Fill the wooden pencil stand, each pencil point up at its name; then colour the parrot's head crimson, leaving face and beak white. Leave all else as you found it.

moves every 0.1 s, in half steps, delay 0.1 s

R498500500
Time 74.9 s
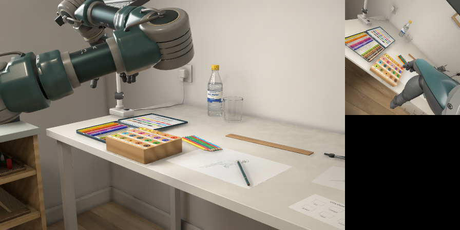C513 R457541527500600501566500575096t515488623i521606624m504606625r487607622l472604602e497509449

Rm500498500
Ri498500500m500481499r500489501l500498501
Ri496500500m500456485r500458494l502476507
Ri495500500m502444462r502436467l506446496
Rm502457456r503448447l507438468
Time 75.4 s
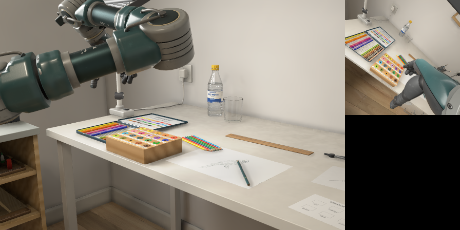C513 R457541527500600501566500575087t515488623i518605624m504574618r487579621l473591608e497509449

Ri498500500m502481467r502476454l504461454
Rr501496475l502487462
Rm500499493r500500493l500501484
Ri499499500m500500496r500500496l501500495
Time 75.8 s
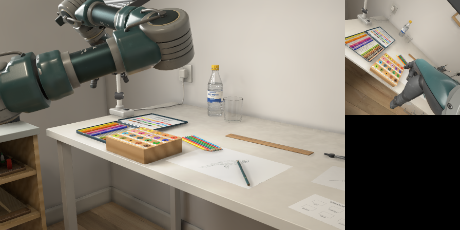C513 R457541527500600501566500575072t515488623i516605624m506544579r490540570l478539566e497509449

R506512491500504500500t500506501i499494501r500500498l501500497
R521532480500510500500t500511501i500489501
R538550467500516500500t500512501i500486499l500500499
R552562458500518500500t500511499i500487493
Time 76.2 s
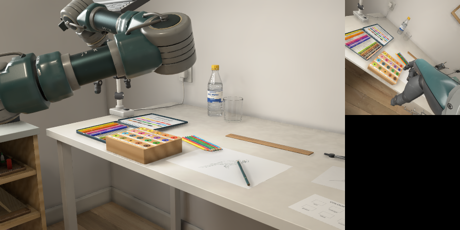C513 R460545524500600501570500572060t515496624i515596625m506544575r490540566l479539560e498511446

R557570455500520500500t500510494i500487486
R555570455500522498500t500512486i501488484
R548562459500520498500t500511484i501489489
R540550466500516500500t501510488i502490496
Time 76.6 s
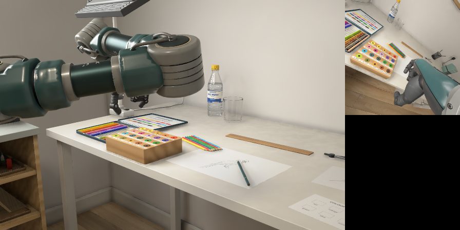C513 R473560515500600501580499560035t516511616i516578610m506544575r490540566l479539560e501520433

R525532479500510500500t501511494i501490500
R508512492t501511498i501488500
Rt501511499i500495500
Rt501508499i501495499
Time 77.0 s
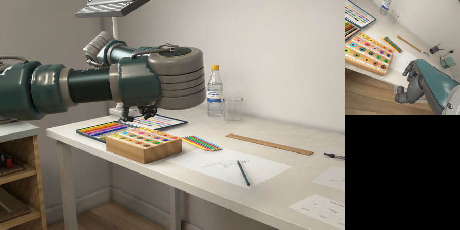C513 R478566511500600501583500555019t517522607i517567608m506544575r490540566l479539560e501525426

hold
Rt500502500i500499499
Rt500500499i501493498m500500498r500500499l500500499
R496498499t500499500i500499500m501500500r500501500l501500500
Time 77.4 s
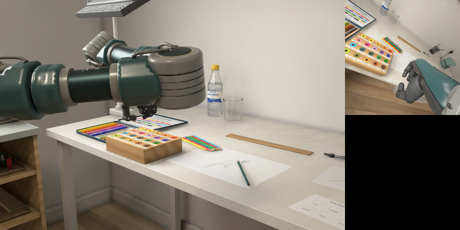C513 R478566511500600501583500555009t517530606i518563607m506544574r490540566l479539560e501525426

Rt500501500i500499500m501500500
Rt501510497i501493497m500500499r500501498l500500498
Rt500502501i500501501m499500500r500500501l500501500
Rt500503499i500497499r500499500l500500499
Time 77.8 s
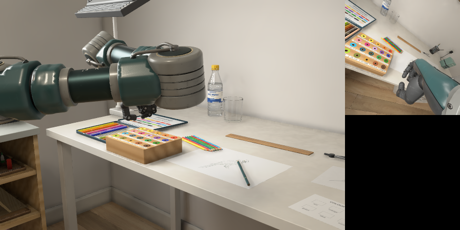C513 R477566511500600501583499555005t517532606i518560607m507544574r490541565l479539559e501524426

Rt500497502i499505502l500500501 B500500499
Rm500500501 B500500492
Rt500498501 B500500480
Rr500500501 B500500466
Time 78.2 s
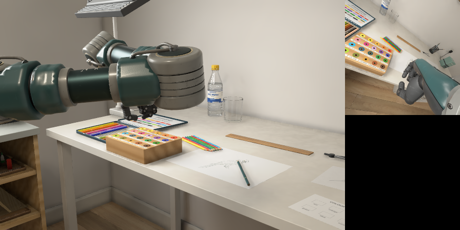C513 R478566509500600501584500554005t518533606i518561607m506544574r490540566l478539559e501524425

B500500453
B500500443
B500500435
B500500429
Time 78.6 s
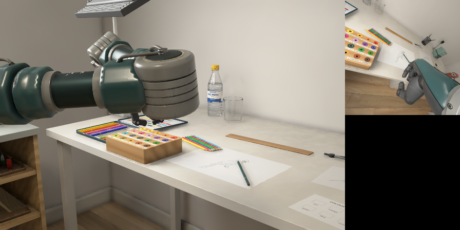C513 R486566493500600501591500541006t518532607i518562608m506544574r490540566l478539559e497524409

B500500425
B500500425
B500500427
B500500431
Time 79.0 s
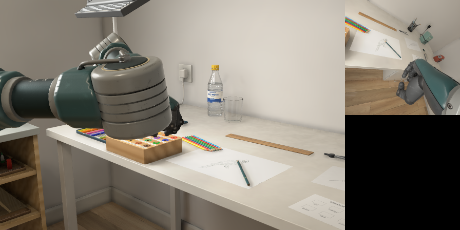C513 R494566468500600501598500520006t518532607i518562608m506544574r490540566l478539559e486524384

B500500437
B500500446
B500500457
B500500470
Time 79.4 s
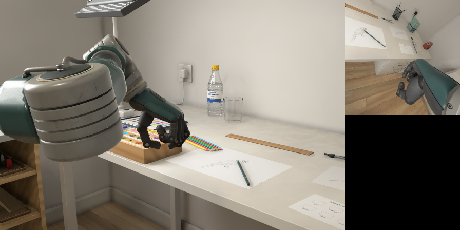C513 R495566446500600501600500502006t518532607i518562608m506544574r490540566l478539559e471525364

B500500484
hold
hold
hold
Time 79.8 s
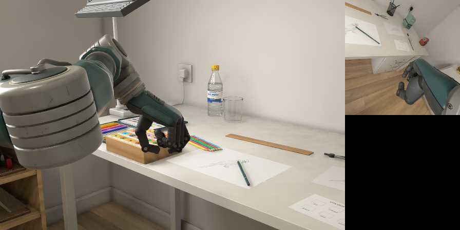C513 R495566441500600501600500498006t518532607i518562608m506544574r490540566l478539559e466525358

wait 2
R498498502
R498492502e498494498
R498482502e498482500
R498472502e497474495
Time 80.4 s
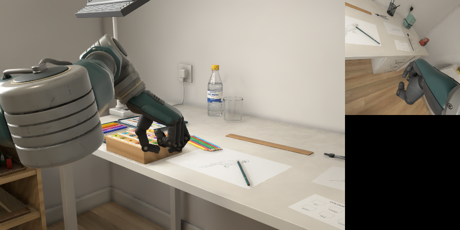C513 R495565441500600501600500498006t518532607i518562608m506544574r490540566l478539559e466524358

R498464502e498468498
R498456502e498458498
R498448502e498452498
R498442502e498450498
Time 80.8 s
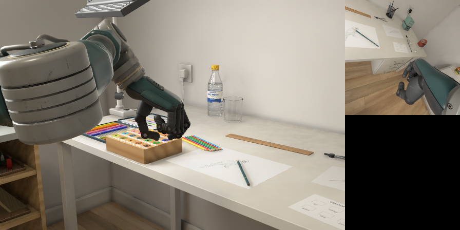C513 R495558441501600501600499498006t518532607i518562608m506544574r490540566l478539559e466516358

R498444502e498452498
R498452502e498456498
R498454502e498456498
R498454502e498456498
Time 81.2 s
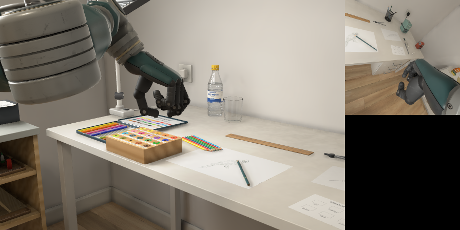C513 R495546441500600501600500498006t518532607i518562608m506544574r490540566l478539559e466506358

R498454502e498456498
R498454502e498456498
R498454502e497454497
R498462502e497462497
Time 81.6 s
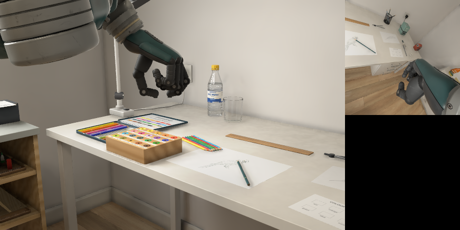C513 R495536441501600501600500498006t518532607i518562608m506544574r490540566l478539559e466496359

R498468502e498470498
R498462502e498466498
R498456502e498458498
R497452503e498456498
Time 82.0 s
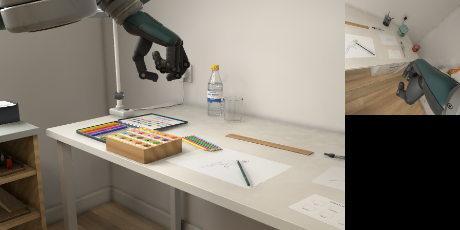C513 R495528441500600501600500498006t518532607i518562608m506544574r490540566l478539559e466488358

R497454503e498458498
R498458502e497460495
R498460502e497460495
R498462502e497462495
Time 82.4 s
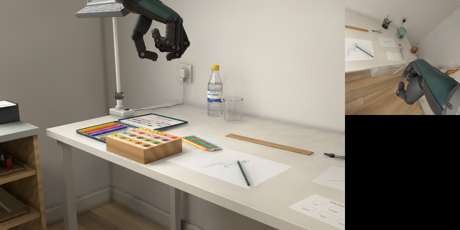C513 R495518441501600501600500498006t518532607i518562608m506544574r490540566l478539559e466478359

R498462502e497464495
R498460502e497462495
R496458501e498462498
R495462503e498462498
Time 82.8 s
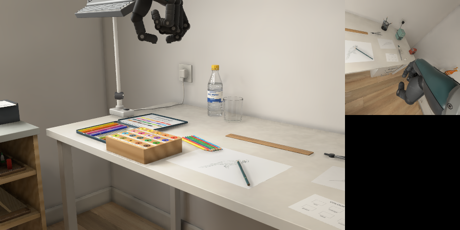C513 R495511441500600501600500498006t518532607i518562608m506544574r490540566l478539559e466470359

R497470503e498464498
R498480502e497476495
hold
hold
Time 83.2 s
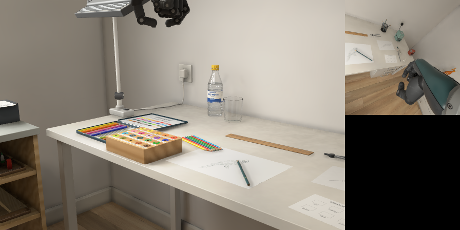C513 R495504441501600501600499498006t518532607i518562608m506544574r490540566l478539559e466462359

hold
hold
hold
hold
R496498501500500502500
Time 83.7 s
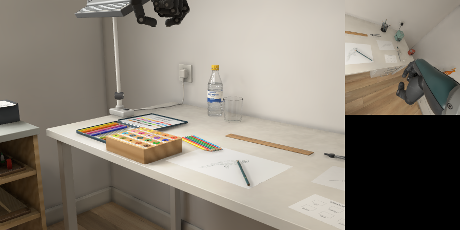C513 R495504441501600501600499498006t518532607i518562608m506544574r490540566l478539559e466462358

R496502501499498504500
R494508499498496508500
R490514498497496514500
R488516497496494518500
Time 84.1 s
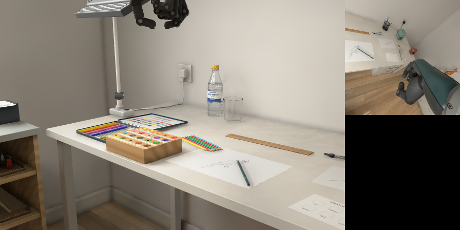C513 R495505441497600500600503499006t518532607i518562608m506544574r490540566l478539559e466463358

R484518497495490521500
R480520496496488526500
R478522497498488528500
R476522499501486533500
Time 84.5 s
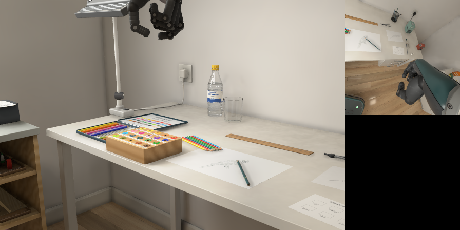C513 R491509440481598496598519505006t518532607i518562608m506544574r490540566l478539559e466464358

R471520502504482536500
R466518507508480539500
R462514512513480542500
R461508520521480542500
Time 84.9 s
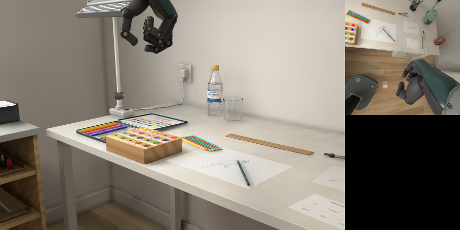C513 R485513440457590495588543518006t518532607i518562608m506544574r490540566l478539559e465467357

R456500531530480541500
R454492543539482544500
R455480555547486545500
R455466566555492545500e496550501
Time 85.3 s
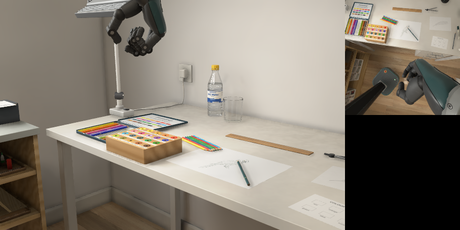C513 R474513448428569506563563546006t518532607i518562608m506544574r490540566l478539559e465472356

R458450577564500545500
R467434583569510548500
R482418582570520553500
R503408570569530556500
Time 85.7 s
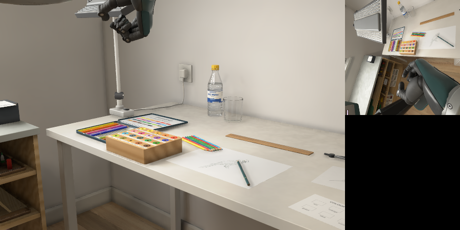C513 R465499465410531531544552573006t518532607i518562608m506544574r490540566l478539559e464483357

R527406553567538560500
R554412535562544563500
R580424516555548568500
R606444495547552572500
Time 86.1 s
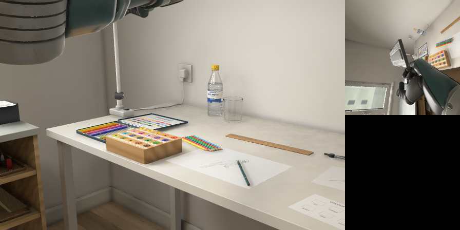C513 R474478476423472556547534581006t518532607i518562608m506544574r490540566l478539559e460496357

R625474475543556575500e453572498
R633506456536556580500e449568497
R634542440527556582500e444564496
R627578426520552584500e438560494
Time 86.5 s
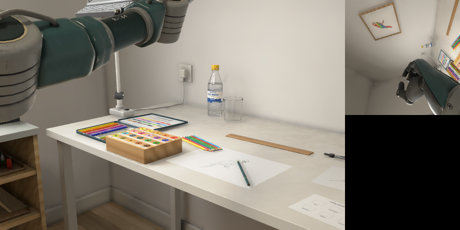C513 R500471470469428563557539572006t518532607i518562608m506544574r490540566l478539559e451510357

R613614417515548589500e433556495
R591642412511544590500e430550495
R564664408506540592500e426544494
R536680403504536593500e424540493
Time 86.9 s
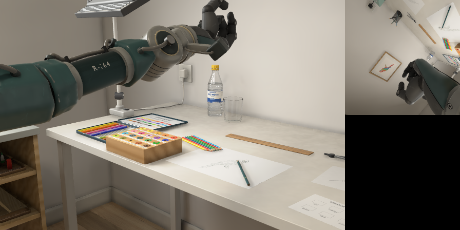C513 R528494452540425553547566559006t518532607i518562608m506544574r490540566l478539559e438521356

R508688399505530595500e422534493
R484682396508528594500e423528495
R464662394511524590500e429520496
R452638395512522585500e435516498
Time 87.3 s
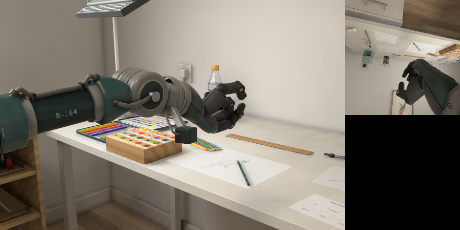C513 R534535429588470536507583555006t518532607i518562608m506544574r490540566l478539559e422528354

R443612399513520579500e443512498
R435588406517520571500e449508499
R432568411519520564500e453506500
R428552418520518558500e457504501
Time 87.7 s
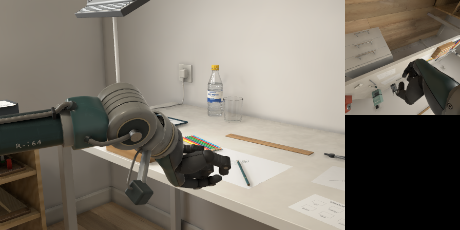C513 R522563407595522522469570565006t518532607i518562608m506544574r490540566l478539559e409531353

R426538426521516554500e461504500
R427524434520514548500e465502500
R427514441521512544500e467500501
R428506447520510539500e469498499
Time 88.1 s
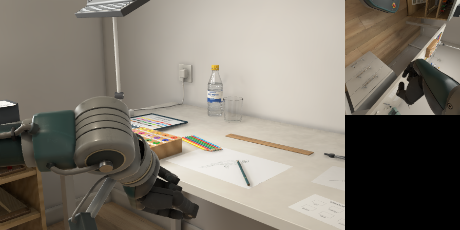C513 R504573389580557518454540579006t518532607i518562608m506544574r490540566l478539559e400531353

R432500454519506533500e471498500
R437496461518506529500e475498501
R444492467515506524500e477496501
R451490473514504521500e482496500
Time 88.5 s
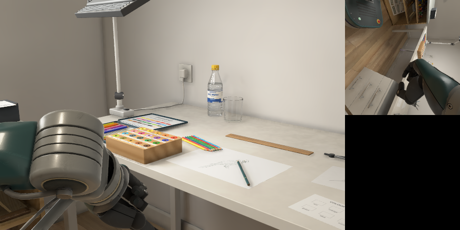C513 R490574379566571525451516586006t518532607i518562608m506544574r490540566l478539559e393531353

R456490476513502517500e486498499
R463492482510502512500e488498499
R472492488508502510500e490498498
R479492491505500507500e496498499
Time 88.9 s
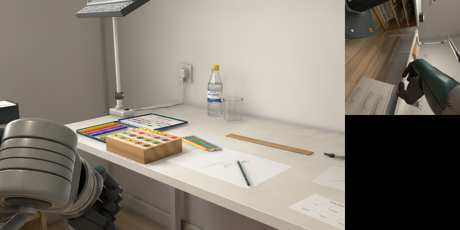C513 R481572374558576530451503587006t518532607i518562608m506544574r490540566l478539559e388530353

R487494493503500505500
hold
R498500502
hold
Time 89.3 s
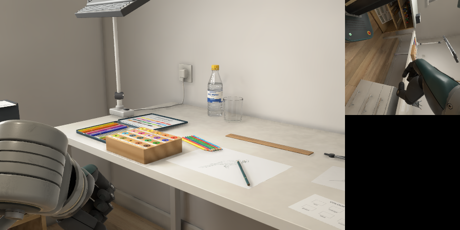C513 R478571373556576532451500587006t518532607i518562608m506544574r490540566l478539559e387530353

hold
hold
hold
R500500502
hold
R502500502
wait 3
B501501504
B502505512
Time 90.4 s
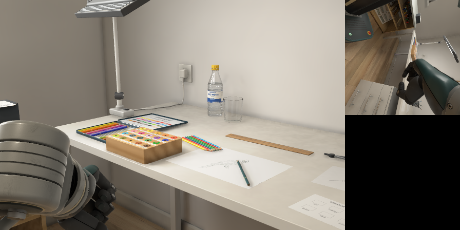C513 R479572373556577532451500587006t518532607i518562608m506544574r490540566l478539559e388530353

B503509522
B504514533
B506518543
B507522552
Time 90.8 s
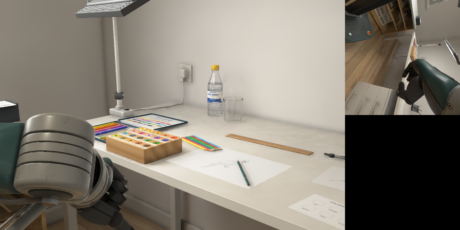C513 R483572383554576535446500584006t518532607i518562608m506544574r490540566l478539559e393530358

B508524560
B508527567
B509530572
B509532576
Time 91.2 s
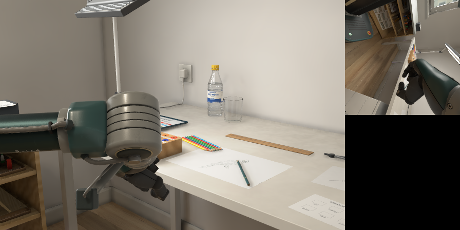C513 R493572414547576544432500574006t518532607i518562608m506544574r490540566l478539559e409530373

B509532578
B509533580
B510533580
B510532578
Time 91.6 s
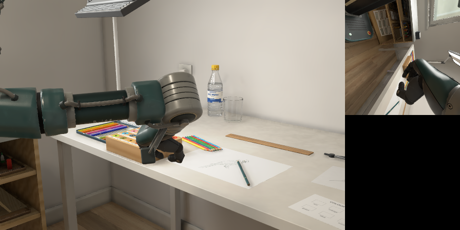C513 R498572456536577554417500556006t518532607i518562608m506544574r490540566l478539559e425530398

B509530574
B508529570
B508527564
B507523557
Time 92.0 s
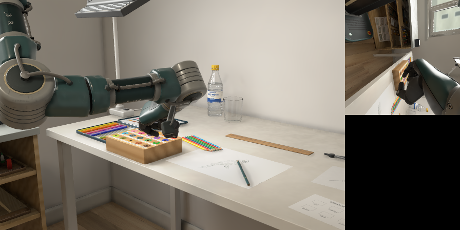C513 R493572498523577560407500536006t518532607i518562608m506544574r490540566l478539559e435530424

B506520549
B505516540
B505512530
B503507520
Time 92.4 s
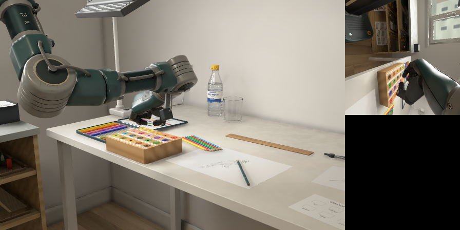C513 R484572524513577563402500521006t518532607i518562608m506544574r490540566l478539559e439530443

B501503509
hold
hold
R496498499
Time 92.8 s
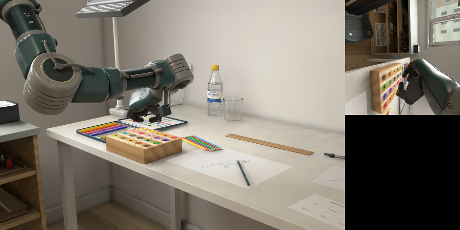C513 R482572530511577563402500518006t518532607i518562608m506544574r490540566l478539559e439530447

hold
hold
hold
hold
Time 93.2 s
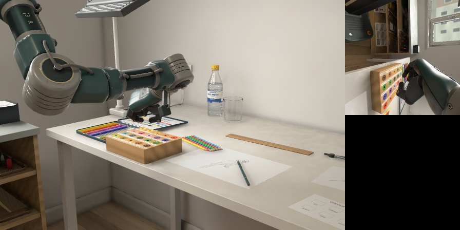C513 R481572530511577563402500518006t518532607i518562608m506544574r490540566l478539559e439530447

R501490506499506506500t500501500i500499500
R505480513499512514500
R513482525498518520500
R519490535497522524500
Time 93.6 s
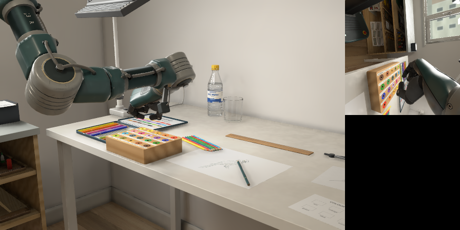C513 R482570531510577563403495522005t518533607i518561608m506544574r490540566l478539559e440530448

R528498541496524526500
R536506543496526526500
R539514544494526525500
R544518543494526525500
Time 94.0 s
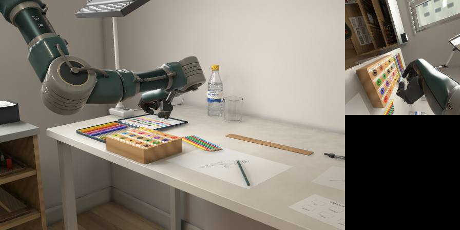C513 R489570540505581559412476541004t518533607i518561608m506544574r490540566l478539559e445532456

R549522540494526525500
R549526536492526525500
R548526531491526523500
R545524528491526523500
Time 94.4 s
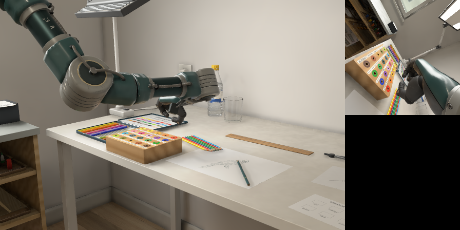C513 R500575549499584554428462558004t518533607i518561608m506544574r490540566l478539559e451533468

R533518520493526523500
R520512513491526523500
R512508509489526520500
R512506509489528520500
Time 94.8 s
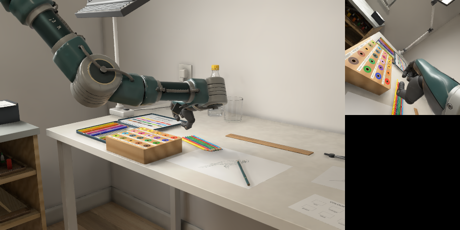C513 R506579553493587549448455573004t518533607i518561608m506544574r490540566l478539559e455533476

R512508509489528520500
R512508511489528520500
R512508511489528520500
R512508511489530520500
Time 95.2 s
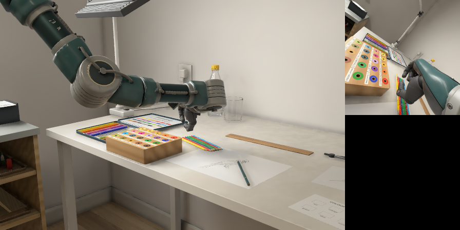C513 R509581555489589544469455584004t518533607i518561608m506544574r490540566l478539559e455534477

R511508513488530518500
R509506514488530516500
R509506514488530516500
R509508514489530514500
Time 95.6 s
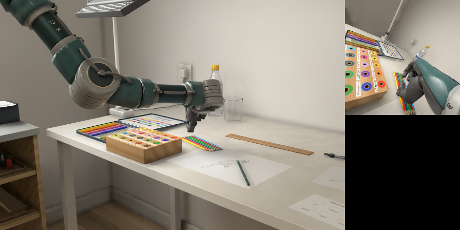C513 R512583557485591539494460591004t518533607i518561608m506544574r490540566l478539559e454535478

R511508517489532514500
R509506516487532511500e499500494
R507506516488532510500e499498494
R507508516488534510500e497500497
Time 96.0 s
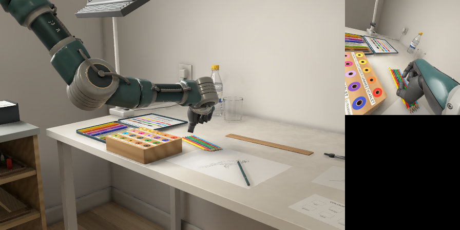C513 R515586561484593534523470593004t518533607i518561608m506544574r490540566l478539559e453536477

R504508519490534508500
R505506522490536506500
R503506521490536506500
R503506521493536505500
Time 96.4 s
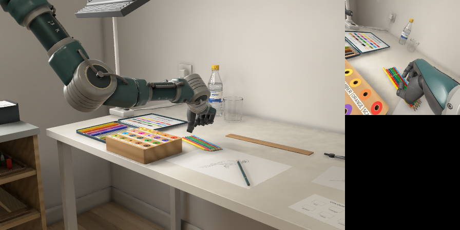C513 R517588565486594530548479585004t518533607i518561608m506544574r490540566l478539559e452536477

R501508521493536503500
R500508520496536501500
R500508520496536501500
R498508518498538500500
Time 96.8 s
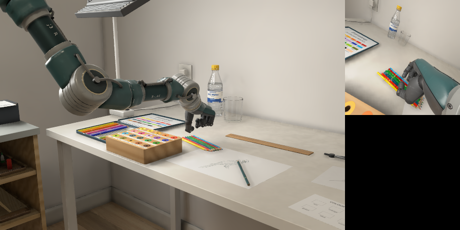C513 R518590570492595529569484570004t518533607i518561608m506544574r490540566l478539559e448539479

R498508516500538500500
R497510514500536500500
R497514512500528498500
R499516506500518498500
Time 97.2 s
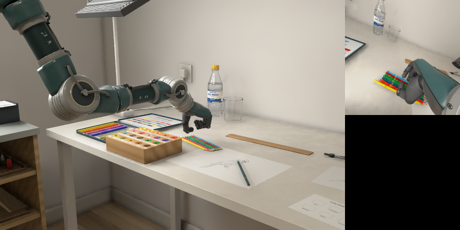C513 R518592574499595531585485550004t518533607i518561608m506544574r490540566l478539559e439545487

R500510502
hold
R496500499498500500500
hold
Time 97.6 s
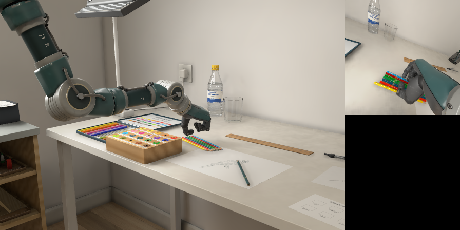C513 R518594574501595531588484545004t518533607i518561608m506544574r490540566l478539559e436547491

hold
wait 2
R498496498
R499496496
hold
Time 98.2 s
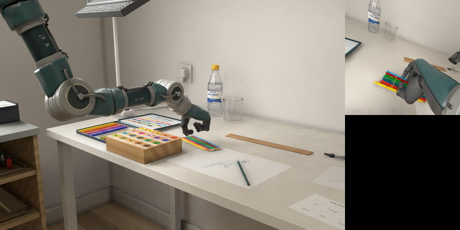C513 R518594574501595530588485545004t518533607i518561608m506544574r490540566l478539559e436547491

hold
hold
R483498502491500504500
R468498505482498508500
R457498507475498511500
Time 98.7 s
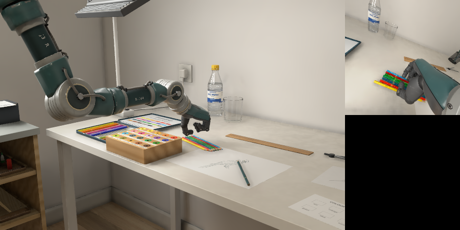C513 R517594574500596528588487546004t518533607i518561608m506544574r490540566l478539559e436547491

R454500506471498512500
R451498508469498511500
R451498508469498511500
R460498505473498510500
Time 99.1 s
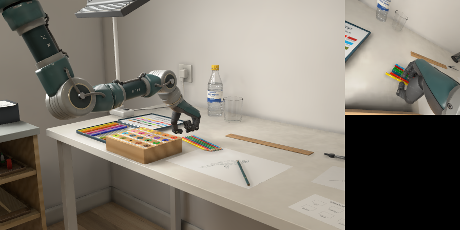C513 R508595575491599508588504548004t518533607i518561608m506544574r490540566l478539559e435547496

R469498503479498510500
R481498502488498506500
hold
hold
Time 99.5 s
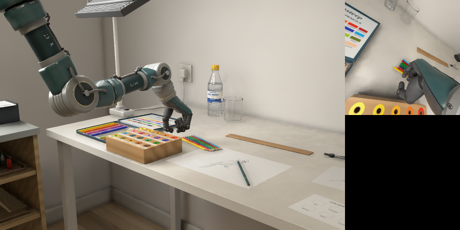C513 R501594575485599493587517547004t518533607i518561608m506544574r490540566l478539559e436547501

hold
R493508496
R489518493
R487516493
R488508491
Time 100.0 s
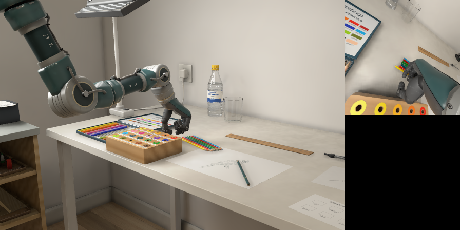C513 R500596575485599492586517547004t518533607i518561608m506544574r490540566l478539559e435547500

R481502483
R475500476
R480500481
R491498494t498493502
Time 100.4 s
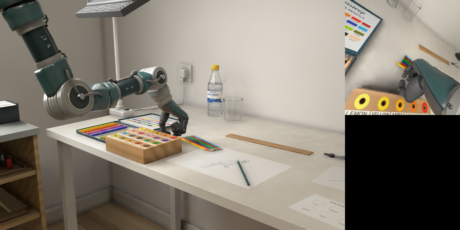C513 R497597572485599493586516547000t519539604i518561608m506544574r490540566l478539559e433548497

R502488502t498492502
R505478505t498492502
R503482505t498494502
Rt499497501
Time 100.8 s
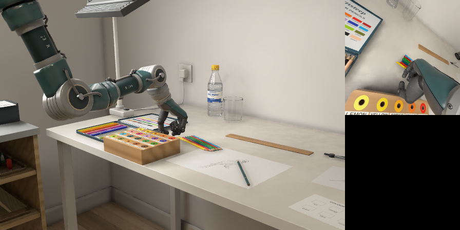C513 R497595572485599492586517547005t518533606i518561608m506544574r490540566l478539559e433548497

R500498500t500502500
Rt501503499
hold
hold
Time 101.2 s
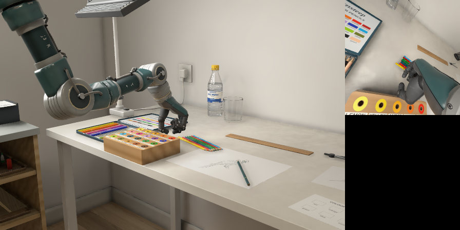C513 R498594572485599492586517547007t517531607i518561608m506544574r490540566l478539559e434548497

R513498499509500496500
R529498498518500492500
R542498495527500490500
R546498496531502489500
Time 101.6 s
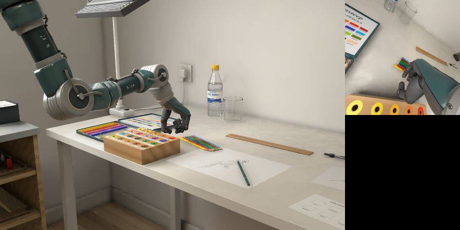C513 R501594573488599499587511548005t517533606i518561608m506544574r490540566l478539559e434548496

R550500497532502487500
R550500497530502486500
R542498495527502488500
R531498497523502491500
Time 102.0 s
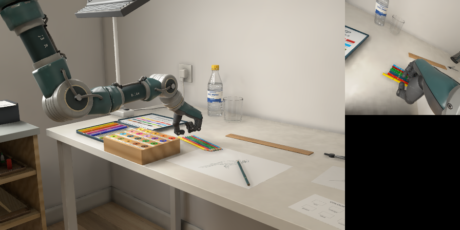C513 R512594573497598521587493548005t517533606i518561608m506544574r490540566l478539559e434548491

R517498498512500494500
hold
hold
hold
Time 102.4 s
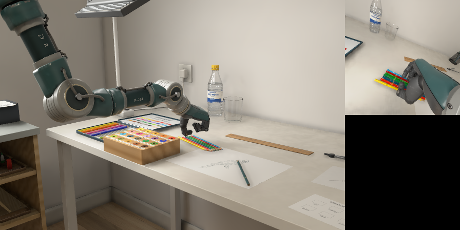C513 R517594573501595530587484547005t517533606i518561608m506544574r490540566l478539559e435547489

hold
hold
R501514504
R504528509
R502530509
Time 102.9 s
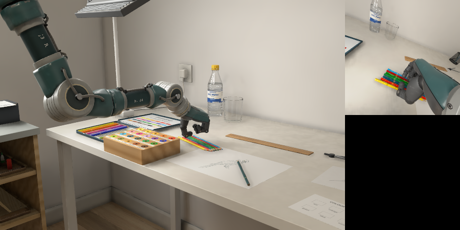C513 R517595573501595530587484547005t517533606i518561608m506544574r490540566l478539559e435547490

R499522504
R496514499
R497508497
R491506494
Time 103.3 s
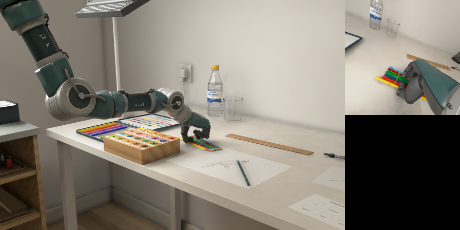C513 R518601574501595530587484547004t518533606i518561608m506544574r490540566l478539559e436547492

R484504490
R480502489
R480502489t499498502
R484500490
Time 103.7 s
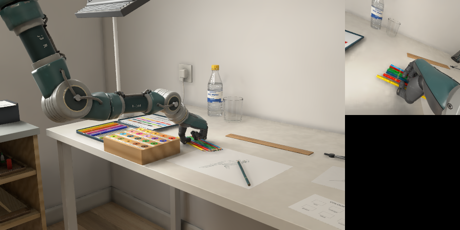C513 R516601573501595530587484547003t518535605i518561608m506544574r490540566l478539559e434548490

R485498493t499497502
R489488495
R491480496502500500500
R486476497505498503500
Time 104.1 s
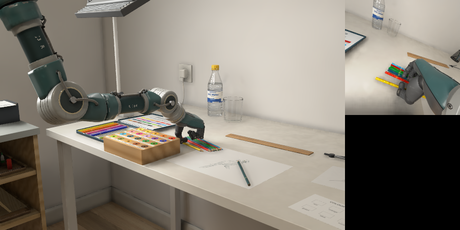C513 R513600572501595530587484547005t517532607i518561608m506544574r490540566l478539559e432549488

R479478495507498508500t500501499
R482484498
R490494500503500503500
hold
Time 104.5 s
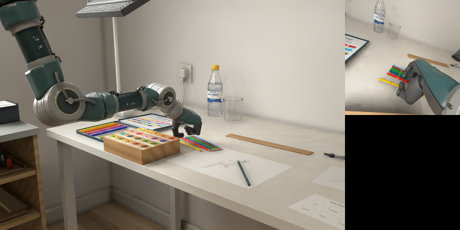C513 R510596571497594534587486547005t517533606i518561608m506544574r490540566l478539559e431549485

hold
hold
R497502497498488502500
R497508497498476502500
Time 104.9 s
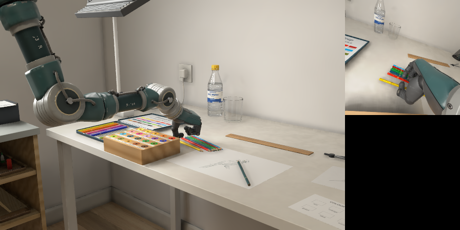C513 R510596571496594534587486548005t517533606i518561608m506544574r490540566l478539559e431549485

R497510495500470502500
R495510495500470502500
R495508495498470502500
R495508495498474502500
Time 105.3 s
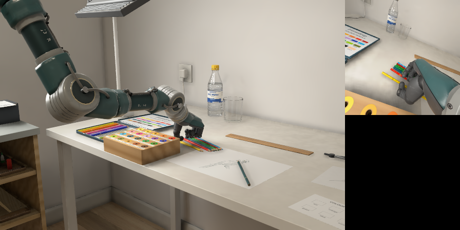C513 R509599570488594531575488565005t517533606i518561608m506544574r490540566l478539559e440544480

R497510497500484502500
R496514499
R498510500
R496506499
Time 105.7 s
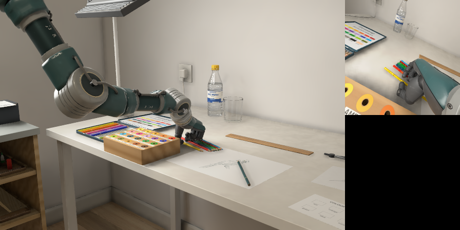C513 R509602570484595529568489573005t517533606i518561608m506544574r490540566l478539559e446541479

R496504499
hold
hold
hold
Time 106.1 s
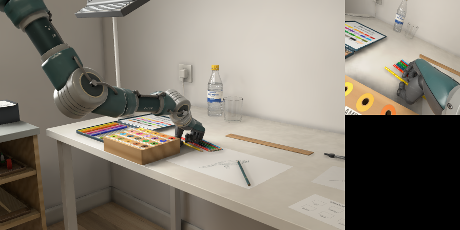C513 R509602570484594529568489572004t517533606i518561608m506544574r490540566l478539559e446541479

Rt500503500i500497500
Rt500504500i500495500
hold
Ri500496500
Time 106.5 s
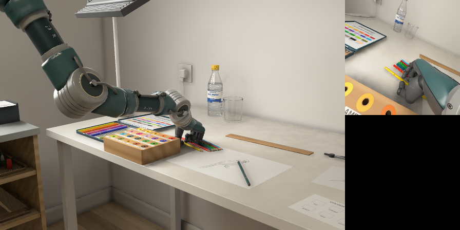C513 R509602570484594529568489572000t517536606i518558608m506543574r490540566l478539559e446541479

Rt500502500i500496500
Ri500496500
Rt500502500i500495500
Rt500500499i500499499r500500499
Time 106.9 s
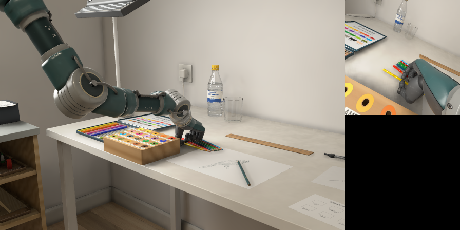C513 R509602570485594529568489572000t517537607i519555608m506543574r490540566l478539559e446541479

Rt501502498i501497498m500500497r500500497l501500498
Rt501503497i501497497
Rt501505497i501496498m500500497r500500497l501501497
R497498497m500500497r500500497
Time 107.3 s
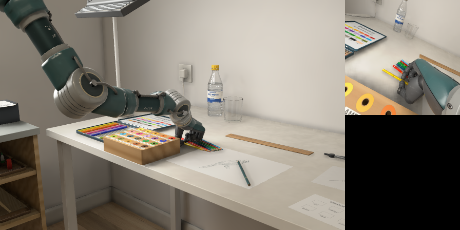C513 R509602570485594529568489572000t518536606i519554607m506544572r490540564l479539558e446541479

R496494499m500500497r500500497l501500498
R498486500t500505498m500500497r500500497l500500498
R498476500t500503499i500498499m500500497r500500497l500500498
R498470500t500502499m500500497r500501498
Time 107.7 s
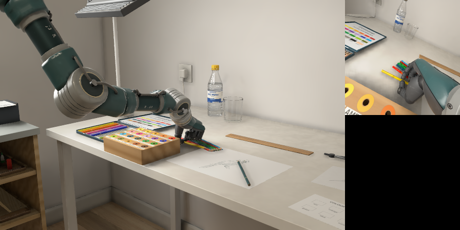C513 R509601570484594529568489572000t517537606i519554608m506544568r490540561l479540555e446541479

R498468500m500500499l500501499
R498470500r500502500
R498478500m500500501l500500501
hold
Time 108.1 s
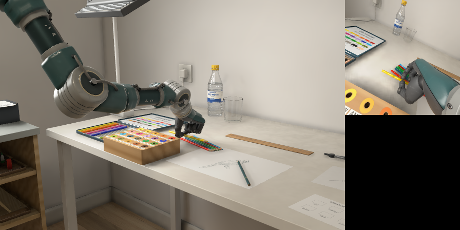C513 R509595570484594529568489572000t517537606i519554608m506544567r490541559l479541554e446540477

R496496499
hold
hold
R498486502499496494500
R495474503497490487500
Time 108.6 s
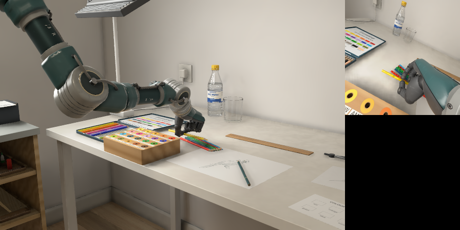C513 R509594570484594529568489572000t517537606i519554608m506544567r490542560l478540555e446540476

R492466507494486480500
R488466510492482474500
R485466511490478469500
R484468509490478469500
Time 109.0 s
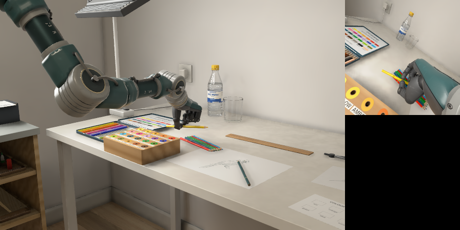C513 R508587572498597523557483581000t517537606i519554608m506544567r490542560l478540555e448538474

R480470508492478472500
R476472505492480472500
R475472503492478470500
R471474500492478470500
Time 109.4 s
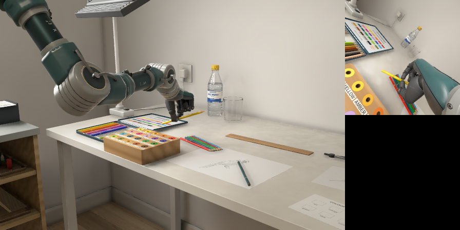C513 R504581573516597517538478590000t517537606i519554608m506544567r490542560l478540555e448537471

R470476497492478470500
R468480497492480472500
R466482495492478472500
R465482492492478470500
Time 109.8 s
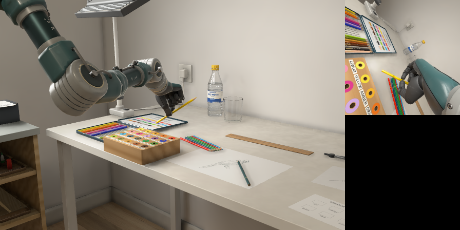C513 R499576573535592516518477596000t517537606i519554608m506544567r490542560l478540555e448535466

R465482490492478470500
R465486490492478470500
R467488491492478470500
R467490491494480470500
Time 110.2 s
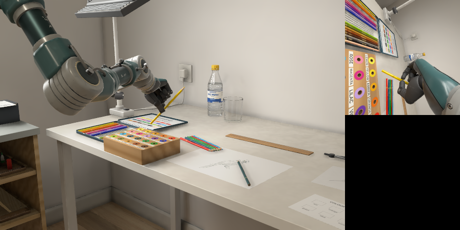C513 R493572571553583518497481598000t517537606i519554608m506544567r490542560l478540555e447534460

R467490491494480470500
R467492493492478470500
R469492493492478470500
R470492495494478470500
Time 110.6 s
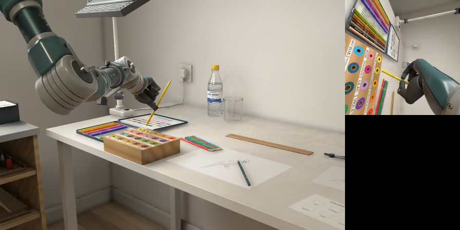C513 R487570569567570523478489597000t517537606i519554608m506544567r490542560l478540555e444532455

R470494495494478470500
R472496498492480470500
R474496498492480470500
R473496502494478470500
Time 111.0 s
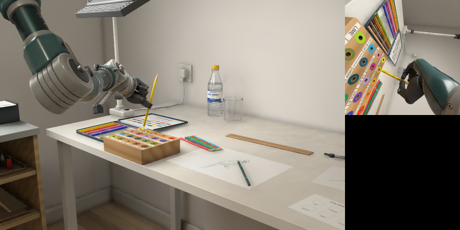C513 R481568569577555531462501593000t517537606i519554608m506544567r490542560l478540555e443531452

R475498503494478470500
R479498503494480470500
R479500503494480470500
R480502506495478468500
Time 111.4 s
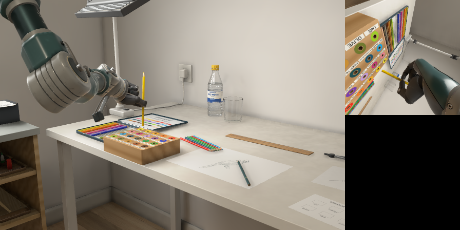C513 R477567570582539542450515585000t517537606i519554608m506544567r490542560l478540555e442530450

R484504507493478468500
R488504508492480470500
R490506510494480470500
R492508510494480470500
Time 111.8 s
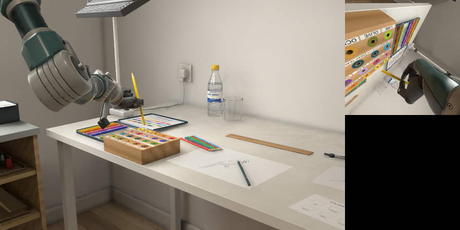C513 R474568572582522553442532575000t517537606i519554608m506544567r490542560l478540555e443529449

R496510509495484476500
R498512508497490485500
R499508504500494492500
R498502502
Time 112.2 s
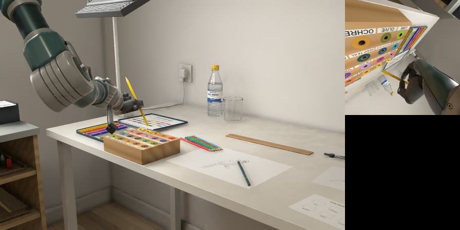C513 R473570574578511561441543568000t517537606i519554608m506544567r490542560l478540555e444529450

hold
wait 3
R500498502
hold
hold
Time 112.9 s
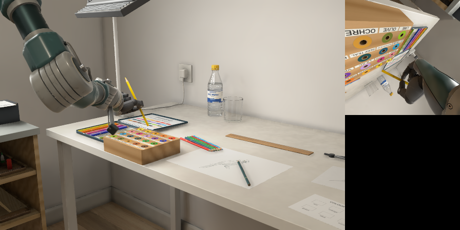C513 R473570574578510562441543568000t517537606i519554608m506544567r490542560l478540555e444530451

R498500500
hold
R498502500
R495508495510500494500
R492516490519498490500
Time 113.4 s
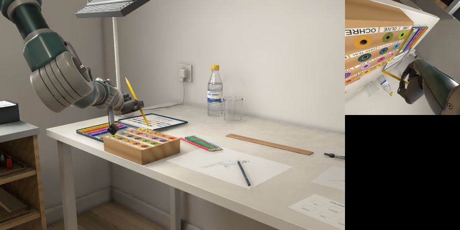C513 R473570574578509562441543568000t517537606i519554608m506544567r490542560l478540555e444530451

R491518486519496490500
R494516488514496491500
R497514493
R498512498502500498500
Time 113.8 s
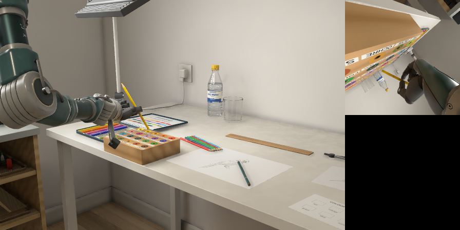C513 R472574572577497564442538572000t517537606i519554608m506544567r490542560l478540555e424539450

R496508501
R491504502
R492502500
R492502500
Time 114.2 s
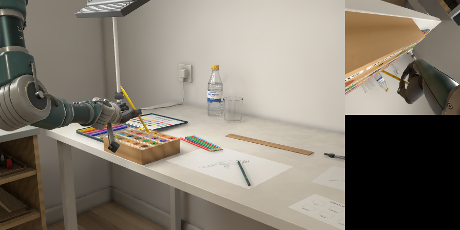C513 R471575572577496564442538572000t517537606i519554608m506544567r490542560l478540555e421540451

R494504501
R498502500500500502500
R506498499501500515500
R514494501500500527500
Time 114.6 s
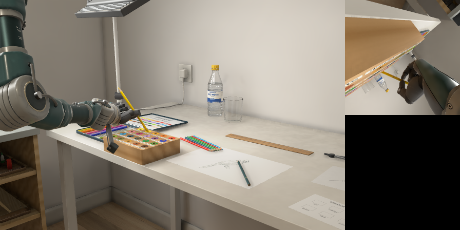C513 R471576572577498564441537572000t517537606i519554608m506544567r490542560l478540555e420541451

R520494500500500535500
R522494501500498537500
R525496499500498539500
R525498499500500537500
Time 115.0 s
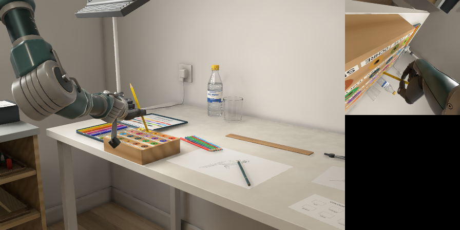C513 R475575572574517564433520572000t517537606i519554608m506544567r490542560l478540555e435534449

R520504500501500531500
R514510501501500523500
R506516501
R500520500
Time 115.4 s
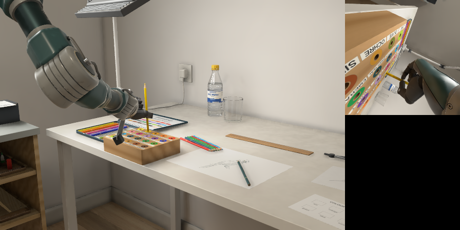C513 R479577572570531565431506572000t517537606i519554608m506544567r490542560l478540555e446527450

R498520500500498500500
R498516500
R498510500
hold
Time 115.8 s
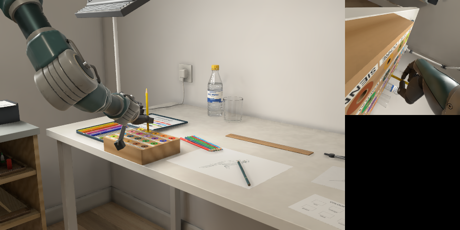C513 R480581572569532565430505571000t517537606i519554608m506544567r490542560l478540555e445529451

hold
hold
R496498499t501501500i500499500
R495498497t501500500i500499500
R492498492t500499500i500501500
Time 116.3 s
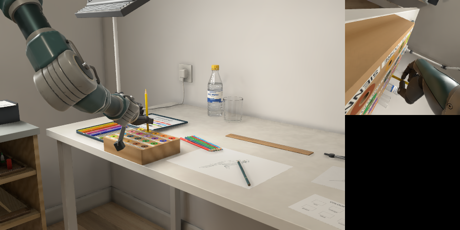C513 R479582572569532565430505571000t518537606i519555608m506544567r490542560l478540555e445529451

R487496487t500498500i500502500
R479496483t500497500i500503500
R478496479500502500500i499506500m500500502r500500502l500500502
R480496477501506506500t500498500m500500505l501499503
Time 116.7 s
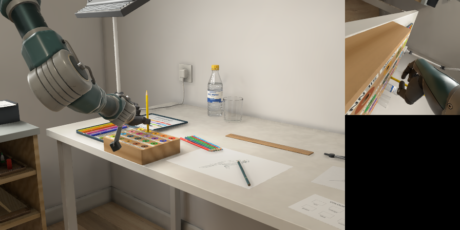C513 R476581569569532565430505571001t518534606i519557608m506544567r490542560l478540555e443529449

R487494475501510513500m500500506l500499504
R495492474502516519500m500500502r499500502
R502490474501522525500m500500502l500500502
R508490471502524527500m500500502r500500502
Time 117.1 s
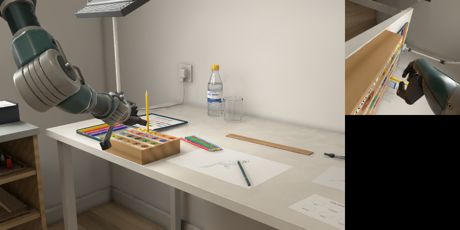C513 R475580563571540559437497578004t518533606i518561608m506543572r490542562l478539559e438528444

R515490471502524527500r500500502
R519490469502524527500
R523490470502526527500
R525490473503526525500r500499501
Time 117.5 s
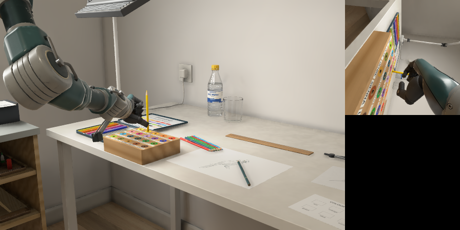C513 R479578556570554547454484587004t518533606i518561608m506543574r490541564l478539559e436526440

R528490474503526525500
R530492474503526525500r500499501
R532494476505526526500
R533496481505526526500
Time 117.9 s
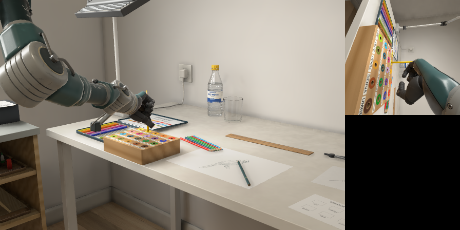C513 R485577550566566535475475594005t518533606i518561608m506543574r490540565l478539559e434524437

R533498481505526526500
R534498485505526526500
R533500489505526524500
R534500493505526524500
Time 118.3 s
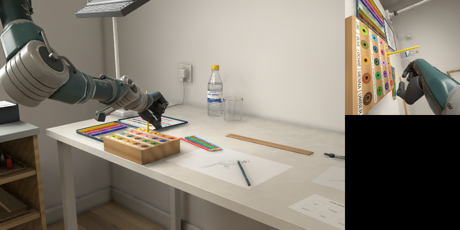C513 R492577545558578526499469595005t518533606i518561608m506543574r490540566l478539559e435524437

R533502497507528524500
R533504499507528524500
R534506505509526525500
R538508513509526525500
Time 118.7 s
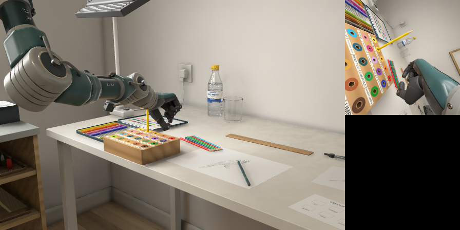C513 R500579544547586519524466591005t518533606i518561608m506543574r490540566l478539559e435527440

R543512520509526525500
R545514528509526525500
R542514534509526525500
R538514541509526523500e510536566
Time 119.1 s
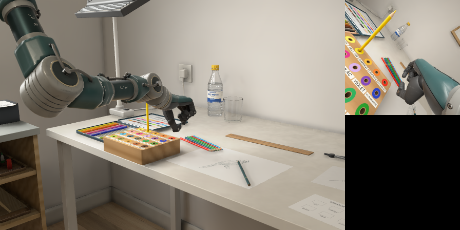C513 R509582549533593518548467581005t518533606i518561608m506543574r490540566l478539559e439532449

R535514545511524523500e509536572
R530516548511524523500e508532575
R528516549511524523500
R526518549511526525500
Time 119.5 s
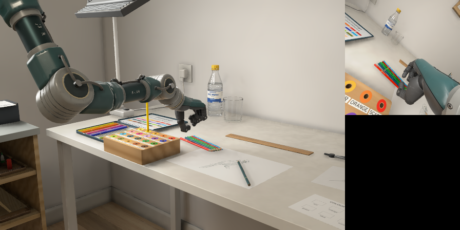C513 R516586559519596521567471568005t518533606i518561608m506543574r490540566l478539559e441539464

R523518546513526525500
R516520538513524523500
R511520531512522521500
R506520520509516516500
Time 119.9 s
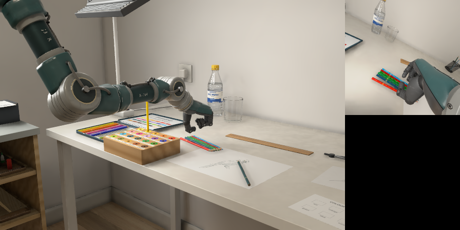C513 R520591569505596528583480552005t518533606i518561608m506543574r490540566l478539559e441543480

R502516511504508509500
R500508502501504504500
R498500500
hold
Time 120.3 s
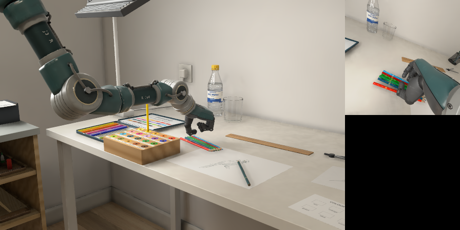C513 R521593571500595530587485547005t518533606i518561608m506543574r490540566l478539559e441544486

hold
R498498500
hold
R496506499500498498500
R495520497500492498500
R495528497500492500500
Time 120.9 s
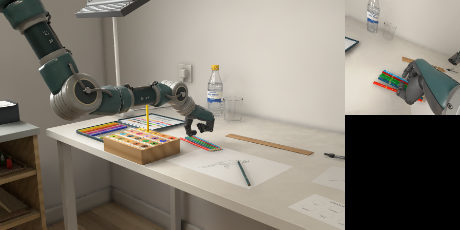C513 R521594571501595530587484547005t518533606i518561608m506543574r490540566l478539559e441544486

R497526497
R496518501
R496510499
R495504497
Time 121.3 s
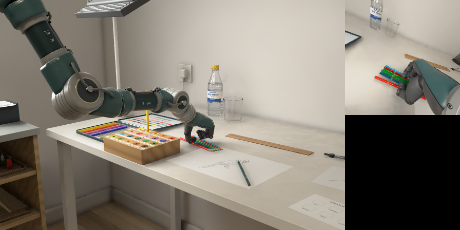C513 R520600571500595530585484550005t518533606i518561608m506543574r490540566l478539559e442544486

R487502493
R484500490
R482500488
R484498490t500499501
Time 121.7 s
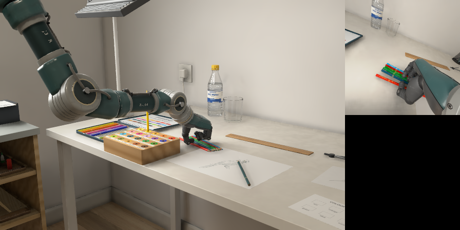C513 R518601570500595530585484550004t518533606i518561608m506543574r490540566l478539559e441544484

R485496493
R489488495
R493480496
R488476497503498503500
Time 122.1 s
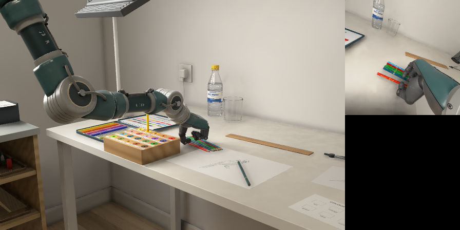C513 R516599568500595530585484550005t518533606i518561608m506543574r490540566l478539559e438545482

R480478498507498508500
R480484498507500508500
R488492499
hold
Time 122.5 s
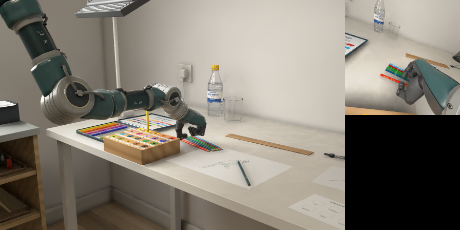C513 R513596568496594533585486550005t518533607i518561608m506543574r490540566l478539559e438545479

hold
hold
R503512503503500497500
R507526506503502495500
R505528503503502495500
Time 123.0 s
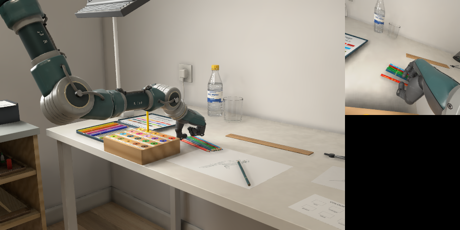C513 R513597568496594535585485550005t518533607i518561608m506543574r490540566l478539559e437545479

R500520500
R498512500
R498506500500500500500
R498504500
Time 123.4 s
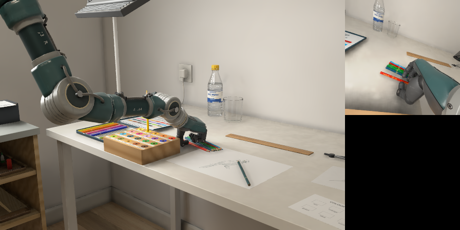C513 R514602569499593536585482549005t518533607i518561608m506543574r490540566l478539559e437546481

hold
Rt499500500
hold
hold
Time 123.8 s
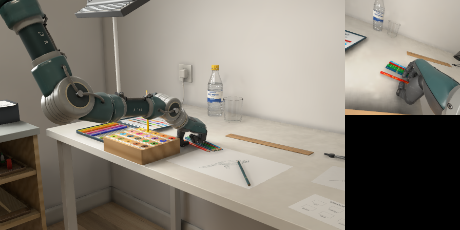C513 R514602569499593536585482549005t518533606i518561608m506543574r490540566l478539559e437546481

hold
Rt500503501i501496500
Rt500504501i501495500
Ri501495500
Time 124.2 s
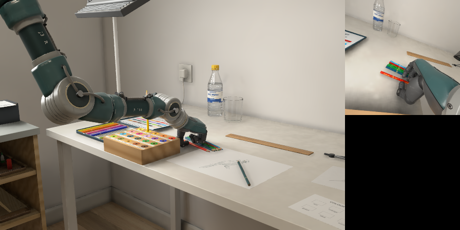C513 R514602569499593536585483549004t518534606i518561608m506543574r490540566l478539559e437546481

Ri500495500
Rt499501500i500495500
Rt499501500i500495500
Rt499498499i500498498
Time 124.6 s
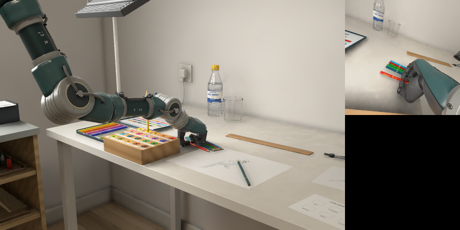C513 R514602569499593536585483549000t518537607i519555609m506543574r490540566l478539559e437546481

Rt500501498i501497497m500500498r500500498l501500498
Rt500503497i501496496m500500497r500500497
R496496499t501504498i501496498m500500497l501500497
R496490499t500503499i500497499m500500497r500500497
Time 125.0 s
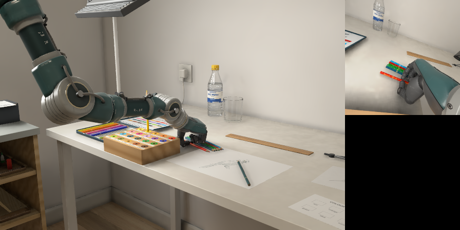C513 R514602569499593536585483549000t518536605i519554608m506543573r490540564l479539558e437546481

R498482500t500502500i500498500m500500497r500500497l500500498
R498476500i500498499m500500497l500500498
R498470500r500501498l500501498
R498470500
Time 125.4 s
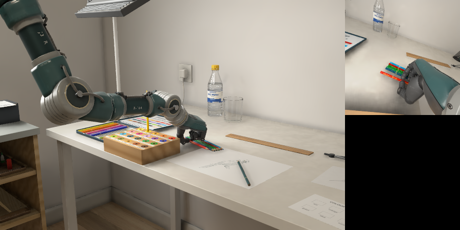C513 R514599569499593536585482549000t518536606i519554608m507543569r490540561l479539555e437546480

R498472500
R498478500
R498488500
hold
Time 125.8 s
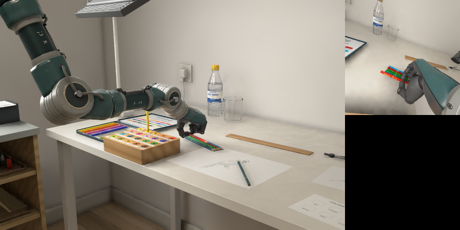C513 R514594569499593536586482549000t518536606i519554608m507543568r490541560l479540554e437545479

hold
R496486499497496495500
R496474501494490488500
R498468500492486480500
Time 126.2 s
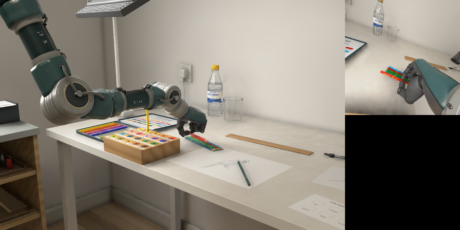C513 R514593569499594535585482550000t518536606i519554608m507543568r490541560l479540554e437545479

R498470500492482474500
R495470497490478471500
R493472496490478471500
R491472494490480471500
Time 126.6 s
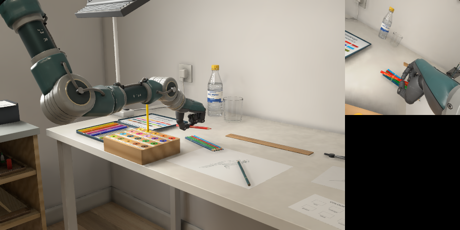C513 R514586569512595529573472562000t518536606i519554608m507543568r490541560l479540554e439543474

R490474490490480471500
R489474487490478471500
R485476486490478473500
R484476482490480471500
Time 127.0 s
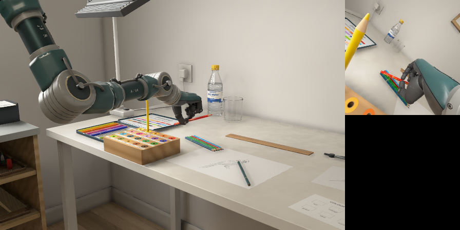C513 R513581567528593525555463575000t518536606i519554608m507543568r490541560l479540554e441540467

R480476479490480471500
R478478479490480471500
R478480479490480471500
R478482479490480471500
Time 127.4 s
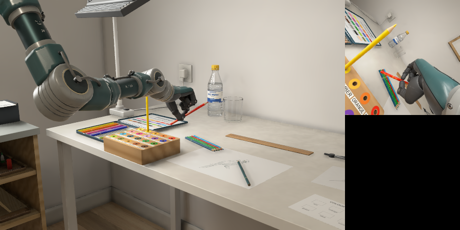C513 R510576563544587523535459585000t518536606i519554608m507543568r490541560l479540554e441536459

R478484481488480471500
R477486483488480471500
R477488483490480471500
R477488483490480473500
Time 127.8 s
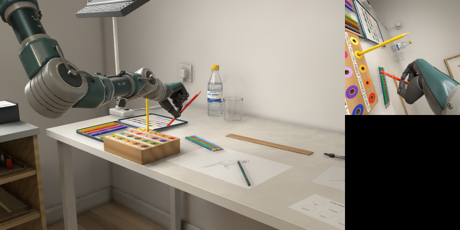C513 R506572559559577524513462592000t518536606i519554608m507543568r490541560l479540554e440533451

R479490485488480473500
R479490485488478471500
R478492487490478471500
R480492487490480471500
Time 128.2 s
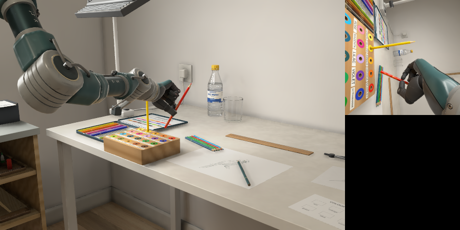C513 R502569555570566528491470595000t518536606i519554608m507543568r490541560l479540554e439528445

R480494489488480471500
R479494491488480471500
R481496492490480471500
R483498492490480471500
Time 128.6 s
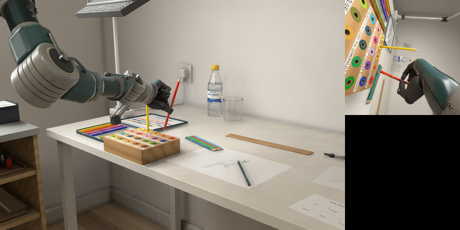C513 R499567553578552534471482594000t518536606i519554608m507543568r490541560l479540554e438525440

R483498492488480471500
R485500495488480471500
R486500497488480473500
R488502499488480473500
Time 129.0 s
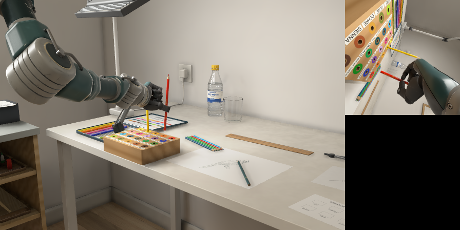C513 R496567552582537543455498589000t518536606i519554608m507543568r490541560l479540554e438522438

R488502499488480471500
R490504500488480471500
R491506502490480471500
R495508503490480471500
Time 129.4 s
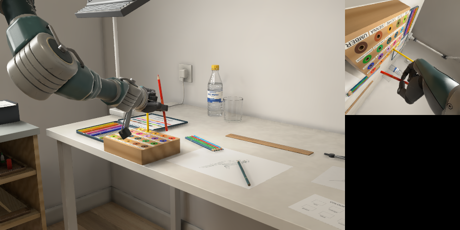C513 R493567552582524552444516581000t518536606i519554608m507543568r490541560l479540554e439520436

R497508503490480473500
R499510506490484479500
R501512506493490486500
R501508504496494491500
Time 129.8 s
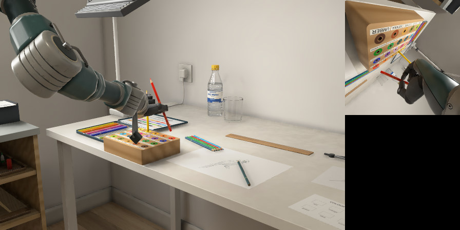C513 R493568553577513562438533571000t518536606i519554608m507543568r490541560l479540554e441519437

hold
R498498502500500500500
hold
R498502500502500500500
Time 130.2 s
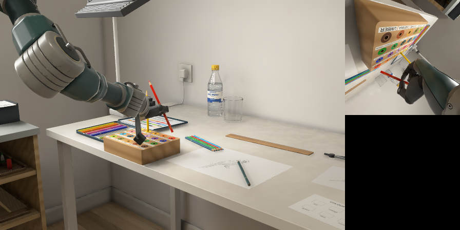C513 R493569554576511564437537569000t518536606i519554608m507543568r490541560l479540554e442520438

R495510495510500494500
R492518492515498489500
R492518490517496489500
R493516492514496491500
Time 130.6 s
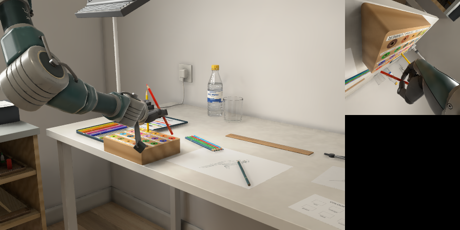C513 R492572552576502565438535571000t518536606i519554608m507543568r490541560l479540554e434526439

R497514495509498496500
R498508500
R496506501
R492504500
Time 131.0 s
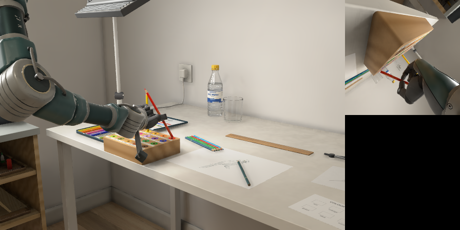C513 R491574551575497566438532572000t518536606i519554608m507543568r490541560l479540554e426532442

R492504500
R492504500
hold
R498502502
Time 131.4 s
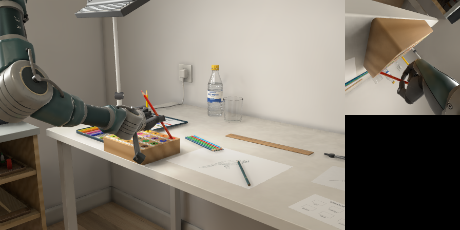C513 R490575551575497566438532572000t518536606i519554608m507543568r490541560l479540554e425533442

R506498501499500512500
R514494501500500527500
R520492500500500535500
R522494501500500537500
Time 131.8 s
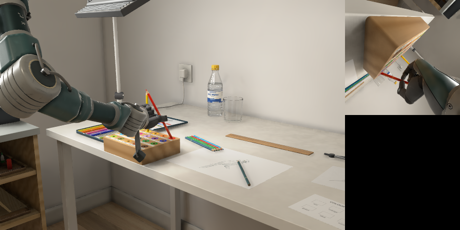C513 R492575551575506566435524572000t518536606i519554608m507543568r490541560l479540554e429530441

R524496501500500539500
R525498499502500537500
R521504499501500531500
R514510501499500522500
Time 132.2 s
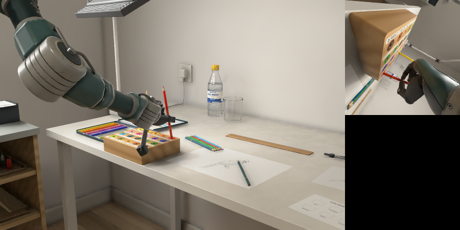C513 R498575551570526566430504572000t518536606i519554608m507543568r490541560l479540554e442522440

R508516502499500512500
R502520500
R498520500
R498516500
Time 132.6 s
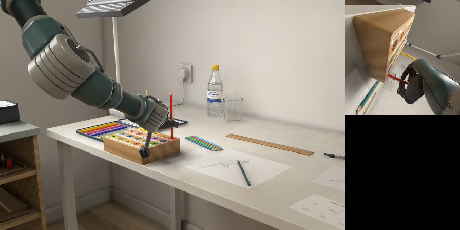C513 R499579552568532566430499572000t518536606i519554608m507543568r490541560l479540554e446521443

R496510499
hold
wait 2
Rt500501499i500499499
R495498497t500500499i500499500
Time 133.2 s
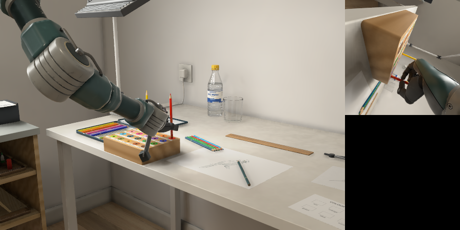C513 R499581551568532566430499572000t518536606i519554608m507543568r490541560l479540554e445523443

R491498494t500499500i500501500
R486498489t500498500i500502500
R479496483t500497500i500503499
R476496480t500493501i499509500m500500502r500500502l500500502
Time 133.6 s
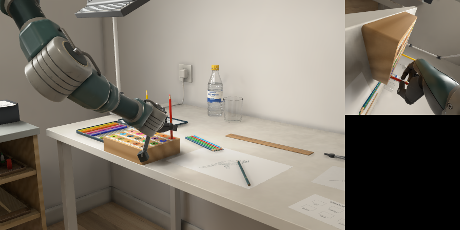C513 R498581550568532566430499572000t518535606i519554608m507543568r490541560l479540554e444522442

R473496482498506498500t499489500i498513500r500499504l500499504
R470494489498512498500t499485501i498517500m500501504r500499504
R458490503497522497500t498486504i498517502m500500504r500500504
R443488516493530496500t497484511i498518510m500500504r500500502l500500502
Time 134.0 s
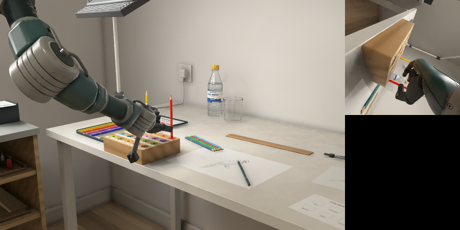C513 R492580546571532563433500575016t517524606i517568608m507543570r490540563l478540557e438522438

R429480533492532500500t498484516i498514517r500500502
R420474548491532504500t500487513
R417470559490528508500t501495507i500502507
R418470566491522512500i500503502
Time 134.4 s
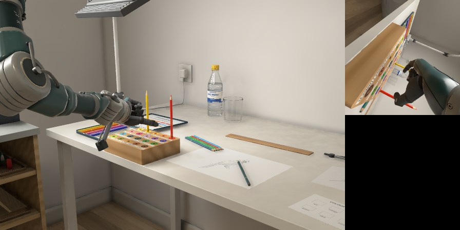C513 R481577550582534546449504586044t515507620i515587622m507543574r490540566l478539559e424529438

R421474570490518518500t500500501
R426476576487512522500
R432480583487506524500e517548588
R440484587486504528500
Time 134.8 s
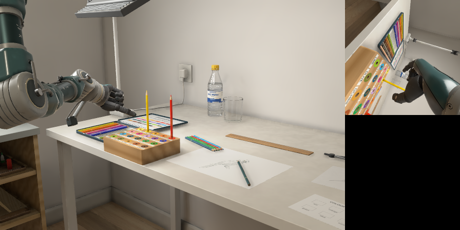C513 R462571566583548529464507593049t515504625i515591626m507543574r490540566l478540559e422539450

R447490591483500529500
R456496595481496531500
R467502593481494531500
R476506591481492531500
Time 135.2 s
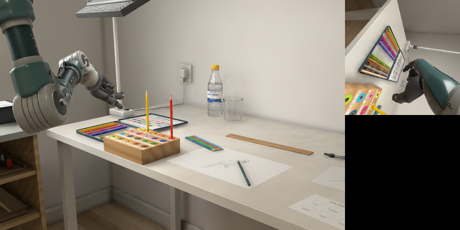C513 R450570586571567521463511592049t515503625i514591626m507543574r490540566l478540559e426549474

R485512587481492531500
R492516582481492531500
R497518577481490529500
R502520574481488529500
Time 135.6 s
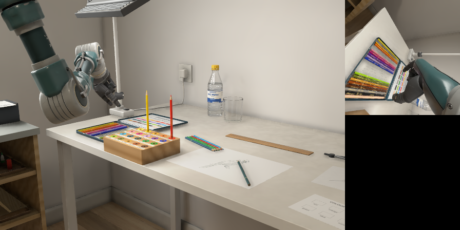C513 R446572603556582514456515589049t515503625i514591626m507543574r490540566l478540559e432549500

R505524569481488529500e513472597
R506526565481488529500
R507526559480488526500
R511526552480488526500e521448589
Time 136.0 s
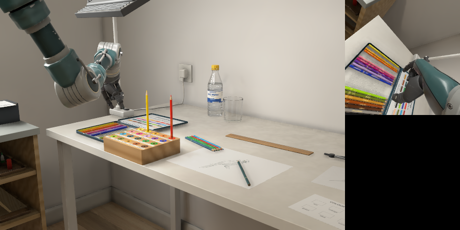C513 R447579620533594503444517581049t515503625i514591626m507543574r490540566l478540559e435543521

R509528541480488524500e524440583
R509528533483490523500e516440577
R505522522488494516500
R500518510494496509500
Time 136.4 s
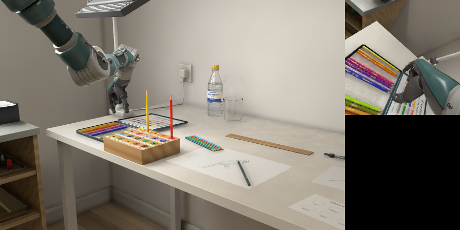C513 R448585630516598491434517573049t515503625i514591626m507543574r490540566l478540559e439531539

hold
R498502498
hold
hold
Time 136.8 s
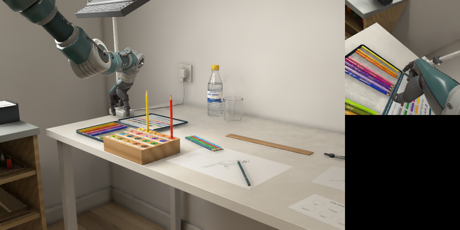C513 R448588631512599488432516571049t515503625i514591626m507543574r490540566l478540559e439527544

hold
hold
hold
R497498497
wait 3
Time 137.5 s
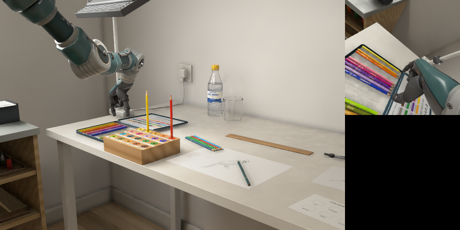C513 R448588631512599489432517571049t515503625i514591626m507543574r490540566l478540559e439528543

R500512498
R503524497
R501526496
R498518498
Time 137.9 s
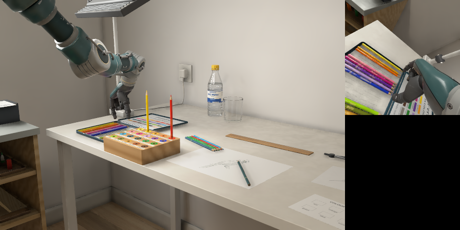C513 R449592630512599488432517571049t515503625i514591626m507543574r490540566l478540559e438528544

R497512497
R497506497
R497504497
R496504499
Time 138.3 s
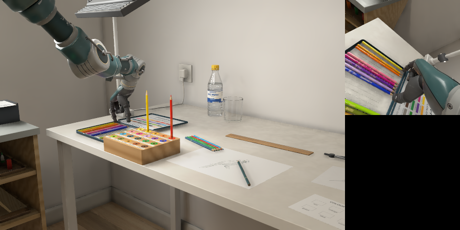C513 R449594630512599489432517571049t515503625i514591626m507543574r490540566l478540559e438527544

R493502494
R489500487498498500500i501500500
R485500484
R485498486
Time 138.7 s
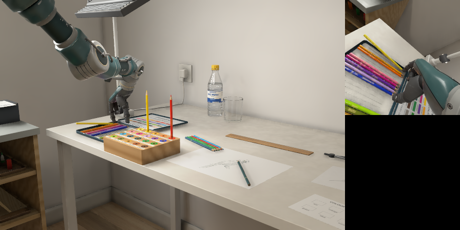C513 R448595629512599488431517571049t515503625i515591626m507543574r490540566l478540559e438529543

R485500486
R486498489i501499499
R492496492i500499499
R497492495
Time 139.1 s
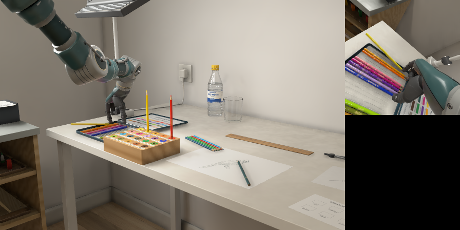C513 R445595626512599488431517571049t515503625i516591625m507543574r490540566l478540559e437532540

R497480497
R493472494
R495478495i500501501
R497492497
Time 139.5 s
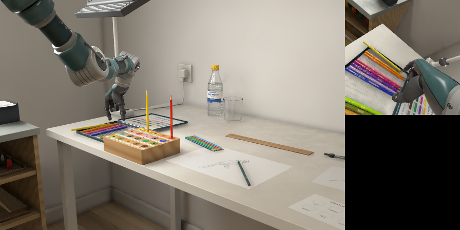C513 R445590626512599488431517571049t515503625i515590625m507543574r490540566l478540559e438532538

hold
hold
hold
hold
R477500491496502507500t500502498i500496495
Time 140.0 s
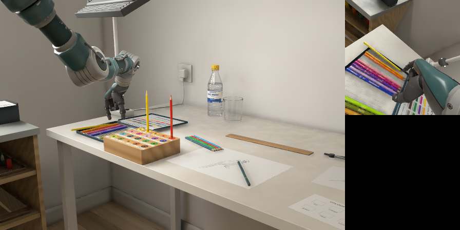C513 R445590626512599488431517571049t515503625i515591626m507543574r490540566l478540559e438532538

R457504482492502517500t500506492i500490486
R440506476489502522500t501512483i501488482
R432506475486502526500t500510484i501490487
R428508472484500527500t500510489i501490494
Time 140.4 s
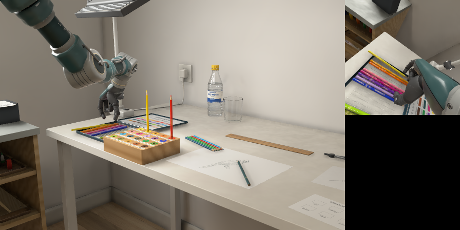C513 R437591623502599483431514571037t516510618i516580613m507543574r490540566l478540559e436534537

R430510472484500527500t500510496i501490499
R440506476487502524500t501510499i501488500
R453504481490502518500t501510499i500495500
R474502488t501507500i501495500
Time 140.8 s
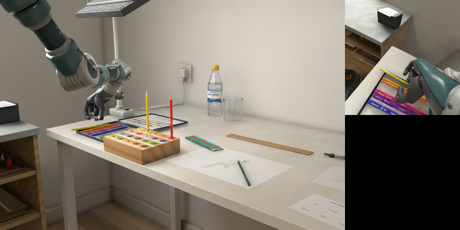C513 R422593617483595472429508570018t516523607i517568608m507543574r490540566l478540559e431537537

Ri501497500
R498500500500500500500t500501500i500499499
R498500500t500497499i501496499m500500499r500500499l501500499
Rt500499500i500499500m499500500r499500500l501500500
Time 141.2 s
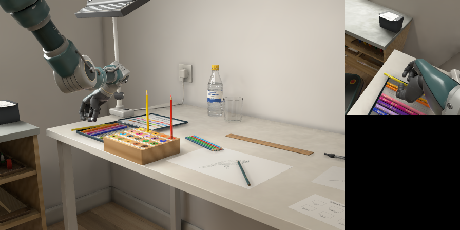C513 R419593615479593470429506570008t517530607i518563608m507543574r490540566l478540559e429537536

Ri500500501
Rt501504499i500498499m500500499r500500499l500500499
Rt500503500i499500500m500500501r500500501l500499500
Rt500502499i500498499m501500500r501500500
Rt500500501i500501501m500500501r500500501l500500501
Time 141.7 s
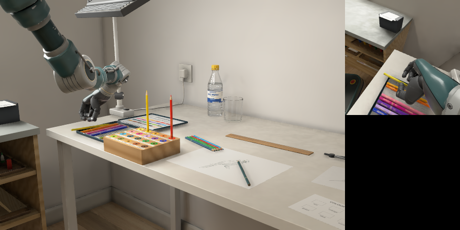C513 R418593615479593470429506570006t518531606i518561607m506543573r490540565l479539559e429537536

Rt500501500
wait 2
R494514499500502500500
R492530498500506500500
R494530499
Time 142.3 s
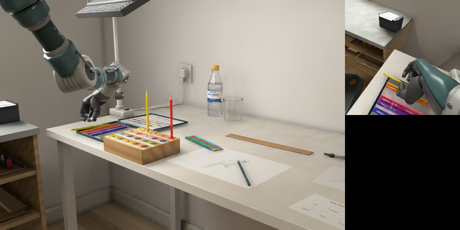C513 R418594615479593470429506571006t518532606i518562608m506543574r490540566l478539560e429537536

R496520499
R498512500
R498508498
R498504498
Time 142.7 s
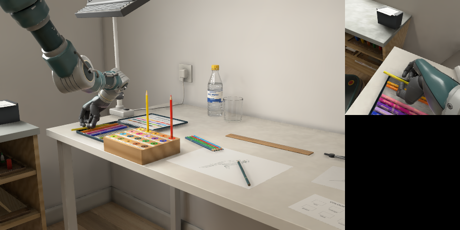C513 R418600615478593470431506572006t518532606i518562608m506543574r490540566l478539560e428538537

hold
R498500500
hold
hold
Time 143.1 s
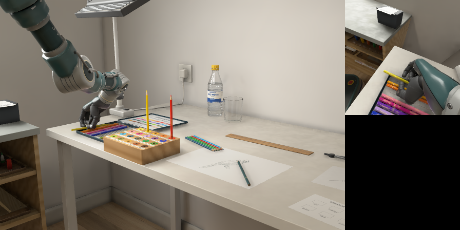C513 R418600615478593471431506572006t518532606i518562608m506543574r490540566l478539560e428538537

hold
hold
Rt500504500i500495500
hold
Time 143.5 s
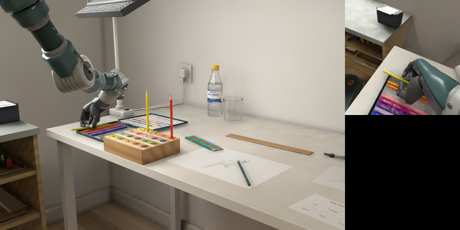C513 R418600615478593471431506572006t518532606i518562608m506543574r490540566l478539560e428538537

Rt500504500i500495500
Ri500500499
hold
Rt500497500i500499499
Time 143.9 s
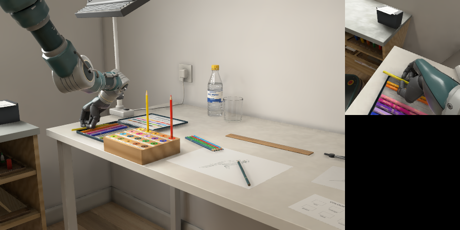C513 R418600615478593471431506572000t518536606i518558608m506543574r490540566l478539560e428538537

Rt500499499i501496499m500500499r500500499l501500499
Rt500501498i501494498m500500497r500500497l501500497
Rt500503498
Rt500503499i500495498m500500497r500500497
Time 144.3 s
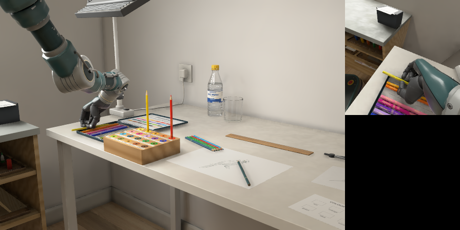C513 R418601615478593471431506572000t518535605i519556607m506543573r490540565l479539559e428538537

Rm500500497r500500497l501500498
Rt501504499i501495498m500500497r500500497l501500498
Rm500500497r500500497l500500498
Rm500500497r500500497l500500498
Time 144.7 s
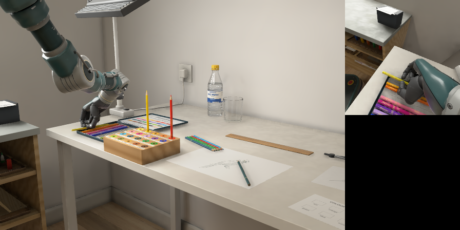C513 R418600615478593471431506572000t518535606i519556608m506543569r490540562l479539556e428538537

Rt500504498m500500497l500500498
Rm500500497r500501497l500501498
Rm500500497l500501498
Rm500501498
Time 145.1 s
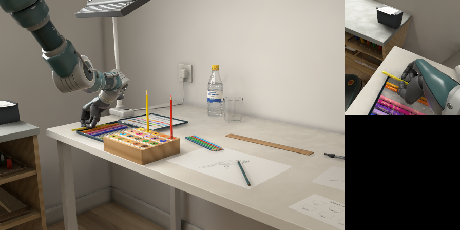C513 R418600615478593471431506572000t518535606i519556608m506544566r490540559l479539553e428538537

Rm500501498r500501499l500501499
Rm500501499l500501499
Rm500501499r499501499l500501499
Rr499501499
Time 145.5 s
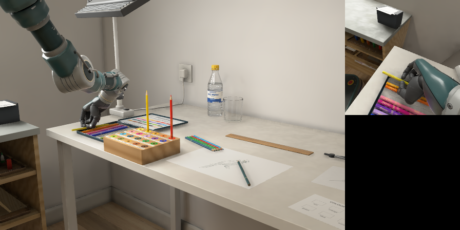C513 R418600615478593471431506572000t518535606i519556608m506544563r490541557l478541552e428538537

Rr500502499
hold
Rr500501500
hold
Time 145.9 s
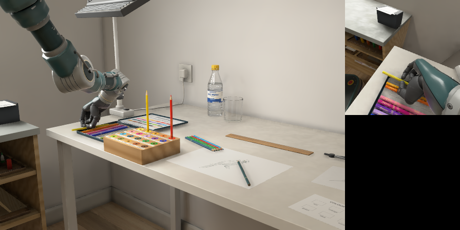C513 R418600615478593471431506572000t518535606i519556608m506545562r490543556l478542551e428538537

Rt500504499
hold
hold
hold
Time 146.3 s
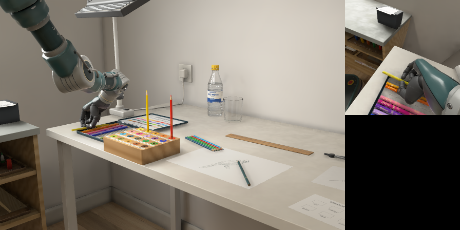C513 R418600615478593471431506572000t518536606i519556608m506545562r490543556l478542551e428538537

hold
hold
hold
hold
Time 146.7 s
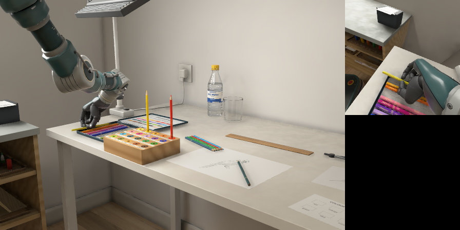C513 R418600615478593471431506572000t518536606i519556608m506545562r490543556l478542551e428538537

Ri501495497
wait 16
R498496498
R498490498
R498482498
R496476499t500504498
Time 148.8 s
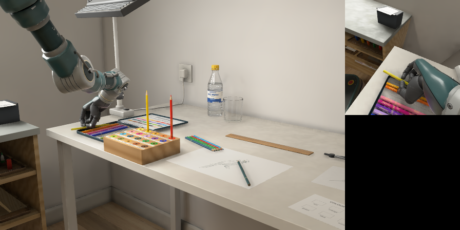C513 R418600615478593471431506572000t518536606i519554607m506545562r490543556l478542551e428538537

R496472499
R496470499
R498472500
R498482500
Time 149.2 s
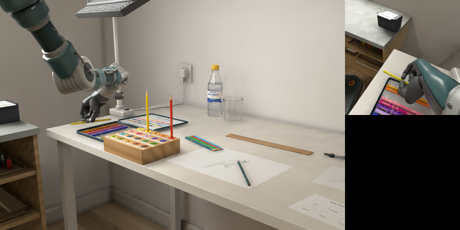C513 R418594615478593471431506572000t518537606i519554607m506545562r490543556l478542551e429538535

R498492500
hold
hold
hold
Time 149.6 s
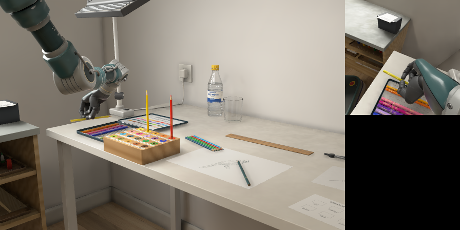C513 R418592615478593471431506572000t518537606i519554607m506545562r490543556l478542551e429538535

R500488498503498495500
R503478495507498487500e515506481
R507476489513496478500e520510467
R511480486516494473500
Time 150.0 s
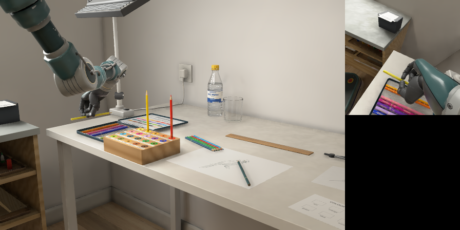C513 R419589615485595474430508571000t518537606i519554607m506545562r490543556l478542551e430539533

R516484483517494469500
R519486480519494469500
R524486477519494469500
R528488474517496469500
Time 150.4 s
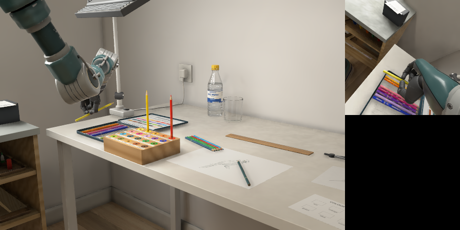C513 R424586612507599487430514570000t518537606i519554607m506545562r490543556l478542551e434542524

R529488472517496469500
R531490470517494469500
R534488469519494469500
R534488467519494469500
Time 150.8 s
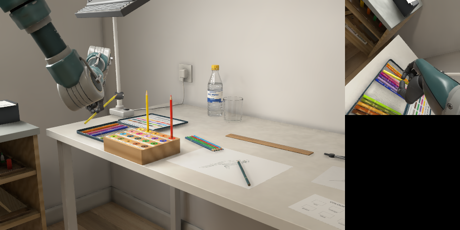C513 R431583607528596499431520570000t518537606i519554607m506545562r490543556l478542551e438544512

R534488467517494469500
R536488465517494469500
R536486465517494469500
R537486463519494469500e512494435
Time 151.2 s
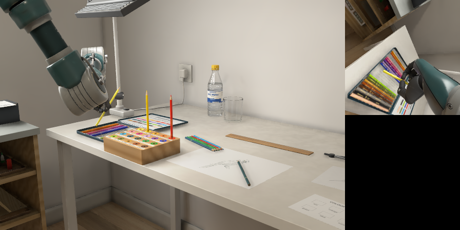C513 R441580599551585515434527570000t518537606i519554607m506545562r490543556l478542551e443544499

R537484463519494469500
R537484463518494467500
R536484465518496467500
R534484467519496469500
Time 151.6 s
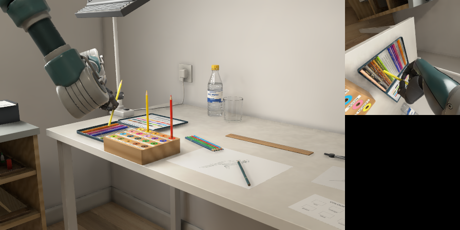C513 R450576592568568528438533571000t518537606i519554607m506545562r490543556l478542551e446542485

R532484468519494469500
R529486470517494469500
R529486472518494467500
R528488474520494467500
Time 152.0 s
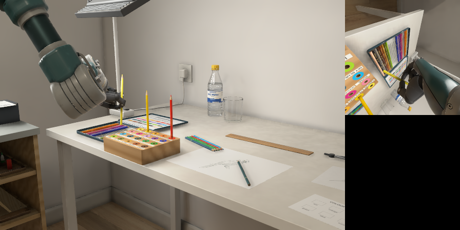C513 R458572586580546539443536574000t518537606i519554607m506545562r490543556l478542551e446539472

R526490477519494469500
R523494480517496469500
R520498484520496467500
R517504489519494469500
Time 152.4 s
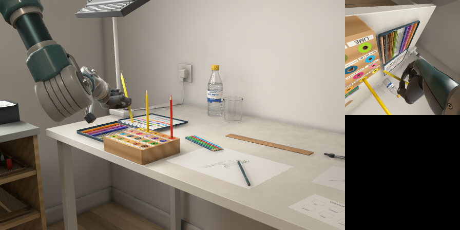C513 R464569582586521547449539577000t518537606i519554607m506545562r490543556l478542551e441538462

R513510495513496476500
R511512498508498483500
R506508499504498491500
hold
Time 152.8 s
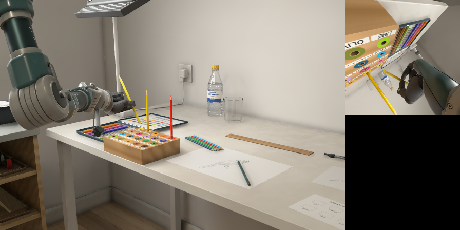C513 R467571581586503551452540578000t518537606i519554607m506545562r490543556l478542551e429542458

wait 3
R498498502
hold
hold
R498500502
hold
hold
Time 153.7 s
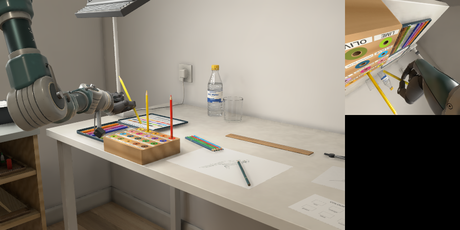C513 R467571581586503551452539578000t518537606i519554607m506545562r490543556l478542551e428542458

R497506497512498492500
R495514493521498488500
R492518488519496488500
R490518488514496491500
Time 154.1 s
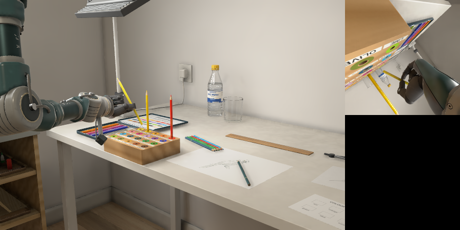C513 R468572580585495552453535581000t518537606i519554607m506545562r490543556l478542551e413547460

R494518490
R498512498
R498506500
R494504501
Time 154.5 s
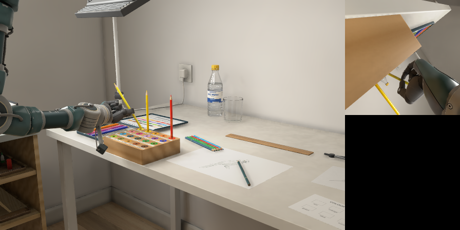C513 R466575579584489553453532582000t518537605i519554607m506545562r490543556l478542551e394550467

R490502500
R492502500
hold
R500502500502500502500
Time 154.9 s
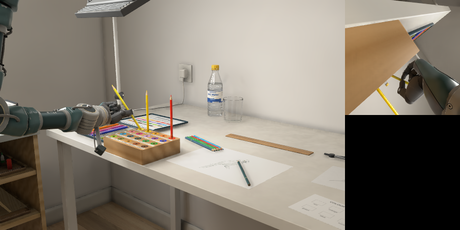C513 R465576578584489553453532582000t518537605i519554607m506545562r490543556l478542551e392550468

R506500501501500513500
R512496501501500525500
R518492500500500535500
R521494499500498539500
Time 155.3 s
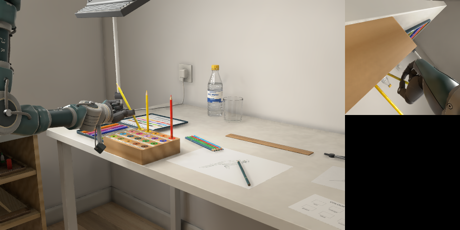C513 R467576579585499553449525582000t518537605i519554607m506545562r490543556l478542551e400549464

R521498499500498539500
R520500500500498537500
R516504502501500531500
R513510499501500523500
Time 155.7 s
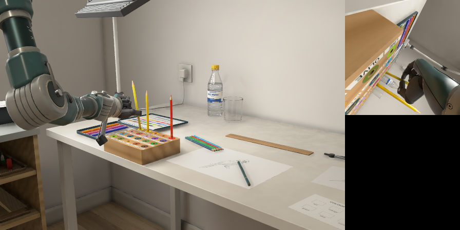C513 R472576579582520554444511582000t518537606i519554607m506545562r490543556l478542551e428541456

R506518499499500512500
R502520500
R498520502
R498516500
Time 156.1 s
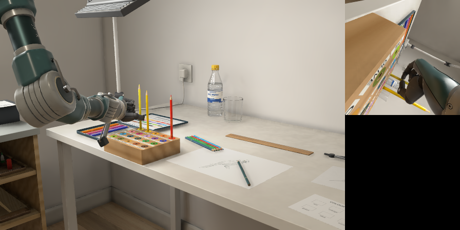C513 R474581579579529553443505582000t518537606i519554607m506545562r490543556l478542551e433540457

R498508500
hold
hold
R496498499t501503499i501497499
R495498497t500501500i500499500
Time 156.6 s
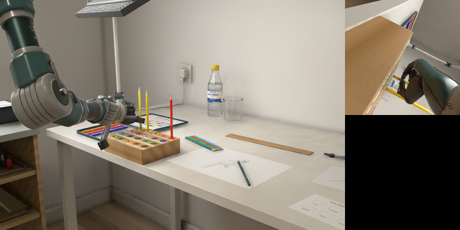C513 R474583579579529553443505582000t518537606i519554607m506545562r490543556l478542551e430541458

R489498493t500499500i500501500
R484498490t500498500
R479498485t500497500i500502500
R473496482t500494501i499507500m500499504r500498502l500499501
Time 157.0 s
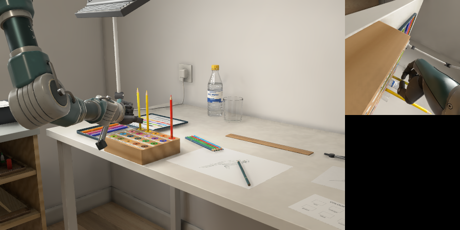C513 R472582578579529553443505582000t518536606i519555607m506545562r490543556l478542551e429541456

R471496485500502500500t499489501i498513500m500499506r500497504l501498505
R468496489496506501500t499485502i498517500r500498506l500499504
R449490499491516504500t498483504i497518502m500500506l500499503
R428484511488522510500t498488503i498513503m500500506l500500502
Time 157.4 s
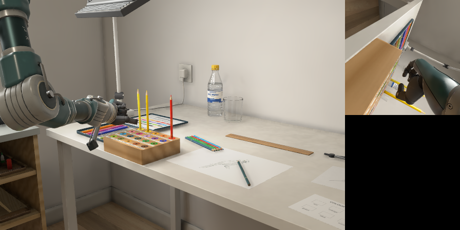C513 R466582574580530552445506583015t517525607i518567607m506544568r490540560l478540554e425540453

R412476526484524515500m500499505r500500502
R407472539483520521500t499498500r500500502l501500502
R413470550482516525500m500500501r500500502
R425472559479510528500r500500502l500500502
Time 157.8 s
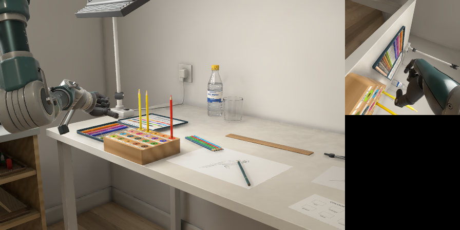C513 R449578578583543534458510590033t515514610i516580610m506543574r490540563l478540556e421545459

R444478565479506530500r500500502l500500502
R464486568479502530500
R480494569477498530500r500500501
R495500569477496530500l501499501
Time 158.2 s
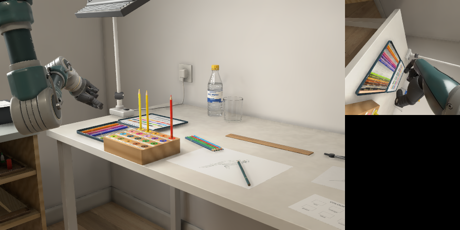C513 R436574592574564522460515590033t515514610i516580610m506544574r490540566l478540559e421551480

R507506569479496530500
R515510569479494530500
R522516566479494530500
R529520564479494528500
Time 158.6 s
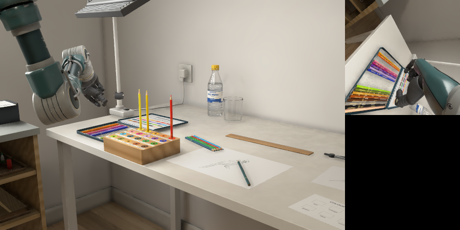C513 R437576607557581512453520586033t515514610i516580610m506544574r490540566l479539560e426550503

R534524561479492528500
R534526559479492528500e538456588
R533528553477492528500e544446588
R533530546478490526500e542438587
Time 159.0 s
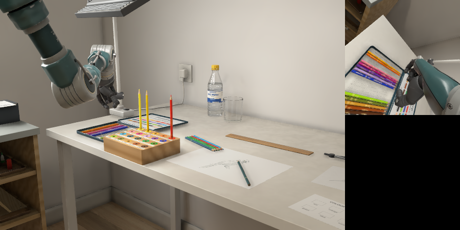C513 R442581618540591501445523580033t515514610i516580610m506544574r490540566l479539560e433543522

R531532538480492526500e530434585
R524530530481494522500e515436581
R515524518486496515500
R507518508494496509500
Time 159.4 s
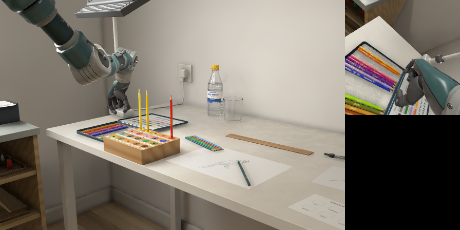C513 R449589628520597486435524572033t515514610i516580610m506544574r490540566l479539560e440529541

hold
R498502498500500500500
hold
hold
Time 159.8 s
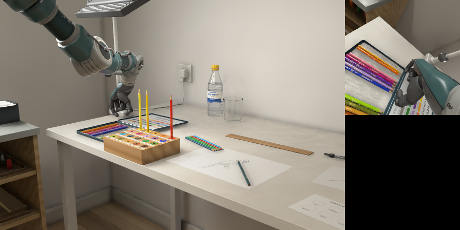C513 R450592629517597483433524570033t515514610i516580610m506544574r490540566l479539560e439526545

R499512496
R501522494
R501524494500498500500
R498518498
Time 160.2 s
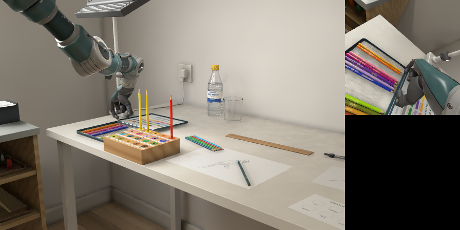C513 R451594629517597483433524570033t515514610i516580610m506544574r490540566l479539560e439526545

R496512499
R496506499
R498504498
R497504497
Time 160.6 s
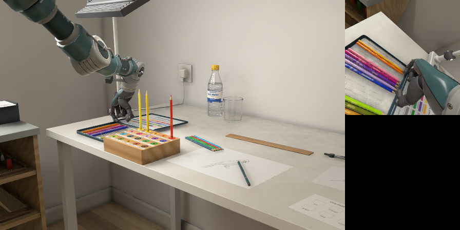C513 R451598629517597483432524569033t515514610i516580610m506544574r490540566l479539560e438525547

R492502492
R489500487
R487500485
R485500486
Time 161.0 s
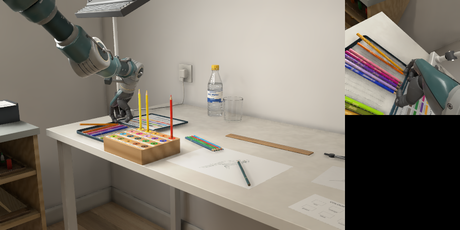C513 R450598628517597483432524570033t515514610i516580610m506544574r490540566l479539560e438527545

R485500486
R487498487i499501501
R490496490i499502501
R495492495
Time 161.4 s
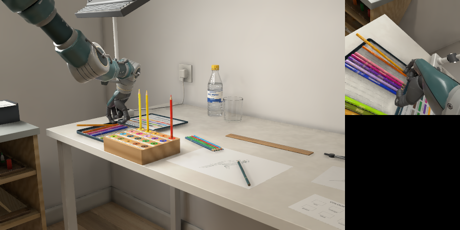C513 R447598625517597483432524570033t515514610i515580610m506544574r490540566l479539560e438530541

R497482497
R495472497
R495478495i500499499
hold
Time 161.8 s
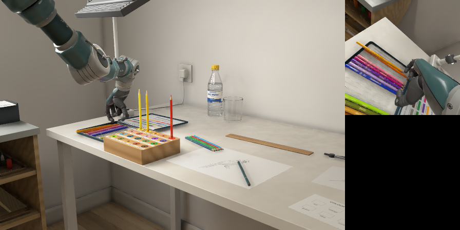C513 R446595625517597483432524570034t515514610i515581611m506544574r490540566l479539560e439531539

R498498500
hold
R494498499t501502497i501497497
R478498489498502510500t501508497i501492498
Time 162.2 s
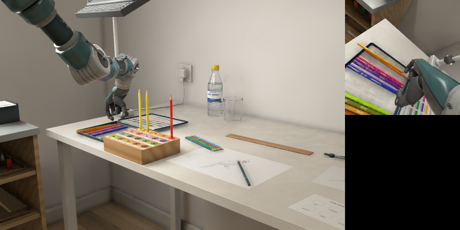C513 R446594624517597483432524569034t515514610i515580610m506544574r490540566l479539560e439531539

R460498479496502520500t502511497i502488498
R445498471492502527500t501511499i501489500
R438498466491502531500t501509500i501489500
R434498465491504533500t501506500i501495500
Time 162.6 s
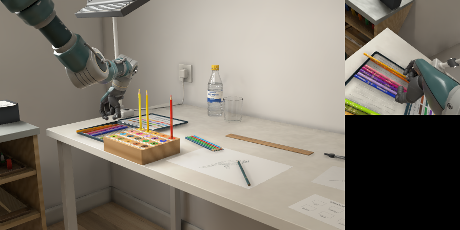C513 R440594621507598481431519570021t516522607i517571608m506544574r490540566l479539560e437534536

R436498465491504533500t501504500i501495500
R445498471492502527500t500503500i500499500
R458500478493502521500t499496499i500496499r500500499l500500499
R474500486495502513500t500498500i500499500r500501500l500501500
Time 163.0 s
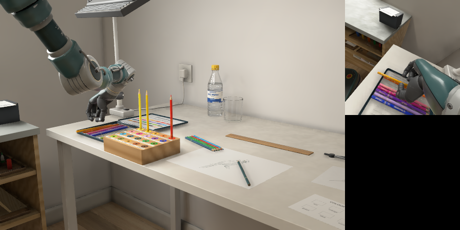C513 R425593613482595474429506570008t518530607i518563608m506544574r490540566l479539560e434538532

Rt500500499r500500501
Rt501504499i501498499m500500499r500500499l500500499
Rt500502500i500501500m500500501r500499500l500499500
R498502500500498500500t500501500i500499499m500500501
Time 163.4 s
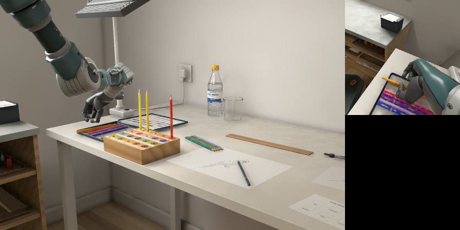C513 R422593612476593472430503571009t517529606i518562608m506544574r490540566l479539560e433539532

R498516498502492500500t500501500i499501500m500500501r500500501l500500501
R499528496502486498500t500501500
R498526498500488498500
R498520498
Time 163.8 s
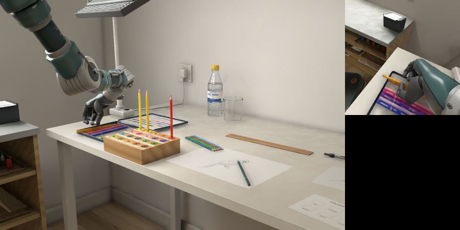C513 R422597611478593472426503567006t517532606i518562607m506544575r490540566l479539560e433538533

R498514498
R498508498
R498502500
R498502500
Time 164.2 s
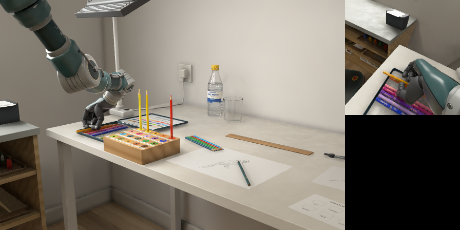C513 R422600611479593471424503565006t517532606i518562607m506544575r490540566l479539560e432537535

hold
hold
Rt500503500i500498501
Rt500505500i500496501
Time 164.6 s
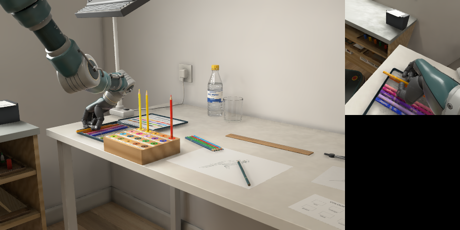C513 R422600611479593471424503565006t517532606i518561607m506544575r490540566l479539560e432537535

hold
Rt500498500i501495500
Ri501495500
Ri501494499
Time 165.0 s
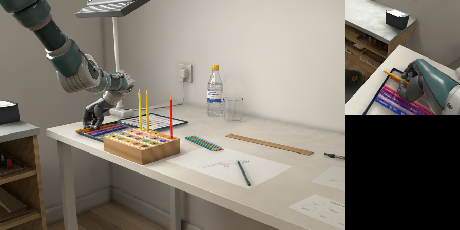C513 R422600611479593471424503565000t518536606i518559608m506544575r490540566l479539560e432537535

Ri500495499
Rt500502500i500499499m500500499r500500499l500500499
Rt500505498i500498498m500500497r500500497l501500498
Rt500506498i500497498l501500497
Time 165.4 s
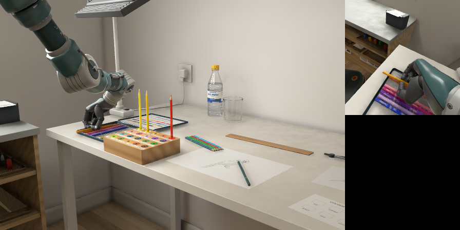C513 R422600611479593471424503565000t518533606i519552607m506544574r490540566l478539560e432537535

Rm500500497r500500497
Ri501496499m500500497r500500497l501500497
Rm500500497r500500497
R498498500i501496498m500500497r500500497l501500498
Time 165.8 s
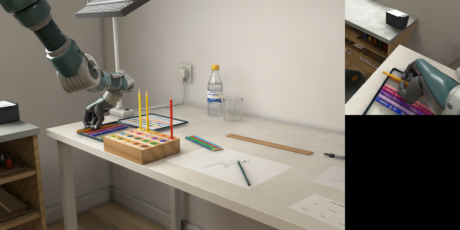C513 R422600611479593471424503565000t518535606i519553607m507544571r490540563l479539557e432537535

R498494500m500500497r500500497l500500498
R498486500t500503499m500500497l500500498
R497478497t500502500i500498499m500500497r500501498l500501498
R497472497m500500499l500501500
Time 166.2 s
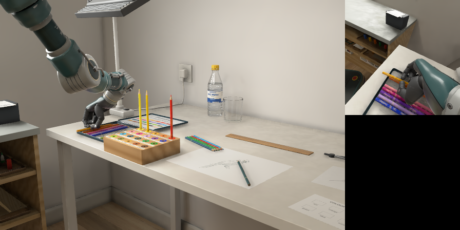C513 R422599611479593471424503565000t518535606i519553608m507544567r491540559l479539554e432537535

R498470498m500500501r499502500
R498472500r499501501
R498478500
R496486499
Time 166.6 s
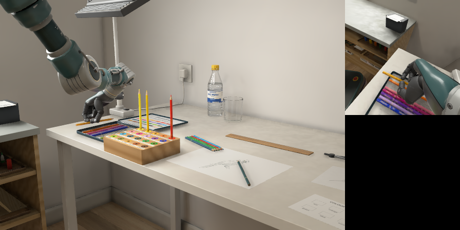C513 R422593611479593471424503565000t518535606i519553608m507544566r490541559l479540554e433538533

hold
hold
hold
Rt500502499i500497498m500500501r500500501l500500501
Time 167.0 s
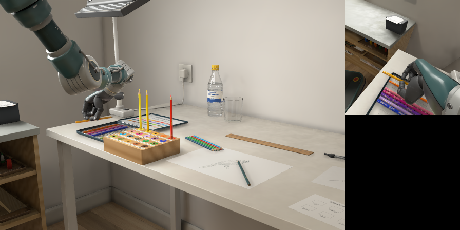C513 R422592611479593471424503565000t518535606i519553608m507544567r490541559l479540554e434538533

R498498498
R499490494505498495500
R500480490511494486500
R500478482517492479500e522510456
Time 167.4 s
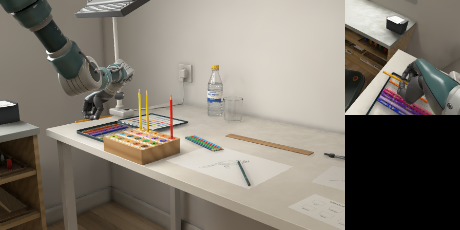C513 R422590611482595473424503565000t518535606i519552608m507544568r490541560l478540555e434538532

R501482476522490474500e531510443
R503486470525490473500
R504488466525490473500
R506488462523490472500
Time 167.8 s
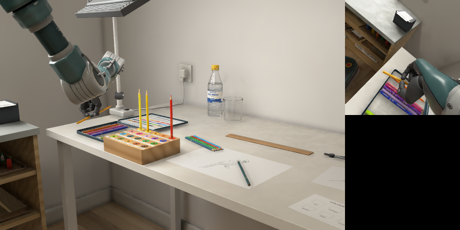C513 R424587606502599489420508560000t518536606i519552608m507544568r490541560l478540555e438541520

R509488459523490472500
R512490456525490473500t500503499i501496498
R514488456525488473500
R518486455523488472500t500502499i500497499
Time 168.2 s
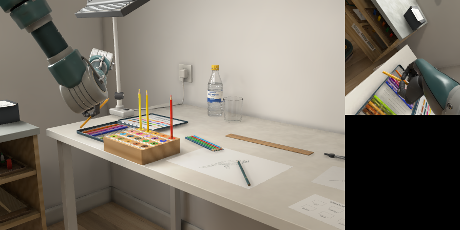C513 R428584598523597508418515556000t518536606i519552608m507544568r490541560l478540555e442544505

R522484456525490473500
R525484454525490473500
R528482455525490473500
R534480456525490473500
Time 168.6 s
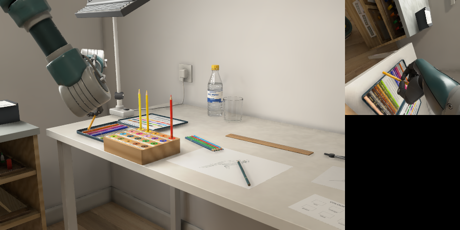C513 R434580589541587527418522553000t517535606i519552608m507544568r490541560l478540555e446542488

R541478456525492473500e516470418
R548478458525492473500e517464416
R553478456525490473500e523454417
R561478458525490473500
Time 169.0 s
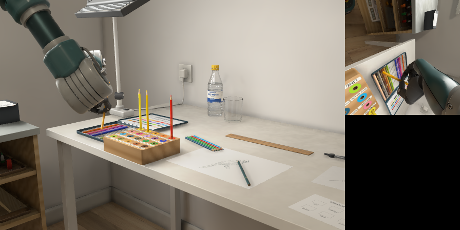C513 R444575580554571545420529552000t517535606i519552608m507544568r490541560l478540555e450535470

R566478461525492471500
R572480463525492471500t501503499i501497498
R575484466525492471500t501504498i501496497m500500499r500501499l501500499
R578492470526492473500m500500498r500501498
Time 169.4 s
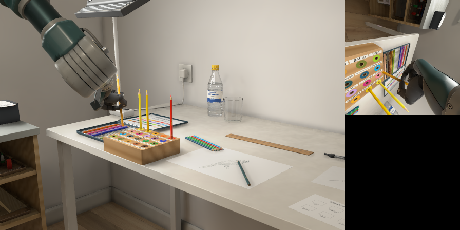C513 R460570572563549560423536552000t518535606i519552608m507544568r490541560l478540555e455523454

R576498474526492473500t500505498i501495497l500501498
R568506480525494471500m500500497r500501497l500501498
R556512486523494472500m500501498
R538514494517496481500m500501498l500501498
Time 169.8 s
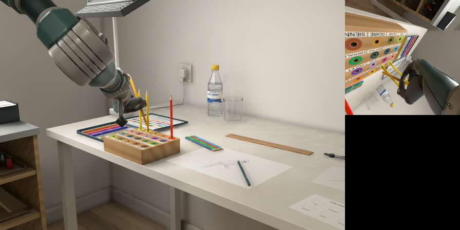C513 R476569568567523571428541555000t518535607i520552608m507544565r490542558l478541553e455516446

R520514500508498490500t501504498
R507508504503500495500i500496497
Rt500502499i500497498m500500501r500500501l501499501
Rm500499503r500499502l501499502
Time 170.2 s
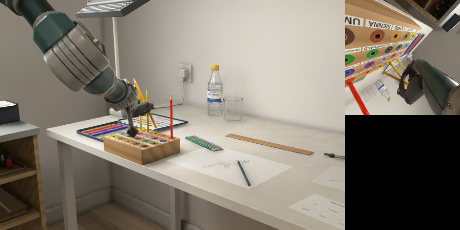C513 R480571568567514573430543557000t518535607i519552608m507545564r490543557l478542551e453518446

Rr500499503l501499503
R496500499502500498500m500499503
R495510497508498492500
R492518492515498487500
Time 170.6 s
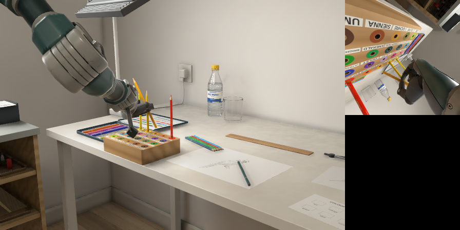C513 R480571567567512573430543557000t518535607i519552608m507544567r490542560l479541554e452519446

R492520490517498487500
R494516490514496491500
R495512495
R496510499502500498500
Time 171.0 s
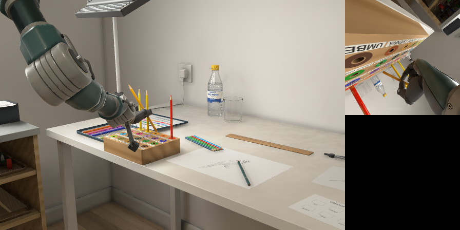C513 R479575565566499575432542560000t518535607i519552608m507543567r490542560l479541554e444525445

R496506501
R494504501
R492502500
R492502500
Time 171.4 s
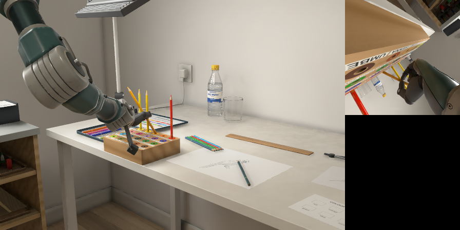C513 R478576565566498575432542561000t518535607i519552608m507543567r490542560l479541554e442527445

R494502501
R498502500502500502500
R506500499501500515500
R512496501500498527500
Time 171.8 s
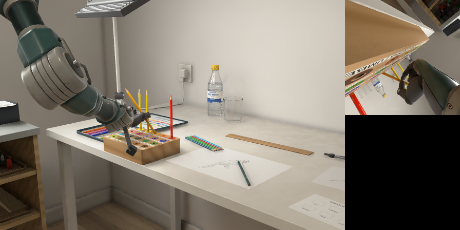C513 R477577565566499575432540561000t517535607i519552608m507543567r490542560l479541554e442527445

R518492502501498533500
R520494500500500537500
R523496499500500539500
R523498499500500537500e561450522
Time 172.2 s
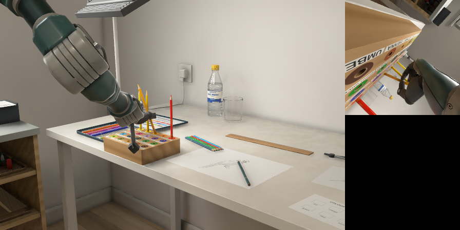C513 R482576566564516576423521560000t517535607i519552608m507543567r490542560l479541554e452520447

R518504500499500531500
R515510499501500523500
R506516499501500513500
R500520500
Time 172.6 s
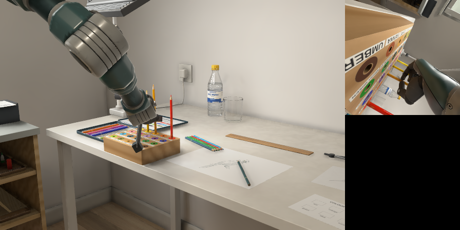C513 R486578566559528576420505560000t518535607i519552608m507543567r490542560l479541554e462512451

R496520501
R496516499
R498508500
hold
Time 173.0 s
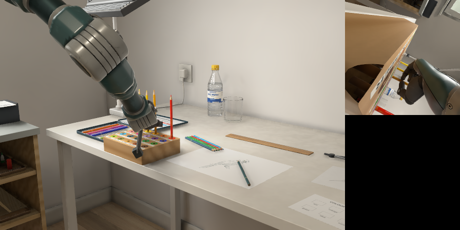C513 R486582566559528576420504560000t518535607i519552608m507543567r490542560l479541554e462514453

hold
hold
R497498497t500501500i500498499
R495498495t501500500i500499500
R492498492t500499500i500501500
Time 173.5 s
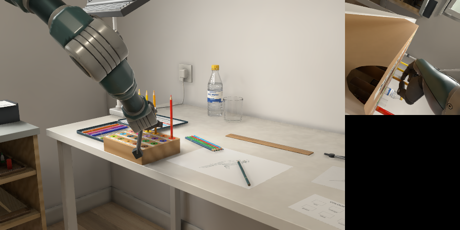C513 R486582565559528576420504560000t518535607i519552608m507543567r490542560l479541554e461514453

R487498487t500498500i500502500
R482498480t500497500i500503500
R479496477t500494500i499510500m500500502r500500502l500500502
R476494478498500500500t499489500i498514500m500500505r500498503
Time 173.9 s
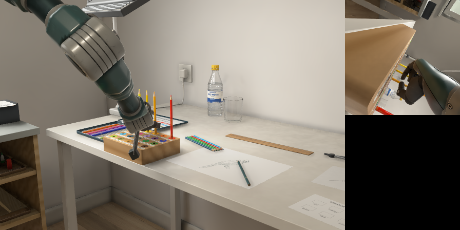C513 R483582563559528576420504560001t518533607i519554608m507544567r490542560l479541554e460514450

R469494485493502503500t499486501i498517499r500498503
R448490496487506505500t498487504i498518500m499500504r500499503l500500502
R426486508480510508500t497488505i498514502
R412482526475512509500t498494502m500500502r500500502l500500502
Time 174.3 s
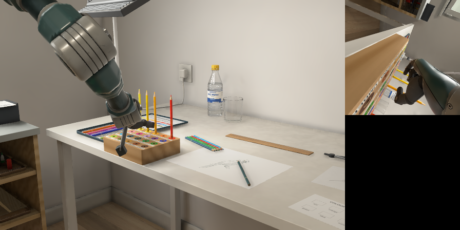C513 R474581560560535572422506562027t516517609i517575608m506543573r490540564l478541557e457513445

R406478545475512511500t499497499i499503502m500500501r500500502
R412476562475512513500l500499501
R420480572474510515500e448586560
R432484583474510517500e460586589
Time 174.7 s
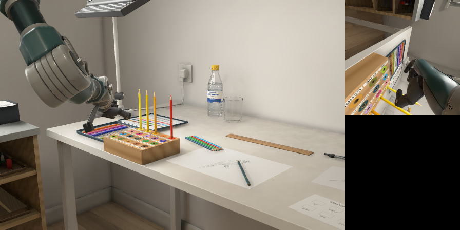C513 R456577570562553558427512568034t515513609i515580610m506543574r490540566l478540558e444526446

R441486591473510519500l501499501
R456490597473510521500
R470494600470510522500
R484500599470510522500
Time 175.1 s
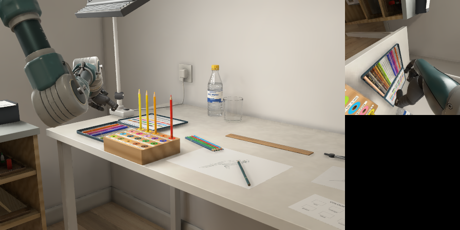C513 R444575589557571541431516570034t515513609i515580611m506543574r490540566l479539559e437543470

R495504595472508523500e499514643
R505510587472508523500
R512514583472508523500
R520520576474508523500
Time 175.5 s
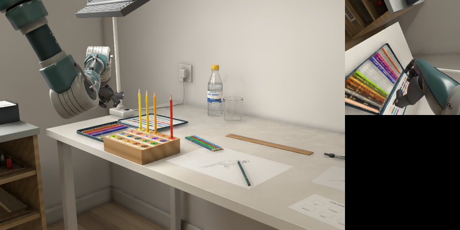C513 R444578609546586520433520571034t515513609i515580611m506543574r490540566l479539559e437547501

R526524569474508523500
R526526557474506523500
R526528551474506523500
R524532540474506523500
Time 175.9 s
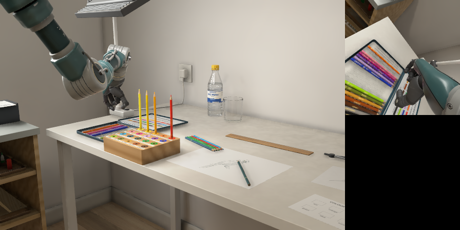C513 R449584622531595500433522571034t515513609i515580611m506543574r490540566l479539559e438539525

R518532529477506520500
R509528514485504513500
R503520505492502507500
hold
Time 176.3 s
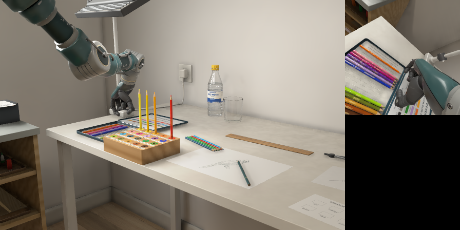C513 R452591628518597484432524569034t515513609i515580611m506543574r490540566l479539559e438529542

R498500500500500500500
hold
R498500500
hold
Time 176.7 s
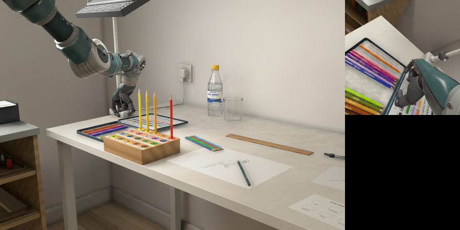C513 R452591628517597484432524569034t515513609i515580611m506543574r490540566l479539559e438527544

R498500498
R497512495
R499524496
R498526498
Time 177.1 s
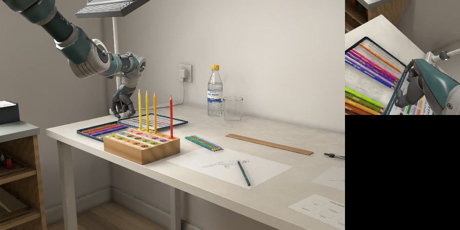C513 R452594627517597484432524569034t515513609i515580611m506543574r490540566l479539559e438527544

R498520500
R497512497
R498506498
R498504498
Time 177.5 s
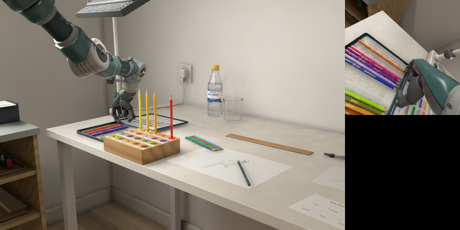C513 R452598627517597484432524569034t515513609i515580610m506543574r490540566l479539559e437527545

R497504497
R491502494
R487500487
R485500484
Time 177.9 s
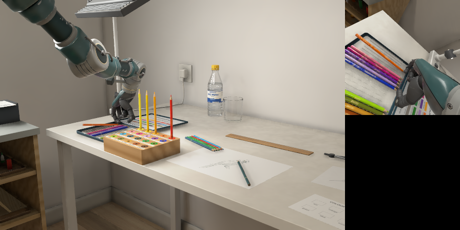C513 R452598627517597484432523569034t515513609i515579610m506543574r490540566l479539559e437527545

R485500484
R485502484i500501500
R487500487
R492498490i500502500
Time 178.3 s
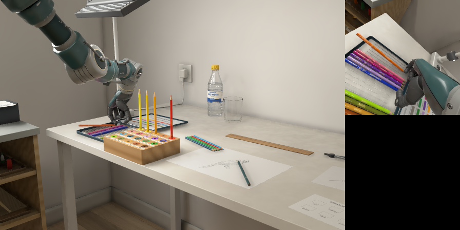C513 R449598624517597484432523570034t515513609i515579610m506543574r490540566l479539559e437531541

R495494495
R495480497i499501501
R495472497
R497478495i500499500
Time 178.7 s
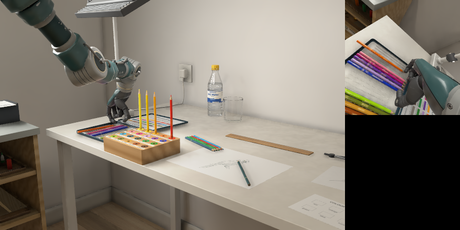C513 R448596623517597484432523569034t515513609i515581611m506543574r490540566l479539559e437533539

hold
R498498500
hold
R494498499500500502500t501504497i501497497
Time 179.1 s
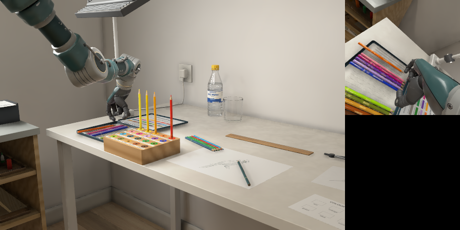C513 R448594623517597484432524569034t515513609i515580610m506543574r490540566l479539559e437533538

R478498489496500509500t502509497i502492497
R460498479492500517500t502513498i502488498
R445496471490502525500t501512499i501489500
R438496466489504530500t501509500i501489500
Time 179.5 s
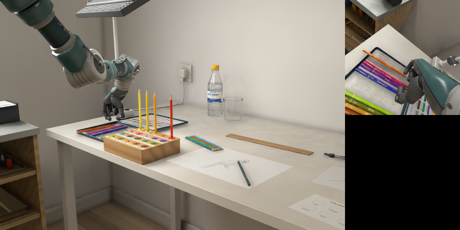C513 R444594621511598481430521569023t517521607i517573608m506543574r490540566l479539559e436534537

R435498463489502532500i501495500
R434500465489502530500i501495500
R443500471490502526500i500499500
R458500478491502521500t499496499i500496499m500500499r500500499l500500499
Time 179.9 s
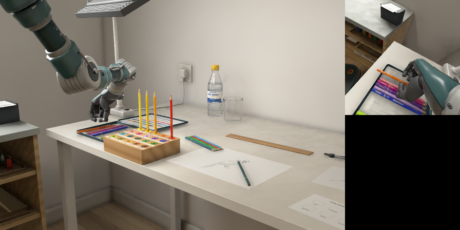C513 R428594612486595473428509569008t518530607i518563608m506543574r490540566l479539559e432538534

R476498488t500499500i500499500m500500501r500501500l500500501
Ri500499500l500500501
Rt500504499i500498499m500500499r500500499l500500499
Rt500502500i499500500m500501500r499500500l500500499
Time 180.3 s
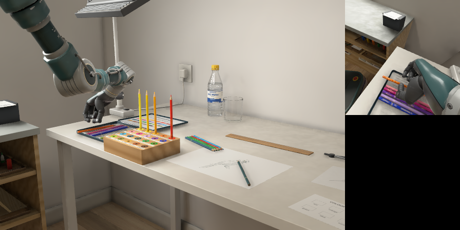C513 R424594610480593470428506569009t517529607i518562608m506543574r490541566l479539560e430540532

R498502498t500501499i500499499
R499516496500496502500t500501501i500501501m500500501r500500501l500500501
R501530494500494502500
R500528498500496500500
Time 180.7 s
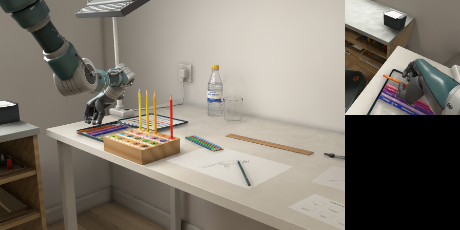C513 R424596610479593470427506568007t517531606i518562608m506543574r490540566l478539559e431539533

R500520500t500501500
R498512500
R498508498
R498504498
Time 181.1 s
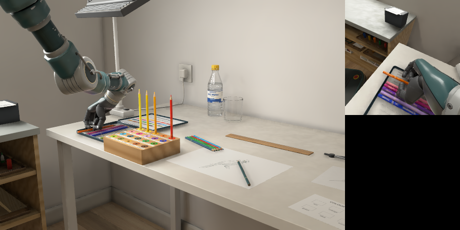C513 R424600610480593469426506567006t517532607i518562608m506543574r490540566l478539560e430538534

hold
hold
Rt500505500i500495500
hold
Ri500495500
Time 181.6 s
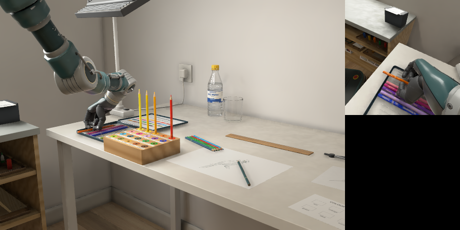C513 R424600610479593470426506567005t517533607i518561608m506543574r490540566l478539560e430538535

Ri501495500
Ri501495500
Rt500498499i500499499
Rt500500498i500498498m500500499r500500499l500500499
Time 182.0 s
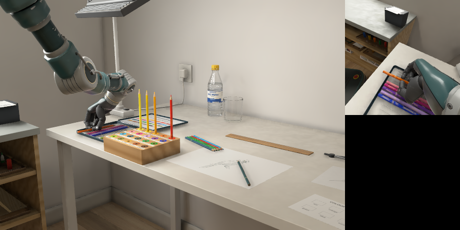C513 R424601610480593469426506567000t517536607i519555609m506543574r490540566l478539560e430538534

R498500500t501503497i501497497m500500497r500500497l501500497
R498498500
R498494500t501504499i501496499m500500497r500500497
R498490500t500503499m500500497r500500497l501501497
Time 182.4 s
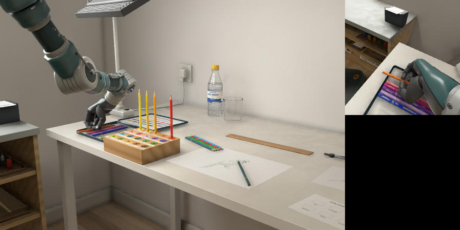C513 R424601610480593469426506567000t518536605i520554607m506543571r490540564l479539557e430538535

R498484498m500500497
R497476497t500504499i500495498m500500497r500500497
R496470499m500500497r500500497l500500498
R498470500m500500497l500500498
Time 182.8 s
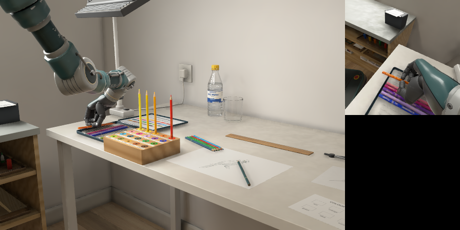C513 R424597609480593470426506567000t518536606i519553608m506543568r490540560l479540554e431539533

R498474500m500500497r500501497l500500498
R498482500
Ri501495497m500501498l500501499
hold
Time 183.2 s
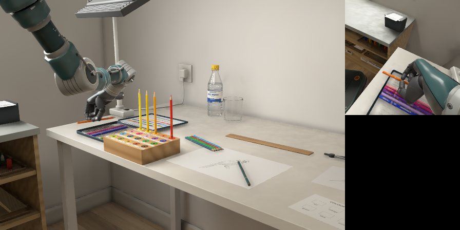C513 R424592610480593469426506567000t518536606i519553608m506543565r491541557l479540552e431539533

Rr499501499l500501499
hold
R499492496503498497500
R500482492506498491500m500501499r500502499l500501499
R501476486512496484500e516510465
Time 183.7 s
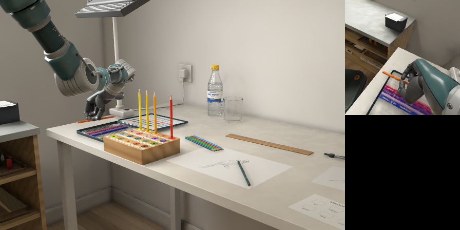C513 R424591609482594471426506567000t518536606i519553608m506544564r490542556l478541551e431539532

R505474479517494477500e523514450
R507474471520492474500e521516441
R507474467521492472500e516516438
R513474462521492472500e514514436
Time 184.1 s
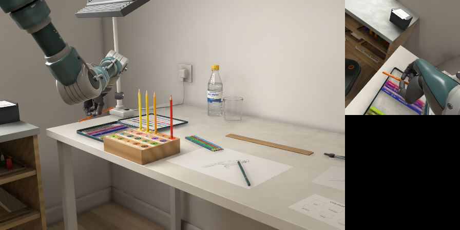C513 R427586605499599483424511564000t518536606i519553608m506545563r490543556l478542550e435542522

R516474456520492474500
R521474453522492474500
R523474452523492472500
R528476449521492472500
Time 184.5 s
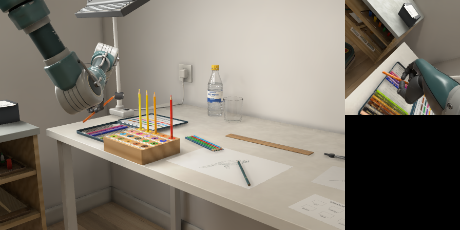C513 R432580596520598500423516562000t518536606i519553608m506545563r490543556l478542550e439545507

R530476447521492472500
R535476446521494472500
R538476447521494472500
R543478446520492474500e516478409
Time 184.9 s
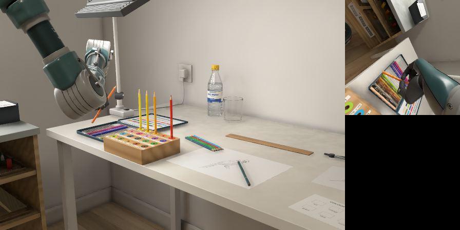C513 R440574586540590516424523561000t518536606i519553608m506545563r490543556l478542550e443544489

R545478446523492472500
R548480449523494472500
R549482454521494472500
R548486458521494472500
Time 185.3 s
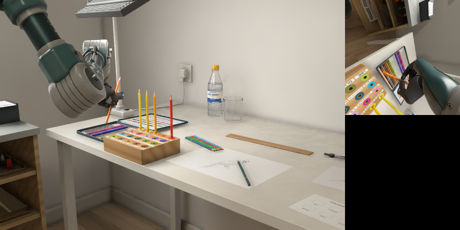C513 R451569575556576533426528562000t518536606i519553608m506545563r490543556l478542550e447537469

R550488460523494472500
R553488463523494470500e493458423
R557492464521494470500e487462431
R557498466521494472500
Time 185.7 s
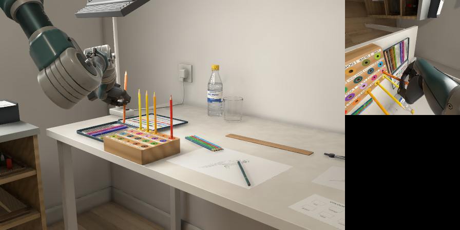C513 R464566567568556547430533563000t518536606i519553608m506545563r490543556l478542550e447528452

R558502470523496472500
R559508474523496470500
R556512480523496470500
R552518487523496470500
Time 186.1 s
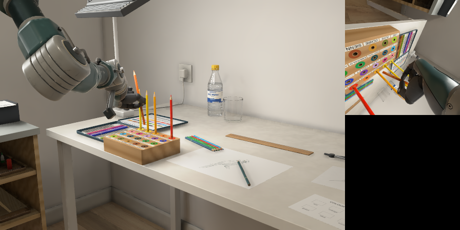C513 R477566561576533557435537566000t518536606i519553608m506545563r490543556l478542550e444522441

R546522494521496472500
R533524497515498477500
R520520502511498486500
R507512504506498493500
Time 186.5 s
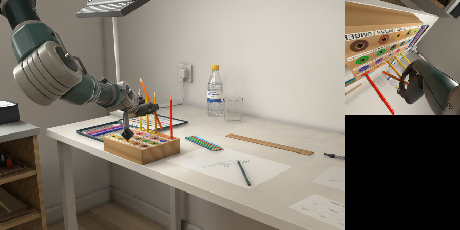C513 R486569560578512561439539570000t518536606i519553608m506545563r490543556l478542550e440524441

R502504502
hold
hold
R497510497510498494500
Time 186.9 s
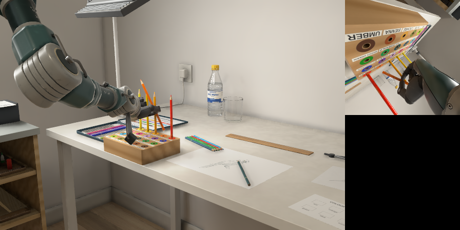C513 R487571560578508562440539570000t518536606i519553608m506545563r490543556l478542550e440525442

R493520492519496490500
R492520490521496490500
R493514492516496491500
R497512495509498496500
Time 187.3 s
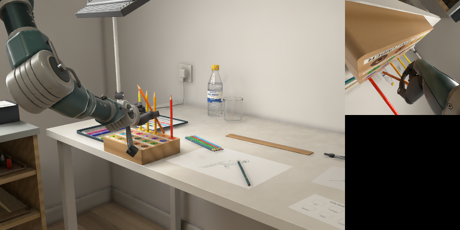C513 R486573559577498564440534572000t518536606i519553608m506545563r490543556l478542550e436528442

R498510500
R496506501
R492504500
R492504500
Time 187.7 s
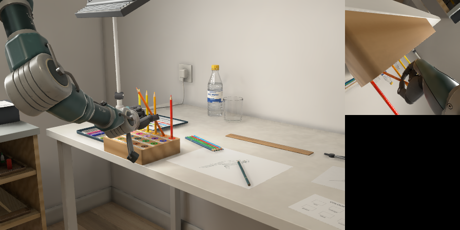C513 R486575558576493565440532573000t518536606i519553608m506545563r490543556l478542550e434530443

R492504500
hold
R498502500500500502500
R504500501501500513500
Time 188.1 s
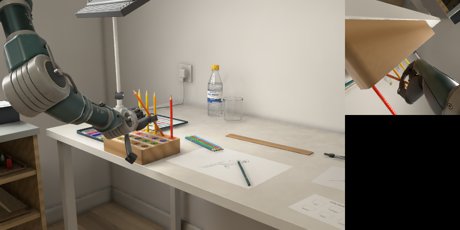C513 R485576558576494565440533573000t517536606i519553608m506545563r490543556l478542550e433530443

R512496501501500525500
R518494500500500535500
R522494501500500539500
R522496501500500539500i501495496
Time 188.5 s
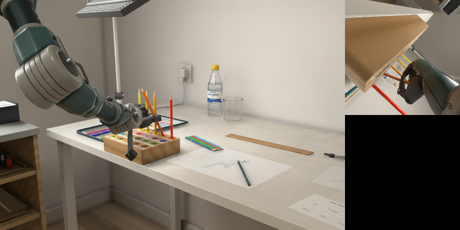C513 R487576558576506565436522573000t517536606i519553608m506545563r490543556l478542550e440526443

R522498501500500537500
R520504500501500531500
R515510499501500521500
R506516499500500510500
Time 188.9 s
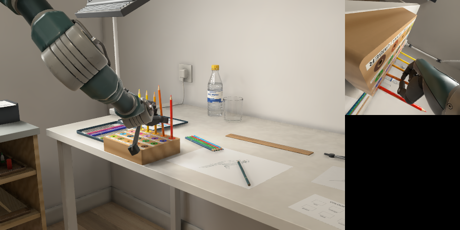C513 R492577559571527565432502573000t517536606i519553608m506545563r490543556l478542550e452517444

R498520500
R496520501
R498516502
hold
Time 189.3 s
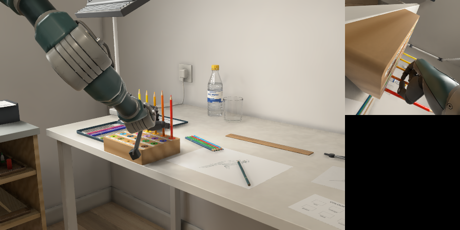C513 R493582559570529565432501573000t517536606i519553608m506545563r490543556l478542550e454518447

hold
R498498500
hold
Rt500503499i501496497
R496498499t500501500i500499499
R495498497t500499500i500501500
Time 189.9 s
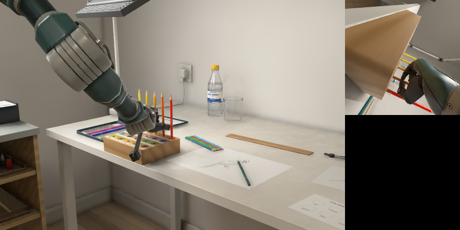C513 R493582559570529565432501573000t517536606i519553608m506545563r490543556l478542550e454518447

R492498492t500498500
R486498489t500497500i500502500
R479498483t500496500i499505500m500499502r500499501l500499501e497490487
R476496480t500491501i499512500m500499505r500499502l501497503e494488482
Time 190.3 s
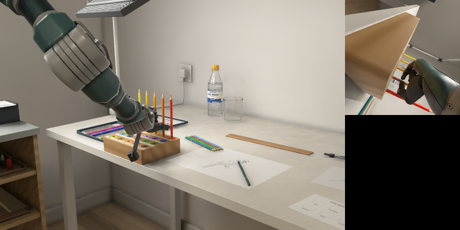C513 R492582557570529565432501573000t517534606i519554608m506545563r490543556l478542550e453518445

R473496484498500502500t499487501i498516500m500500506r500498506l500498504e490490481
R468496489495500503500t498485502i498518500m500500506r500499504l501498506e487494483
R449494499487498505500t497488505i497516503m500500506r500499507
R430492511476498507500t498491503m500499505r500499505l501500504
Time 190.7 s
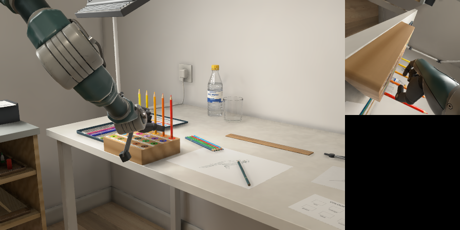C513 R487582554570530565432501573017t517524607i517567608m506545568r490541560l478540554e450516442

R414490528471500510500t500496501i499505502r500499504l500500502
R408488543471502510500l500500502
R410488556473502512500m500500501r500500501
R414488565472502514500
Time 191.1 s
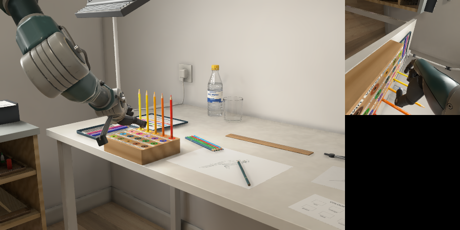C513 R469581559568547557432511572033t515514610i515580611m506544573r490540565l479539559e442522440

R424490573470504514500
R435492582470506516500e477578602
R450492587469506518500e491568623
R462494590469506520500e502552636
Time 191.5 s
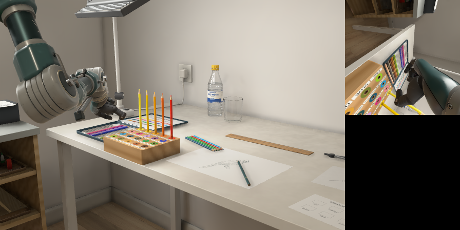C513 R453579574563565543433519572033t516514610i515580611m506544574r490540566l479539559e435538456

R477498593471508520500e509536643
R491502594470508522500e512522646
R504504593472508523500e513506642
R513506589474508523500e513490636
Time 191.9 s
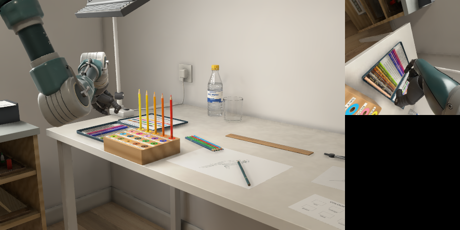C513 R447580593554581523433524570034t516514610i515580611m506544574r490540566l479539559e436547487

R521510582474508523500e512478628
R526514577474508523500e511468623
R529518570476508523500
R529522562476510523500
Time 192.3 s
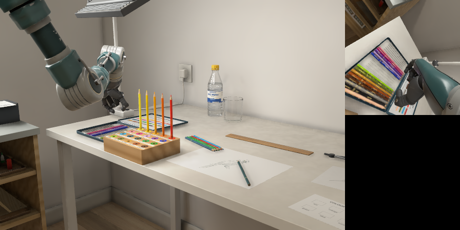C513 R450582609542591505433527570034t516514610i515580611m506544574r490540566l479539559e438543516

R526526549476508523500
R520528537479508522500
R512524521487506513500
R504518509494502507500
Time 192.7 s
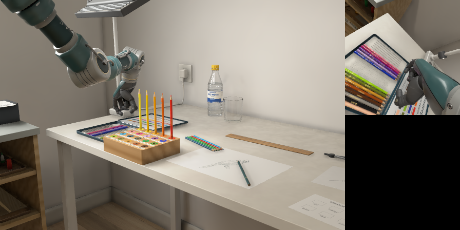C513 R456589622523596484433527569034t516514610i515580611m506544574r490540566l479539559e440532538

R498510500
R498502498
hold
hold
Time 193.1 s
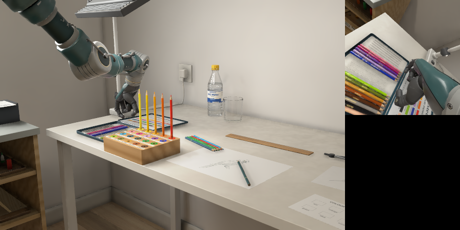C513 R457591623519596481432527568034t516514610i515580611m506544574r490540566l479539559e439529541

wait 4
R498500498
hold
R497498497
hold
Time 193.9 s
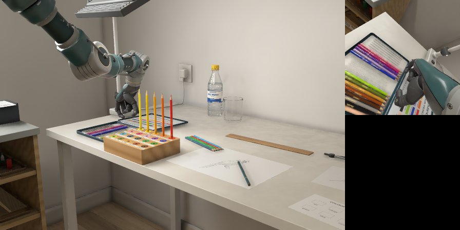C513 R457592623519596481432527568034t516514610i515580611m506544574r490540566l479539559e439529541

R498504500
R498518502
R495524503
R496522501
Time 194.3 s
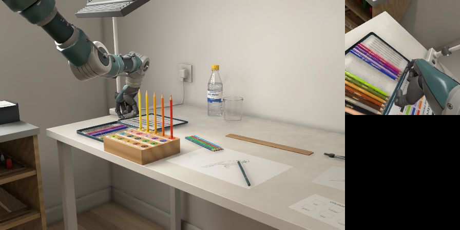C513 R457593623519596481432527568034t516514610i515580611m506544574r490540566l479539559e439529542

R498514500
R497508497
R496504499
R496504499
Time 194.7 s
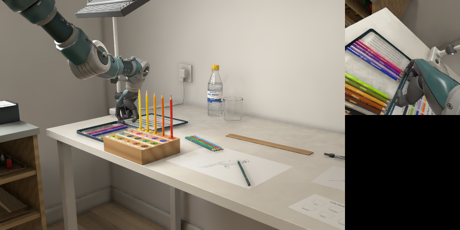C513 R457597623519596481432527568034t516514610i515580611m506544574r490540566l479539559e438528543

R495502495
R490500490
R487500487
R485500486
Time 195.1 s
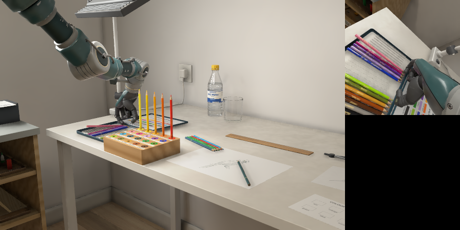C513 R456598623519596481432527569033t516514610i515580610m506544574r490540566l479539559e438529542

R487500485
R487500485
R488498489i500501500
R493496494
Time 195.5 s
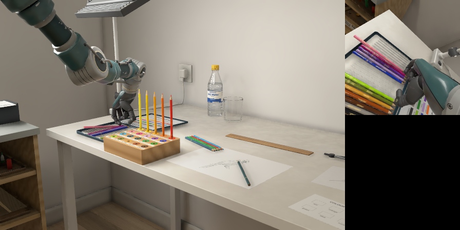C513 R454598620519596481432527569033t516514610i515580610m506544574r490540566l479539559e437533538

R497486497
R495474497
R495474495
R497486497
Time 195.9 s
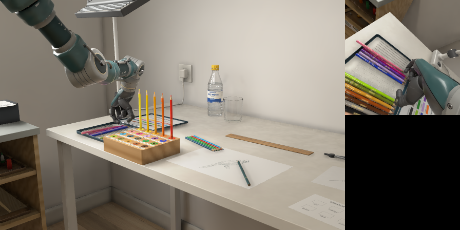C513 R453595619519596481432527569034t516514610i515581610m506544574r490540566l479539559e438534536

R496496499
hold
hold
hold
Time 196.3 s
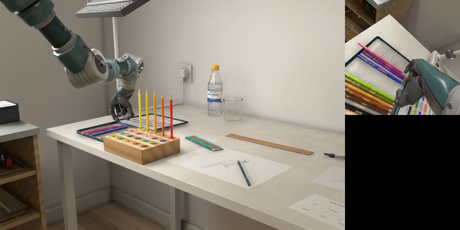C513 R452594619519596481432527569034t516514610i515581610m506544574r490540566l479539559e438534536

R480498487496500509500t500502497i501497497
R460498477494502519500t501508496i501491497
R445498469492502527500t501511497i501488498
R438498466491504531500t501511499i501489500
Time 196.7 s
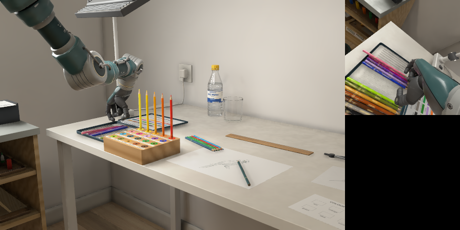C513 R447593616510597478431523568027t516518607i516575608m506544574r490540566l479539559e437535535

R435500463491504533500t501509500i501489500
R436500463491504533500t501506500i501495500
R445500469492502529500t501504500i501495500e500510484
R458502476493502521500t500503500i500499500e512502484
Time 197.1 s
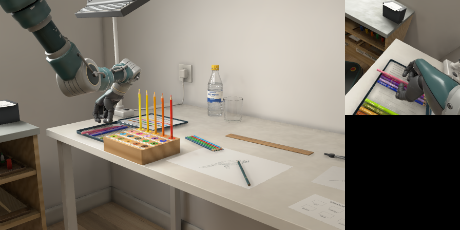C513 R434593609489596473428512569011t517528607i518564608m506544574r490540566l479539559e433539531

R479500485495502511500t499496499i500496499m500500499r500500499
Rt500498500i500499500m499500500r499500500
Rt500500499m500500501r499500500
Rt501504499i501498499m500500499r500500499l500500499
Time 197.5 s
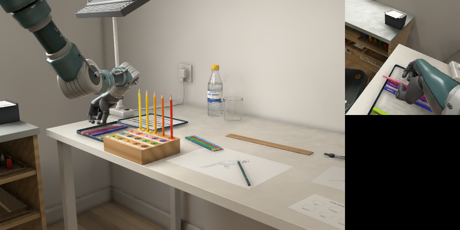C513 R428594605479593470428507569010t517528606i518562608m506544574r490540566l479539559e434540528

Rt500501500i500501500m500500501r501500500l501500500
Rt500501500i500499499m499500500
R498508498500498500500t500501501i499501501m500500501r500500501l500500501
R498522498502496500500t500502500i500498500
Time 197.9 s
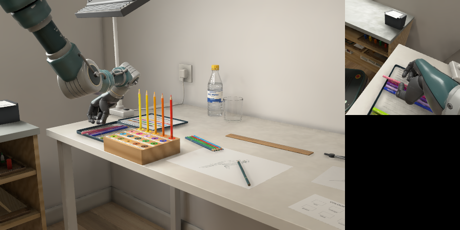C513 R428594605479593470428507569007t518530606i518561607m506543574r491540566l479539559e434540528

R498530498t500504499i500496499m501500498r500500498l500501498
R498524498500498500500t500501500i500501500m500501500r499500500l501500500
R498516498i500502500m500500501r500500501
R498510500m500500501r500500501l500500501
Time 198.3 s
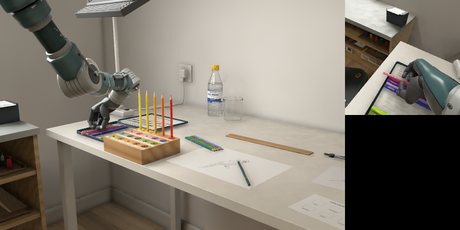C513 R429599605479593469427506568003t518533606i518559607m506544573r490540565l479539558e434539529

R498506500
hold
hold
Rt500499500
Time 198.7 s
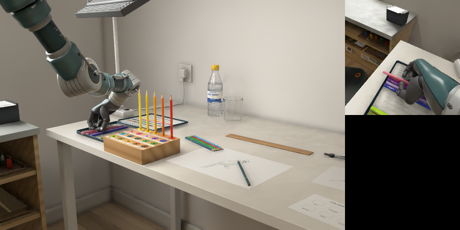C513 R429600605480593470427506568005t518533606i518562608m506544574r490540566l479539559e434539530

hold
hold
Rt500499501
Rt500502501i500497500
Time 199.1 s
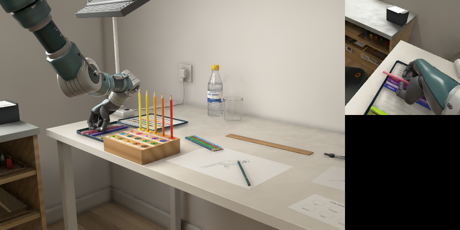C513 R429601605480593470427506568006t518532606i518562608m506544574r490540566l479539559e434539530

Rt499504500i500495500
hold
Rt500498500i501495500
Ri501495500
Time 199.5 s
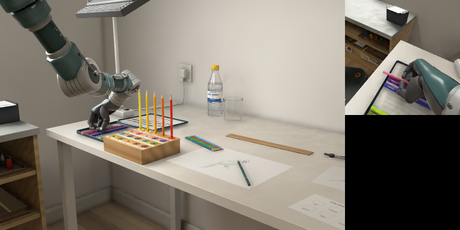C513 R429600605480593469427506568000t517536606i518558608m507543574r490540566l479539559e434539530

Ri500495500
Ri500495500
Rt500502500i500499499r500500499
Rt500505499i500498498m500500497r500500497l500500497
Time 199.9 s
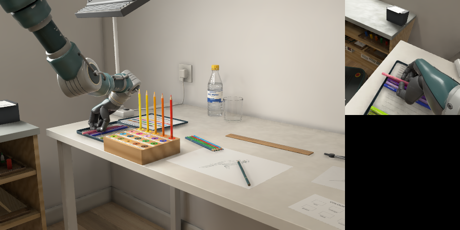C513 R429600605480593469427506568001t518533606i519553608m507543574r490540566l479539559e434539530

Rl501500497
Ri500498499m500500497r500500497
R496498499t500501500m500500497r500500497l501501498
R497494497m500500497
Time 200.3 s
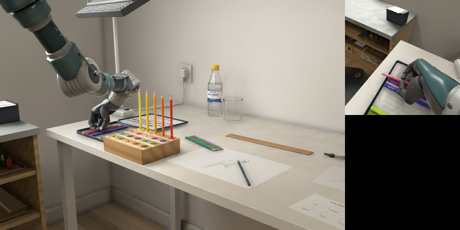C513 R429600605480593470427506568000t518535605i519553607m507544571r490540563l479539557e434539530

R498486498r500501498l500501498
R498478500t500502500l500500499
R498472500
R498470500
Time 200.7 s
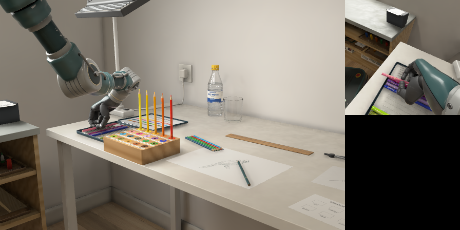C513 R428597605480593470427506568000t518535606i519553607m507544568r490541560l479540555e434539529

R498472500
R496478499e513496497
R497488497
hold
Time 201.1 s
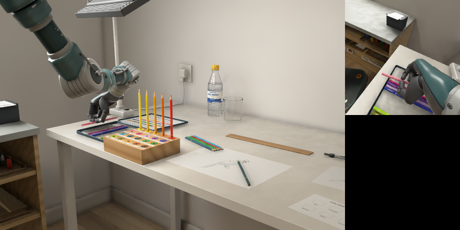C513 R428592605480593470427506568000t518535606i519553608m507544568r490541560l479540555e436539528

hold
hold
hold
R500488498505500495500
R501478496511498488500
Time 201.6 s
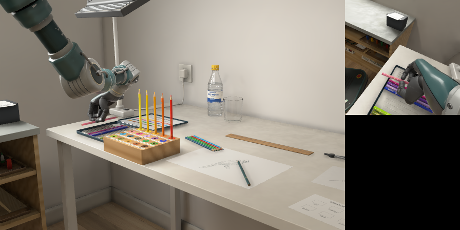C513 R429592605480593470427506568000t518535606i519553608m507544568r490541560l479540555e436539528

R504476491517496479500
R507478485520494474500
R510480482523494472500
R513484480523494472500
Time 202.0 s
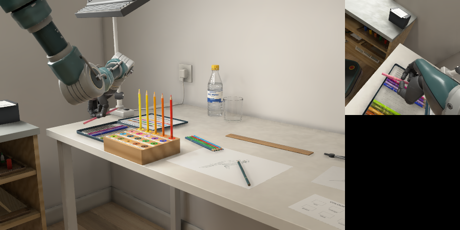C513 R431587603496598482426509566000t518535606i519553608m507544568r490541560l479540555e437542520

R515486477523494472500
R518488475523494470500
R519488471523494470500
R519488469523492472500
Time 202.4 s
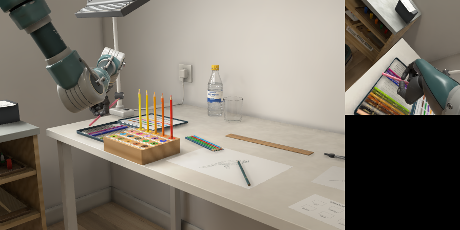C513 R436584599518598500425514565000t518535606i519553608m507544568r490541560l479540555e440544508

R522488468523492472500
R524488466523494470500
R524486466523494470500
R522484466523494472500
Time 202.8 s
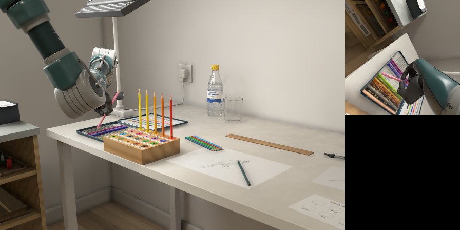C513 R441582594536592515426518564000t518536606i519553608m507544568r490541560l479540555e442544493

R522484464523494472500
R522484464523494470500e496490425
R522482464523494470500
R522482466523494470500
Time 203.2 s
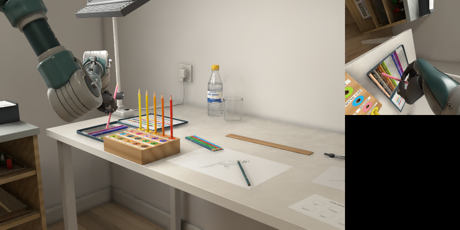C513 R448577586555576534427524565000t518536606i519553608m507544568r490541560l479540555e443542477

R522484468523494470500
R520484467523494472500t500503498
R519484469523494472500
R518486473523494470500
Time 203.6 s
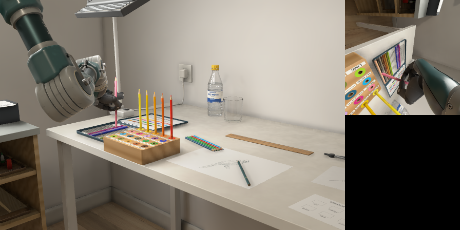C513 R454573579567556548430528566000t518536606i519553608m507544568r490541560l479540555e441538463

R517490477523494470500
R515492481525494471500i501496499m500500499r500501499
R514498485525494471500m500501498l500500499
R513504489523496472500t500504498m500500497r499501498l500501498
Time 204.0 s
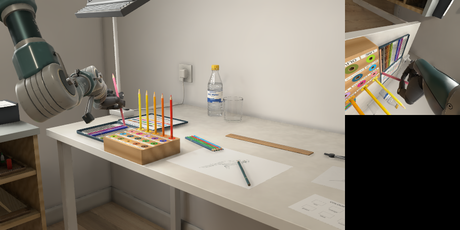C513 R458570575574531559433531568000t518536606i519553608m507544568r490542560l479540555e436535452

R511510496517496477500t500504498m500500497r499501498
R508512502510498484500t500502499i500498499m500500499r500500499
R505508503m500500501r500500501l500500501
R502502502502500498500m500500502r500499501
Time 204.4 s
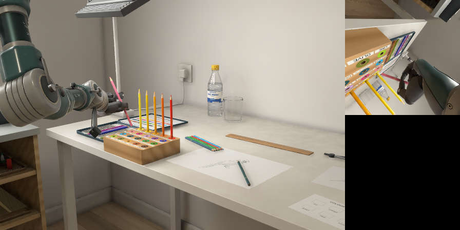C513 R460571574576514564436533569000t518536606i519552608m507544565r490542558l478541553e427537449

Rr500499501l501499502
R498500500
R496502499500500498500
R495510495510496494500
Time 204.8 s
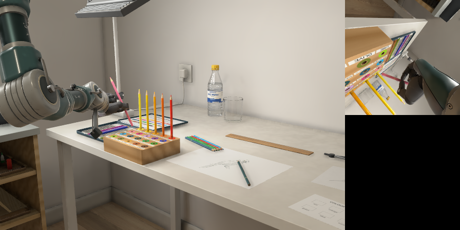C513 R461571575576513564436532570000t518535606i519552609m507544567r490541560l479540555e427537449

R492518490519494488500
R492520488519494488500
R492516490514496491500
R497512495509498496500
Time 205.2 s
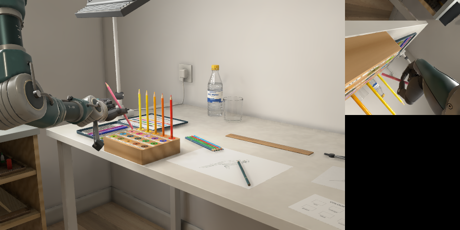C513 R459574573574500567435529571000t518535606i519552609m507544567r490541560l479540555e420539448

R498510500
R496506501
R491504502
R489504502
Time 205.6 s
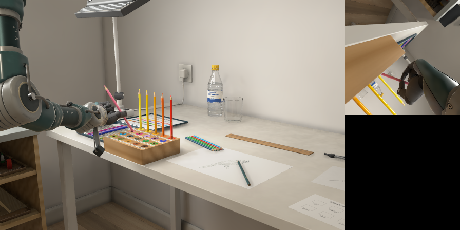C513 R459576572574497568435528571000t518535606i519552609m507544567r490541560l479540555e417540449

R492504500
hold
R500502500500500502500
R506500501499500514500
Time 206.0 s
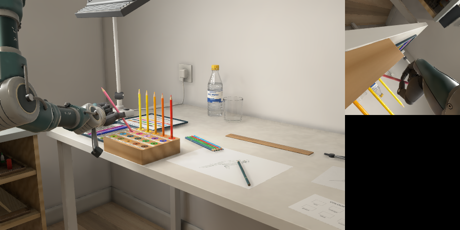C513 R458576572574498568435528571000t518535606i519552609m507544567r490541560l479540555e416540449

R512496501500500527500
R518494500501500533500
R520494500502500537500
R522496501501502539500
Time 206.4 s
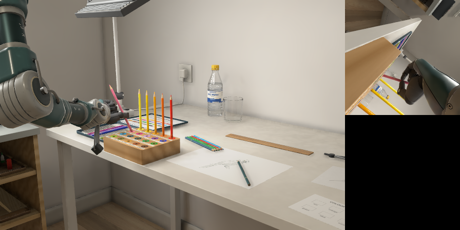C513 R461576572573512568431514571000t517535606i519552609m507544567r490541560l479540555e423538448

R522500501500502537500
R518504500499500531500
R514510501501500523500
R506516501501500513500
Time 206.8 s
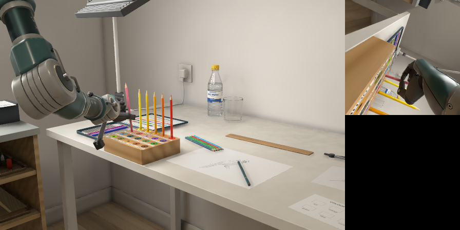C513 R466577572568530567430496572000t518535606i519552609m507544567r490541560l479540555e435533448

R500520500
R498520500
R498516500
R498510500
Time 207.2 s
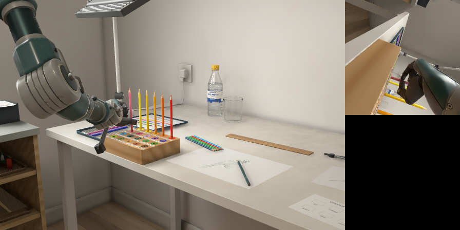C513 R466582573566532568431493572000t518535606i519552609m507544567r490541560l479540555e437533449

hold
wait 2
Ri501497498m500500501r500500501
hold
R500498502
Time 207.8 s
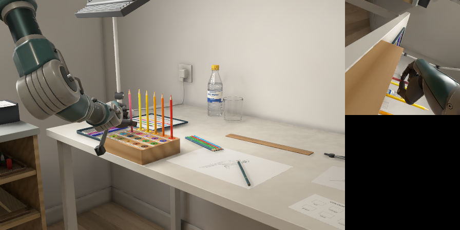C513 R466583572567532568430493572000t518535606i519552609m507544567r490541560l479540555e437533450

hold
R498500502
hold
hold
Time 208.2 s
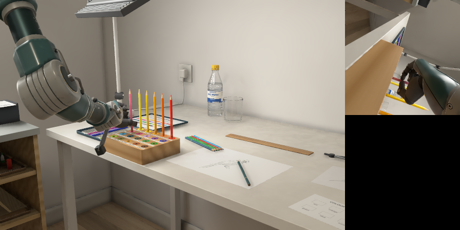C513 R466583573567532568430493572000t518535606i520552608m507544568r490541561l479540555e437533450

Rt501502500
R495498497t500501500i500499500
R490498492t500499500i500501500
R487498487i500502500
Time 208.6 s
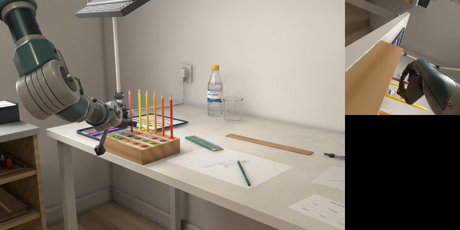C513 R466583572567532568430493572000t518535606i520552609m507544568r490541561l479540555e437533450

R481496483t500498500i500503500
R476496480t500494500i499509500m500500502r500500502l500500502
R474498480498502502500t499489500i498514499m500500504r500499503
R469498483493504503500t498485501i497517499m500500505
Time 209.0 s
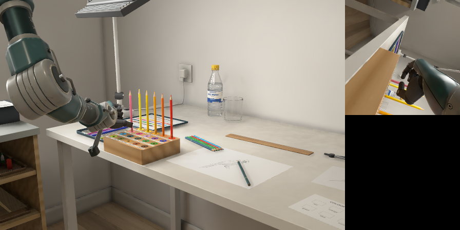C513 R462582569567532568431493572002t518533606i520556609m507544568r490541561l479540555e433533446

R453496491488510510500t498486504i497518500r500499503l500500502
R439494507480516516500t498487506i497514503m499500503
R438488531475518521500t499493504r500500502e437540527
R446482558474516523500t499497500l500499501e452550557
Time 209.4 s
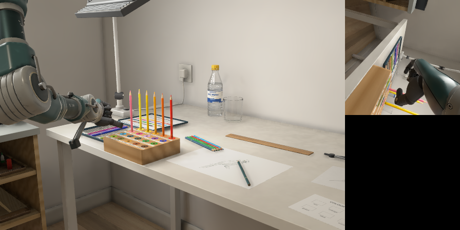C513 R451582568569545557438496578032t516514611i516579610m506544574r490540565l478540558e424535444

R462478580474510525500t500500498e482556588
R480478592472508524500e512554613
R495482597470504524500l501500501e534544631
R507488598470502524500
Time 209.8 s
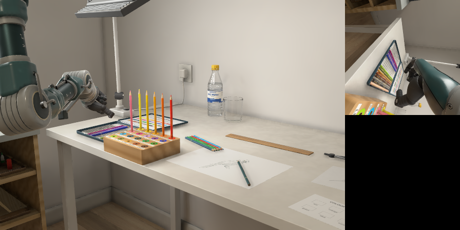C513 R444578584563567540445502583034t515513610i515580611m506544574r490540566l478539559e418547462

R516492592470500524500
R524498585470500524500
R528504578470498524500
R531508572470498522500
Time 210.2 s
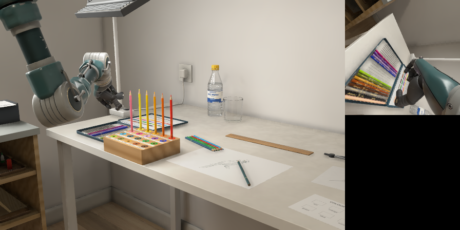C513 R448578604549584523444510582034t515513610i515580611m506544574r490540566l479539560e429550492

R530512566470496522500
R530518558470496522500e526462612
R532524550469496520500
R527528543469494520500
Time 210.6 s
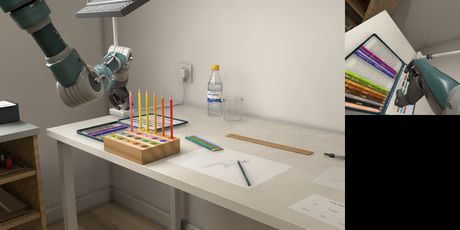C513 R455583617534594504439519577034t515513610i515580611m506544574r490540566l479539560e437543517

R524530532471494520500
R518530522472496516500
R510526512481498510500
R503520505490498506500
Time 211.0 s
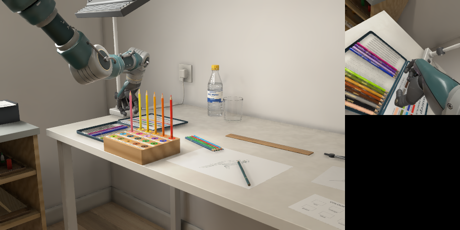C513 R459589623522596486434526570034t515513610i515580611m506544574r490540566l479539560e440531538

hold
hold
R498500498
hold
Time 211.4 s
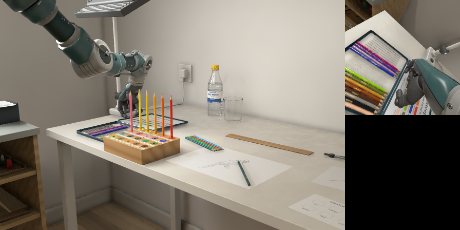C513 R460591623520596482432527568034t515513610i515580611m506544574r490540566l479539560e440527542

R498502500
R497512497498500500500
R495524495
R495526495
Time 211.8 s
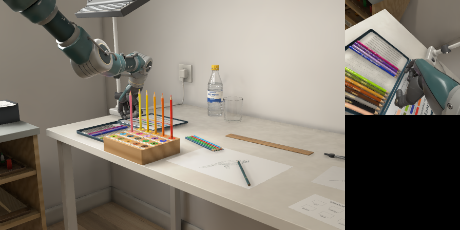C513 R460593623520596481432528568034t515513610i515580611m506544574r490540566l479539560e440527543

R497520497
R497510497
R497506497
R498508498
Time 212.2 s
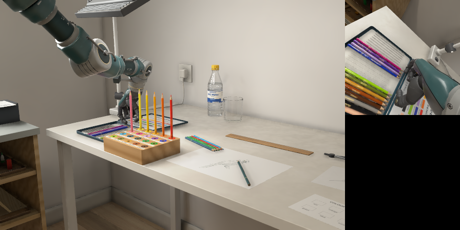C513 R459597623520596481432527568033t515513610i515580610m506544574r490540566l479539560e439527544

R497508497500500500500
R493508492
R489506485
R485506482i500504502
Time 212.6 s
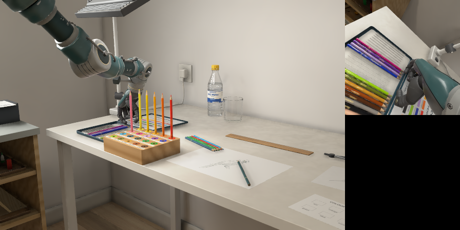C513 R459598623519596482432526568033t515513610i516578609m506544574r490540566l479539560e439527544

R485504482
R485500484i500502501
R485500484
R490498490
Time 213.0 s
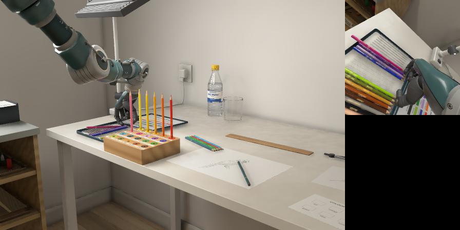C513 R456598620519596482432527568034t515513610i515580611m506544574r490540566l479539560e438531539

R495494495
R495482495
R493472494
R495478497i500499499
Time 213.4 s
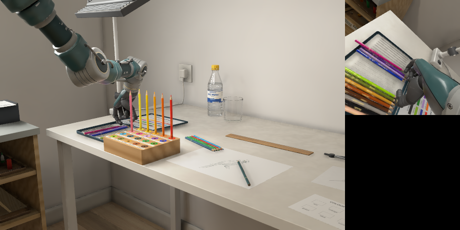C513 R455596618520596481432527568034t515513610i515581611m506544574r490540566l479539560e438533537

hold
hold
R498498500
hold
hold
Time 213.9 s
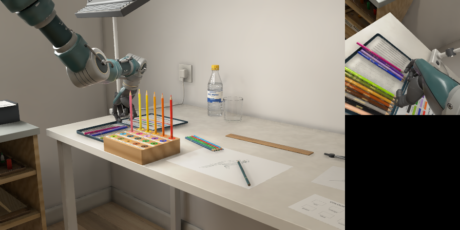C513 R455594618520596481432527568034t515513609i515580610m506544574r490540566l479539560e439533536

hold
R498496498
hold
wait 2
R478500489498500510500t501505497i501494497
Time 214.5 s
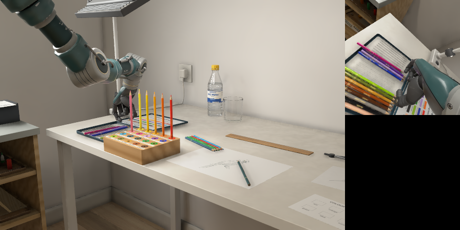C513 R455594618520596481432527568034t515513609i515580610m506544574r490540566l479539560e439533536

R458498476494502519500t502511497i502489497
R446498467492502527500t502512497i502489498
R438498466491502531500t501510499i501490500
R434500465491504533500t500508500i500495500
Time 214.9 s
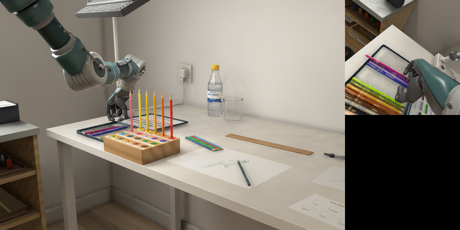C513 R446593613504597477429519568018t517524606i517570608m506544574r490540566l479539560e437535534

R436500465491504533500t500505500i500495500
R446500467492502529500t500503500i500495500e500510484
R458500476493502521500t500496499i500498499e512502484
R477500485495502511500t500498499i501495498m500500499r500500499l500500499
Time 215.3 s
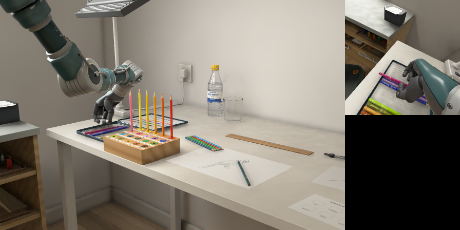C513 R433593606483594471428508569009t517530607i518564608m506544574r490540566l479539560e434539530

Rt500501500i500498500m501500500r500500501l500499500
Rl500499500
Rt501504501m500500501r500500501
R498502500t500502499i500497499m499500500r500500499l500501500
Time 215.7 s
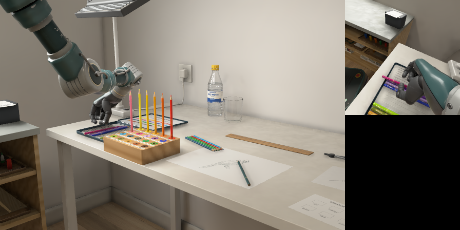C513 R431594605479593470428506569008t517530606i518562608m507543574r490540566l479538560e435540528

R499516496500496500500t500500499i500499500m499500500r500500499l500501500
R499528494500492500500t500501500i500501500
R499528496
R498520498i500501500
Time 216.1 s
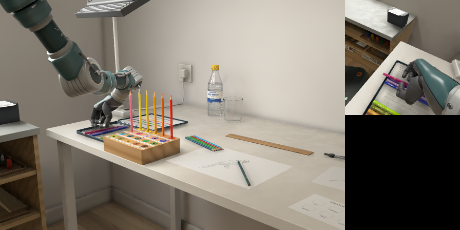C513 R431598604480593469426506566006t517531606i518561608m506543574r490540566l479539560e435539529

R498512498
R498508500
hold
R496502499
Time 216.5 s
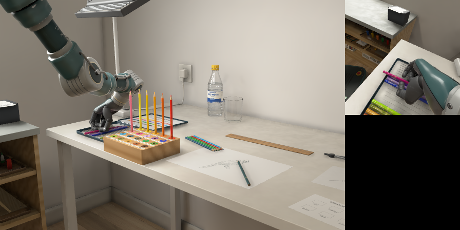C513 R431600604480593469425506566005t518532606i518562608m506543574r490540566l479539560e435539530

hold
Rt499499500
hold
hold
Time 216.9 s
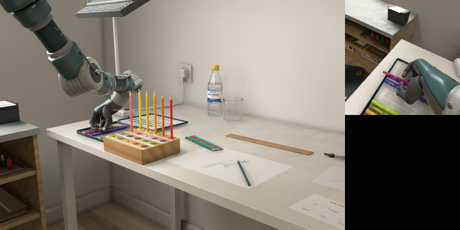C513 R431601604480593469426506566005t518533606i518562608m506543574r490540566l479539560e435539530

hold
Rt500504501i501495500
hold
Ri500495500
Ri500495500
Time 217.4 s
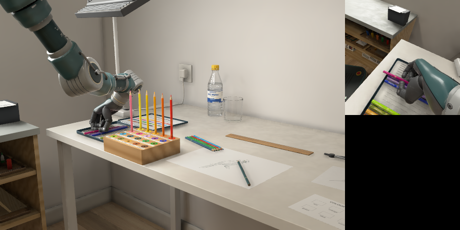C513 R431600604480593469426506566001t518535606i519559608m506543574r490540566l479539560e435539530

Ri500495500
Rt499501501i500495500
Rt499497500i500499499
Rt500500499i501497498l500500499
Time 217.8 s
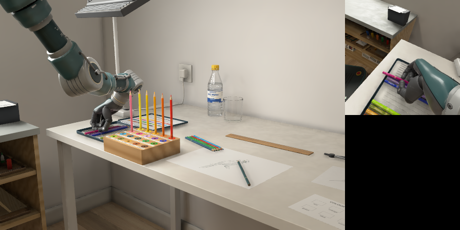C513 R431600604480593469426506566000t518537606i519555609m506543574r490540566l479539560e435539530

Rt500502498i501496497m500500497r500500497l500500497
hold
Rt500503499m501500497r500500497
R498496500i500497499m501500497r500500497l501501498
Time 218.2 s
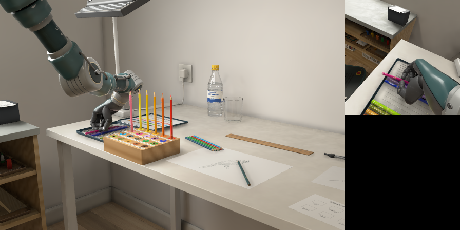C513 R431601604480593469426506566000t518536605i519554607m506543572r490540564l479539558e435539530

R498490500m500500497l501501498
R498482498t500504499m500500497r500500497l501501498
R498476498t500502499i500498499r500501498l500500498
R498470500m500501499
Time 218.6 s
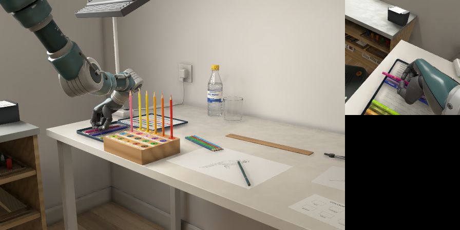C513 R431599604480593469426506566000t518536605i519553608m507543568r490540561l479540555e435539529

R498468500t500502499
R498472500r499501501l500500501
R498482500
R498492500
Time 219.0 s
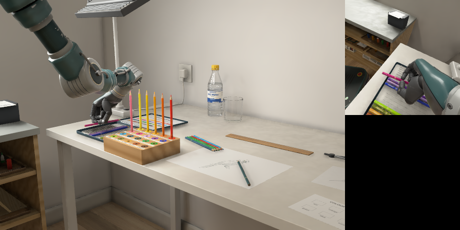C513 R431593604480593469426506566000t518536606i519553608m507544567r490541559l479540554e436539528

hold
hold
R499490496505498495500
R498480491511494488500
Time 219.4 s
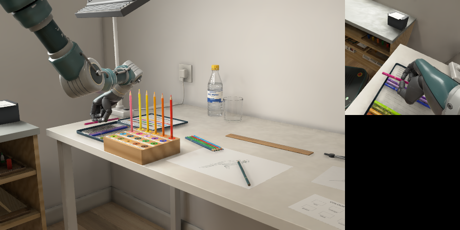C513 R431592604481593470425506566000t518536606i519553608m507544567r490541560l478540555e436539528

R499478487517492479500
R500482484522490474500
R500486480524490475500
R501486476524488475500
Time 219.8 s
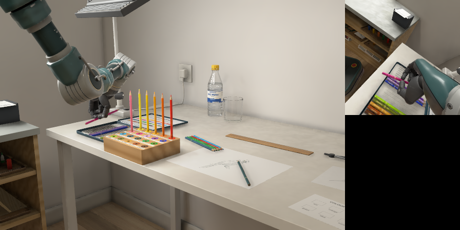C513 R432588602495598480423509563000t518536606i519553608m507544567r490541560l478540555e437542520

R504486474525488473500
R504486472525490473500
R505484470524490475500
R507482469524488475500
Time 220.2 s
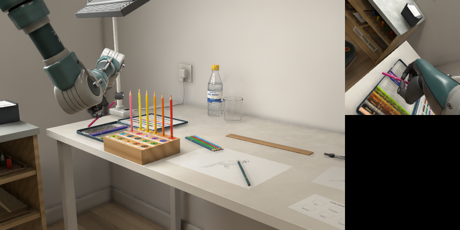C513 R434585597518598501420514559000t518536606i519553608m507544567r490541560l478540555e438545507

R509482467524488475500
R509480467524490475500
R512478466526490473500
R514476464526490473500e504492425
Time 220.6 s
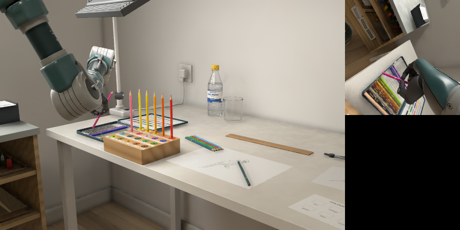C513 R438580591536591521419519555000t518536606i519553608m507544567r490541560l478540555e440545492

R517474463524490475500e502488425
R518474463524490475500e507482424
R523474462526490473500e508476420
R525476462526490473500
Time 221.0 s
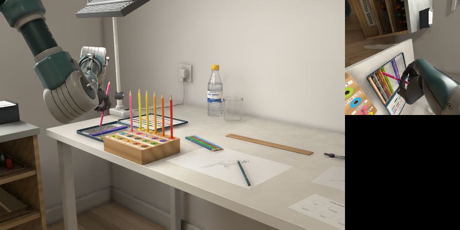C513 R442575585548579538419524553000t518536606i519553608m507544567r490541560l478540555e441543476

R529476461526492475500
R533478462526492475500
R539482462526492473500
R543486463526492473500
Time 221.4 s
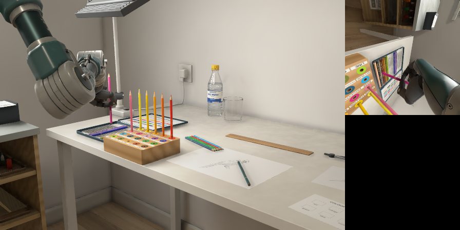C513 R450568576559556557421530553000t518536606i519553608m507544567r490541560l478540555e443535459

R547494463526492473500t501504499r500500499l500500499
R551502466526494473500m500500499
R549514474526494473500t501504498i500497499r500501498l500501498
R543524483526496475500i501496498m500500498r500501498
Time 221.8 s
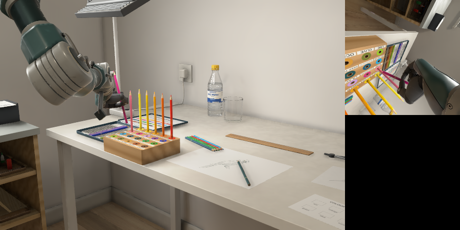C513 R461567569565531569424535555000t518537606i519554608m507544566r490541560l478540554e445525445

R528524492518498484500t501504498m500501497r500501498l501501498
R515518499508498492500r500501498
R505510503503498495500i500497499m500500499
Rt500503499i500498499m500499501r500500501l500499501
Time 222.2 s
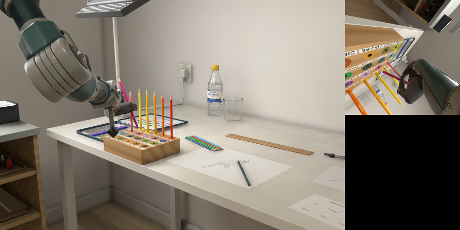C513 R467570567566517574426536557000t519537606i519553608m507545564r490542557l479542552e444523443

Rm500499503r500499502
Rl500499502
Rm500500503r500499502
hold
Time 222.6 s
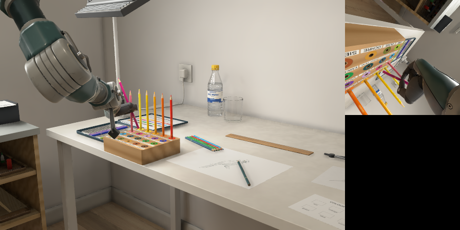C513 R467571568565516574427537557000t518537606i519554608m507544566r490542559l478540553e444523443

R498500502
R500500502
hold
R498500502
hold
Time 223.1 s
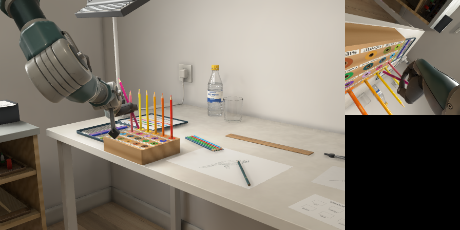C513 R467571568565516574427537557000t518537606i519554608m507544567r490541560l478540554e445523443

hold
R495510495509500488500
R492518490517498477500
R490520488517496479500
R494516490515496489500
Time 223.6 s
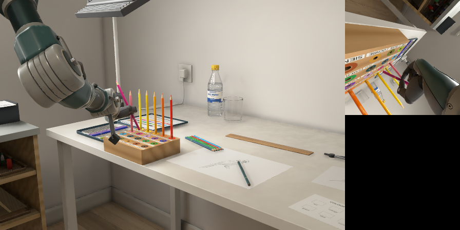C513 R467573567566506575429539559000t518537606i519554608m507544567r490541560l478540554e440526443

R497514495509498496500
R498510500
R496506501
R492504500
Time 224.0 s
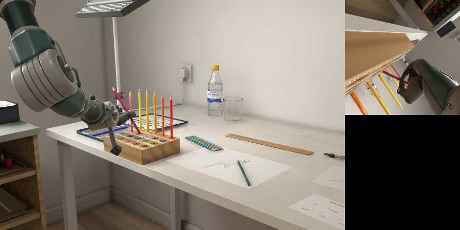C513 R466575566565497576430538561000t518537606i519554608m507544567r490541560l478540554e437528443

R492502500
R492502500
R494504501
R498504502500500502500
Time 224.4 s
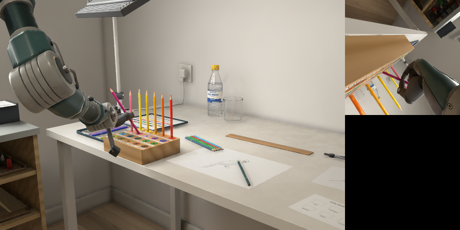C513 R465576566565497576430538561000t518537606i519554608m507544567r490541560l478540554e436528443

R506500501499500512500
R514496501500500527500
R518492500500498535500
R522494501502498537500
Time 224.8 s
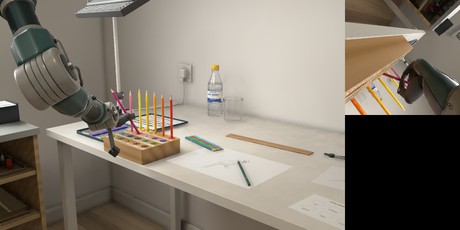C513 R466576566565504576427531561000t518537606i519554608m507544567r490541560l478540554e440526443

R522496501501500539500e568454515
R522500501500500537500e564454518
R518504500499500531500e551464520
R515510499500500520500e535478518
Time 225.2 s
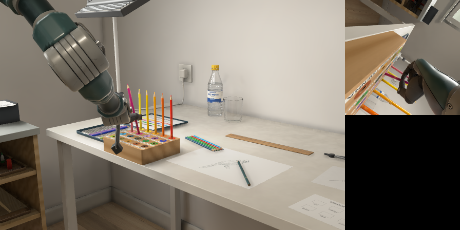C513 R471576566560521577421509560000t518537606i519554608m507544567r490541560l478540554e454517446

R506516499500500510500
R498522500
R496520501
R498516500
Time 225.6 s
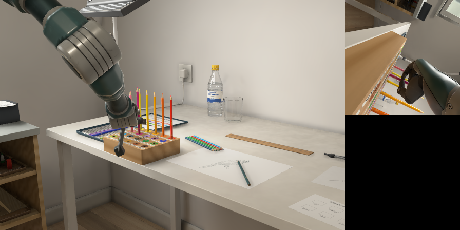C513 R473580566558527577420501560000t518537606i519554608m507544567r490541560l478540554e458515449

R498508500
hold
hold
hold
hold
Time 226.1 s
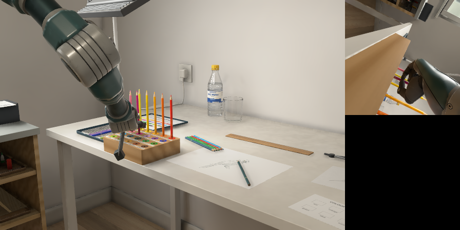C513 R473582566558527577420501560000t518537606i519554608m507544567r490541560l478540554e458517450

Rt500501499i500499499
R495500497t500501500i500499500
R492498490t500499500i500501500
R489496485t500498500i500502500
R484496480t500497500i500503500
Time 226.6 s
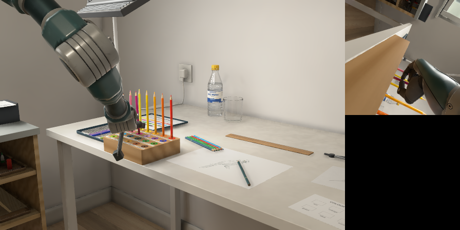C513 R472582565558527577420501560000t518536606i519555609m507544568r490541560l478540554e458516449

R479498477t500493500i499508499m500500502r500500502l500500502
R474498478497502503500t499488500i498513499m500499504r500499504
R469500483492502507500t499485501i498516499m500500505r500499505
R450502493485504511500t497484504i497517501m500500504r500499503l500500502
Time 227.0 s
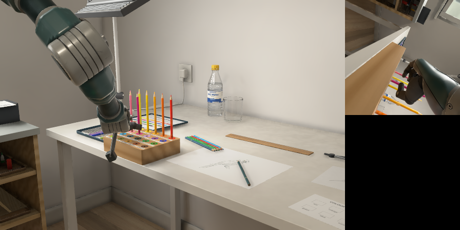C513 R468582560558529576420501561012t518527606i518565608m507543570r490540563l478540556e455515445

R429506505476506517500t498488504i498513503r500500502
R417504524471508520500t499494502m500500502
R416500545469508520500t499498500r500500501l500500501
R424498563469506520500e421588542
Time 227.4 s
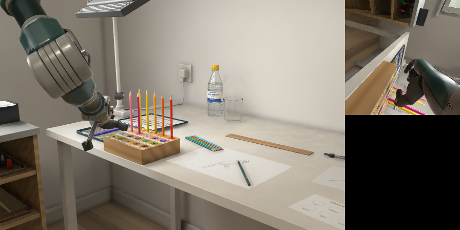C513 R453584562557549566423502564033t516514610i515580610m507544574r490540565l478540557e446521442

R438494576469506522500l500500501
R458492587467508521500
R475490593467508519500l501499502
R493490595467506519500
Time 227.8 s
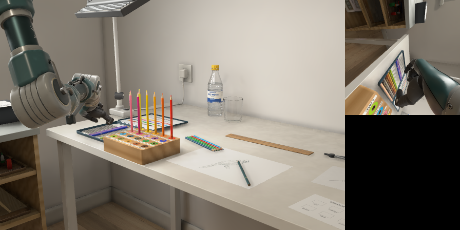C513 R441584579551571549427506568033t515514609i515580611m507544574r490540566l478540558e431540456

R508492594467508519500l501499501e523532644
R522494593467508519500e526516649
R529496590467508519500e528498648
R541498583467508517500e532482642
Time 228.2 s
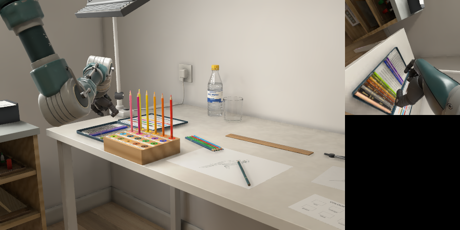C513 R444583599541587526429513569033t515514609i515580611m507544574r490540566l479539560e434548487

R547504576467508517500e528468633
R548510568467508517500e525458626
R548514560467508517500e520450621
R543520546468508515500
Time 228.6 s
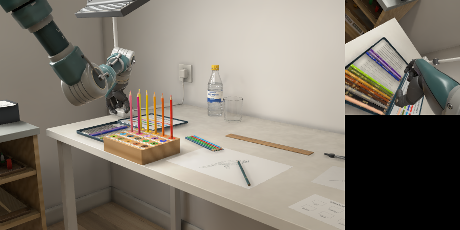C513 R453585614530595501431521569033t515514609i515580611m507544574r490540566l479539560e440542517

R533524534470508514500
R518524518479506510500
R508518508490504506500
R502510500
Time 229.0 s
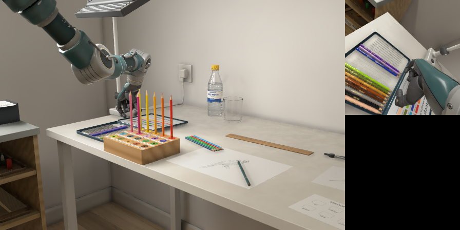C513 R459590620520596482432527568033t515514609i515580611m507544574r490540566l479539560e442531537

hold
R498500498
hold
hold
hold
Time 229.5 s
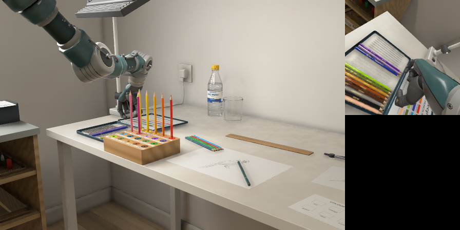C513 R460591620519596481432527568033t515514609i515580611m507544574r490540566l479539560e442530539

R497498497
hold
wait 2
R497512497
R497524495
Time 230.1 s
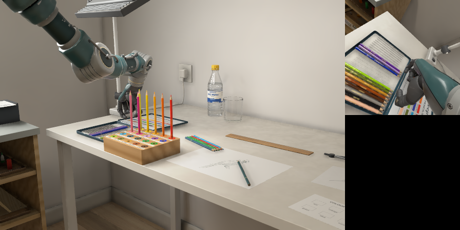C513 R460591620519596481432527569033t515514609i515580611m507544574r490540566l479539560e442530538

R497526497
R497520497
R496512499
R498506500
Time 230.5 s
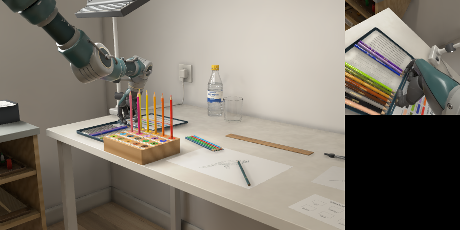C513 R460596619519596481432527568033t515514609i515580611m507544574r490540566l479539560e441530539

R498502500
R497502497
R492502492
R489502487
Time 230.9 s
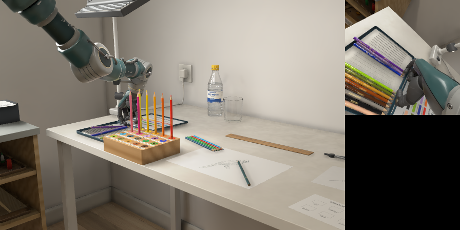C513 R459598620519596482432527569033t515514609i515580610m507544574r490540566l479539560e441530539

R487502485
R485500484
R485500484
R487500487
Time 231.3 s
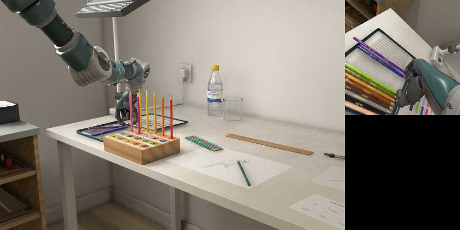C513 R457598617519596482432526569033t515514609i515580610m507544574r490540566l479539560e440533536

R490498490498500500500
R495494495
R497482497i500501500
R495472497
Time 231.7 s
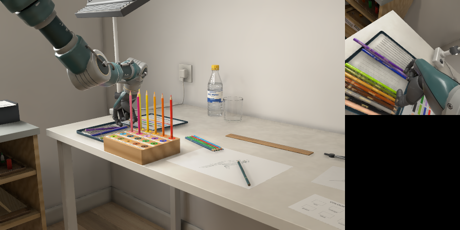C513 R456597615519596481432527568033t515514609i515580610m507544574r490540566l479539560e440534533

R495478497
R497490497
hold
Ri500499500
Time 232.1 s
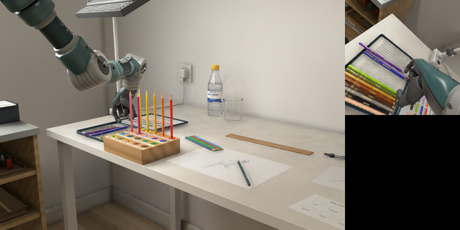C513 R455593615519596481432527569034t515514609i515581610m507544574r490540566l479539560e440535532

R495498497t501502497i501497497
R480498489498500508500t502508497i502491497
R462498479494502519500t502512498i502488498
R445500471492502527500t501511499i501489500
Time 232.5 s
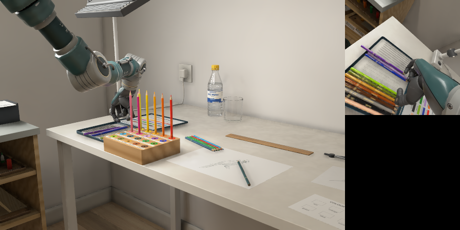C513 R452593613515597480431525568026t516518607i517575608m507544574r490540566l479539560e440535532

R438500466491504531500t501509500i501489500
R435500463491504533500i501495500
R436498465491502533500t501504500i501495500e489512485
R445500471492502529500i500499500e499506485
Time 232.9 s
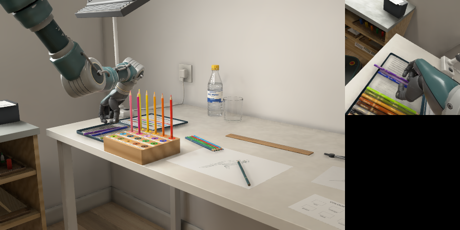C513 R439594606492596473429513569010t517529607i518564608m507544574r490540566l479539560e437539528

R458500478493502521500t499496499i500496499m500500499e501504488
R476500487495502513500t500498500i500499500m499500500
Rt500500499
Rt500504499i500498499m500500499r500500499l500500499
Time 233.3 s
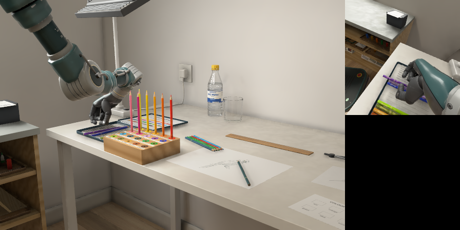C513 R431594602479593470428506569010t517528606i518561608m506544574r490540566l479539560e436540525

Rt500502500i500501500m500500501r500501500l500499500
R498502500i500499500m501500500l500499500
R498514498500496498500t500501501i500501501m500500501r500500501l500500501
R498528498502492498500
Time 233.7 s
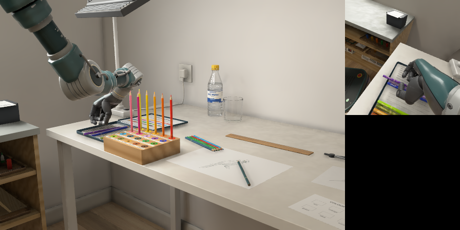C513 R431594602479593469428506569007t517531606i518561608m506543574r490540566l479538559e436540525

R498528498
R496520499500498500500
R496514499
R498508500
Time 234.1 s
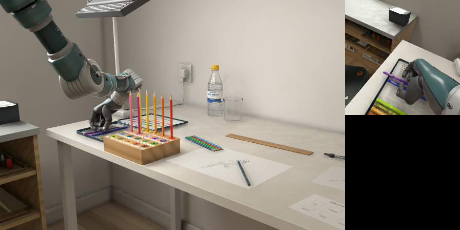C513 R431599602480593469426506567006t517532607i518561608m506543574r490540566l479539560e436540527

R498504498
R498502498
hold
hold
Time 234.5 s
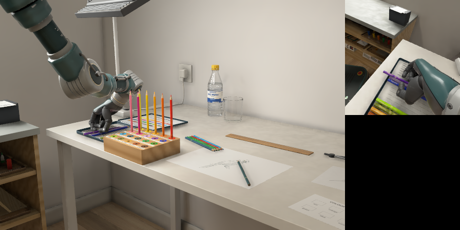C513 R431600602480593469426506567006t518532606i518561608m506543574r490540566l479539560e436540527

Rt500503500i500497500
Rt500505500i501495500
Ri501495499
Ri501494500
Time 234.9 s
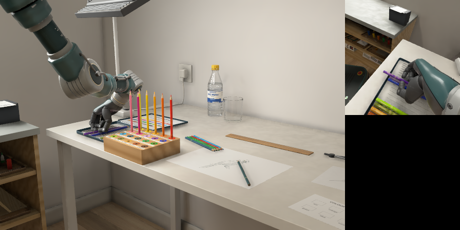C513 R431600602480593469426506567002t518535606i518559608m506543574r490540566l479539560e436540527

Ri500495500
Ri500495500
Rt500498500i500499499r500500499l500500499
Rt500501499i501497497m500500498r500500497l500500498
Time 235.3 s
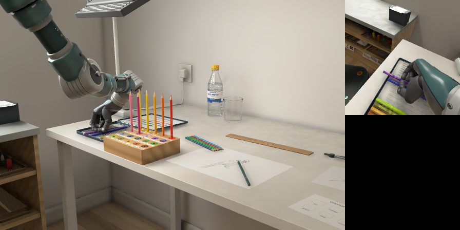C513 R431600602480593469426506567000t518537606i519554609m506543574r490540566l479539560e436540527

Rm500500497l501500497
R498498500t500503499i500496498m500500497r500500497
R498494500t500504499m500500497r500500497l501501497
R498486500m500500497r500500497
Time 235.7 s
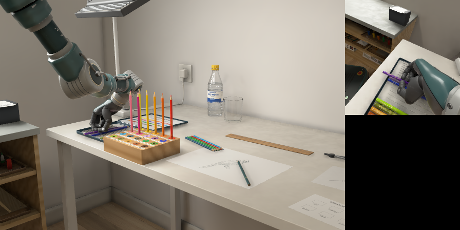C513 R431600602480593469426506567000t518536605i519554607m506544571r490540563l479539557e436540527

R498478498t500502499i500498499m500500497r500500497l500500498
R498472498m500500497r500501498l500501498
R496470499
R496472501l500501500
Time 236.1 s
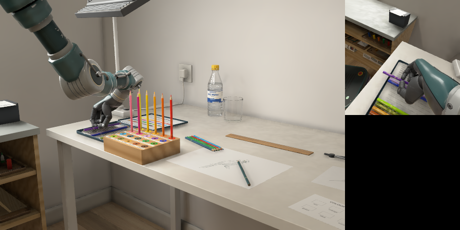C513 R431596602480593469426506567000t518536606i519554608m506544568r490540560l479540554e436540526

R498476500
R498486500
hold
hold
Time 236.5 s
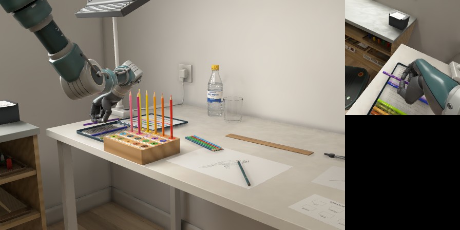C513 R431592602480593469426506567000t518536606i519554608m506544567r490541560l479541554e437540526

R499490496505498495500
R502482490511496488500
R503482484515494479500
R504486480518492473500
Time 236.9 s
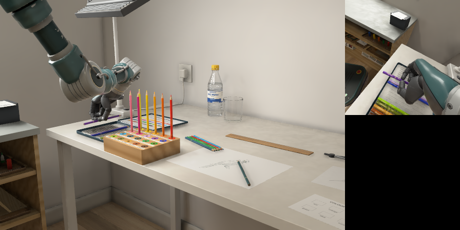C513 R432590601487596474425507566000t518536606i519554608m506544567r490541560l479541554e437541523

R507486477522490474500
R510488474522490474500
R511490470522492474500
R511490468522492474500
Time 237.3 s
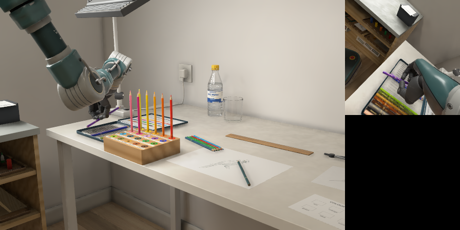C513 R435587597508599489423513562000t518536606i519554608m506544567r490541560l479541554e439544511

R514488464523492472500
R517488463523492472500
R517486463520492474500
R517484461520492474500
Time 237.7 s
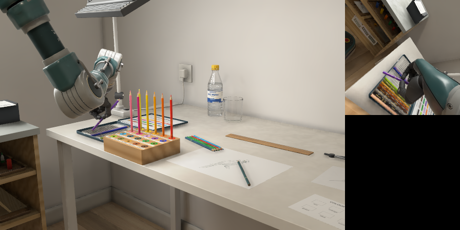C513 R440585589528596507422518560000t518536606i519554608m506544567r490541560l479541554e441545496

R519480459523492472500e503492423
R522478458523492472500
R524476456522492474500
R526476457522492474500
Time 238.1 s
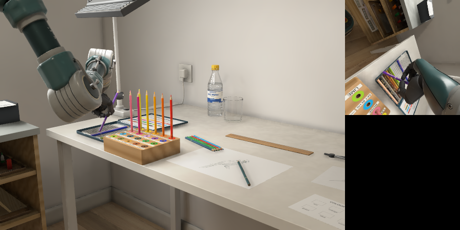C513 R445580581545586524423524559000t518536606i519554608m506544567r490541560l479541554e442543480

R528474457523494472500
R530474458523494472500
R532474456523494472500m500500501e496464417
R534474456523494472500e492462418
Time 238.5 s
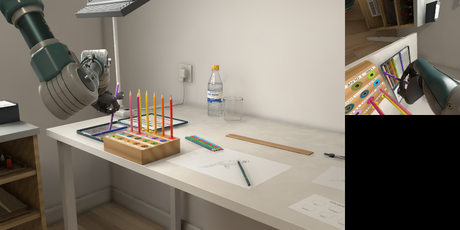C513 R452574573559570540425529559000t518536606i519554608m506544567r490541560l479541554e443537463

R539476455523494472500e491456422
R545480457523494472500t500503499
R548486458523496472500i500497499m500500499r499501499l500500499
R553492456523498472500m500501498
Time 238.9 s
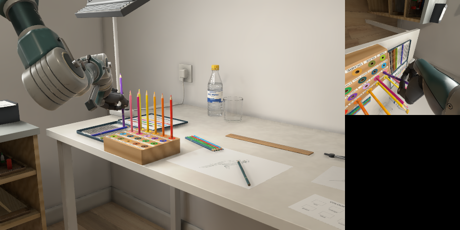C513 R462568564569549553429534562000t518536606i519554608m507544568r490541560l479541554e442527446

R554498459523498472500t501504498i501496498m500500497r500501498l500500498
R555506465523496470500m500500497r500501498l500501498
R551514472523498472500t501505498i501495498m500500497r500501498
R546520479520498474500t500505498m500501498r500501498
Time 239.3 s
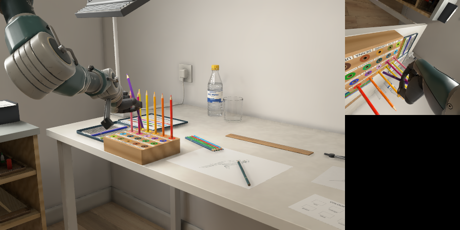C513 R475567555575524561435537566000t518536606i519553608m507544565r490542558l478541552e439520436

R529522490513500480500l500500499
R515518499507500489500
R505508503
R502502502t500503498i500497498m500500501r500500501l501500501
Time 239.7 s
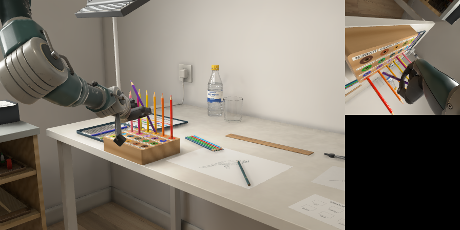C513 R480571554577510563439539569000t518536606i519553609m507545563r490543556l478542551e435522435

Ri500498498m500499503r500499502l501499502
Rr500499503
Rt500503499m500500503l501499502
hold
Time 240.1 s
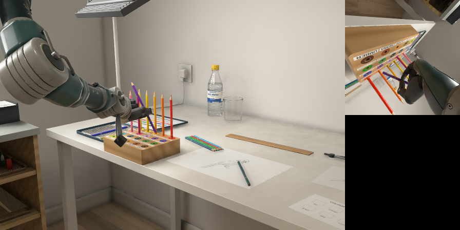C513 R481571554577510563439539569000t518537606i519554608m507544566r490542559l479541553e435522436

hold
R499500504
hold
Rm500499501r500499501l500500501
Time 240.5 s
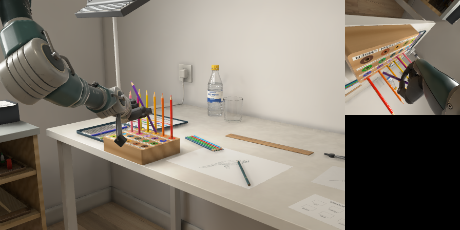C513 R481571554577510563439539569000t518537606i519554608m507544567r490542559l479540554e435522436

hold
hold
R495510495511498496500
R492518490520494492500
R492520488521494490500
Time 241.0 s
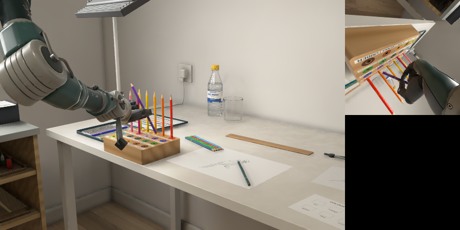C513 R480572553577505564439536570000t518537606i519554608m507543568r490541560l479540555e434523436

R493516492516496491500
R495512497509498496500
R496510499
R496506501
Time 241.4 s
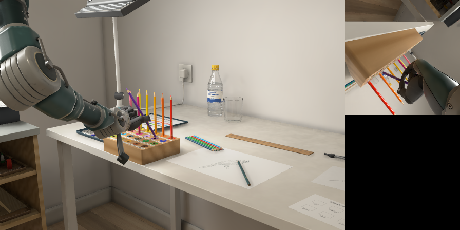C513 R479575552575495566438532572000t518537606i519554608m507543568r490541560l479540555e431526437

R494504501
R492504500
R492504500
R496504501
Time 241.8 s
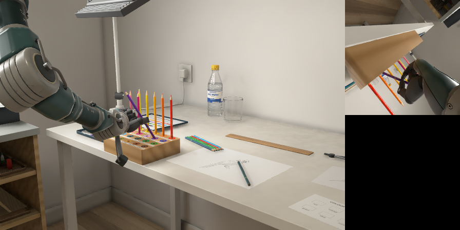C513 R478576552575496566438532572000t517537606i519554608m507543568r490541560l479540555e430526437

R500502502500500502500
R506498501501500513500
R512496501500500527500
R518494500500500535500
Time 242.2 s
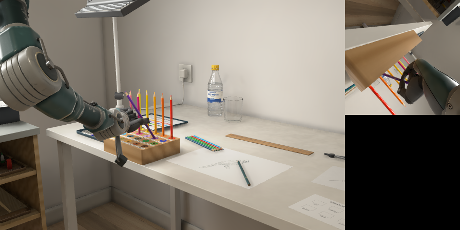C513 R479576552575500566436528572000t517537606i519554608m507543568r490541560l479540555e431526437

R522494501500500537500
R522496501500500539500
R520500500500500537500e569454511
R518504500501500531500e558462515
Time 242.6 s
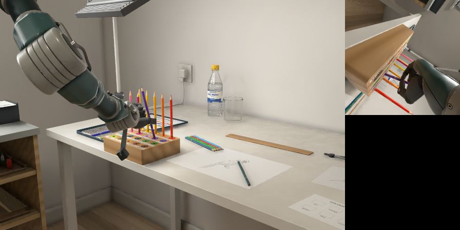C513 R484576552572521566431509572000t517537606i519554608m507543568r490541560l479540555e443518437

R514510501501500523500
R506516501
R500522502500500502500
R498520502
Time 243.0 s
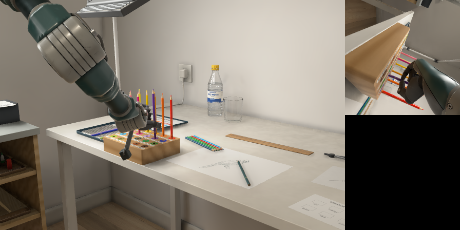C513 R486579552568530567430499572000t517537606i519554608m507543568r490541560l479540555e452513440

R498516500
R498510500
hold
hold
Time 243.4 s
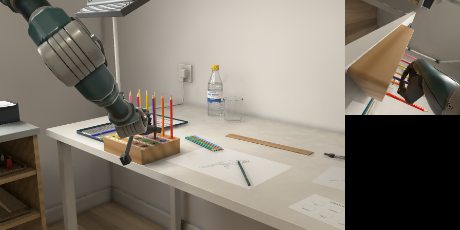C513 R486583552568530567430499572000t517537606i519554608m507543568r490541560l479540555e452515442

hold
R496498499t500501499i500499499
R495498497t499500500i500499500
R492498492t500499500i500501500
R486498489t500498500i500502500
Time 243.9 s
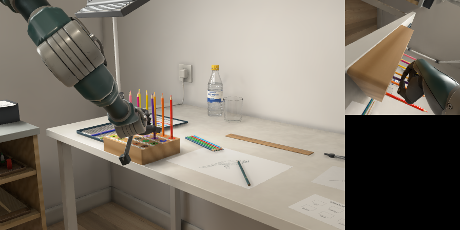C513 R486583552568530567430499572000t517536606i519554608m507543568r490541560l479540555e451515441

R479498483t501497500i500503500
R476496480t500494501i499508500m500500502r500500502l500500501
R476496480500500502500t499489501i498512500r500499503l500499502
R471500485497502503500t499487501i498516499m500500505r500499504l500498503
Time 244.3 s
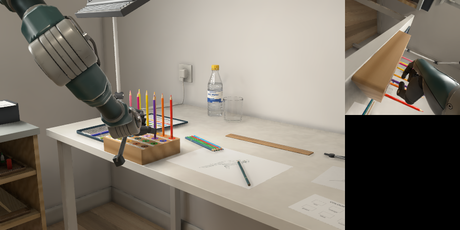C513 R482582548568530567430499572005t517532607i518559608m507543569r490541561l479540555e449514438

R452502495490506506500t498485502i498517500
R433504506483508511500t498488503i498514502m500500504r500500502l500500502
R423498532480508514500t499492502r500500502
R423494561478508518500i499503502l501500501
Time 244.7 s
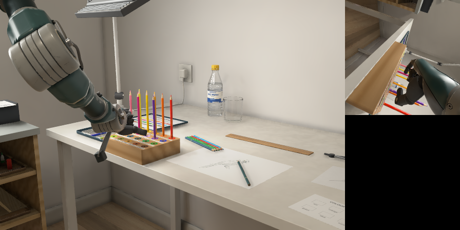C513 R471583547569540561434501575031t515515609i516579609m507543573r490540565l478539558e441516434

R433488581475506519500l501500501
R447486593475504521500e466580568
R460484598472504523500e485580593
R468484599470504522500
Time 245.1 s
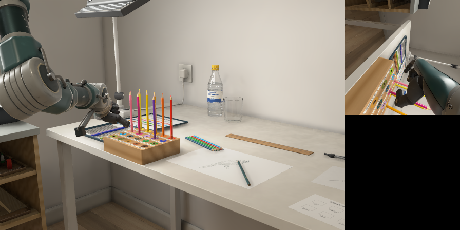C513 R458582565564560548437505577034t515513610i515580611m507543574r490540566l479539559e430531443

R477484602471504520500
R487486604473502521500
R495488603473502521500
R502492603473502521500e532516651
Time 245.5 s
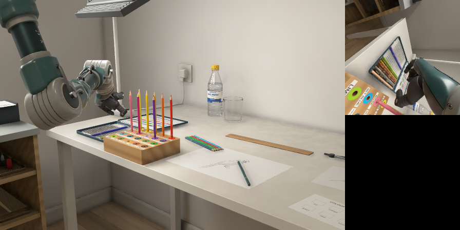C513 R453579587555577533438512577034t515513610i515580611m507543574r490540566l479539559e433545470

R509498596473502521500e525502647
R513504589471502520500
R518508576471502520500
R520514566473502521500
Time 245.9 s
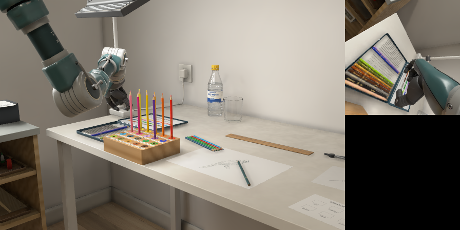C513 R455580606542590513437519575034t515513610i515580611m507543574r490540566l479539559e439546501

R523522552473502521500
R521526544471500520500
R519530533471500520500
R516530522476502517500
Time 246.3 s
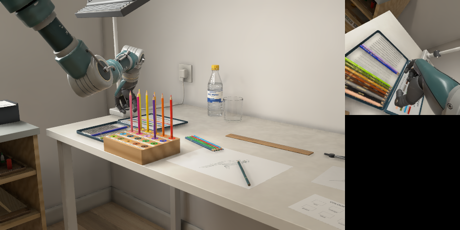C513 R460586617528596493434525571034t515513610i515580611m507543574r490540566l479539559e442537525

R508526510483502513500
R503518503490502506500
R498510500
hold
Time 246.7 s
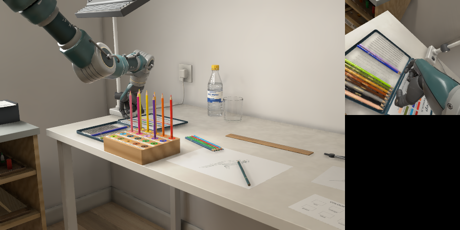C513 R462591619519596481433527569034t515513610i515580611m507543574r490540566l479539559e443530537

hold
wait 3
R499498496
hold
hold
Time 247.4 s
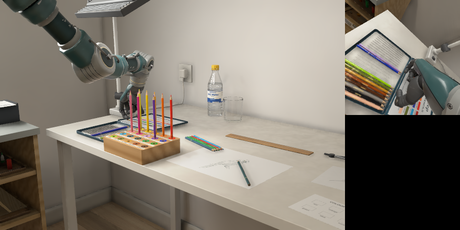C513 R462591619520596481433527569034t515513610i515580611m507543574r490540566l479539559e443530537

hold
R496512499
R494526499500498500500
R494528499
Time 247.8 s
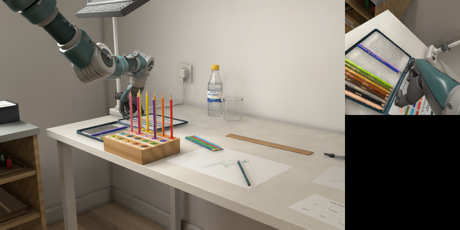C513 R462592618520596481433527569034t515513610i515580611m507543574r490540566l479539559e443530537

R496520499
R496512499
R496506499
R498504498
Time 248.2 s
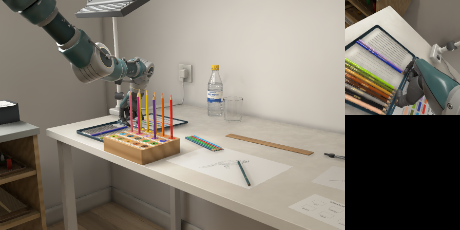C513 R461597618520596481432527568033t515513610i515580610m507543574r490540566l479539559e442530539

R497504497
R493502492i500501500
R487502487
R485502484i500502501
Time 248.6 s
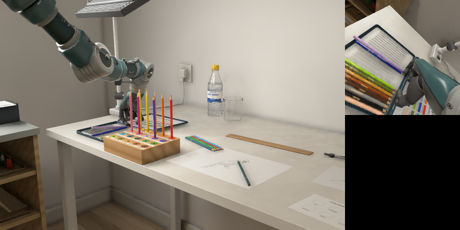C513 R461598618520596482432527568033t515513610i515579610m507543574r490540566l479539559e441530538

R485502484
R485502484
R487502485i500502501
R490500490i500503501
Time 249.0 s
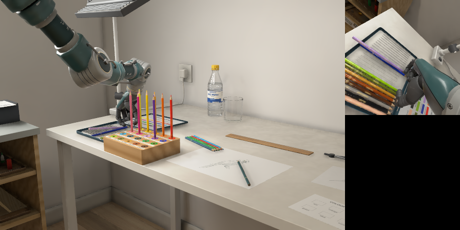C513 R458598616520596482432527568033t515513610i515579610m507543574r490540566l479539559e441533534

R495494493
R495482495
R495472495
R495478495i500499500
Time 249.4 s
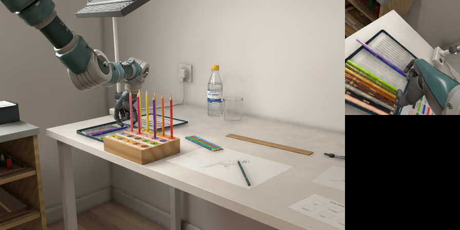C513 R457596614520596481432527568035t515513610i515582611m507543574r490540566l479539559e441534532

hold
hold
hold
hold
R498498500
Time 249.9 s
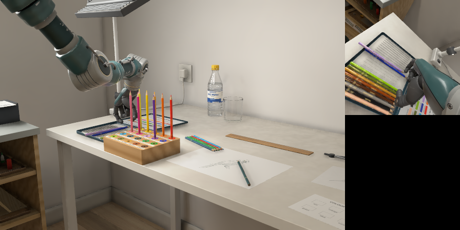C513 R457594614520596481432527568034t515513610i515581611m507543574r490540566l479539559e441535531

R489498493497500503500t501505497i501494497
R471498485493502513500t502511497i502488497
R452498475491502521500t502512497i502489497
R440498468488502526500t501510499i501491499
R436498463488502528500t500507500i500495500
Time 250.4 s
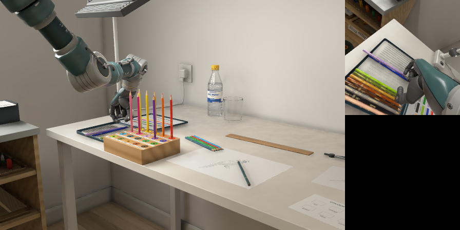C513 R451594611511597477430524568020t517522607i517571608m507543574r490540566l479539559e440536530

R435500463487502530500t500505500i500495500
R440500466488502528500i500495500e492508488
R451500473489502522500t500498499i500498499e500504490
R467498482493502515500t500498499i501495499m500500499r500501499l500500499
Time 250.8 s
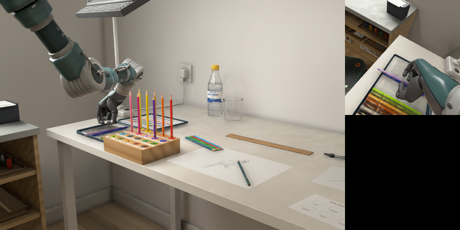C513 R437594603491594469427515567009t517530607i517565608m507543574r490540566l479539559e437539527

R484500490t500501500i500498500m499500500r499500500l500500501
Rt500503500
Rt500502500l500500501
Rt501502499i501497499m500500499r500500499l500500499
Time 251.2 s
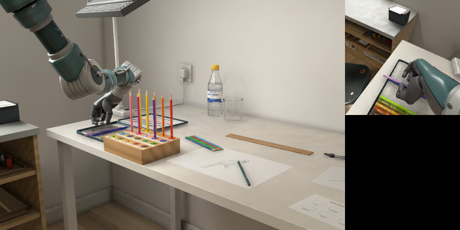C513 R433594601484593466427512567008t517529606i518562607m506543574r490540566l479539559e437540526

R490502490500498502500t501500500i500499500m500501500r501500500l500500499
R477508474501496504500t500503499i500497499m500500499r500501499
R476514472503496505500t500501501i500502501m500500501r500500501
R485518482
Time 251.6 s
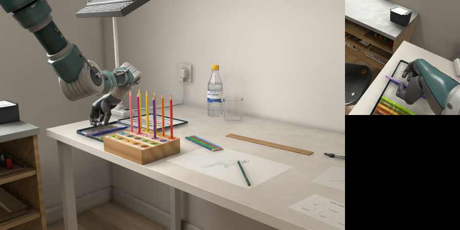C513 R431594599483592465426512566006t518531606i518560607m506543573r490540566l479539559e436541524

R495518495l500500501
R498518500
R498514502
R498510500
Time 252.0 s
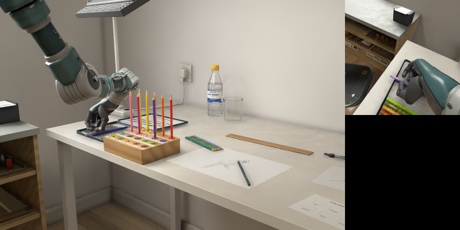C513 R429599596482592466425510565005t518532607i518562608m506543574r490540567l478539560e435542522

R498506500500500500500
hold
R496500499
hold
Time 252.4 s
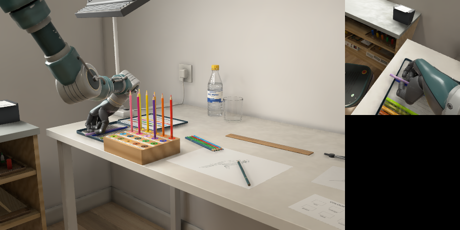C513 R429600596482592466425509565005t518532607i518562608m506543574r490540567l478539560e435542522

hold
hold
Rt500505500i500495500
hold
Ri500494500
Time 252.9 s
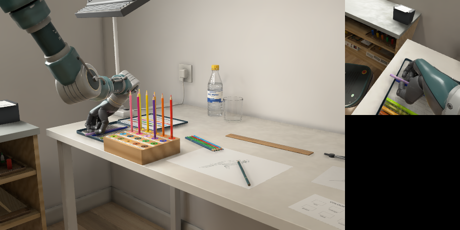C513 R429600596482592466425509565002t518534607i518560608m506543574r490540567l478539560e435542522

Rt500497500i501494500
R498500500i501494500
Rt500497499i500499499
Rt500503499i500498498m500500499r500500499l501500499
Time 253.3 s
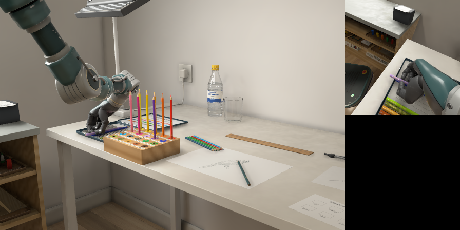C513 R429600596482592466425509565000t518534607i519554609m506543574r490540567l478539560e435542522

Rt500507498i500496497m500500497r500500497l501500497
Rt500506498
R498496498t500503499i501497499m500500497r500500497
R498490498t500504498i501496498m500500497r500500497l501500497
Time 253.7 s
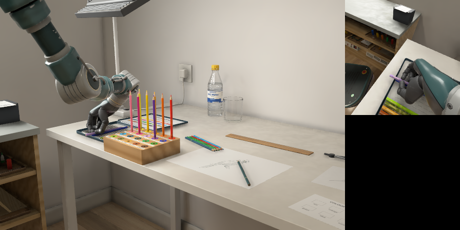C513 R429600596482592466425509565000t518536606i519553607m506543571r490540564l479539557e435542522

R498482500t500503499m500500497r500500497
R498476500t500502499i500497499m500500497r500500497
R498470500i500498499r500501498l500501499
R498470500m500501499
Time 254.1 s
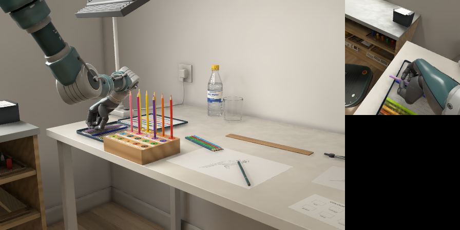C513 R429597596482592466425509565000t518536606i519553608m506543568r490540561l479539555e435542522

R498474500r500502500
R498482500
hold
hold
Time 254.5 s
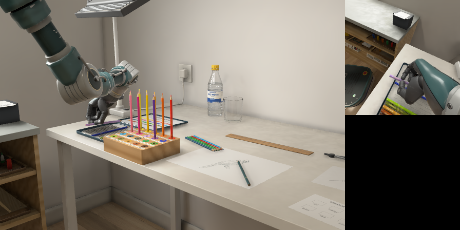C513 R429592596482592466425509565000t518536606i519553608m506544567r490541560l479540554e436542521

hold
R499490496505498495500
R502484492511496486500
R505486489519494480500
R505490485522494476500
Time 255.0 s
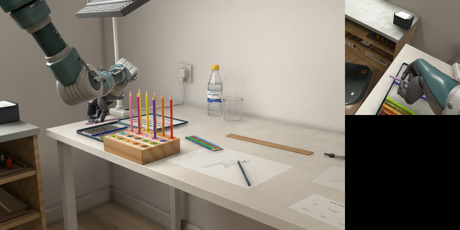C513 R430590596487594470425510565000t518536606i519553608m506544567r490541560l479540554e436543518

R506492481524494475500
R509494479525492473500
R511496478525492473500
R512496476524494475500
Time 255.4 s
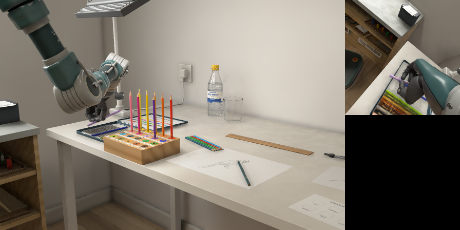C513 R432589593504599484424513563000t518536606i519553608m506544567r490541560l479540554e437545507

R512496474524494475500
R514494474525492473500
R514492472525492473500
R514492472525494473500
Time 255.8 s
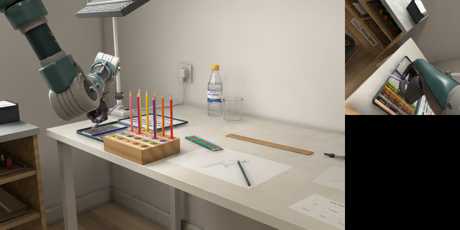C513 R437587588526596505423517562000t518536606i519553608m506544567r490541560l479540554e438546493

R517488471525494473500e495496431
R517486469525494473500
R519482469525494473500
R521480470523494472500
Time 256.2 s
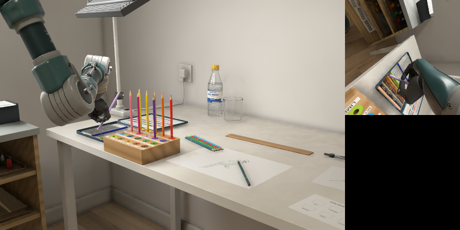C513 R441585584542588522424521562000t518536606i519553608m506544567r490541560l479540554e438545478

R523478468523494472500
R526478467525494473500
R528476467525494473500
R532474466525494473500
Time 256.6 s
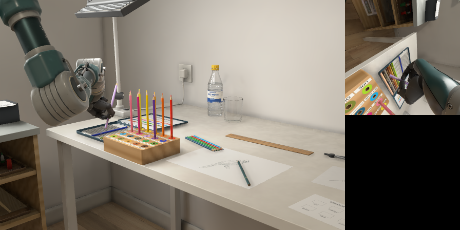C513 R447579577559570540426526563000t518536606i519553608m506544567r490541560l479540554e438540463

R536474465523496472500
R541478464523496470500t500502500i500497498e483468437
R545484463523496470500i501496497r499500499
R551490462523496470500t500503499m500500499l500501499
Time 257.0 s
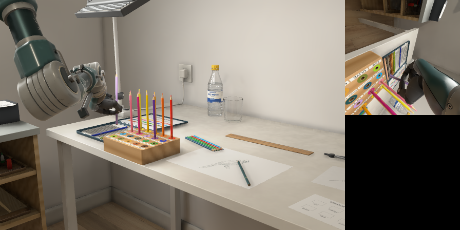C513 R456573570569549553430529565000t518536606i519553608m506544567r490541560l479540554e436533449

R555498465523496470500m500500498r500501498
R556508468523496470500t501504498i501495497m500500497r500501498l500501498
R553518473521498472500r500501497
R545524481518498473500m500501498l500501498
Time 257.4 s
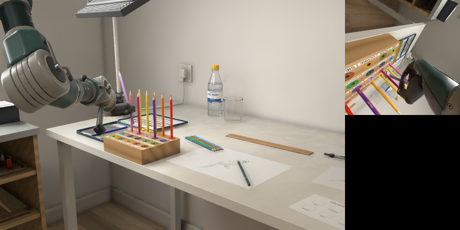C513 R468572562575523562434533568000t518536606i519553608m506544565r490542559l478541553e434527440

R530522492513498480500r500501498
R516516500507498489500
R506508501503500497500
Rt500502499i500497498m500499501r500500501l501499501
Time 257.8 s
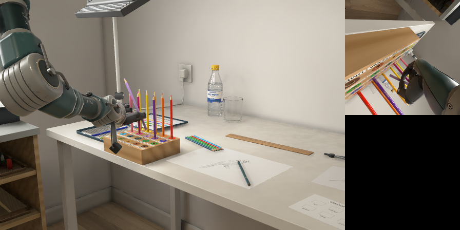C513 R476575560576506565438535570000t518536606i519553608m506545563r490543556l478542551e431529441

Rm500499502r500499502l501499502
R498500502m500499503r500499503
Rm500500503l500499502
hold
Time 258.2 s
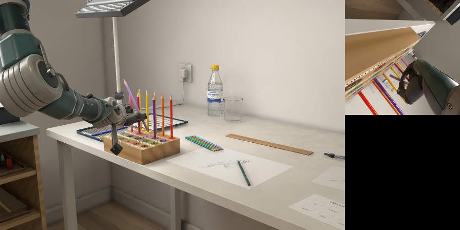C513 R476576560576506564438535570000t518535606i519553608m506544565r490542558l479541553e430530441

R500500502
hold
R500500502
R498500502
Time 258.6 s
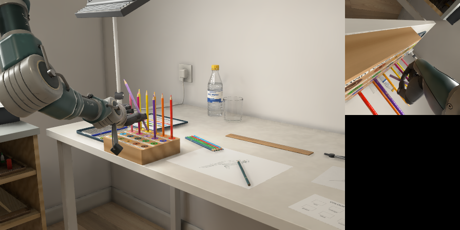C513 R476576560576506564438535570000t518536606i519553608m506544567r490542559l478540554e430530441

hold
hold
R497510497504500493500
R495518495509500486500
R493518496513500487500
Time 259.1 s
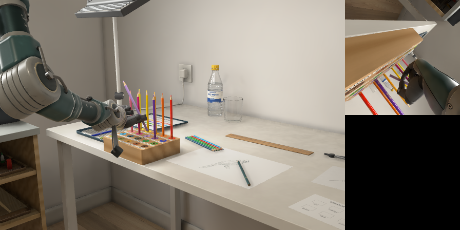C513 R476577560577502564439536571000t518536606i519553608m506544567r490542559l478540554e429531442

R495516497514498493500
R497512497509498496500
R498510500
R496506501
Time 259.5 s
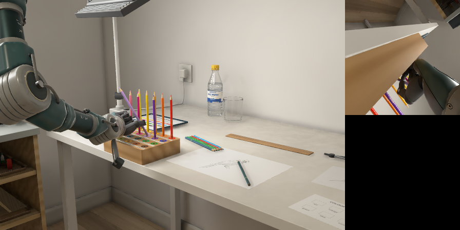C513 R475580559576493565441533573000t518536606i519553608m506544567r490542559l478540554e423535444

R494504501
R492504500
R492504500
hold
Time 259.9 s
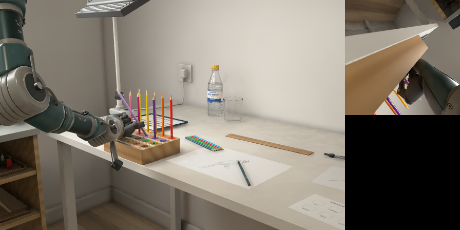C513 R474581559576493565441533573000t518535606i519553608m506544567r490542559l478540554e422535444

R498502500500500502500
R502500500499500514500
R508498502500500527500
R512496501501500533500
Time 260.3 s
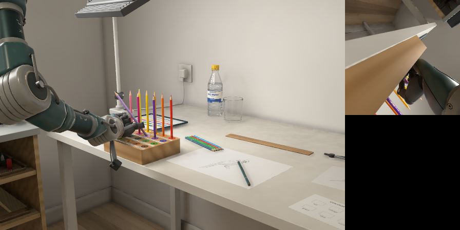C513 R474582559576498565439529573000t518535606i519553608m506544567r490542559l478540554e424535444

R514496501500500537500
R514498501500498539500
R516500502500498539500
R514506501501500531500
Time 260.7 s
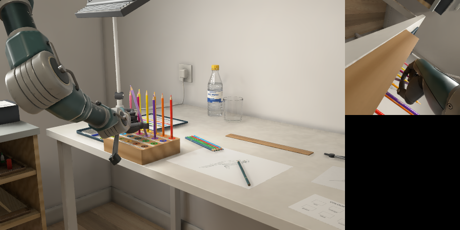C513 R477582559574516565433513573000t518535606i519553608m506544567r490542559l478540554e435529443

R510508500501500521500
R502512500499500512500
R500514500499500504500
R498510500
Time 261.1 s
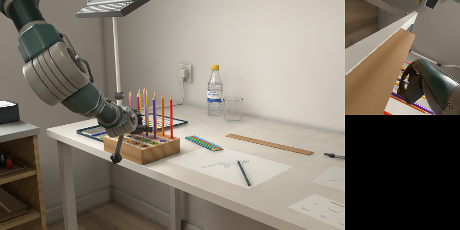C513 R479584559570529565431501573000t518535606i519553608m506544567r490542559l478540554e443525444

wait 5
R498498500
hold
hold
hold
R496500499t500501500i500498499
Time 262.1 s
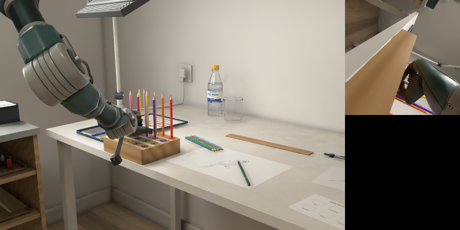C513 R479585559570529565431501573000t518535606i519553608m506544567r490542559l478540554e443525444

R495498497t500499500i500499500
R491498494i500501500
R486498489t500498500i500502500
R479498483t500498500i500503500
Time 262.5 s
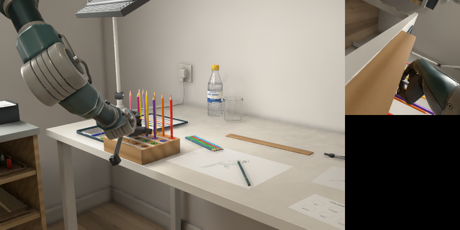C513 R479585558570529565431501573000t518534606i519553608m506544567r490542559l478540554e442525443

R476496480t500494500i499509500m500500502r500500502l500500502
R473494484497502503500t499489500i498514500r500498503l500499504
R466494488494504507500t499486502i498518500m500500502r500498504
R447490500488508516500t497486505i497518501m500499505r500498503l501499503
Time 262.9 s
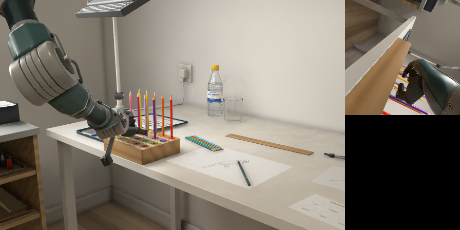C513 R473585554570531564432501573013t517526606i518564608m506544569r490541562l478540557e439524440

R427486516482512525500t498488505i498513502r500500502
R414484536479512528500t499494501r500500502l501500502
R410484554477510528500m500500502l500500501e440554530
R413486569477508530500r500500502e443568555
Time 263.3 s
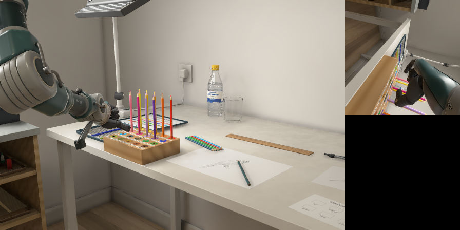C513 R460583557568548555437499578033t515513611i515579610m506543573r490540564l479539559e429528438

R422490581477506530500e454574580
R441494591475506527500e476570605
R458496597474504527500e501562625
R481498596473502529500e526546631
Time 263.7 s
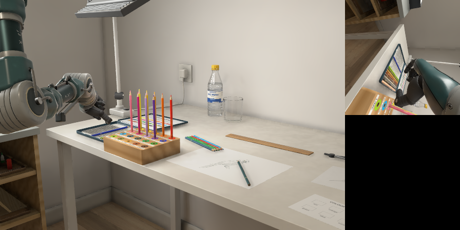C513 R442582576557572539443501582033t516514609i515580610m506543574r490540566l479539559e418543455

R501502588472500526500e542528632
R518504584470498524500e552512633
R531506583470498524500e556498633
R542506579469496522500e558484634
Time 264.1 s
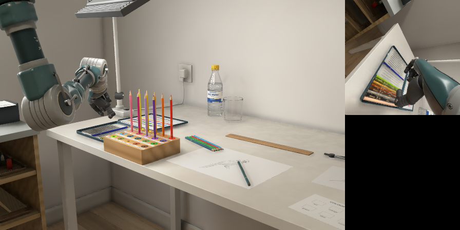C513 R442583593544587524442507581033t516514609i515580610m506543574r490540566l479539559e425550484

R551508575467494519500e554470633
R557510568467494517500
R558512560467494517500
R553516549468494515500
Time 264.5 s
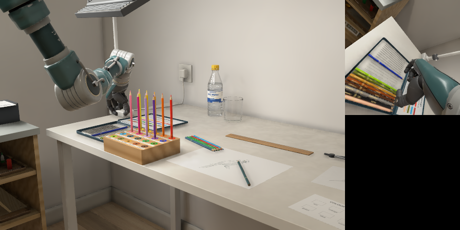C513 R454586610528596500437518575033t516514609i515580610m506543574r490540566l479539559e437545512

R543520536469494511500
R526520520478496507500
R513516507489500504500
R502510498
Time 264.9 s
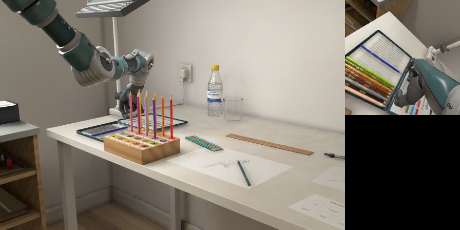C513 R462590616520596483432527569033t516514609i515580610m506543574r490540566l479539559e443532534

hold
hold
R498500500
R498502500
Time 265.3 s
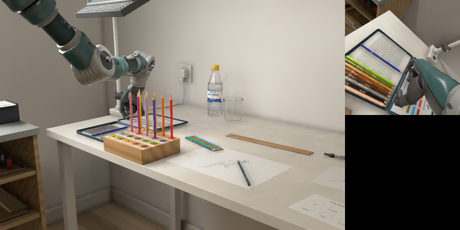C513 R462591616520596481433527569033t516514609i515580610m506543574r490540566l479539559e443531535

R498512500
R498524500500498500500
R498526500
R498520500
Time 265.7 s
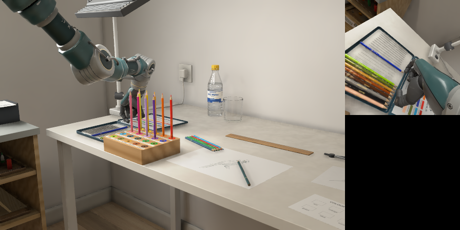C513 R462595616520596481432527568033t516514609i515580610m506543574r490540566l479539559e442531536

R498512500
R498506500
R498504500
R497504497
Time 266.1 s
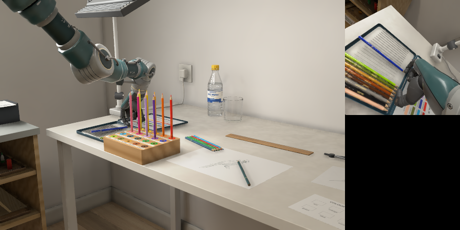C513 R463598617520596481432527568033t516514609i515580610m506543574r490540566l479539559e442530537

R491502494i500501501
R489500487
R485500484
R485502484
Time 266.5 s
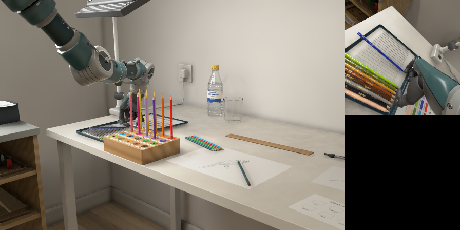C513 R462598616520596482432527568033t516514609i515580610m506543574r490540566l479539559e441532536

R485502484
R487502485i500502501
R490500490
R495494493
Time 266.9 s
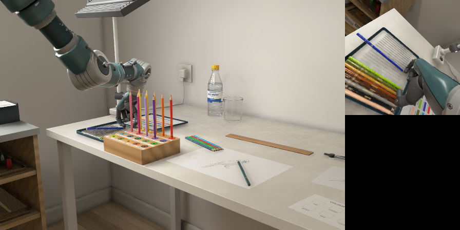C513 R459598613520596482432527568033t516514609i515580610m506543574r490540566l479539559e441534532

R495482495
R495472495
R495478495i500499500
hold
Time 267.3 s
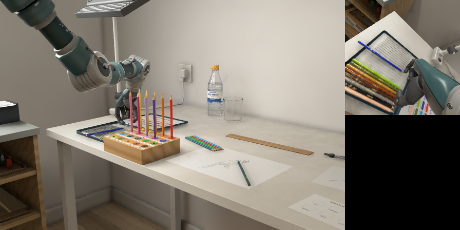C513 R458594612520596481432527568034t516514609i515581611m506543574r490540566l479539559e441535531

Ri500499499
hold
R494498499t500502498i500498497
R480498489496500507500t501508497i501492497
R460498479490502516500t502512497i502488498
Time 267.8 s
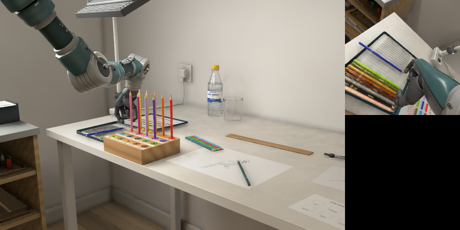C513 R457594612519596481432527568032t516515608i516579609m506543574r490540566l479539559e441535530

R445500471487502522500t501511498i501489499
R438500466486502526500t501509499i501489500
R436498463484502527500t500506500i500495500
R436498465484502527500i500495500
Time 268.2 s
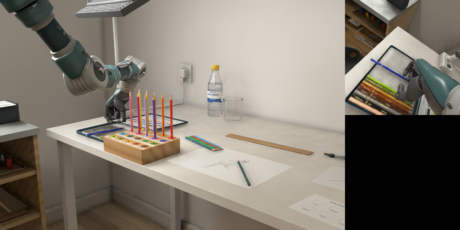C513 R447594606505596473429522567014t517526606i517567608m506543574r490540566l479539559e438538528

R443500471487500524500t500504500e498506491
R456500476490500518500t500496499i501496499m500500499r500500499e504502493
R477500485t500498500i500499500m500501500r499500500
R491500496497500503500t500499500r499500500
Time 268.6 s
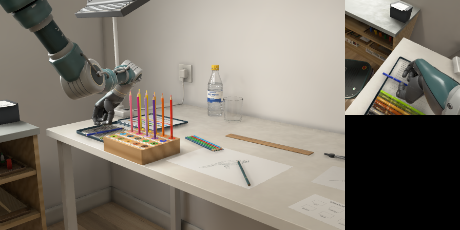C513 R434594599488592463426516565008t517529606i518562607m506543574r490540566l479539559e437540526

Rt500503499i500498499m500500499r500500499l500500499
Rt500501500i500500501m500500501r501500500l501500500
R498502498t500501500i500499500m500499500
R498514498503498503500t500501501i500501501m500500501r500500501
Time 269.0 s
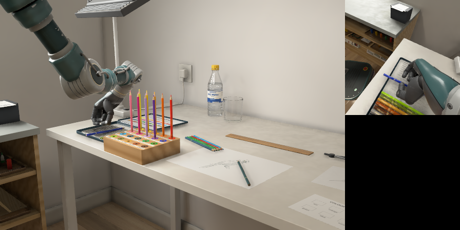C513 R434594599487592463426516565007t517530606i518561608m506544574r490540566l479539559e437540526

R498526498505496503500
R498528498503496503500t500501500
R498520500
R498512500
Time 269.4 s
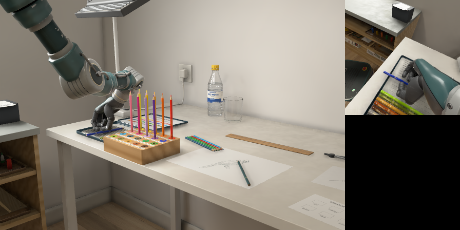C513 R434599599486592464424513564006t517532606i518562608m506543574r490540566l479539559e436540527

R498508500
hold
R498502500
hold
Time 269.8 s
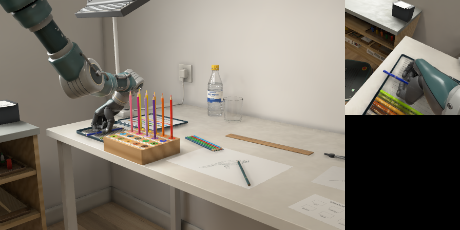C513 R434601599486592464424513564006t517532606i518562608m506543574r490540566l479539559e436539527

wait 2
Rt500505500i500495499
hold
Ri500495500
Ri500495500
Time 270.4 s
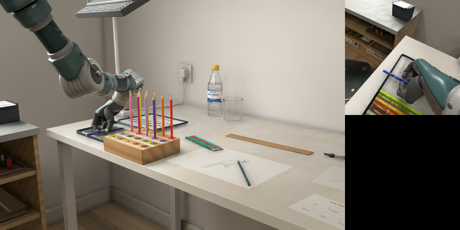C513 R434601599486592465424513564001t517535606i518558608m506543574r490540566l479539559e436539528

Rt500501500i500495500
Rt500499500i500499500
Rt500499499i500499499m500500499r500500499
Rt501502497i501497497m500500497r500500497l500500498
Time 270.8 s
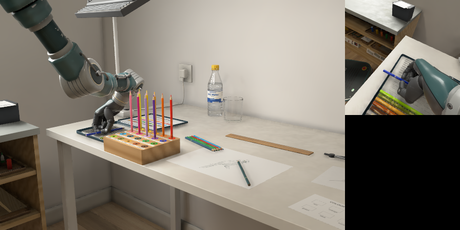C513 R434601599486592465424513564000t517536607i519555608m507543574r490540566l479539559e436539528

R498498498t501503498
R498494498t501504498i501496498m500500497r500500497l501500497
R496490499i500497499m500500497r500500497
R496484499m500500497r500500497l501501497
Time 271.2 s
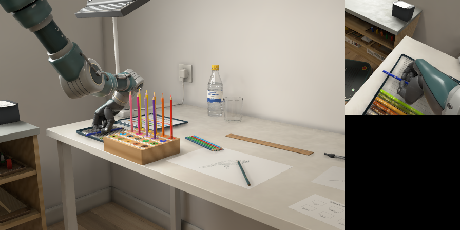C513 R434600599486592464424513564000t518536605i519554607m507544571r490540563l479539557e436539527

R498476500t500504499i500496499m500500497r500500497
R498470500m500500497r500500497l500500498
R496470499m500500497r500500497l500500498
R497474497
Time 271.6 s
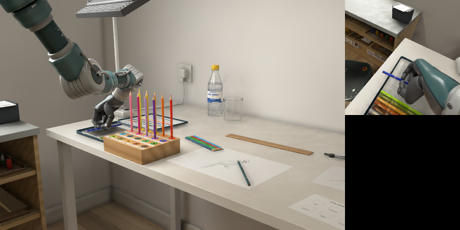C513 R434596599486592465424513564000t518536606i519553608m507544568r490540560l479540554e437540526

R498482498t501505498i501496498m500500497r500501498l500501498
hold
hold
R498498500i501495497m500501498r499501499l500501499
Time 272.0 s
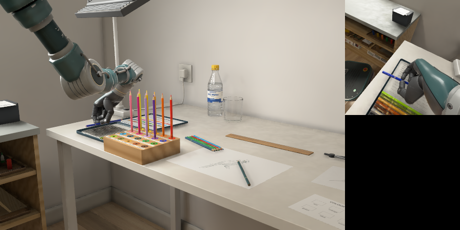C513 R434592599486592465424513564000t518537606i519554608m507544564r491540558l479540552e437540526

hold
R497492497503500497500
R493484494506496491500r500502499
R490480488512494484500
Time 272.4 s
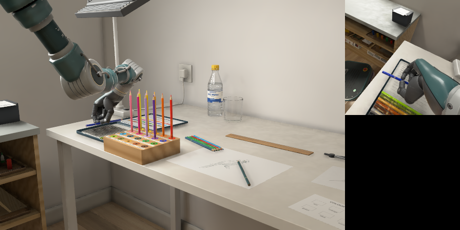C513 R434592599487593465424513564000t518537606i519554608m507545562r490541557l478541551e437540525

R487482483517490477500
R484486478520488474500
R483488474523488472500
R485488468523488472500
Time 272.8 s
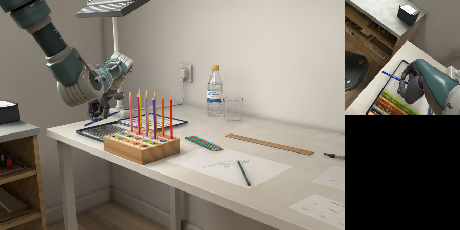C513 R433588597501597474423517561000t518537606i519554608m507545562r490543556l478541551e437543516

R485488464520488474500
R486490462520488474500
R489490459522488474500
R492488455522488474500
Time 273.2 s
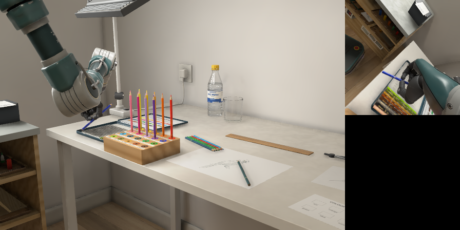C513 R431586589525597493421524557000t518537606i519554608m507545562r490543556l478541551e437546502

R494488452522488474500
R499488451522488474500e502494418
R505486448522488474500
R512484447522488474500
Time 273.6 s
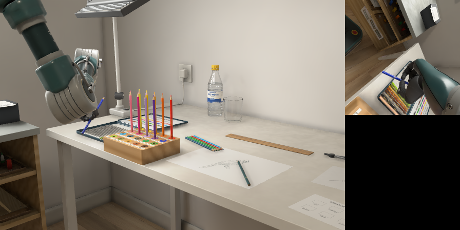C513 R431583581541591510422529555000t518537606i519554608m507545562r490543556l478541551e438546484

R518484445522486474500
R527482444524486475500
R535480444524488477500
R546480441524488477500e521432398
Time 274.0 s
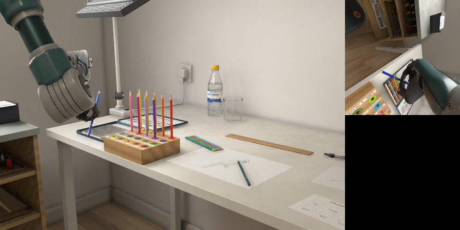C513 R436579569556576532423536552000t518537606i519554608m507545562r490543556l478541551e442539464

R559478439524488475500
R571476440526488477500
R582476445526488477500
R591480453526488477500
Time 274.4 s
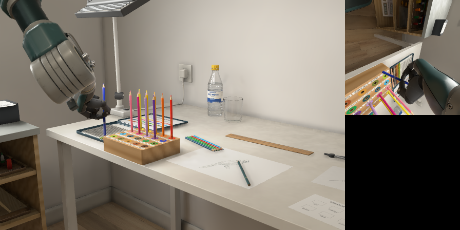C513 R449573557564558549424539552000t518537606i519554608m507545562r490543556l478541551e447521443

R595484460525490479500
R597488468525492479500
R597494477527492479500
R587502485527492481500
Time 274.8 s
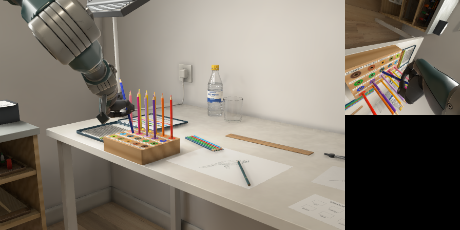C513 R469568548567537564426541554000t518537606i519554608m507545562r490543556l478541551e452502433

R569510493524492483500
R547512502518496485500
R525514506510498490500
R511510505505500495500
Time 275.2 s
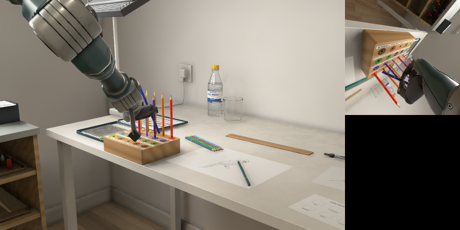C513 R485569547567518573428540556000t518537606i519554608m507545562r490543556l478541551e452503433

R503504503
hold
hold
R495512497510498494500
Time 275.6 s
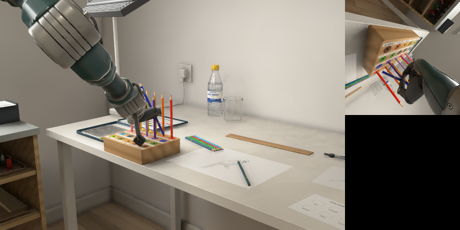C513 R487570547567514573429540557000t518537606i519554608m507545562r490543556l478541551e451505434

R493522492519494488500e471536502
R492522490519494488500
R493516492514496493500
R495512497509498496500
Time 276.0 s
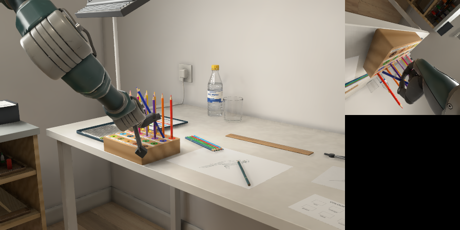C513 R486573546565504576429539559000t518537606i519554608m507545562r490543556l478541551e446511434

R498508500
R496506501500500500500
R494504501
R492504500
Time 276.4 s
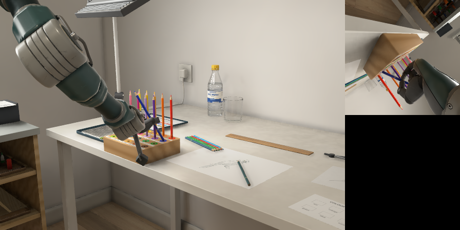C513 R485575545564498576430538560000t518537606i519554608m507545562r490543556l478541551e444514435

R492504500
hold
R498502502500500502500
R506500501501500515500
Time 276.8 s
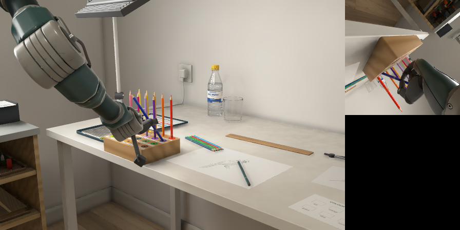C513 R484576545564499576430538560000t518537606i519554608m507545562r490543556l478541551e444515435

R514496501500500527500
R520494500501500533500
R520494500500500537500
R522498501500500539500
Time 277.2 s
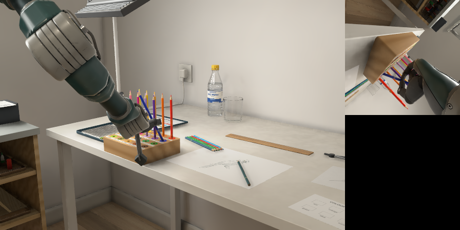C513 R487576545564509577424525560000t518537606i519554608m507545562r490543556l478541551e450510436

R522500501500500539500
R520504500501500531500
R516508502501500521500
R506516499500500510500
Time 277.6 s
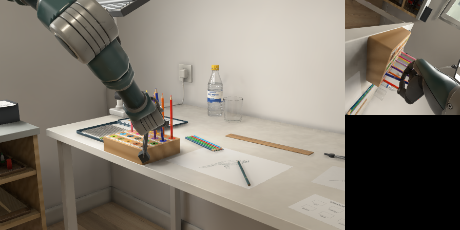C513 R492577545559526577420504560000t518537606i519554608m507545562r490543556l478541551e459504441

R500522500
R496520501
R498516502500500500500
hold
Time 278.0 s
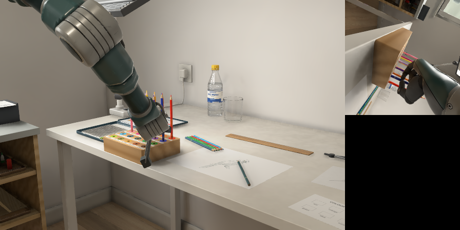C513 R493581545557528577420500560000t518536606i519554608m507545562r490543556l478541551e460506443

R498502500
hold
hold
R496498499t501503499i501496498
R495498497t500501499i500499499
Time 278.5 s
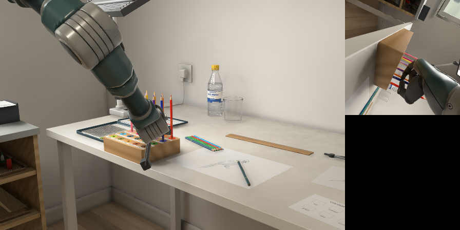C513 R492582545557529577420500560000t518536606i519554608m507545562r490543556l478541551e460507444

R492498492t500499500i500501500
R489498485t500499500i500502500
R484498480t500498500i500502500
R480496477t500494501i499508500m500499504r500500503l500500502
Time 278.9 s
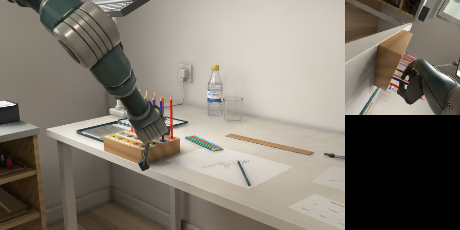C513 R491582544557529577420500560000t518536606i519554608m507545562r490543556l478541551e459506442

R479494477503504497500t500496500m500499506r500499504l500499503
R476492478504510493500t500498500r500498507l500498506
R469488485503518484500m500500506
R461488493505526479500m499500506r500500503l500500503e411544458
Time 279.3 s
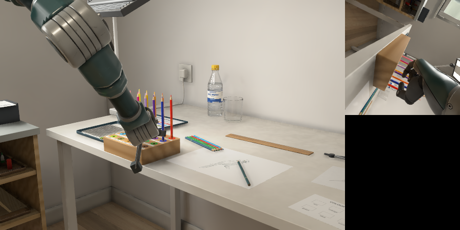C513 R487581539560526575422501562006t518531606i518562608m507544568r490542560l478540554e454506437

R443492506507528477500r500500502l501500502
R428500519507528477500m500500503r500500502
R410506527505526479500
R399510531504524482500m500500501r500500502l500500501
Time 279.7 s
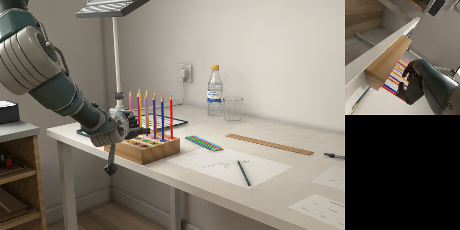C513 R479579538575514564435509575006t518532606i518562608m506543573r490541564l479540558e429519430

R399506531503526486500r500499501l500500501
R403502530500524490500
R404494528494514501500
R406488526489500512500
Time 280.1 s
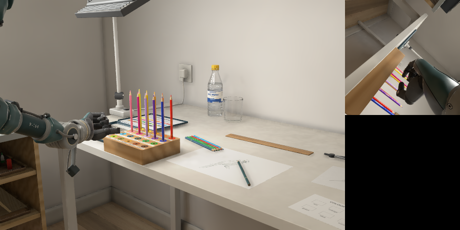C513 R456580544589502546454515588006t518532606i518562608m506543574r490540566l479539559e393532437

R419484521485488521500
R439482515484482525500
R454482512484480527500
R462484512484478527500
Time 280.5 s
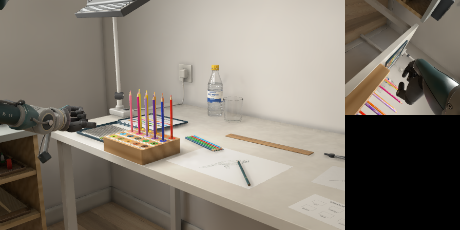C513 R440578548586515548449517585006t518532606i518562608m506543574r490540566l479539559e384529435

R466484513484476525500
R471486510484476525500
R474486508484476525500e597486489
R477486509484476525500
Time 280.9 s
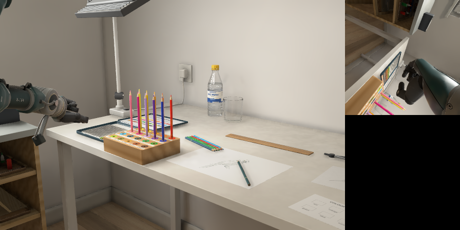C513 R431575551570540559431515571006t518532606i518562608m506543574r490540566l479539559e400526430

R480486508487476524500
R482488506485476523500
R484490507484476525500
R486490507485476523500
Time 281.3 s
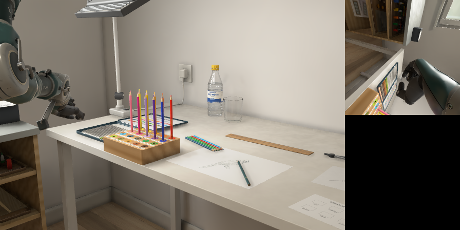C513 R426573553550558564418508557006t518532606i518562608m506543574r490540566l479539559e423522430

R486490507488482518500
R485492505491486514500
hold
R496500501
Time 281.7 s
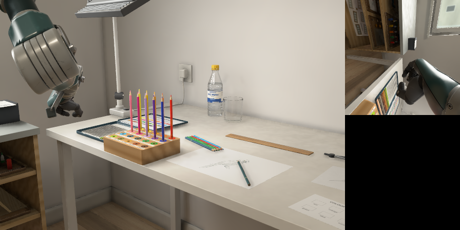C513 R422571554532570564410501544006t518532606i518562608m506543574r490540566l479539559e443517436

hold
hold
hold
B499497500
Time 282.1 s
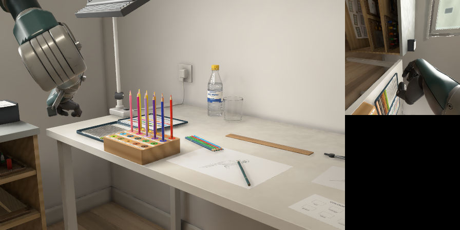C513 R422571554531570564410500543006t518532606i518562608m506543574r490540566l479539559e444517437

B498492501
B497487503
B496481504
B494476505
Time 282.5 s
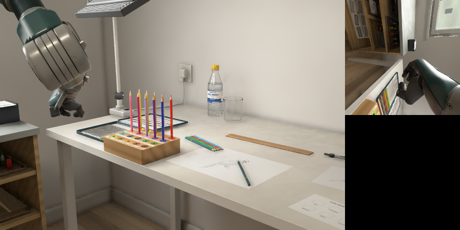C513 R424571552531570564410500543006t518532606i518562608m506543574r490540566l479539559e447516435

B493471506
B492467507
B491463508
B490459508
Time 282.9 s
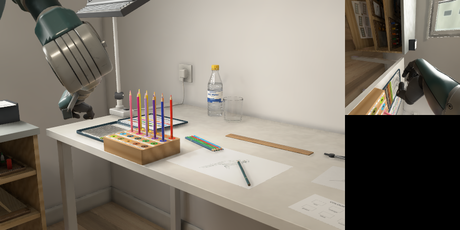C513 R434571545529570565409500541006t518532606i518562608m506543574r490540566l479539559e458516429

B489456509
B489453510
B488451510
B488449510
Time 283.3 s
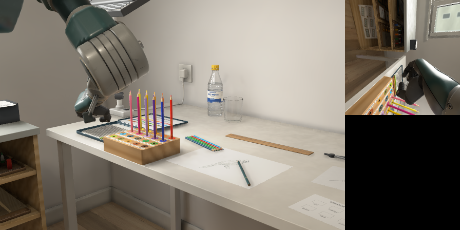C513 R446571536528570566408500539006t518532606i518562608m506543574r490540566l479539559e475516420

B487448511
B487447511
B487447511
B488447511
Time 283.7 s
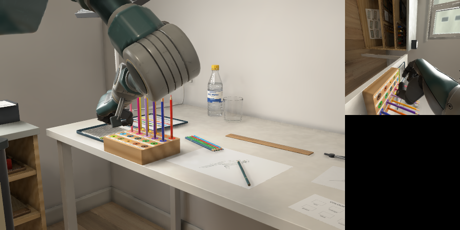C513 R465571523525570567406500535006t518532606i518562608m506543574r490540566l479539559e495516409

B488448511
B488449510
B489452510
B489455509
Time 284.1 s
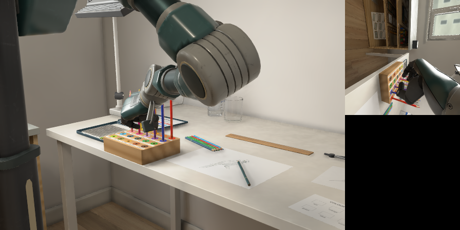C513 R483571512523570568405500532006t518532606i518562608m506543574r490540566l479539559e516517399

B490458509
B491461508
B492465507
B492469506
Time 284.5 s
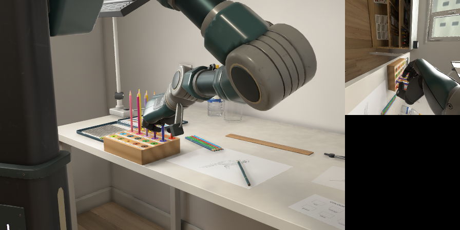C513 R497571504521570568405500530006t518532606i518562608m506543574r490540566l479539559e533517392

B493474506
B495479505
B496485503
B497490502
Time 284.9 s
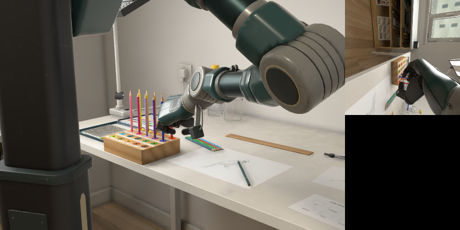C513 R505571499520570568404500528006t518532606i518562608m506543574r490540566l479539559e545517387

hold
hold
hold
hold
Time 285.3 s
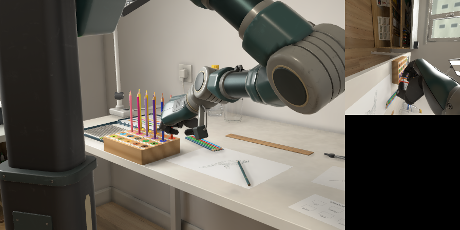C513 R506571498520570568404500528006t518532606i518562608m506543574r490540566l479539559e547517386

hold
R498490508498504508500t500501500i500499500
R497482516494506517500t500502499i500498499
R496480528490508525500t500504498i500495498m500500498r500501498l500500499
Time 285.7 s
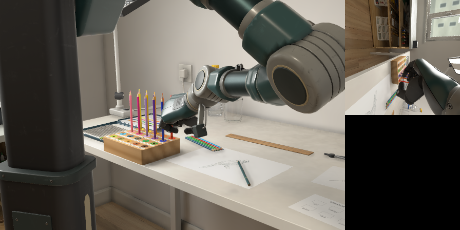C513 R506570499518571567405496530006t518532606i518562608m506543574r490540566l479539559e547517387

R497486540490512528500t500501499i500499499m501500500r500501500l500499500
R497494549487514530500t500499501i500500501m500500501r500500501
R498498553485514531500l500500501
R501502558485512531500t500499501e505534552
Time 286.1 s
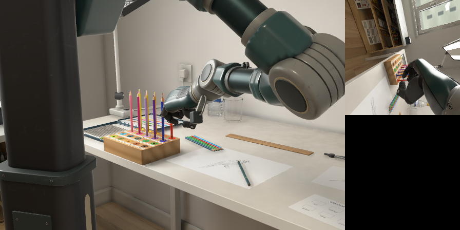C513 R505568506509579561409482538003t518534605i518560607m507543574r490541565l478539559e550521394

R505506561485512531500
R509510561483512529500
R511514560481514529500
R514520556481514529500
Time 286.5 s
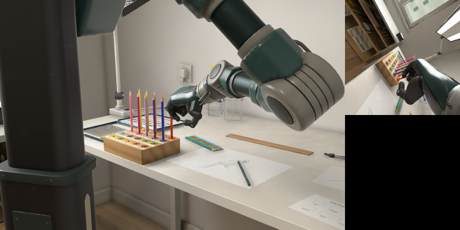C513 R507570520494587549421466551004t518533606i518561608m506543575r490540566l478539560e550528406

R516522555480514526500
R521524554480514526500
R523524552478514526500
R522524548476514523500
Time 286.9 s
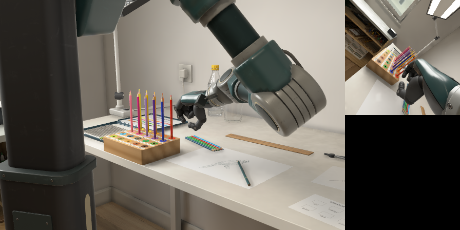C513 R511576532479591536435459564004t518533606i518561608m506543575r490540566l478539560e548535419

R521522542477516521500
R517518533475516519500
R513514525473516519500
R511512523474518517500
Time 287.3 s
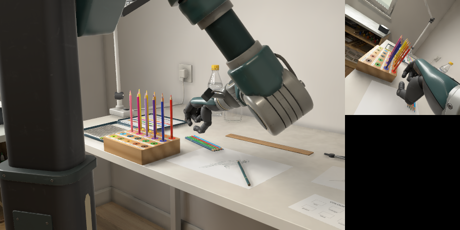C513 R515580540467592522449463578004t518533606i518561608m506543575r490540566l478539560e547537430

R513512523474520515500
R513510525473520512500
R511510525473520512500
R511510525474522508500
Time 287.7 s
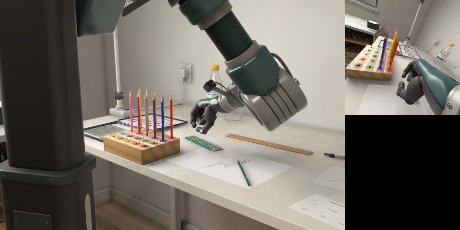C513 R517583545459591509465475590004t518533606i518561608m506543575r490540566l478539560e547538438

R509510525474524506500
R507508524474526505500
R506508526474526505500
R506506526475526503500
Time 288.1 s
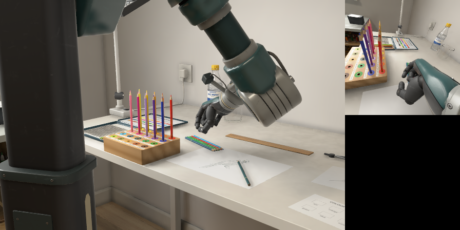C513 R520585550454589499484492598004t518533606i518561608m506543575r490540566l478539560e546537445

R506506526477528501500
R505506526478530499500
R503506525478530497500
R503504525480530496500
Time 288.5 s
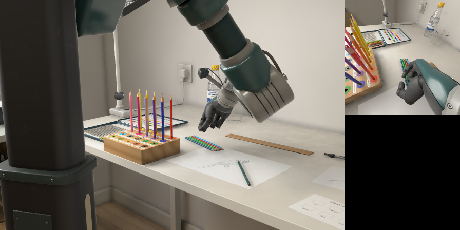C513 R521587556452587493505510599004t518533606i518561608m506543575r490540566l478539560e545537452

R501504523482532496500
R499502522482532496500
R497502522484532497500
R497502522485534495500
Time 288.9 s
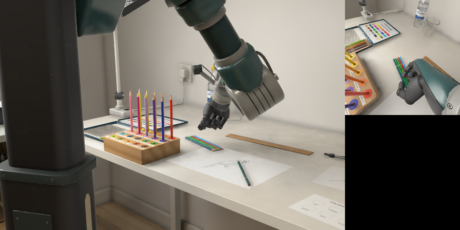C513 R522588561452587493528523593004t518533606i518561608m506543575r490540566l478539560e542538458

R498504520487534495500
R498504520489534493500
R496504520489534493500
R494504517489534493500
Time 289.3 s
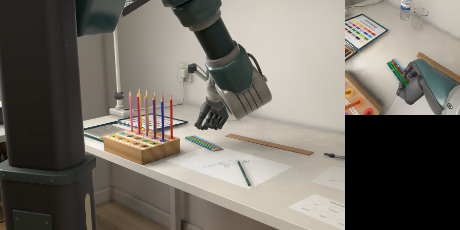C513 R522589566453588496548530582004t518533606i518561608m506543575r490540566l478539560e537539463

R497504516491536494500
R497506514493536494500
R495508511493534494500
R494512507495526495500
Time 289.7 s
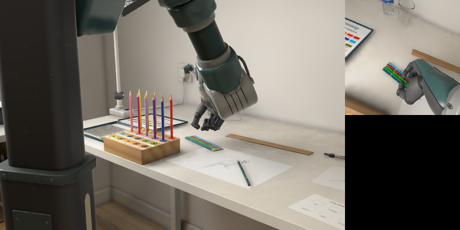C513 R521591570456590503571533562004t518533606i518561608m506543575r490540566l478539560e531540468

R495512505499518496500
R498508502
R498502500500502500500
hold
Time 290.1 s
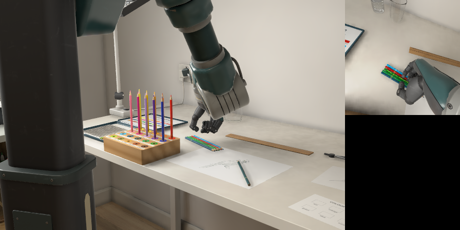C513 R521593571458591506578532553004t518533606i518561608m506543575r490540566l478539560e527541470

hold
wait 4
R499514496
R502528492
R502530492
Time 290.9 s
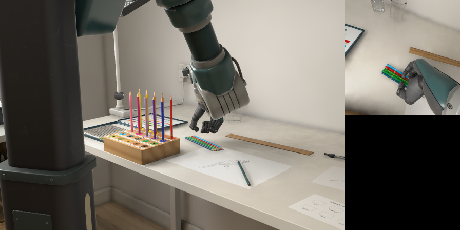C513 R521594571458591506578533553004t518533606i518561608m506543575r490540566l478539560e527541470

R500520498
R498514500
R498508500
R507504504
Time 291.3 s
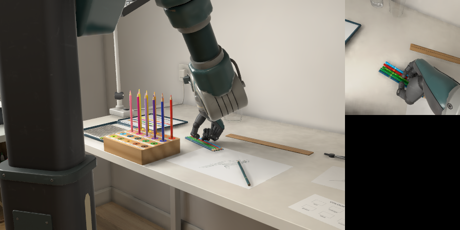C513 R521599570458591506578533553004t518533606i518561608m506543575r490540566l478539560e526541470

R517502508
R520502511
R520502511i499501500
R520500511
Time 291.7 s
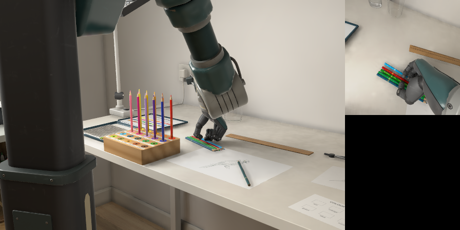C513 R524600572458591506578533553004t518533606i519560608m506543575r490540566l478539560e526540472

R518498510i499502500
R511486507
R505474505500500498500
R501476504506502491500
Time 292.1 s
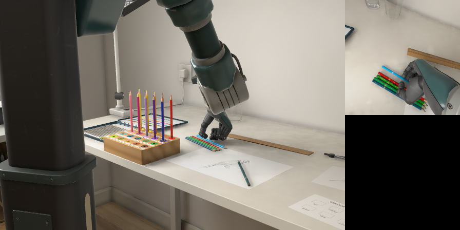C513 R528599574458591506578533553004t518533606i518561608m506543575r490540566l478539560e528538474

R497486505513504487500
R495492505518506485500
R494492507516506485500
R495496503510504490500
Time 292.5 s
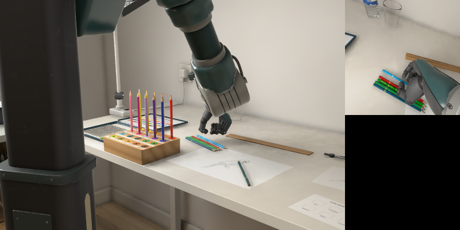C513 R529596576466593514582522553004t518533606i518561607m506543575r490540566l478539560e527540472

hold
hold
hold
R498498500
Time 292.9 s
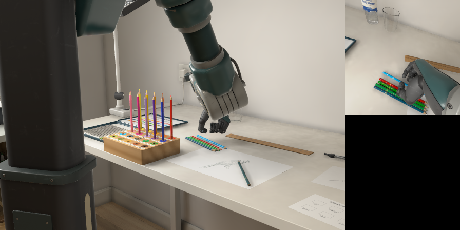C513 R529595577470593519583516553004t518533606i518561607m506543575r490540566l478539560e526541470

hold
hold
hold
hold
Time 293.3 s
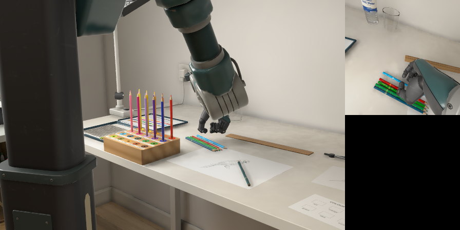C513 R529595577470593519583516553004t518533606i518561607m506543575r490540566l478539560e526541470

hold
R498514498
R498528498
R498530498
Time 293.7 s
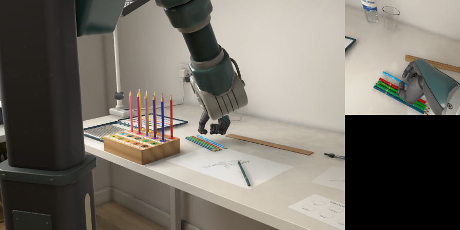C513 R529597577470593519583516553004t518533606i518561607m506543575r490540566l478539560e526541470

R498520498
R498512498
R498508498
R498504500
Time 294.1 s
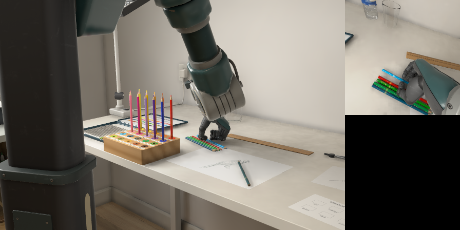C513 R529602577470593519583516553004t518533606i518561607m506543575r490540566l478539560e525541471

hold
Ri500500501
hold
hold
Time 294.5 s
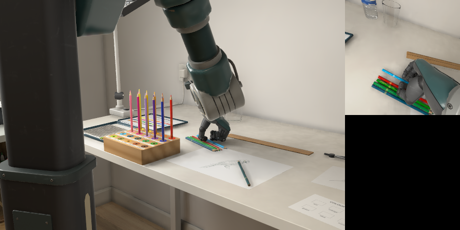C513 R529602577470593519583516553004t518533606i518561607m506543575r490540566l478539560e525541471

hold
Rt500504500i501496500
Rt500505500i501495500
Ri500495500
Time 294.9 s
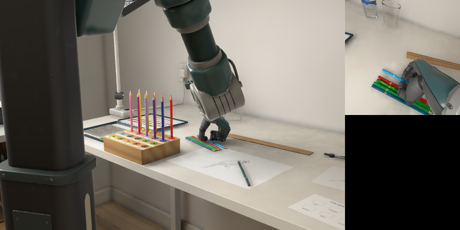C513 R529602577470593519583516553002t518535606i519559608m506543575r490540566l478539560e525541471

Ri500495500
Ri500495500
Rt500497500i500499500
Rt500500498i500498498m500500499r500500499l501500499
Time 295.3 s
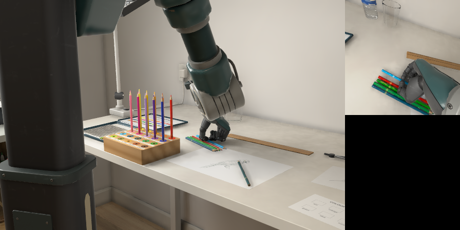C513 R529602577470593519583516553000t518537607i519554609m506543575r490540566l478539560e525541471

Rt500503497i501497497m500500497r500500497l501500497
Rt500505498i501495498
R498496498m500500497r500500497
R498492498t500503499i500497499m500500497r500500497l500500497
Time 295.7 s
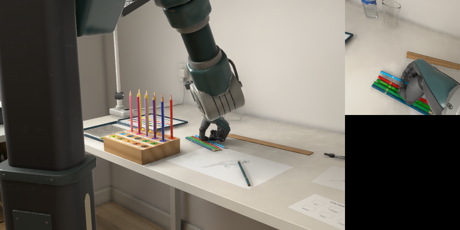C513 R529602577470593519583516553000t518536606i519554607m506543572r490540564l479539557e525541471

R498484500m500500497r500500497
R498478500m500500497l500501498
R498472500r500501499
R498468500
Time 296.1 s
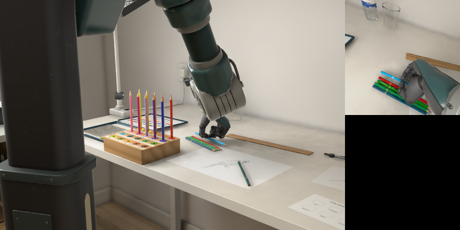C513 R529599577470593519583516553000t517536606i519554608m506543568r490540561l479540554e525541470

R498472498
R498478498
hold
hold
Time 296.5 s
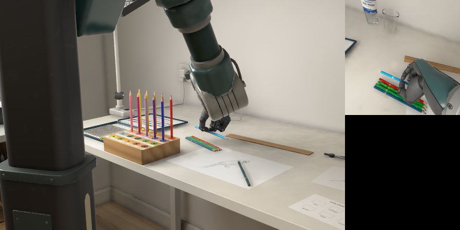C513 R529594577470593519583516553000t517536606i519554608m506543568r491541561l479540554e526541470

hold
R496498499
hold
hold
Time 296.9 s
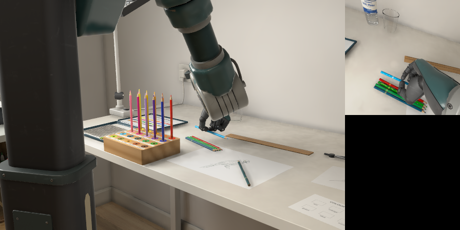C513 R529594577470593519583516553000t517536606i519554608m506543568r491541561l479540554e526541470

hold
hold
hold
hold
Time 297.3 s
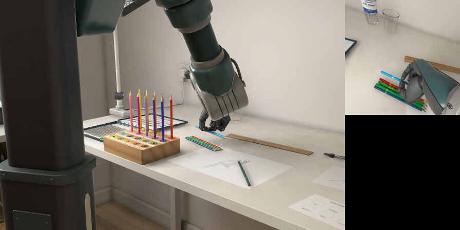C513 R529594577470593519583516553000t517536606i519554608m506543568r491541561l479540554e526541470

R498486500500496500500
R496468499502488500500e521492499
R490444498504476501500e535488491
R484426497506468501500e539486490
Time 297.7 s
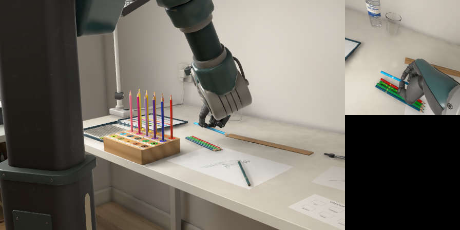C513 R528589577469593518580516558000t517536606i519554608m506543568r491541561l479540554e528540470

R475412494508466502500e537484490
R467404493508464500500
R457400490510464500500t501504498i501497498r499501499
R449402489513466499500i501496498m500501498r499501498l500500499
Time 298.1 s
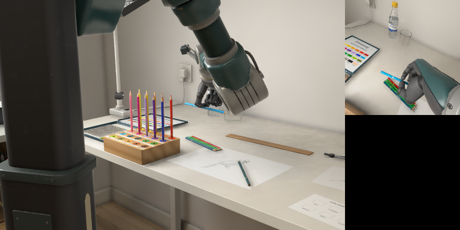C513 R523570575465592515562512577000t517536606i519554608m506543568r491541561l479540554e536537467

R441408487515468497500t501505498l500501498
R431414487515468497500i501495497m500500497r500501498
R420426484515470495500t501506497m500500497r500501498l500501498
R414438483518470494500r500501498
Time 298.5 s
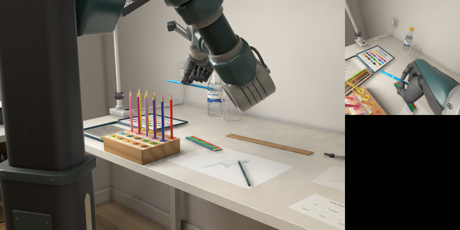C513 R509551573463592516542501591000t518536607i519553608m506544565r490542558l478541553e540535467

R425458485518472492500i500496498m500501499
R443478489521472488500
R453490491521474486500t500505498
R455494492522476484500
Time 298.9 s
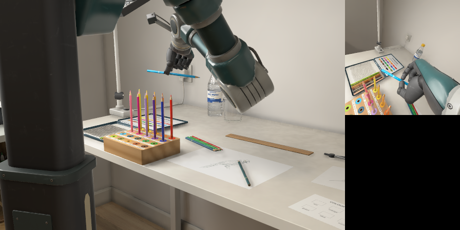C513 R495543570467592522522485596000t518536607i519554608m506545564r490542557l478541552e539536467

R455498492523478480500t500503498i500497498m500500502r500500501l501499501e506502491
R455500492523480479500m500499503r500499502l501499502
R455504492522482476500m500499503r500499503
R453506491520484474500l500500502
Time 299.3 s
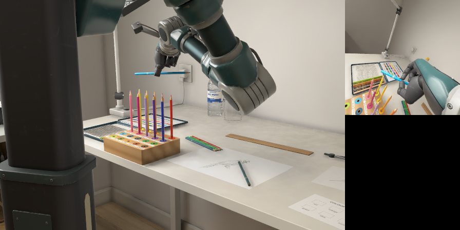C513 R486543569476592533503467594000t518536607i519554608m506544566r490542558l479541553e539537465

R454510494519488471500
R456512494517488469500
R459514493516490467500
R461516493516492467500
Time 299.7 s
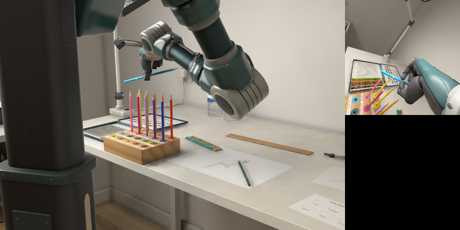C513 R478545569493590543485456589000t518536606i519554608m506544567r490541560l478541554e535539465

R462518494514492466500
R464518496512492466500
R466520496510494465500
R466520496508496465500
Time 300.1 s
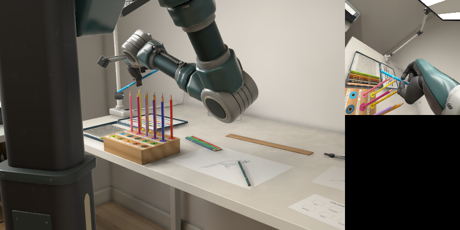C513 R471549568513584552469454583000t518536606i519554608m506544567r490541560l478541554e530541466

R468520497508496465500
R468520497506494462500
R470520495504494462500
R472520496504496464500e479496520
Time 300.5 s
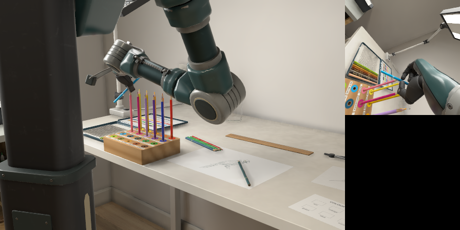C513 R466553568531577556456459580000t518536606i519553608m506544567r490541560l478541554e524542469

R474522498504496464500e479496522
R476522499502496464500e477498521
R476522497500496463500e475498521
R476522497500496463500
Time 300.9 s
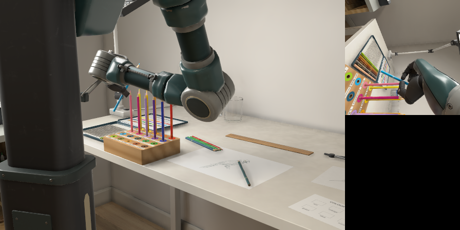C513 R461557568548564559444471577000t518536606i519553608m506544567r490541560l478541554e519542473

R478520499500496463500
R480518500500494463500
R482520498498494463500
R482520498496496464500
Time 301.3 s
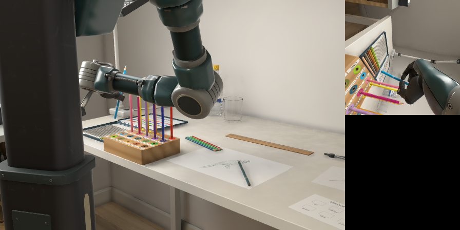C513 R457561568564547561434491575000t518536606i519554608m506544567r490541560l478541554e514541477

R484518500496496464500
R485518501494496464500
R488518499494496464500
R488518499494496464500
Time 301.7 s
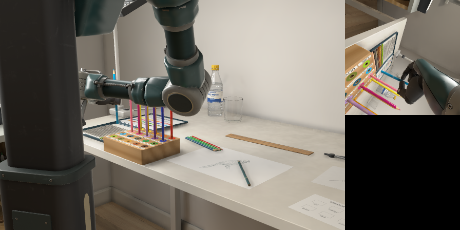C513 R454565568573530562433512573000t518536606i519554608m506544567r490541560l478541554e508540481

R490518500492494463500e477488520
R492518500491496465500e479488520
R495518503494496474500
R497516503496498483500
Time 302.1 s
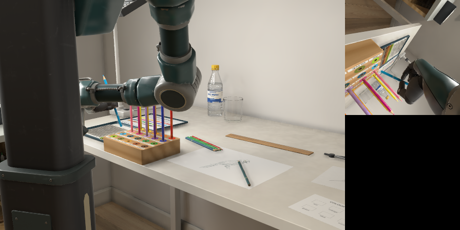C513 R452568568576514563436533570000t518536606i519554608m506544567r490541560l478541554e503538485

R500508502498500491500
hold
hold
R498500498
hold
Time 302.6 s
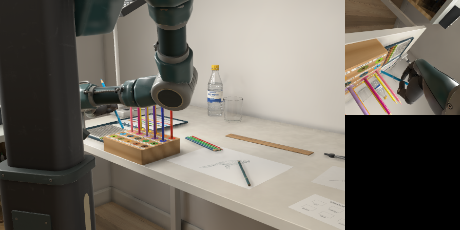C513 R452570569577510563438538569000t518536606i519554608m506544567r490541560l478541554e501538485

hold
hold
R498500498
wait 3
R498508491508496492500
R495516485518494485500
R495520485520496486500
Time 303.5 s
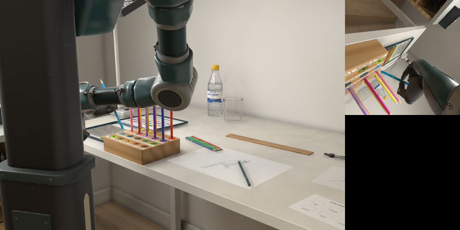C513 R452571569576508564438538569000t518536606i519554608m506544567r490541560l478541554e501538485

R494516488516498491500
R497512493509498496500
R499510496
R496506499
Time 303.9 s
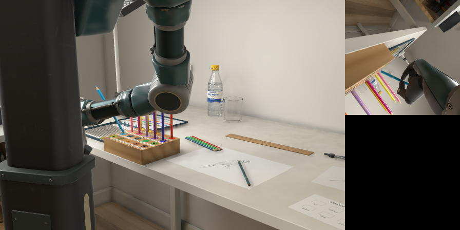C513 R451574566575495566439534572000t518536606i519554608m506544567r490541560l478541554e499540483

R492504498
R492502498
R494504499
hold
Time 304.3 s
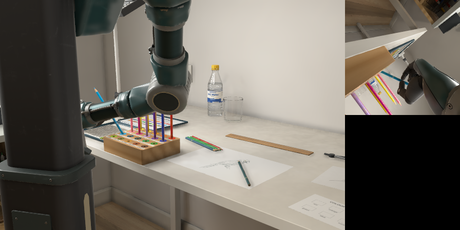C513 R451575566575495566439534572000t518536606i519554608m506544567r490541560l478541554e497540483

R498502498500500502500
R507498497501500513500
R515494499500500527500
R523494499500500535500
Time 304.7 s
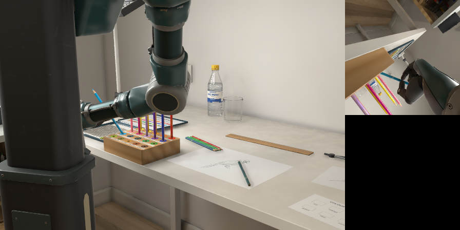C513 R450576566575496566439533572000t517536606i519554608m506544567r490541560l478541554e498540483

R523494499502500537500
R525496497501500539500
R525498497500500537500t502504499m500500501
R523504499499500531500t501503499e539498492
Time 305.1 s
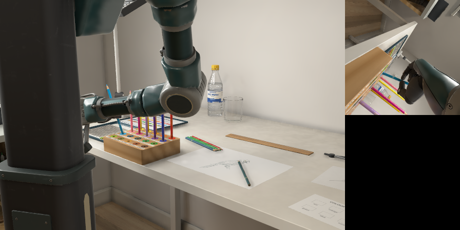C513 R455575566574515566432516572000t517536606i519554608m506544567r490541560l478541554e507541480

R515510499501500521500
R506516499502500511500m500500501
R500522498
R498520500
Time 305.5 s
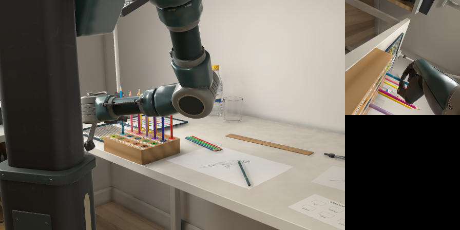C513 R459578566569530566430501572000t518536607i519554608m506544567r490541560l478541554e513541478

R498516500
R498510500
hold
hold
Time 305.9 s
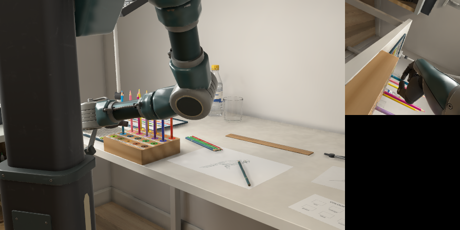C513 R459581566569530566430501572000t518536607i519553608m506543568r490541560l478541554e512542477

hold
R497498497t500502499i500499499
R495498495t499500500i500499500
R490498492t500499500i500501500
R487498487t500498500i500502500
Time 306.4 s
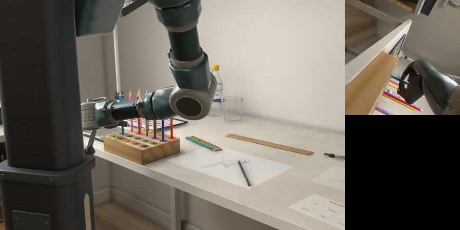C513 R459581566569530566430501572000t518536607i519554608m506543568r490541560l478541554e511542477

R480498481t501497500i500503500
R479498477500500502500t500496500i499507500m500500502r500500502l500500502
R479496473497502505500t500499500r500500503
R484496470493506511500m500501503
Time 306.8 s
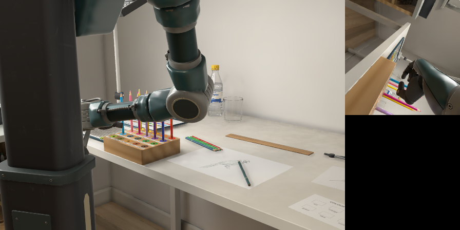C513 R455581562568530566430501572002t518533607i519557608m506544568r490541560l478541555e510543476

R491498467489512520500m500500502r500500502l500500502
R496500462486516526500m500500502r500500502
R501500459483518529500m500500502r500500502e503510476
R504498456483518529500m500500502l501500501e505510477
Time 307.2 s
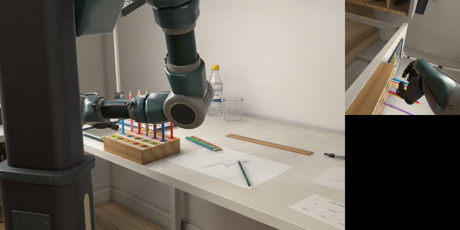C513 R453581554568547556437497578004t518533607i518561608m507544571r490541564l478541557e509545471

R506498454484520527500m500500502r500499501e507512471
R509498453484520527500r500499501e503512468
R513500450482522527500m500500501l500499501
R517500451482522525500
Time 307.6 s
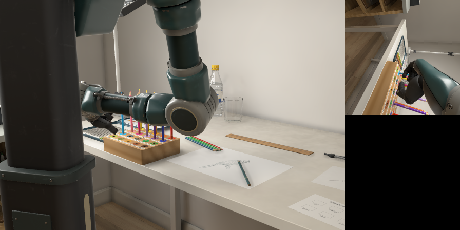C513 R455582545563565542448495585004t518533607i518561608m507543573r490541565l479540558e510548465

R519498453485524523500r500500501
R523498454485526523500
R526498457485526523500
R530496459485526521500
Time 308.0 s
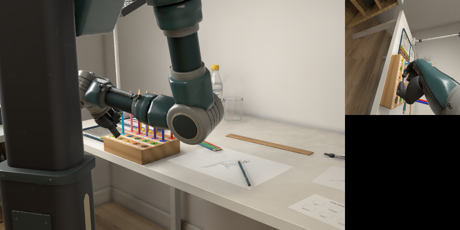C513 R460582533553582520467498594004t518533607i518561608m507543574r490540566l478539559e511550457

R531496462485528521500
R534496467487530520500
R535496471488532518500e508502475
R536498475490532518500
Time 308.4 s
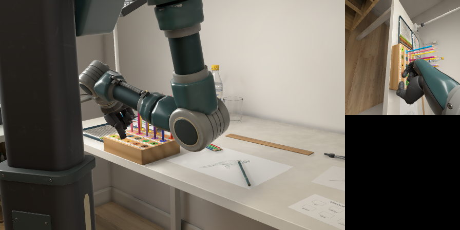C513 R467582524541591501488504599004t518533607i518561608m507543574r490540566l478539559e513551449

R539496482492532519500
R540496484492532519500
R541496491494532519500
R540496497496532518500
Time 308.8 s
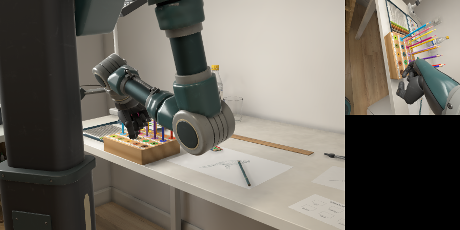C513 R475582520526596487510511599004t518533607i518561608m507543574r490540566l478539559e514552443

R543496501497534516500
R548496507497534516500
R563496522498534516500
R579498540500534516500
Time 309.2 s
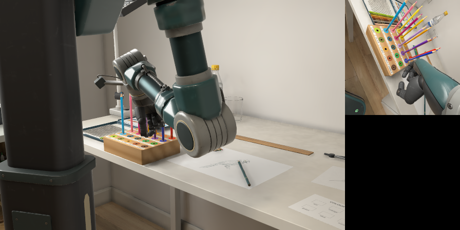C513 R485581521509598480533516593004t518533607i518561608m507543574r490540566l478539559e515552440

R585500558502534517500e521494525
R583502570504532517500
R576504581506532518500
R567508587506532518500
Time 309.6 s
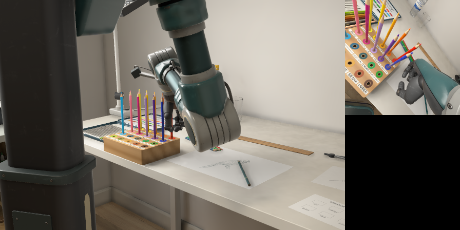C513 R503581534490598482552521583004t518533607i518561608m507543574r490540566l478539559e518551444

R560514591507532516500e512484566
R553518592507532516500e522478568
R548522587508532518500e523476562
R538524578510532519500e516476555
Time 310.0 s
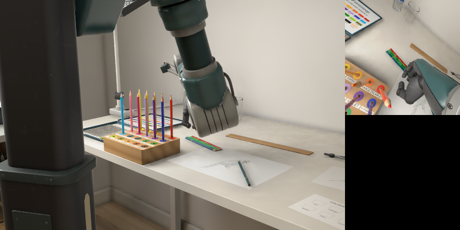C513 R514584552476596488566525571004t518533607i518561608m507543574r490540566l478539559e520548458

R527528563511530517500e505482542
R514528548509526514500e501488531
R506524528508518510500e504492517
R503518513505512505500e509494506
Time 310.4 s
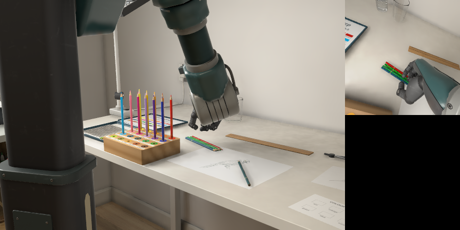C513 R520590568460592502577532556004t518533607i518561608m507543574r490540566l478539559e522544468

R502510502
hold
hold
hold
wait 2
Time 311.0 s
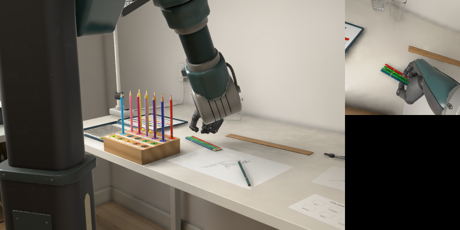C513 R521592569459591505578532553004t518533607i518561608m507543574r490540566l478539559e523543468

R498498500
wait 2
R498514500502498500500
R498530500502496502500
R498532498500496502500
R498522500
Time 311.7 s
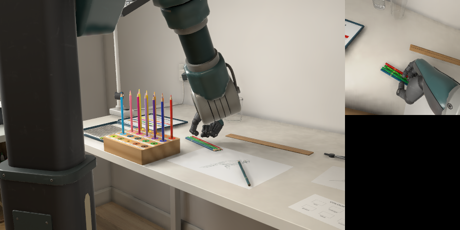C513 R520596569458591505577533555004t518533607i518561608m507543574r490540566l478539559e523543468

R498514500
R500508500
R507504504
R517502508
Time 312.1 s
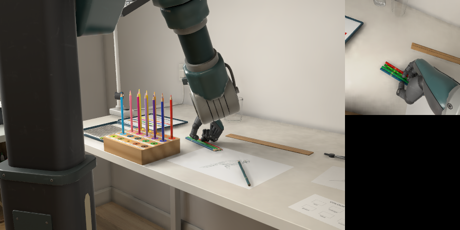C513 R521600569458591504576533555004t518533607i518561608m507543574r490540566l478539559e522543469

R520502511
R520502511
R520500511
R518498510
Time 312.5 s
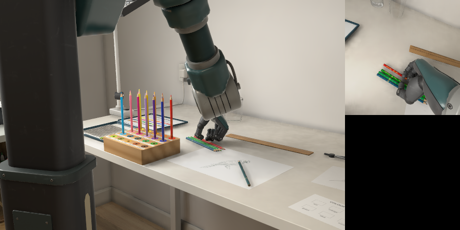C513 R525600572458591504577533555004t518533607i518560607m507543574r490540566l478539559e523542471

R511486507
R505472505502500498500
R499474506508502492500
R497486505513506487500
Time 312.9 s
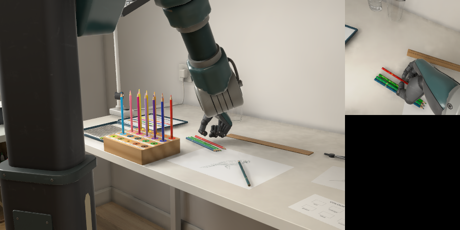C513 R528597574459591506577531556004t518533607i518561608m507543574r490540566l478539559e525540473

R494492507518506485500
R494494507518506485500
R495496505510504490500
hold
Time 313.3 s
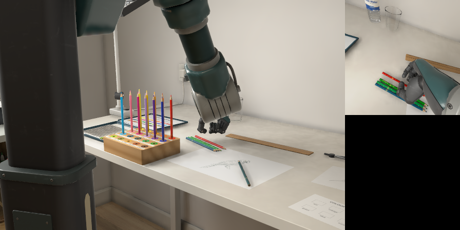C513 R528595576469593518582517555004t518533607i518561608m507544574r490540566l478539559e523543469

hold
hold
hold
hold
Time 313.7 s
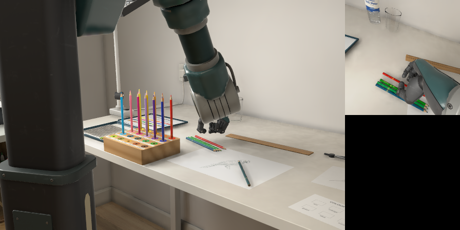C513 R528595576470594518582516555004t518533607i518561608m507544574r490540566l478539559e522543469

R500498498
R500500498
hold
hold
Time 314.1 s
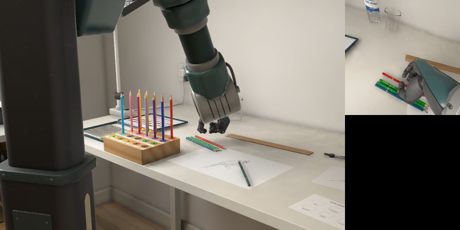C513 R528595576470594518582516555004t518533607i518561608m507544574r490540566l478539559e523543469

hold
R497514497
R495528495
R495528495
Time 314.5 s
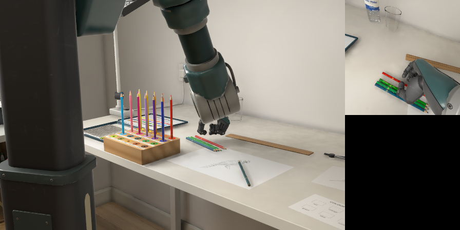C513 R528596576470594518582516555004t518533607i518561608m507544574r490540566l478539559e522543469

R497520497
R496512499e507496504
R498508500e513492505
Re513492505
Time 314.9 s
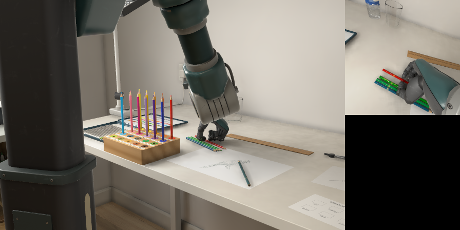C513 R527602575470594518582516555004t518533607i518561608m507544574r490540566l478539559e522543469

hold
R497500497e508496502
hold
hold
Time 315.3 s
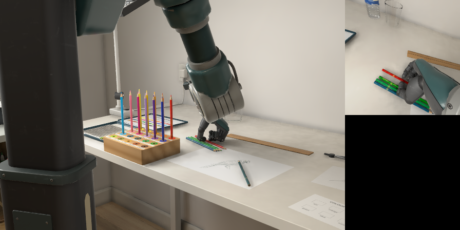C513 R528602575470594518582516555004t518533607i518561608m507544574r490540566l478539559e524542469

R498500500
Rt499502500i500497500
Rt500504500i501495500
Rt500504500
Rt500503500i501495500
Ri500495500
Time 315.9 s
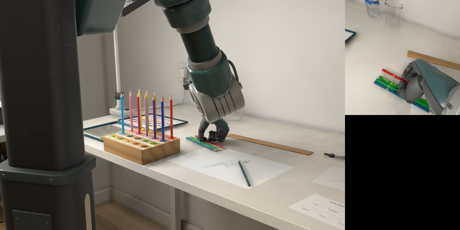C513 R528602575470594518582516555000t518536607i519557608m507543574r490540566l478539559e524542469

Rt500502500i500495500
Rt500498499i500499499
Rt500502497i500498497m500500499r500500498l501500499
Rt501503497i501497497m500500497r500500497l501500497
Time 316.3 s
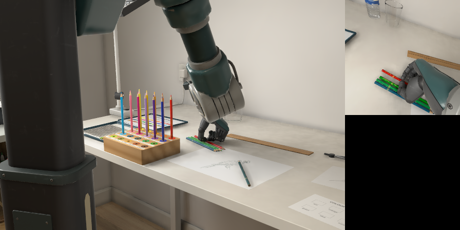C513 R527602575470594518582516555000t518537607i519554609m507543574r490540566l478539559e524542469

R498496498
R498492498t501505498i501496498m500500497r500500497
R498486500t500505498m500500497r500500497l501500498
R498480500t500504499i500497499m500500497l501501498
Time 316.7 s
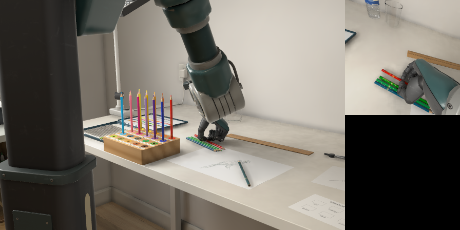C513 R528602575470594518582516555000t518536606i519554607m507544571r490540563l479540556e524542469

R498472500m500500497r500500497l500501498
R498468498m500500497l500500498
R498472498t500504498i501496498m500500497r500501497l500500498
R498478500t500503498l500501498
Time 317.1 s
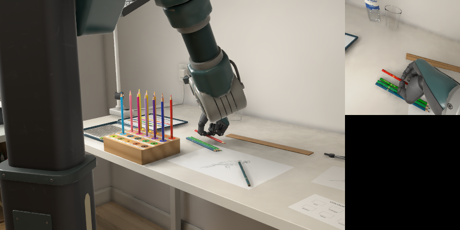C513 R528596575470594518582516555000t518537606i519554608m507544567r490540560l479540554e525542469

R498486500t500502499i501497499l500501500
Ri500497499m500500501r500501501l500500501
Rm500500502
Rr500500502l500499502
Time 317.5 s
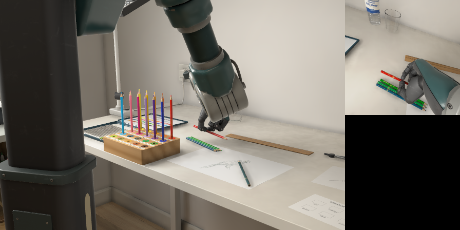C513 R528593575470594518582516555000t518536606i519554608m507544565r490541558l479541553e526542469

R497500495500502500500
R497502475500508498500
R494504452503512497500
R495506431503518497500
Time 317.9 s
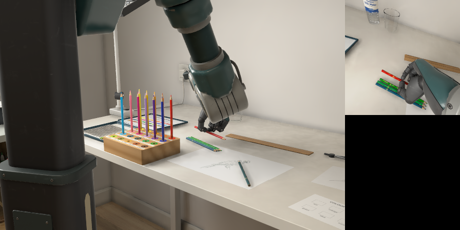C513 R528594573471594519583516553000t518536607i519554608m507544567r490541560l478540555e526543467

R495508421503520497500e499522432
R494508419503522497500
R494508419501522496500t500504498i501496498l501500499
R496510419501522496500m500501499r499501499
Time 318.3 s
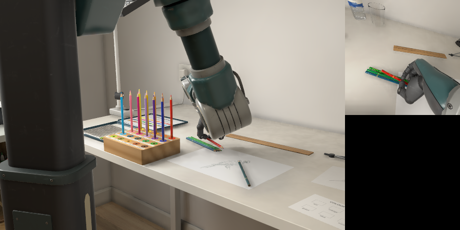C513 R527595558476594525591512541000t518536607i519554608m507544567r490541560l478540555e525548452

R495510421503520497500i501495497m500501498r499501498l500501498
R495508431502518498500t501505498r500501497l500501498
R495506448500514498500m500500497e493504457
R496502472500508498500r500501498l500501498e500502480
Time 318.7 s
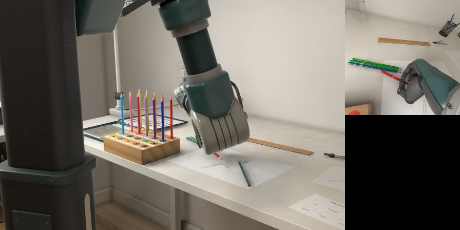C513 R527597541482594530596510526000t518536607i519554608m507545565r490542558l478541553e521550437

Rt500505497
Rt500504498i501497498
Rt500503498m500500502r500499501l501499501
Rm500500503r500499502l501499502
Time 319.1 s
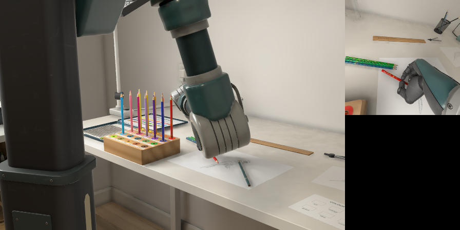C513 R527598538484594531597509523000t518536607i519554608m507544563r490543557l478542551e521551434

Rm500500504r500499503l501499503
R498506500
R498516498498498500500
R497520497
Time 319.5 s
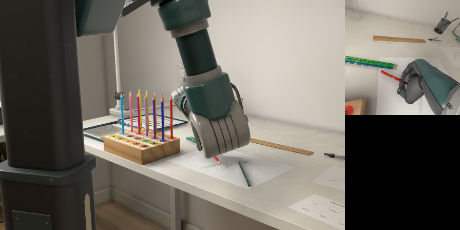C513 R527598538484594530597509523000t518536607i519554608m507544567r490542559l479541553e521551434

R498516500
R498512500
R498506500
hold
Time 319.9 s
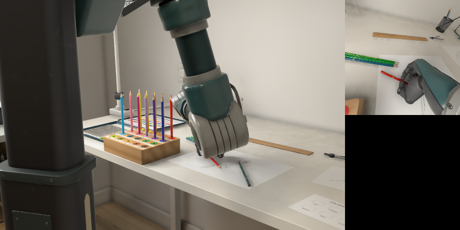C513 R527602538484594529597509524000t518536607i519554608m507544567r490542560l479541554e520551434

hold
hold
Rt500502499i500498499r500500501
Rt500501500i500499500r500500501
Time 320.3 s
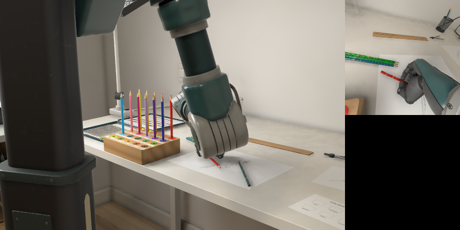C513 R526602538484594529597509524000t518536606i519554608m507544567r490542560l479541554e520551434

Rt500499500i500501500r500500499
Rr500500499
Rt500498500i500502500
Rt500497500i500503500
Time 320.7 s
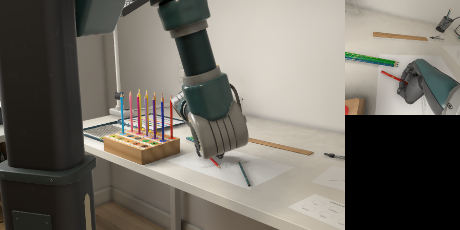C513 R526602538484594529597509524000t518536607i519554608m507544567r490542560l479541554e520551434

Rt500496500i499506500m500499503r500500502l500500502
Rt500499500m500499505r500498503
Ri499504500m499499505r500498504l500500503
Rm499500504r500498503
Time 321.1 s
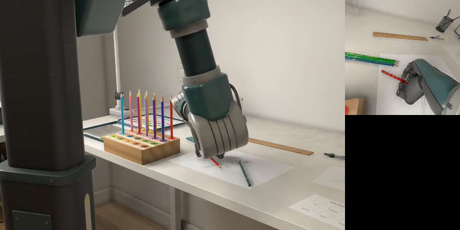C513 R526602538484594529597509524004t518532606i519559608m507543570r490541561l479540556e520551434

Ri499502500r500500502l500500502
R498496500r500500502
R498492500l500499501
R498484500
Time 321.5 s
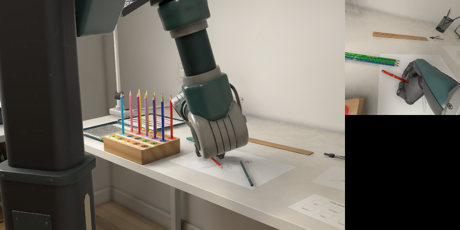C513 R526602538484594529597509524004t518533606i518561608m506543574r490540564l478540558e520551434

R498476498i500499500l500499501
R498474502500496502500r500501501
R496476507500494502500
R494480525497488505500l501500501
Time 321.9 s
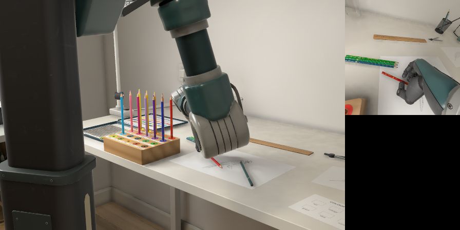C513 R526598538483594529596510525004t518533606i518561608m506543574r490540566l478539559e521551434

R491488547496478509500
R485492568493474513500e524486569
R476490581491474514500
R471480584491474512500
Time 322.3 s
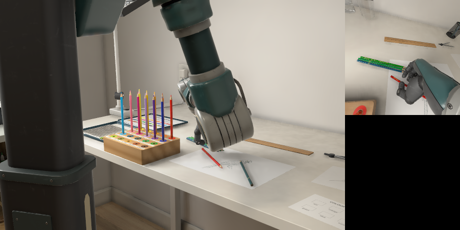C513 R524595547473594523591517537004t518533606i518561608m506543574r490540566l479539560e525549443

R472468578491476512500
R484474562492478510500
R496490546490480510500
R501506525492488507500
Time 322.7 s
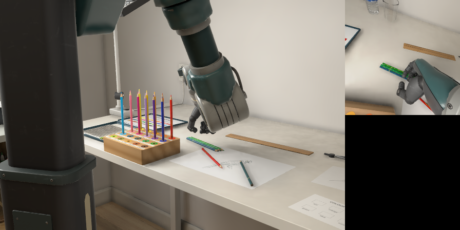C513 R519591564462592510581528551004t518533606i518561608m506543574r490541566l479539560e525545462

R500512510
R498510500500498500500
hold
hold
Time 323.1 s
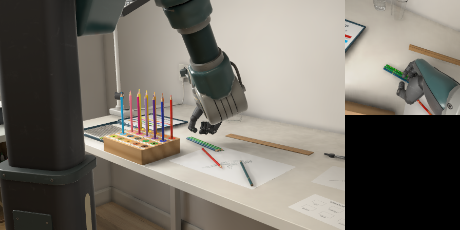C513 R519593567458591504577533555004t518533606i518561608m506543574r490541566l479539560e526543467

hold
R502514498500496500500
R507528497500490500500
R505530497
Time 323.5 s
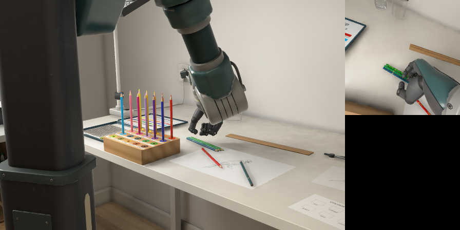C513 R520595567458591503576533557004t518533606i518561608m506543574r490541566l479539560e526543467

R500522498
R498514500
R500508500
R507504504
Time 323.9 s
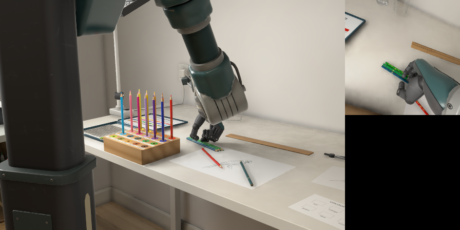C513 R520599567458591502574533558004t518533606i518561608m506543574r490541566l479539560e526543467

R514502509
R520500513
R520500513
R518500512
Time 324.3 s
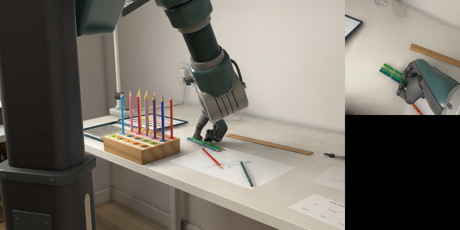C513 R524600569458591502574533558004t518533606i518561608m506543574r490541566l479539560e526541469

R516496512
R511486507
R507476504502500498500
R501478504510504492500
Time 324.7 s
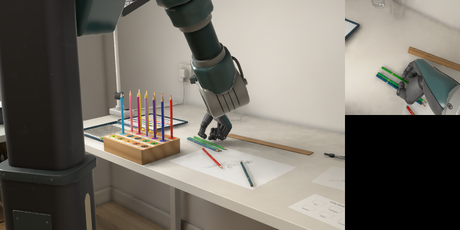C513 R527598571458591502574533558004t518533606i518561608m506543574r490541567l479539560e527540471

R497488505516506485500e500508482
R493494505520508482500
R495494505520508482500
R495496503513504489500
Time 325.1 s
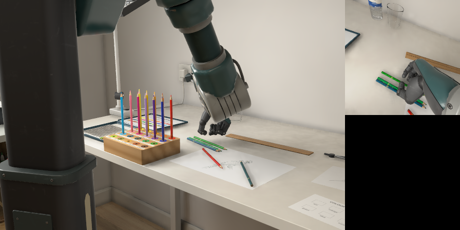C513 R528596573468594515580517558004t518533606i518561608m506543574r490541567l479539560e527542468

hold
hold
hold
R495514497
R493528494
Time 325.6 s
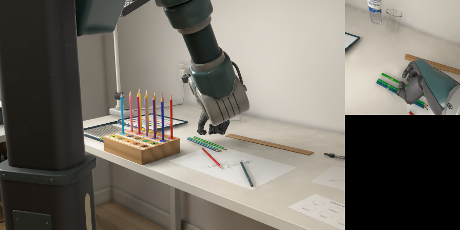C513 R528596574472594519581513558004t518533606i518561608m506543574r490541567l479539560e526543466

R493528494
R497520497
R498512500
R498508500
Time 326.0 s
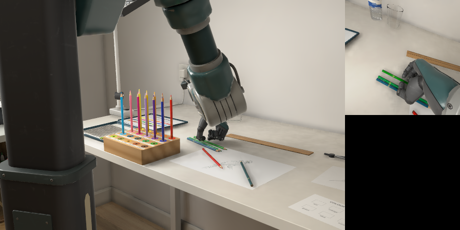C513 R527601573472594519581513558004t518533606i518561608m506543574r490541567l479539560e525543466

hold
R498502500
hold
hold
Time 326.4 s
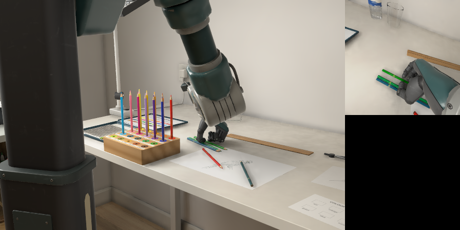C513 R527602573472594519581513558004t518533606i518561608m506543574r490541567l479539560e524543466

Rt500499500
hold
hold
hold
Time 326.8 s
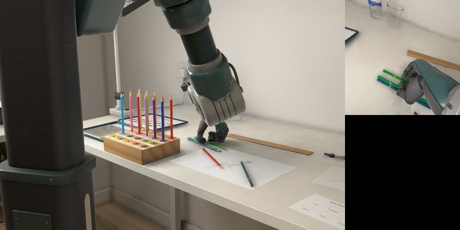C513 R527602573472594519581513558004t518533606i518561608m506543574r490541567l479539560e524543466

Rt500504500i501495500
hold
hold
Ri500495500
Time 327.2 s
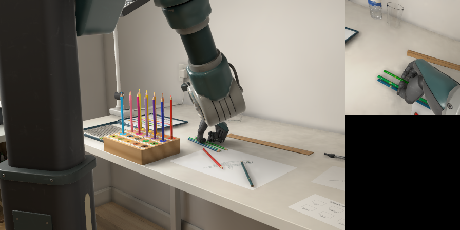C513 R527602573472594519581513558000t518536606i519558608m506543574r490541567l479539560e524543466

Rt500501501i500495500
Rt500499501i500498500
Rt500499499i500499498r500500499l500500499
Rt500502497i501497497m500500497r500500497l500500497
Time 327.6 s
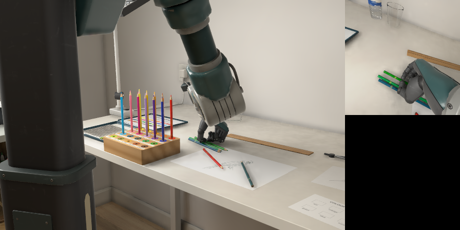C513 R527602573472594519581513558000t518537607i519554609m506543574r490541567l479539560e524543466

R497498497
R497494497t500504499i501496499m500500497r500500497
R498488500t500503500i500498500m500500497r500500497l501500498
R500482500t500502500m500500497l500500498
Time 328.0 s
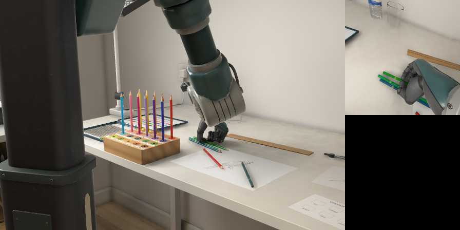C513 R527602573472594519581513558000t518536605i519554607m506543571r490540564l479539557e524544466

R500474500r500500497
R498470500r500501498l500501499
R498468500
R498474498
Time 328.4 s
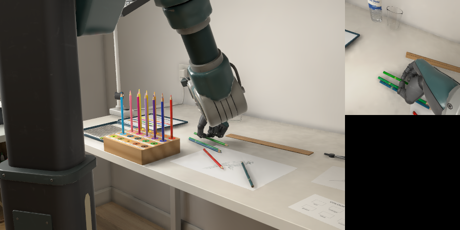C513 R527598573472594519581513558000t518536606i519554608m506543568r490540561l479539555e525543465

R498482498
hold
hold
R498498500500498498500
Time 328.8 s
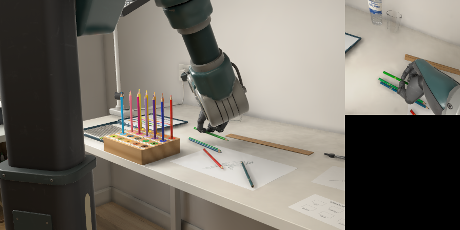C513 R527594573472594519581513558000t518536606i519554608m506543568r490541560l479540555e526543465

R495488495499494494500
R494476488498490489500
R492472480496484481500e521494490
R489472475495480474500e525494487
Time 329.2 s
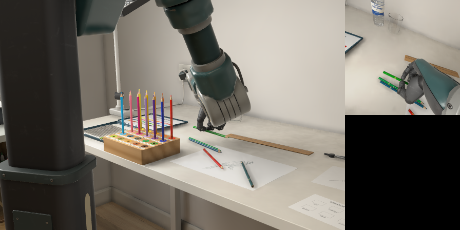C513 R527591572475595517579510561000t518536606i519554608m506543568r490541560l479540555e527543464

R487472466494476472500
R484472462494476472500
R483474455496476472500
R482476453496476472500t500503498i500497499
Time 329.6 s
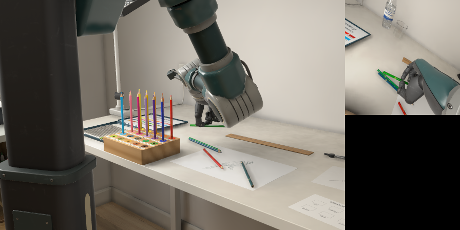C513 R525585565492599511569497573000t518536606i519554608m506543568r490541560l479540555e532542460

R480476451494476472500t500504498m500501499
R477478448494476472500i501496498m500501498r499501499l500500499
R475480445494476472500t501505498r499501498l500501498
R473482445494478472500i501495497m500500497
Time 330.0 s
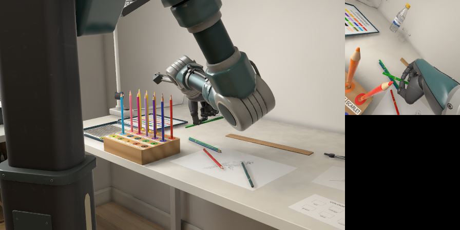C513 R522580555512599508553487584000t518536606i519554609m506544567r490541560l479540554e537542453

R475482447496478472500m500500497r500501497l500501498
R472484449494478472500e519492478
R472486451494478472500t500505497m500501498l500500498e518492484
R470488452494478472500
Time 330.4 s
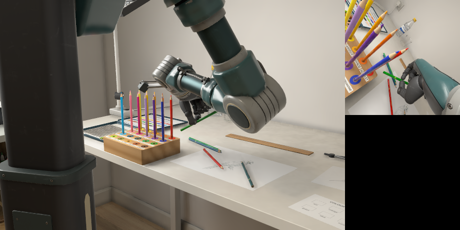C513 R517577543531595508534481592000t518536606i519554608m506544564r490543557l478542552e540541447

R467490456494478472500i501496498
R468490460494478470500t500503498i500497498m500500501r500500501l501500501
R467490464494478470500i500498499m500499503r500499502l501499502
R466492468494478472500m500499504r500499503l501499503
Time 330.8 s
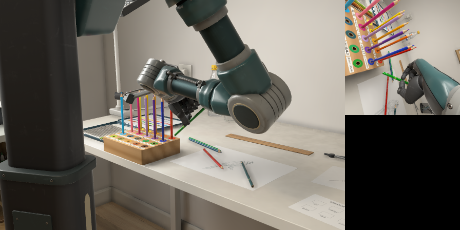C513 R512574534549586511514479597000t518537606i519554609m506545563r490543556l478541551e542541444

R465494472494478472500
R462494477494478470500
R463494483494478470500
R464494488494478472500
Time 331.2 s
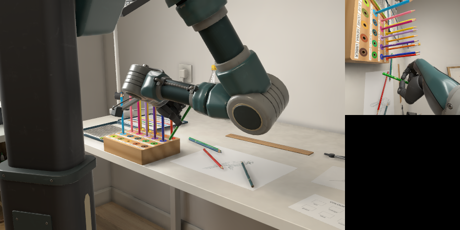C513 R506572528563576516496482598000t517537606i519554609m506544566r490542559l479540554e541541444

R463496492494478472500t501502499i501497498m500500502r500500501l500500501e491502521
R462498496494478470500e490502525
R463498500494478470500
R462498504492480472500
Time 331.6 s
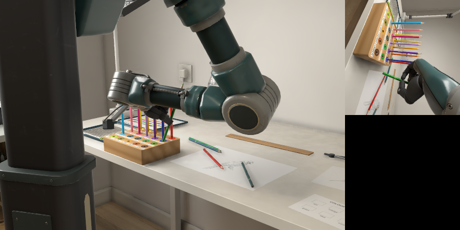C513 R498571527576560526475490596000t518537606i519554608m506544568r490542560l478540554e538542448

R463496508492480472500
R464498513492478472500
R466500515494478472500
R467500517494478472500
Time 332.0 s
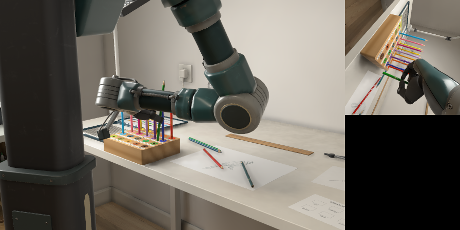C513 R491570528582546534461501592000t518536606i519554608m506544568r490542560l478540555e534543453

R469500520492478472500
R470502522492478472500
R472504523494478472500e495490534
R477504521494478472500
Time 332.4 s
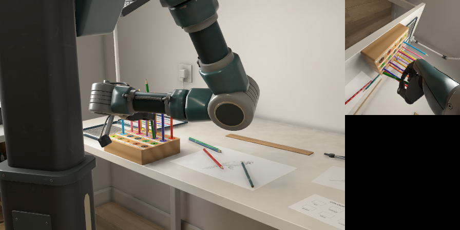C513 R484569534584528547447518583000t518536606i519554608m506544568r490542560l478540555e531543459

R483504523492478472500
R485508519492478472500
R492510517495484478500
R495510511497490487500
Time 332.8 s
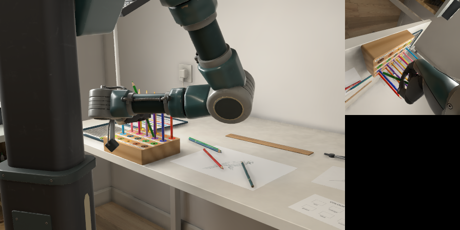C513 R480570539579513559440535572000t518536606i519554608m506544568r490542560l478540555e531541465

R499506506497494493500
R498504502
hold
R498500500
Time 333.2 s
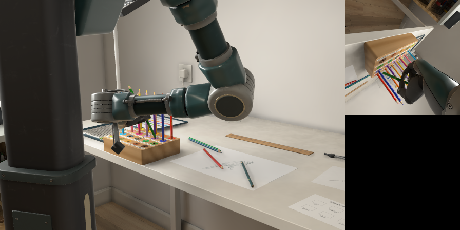C513 R480571541577509563439540568000t518536606i519554608m506544568r490542560l478540555e532540467

hold
hold
R497508493511498498500
R494516488521494497500
R493518486522494495500
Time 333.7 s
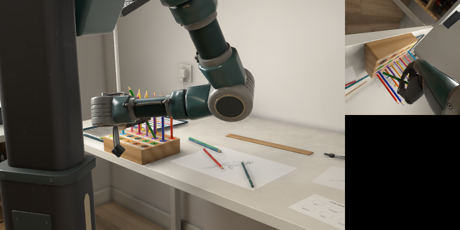C513 R480573541576506564439537570000t518536606i519554608m506544568r490542560l478540555e532540466

R494516490515496495500
R495512495509498496500
R497510497
R495506497
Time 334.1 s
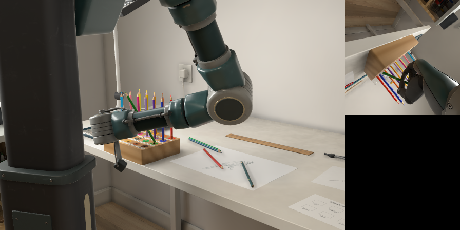C513 R479575539575497566438531572000t518536606i519554608m506544568r490542560l478540555e530542464

R492504498
R490502498
R492504500
R494504499
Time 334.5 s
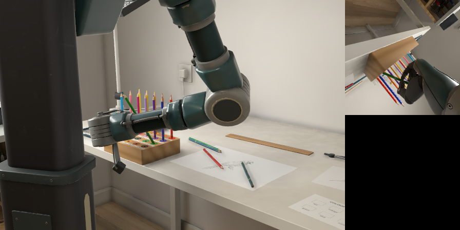C513 R478576539575497566438532572000t518536606i519554608m506544568r490542560l478540555e529542464

R498502500500500502500
R504498499501500515500e516494502
R513494499500500527500
R519494498501500533500
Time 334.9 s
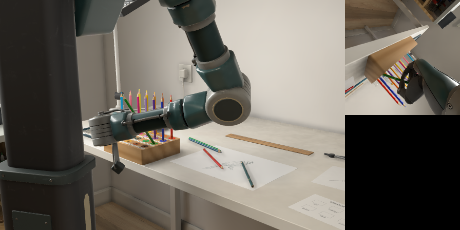C513 R478577539575502566436527572000t518537606i519554608m506544568r490542560l478540555e530542464

R521494499502500537500
R523496499501500539500
R523500499500500537500
R518504500501500531500
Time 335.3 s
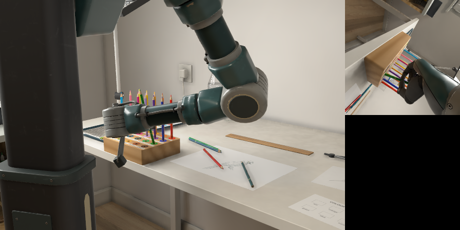C513 R483577539572520567431510572000t518536606i519554608m506544568r490542560l478540555e538539461

R513510499501500523500
R506516499
R500522500e500498502
R498522500500500500500
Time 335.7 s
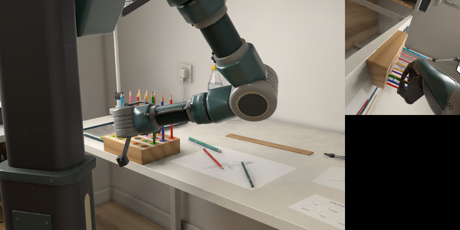C513 R486580539568532567430498572000t518536606i519554608m506544568r490542560l478540555e542538457

R498516500
hold
hold
hold
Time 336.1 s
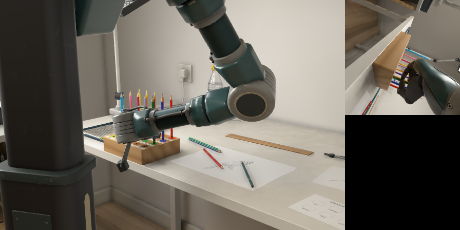C513 R486583539567532567430498572000t518536606i519554608m506544568r490542560l478540555e541538458

R497500497t500501500i500499500
R495500497t501500500i500499500
R490500492t500499500i500501500
R487498487t500498500i500502500
R480496481t500497500i500503500
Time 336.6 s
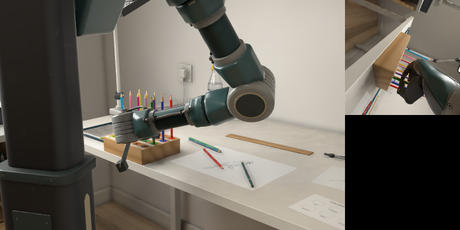C513 R485583539567532567430498572000t519536606i519554609m506544568r490542560l478540555e540538458

R478496479t499496500i499506500m500500502r500500502l500500502
R481496475499504506500t499499500m500500504r500498503l501499503
R487496475499510512500t499500500m500500505r500498503l501498503
R495496474498518520500m500499503r500499503l501499503
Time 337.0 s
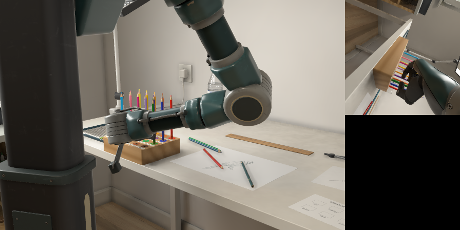C513 R481582534567533566431497572004t518533606i519559608m506544570r490541562l478540556e538540456

R502496474497522524500m500500502l500500502
R510496472496524528500r500500502e499506479
R517496471496526528500m500500501e503504478
R521494472498526528500r500500501e506502475
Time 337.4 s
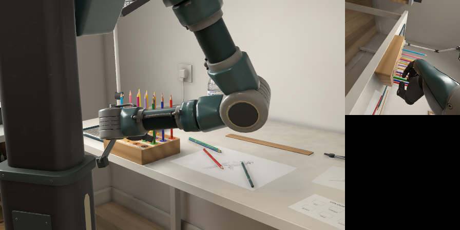C513 R482582528569547555444488582004t517533606i518561608m506544574r490540565l479539559e537542451

R523494472498526528500
R524496475496524528500
R526496477496524526500
R527494481496526526500
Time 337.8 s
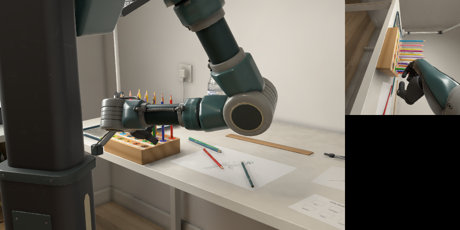C513 R487582522566563540464480591004t517533606i518561608m506543574r490540566l479539559e538542445

R526494485496526528500
R527496490496526528500
R526496494496526526500
R526496502496526526500
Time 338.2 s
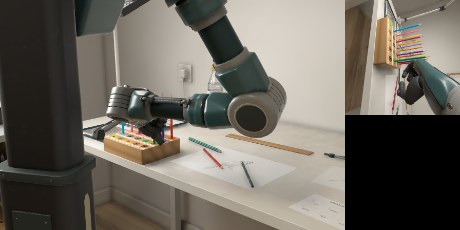C513 R493582518558577526486478597004t517533606i518561608m506543574r490540566l479539559e541542440

R525496508498524526500e511494496
R524498513498524526500e510494500
R524498520496526526500e505496503
R523498526496526528500
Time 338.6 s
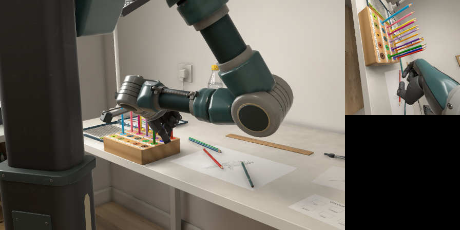C513 R499581519545588515509479597004t517533606i518561608m506543574r490540566l479539559e542541439

R522500531498526528500
R523502536498526526500
R524502540498526526500
R524502548498526526500
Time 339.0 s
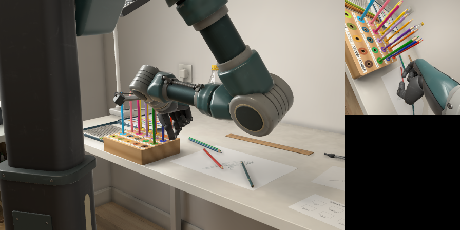C513 R503582524529595506529485595004t517533606i518561608m506543574r490540566l479539559e542541441

R523502552498526526500
R522504556498526526500e493502533
R522508556498526526500
R525508561498526526500
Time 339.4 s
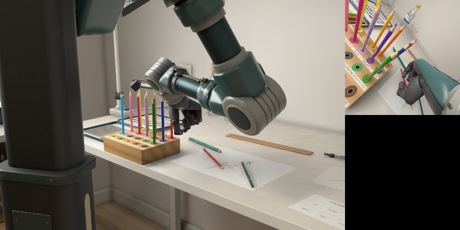C513 R508583535510599500549495587004t517533606i518561608m506543574r490540566l479539559e539542446

R523508562500526529500
R521510560500526527500
R522512558498526526500
R520514556498524526500
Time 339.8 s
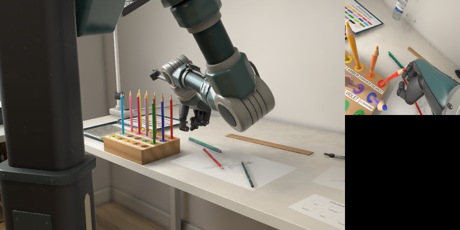C513 R513585550487599499566510574004t517533606i518561608m506543574r490540566l479539559e535542454

R519516551500524527500
R515518542501526525500e487494532
R511518535499524524500
R507516524500518516500
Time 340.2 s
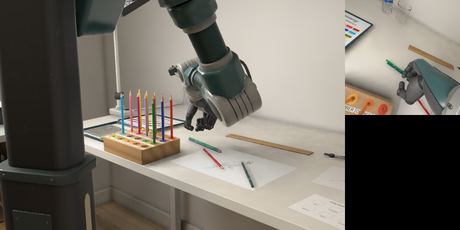C513 R516589561467594502575525561004t517533606i518561608m506543574r490540566l479539559e531542463

R504516511500510508500
R501508504501504504500
R500502502
hold
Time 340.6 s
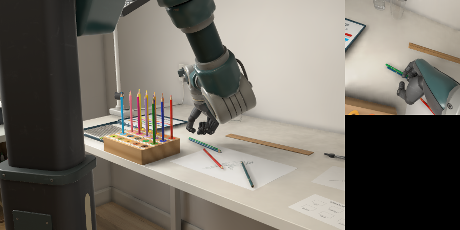C513 R518592565458591505578533554004t517533606i518561608m506543574r490540566l479539559e529542465

hold
hold
R496514499500502500500
R496530499
R497532497500502498500
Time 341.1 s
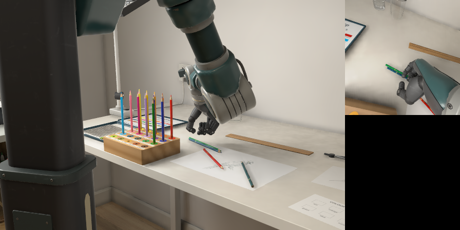C513 R518593565458591506578533554004t517533606i518561608m506543574r490540566l479539559e529542466

R498524498
R498514498
R500510500
R507504504
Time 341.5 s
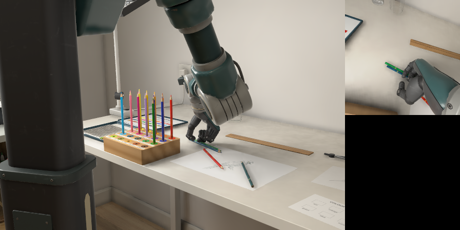C513 R517599565459591506579532553004t517533606i518561608m506543574r490540566l479539559e527542465

R515502507
R520502511
R520502511i499501500
R520500511
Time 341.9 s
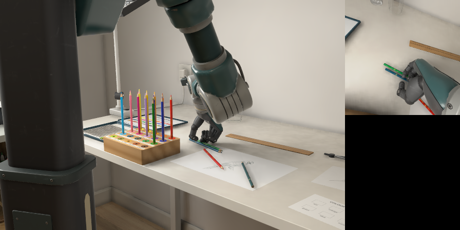C513 R521600567459591506579532553003t517533606i518560608m506543574r490540566l479539559e528542467

R519498508i499502500
R513486507
R505474505
R499476504508502493500i500499500
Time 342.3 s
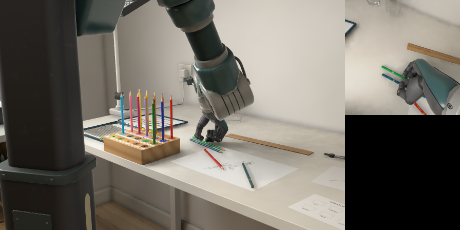C513 R525599569459591506579532553004t517533606i518561608m506543574r490540566l479539559e529540469

R497486505513506487500i500499500
R495490505516506485500
R494492507516506485500
R497496503510504490500
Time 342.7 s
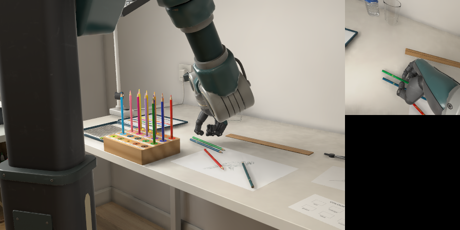C513 R525595571466593514582522552004t517533606i518561608m506543574r490540566l479539559e529541467

hold
hold
hold
R500516500500494498500
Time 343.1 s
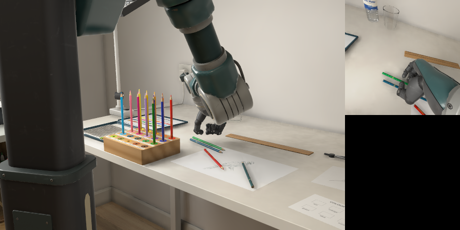C513 R525595572470594519584516552004t517533606i518561608m506543574r490540566l479539559e528542466

R502530502500488498500
R502530500500490500500
R500520500
R498512500
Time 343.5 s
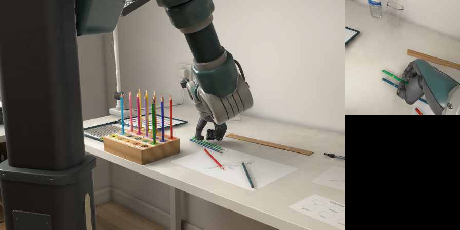C513 R526600572470594517581516557004t517533606i518561608m506543574r490540566l479539559e528542466

R496506499
R498504500
hold
hold
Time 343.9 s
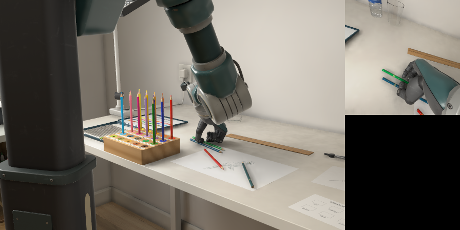C513 R526602572470594517581516557004t517533606i518560607m506543574r490540566l479539559e527542466

hold
Rt500504500i500496500
hold
Ri500495500
Rt500502500i500495500
Ri501495500
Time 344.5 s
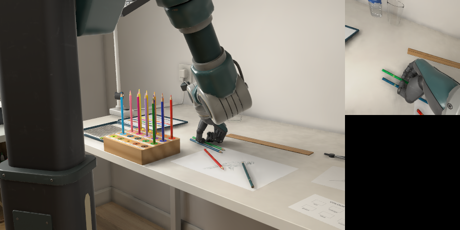C513 R526602572470594517581516557000t517537606i518557608m506543574r490540566l479539559e527542466

Rt500502500i501495500
Rt500500499i500499499
Rt500503497i500497497m500500497r500500497l500500498
R497498497t501503497l501500497
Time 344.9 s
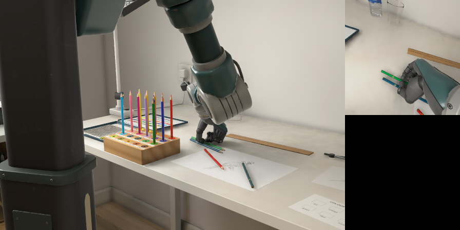C513 R526602572469594517581516557000t517536607i519554608m506543574r490540566l479539559e527542466

R497494497t501505498i501495498m500500497r500500497
R498488500i501496499m500500497r500500497l501501497
R500482500t500503499i500498500m500500497r500500497
R500476500i500498499m500500497l500500498
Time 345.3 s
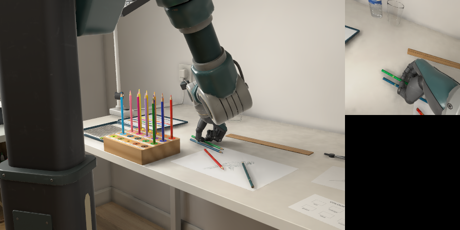C513 R525601572469594517581516557000t518536606i519554608m506543570r490540562l479540556e527542466

R498470498r500501498l500500499e515494499
R498470500
R498474500
R496482499
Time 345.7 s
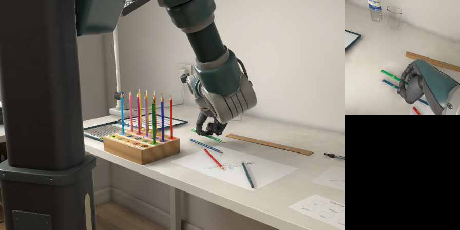C513 R526595572470594517581516557000t517536606i519554608m506543568r490541560l479540554e530541466

hold
hold
hold
R497486497502494500500
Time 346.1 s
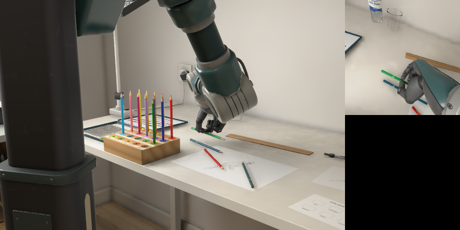C513 R525594572470594517581516557000t517536606i519554608m506543568r490541560l479540554e530541466

R493468496502486500500
R487450495502476500500
R479436493502468500500
R472426490504464501500
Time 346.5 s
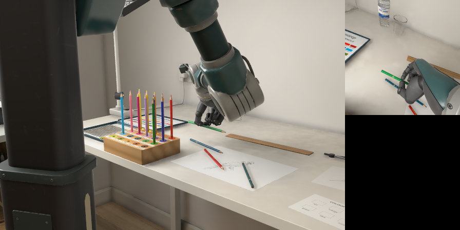C513 R523586571467593514573515567000t517536606i519554608m506543568r490541560l479540554e533540465

R462418487506464499500
R453414483509464498500e534480493
R445414480511464498500t501504498i501497498
R440418476511464496500i501496498m500501499r499501499l500501499
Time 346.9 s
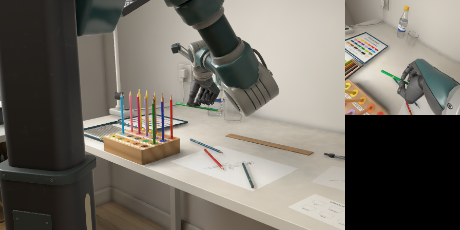C513 R515568568465593510552510585000t517536606i519554608m506543568r490541560l479540554e540537463

R434422473513466495500m500501498
R429430468514468491500t501505497i501495497m500500497r500501498l500501498
R428442465515468489500m500500497r500501498
R437458472517470487500r500501498l500501498
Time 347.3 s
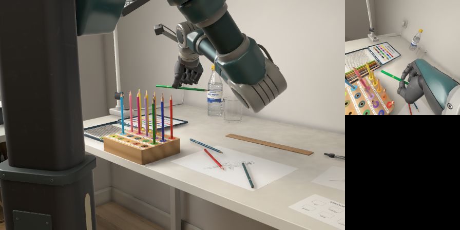C513 R503554563467594511533500594000t518536606i519554608m506544566r490542559l478541553e544534462

R448476476518472485500m500501498r500501498
R457488480518474482500t500504498i500496498
R463492482519476480500t500503499i500498499m500500501r500500501l501499500
R465496482519480478500m500499503r500499502l501499502
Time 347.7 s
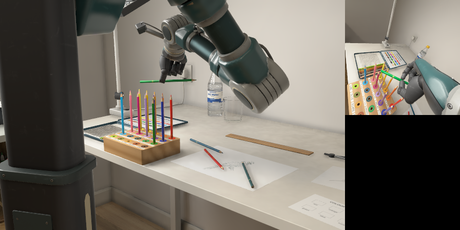C513 R491547558477596519509483598000t518537606i519554608m506545563r490543556l478542551e545534461

R465500482518482475500r500499503
R467504484517484471500i500498498m500500503l500499502
R469506485515486469500
R471508485515488469500
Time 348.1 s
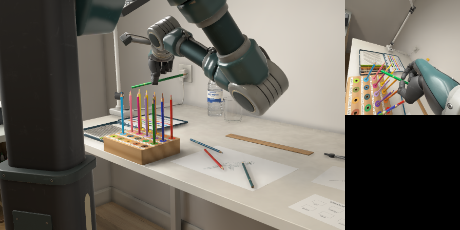C513 R486548555491596528493471596000t518537606i519554608m506544566r490542559l479541553e544535459

R474512486513490468500
R474514486511490468500e490506508
R474514486510492465500e487506511
R478514489510494465500
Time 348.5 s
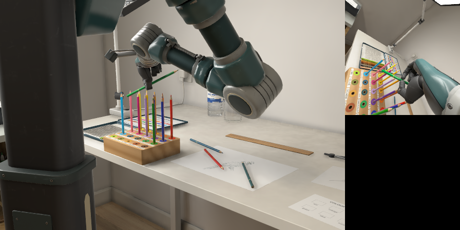C513 R480550552514591539476465591000t518537606i519554608m507544567r490542559l478540554e541537460

R480516489508494465500
R480518489506494462500
R482518490506494462500
R481518492506494464500
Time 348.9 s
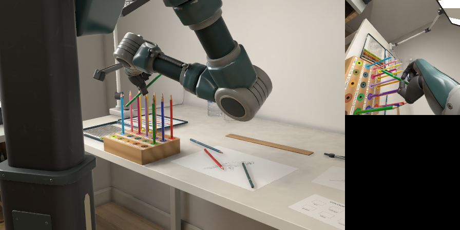C513 R477554551536582545463469587000t518537606i519554608m507544567r490542559l478540554e537539462

R483518492504496464500
R485518493502496464500
R487520493502496464500e483500519
R487520493502496464500
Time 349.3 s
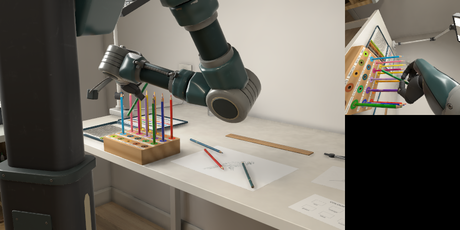C513 R475557549553570548454476586000t518537606i519554608m507544567r490542559l478540554e532540465

R489520493500496463500
R489518493498496463500
R489518495498496463500
R491518496498498463500
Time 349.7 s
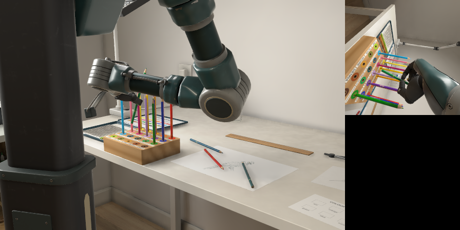C513 R474560548568553550447490584000t518537606i519554608m507544567r490542559l478540554e528541468

R493518496496498464500
R491518496496496464500e482498518
R493518496496496464500e483496521
R495518497494496464500
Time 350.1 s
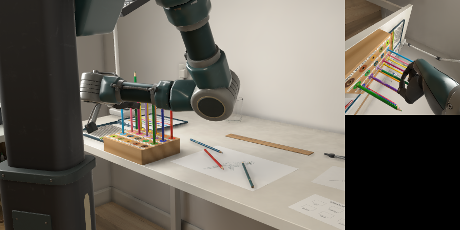C513 R473564548580531551444509583000t518537606i519554608m507544567r490542559l478540554e523541472

R497518497492496463500
R496516499492498463500
R496516499493498466500
R500518500494498474500
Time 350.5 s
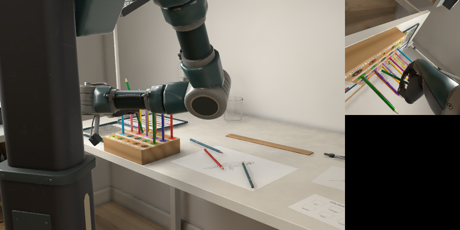C513 R473567548585514551447526581000t518537606i519554608m507544567r490542559l478540554e519541475

R502516502496498483500
R500510500498498491500
hold
R498500498
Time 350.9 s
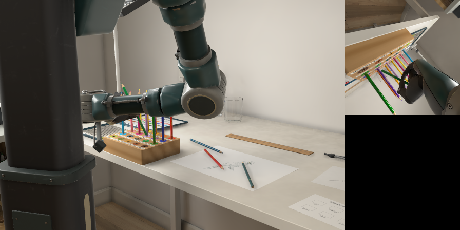C513 R473570548585503552451537579000t518537606i519554608m507544567r490542559l478540554e517541476

hold
R498500500500500498500
R495508495508500493500
R492518488512500490500
R491520486514498491500
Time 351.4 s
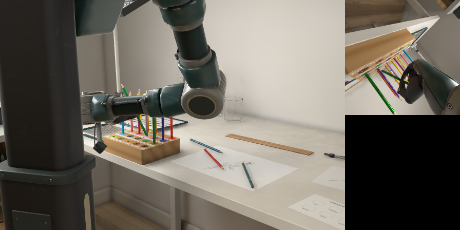C513 R473570548585500552451536580000t518537606i519554608m507544567r490542559l478540554e517541476

R492516488514496493500
R497512493509498496500
R498510498
R496506499
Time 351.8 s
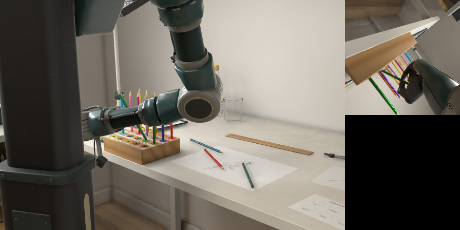C513 R472574546584491553452531582000t518537606i519554608m507544567r490542559l478540554e515543474

R492504498
R490502498
R492502500
R494504501
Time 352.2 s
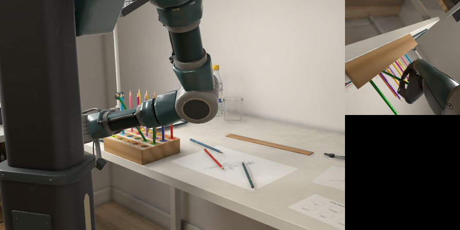C513 R471575546584491553452531582000t518537606i519554608m507544567r490542559l478540554e513543474

R498502500502500502500
R507498497501500513500e516496502
R515494497501500525500
R521492499500498535500
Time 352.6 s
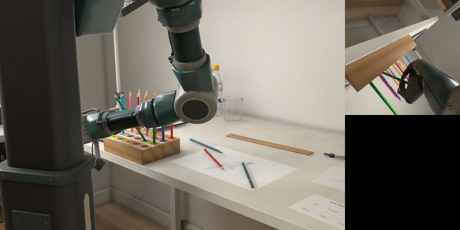C513 R471575546585494553451529582000t517537606i519554608m507544567r490542559l478540554e514543474

R523494499500498539500
R525496499500500537500
R525498499500500537500
R521504499501500531500
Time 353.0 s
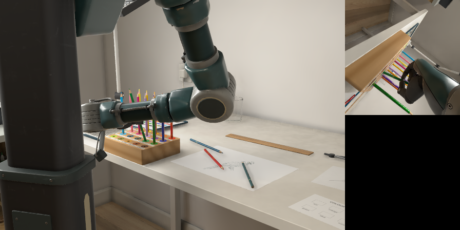C513 R476575546583517554444514582000t518537606i519554608m507544567r490542559l478540554e523542471

R515510497501500521500
R507518497502500511500
R500522500e502498500
R498520500
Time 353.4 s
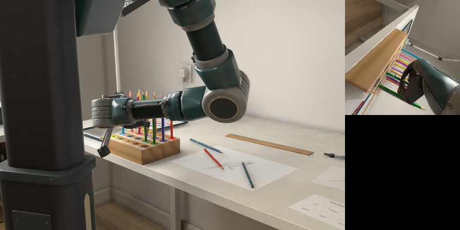C513 R479577546579530554442504582000t518537606i519554608m507544567r490542559l478540554e529541467

R498516500
hold
R496502499
hold
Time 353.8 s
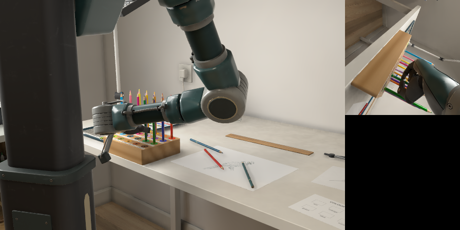C513 R480581546578531554442504582000t518537606i519554608m507544567r490542559l478540554e528541468

hold
R497500497t500501499i500498499m500500501r500500501l500500501
R495500495i500499500m500500501
R490498492t500499500i500501500m500500499r500500499l500500499
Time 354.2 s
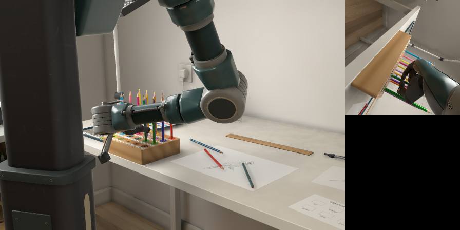C513 R479581546578531554442504582000t518537606i519554608m507544567r490542559l478540554e528541468

R484496490t500499500i500502500m500500499r500500499l500500499
R477496485t500498500i500502499
R475498482t500495501i499507500m500500502r500500502l500500502
R476498478499502504500t500496500r500498503l500500503
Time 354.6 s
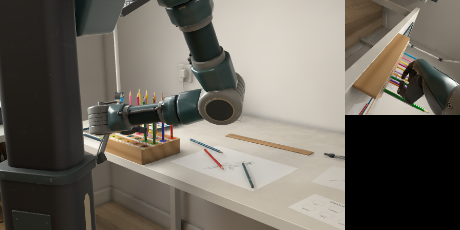C513 R477581544578531554442504582000t518536606i519556608m507544567r490542559l478540554e526542467

R477498472498506508500r500498504
R482498459498512518500m500500502r500498503
R487498448498518526500m500499505r500500502l501500502e492514472
R497500442499522531500r500500502
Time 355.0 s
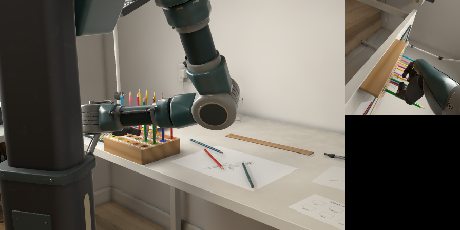C513 R472581537578537550446501584006t517532606i518562608m507544569r490539563l478540556e523545464

R502500443499524531500
R510498447500524529500r500500502l500500501
R515498452500524529500m500501501l500499501
R521498460500524529500r500501501
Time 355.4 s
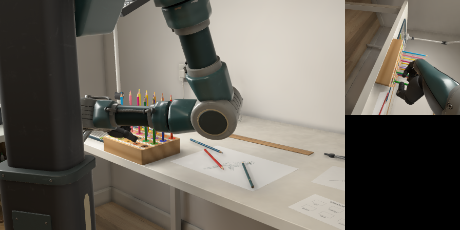C513 R473582525575555537462490592006t517532606i518562608m507543573r490539565l479540558e523548455

R525498469500524527500
R528496477500524527500l500500501e518498475
R530496486502526527500
R534496495502526527500
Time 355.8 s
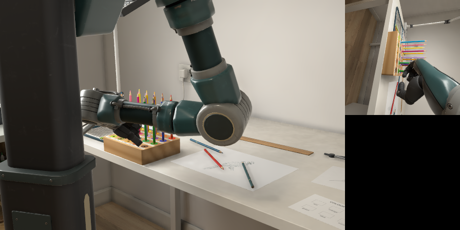C513 R477582518568569526479485597006t517532606i518562608m507544574r490540566l478539559e526548448

R535498500502526527500
R536496506502524527500
R536496512502524527500
R537498518504526528500
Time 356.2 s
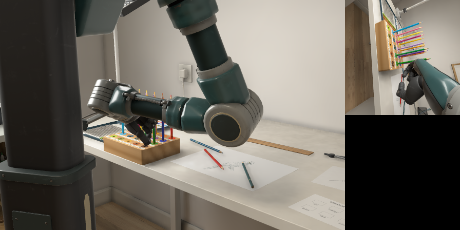C513 R486582517554583514504481598006t517532606i518562608m507544574r490540566l478539560e530547443

R540498523504526528500
R547498537504526528500e522488501
R556498551505526526500e525486510
R562500563505526526500e519488515
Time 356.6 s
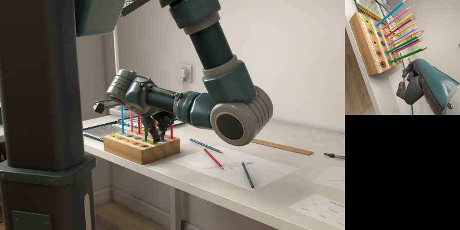C513 R494582522537593507526482595006t517532606i518562608m507544574r490540566l478539560e533545441

R558504570506524528500e514492520
R555506574506524528500e507494524
R553508575506526526500e501496531
R547510576506526526500
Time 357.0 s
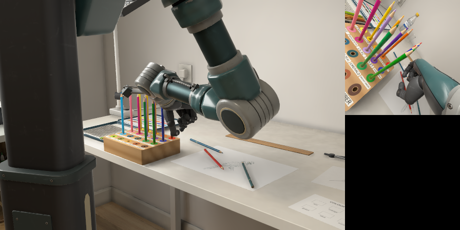C513 R507583537518598505547486587006t517532606i518562608m507544574r490540566l478539560e536544446

R542512577506524526500
R537516572508524528500
R532520567508524528500
R526522559506524526500
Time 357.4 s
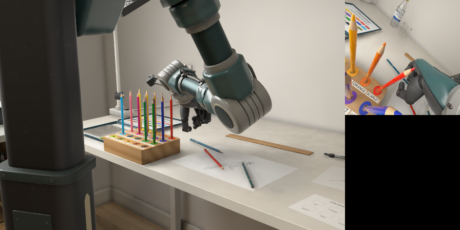C513 R516586554499600508565495576006t517532606i518562608m507544574r490540566l478539560e534543454

R521524552506526526500
R515526544508526526500e484498527
R511526533507522524500
R508522520506516518500
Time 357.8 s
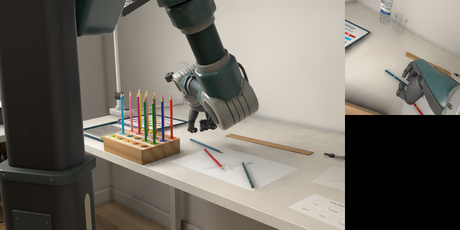C513 R520591565482597513576505564006t517532606i518562608m507544574r490540566l478539560e529543461

R502518509504510511500
R498510502
hold
hold
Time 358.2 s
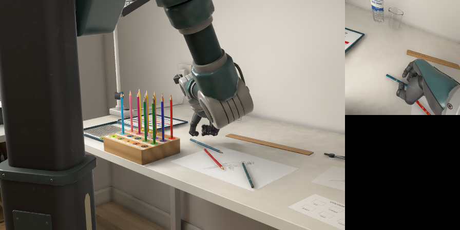C513 R521595569472594519582513556006t517532606i518562608m507544574r490540566l478539560e527544463

R507508487
R513516476
R511518480
R502516492
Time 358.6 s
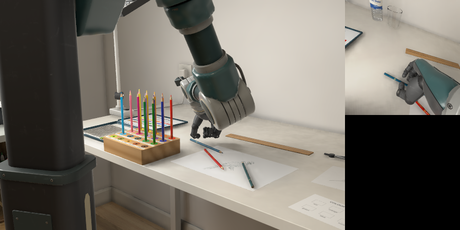C513 R522597568472594519582512556006t517532606i518562608m507544574r490540566l478539560e528544460

R497518497
R496516499
R498512500
R498508500
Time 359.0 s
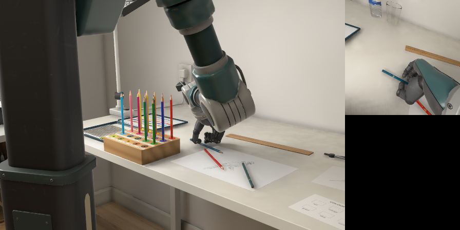C513 R523601566472594519582512557006t517532606i518562608m507544574r490540566l478539560e528544460

R498504500
hold
hold
Rt500505500i501495500
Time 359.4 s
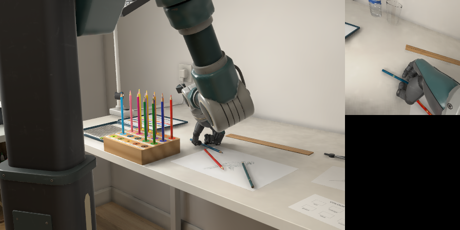C513 R523602566472594519582512557006t517532606i518562608m507544574r490540566l478539560e527545460

hold
hold
Ri500495500
hold
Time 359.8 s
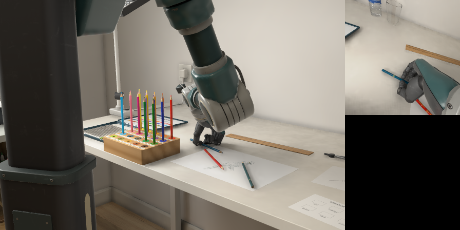C513 R523602566472594519582512556000t518537606i519557608m507544574r490540566l478539560e527545460

Rt500501500i500496500
Rt500498500i500500499
Rt500501498i500498498m500500499r500500499l501500499
Rt501503498i501497498m500500497r500500497l501500497
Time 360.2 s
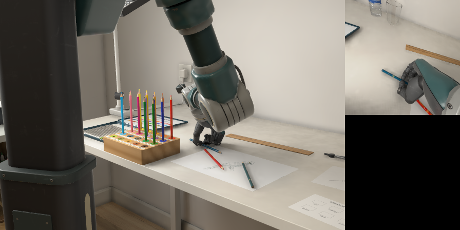C513 R523602566472594519582512556000t518536606i519555608m507544574r490540566l478539560e527545460

hold
Rt500503499m500500497r500500497
R498494498t500501499i500498499m500500497r500500497l500500498
R498488498m500500497l500500498
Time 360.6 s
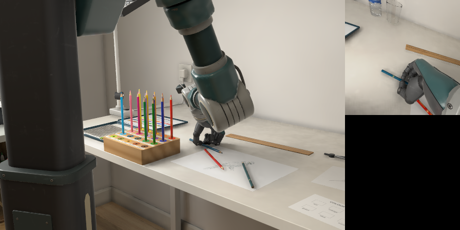C513 R523602566472594519582512556000t518536606i519554607m507544571r490540563l479539557e527545460

R498482500m500500497
R498476500t500502500r499501499l500501499
R498470500
R498470500
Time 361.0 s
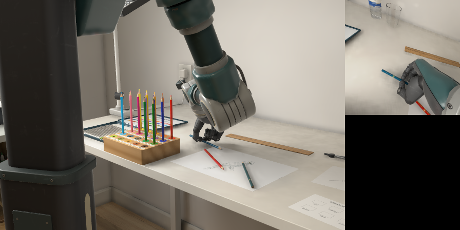C513 R523598566473594519582512556000t518536606i519554607m507544568r490541561l479540555e528544459

R498474500
R498482498
hold
hold
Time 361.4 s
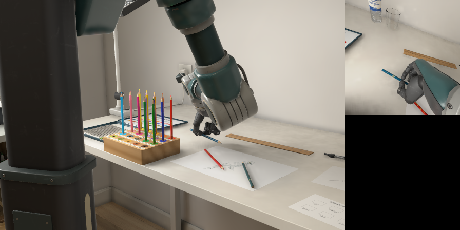C513 R523594566472594519582512556000t518536606i519554607m507544567r490541560l478540555e529544459

hold
R496484499500494500500
R492468498500484500500
R486452497502474500500
R480442498502466498500e541480499
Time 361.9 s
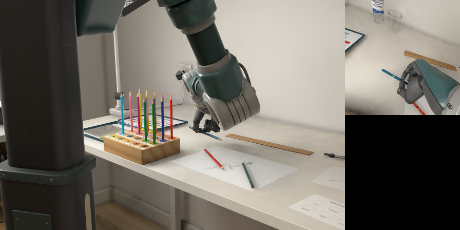C513 R523592566472594518580512559000t518536606i519554607m507544567r490541560l478540555e531543459

R475430494503464497500e545476500
R469422491504464499500
R462416487506462499500
R456412486507462497500
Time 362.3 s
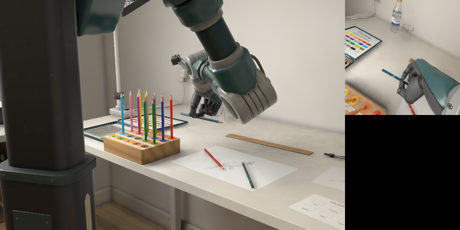C513 R518576565469594512561509579000t518536606i519554607m507544567r490541560l478541555e539539458

R450414485509464496500t500502499i501497499
R447418482509464496500t500503498i501496498m500500499r500501499l500500499
R441422481511464496500m500500498r500501498l500500498
R437428480513466497500t500504498i500496498l500501498
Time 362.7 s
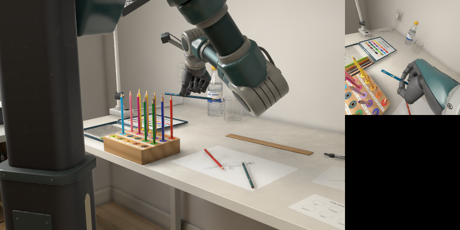C513 R508558561469595510537502593000t518536606i519554608m507544567r490541560l478541555e545535459

R435440479513466497500m500501498r500501498l500501498
R437454480513466495500m500501498r500501498
R450472485516468493500
R465484492518468492500t500502499i500497498m500499500
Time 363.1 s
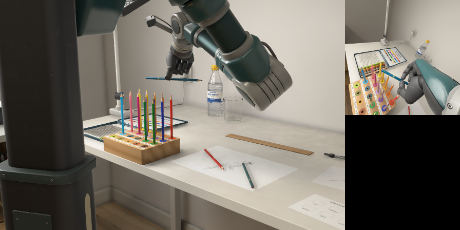C513 R495545557470595512512492599000t518536606i519554608m507545565r490542558l478542552e546533461

R473490494520470492500m500499502r500499502l501499501
R473492494521470490500m500499503l501499502
R471496493523472489500
R471498493523474487500
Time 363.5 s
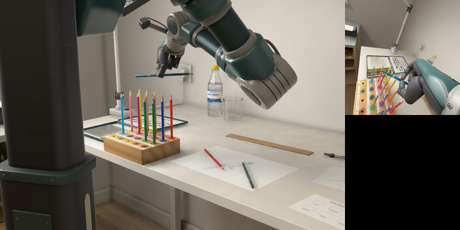C513 R488543556473595519489478597000t518536606i519554608m507544566r490542559l478541553e549532460

R469500493524476485500
R468502495524478485500
R468506495524480483500
R468508495525482479500
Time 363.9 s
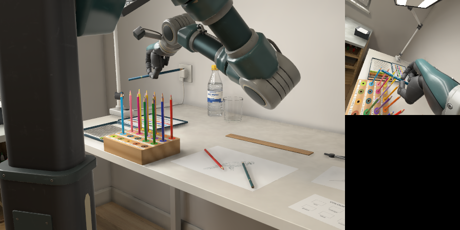C513 R483542556479593529470465589000t518536606i519554608m507544567r490542559l478541554e550532458

R468510497524484477500
R468512497524486475500m499500501r500500501l500500501
R468514497522488474500
R470516497523490472500
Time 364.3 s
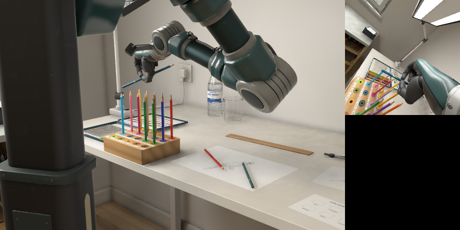C513 R477545556491588546451456575000t518536606i519554608m507544567r490542559l478541554e547534457

R471518500521492470500
R471520500519492469500
R473520500519494469500
R475522501518496467500
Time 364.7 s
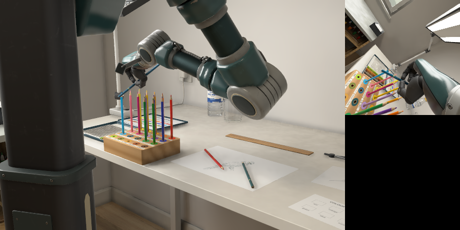C513 R471548556506581559437458565000t518536606i519554608m506544568r490542560l478541555e542537457

R475522501516496467500e475512509
R477522501514498464500e477510513
R479522501512498464500
R477524501510498463500
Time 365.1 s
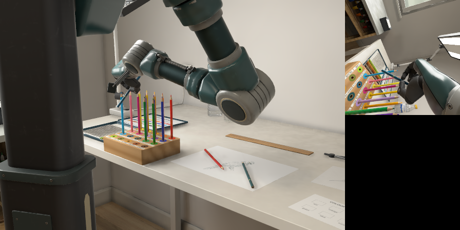C513 R467553557523570568425468558000t518536606i519554608m506544568r490542560l478541555e537540459

R479524501510500463500
R481524502508500465500
R483522502506500464500
R485522505506500462500
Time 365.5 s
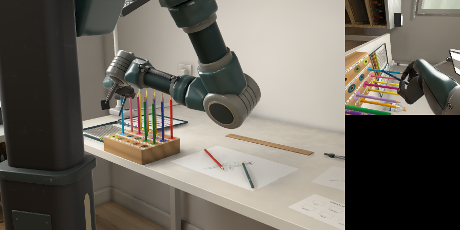C513 R464558558540556573419485556000t518536606i519554608m506544568r490542560l478541555e530543461

R483522504504500462500
R485522503502500464500
R487520503500500463500
R489520504500502463500
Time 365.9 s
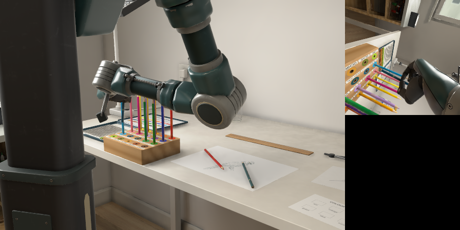C513 R461562559553541574417506556000t518536606i519554608m506544568r490542560l478541555e524544465

R489520504500502463500
R489520504498500463500
R491520504496500462500
R492520507496500464500e474494525
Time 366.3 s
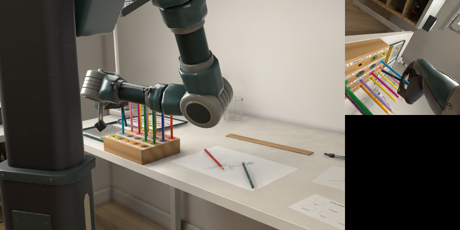C513 R460566560563524574423529557000t517536606i519554608m506544568r490542560l478541555e517544470

R494518507496500472500e481494522
R497514505498502483500
R500510502
R498504500498500498500
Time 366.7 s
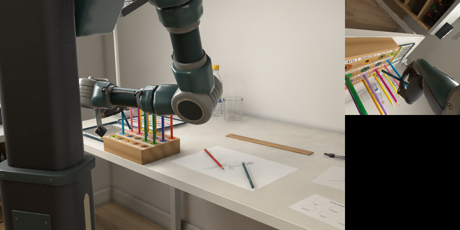C513 R459569562568513572431546556000t517536606i519554608m506544568r490542560l478541555e513543474

hold
hold
R495510493511498498500
R494518488520496494500
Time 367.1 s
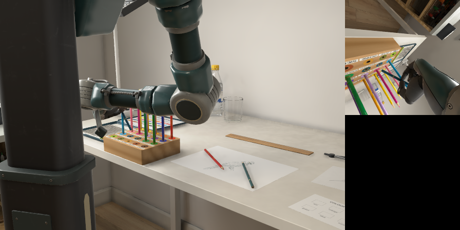C513 R459570562568512572432547556000t517536606i519554608m506544568r490542560l478541555e512543474

R493520486520496492500
R494516488516496493500
R495514493509498496500
R497510497
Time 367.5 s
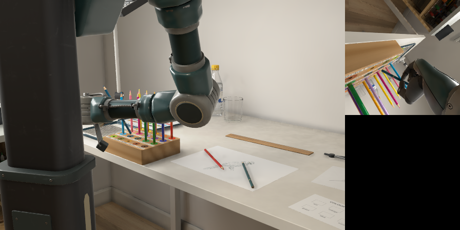C513 R458573560566500575432542560000t517536606i519554608m506544568r490542560l478541555e512545471

R494506499
R492504498
R492504498
R492504498
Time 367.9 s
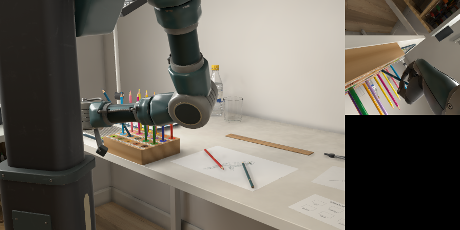C513 R457575560566498575432542561000t517536606i519554608m506544568r490542560l478541555e511545471

hold
R498502500502500502500
R506498499501498515500
R515494499500498527500
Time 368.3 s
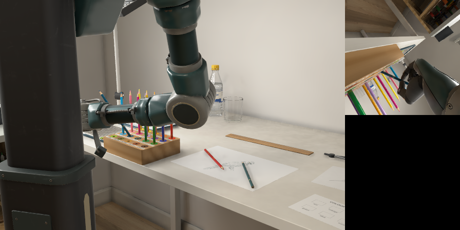C513 R457576560566498575432541561000t517536606i519554608m506544568r490542560l478541555e510545471

R521494499501500533500
R523494499500500537500
R525496499500500539500e542494485
R525498499502500537500e542492485
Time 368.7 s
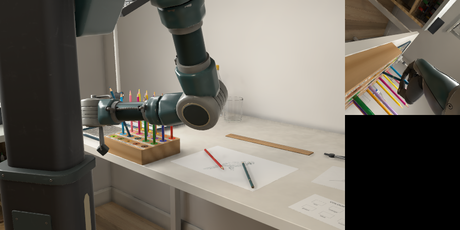C513 R461575560564514576424524560000t517536606i519554608m506544568r490542560l478541555e517545468

R521504499501500531500
R515512497501500523500
R506518499
R500522500
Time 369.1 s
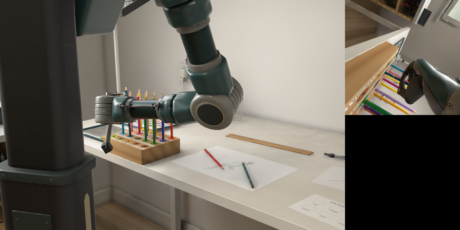C513 R465576560559527576420507560000t517536606i519554608m506544568r490542560l478541555e524544465

R496520499500498500500
R497516497
R498510498
hold
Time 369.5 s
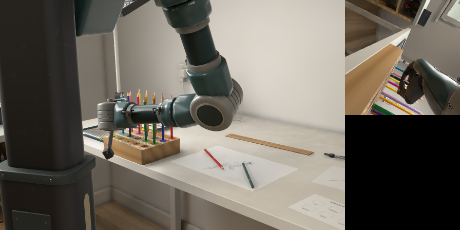C513 R466581560558529576420505560000t517536606i519554608m506544568r490542560l478541555e523545464

hold
hold
Rt500501500i500499499
R497498495t499500500i500499500
R492498490t500499500i500501500
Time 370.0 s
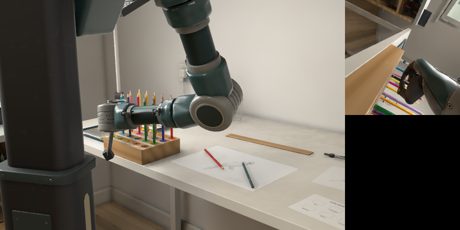C513 R466581560558529576420505559000t517536606i519554608m506544568r490542560l478541555e523545464

R487498485t500498500i500502500
R482498480t501497500i500503500
R481496475t500495500i499507500m500500502r500500502l500500502
R481496475495502497500t500498500m500499503l501499503
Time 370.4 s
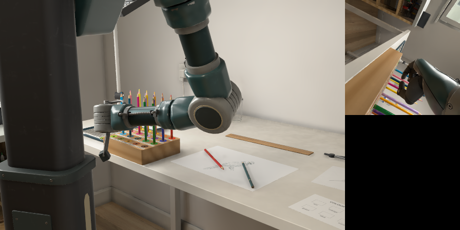C513 R463581556558529576420505559001t518534606i519556608m506544568r490542560l478541555e522546462

R480494477487504495500i499505500m500499504l501498503
R482492478477506493500m500499503r500500502l501499503
R485492476469508493500m500500502r500500502l500500502
R489492475465510492500m500501502r500500502
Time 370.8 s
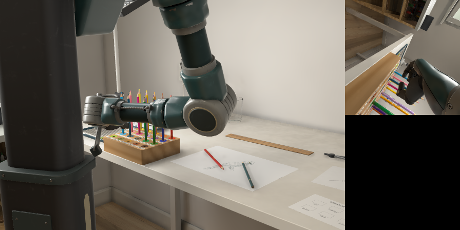C513 R460580551562536570422515561005t517532606i518562608m506543572r490542563l479539558e519547461

R492490474465510492500l500500501e478500518
R496490470464510494500m500501502r500499501e480498518
R503490468464512496500r500499501
R510492463464512498500
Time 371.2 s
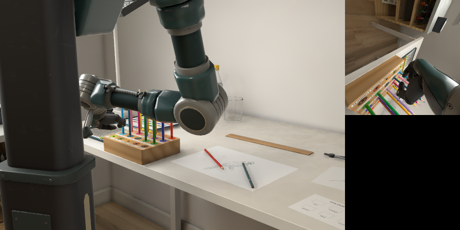C513 R459579545568549554428535560006t517532606i518562608m506544574r490541565l478539560e515547464

R515492458465512500500r500499501
R525494454466512505500
R535494453466512507500
R548496449465510509500
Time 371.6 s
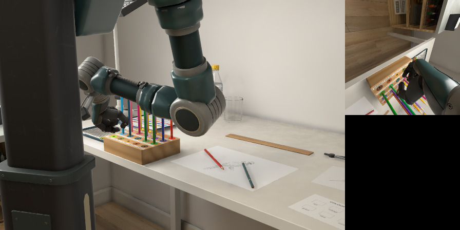C513 R464578535571562534432548555006t517532606i518562608m506544574r490540566l479539560e513548464

R555498447466510513500
R565502447467508517500
R575504447471506520500
R586508447473502521500
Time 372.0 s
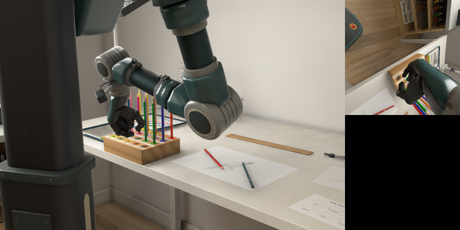C513 R477579523564576513429553546006t517532606i518562608m506544574r490540566l479539560e521548457

R592510447475500521500
R597512452479500522500
R598512456480498524500
R601514461480494524500
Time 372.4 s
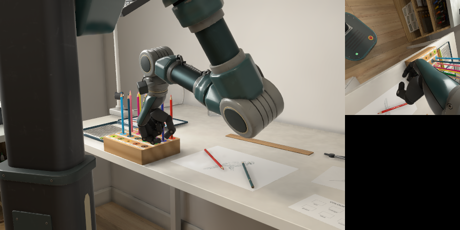C513 R497581511551586499420547537006t517532606i518562608m506544574r490540566l479539560e538543444

R602516465480492526500
R603518470479492528500
R602518474481490529500
R597518481483488529500
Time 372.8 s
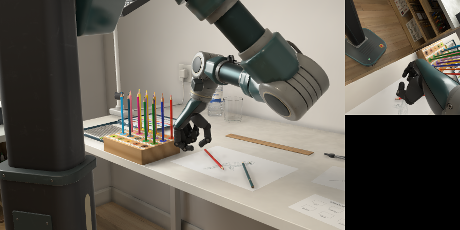C513 R519585504533594489410535525006t517532606i518562608m506544574r490540566l479539560e554531432

R589520485483488529500e523476499
R580522489481486529500
R569524493481484529500
R556524498484482527500
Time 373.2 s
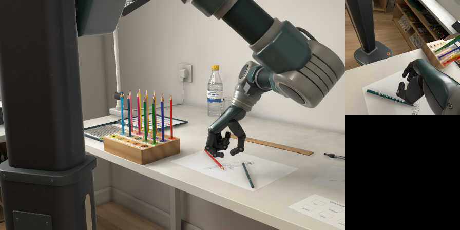C513 R537590501514597479402516513006t517532606i518562608m506544574r490540566l479539560e560525432

R543524499487482524500
R527520498490488516500
R511516498494492509500
R502510498497496503500
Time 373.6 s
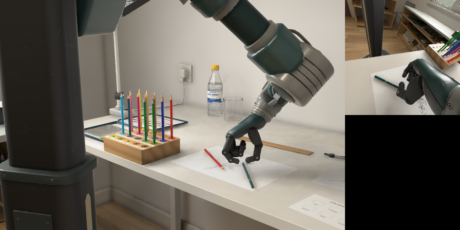C513 R545595500501596471400501501006t517532606i518562608m506544574r490540566l479539560e559526441

hold
hold
hold
R506506483500498498500
R512514472500494500500
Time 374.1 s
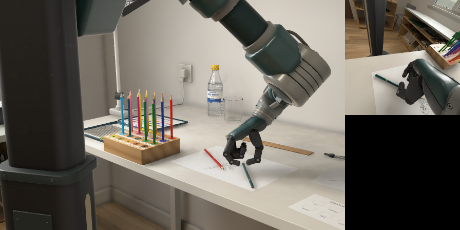C513 R546596501500595470400500500006t517532606i518562608m506544574r490540566l479539560e558527443

R511516480500496500500
R504516493
R498518500
R496516499
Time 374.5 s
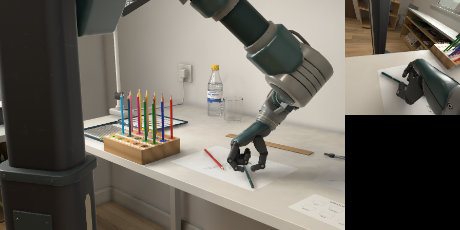C513 R548599497501595470400500498006t517532606i518562608m506544574r490540566l479539560e559527441

R498512500
R498508498
R498504500
hold
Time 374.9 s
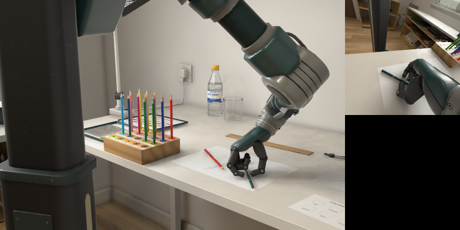C513 R548602497501595470400500498006t517532606i518562608m506544574r490540566l479539560e558528442

hold
hold
Rt500505500i501495500
hold
Rt500504500i500495500
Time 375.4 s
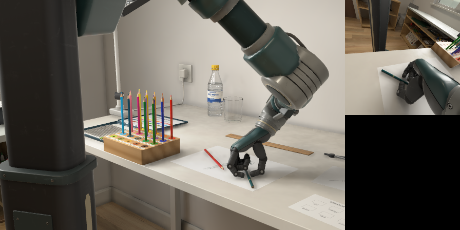C513 R548603497501595470400500498003t517534606i518560608m506544574r490540566l479539560e557528442

Ri500495500
Ri500495500
Rt500501500i501495500
Rt500498500i500499499
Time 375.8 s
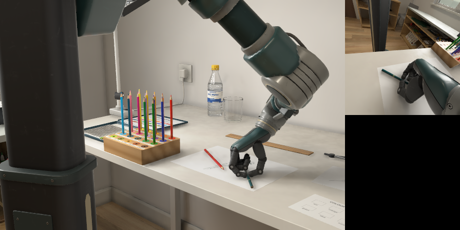C513 R548603497501595470400500498000t517537606i519555608m506544574r490540566l479539560e557528442

Rt500500499i500498498m500500499r500500499l500500499
Rt501502498i501497498m500500497r500500497l501500497
Ri501497498
Rt501504498i501496498m500500497r500500497
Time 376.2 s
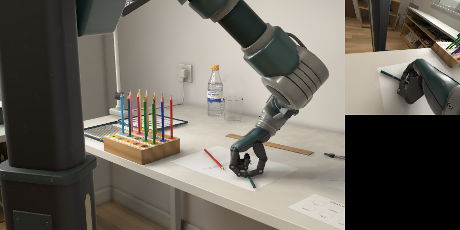C513 R548603497501595470400500498000t518536606i519554608m506544573r490540564l479539558e557528442

R498494500t500503499m500500497r500500497l501500497
R498488498t500502499i500498499m500500497
R498482498m500500497r500501498l500501498
R498478498
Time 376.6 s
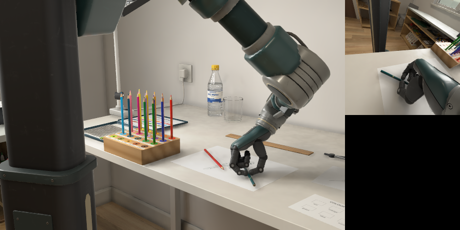C513 R548601497501595470400500498000t518536606i519554608m506544569r490540561l479539555e558528442

R498472500
R496470499
R496474499
R498482498
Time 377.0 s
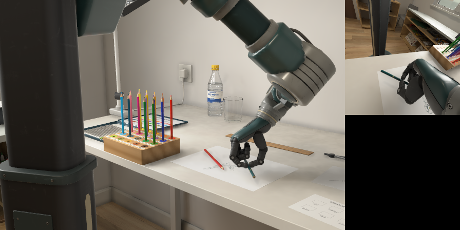C513 R548596497501596470400501498000t518536606i519554608m506544568r490541560l479540554e560526440

hold
hold
hold
R493486496503498497500
R487472493508498493500
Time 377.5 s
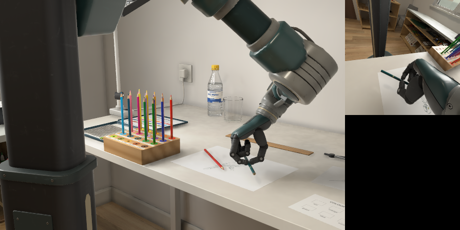C513 R548594497501595470400500498000t518536606i519554608m506544568r490541560l479540554e560525439

R477458485515496487500
R462452477525492481500
R444450475529492480500
R431454477529492482500
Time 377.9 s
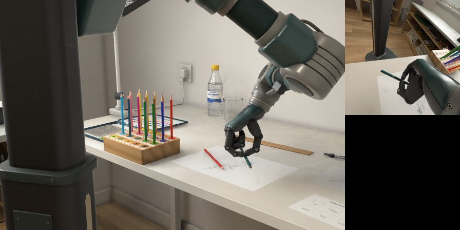C513 R544586495511598481401510495000t518536606i519554608m506544568r490541560l479540554e564520430

R421460486529494482500
R413468495531496482500
R406476508532496485500
R405480520532498487500
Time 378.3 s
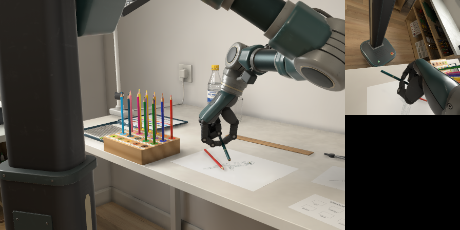C513 R528578492526597504404526494000t518536606i519554608m506544568r490541560l479540554e566516420

R407484532532500487500
R408488543534502485500e447568519
R413490548534502485500e435572524
R421490552534504485500
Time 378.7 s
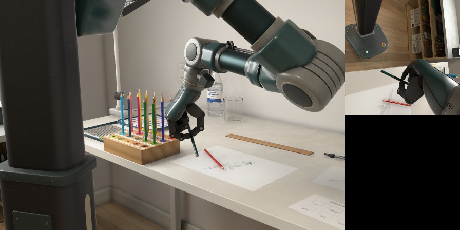C513 R509574500536589526407537502000t518536606i519554608m506544568r490541560l479540554e558527423

R426492557534506485500
R429494562532506487500
R432496565532506487500i500497498
R436496568534508485500r500501499
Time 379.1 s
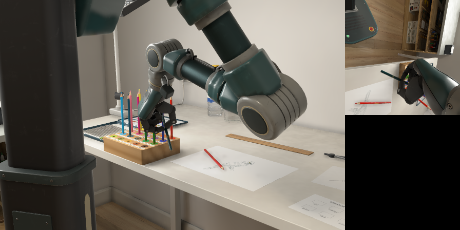C513 R493572513546577545412545515000t518536606i519554608m506544568r490541560l479540554e542541430

R438494566534510485500t500503499i501496498m500500499l500501499
R442494567532510485500t500504499m500501498r500501498
R446496568532510487500i501495498m500500497r499501498l500501498
R451498565532510487500t500504498m500500497r499501498
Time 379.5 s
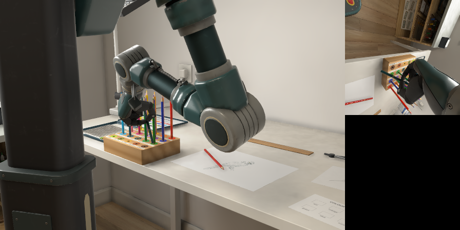C513 R480570528557559557419548532000t518536606i519553608m506544567r490541559l479541554e526549439

R455498562532510485500t500505498m500500498r500501498l500501498
R460500559532510485500i501495497m500501498r500501498
R465502556532512485500
R472504551530512484500
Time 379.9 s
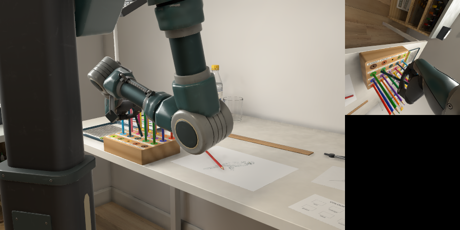C513 R472569541566541563426547548000t518536607i519553608m506544564r490542557l478542552e512552446

R478506544530512484500
R483508537528512484500
R488510526521508488500
R494510517514504493500t500504498
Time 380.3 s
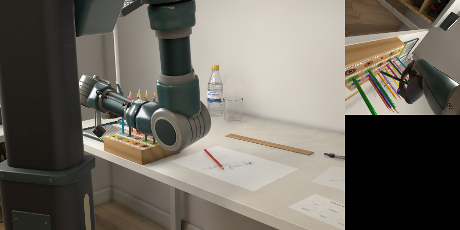C513 R467568552576518563436542565000t518536607i519553608m506545563r490543556l478542551e502553451

R500506508t500502499i500497498m500500501r500500501l501499501
Rm500499503r500499502l501499502
Rm500499504r500499503
Rl500499502
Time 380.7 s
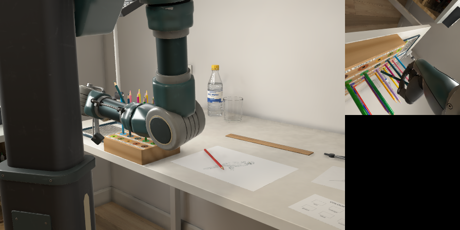C513 R466570555578509562440539570000t518536607i519553608m506545564r490542557l479541552e501552453

R498502498500498498500
R495512493508498493500
R492520488517498487500
R493522486519498488500
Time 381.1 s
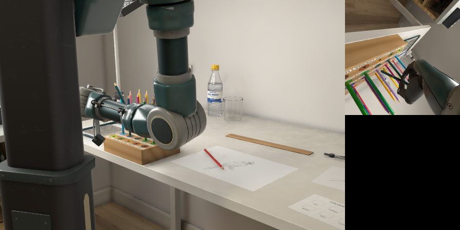C513 R466570555578507562440539570000t518536607i519553608m506544567r490542559l478540554e501552452

R494516488514498491500
R497512493507498495500
R498510498
R496506499
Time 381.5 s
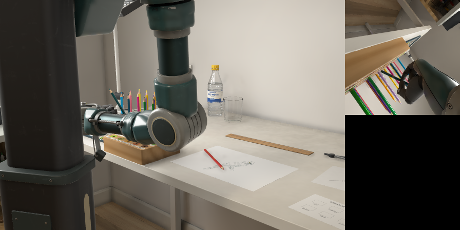C513 R465574553577495564442536573000t518536607i519553608m506544567r490542559l478540554e502553451

R492504500
R492502500
R492502498
R494504499
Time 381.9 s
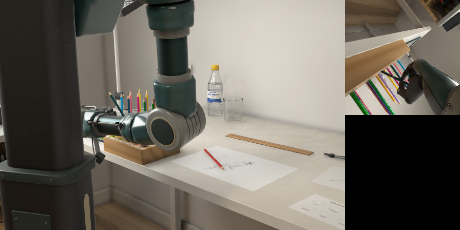C513 R464575553577495564442536573000t518536607i519553608m506544567r490542559l478540554e501553452

R498504498502500502500
R506498499501500515500
R515494499500500527500
R521492499500500535500
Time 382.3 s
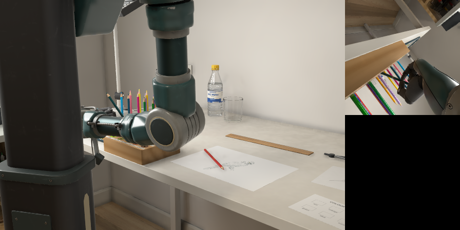C513 R464576553577498564440533573000t518536607i519553608m506544567r490542559l478540554e501553451

R523494497502498537500
R525496497502498537500
R525498499500500537500
R520504500499500531500
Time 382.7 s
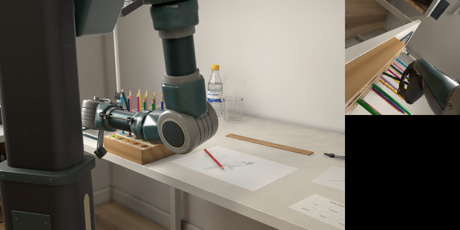C513 R468575553575516565434517573000t518536607i519553608m506544567r490542559l478540554e508553447

R515508499501500523500
R507516497
R500522498
R498522500500500500500
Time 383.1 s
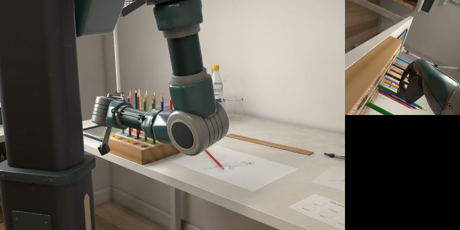C513 R473578553570531564432503573000t518536607i519553608m506544567r490542559l478540554e512552445

R498516500
R498508500
hold
hold
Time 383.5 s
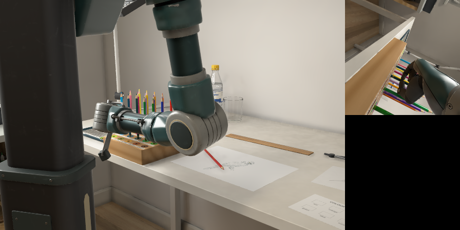C513 R473581553570531564432503573000t518536607i519553608m506544567r490542559l478540554e511552445

hold
R497500497t500501500i501498499m500500501
R495500495t499500500i500499500m500500501
R490498492t500499500i500501500m500500499
R484496488t500498500i499502500m500500499
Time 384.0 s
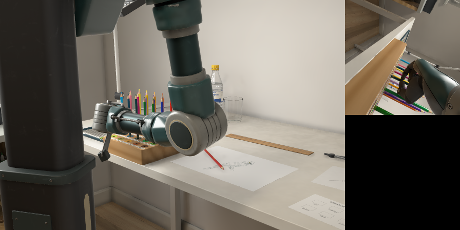C513 R472582552570531564432503573000t518536607i519553608m506544567r490542559l478540554e511553444

R479496483t500497500i499503500
R478498479t500495500i499508500m500500502r500500502l500500502
R479498475498500500500t500497500r500499505l501498503
R484496470494502499500t500499500m500500502
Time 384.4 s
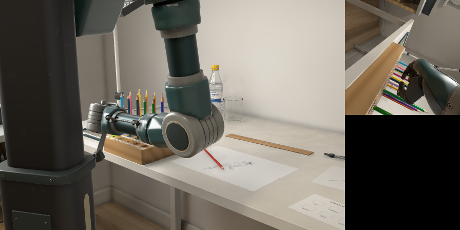C513 R469581549570531564432503573003t518533607i518557608m506544567r490542560l478540554e509553442

R490490453487504495500m500500502r500498503l501499503
R498488434477506493500m500500506r500500502
R515488421473510492500r500500502e504500456
R533490417471512493500m500500502l500500501e512496454
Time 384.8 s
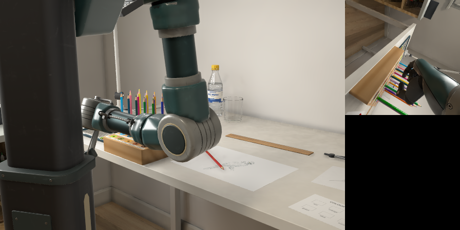C513 R467580541572534561433510574006t517532607i518562608m506544569r490540564l479539558e507554436

R555496428473514494500m500500501
R575502447476516497500m500500501l500500501
R589504469484516500500
R596500484491514504500
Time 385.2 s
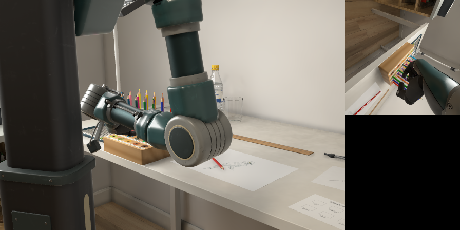C513 R479579524579543544441529576006t517532607i518562608m506544573r490540566l479539559e512552427

R596492484500514508500
R592482475507512514500
R581470457513510515500e577458441
R568462441517510516500e575446429
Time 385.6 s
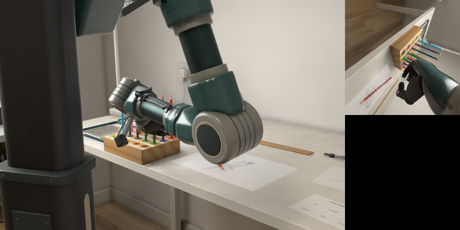C513 R500577519579549536447527581006t517532607i518562608m506544574r490540566l479539560e525547419

R554460434519510517500
R540460433517508516500
R527468443515506514500
R520476457514504511500
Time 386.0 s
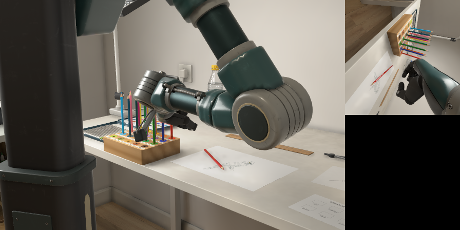C513 R511570507576554537450511586006t517532607i518562608m506544574r490540566l479539560e540535403

R513484470508502508500
R508490481503502503500
R504496493502502500500
hold
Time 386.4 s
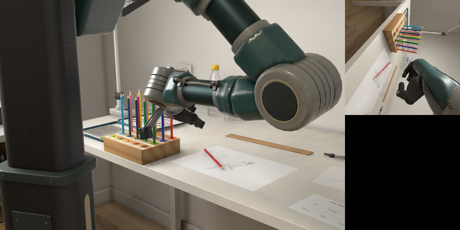C513 R516565498572557540451500587006t517532607i518562608m506544574r490540566l479539560e545526395

hold
hold
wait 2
R498502502
hold
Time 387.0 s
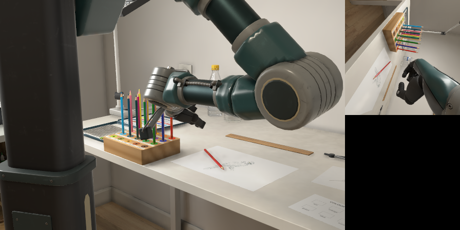C513 R516565498572557540451499587006t517532607i518562608m506544574r490540566l479539560e545526395

hold
hold
B500502500
B502508498
B504517496
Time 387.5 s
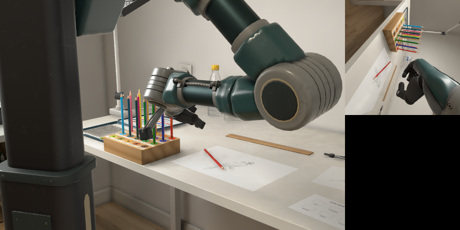C513 R516566498572557540451499587006t517532607i518562608m506544574r490540566l479539560e545526395

B506527494
B508535493
B510542491
B512549489
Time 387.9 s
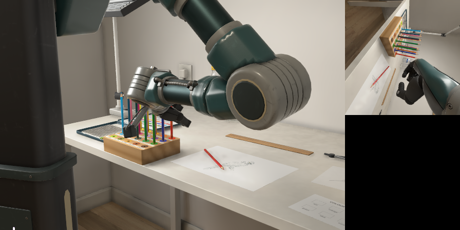C513 R505566503573557539453499588006t517532607i518562608m506544574r490540566l479539560e534526399

B513555488
B514560487
B515563486
B516566486
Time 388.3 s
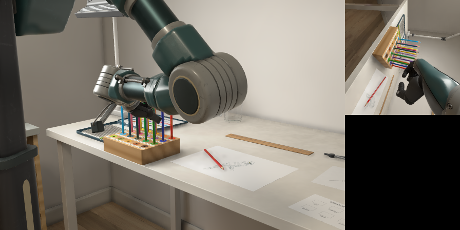C513 R486566514574557536456499590006t517532607i518562608m506544574r490540566l479539560e513526408

B516568486
B516568485
B516567485
B516565486
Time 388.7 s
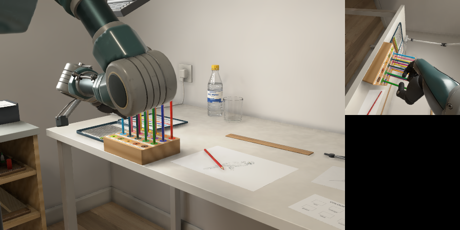C513 R464566527576557533460500592006t517532607i518562608m506544574r490540566l479539560e486526420

B515563487
B513558487
B512553488
B511546490
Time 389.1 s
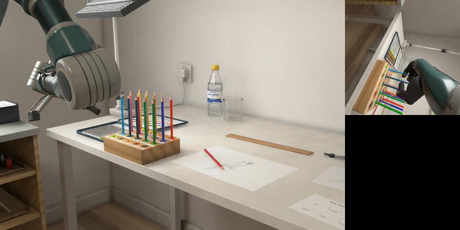C513 R444566540577557530464500593006t517532607i518562608m506544574r490540566l479539560e461526432

B509539491
B507531493
B506523495
B504515497
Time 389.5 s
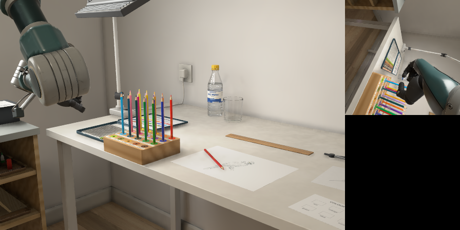C513 R433566548578557528466500594006t517532607i518562608m506544574r490540566l479539560e446526441

hold
hold
hold
hold
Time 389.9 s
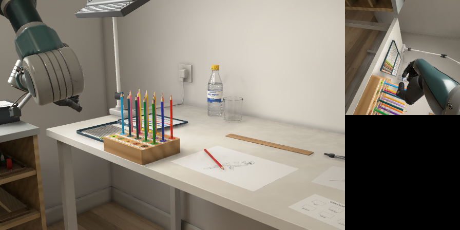C513 R431566549578557528467500594006t517532607i518562608m506544574r490540566l479539560e442526443

hold
hold
hold
hold
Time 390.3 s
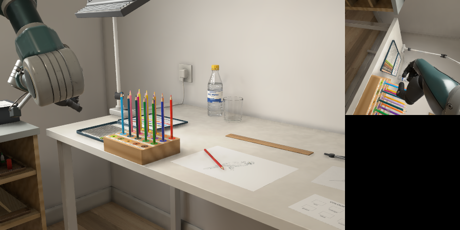C513 R431566550578557528467500594006t517532607i518562608m506544574r490540566l479539560e442526443

hold
R499498514495500497500t500495501i499505500
R499500531489500495500t499490500i498511499
R501512558481498492500t497486501i498516500
R502526582474498490500t498486502i498514502
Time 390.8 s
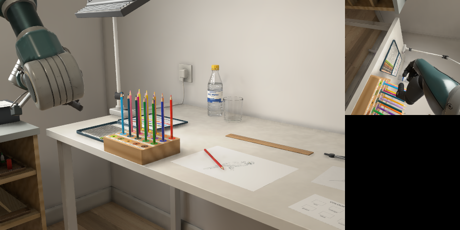C513 R431566552579556525467504594013t517527607i517566608m506544574r490540566l479539560e441529446

R501536598469498491500
R497540604471498493500
R496538608476500499500
R494534607479500503500
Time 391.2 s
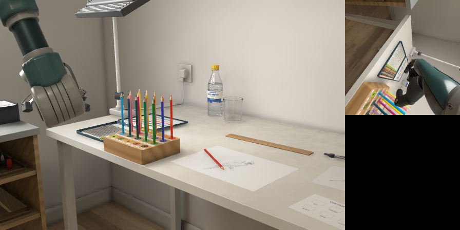C513 R432573572582555515467525591033t515514609i515580610m506544574r490540566l479539560e435544470

R493528607479498512500
R489520604482496518500
R487508593488494528500e499494594
R485498577494492536500
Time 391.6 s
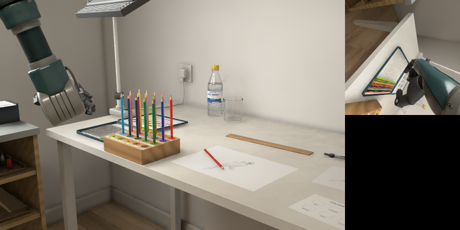C513 R430579595578562506464537586034t515513609i515580610m506544574r490540566l479539560e430549497

R488488555500490539500
R487482540502490537500
R489476541504490536500
R488472544506490536500
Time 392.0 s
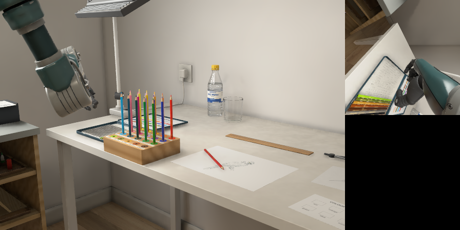C513 R427579607561579508451530582034t515513609i515580610m506544574r490540566l479539560e432546508

R492478543506488536500
R499490541506488536500
R507508543508488537500
R512524548509488535500
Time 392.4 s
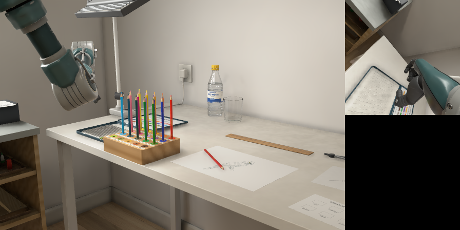C513 R425575618534593516438510578034t515513609i515580610m506544574r490540566l479539560e434544514

R517540551509488535500
R517552551509486535500
R515552542510488531500
R511546531507490524500
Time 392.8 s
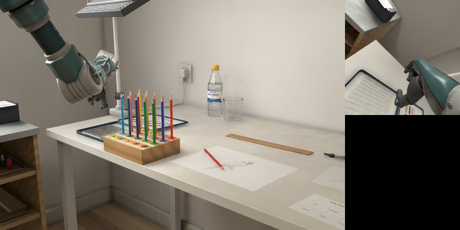C513 R428583630507597523431488571034t515513609i515580610m506544574r490540566l479539560e436540522

R504534517505494515500
R498522508505498507500
R498510502503500503500
R498502500
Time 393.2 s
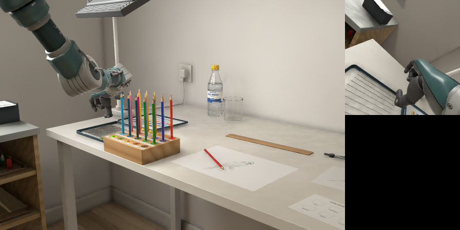C513 R429591634494596527430477567034t515513609i515580610m506544574r490540566l479539560e434538529

hold
hold
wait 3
R499498496
hold
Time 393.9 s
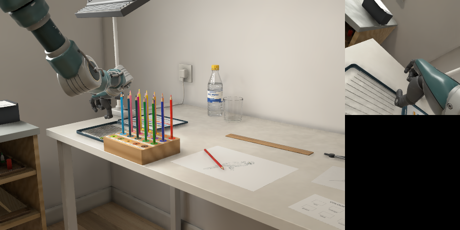C513 R429591635493596528430475567034t515513609i515580610m506544574r490540566l479539560e434538529

hold
hold
R496514499
R496530499
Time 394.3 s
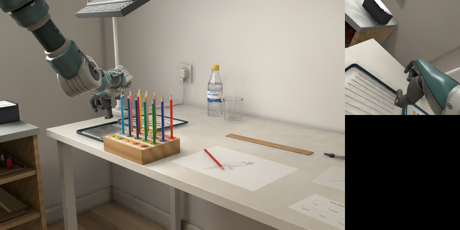C513 R429591634493596528430475567034t515513609i515580610m506544574r490540566l479539560e434538528

R496532499
R498522500
R496514501
R491506504
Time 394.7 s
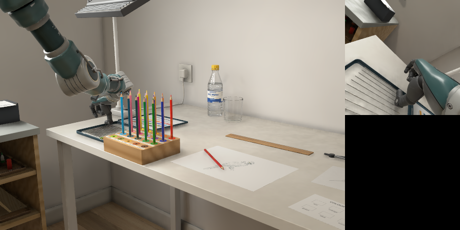C513 R429597634493596528430475567034t515513609i515580610m506544574r490540566l479539560e432538530

R477502509
R464500515
R459500518
R459498518
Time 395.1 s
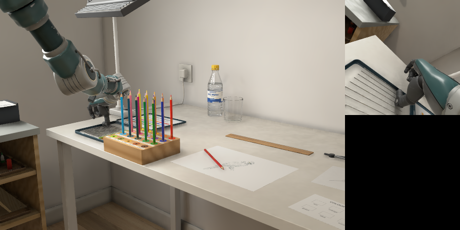C513 R426598636493596528430475567034t515513609i515580610m506544574r490540566l479539560e430538532

R460498516
R462498514
R475498509
R491494502
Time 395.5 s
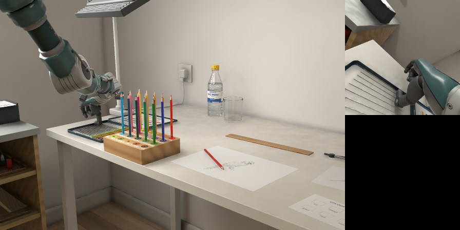C513 R417599640493596528430475567034t515513609i515580610m506544574r490540566l479539560e426537535

R501484496
R506476491498500500500
R527480479491502494500
R551488466484502490500
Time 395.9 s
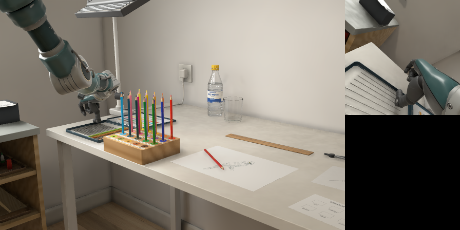C513 R416596640493596527430476567034t515513609i515580610m506544574r490540566l479539560e427538534

R563492459478502489500
R564492459478502489500
R563492459478502487500
R563492459478502487500
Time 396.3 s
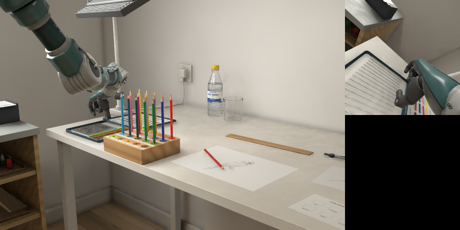C513 R428594633500599516430489570034t515513609i515580610m506544574r490540566l479539560e435536531

R563492459480502489500
R563494459480500489500
R562492461478500487500
R562492461478502487500
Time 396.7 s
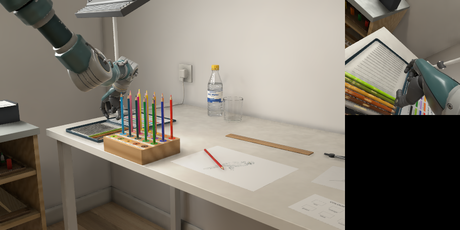C513 R444593622510600499431508572034t515513609i515580610m506544574r490540566l479539560e442533528

R563494459478502487500
R558494462480502489500
R536496475487502493500
hold
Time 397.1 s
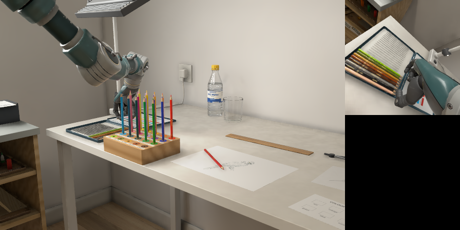C513 R458591613518597483433525570034t515513609i515580610m506544574r490540566l479539560e448529528

hold
hold
hold
R501512506500496500500
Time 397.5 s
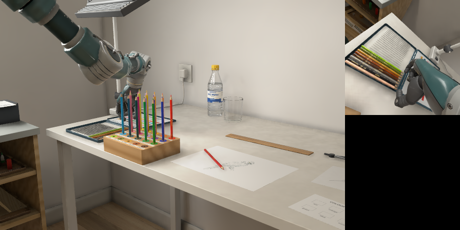C513 R459591612519596481434527570034t515513609i515580610m506544574r490540566l479539560e449528528

R503524513500494500500
R500526510
R497520503
R498512498
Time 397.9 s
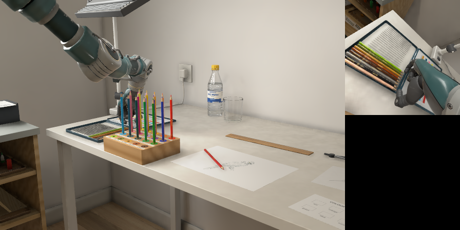C513 R460595614519596481432527568034t515513609i515580610m506544574r490540566l479539560e447527532

R498506498
R496504499
hold
R493502492
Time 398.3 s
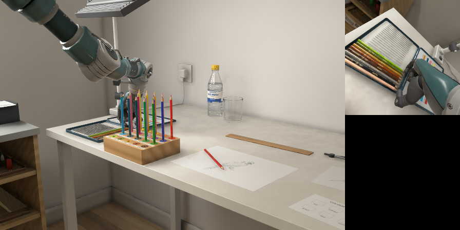C513 R460598614520596481432527568034t515513609i515580610m506544574r490540566l479539560e447527533

R489500487i500500501
R485500484
R485500486
R487500485
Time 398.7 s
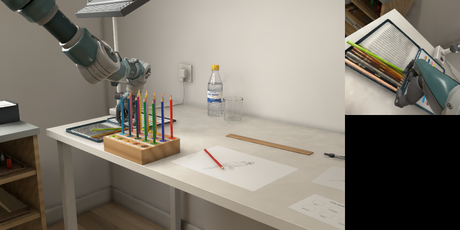C513 R459598613520596482432527568034t515513609i515580610m506544574r490540566l479539560e447529530

R489500487i500501500
R492498492
R495492495
R495480497i500501500
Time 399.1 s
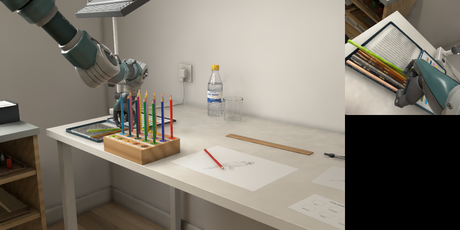C513 R456598610520596482432527568034t515513609i515580610m506544574r490540566l479539560e447531527

R493472496
R495478497
hold
hold
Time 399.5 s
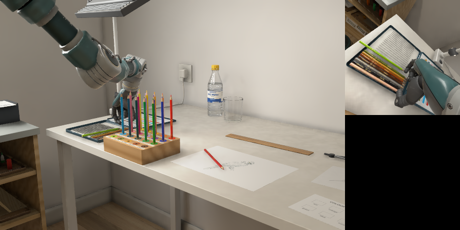C513 R456594610520596482432527568034t515513609i515581610m506544574r490540566l479539560e448531525

hold
R480498489495500505500t501503497i501497497
R460498479489500514500t501509497i501491497
R443498469483500519500t502512498i502488498
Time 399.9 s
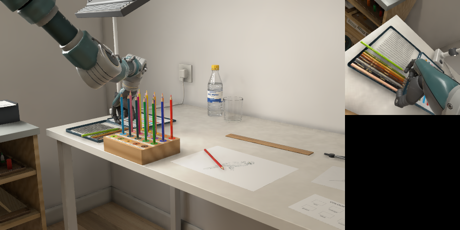C513 R455593609519596481432527568034t515513609i515581610m506544574r490540566l479539560e448531525

R438498466481500520500t501511499i501489500
R434500465481500522500t501509500i501489500
R436500465480500524500i500495500
R445500469483502521500t500504500i500495500
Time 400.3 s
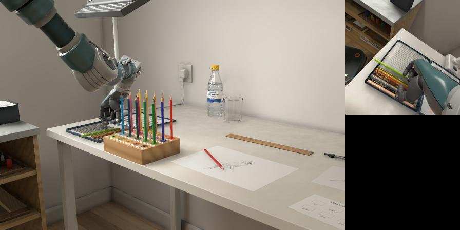C513 R441593602504595468427525564014t517527607i517567608m506544574r490540566l479539560e445533524

R458500476486502515500i500499500
R474498486492500508500t500496499i501496499m500500499r500500499l500500499
Rt500498500i500499500m499500500r500499500l501500500
Rt500500499i500499500
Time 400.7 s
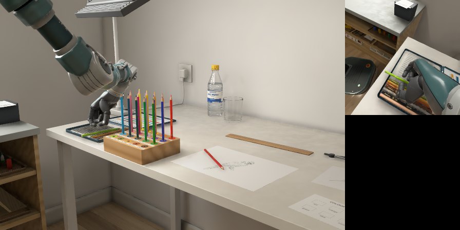C513 R432593596493591459425522562008t517530607i518563608m506544574r490540566l479539560e443535524

Rt500504499i500498499m500500499r500500499l500501500
R496502499t500502500i500501500m500500501r500501500
R491516502500496500500t500501500i500499499m501500500
R488530506500492500500t500501501i500501501m500500501r500500501
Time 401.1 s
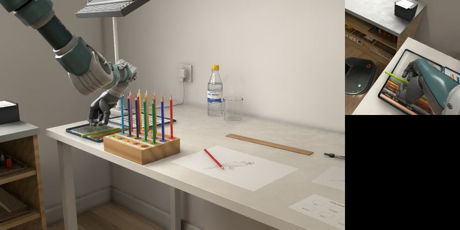C513 R432594596492591458425522562007t517531606i518561607m506544573r490540565l479539559e443535524

R491528504l500499500
R496520501
R498512500
R500508500
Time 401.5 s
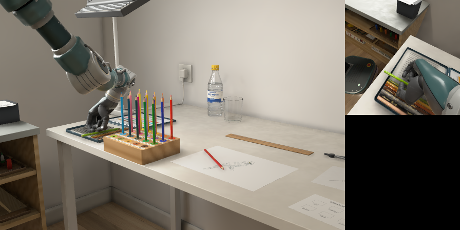C513 R430599597494590458423522559006t517531607i518562608m506544574r490540566l478539559e441535527

R500504500
hold
hold
Rt500505500i500495500
hold
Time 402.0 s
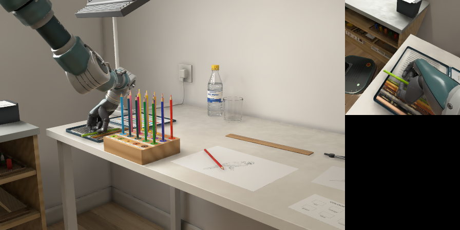C513 R431600597494591458423522559006t517532607i518562608m506544574r490540566l478539559e440535527

Ri500495500
Ri501494500
Rt500501500
Rt500498499i500499499
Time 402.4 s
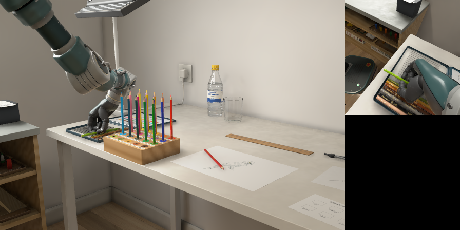C513 R431601597494591458423522559000t517536607i518556609m506543574r490540566l478539559e440535527

Rt500500498i500498498m500500499r500500499
Rt501503497i501497497m500500497r500500497l501501498
Rt501504498i501495498l501501497
R498496500m500500497r500500497
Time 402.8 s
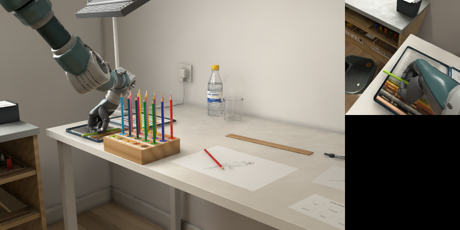C513 R431601597494591458423522559000t517536605i519554607m506544573r490540565l478539559e440535527

R498490500t500504499m500500497r500500497l501500498
R496482499i500496498m500500497r500500497l500500498
R497476497t500505498m500500497r500500497l500500498
R498470498i501495498m500500497r500500497l500500498
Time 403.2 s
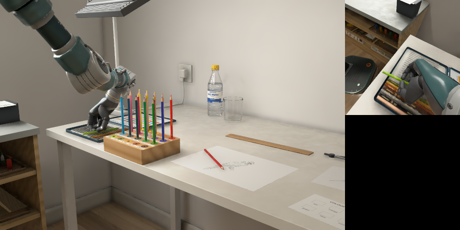C513 R431599597494591458423522559000t517536606i519553608m506544569r490540561l479540556e441535527

R498470500
R498474500m500500497r500501497l500501498
R498482500
Rm500500497l500501498
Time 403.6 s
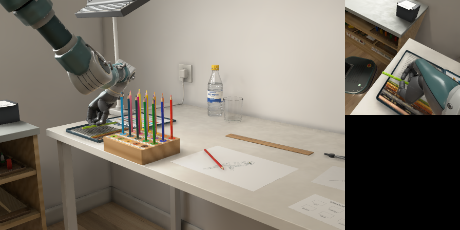C513 R431593597494591458423522560000t517536606i519553608m506544566r491540559l479540553e442535525

hold
Ri501495497m500501498r499501499l500501499
R496498499
R498490498503498497500
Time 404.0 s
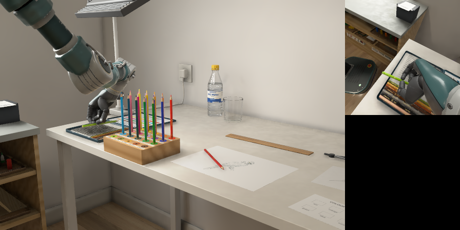C513 R431592597494591458423522560000t517536606i519553608m506544563r490541557l478541551e442535525

R501480494506496493500t501505498r500502499
R509470488513494489500
R517464477520490482500
R524464466525488479500
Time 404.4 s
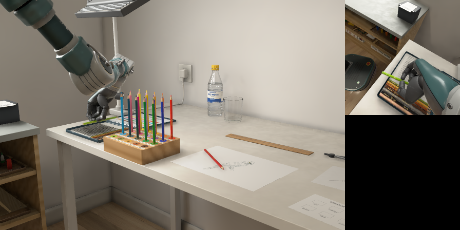C513 R432588596499593463422523559000t517536606i519553608m506545563r490543556l478542551e444535522

R523468460526488477500
R518474455526488475500
R514476454526488475500
R509478453526490477500
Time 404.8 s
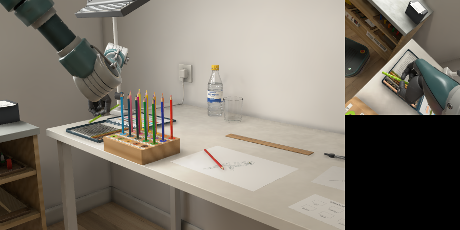C513 R438581589519597482421525556000t518536606i519553608m506545563r490543556l478542551e451536506

R504480454528490477500
R501482457528492476500
R500484461526492475500
R498486465526492475500
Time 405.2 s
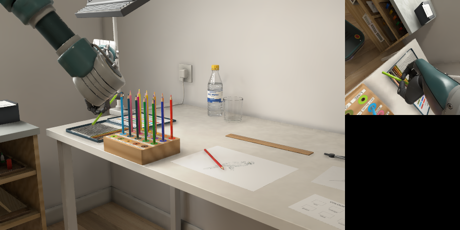C513 R441577580536593504422528556000t518536606i519553608m506545563r490543556l478542551e455535488

R497488467528492474500
R499488467526492473500
R501488467526492473500
R501490469526494473500e486484427
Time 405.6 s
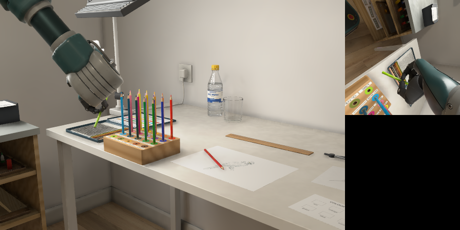C513 R441574574551583522424531557000t518536606i519553608m506545563r490543556l478542551e456531472

R500492471528494476500e479486428
R500492471526494473500
R502492474526494473500
R501494476526494473500
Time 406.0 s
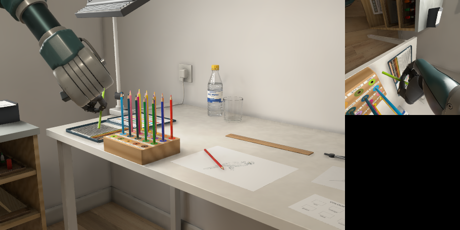C513 R443571568565563542428534561000t518536606i519553608m506545563r490543556l478542551e452528457

R505498479526494473500
R506500481527494471500
R506500483527494471500
R505502487527494471500
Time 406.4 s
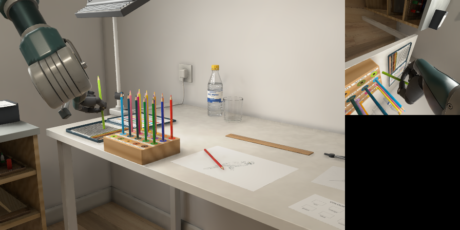C513 R444569564573540555432535564000t518536606i519553608m506545563r490543556l478542551e442527444

R506506491527494471500
R508510493522496474500
R509512498517496481500
R506510501511498488500
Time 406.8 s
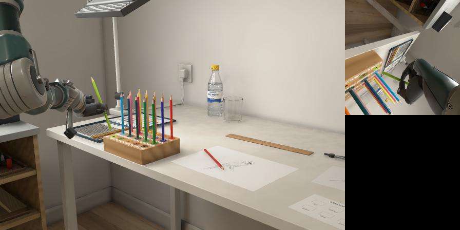C513 R446569562576516563436536568000t518536606i519553608m506545563r490543556l478542551e422531436

hold
R500502502
hold
hold
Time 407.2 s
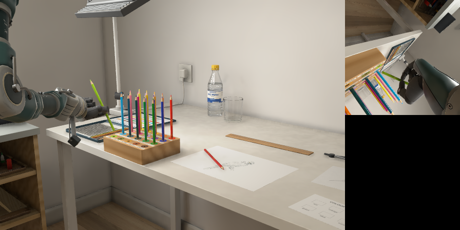C513 R447571561576507565438536569000t518536606i519553608m506545563r490543556l478542551e414533437

hold
hold
R497500503
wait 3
R499510496510498494500
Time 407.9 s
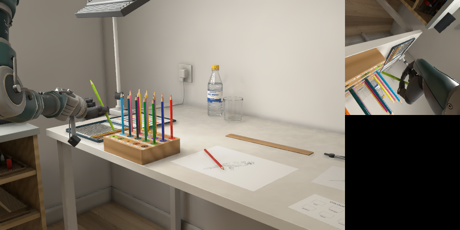C513 R447571562576507565438536569000t518536606i519553608m506545563r490543556l478542551e414533437

R496518491517496489500
R492520488517494489500
R493516492516496493500
R497514495509498496500
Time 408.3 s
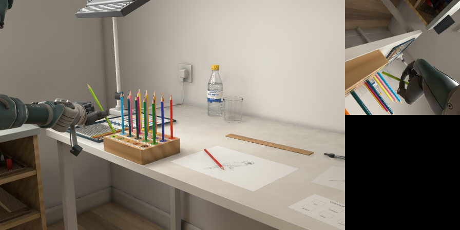C513 R446573560574497567438533571000t518536606i519553608m506545563r490543556l478542551e397537440

R498512500
R498508502
R496504501
R491502502
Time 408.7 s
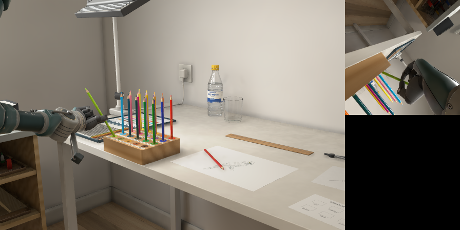C513 R446576559573493567437531571000t518536606i519553608m506545563r490543556l478542551e390538442

R491504502
hold
R500502502500500502500
R506500501501500515500
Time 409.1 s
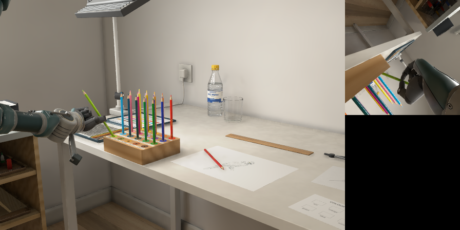C513 R444576560574493567438531572000t517536606i519553608m506545563r490543556l478542551e389538443

R512496501500500527500
R518494500500500535500
R522496501502500537500t501503499i500496497m500500501r500500501
R522496503501500539500t501502500i500497498m500500502r500499502l501499501
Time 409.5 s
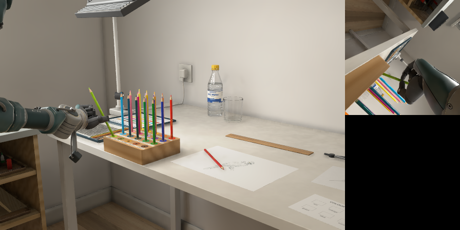C513 R447576560574503567434523572000t517536606i519553608m506545563r490543556l478542551e399537439

R522498501500500537500t501502499m500499504r500499503l501499502
R518504500499500531500r500499503l501499503
R514512501499500522500m500500503
R506518501
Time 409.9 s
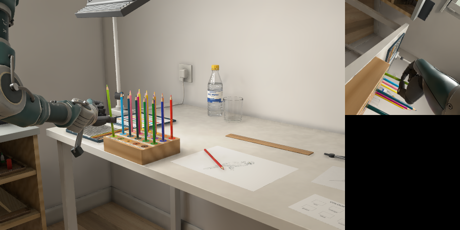C513 R452577560570522567430503572000t518536607i519553608m506544565r490542558l479541552e415533437

R500522502502500502500
R498520502
R500516500500500500500
R500510500
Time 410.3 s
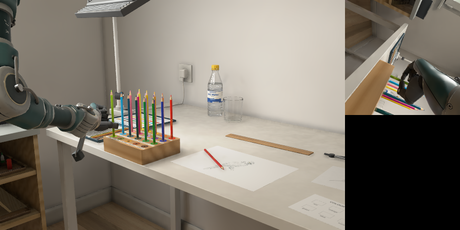C513 R453581560569527568430497572000t518536606i519553608m506544567r490542560l479540554e415534438

hold
hold
R498500500i500498498
R497500497t500501500i500499500
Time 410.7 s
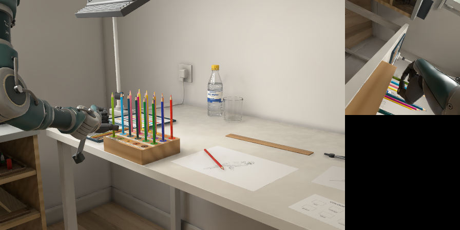C513 R453582560568528567430497572000t518536606i519553608m506544567r490542560l479540554e415535439

R491498494t500499500i500501500
R486498489t500498500i500501500
R481498483t500497500i500502500
R475498482t500494501i499508500m500500502r500500502l500500502
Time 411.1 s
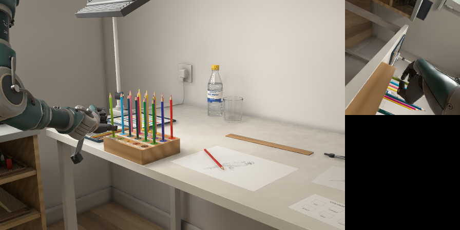C513 R452582558568528567430498572000t518535606i519554608m506544567r490542560l479540554e413534438

R473498484498502502500t499490501i498513499r500498503l500499503
R469500491493506503500t499487500i498517499m500500502r500499504l500499504
R454504504484512507500t498486503i498517500m500500502r500498503l500499503
R438508519477516511500t497487506i498514503m500499505r500500502
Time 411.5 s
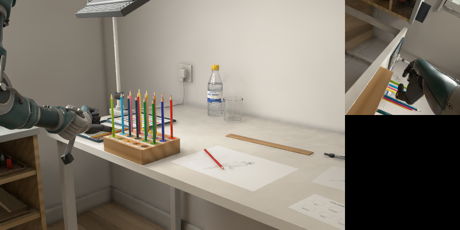C513 R447582555569529566431498573012t517527607i518563608m506544569r490541562l479540556e408532435

R431510536475518513500t498492503r500500502l500500501
R431510554474518515500t499497500i499504502
R435508570473518519500e510552574
R444508578473516521500r500500501e508558594
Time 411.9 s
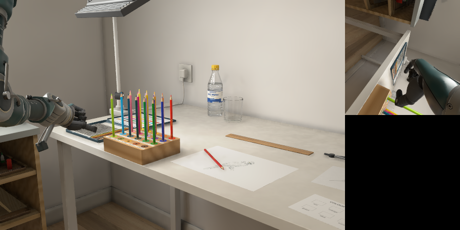C513 R434585559573544552440505580033t515513611i515579610m506543574r490540565l478539559e408537440

R457504585472512523500e512556609
R474500588472510523500
R493498589474506525500
R509496586474504525500
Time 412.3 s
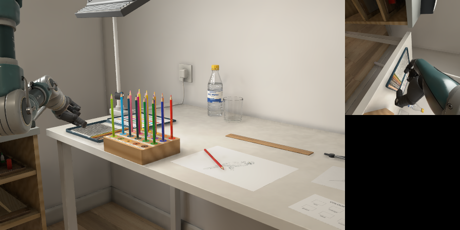C513 R423586578569565531449514585033t515514610i515580611m506543574r490540566l478539559e410549463

R531492583474502525500
R548490580476502525500
R565492574475500527500
R574494564475498527500
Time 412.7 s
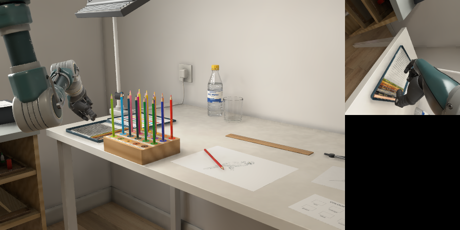C513 R429586596556581515448521583033t515514610i515580611m506543574r490540566l478539559e419552490

R582494553476496525500
R586498546476496525500e555462592
R586504538476494525500e548456589
R577508530476494525500
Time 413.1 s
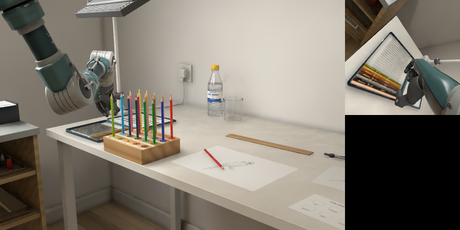C513 R446586608539592499441525577033t515514610i515580611m506543574r490540566l478539559e433545512

R565512521477494521500
R550516513479494520500
R530518505487496513500
R512514501492498507500
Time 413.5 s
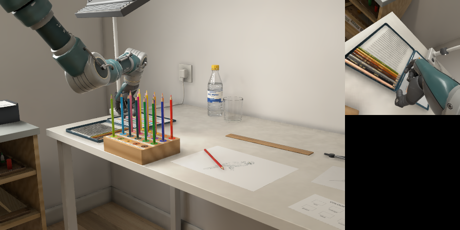C513 R460589613523596484433527569033t515514610i515580611m506543574r490540566l478539559e441534529

R502508498
hold
hold
hold
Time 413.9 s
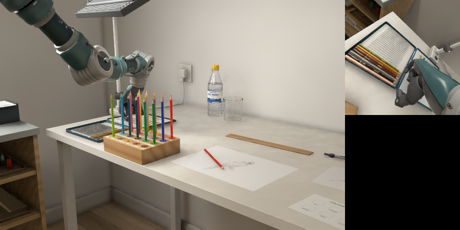C513 R462591613520596481432527568033t515514610i515580611m506543574r490540566l478539559e442531533

hold
hold
R497498495
hold
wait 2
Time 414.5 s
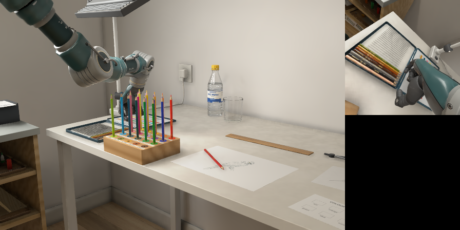C513 R462591612520596481432527568033t515514610i515580611m506543574r490540566l478539559e442532532

R496512499
R494524499500498500500
R495526497
R497520497
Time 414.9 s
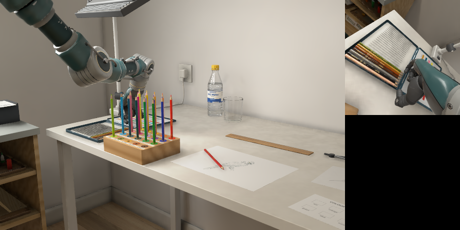C513 R462594612520596481431527567033t515514610i515580611m506543574r490540566l478539559e441532532

R498512498
R498506500
R498504502
R496504499
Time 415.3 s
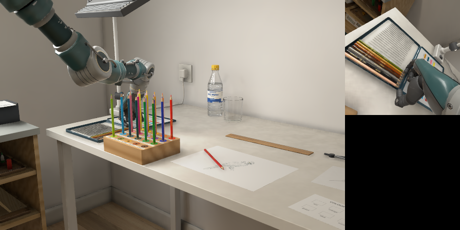C513 R462597612520596481431527567033t515514610i515580610m506543574r490540566l478539559e441532533

R492502492
R487500487i500501500
R485500484
R487500487
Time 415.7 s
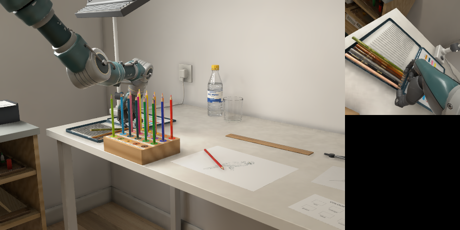C513 R460598611520596482431527567033t515514610i515580610m506543574r490540566l478539559e440533532

R487500487500500500500
R487500487
R492496490
R495492495i500501501
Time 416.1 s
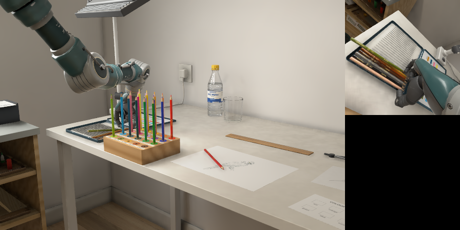C513 R458598609520596482431527567033t515514610i515580610m506543574r490540566l478539559e439536528

R497480497
R495472497
R495478497
hold
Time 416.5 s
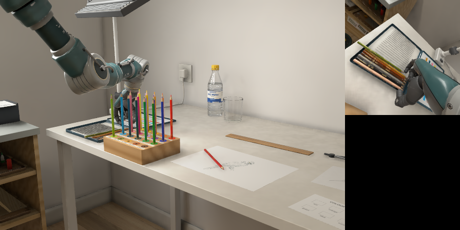C513 R457594608520596482431527567034t515514610i515581611m506543574r490540566l478539559e440536526

hold
hold
R480498489493500505500t501502497i501497496
R460498479485500511500t502508497i502491497
R443500469482500516500t502511497i502488497
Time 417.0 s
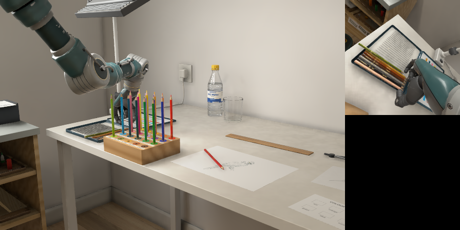C513 R456593607519596480431528567033t515514609i515580610m506543574r490540566l478539559e440536526

R438500466478500518500t501511499i501489500
R436500465475500519500t501509499i501489500
R436500465477500520500t501506500i500495500e498500502
R443500469480500516500t501504500i501495500e500500498
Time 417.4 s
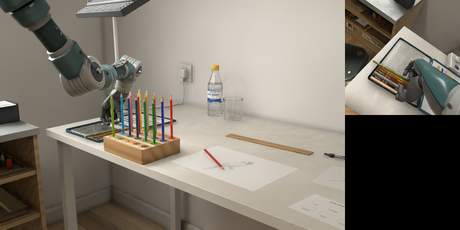C513 R443593600506593465427528562014t517526607i517567608m506543574r490540566l478539559e436538526

R459500474485500511500t500504500i500498500
R474500486490500508500t499496499i500496499
Rt500498500i500499500
R498498500500500500500t500499500
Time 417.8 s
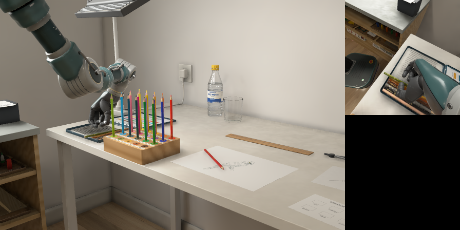C513 R434594594499589455424528559007t517531607i518562608m506543574r490540566l478539559e435539526

Rt501503499i501498499m500500499r500500499
Rt500501500i500501500m499500500r499500500
R498502500500498500500t500501500i500499500
R498514500502492502500t500502501i499501501m500500501r500500501e509492506
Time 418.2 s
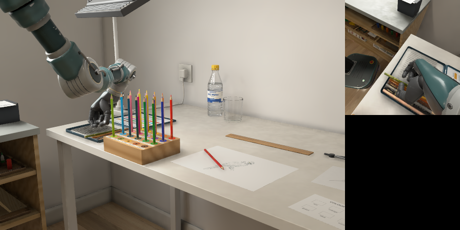C513 R434594594498589455424528559007t518530606i519561607m506543574r490540566l478539559e435539526

R496526499505486505500l501500501e515488507
R498528498503490503500
R498520498
R498512500
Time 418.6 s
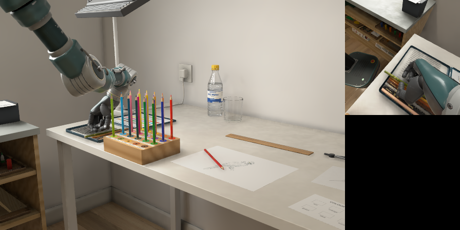C513 R434598594499590456420526554006t518532607i518562608m506543574r490540566l479539560e437537527

R496508499
R498504500
R498502498
R498502498500500500500i500501500
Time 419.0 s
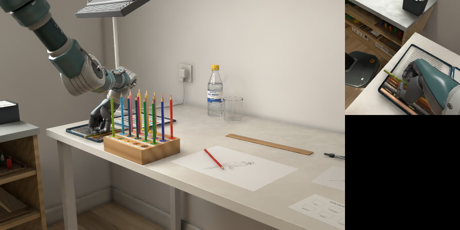C513 R434600594499590456420525554005t518532607i518561608m506543574r490540567l479539560e437537527

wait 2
Rt500505499i501495500
hold
Rt500504500i500495500
Rt500498500i500495500
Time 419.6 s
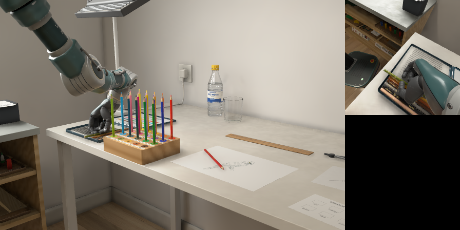C513 R434600594499590456420525554000t518536606i519558608m506543574r490540567l479539560e437537527

Rt500496500i500495500
hold
Rt500501499i500499499r500500499
Rt500504499i500499498m500500498r500500497l500500498
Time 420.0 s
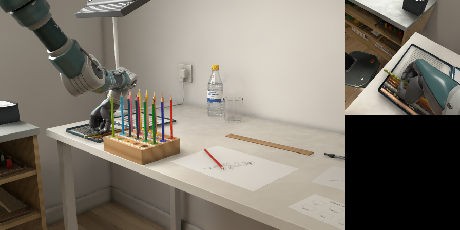C513 R434601594499590456420525554000t518533606i519553608m506543574r490540567l479539560e437537527

R498498500t500501500i500498500m500501500r500500499l500499500
R498494500i500499500
R498490500t500502499i500497499m500500499r500500499l500500499
R498484500t501504498i501497498m500500497r500500497l501500497
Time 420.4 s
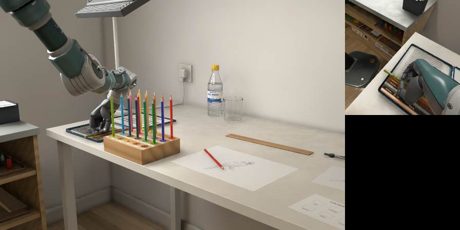C513 R434600594499590456420525554000t518535606i519553608m506544573r490540565l479539559e437537527

R497476497t500504499
R497470497t500502499i500498499m500500497r500500497l501500497
R498470498m500500497
R498474500m500500497r500501498l500501499
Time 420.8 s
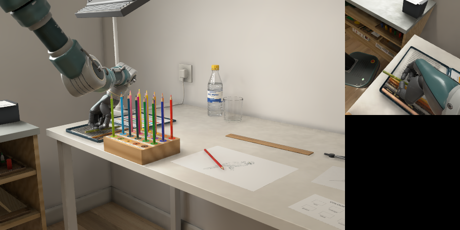C513 R433596594499590456420525554000t518535606i519553608m507544571r490540562l479539556e438537526

R498482500
hold
hold
hold
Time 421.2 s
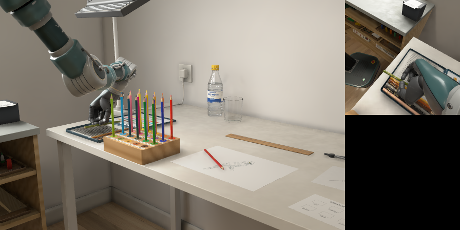C513 R434592594499590456420525554000t518535606i519553608m507544568r490541561l479540555e438537526

R495488495505496495500
R494480490513494489500
R492482482520492482500
R493486478525492479500
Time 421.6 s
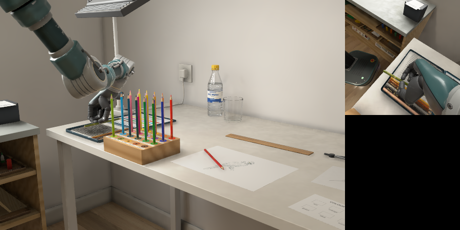C513 R433590593504592460419526553000t518535606i519553608m507544568r490541561l479540555e439538522

R491488475526490477500
R492490472526490475500
R491492467526490475500
R489492465526488477500
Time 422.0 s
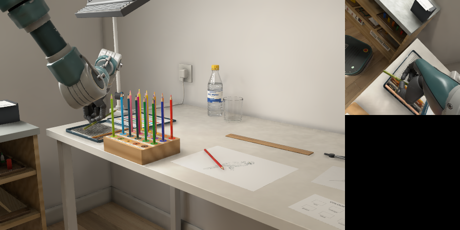C513 R433587589522595479421530553000t518535606i519553608m507544568r490541561l479540555e440542508

R490492463526488477500t500503499i500497499l500501499
R492492461526490475500t500502499
R495492460526490475500
R495492460526490475500
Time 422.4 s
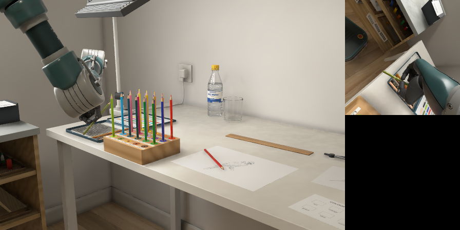C513 R432586582540592500422534553000t517535606i519552608m507544568r490541560l479540555e442544492

R495492460524488475500
R497490458524488475500
R501488459526488475500
R503488460526488475500e496478417
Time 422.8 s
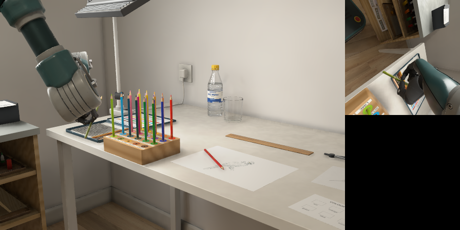C513 R432583574555581521424538553000t517535606i519552608m507544568r490541560l479541554e443541475

R505486460526488475500
R509484461526490475500
R515480460524488475500i501497498
R522476458524488475500t501503499m500500499
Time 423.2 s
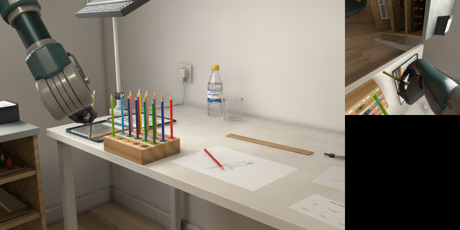C513 R434579566566563540427541555000t517535606i519552608m507544568r490541560l479541554e442536458

R530472459524488475500
R537470463524486475500t500502499i500498498
R542472468524486475500i500497498
R546478476524486475500t500503498r499501499
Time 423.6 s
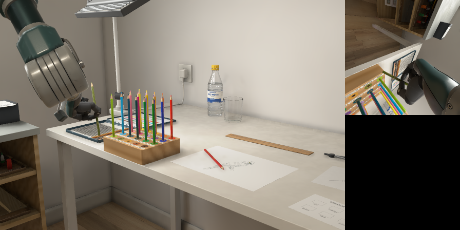C513 R441573558571542556430545555000t518535606i519552608m507544567r490541560l479541554e444524442

R547490484524486475500i501496498m500500499l500500499
R543502491524486475500t501504498m500501498r500501498l500500498
R530512496517490481500t501505498r500501498l500501498
R516514502508494490500t500503498i500497498
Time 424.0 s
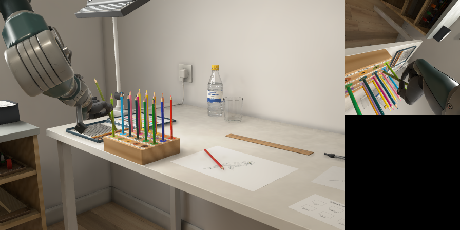C513 R451569555570518570432547556000t518535606i519552608m507544566r490542559l478541554e437519432

R507508506t500503499
R501504504t500502499i500498499m500499501r500499501l501499501
Rm500499502l501499502
Rr500499502
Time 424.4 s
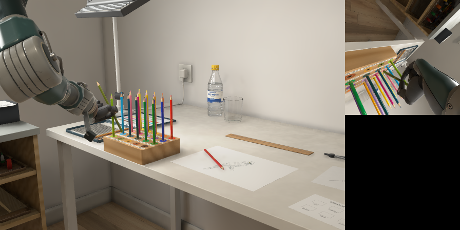C513 R453571555568512572433548556000t518535606i519552608m507545565r490543558l478542552e434521432

Rm500500502
hold
hold
R499500504
hold
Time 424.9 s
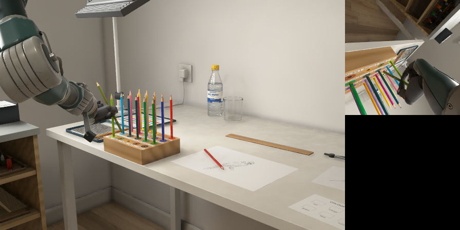C513 R453571555568512572433548556000t518535606i519552608m507544568r490541560l479541554e434521432

hold
hold
R495510495509500496500
R492518490518498494500
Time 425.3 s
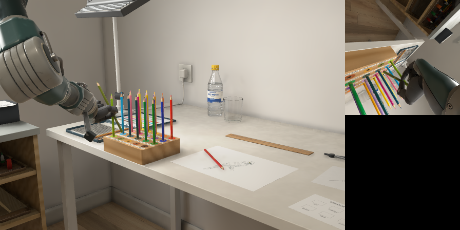C513 R453571555568511572433548556000t518535606i519552608m507544568r490541560l479541554e434521432

R490520488518498494500
R493516492516498493500
R497514497509498496500
R498510500
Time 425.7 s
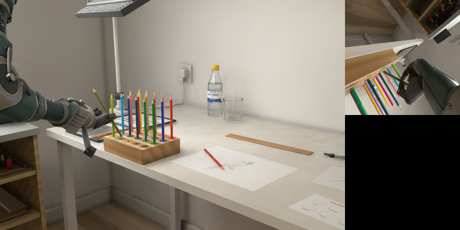C513 R452575553568499574434544561000t518535606i519552608m507544568r490541560l479541554e414528432

R498506502
R493504503
R491504502
R492504500
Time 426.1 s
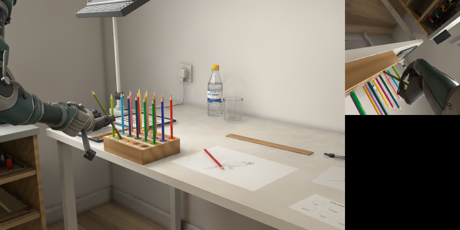C513 R451576553567499574434544561000t518535606i519552608m507544568r490541560l479541554e412530432

R494504501
R498504502500500502500
R506500501499500512500
R514494501500500527500
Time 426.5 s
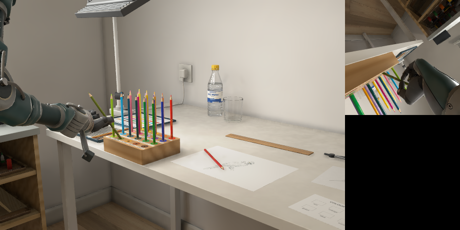C513 R451577553567500574433543561000t517535606i519552608m507544568r490541560l479541554e411530433

R520492500500498535500
R520494500500498537500
R522496503501498539500
R522500503502500537500
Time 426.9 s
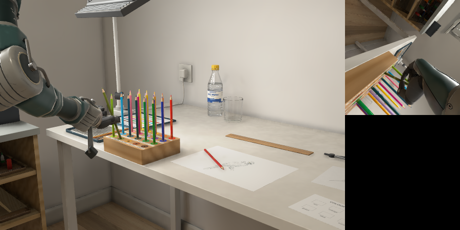C513 R455576553564517575424524560000t518535606i519552608m507544568r490541560l479541554e424525431

R520504500499500531500
R512510501499500522500
R506518501
R500522500502500502500
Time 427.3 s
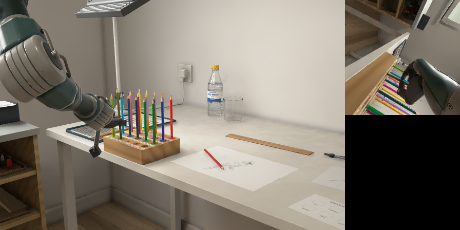C513 R459578553560529575420508560000t518535606i519552608m507544568r490541560l479541554e435521433

R498520502
R498516500
R498510500
hold
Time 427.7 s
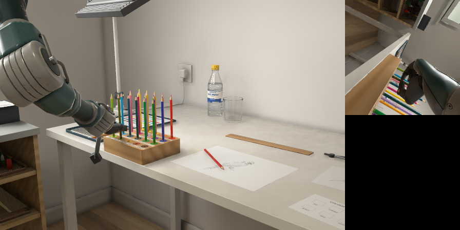C513 R459582553559529575420507560000t518535606i519552608m507544568r490541560l479541554e433523434

R500500502
hold
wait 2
R496500499t500501499i500499499
R495498497t499500500i500499500
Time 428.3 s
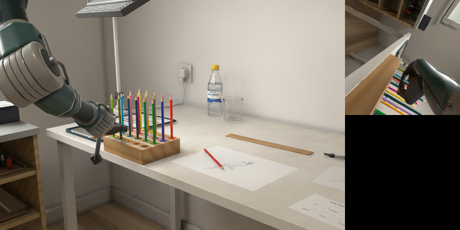C513 R459583553559529575420507560000t518535606i519552608m507544568r490541560l479541554e433524434

R492498492t500499500i500501500
R489498487t500498500i500502500
R484498480t500497500i499504500
R480498477t500492500i499511500m500500502r500500502l500500502
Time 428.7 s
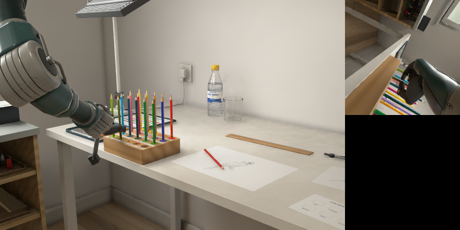C513 R458582551559529575420507560000t517534606i519553608m507544568r490541560l479541554e432523433

R475500482496504501500t499489501i498515500m500500505r500498503l500500503
R469500491491508502500t498486501i498518499r500498503
R455506508485516503500t497484507i498518502m499500504r500499503
R441510528481522504500t498489505i498512502l500500502
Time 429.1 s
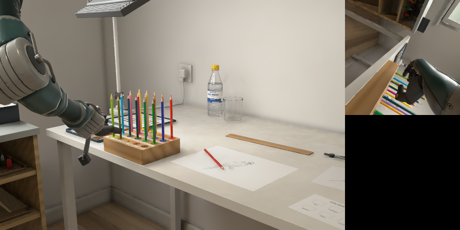C513 R453582547561532572422508562019t517523607i517568608m507544572r490540563l479540557e428521429

R429510550478524507500t500495501r500500502
R427510568477524511500t500500498m500500501r500500502l500499501
R433508581476524515500e481572578
R439504589476522517500l500499501e479578596
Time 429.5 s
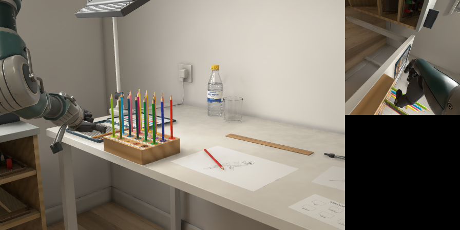C513 R439585556570545555433515573034t515513610i515580610m506544574r490540565l478540559e422531436

R450500595475518519500
R464498598477516521500
R480494598476512523500
R495492597476510525500
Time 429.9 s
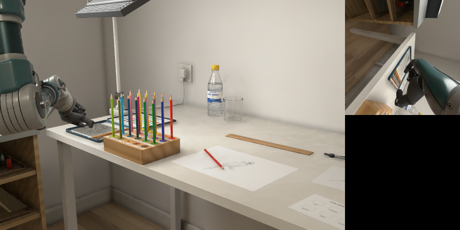C513 R429586576570563535442520579034t515513610i515580610m506544574r490540566l478539559e418547460

R516488596475508527500
R533488591475506527500
R554488580475504527500e540490622
R567492568475504527500
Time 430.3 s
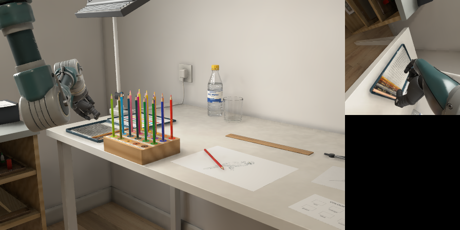C513 R431585596558580518443523579034t515513610i515580610m506544574r490540566l478539560e424551490

R578496554475502527500
R585500542477500528500
R586504529477500528500l501500500
R579510522476500525500
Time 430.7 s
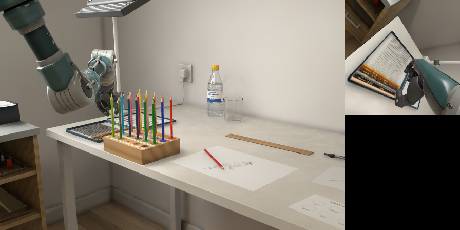C513 R447585608540592501439526575034t515513610i515580610m506544574r490540566l478539560e434545511

R566516515476498523500
R550520507479498520500
R531520501487500513500
R513516499492500507500
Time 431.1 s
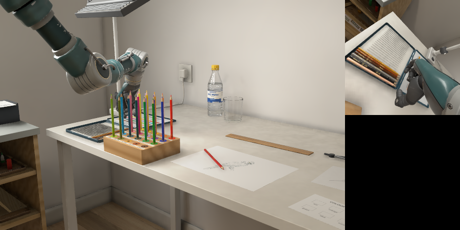C513 R461589611523596485434527570034t515513610i515580610m506544574r490540566l479539559e442535527

R502508498497500503500
hold
hold
hold
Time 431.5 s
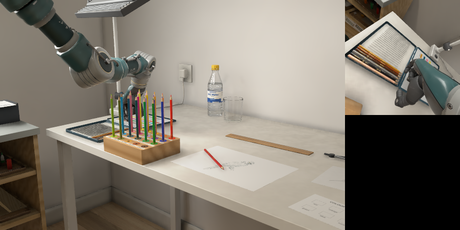C513 R463591611519596481433527569034t515513610i515580610m506544574r490540566l479539559e443532530

hold
hold
R498498498
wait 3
R498514500500498498500
R498526500500496498500
R496526499500496500500
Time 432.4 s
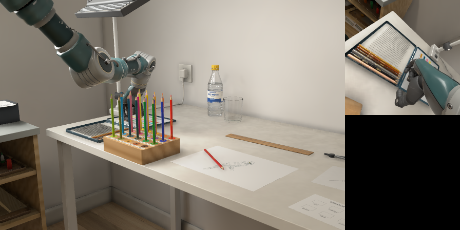C513 R463592611520596482433527569034t515513610i515580610m506544574r490540566l479539559e443532530

R496520499500498500500
R496512499
R498506500
R498504500
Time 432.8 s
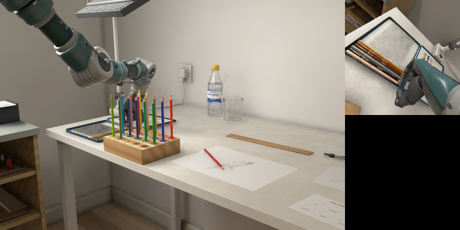C513 R463597611520596482431527567034t515513610i515580610m506544574r490540566l479539559e442532531

hold
R493502494i500500501
R489500487
R485500484i500501501
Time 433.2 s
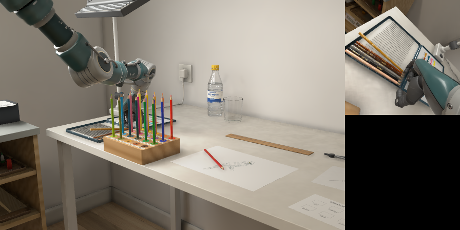C513 R463598611520596482431527568033t515513610i515580610m506544574r490540566l479539559e442532531

R485502484
R485502484
R487500485i500502501
R490498490
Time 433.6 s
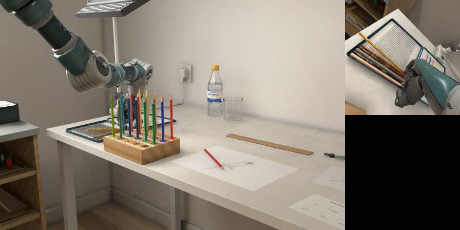C513 R460598608520596482431527568033t515513610i515579610m506544574r490540566l479539559e441535527

R495494495
R495482495
R495472495
R495478495i500499499
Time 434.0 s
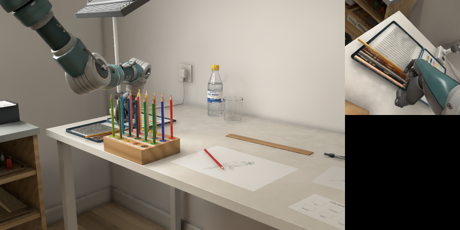C513 R459597607520596482431527568034t515513610i515581611m506544574r490540566l479539559e441536525

hold
hold
hold
hold
hold
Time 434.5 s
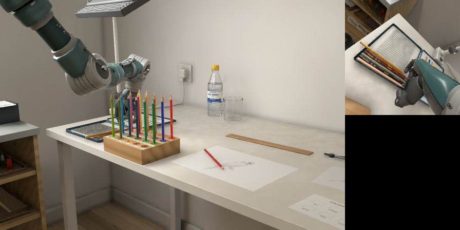C513 R459594606520596482431527568034t515513610i515580610m506544574r490540566l479539559e441536524

R498498502
hold
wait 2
R478498487493500505500t501505497i501495497
R458498476483500511500t502511497i502489498
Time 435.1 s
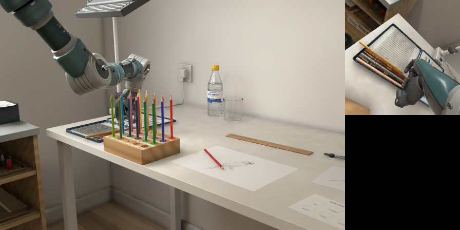C513 R459593606520596482431527568034t515513610i515580610m506544574r490540566l479539559e441536525

R443498471479500514500t502511497i502489498
R438498468476498515500t501509499i501490500
R434498465474498517500t501508499
R436500465474500517500i501495500
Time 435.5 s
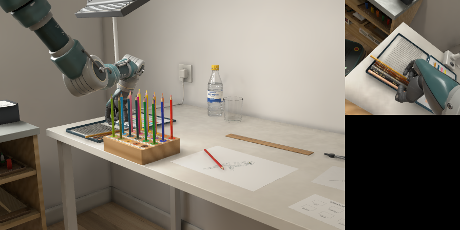C513 R450593601513595470429529564018t517523607i517570608m506544574r490540566l479539559e439537525

R445500469479500514500i501495500
R456500476483500513500t500497500i500498499e500498502
R474498486t500498499i501495498m500500499r500501499l500500499
Rt500501500i500499499m500500501r500501500l500499500
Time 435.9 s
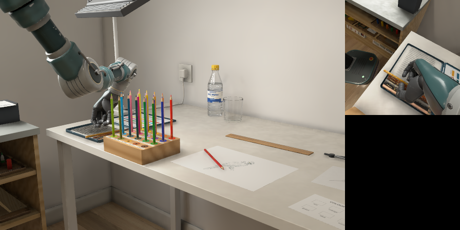C513 R436593593501589454425531558009t517530606i518563608m506544574r490540566l479539559e436539525

Rt500504500i500499500m500500501
Rt500503501m500500501l500500501
R498502500500498500500t500501499i500497499m500500499r500500499l500501500
R498514500t500499500i500499500m500500499r500499500
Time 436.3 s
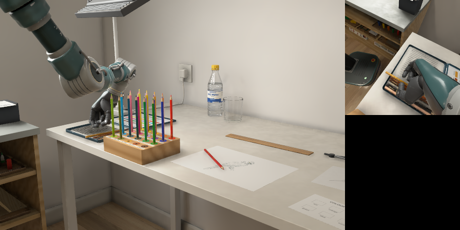C513 R435593593501588453425531558007t517531606i518562607m506543575r490541566l479539559e436538525

R498528500500498500500t500502499i500497499m500500499r500500499l500500499
R496528499t500501501i499502501m500500501r500500501l500499500
R496520499i500502501
R498512500l500500501
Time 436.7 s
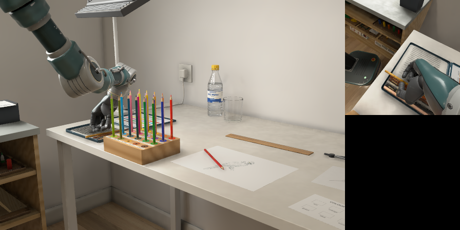C513 R435598593501588452424531556005t517532606i518560607m506543574r490540565l479539559e436538526

R498508500
R498504500
R498502498e510494502
R498502498i499500500
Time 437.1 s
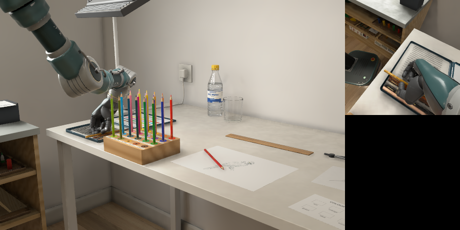C513 R435600593501588452424531556006t517532607i518562608m506543575r490540566l478539560e435538527

hold
Ri499500500
hold
Rt500503500i500498501
Rt500505500i500496501
hold
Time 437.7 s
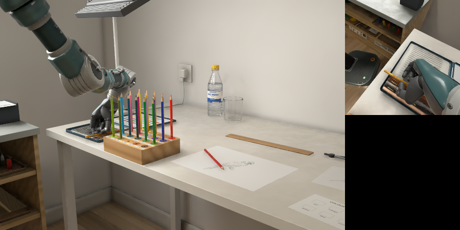C513 R435600593501588453424531557005t517532607i518561608m506543575r490541566l478539560e436537527

Ri501495500
Ri501494500
Rt500501500
Rt500497499i500495499
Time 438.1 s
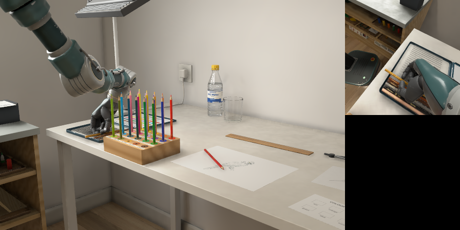C513 R435600593501588453424531557000t517537607i519556608m506543575r490541566l478539560e436537527

Rt500500498i500499498m500500499r500500499l501500499
Rt501503497i501498497m500500497r500500497l501500497
R498496500t500502499i500500499
R498492500t500503499i500499500m500500497r500500497
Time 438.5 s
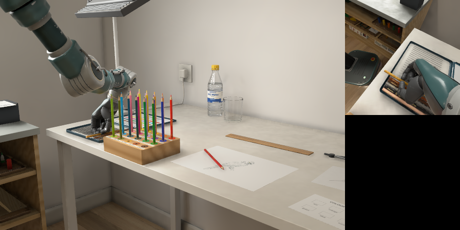C513 R435600593501588453424531557000t517535606i519554607m506543574r490541565l479539559e436538527

R498484500t500502500m500500497r500500497l500500498
R498480500m500500497l500501498
R498474500i500498499r500501498
R498470500
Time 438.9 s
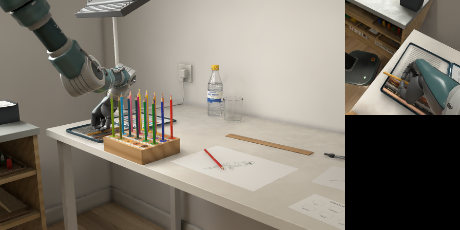C513 R435598593501588453424531557000t517536606i519554608m506543570r490540562l479539556e437538526

R497472497
R497478497
R498486500
hold
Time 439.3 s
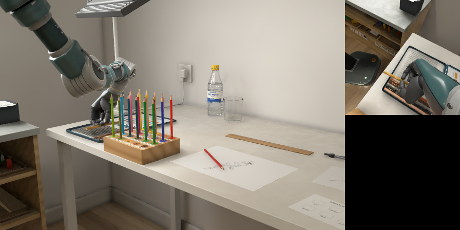C513 R435592593501588453424531557000t517536606i519554608m506543569r490541561l479540555e438538525

hold
hold
R495490493505496495500
R495482487513492489500
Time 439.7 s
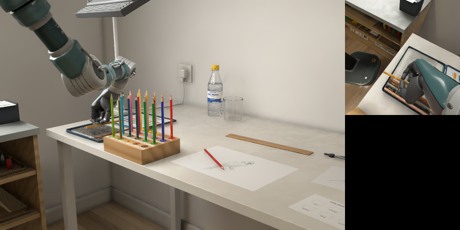C513 R435591593501588453424531557000t517536606i519554608m506543569r490541561l479540555e438537525

R497484479518488484500
R496488472523486480500
R495490468525486479500
R494492464525486479500
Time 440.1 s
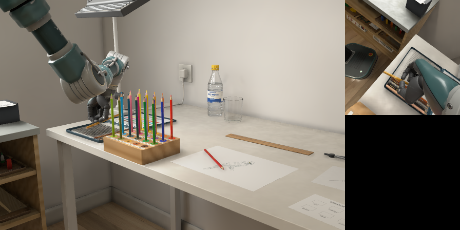C513 R435589590515592465423533554000t517536606i519554608m506543569r490541561l479540555e439541515

R495496460525486479500
R495496456526486477500t501503499i501497499m500501499r499500499l500500499
R496496454528486477500
R496496452527484479500i500498499m500500499
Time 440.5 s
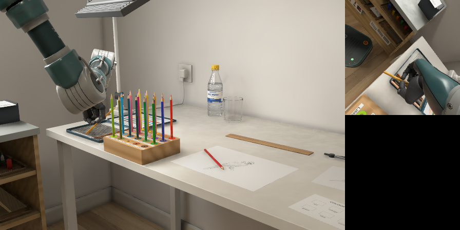C513 R435587582533593486423535553000t517536606i519554608m506544569r490541561l479540555e441543499

R496494452525484479500t500502499
R498492452525486479500
R501492451525486479500
R503490451526486477500
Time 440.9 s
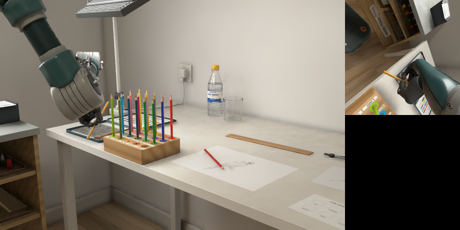C513 R436586573548588508423537552000t517536606i519554608m506544568r490541560l478540554e443542479

R507486452528486477500e502470406
R509484453528488477500t501503498i501497498
R512482456526488477500m500500499r500501499
R515480458526486477500t501504498i501496498m500501498r500501498l500501499
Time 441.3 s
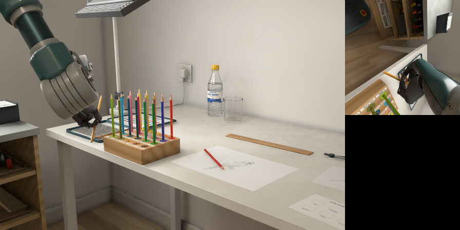C513 R438583563559575530424540552000t517536606i519554608m506544568r490541560l478540554e444535459

R519476461528486477500i500497498l500501498
R523474462527488479500i500496498m500500498
R530474466528488477500m500500498r500501499
R538474467528488477500t500505498r500501498l501500499
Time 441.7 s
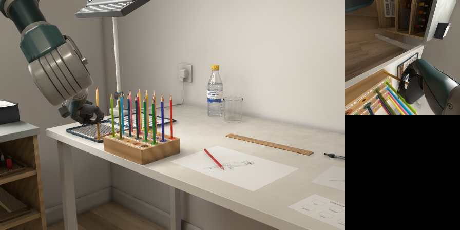C513 R443577555566557549425541552000t518536606i519554608m506545566r490542558l478541553e445523443

R543474471526488477500m500501498
R549478474526490475500l500501499
R549488480528490476500
R546498486526490477500
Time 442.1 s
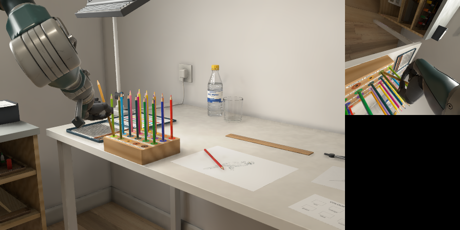C513 R452570549569534565428543554000t517537606i519554608m506545563r490543557l478541552e441513430

R534508495518494482500
R518512502510498490500
R507508506t501503499i501497498
R502504502500500498500t501502499m500499502r500500501l501499501
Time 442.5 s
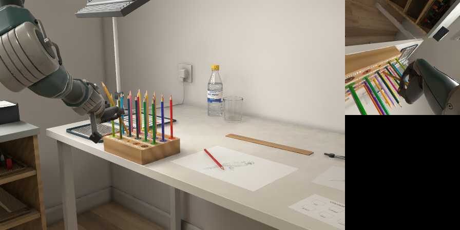C513 R460571548568516572430544557000t517537606i519554608m506545563r490543556l478542551e433515427

Rm500499503r500499502l501499502
Rt500502499m500499504r500499503
Ri500498499l501499502
hold
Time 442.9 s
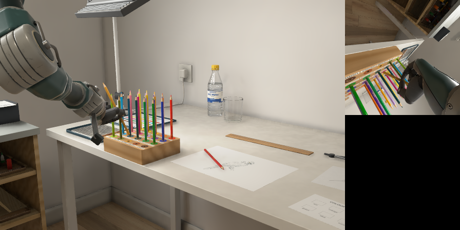C513 R460571548568515572431545557000t518536606i519554608m506544566r490542558l478541553e433516427

R499500504
R501500504
hold
hold
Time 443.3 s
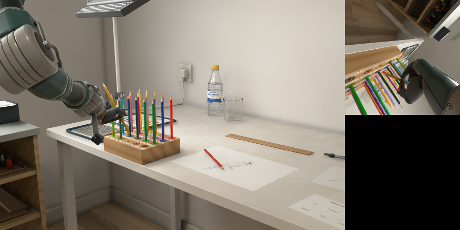C513 R460571548568515572431545557000t517536606i519554608m506544567r490542560l479540554e433516428

hold
R495510495511498498500
R492520490522494495500
R492522490522494493500
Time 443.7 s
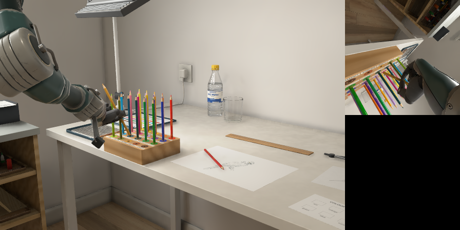C513 R460572548568513572431543558000t517536606i519554608m506544567r490542560l479540554e431517428

R495516493516496493500
R497512495507498495500
R498510500
R495506503
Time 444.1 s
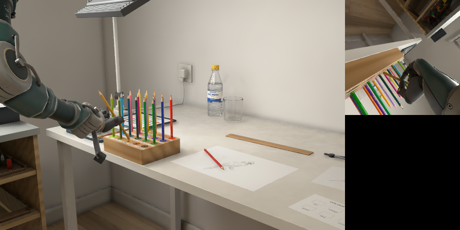C513 R459575546566501575431539560000t517536606i519554608m506544567r490542560l479540554e421523428

R493506503500500500500
R492504500
R492504500
hold
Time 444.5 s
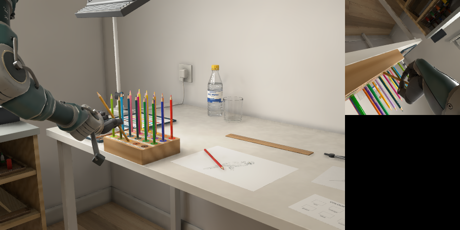C513 R458576546566500575431539560000t517536606i519554608m506544567r490542560l479540554e419524428

R500502502500500502500
R506500501501500515500
R514498501500500527500
R518496502500500535500
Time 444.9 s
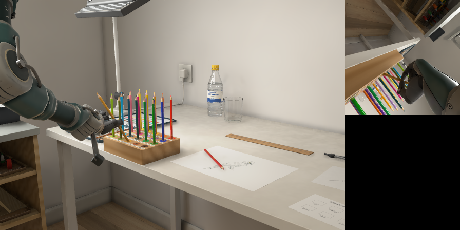C513 R458577546566503575429536560000t517536606i519554608m506544567r490542560l479540554e421523428

R520494502500500537500
R522496501500500539500
R522498501500500537500
R520504502502500529500
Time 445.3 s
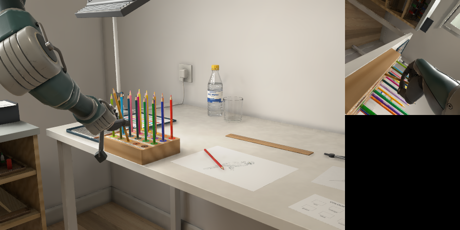C513 R463577546561523576421513560000t517536606i519554608m506544567r490542560l479540554e434517429

R514510501501500521500
R506518501499500512500
R500522500499500504500
R498520500e504508509
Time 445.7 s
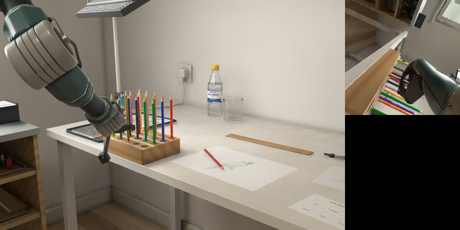C513 R466580546557531576420501560000t517536606i519554608m506544567r490542560l479540554e441514431

R498516500e504506509
R500510502
hold
hold
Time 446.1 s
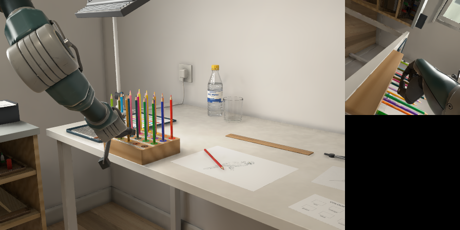C513 R466583546558531576420501560000t517536606i519554608m506544567r490542560l479540554e441516433

hold
R497500497t500501500i500499499
Rt501500500i500499500
R492498492t500499500i500501500
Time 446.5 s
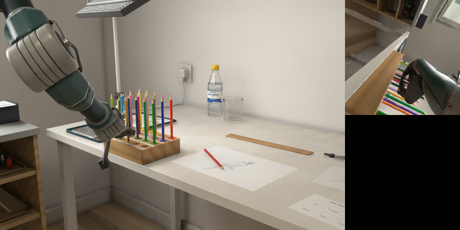C513 R466583546558531576420502560000t517536606i519554608m506544567r490542560l479540554e441516432

R489496487t500498500i500502500
R484496482t500497500i500503500
R480498479t500493501i499509499m500500502r500500502l500500502
R476500480498502502500t499489501i498513500m500501503r500499504l500498503
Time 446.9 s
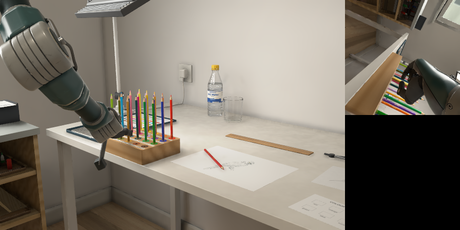C513 R464582543558531576420502560000t518535606i519556608m506544567r490542560l479540554e439515430

R470500487493506503500t499485500i498517499m500500505r500499505
R456504503485514505500t497484504i497518502m500499505r500498503l501499503
R440506521478520507500t498488503i498513502r500500502
R428508539475524511500t499494502r500500502
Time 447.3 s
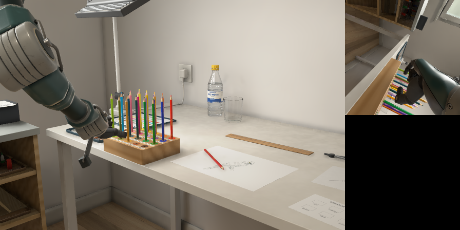C513 R456583541562538569425504566028t516517609i516576609m506544573r490540565l479538558e433515427

R422510556475524513500m500500501l500500501
R425508571476522515500
R432506583476518515500
R445504592476516517500
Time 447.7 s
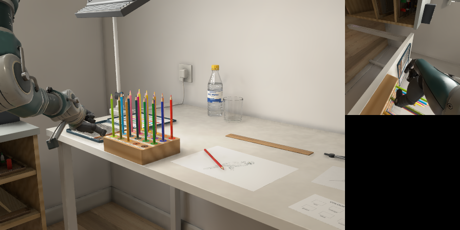C513 R440586553568555549436510576033t516514610i515581610m506543574r490540566l479538559e420528433

R455502599475516521500e475582611
R470498600474514523500e490574627
R486494601474510523500e510560638
R508492602474508523500e531542644
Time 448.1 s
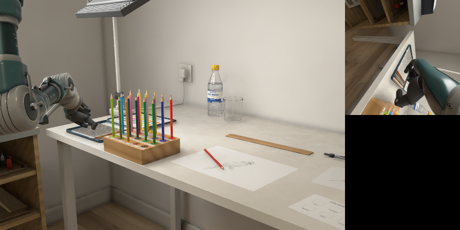C513 R432587574563572530443516581034t516514610i515581610m506543574r490540566l479538559e414545456

R527492600474506525500e543524647
R545492590474504527500e553506639
R560492581474502525500e559490630
R572494571476500525500e561476620
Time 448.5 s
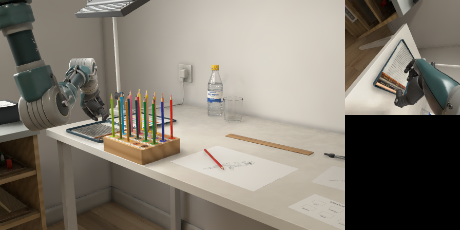C513 R439586594549587512443521579034t516514610i515581610m506543574r490540566l479538559e422551487

R579498561476500525500e559464612
R579502548474498525500e555456602
R578506538474498523500
R566512527477498521500
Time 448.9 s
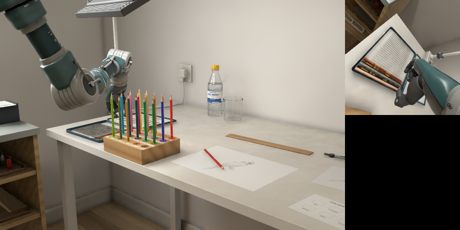C513 R453586605534594497439525575034t516514610i515581610m506543574r490540566l479538559e434544512

R549516517479498520500
R529518508485498513500
R512514503492498507500
R502508498
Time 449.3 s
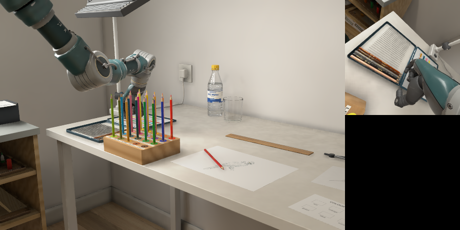C513 R464590609519596481433527570034t516514610i515581610m506543574r490540566l479538559e441534528

hold
hold
hold
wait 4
R500514500500496500500
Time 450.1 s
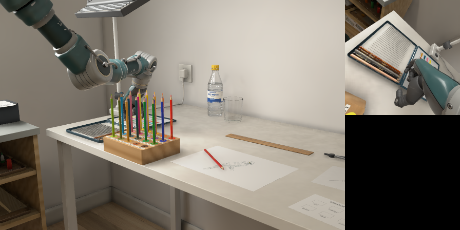C513 R464591609519596481433527569034t516514610i515581610m506543574r490540566l479538559e442534528

R503526503498492500500
R503526503
R500520502
R498512498
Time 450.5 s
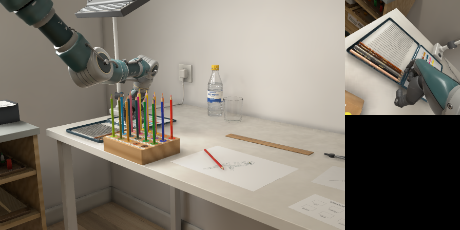C513 R465595609520596481431527567034t516514610i515581610m506543574r490540566l479538559e442532531

R498506498
R498504498
R497504497
R491502494i500500501
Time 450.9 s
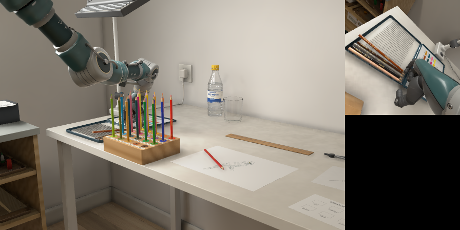C513 R466598609520596481431527567033t516514610i515580610m506543574r490540566l479538559e441532531

R488500489
R487500485
R485502484
R485502484
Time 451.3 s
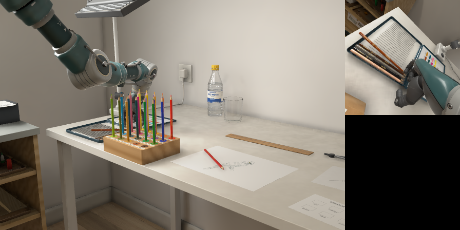C513 R464598608520596482431527567033t516514610i515579610m506543574r490540566l479538559e441534529

R485502484i500502501
R490498490
R495494495
R495482495
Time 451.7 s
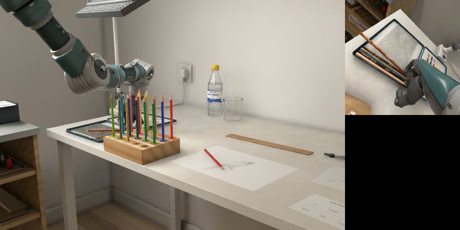C513 R462598605520596482431527567033t516514610i515579610m506543574r490540566l479538559e440536526

R493472494
R495478497
Ri500499500
hold
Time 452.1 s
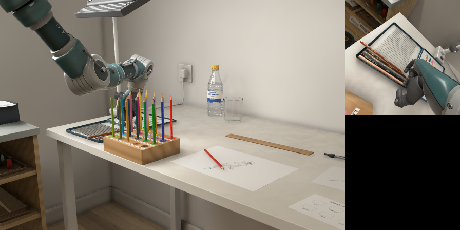C513 R461594605520596481431527567034t516514610i515581611m506543574r490540566l479538559e440537524

hold
R480498489493498505500t500502497i500497496
R460498477486496509500t501508497i501492497
R443498469479494512500t502512497i502489497
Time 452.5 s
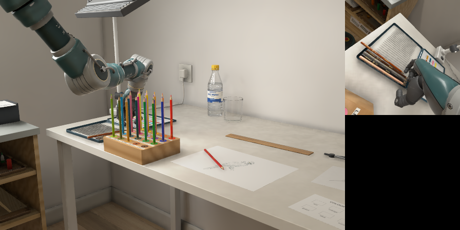C513 R460594604519596479430528566033t516514609i515580610m506543574r490540566l479538559e440537525

R436498465474494515500t501511499i501490500
R432498464474494517500t501509500i501489500
R434498465474494517500i501495500
R445498469477494513500t501504500i501495500e499498506
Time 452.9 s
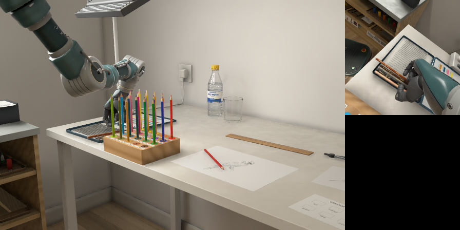C513 R447593596510593464424531558014t517526607i517567608m506543574r490540566l479538559e437538525

R456500476483496511500t500504500e503496505
R476500487490498506500t499496499i500496499r500500499l500501500
Rt500498500i500499500r500499500
Rt500500499r500499500
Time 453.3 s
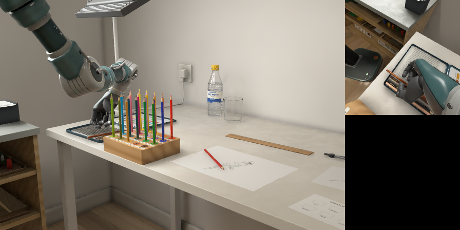C513 R438593591504588453420532551007t517531607i518562608m506543574r490540566l479539559e436538526

Rt501503499i501497499m500500499r500500499
R498500500t500502500i500500499m499500500r500501500
R496514499500494500500t500501500i500499499
R494528501500488500500t500501501i499502501m500500501e506492512
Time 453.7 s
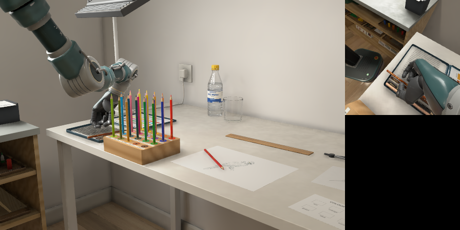C513 R437593591504588452420532551006t518531606i519560607m506543574r490540565l478539559e436538526

R494528501e510492510
R500520500t500501500e509492506
R498512498
R498508498
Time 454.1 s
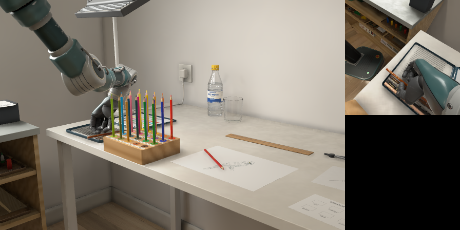C513 R437599591507588452417532547006t518532607i518562608m506543575r490540566l478539559e437537528

hold
R498502500
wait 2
Rt500503500i500497500
Rt500505500i501495500
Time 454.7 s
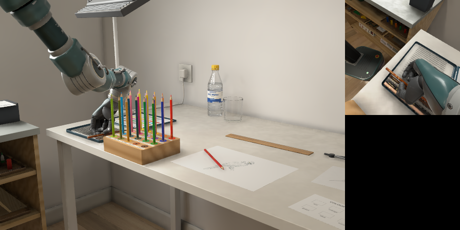C513 R437600591507588453417531547006t518532606i518562608m506543575r490540566l478539559e437537528

hold
Ri501495500
Ri500495500
Rt500501500i500495500
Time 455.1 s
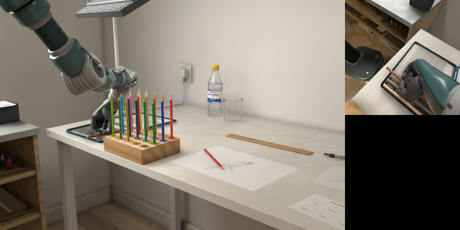C513 R437600591507588453417531547000t518536607i519557608m506543575r490540566l478539559e437537528

Rt500498499i500499499
Rt500501498i500498498m500500498r500500499l500500499
Rt501503497i501497497m500500497r500500497l501500497
R498496500m500500497
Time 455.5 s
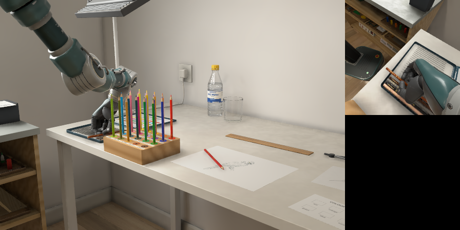C513 R437600591507588453417531547000t518535606i519555608m506543574r490541566l478539559e437537528

R498492500t501504499i501496499m500500497r500500497
R498486500t500502499i500497499m500500497r500500497l500500498
R496480499t500501500i500498500m500500497l500500498
R496474499m500500497r500501498l500501498
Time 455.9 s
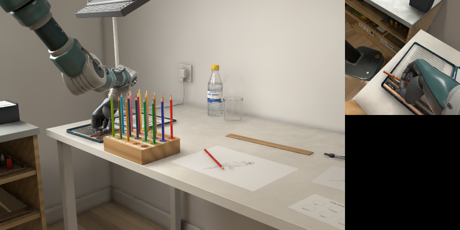C513 R437599591507588453417531547000t518536606i519554608m506543570r490540562l479540556e438537527

R498470498m500501498
R498470498t500503499i500498499
R498476500
hold
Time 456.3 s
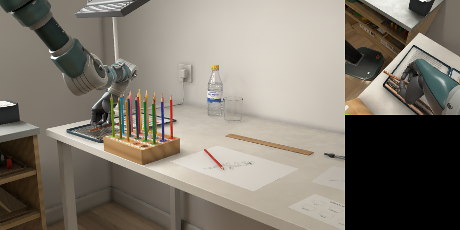C513 R437593591507588453417531547000t518536606i519553608m507544567r490541560l479541554e439537526

R498494500
hold
hold
R495490493505496495500
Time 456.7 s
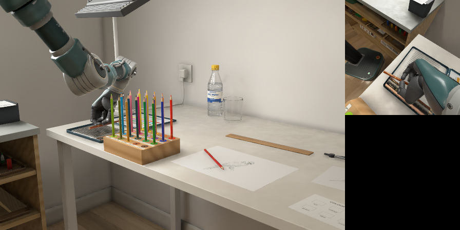C513 R437591591507588453417531547000t518536606i519554608m507544567r490541560l479541554e439537526

R495482487513494489500
R497480479520492484500
R498484471525490481500
R495486466527488479500
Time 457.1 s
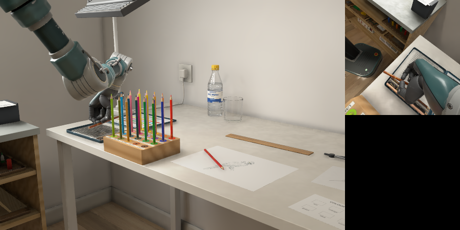C513 R437589589515591461418533546000t518536606i519554608m507544567r490541560l479541554e440539519

R494488462527488479500
R495490456527488479500i501497498
R498492452527488479500r499501499
R499492451527488479500m500500499
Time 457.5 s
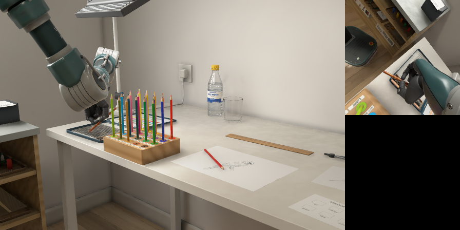C513 R438586582532593482419537546000t518536606i519554608m507544567r490541560l479541554e442543502

R499492451527488479500t500504498i500496498r500501498l500500499
R499492449527488479500m500500498
R502492447527488479500t501505498m500500498r500501498l500501498
R505490448527490479500t501504498
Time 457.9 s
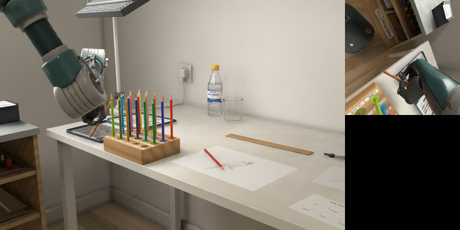C513 R438584572547588505421539547000t517536606i519553608m507544566r490542559l478541553e445541481

R507490448527490479500e500470400
R509488449527488479500i501497498
R514486448528488477500i501496498
R517486451528488477500t500503499
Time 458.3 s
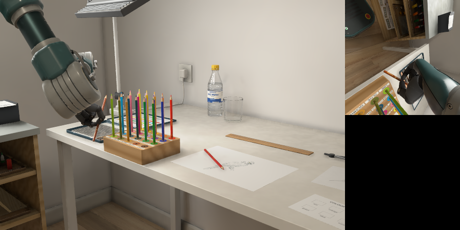C513 R441582562558577526423541549000t518536606i519554608m507544565r490543558l478542552e445535460

R519484453526490477500t500504499
R524482456526490477500t500504498
R528480459528488477500t501505497i501496497m500500499r500500499
R533480462528488477500m500501499l500500499
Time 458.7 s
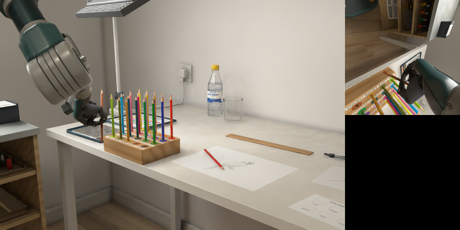C513 R446577552567559545426544551000t518536607i519553608m507544565r490543558l478542552e445522441

R539478464528488477500
R549478466526490477500t500505498m500501499
R554480469526490477500
R555488475526488477500
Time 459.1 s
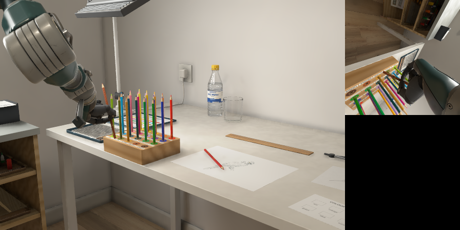C513 R455572544570538561429545554000t518536606i520553608m507545563r490543557l478542551e441510428

R551498483523490479500
R536506494518494485500
R520510502510496492500
R507508506t501504498i500496498r500501499
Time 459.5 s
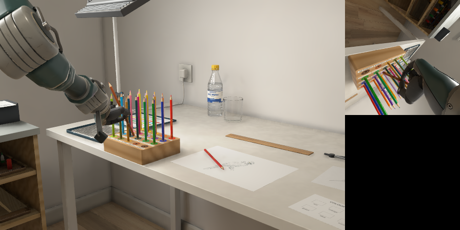C513 R465570540569517571431546556000t518536606i520553608m507545563r490543557l478542551e435509424

R499504504500500498500t501502499i500497499m500499501r500500501l501500501
R498500502i500498499m500499503r500499502l501499502
Rr500499503
Rm500499503l500499502
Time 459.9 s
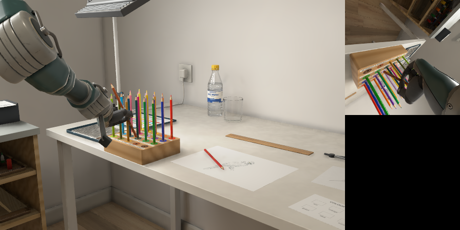C513 R466571541569514571432546556000t518536607i519553608m507545564r490542557l478541552e434510424

hold
R499500504
R501500504
hold
hold
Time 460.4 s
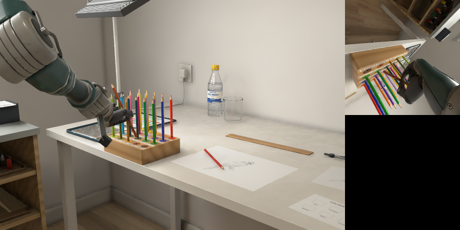C513 R466571541569514571432546556000t518536606i519553608m507544567r490542559l478540554e434511425

hold
R495510495509498496500m500500501r500499501l501500501
R494522490518496492500
R494522488521496490500
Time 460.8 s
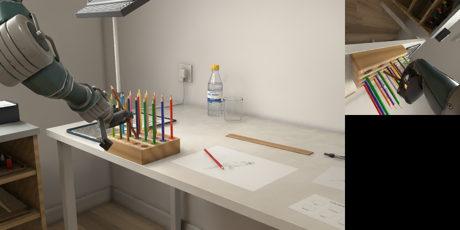C513 R467571541568512572432546557000t518536606i519553608m507544567r490542560l478540554e432512424

R495516493516496491500
R497514497509498496500
R498510500
R496506501
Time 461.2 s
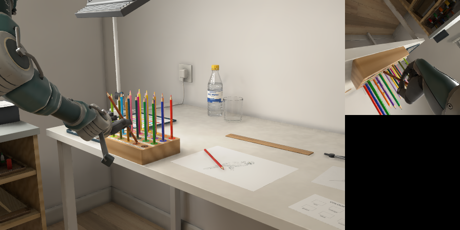C513 R466575539567500574433542561000t518536606i519553608m507544568r490541560l479540555e423518425

R493504503
R491504502
R491504502
R496504501
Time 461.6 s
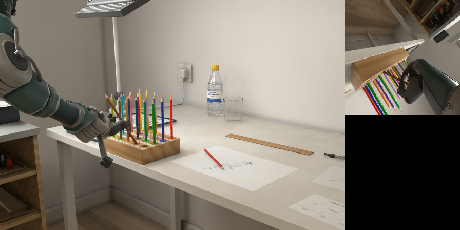C513 R464576539567500574433542561000t518536606i519553608m507544568r490541560l479540555e422519426

R500504502500500502500
R506500501499500514500
R512496501500500527500
R518494500501500533500e565464502
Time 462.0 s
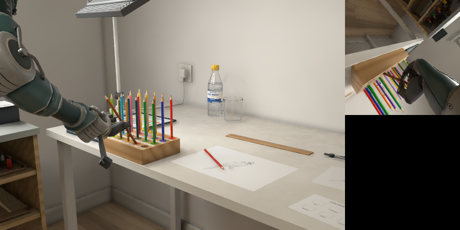C513 R465577539567504574430538561000t518536606i519554608m507544568r490541560l479540555e423519426

R522494501500500537500e572462506
R524496503500498539500
R522500503502498537500
R518504500501500531500
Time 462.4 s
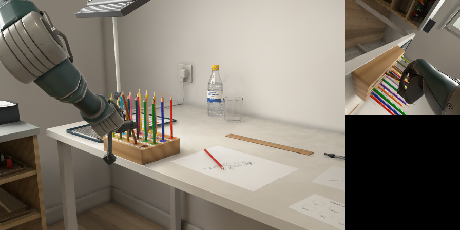C513 R470576539562522575422516560000t518536606i519554608m507544568r490541560l479540555e438511427

R514510501499500522500
R506518501499500512500
R500522502
R498520502
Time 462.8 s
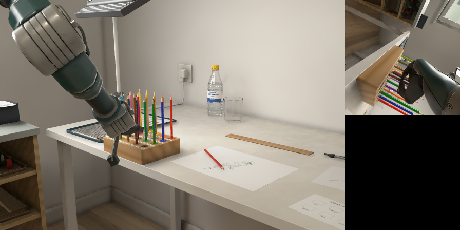C513 R473580539558531575420505560000t518536606i519553608m507544568r490541560l479540555e445508430

R498516502
R498510500
hold
hold
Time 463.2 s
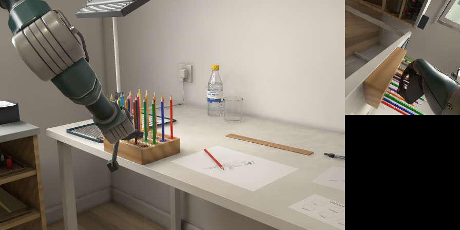C513 R472583539559531575420505560000t518536606i519553608m507544568r490541560l479540555e445511431

R498500500t500501499i500499499
R497500497t501500500i500499500
R493498492t500499500i500501500
R489496487t500498500i500502500
R482498482t500497500i500503500
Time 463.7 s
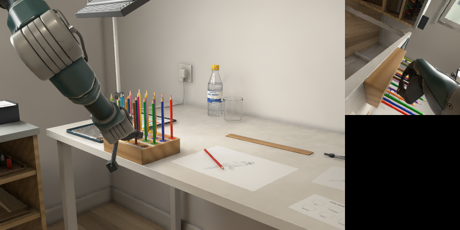C513 R472583538559531575420505560000t519535607i519554608m507544568r490541560l479540555e444510430

R478498479t499493501i499510500m500500503r500500502l500500502
R476498480498504500500t498488501i498514500m500500505r500499503l500499503
R470500489493508503500t498485501i497518499r500498503l500499504
R454504506485514505500t497486504i497518502m500500503r500499503
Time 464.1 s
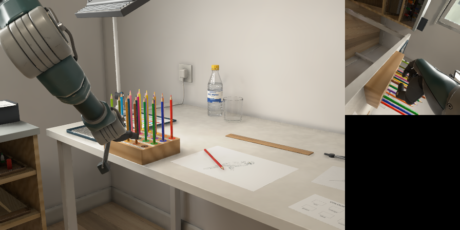C513 R467582534560532574421506562013t517526607i518565608m507543571r490540563l479540557e440509427

R438508523477520509500t498489503m500500502
R424508545477524511500t499494501
R419508562477522513500r500501501l500500501
R423508577476520515500
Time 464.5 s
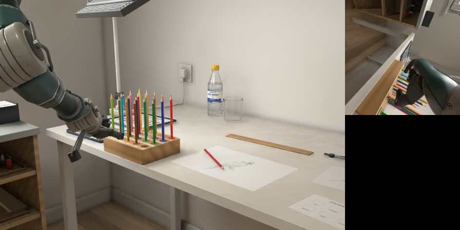C513 R454585539567546558431511572034t515513610i515580610m507543574r490540565l479539559e429515425

R432508585476518515500r500500501
R440504593478518518500e452592586
R450500597477516520500e462588604
R465498603477512521500e487580622
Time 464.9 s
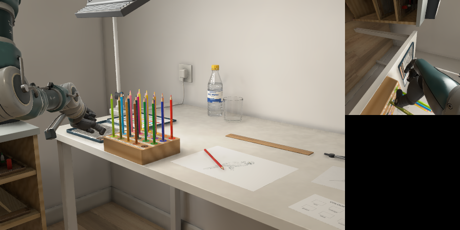C513 R440587558568562539440516579034t516513609i515581610m507543574r490540566l478539560e417534438

R480498606474510523500
R500494609474508525500
R519492607476506525500
R539492599476506525500e549516648
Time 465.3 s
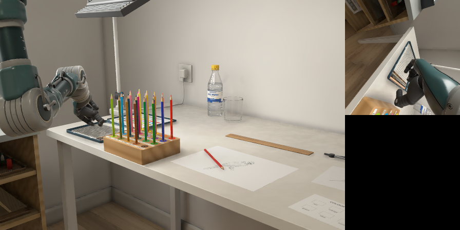C513 R437586580558579521443520580034t516513609i515581610m507543574r490540566l478539560e417549467

R553492592474504525500e552498643
R566492580474500527500e558480634
R575496568475500527500
R580502555476500525500
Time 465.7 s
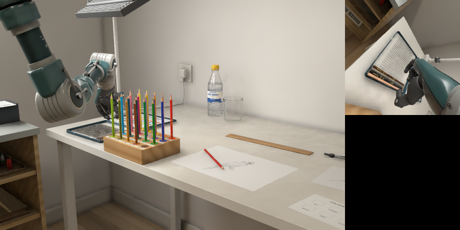C513 R449586598541591504440524576034t516513609i515581610m507543574r490540566l478539560e428549498

R576506544474498523500
R564512533476496523500
R551516522479496520500
R530518511485498513500
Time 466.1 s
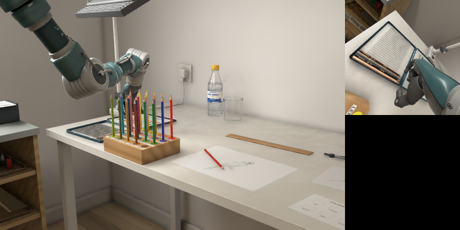C513 R464589607524596487434526570034t516513609i515581610m507543574r490540566l478539560e440539521

R514514503492500507500
R502508498498500502500
R498502498500500500500
R498500500
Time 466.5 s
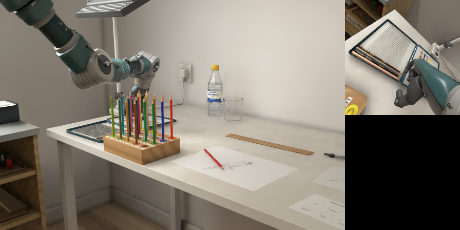C513 R467591608520596481432527568034t516513609i515581610m507543574r490540566l478539560e443533528

hold
R498500500
R500512500500498500500
R504524501500496500500
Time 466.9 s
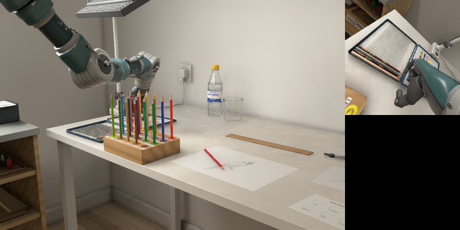C513 R467592608520596481432527568034t516513609i515581610m507543574r490540566l478539560e443533529

R503524503
R500520500
R496512499
R496506499
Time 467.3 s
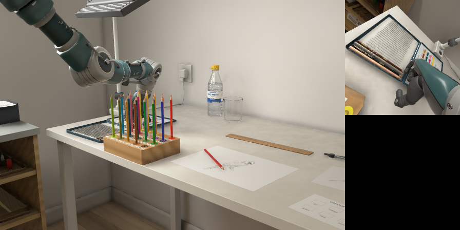C513 R468597608520596482431527567034t516513609i515581610m507543574r490540566l478539560e442532531

R496504499
R497504497
R493502492
R488500489i500500501
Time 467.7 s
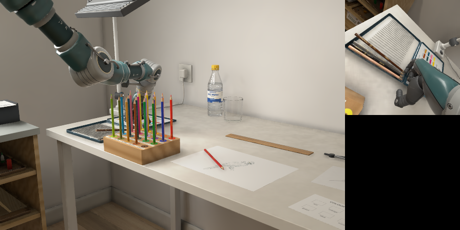C513 R468598608520596482431527567034t516513609i515580610m507543574r490540566l478539560e442532531

R485500486
R485500484
R487500485
R487500487
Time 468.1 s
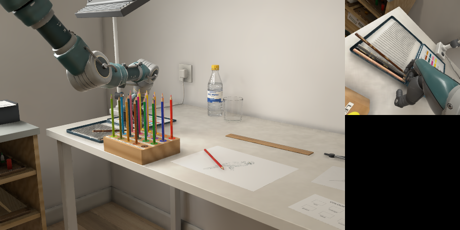C513 R465598605520596482431527567033t516513609i515579610m507543574r490540566l478539560e441534527

R492498492
R495492495
R497480495i500501501
R495472495i500501500
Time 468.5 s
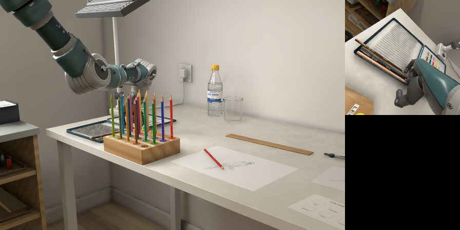C513 R464597604520596482431527567034t516513609i515580611m507543574r490540566l478539560e441536525

R497478497
Ri500500499
hold
hold
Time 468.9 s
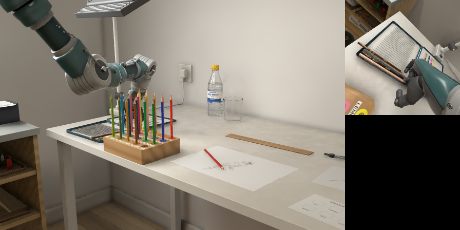C513 R464594604520596482431527567034t516513609i515581610m507543574r490540566l478539560e441536524

R496498499
hold
R487498493496498501500t501506497i501494497
R471498483488494506500t501512497i501489497
R452498475481490510500t501512498i501489498
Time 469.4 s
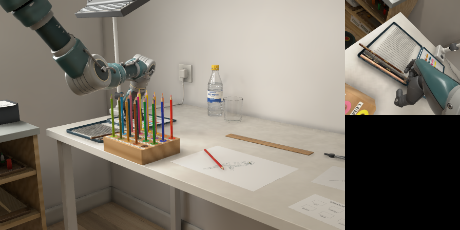C513 R462594603519596480430528566030t516516608i516577609m507543574r490540566l478539560e441536524

R440498468477488513500t501510499i501490500
R434498465474488515500t501507500i501495500
R433498462472488514500i501495500
R438498466474490515500t500503500i500495500
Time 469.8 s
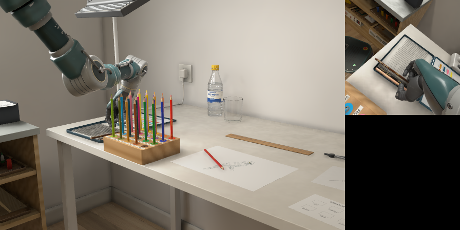C513 R449593595512593465422531554011t517528607i517566608m507543574r490540566l478539560e439537525

R451500473479492512500t499496500i500498500e496498509
R467500482486494507500t500499499i501495499m500500499r500500499l500500498e505494507
R486498491t500501500i500499500m499500500r499500500l501500500
R495498497498500502500t501504500
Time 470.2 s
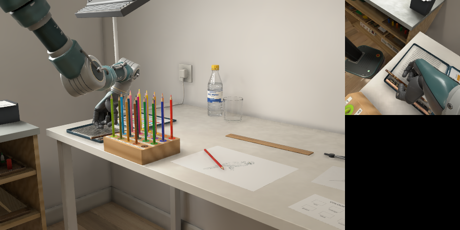C513 R440593590508588453417532545010t517528606i518562607m507543574r490540566l478539559e437538526

Rt500501500i500499500m500500501l500500501
Rt501503498i501496498m500500499r500501498l500500499
R498508498500496500500t500500499i500499499m500500501r501500500l500499500
R499522496500486500500t500501500i500501500l501500500
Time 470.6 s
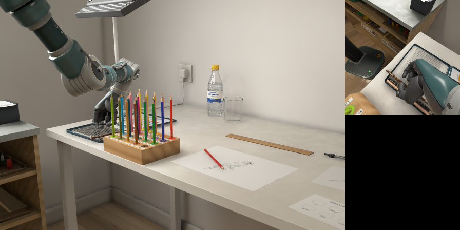C513 R440593590508588453417532545005t518532606i519559607m506543573r490540565l478539559e437537526

R499528496500484500500i499503501m500500501r500500501
R498524498
R497516497
R496510499
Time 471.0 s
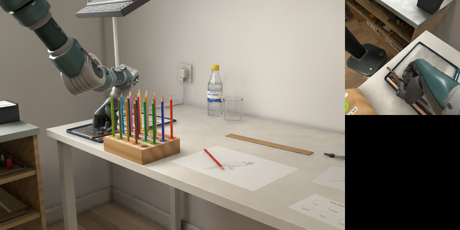C513 R440599589511588453413532538006t518532606i518562607m506543575r490540566l479539560e437537528

R498506500
hold
R498502498i500500501
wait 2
Rt500505500i500496500
Ri500495500
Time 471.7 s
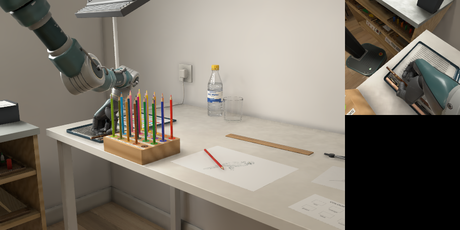C513 R440600589511588454413531538005t518532606i518561608m506543574r490540566l479539560e436537529

hold
Rt500502500i501495500
Rt500501500i501495500
Rt500497500i500499500
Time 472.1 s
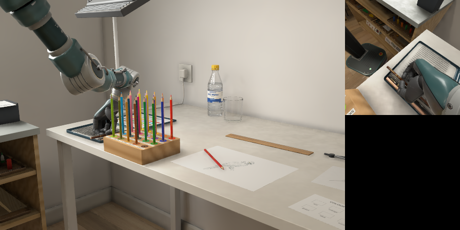C513 R440600589511588454413531538000t518536606i519556608m506543574r490540566l479539560e437537528

Rt500501498i500498498m500500498r500500499l500500499
Rt500501498i500500498m500500497r500500497l500500497
R498498500t500503499i500497499m500500497
R498494500i500498500m500500497r500500497
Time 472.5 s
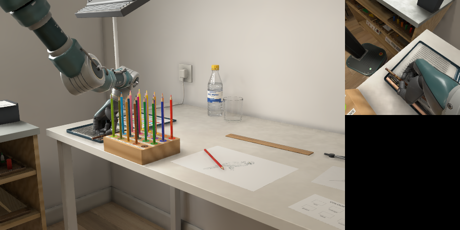C513 R440600589511588453413532538000t518536606i519554607m506543573r490540565l479539559e436537528

R498488500m500500497r500501498l500501498
R498484500r500501498
R498478500i500498499
R498470500
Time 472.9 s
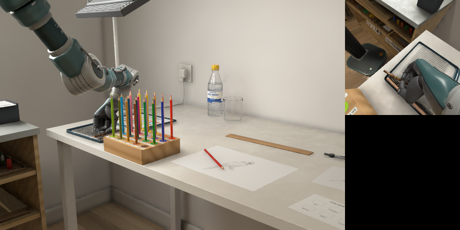C513 R440598589511588453413532538000t517536606i519554608m506543569r490541562l479540556e437537528

R497470497t500503499
R496474499
R498482500
R500490500
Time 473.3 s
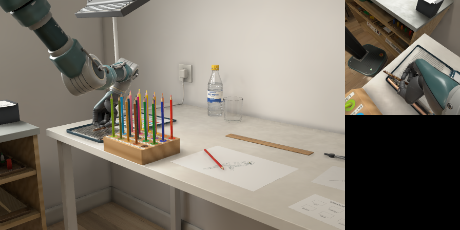C513 R440593589511588454413532538000t517536606i519554608m506543569r490541561l478540555e438537527

hold
hold
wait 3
R497498497
hold
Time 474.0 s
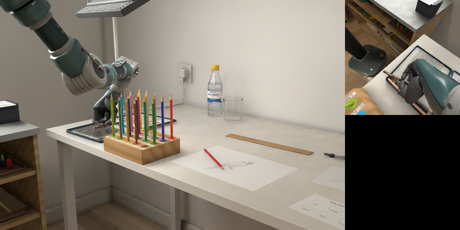C513 R440592589511588453413532539000t517536606i519554608m506543569r490541561l478540555e438537527

hold
hold
R493490492509500496500
R489480485517502489500
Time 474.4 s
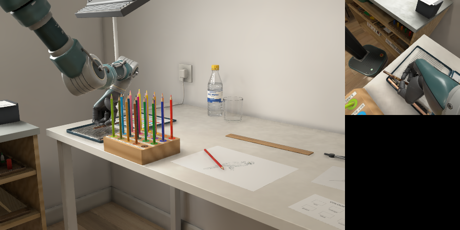C513 R440591589512588454413532539000t517536606i519554608m506543569r490541561l478540555e438537527

R487480477524504485500
R485484474529504482500
R484486470531504480500t501503498i501497498m500501499r500501499l500500499
R483488465531506480500t501504498m500501498r500501498
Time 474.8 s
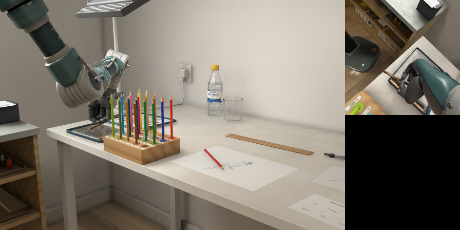C513 R438588585522593471418534547000t517536606i519554608m506543569r490541561l478540555e438542513

R480488461531506478500i501496498m500500497l500501498
R481490459531504478500t501505498m500500497r500501497l500501498
R479490454530504478500m500500497
R480492452530506478500r500501498l500501498e475506402
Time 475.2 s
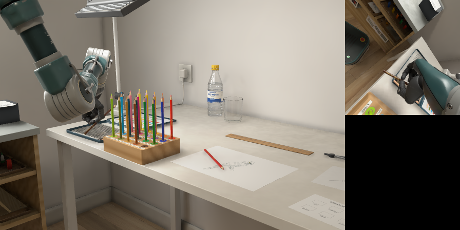C513 R435585577536593492426533558000t518536606i519554608m506544566r490542558l478541553e436547493

R480492451530506476500m500501498r500501498e469500399
R481492449528504476500e470492397
R483494447528504476500
R485494447528504476500
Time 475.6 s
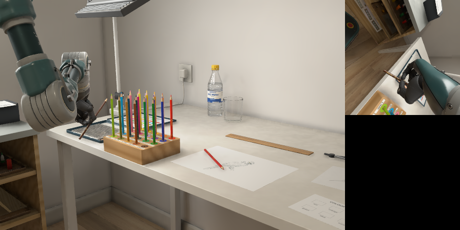C513 R433583568550586508433532567000t518536607i519554608m506545563r490543556l478542552e430547471

R486494446528504474500
R488496444526504473500
R492496443526504473500
R498496444527504471500
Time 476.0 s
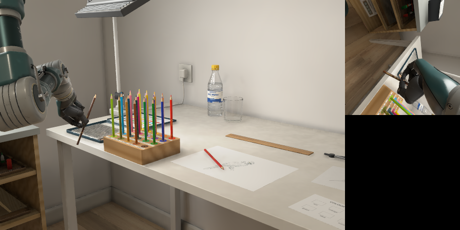C513 R431581556567570524442529576000t518537606i519554608m506545563r490543556l478542551e420540449

R504498444525502469500
R512496445523502468500e403448431
R522496448522500468500e395450448
R532496448520496467500e395454464
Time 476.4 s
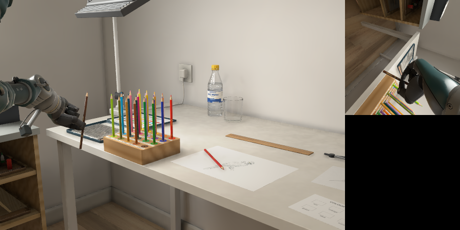C513 R432580545579552533449526582000t518537606i519554608m506545563r490543556l478542551e403529431

R548492451516492467500e415462479
R567488456514488466500
R586482466507482467500
R597478477503478470500
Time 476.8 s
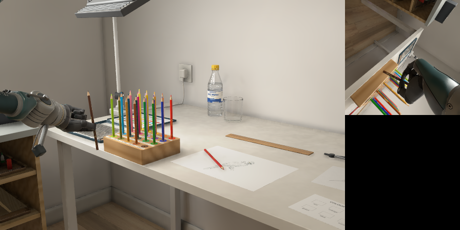C513 R445577533586524544450529582000t518537606i519554608m506545563r490543556l478542551e386521426

R599476489497474475500
R593476498494470480500
R577482505493466486500t500504498
R561490510492468490500t500502499i500497499m500500501r500499501l501499501
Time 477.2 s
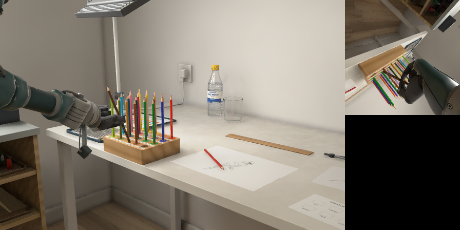C513 R463572531580512559441539571000t518536606i519554608m506545563r490543556l478542551e406517421

R539500511493476494500m500499502r500499502l501499502
R520506511497486497500m500499503r500499503
R507504506498494500500m500499503l500499502
hold
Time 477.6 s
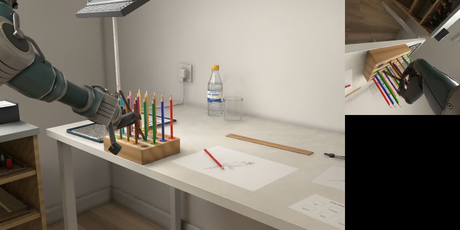C513 R473571534568511573431545557000t518536607i519554608m506544565r490542559l479541553e424512422

hold
R500500502
hold
Rm500500501r500499501l501500501
R499500504
hold
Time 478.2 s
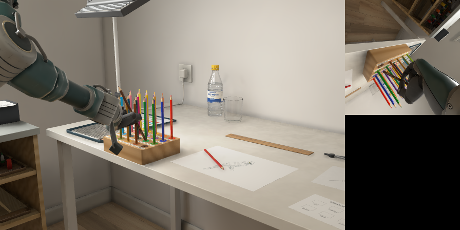C513 R473571534567511573431545557000t518536607i519554608m506544567r490542560l478540554e426512422

hold
hold
R497510497505500497500
R493518494512500494500e438546513
R493520492514500493500e431552517
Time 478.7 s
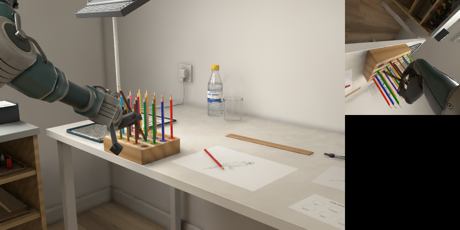C513 R473572534567510573431545557000t518536607i519554608m506544567r490541560l479540555e424514422

R495516495514498493500e445542518
R497512497e470528516
R498510500
R498506502
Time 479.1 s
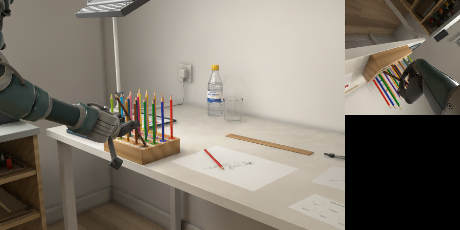C513 R472575532567500574433542561000t518536607i519554608m506544567r490541560l479540555e412523426

R493504503
R491504502
R491504502
R496504501
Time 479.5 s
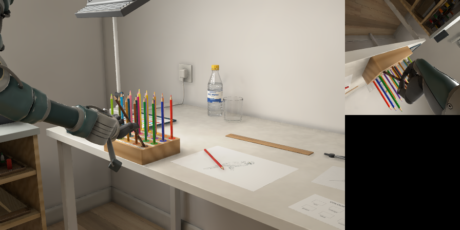C513 R471576532567500574433542561000t518536607i519554608m506544567r490541560l479540555e411523426

R500502502500500502500
R506500501501500515500
R512496501500500527500
R518494502500498535500
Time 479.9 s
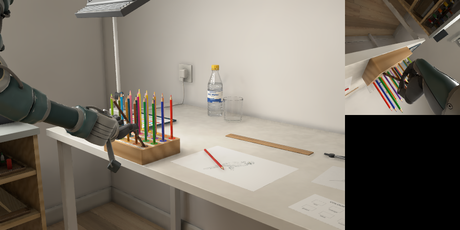C513 R471577532567503574431539561000t518536607i519554608m506544567r490541560l479540555e412523426

R522494503500498537500
R524498501500500539500
R522500501500500537500
R518504502501500531500
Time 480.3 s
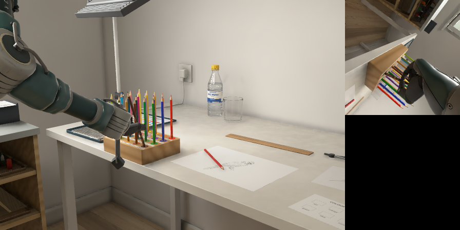C513 R476577532563521575422519560000t518536607i519554608m506544567r490541560l479540555e425517425

R514510503501500521500
R508518502500500510500
R502522502
R498520502
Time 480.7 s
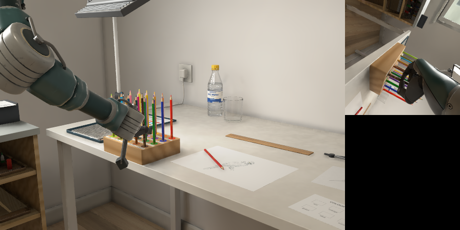C513 R479579532559530575420505560000t518536607i519554608m506544567r490541560l479540555e432516427

R498516502500500500500
hold
hold
R498500500
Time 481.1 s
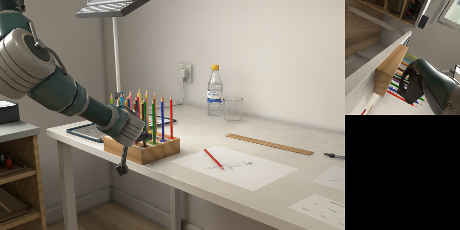C513 R479583532558531575420505560000t518536607i519553608m506544567r490541560l479540555e431518428

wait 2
R500500502
Rt500501499i500499499
R498500500t501500500i500499500
R495498495t500499500i500501500
R490498490t500498500i500502500
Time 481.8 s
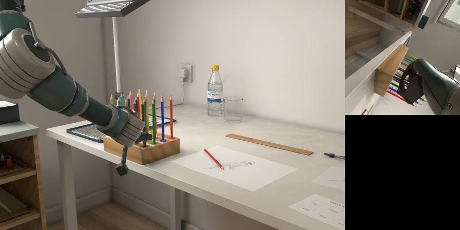C513 R479583532558531575420505560000t518536607i519554608m506544567r490541560l479540555e431518428

R485498484t500497500i500503500
R482496480t500494501i499508500m500500502r500500502l500500502
R478496481500502500500t499490500i498513499l500499502
R471498485496504501500t499487500i498516499m500500502l500499503
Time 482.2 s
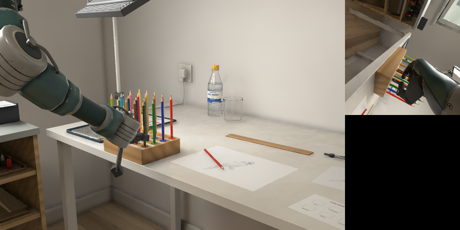C513 R476582528558531575420505560005t518532607i518559608m506544569r490541561l479540556e428516426

R457498501492508500500t498485502i498517500m500500505r500500502
R434500520485514501500t498488504i498513503l500500502
R415500540483518502500t498492502r500500502
R408498555483518502500r499500502l500500501
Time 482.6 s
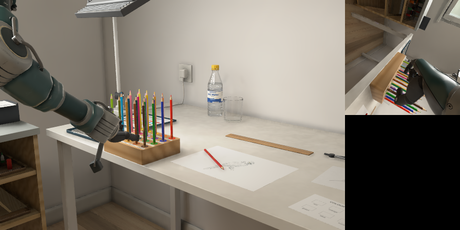C513 R465583529564537567425509566031t516515610i516578609m506543573r490541564l479539559e423514422

R409500566485516505500
R412500573487516505500
R417498576487514505500r500499501
R421498581488512508500
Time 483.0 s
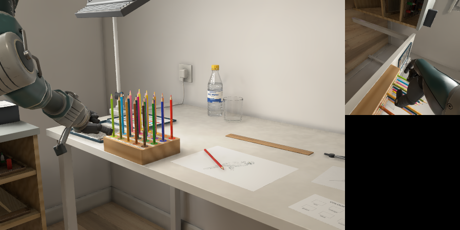C513 R446583543571546554434515574034t515513609i515580610m506544574r490541565l478539559e424518426

R426500584488512508500
R429500589488512510500e493578585
R436498592487510511500e485576595
R444500596487508511500
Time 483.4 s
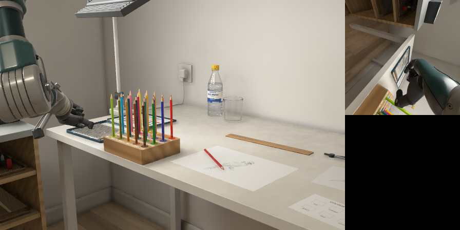C513 R430583562572554543440518578034t515513609i515580610m506544574r490540566l478539559e426533441

R453500600488508516500
R460500606487508520500
R470500608485506521500
R478500610485504523500
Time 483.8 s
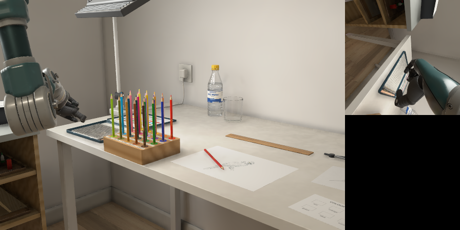C513 R421583583568566533443518580034t515513609i515580610m506544574r490540566l478539559e421548466

R490502610486502526500
R500504611485500529500
R509506607483498531500e533484626
R515508600482496533500e547470621
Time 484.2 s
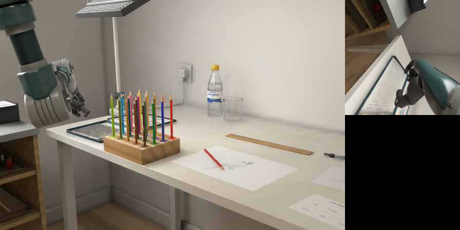C513 R419585607553581523441516579034t515513609i515580610m506544574r490540566l478539559e422551495

R519512590484494533500e552458608
R523514579484494533500e550450597
R524518565482492533500e536452588
R524522550483490531500
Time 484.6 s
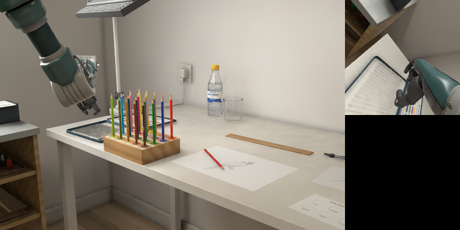C513 R422588624534593515435512575034t515513609i515580610m506544574r490540566l478539559e431543520

R515522534488492526500
R506518518494496517500
R501512506
R500506500500500502500
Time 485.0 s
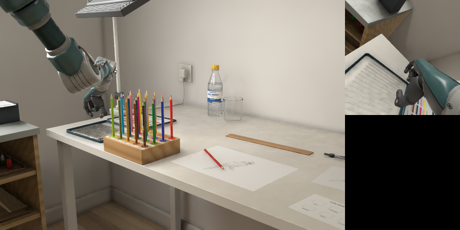C513 R425593632515599506429506570034t515513609i515580610m506544574r490540566l478539559e433536533

R498500500
hold
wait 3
R497500497
hold
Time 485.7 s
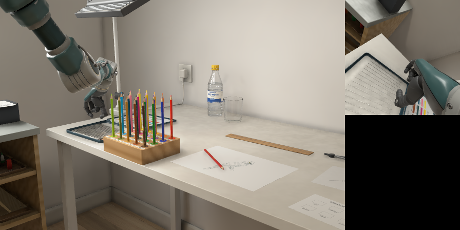C513 R425594632515599506429506570034t515513609i515580610m506544574r490540566l478539559e433536533

R498498498
hold
hold
R497514495500498500500
R497526493500496498500
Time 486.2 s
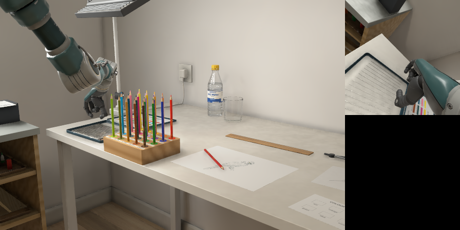C513 R425594632515599506429506570034t515513609i515580610m506544574r490540566l478539559e433536533

R497530495
R498522498
R501514496
R503508495
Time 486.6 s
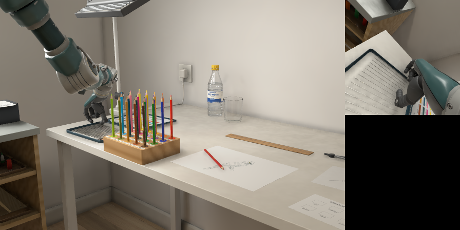C513 R425599631515599506428507569034t515513609i515580610m506544574r490540566l478539559e432536533

R515502489
R526500485
R530498484
R528498486
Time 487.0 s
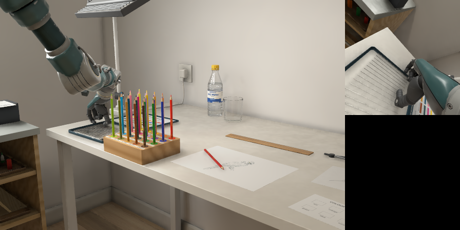C513 R429600629515599507428507569034t515513609i515580611m506544574r490540566l478539559e433537532

R528498486
R525498487
R516498491
R505496497
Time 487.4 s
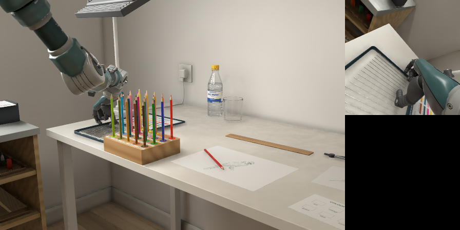C513 R435600627515599507428507569034t515513609i515580611m506544574r490540566l478539559e436536529

R496484501
R493474503500500500500
R496482501
hold
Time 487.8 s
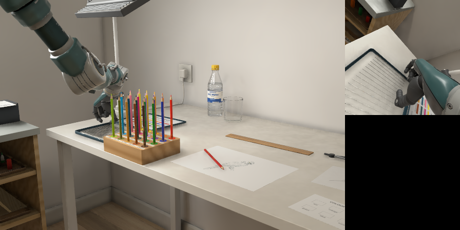C513 R435597627515599507428506569034t515513609i515580611m506544574r490540566l478539559e437536529

R498498500
hold
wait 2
R497486497501498504500t501506497i501495497
R493468496500494508500t502512497i502489497
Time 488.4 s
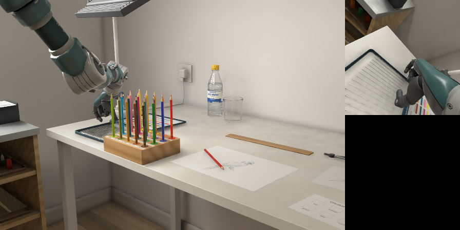C513 R435597627515599507428507569034t515513609i515580611m506544574r490540566l478539559e437536529

R488446489502488519500t502512498i502489498
R482428480502484527500t501510499i501490499
R478418462504484530500t501507500
R473414447506484528500i500495500
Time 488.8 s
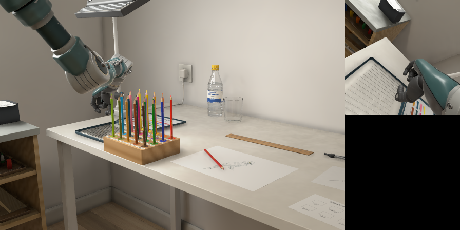C513 R432586625502600509422496563016t517525607i517568608m506544574r490540566l478539559e440535527

R477420427507486524500t500503500i500496500
R483432412506488520500t499496500i500498500
R491446402507492516500t500499499i501495499m500500499r500500499l501500499
R497458395508494512500t500501500i500499500m500500501r500501500l501500500
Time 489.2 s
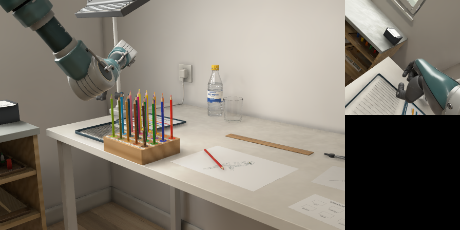C513 R428569610484598513418479554009t517529607i518563608m506544574r490540566l478539559e445538514

R504470390509494506500t500504500i500499500m500500501
R508478389510496502500t500501500i500499500m500500501l500500501
R513488388511498498500t501503498i501496498m500500498r500500499l500500499
R517496387509500496500t500500499i500499500m499500500r500499500l500500501
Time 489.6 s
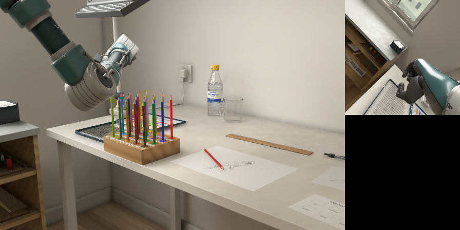C513 R428562591479596519418472550007t517530607i518562608m507543574r490541566l479539559e449540491

R521502386510500492500t500503499i500498499m500500499r500500499l500500499e491478375
R523506388513500489500t500500501i499503501m500500501r500500501l500500501
R524510391513500487500
R526512391512502484500
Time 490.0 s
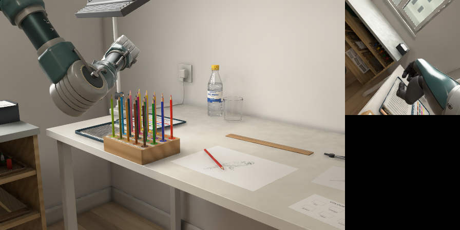C513 R434562564484595529416472547004t517532605i518560607m506543573r490540565l479539559e447535464

R530516392512502482500e447462388
R532520394513502480500
R531522396513504478500
R533524397516504475500
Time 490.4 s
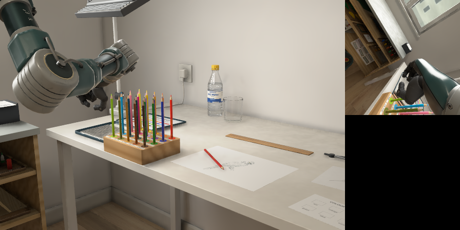C513 R441565541497592538414478546006t518532606i518562607m506543574r490540566l478539560e436527439

R534526401517504471500
R533526409515504469500
R527522426515504471500
R520516445514504474500
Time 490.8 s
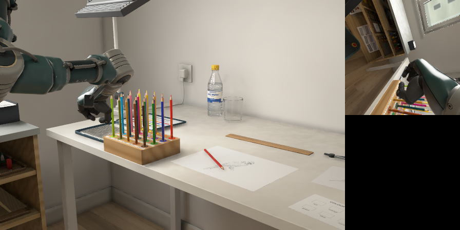C513 R448569522514587548412489546006t518532606i518562607m506543574r490540566l478539560e416519424

R514510464508504481500e444500494
R507504477503502488500e460506503
R502502490e481506504
hold
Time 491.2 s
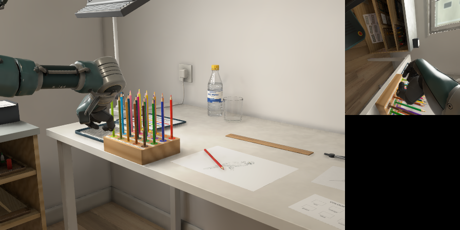C513 R453572511529579554412499548006t518532606i518562607m506543574r490540566l478539560e403518422

R500502502500500500500
hold
hold
hold
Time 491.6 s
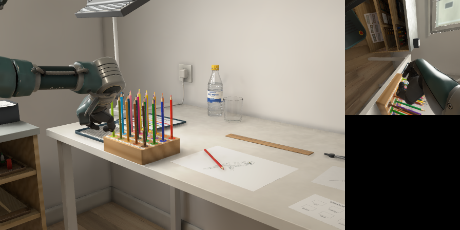C513 R453572510530578555412501548006t518532606i518562607m506543574r490540566l478539560e402519422

hold
R499500504
R499500506
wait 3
B500498501
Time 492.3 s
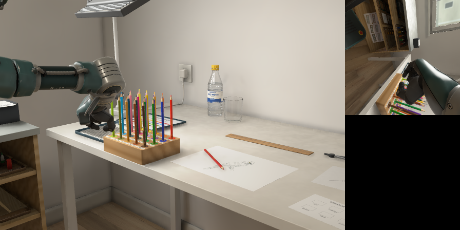C513 R453572510530578554412501548006t518532606i518562607m506543574r490540566l478539560e403519422

B499494503
B498489506
B498483510
B497476513
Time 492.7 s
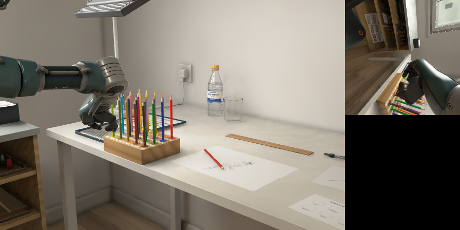C513 R456572510530578555412501547006t518532606i518562607m506543574r490540566l478539560e405519421

B496471516
B496466519
B496462522
B495458524
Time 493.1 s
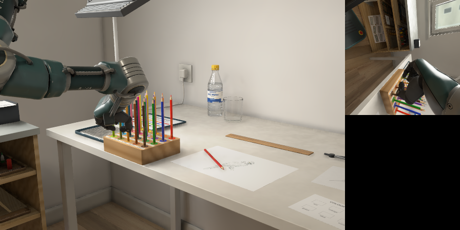C513 R466572508527578556409501542006t518532606i518562607m506543574r490540566l478539560e419519417

B495455525
B495452526
B494450528
B494448529
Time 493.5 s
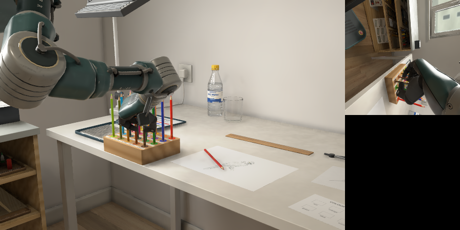C513 R482572506522578558406501535006t518532606i518562607m506543574r490540566l478539560e441519412

B494448530
B495448529
B495449529
B495450528
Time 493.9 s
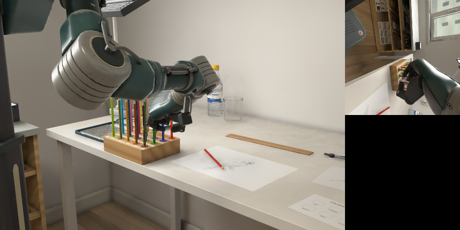C513 R500572505517578560404500527006t518532606i518562607m506543574r490540566l478539560e467519408

B494452527
B494454525
B495458523
B496462521
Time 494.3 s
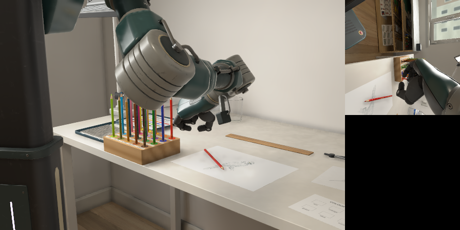C513 R515572506513578561402500520006t518532606i518562607m506543574r490540566l478539560e492519406

B496467519
B497472517
B497477513
B498483510
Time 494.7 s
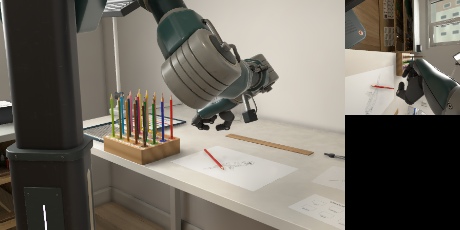C513 R526572507509578562401500514006t518532606i518562607m506543574r490540566l478539560e510519407

B498489506
B499495503
hold
hold
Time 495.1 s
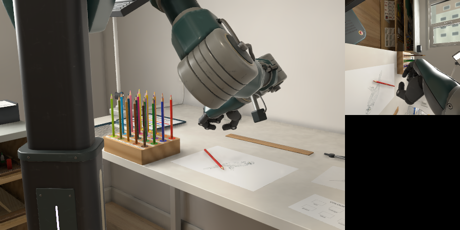C513 R531572508508578562401500512006t518532606i518562607m506543574r490540566l478539560e516519407

hold
hold
R505490505497506503500t500498500i500501500
R514478511494512509500t499493500i499507500
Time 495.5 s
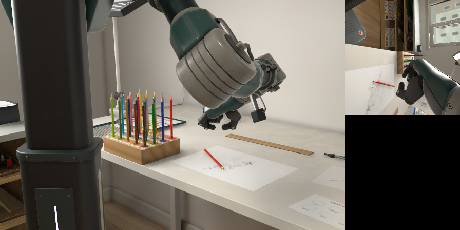C513 R531572508508578562401500512006t518532606i518562607m506543574r490540566l478539560e516519407

R536474520489518514500t499488501i499512500
R562476526486522517500t497487501i498514500
R584484527484524517500t499490501
R600492522484524517500t499495500
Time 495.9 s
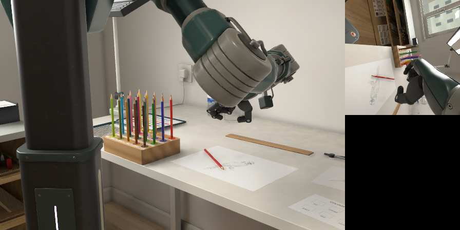C513 R538567511507583555403492524022t516521607i517573608m506543574r490540566l478539560e523519410

R604498519484524517500
R603504517484524515500
R586508519485524513500
R565510521483524513500
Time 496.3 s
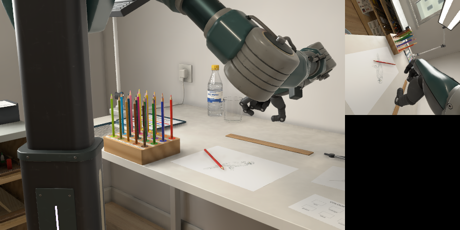C513 R563567515504591542412483545029t516516607i516578607m506543574r490540566l478539560e536519420

R541510517483526513500e535490528
R524506513482528515500
R514504511480528514500
R513506513481528512500
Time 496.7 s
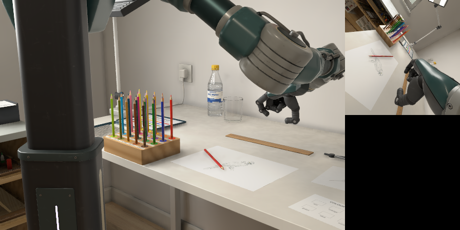C513 R572569518500596530425481563029t516516607i516578607m506543574r490540566l478539560e544517426

R515508516481528510500
R515508516479528510500
R512508519479528510500
R512508521481530510500
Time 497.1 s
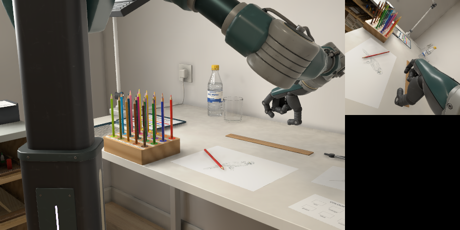C513 R575571521496599515441486580029t516516607i516578607m506543574r490540566l478539560e547516429

R512508521482530508500
R511510523480530506500
R510510527481530504500
R510512531483532504500e525486526
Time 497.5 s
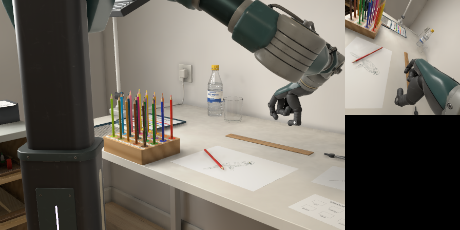C513 R577573525492600504459493591029t516516607i516578607m506543574r490540566l478539560e552514434

R507514532483532502500
R506514536484532500500
R503514540486534499500
R501516541486534497500
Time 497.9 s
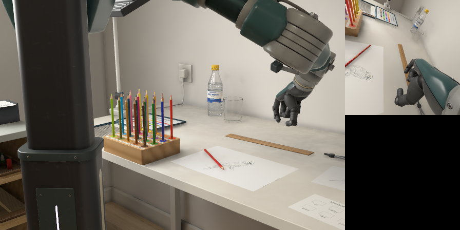C513 R580577532489599492485507599029t516516607i516578607m506543574r490540566l478539560e557511440

R501518543488534497500
R500518547491534494500
R497520549493536492500
R495520550496536491500
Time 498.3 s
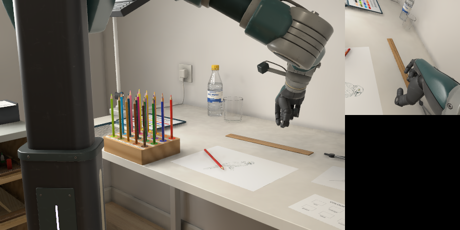C513 R580581542489598486510515598029t516516607i516578607m506543574r490540566l478539560e560510448

R495520550498536489500
R493520552500536490500
R491522549505534489500
R490522547507534487500
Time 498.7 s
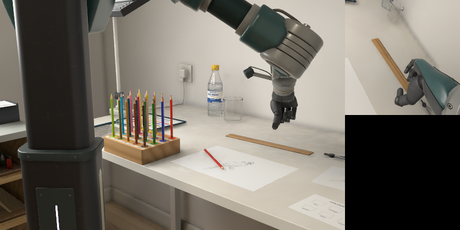C513 R579586554491599488537515592029t516516607i516578607m506543574r490540566l478539560e559516456

R490522543509534488500
R491520539510534490500
R491522533510532490500
R492520527510528490500
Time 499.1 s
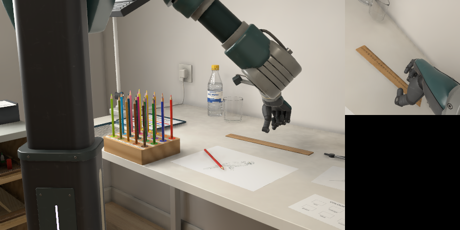C513 R578591563497600496559506580029t516516607i516578607m506543574r490540566l478539560e551527463

R492518519510520494500
R494516509505512497500
R497510503
hold
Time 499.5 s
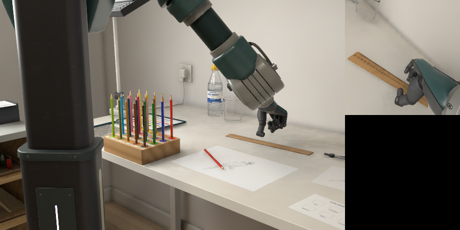C513 R577595567500600501570500572029t516516607i516578607m506543574r490540566l478539560e544534467

hold
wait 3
R499496496
R499496494
hold
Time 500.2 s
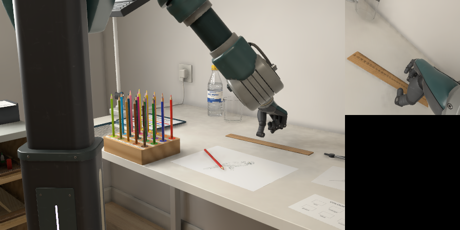C513 R577595567500600501569500572029t516516607i516578607m506543574r490540566l478539560e544534468

hold
hold
R496514501
R494528501
R494530499
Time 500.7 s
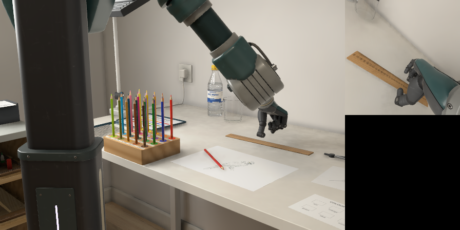C513 R577595567500600501569499572029t516516607i516578607m506543574r490540566l478539560e543535468

R496520499502500498500
R498514500
R498510498
R498506498
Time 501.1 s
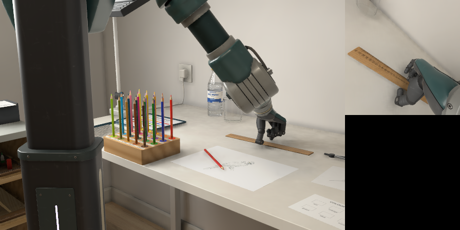C513 R576601567500600501569499572029t516516607i516578607m506543574r490540566l478539560e541536468

hold
hold
hold
Rt501505499i501495500
hold
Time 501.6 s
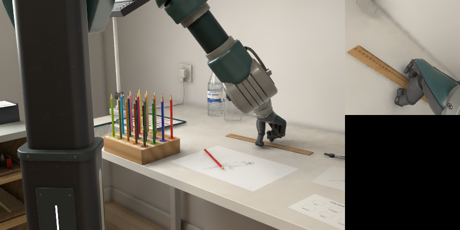C513 R577602567501600501569499572029t516516607i516578607m506543574r490540566l478539560e541537469

Ri501495500
Rt500503500i500495500
Rt500502500i500495500
Ri500495500
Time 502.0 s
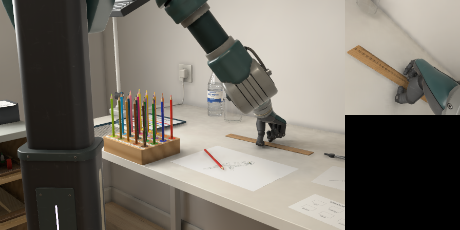C513 R577602567501600501569499572021t516522606i517571608m506543574r490540566l478539560e541537469

Rt501502500i501495500
Rt501503500i501495500
Rt500499500i500499500
Rt500502499i500498498m500500499r500500499l500500499
Rt500504498i501496497m500500497r500500497l501500497
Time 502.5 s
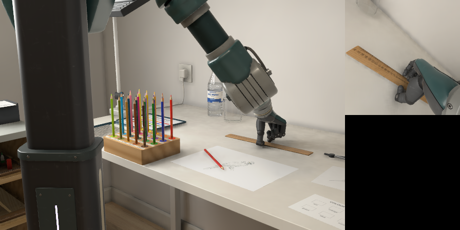C513 R577602567501600501569499572018t517522607i517567608m506543574r490540566l478539560e541537469

Ri501496498
Rt500504499i501494498m500500497r500500497
R498494500m500500497r500500497l501500497
R498488500m500500497
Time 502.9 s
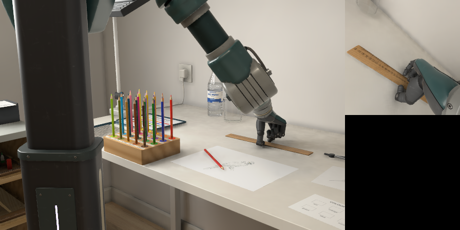C513 R577602567501600501569499572017t517524606i518568608m506543571r490540563l479539557e541537469

R498484500m500500497r500500497
R497476493m500500497r500500497l500500498
R496468483
R492470461500502500500m500500497r500501497l500500498e515484462
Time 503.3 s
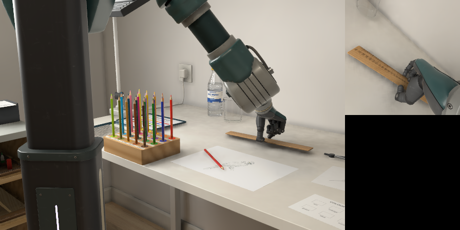C513 R576598566501600501569499572017t517524607i517568608m506544567r490540560l479539554e542536468

R487482438
R484494423500504500500
R484500416t499504498m500501498r500501499l500501499
R484500416500504500500
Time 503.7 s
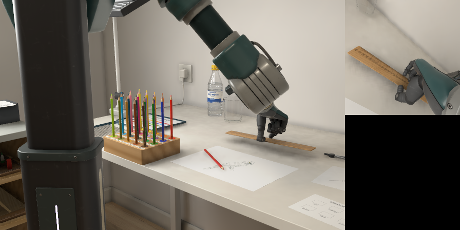C513 R574595553501600502571498570017t517524607i517568608m506544564r490541557l479539552e543533455

R484500416500504500500
R483500418500504502500m500501499r499501499l500501499
R483500418
R486508433498502500500e484482445
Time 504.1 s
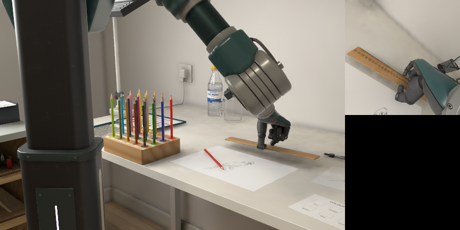C513 R571595535500600502573499569018t517524607i517568608m506545563r490542557l478541551e539530438

R489524457e484494470
R495526478500502500500e490502490
hold
hold
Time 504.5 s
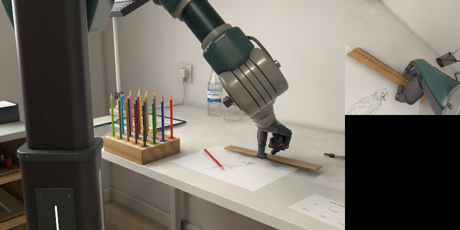C513 R569599527500600501574499568018t517524607i517568608m506545562r490542556l478541551e535528430

hold
hold
hold
R498500502
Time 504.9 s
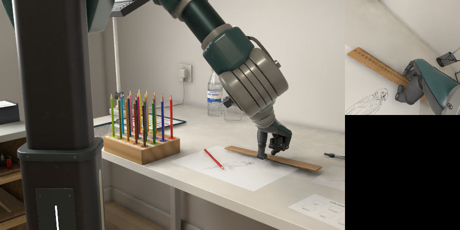C513 R569599527500600501574499568018t517524607i517568608m506545562r490542556l478541551e535528430

hold
R498500502
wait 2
R497504503500502500500
R497510505500504500500
R497512505
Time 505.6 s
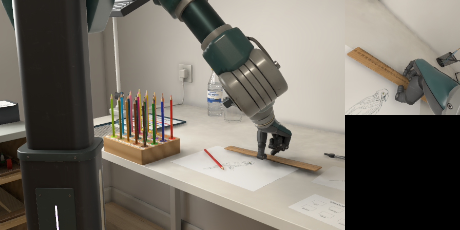C513 R569600527500600501574499568018t517524607i517568608m506545562r490542556l478541551e535529431

R498510502
hold
R498502500
hold
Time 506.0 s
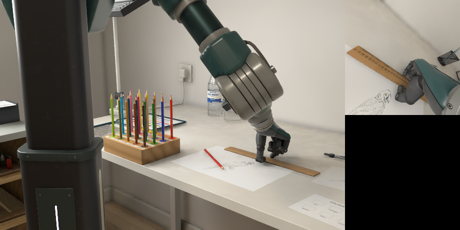C513 R569602528500600501575499566018t517524607i517568608m506545562r490542556l478541551e534531432

hold
Rt500503499i501495499r500501500
Rt500501500i500498500
R498498500t500499500i500501500r500499500
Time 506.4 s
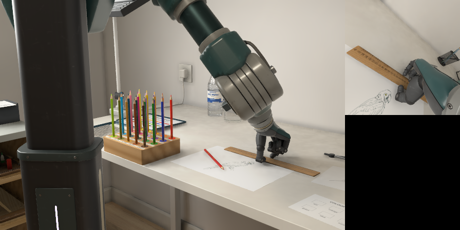C513 R569602528500600501575499566018t517524607i517568608m506545562r490542556l478541551e534531432

Rt500498500r500499500
Rt500497500i500503500
Rt499495500i499507500m500499504r500499502l500499502
Rt499495500i499507500m500499506r500499506l501498505
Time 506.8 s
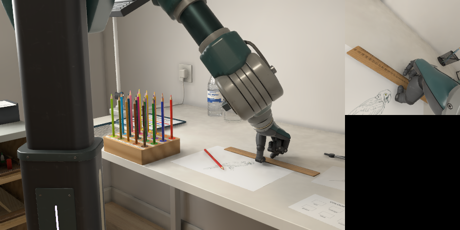C513 R569602528500600501575499566020t517522607i517569608m506545562r490542556l478541551e534531432

Ri499505499l500499504
Rm500500506
Rm500500506r500500502l500500502
Rm500499505r500500502
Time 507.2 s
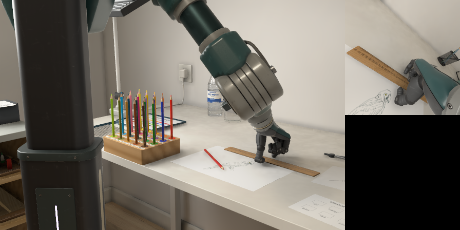C513 R569602528500600501575499566028t516517607i516576608m506544569r490541562l478540555e534531432

R500498500r500500502
R500496500m500500501r500500502l501500502
R498492500r500500502
R498490500
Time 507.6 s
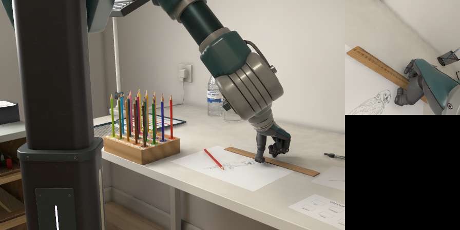C513 R569602528500600501575499566028t516517607i516576607m506543574r490541564l478539557e534530432

R498486500l500500502
R498480500
R498472500
R498470502
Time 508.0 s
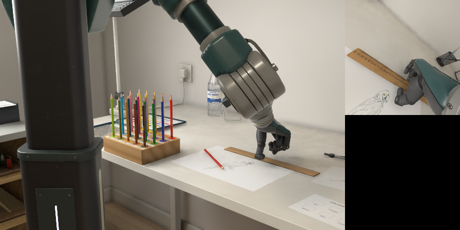C513 R569599528500600501575499566028t516517607i516576607m506544574r490541566l479539559e535529431

R498480502
hold
hold
hold
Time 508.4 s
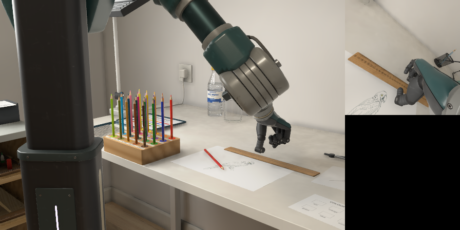C513 R569595528500600501575499566028t516517607i516576607m506544574r490541566l478539560e536528430

R492490500497494497500t501506499i501495500
R484478498491486496500t501512499i501489500
R478476499485480495500t501512499i501488500
R471478502481474492500t501508500i501493500
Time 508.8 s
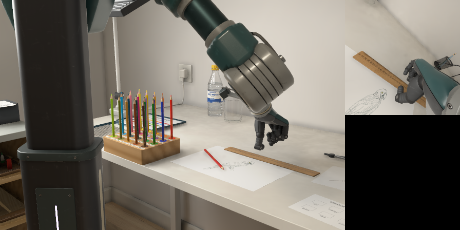C513 R567592527502600497570500571017t517525606i517569608m506544574r490541566l478539560e538526430

R463480500481470494500i501495500
R457482499480468496500t500502500e546462516
R453484498478468497500t499494500e546464523
R453486500478468499500t500499499i501495499m500500498r500500499l501500498
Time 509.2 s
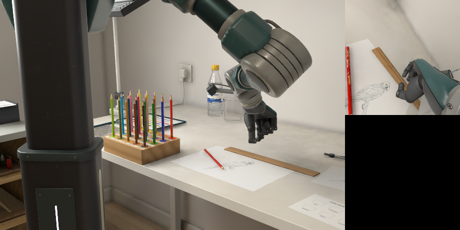C513 R561588527508599486555507583008t517530606i518563608m506544574r490541566l478539560e546520432

R449488499481468504500t501502500i500499500m500500501r500500501l501500500
R447488498481468504500t501502499i500499499m500500501r500499500
R448490496482468506500t501505499i500497499m500500499r500500498l500500499
R448492496484468509500t500500501i500501500m499500500r500500501l500499500
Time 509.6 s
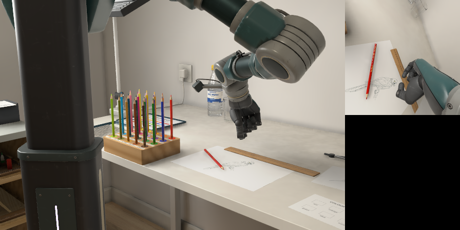C513 R549585526514595472531523592007t518530606i518561607m506544574r490540566l479539560e553514438

R450496495486468509500t500503500i500498500m500500499r500500499l500500499
R452498495486468509500t499500501i499503501m500500501r500500501l500500501
R454498496487466511500m500500501
R454498496491466512500r500500501
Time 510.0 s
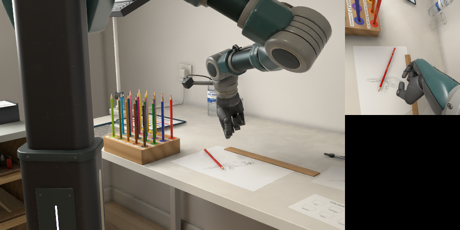C513 R540585525515593466510533594004t518532606i518560607m506544573r490540565l479539559e559511444

R458500495493466515500
R461502493493466515500
R464502494493466513500
R466502496495466513500
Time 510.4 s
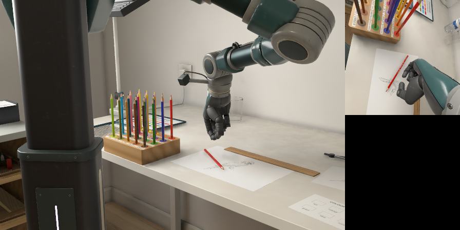C513 R530585524516592464479539590006t517532607i518562607m506544574r490540566l479539560e562507449

R470504495497466516500
R473506494498466516500
R475504494499466514500
R477504495499466514500
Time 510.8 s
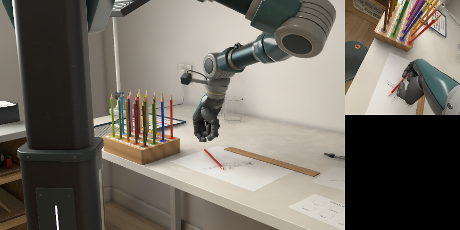C513 R524586523516593466453538580006t517532607i518562607m506544574r490540566l479539560e564504453

R479504495501466515500
R479506495501466515500
R477508495501466513500
R477512493503466513500
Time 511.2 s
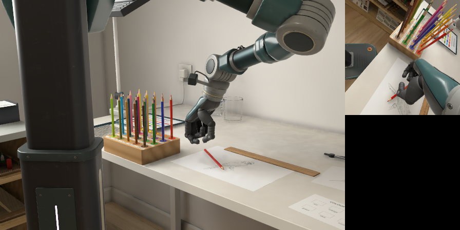C513 R519587522515594470430532564006t517532607i518562608m506544574r490540566l479539560e566503456

R485512493503466513500
R493510492503466513500
R503510495506466512500
R509508496506464512500
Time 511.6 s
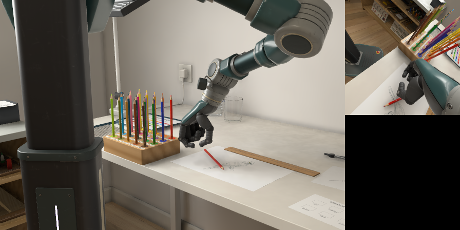C513 R517589521513596475415524547006t517532607i518562608m506544574r490540566l479539560e565505458

R516506500506464512500
R520506500506464512500
R524504501506464510500
R526504504506466510500
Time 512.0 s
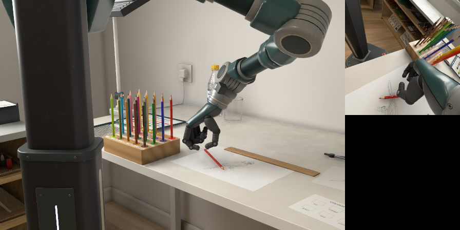C513 R521591522511598483403514521006t517532607i518562608m506544574r490540566l479539560e565505460

R528504504508466510500
R528506504508464508500
R526508504508464508500
R520510504508466508500
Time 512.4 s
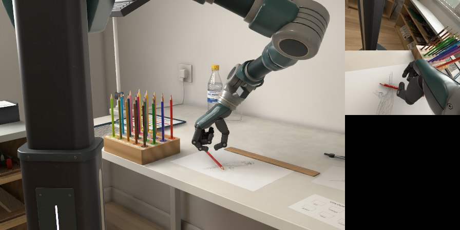C513 R527592523508599490400508498006t517532607i518562608m506544574r490540566l479539560e565506462

R512512503507472506500
R506514499503480503500
R502508498502490500500
R500502500
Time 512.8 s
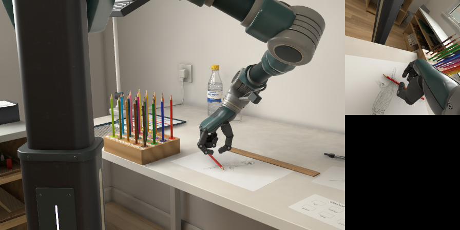C513 R530596524505600496403504477006t517532607i518562608m506544574r490540566l479539560e564510464

hold
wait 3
R500514502500498500500
R501530504500496500500
R500530502
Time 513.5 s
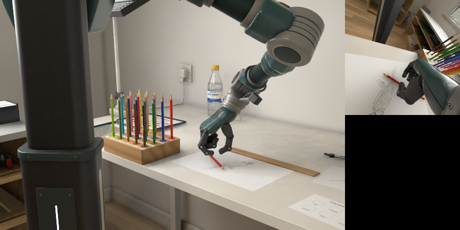C513 R530597524505600497403504476006t517532607i518562608m506544574r490540566l479539560e563511465

R498520500
R498512498
R498508498
R498504498
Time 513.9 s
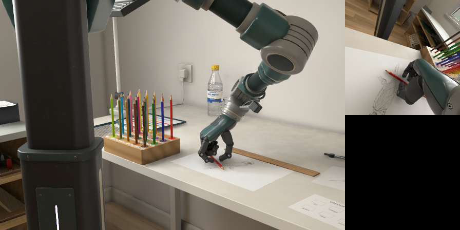C513 R531602525505600497403504475006t517532607i518562608m506544574r490540566l479539560e561515466

hold
R498500498
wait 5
R498500498
hold
hold
hold
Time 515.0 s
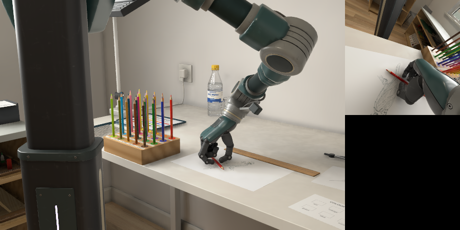C513 R531603524505600497403504475006t517532607i518562608m506544574r490540566l479539560e561515466

Rt501505500i501495501
hold
hold
Rt500502500i500494500
Ri500494500
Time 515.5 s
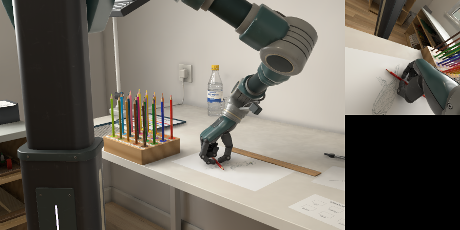C513 R531603524505600497403504475000t518536607i519557608m506544574r490540566l479539560e561515466

Ri500494499
Rt500500498i501497498
Rt500504498i501495497m500500497r500500498l500500498
R498498498t500505497i501495497r500500497l501500497
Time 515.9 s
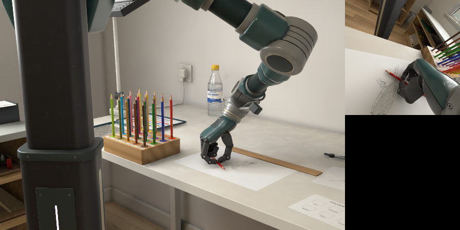C513 R531603524505600497403504475000t518536607i519553609m506543574r490540566l479539560e561515466

R498494498m500500497
R498488500i501495497m500500497r500500497l501501497
R498482500m500500497r500500497
R498476500m500500497l500500498
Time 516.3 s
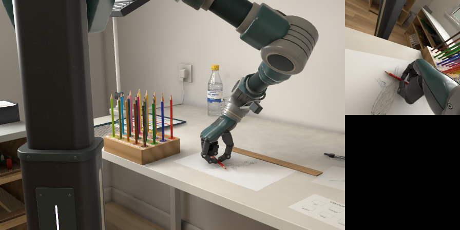C513 R531602524505600497403504475000t517536606i519553608m506544571r490540563l479539557e561514466

R498472500m500500497r500500497l500500498
R498470500
R497474497m500500497r500501497l500501498
R498482498
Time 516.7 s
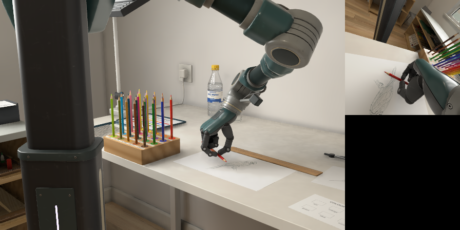C513 R531597525505600497403504475000t517536606i519553608m506544567r490540560l479540554e563511465

Rt501505498m500500497r500501498l500501498
hold
hold
Rm499498499r499501499
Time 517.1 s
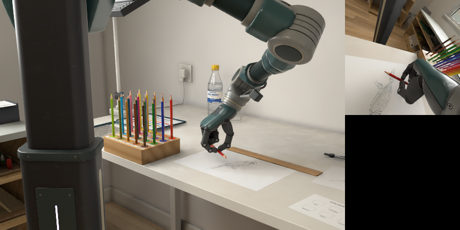C513 R531594524505600497403504475000t517536606i519553608m506544564r490541557l478541552e564509465

hold
hold
Rm500499500
hold
Rm500499501
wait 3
R498492500502508500500
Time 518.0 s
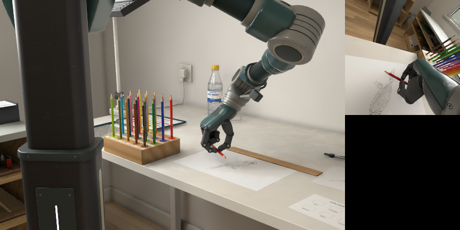C513 R531594524505600497403504475000t518536606i519553608m505541564r490542556l478541551e564509465

R498486502504520501500
R499486504503528503500
R499490504505534503500
R499494504505536503500
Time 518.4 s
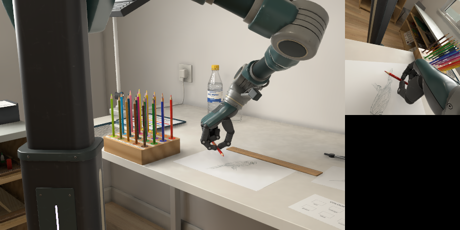C513 R531592525503600498401503487000t518536606i519553608m505541564r490542556l478541551e565506462

R500494502503536503500
R499494504503536503500
R499496504505536503500
R499496504505536503500
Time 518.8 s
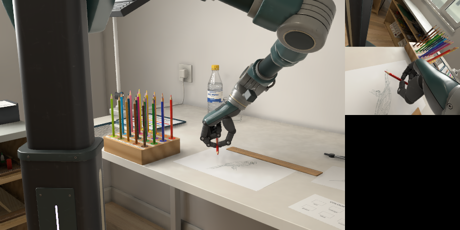C513 R531591526501600500401501515000t518536606i519553608m505541564r490542556l478541551e566502457

R499496504503536503500
R499496506502538502500
R499498506502538502500
R499498506504536501500
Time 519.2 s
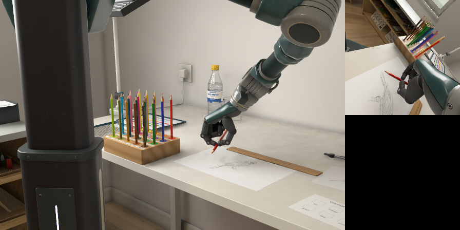C513 R531590528499600503409497541000t518536606i519553608m505541564r490542556l478541551e567499452

R499498504504536501500
R499498504502536500500
R499500506500536500500
R501500506500536500500
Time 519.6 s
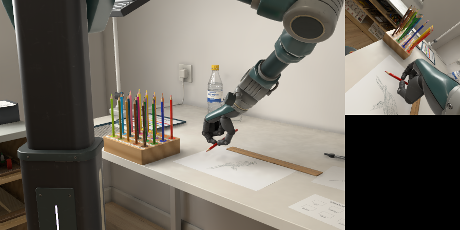C513 R531590529498600505423495564000t518536606i519553608m505541564r490542556l478541551e567496448

R501500504500538500500
R499500504500538500500
R495500503500536502500
R497498505500536502500
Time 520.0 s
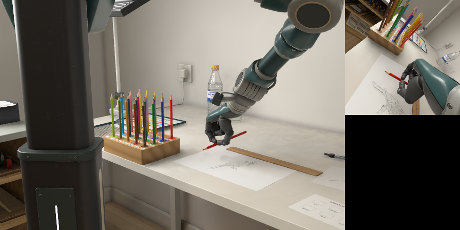C513 R532590530499600505441495581000t518536606i519553608m505541564r490542556l478541551e568492448

R500500502498536500500
R503500503499538496500
R505502503497538495500
R506502501497536493500
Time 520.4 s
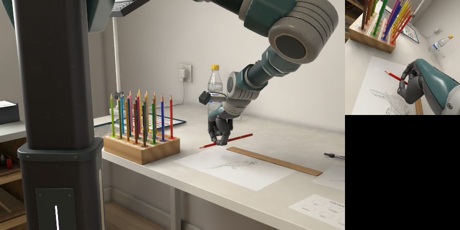C513 R532590531500600505465496593000t518536606i519553608m505541564r490542556l478541551e556508434

R508502500496534491500
R511504498494534488500
R515504495495532485500
R521504490495524476500
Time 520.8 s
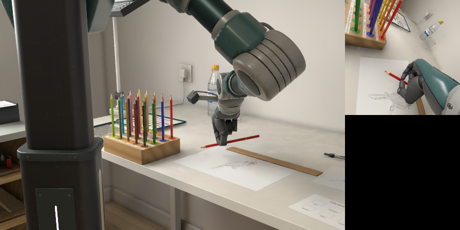C513 R535590530505600501491499600000t518536606i519553608m505541564r490542556l478541551e539522426

R530502484494516470500
R553500473496508472500
R574500463499502477500
R587498466502498480500
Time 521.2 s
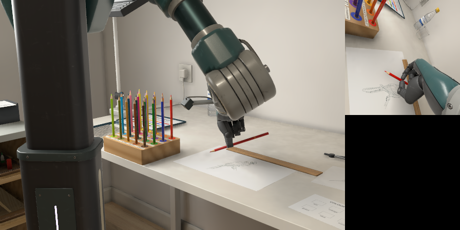C513 R541591527522598496508502600000t518536606i519553608m505541564r490542556l478541551e529528423

R591496479502496482500
R577496495501494486500
R558500505503496488500
R537506508503496488500
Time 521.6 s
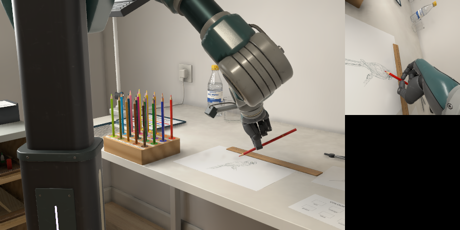C513 R562591521536593497506501600000t518536606i519553608m505541564r490542556l478541551e535521420

R517510508
R505506505501498496500
hold
R498500500500500498500
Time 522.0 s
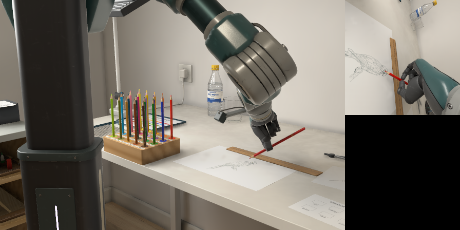C513 R568592523541591499504499600000t518536606i519553608m505541564r490542556l478541551e536521422

hold
hold
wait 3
R500500502
hold
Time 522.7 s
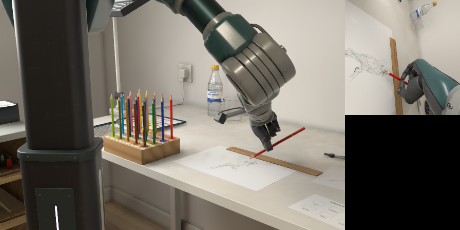C513 R568592523542591500504499600000t518536606i519553608m505541564r490542556l478541551e536521422

hold
hold
R500506498500498500500
R502514498
R502516498500498500500
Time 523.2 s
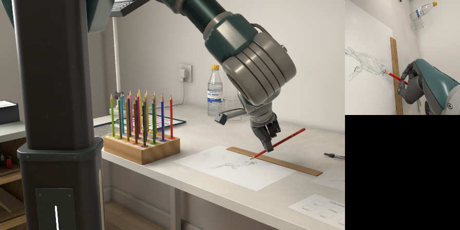C513 R569593523542591500503499600000t518536606i519553608m505541564r490542556l478541551e536521422

R500512500
R498510502
R498508502
R500506500
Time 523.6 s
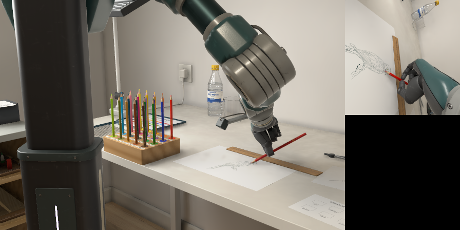C513 R569596523542591500502499600000t518536606i519553608m505541564r490542556l478541551e536522423

R500504500
hold
hold
hold
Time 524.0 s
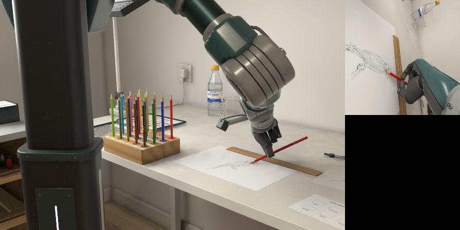C513 R569597523541591500502499600000t518536606i519553608m505541564r490542556l478541551e536522423

hold
R496500499
R498500500
hold
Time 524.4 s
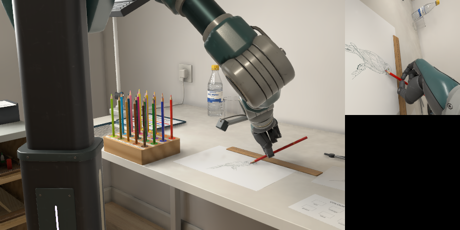C513 R569597523541591500502499600000t518536606i519553608m505541564r490542556l478541551e536522423

R498500502
hold
R498498502
R500498502
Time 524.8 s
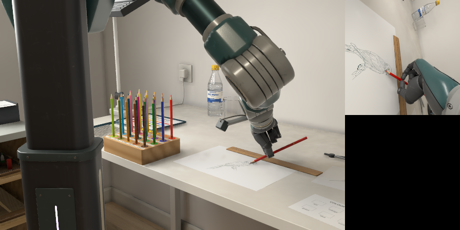C513 R569597523541591500502499600000t518536606i519553608m505541564r490542556l478541551e536523423

R498500502
R496500501
R498500502
R502500500
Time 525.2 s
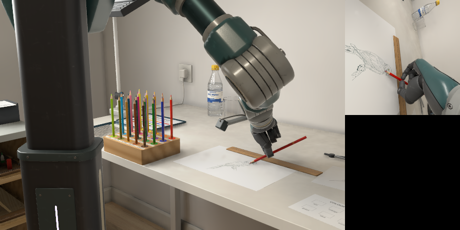C513 R569597523541591500502499600000t518536606i519553608m505541564r490542556l478541551e535523423

R500500502
R494498501
R496498501
R504500501
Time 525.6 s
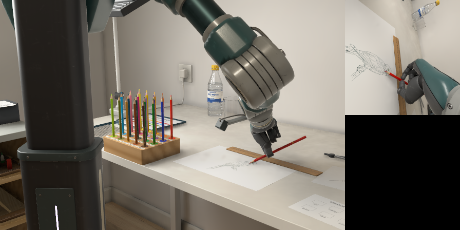C513 R569597524541591500502499600000t518536606i519553608m505541564r490542556l478541551e535523423

R500500502
R491500502
R496498501
R506498501
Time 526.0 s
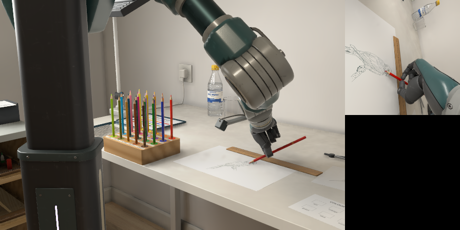C513 R568597524541591500502499600000t518536606i519553608m505541564r490542556l478541551e535523424

R502500500
R492500500
R494500501
R504500501
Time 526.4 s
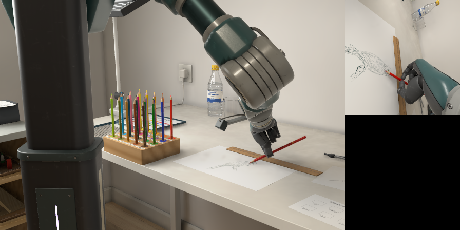C513 R569597524541591500502499600000t518536606i519553608m505541564r490542556l478541551e535523424

R506500501
hold
hold
hold
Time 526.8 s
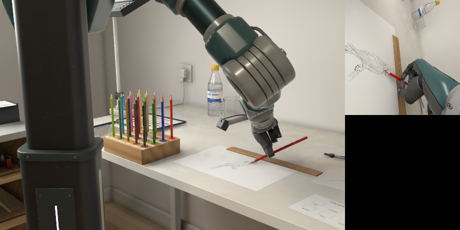C513 R570597524541591500502499600000t518536606i519553608m505541564r490542556l478541551e536523424

R491498502
R487498503
R498500502
R508500500
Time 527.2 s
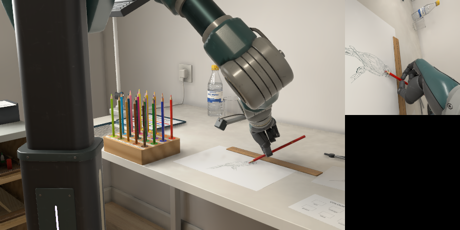C513 R568596524542591500502499600000t518536606i519553608m505541564r490542556l478541551e535523424

R500500502
R487498501
R496498501
R510500500
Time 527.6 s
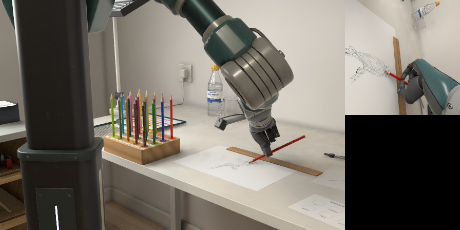C513 R568596524542591500502499600000t518536606i519553608m505541564r490542556l478541551e535523424

R502500502
R485500503
R494498501
R510498500
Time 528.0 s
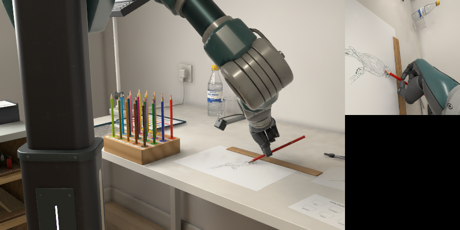C513 R568597525541591500502499600000t518536606i519553608m505541564r490542556l478541551e535524424

R502500500
R485502501
R493500503
R510498502
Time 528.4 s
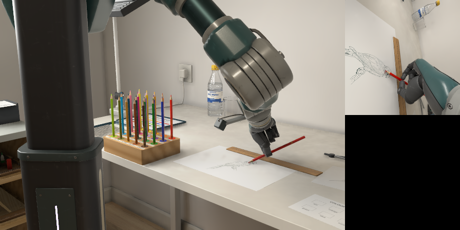C513 R568597525541591500502499600000t518536606i519553608m505541564r490542556l478541551e535524424

R502500502
R484500500
R494498501
R512498501
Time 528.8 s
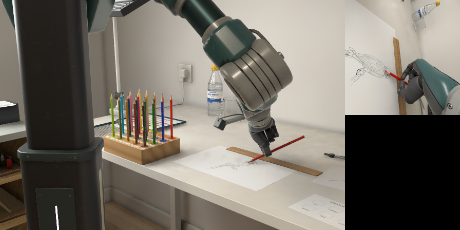C513 R567596525541591500502499600000t518536606i519553608m505541564r490542556l478541551e535524424

R502500500
R481500502
R489500502
R512500501
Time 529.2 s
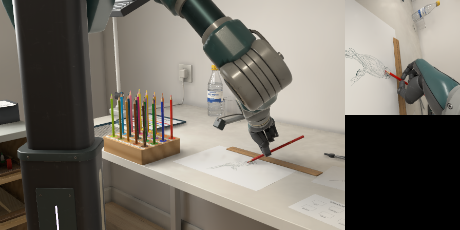C513 R567596525541591500502499600000t518536606i519553608m505541564r490542556l478541551e535524424

R518500500
hold
hold
hold
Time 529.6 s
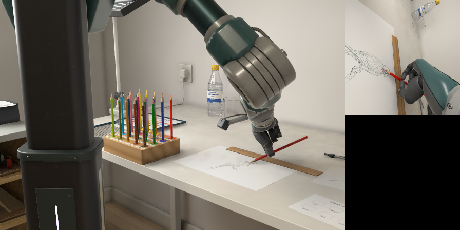C513 R570597525541591500502499600000t518536606i519553608m505541564r490542556l478541551e537523425

hold
R492500500
R485500501
R481498502
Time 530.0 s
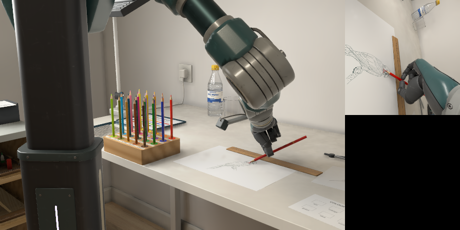C513 R569597525541591500502499600000t518536606i519553608m505541564r490542556l478541551e536523425

R483498502
R496500501
R508500500
R516500500
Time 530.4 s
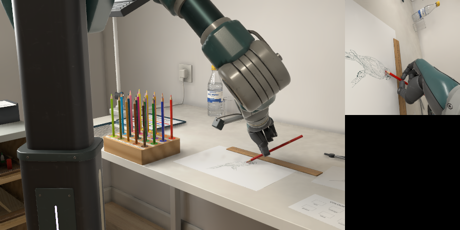C513 R567596525541591500502499600000t518536606i519553608m505541564r490542556l478541551e534525424

R514500501
R502500500
R487498501
R479498501
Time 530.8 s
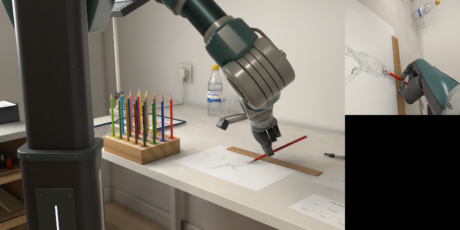C513 R569597525541591500502499600000t518536606i519553608m505541564r490542556l478541551e536524425

R481500502
R494500501
R508500500
R516500500
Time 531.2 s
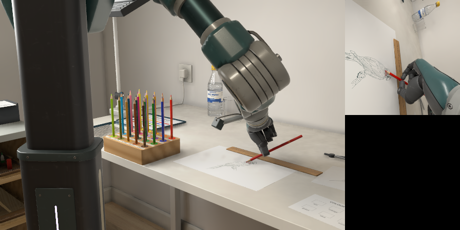C513 R567596526541591500502499600000t518536606i519553608m505541564r490542556l478541551e534525425

R516500500
R502500500
R487498501
R477498501
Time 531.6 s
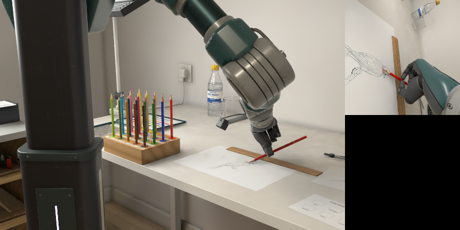C513 R569597526541591500502499600000t518536606i519553608m505541564r490542556l478541551e536524425

R480500500
R496500501
R510500502
R516500502
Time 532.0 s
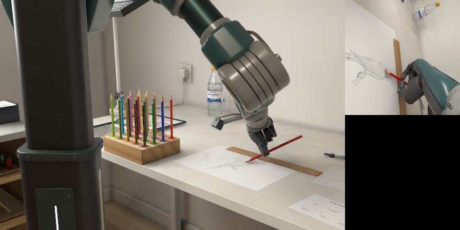C513 R567596526542591500502499600000t518536606i519553608m505541564r490542556l478541551e534525425

R515500499
hold
R502498500
hold
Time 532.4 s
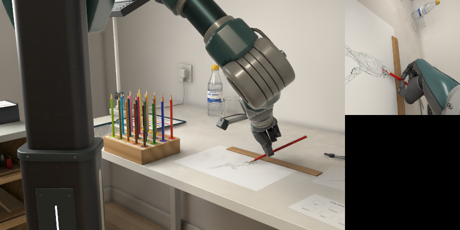C513 R570597526541591500502499600000t518536606i519553608m505541564r490542556l478541551e536524425

hold
R492500500
R485500501
R479500501
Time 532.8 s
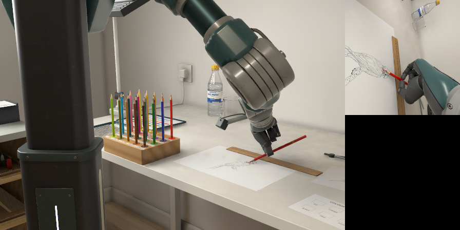C513 R569597526541591500502499600000t518536606i519553608m505541564r490542556l478541551e536524425

R481500502498500500500
R494500501
R510498500
R518500500
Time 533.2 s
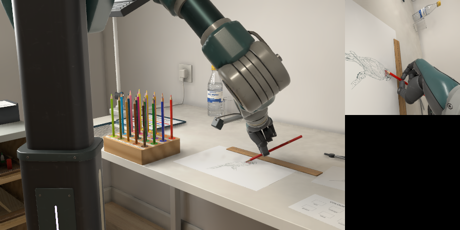C513 R567596526542591500502499600000t518536606i519553608m505541564r490542556l478541551e535525425

R516500500
R502498500
R485498501
R477500501
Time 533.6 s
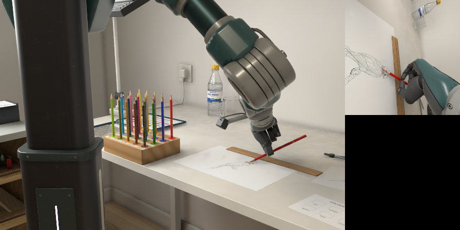C513 R569596526541591500502499600000t518536606i519553608m505541564r490542556l478541551e537524426

R481500502
R496500501
R510500500
R518500500
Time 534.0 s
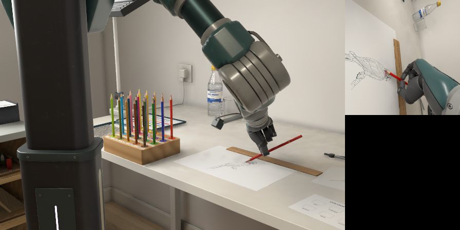C513 R567596526542591500502499600000t518536606i519553608m505541564r490542556l478541551e535525425

R516500500
R502498500
R485498501
R477500501
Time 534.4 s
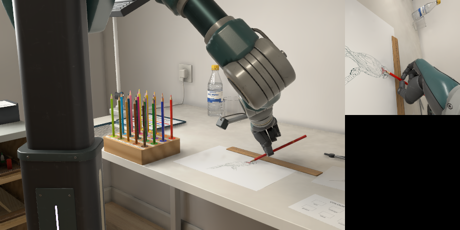C513 R570596526541591500502499600000t518536606i519553608m505541564r490542556l478541551e537524426

R479500501
R496500501
R512498501
R518498500
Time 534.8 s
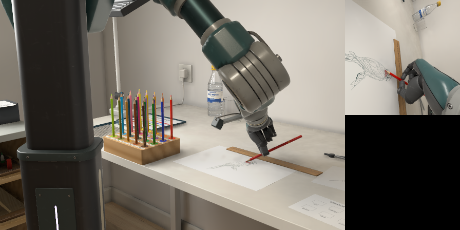C513 R567596526542591500502499600000t518536606i519553608m505541564r490542556l478541551e535525425

R515500499
R508500500
hold
hold
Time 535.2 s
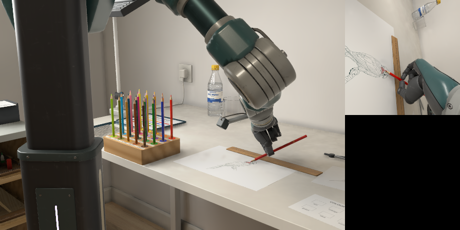C513 R570596526542591500502500600000t518536606i519553608m505541564r490542556l478541551e537524426

R489500502
R483500502
R479498501
R479498501
R494500501
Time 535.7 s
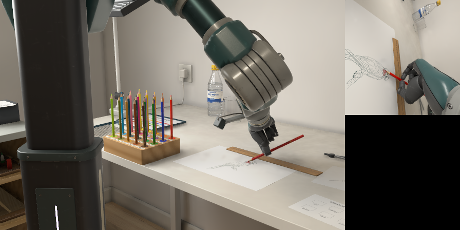C513 R567596526542591500502499600000t518536606i519553608m505541564r490542556l478541551e535525426

R512500501
R522500501
R518500500
R502500500
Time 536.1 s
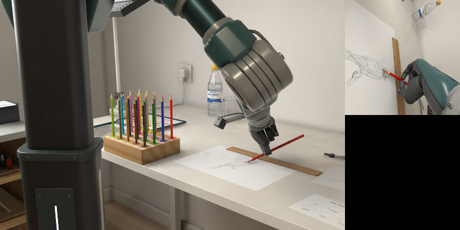C513 R569597527541591500502499600000t518536606i519553608m505541564r490542556l478541551e536524426

R485498501
R475498501
R477500501
R496500501
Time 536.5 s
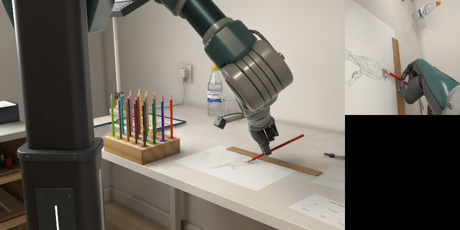C513 R567596527542591500502499600000t518536606i519553608m505541564r490542556l478541551e535525426

R514500501
R525500499
R521500499
R502498500
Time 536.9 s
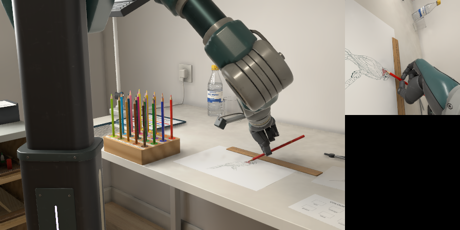C513 R569597527541591500502499600000t518536606i519553608m505541564r490542556l478541551e537524426

R484498500
R473500500
R475500501
R496500501
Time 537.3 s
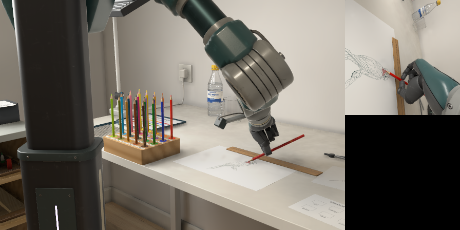C513 R568596527542591500502499600000t518536606i519553608m505541564r490542556l478541551e536525426

R516500502
R526500502
R522500501
R502498500
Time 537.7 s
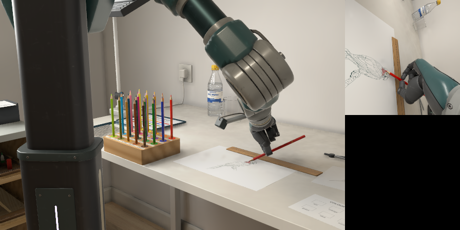C513 R569597527541591500502499600000t518536606i519553608m505541564r490542556l478541551e537524426

R482498500
R471498500
R475498501
R496500501
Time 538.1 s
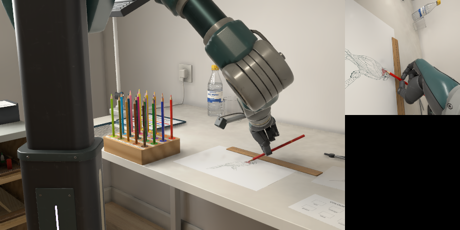C513 R568596527541591500502499600000t518536606i519553608m505541564r490542556l478541551e536525426

R514500501
R522500501
R518500500
R510500500
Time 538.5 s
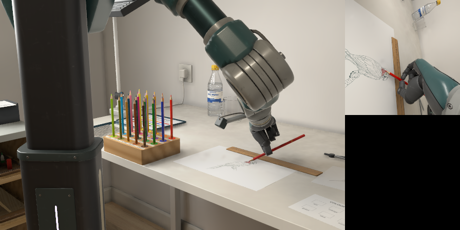C513 R570596527541591500502499600000t518536606i519553608m505541564r490542556l478541551e537524427

hold
hold
R498498500
hold
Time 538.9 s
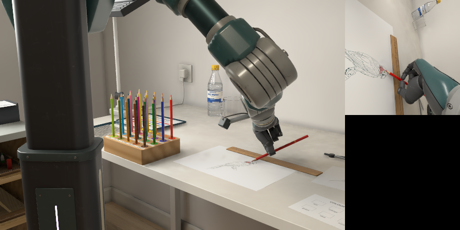C513 R571597527541591500502499600000t518536606i519553608m505541564r490542556l478541551e538524427

R490500500
R481500502
R475498503
R477498501
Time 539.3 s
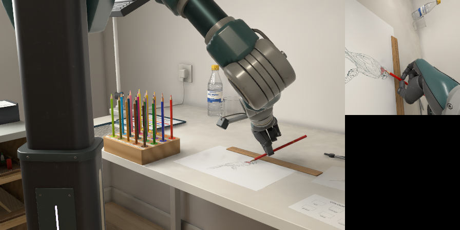C513 R569597527541591500502499600000t518536606i519553608m505541564r490542556l478541551e537524426

R494500501
R512500501
R522500501502498500500
R521500499
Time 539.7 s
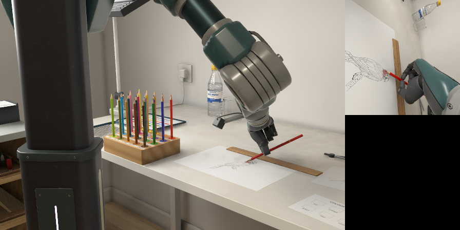C513 R568596527542591500502499600000t518536606i519553608m505541564r490542556l478541551e536525426

R504498499
R485498501
R477500501
R479500501
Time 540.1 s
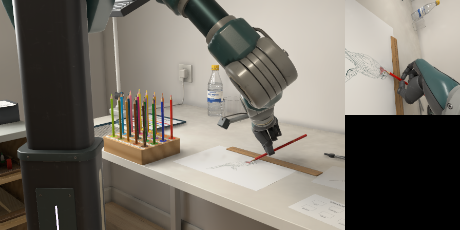C513 R570596527541591501501499600000t518536606i519553608m505541564r490542556l478541551e537524426

R496500501
R510500500
R518500500
R516498500
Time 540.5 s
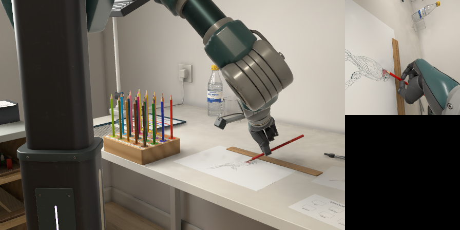C513 R569597527541591501501499600000t518536606i519553608m505541564r490542556l478541551e536524426

R502498500
R487500501
R479500501
R479500501
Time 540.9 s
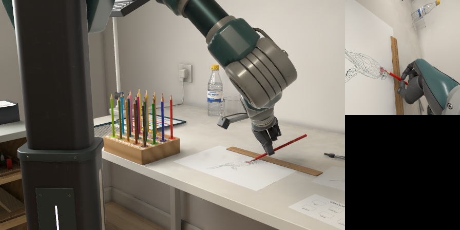C513 R570596527541591501501499600000t518536606i519553608m505541564r490542556l478541551e537524427

R494498501
R510498500
R520500500
R516500500
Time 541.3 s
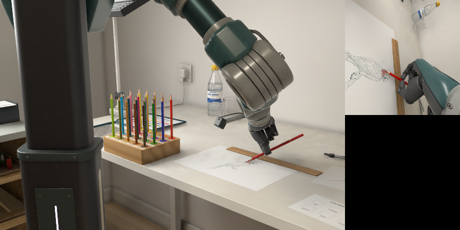C513 R569596527541591501501499600000t518536606i519553608m505541564r490542556l478541551e537524426

R502500500
R488500499
R479498501
R479500501
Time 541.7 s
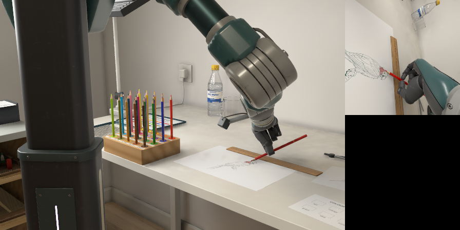C513 R570597528541591501501499600000t518536606i519553608m505541564r490542556l478541551e537524427

R494500501
R510500500
R518500500
R516498502
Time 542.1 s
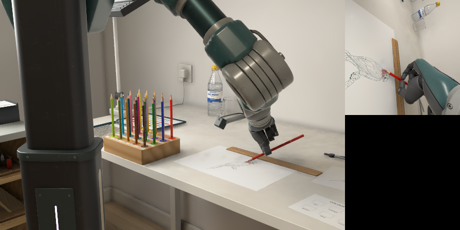C513 R568596528541591501501499600000t518536606i519553608m505541564r490542556l478541551e537524427

R502498500
R488500499
R478500499
R479500501
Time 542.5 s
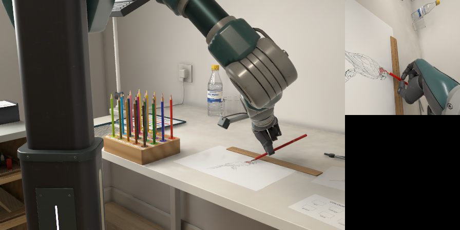C513 R570596528541591501501499600000t518536606i519553608m505541564r490542556l478541551e537524427

R500500502
R518500502
R508498502
R485498501
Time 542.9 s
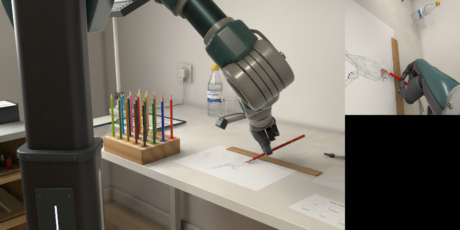C513 R569597528541591501501499600000t518536606i519553608m505541564r490542556l478541551e537524427

R488500499
R502500500
R508500500
hold
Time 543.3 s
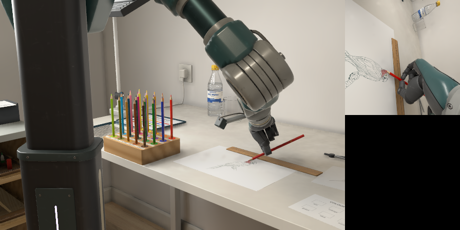C513 R569597528541591501501499600000t518536606i519553608m505541564r490542556l478541551e537525427

hold
R498498502
hold
R498496502
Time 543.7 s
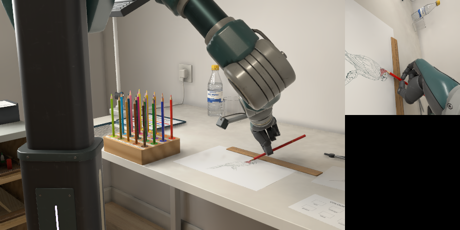C513 R569597528541591501501499600000t518536606i519553608m505541564r490542556l478541551e537524427

R496492499
R502492498
R508498500
R508502500
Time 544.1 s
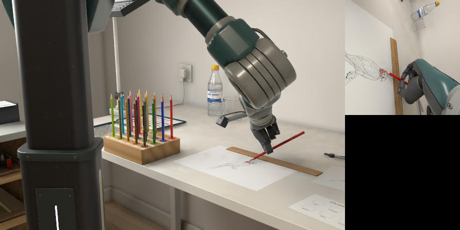C513 R570595528541591501501499600000t518536606i519553608m505541564r490542556l478541551e538524427

R502504500
R500504500
R500504500
R508502500
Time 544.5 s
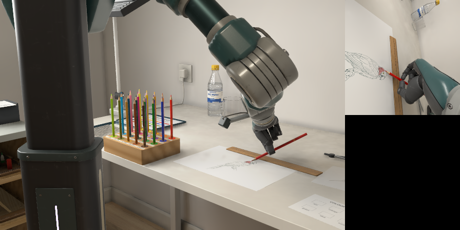C513 R571596528541591501501499600000t518536606i519553608m505541564r490542556l478541551e538524427

R513500499500502500500
R498498500
R484498498
R494498499
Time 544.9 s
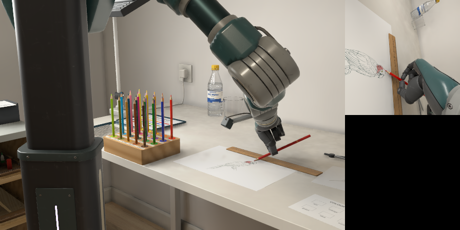C513 R573597528541591500502499600000t518536606i519553608m505541564r490542556l478541551e539523427

R513500499
R504500501
R485500501
R494500499
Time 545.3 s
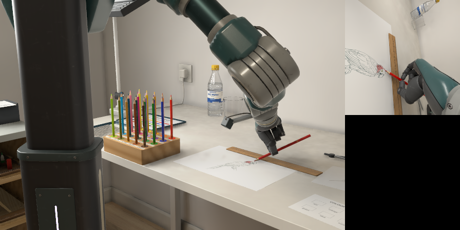C513 R573596527541591500502499600000t518536606i519553608m505541564r490542556l478541551e539523427

R513498499
R504500499
R484500500
R494498499
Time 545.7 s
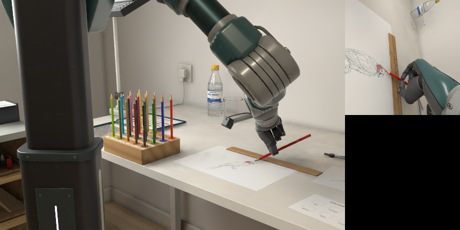C513 R573597527541591500502499600000t518536606i519553608m505541564r490542556l478541551e539523427

R515498499
R504500499
R482500500
R492500498
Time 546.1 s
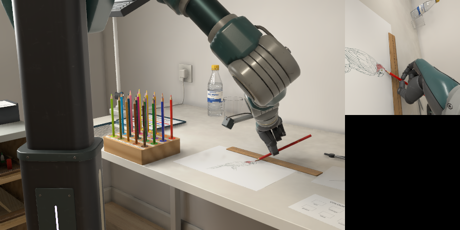C513 R573596527541591500502499600000t518536606i519553608m505541564r490542556l478541551e539523427

R515498499
R504500499
R484500500
R494498501
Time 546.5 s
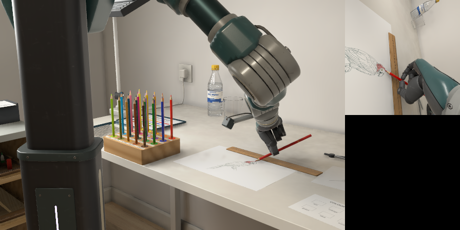C513 R573596527541591500502499600000t518536606i519553608m505541564r490542556l478541551e539523427

R515498499
R504500499
R482500500
R492498500
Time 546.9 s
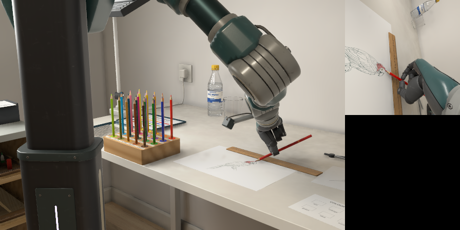C513 R573596527541591500502499600000t518536606i519553608m505541564r490542556l478541551e539523427

R516498500
R506500499
R484500498
R492500498
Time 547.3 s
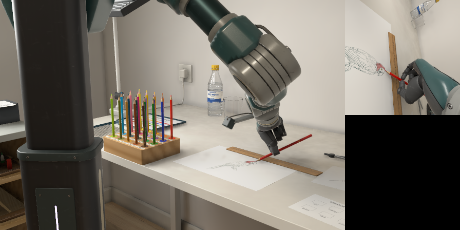C513 R573596527541591500502499600000t518536606i519553608m505541564r490542556l478541551e539522427

R515498499
R506500499
R484500500
R492500498
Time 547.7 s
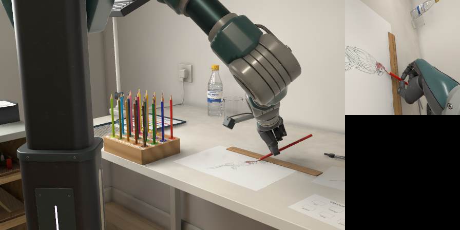C513 R574596526541591500502499600000t518536606i519553608m505541564r490542556l478541551e539522427

R513498499
R506500499
R485500501
R490498500
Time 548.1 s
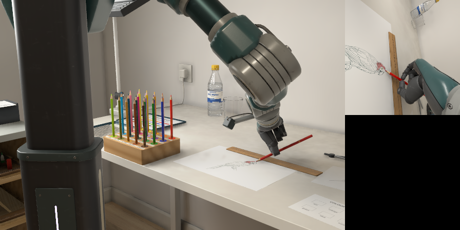C513 R574596526541591500502499600000t518536606i519553608m505541564r490542556l478541551e539522427

R510498500
R515500499
R506500499
hold
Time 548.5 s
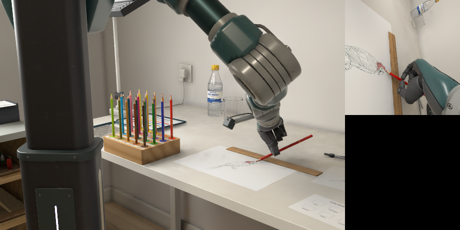C513 R574596526541591500502498600000t518536606i519553608m505541564r490542556l478541551e540522427

hold
hold
hold
R487500503500500502500
R479500503
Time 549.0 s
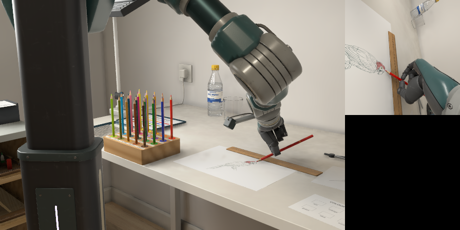C513 R574596526541591500502499600000t518536606i519553608m505541564r490542556l478541551e540522427

R495500503
R514498501
R504498499
R486500499
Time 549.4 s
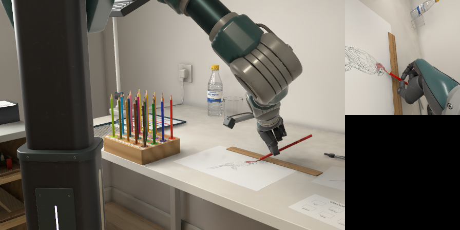C513 R574596527540591500502499600000t518536606i519553608m505541564r490542556l478541551e540522427

R494500499
R510498500
R504500499
R486500499
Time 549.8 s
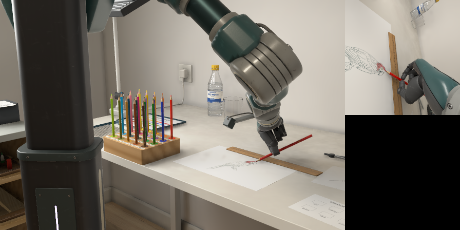C513 R574596526540591500502499600000t518536606i519553608m505541564r490542556l478541551e540522427

R494500499
R510498500
R504498501
R486500499
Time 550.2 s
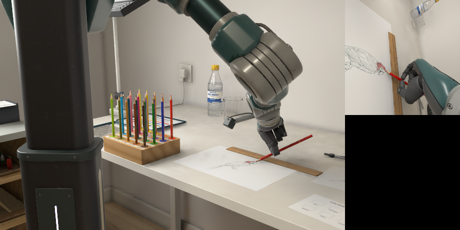C513 R574596526540591500502499600000t518536606i519553608m505541564r490542556l478541551e540522427

R494500499
R511498498
R504498499
R488500499
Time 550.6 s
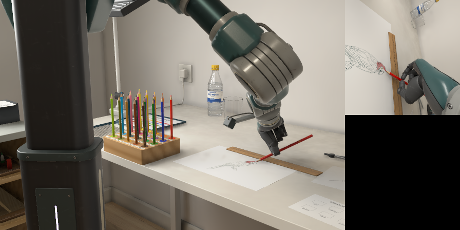C513 R574596526540591500502499600000t518536606i519553608m505541564r490542556l478541551e540521427

R494500501
R508498500
R502498500
R488500499
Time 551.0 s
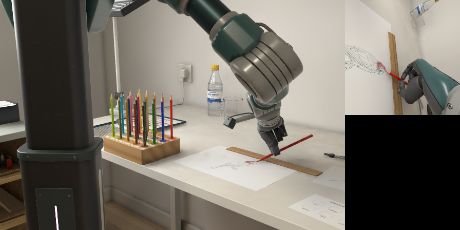C513 R574596526540591500502499600000t518536606i519553608m505541564r490542556l478541551e540521426

R494500499
R508500500
R502500500
R488500499
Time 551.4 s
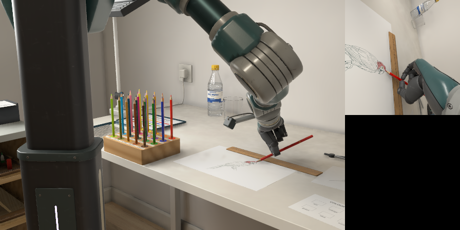C513 R574596526540591500502499600000t518536606i519553608m505541564r490542556l478541551e540521426

R494498499
R508498500
R502500500
R488500499
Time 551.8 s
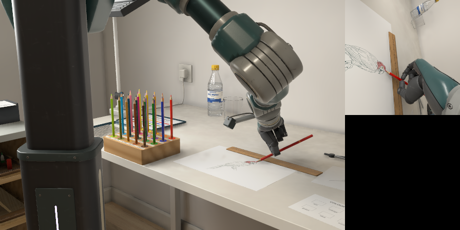C513 R574596525540591500502499600000t518536606i519553608m505541564r490542556l478541551e540521426

R494500499
R506498499
R502500500
R490500500
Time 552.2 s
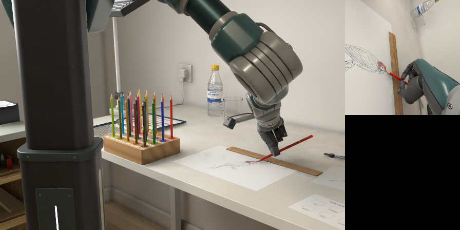C513 R574596525540591500502499600000t518536606i519553608m505541564r490542556l478541551e540521426

R492500498
R504498499
R506496499
R500494500
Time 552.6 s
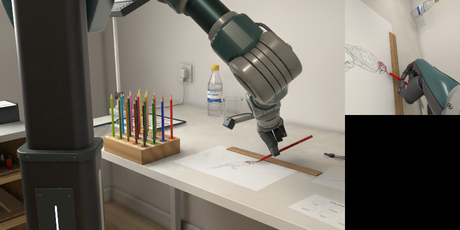C513 R574596525540591500502499600000t518536606i519553608m505541564r490542556l478541551e540521426

R498490500
R500490500
R500494500
hold
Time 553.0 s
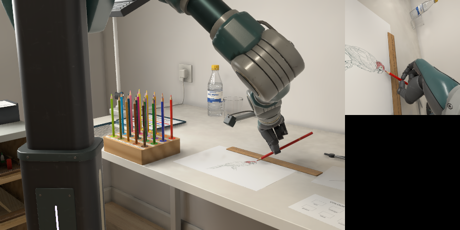C513 R574595525540592500502499600000t518536606i519553608m505541564r490542556l478541551e540520425

hold
R479502495
R461504491
R469506493
R488506497
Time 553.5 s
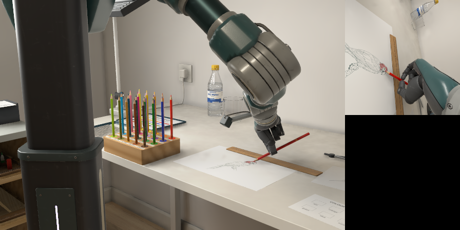C513 R571595524540592500502499600000t518536606i519553608m505541564r490542556l478541551e537522424

R500506500
hold
R502502500
hold
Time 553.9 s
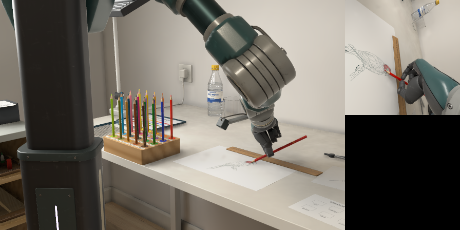C513 R569596524540592500502499600000t518536606i519553608m505541564r490542556l478541551e536522424

R498500502
R493498503
R496500501
R502500500
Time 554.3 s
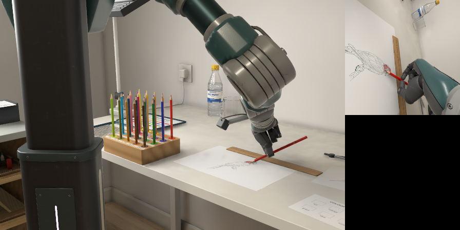C513 R569596524540592500502499600000t518536606i519553608m505541564r490542556l478541551e536523424

R500500500
R496498501
R496498501
R502500502
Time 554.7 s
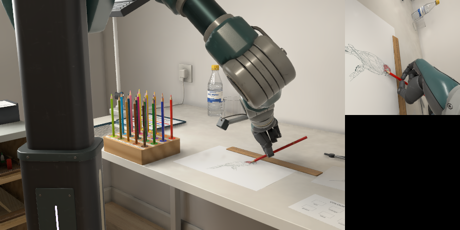C513 R569596524540592500502499600000t518536606i519553608m505541564r490542556l478541551e536523424

R500500502
R494500501
R496498501
R502498500
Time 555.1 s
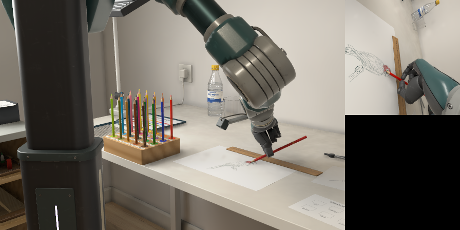C513 R569596524540592500502499600000t518536606i519553608m505541564r490542556l478541551e536523424

R500500502
R494500501
R498500502
R504500501
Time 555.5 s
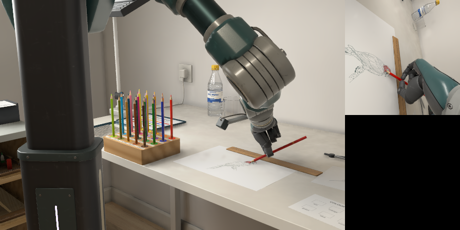C513 R569597524540592500502499600000t518536606i519553608m505541564r490542556l478541551e536523424

R500500502
R491498502
R496498501
R506500501
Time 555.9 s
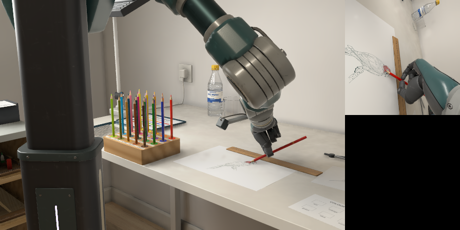C513 R569597524540592500502499600000t518536606i519553608m505541564r490542556l478541551e536523424

R502500500
R489498502
R494498501
R506500501
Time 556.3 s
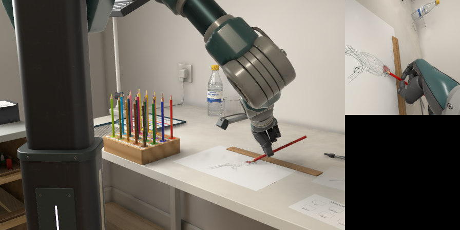C513 R569596525540592500502499600000t518536606i519553608m505541564r490542556l478541551e536523424

hold
hold
hold
R490498498
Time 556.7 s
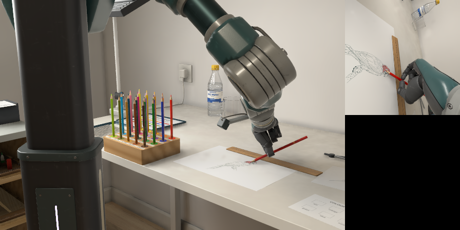C513 R570597525540592500502499600000t518536606i519553608m505541564r490542556l478541551e537523425

R486498497498502500500
R497500497
R510500500500502498500
R502500500
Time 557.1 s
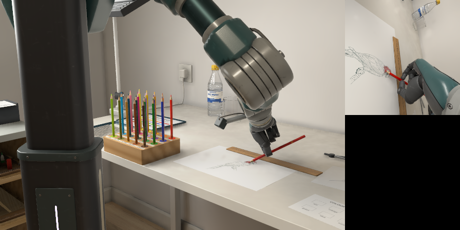C513 R568596524540591499503499600000t518536606i519553608m505541564r490542556l478541551e536524424

R485500501
R494498501
R510498500
R502500500
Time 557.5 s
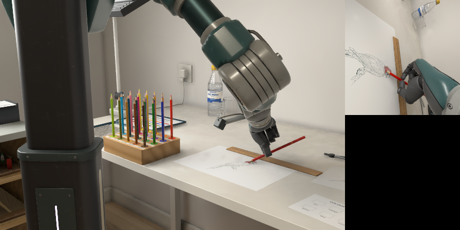C513 R568597524541591499504499600000t518536606i519553608m505541564r490542556l478541551e535524424

R485502501
R493500503
R510498500
R502498500
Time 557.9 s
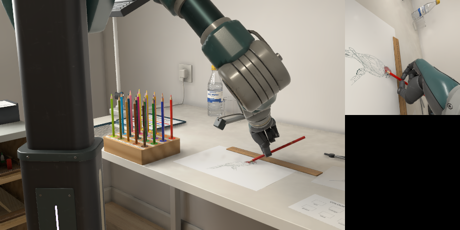C513 R568596524541591499504499600000t518536606i519553608m505541564r490542556l478541551e535524424

R484500500
R493500503
R512500501
R503500503
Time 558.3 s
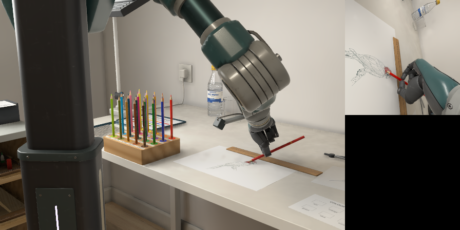C513 R568596525541591499504499600000t518536606i519553608m505541564r490542556l478541551e534525424

R481500502
R489498502
R513498499
R516500500
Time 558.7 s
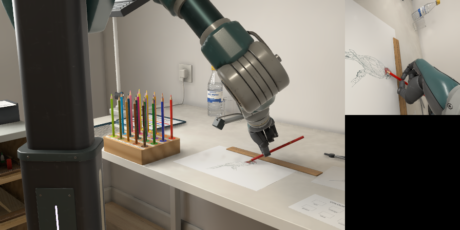C513 R567596525541591499504499600000t518536606i519553608m505541564r490542556l478541551e534525424

hold
hold
R498498502
R498498502
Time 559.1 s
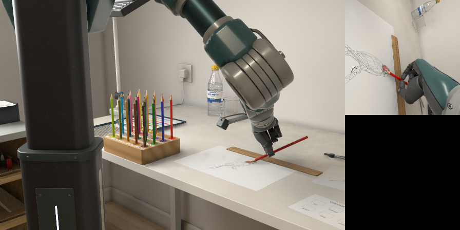C513 R570597525541591499504499600000t518536606i519553608m505541564r490542556l478541551e536524425

R493500503500498500500
R487500503500496500500
R481500502
R484498500
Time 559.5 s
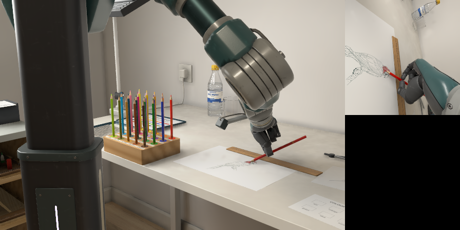C513 R569596525541591500502499600000t518536606i519553608m505541564r490542556l478541551e536524425

R496498499
R508500500
R516500502
R514500501
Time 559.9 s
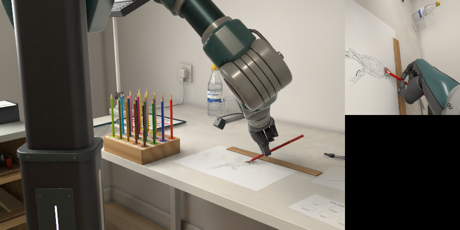C513 R568596525541591500502499600000t518536606i519553608m505541564r490542556l478541551e535524425

R502500500
R487498501
R479498501
R482500500
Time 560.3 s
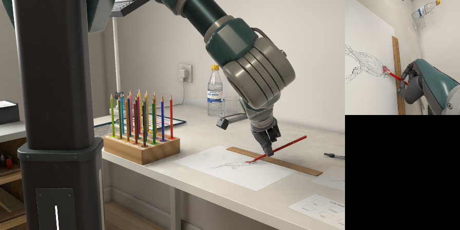C513 R569596525541591500502499600000t518536606i519553608m505541564r490542556l478541551e536524425

R494500499
R508500500
R516500502
R516500502
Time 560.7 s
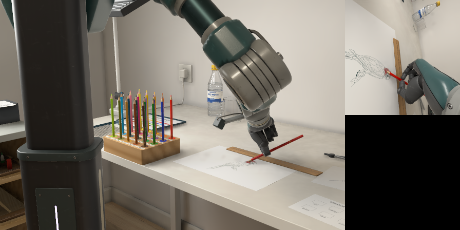C513 R568596525541591500502499600000t518536606i519553608m505541564r490542556l478541551e535524425

R502498500
R485498501
R477500501
R481500502
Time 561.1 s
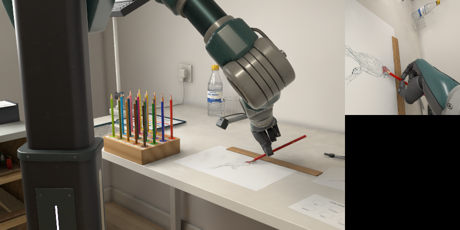C513 R569596525541591500502499600000t518536606i519553608m505541564r490542556l478541551e536524425

R496500499
R510500500
R516500500
R514500501
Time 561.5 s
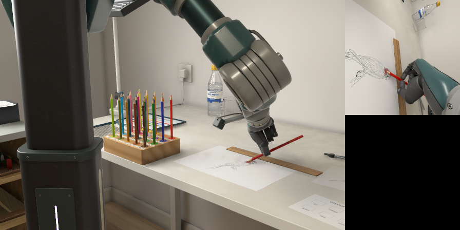C513 R568596526541591500502499600000t518536606i519553608m505541564r490542556l478541551e535524425

R508498500
R502498500
hold
hold
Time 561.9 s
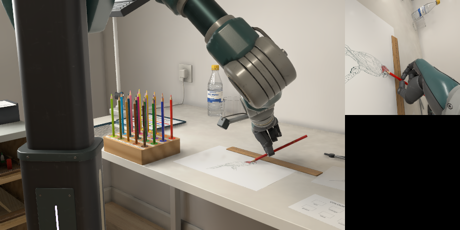C513 R570596526541591500502499600000t518536606i519553608m505541564r490542556l478541551e537523425

R489500502
R484500500
R479498501
R482500500
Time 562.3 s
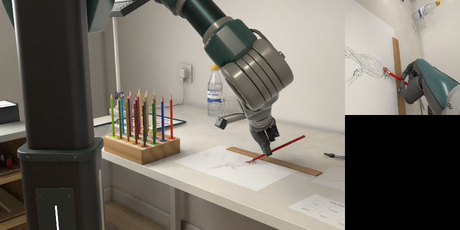C513 R568596526541591500502499600000t518536606i519553608m505541564r490542556l478541551e536524425

R496500501
R510500500
R518500500
R516500500
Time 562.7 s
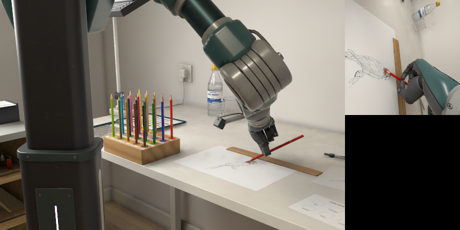C513 R568596526541591500502499600000t518536606i519553608m505541564r490542556l478541551e535524425

R502498500
R485498501
R477500501
R479500501
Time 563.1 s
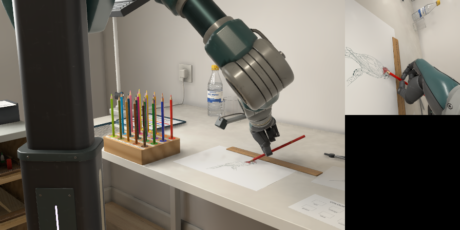C513 R568596526541591500502499600000t518536606i519553608m505541564r490542556l478541551e536524425

R494500501
R510500500
R520498500
R518498500
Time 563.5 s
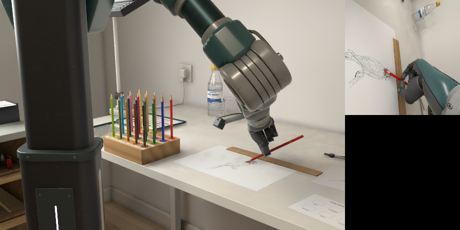C513 R568596526541591500502499600000t518536606i519553608m505541564r490542556l478541551e535525425

R502500500
R485500501
R477498501
R479498501
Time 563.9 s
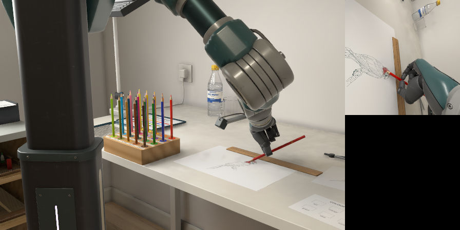C513 R568596526541591500502499600000t518536606i519553608m505541564r490542556l478541551e536524425

R494500501
R510500500
R518500500
R516500500
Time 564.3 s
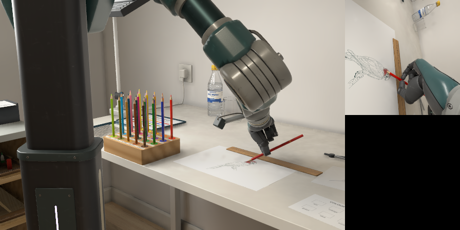C513 R568596526541591500502499600000t518536606i519553608m505541564r490542556l478541551e535525425

hold
hold
hold
R492500500
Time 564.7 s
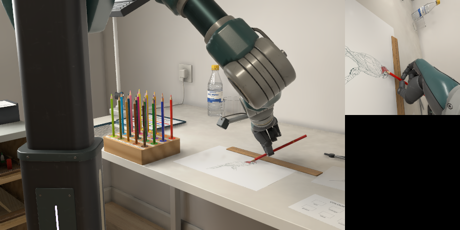C513 R570596526541591500502499600000t518536606i519553608m505541564r490542556l478541551e537524426

R485500501
R479500501
R479500501
R494500501
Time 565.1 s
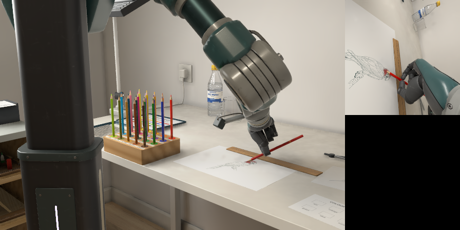C513 R567596526541591500502499600000t518536606i519553608m505541564r490542556l478541551e535525425

R512498501
R520498500
R518500500
R502500500
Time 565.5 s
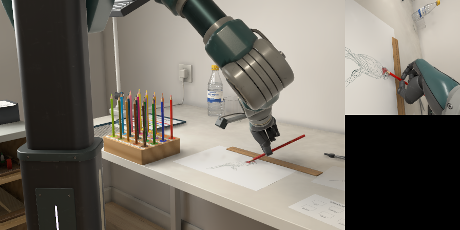C513 R569596526541591500502499600000t518536606i519553608m505541564r490542556l478541551e536524426

R485498501
R475498501
R477500501
R496502501
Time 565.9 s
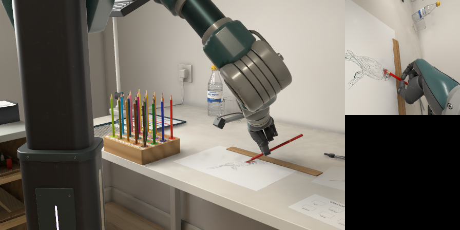C513 R567596526541591500502499600000t518536606i519553608m505541564r490542556l478541551e535525425

R514500501
R522498501
R520500500
R502500500
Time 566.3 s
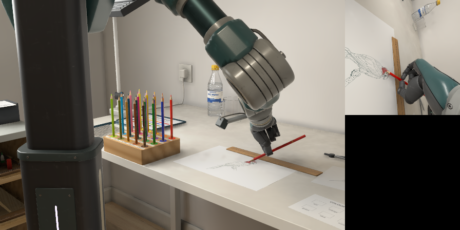C513 R569596526541591500502499600000t518536606i519553608m505541564r490542556l478541551e536524426

R484498500
R473498500
R477498501
R496500501
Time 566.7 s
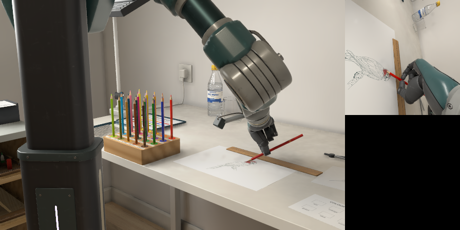C513 R567596526541591500502499600000t518536606i519553608m505541564r490542556l478541551e535525425

R516500502
R529500500
R527500500
R504498501
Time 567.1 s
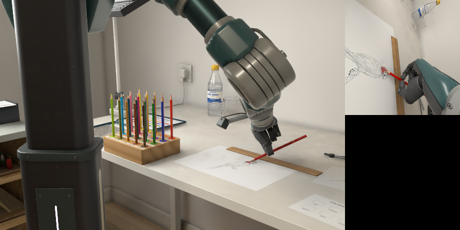C513 R570596526541591500502499600000t518536606i519553608m505541564r490542556l478541551e537524426

R480500500
R469500501
R471498502
R494500501
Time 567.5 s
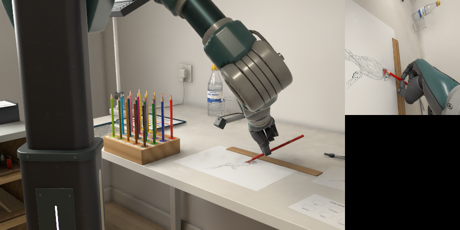C513 R567596527541591500502499600000t518536606i519553608m505541564r490542556l478541551e536525426

R516500500
R529500500
R525500499
R504498501
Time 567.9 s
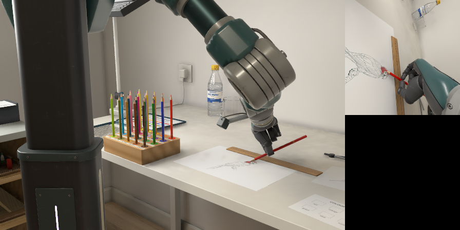C513 R571597527541591500502499600000t518536606i519553608m505541564r490542556l478541551e537524426

R482498500
R469498501
R473500502
R494500501
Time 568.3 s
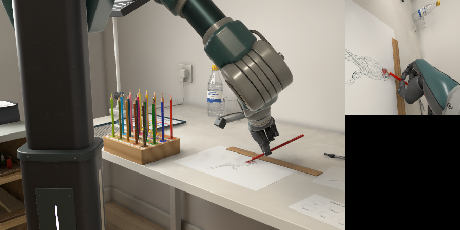C513 R567596527541591500502499600000t518536606i519553608m505541564r490542556l478541551e536525426

R515500499
R525500499
R522500501
hold
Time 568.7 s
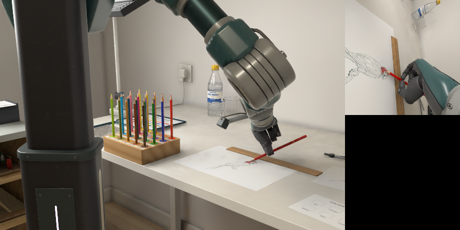C513 R570597527541591500502499600000t518536606i519553608m505541564r490542556l478541551e537524426

R502498500
hold
hold
R490500500
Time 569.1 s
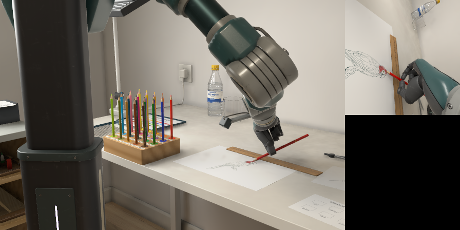C513 R571596527541591500502499600000t518536606i519553608m505541564r490542556l478541551e538523427

R482500500500500502500
R473500500
R475500501
R493500503
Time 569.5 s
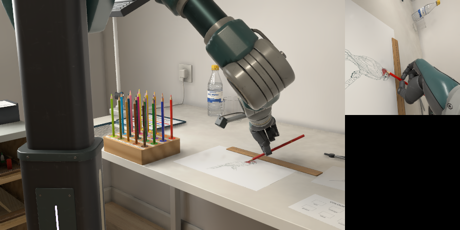C513 R568596527540592500502499600000t518536606i519553608m505541564r490542556l478541551e537524426

R514500501
R525500499
R522500501
R504498501
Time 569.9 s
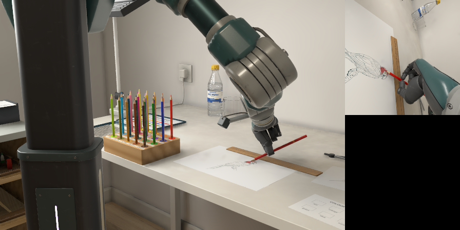C513 R571597527540592500502499600000t518536606i519553608m505541564r490542556l478541551e538523427

R485498501
R475498501
R477500501
R494500501
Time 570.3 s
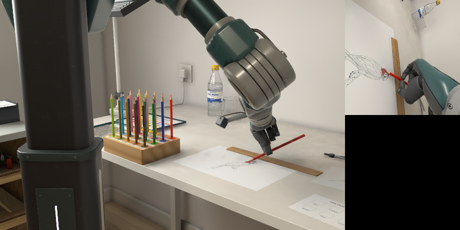C513 R568596527540592500502499600000t518536606i519553608m505541564r490542556l478541551e537524426

R512500501
R520500500
R518500500
R502498500
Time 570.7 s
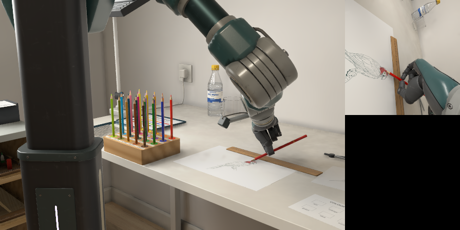C513 R570597527540592500502499600000t518536606i519553608m505541564r490542556l478541551e538524427

R485498501
R475500501
R479500501
R494500501
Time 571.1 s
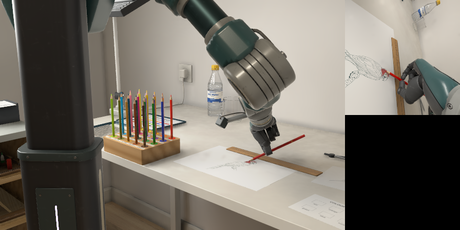C513 R569596527540592500502499600000t518536606i519553608m505541564r490542556l478541551e537524427

R512500501
R521500499
R518498500
R502498500
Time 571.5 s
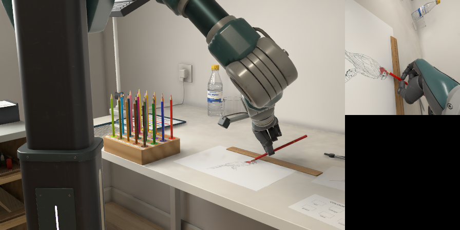C513 R570597527540592500502499600000t518536606i519553608m505541564r490542556l478541551e538524427

R485498501
R475500501
R479500501
R496500501
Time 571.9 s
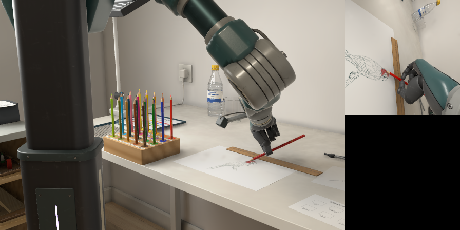C513 R569596527540592500502499600000t518536606i519553608m505541564r490542556l478541551e537524427

R512500501
R518500500
R516500500
R502498500
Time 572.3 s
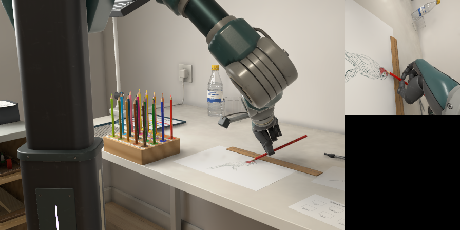C513 R570597528540592500502499600000t518536606i519553608m505541564r490542556l478541551e538524427

R485498501
R477498501
R479500501
R498500500
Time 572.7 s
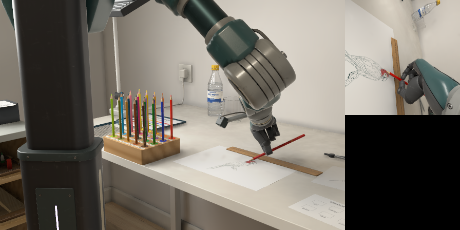C513 R568596528540592500502499600000t518536606i519553608m505541564r490542556l478541551e537524427

R516500500
R508500502
R487500501
R487498501
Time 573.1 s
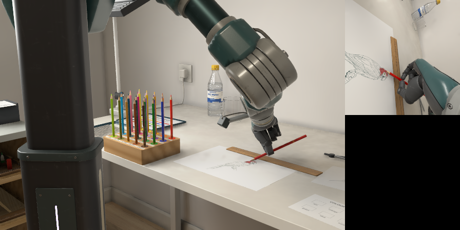C513 R570597528540592500502499600000t518536606i519553608m505541564r490542556l478541551e538524427

R502500500
hold
hold
hold
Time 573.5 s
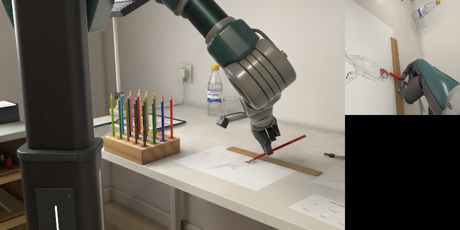C513 R570597528540592500502499600000t518536606i519553608m505541564r490542556l478541551e538524427

R498498500
hold
R496496499
R496492499
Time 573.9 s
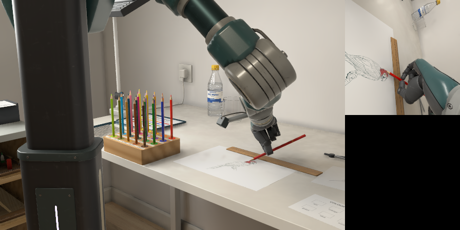C513 R569596528540592500502499600000t518536606i519553608m505541564r490542556l478541551e538524427

R506492499
R515496499
R513502499
R506504501
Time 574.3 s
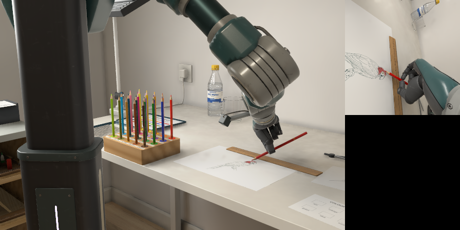C513 R571596527540592500502499600000t518536606i519553608m505541564r490542556l478541551e539523427

R500504500
R498502500
R494502499
R494500501
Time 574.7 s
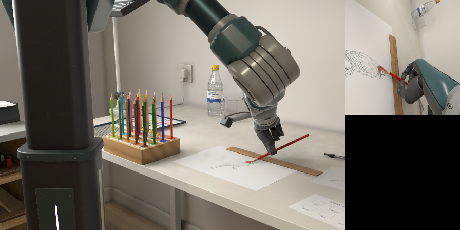C513 R572596527540592500502499600000t518536606i519553608m505541564r490542556l478541551e539523427

R502500500502500500500
R510500500
R502498498
R488498499
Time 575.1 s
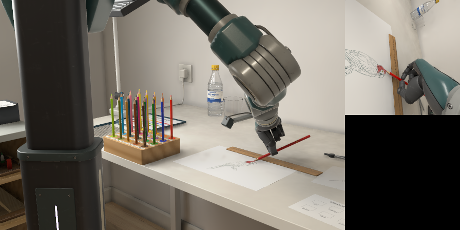C513 R573597527540592501502498600000t518536606i519553608m505541564r490542556l478541551e539523427

R496500499
R510500500
R502498500
R486500499
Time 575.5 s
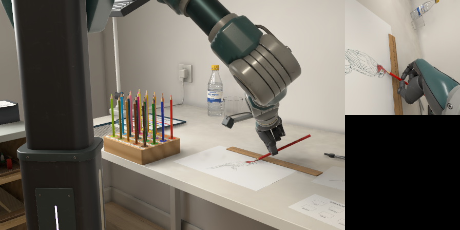C513 R573596527540592501502498600000t518536606i519553608m505541564r490542556l478541551e540522427

R494500499
R511498498
R504498499
R486500499
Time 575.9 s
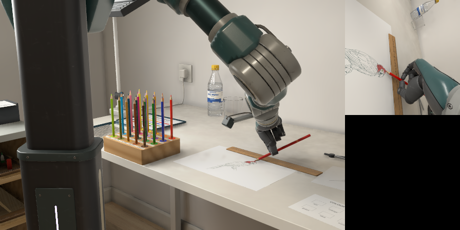C513 R573596527540592501502498600000t518536606i519553608m505541564r490542556l478541551e540522427

R494500499
R512498501
R504500501
R484500500
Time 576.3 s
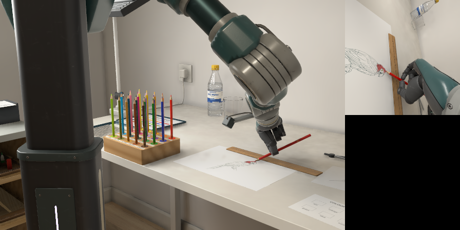C513 R573596527540592501502498600000t518536606i519553608m505541564r490542556l478541551e540522427

R494500499
R513498499
R504500499
R484500498
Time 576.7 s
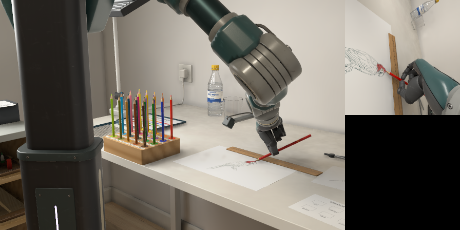C513 R573596527540592501502498600000t518536606i519553608m505541564r490542556l478541551e540522427

R494500499
R513498499
R504498501
R484500500
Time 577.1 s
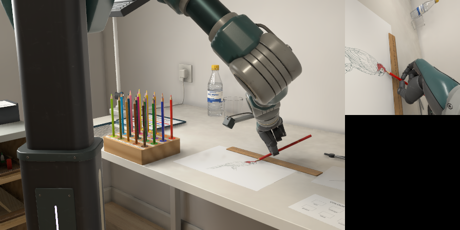C513 R574596527540592501502498600000t518536606i519553608m505541564r490542556l478541551e540522427

R492500498
R513498499
R504500499
R484500500
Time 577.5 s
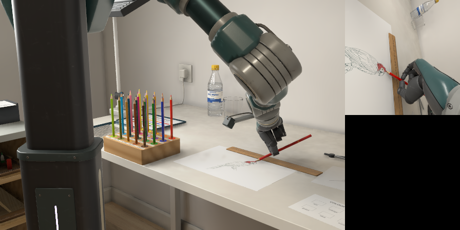C513 R574596526540592501502498600000t518536606i519553608m505541564r490542556l478541551e540522427

R494500499
R515498499
R504500499
R484500500
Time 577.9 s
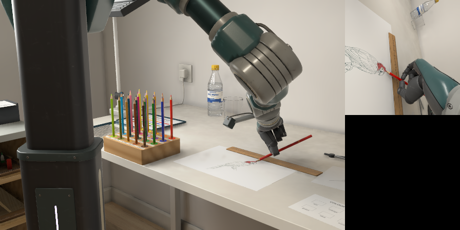C513 R574596526540592501502498600000t518536606i519553608m505541564r490542556l478541551e540522427

R494498501
R515498499
R504500499
R484500498
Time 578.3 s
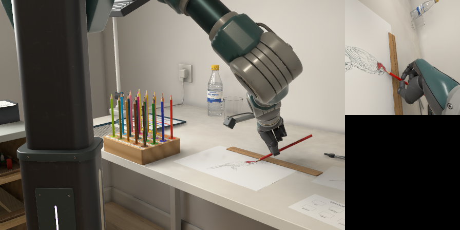C513 R574596526540592501502498600000t518536606i519553608m505541564r490542556l478541551e540521427

R490500500
R510498500
R514500501
R506500499
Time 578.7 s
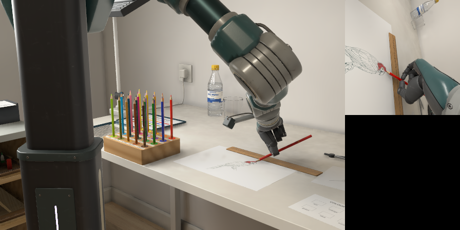C513 R574596526540592501502498600000t518536606i519553608m505541564r490542556l478541551e540522426

hold
hold
R487500503
R480500506
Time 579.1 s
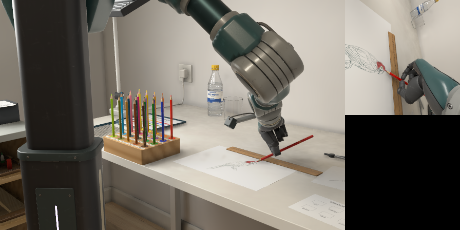C513 R574596526540592501502498600000t518536606i519553608m505541564r490542556l478541551e540521426

R495498503500500502500
R515498499
R504500499
R484500500
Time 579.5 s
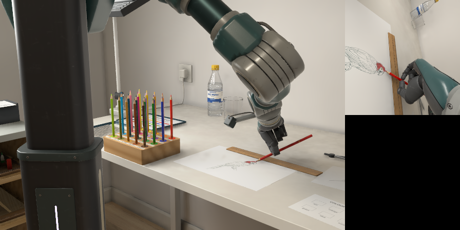C513 R574596526539592501502499600000t518536606i519553608m505541564r490542556l478541551e541521427

R492498500
R513498499
R504500499
R486500499
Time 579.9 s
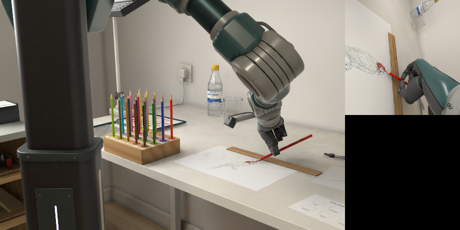C513 R574596526539592501502499600000t518536606i519553608m505541564r490542556l478541551e541521427

R494500499
R512498501
R504500501
R486500499
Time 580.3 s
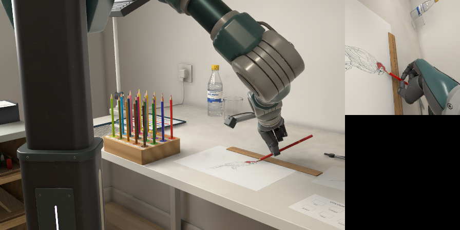C513 R574596526539592501502499600000t518536606i519553608m505541564r490542556l478541551e541521427

R492500498
R511498498
R504500501
R487500501
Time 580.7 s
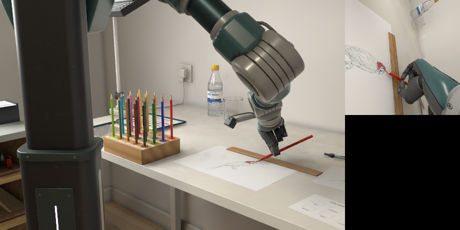C513 R574596526539592501502499600000t518536606i519553608m505541564r490542556l478541551e541521426

R494498499
R511498498
R502500498
R487500501
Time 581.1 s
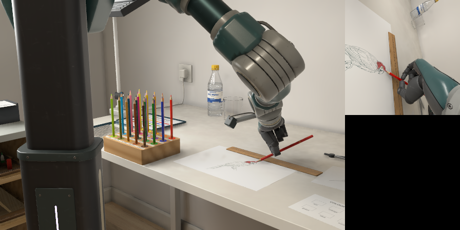C513 R574596526539592501502499600000t518536606i519553608m505541564r490542556l478541551e541520426

R494500501
R508498500
R502500498
R488500499
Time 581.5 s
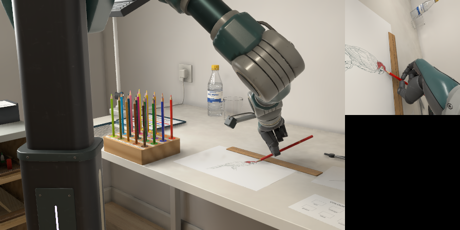C513 R574596526539592501502499600000t518536606i519553608m505541564r490542556l478541551e541521426

R492498498
R508498500
R502500500
R488500499
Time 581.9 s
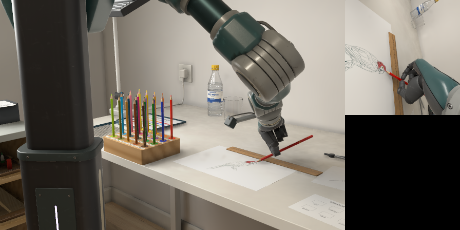C513 R574596525539592501502499600000t518536606i519553608m505541564r490542556l478541551e541520426

R494500499
R508498500
R502500500
R488500499
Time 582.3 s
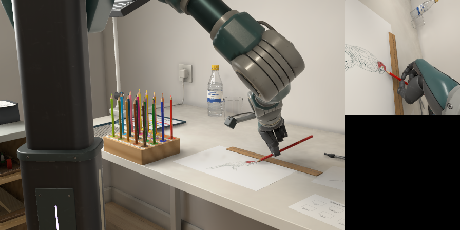C513 R574596525539592501502499600000t518536606i519553608m505541564r490542556l478541551e541520426

R492500498
R504498499
R506496499
R500494500
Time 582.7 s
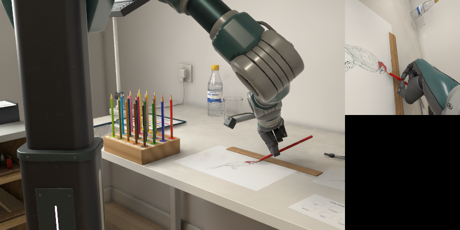C513 R574596525539592501502499600000t518536606i519553608m505541564r490542556l478541551e540521426

R498490500
R500490500
R500494500
hold
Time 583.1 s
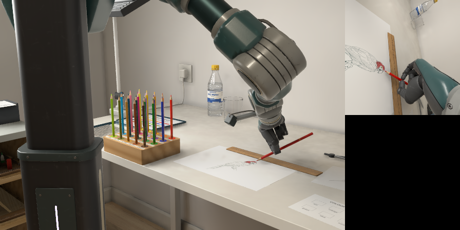C513 R574595525539592501502499600000t518536606i519553608m505541564r490542556l478541551e541519425

hold
R492502508
R487504513498500498500
R490506510
R495506505500500500500
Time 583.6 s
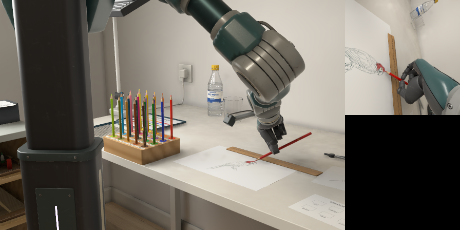C513 R573595526539592500502499600000t518536606i519553608m505541564r490542556l478541551e540521426

R498506500
hold
R496500499
hold
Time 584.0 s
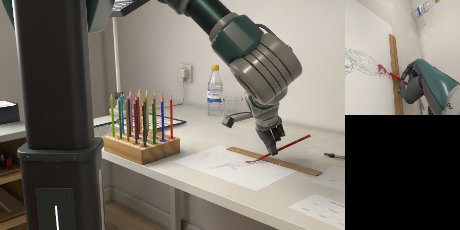C513 R572596527539592500502499600000t518536606i519553608m505541564r490542556l478541551e540522427

R500500500
R504500499500500498500
R498500500
R492500498
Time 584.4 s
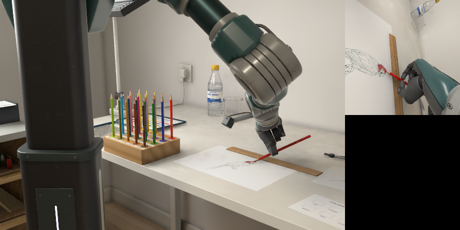C513 R573597527539592500502499600000t518536606i519553608m505541564r490542556l478541551e540522427

R502498500
R515498499
R502500498
R486500499
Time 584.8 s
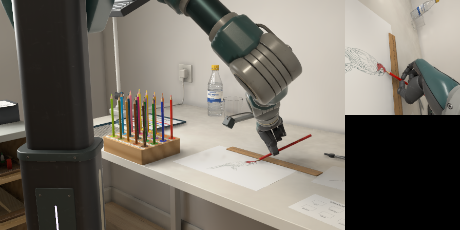C513 R573596526540592500502499600000t518536606i519553608m505541564r490542556l478541551e540522427

R494500501
R512498501
R504500501
R486500499
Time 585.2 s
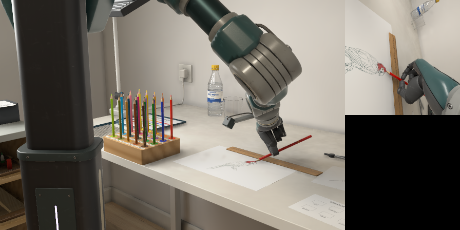C513 R573597526540592500502499600000t518536606i519553608m505541564r490542556l478541551e540521427

R492498498
R511498498
R504500501
R488500499
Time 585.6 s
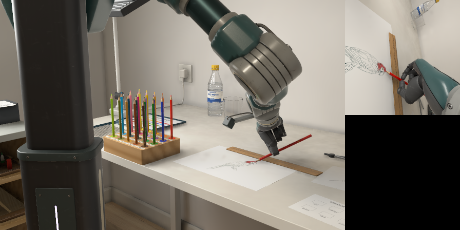C513 R573596526540592500502499600000t518536606i519553608m505541564r490542556l478541551e540521427

R494500499
R511500498
R502500500
R487498501
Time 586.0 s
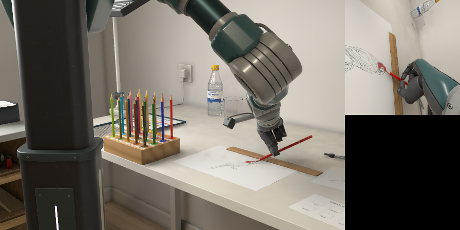C513 R574597526540592500502499600000t518536606i519553608m505541564r490542556l478541551e540521427

R494498501
R511498498
R502500498
R488500499
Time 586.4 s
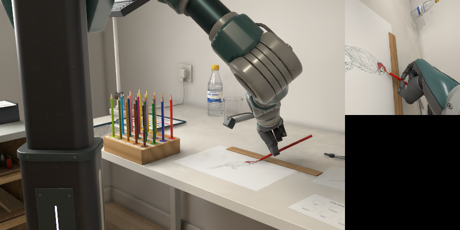C513 R574596526540592500502499600000t518536606i519553608m505541564r490542556l478541551e540521426

R494500501
R508498500
R502500500
R488500499
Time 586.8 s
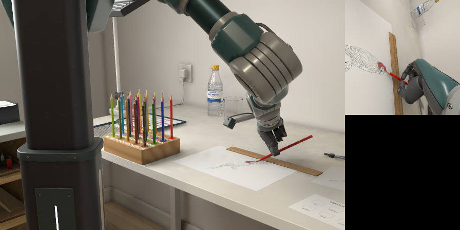C513 R574596526540592500502499600000t518536606i519553608m505541564r490542556l478541551e540521426

R494500499
R508498500
R502498500
R488500499
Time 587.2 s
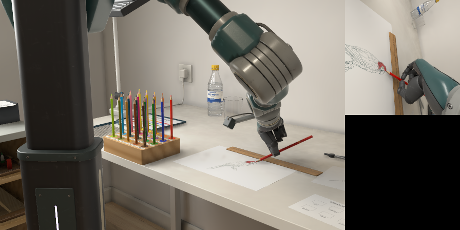C513 R574597525540592500502499600000t518536606i519553608m505541564r490542556l478541551e540521426

R494500499
R508498500
R502500500
R488500499
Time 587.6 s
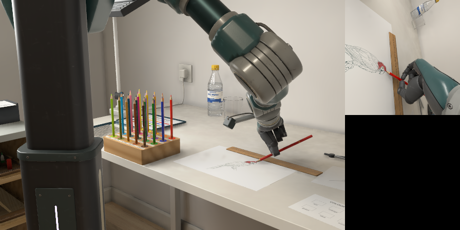C513 R574596525540592500502499600000t518536606i519553608m505541564r490542556l478541551e540521426

R494500499
R506498499
R502500500
R490500500
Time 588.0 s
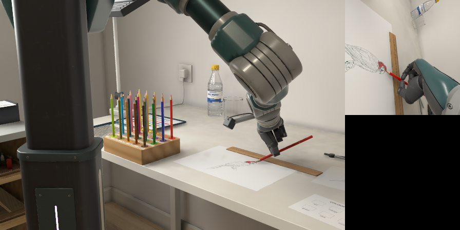C513 R574596525540592500502499600000t518536606i519553608m505541564r490542556l478541551e540521426

R492500498
R502498498
R506496499
R500494500
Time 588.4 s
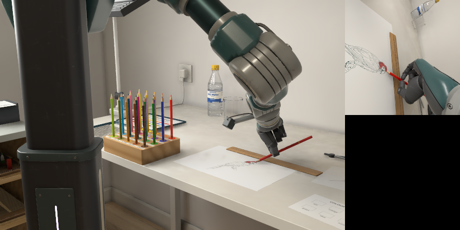C513 R573597525540592500502499600000t518536606i519553608m505541564r490542556l478541551e540521426

R498492500
R500490500
hold
hold
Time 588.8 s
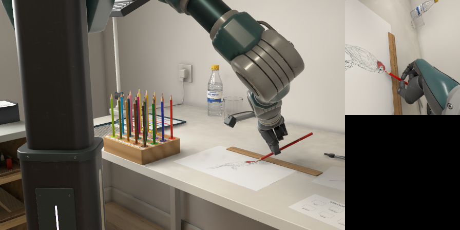C513 R574595525540592500502499600000t518536606i519553608m505541564r490542556l478541551e540520425

hold
R492502508
R485504513
R488506510
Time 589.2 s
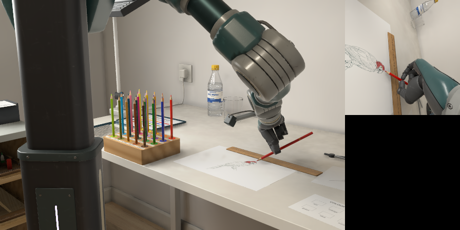C513 R574595525540592500502499600000t518536606i519553608m505541564r490542556l478541551e540521426

R495506503
R500506500
hold
R496500499
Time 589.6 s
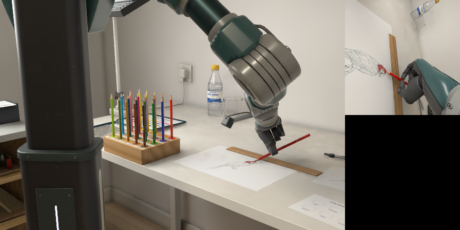C513 R573596527540592500502499600000t518536606i519553608m505541564r490542556l478541551e539522427

R494500499500500498500
R500500500
R504498501498500498500
R500498500
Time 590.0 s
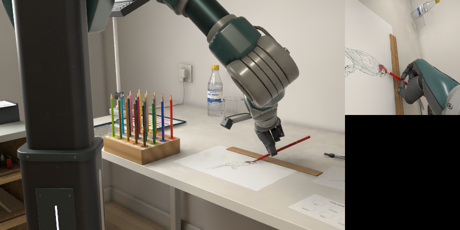C513 R572597526541591500502499600000t518536606i519553608m505541564r490542556l478541551e539523427

R492498500
R496500499
R504500499
R502500500
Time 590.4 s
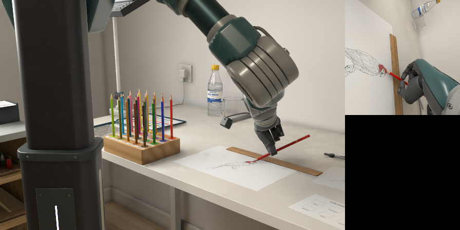C513 R572596526541591500502499600000t518536606i519553608m505541564r490542556l478541551e538523427

R494498501
R502498498
R515500497
R504500499
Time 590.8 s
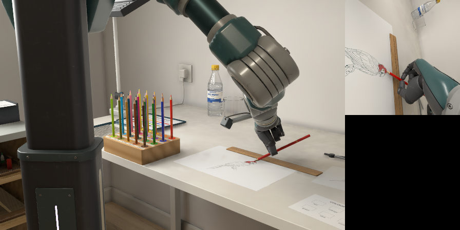C513 R573596526541591500502499600000t518536606i519553608m505541564r490542556l478541551e539523427

R484500500
R492500500
R511498498
R504498499
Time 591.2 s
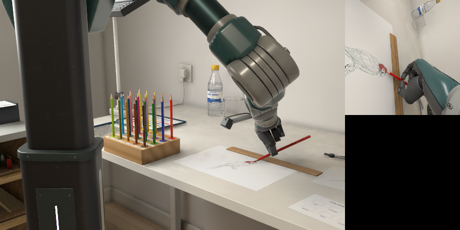C513 R573597526541591500502499600000t518536606i519553608m505541564r490542556l478541551e539523427

R488500499
R494500501
R510498500
R504500501
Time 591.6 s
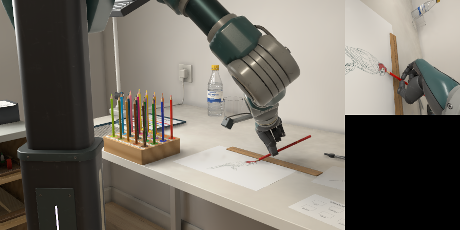C513 R573596526541591500502499600000t518536606i519553608m505541564r490542556l478541551e539522426

R488500499
R494500499
R509498498
R502498498
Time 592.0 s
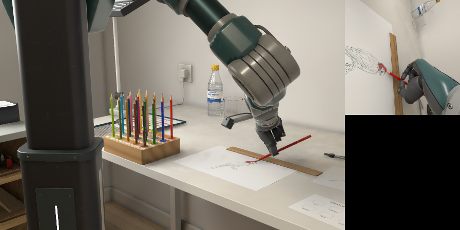C513 R573596526541591500502499600000t518536606i519553608m505541564r490542556l478541551e539522426

R488500499
R494500501
R508498500
R502500500
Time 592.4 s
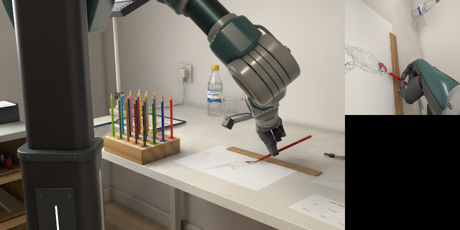C513 R573596526541591500502499600000t518536606i519553608m505541564r490542556l478541551e539522426

R488500499
R494500501
R508498500500500498500
R502500500
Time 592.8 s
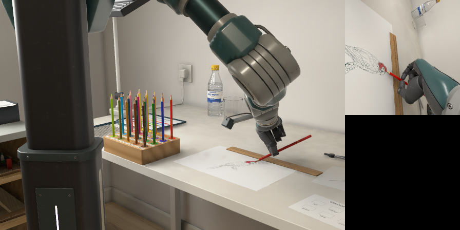C513 R573596526541591500502499600000t518536606i519553608m505541564r490542556l478541551e539522426

R488500499
R494500499
R509498498
R502500498
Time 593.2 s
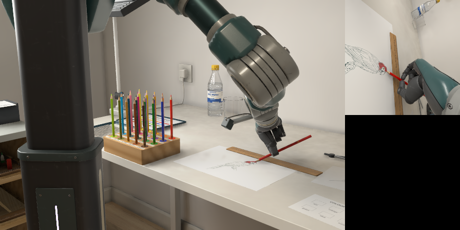C513 R573596525542591500502499600000t518536606i519553608m505541564r490542556l478541551e538522426

R487500501
R494500501
R508498500
R502500498
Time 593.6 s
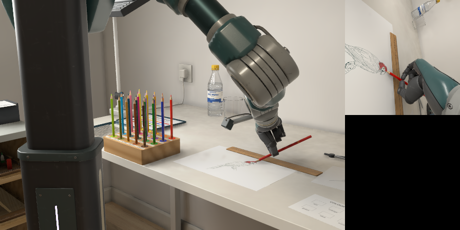C513 R573596525542591500502499600000t518536606i519553608m505541564r490542556l478541551e538522426

R490500500
R492500500
R504498501
R506496499
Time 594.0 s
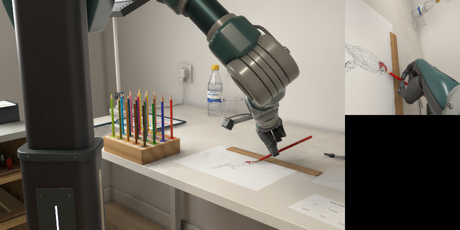C513 R573596525542591500502499600000t518536606i519553608m505541564r490542556l478541551e538522426

R500494500
R498490500
R500490500
R500492500
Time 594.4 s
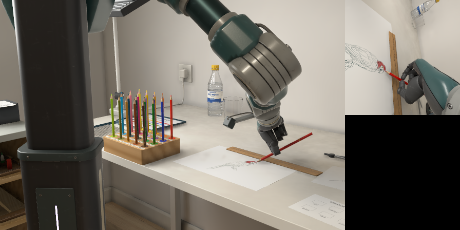C513 R574595525542591500502499600000t518536606i519553608m505541564r490542556l478541551e539521425

hold
hold
hold
R492504507
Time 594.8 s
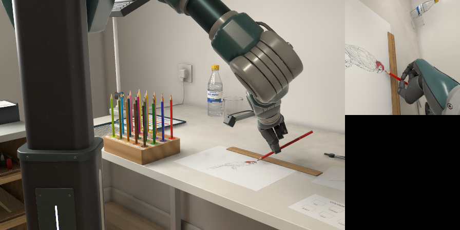C513 R574594525542591500502499600000t518536606i519553608m505541564r490542556l478541551e540521425

R485508511
R488508510
R495506503
R500504500
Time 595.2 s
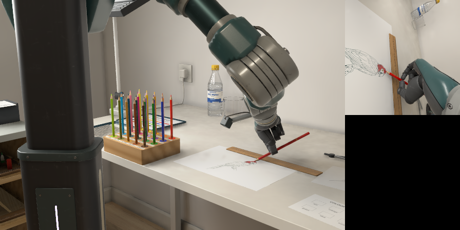C513 R572596527542591500502499600000t518536606i519553608m505541564r490542556l478541551e538523426

R500502500
R498500502
R494500501500500498500
R498500500
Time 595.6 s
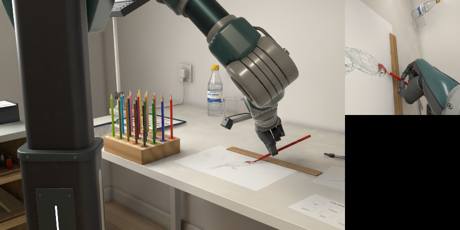C513 R573596527542591500502499600000t518536606i519553608m505541564r490542556l478541551e538523427

R504498499
R500498500
R492500500
R496500499
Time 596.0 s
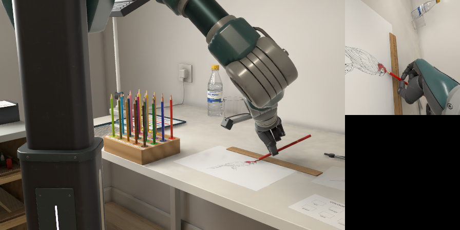C513 R573596526542591500502499600000t518536606i519553608m505541564r490542556l478541551e538523427

R504500499
R502500498
R494500499
R496498499
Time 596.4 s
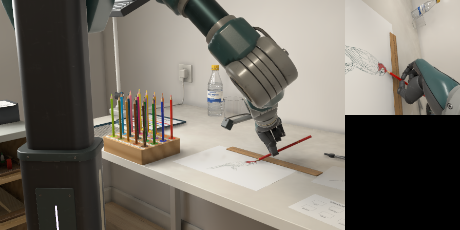C513 R573597526542591500502499600000t518536606i519553608m505541564r490542556l478541551e538523426

R504498501
R500500500
R494500501
R502500498
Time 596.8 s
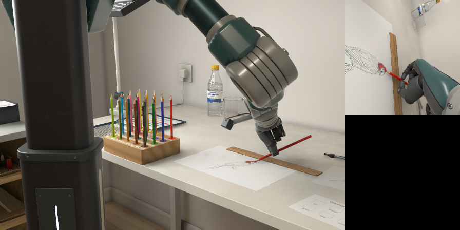C513 R573596526542591500502499600000t518536606i519553608m505541564r490542556l478541551e538523426

R515500499
R502500498
R485498501
R494498499500500498500
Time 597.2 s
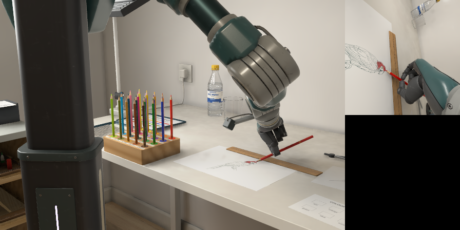C513 R574597526542591500502499600000t518536606i519553608m505541564r490542556l478541551e539523427

R510498500
R502500498
R487500501
R494500499
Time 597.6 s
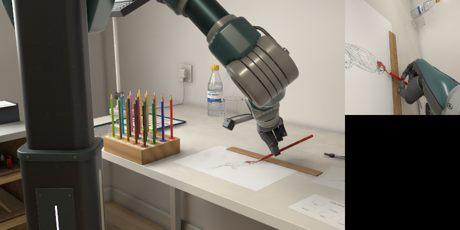C513 R574596526543590500502499600000t518536606i519553608m505541564r490542556l478541551e538523426

R510498500
R502500498
R488500499
R494500499
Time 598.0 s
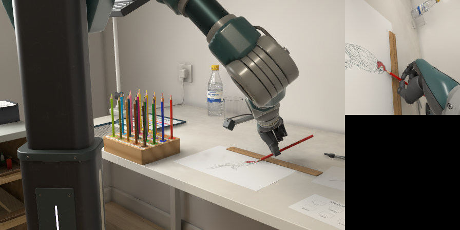C513 R574596526543590500502499600000t518536606i519553608m505541564r490542556l478541551e538523426

R508498500
R502500500
R488500499
R494500499
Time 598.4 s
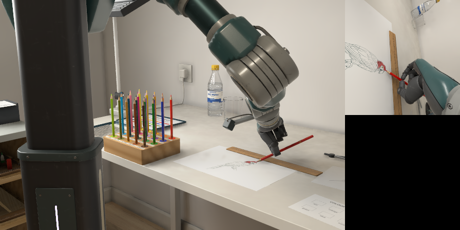C513 R574597526543590500502499600000t518536606i519553608m505541564r490542556l478541551e538523426

R508498500
R502500500
R488500499
R494500499
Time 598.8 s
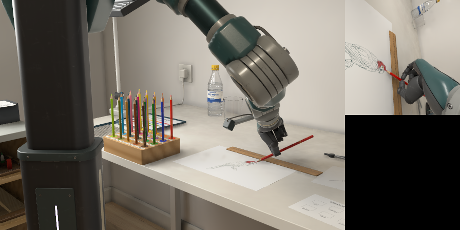C513 R574597525543590500502499600000t518536606i519553608m505541564r490542556l478541551e538523426

R508498500
R502500500
R488500499
R494500499
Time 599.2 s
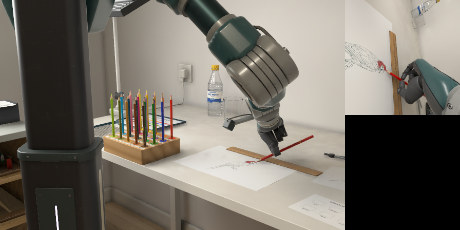C513 R574597525543590500502499600000t518536606i519553608m505541564r490542556l478541551e538523426

R506498499
R502500500
R492500500
R494500499
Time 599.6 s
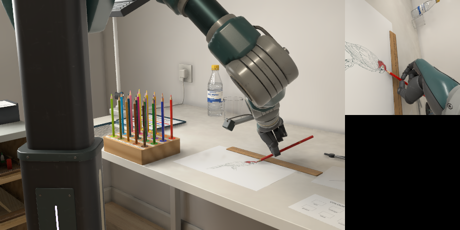C513 R574596525543590500502499600000t518536606i519553608m505541564r490542556l478541551e538523426

R502498498
R504496499
R500494500
R498490502
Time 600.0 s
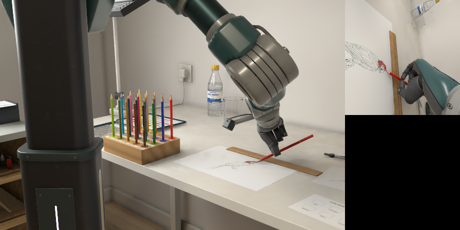C513 R574596525543590500502499600000t518536606i519553608m505541564r490542556l478541551e538522425

R500490502
R502494500
hold
hold
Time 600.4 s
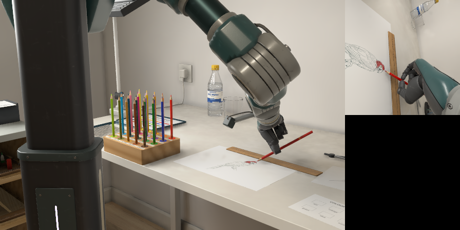C513 R574595525543590500502499600000t518536606i519553608m505541564r490542556l478541551e539522425

hold
R490502508
R485504513
R488506510
R495506503
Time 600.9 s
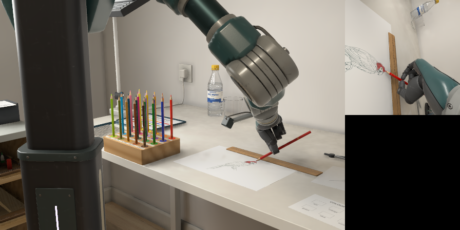C513 R573595526543590500502499600000t518536606i519553608m505541564r490542556l478541551e538523426

R500506500
hold
R496500499500500498500
R494500501
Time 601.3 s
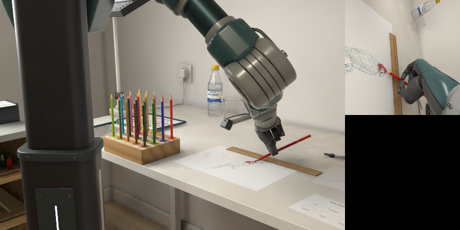C513 R573596527543590500502499600000t518536606i519553608m505541564r490542556l478541551e537524427

R498500500498500498500
R504500499
R500498500
R494498501
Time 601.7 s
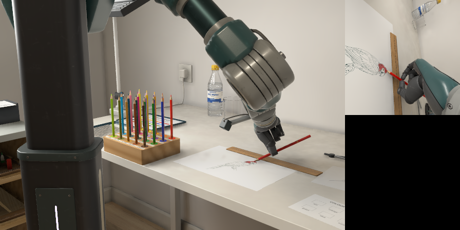C513 R573596526544590500502499600000t518536606i519553608m505541564r490542556l478541551e537524427

R496500499
R504500499
R502500498
R494500501
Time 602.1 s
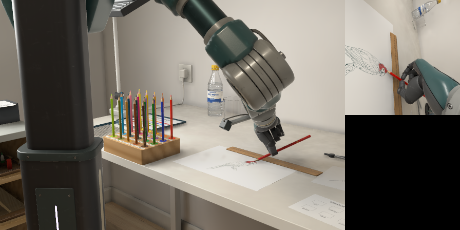C513 R573596526544590500502499600000t518536606i519553608m505541564r490542556l478541551e537524426

R496500499
R504498499
R500498500
R492500500
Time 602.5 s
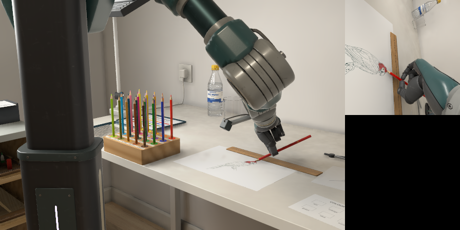C513 R573596526544590500502499600000t518536606i519553608m505541564r490542556l478541551e537524426

R496500499
R504498499500500498500
R502500500
R494500501
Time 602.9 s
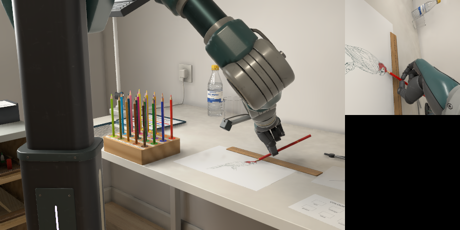C513 R573596526545590500502499600000t518536606i519553608m505541564r490542556l478541551e537524426

R502500498
R513498499
R502498498
R485500501
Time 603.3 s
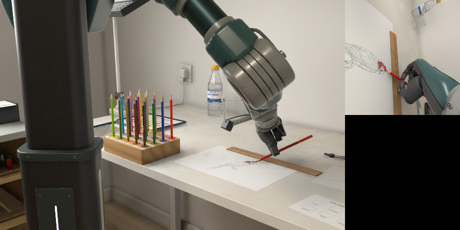C513 R574596526545589500502499600000t518536606i519553608m505541564r490542556l478541551e537524426

R494500501
R510498500
R504500499
R488500499
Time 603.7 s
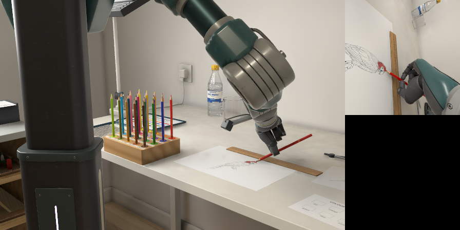C513 R574596526545589500502499600000t518536606i519553608m505541564r490542556l478541551e537524426

R492500498
R508498500
R502500498
R488500499
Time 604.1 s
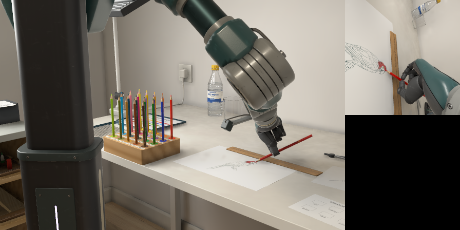C513 R574596526545589500502499600000t518536606i519553608m505541564r490542556l478541551e537524426

R494500499
R508498500
R502500500
R488500499
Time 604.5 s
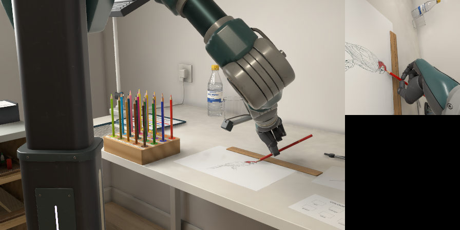C513 R574596525545589500502499600000t518536606i519553608m505541564r490542556l478541551e537524426

R494500499
R508498500
R502500500
R488500499
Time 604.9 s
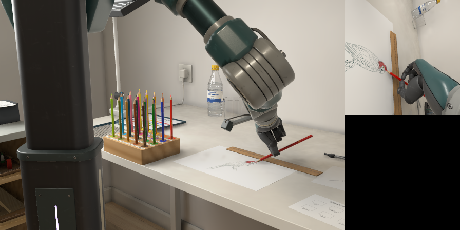C513 R574596525545589500502499600000t518536606i519553608m505541564r490542556l478541551e537524426

R494500499
R508498500500500498500
R504500501
R490500500
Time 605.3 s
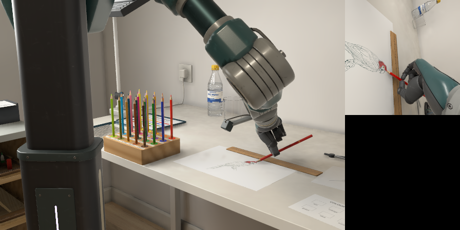C513 R574596525545589500502499600000t518536606i519553608m505541564r490542556l478541551e537524426

R492500498
R502498498
R504496499
R500494500
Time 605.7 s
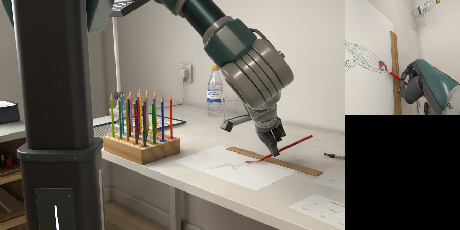C513 R574596525545589500502499600000t518536606i519553608m505541564r490542556l478541551e536524425

R500492500
R500490500
hold
R500496502
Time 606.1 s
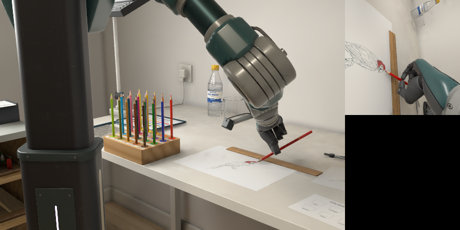C513 R574595525545589500502499600000t518536606i519553608m505541564r490542556l478541551e537523425

hold
hold
R491504504
R484506509
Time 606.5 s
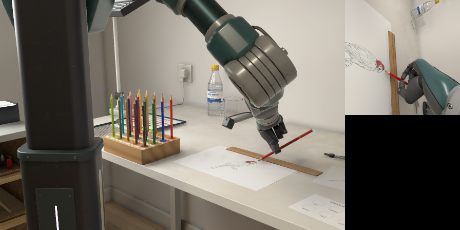C513 R574594525545589500502499600000t518536606i519553608m505541564r490542556l478541551e537523425

R488506508
R495506503
R498506500
hold
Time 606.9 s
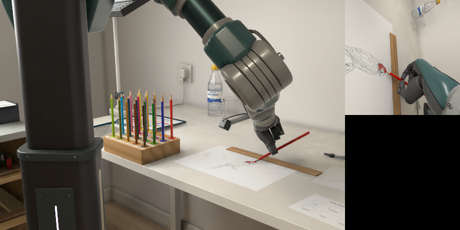C513 R573596526545589500502499600000t518536606i519553608m505541564r490542556l478541551e536525426

R496502499
hold
R500500500
R504498499
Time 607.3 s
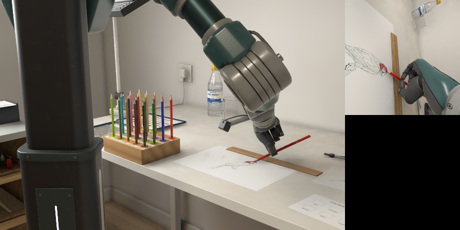C513 R572596526545589500502499600000t518536606i519553608m505541564r490542556l478541551e535525426

R500498500
R494500499
R496500499
R504500499
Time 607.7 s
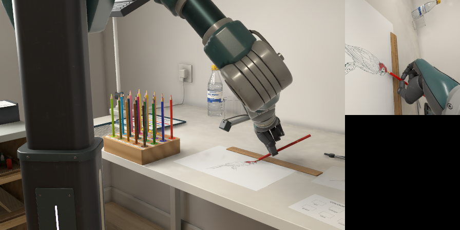C513 R573596526545589500502499600000t518536606i519553608m505541564r490542556l478541551e535525426

R502500500
R494500501
R496498499
R504498499
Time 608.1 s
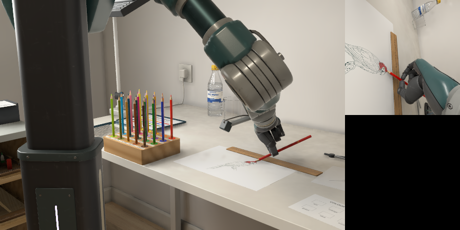C513 R573596526545589500502499600000t518536606i519553608m505541564r490542556l478541551e535525426

R500500498
R494500501
R496500499
R504500499
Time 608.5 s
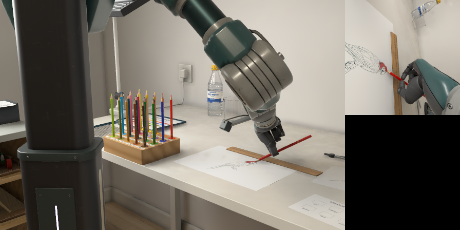C513 R573596526545589500502499600000t518536606i519553608m505541564r490542556l478541551e536525425

R500500500
R494500501
R502498500
R513498499
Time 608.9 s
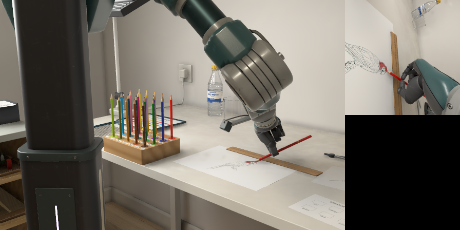C513 R573596525545589500502499600000t518536606i519553608m505541564r490542556l478541551e536525425

R502500498
R488500499
R494498501
R510498500
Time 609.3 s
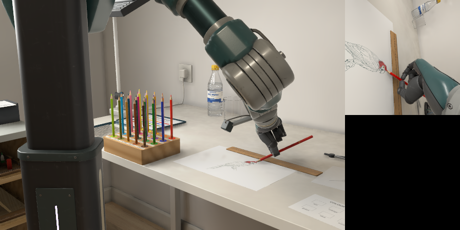C513 R574596525545589500502499600000t518536606i519553608m505541564r490542556l478541551e536524425

R502500498
R488500499
R494500499
R508500500
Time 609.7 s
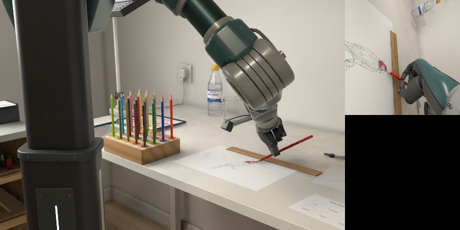C513 R573596525545589500502499600000t518536606i519553608m505541564r490542556l478541551e536524425

R502500500
R487500501
R494500499
R509498498
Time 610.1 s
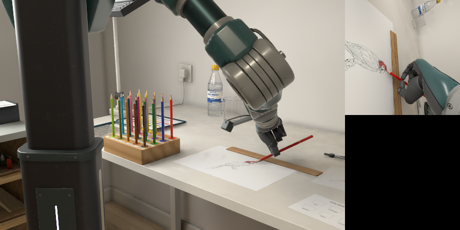C513 R573596525545589500502499600000t518536606i519553608m505541564r490542556l478541551e536524425

R502500498
R487500501
R494498501
R508498500
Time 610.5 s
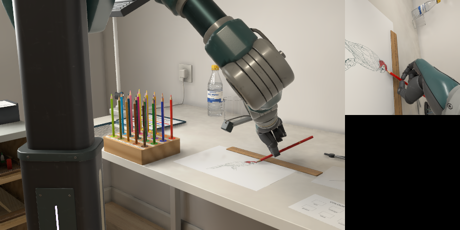C513 R573596525545589500502499600000t518536606i519553608m505541564r490542556l478541551e536524425

R502500498
R490500500
R494500499
R506500499
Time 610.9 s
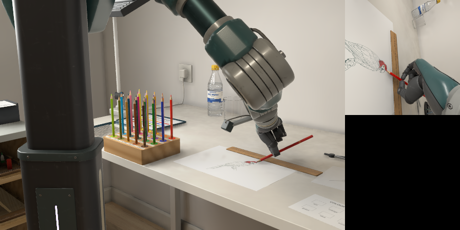C513 R573596525545589500502499600000t518536606i519553608m505541564r490542556l478541551e536524425

R502500500
R490500500
R492498500
R504498499
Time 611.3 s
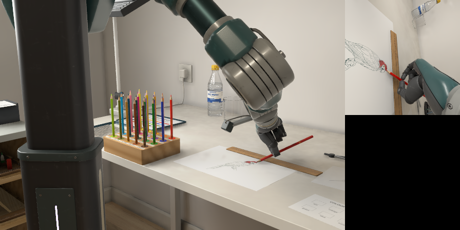C513 R573596525545589500502499600000t518536606i519553608m505541564r490542556l478541551e536524425

R506498499
R500494500
R498490500
R500490500
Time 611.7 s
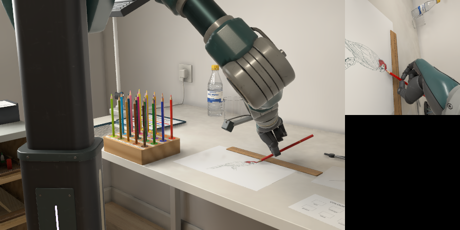C513 R574596524545589500502499600000t518536606i519553608m505541564r490542556l478541551e536523425

R502494500
hold
hold
R498498502
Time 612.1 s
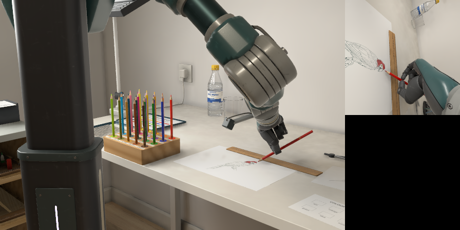C513 R574595524545589500502499600000t518536606i519553608m505541564r490542556l478541551e537523424

R493498503
R473502512
R452506522
R463506518
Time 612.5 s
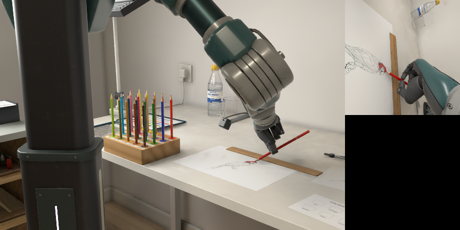C513 R571595526545589500502499600000t518536606i519553608m505541564r490542556l478541551e536524425

R486506507
R500506500
R502504500
R504502501
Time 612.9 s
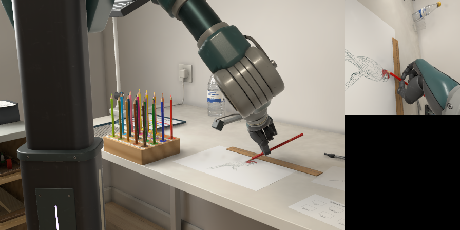C513 R568596528545589500502499600000t518536606i519553608m505541564r490542556l478541551e533527426

R508500500
R515500499
R515500499
R502498500
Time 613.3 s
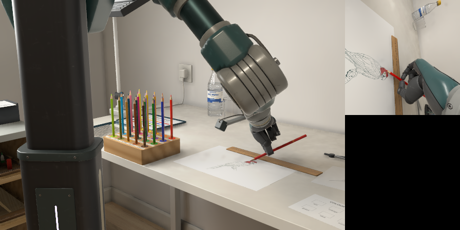C513 R571596528545589500502499600000t518536606i519553608m505541564r490542556l478541551e534527427

R487498501
R479500501
R481500502
R496500501
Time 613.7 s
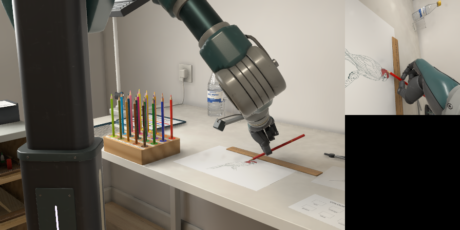C513 R568596528545589500502499600000t518536606i519553608m505541564r490542556l478541551e533527427

R510500500
R516500500
R515500499
R502498500
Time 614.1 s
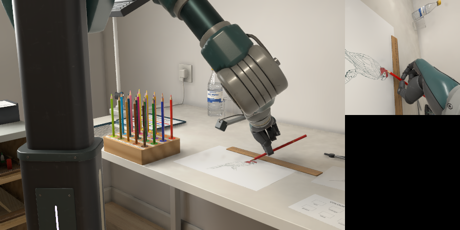C513 R571597528545589500502499600000t518536606i519553608m505541564r490542556l478541551e534527427

R487498501
R477500501
R482500500
R504500501
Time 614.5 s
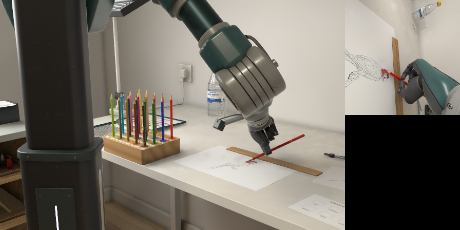C513 R568596528545589500502499600000t518536606i519553608m505541564r490542556l478541551e533527427

R520500500
R504500501
R479498501
R489498502
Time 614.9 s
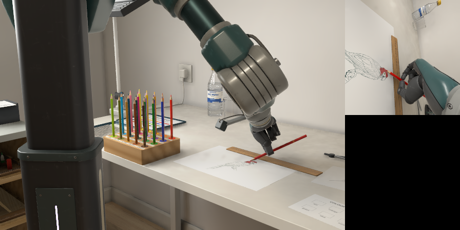C513 R570597528545589500502499600000t518536606i519553608m505541564r490542556l478541551e534527427

R512498501
R508500500
R487500501
R489500502
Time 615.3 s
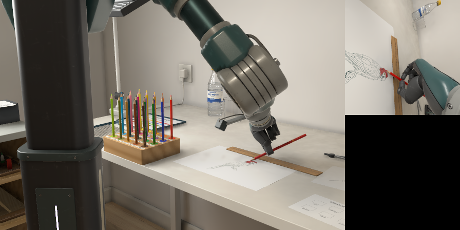C513 R570596528545589500502499600000t518536606i519553608m505541564r490542556l478541551e534527427

R502498500
R506496501
R500494500
R498492500
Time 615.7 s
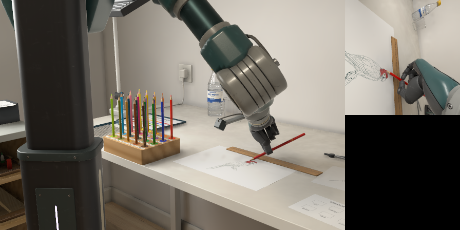C513 R570596528545589500502499600000t518536606i519553608m505541564r490542556l478541551e534527427

R500490500
hold
hold
hold
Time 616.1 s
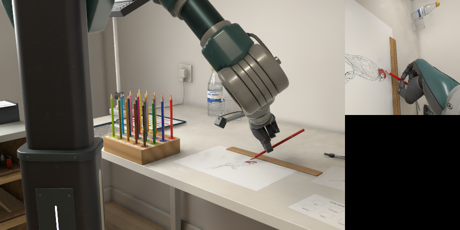C513 R570595528545589500502499600000t518536606i519553608m505541564r490542556l478541551e534526427

R492488498502496502500
R482478500503492507500
R457474501504484511500
R434476504507476514500
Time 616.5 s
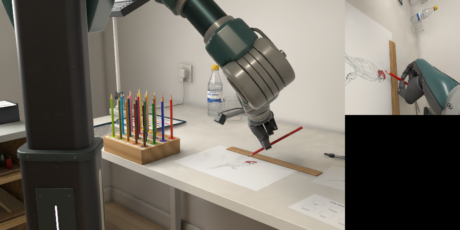C513 R568592528543590502499498600000t518536606i519553608m505541564r490542556l478541551e536524425

R412482509509472514500
R401488519508468512500
R400492527506466510500
R402496534505466507500
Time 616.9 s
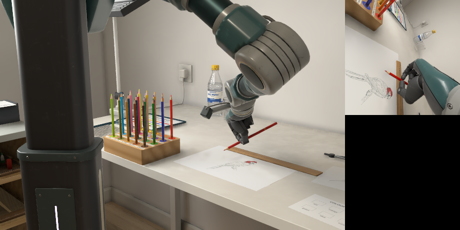C513 R548588532532593517476491597000t518536606i519553608m505541564r490542556l478541551e541517423

R411498540503464505500
R423500542502462502500
R439502542500462502500
R450502542498464502500
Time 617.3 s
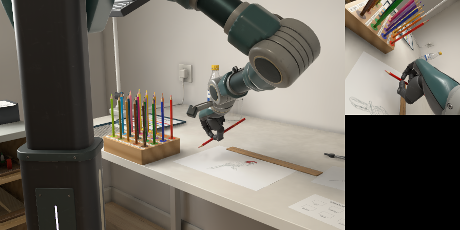C513 R529588540524594526452488587000t518536606i519553608m505541564r490542556l478541551e549516432

R462500541498464500500
R471502537496464499500
R480502534494462499500
R489504532493464496500e545444602
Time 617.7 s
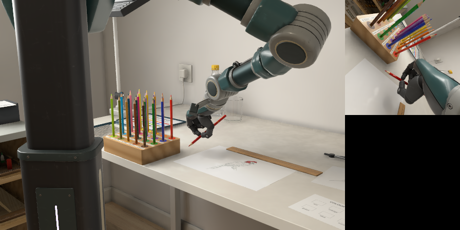C513 R521589549517594529430491571000t518536606i519553608m505541564r490542556l478541551e562509451

R498504528493466496500e528456586
R501504525491464496500e517470571
R503502523491464496500e506486557
R503502523490464498500
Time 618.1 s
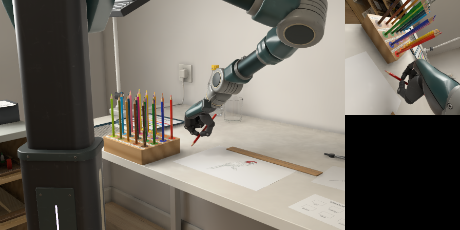C513 R521590555513596527414498550000t518536606i519553608m505541564r490542556l478541551e568501469

R501502521490464498500
R504504517490464498500
R509504516490466498500
R511506515489466495500
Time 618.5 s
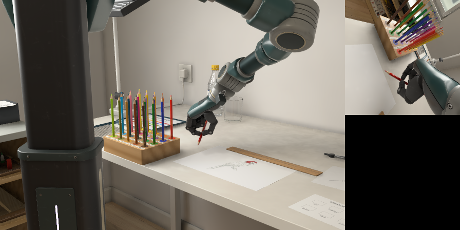C513 R522591560509597522404502526000t518536606i519553608m505541564r490542556l478541551e566504477

R511506513489466495500
R512506511488466497500
R514506509486466497500
R514508509487466495500
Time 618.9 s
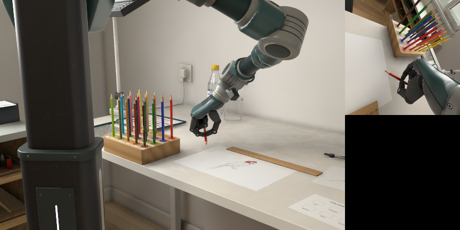C513 R525593562506598517400506504000t518536606i519553608m505541564r490542556l478541551e563509485

R513510507487466495500
R511510505486466497500
R512510503486466497500
R510510502486468497500
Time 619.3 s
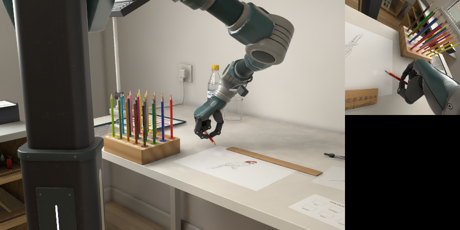C513 R528595564505600508403507478000t518536606i519553608m505541564r490542556l478541551e557513495

R506510501488474497500
R504510501492482498500
R502508498496490499500
hold
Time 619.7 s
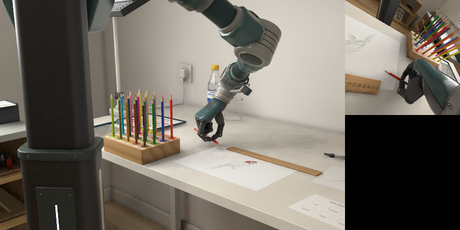C513 R530598564506600501409506459000t518536606i519553608m505541564r490542556l478541551e552515504

R498498498500500498500
hold
hold
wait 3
R499498496
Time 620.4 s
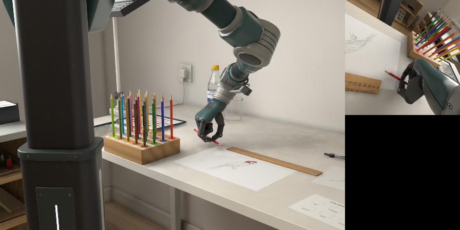C513 R530598564506600501410506457000t518536606i519553608m505541564r490542556l478541551e552515504

hold
hold
hold
R496508499500498500500
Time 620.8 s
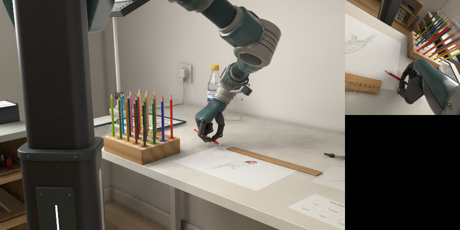C513 R530598564506600501410506457000t518536606i519553608m505541564r490542556l478541551e552515504

R496516499498496500500
R496518499
R498514500
R498508498
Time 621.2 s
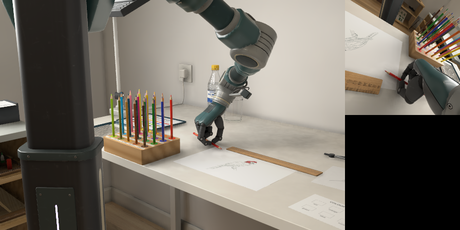C513 R530601564506600500411505456000t518536606i519553608m505541564r490542556l478541551e550517506

R498504498
hold
hold
hold
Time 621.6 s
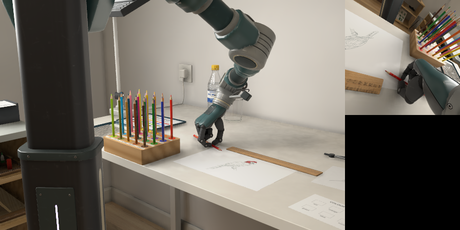C513 R530602564506600500411506456000t518536606i519553608m505541564r490542556l478541551e549517506

Rt500502499i500497499
Rt499500500i500499500
Rt500499500i500501500
Rt500498500i500502500
Rt501497500i500503500
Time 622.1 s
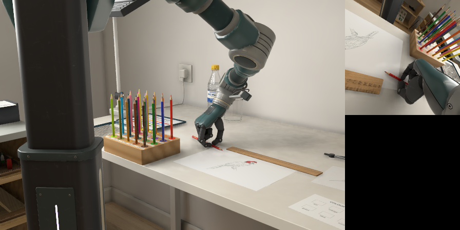C513 R530602564506600500411506456000t517536606i519553609m505541564r490542556l478541551e549517506

Ri500503500
R498498498t500492500i499510499m500501504r500500502l500499503
Rt499488501i498515499m501502507r500499506
Rt497485501i497518499m501501507r500500505l501497504
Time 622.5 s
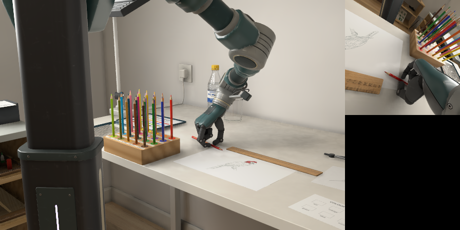C513 R530602564506600500411506456003t518532606i519558609m505541564r490542557l478541552e549517506

Rt498488502i498514500m501501506r500499503l501499505
Rt499493500m500501504r500500502
Rr500500502
Rr500500502l500500502
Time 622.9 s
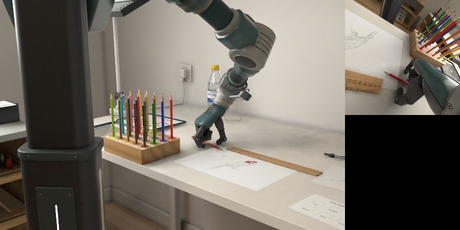C513 R530602564506600500411506456028t516517608i516576608m506542573r490541562l479539557e549517506

Ri500501500r500500502
R498496498r500500502
R498492498
R498486498r500499501
R498478500
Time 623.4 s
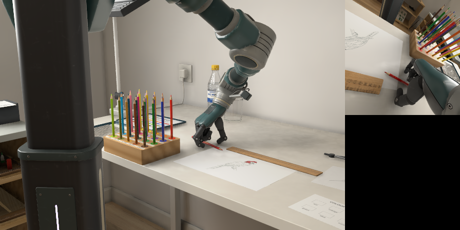C513 R530602564506600500411506456030t516516607i516578608m506543574r490541565l478539559e549517506

R496474499502504498500
R492474498505512497500
R488480497509520498500e526484475
R484484498511528496500
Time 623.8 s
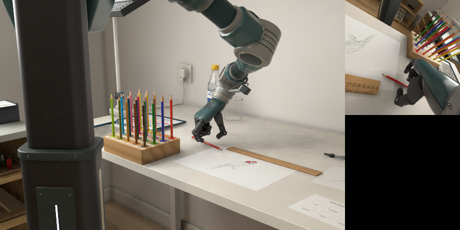C513 R529597564507600501409507459030t516516607i516578608m506543574r490540566l478539559e553515503

R484486498513534497500
R482488498515536497500
R480488498515534497500
R479490495515534499500
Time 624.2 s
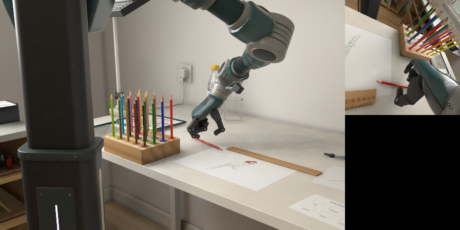C513 R527594564510599507403512479030t516516607i516578608m506543574r490540566l478539559e558512495

R479492495514534501500
R481494494514534501500
R483494492514534503500
R484496490514536503500
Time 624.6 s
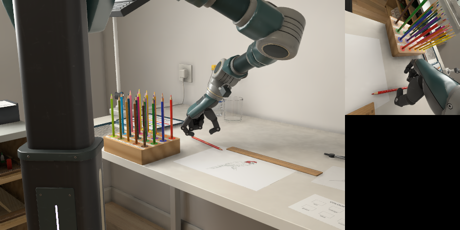C513 R523593564514598514401513506030t516516607i516578608m506543574r490540566l478539559e562509487

R486496491511536505500
R488496489511534505500
R490498488511534507500
R490498488511536507500
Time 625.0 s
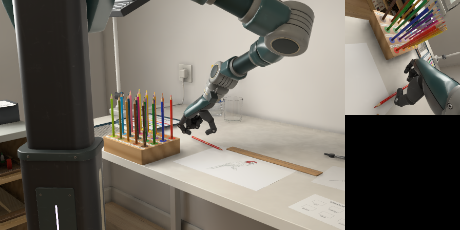C513 R520592562516597520407508536030t516516607i516578608m506543574r490540566l478539559e565506480

R495498487509536506500
R497496485508536508500
R498498483508536510500
R500498484506536510500
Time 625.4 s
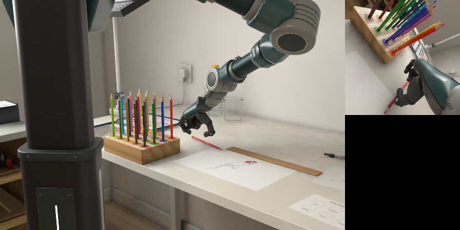C513 R519591560516596522419499559030t516516607i516578608m506543574r490540566l478539559e566505473

R502500484506536510500
R506500483506536510500
R510500482504536509500
R512498482502536509500
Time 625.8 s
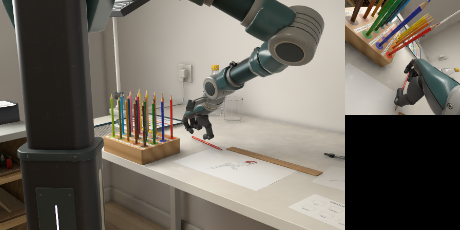C513 R520591556514596523438490578030t516516607i516578608m506543574r490540566l478539559e563511462

R514498483502536509500
R517500481502536509500
R521500478500536508500
R528500476500536508500
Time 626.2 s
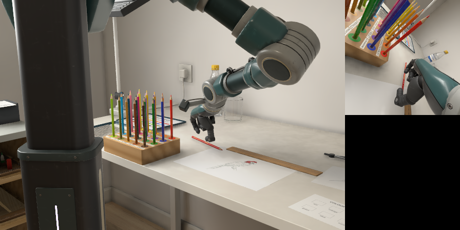C513 R523591553512597521459486590030t516516607i516578608m506543574r490540566l478539559e555518449

R538498469500536508500
R547498465500536508500
R555498463498536508500
R559498464498536508500
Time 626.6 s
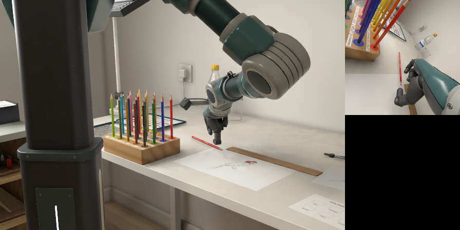C513 R532591546510598517489484598030t516516607i516578608m506543574r490540566l478539559e546522437

R563498465496536507500
R563498467496536507500
R564498469497536505500
R562500471497536505500
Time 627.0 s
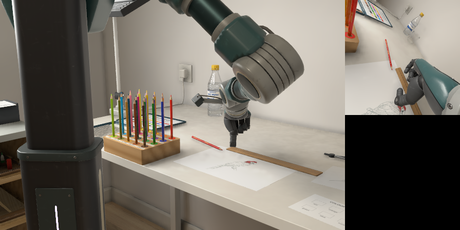C513 R544591539508599513513486598030t516516607i516578608m506543574r490540566l478539559e541522429

R561500475496536507500
R559500476494536507500
R554502479495536505500
R547504484495536505500
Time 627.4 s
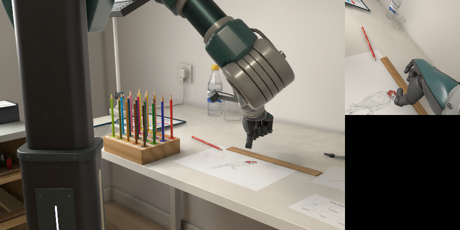C513 R559591532505600508543490590030t516516607i516578608m506543574r490540566l478539559e536524426

R540506486493536505500
R533508489493536505500
R525512491493532503500
R515516495495524503500
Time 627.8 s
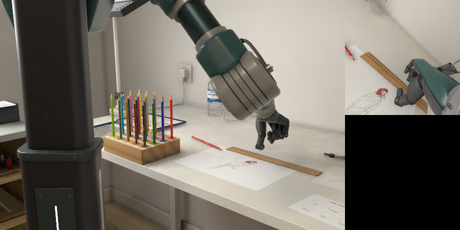C513 R569592528502600503566496575030t516516607i516578608m506543574r490540566l478539559e531530429

R506512499498514502500
R502506500
hold
hold
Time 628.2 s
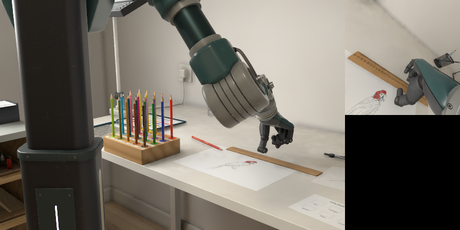C513 R571595528500600501574499567030t516516607i516578608m506543574r490540566l478539559e528534432

hold
hold
hold
R498500502
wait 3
R496514499
R496528499
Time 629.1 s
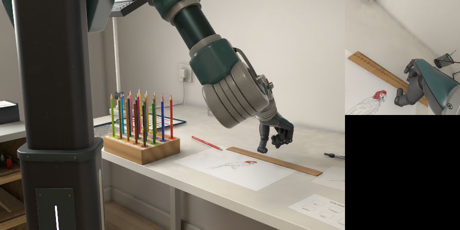C513 R571595528501600501574499567030t516516607i516578608m506543574r490540566l478539559e528534432

R496530501
R498522502
R498516500
R498510500
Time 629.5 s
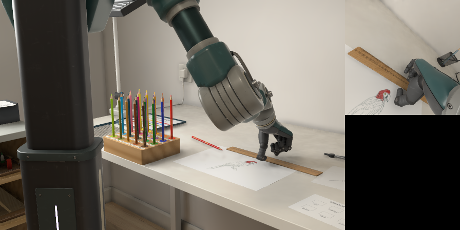C513 R571601528500600501574499567030t516516607i516578608m506543574r490540566l478539559e526536433

R498506500
hold
hold
R500500500
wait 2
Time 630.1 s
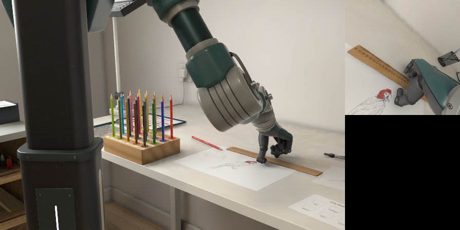C513 R571602528500600501574499567030t516516607i516578608m506543574r490540566l478539559e525537434

Rt500502500i500498500
Rt500504499i500496500
Ri500495500
Rt501505500i501495500
Rt501504500i501495500
Ri501495500
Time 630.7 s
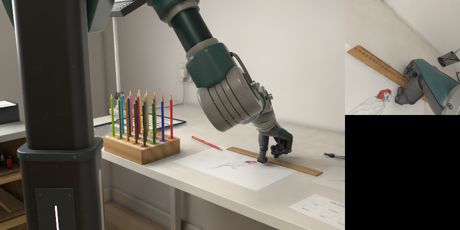C513 R571602528500600501574499567024t516519606i516574608m506543574r490540566l478539559e525537434

Ri500495500
Rt500501500i500495500
Rt500503500i500495500
Rt499500499i500499499
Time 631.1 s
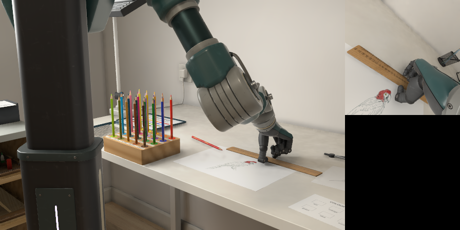C513 R571602528500600501574499567018t517523607i517568608m506543574r490540566l478539559e525537434

Rt500503499i501497498m500500499r500501499l501500499
Rt500504498i501496497m500500497r500500497l501500497
hold
R498496500t500504499i501494498m500500497r500500497
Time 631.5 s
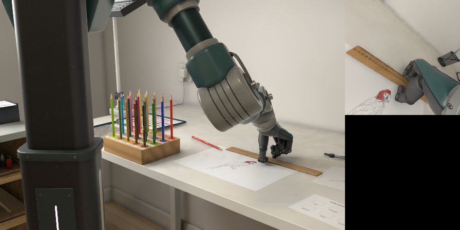C513 R571602528500600501574499567017t517523607i517568608m506543573r490540565l479539558e525537434

R498492500i501493498m500500497r500500497l501501497
R498486500m500500497
R498482502t500504498m500500497r500500497
R500474510m500500497r500501497l500500498
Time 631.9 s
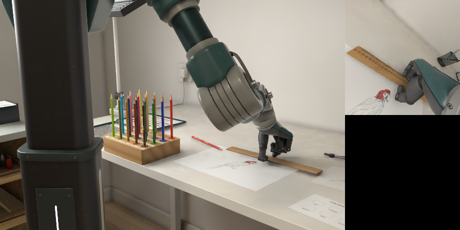C513 R571601528500600501574499567017t517524607i517568608m506543569r490540561l479540555e526536433

R501468523
R506476546500498500500m500500497r500501498l500500498
R508490567500496500500
R511496580500496500500e533510571
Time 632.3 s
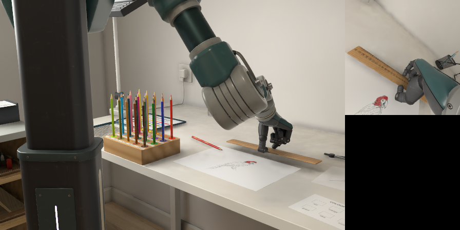C513 R571596531501600501574499567017t517524607i517568608m506543566r490541558l479540553e528536437

R510498582500496500500m500501499r500501499l500501499
R511498580500496500500
R509498578500496500500
R509498578500496498500m500501499r499501499l500501499
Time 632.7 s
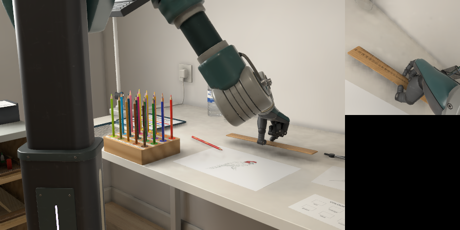C513 R574595548500600501572499569017t517524607i517568608m506544564r490541557l479540552e534539452

R508502574500496498500
R505514550
R502522527502498500500
R500518510
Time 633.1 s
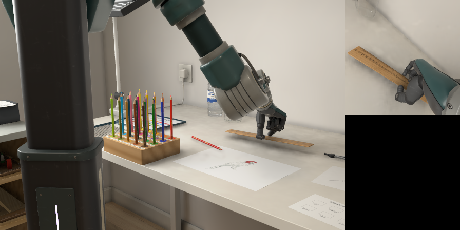C513 R576597565501600500570500571018t517524607i517568608m506545563r490542556l478542551e536540467

hold
hold
hold
hold
hold
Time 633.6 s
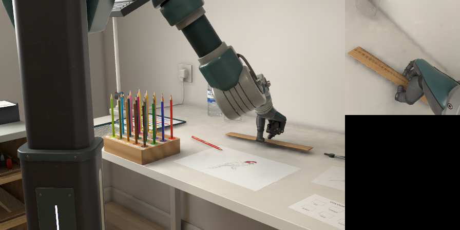C513 R576599567500600501570499572018t517524607i517568608m506545563r490542556l478542551e535540469

R499498496
hold
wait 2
R497504503
R496510507
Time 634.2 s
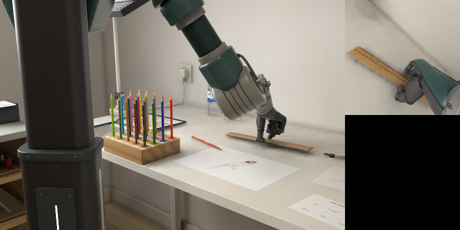C513 R577600567500600501570499572018t517524607i517568608m506545563r490542556l478542551e535540469

R497510505
R498508500
R498504498
hold
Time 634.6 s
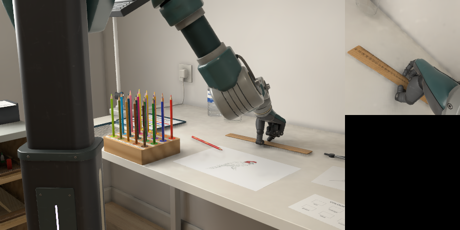C513 R576602568500600501570499572018t517524607i517568608m506545563r490542556l478542551e534541470

hold
Rt500503498i501495498
Rt500501499i500498499
R498494500t500499500i500501500
R498490500t500498500
R498484498t500497500i500502500
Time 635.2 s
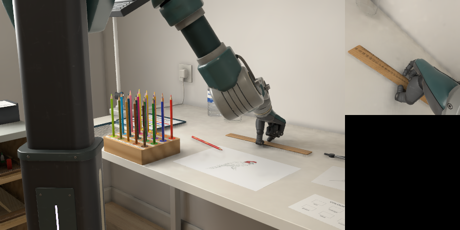C513 R576602568500600501570499572018t518524607i517568608m506545563r490542556l478542551e534541471

R498476498t499495500i499506500m500499503r500499502l500499502
R498462498t498491503i498511501m500499506r500499504l500499503
R493448494t497487510i498515509r501497505l501497504
R480444479t499486515i499517517m500500506r500499506l501499505
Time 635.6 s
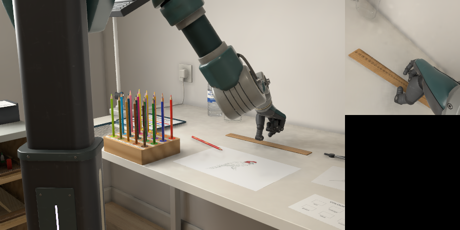C513 R576598568500600501570499572024t517520607i517572608m506544564r490542557l478541552e536540469

R465446465t501490513m500500506r500500504
R451454452t501495508i500505507r500501503l500500503
R444458447t501498503m500500503r500500502
R441462444t501499501r500500502l500500502
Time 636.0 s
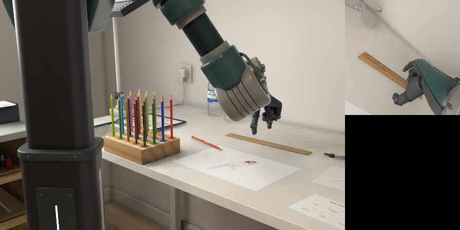C513 R570586561500600501570499572049t516504623i515591625m506544573r490541564l478540557e536540461

R439464443e490494443
R439464441t498499500r500500501e488492442
R444464447t498500500l501500501
R464478467
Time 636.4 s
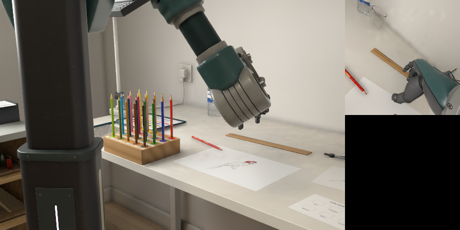C513 R557577549501600501570499572050t517503624i515591625m506544574r490541565l478539559e532539448

R486494489
hold
R500500500
hold
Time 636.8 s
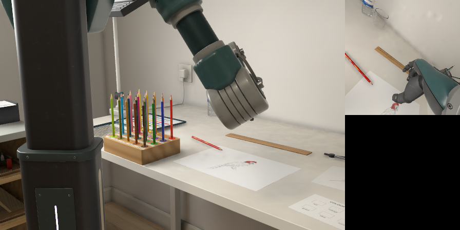C513 R553575545500600501570499572050t515503624i515591625m506544574r490540566l479539560e531538444

hold
hold
hold
hold
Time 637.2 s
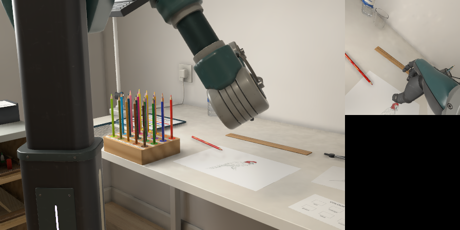C513 R553575545500600501570499572050t515503624i515591625m506544574r490540566l479539560e531538444

hold
hold
hold
hold
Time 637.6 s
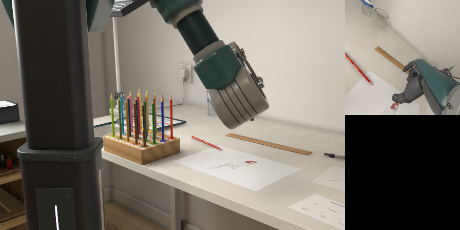C513 R553575545500600501570499572050t515503624i515591625m506544574r490540566l479539560e531538444

done
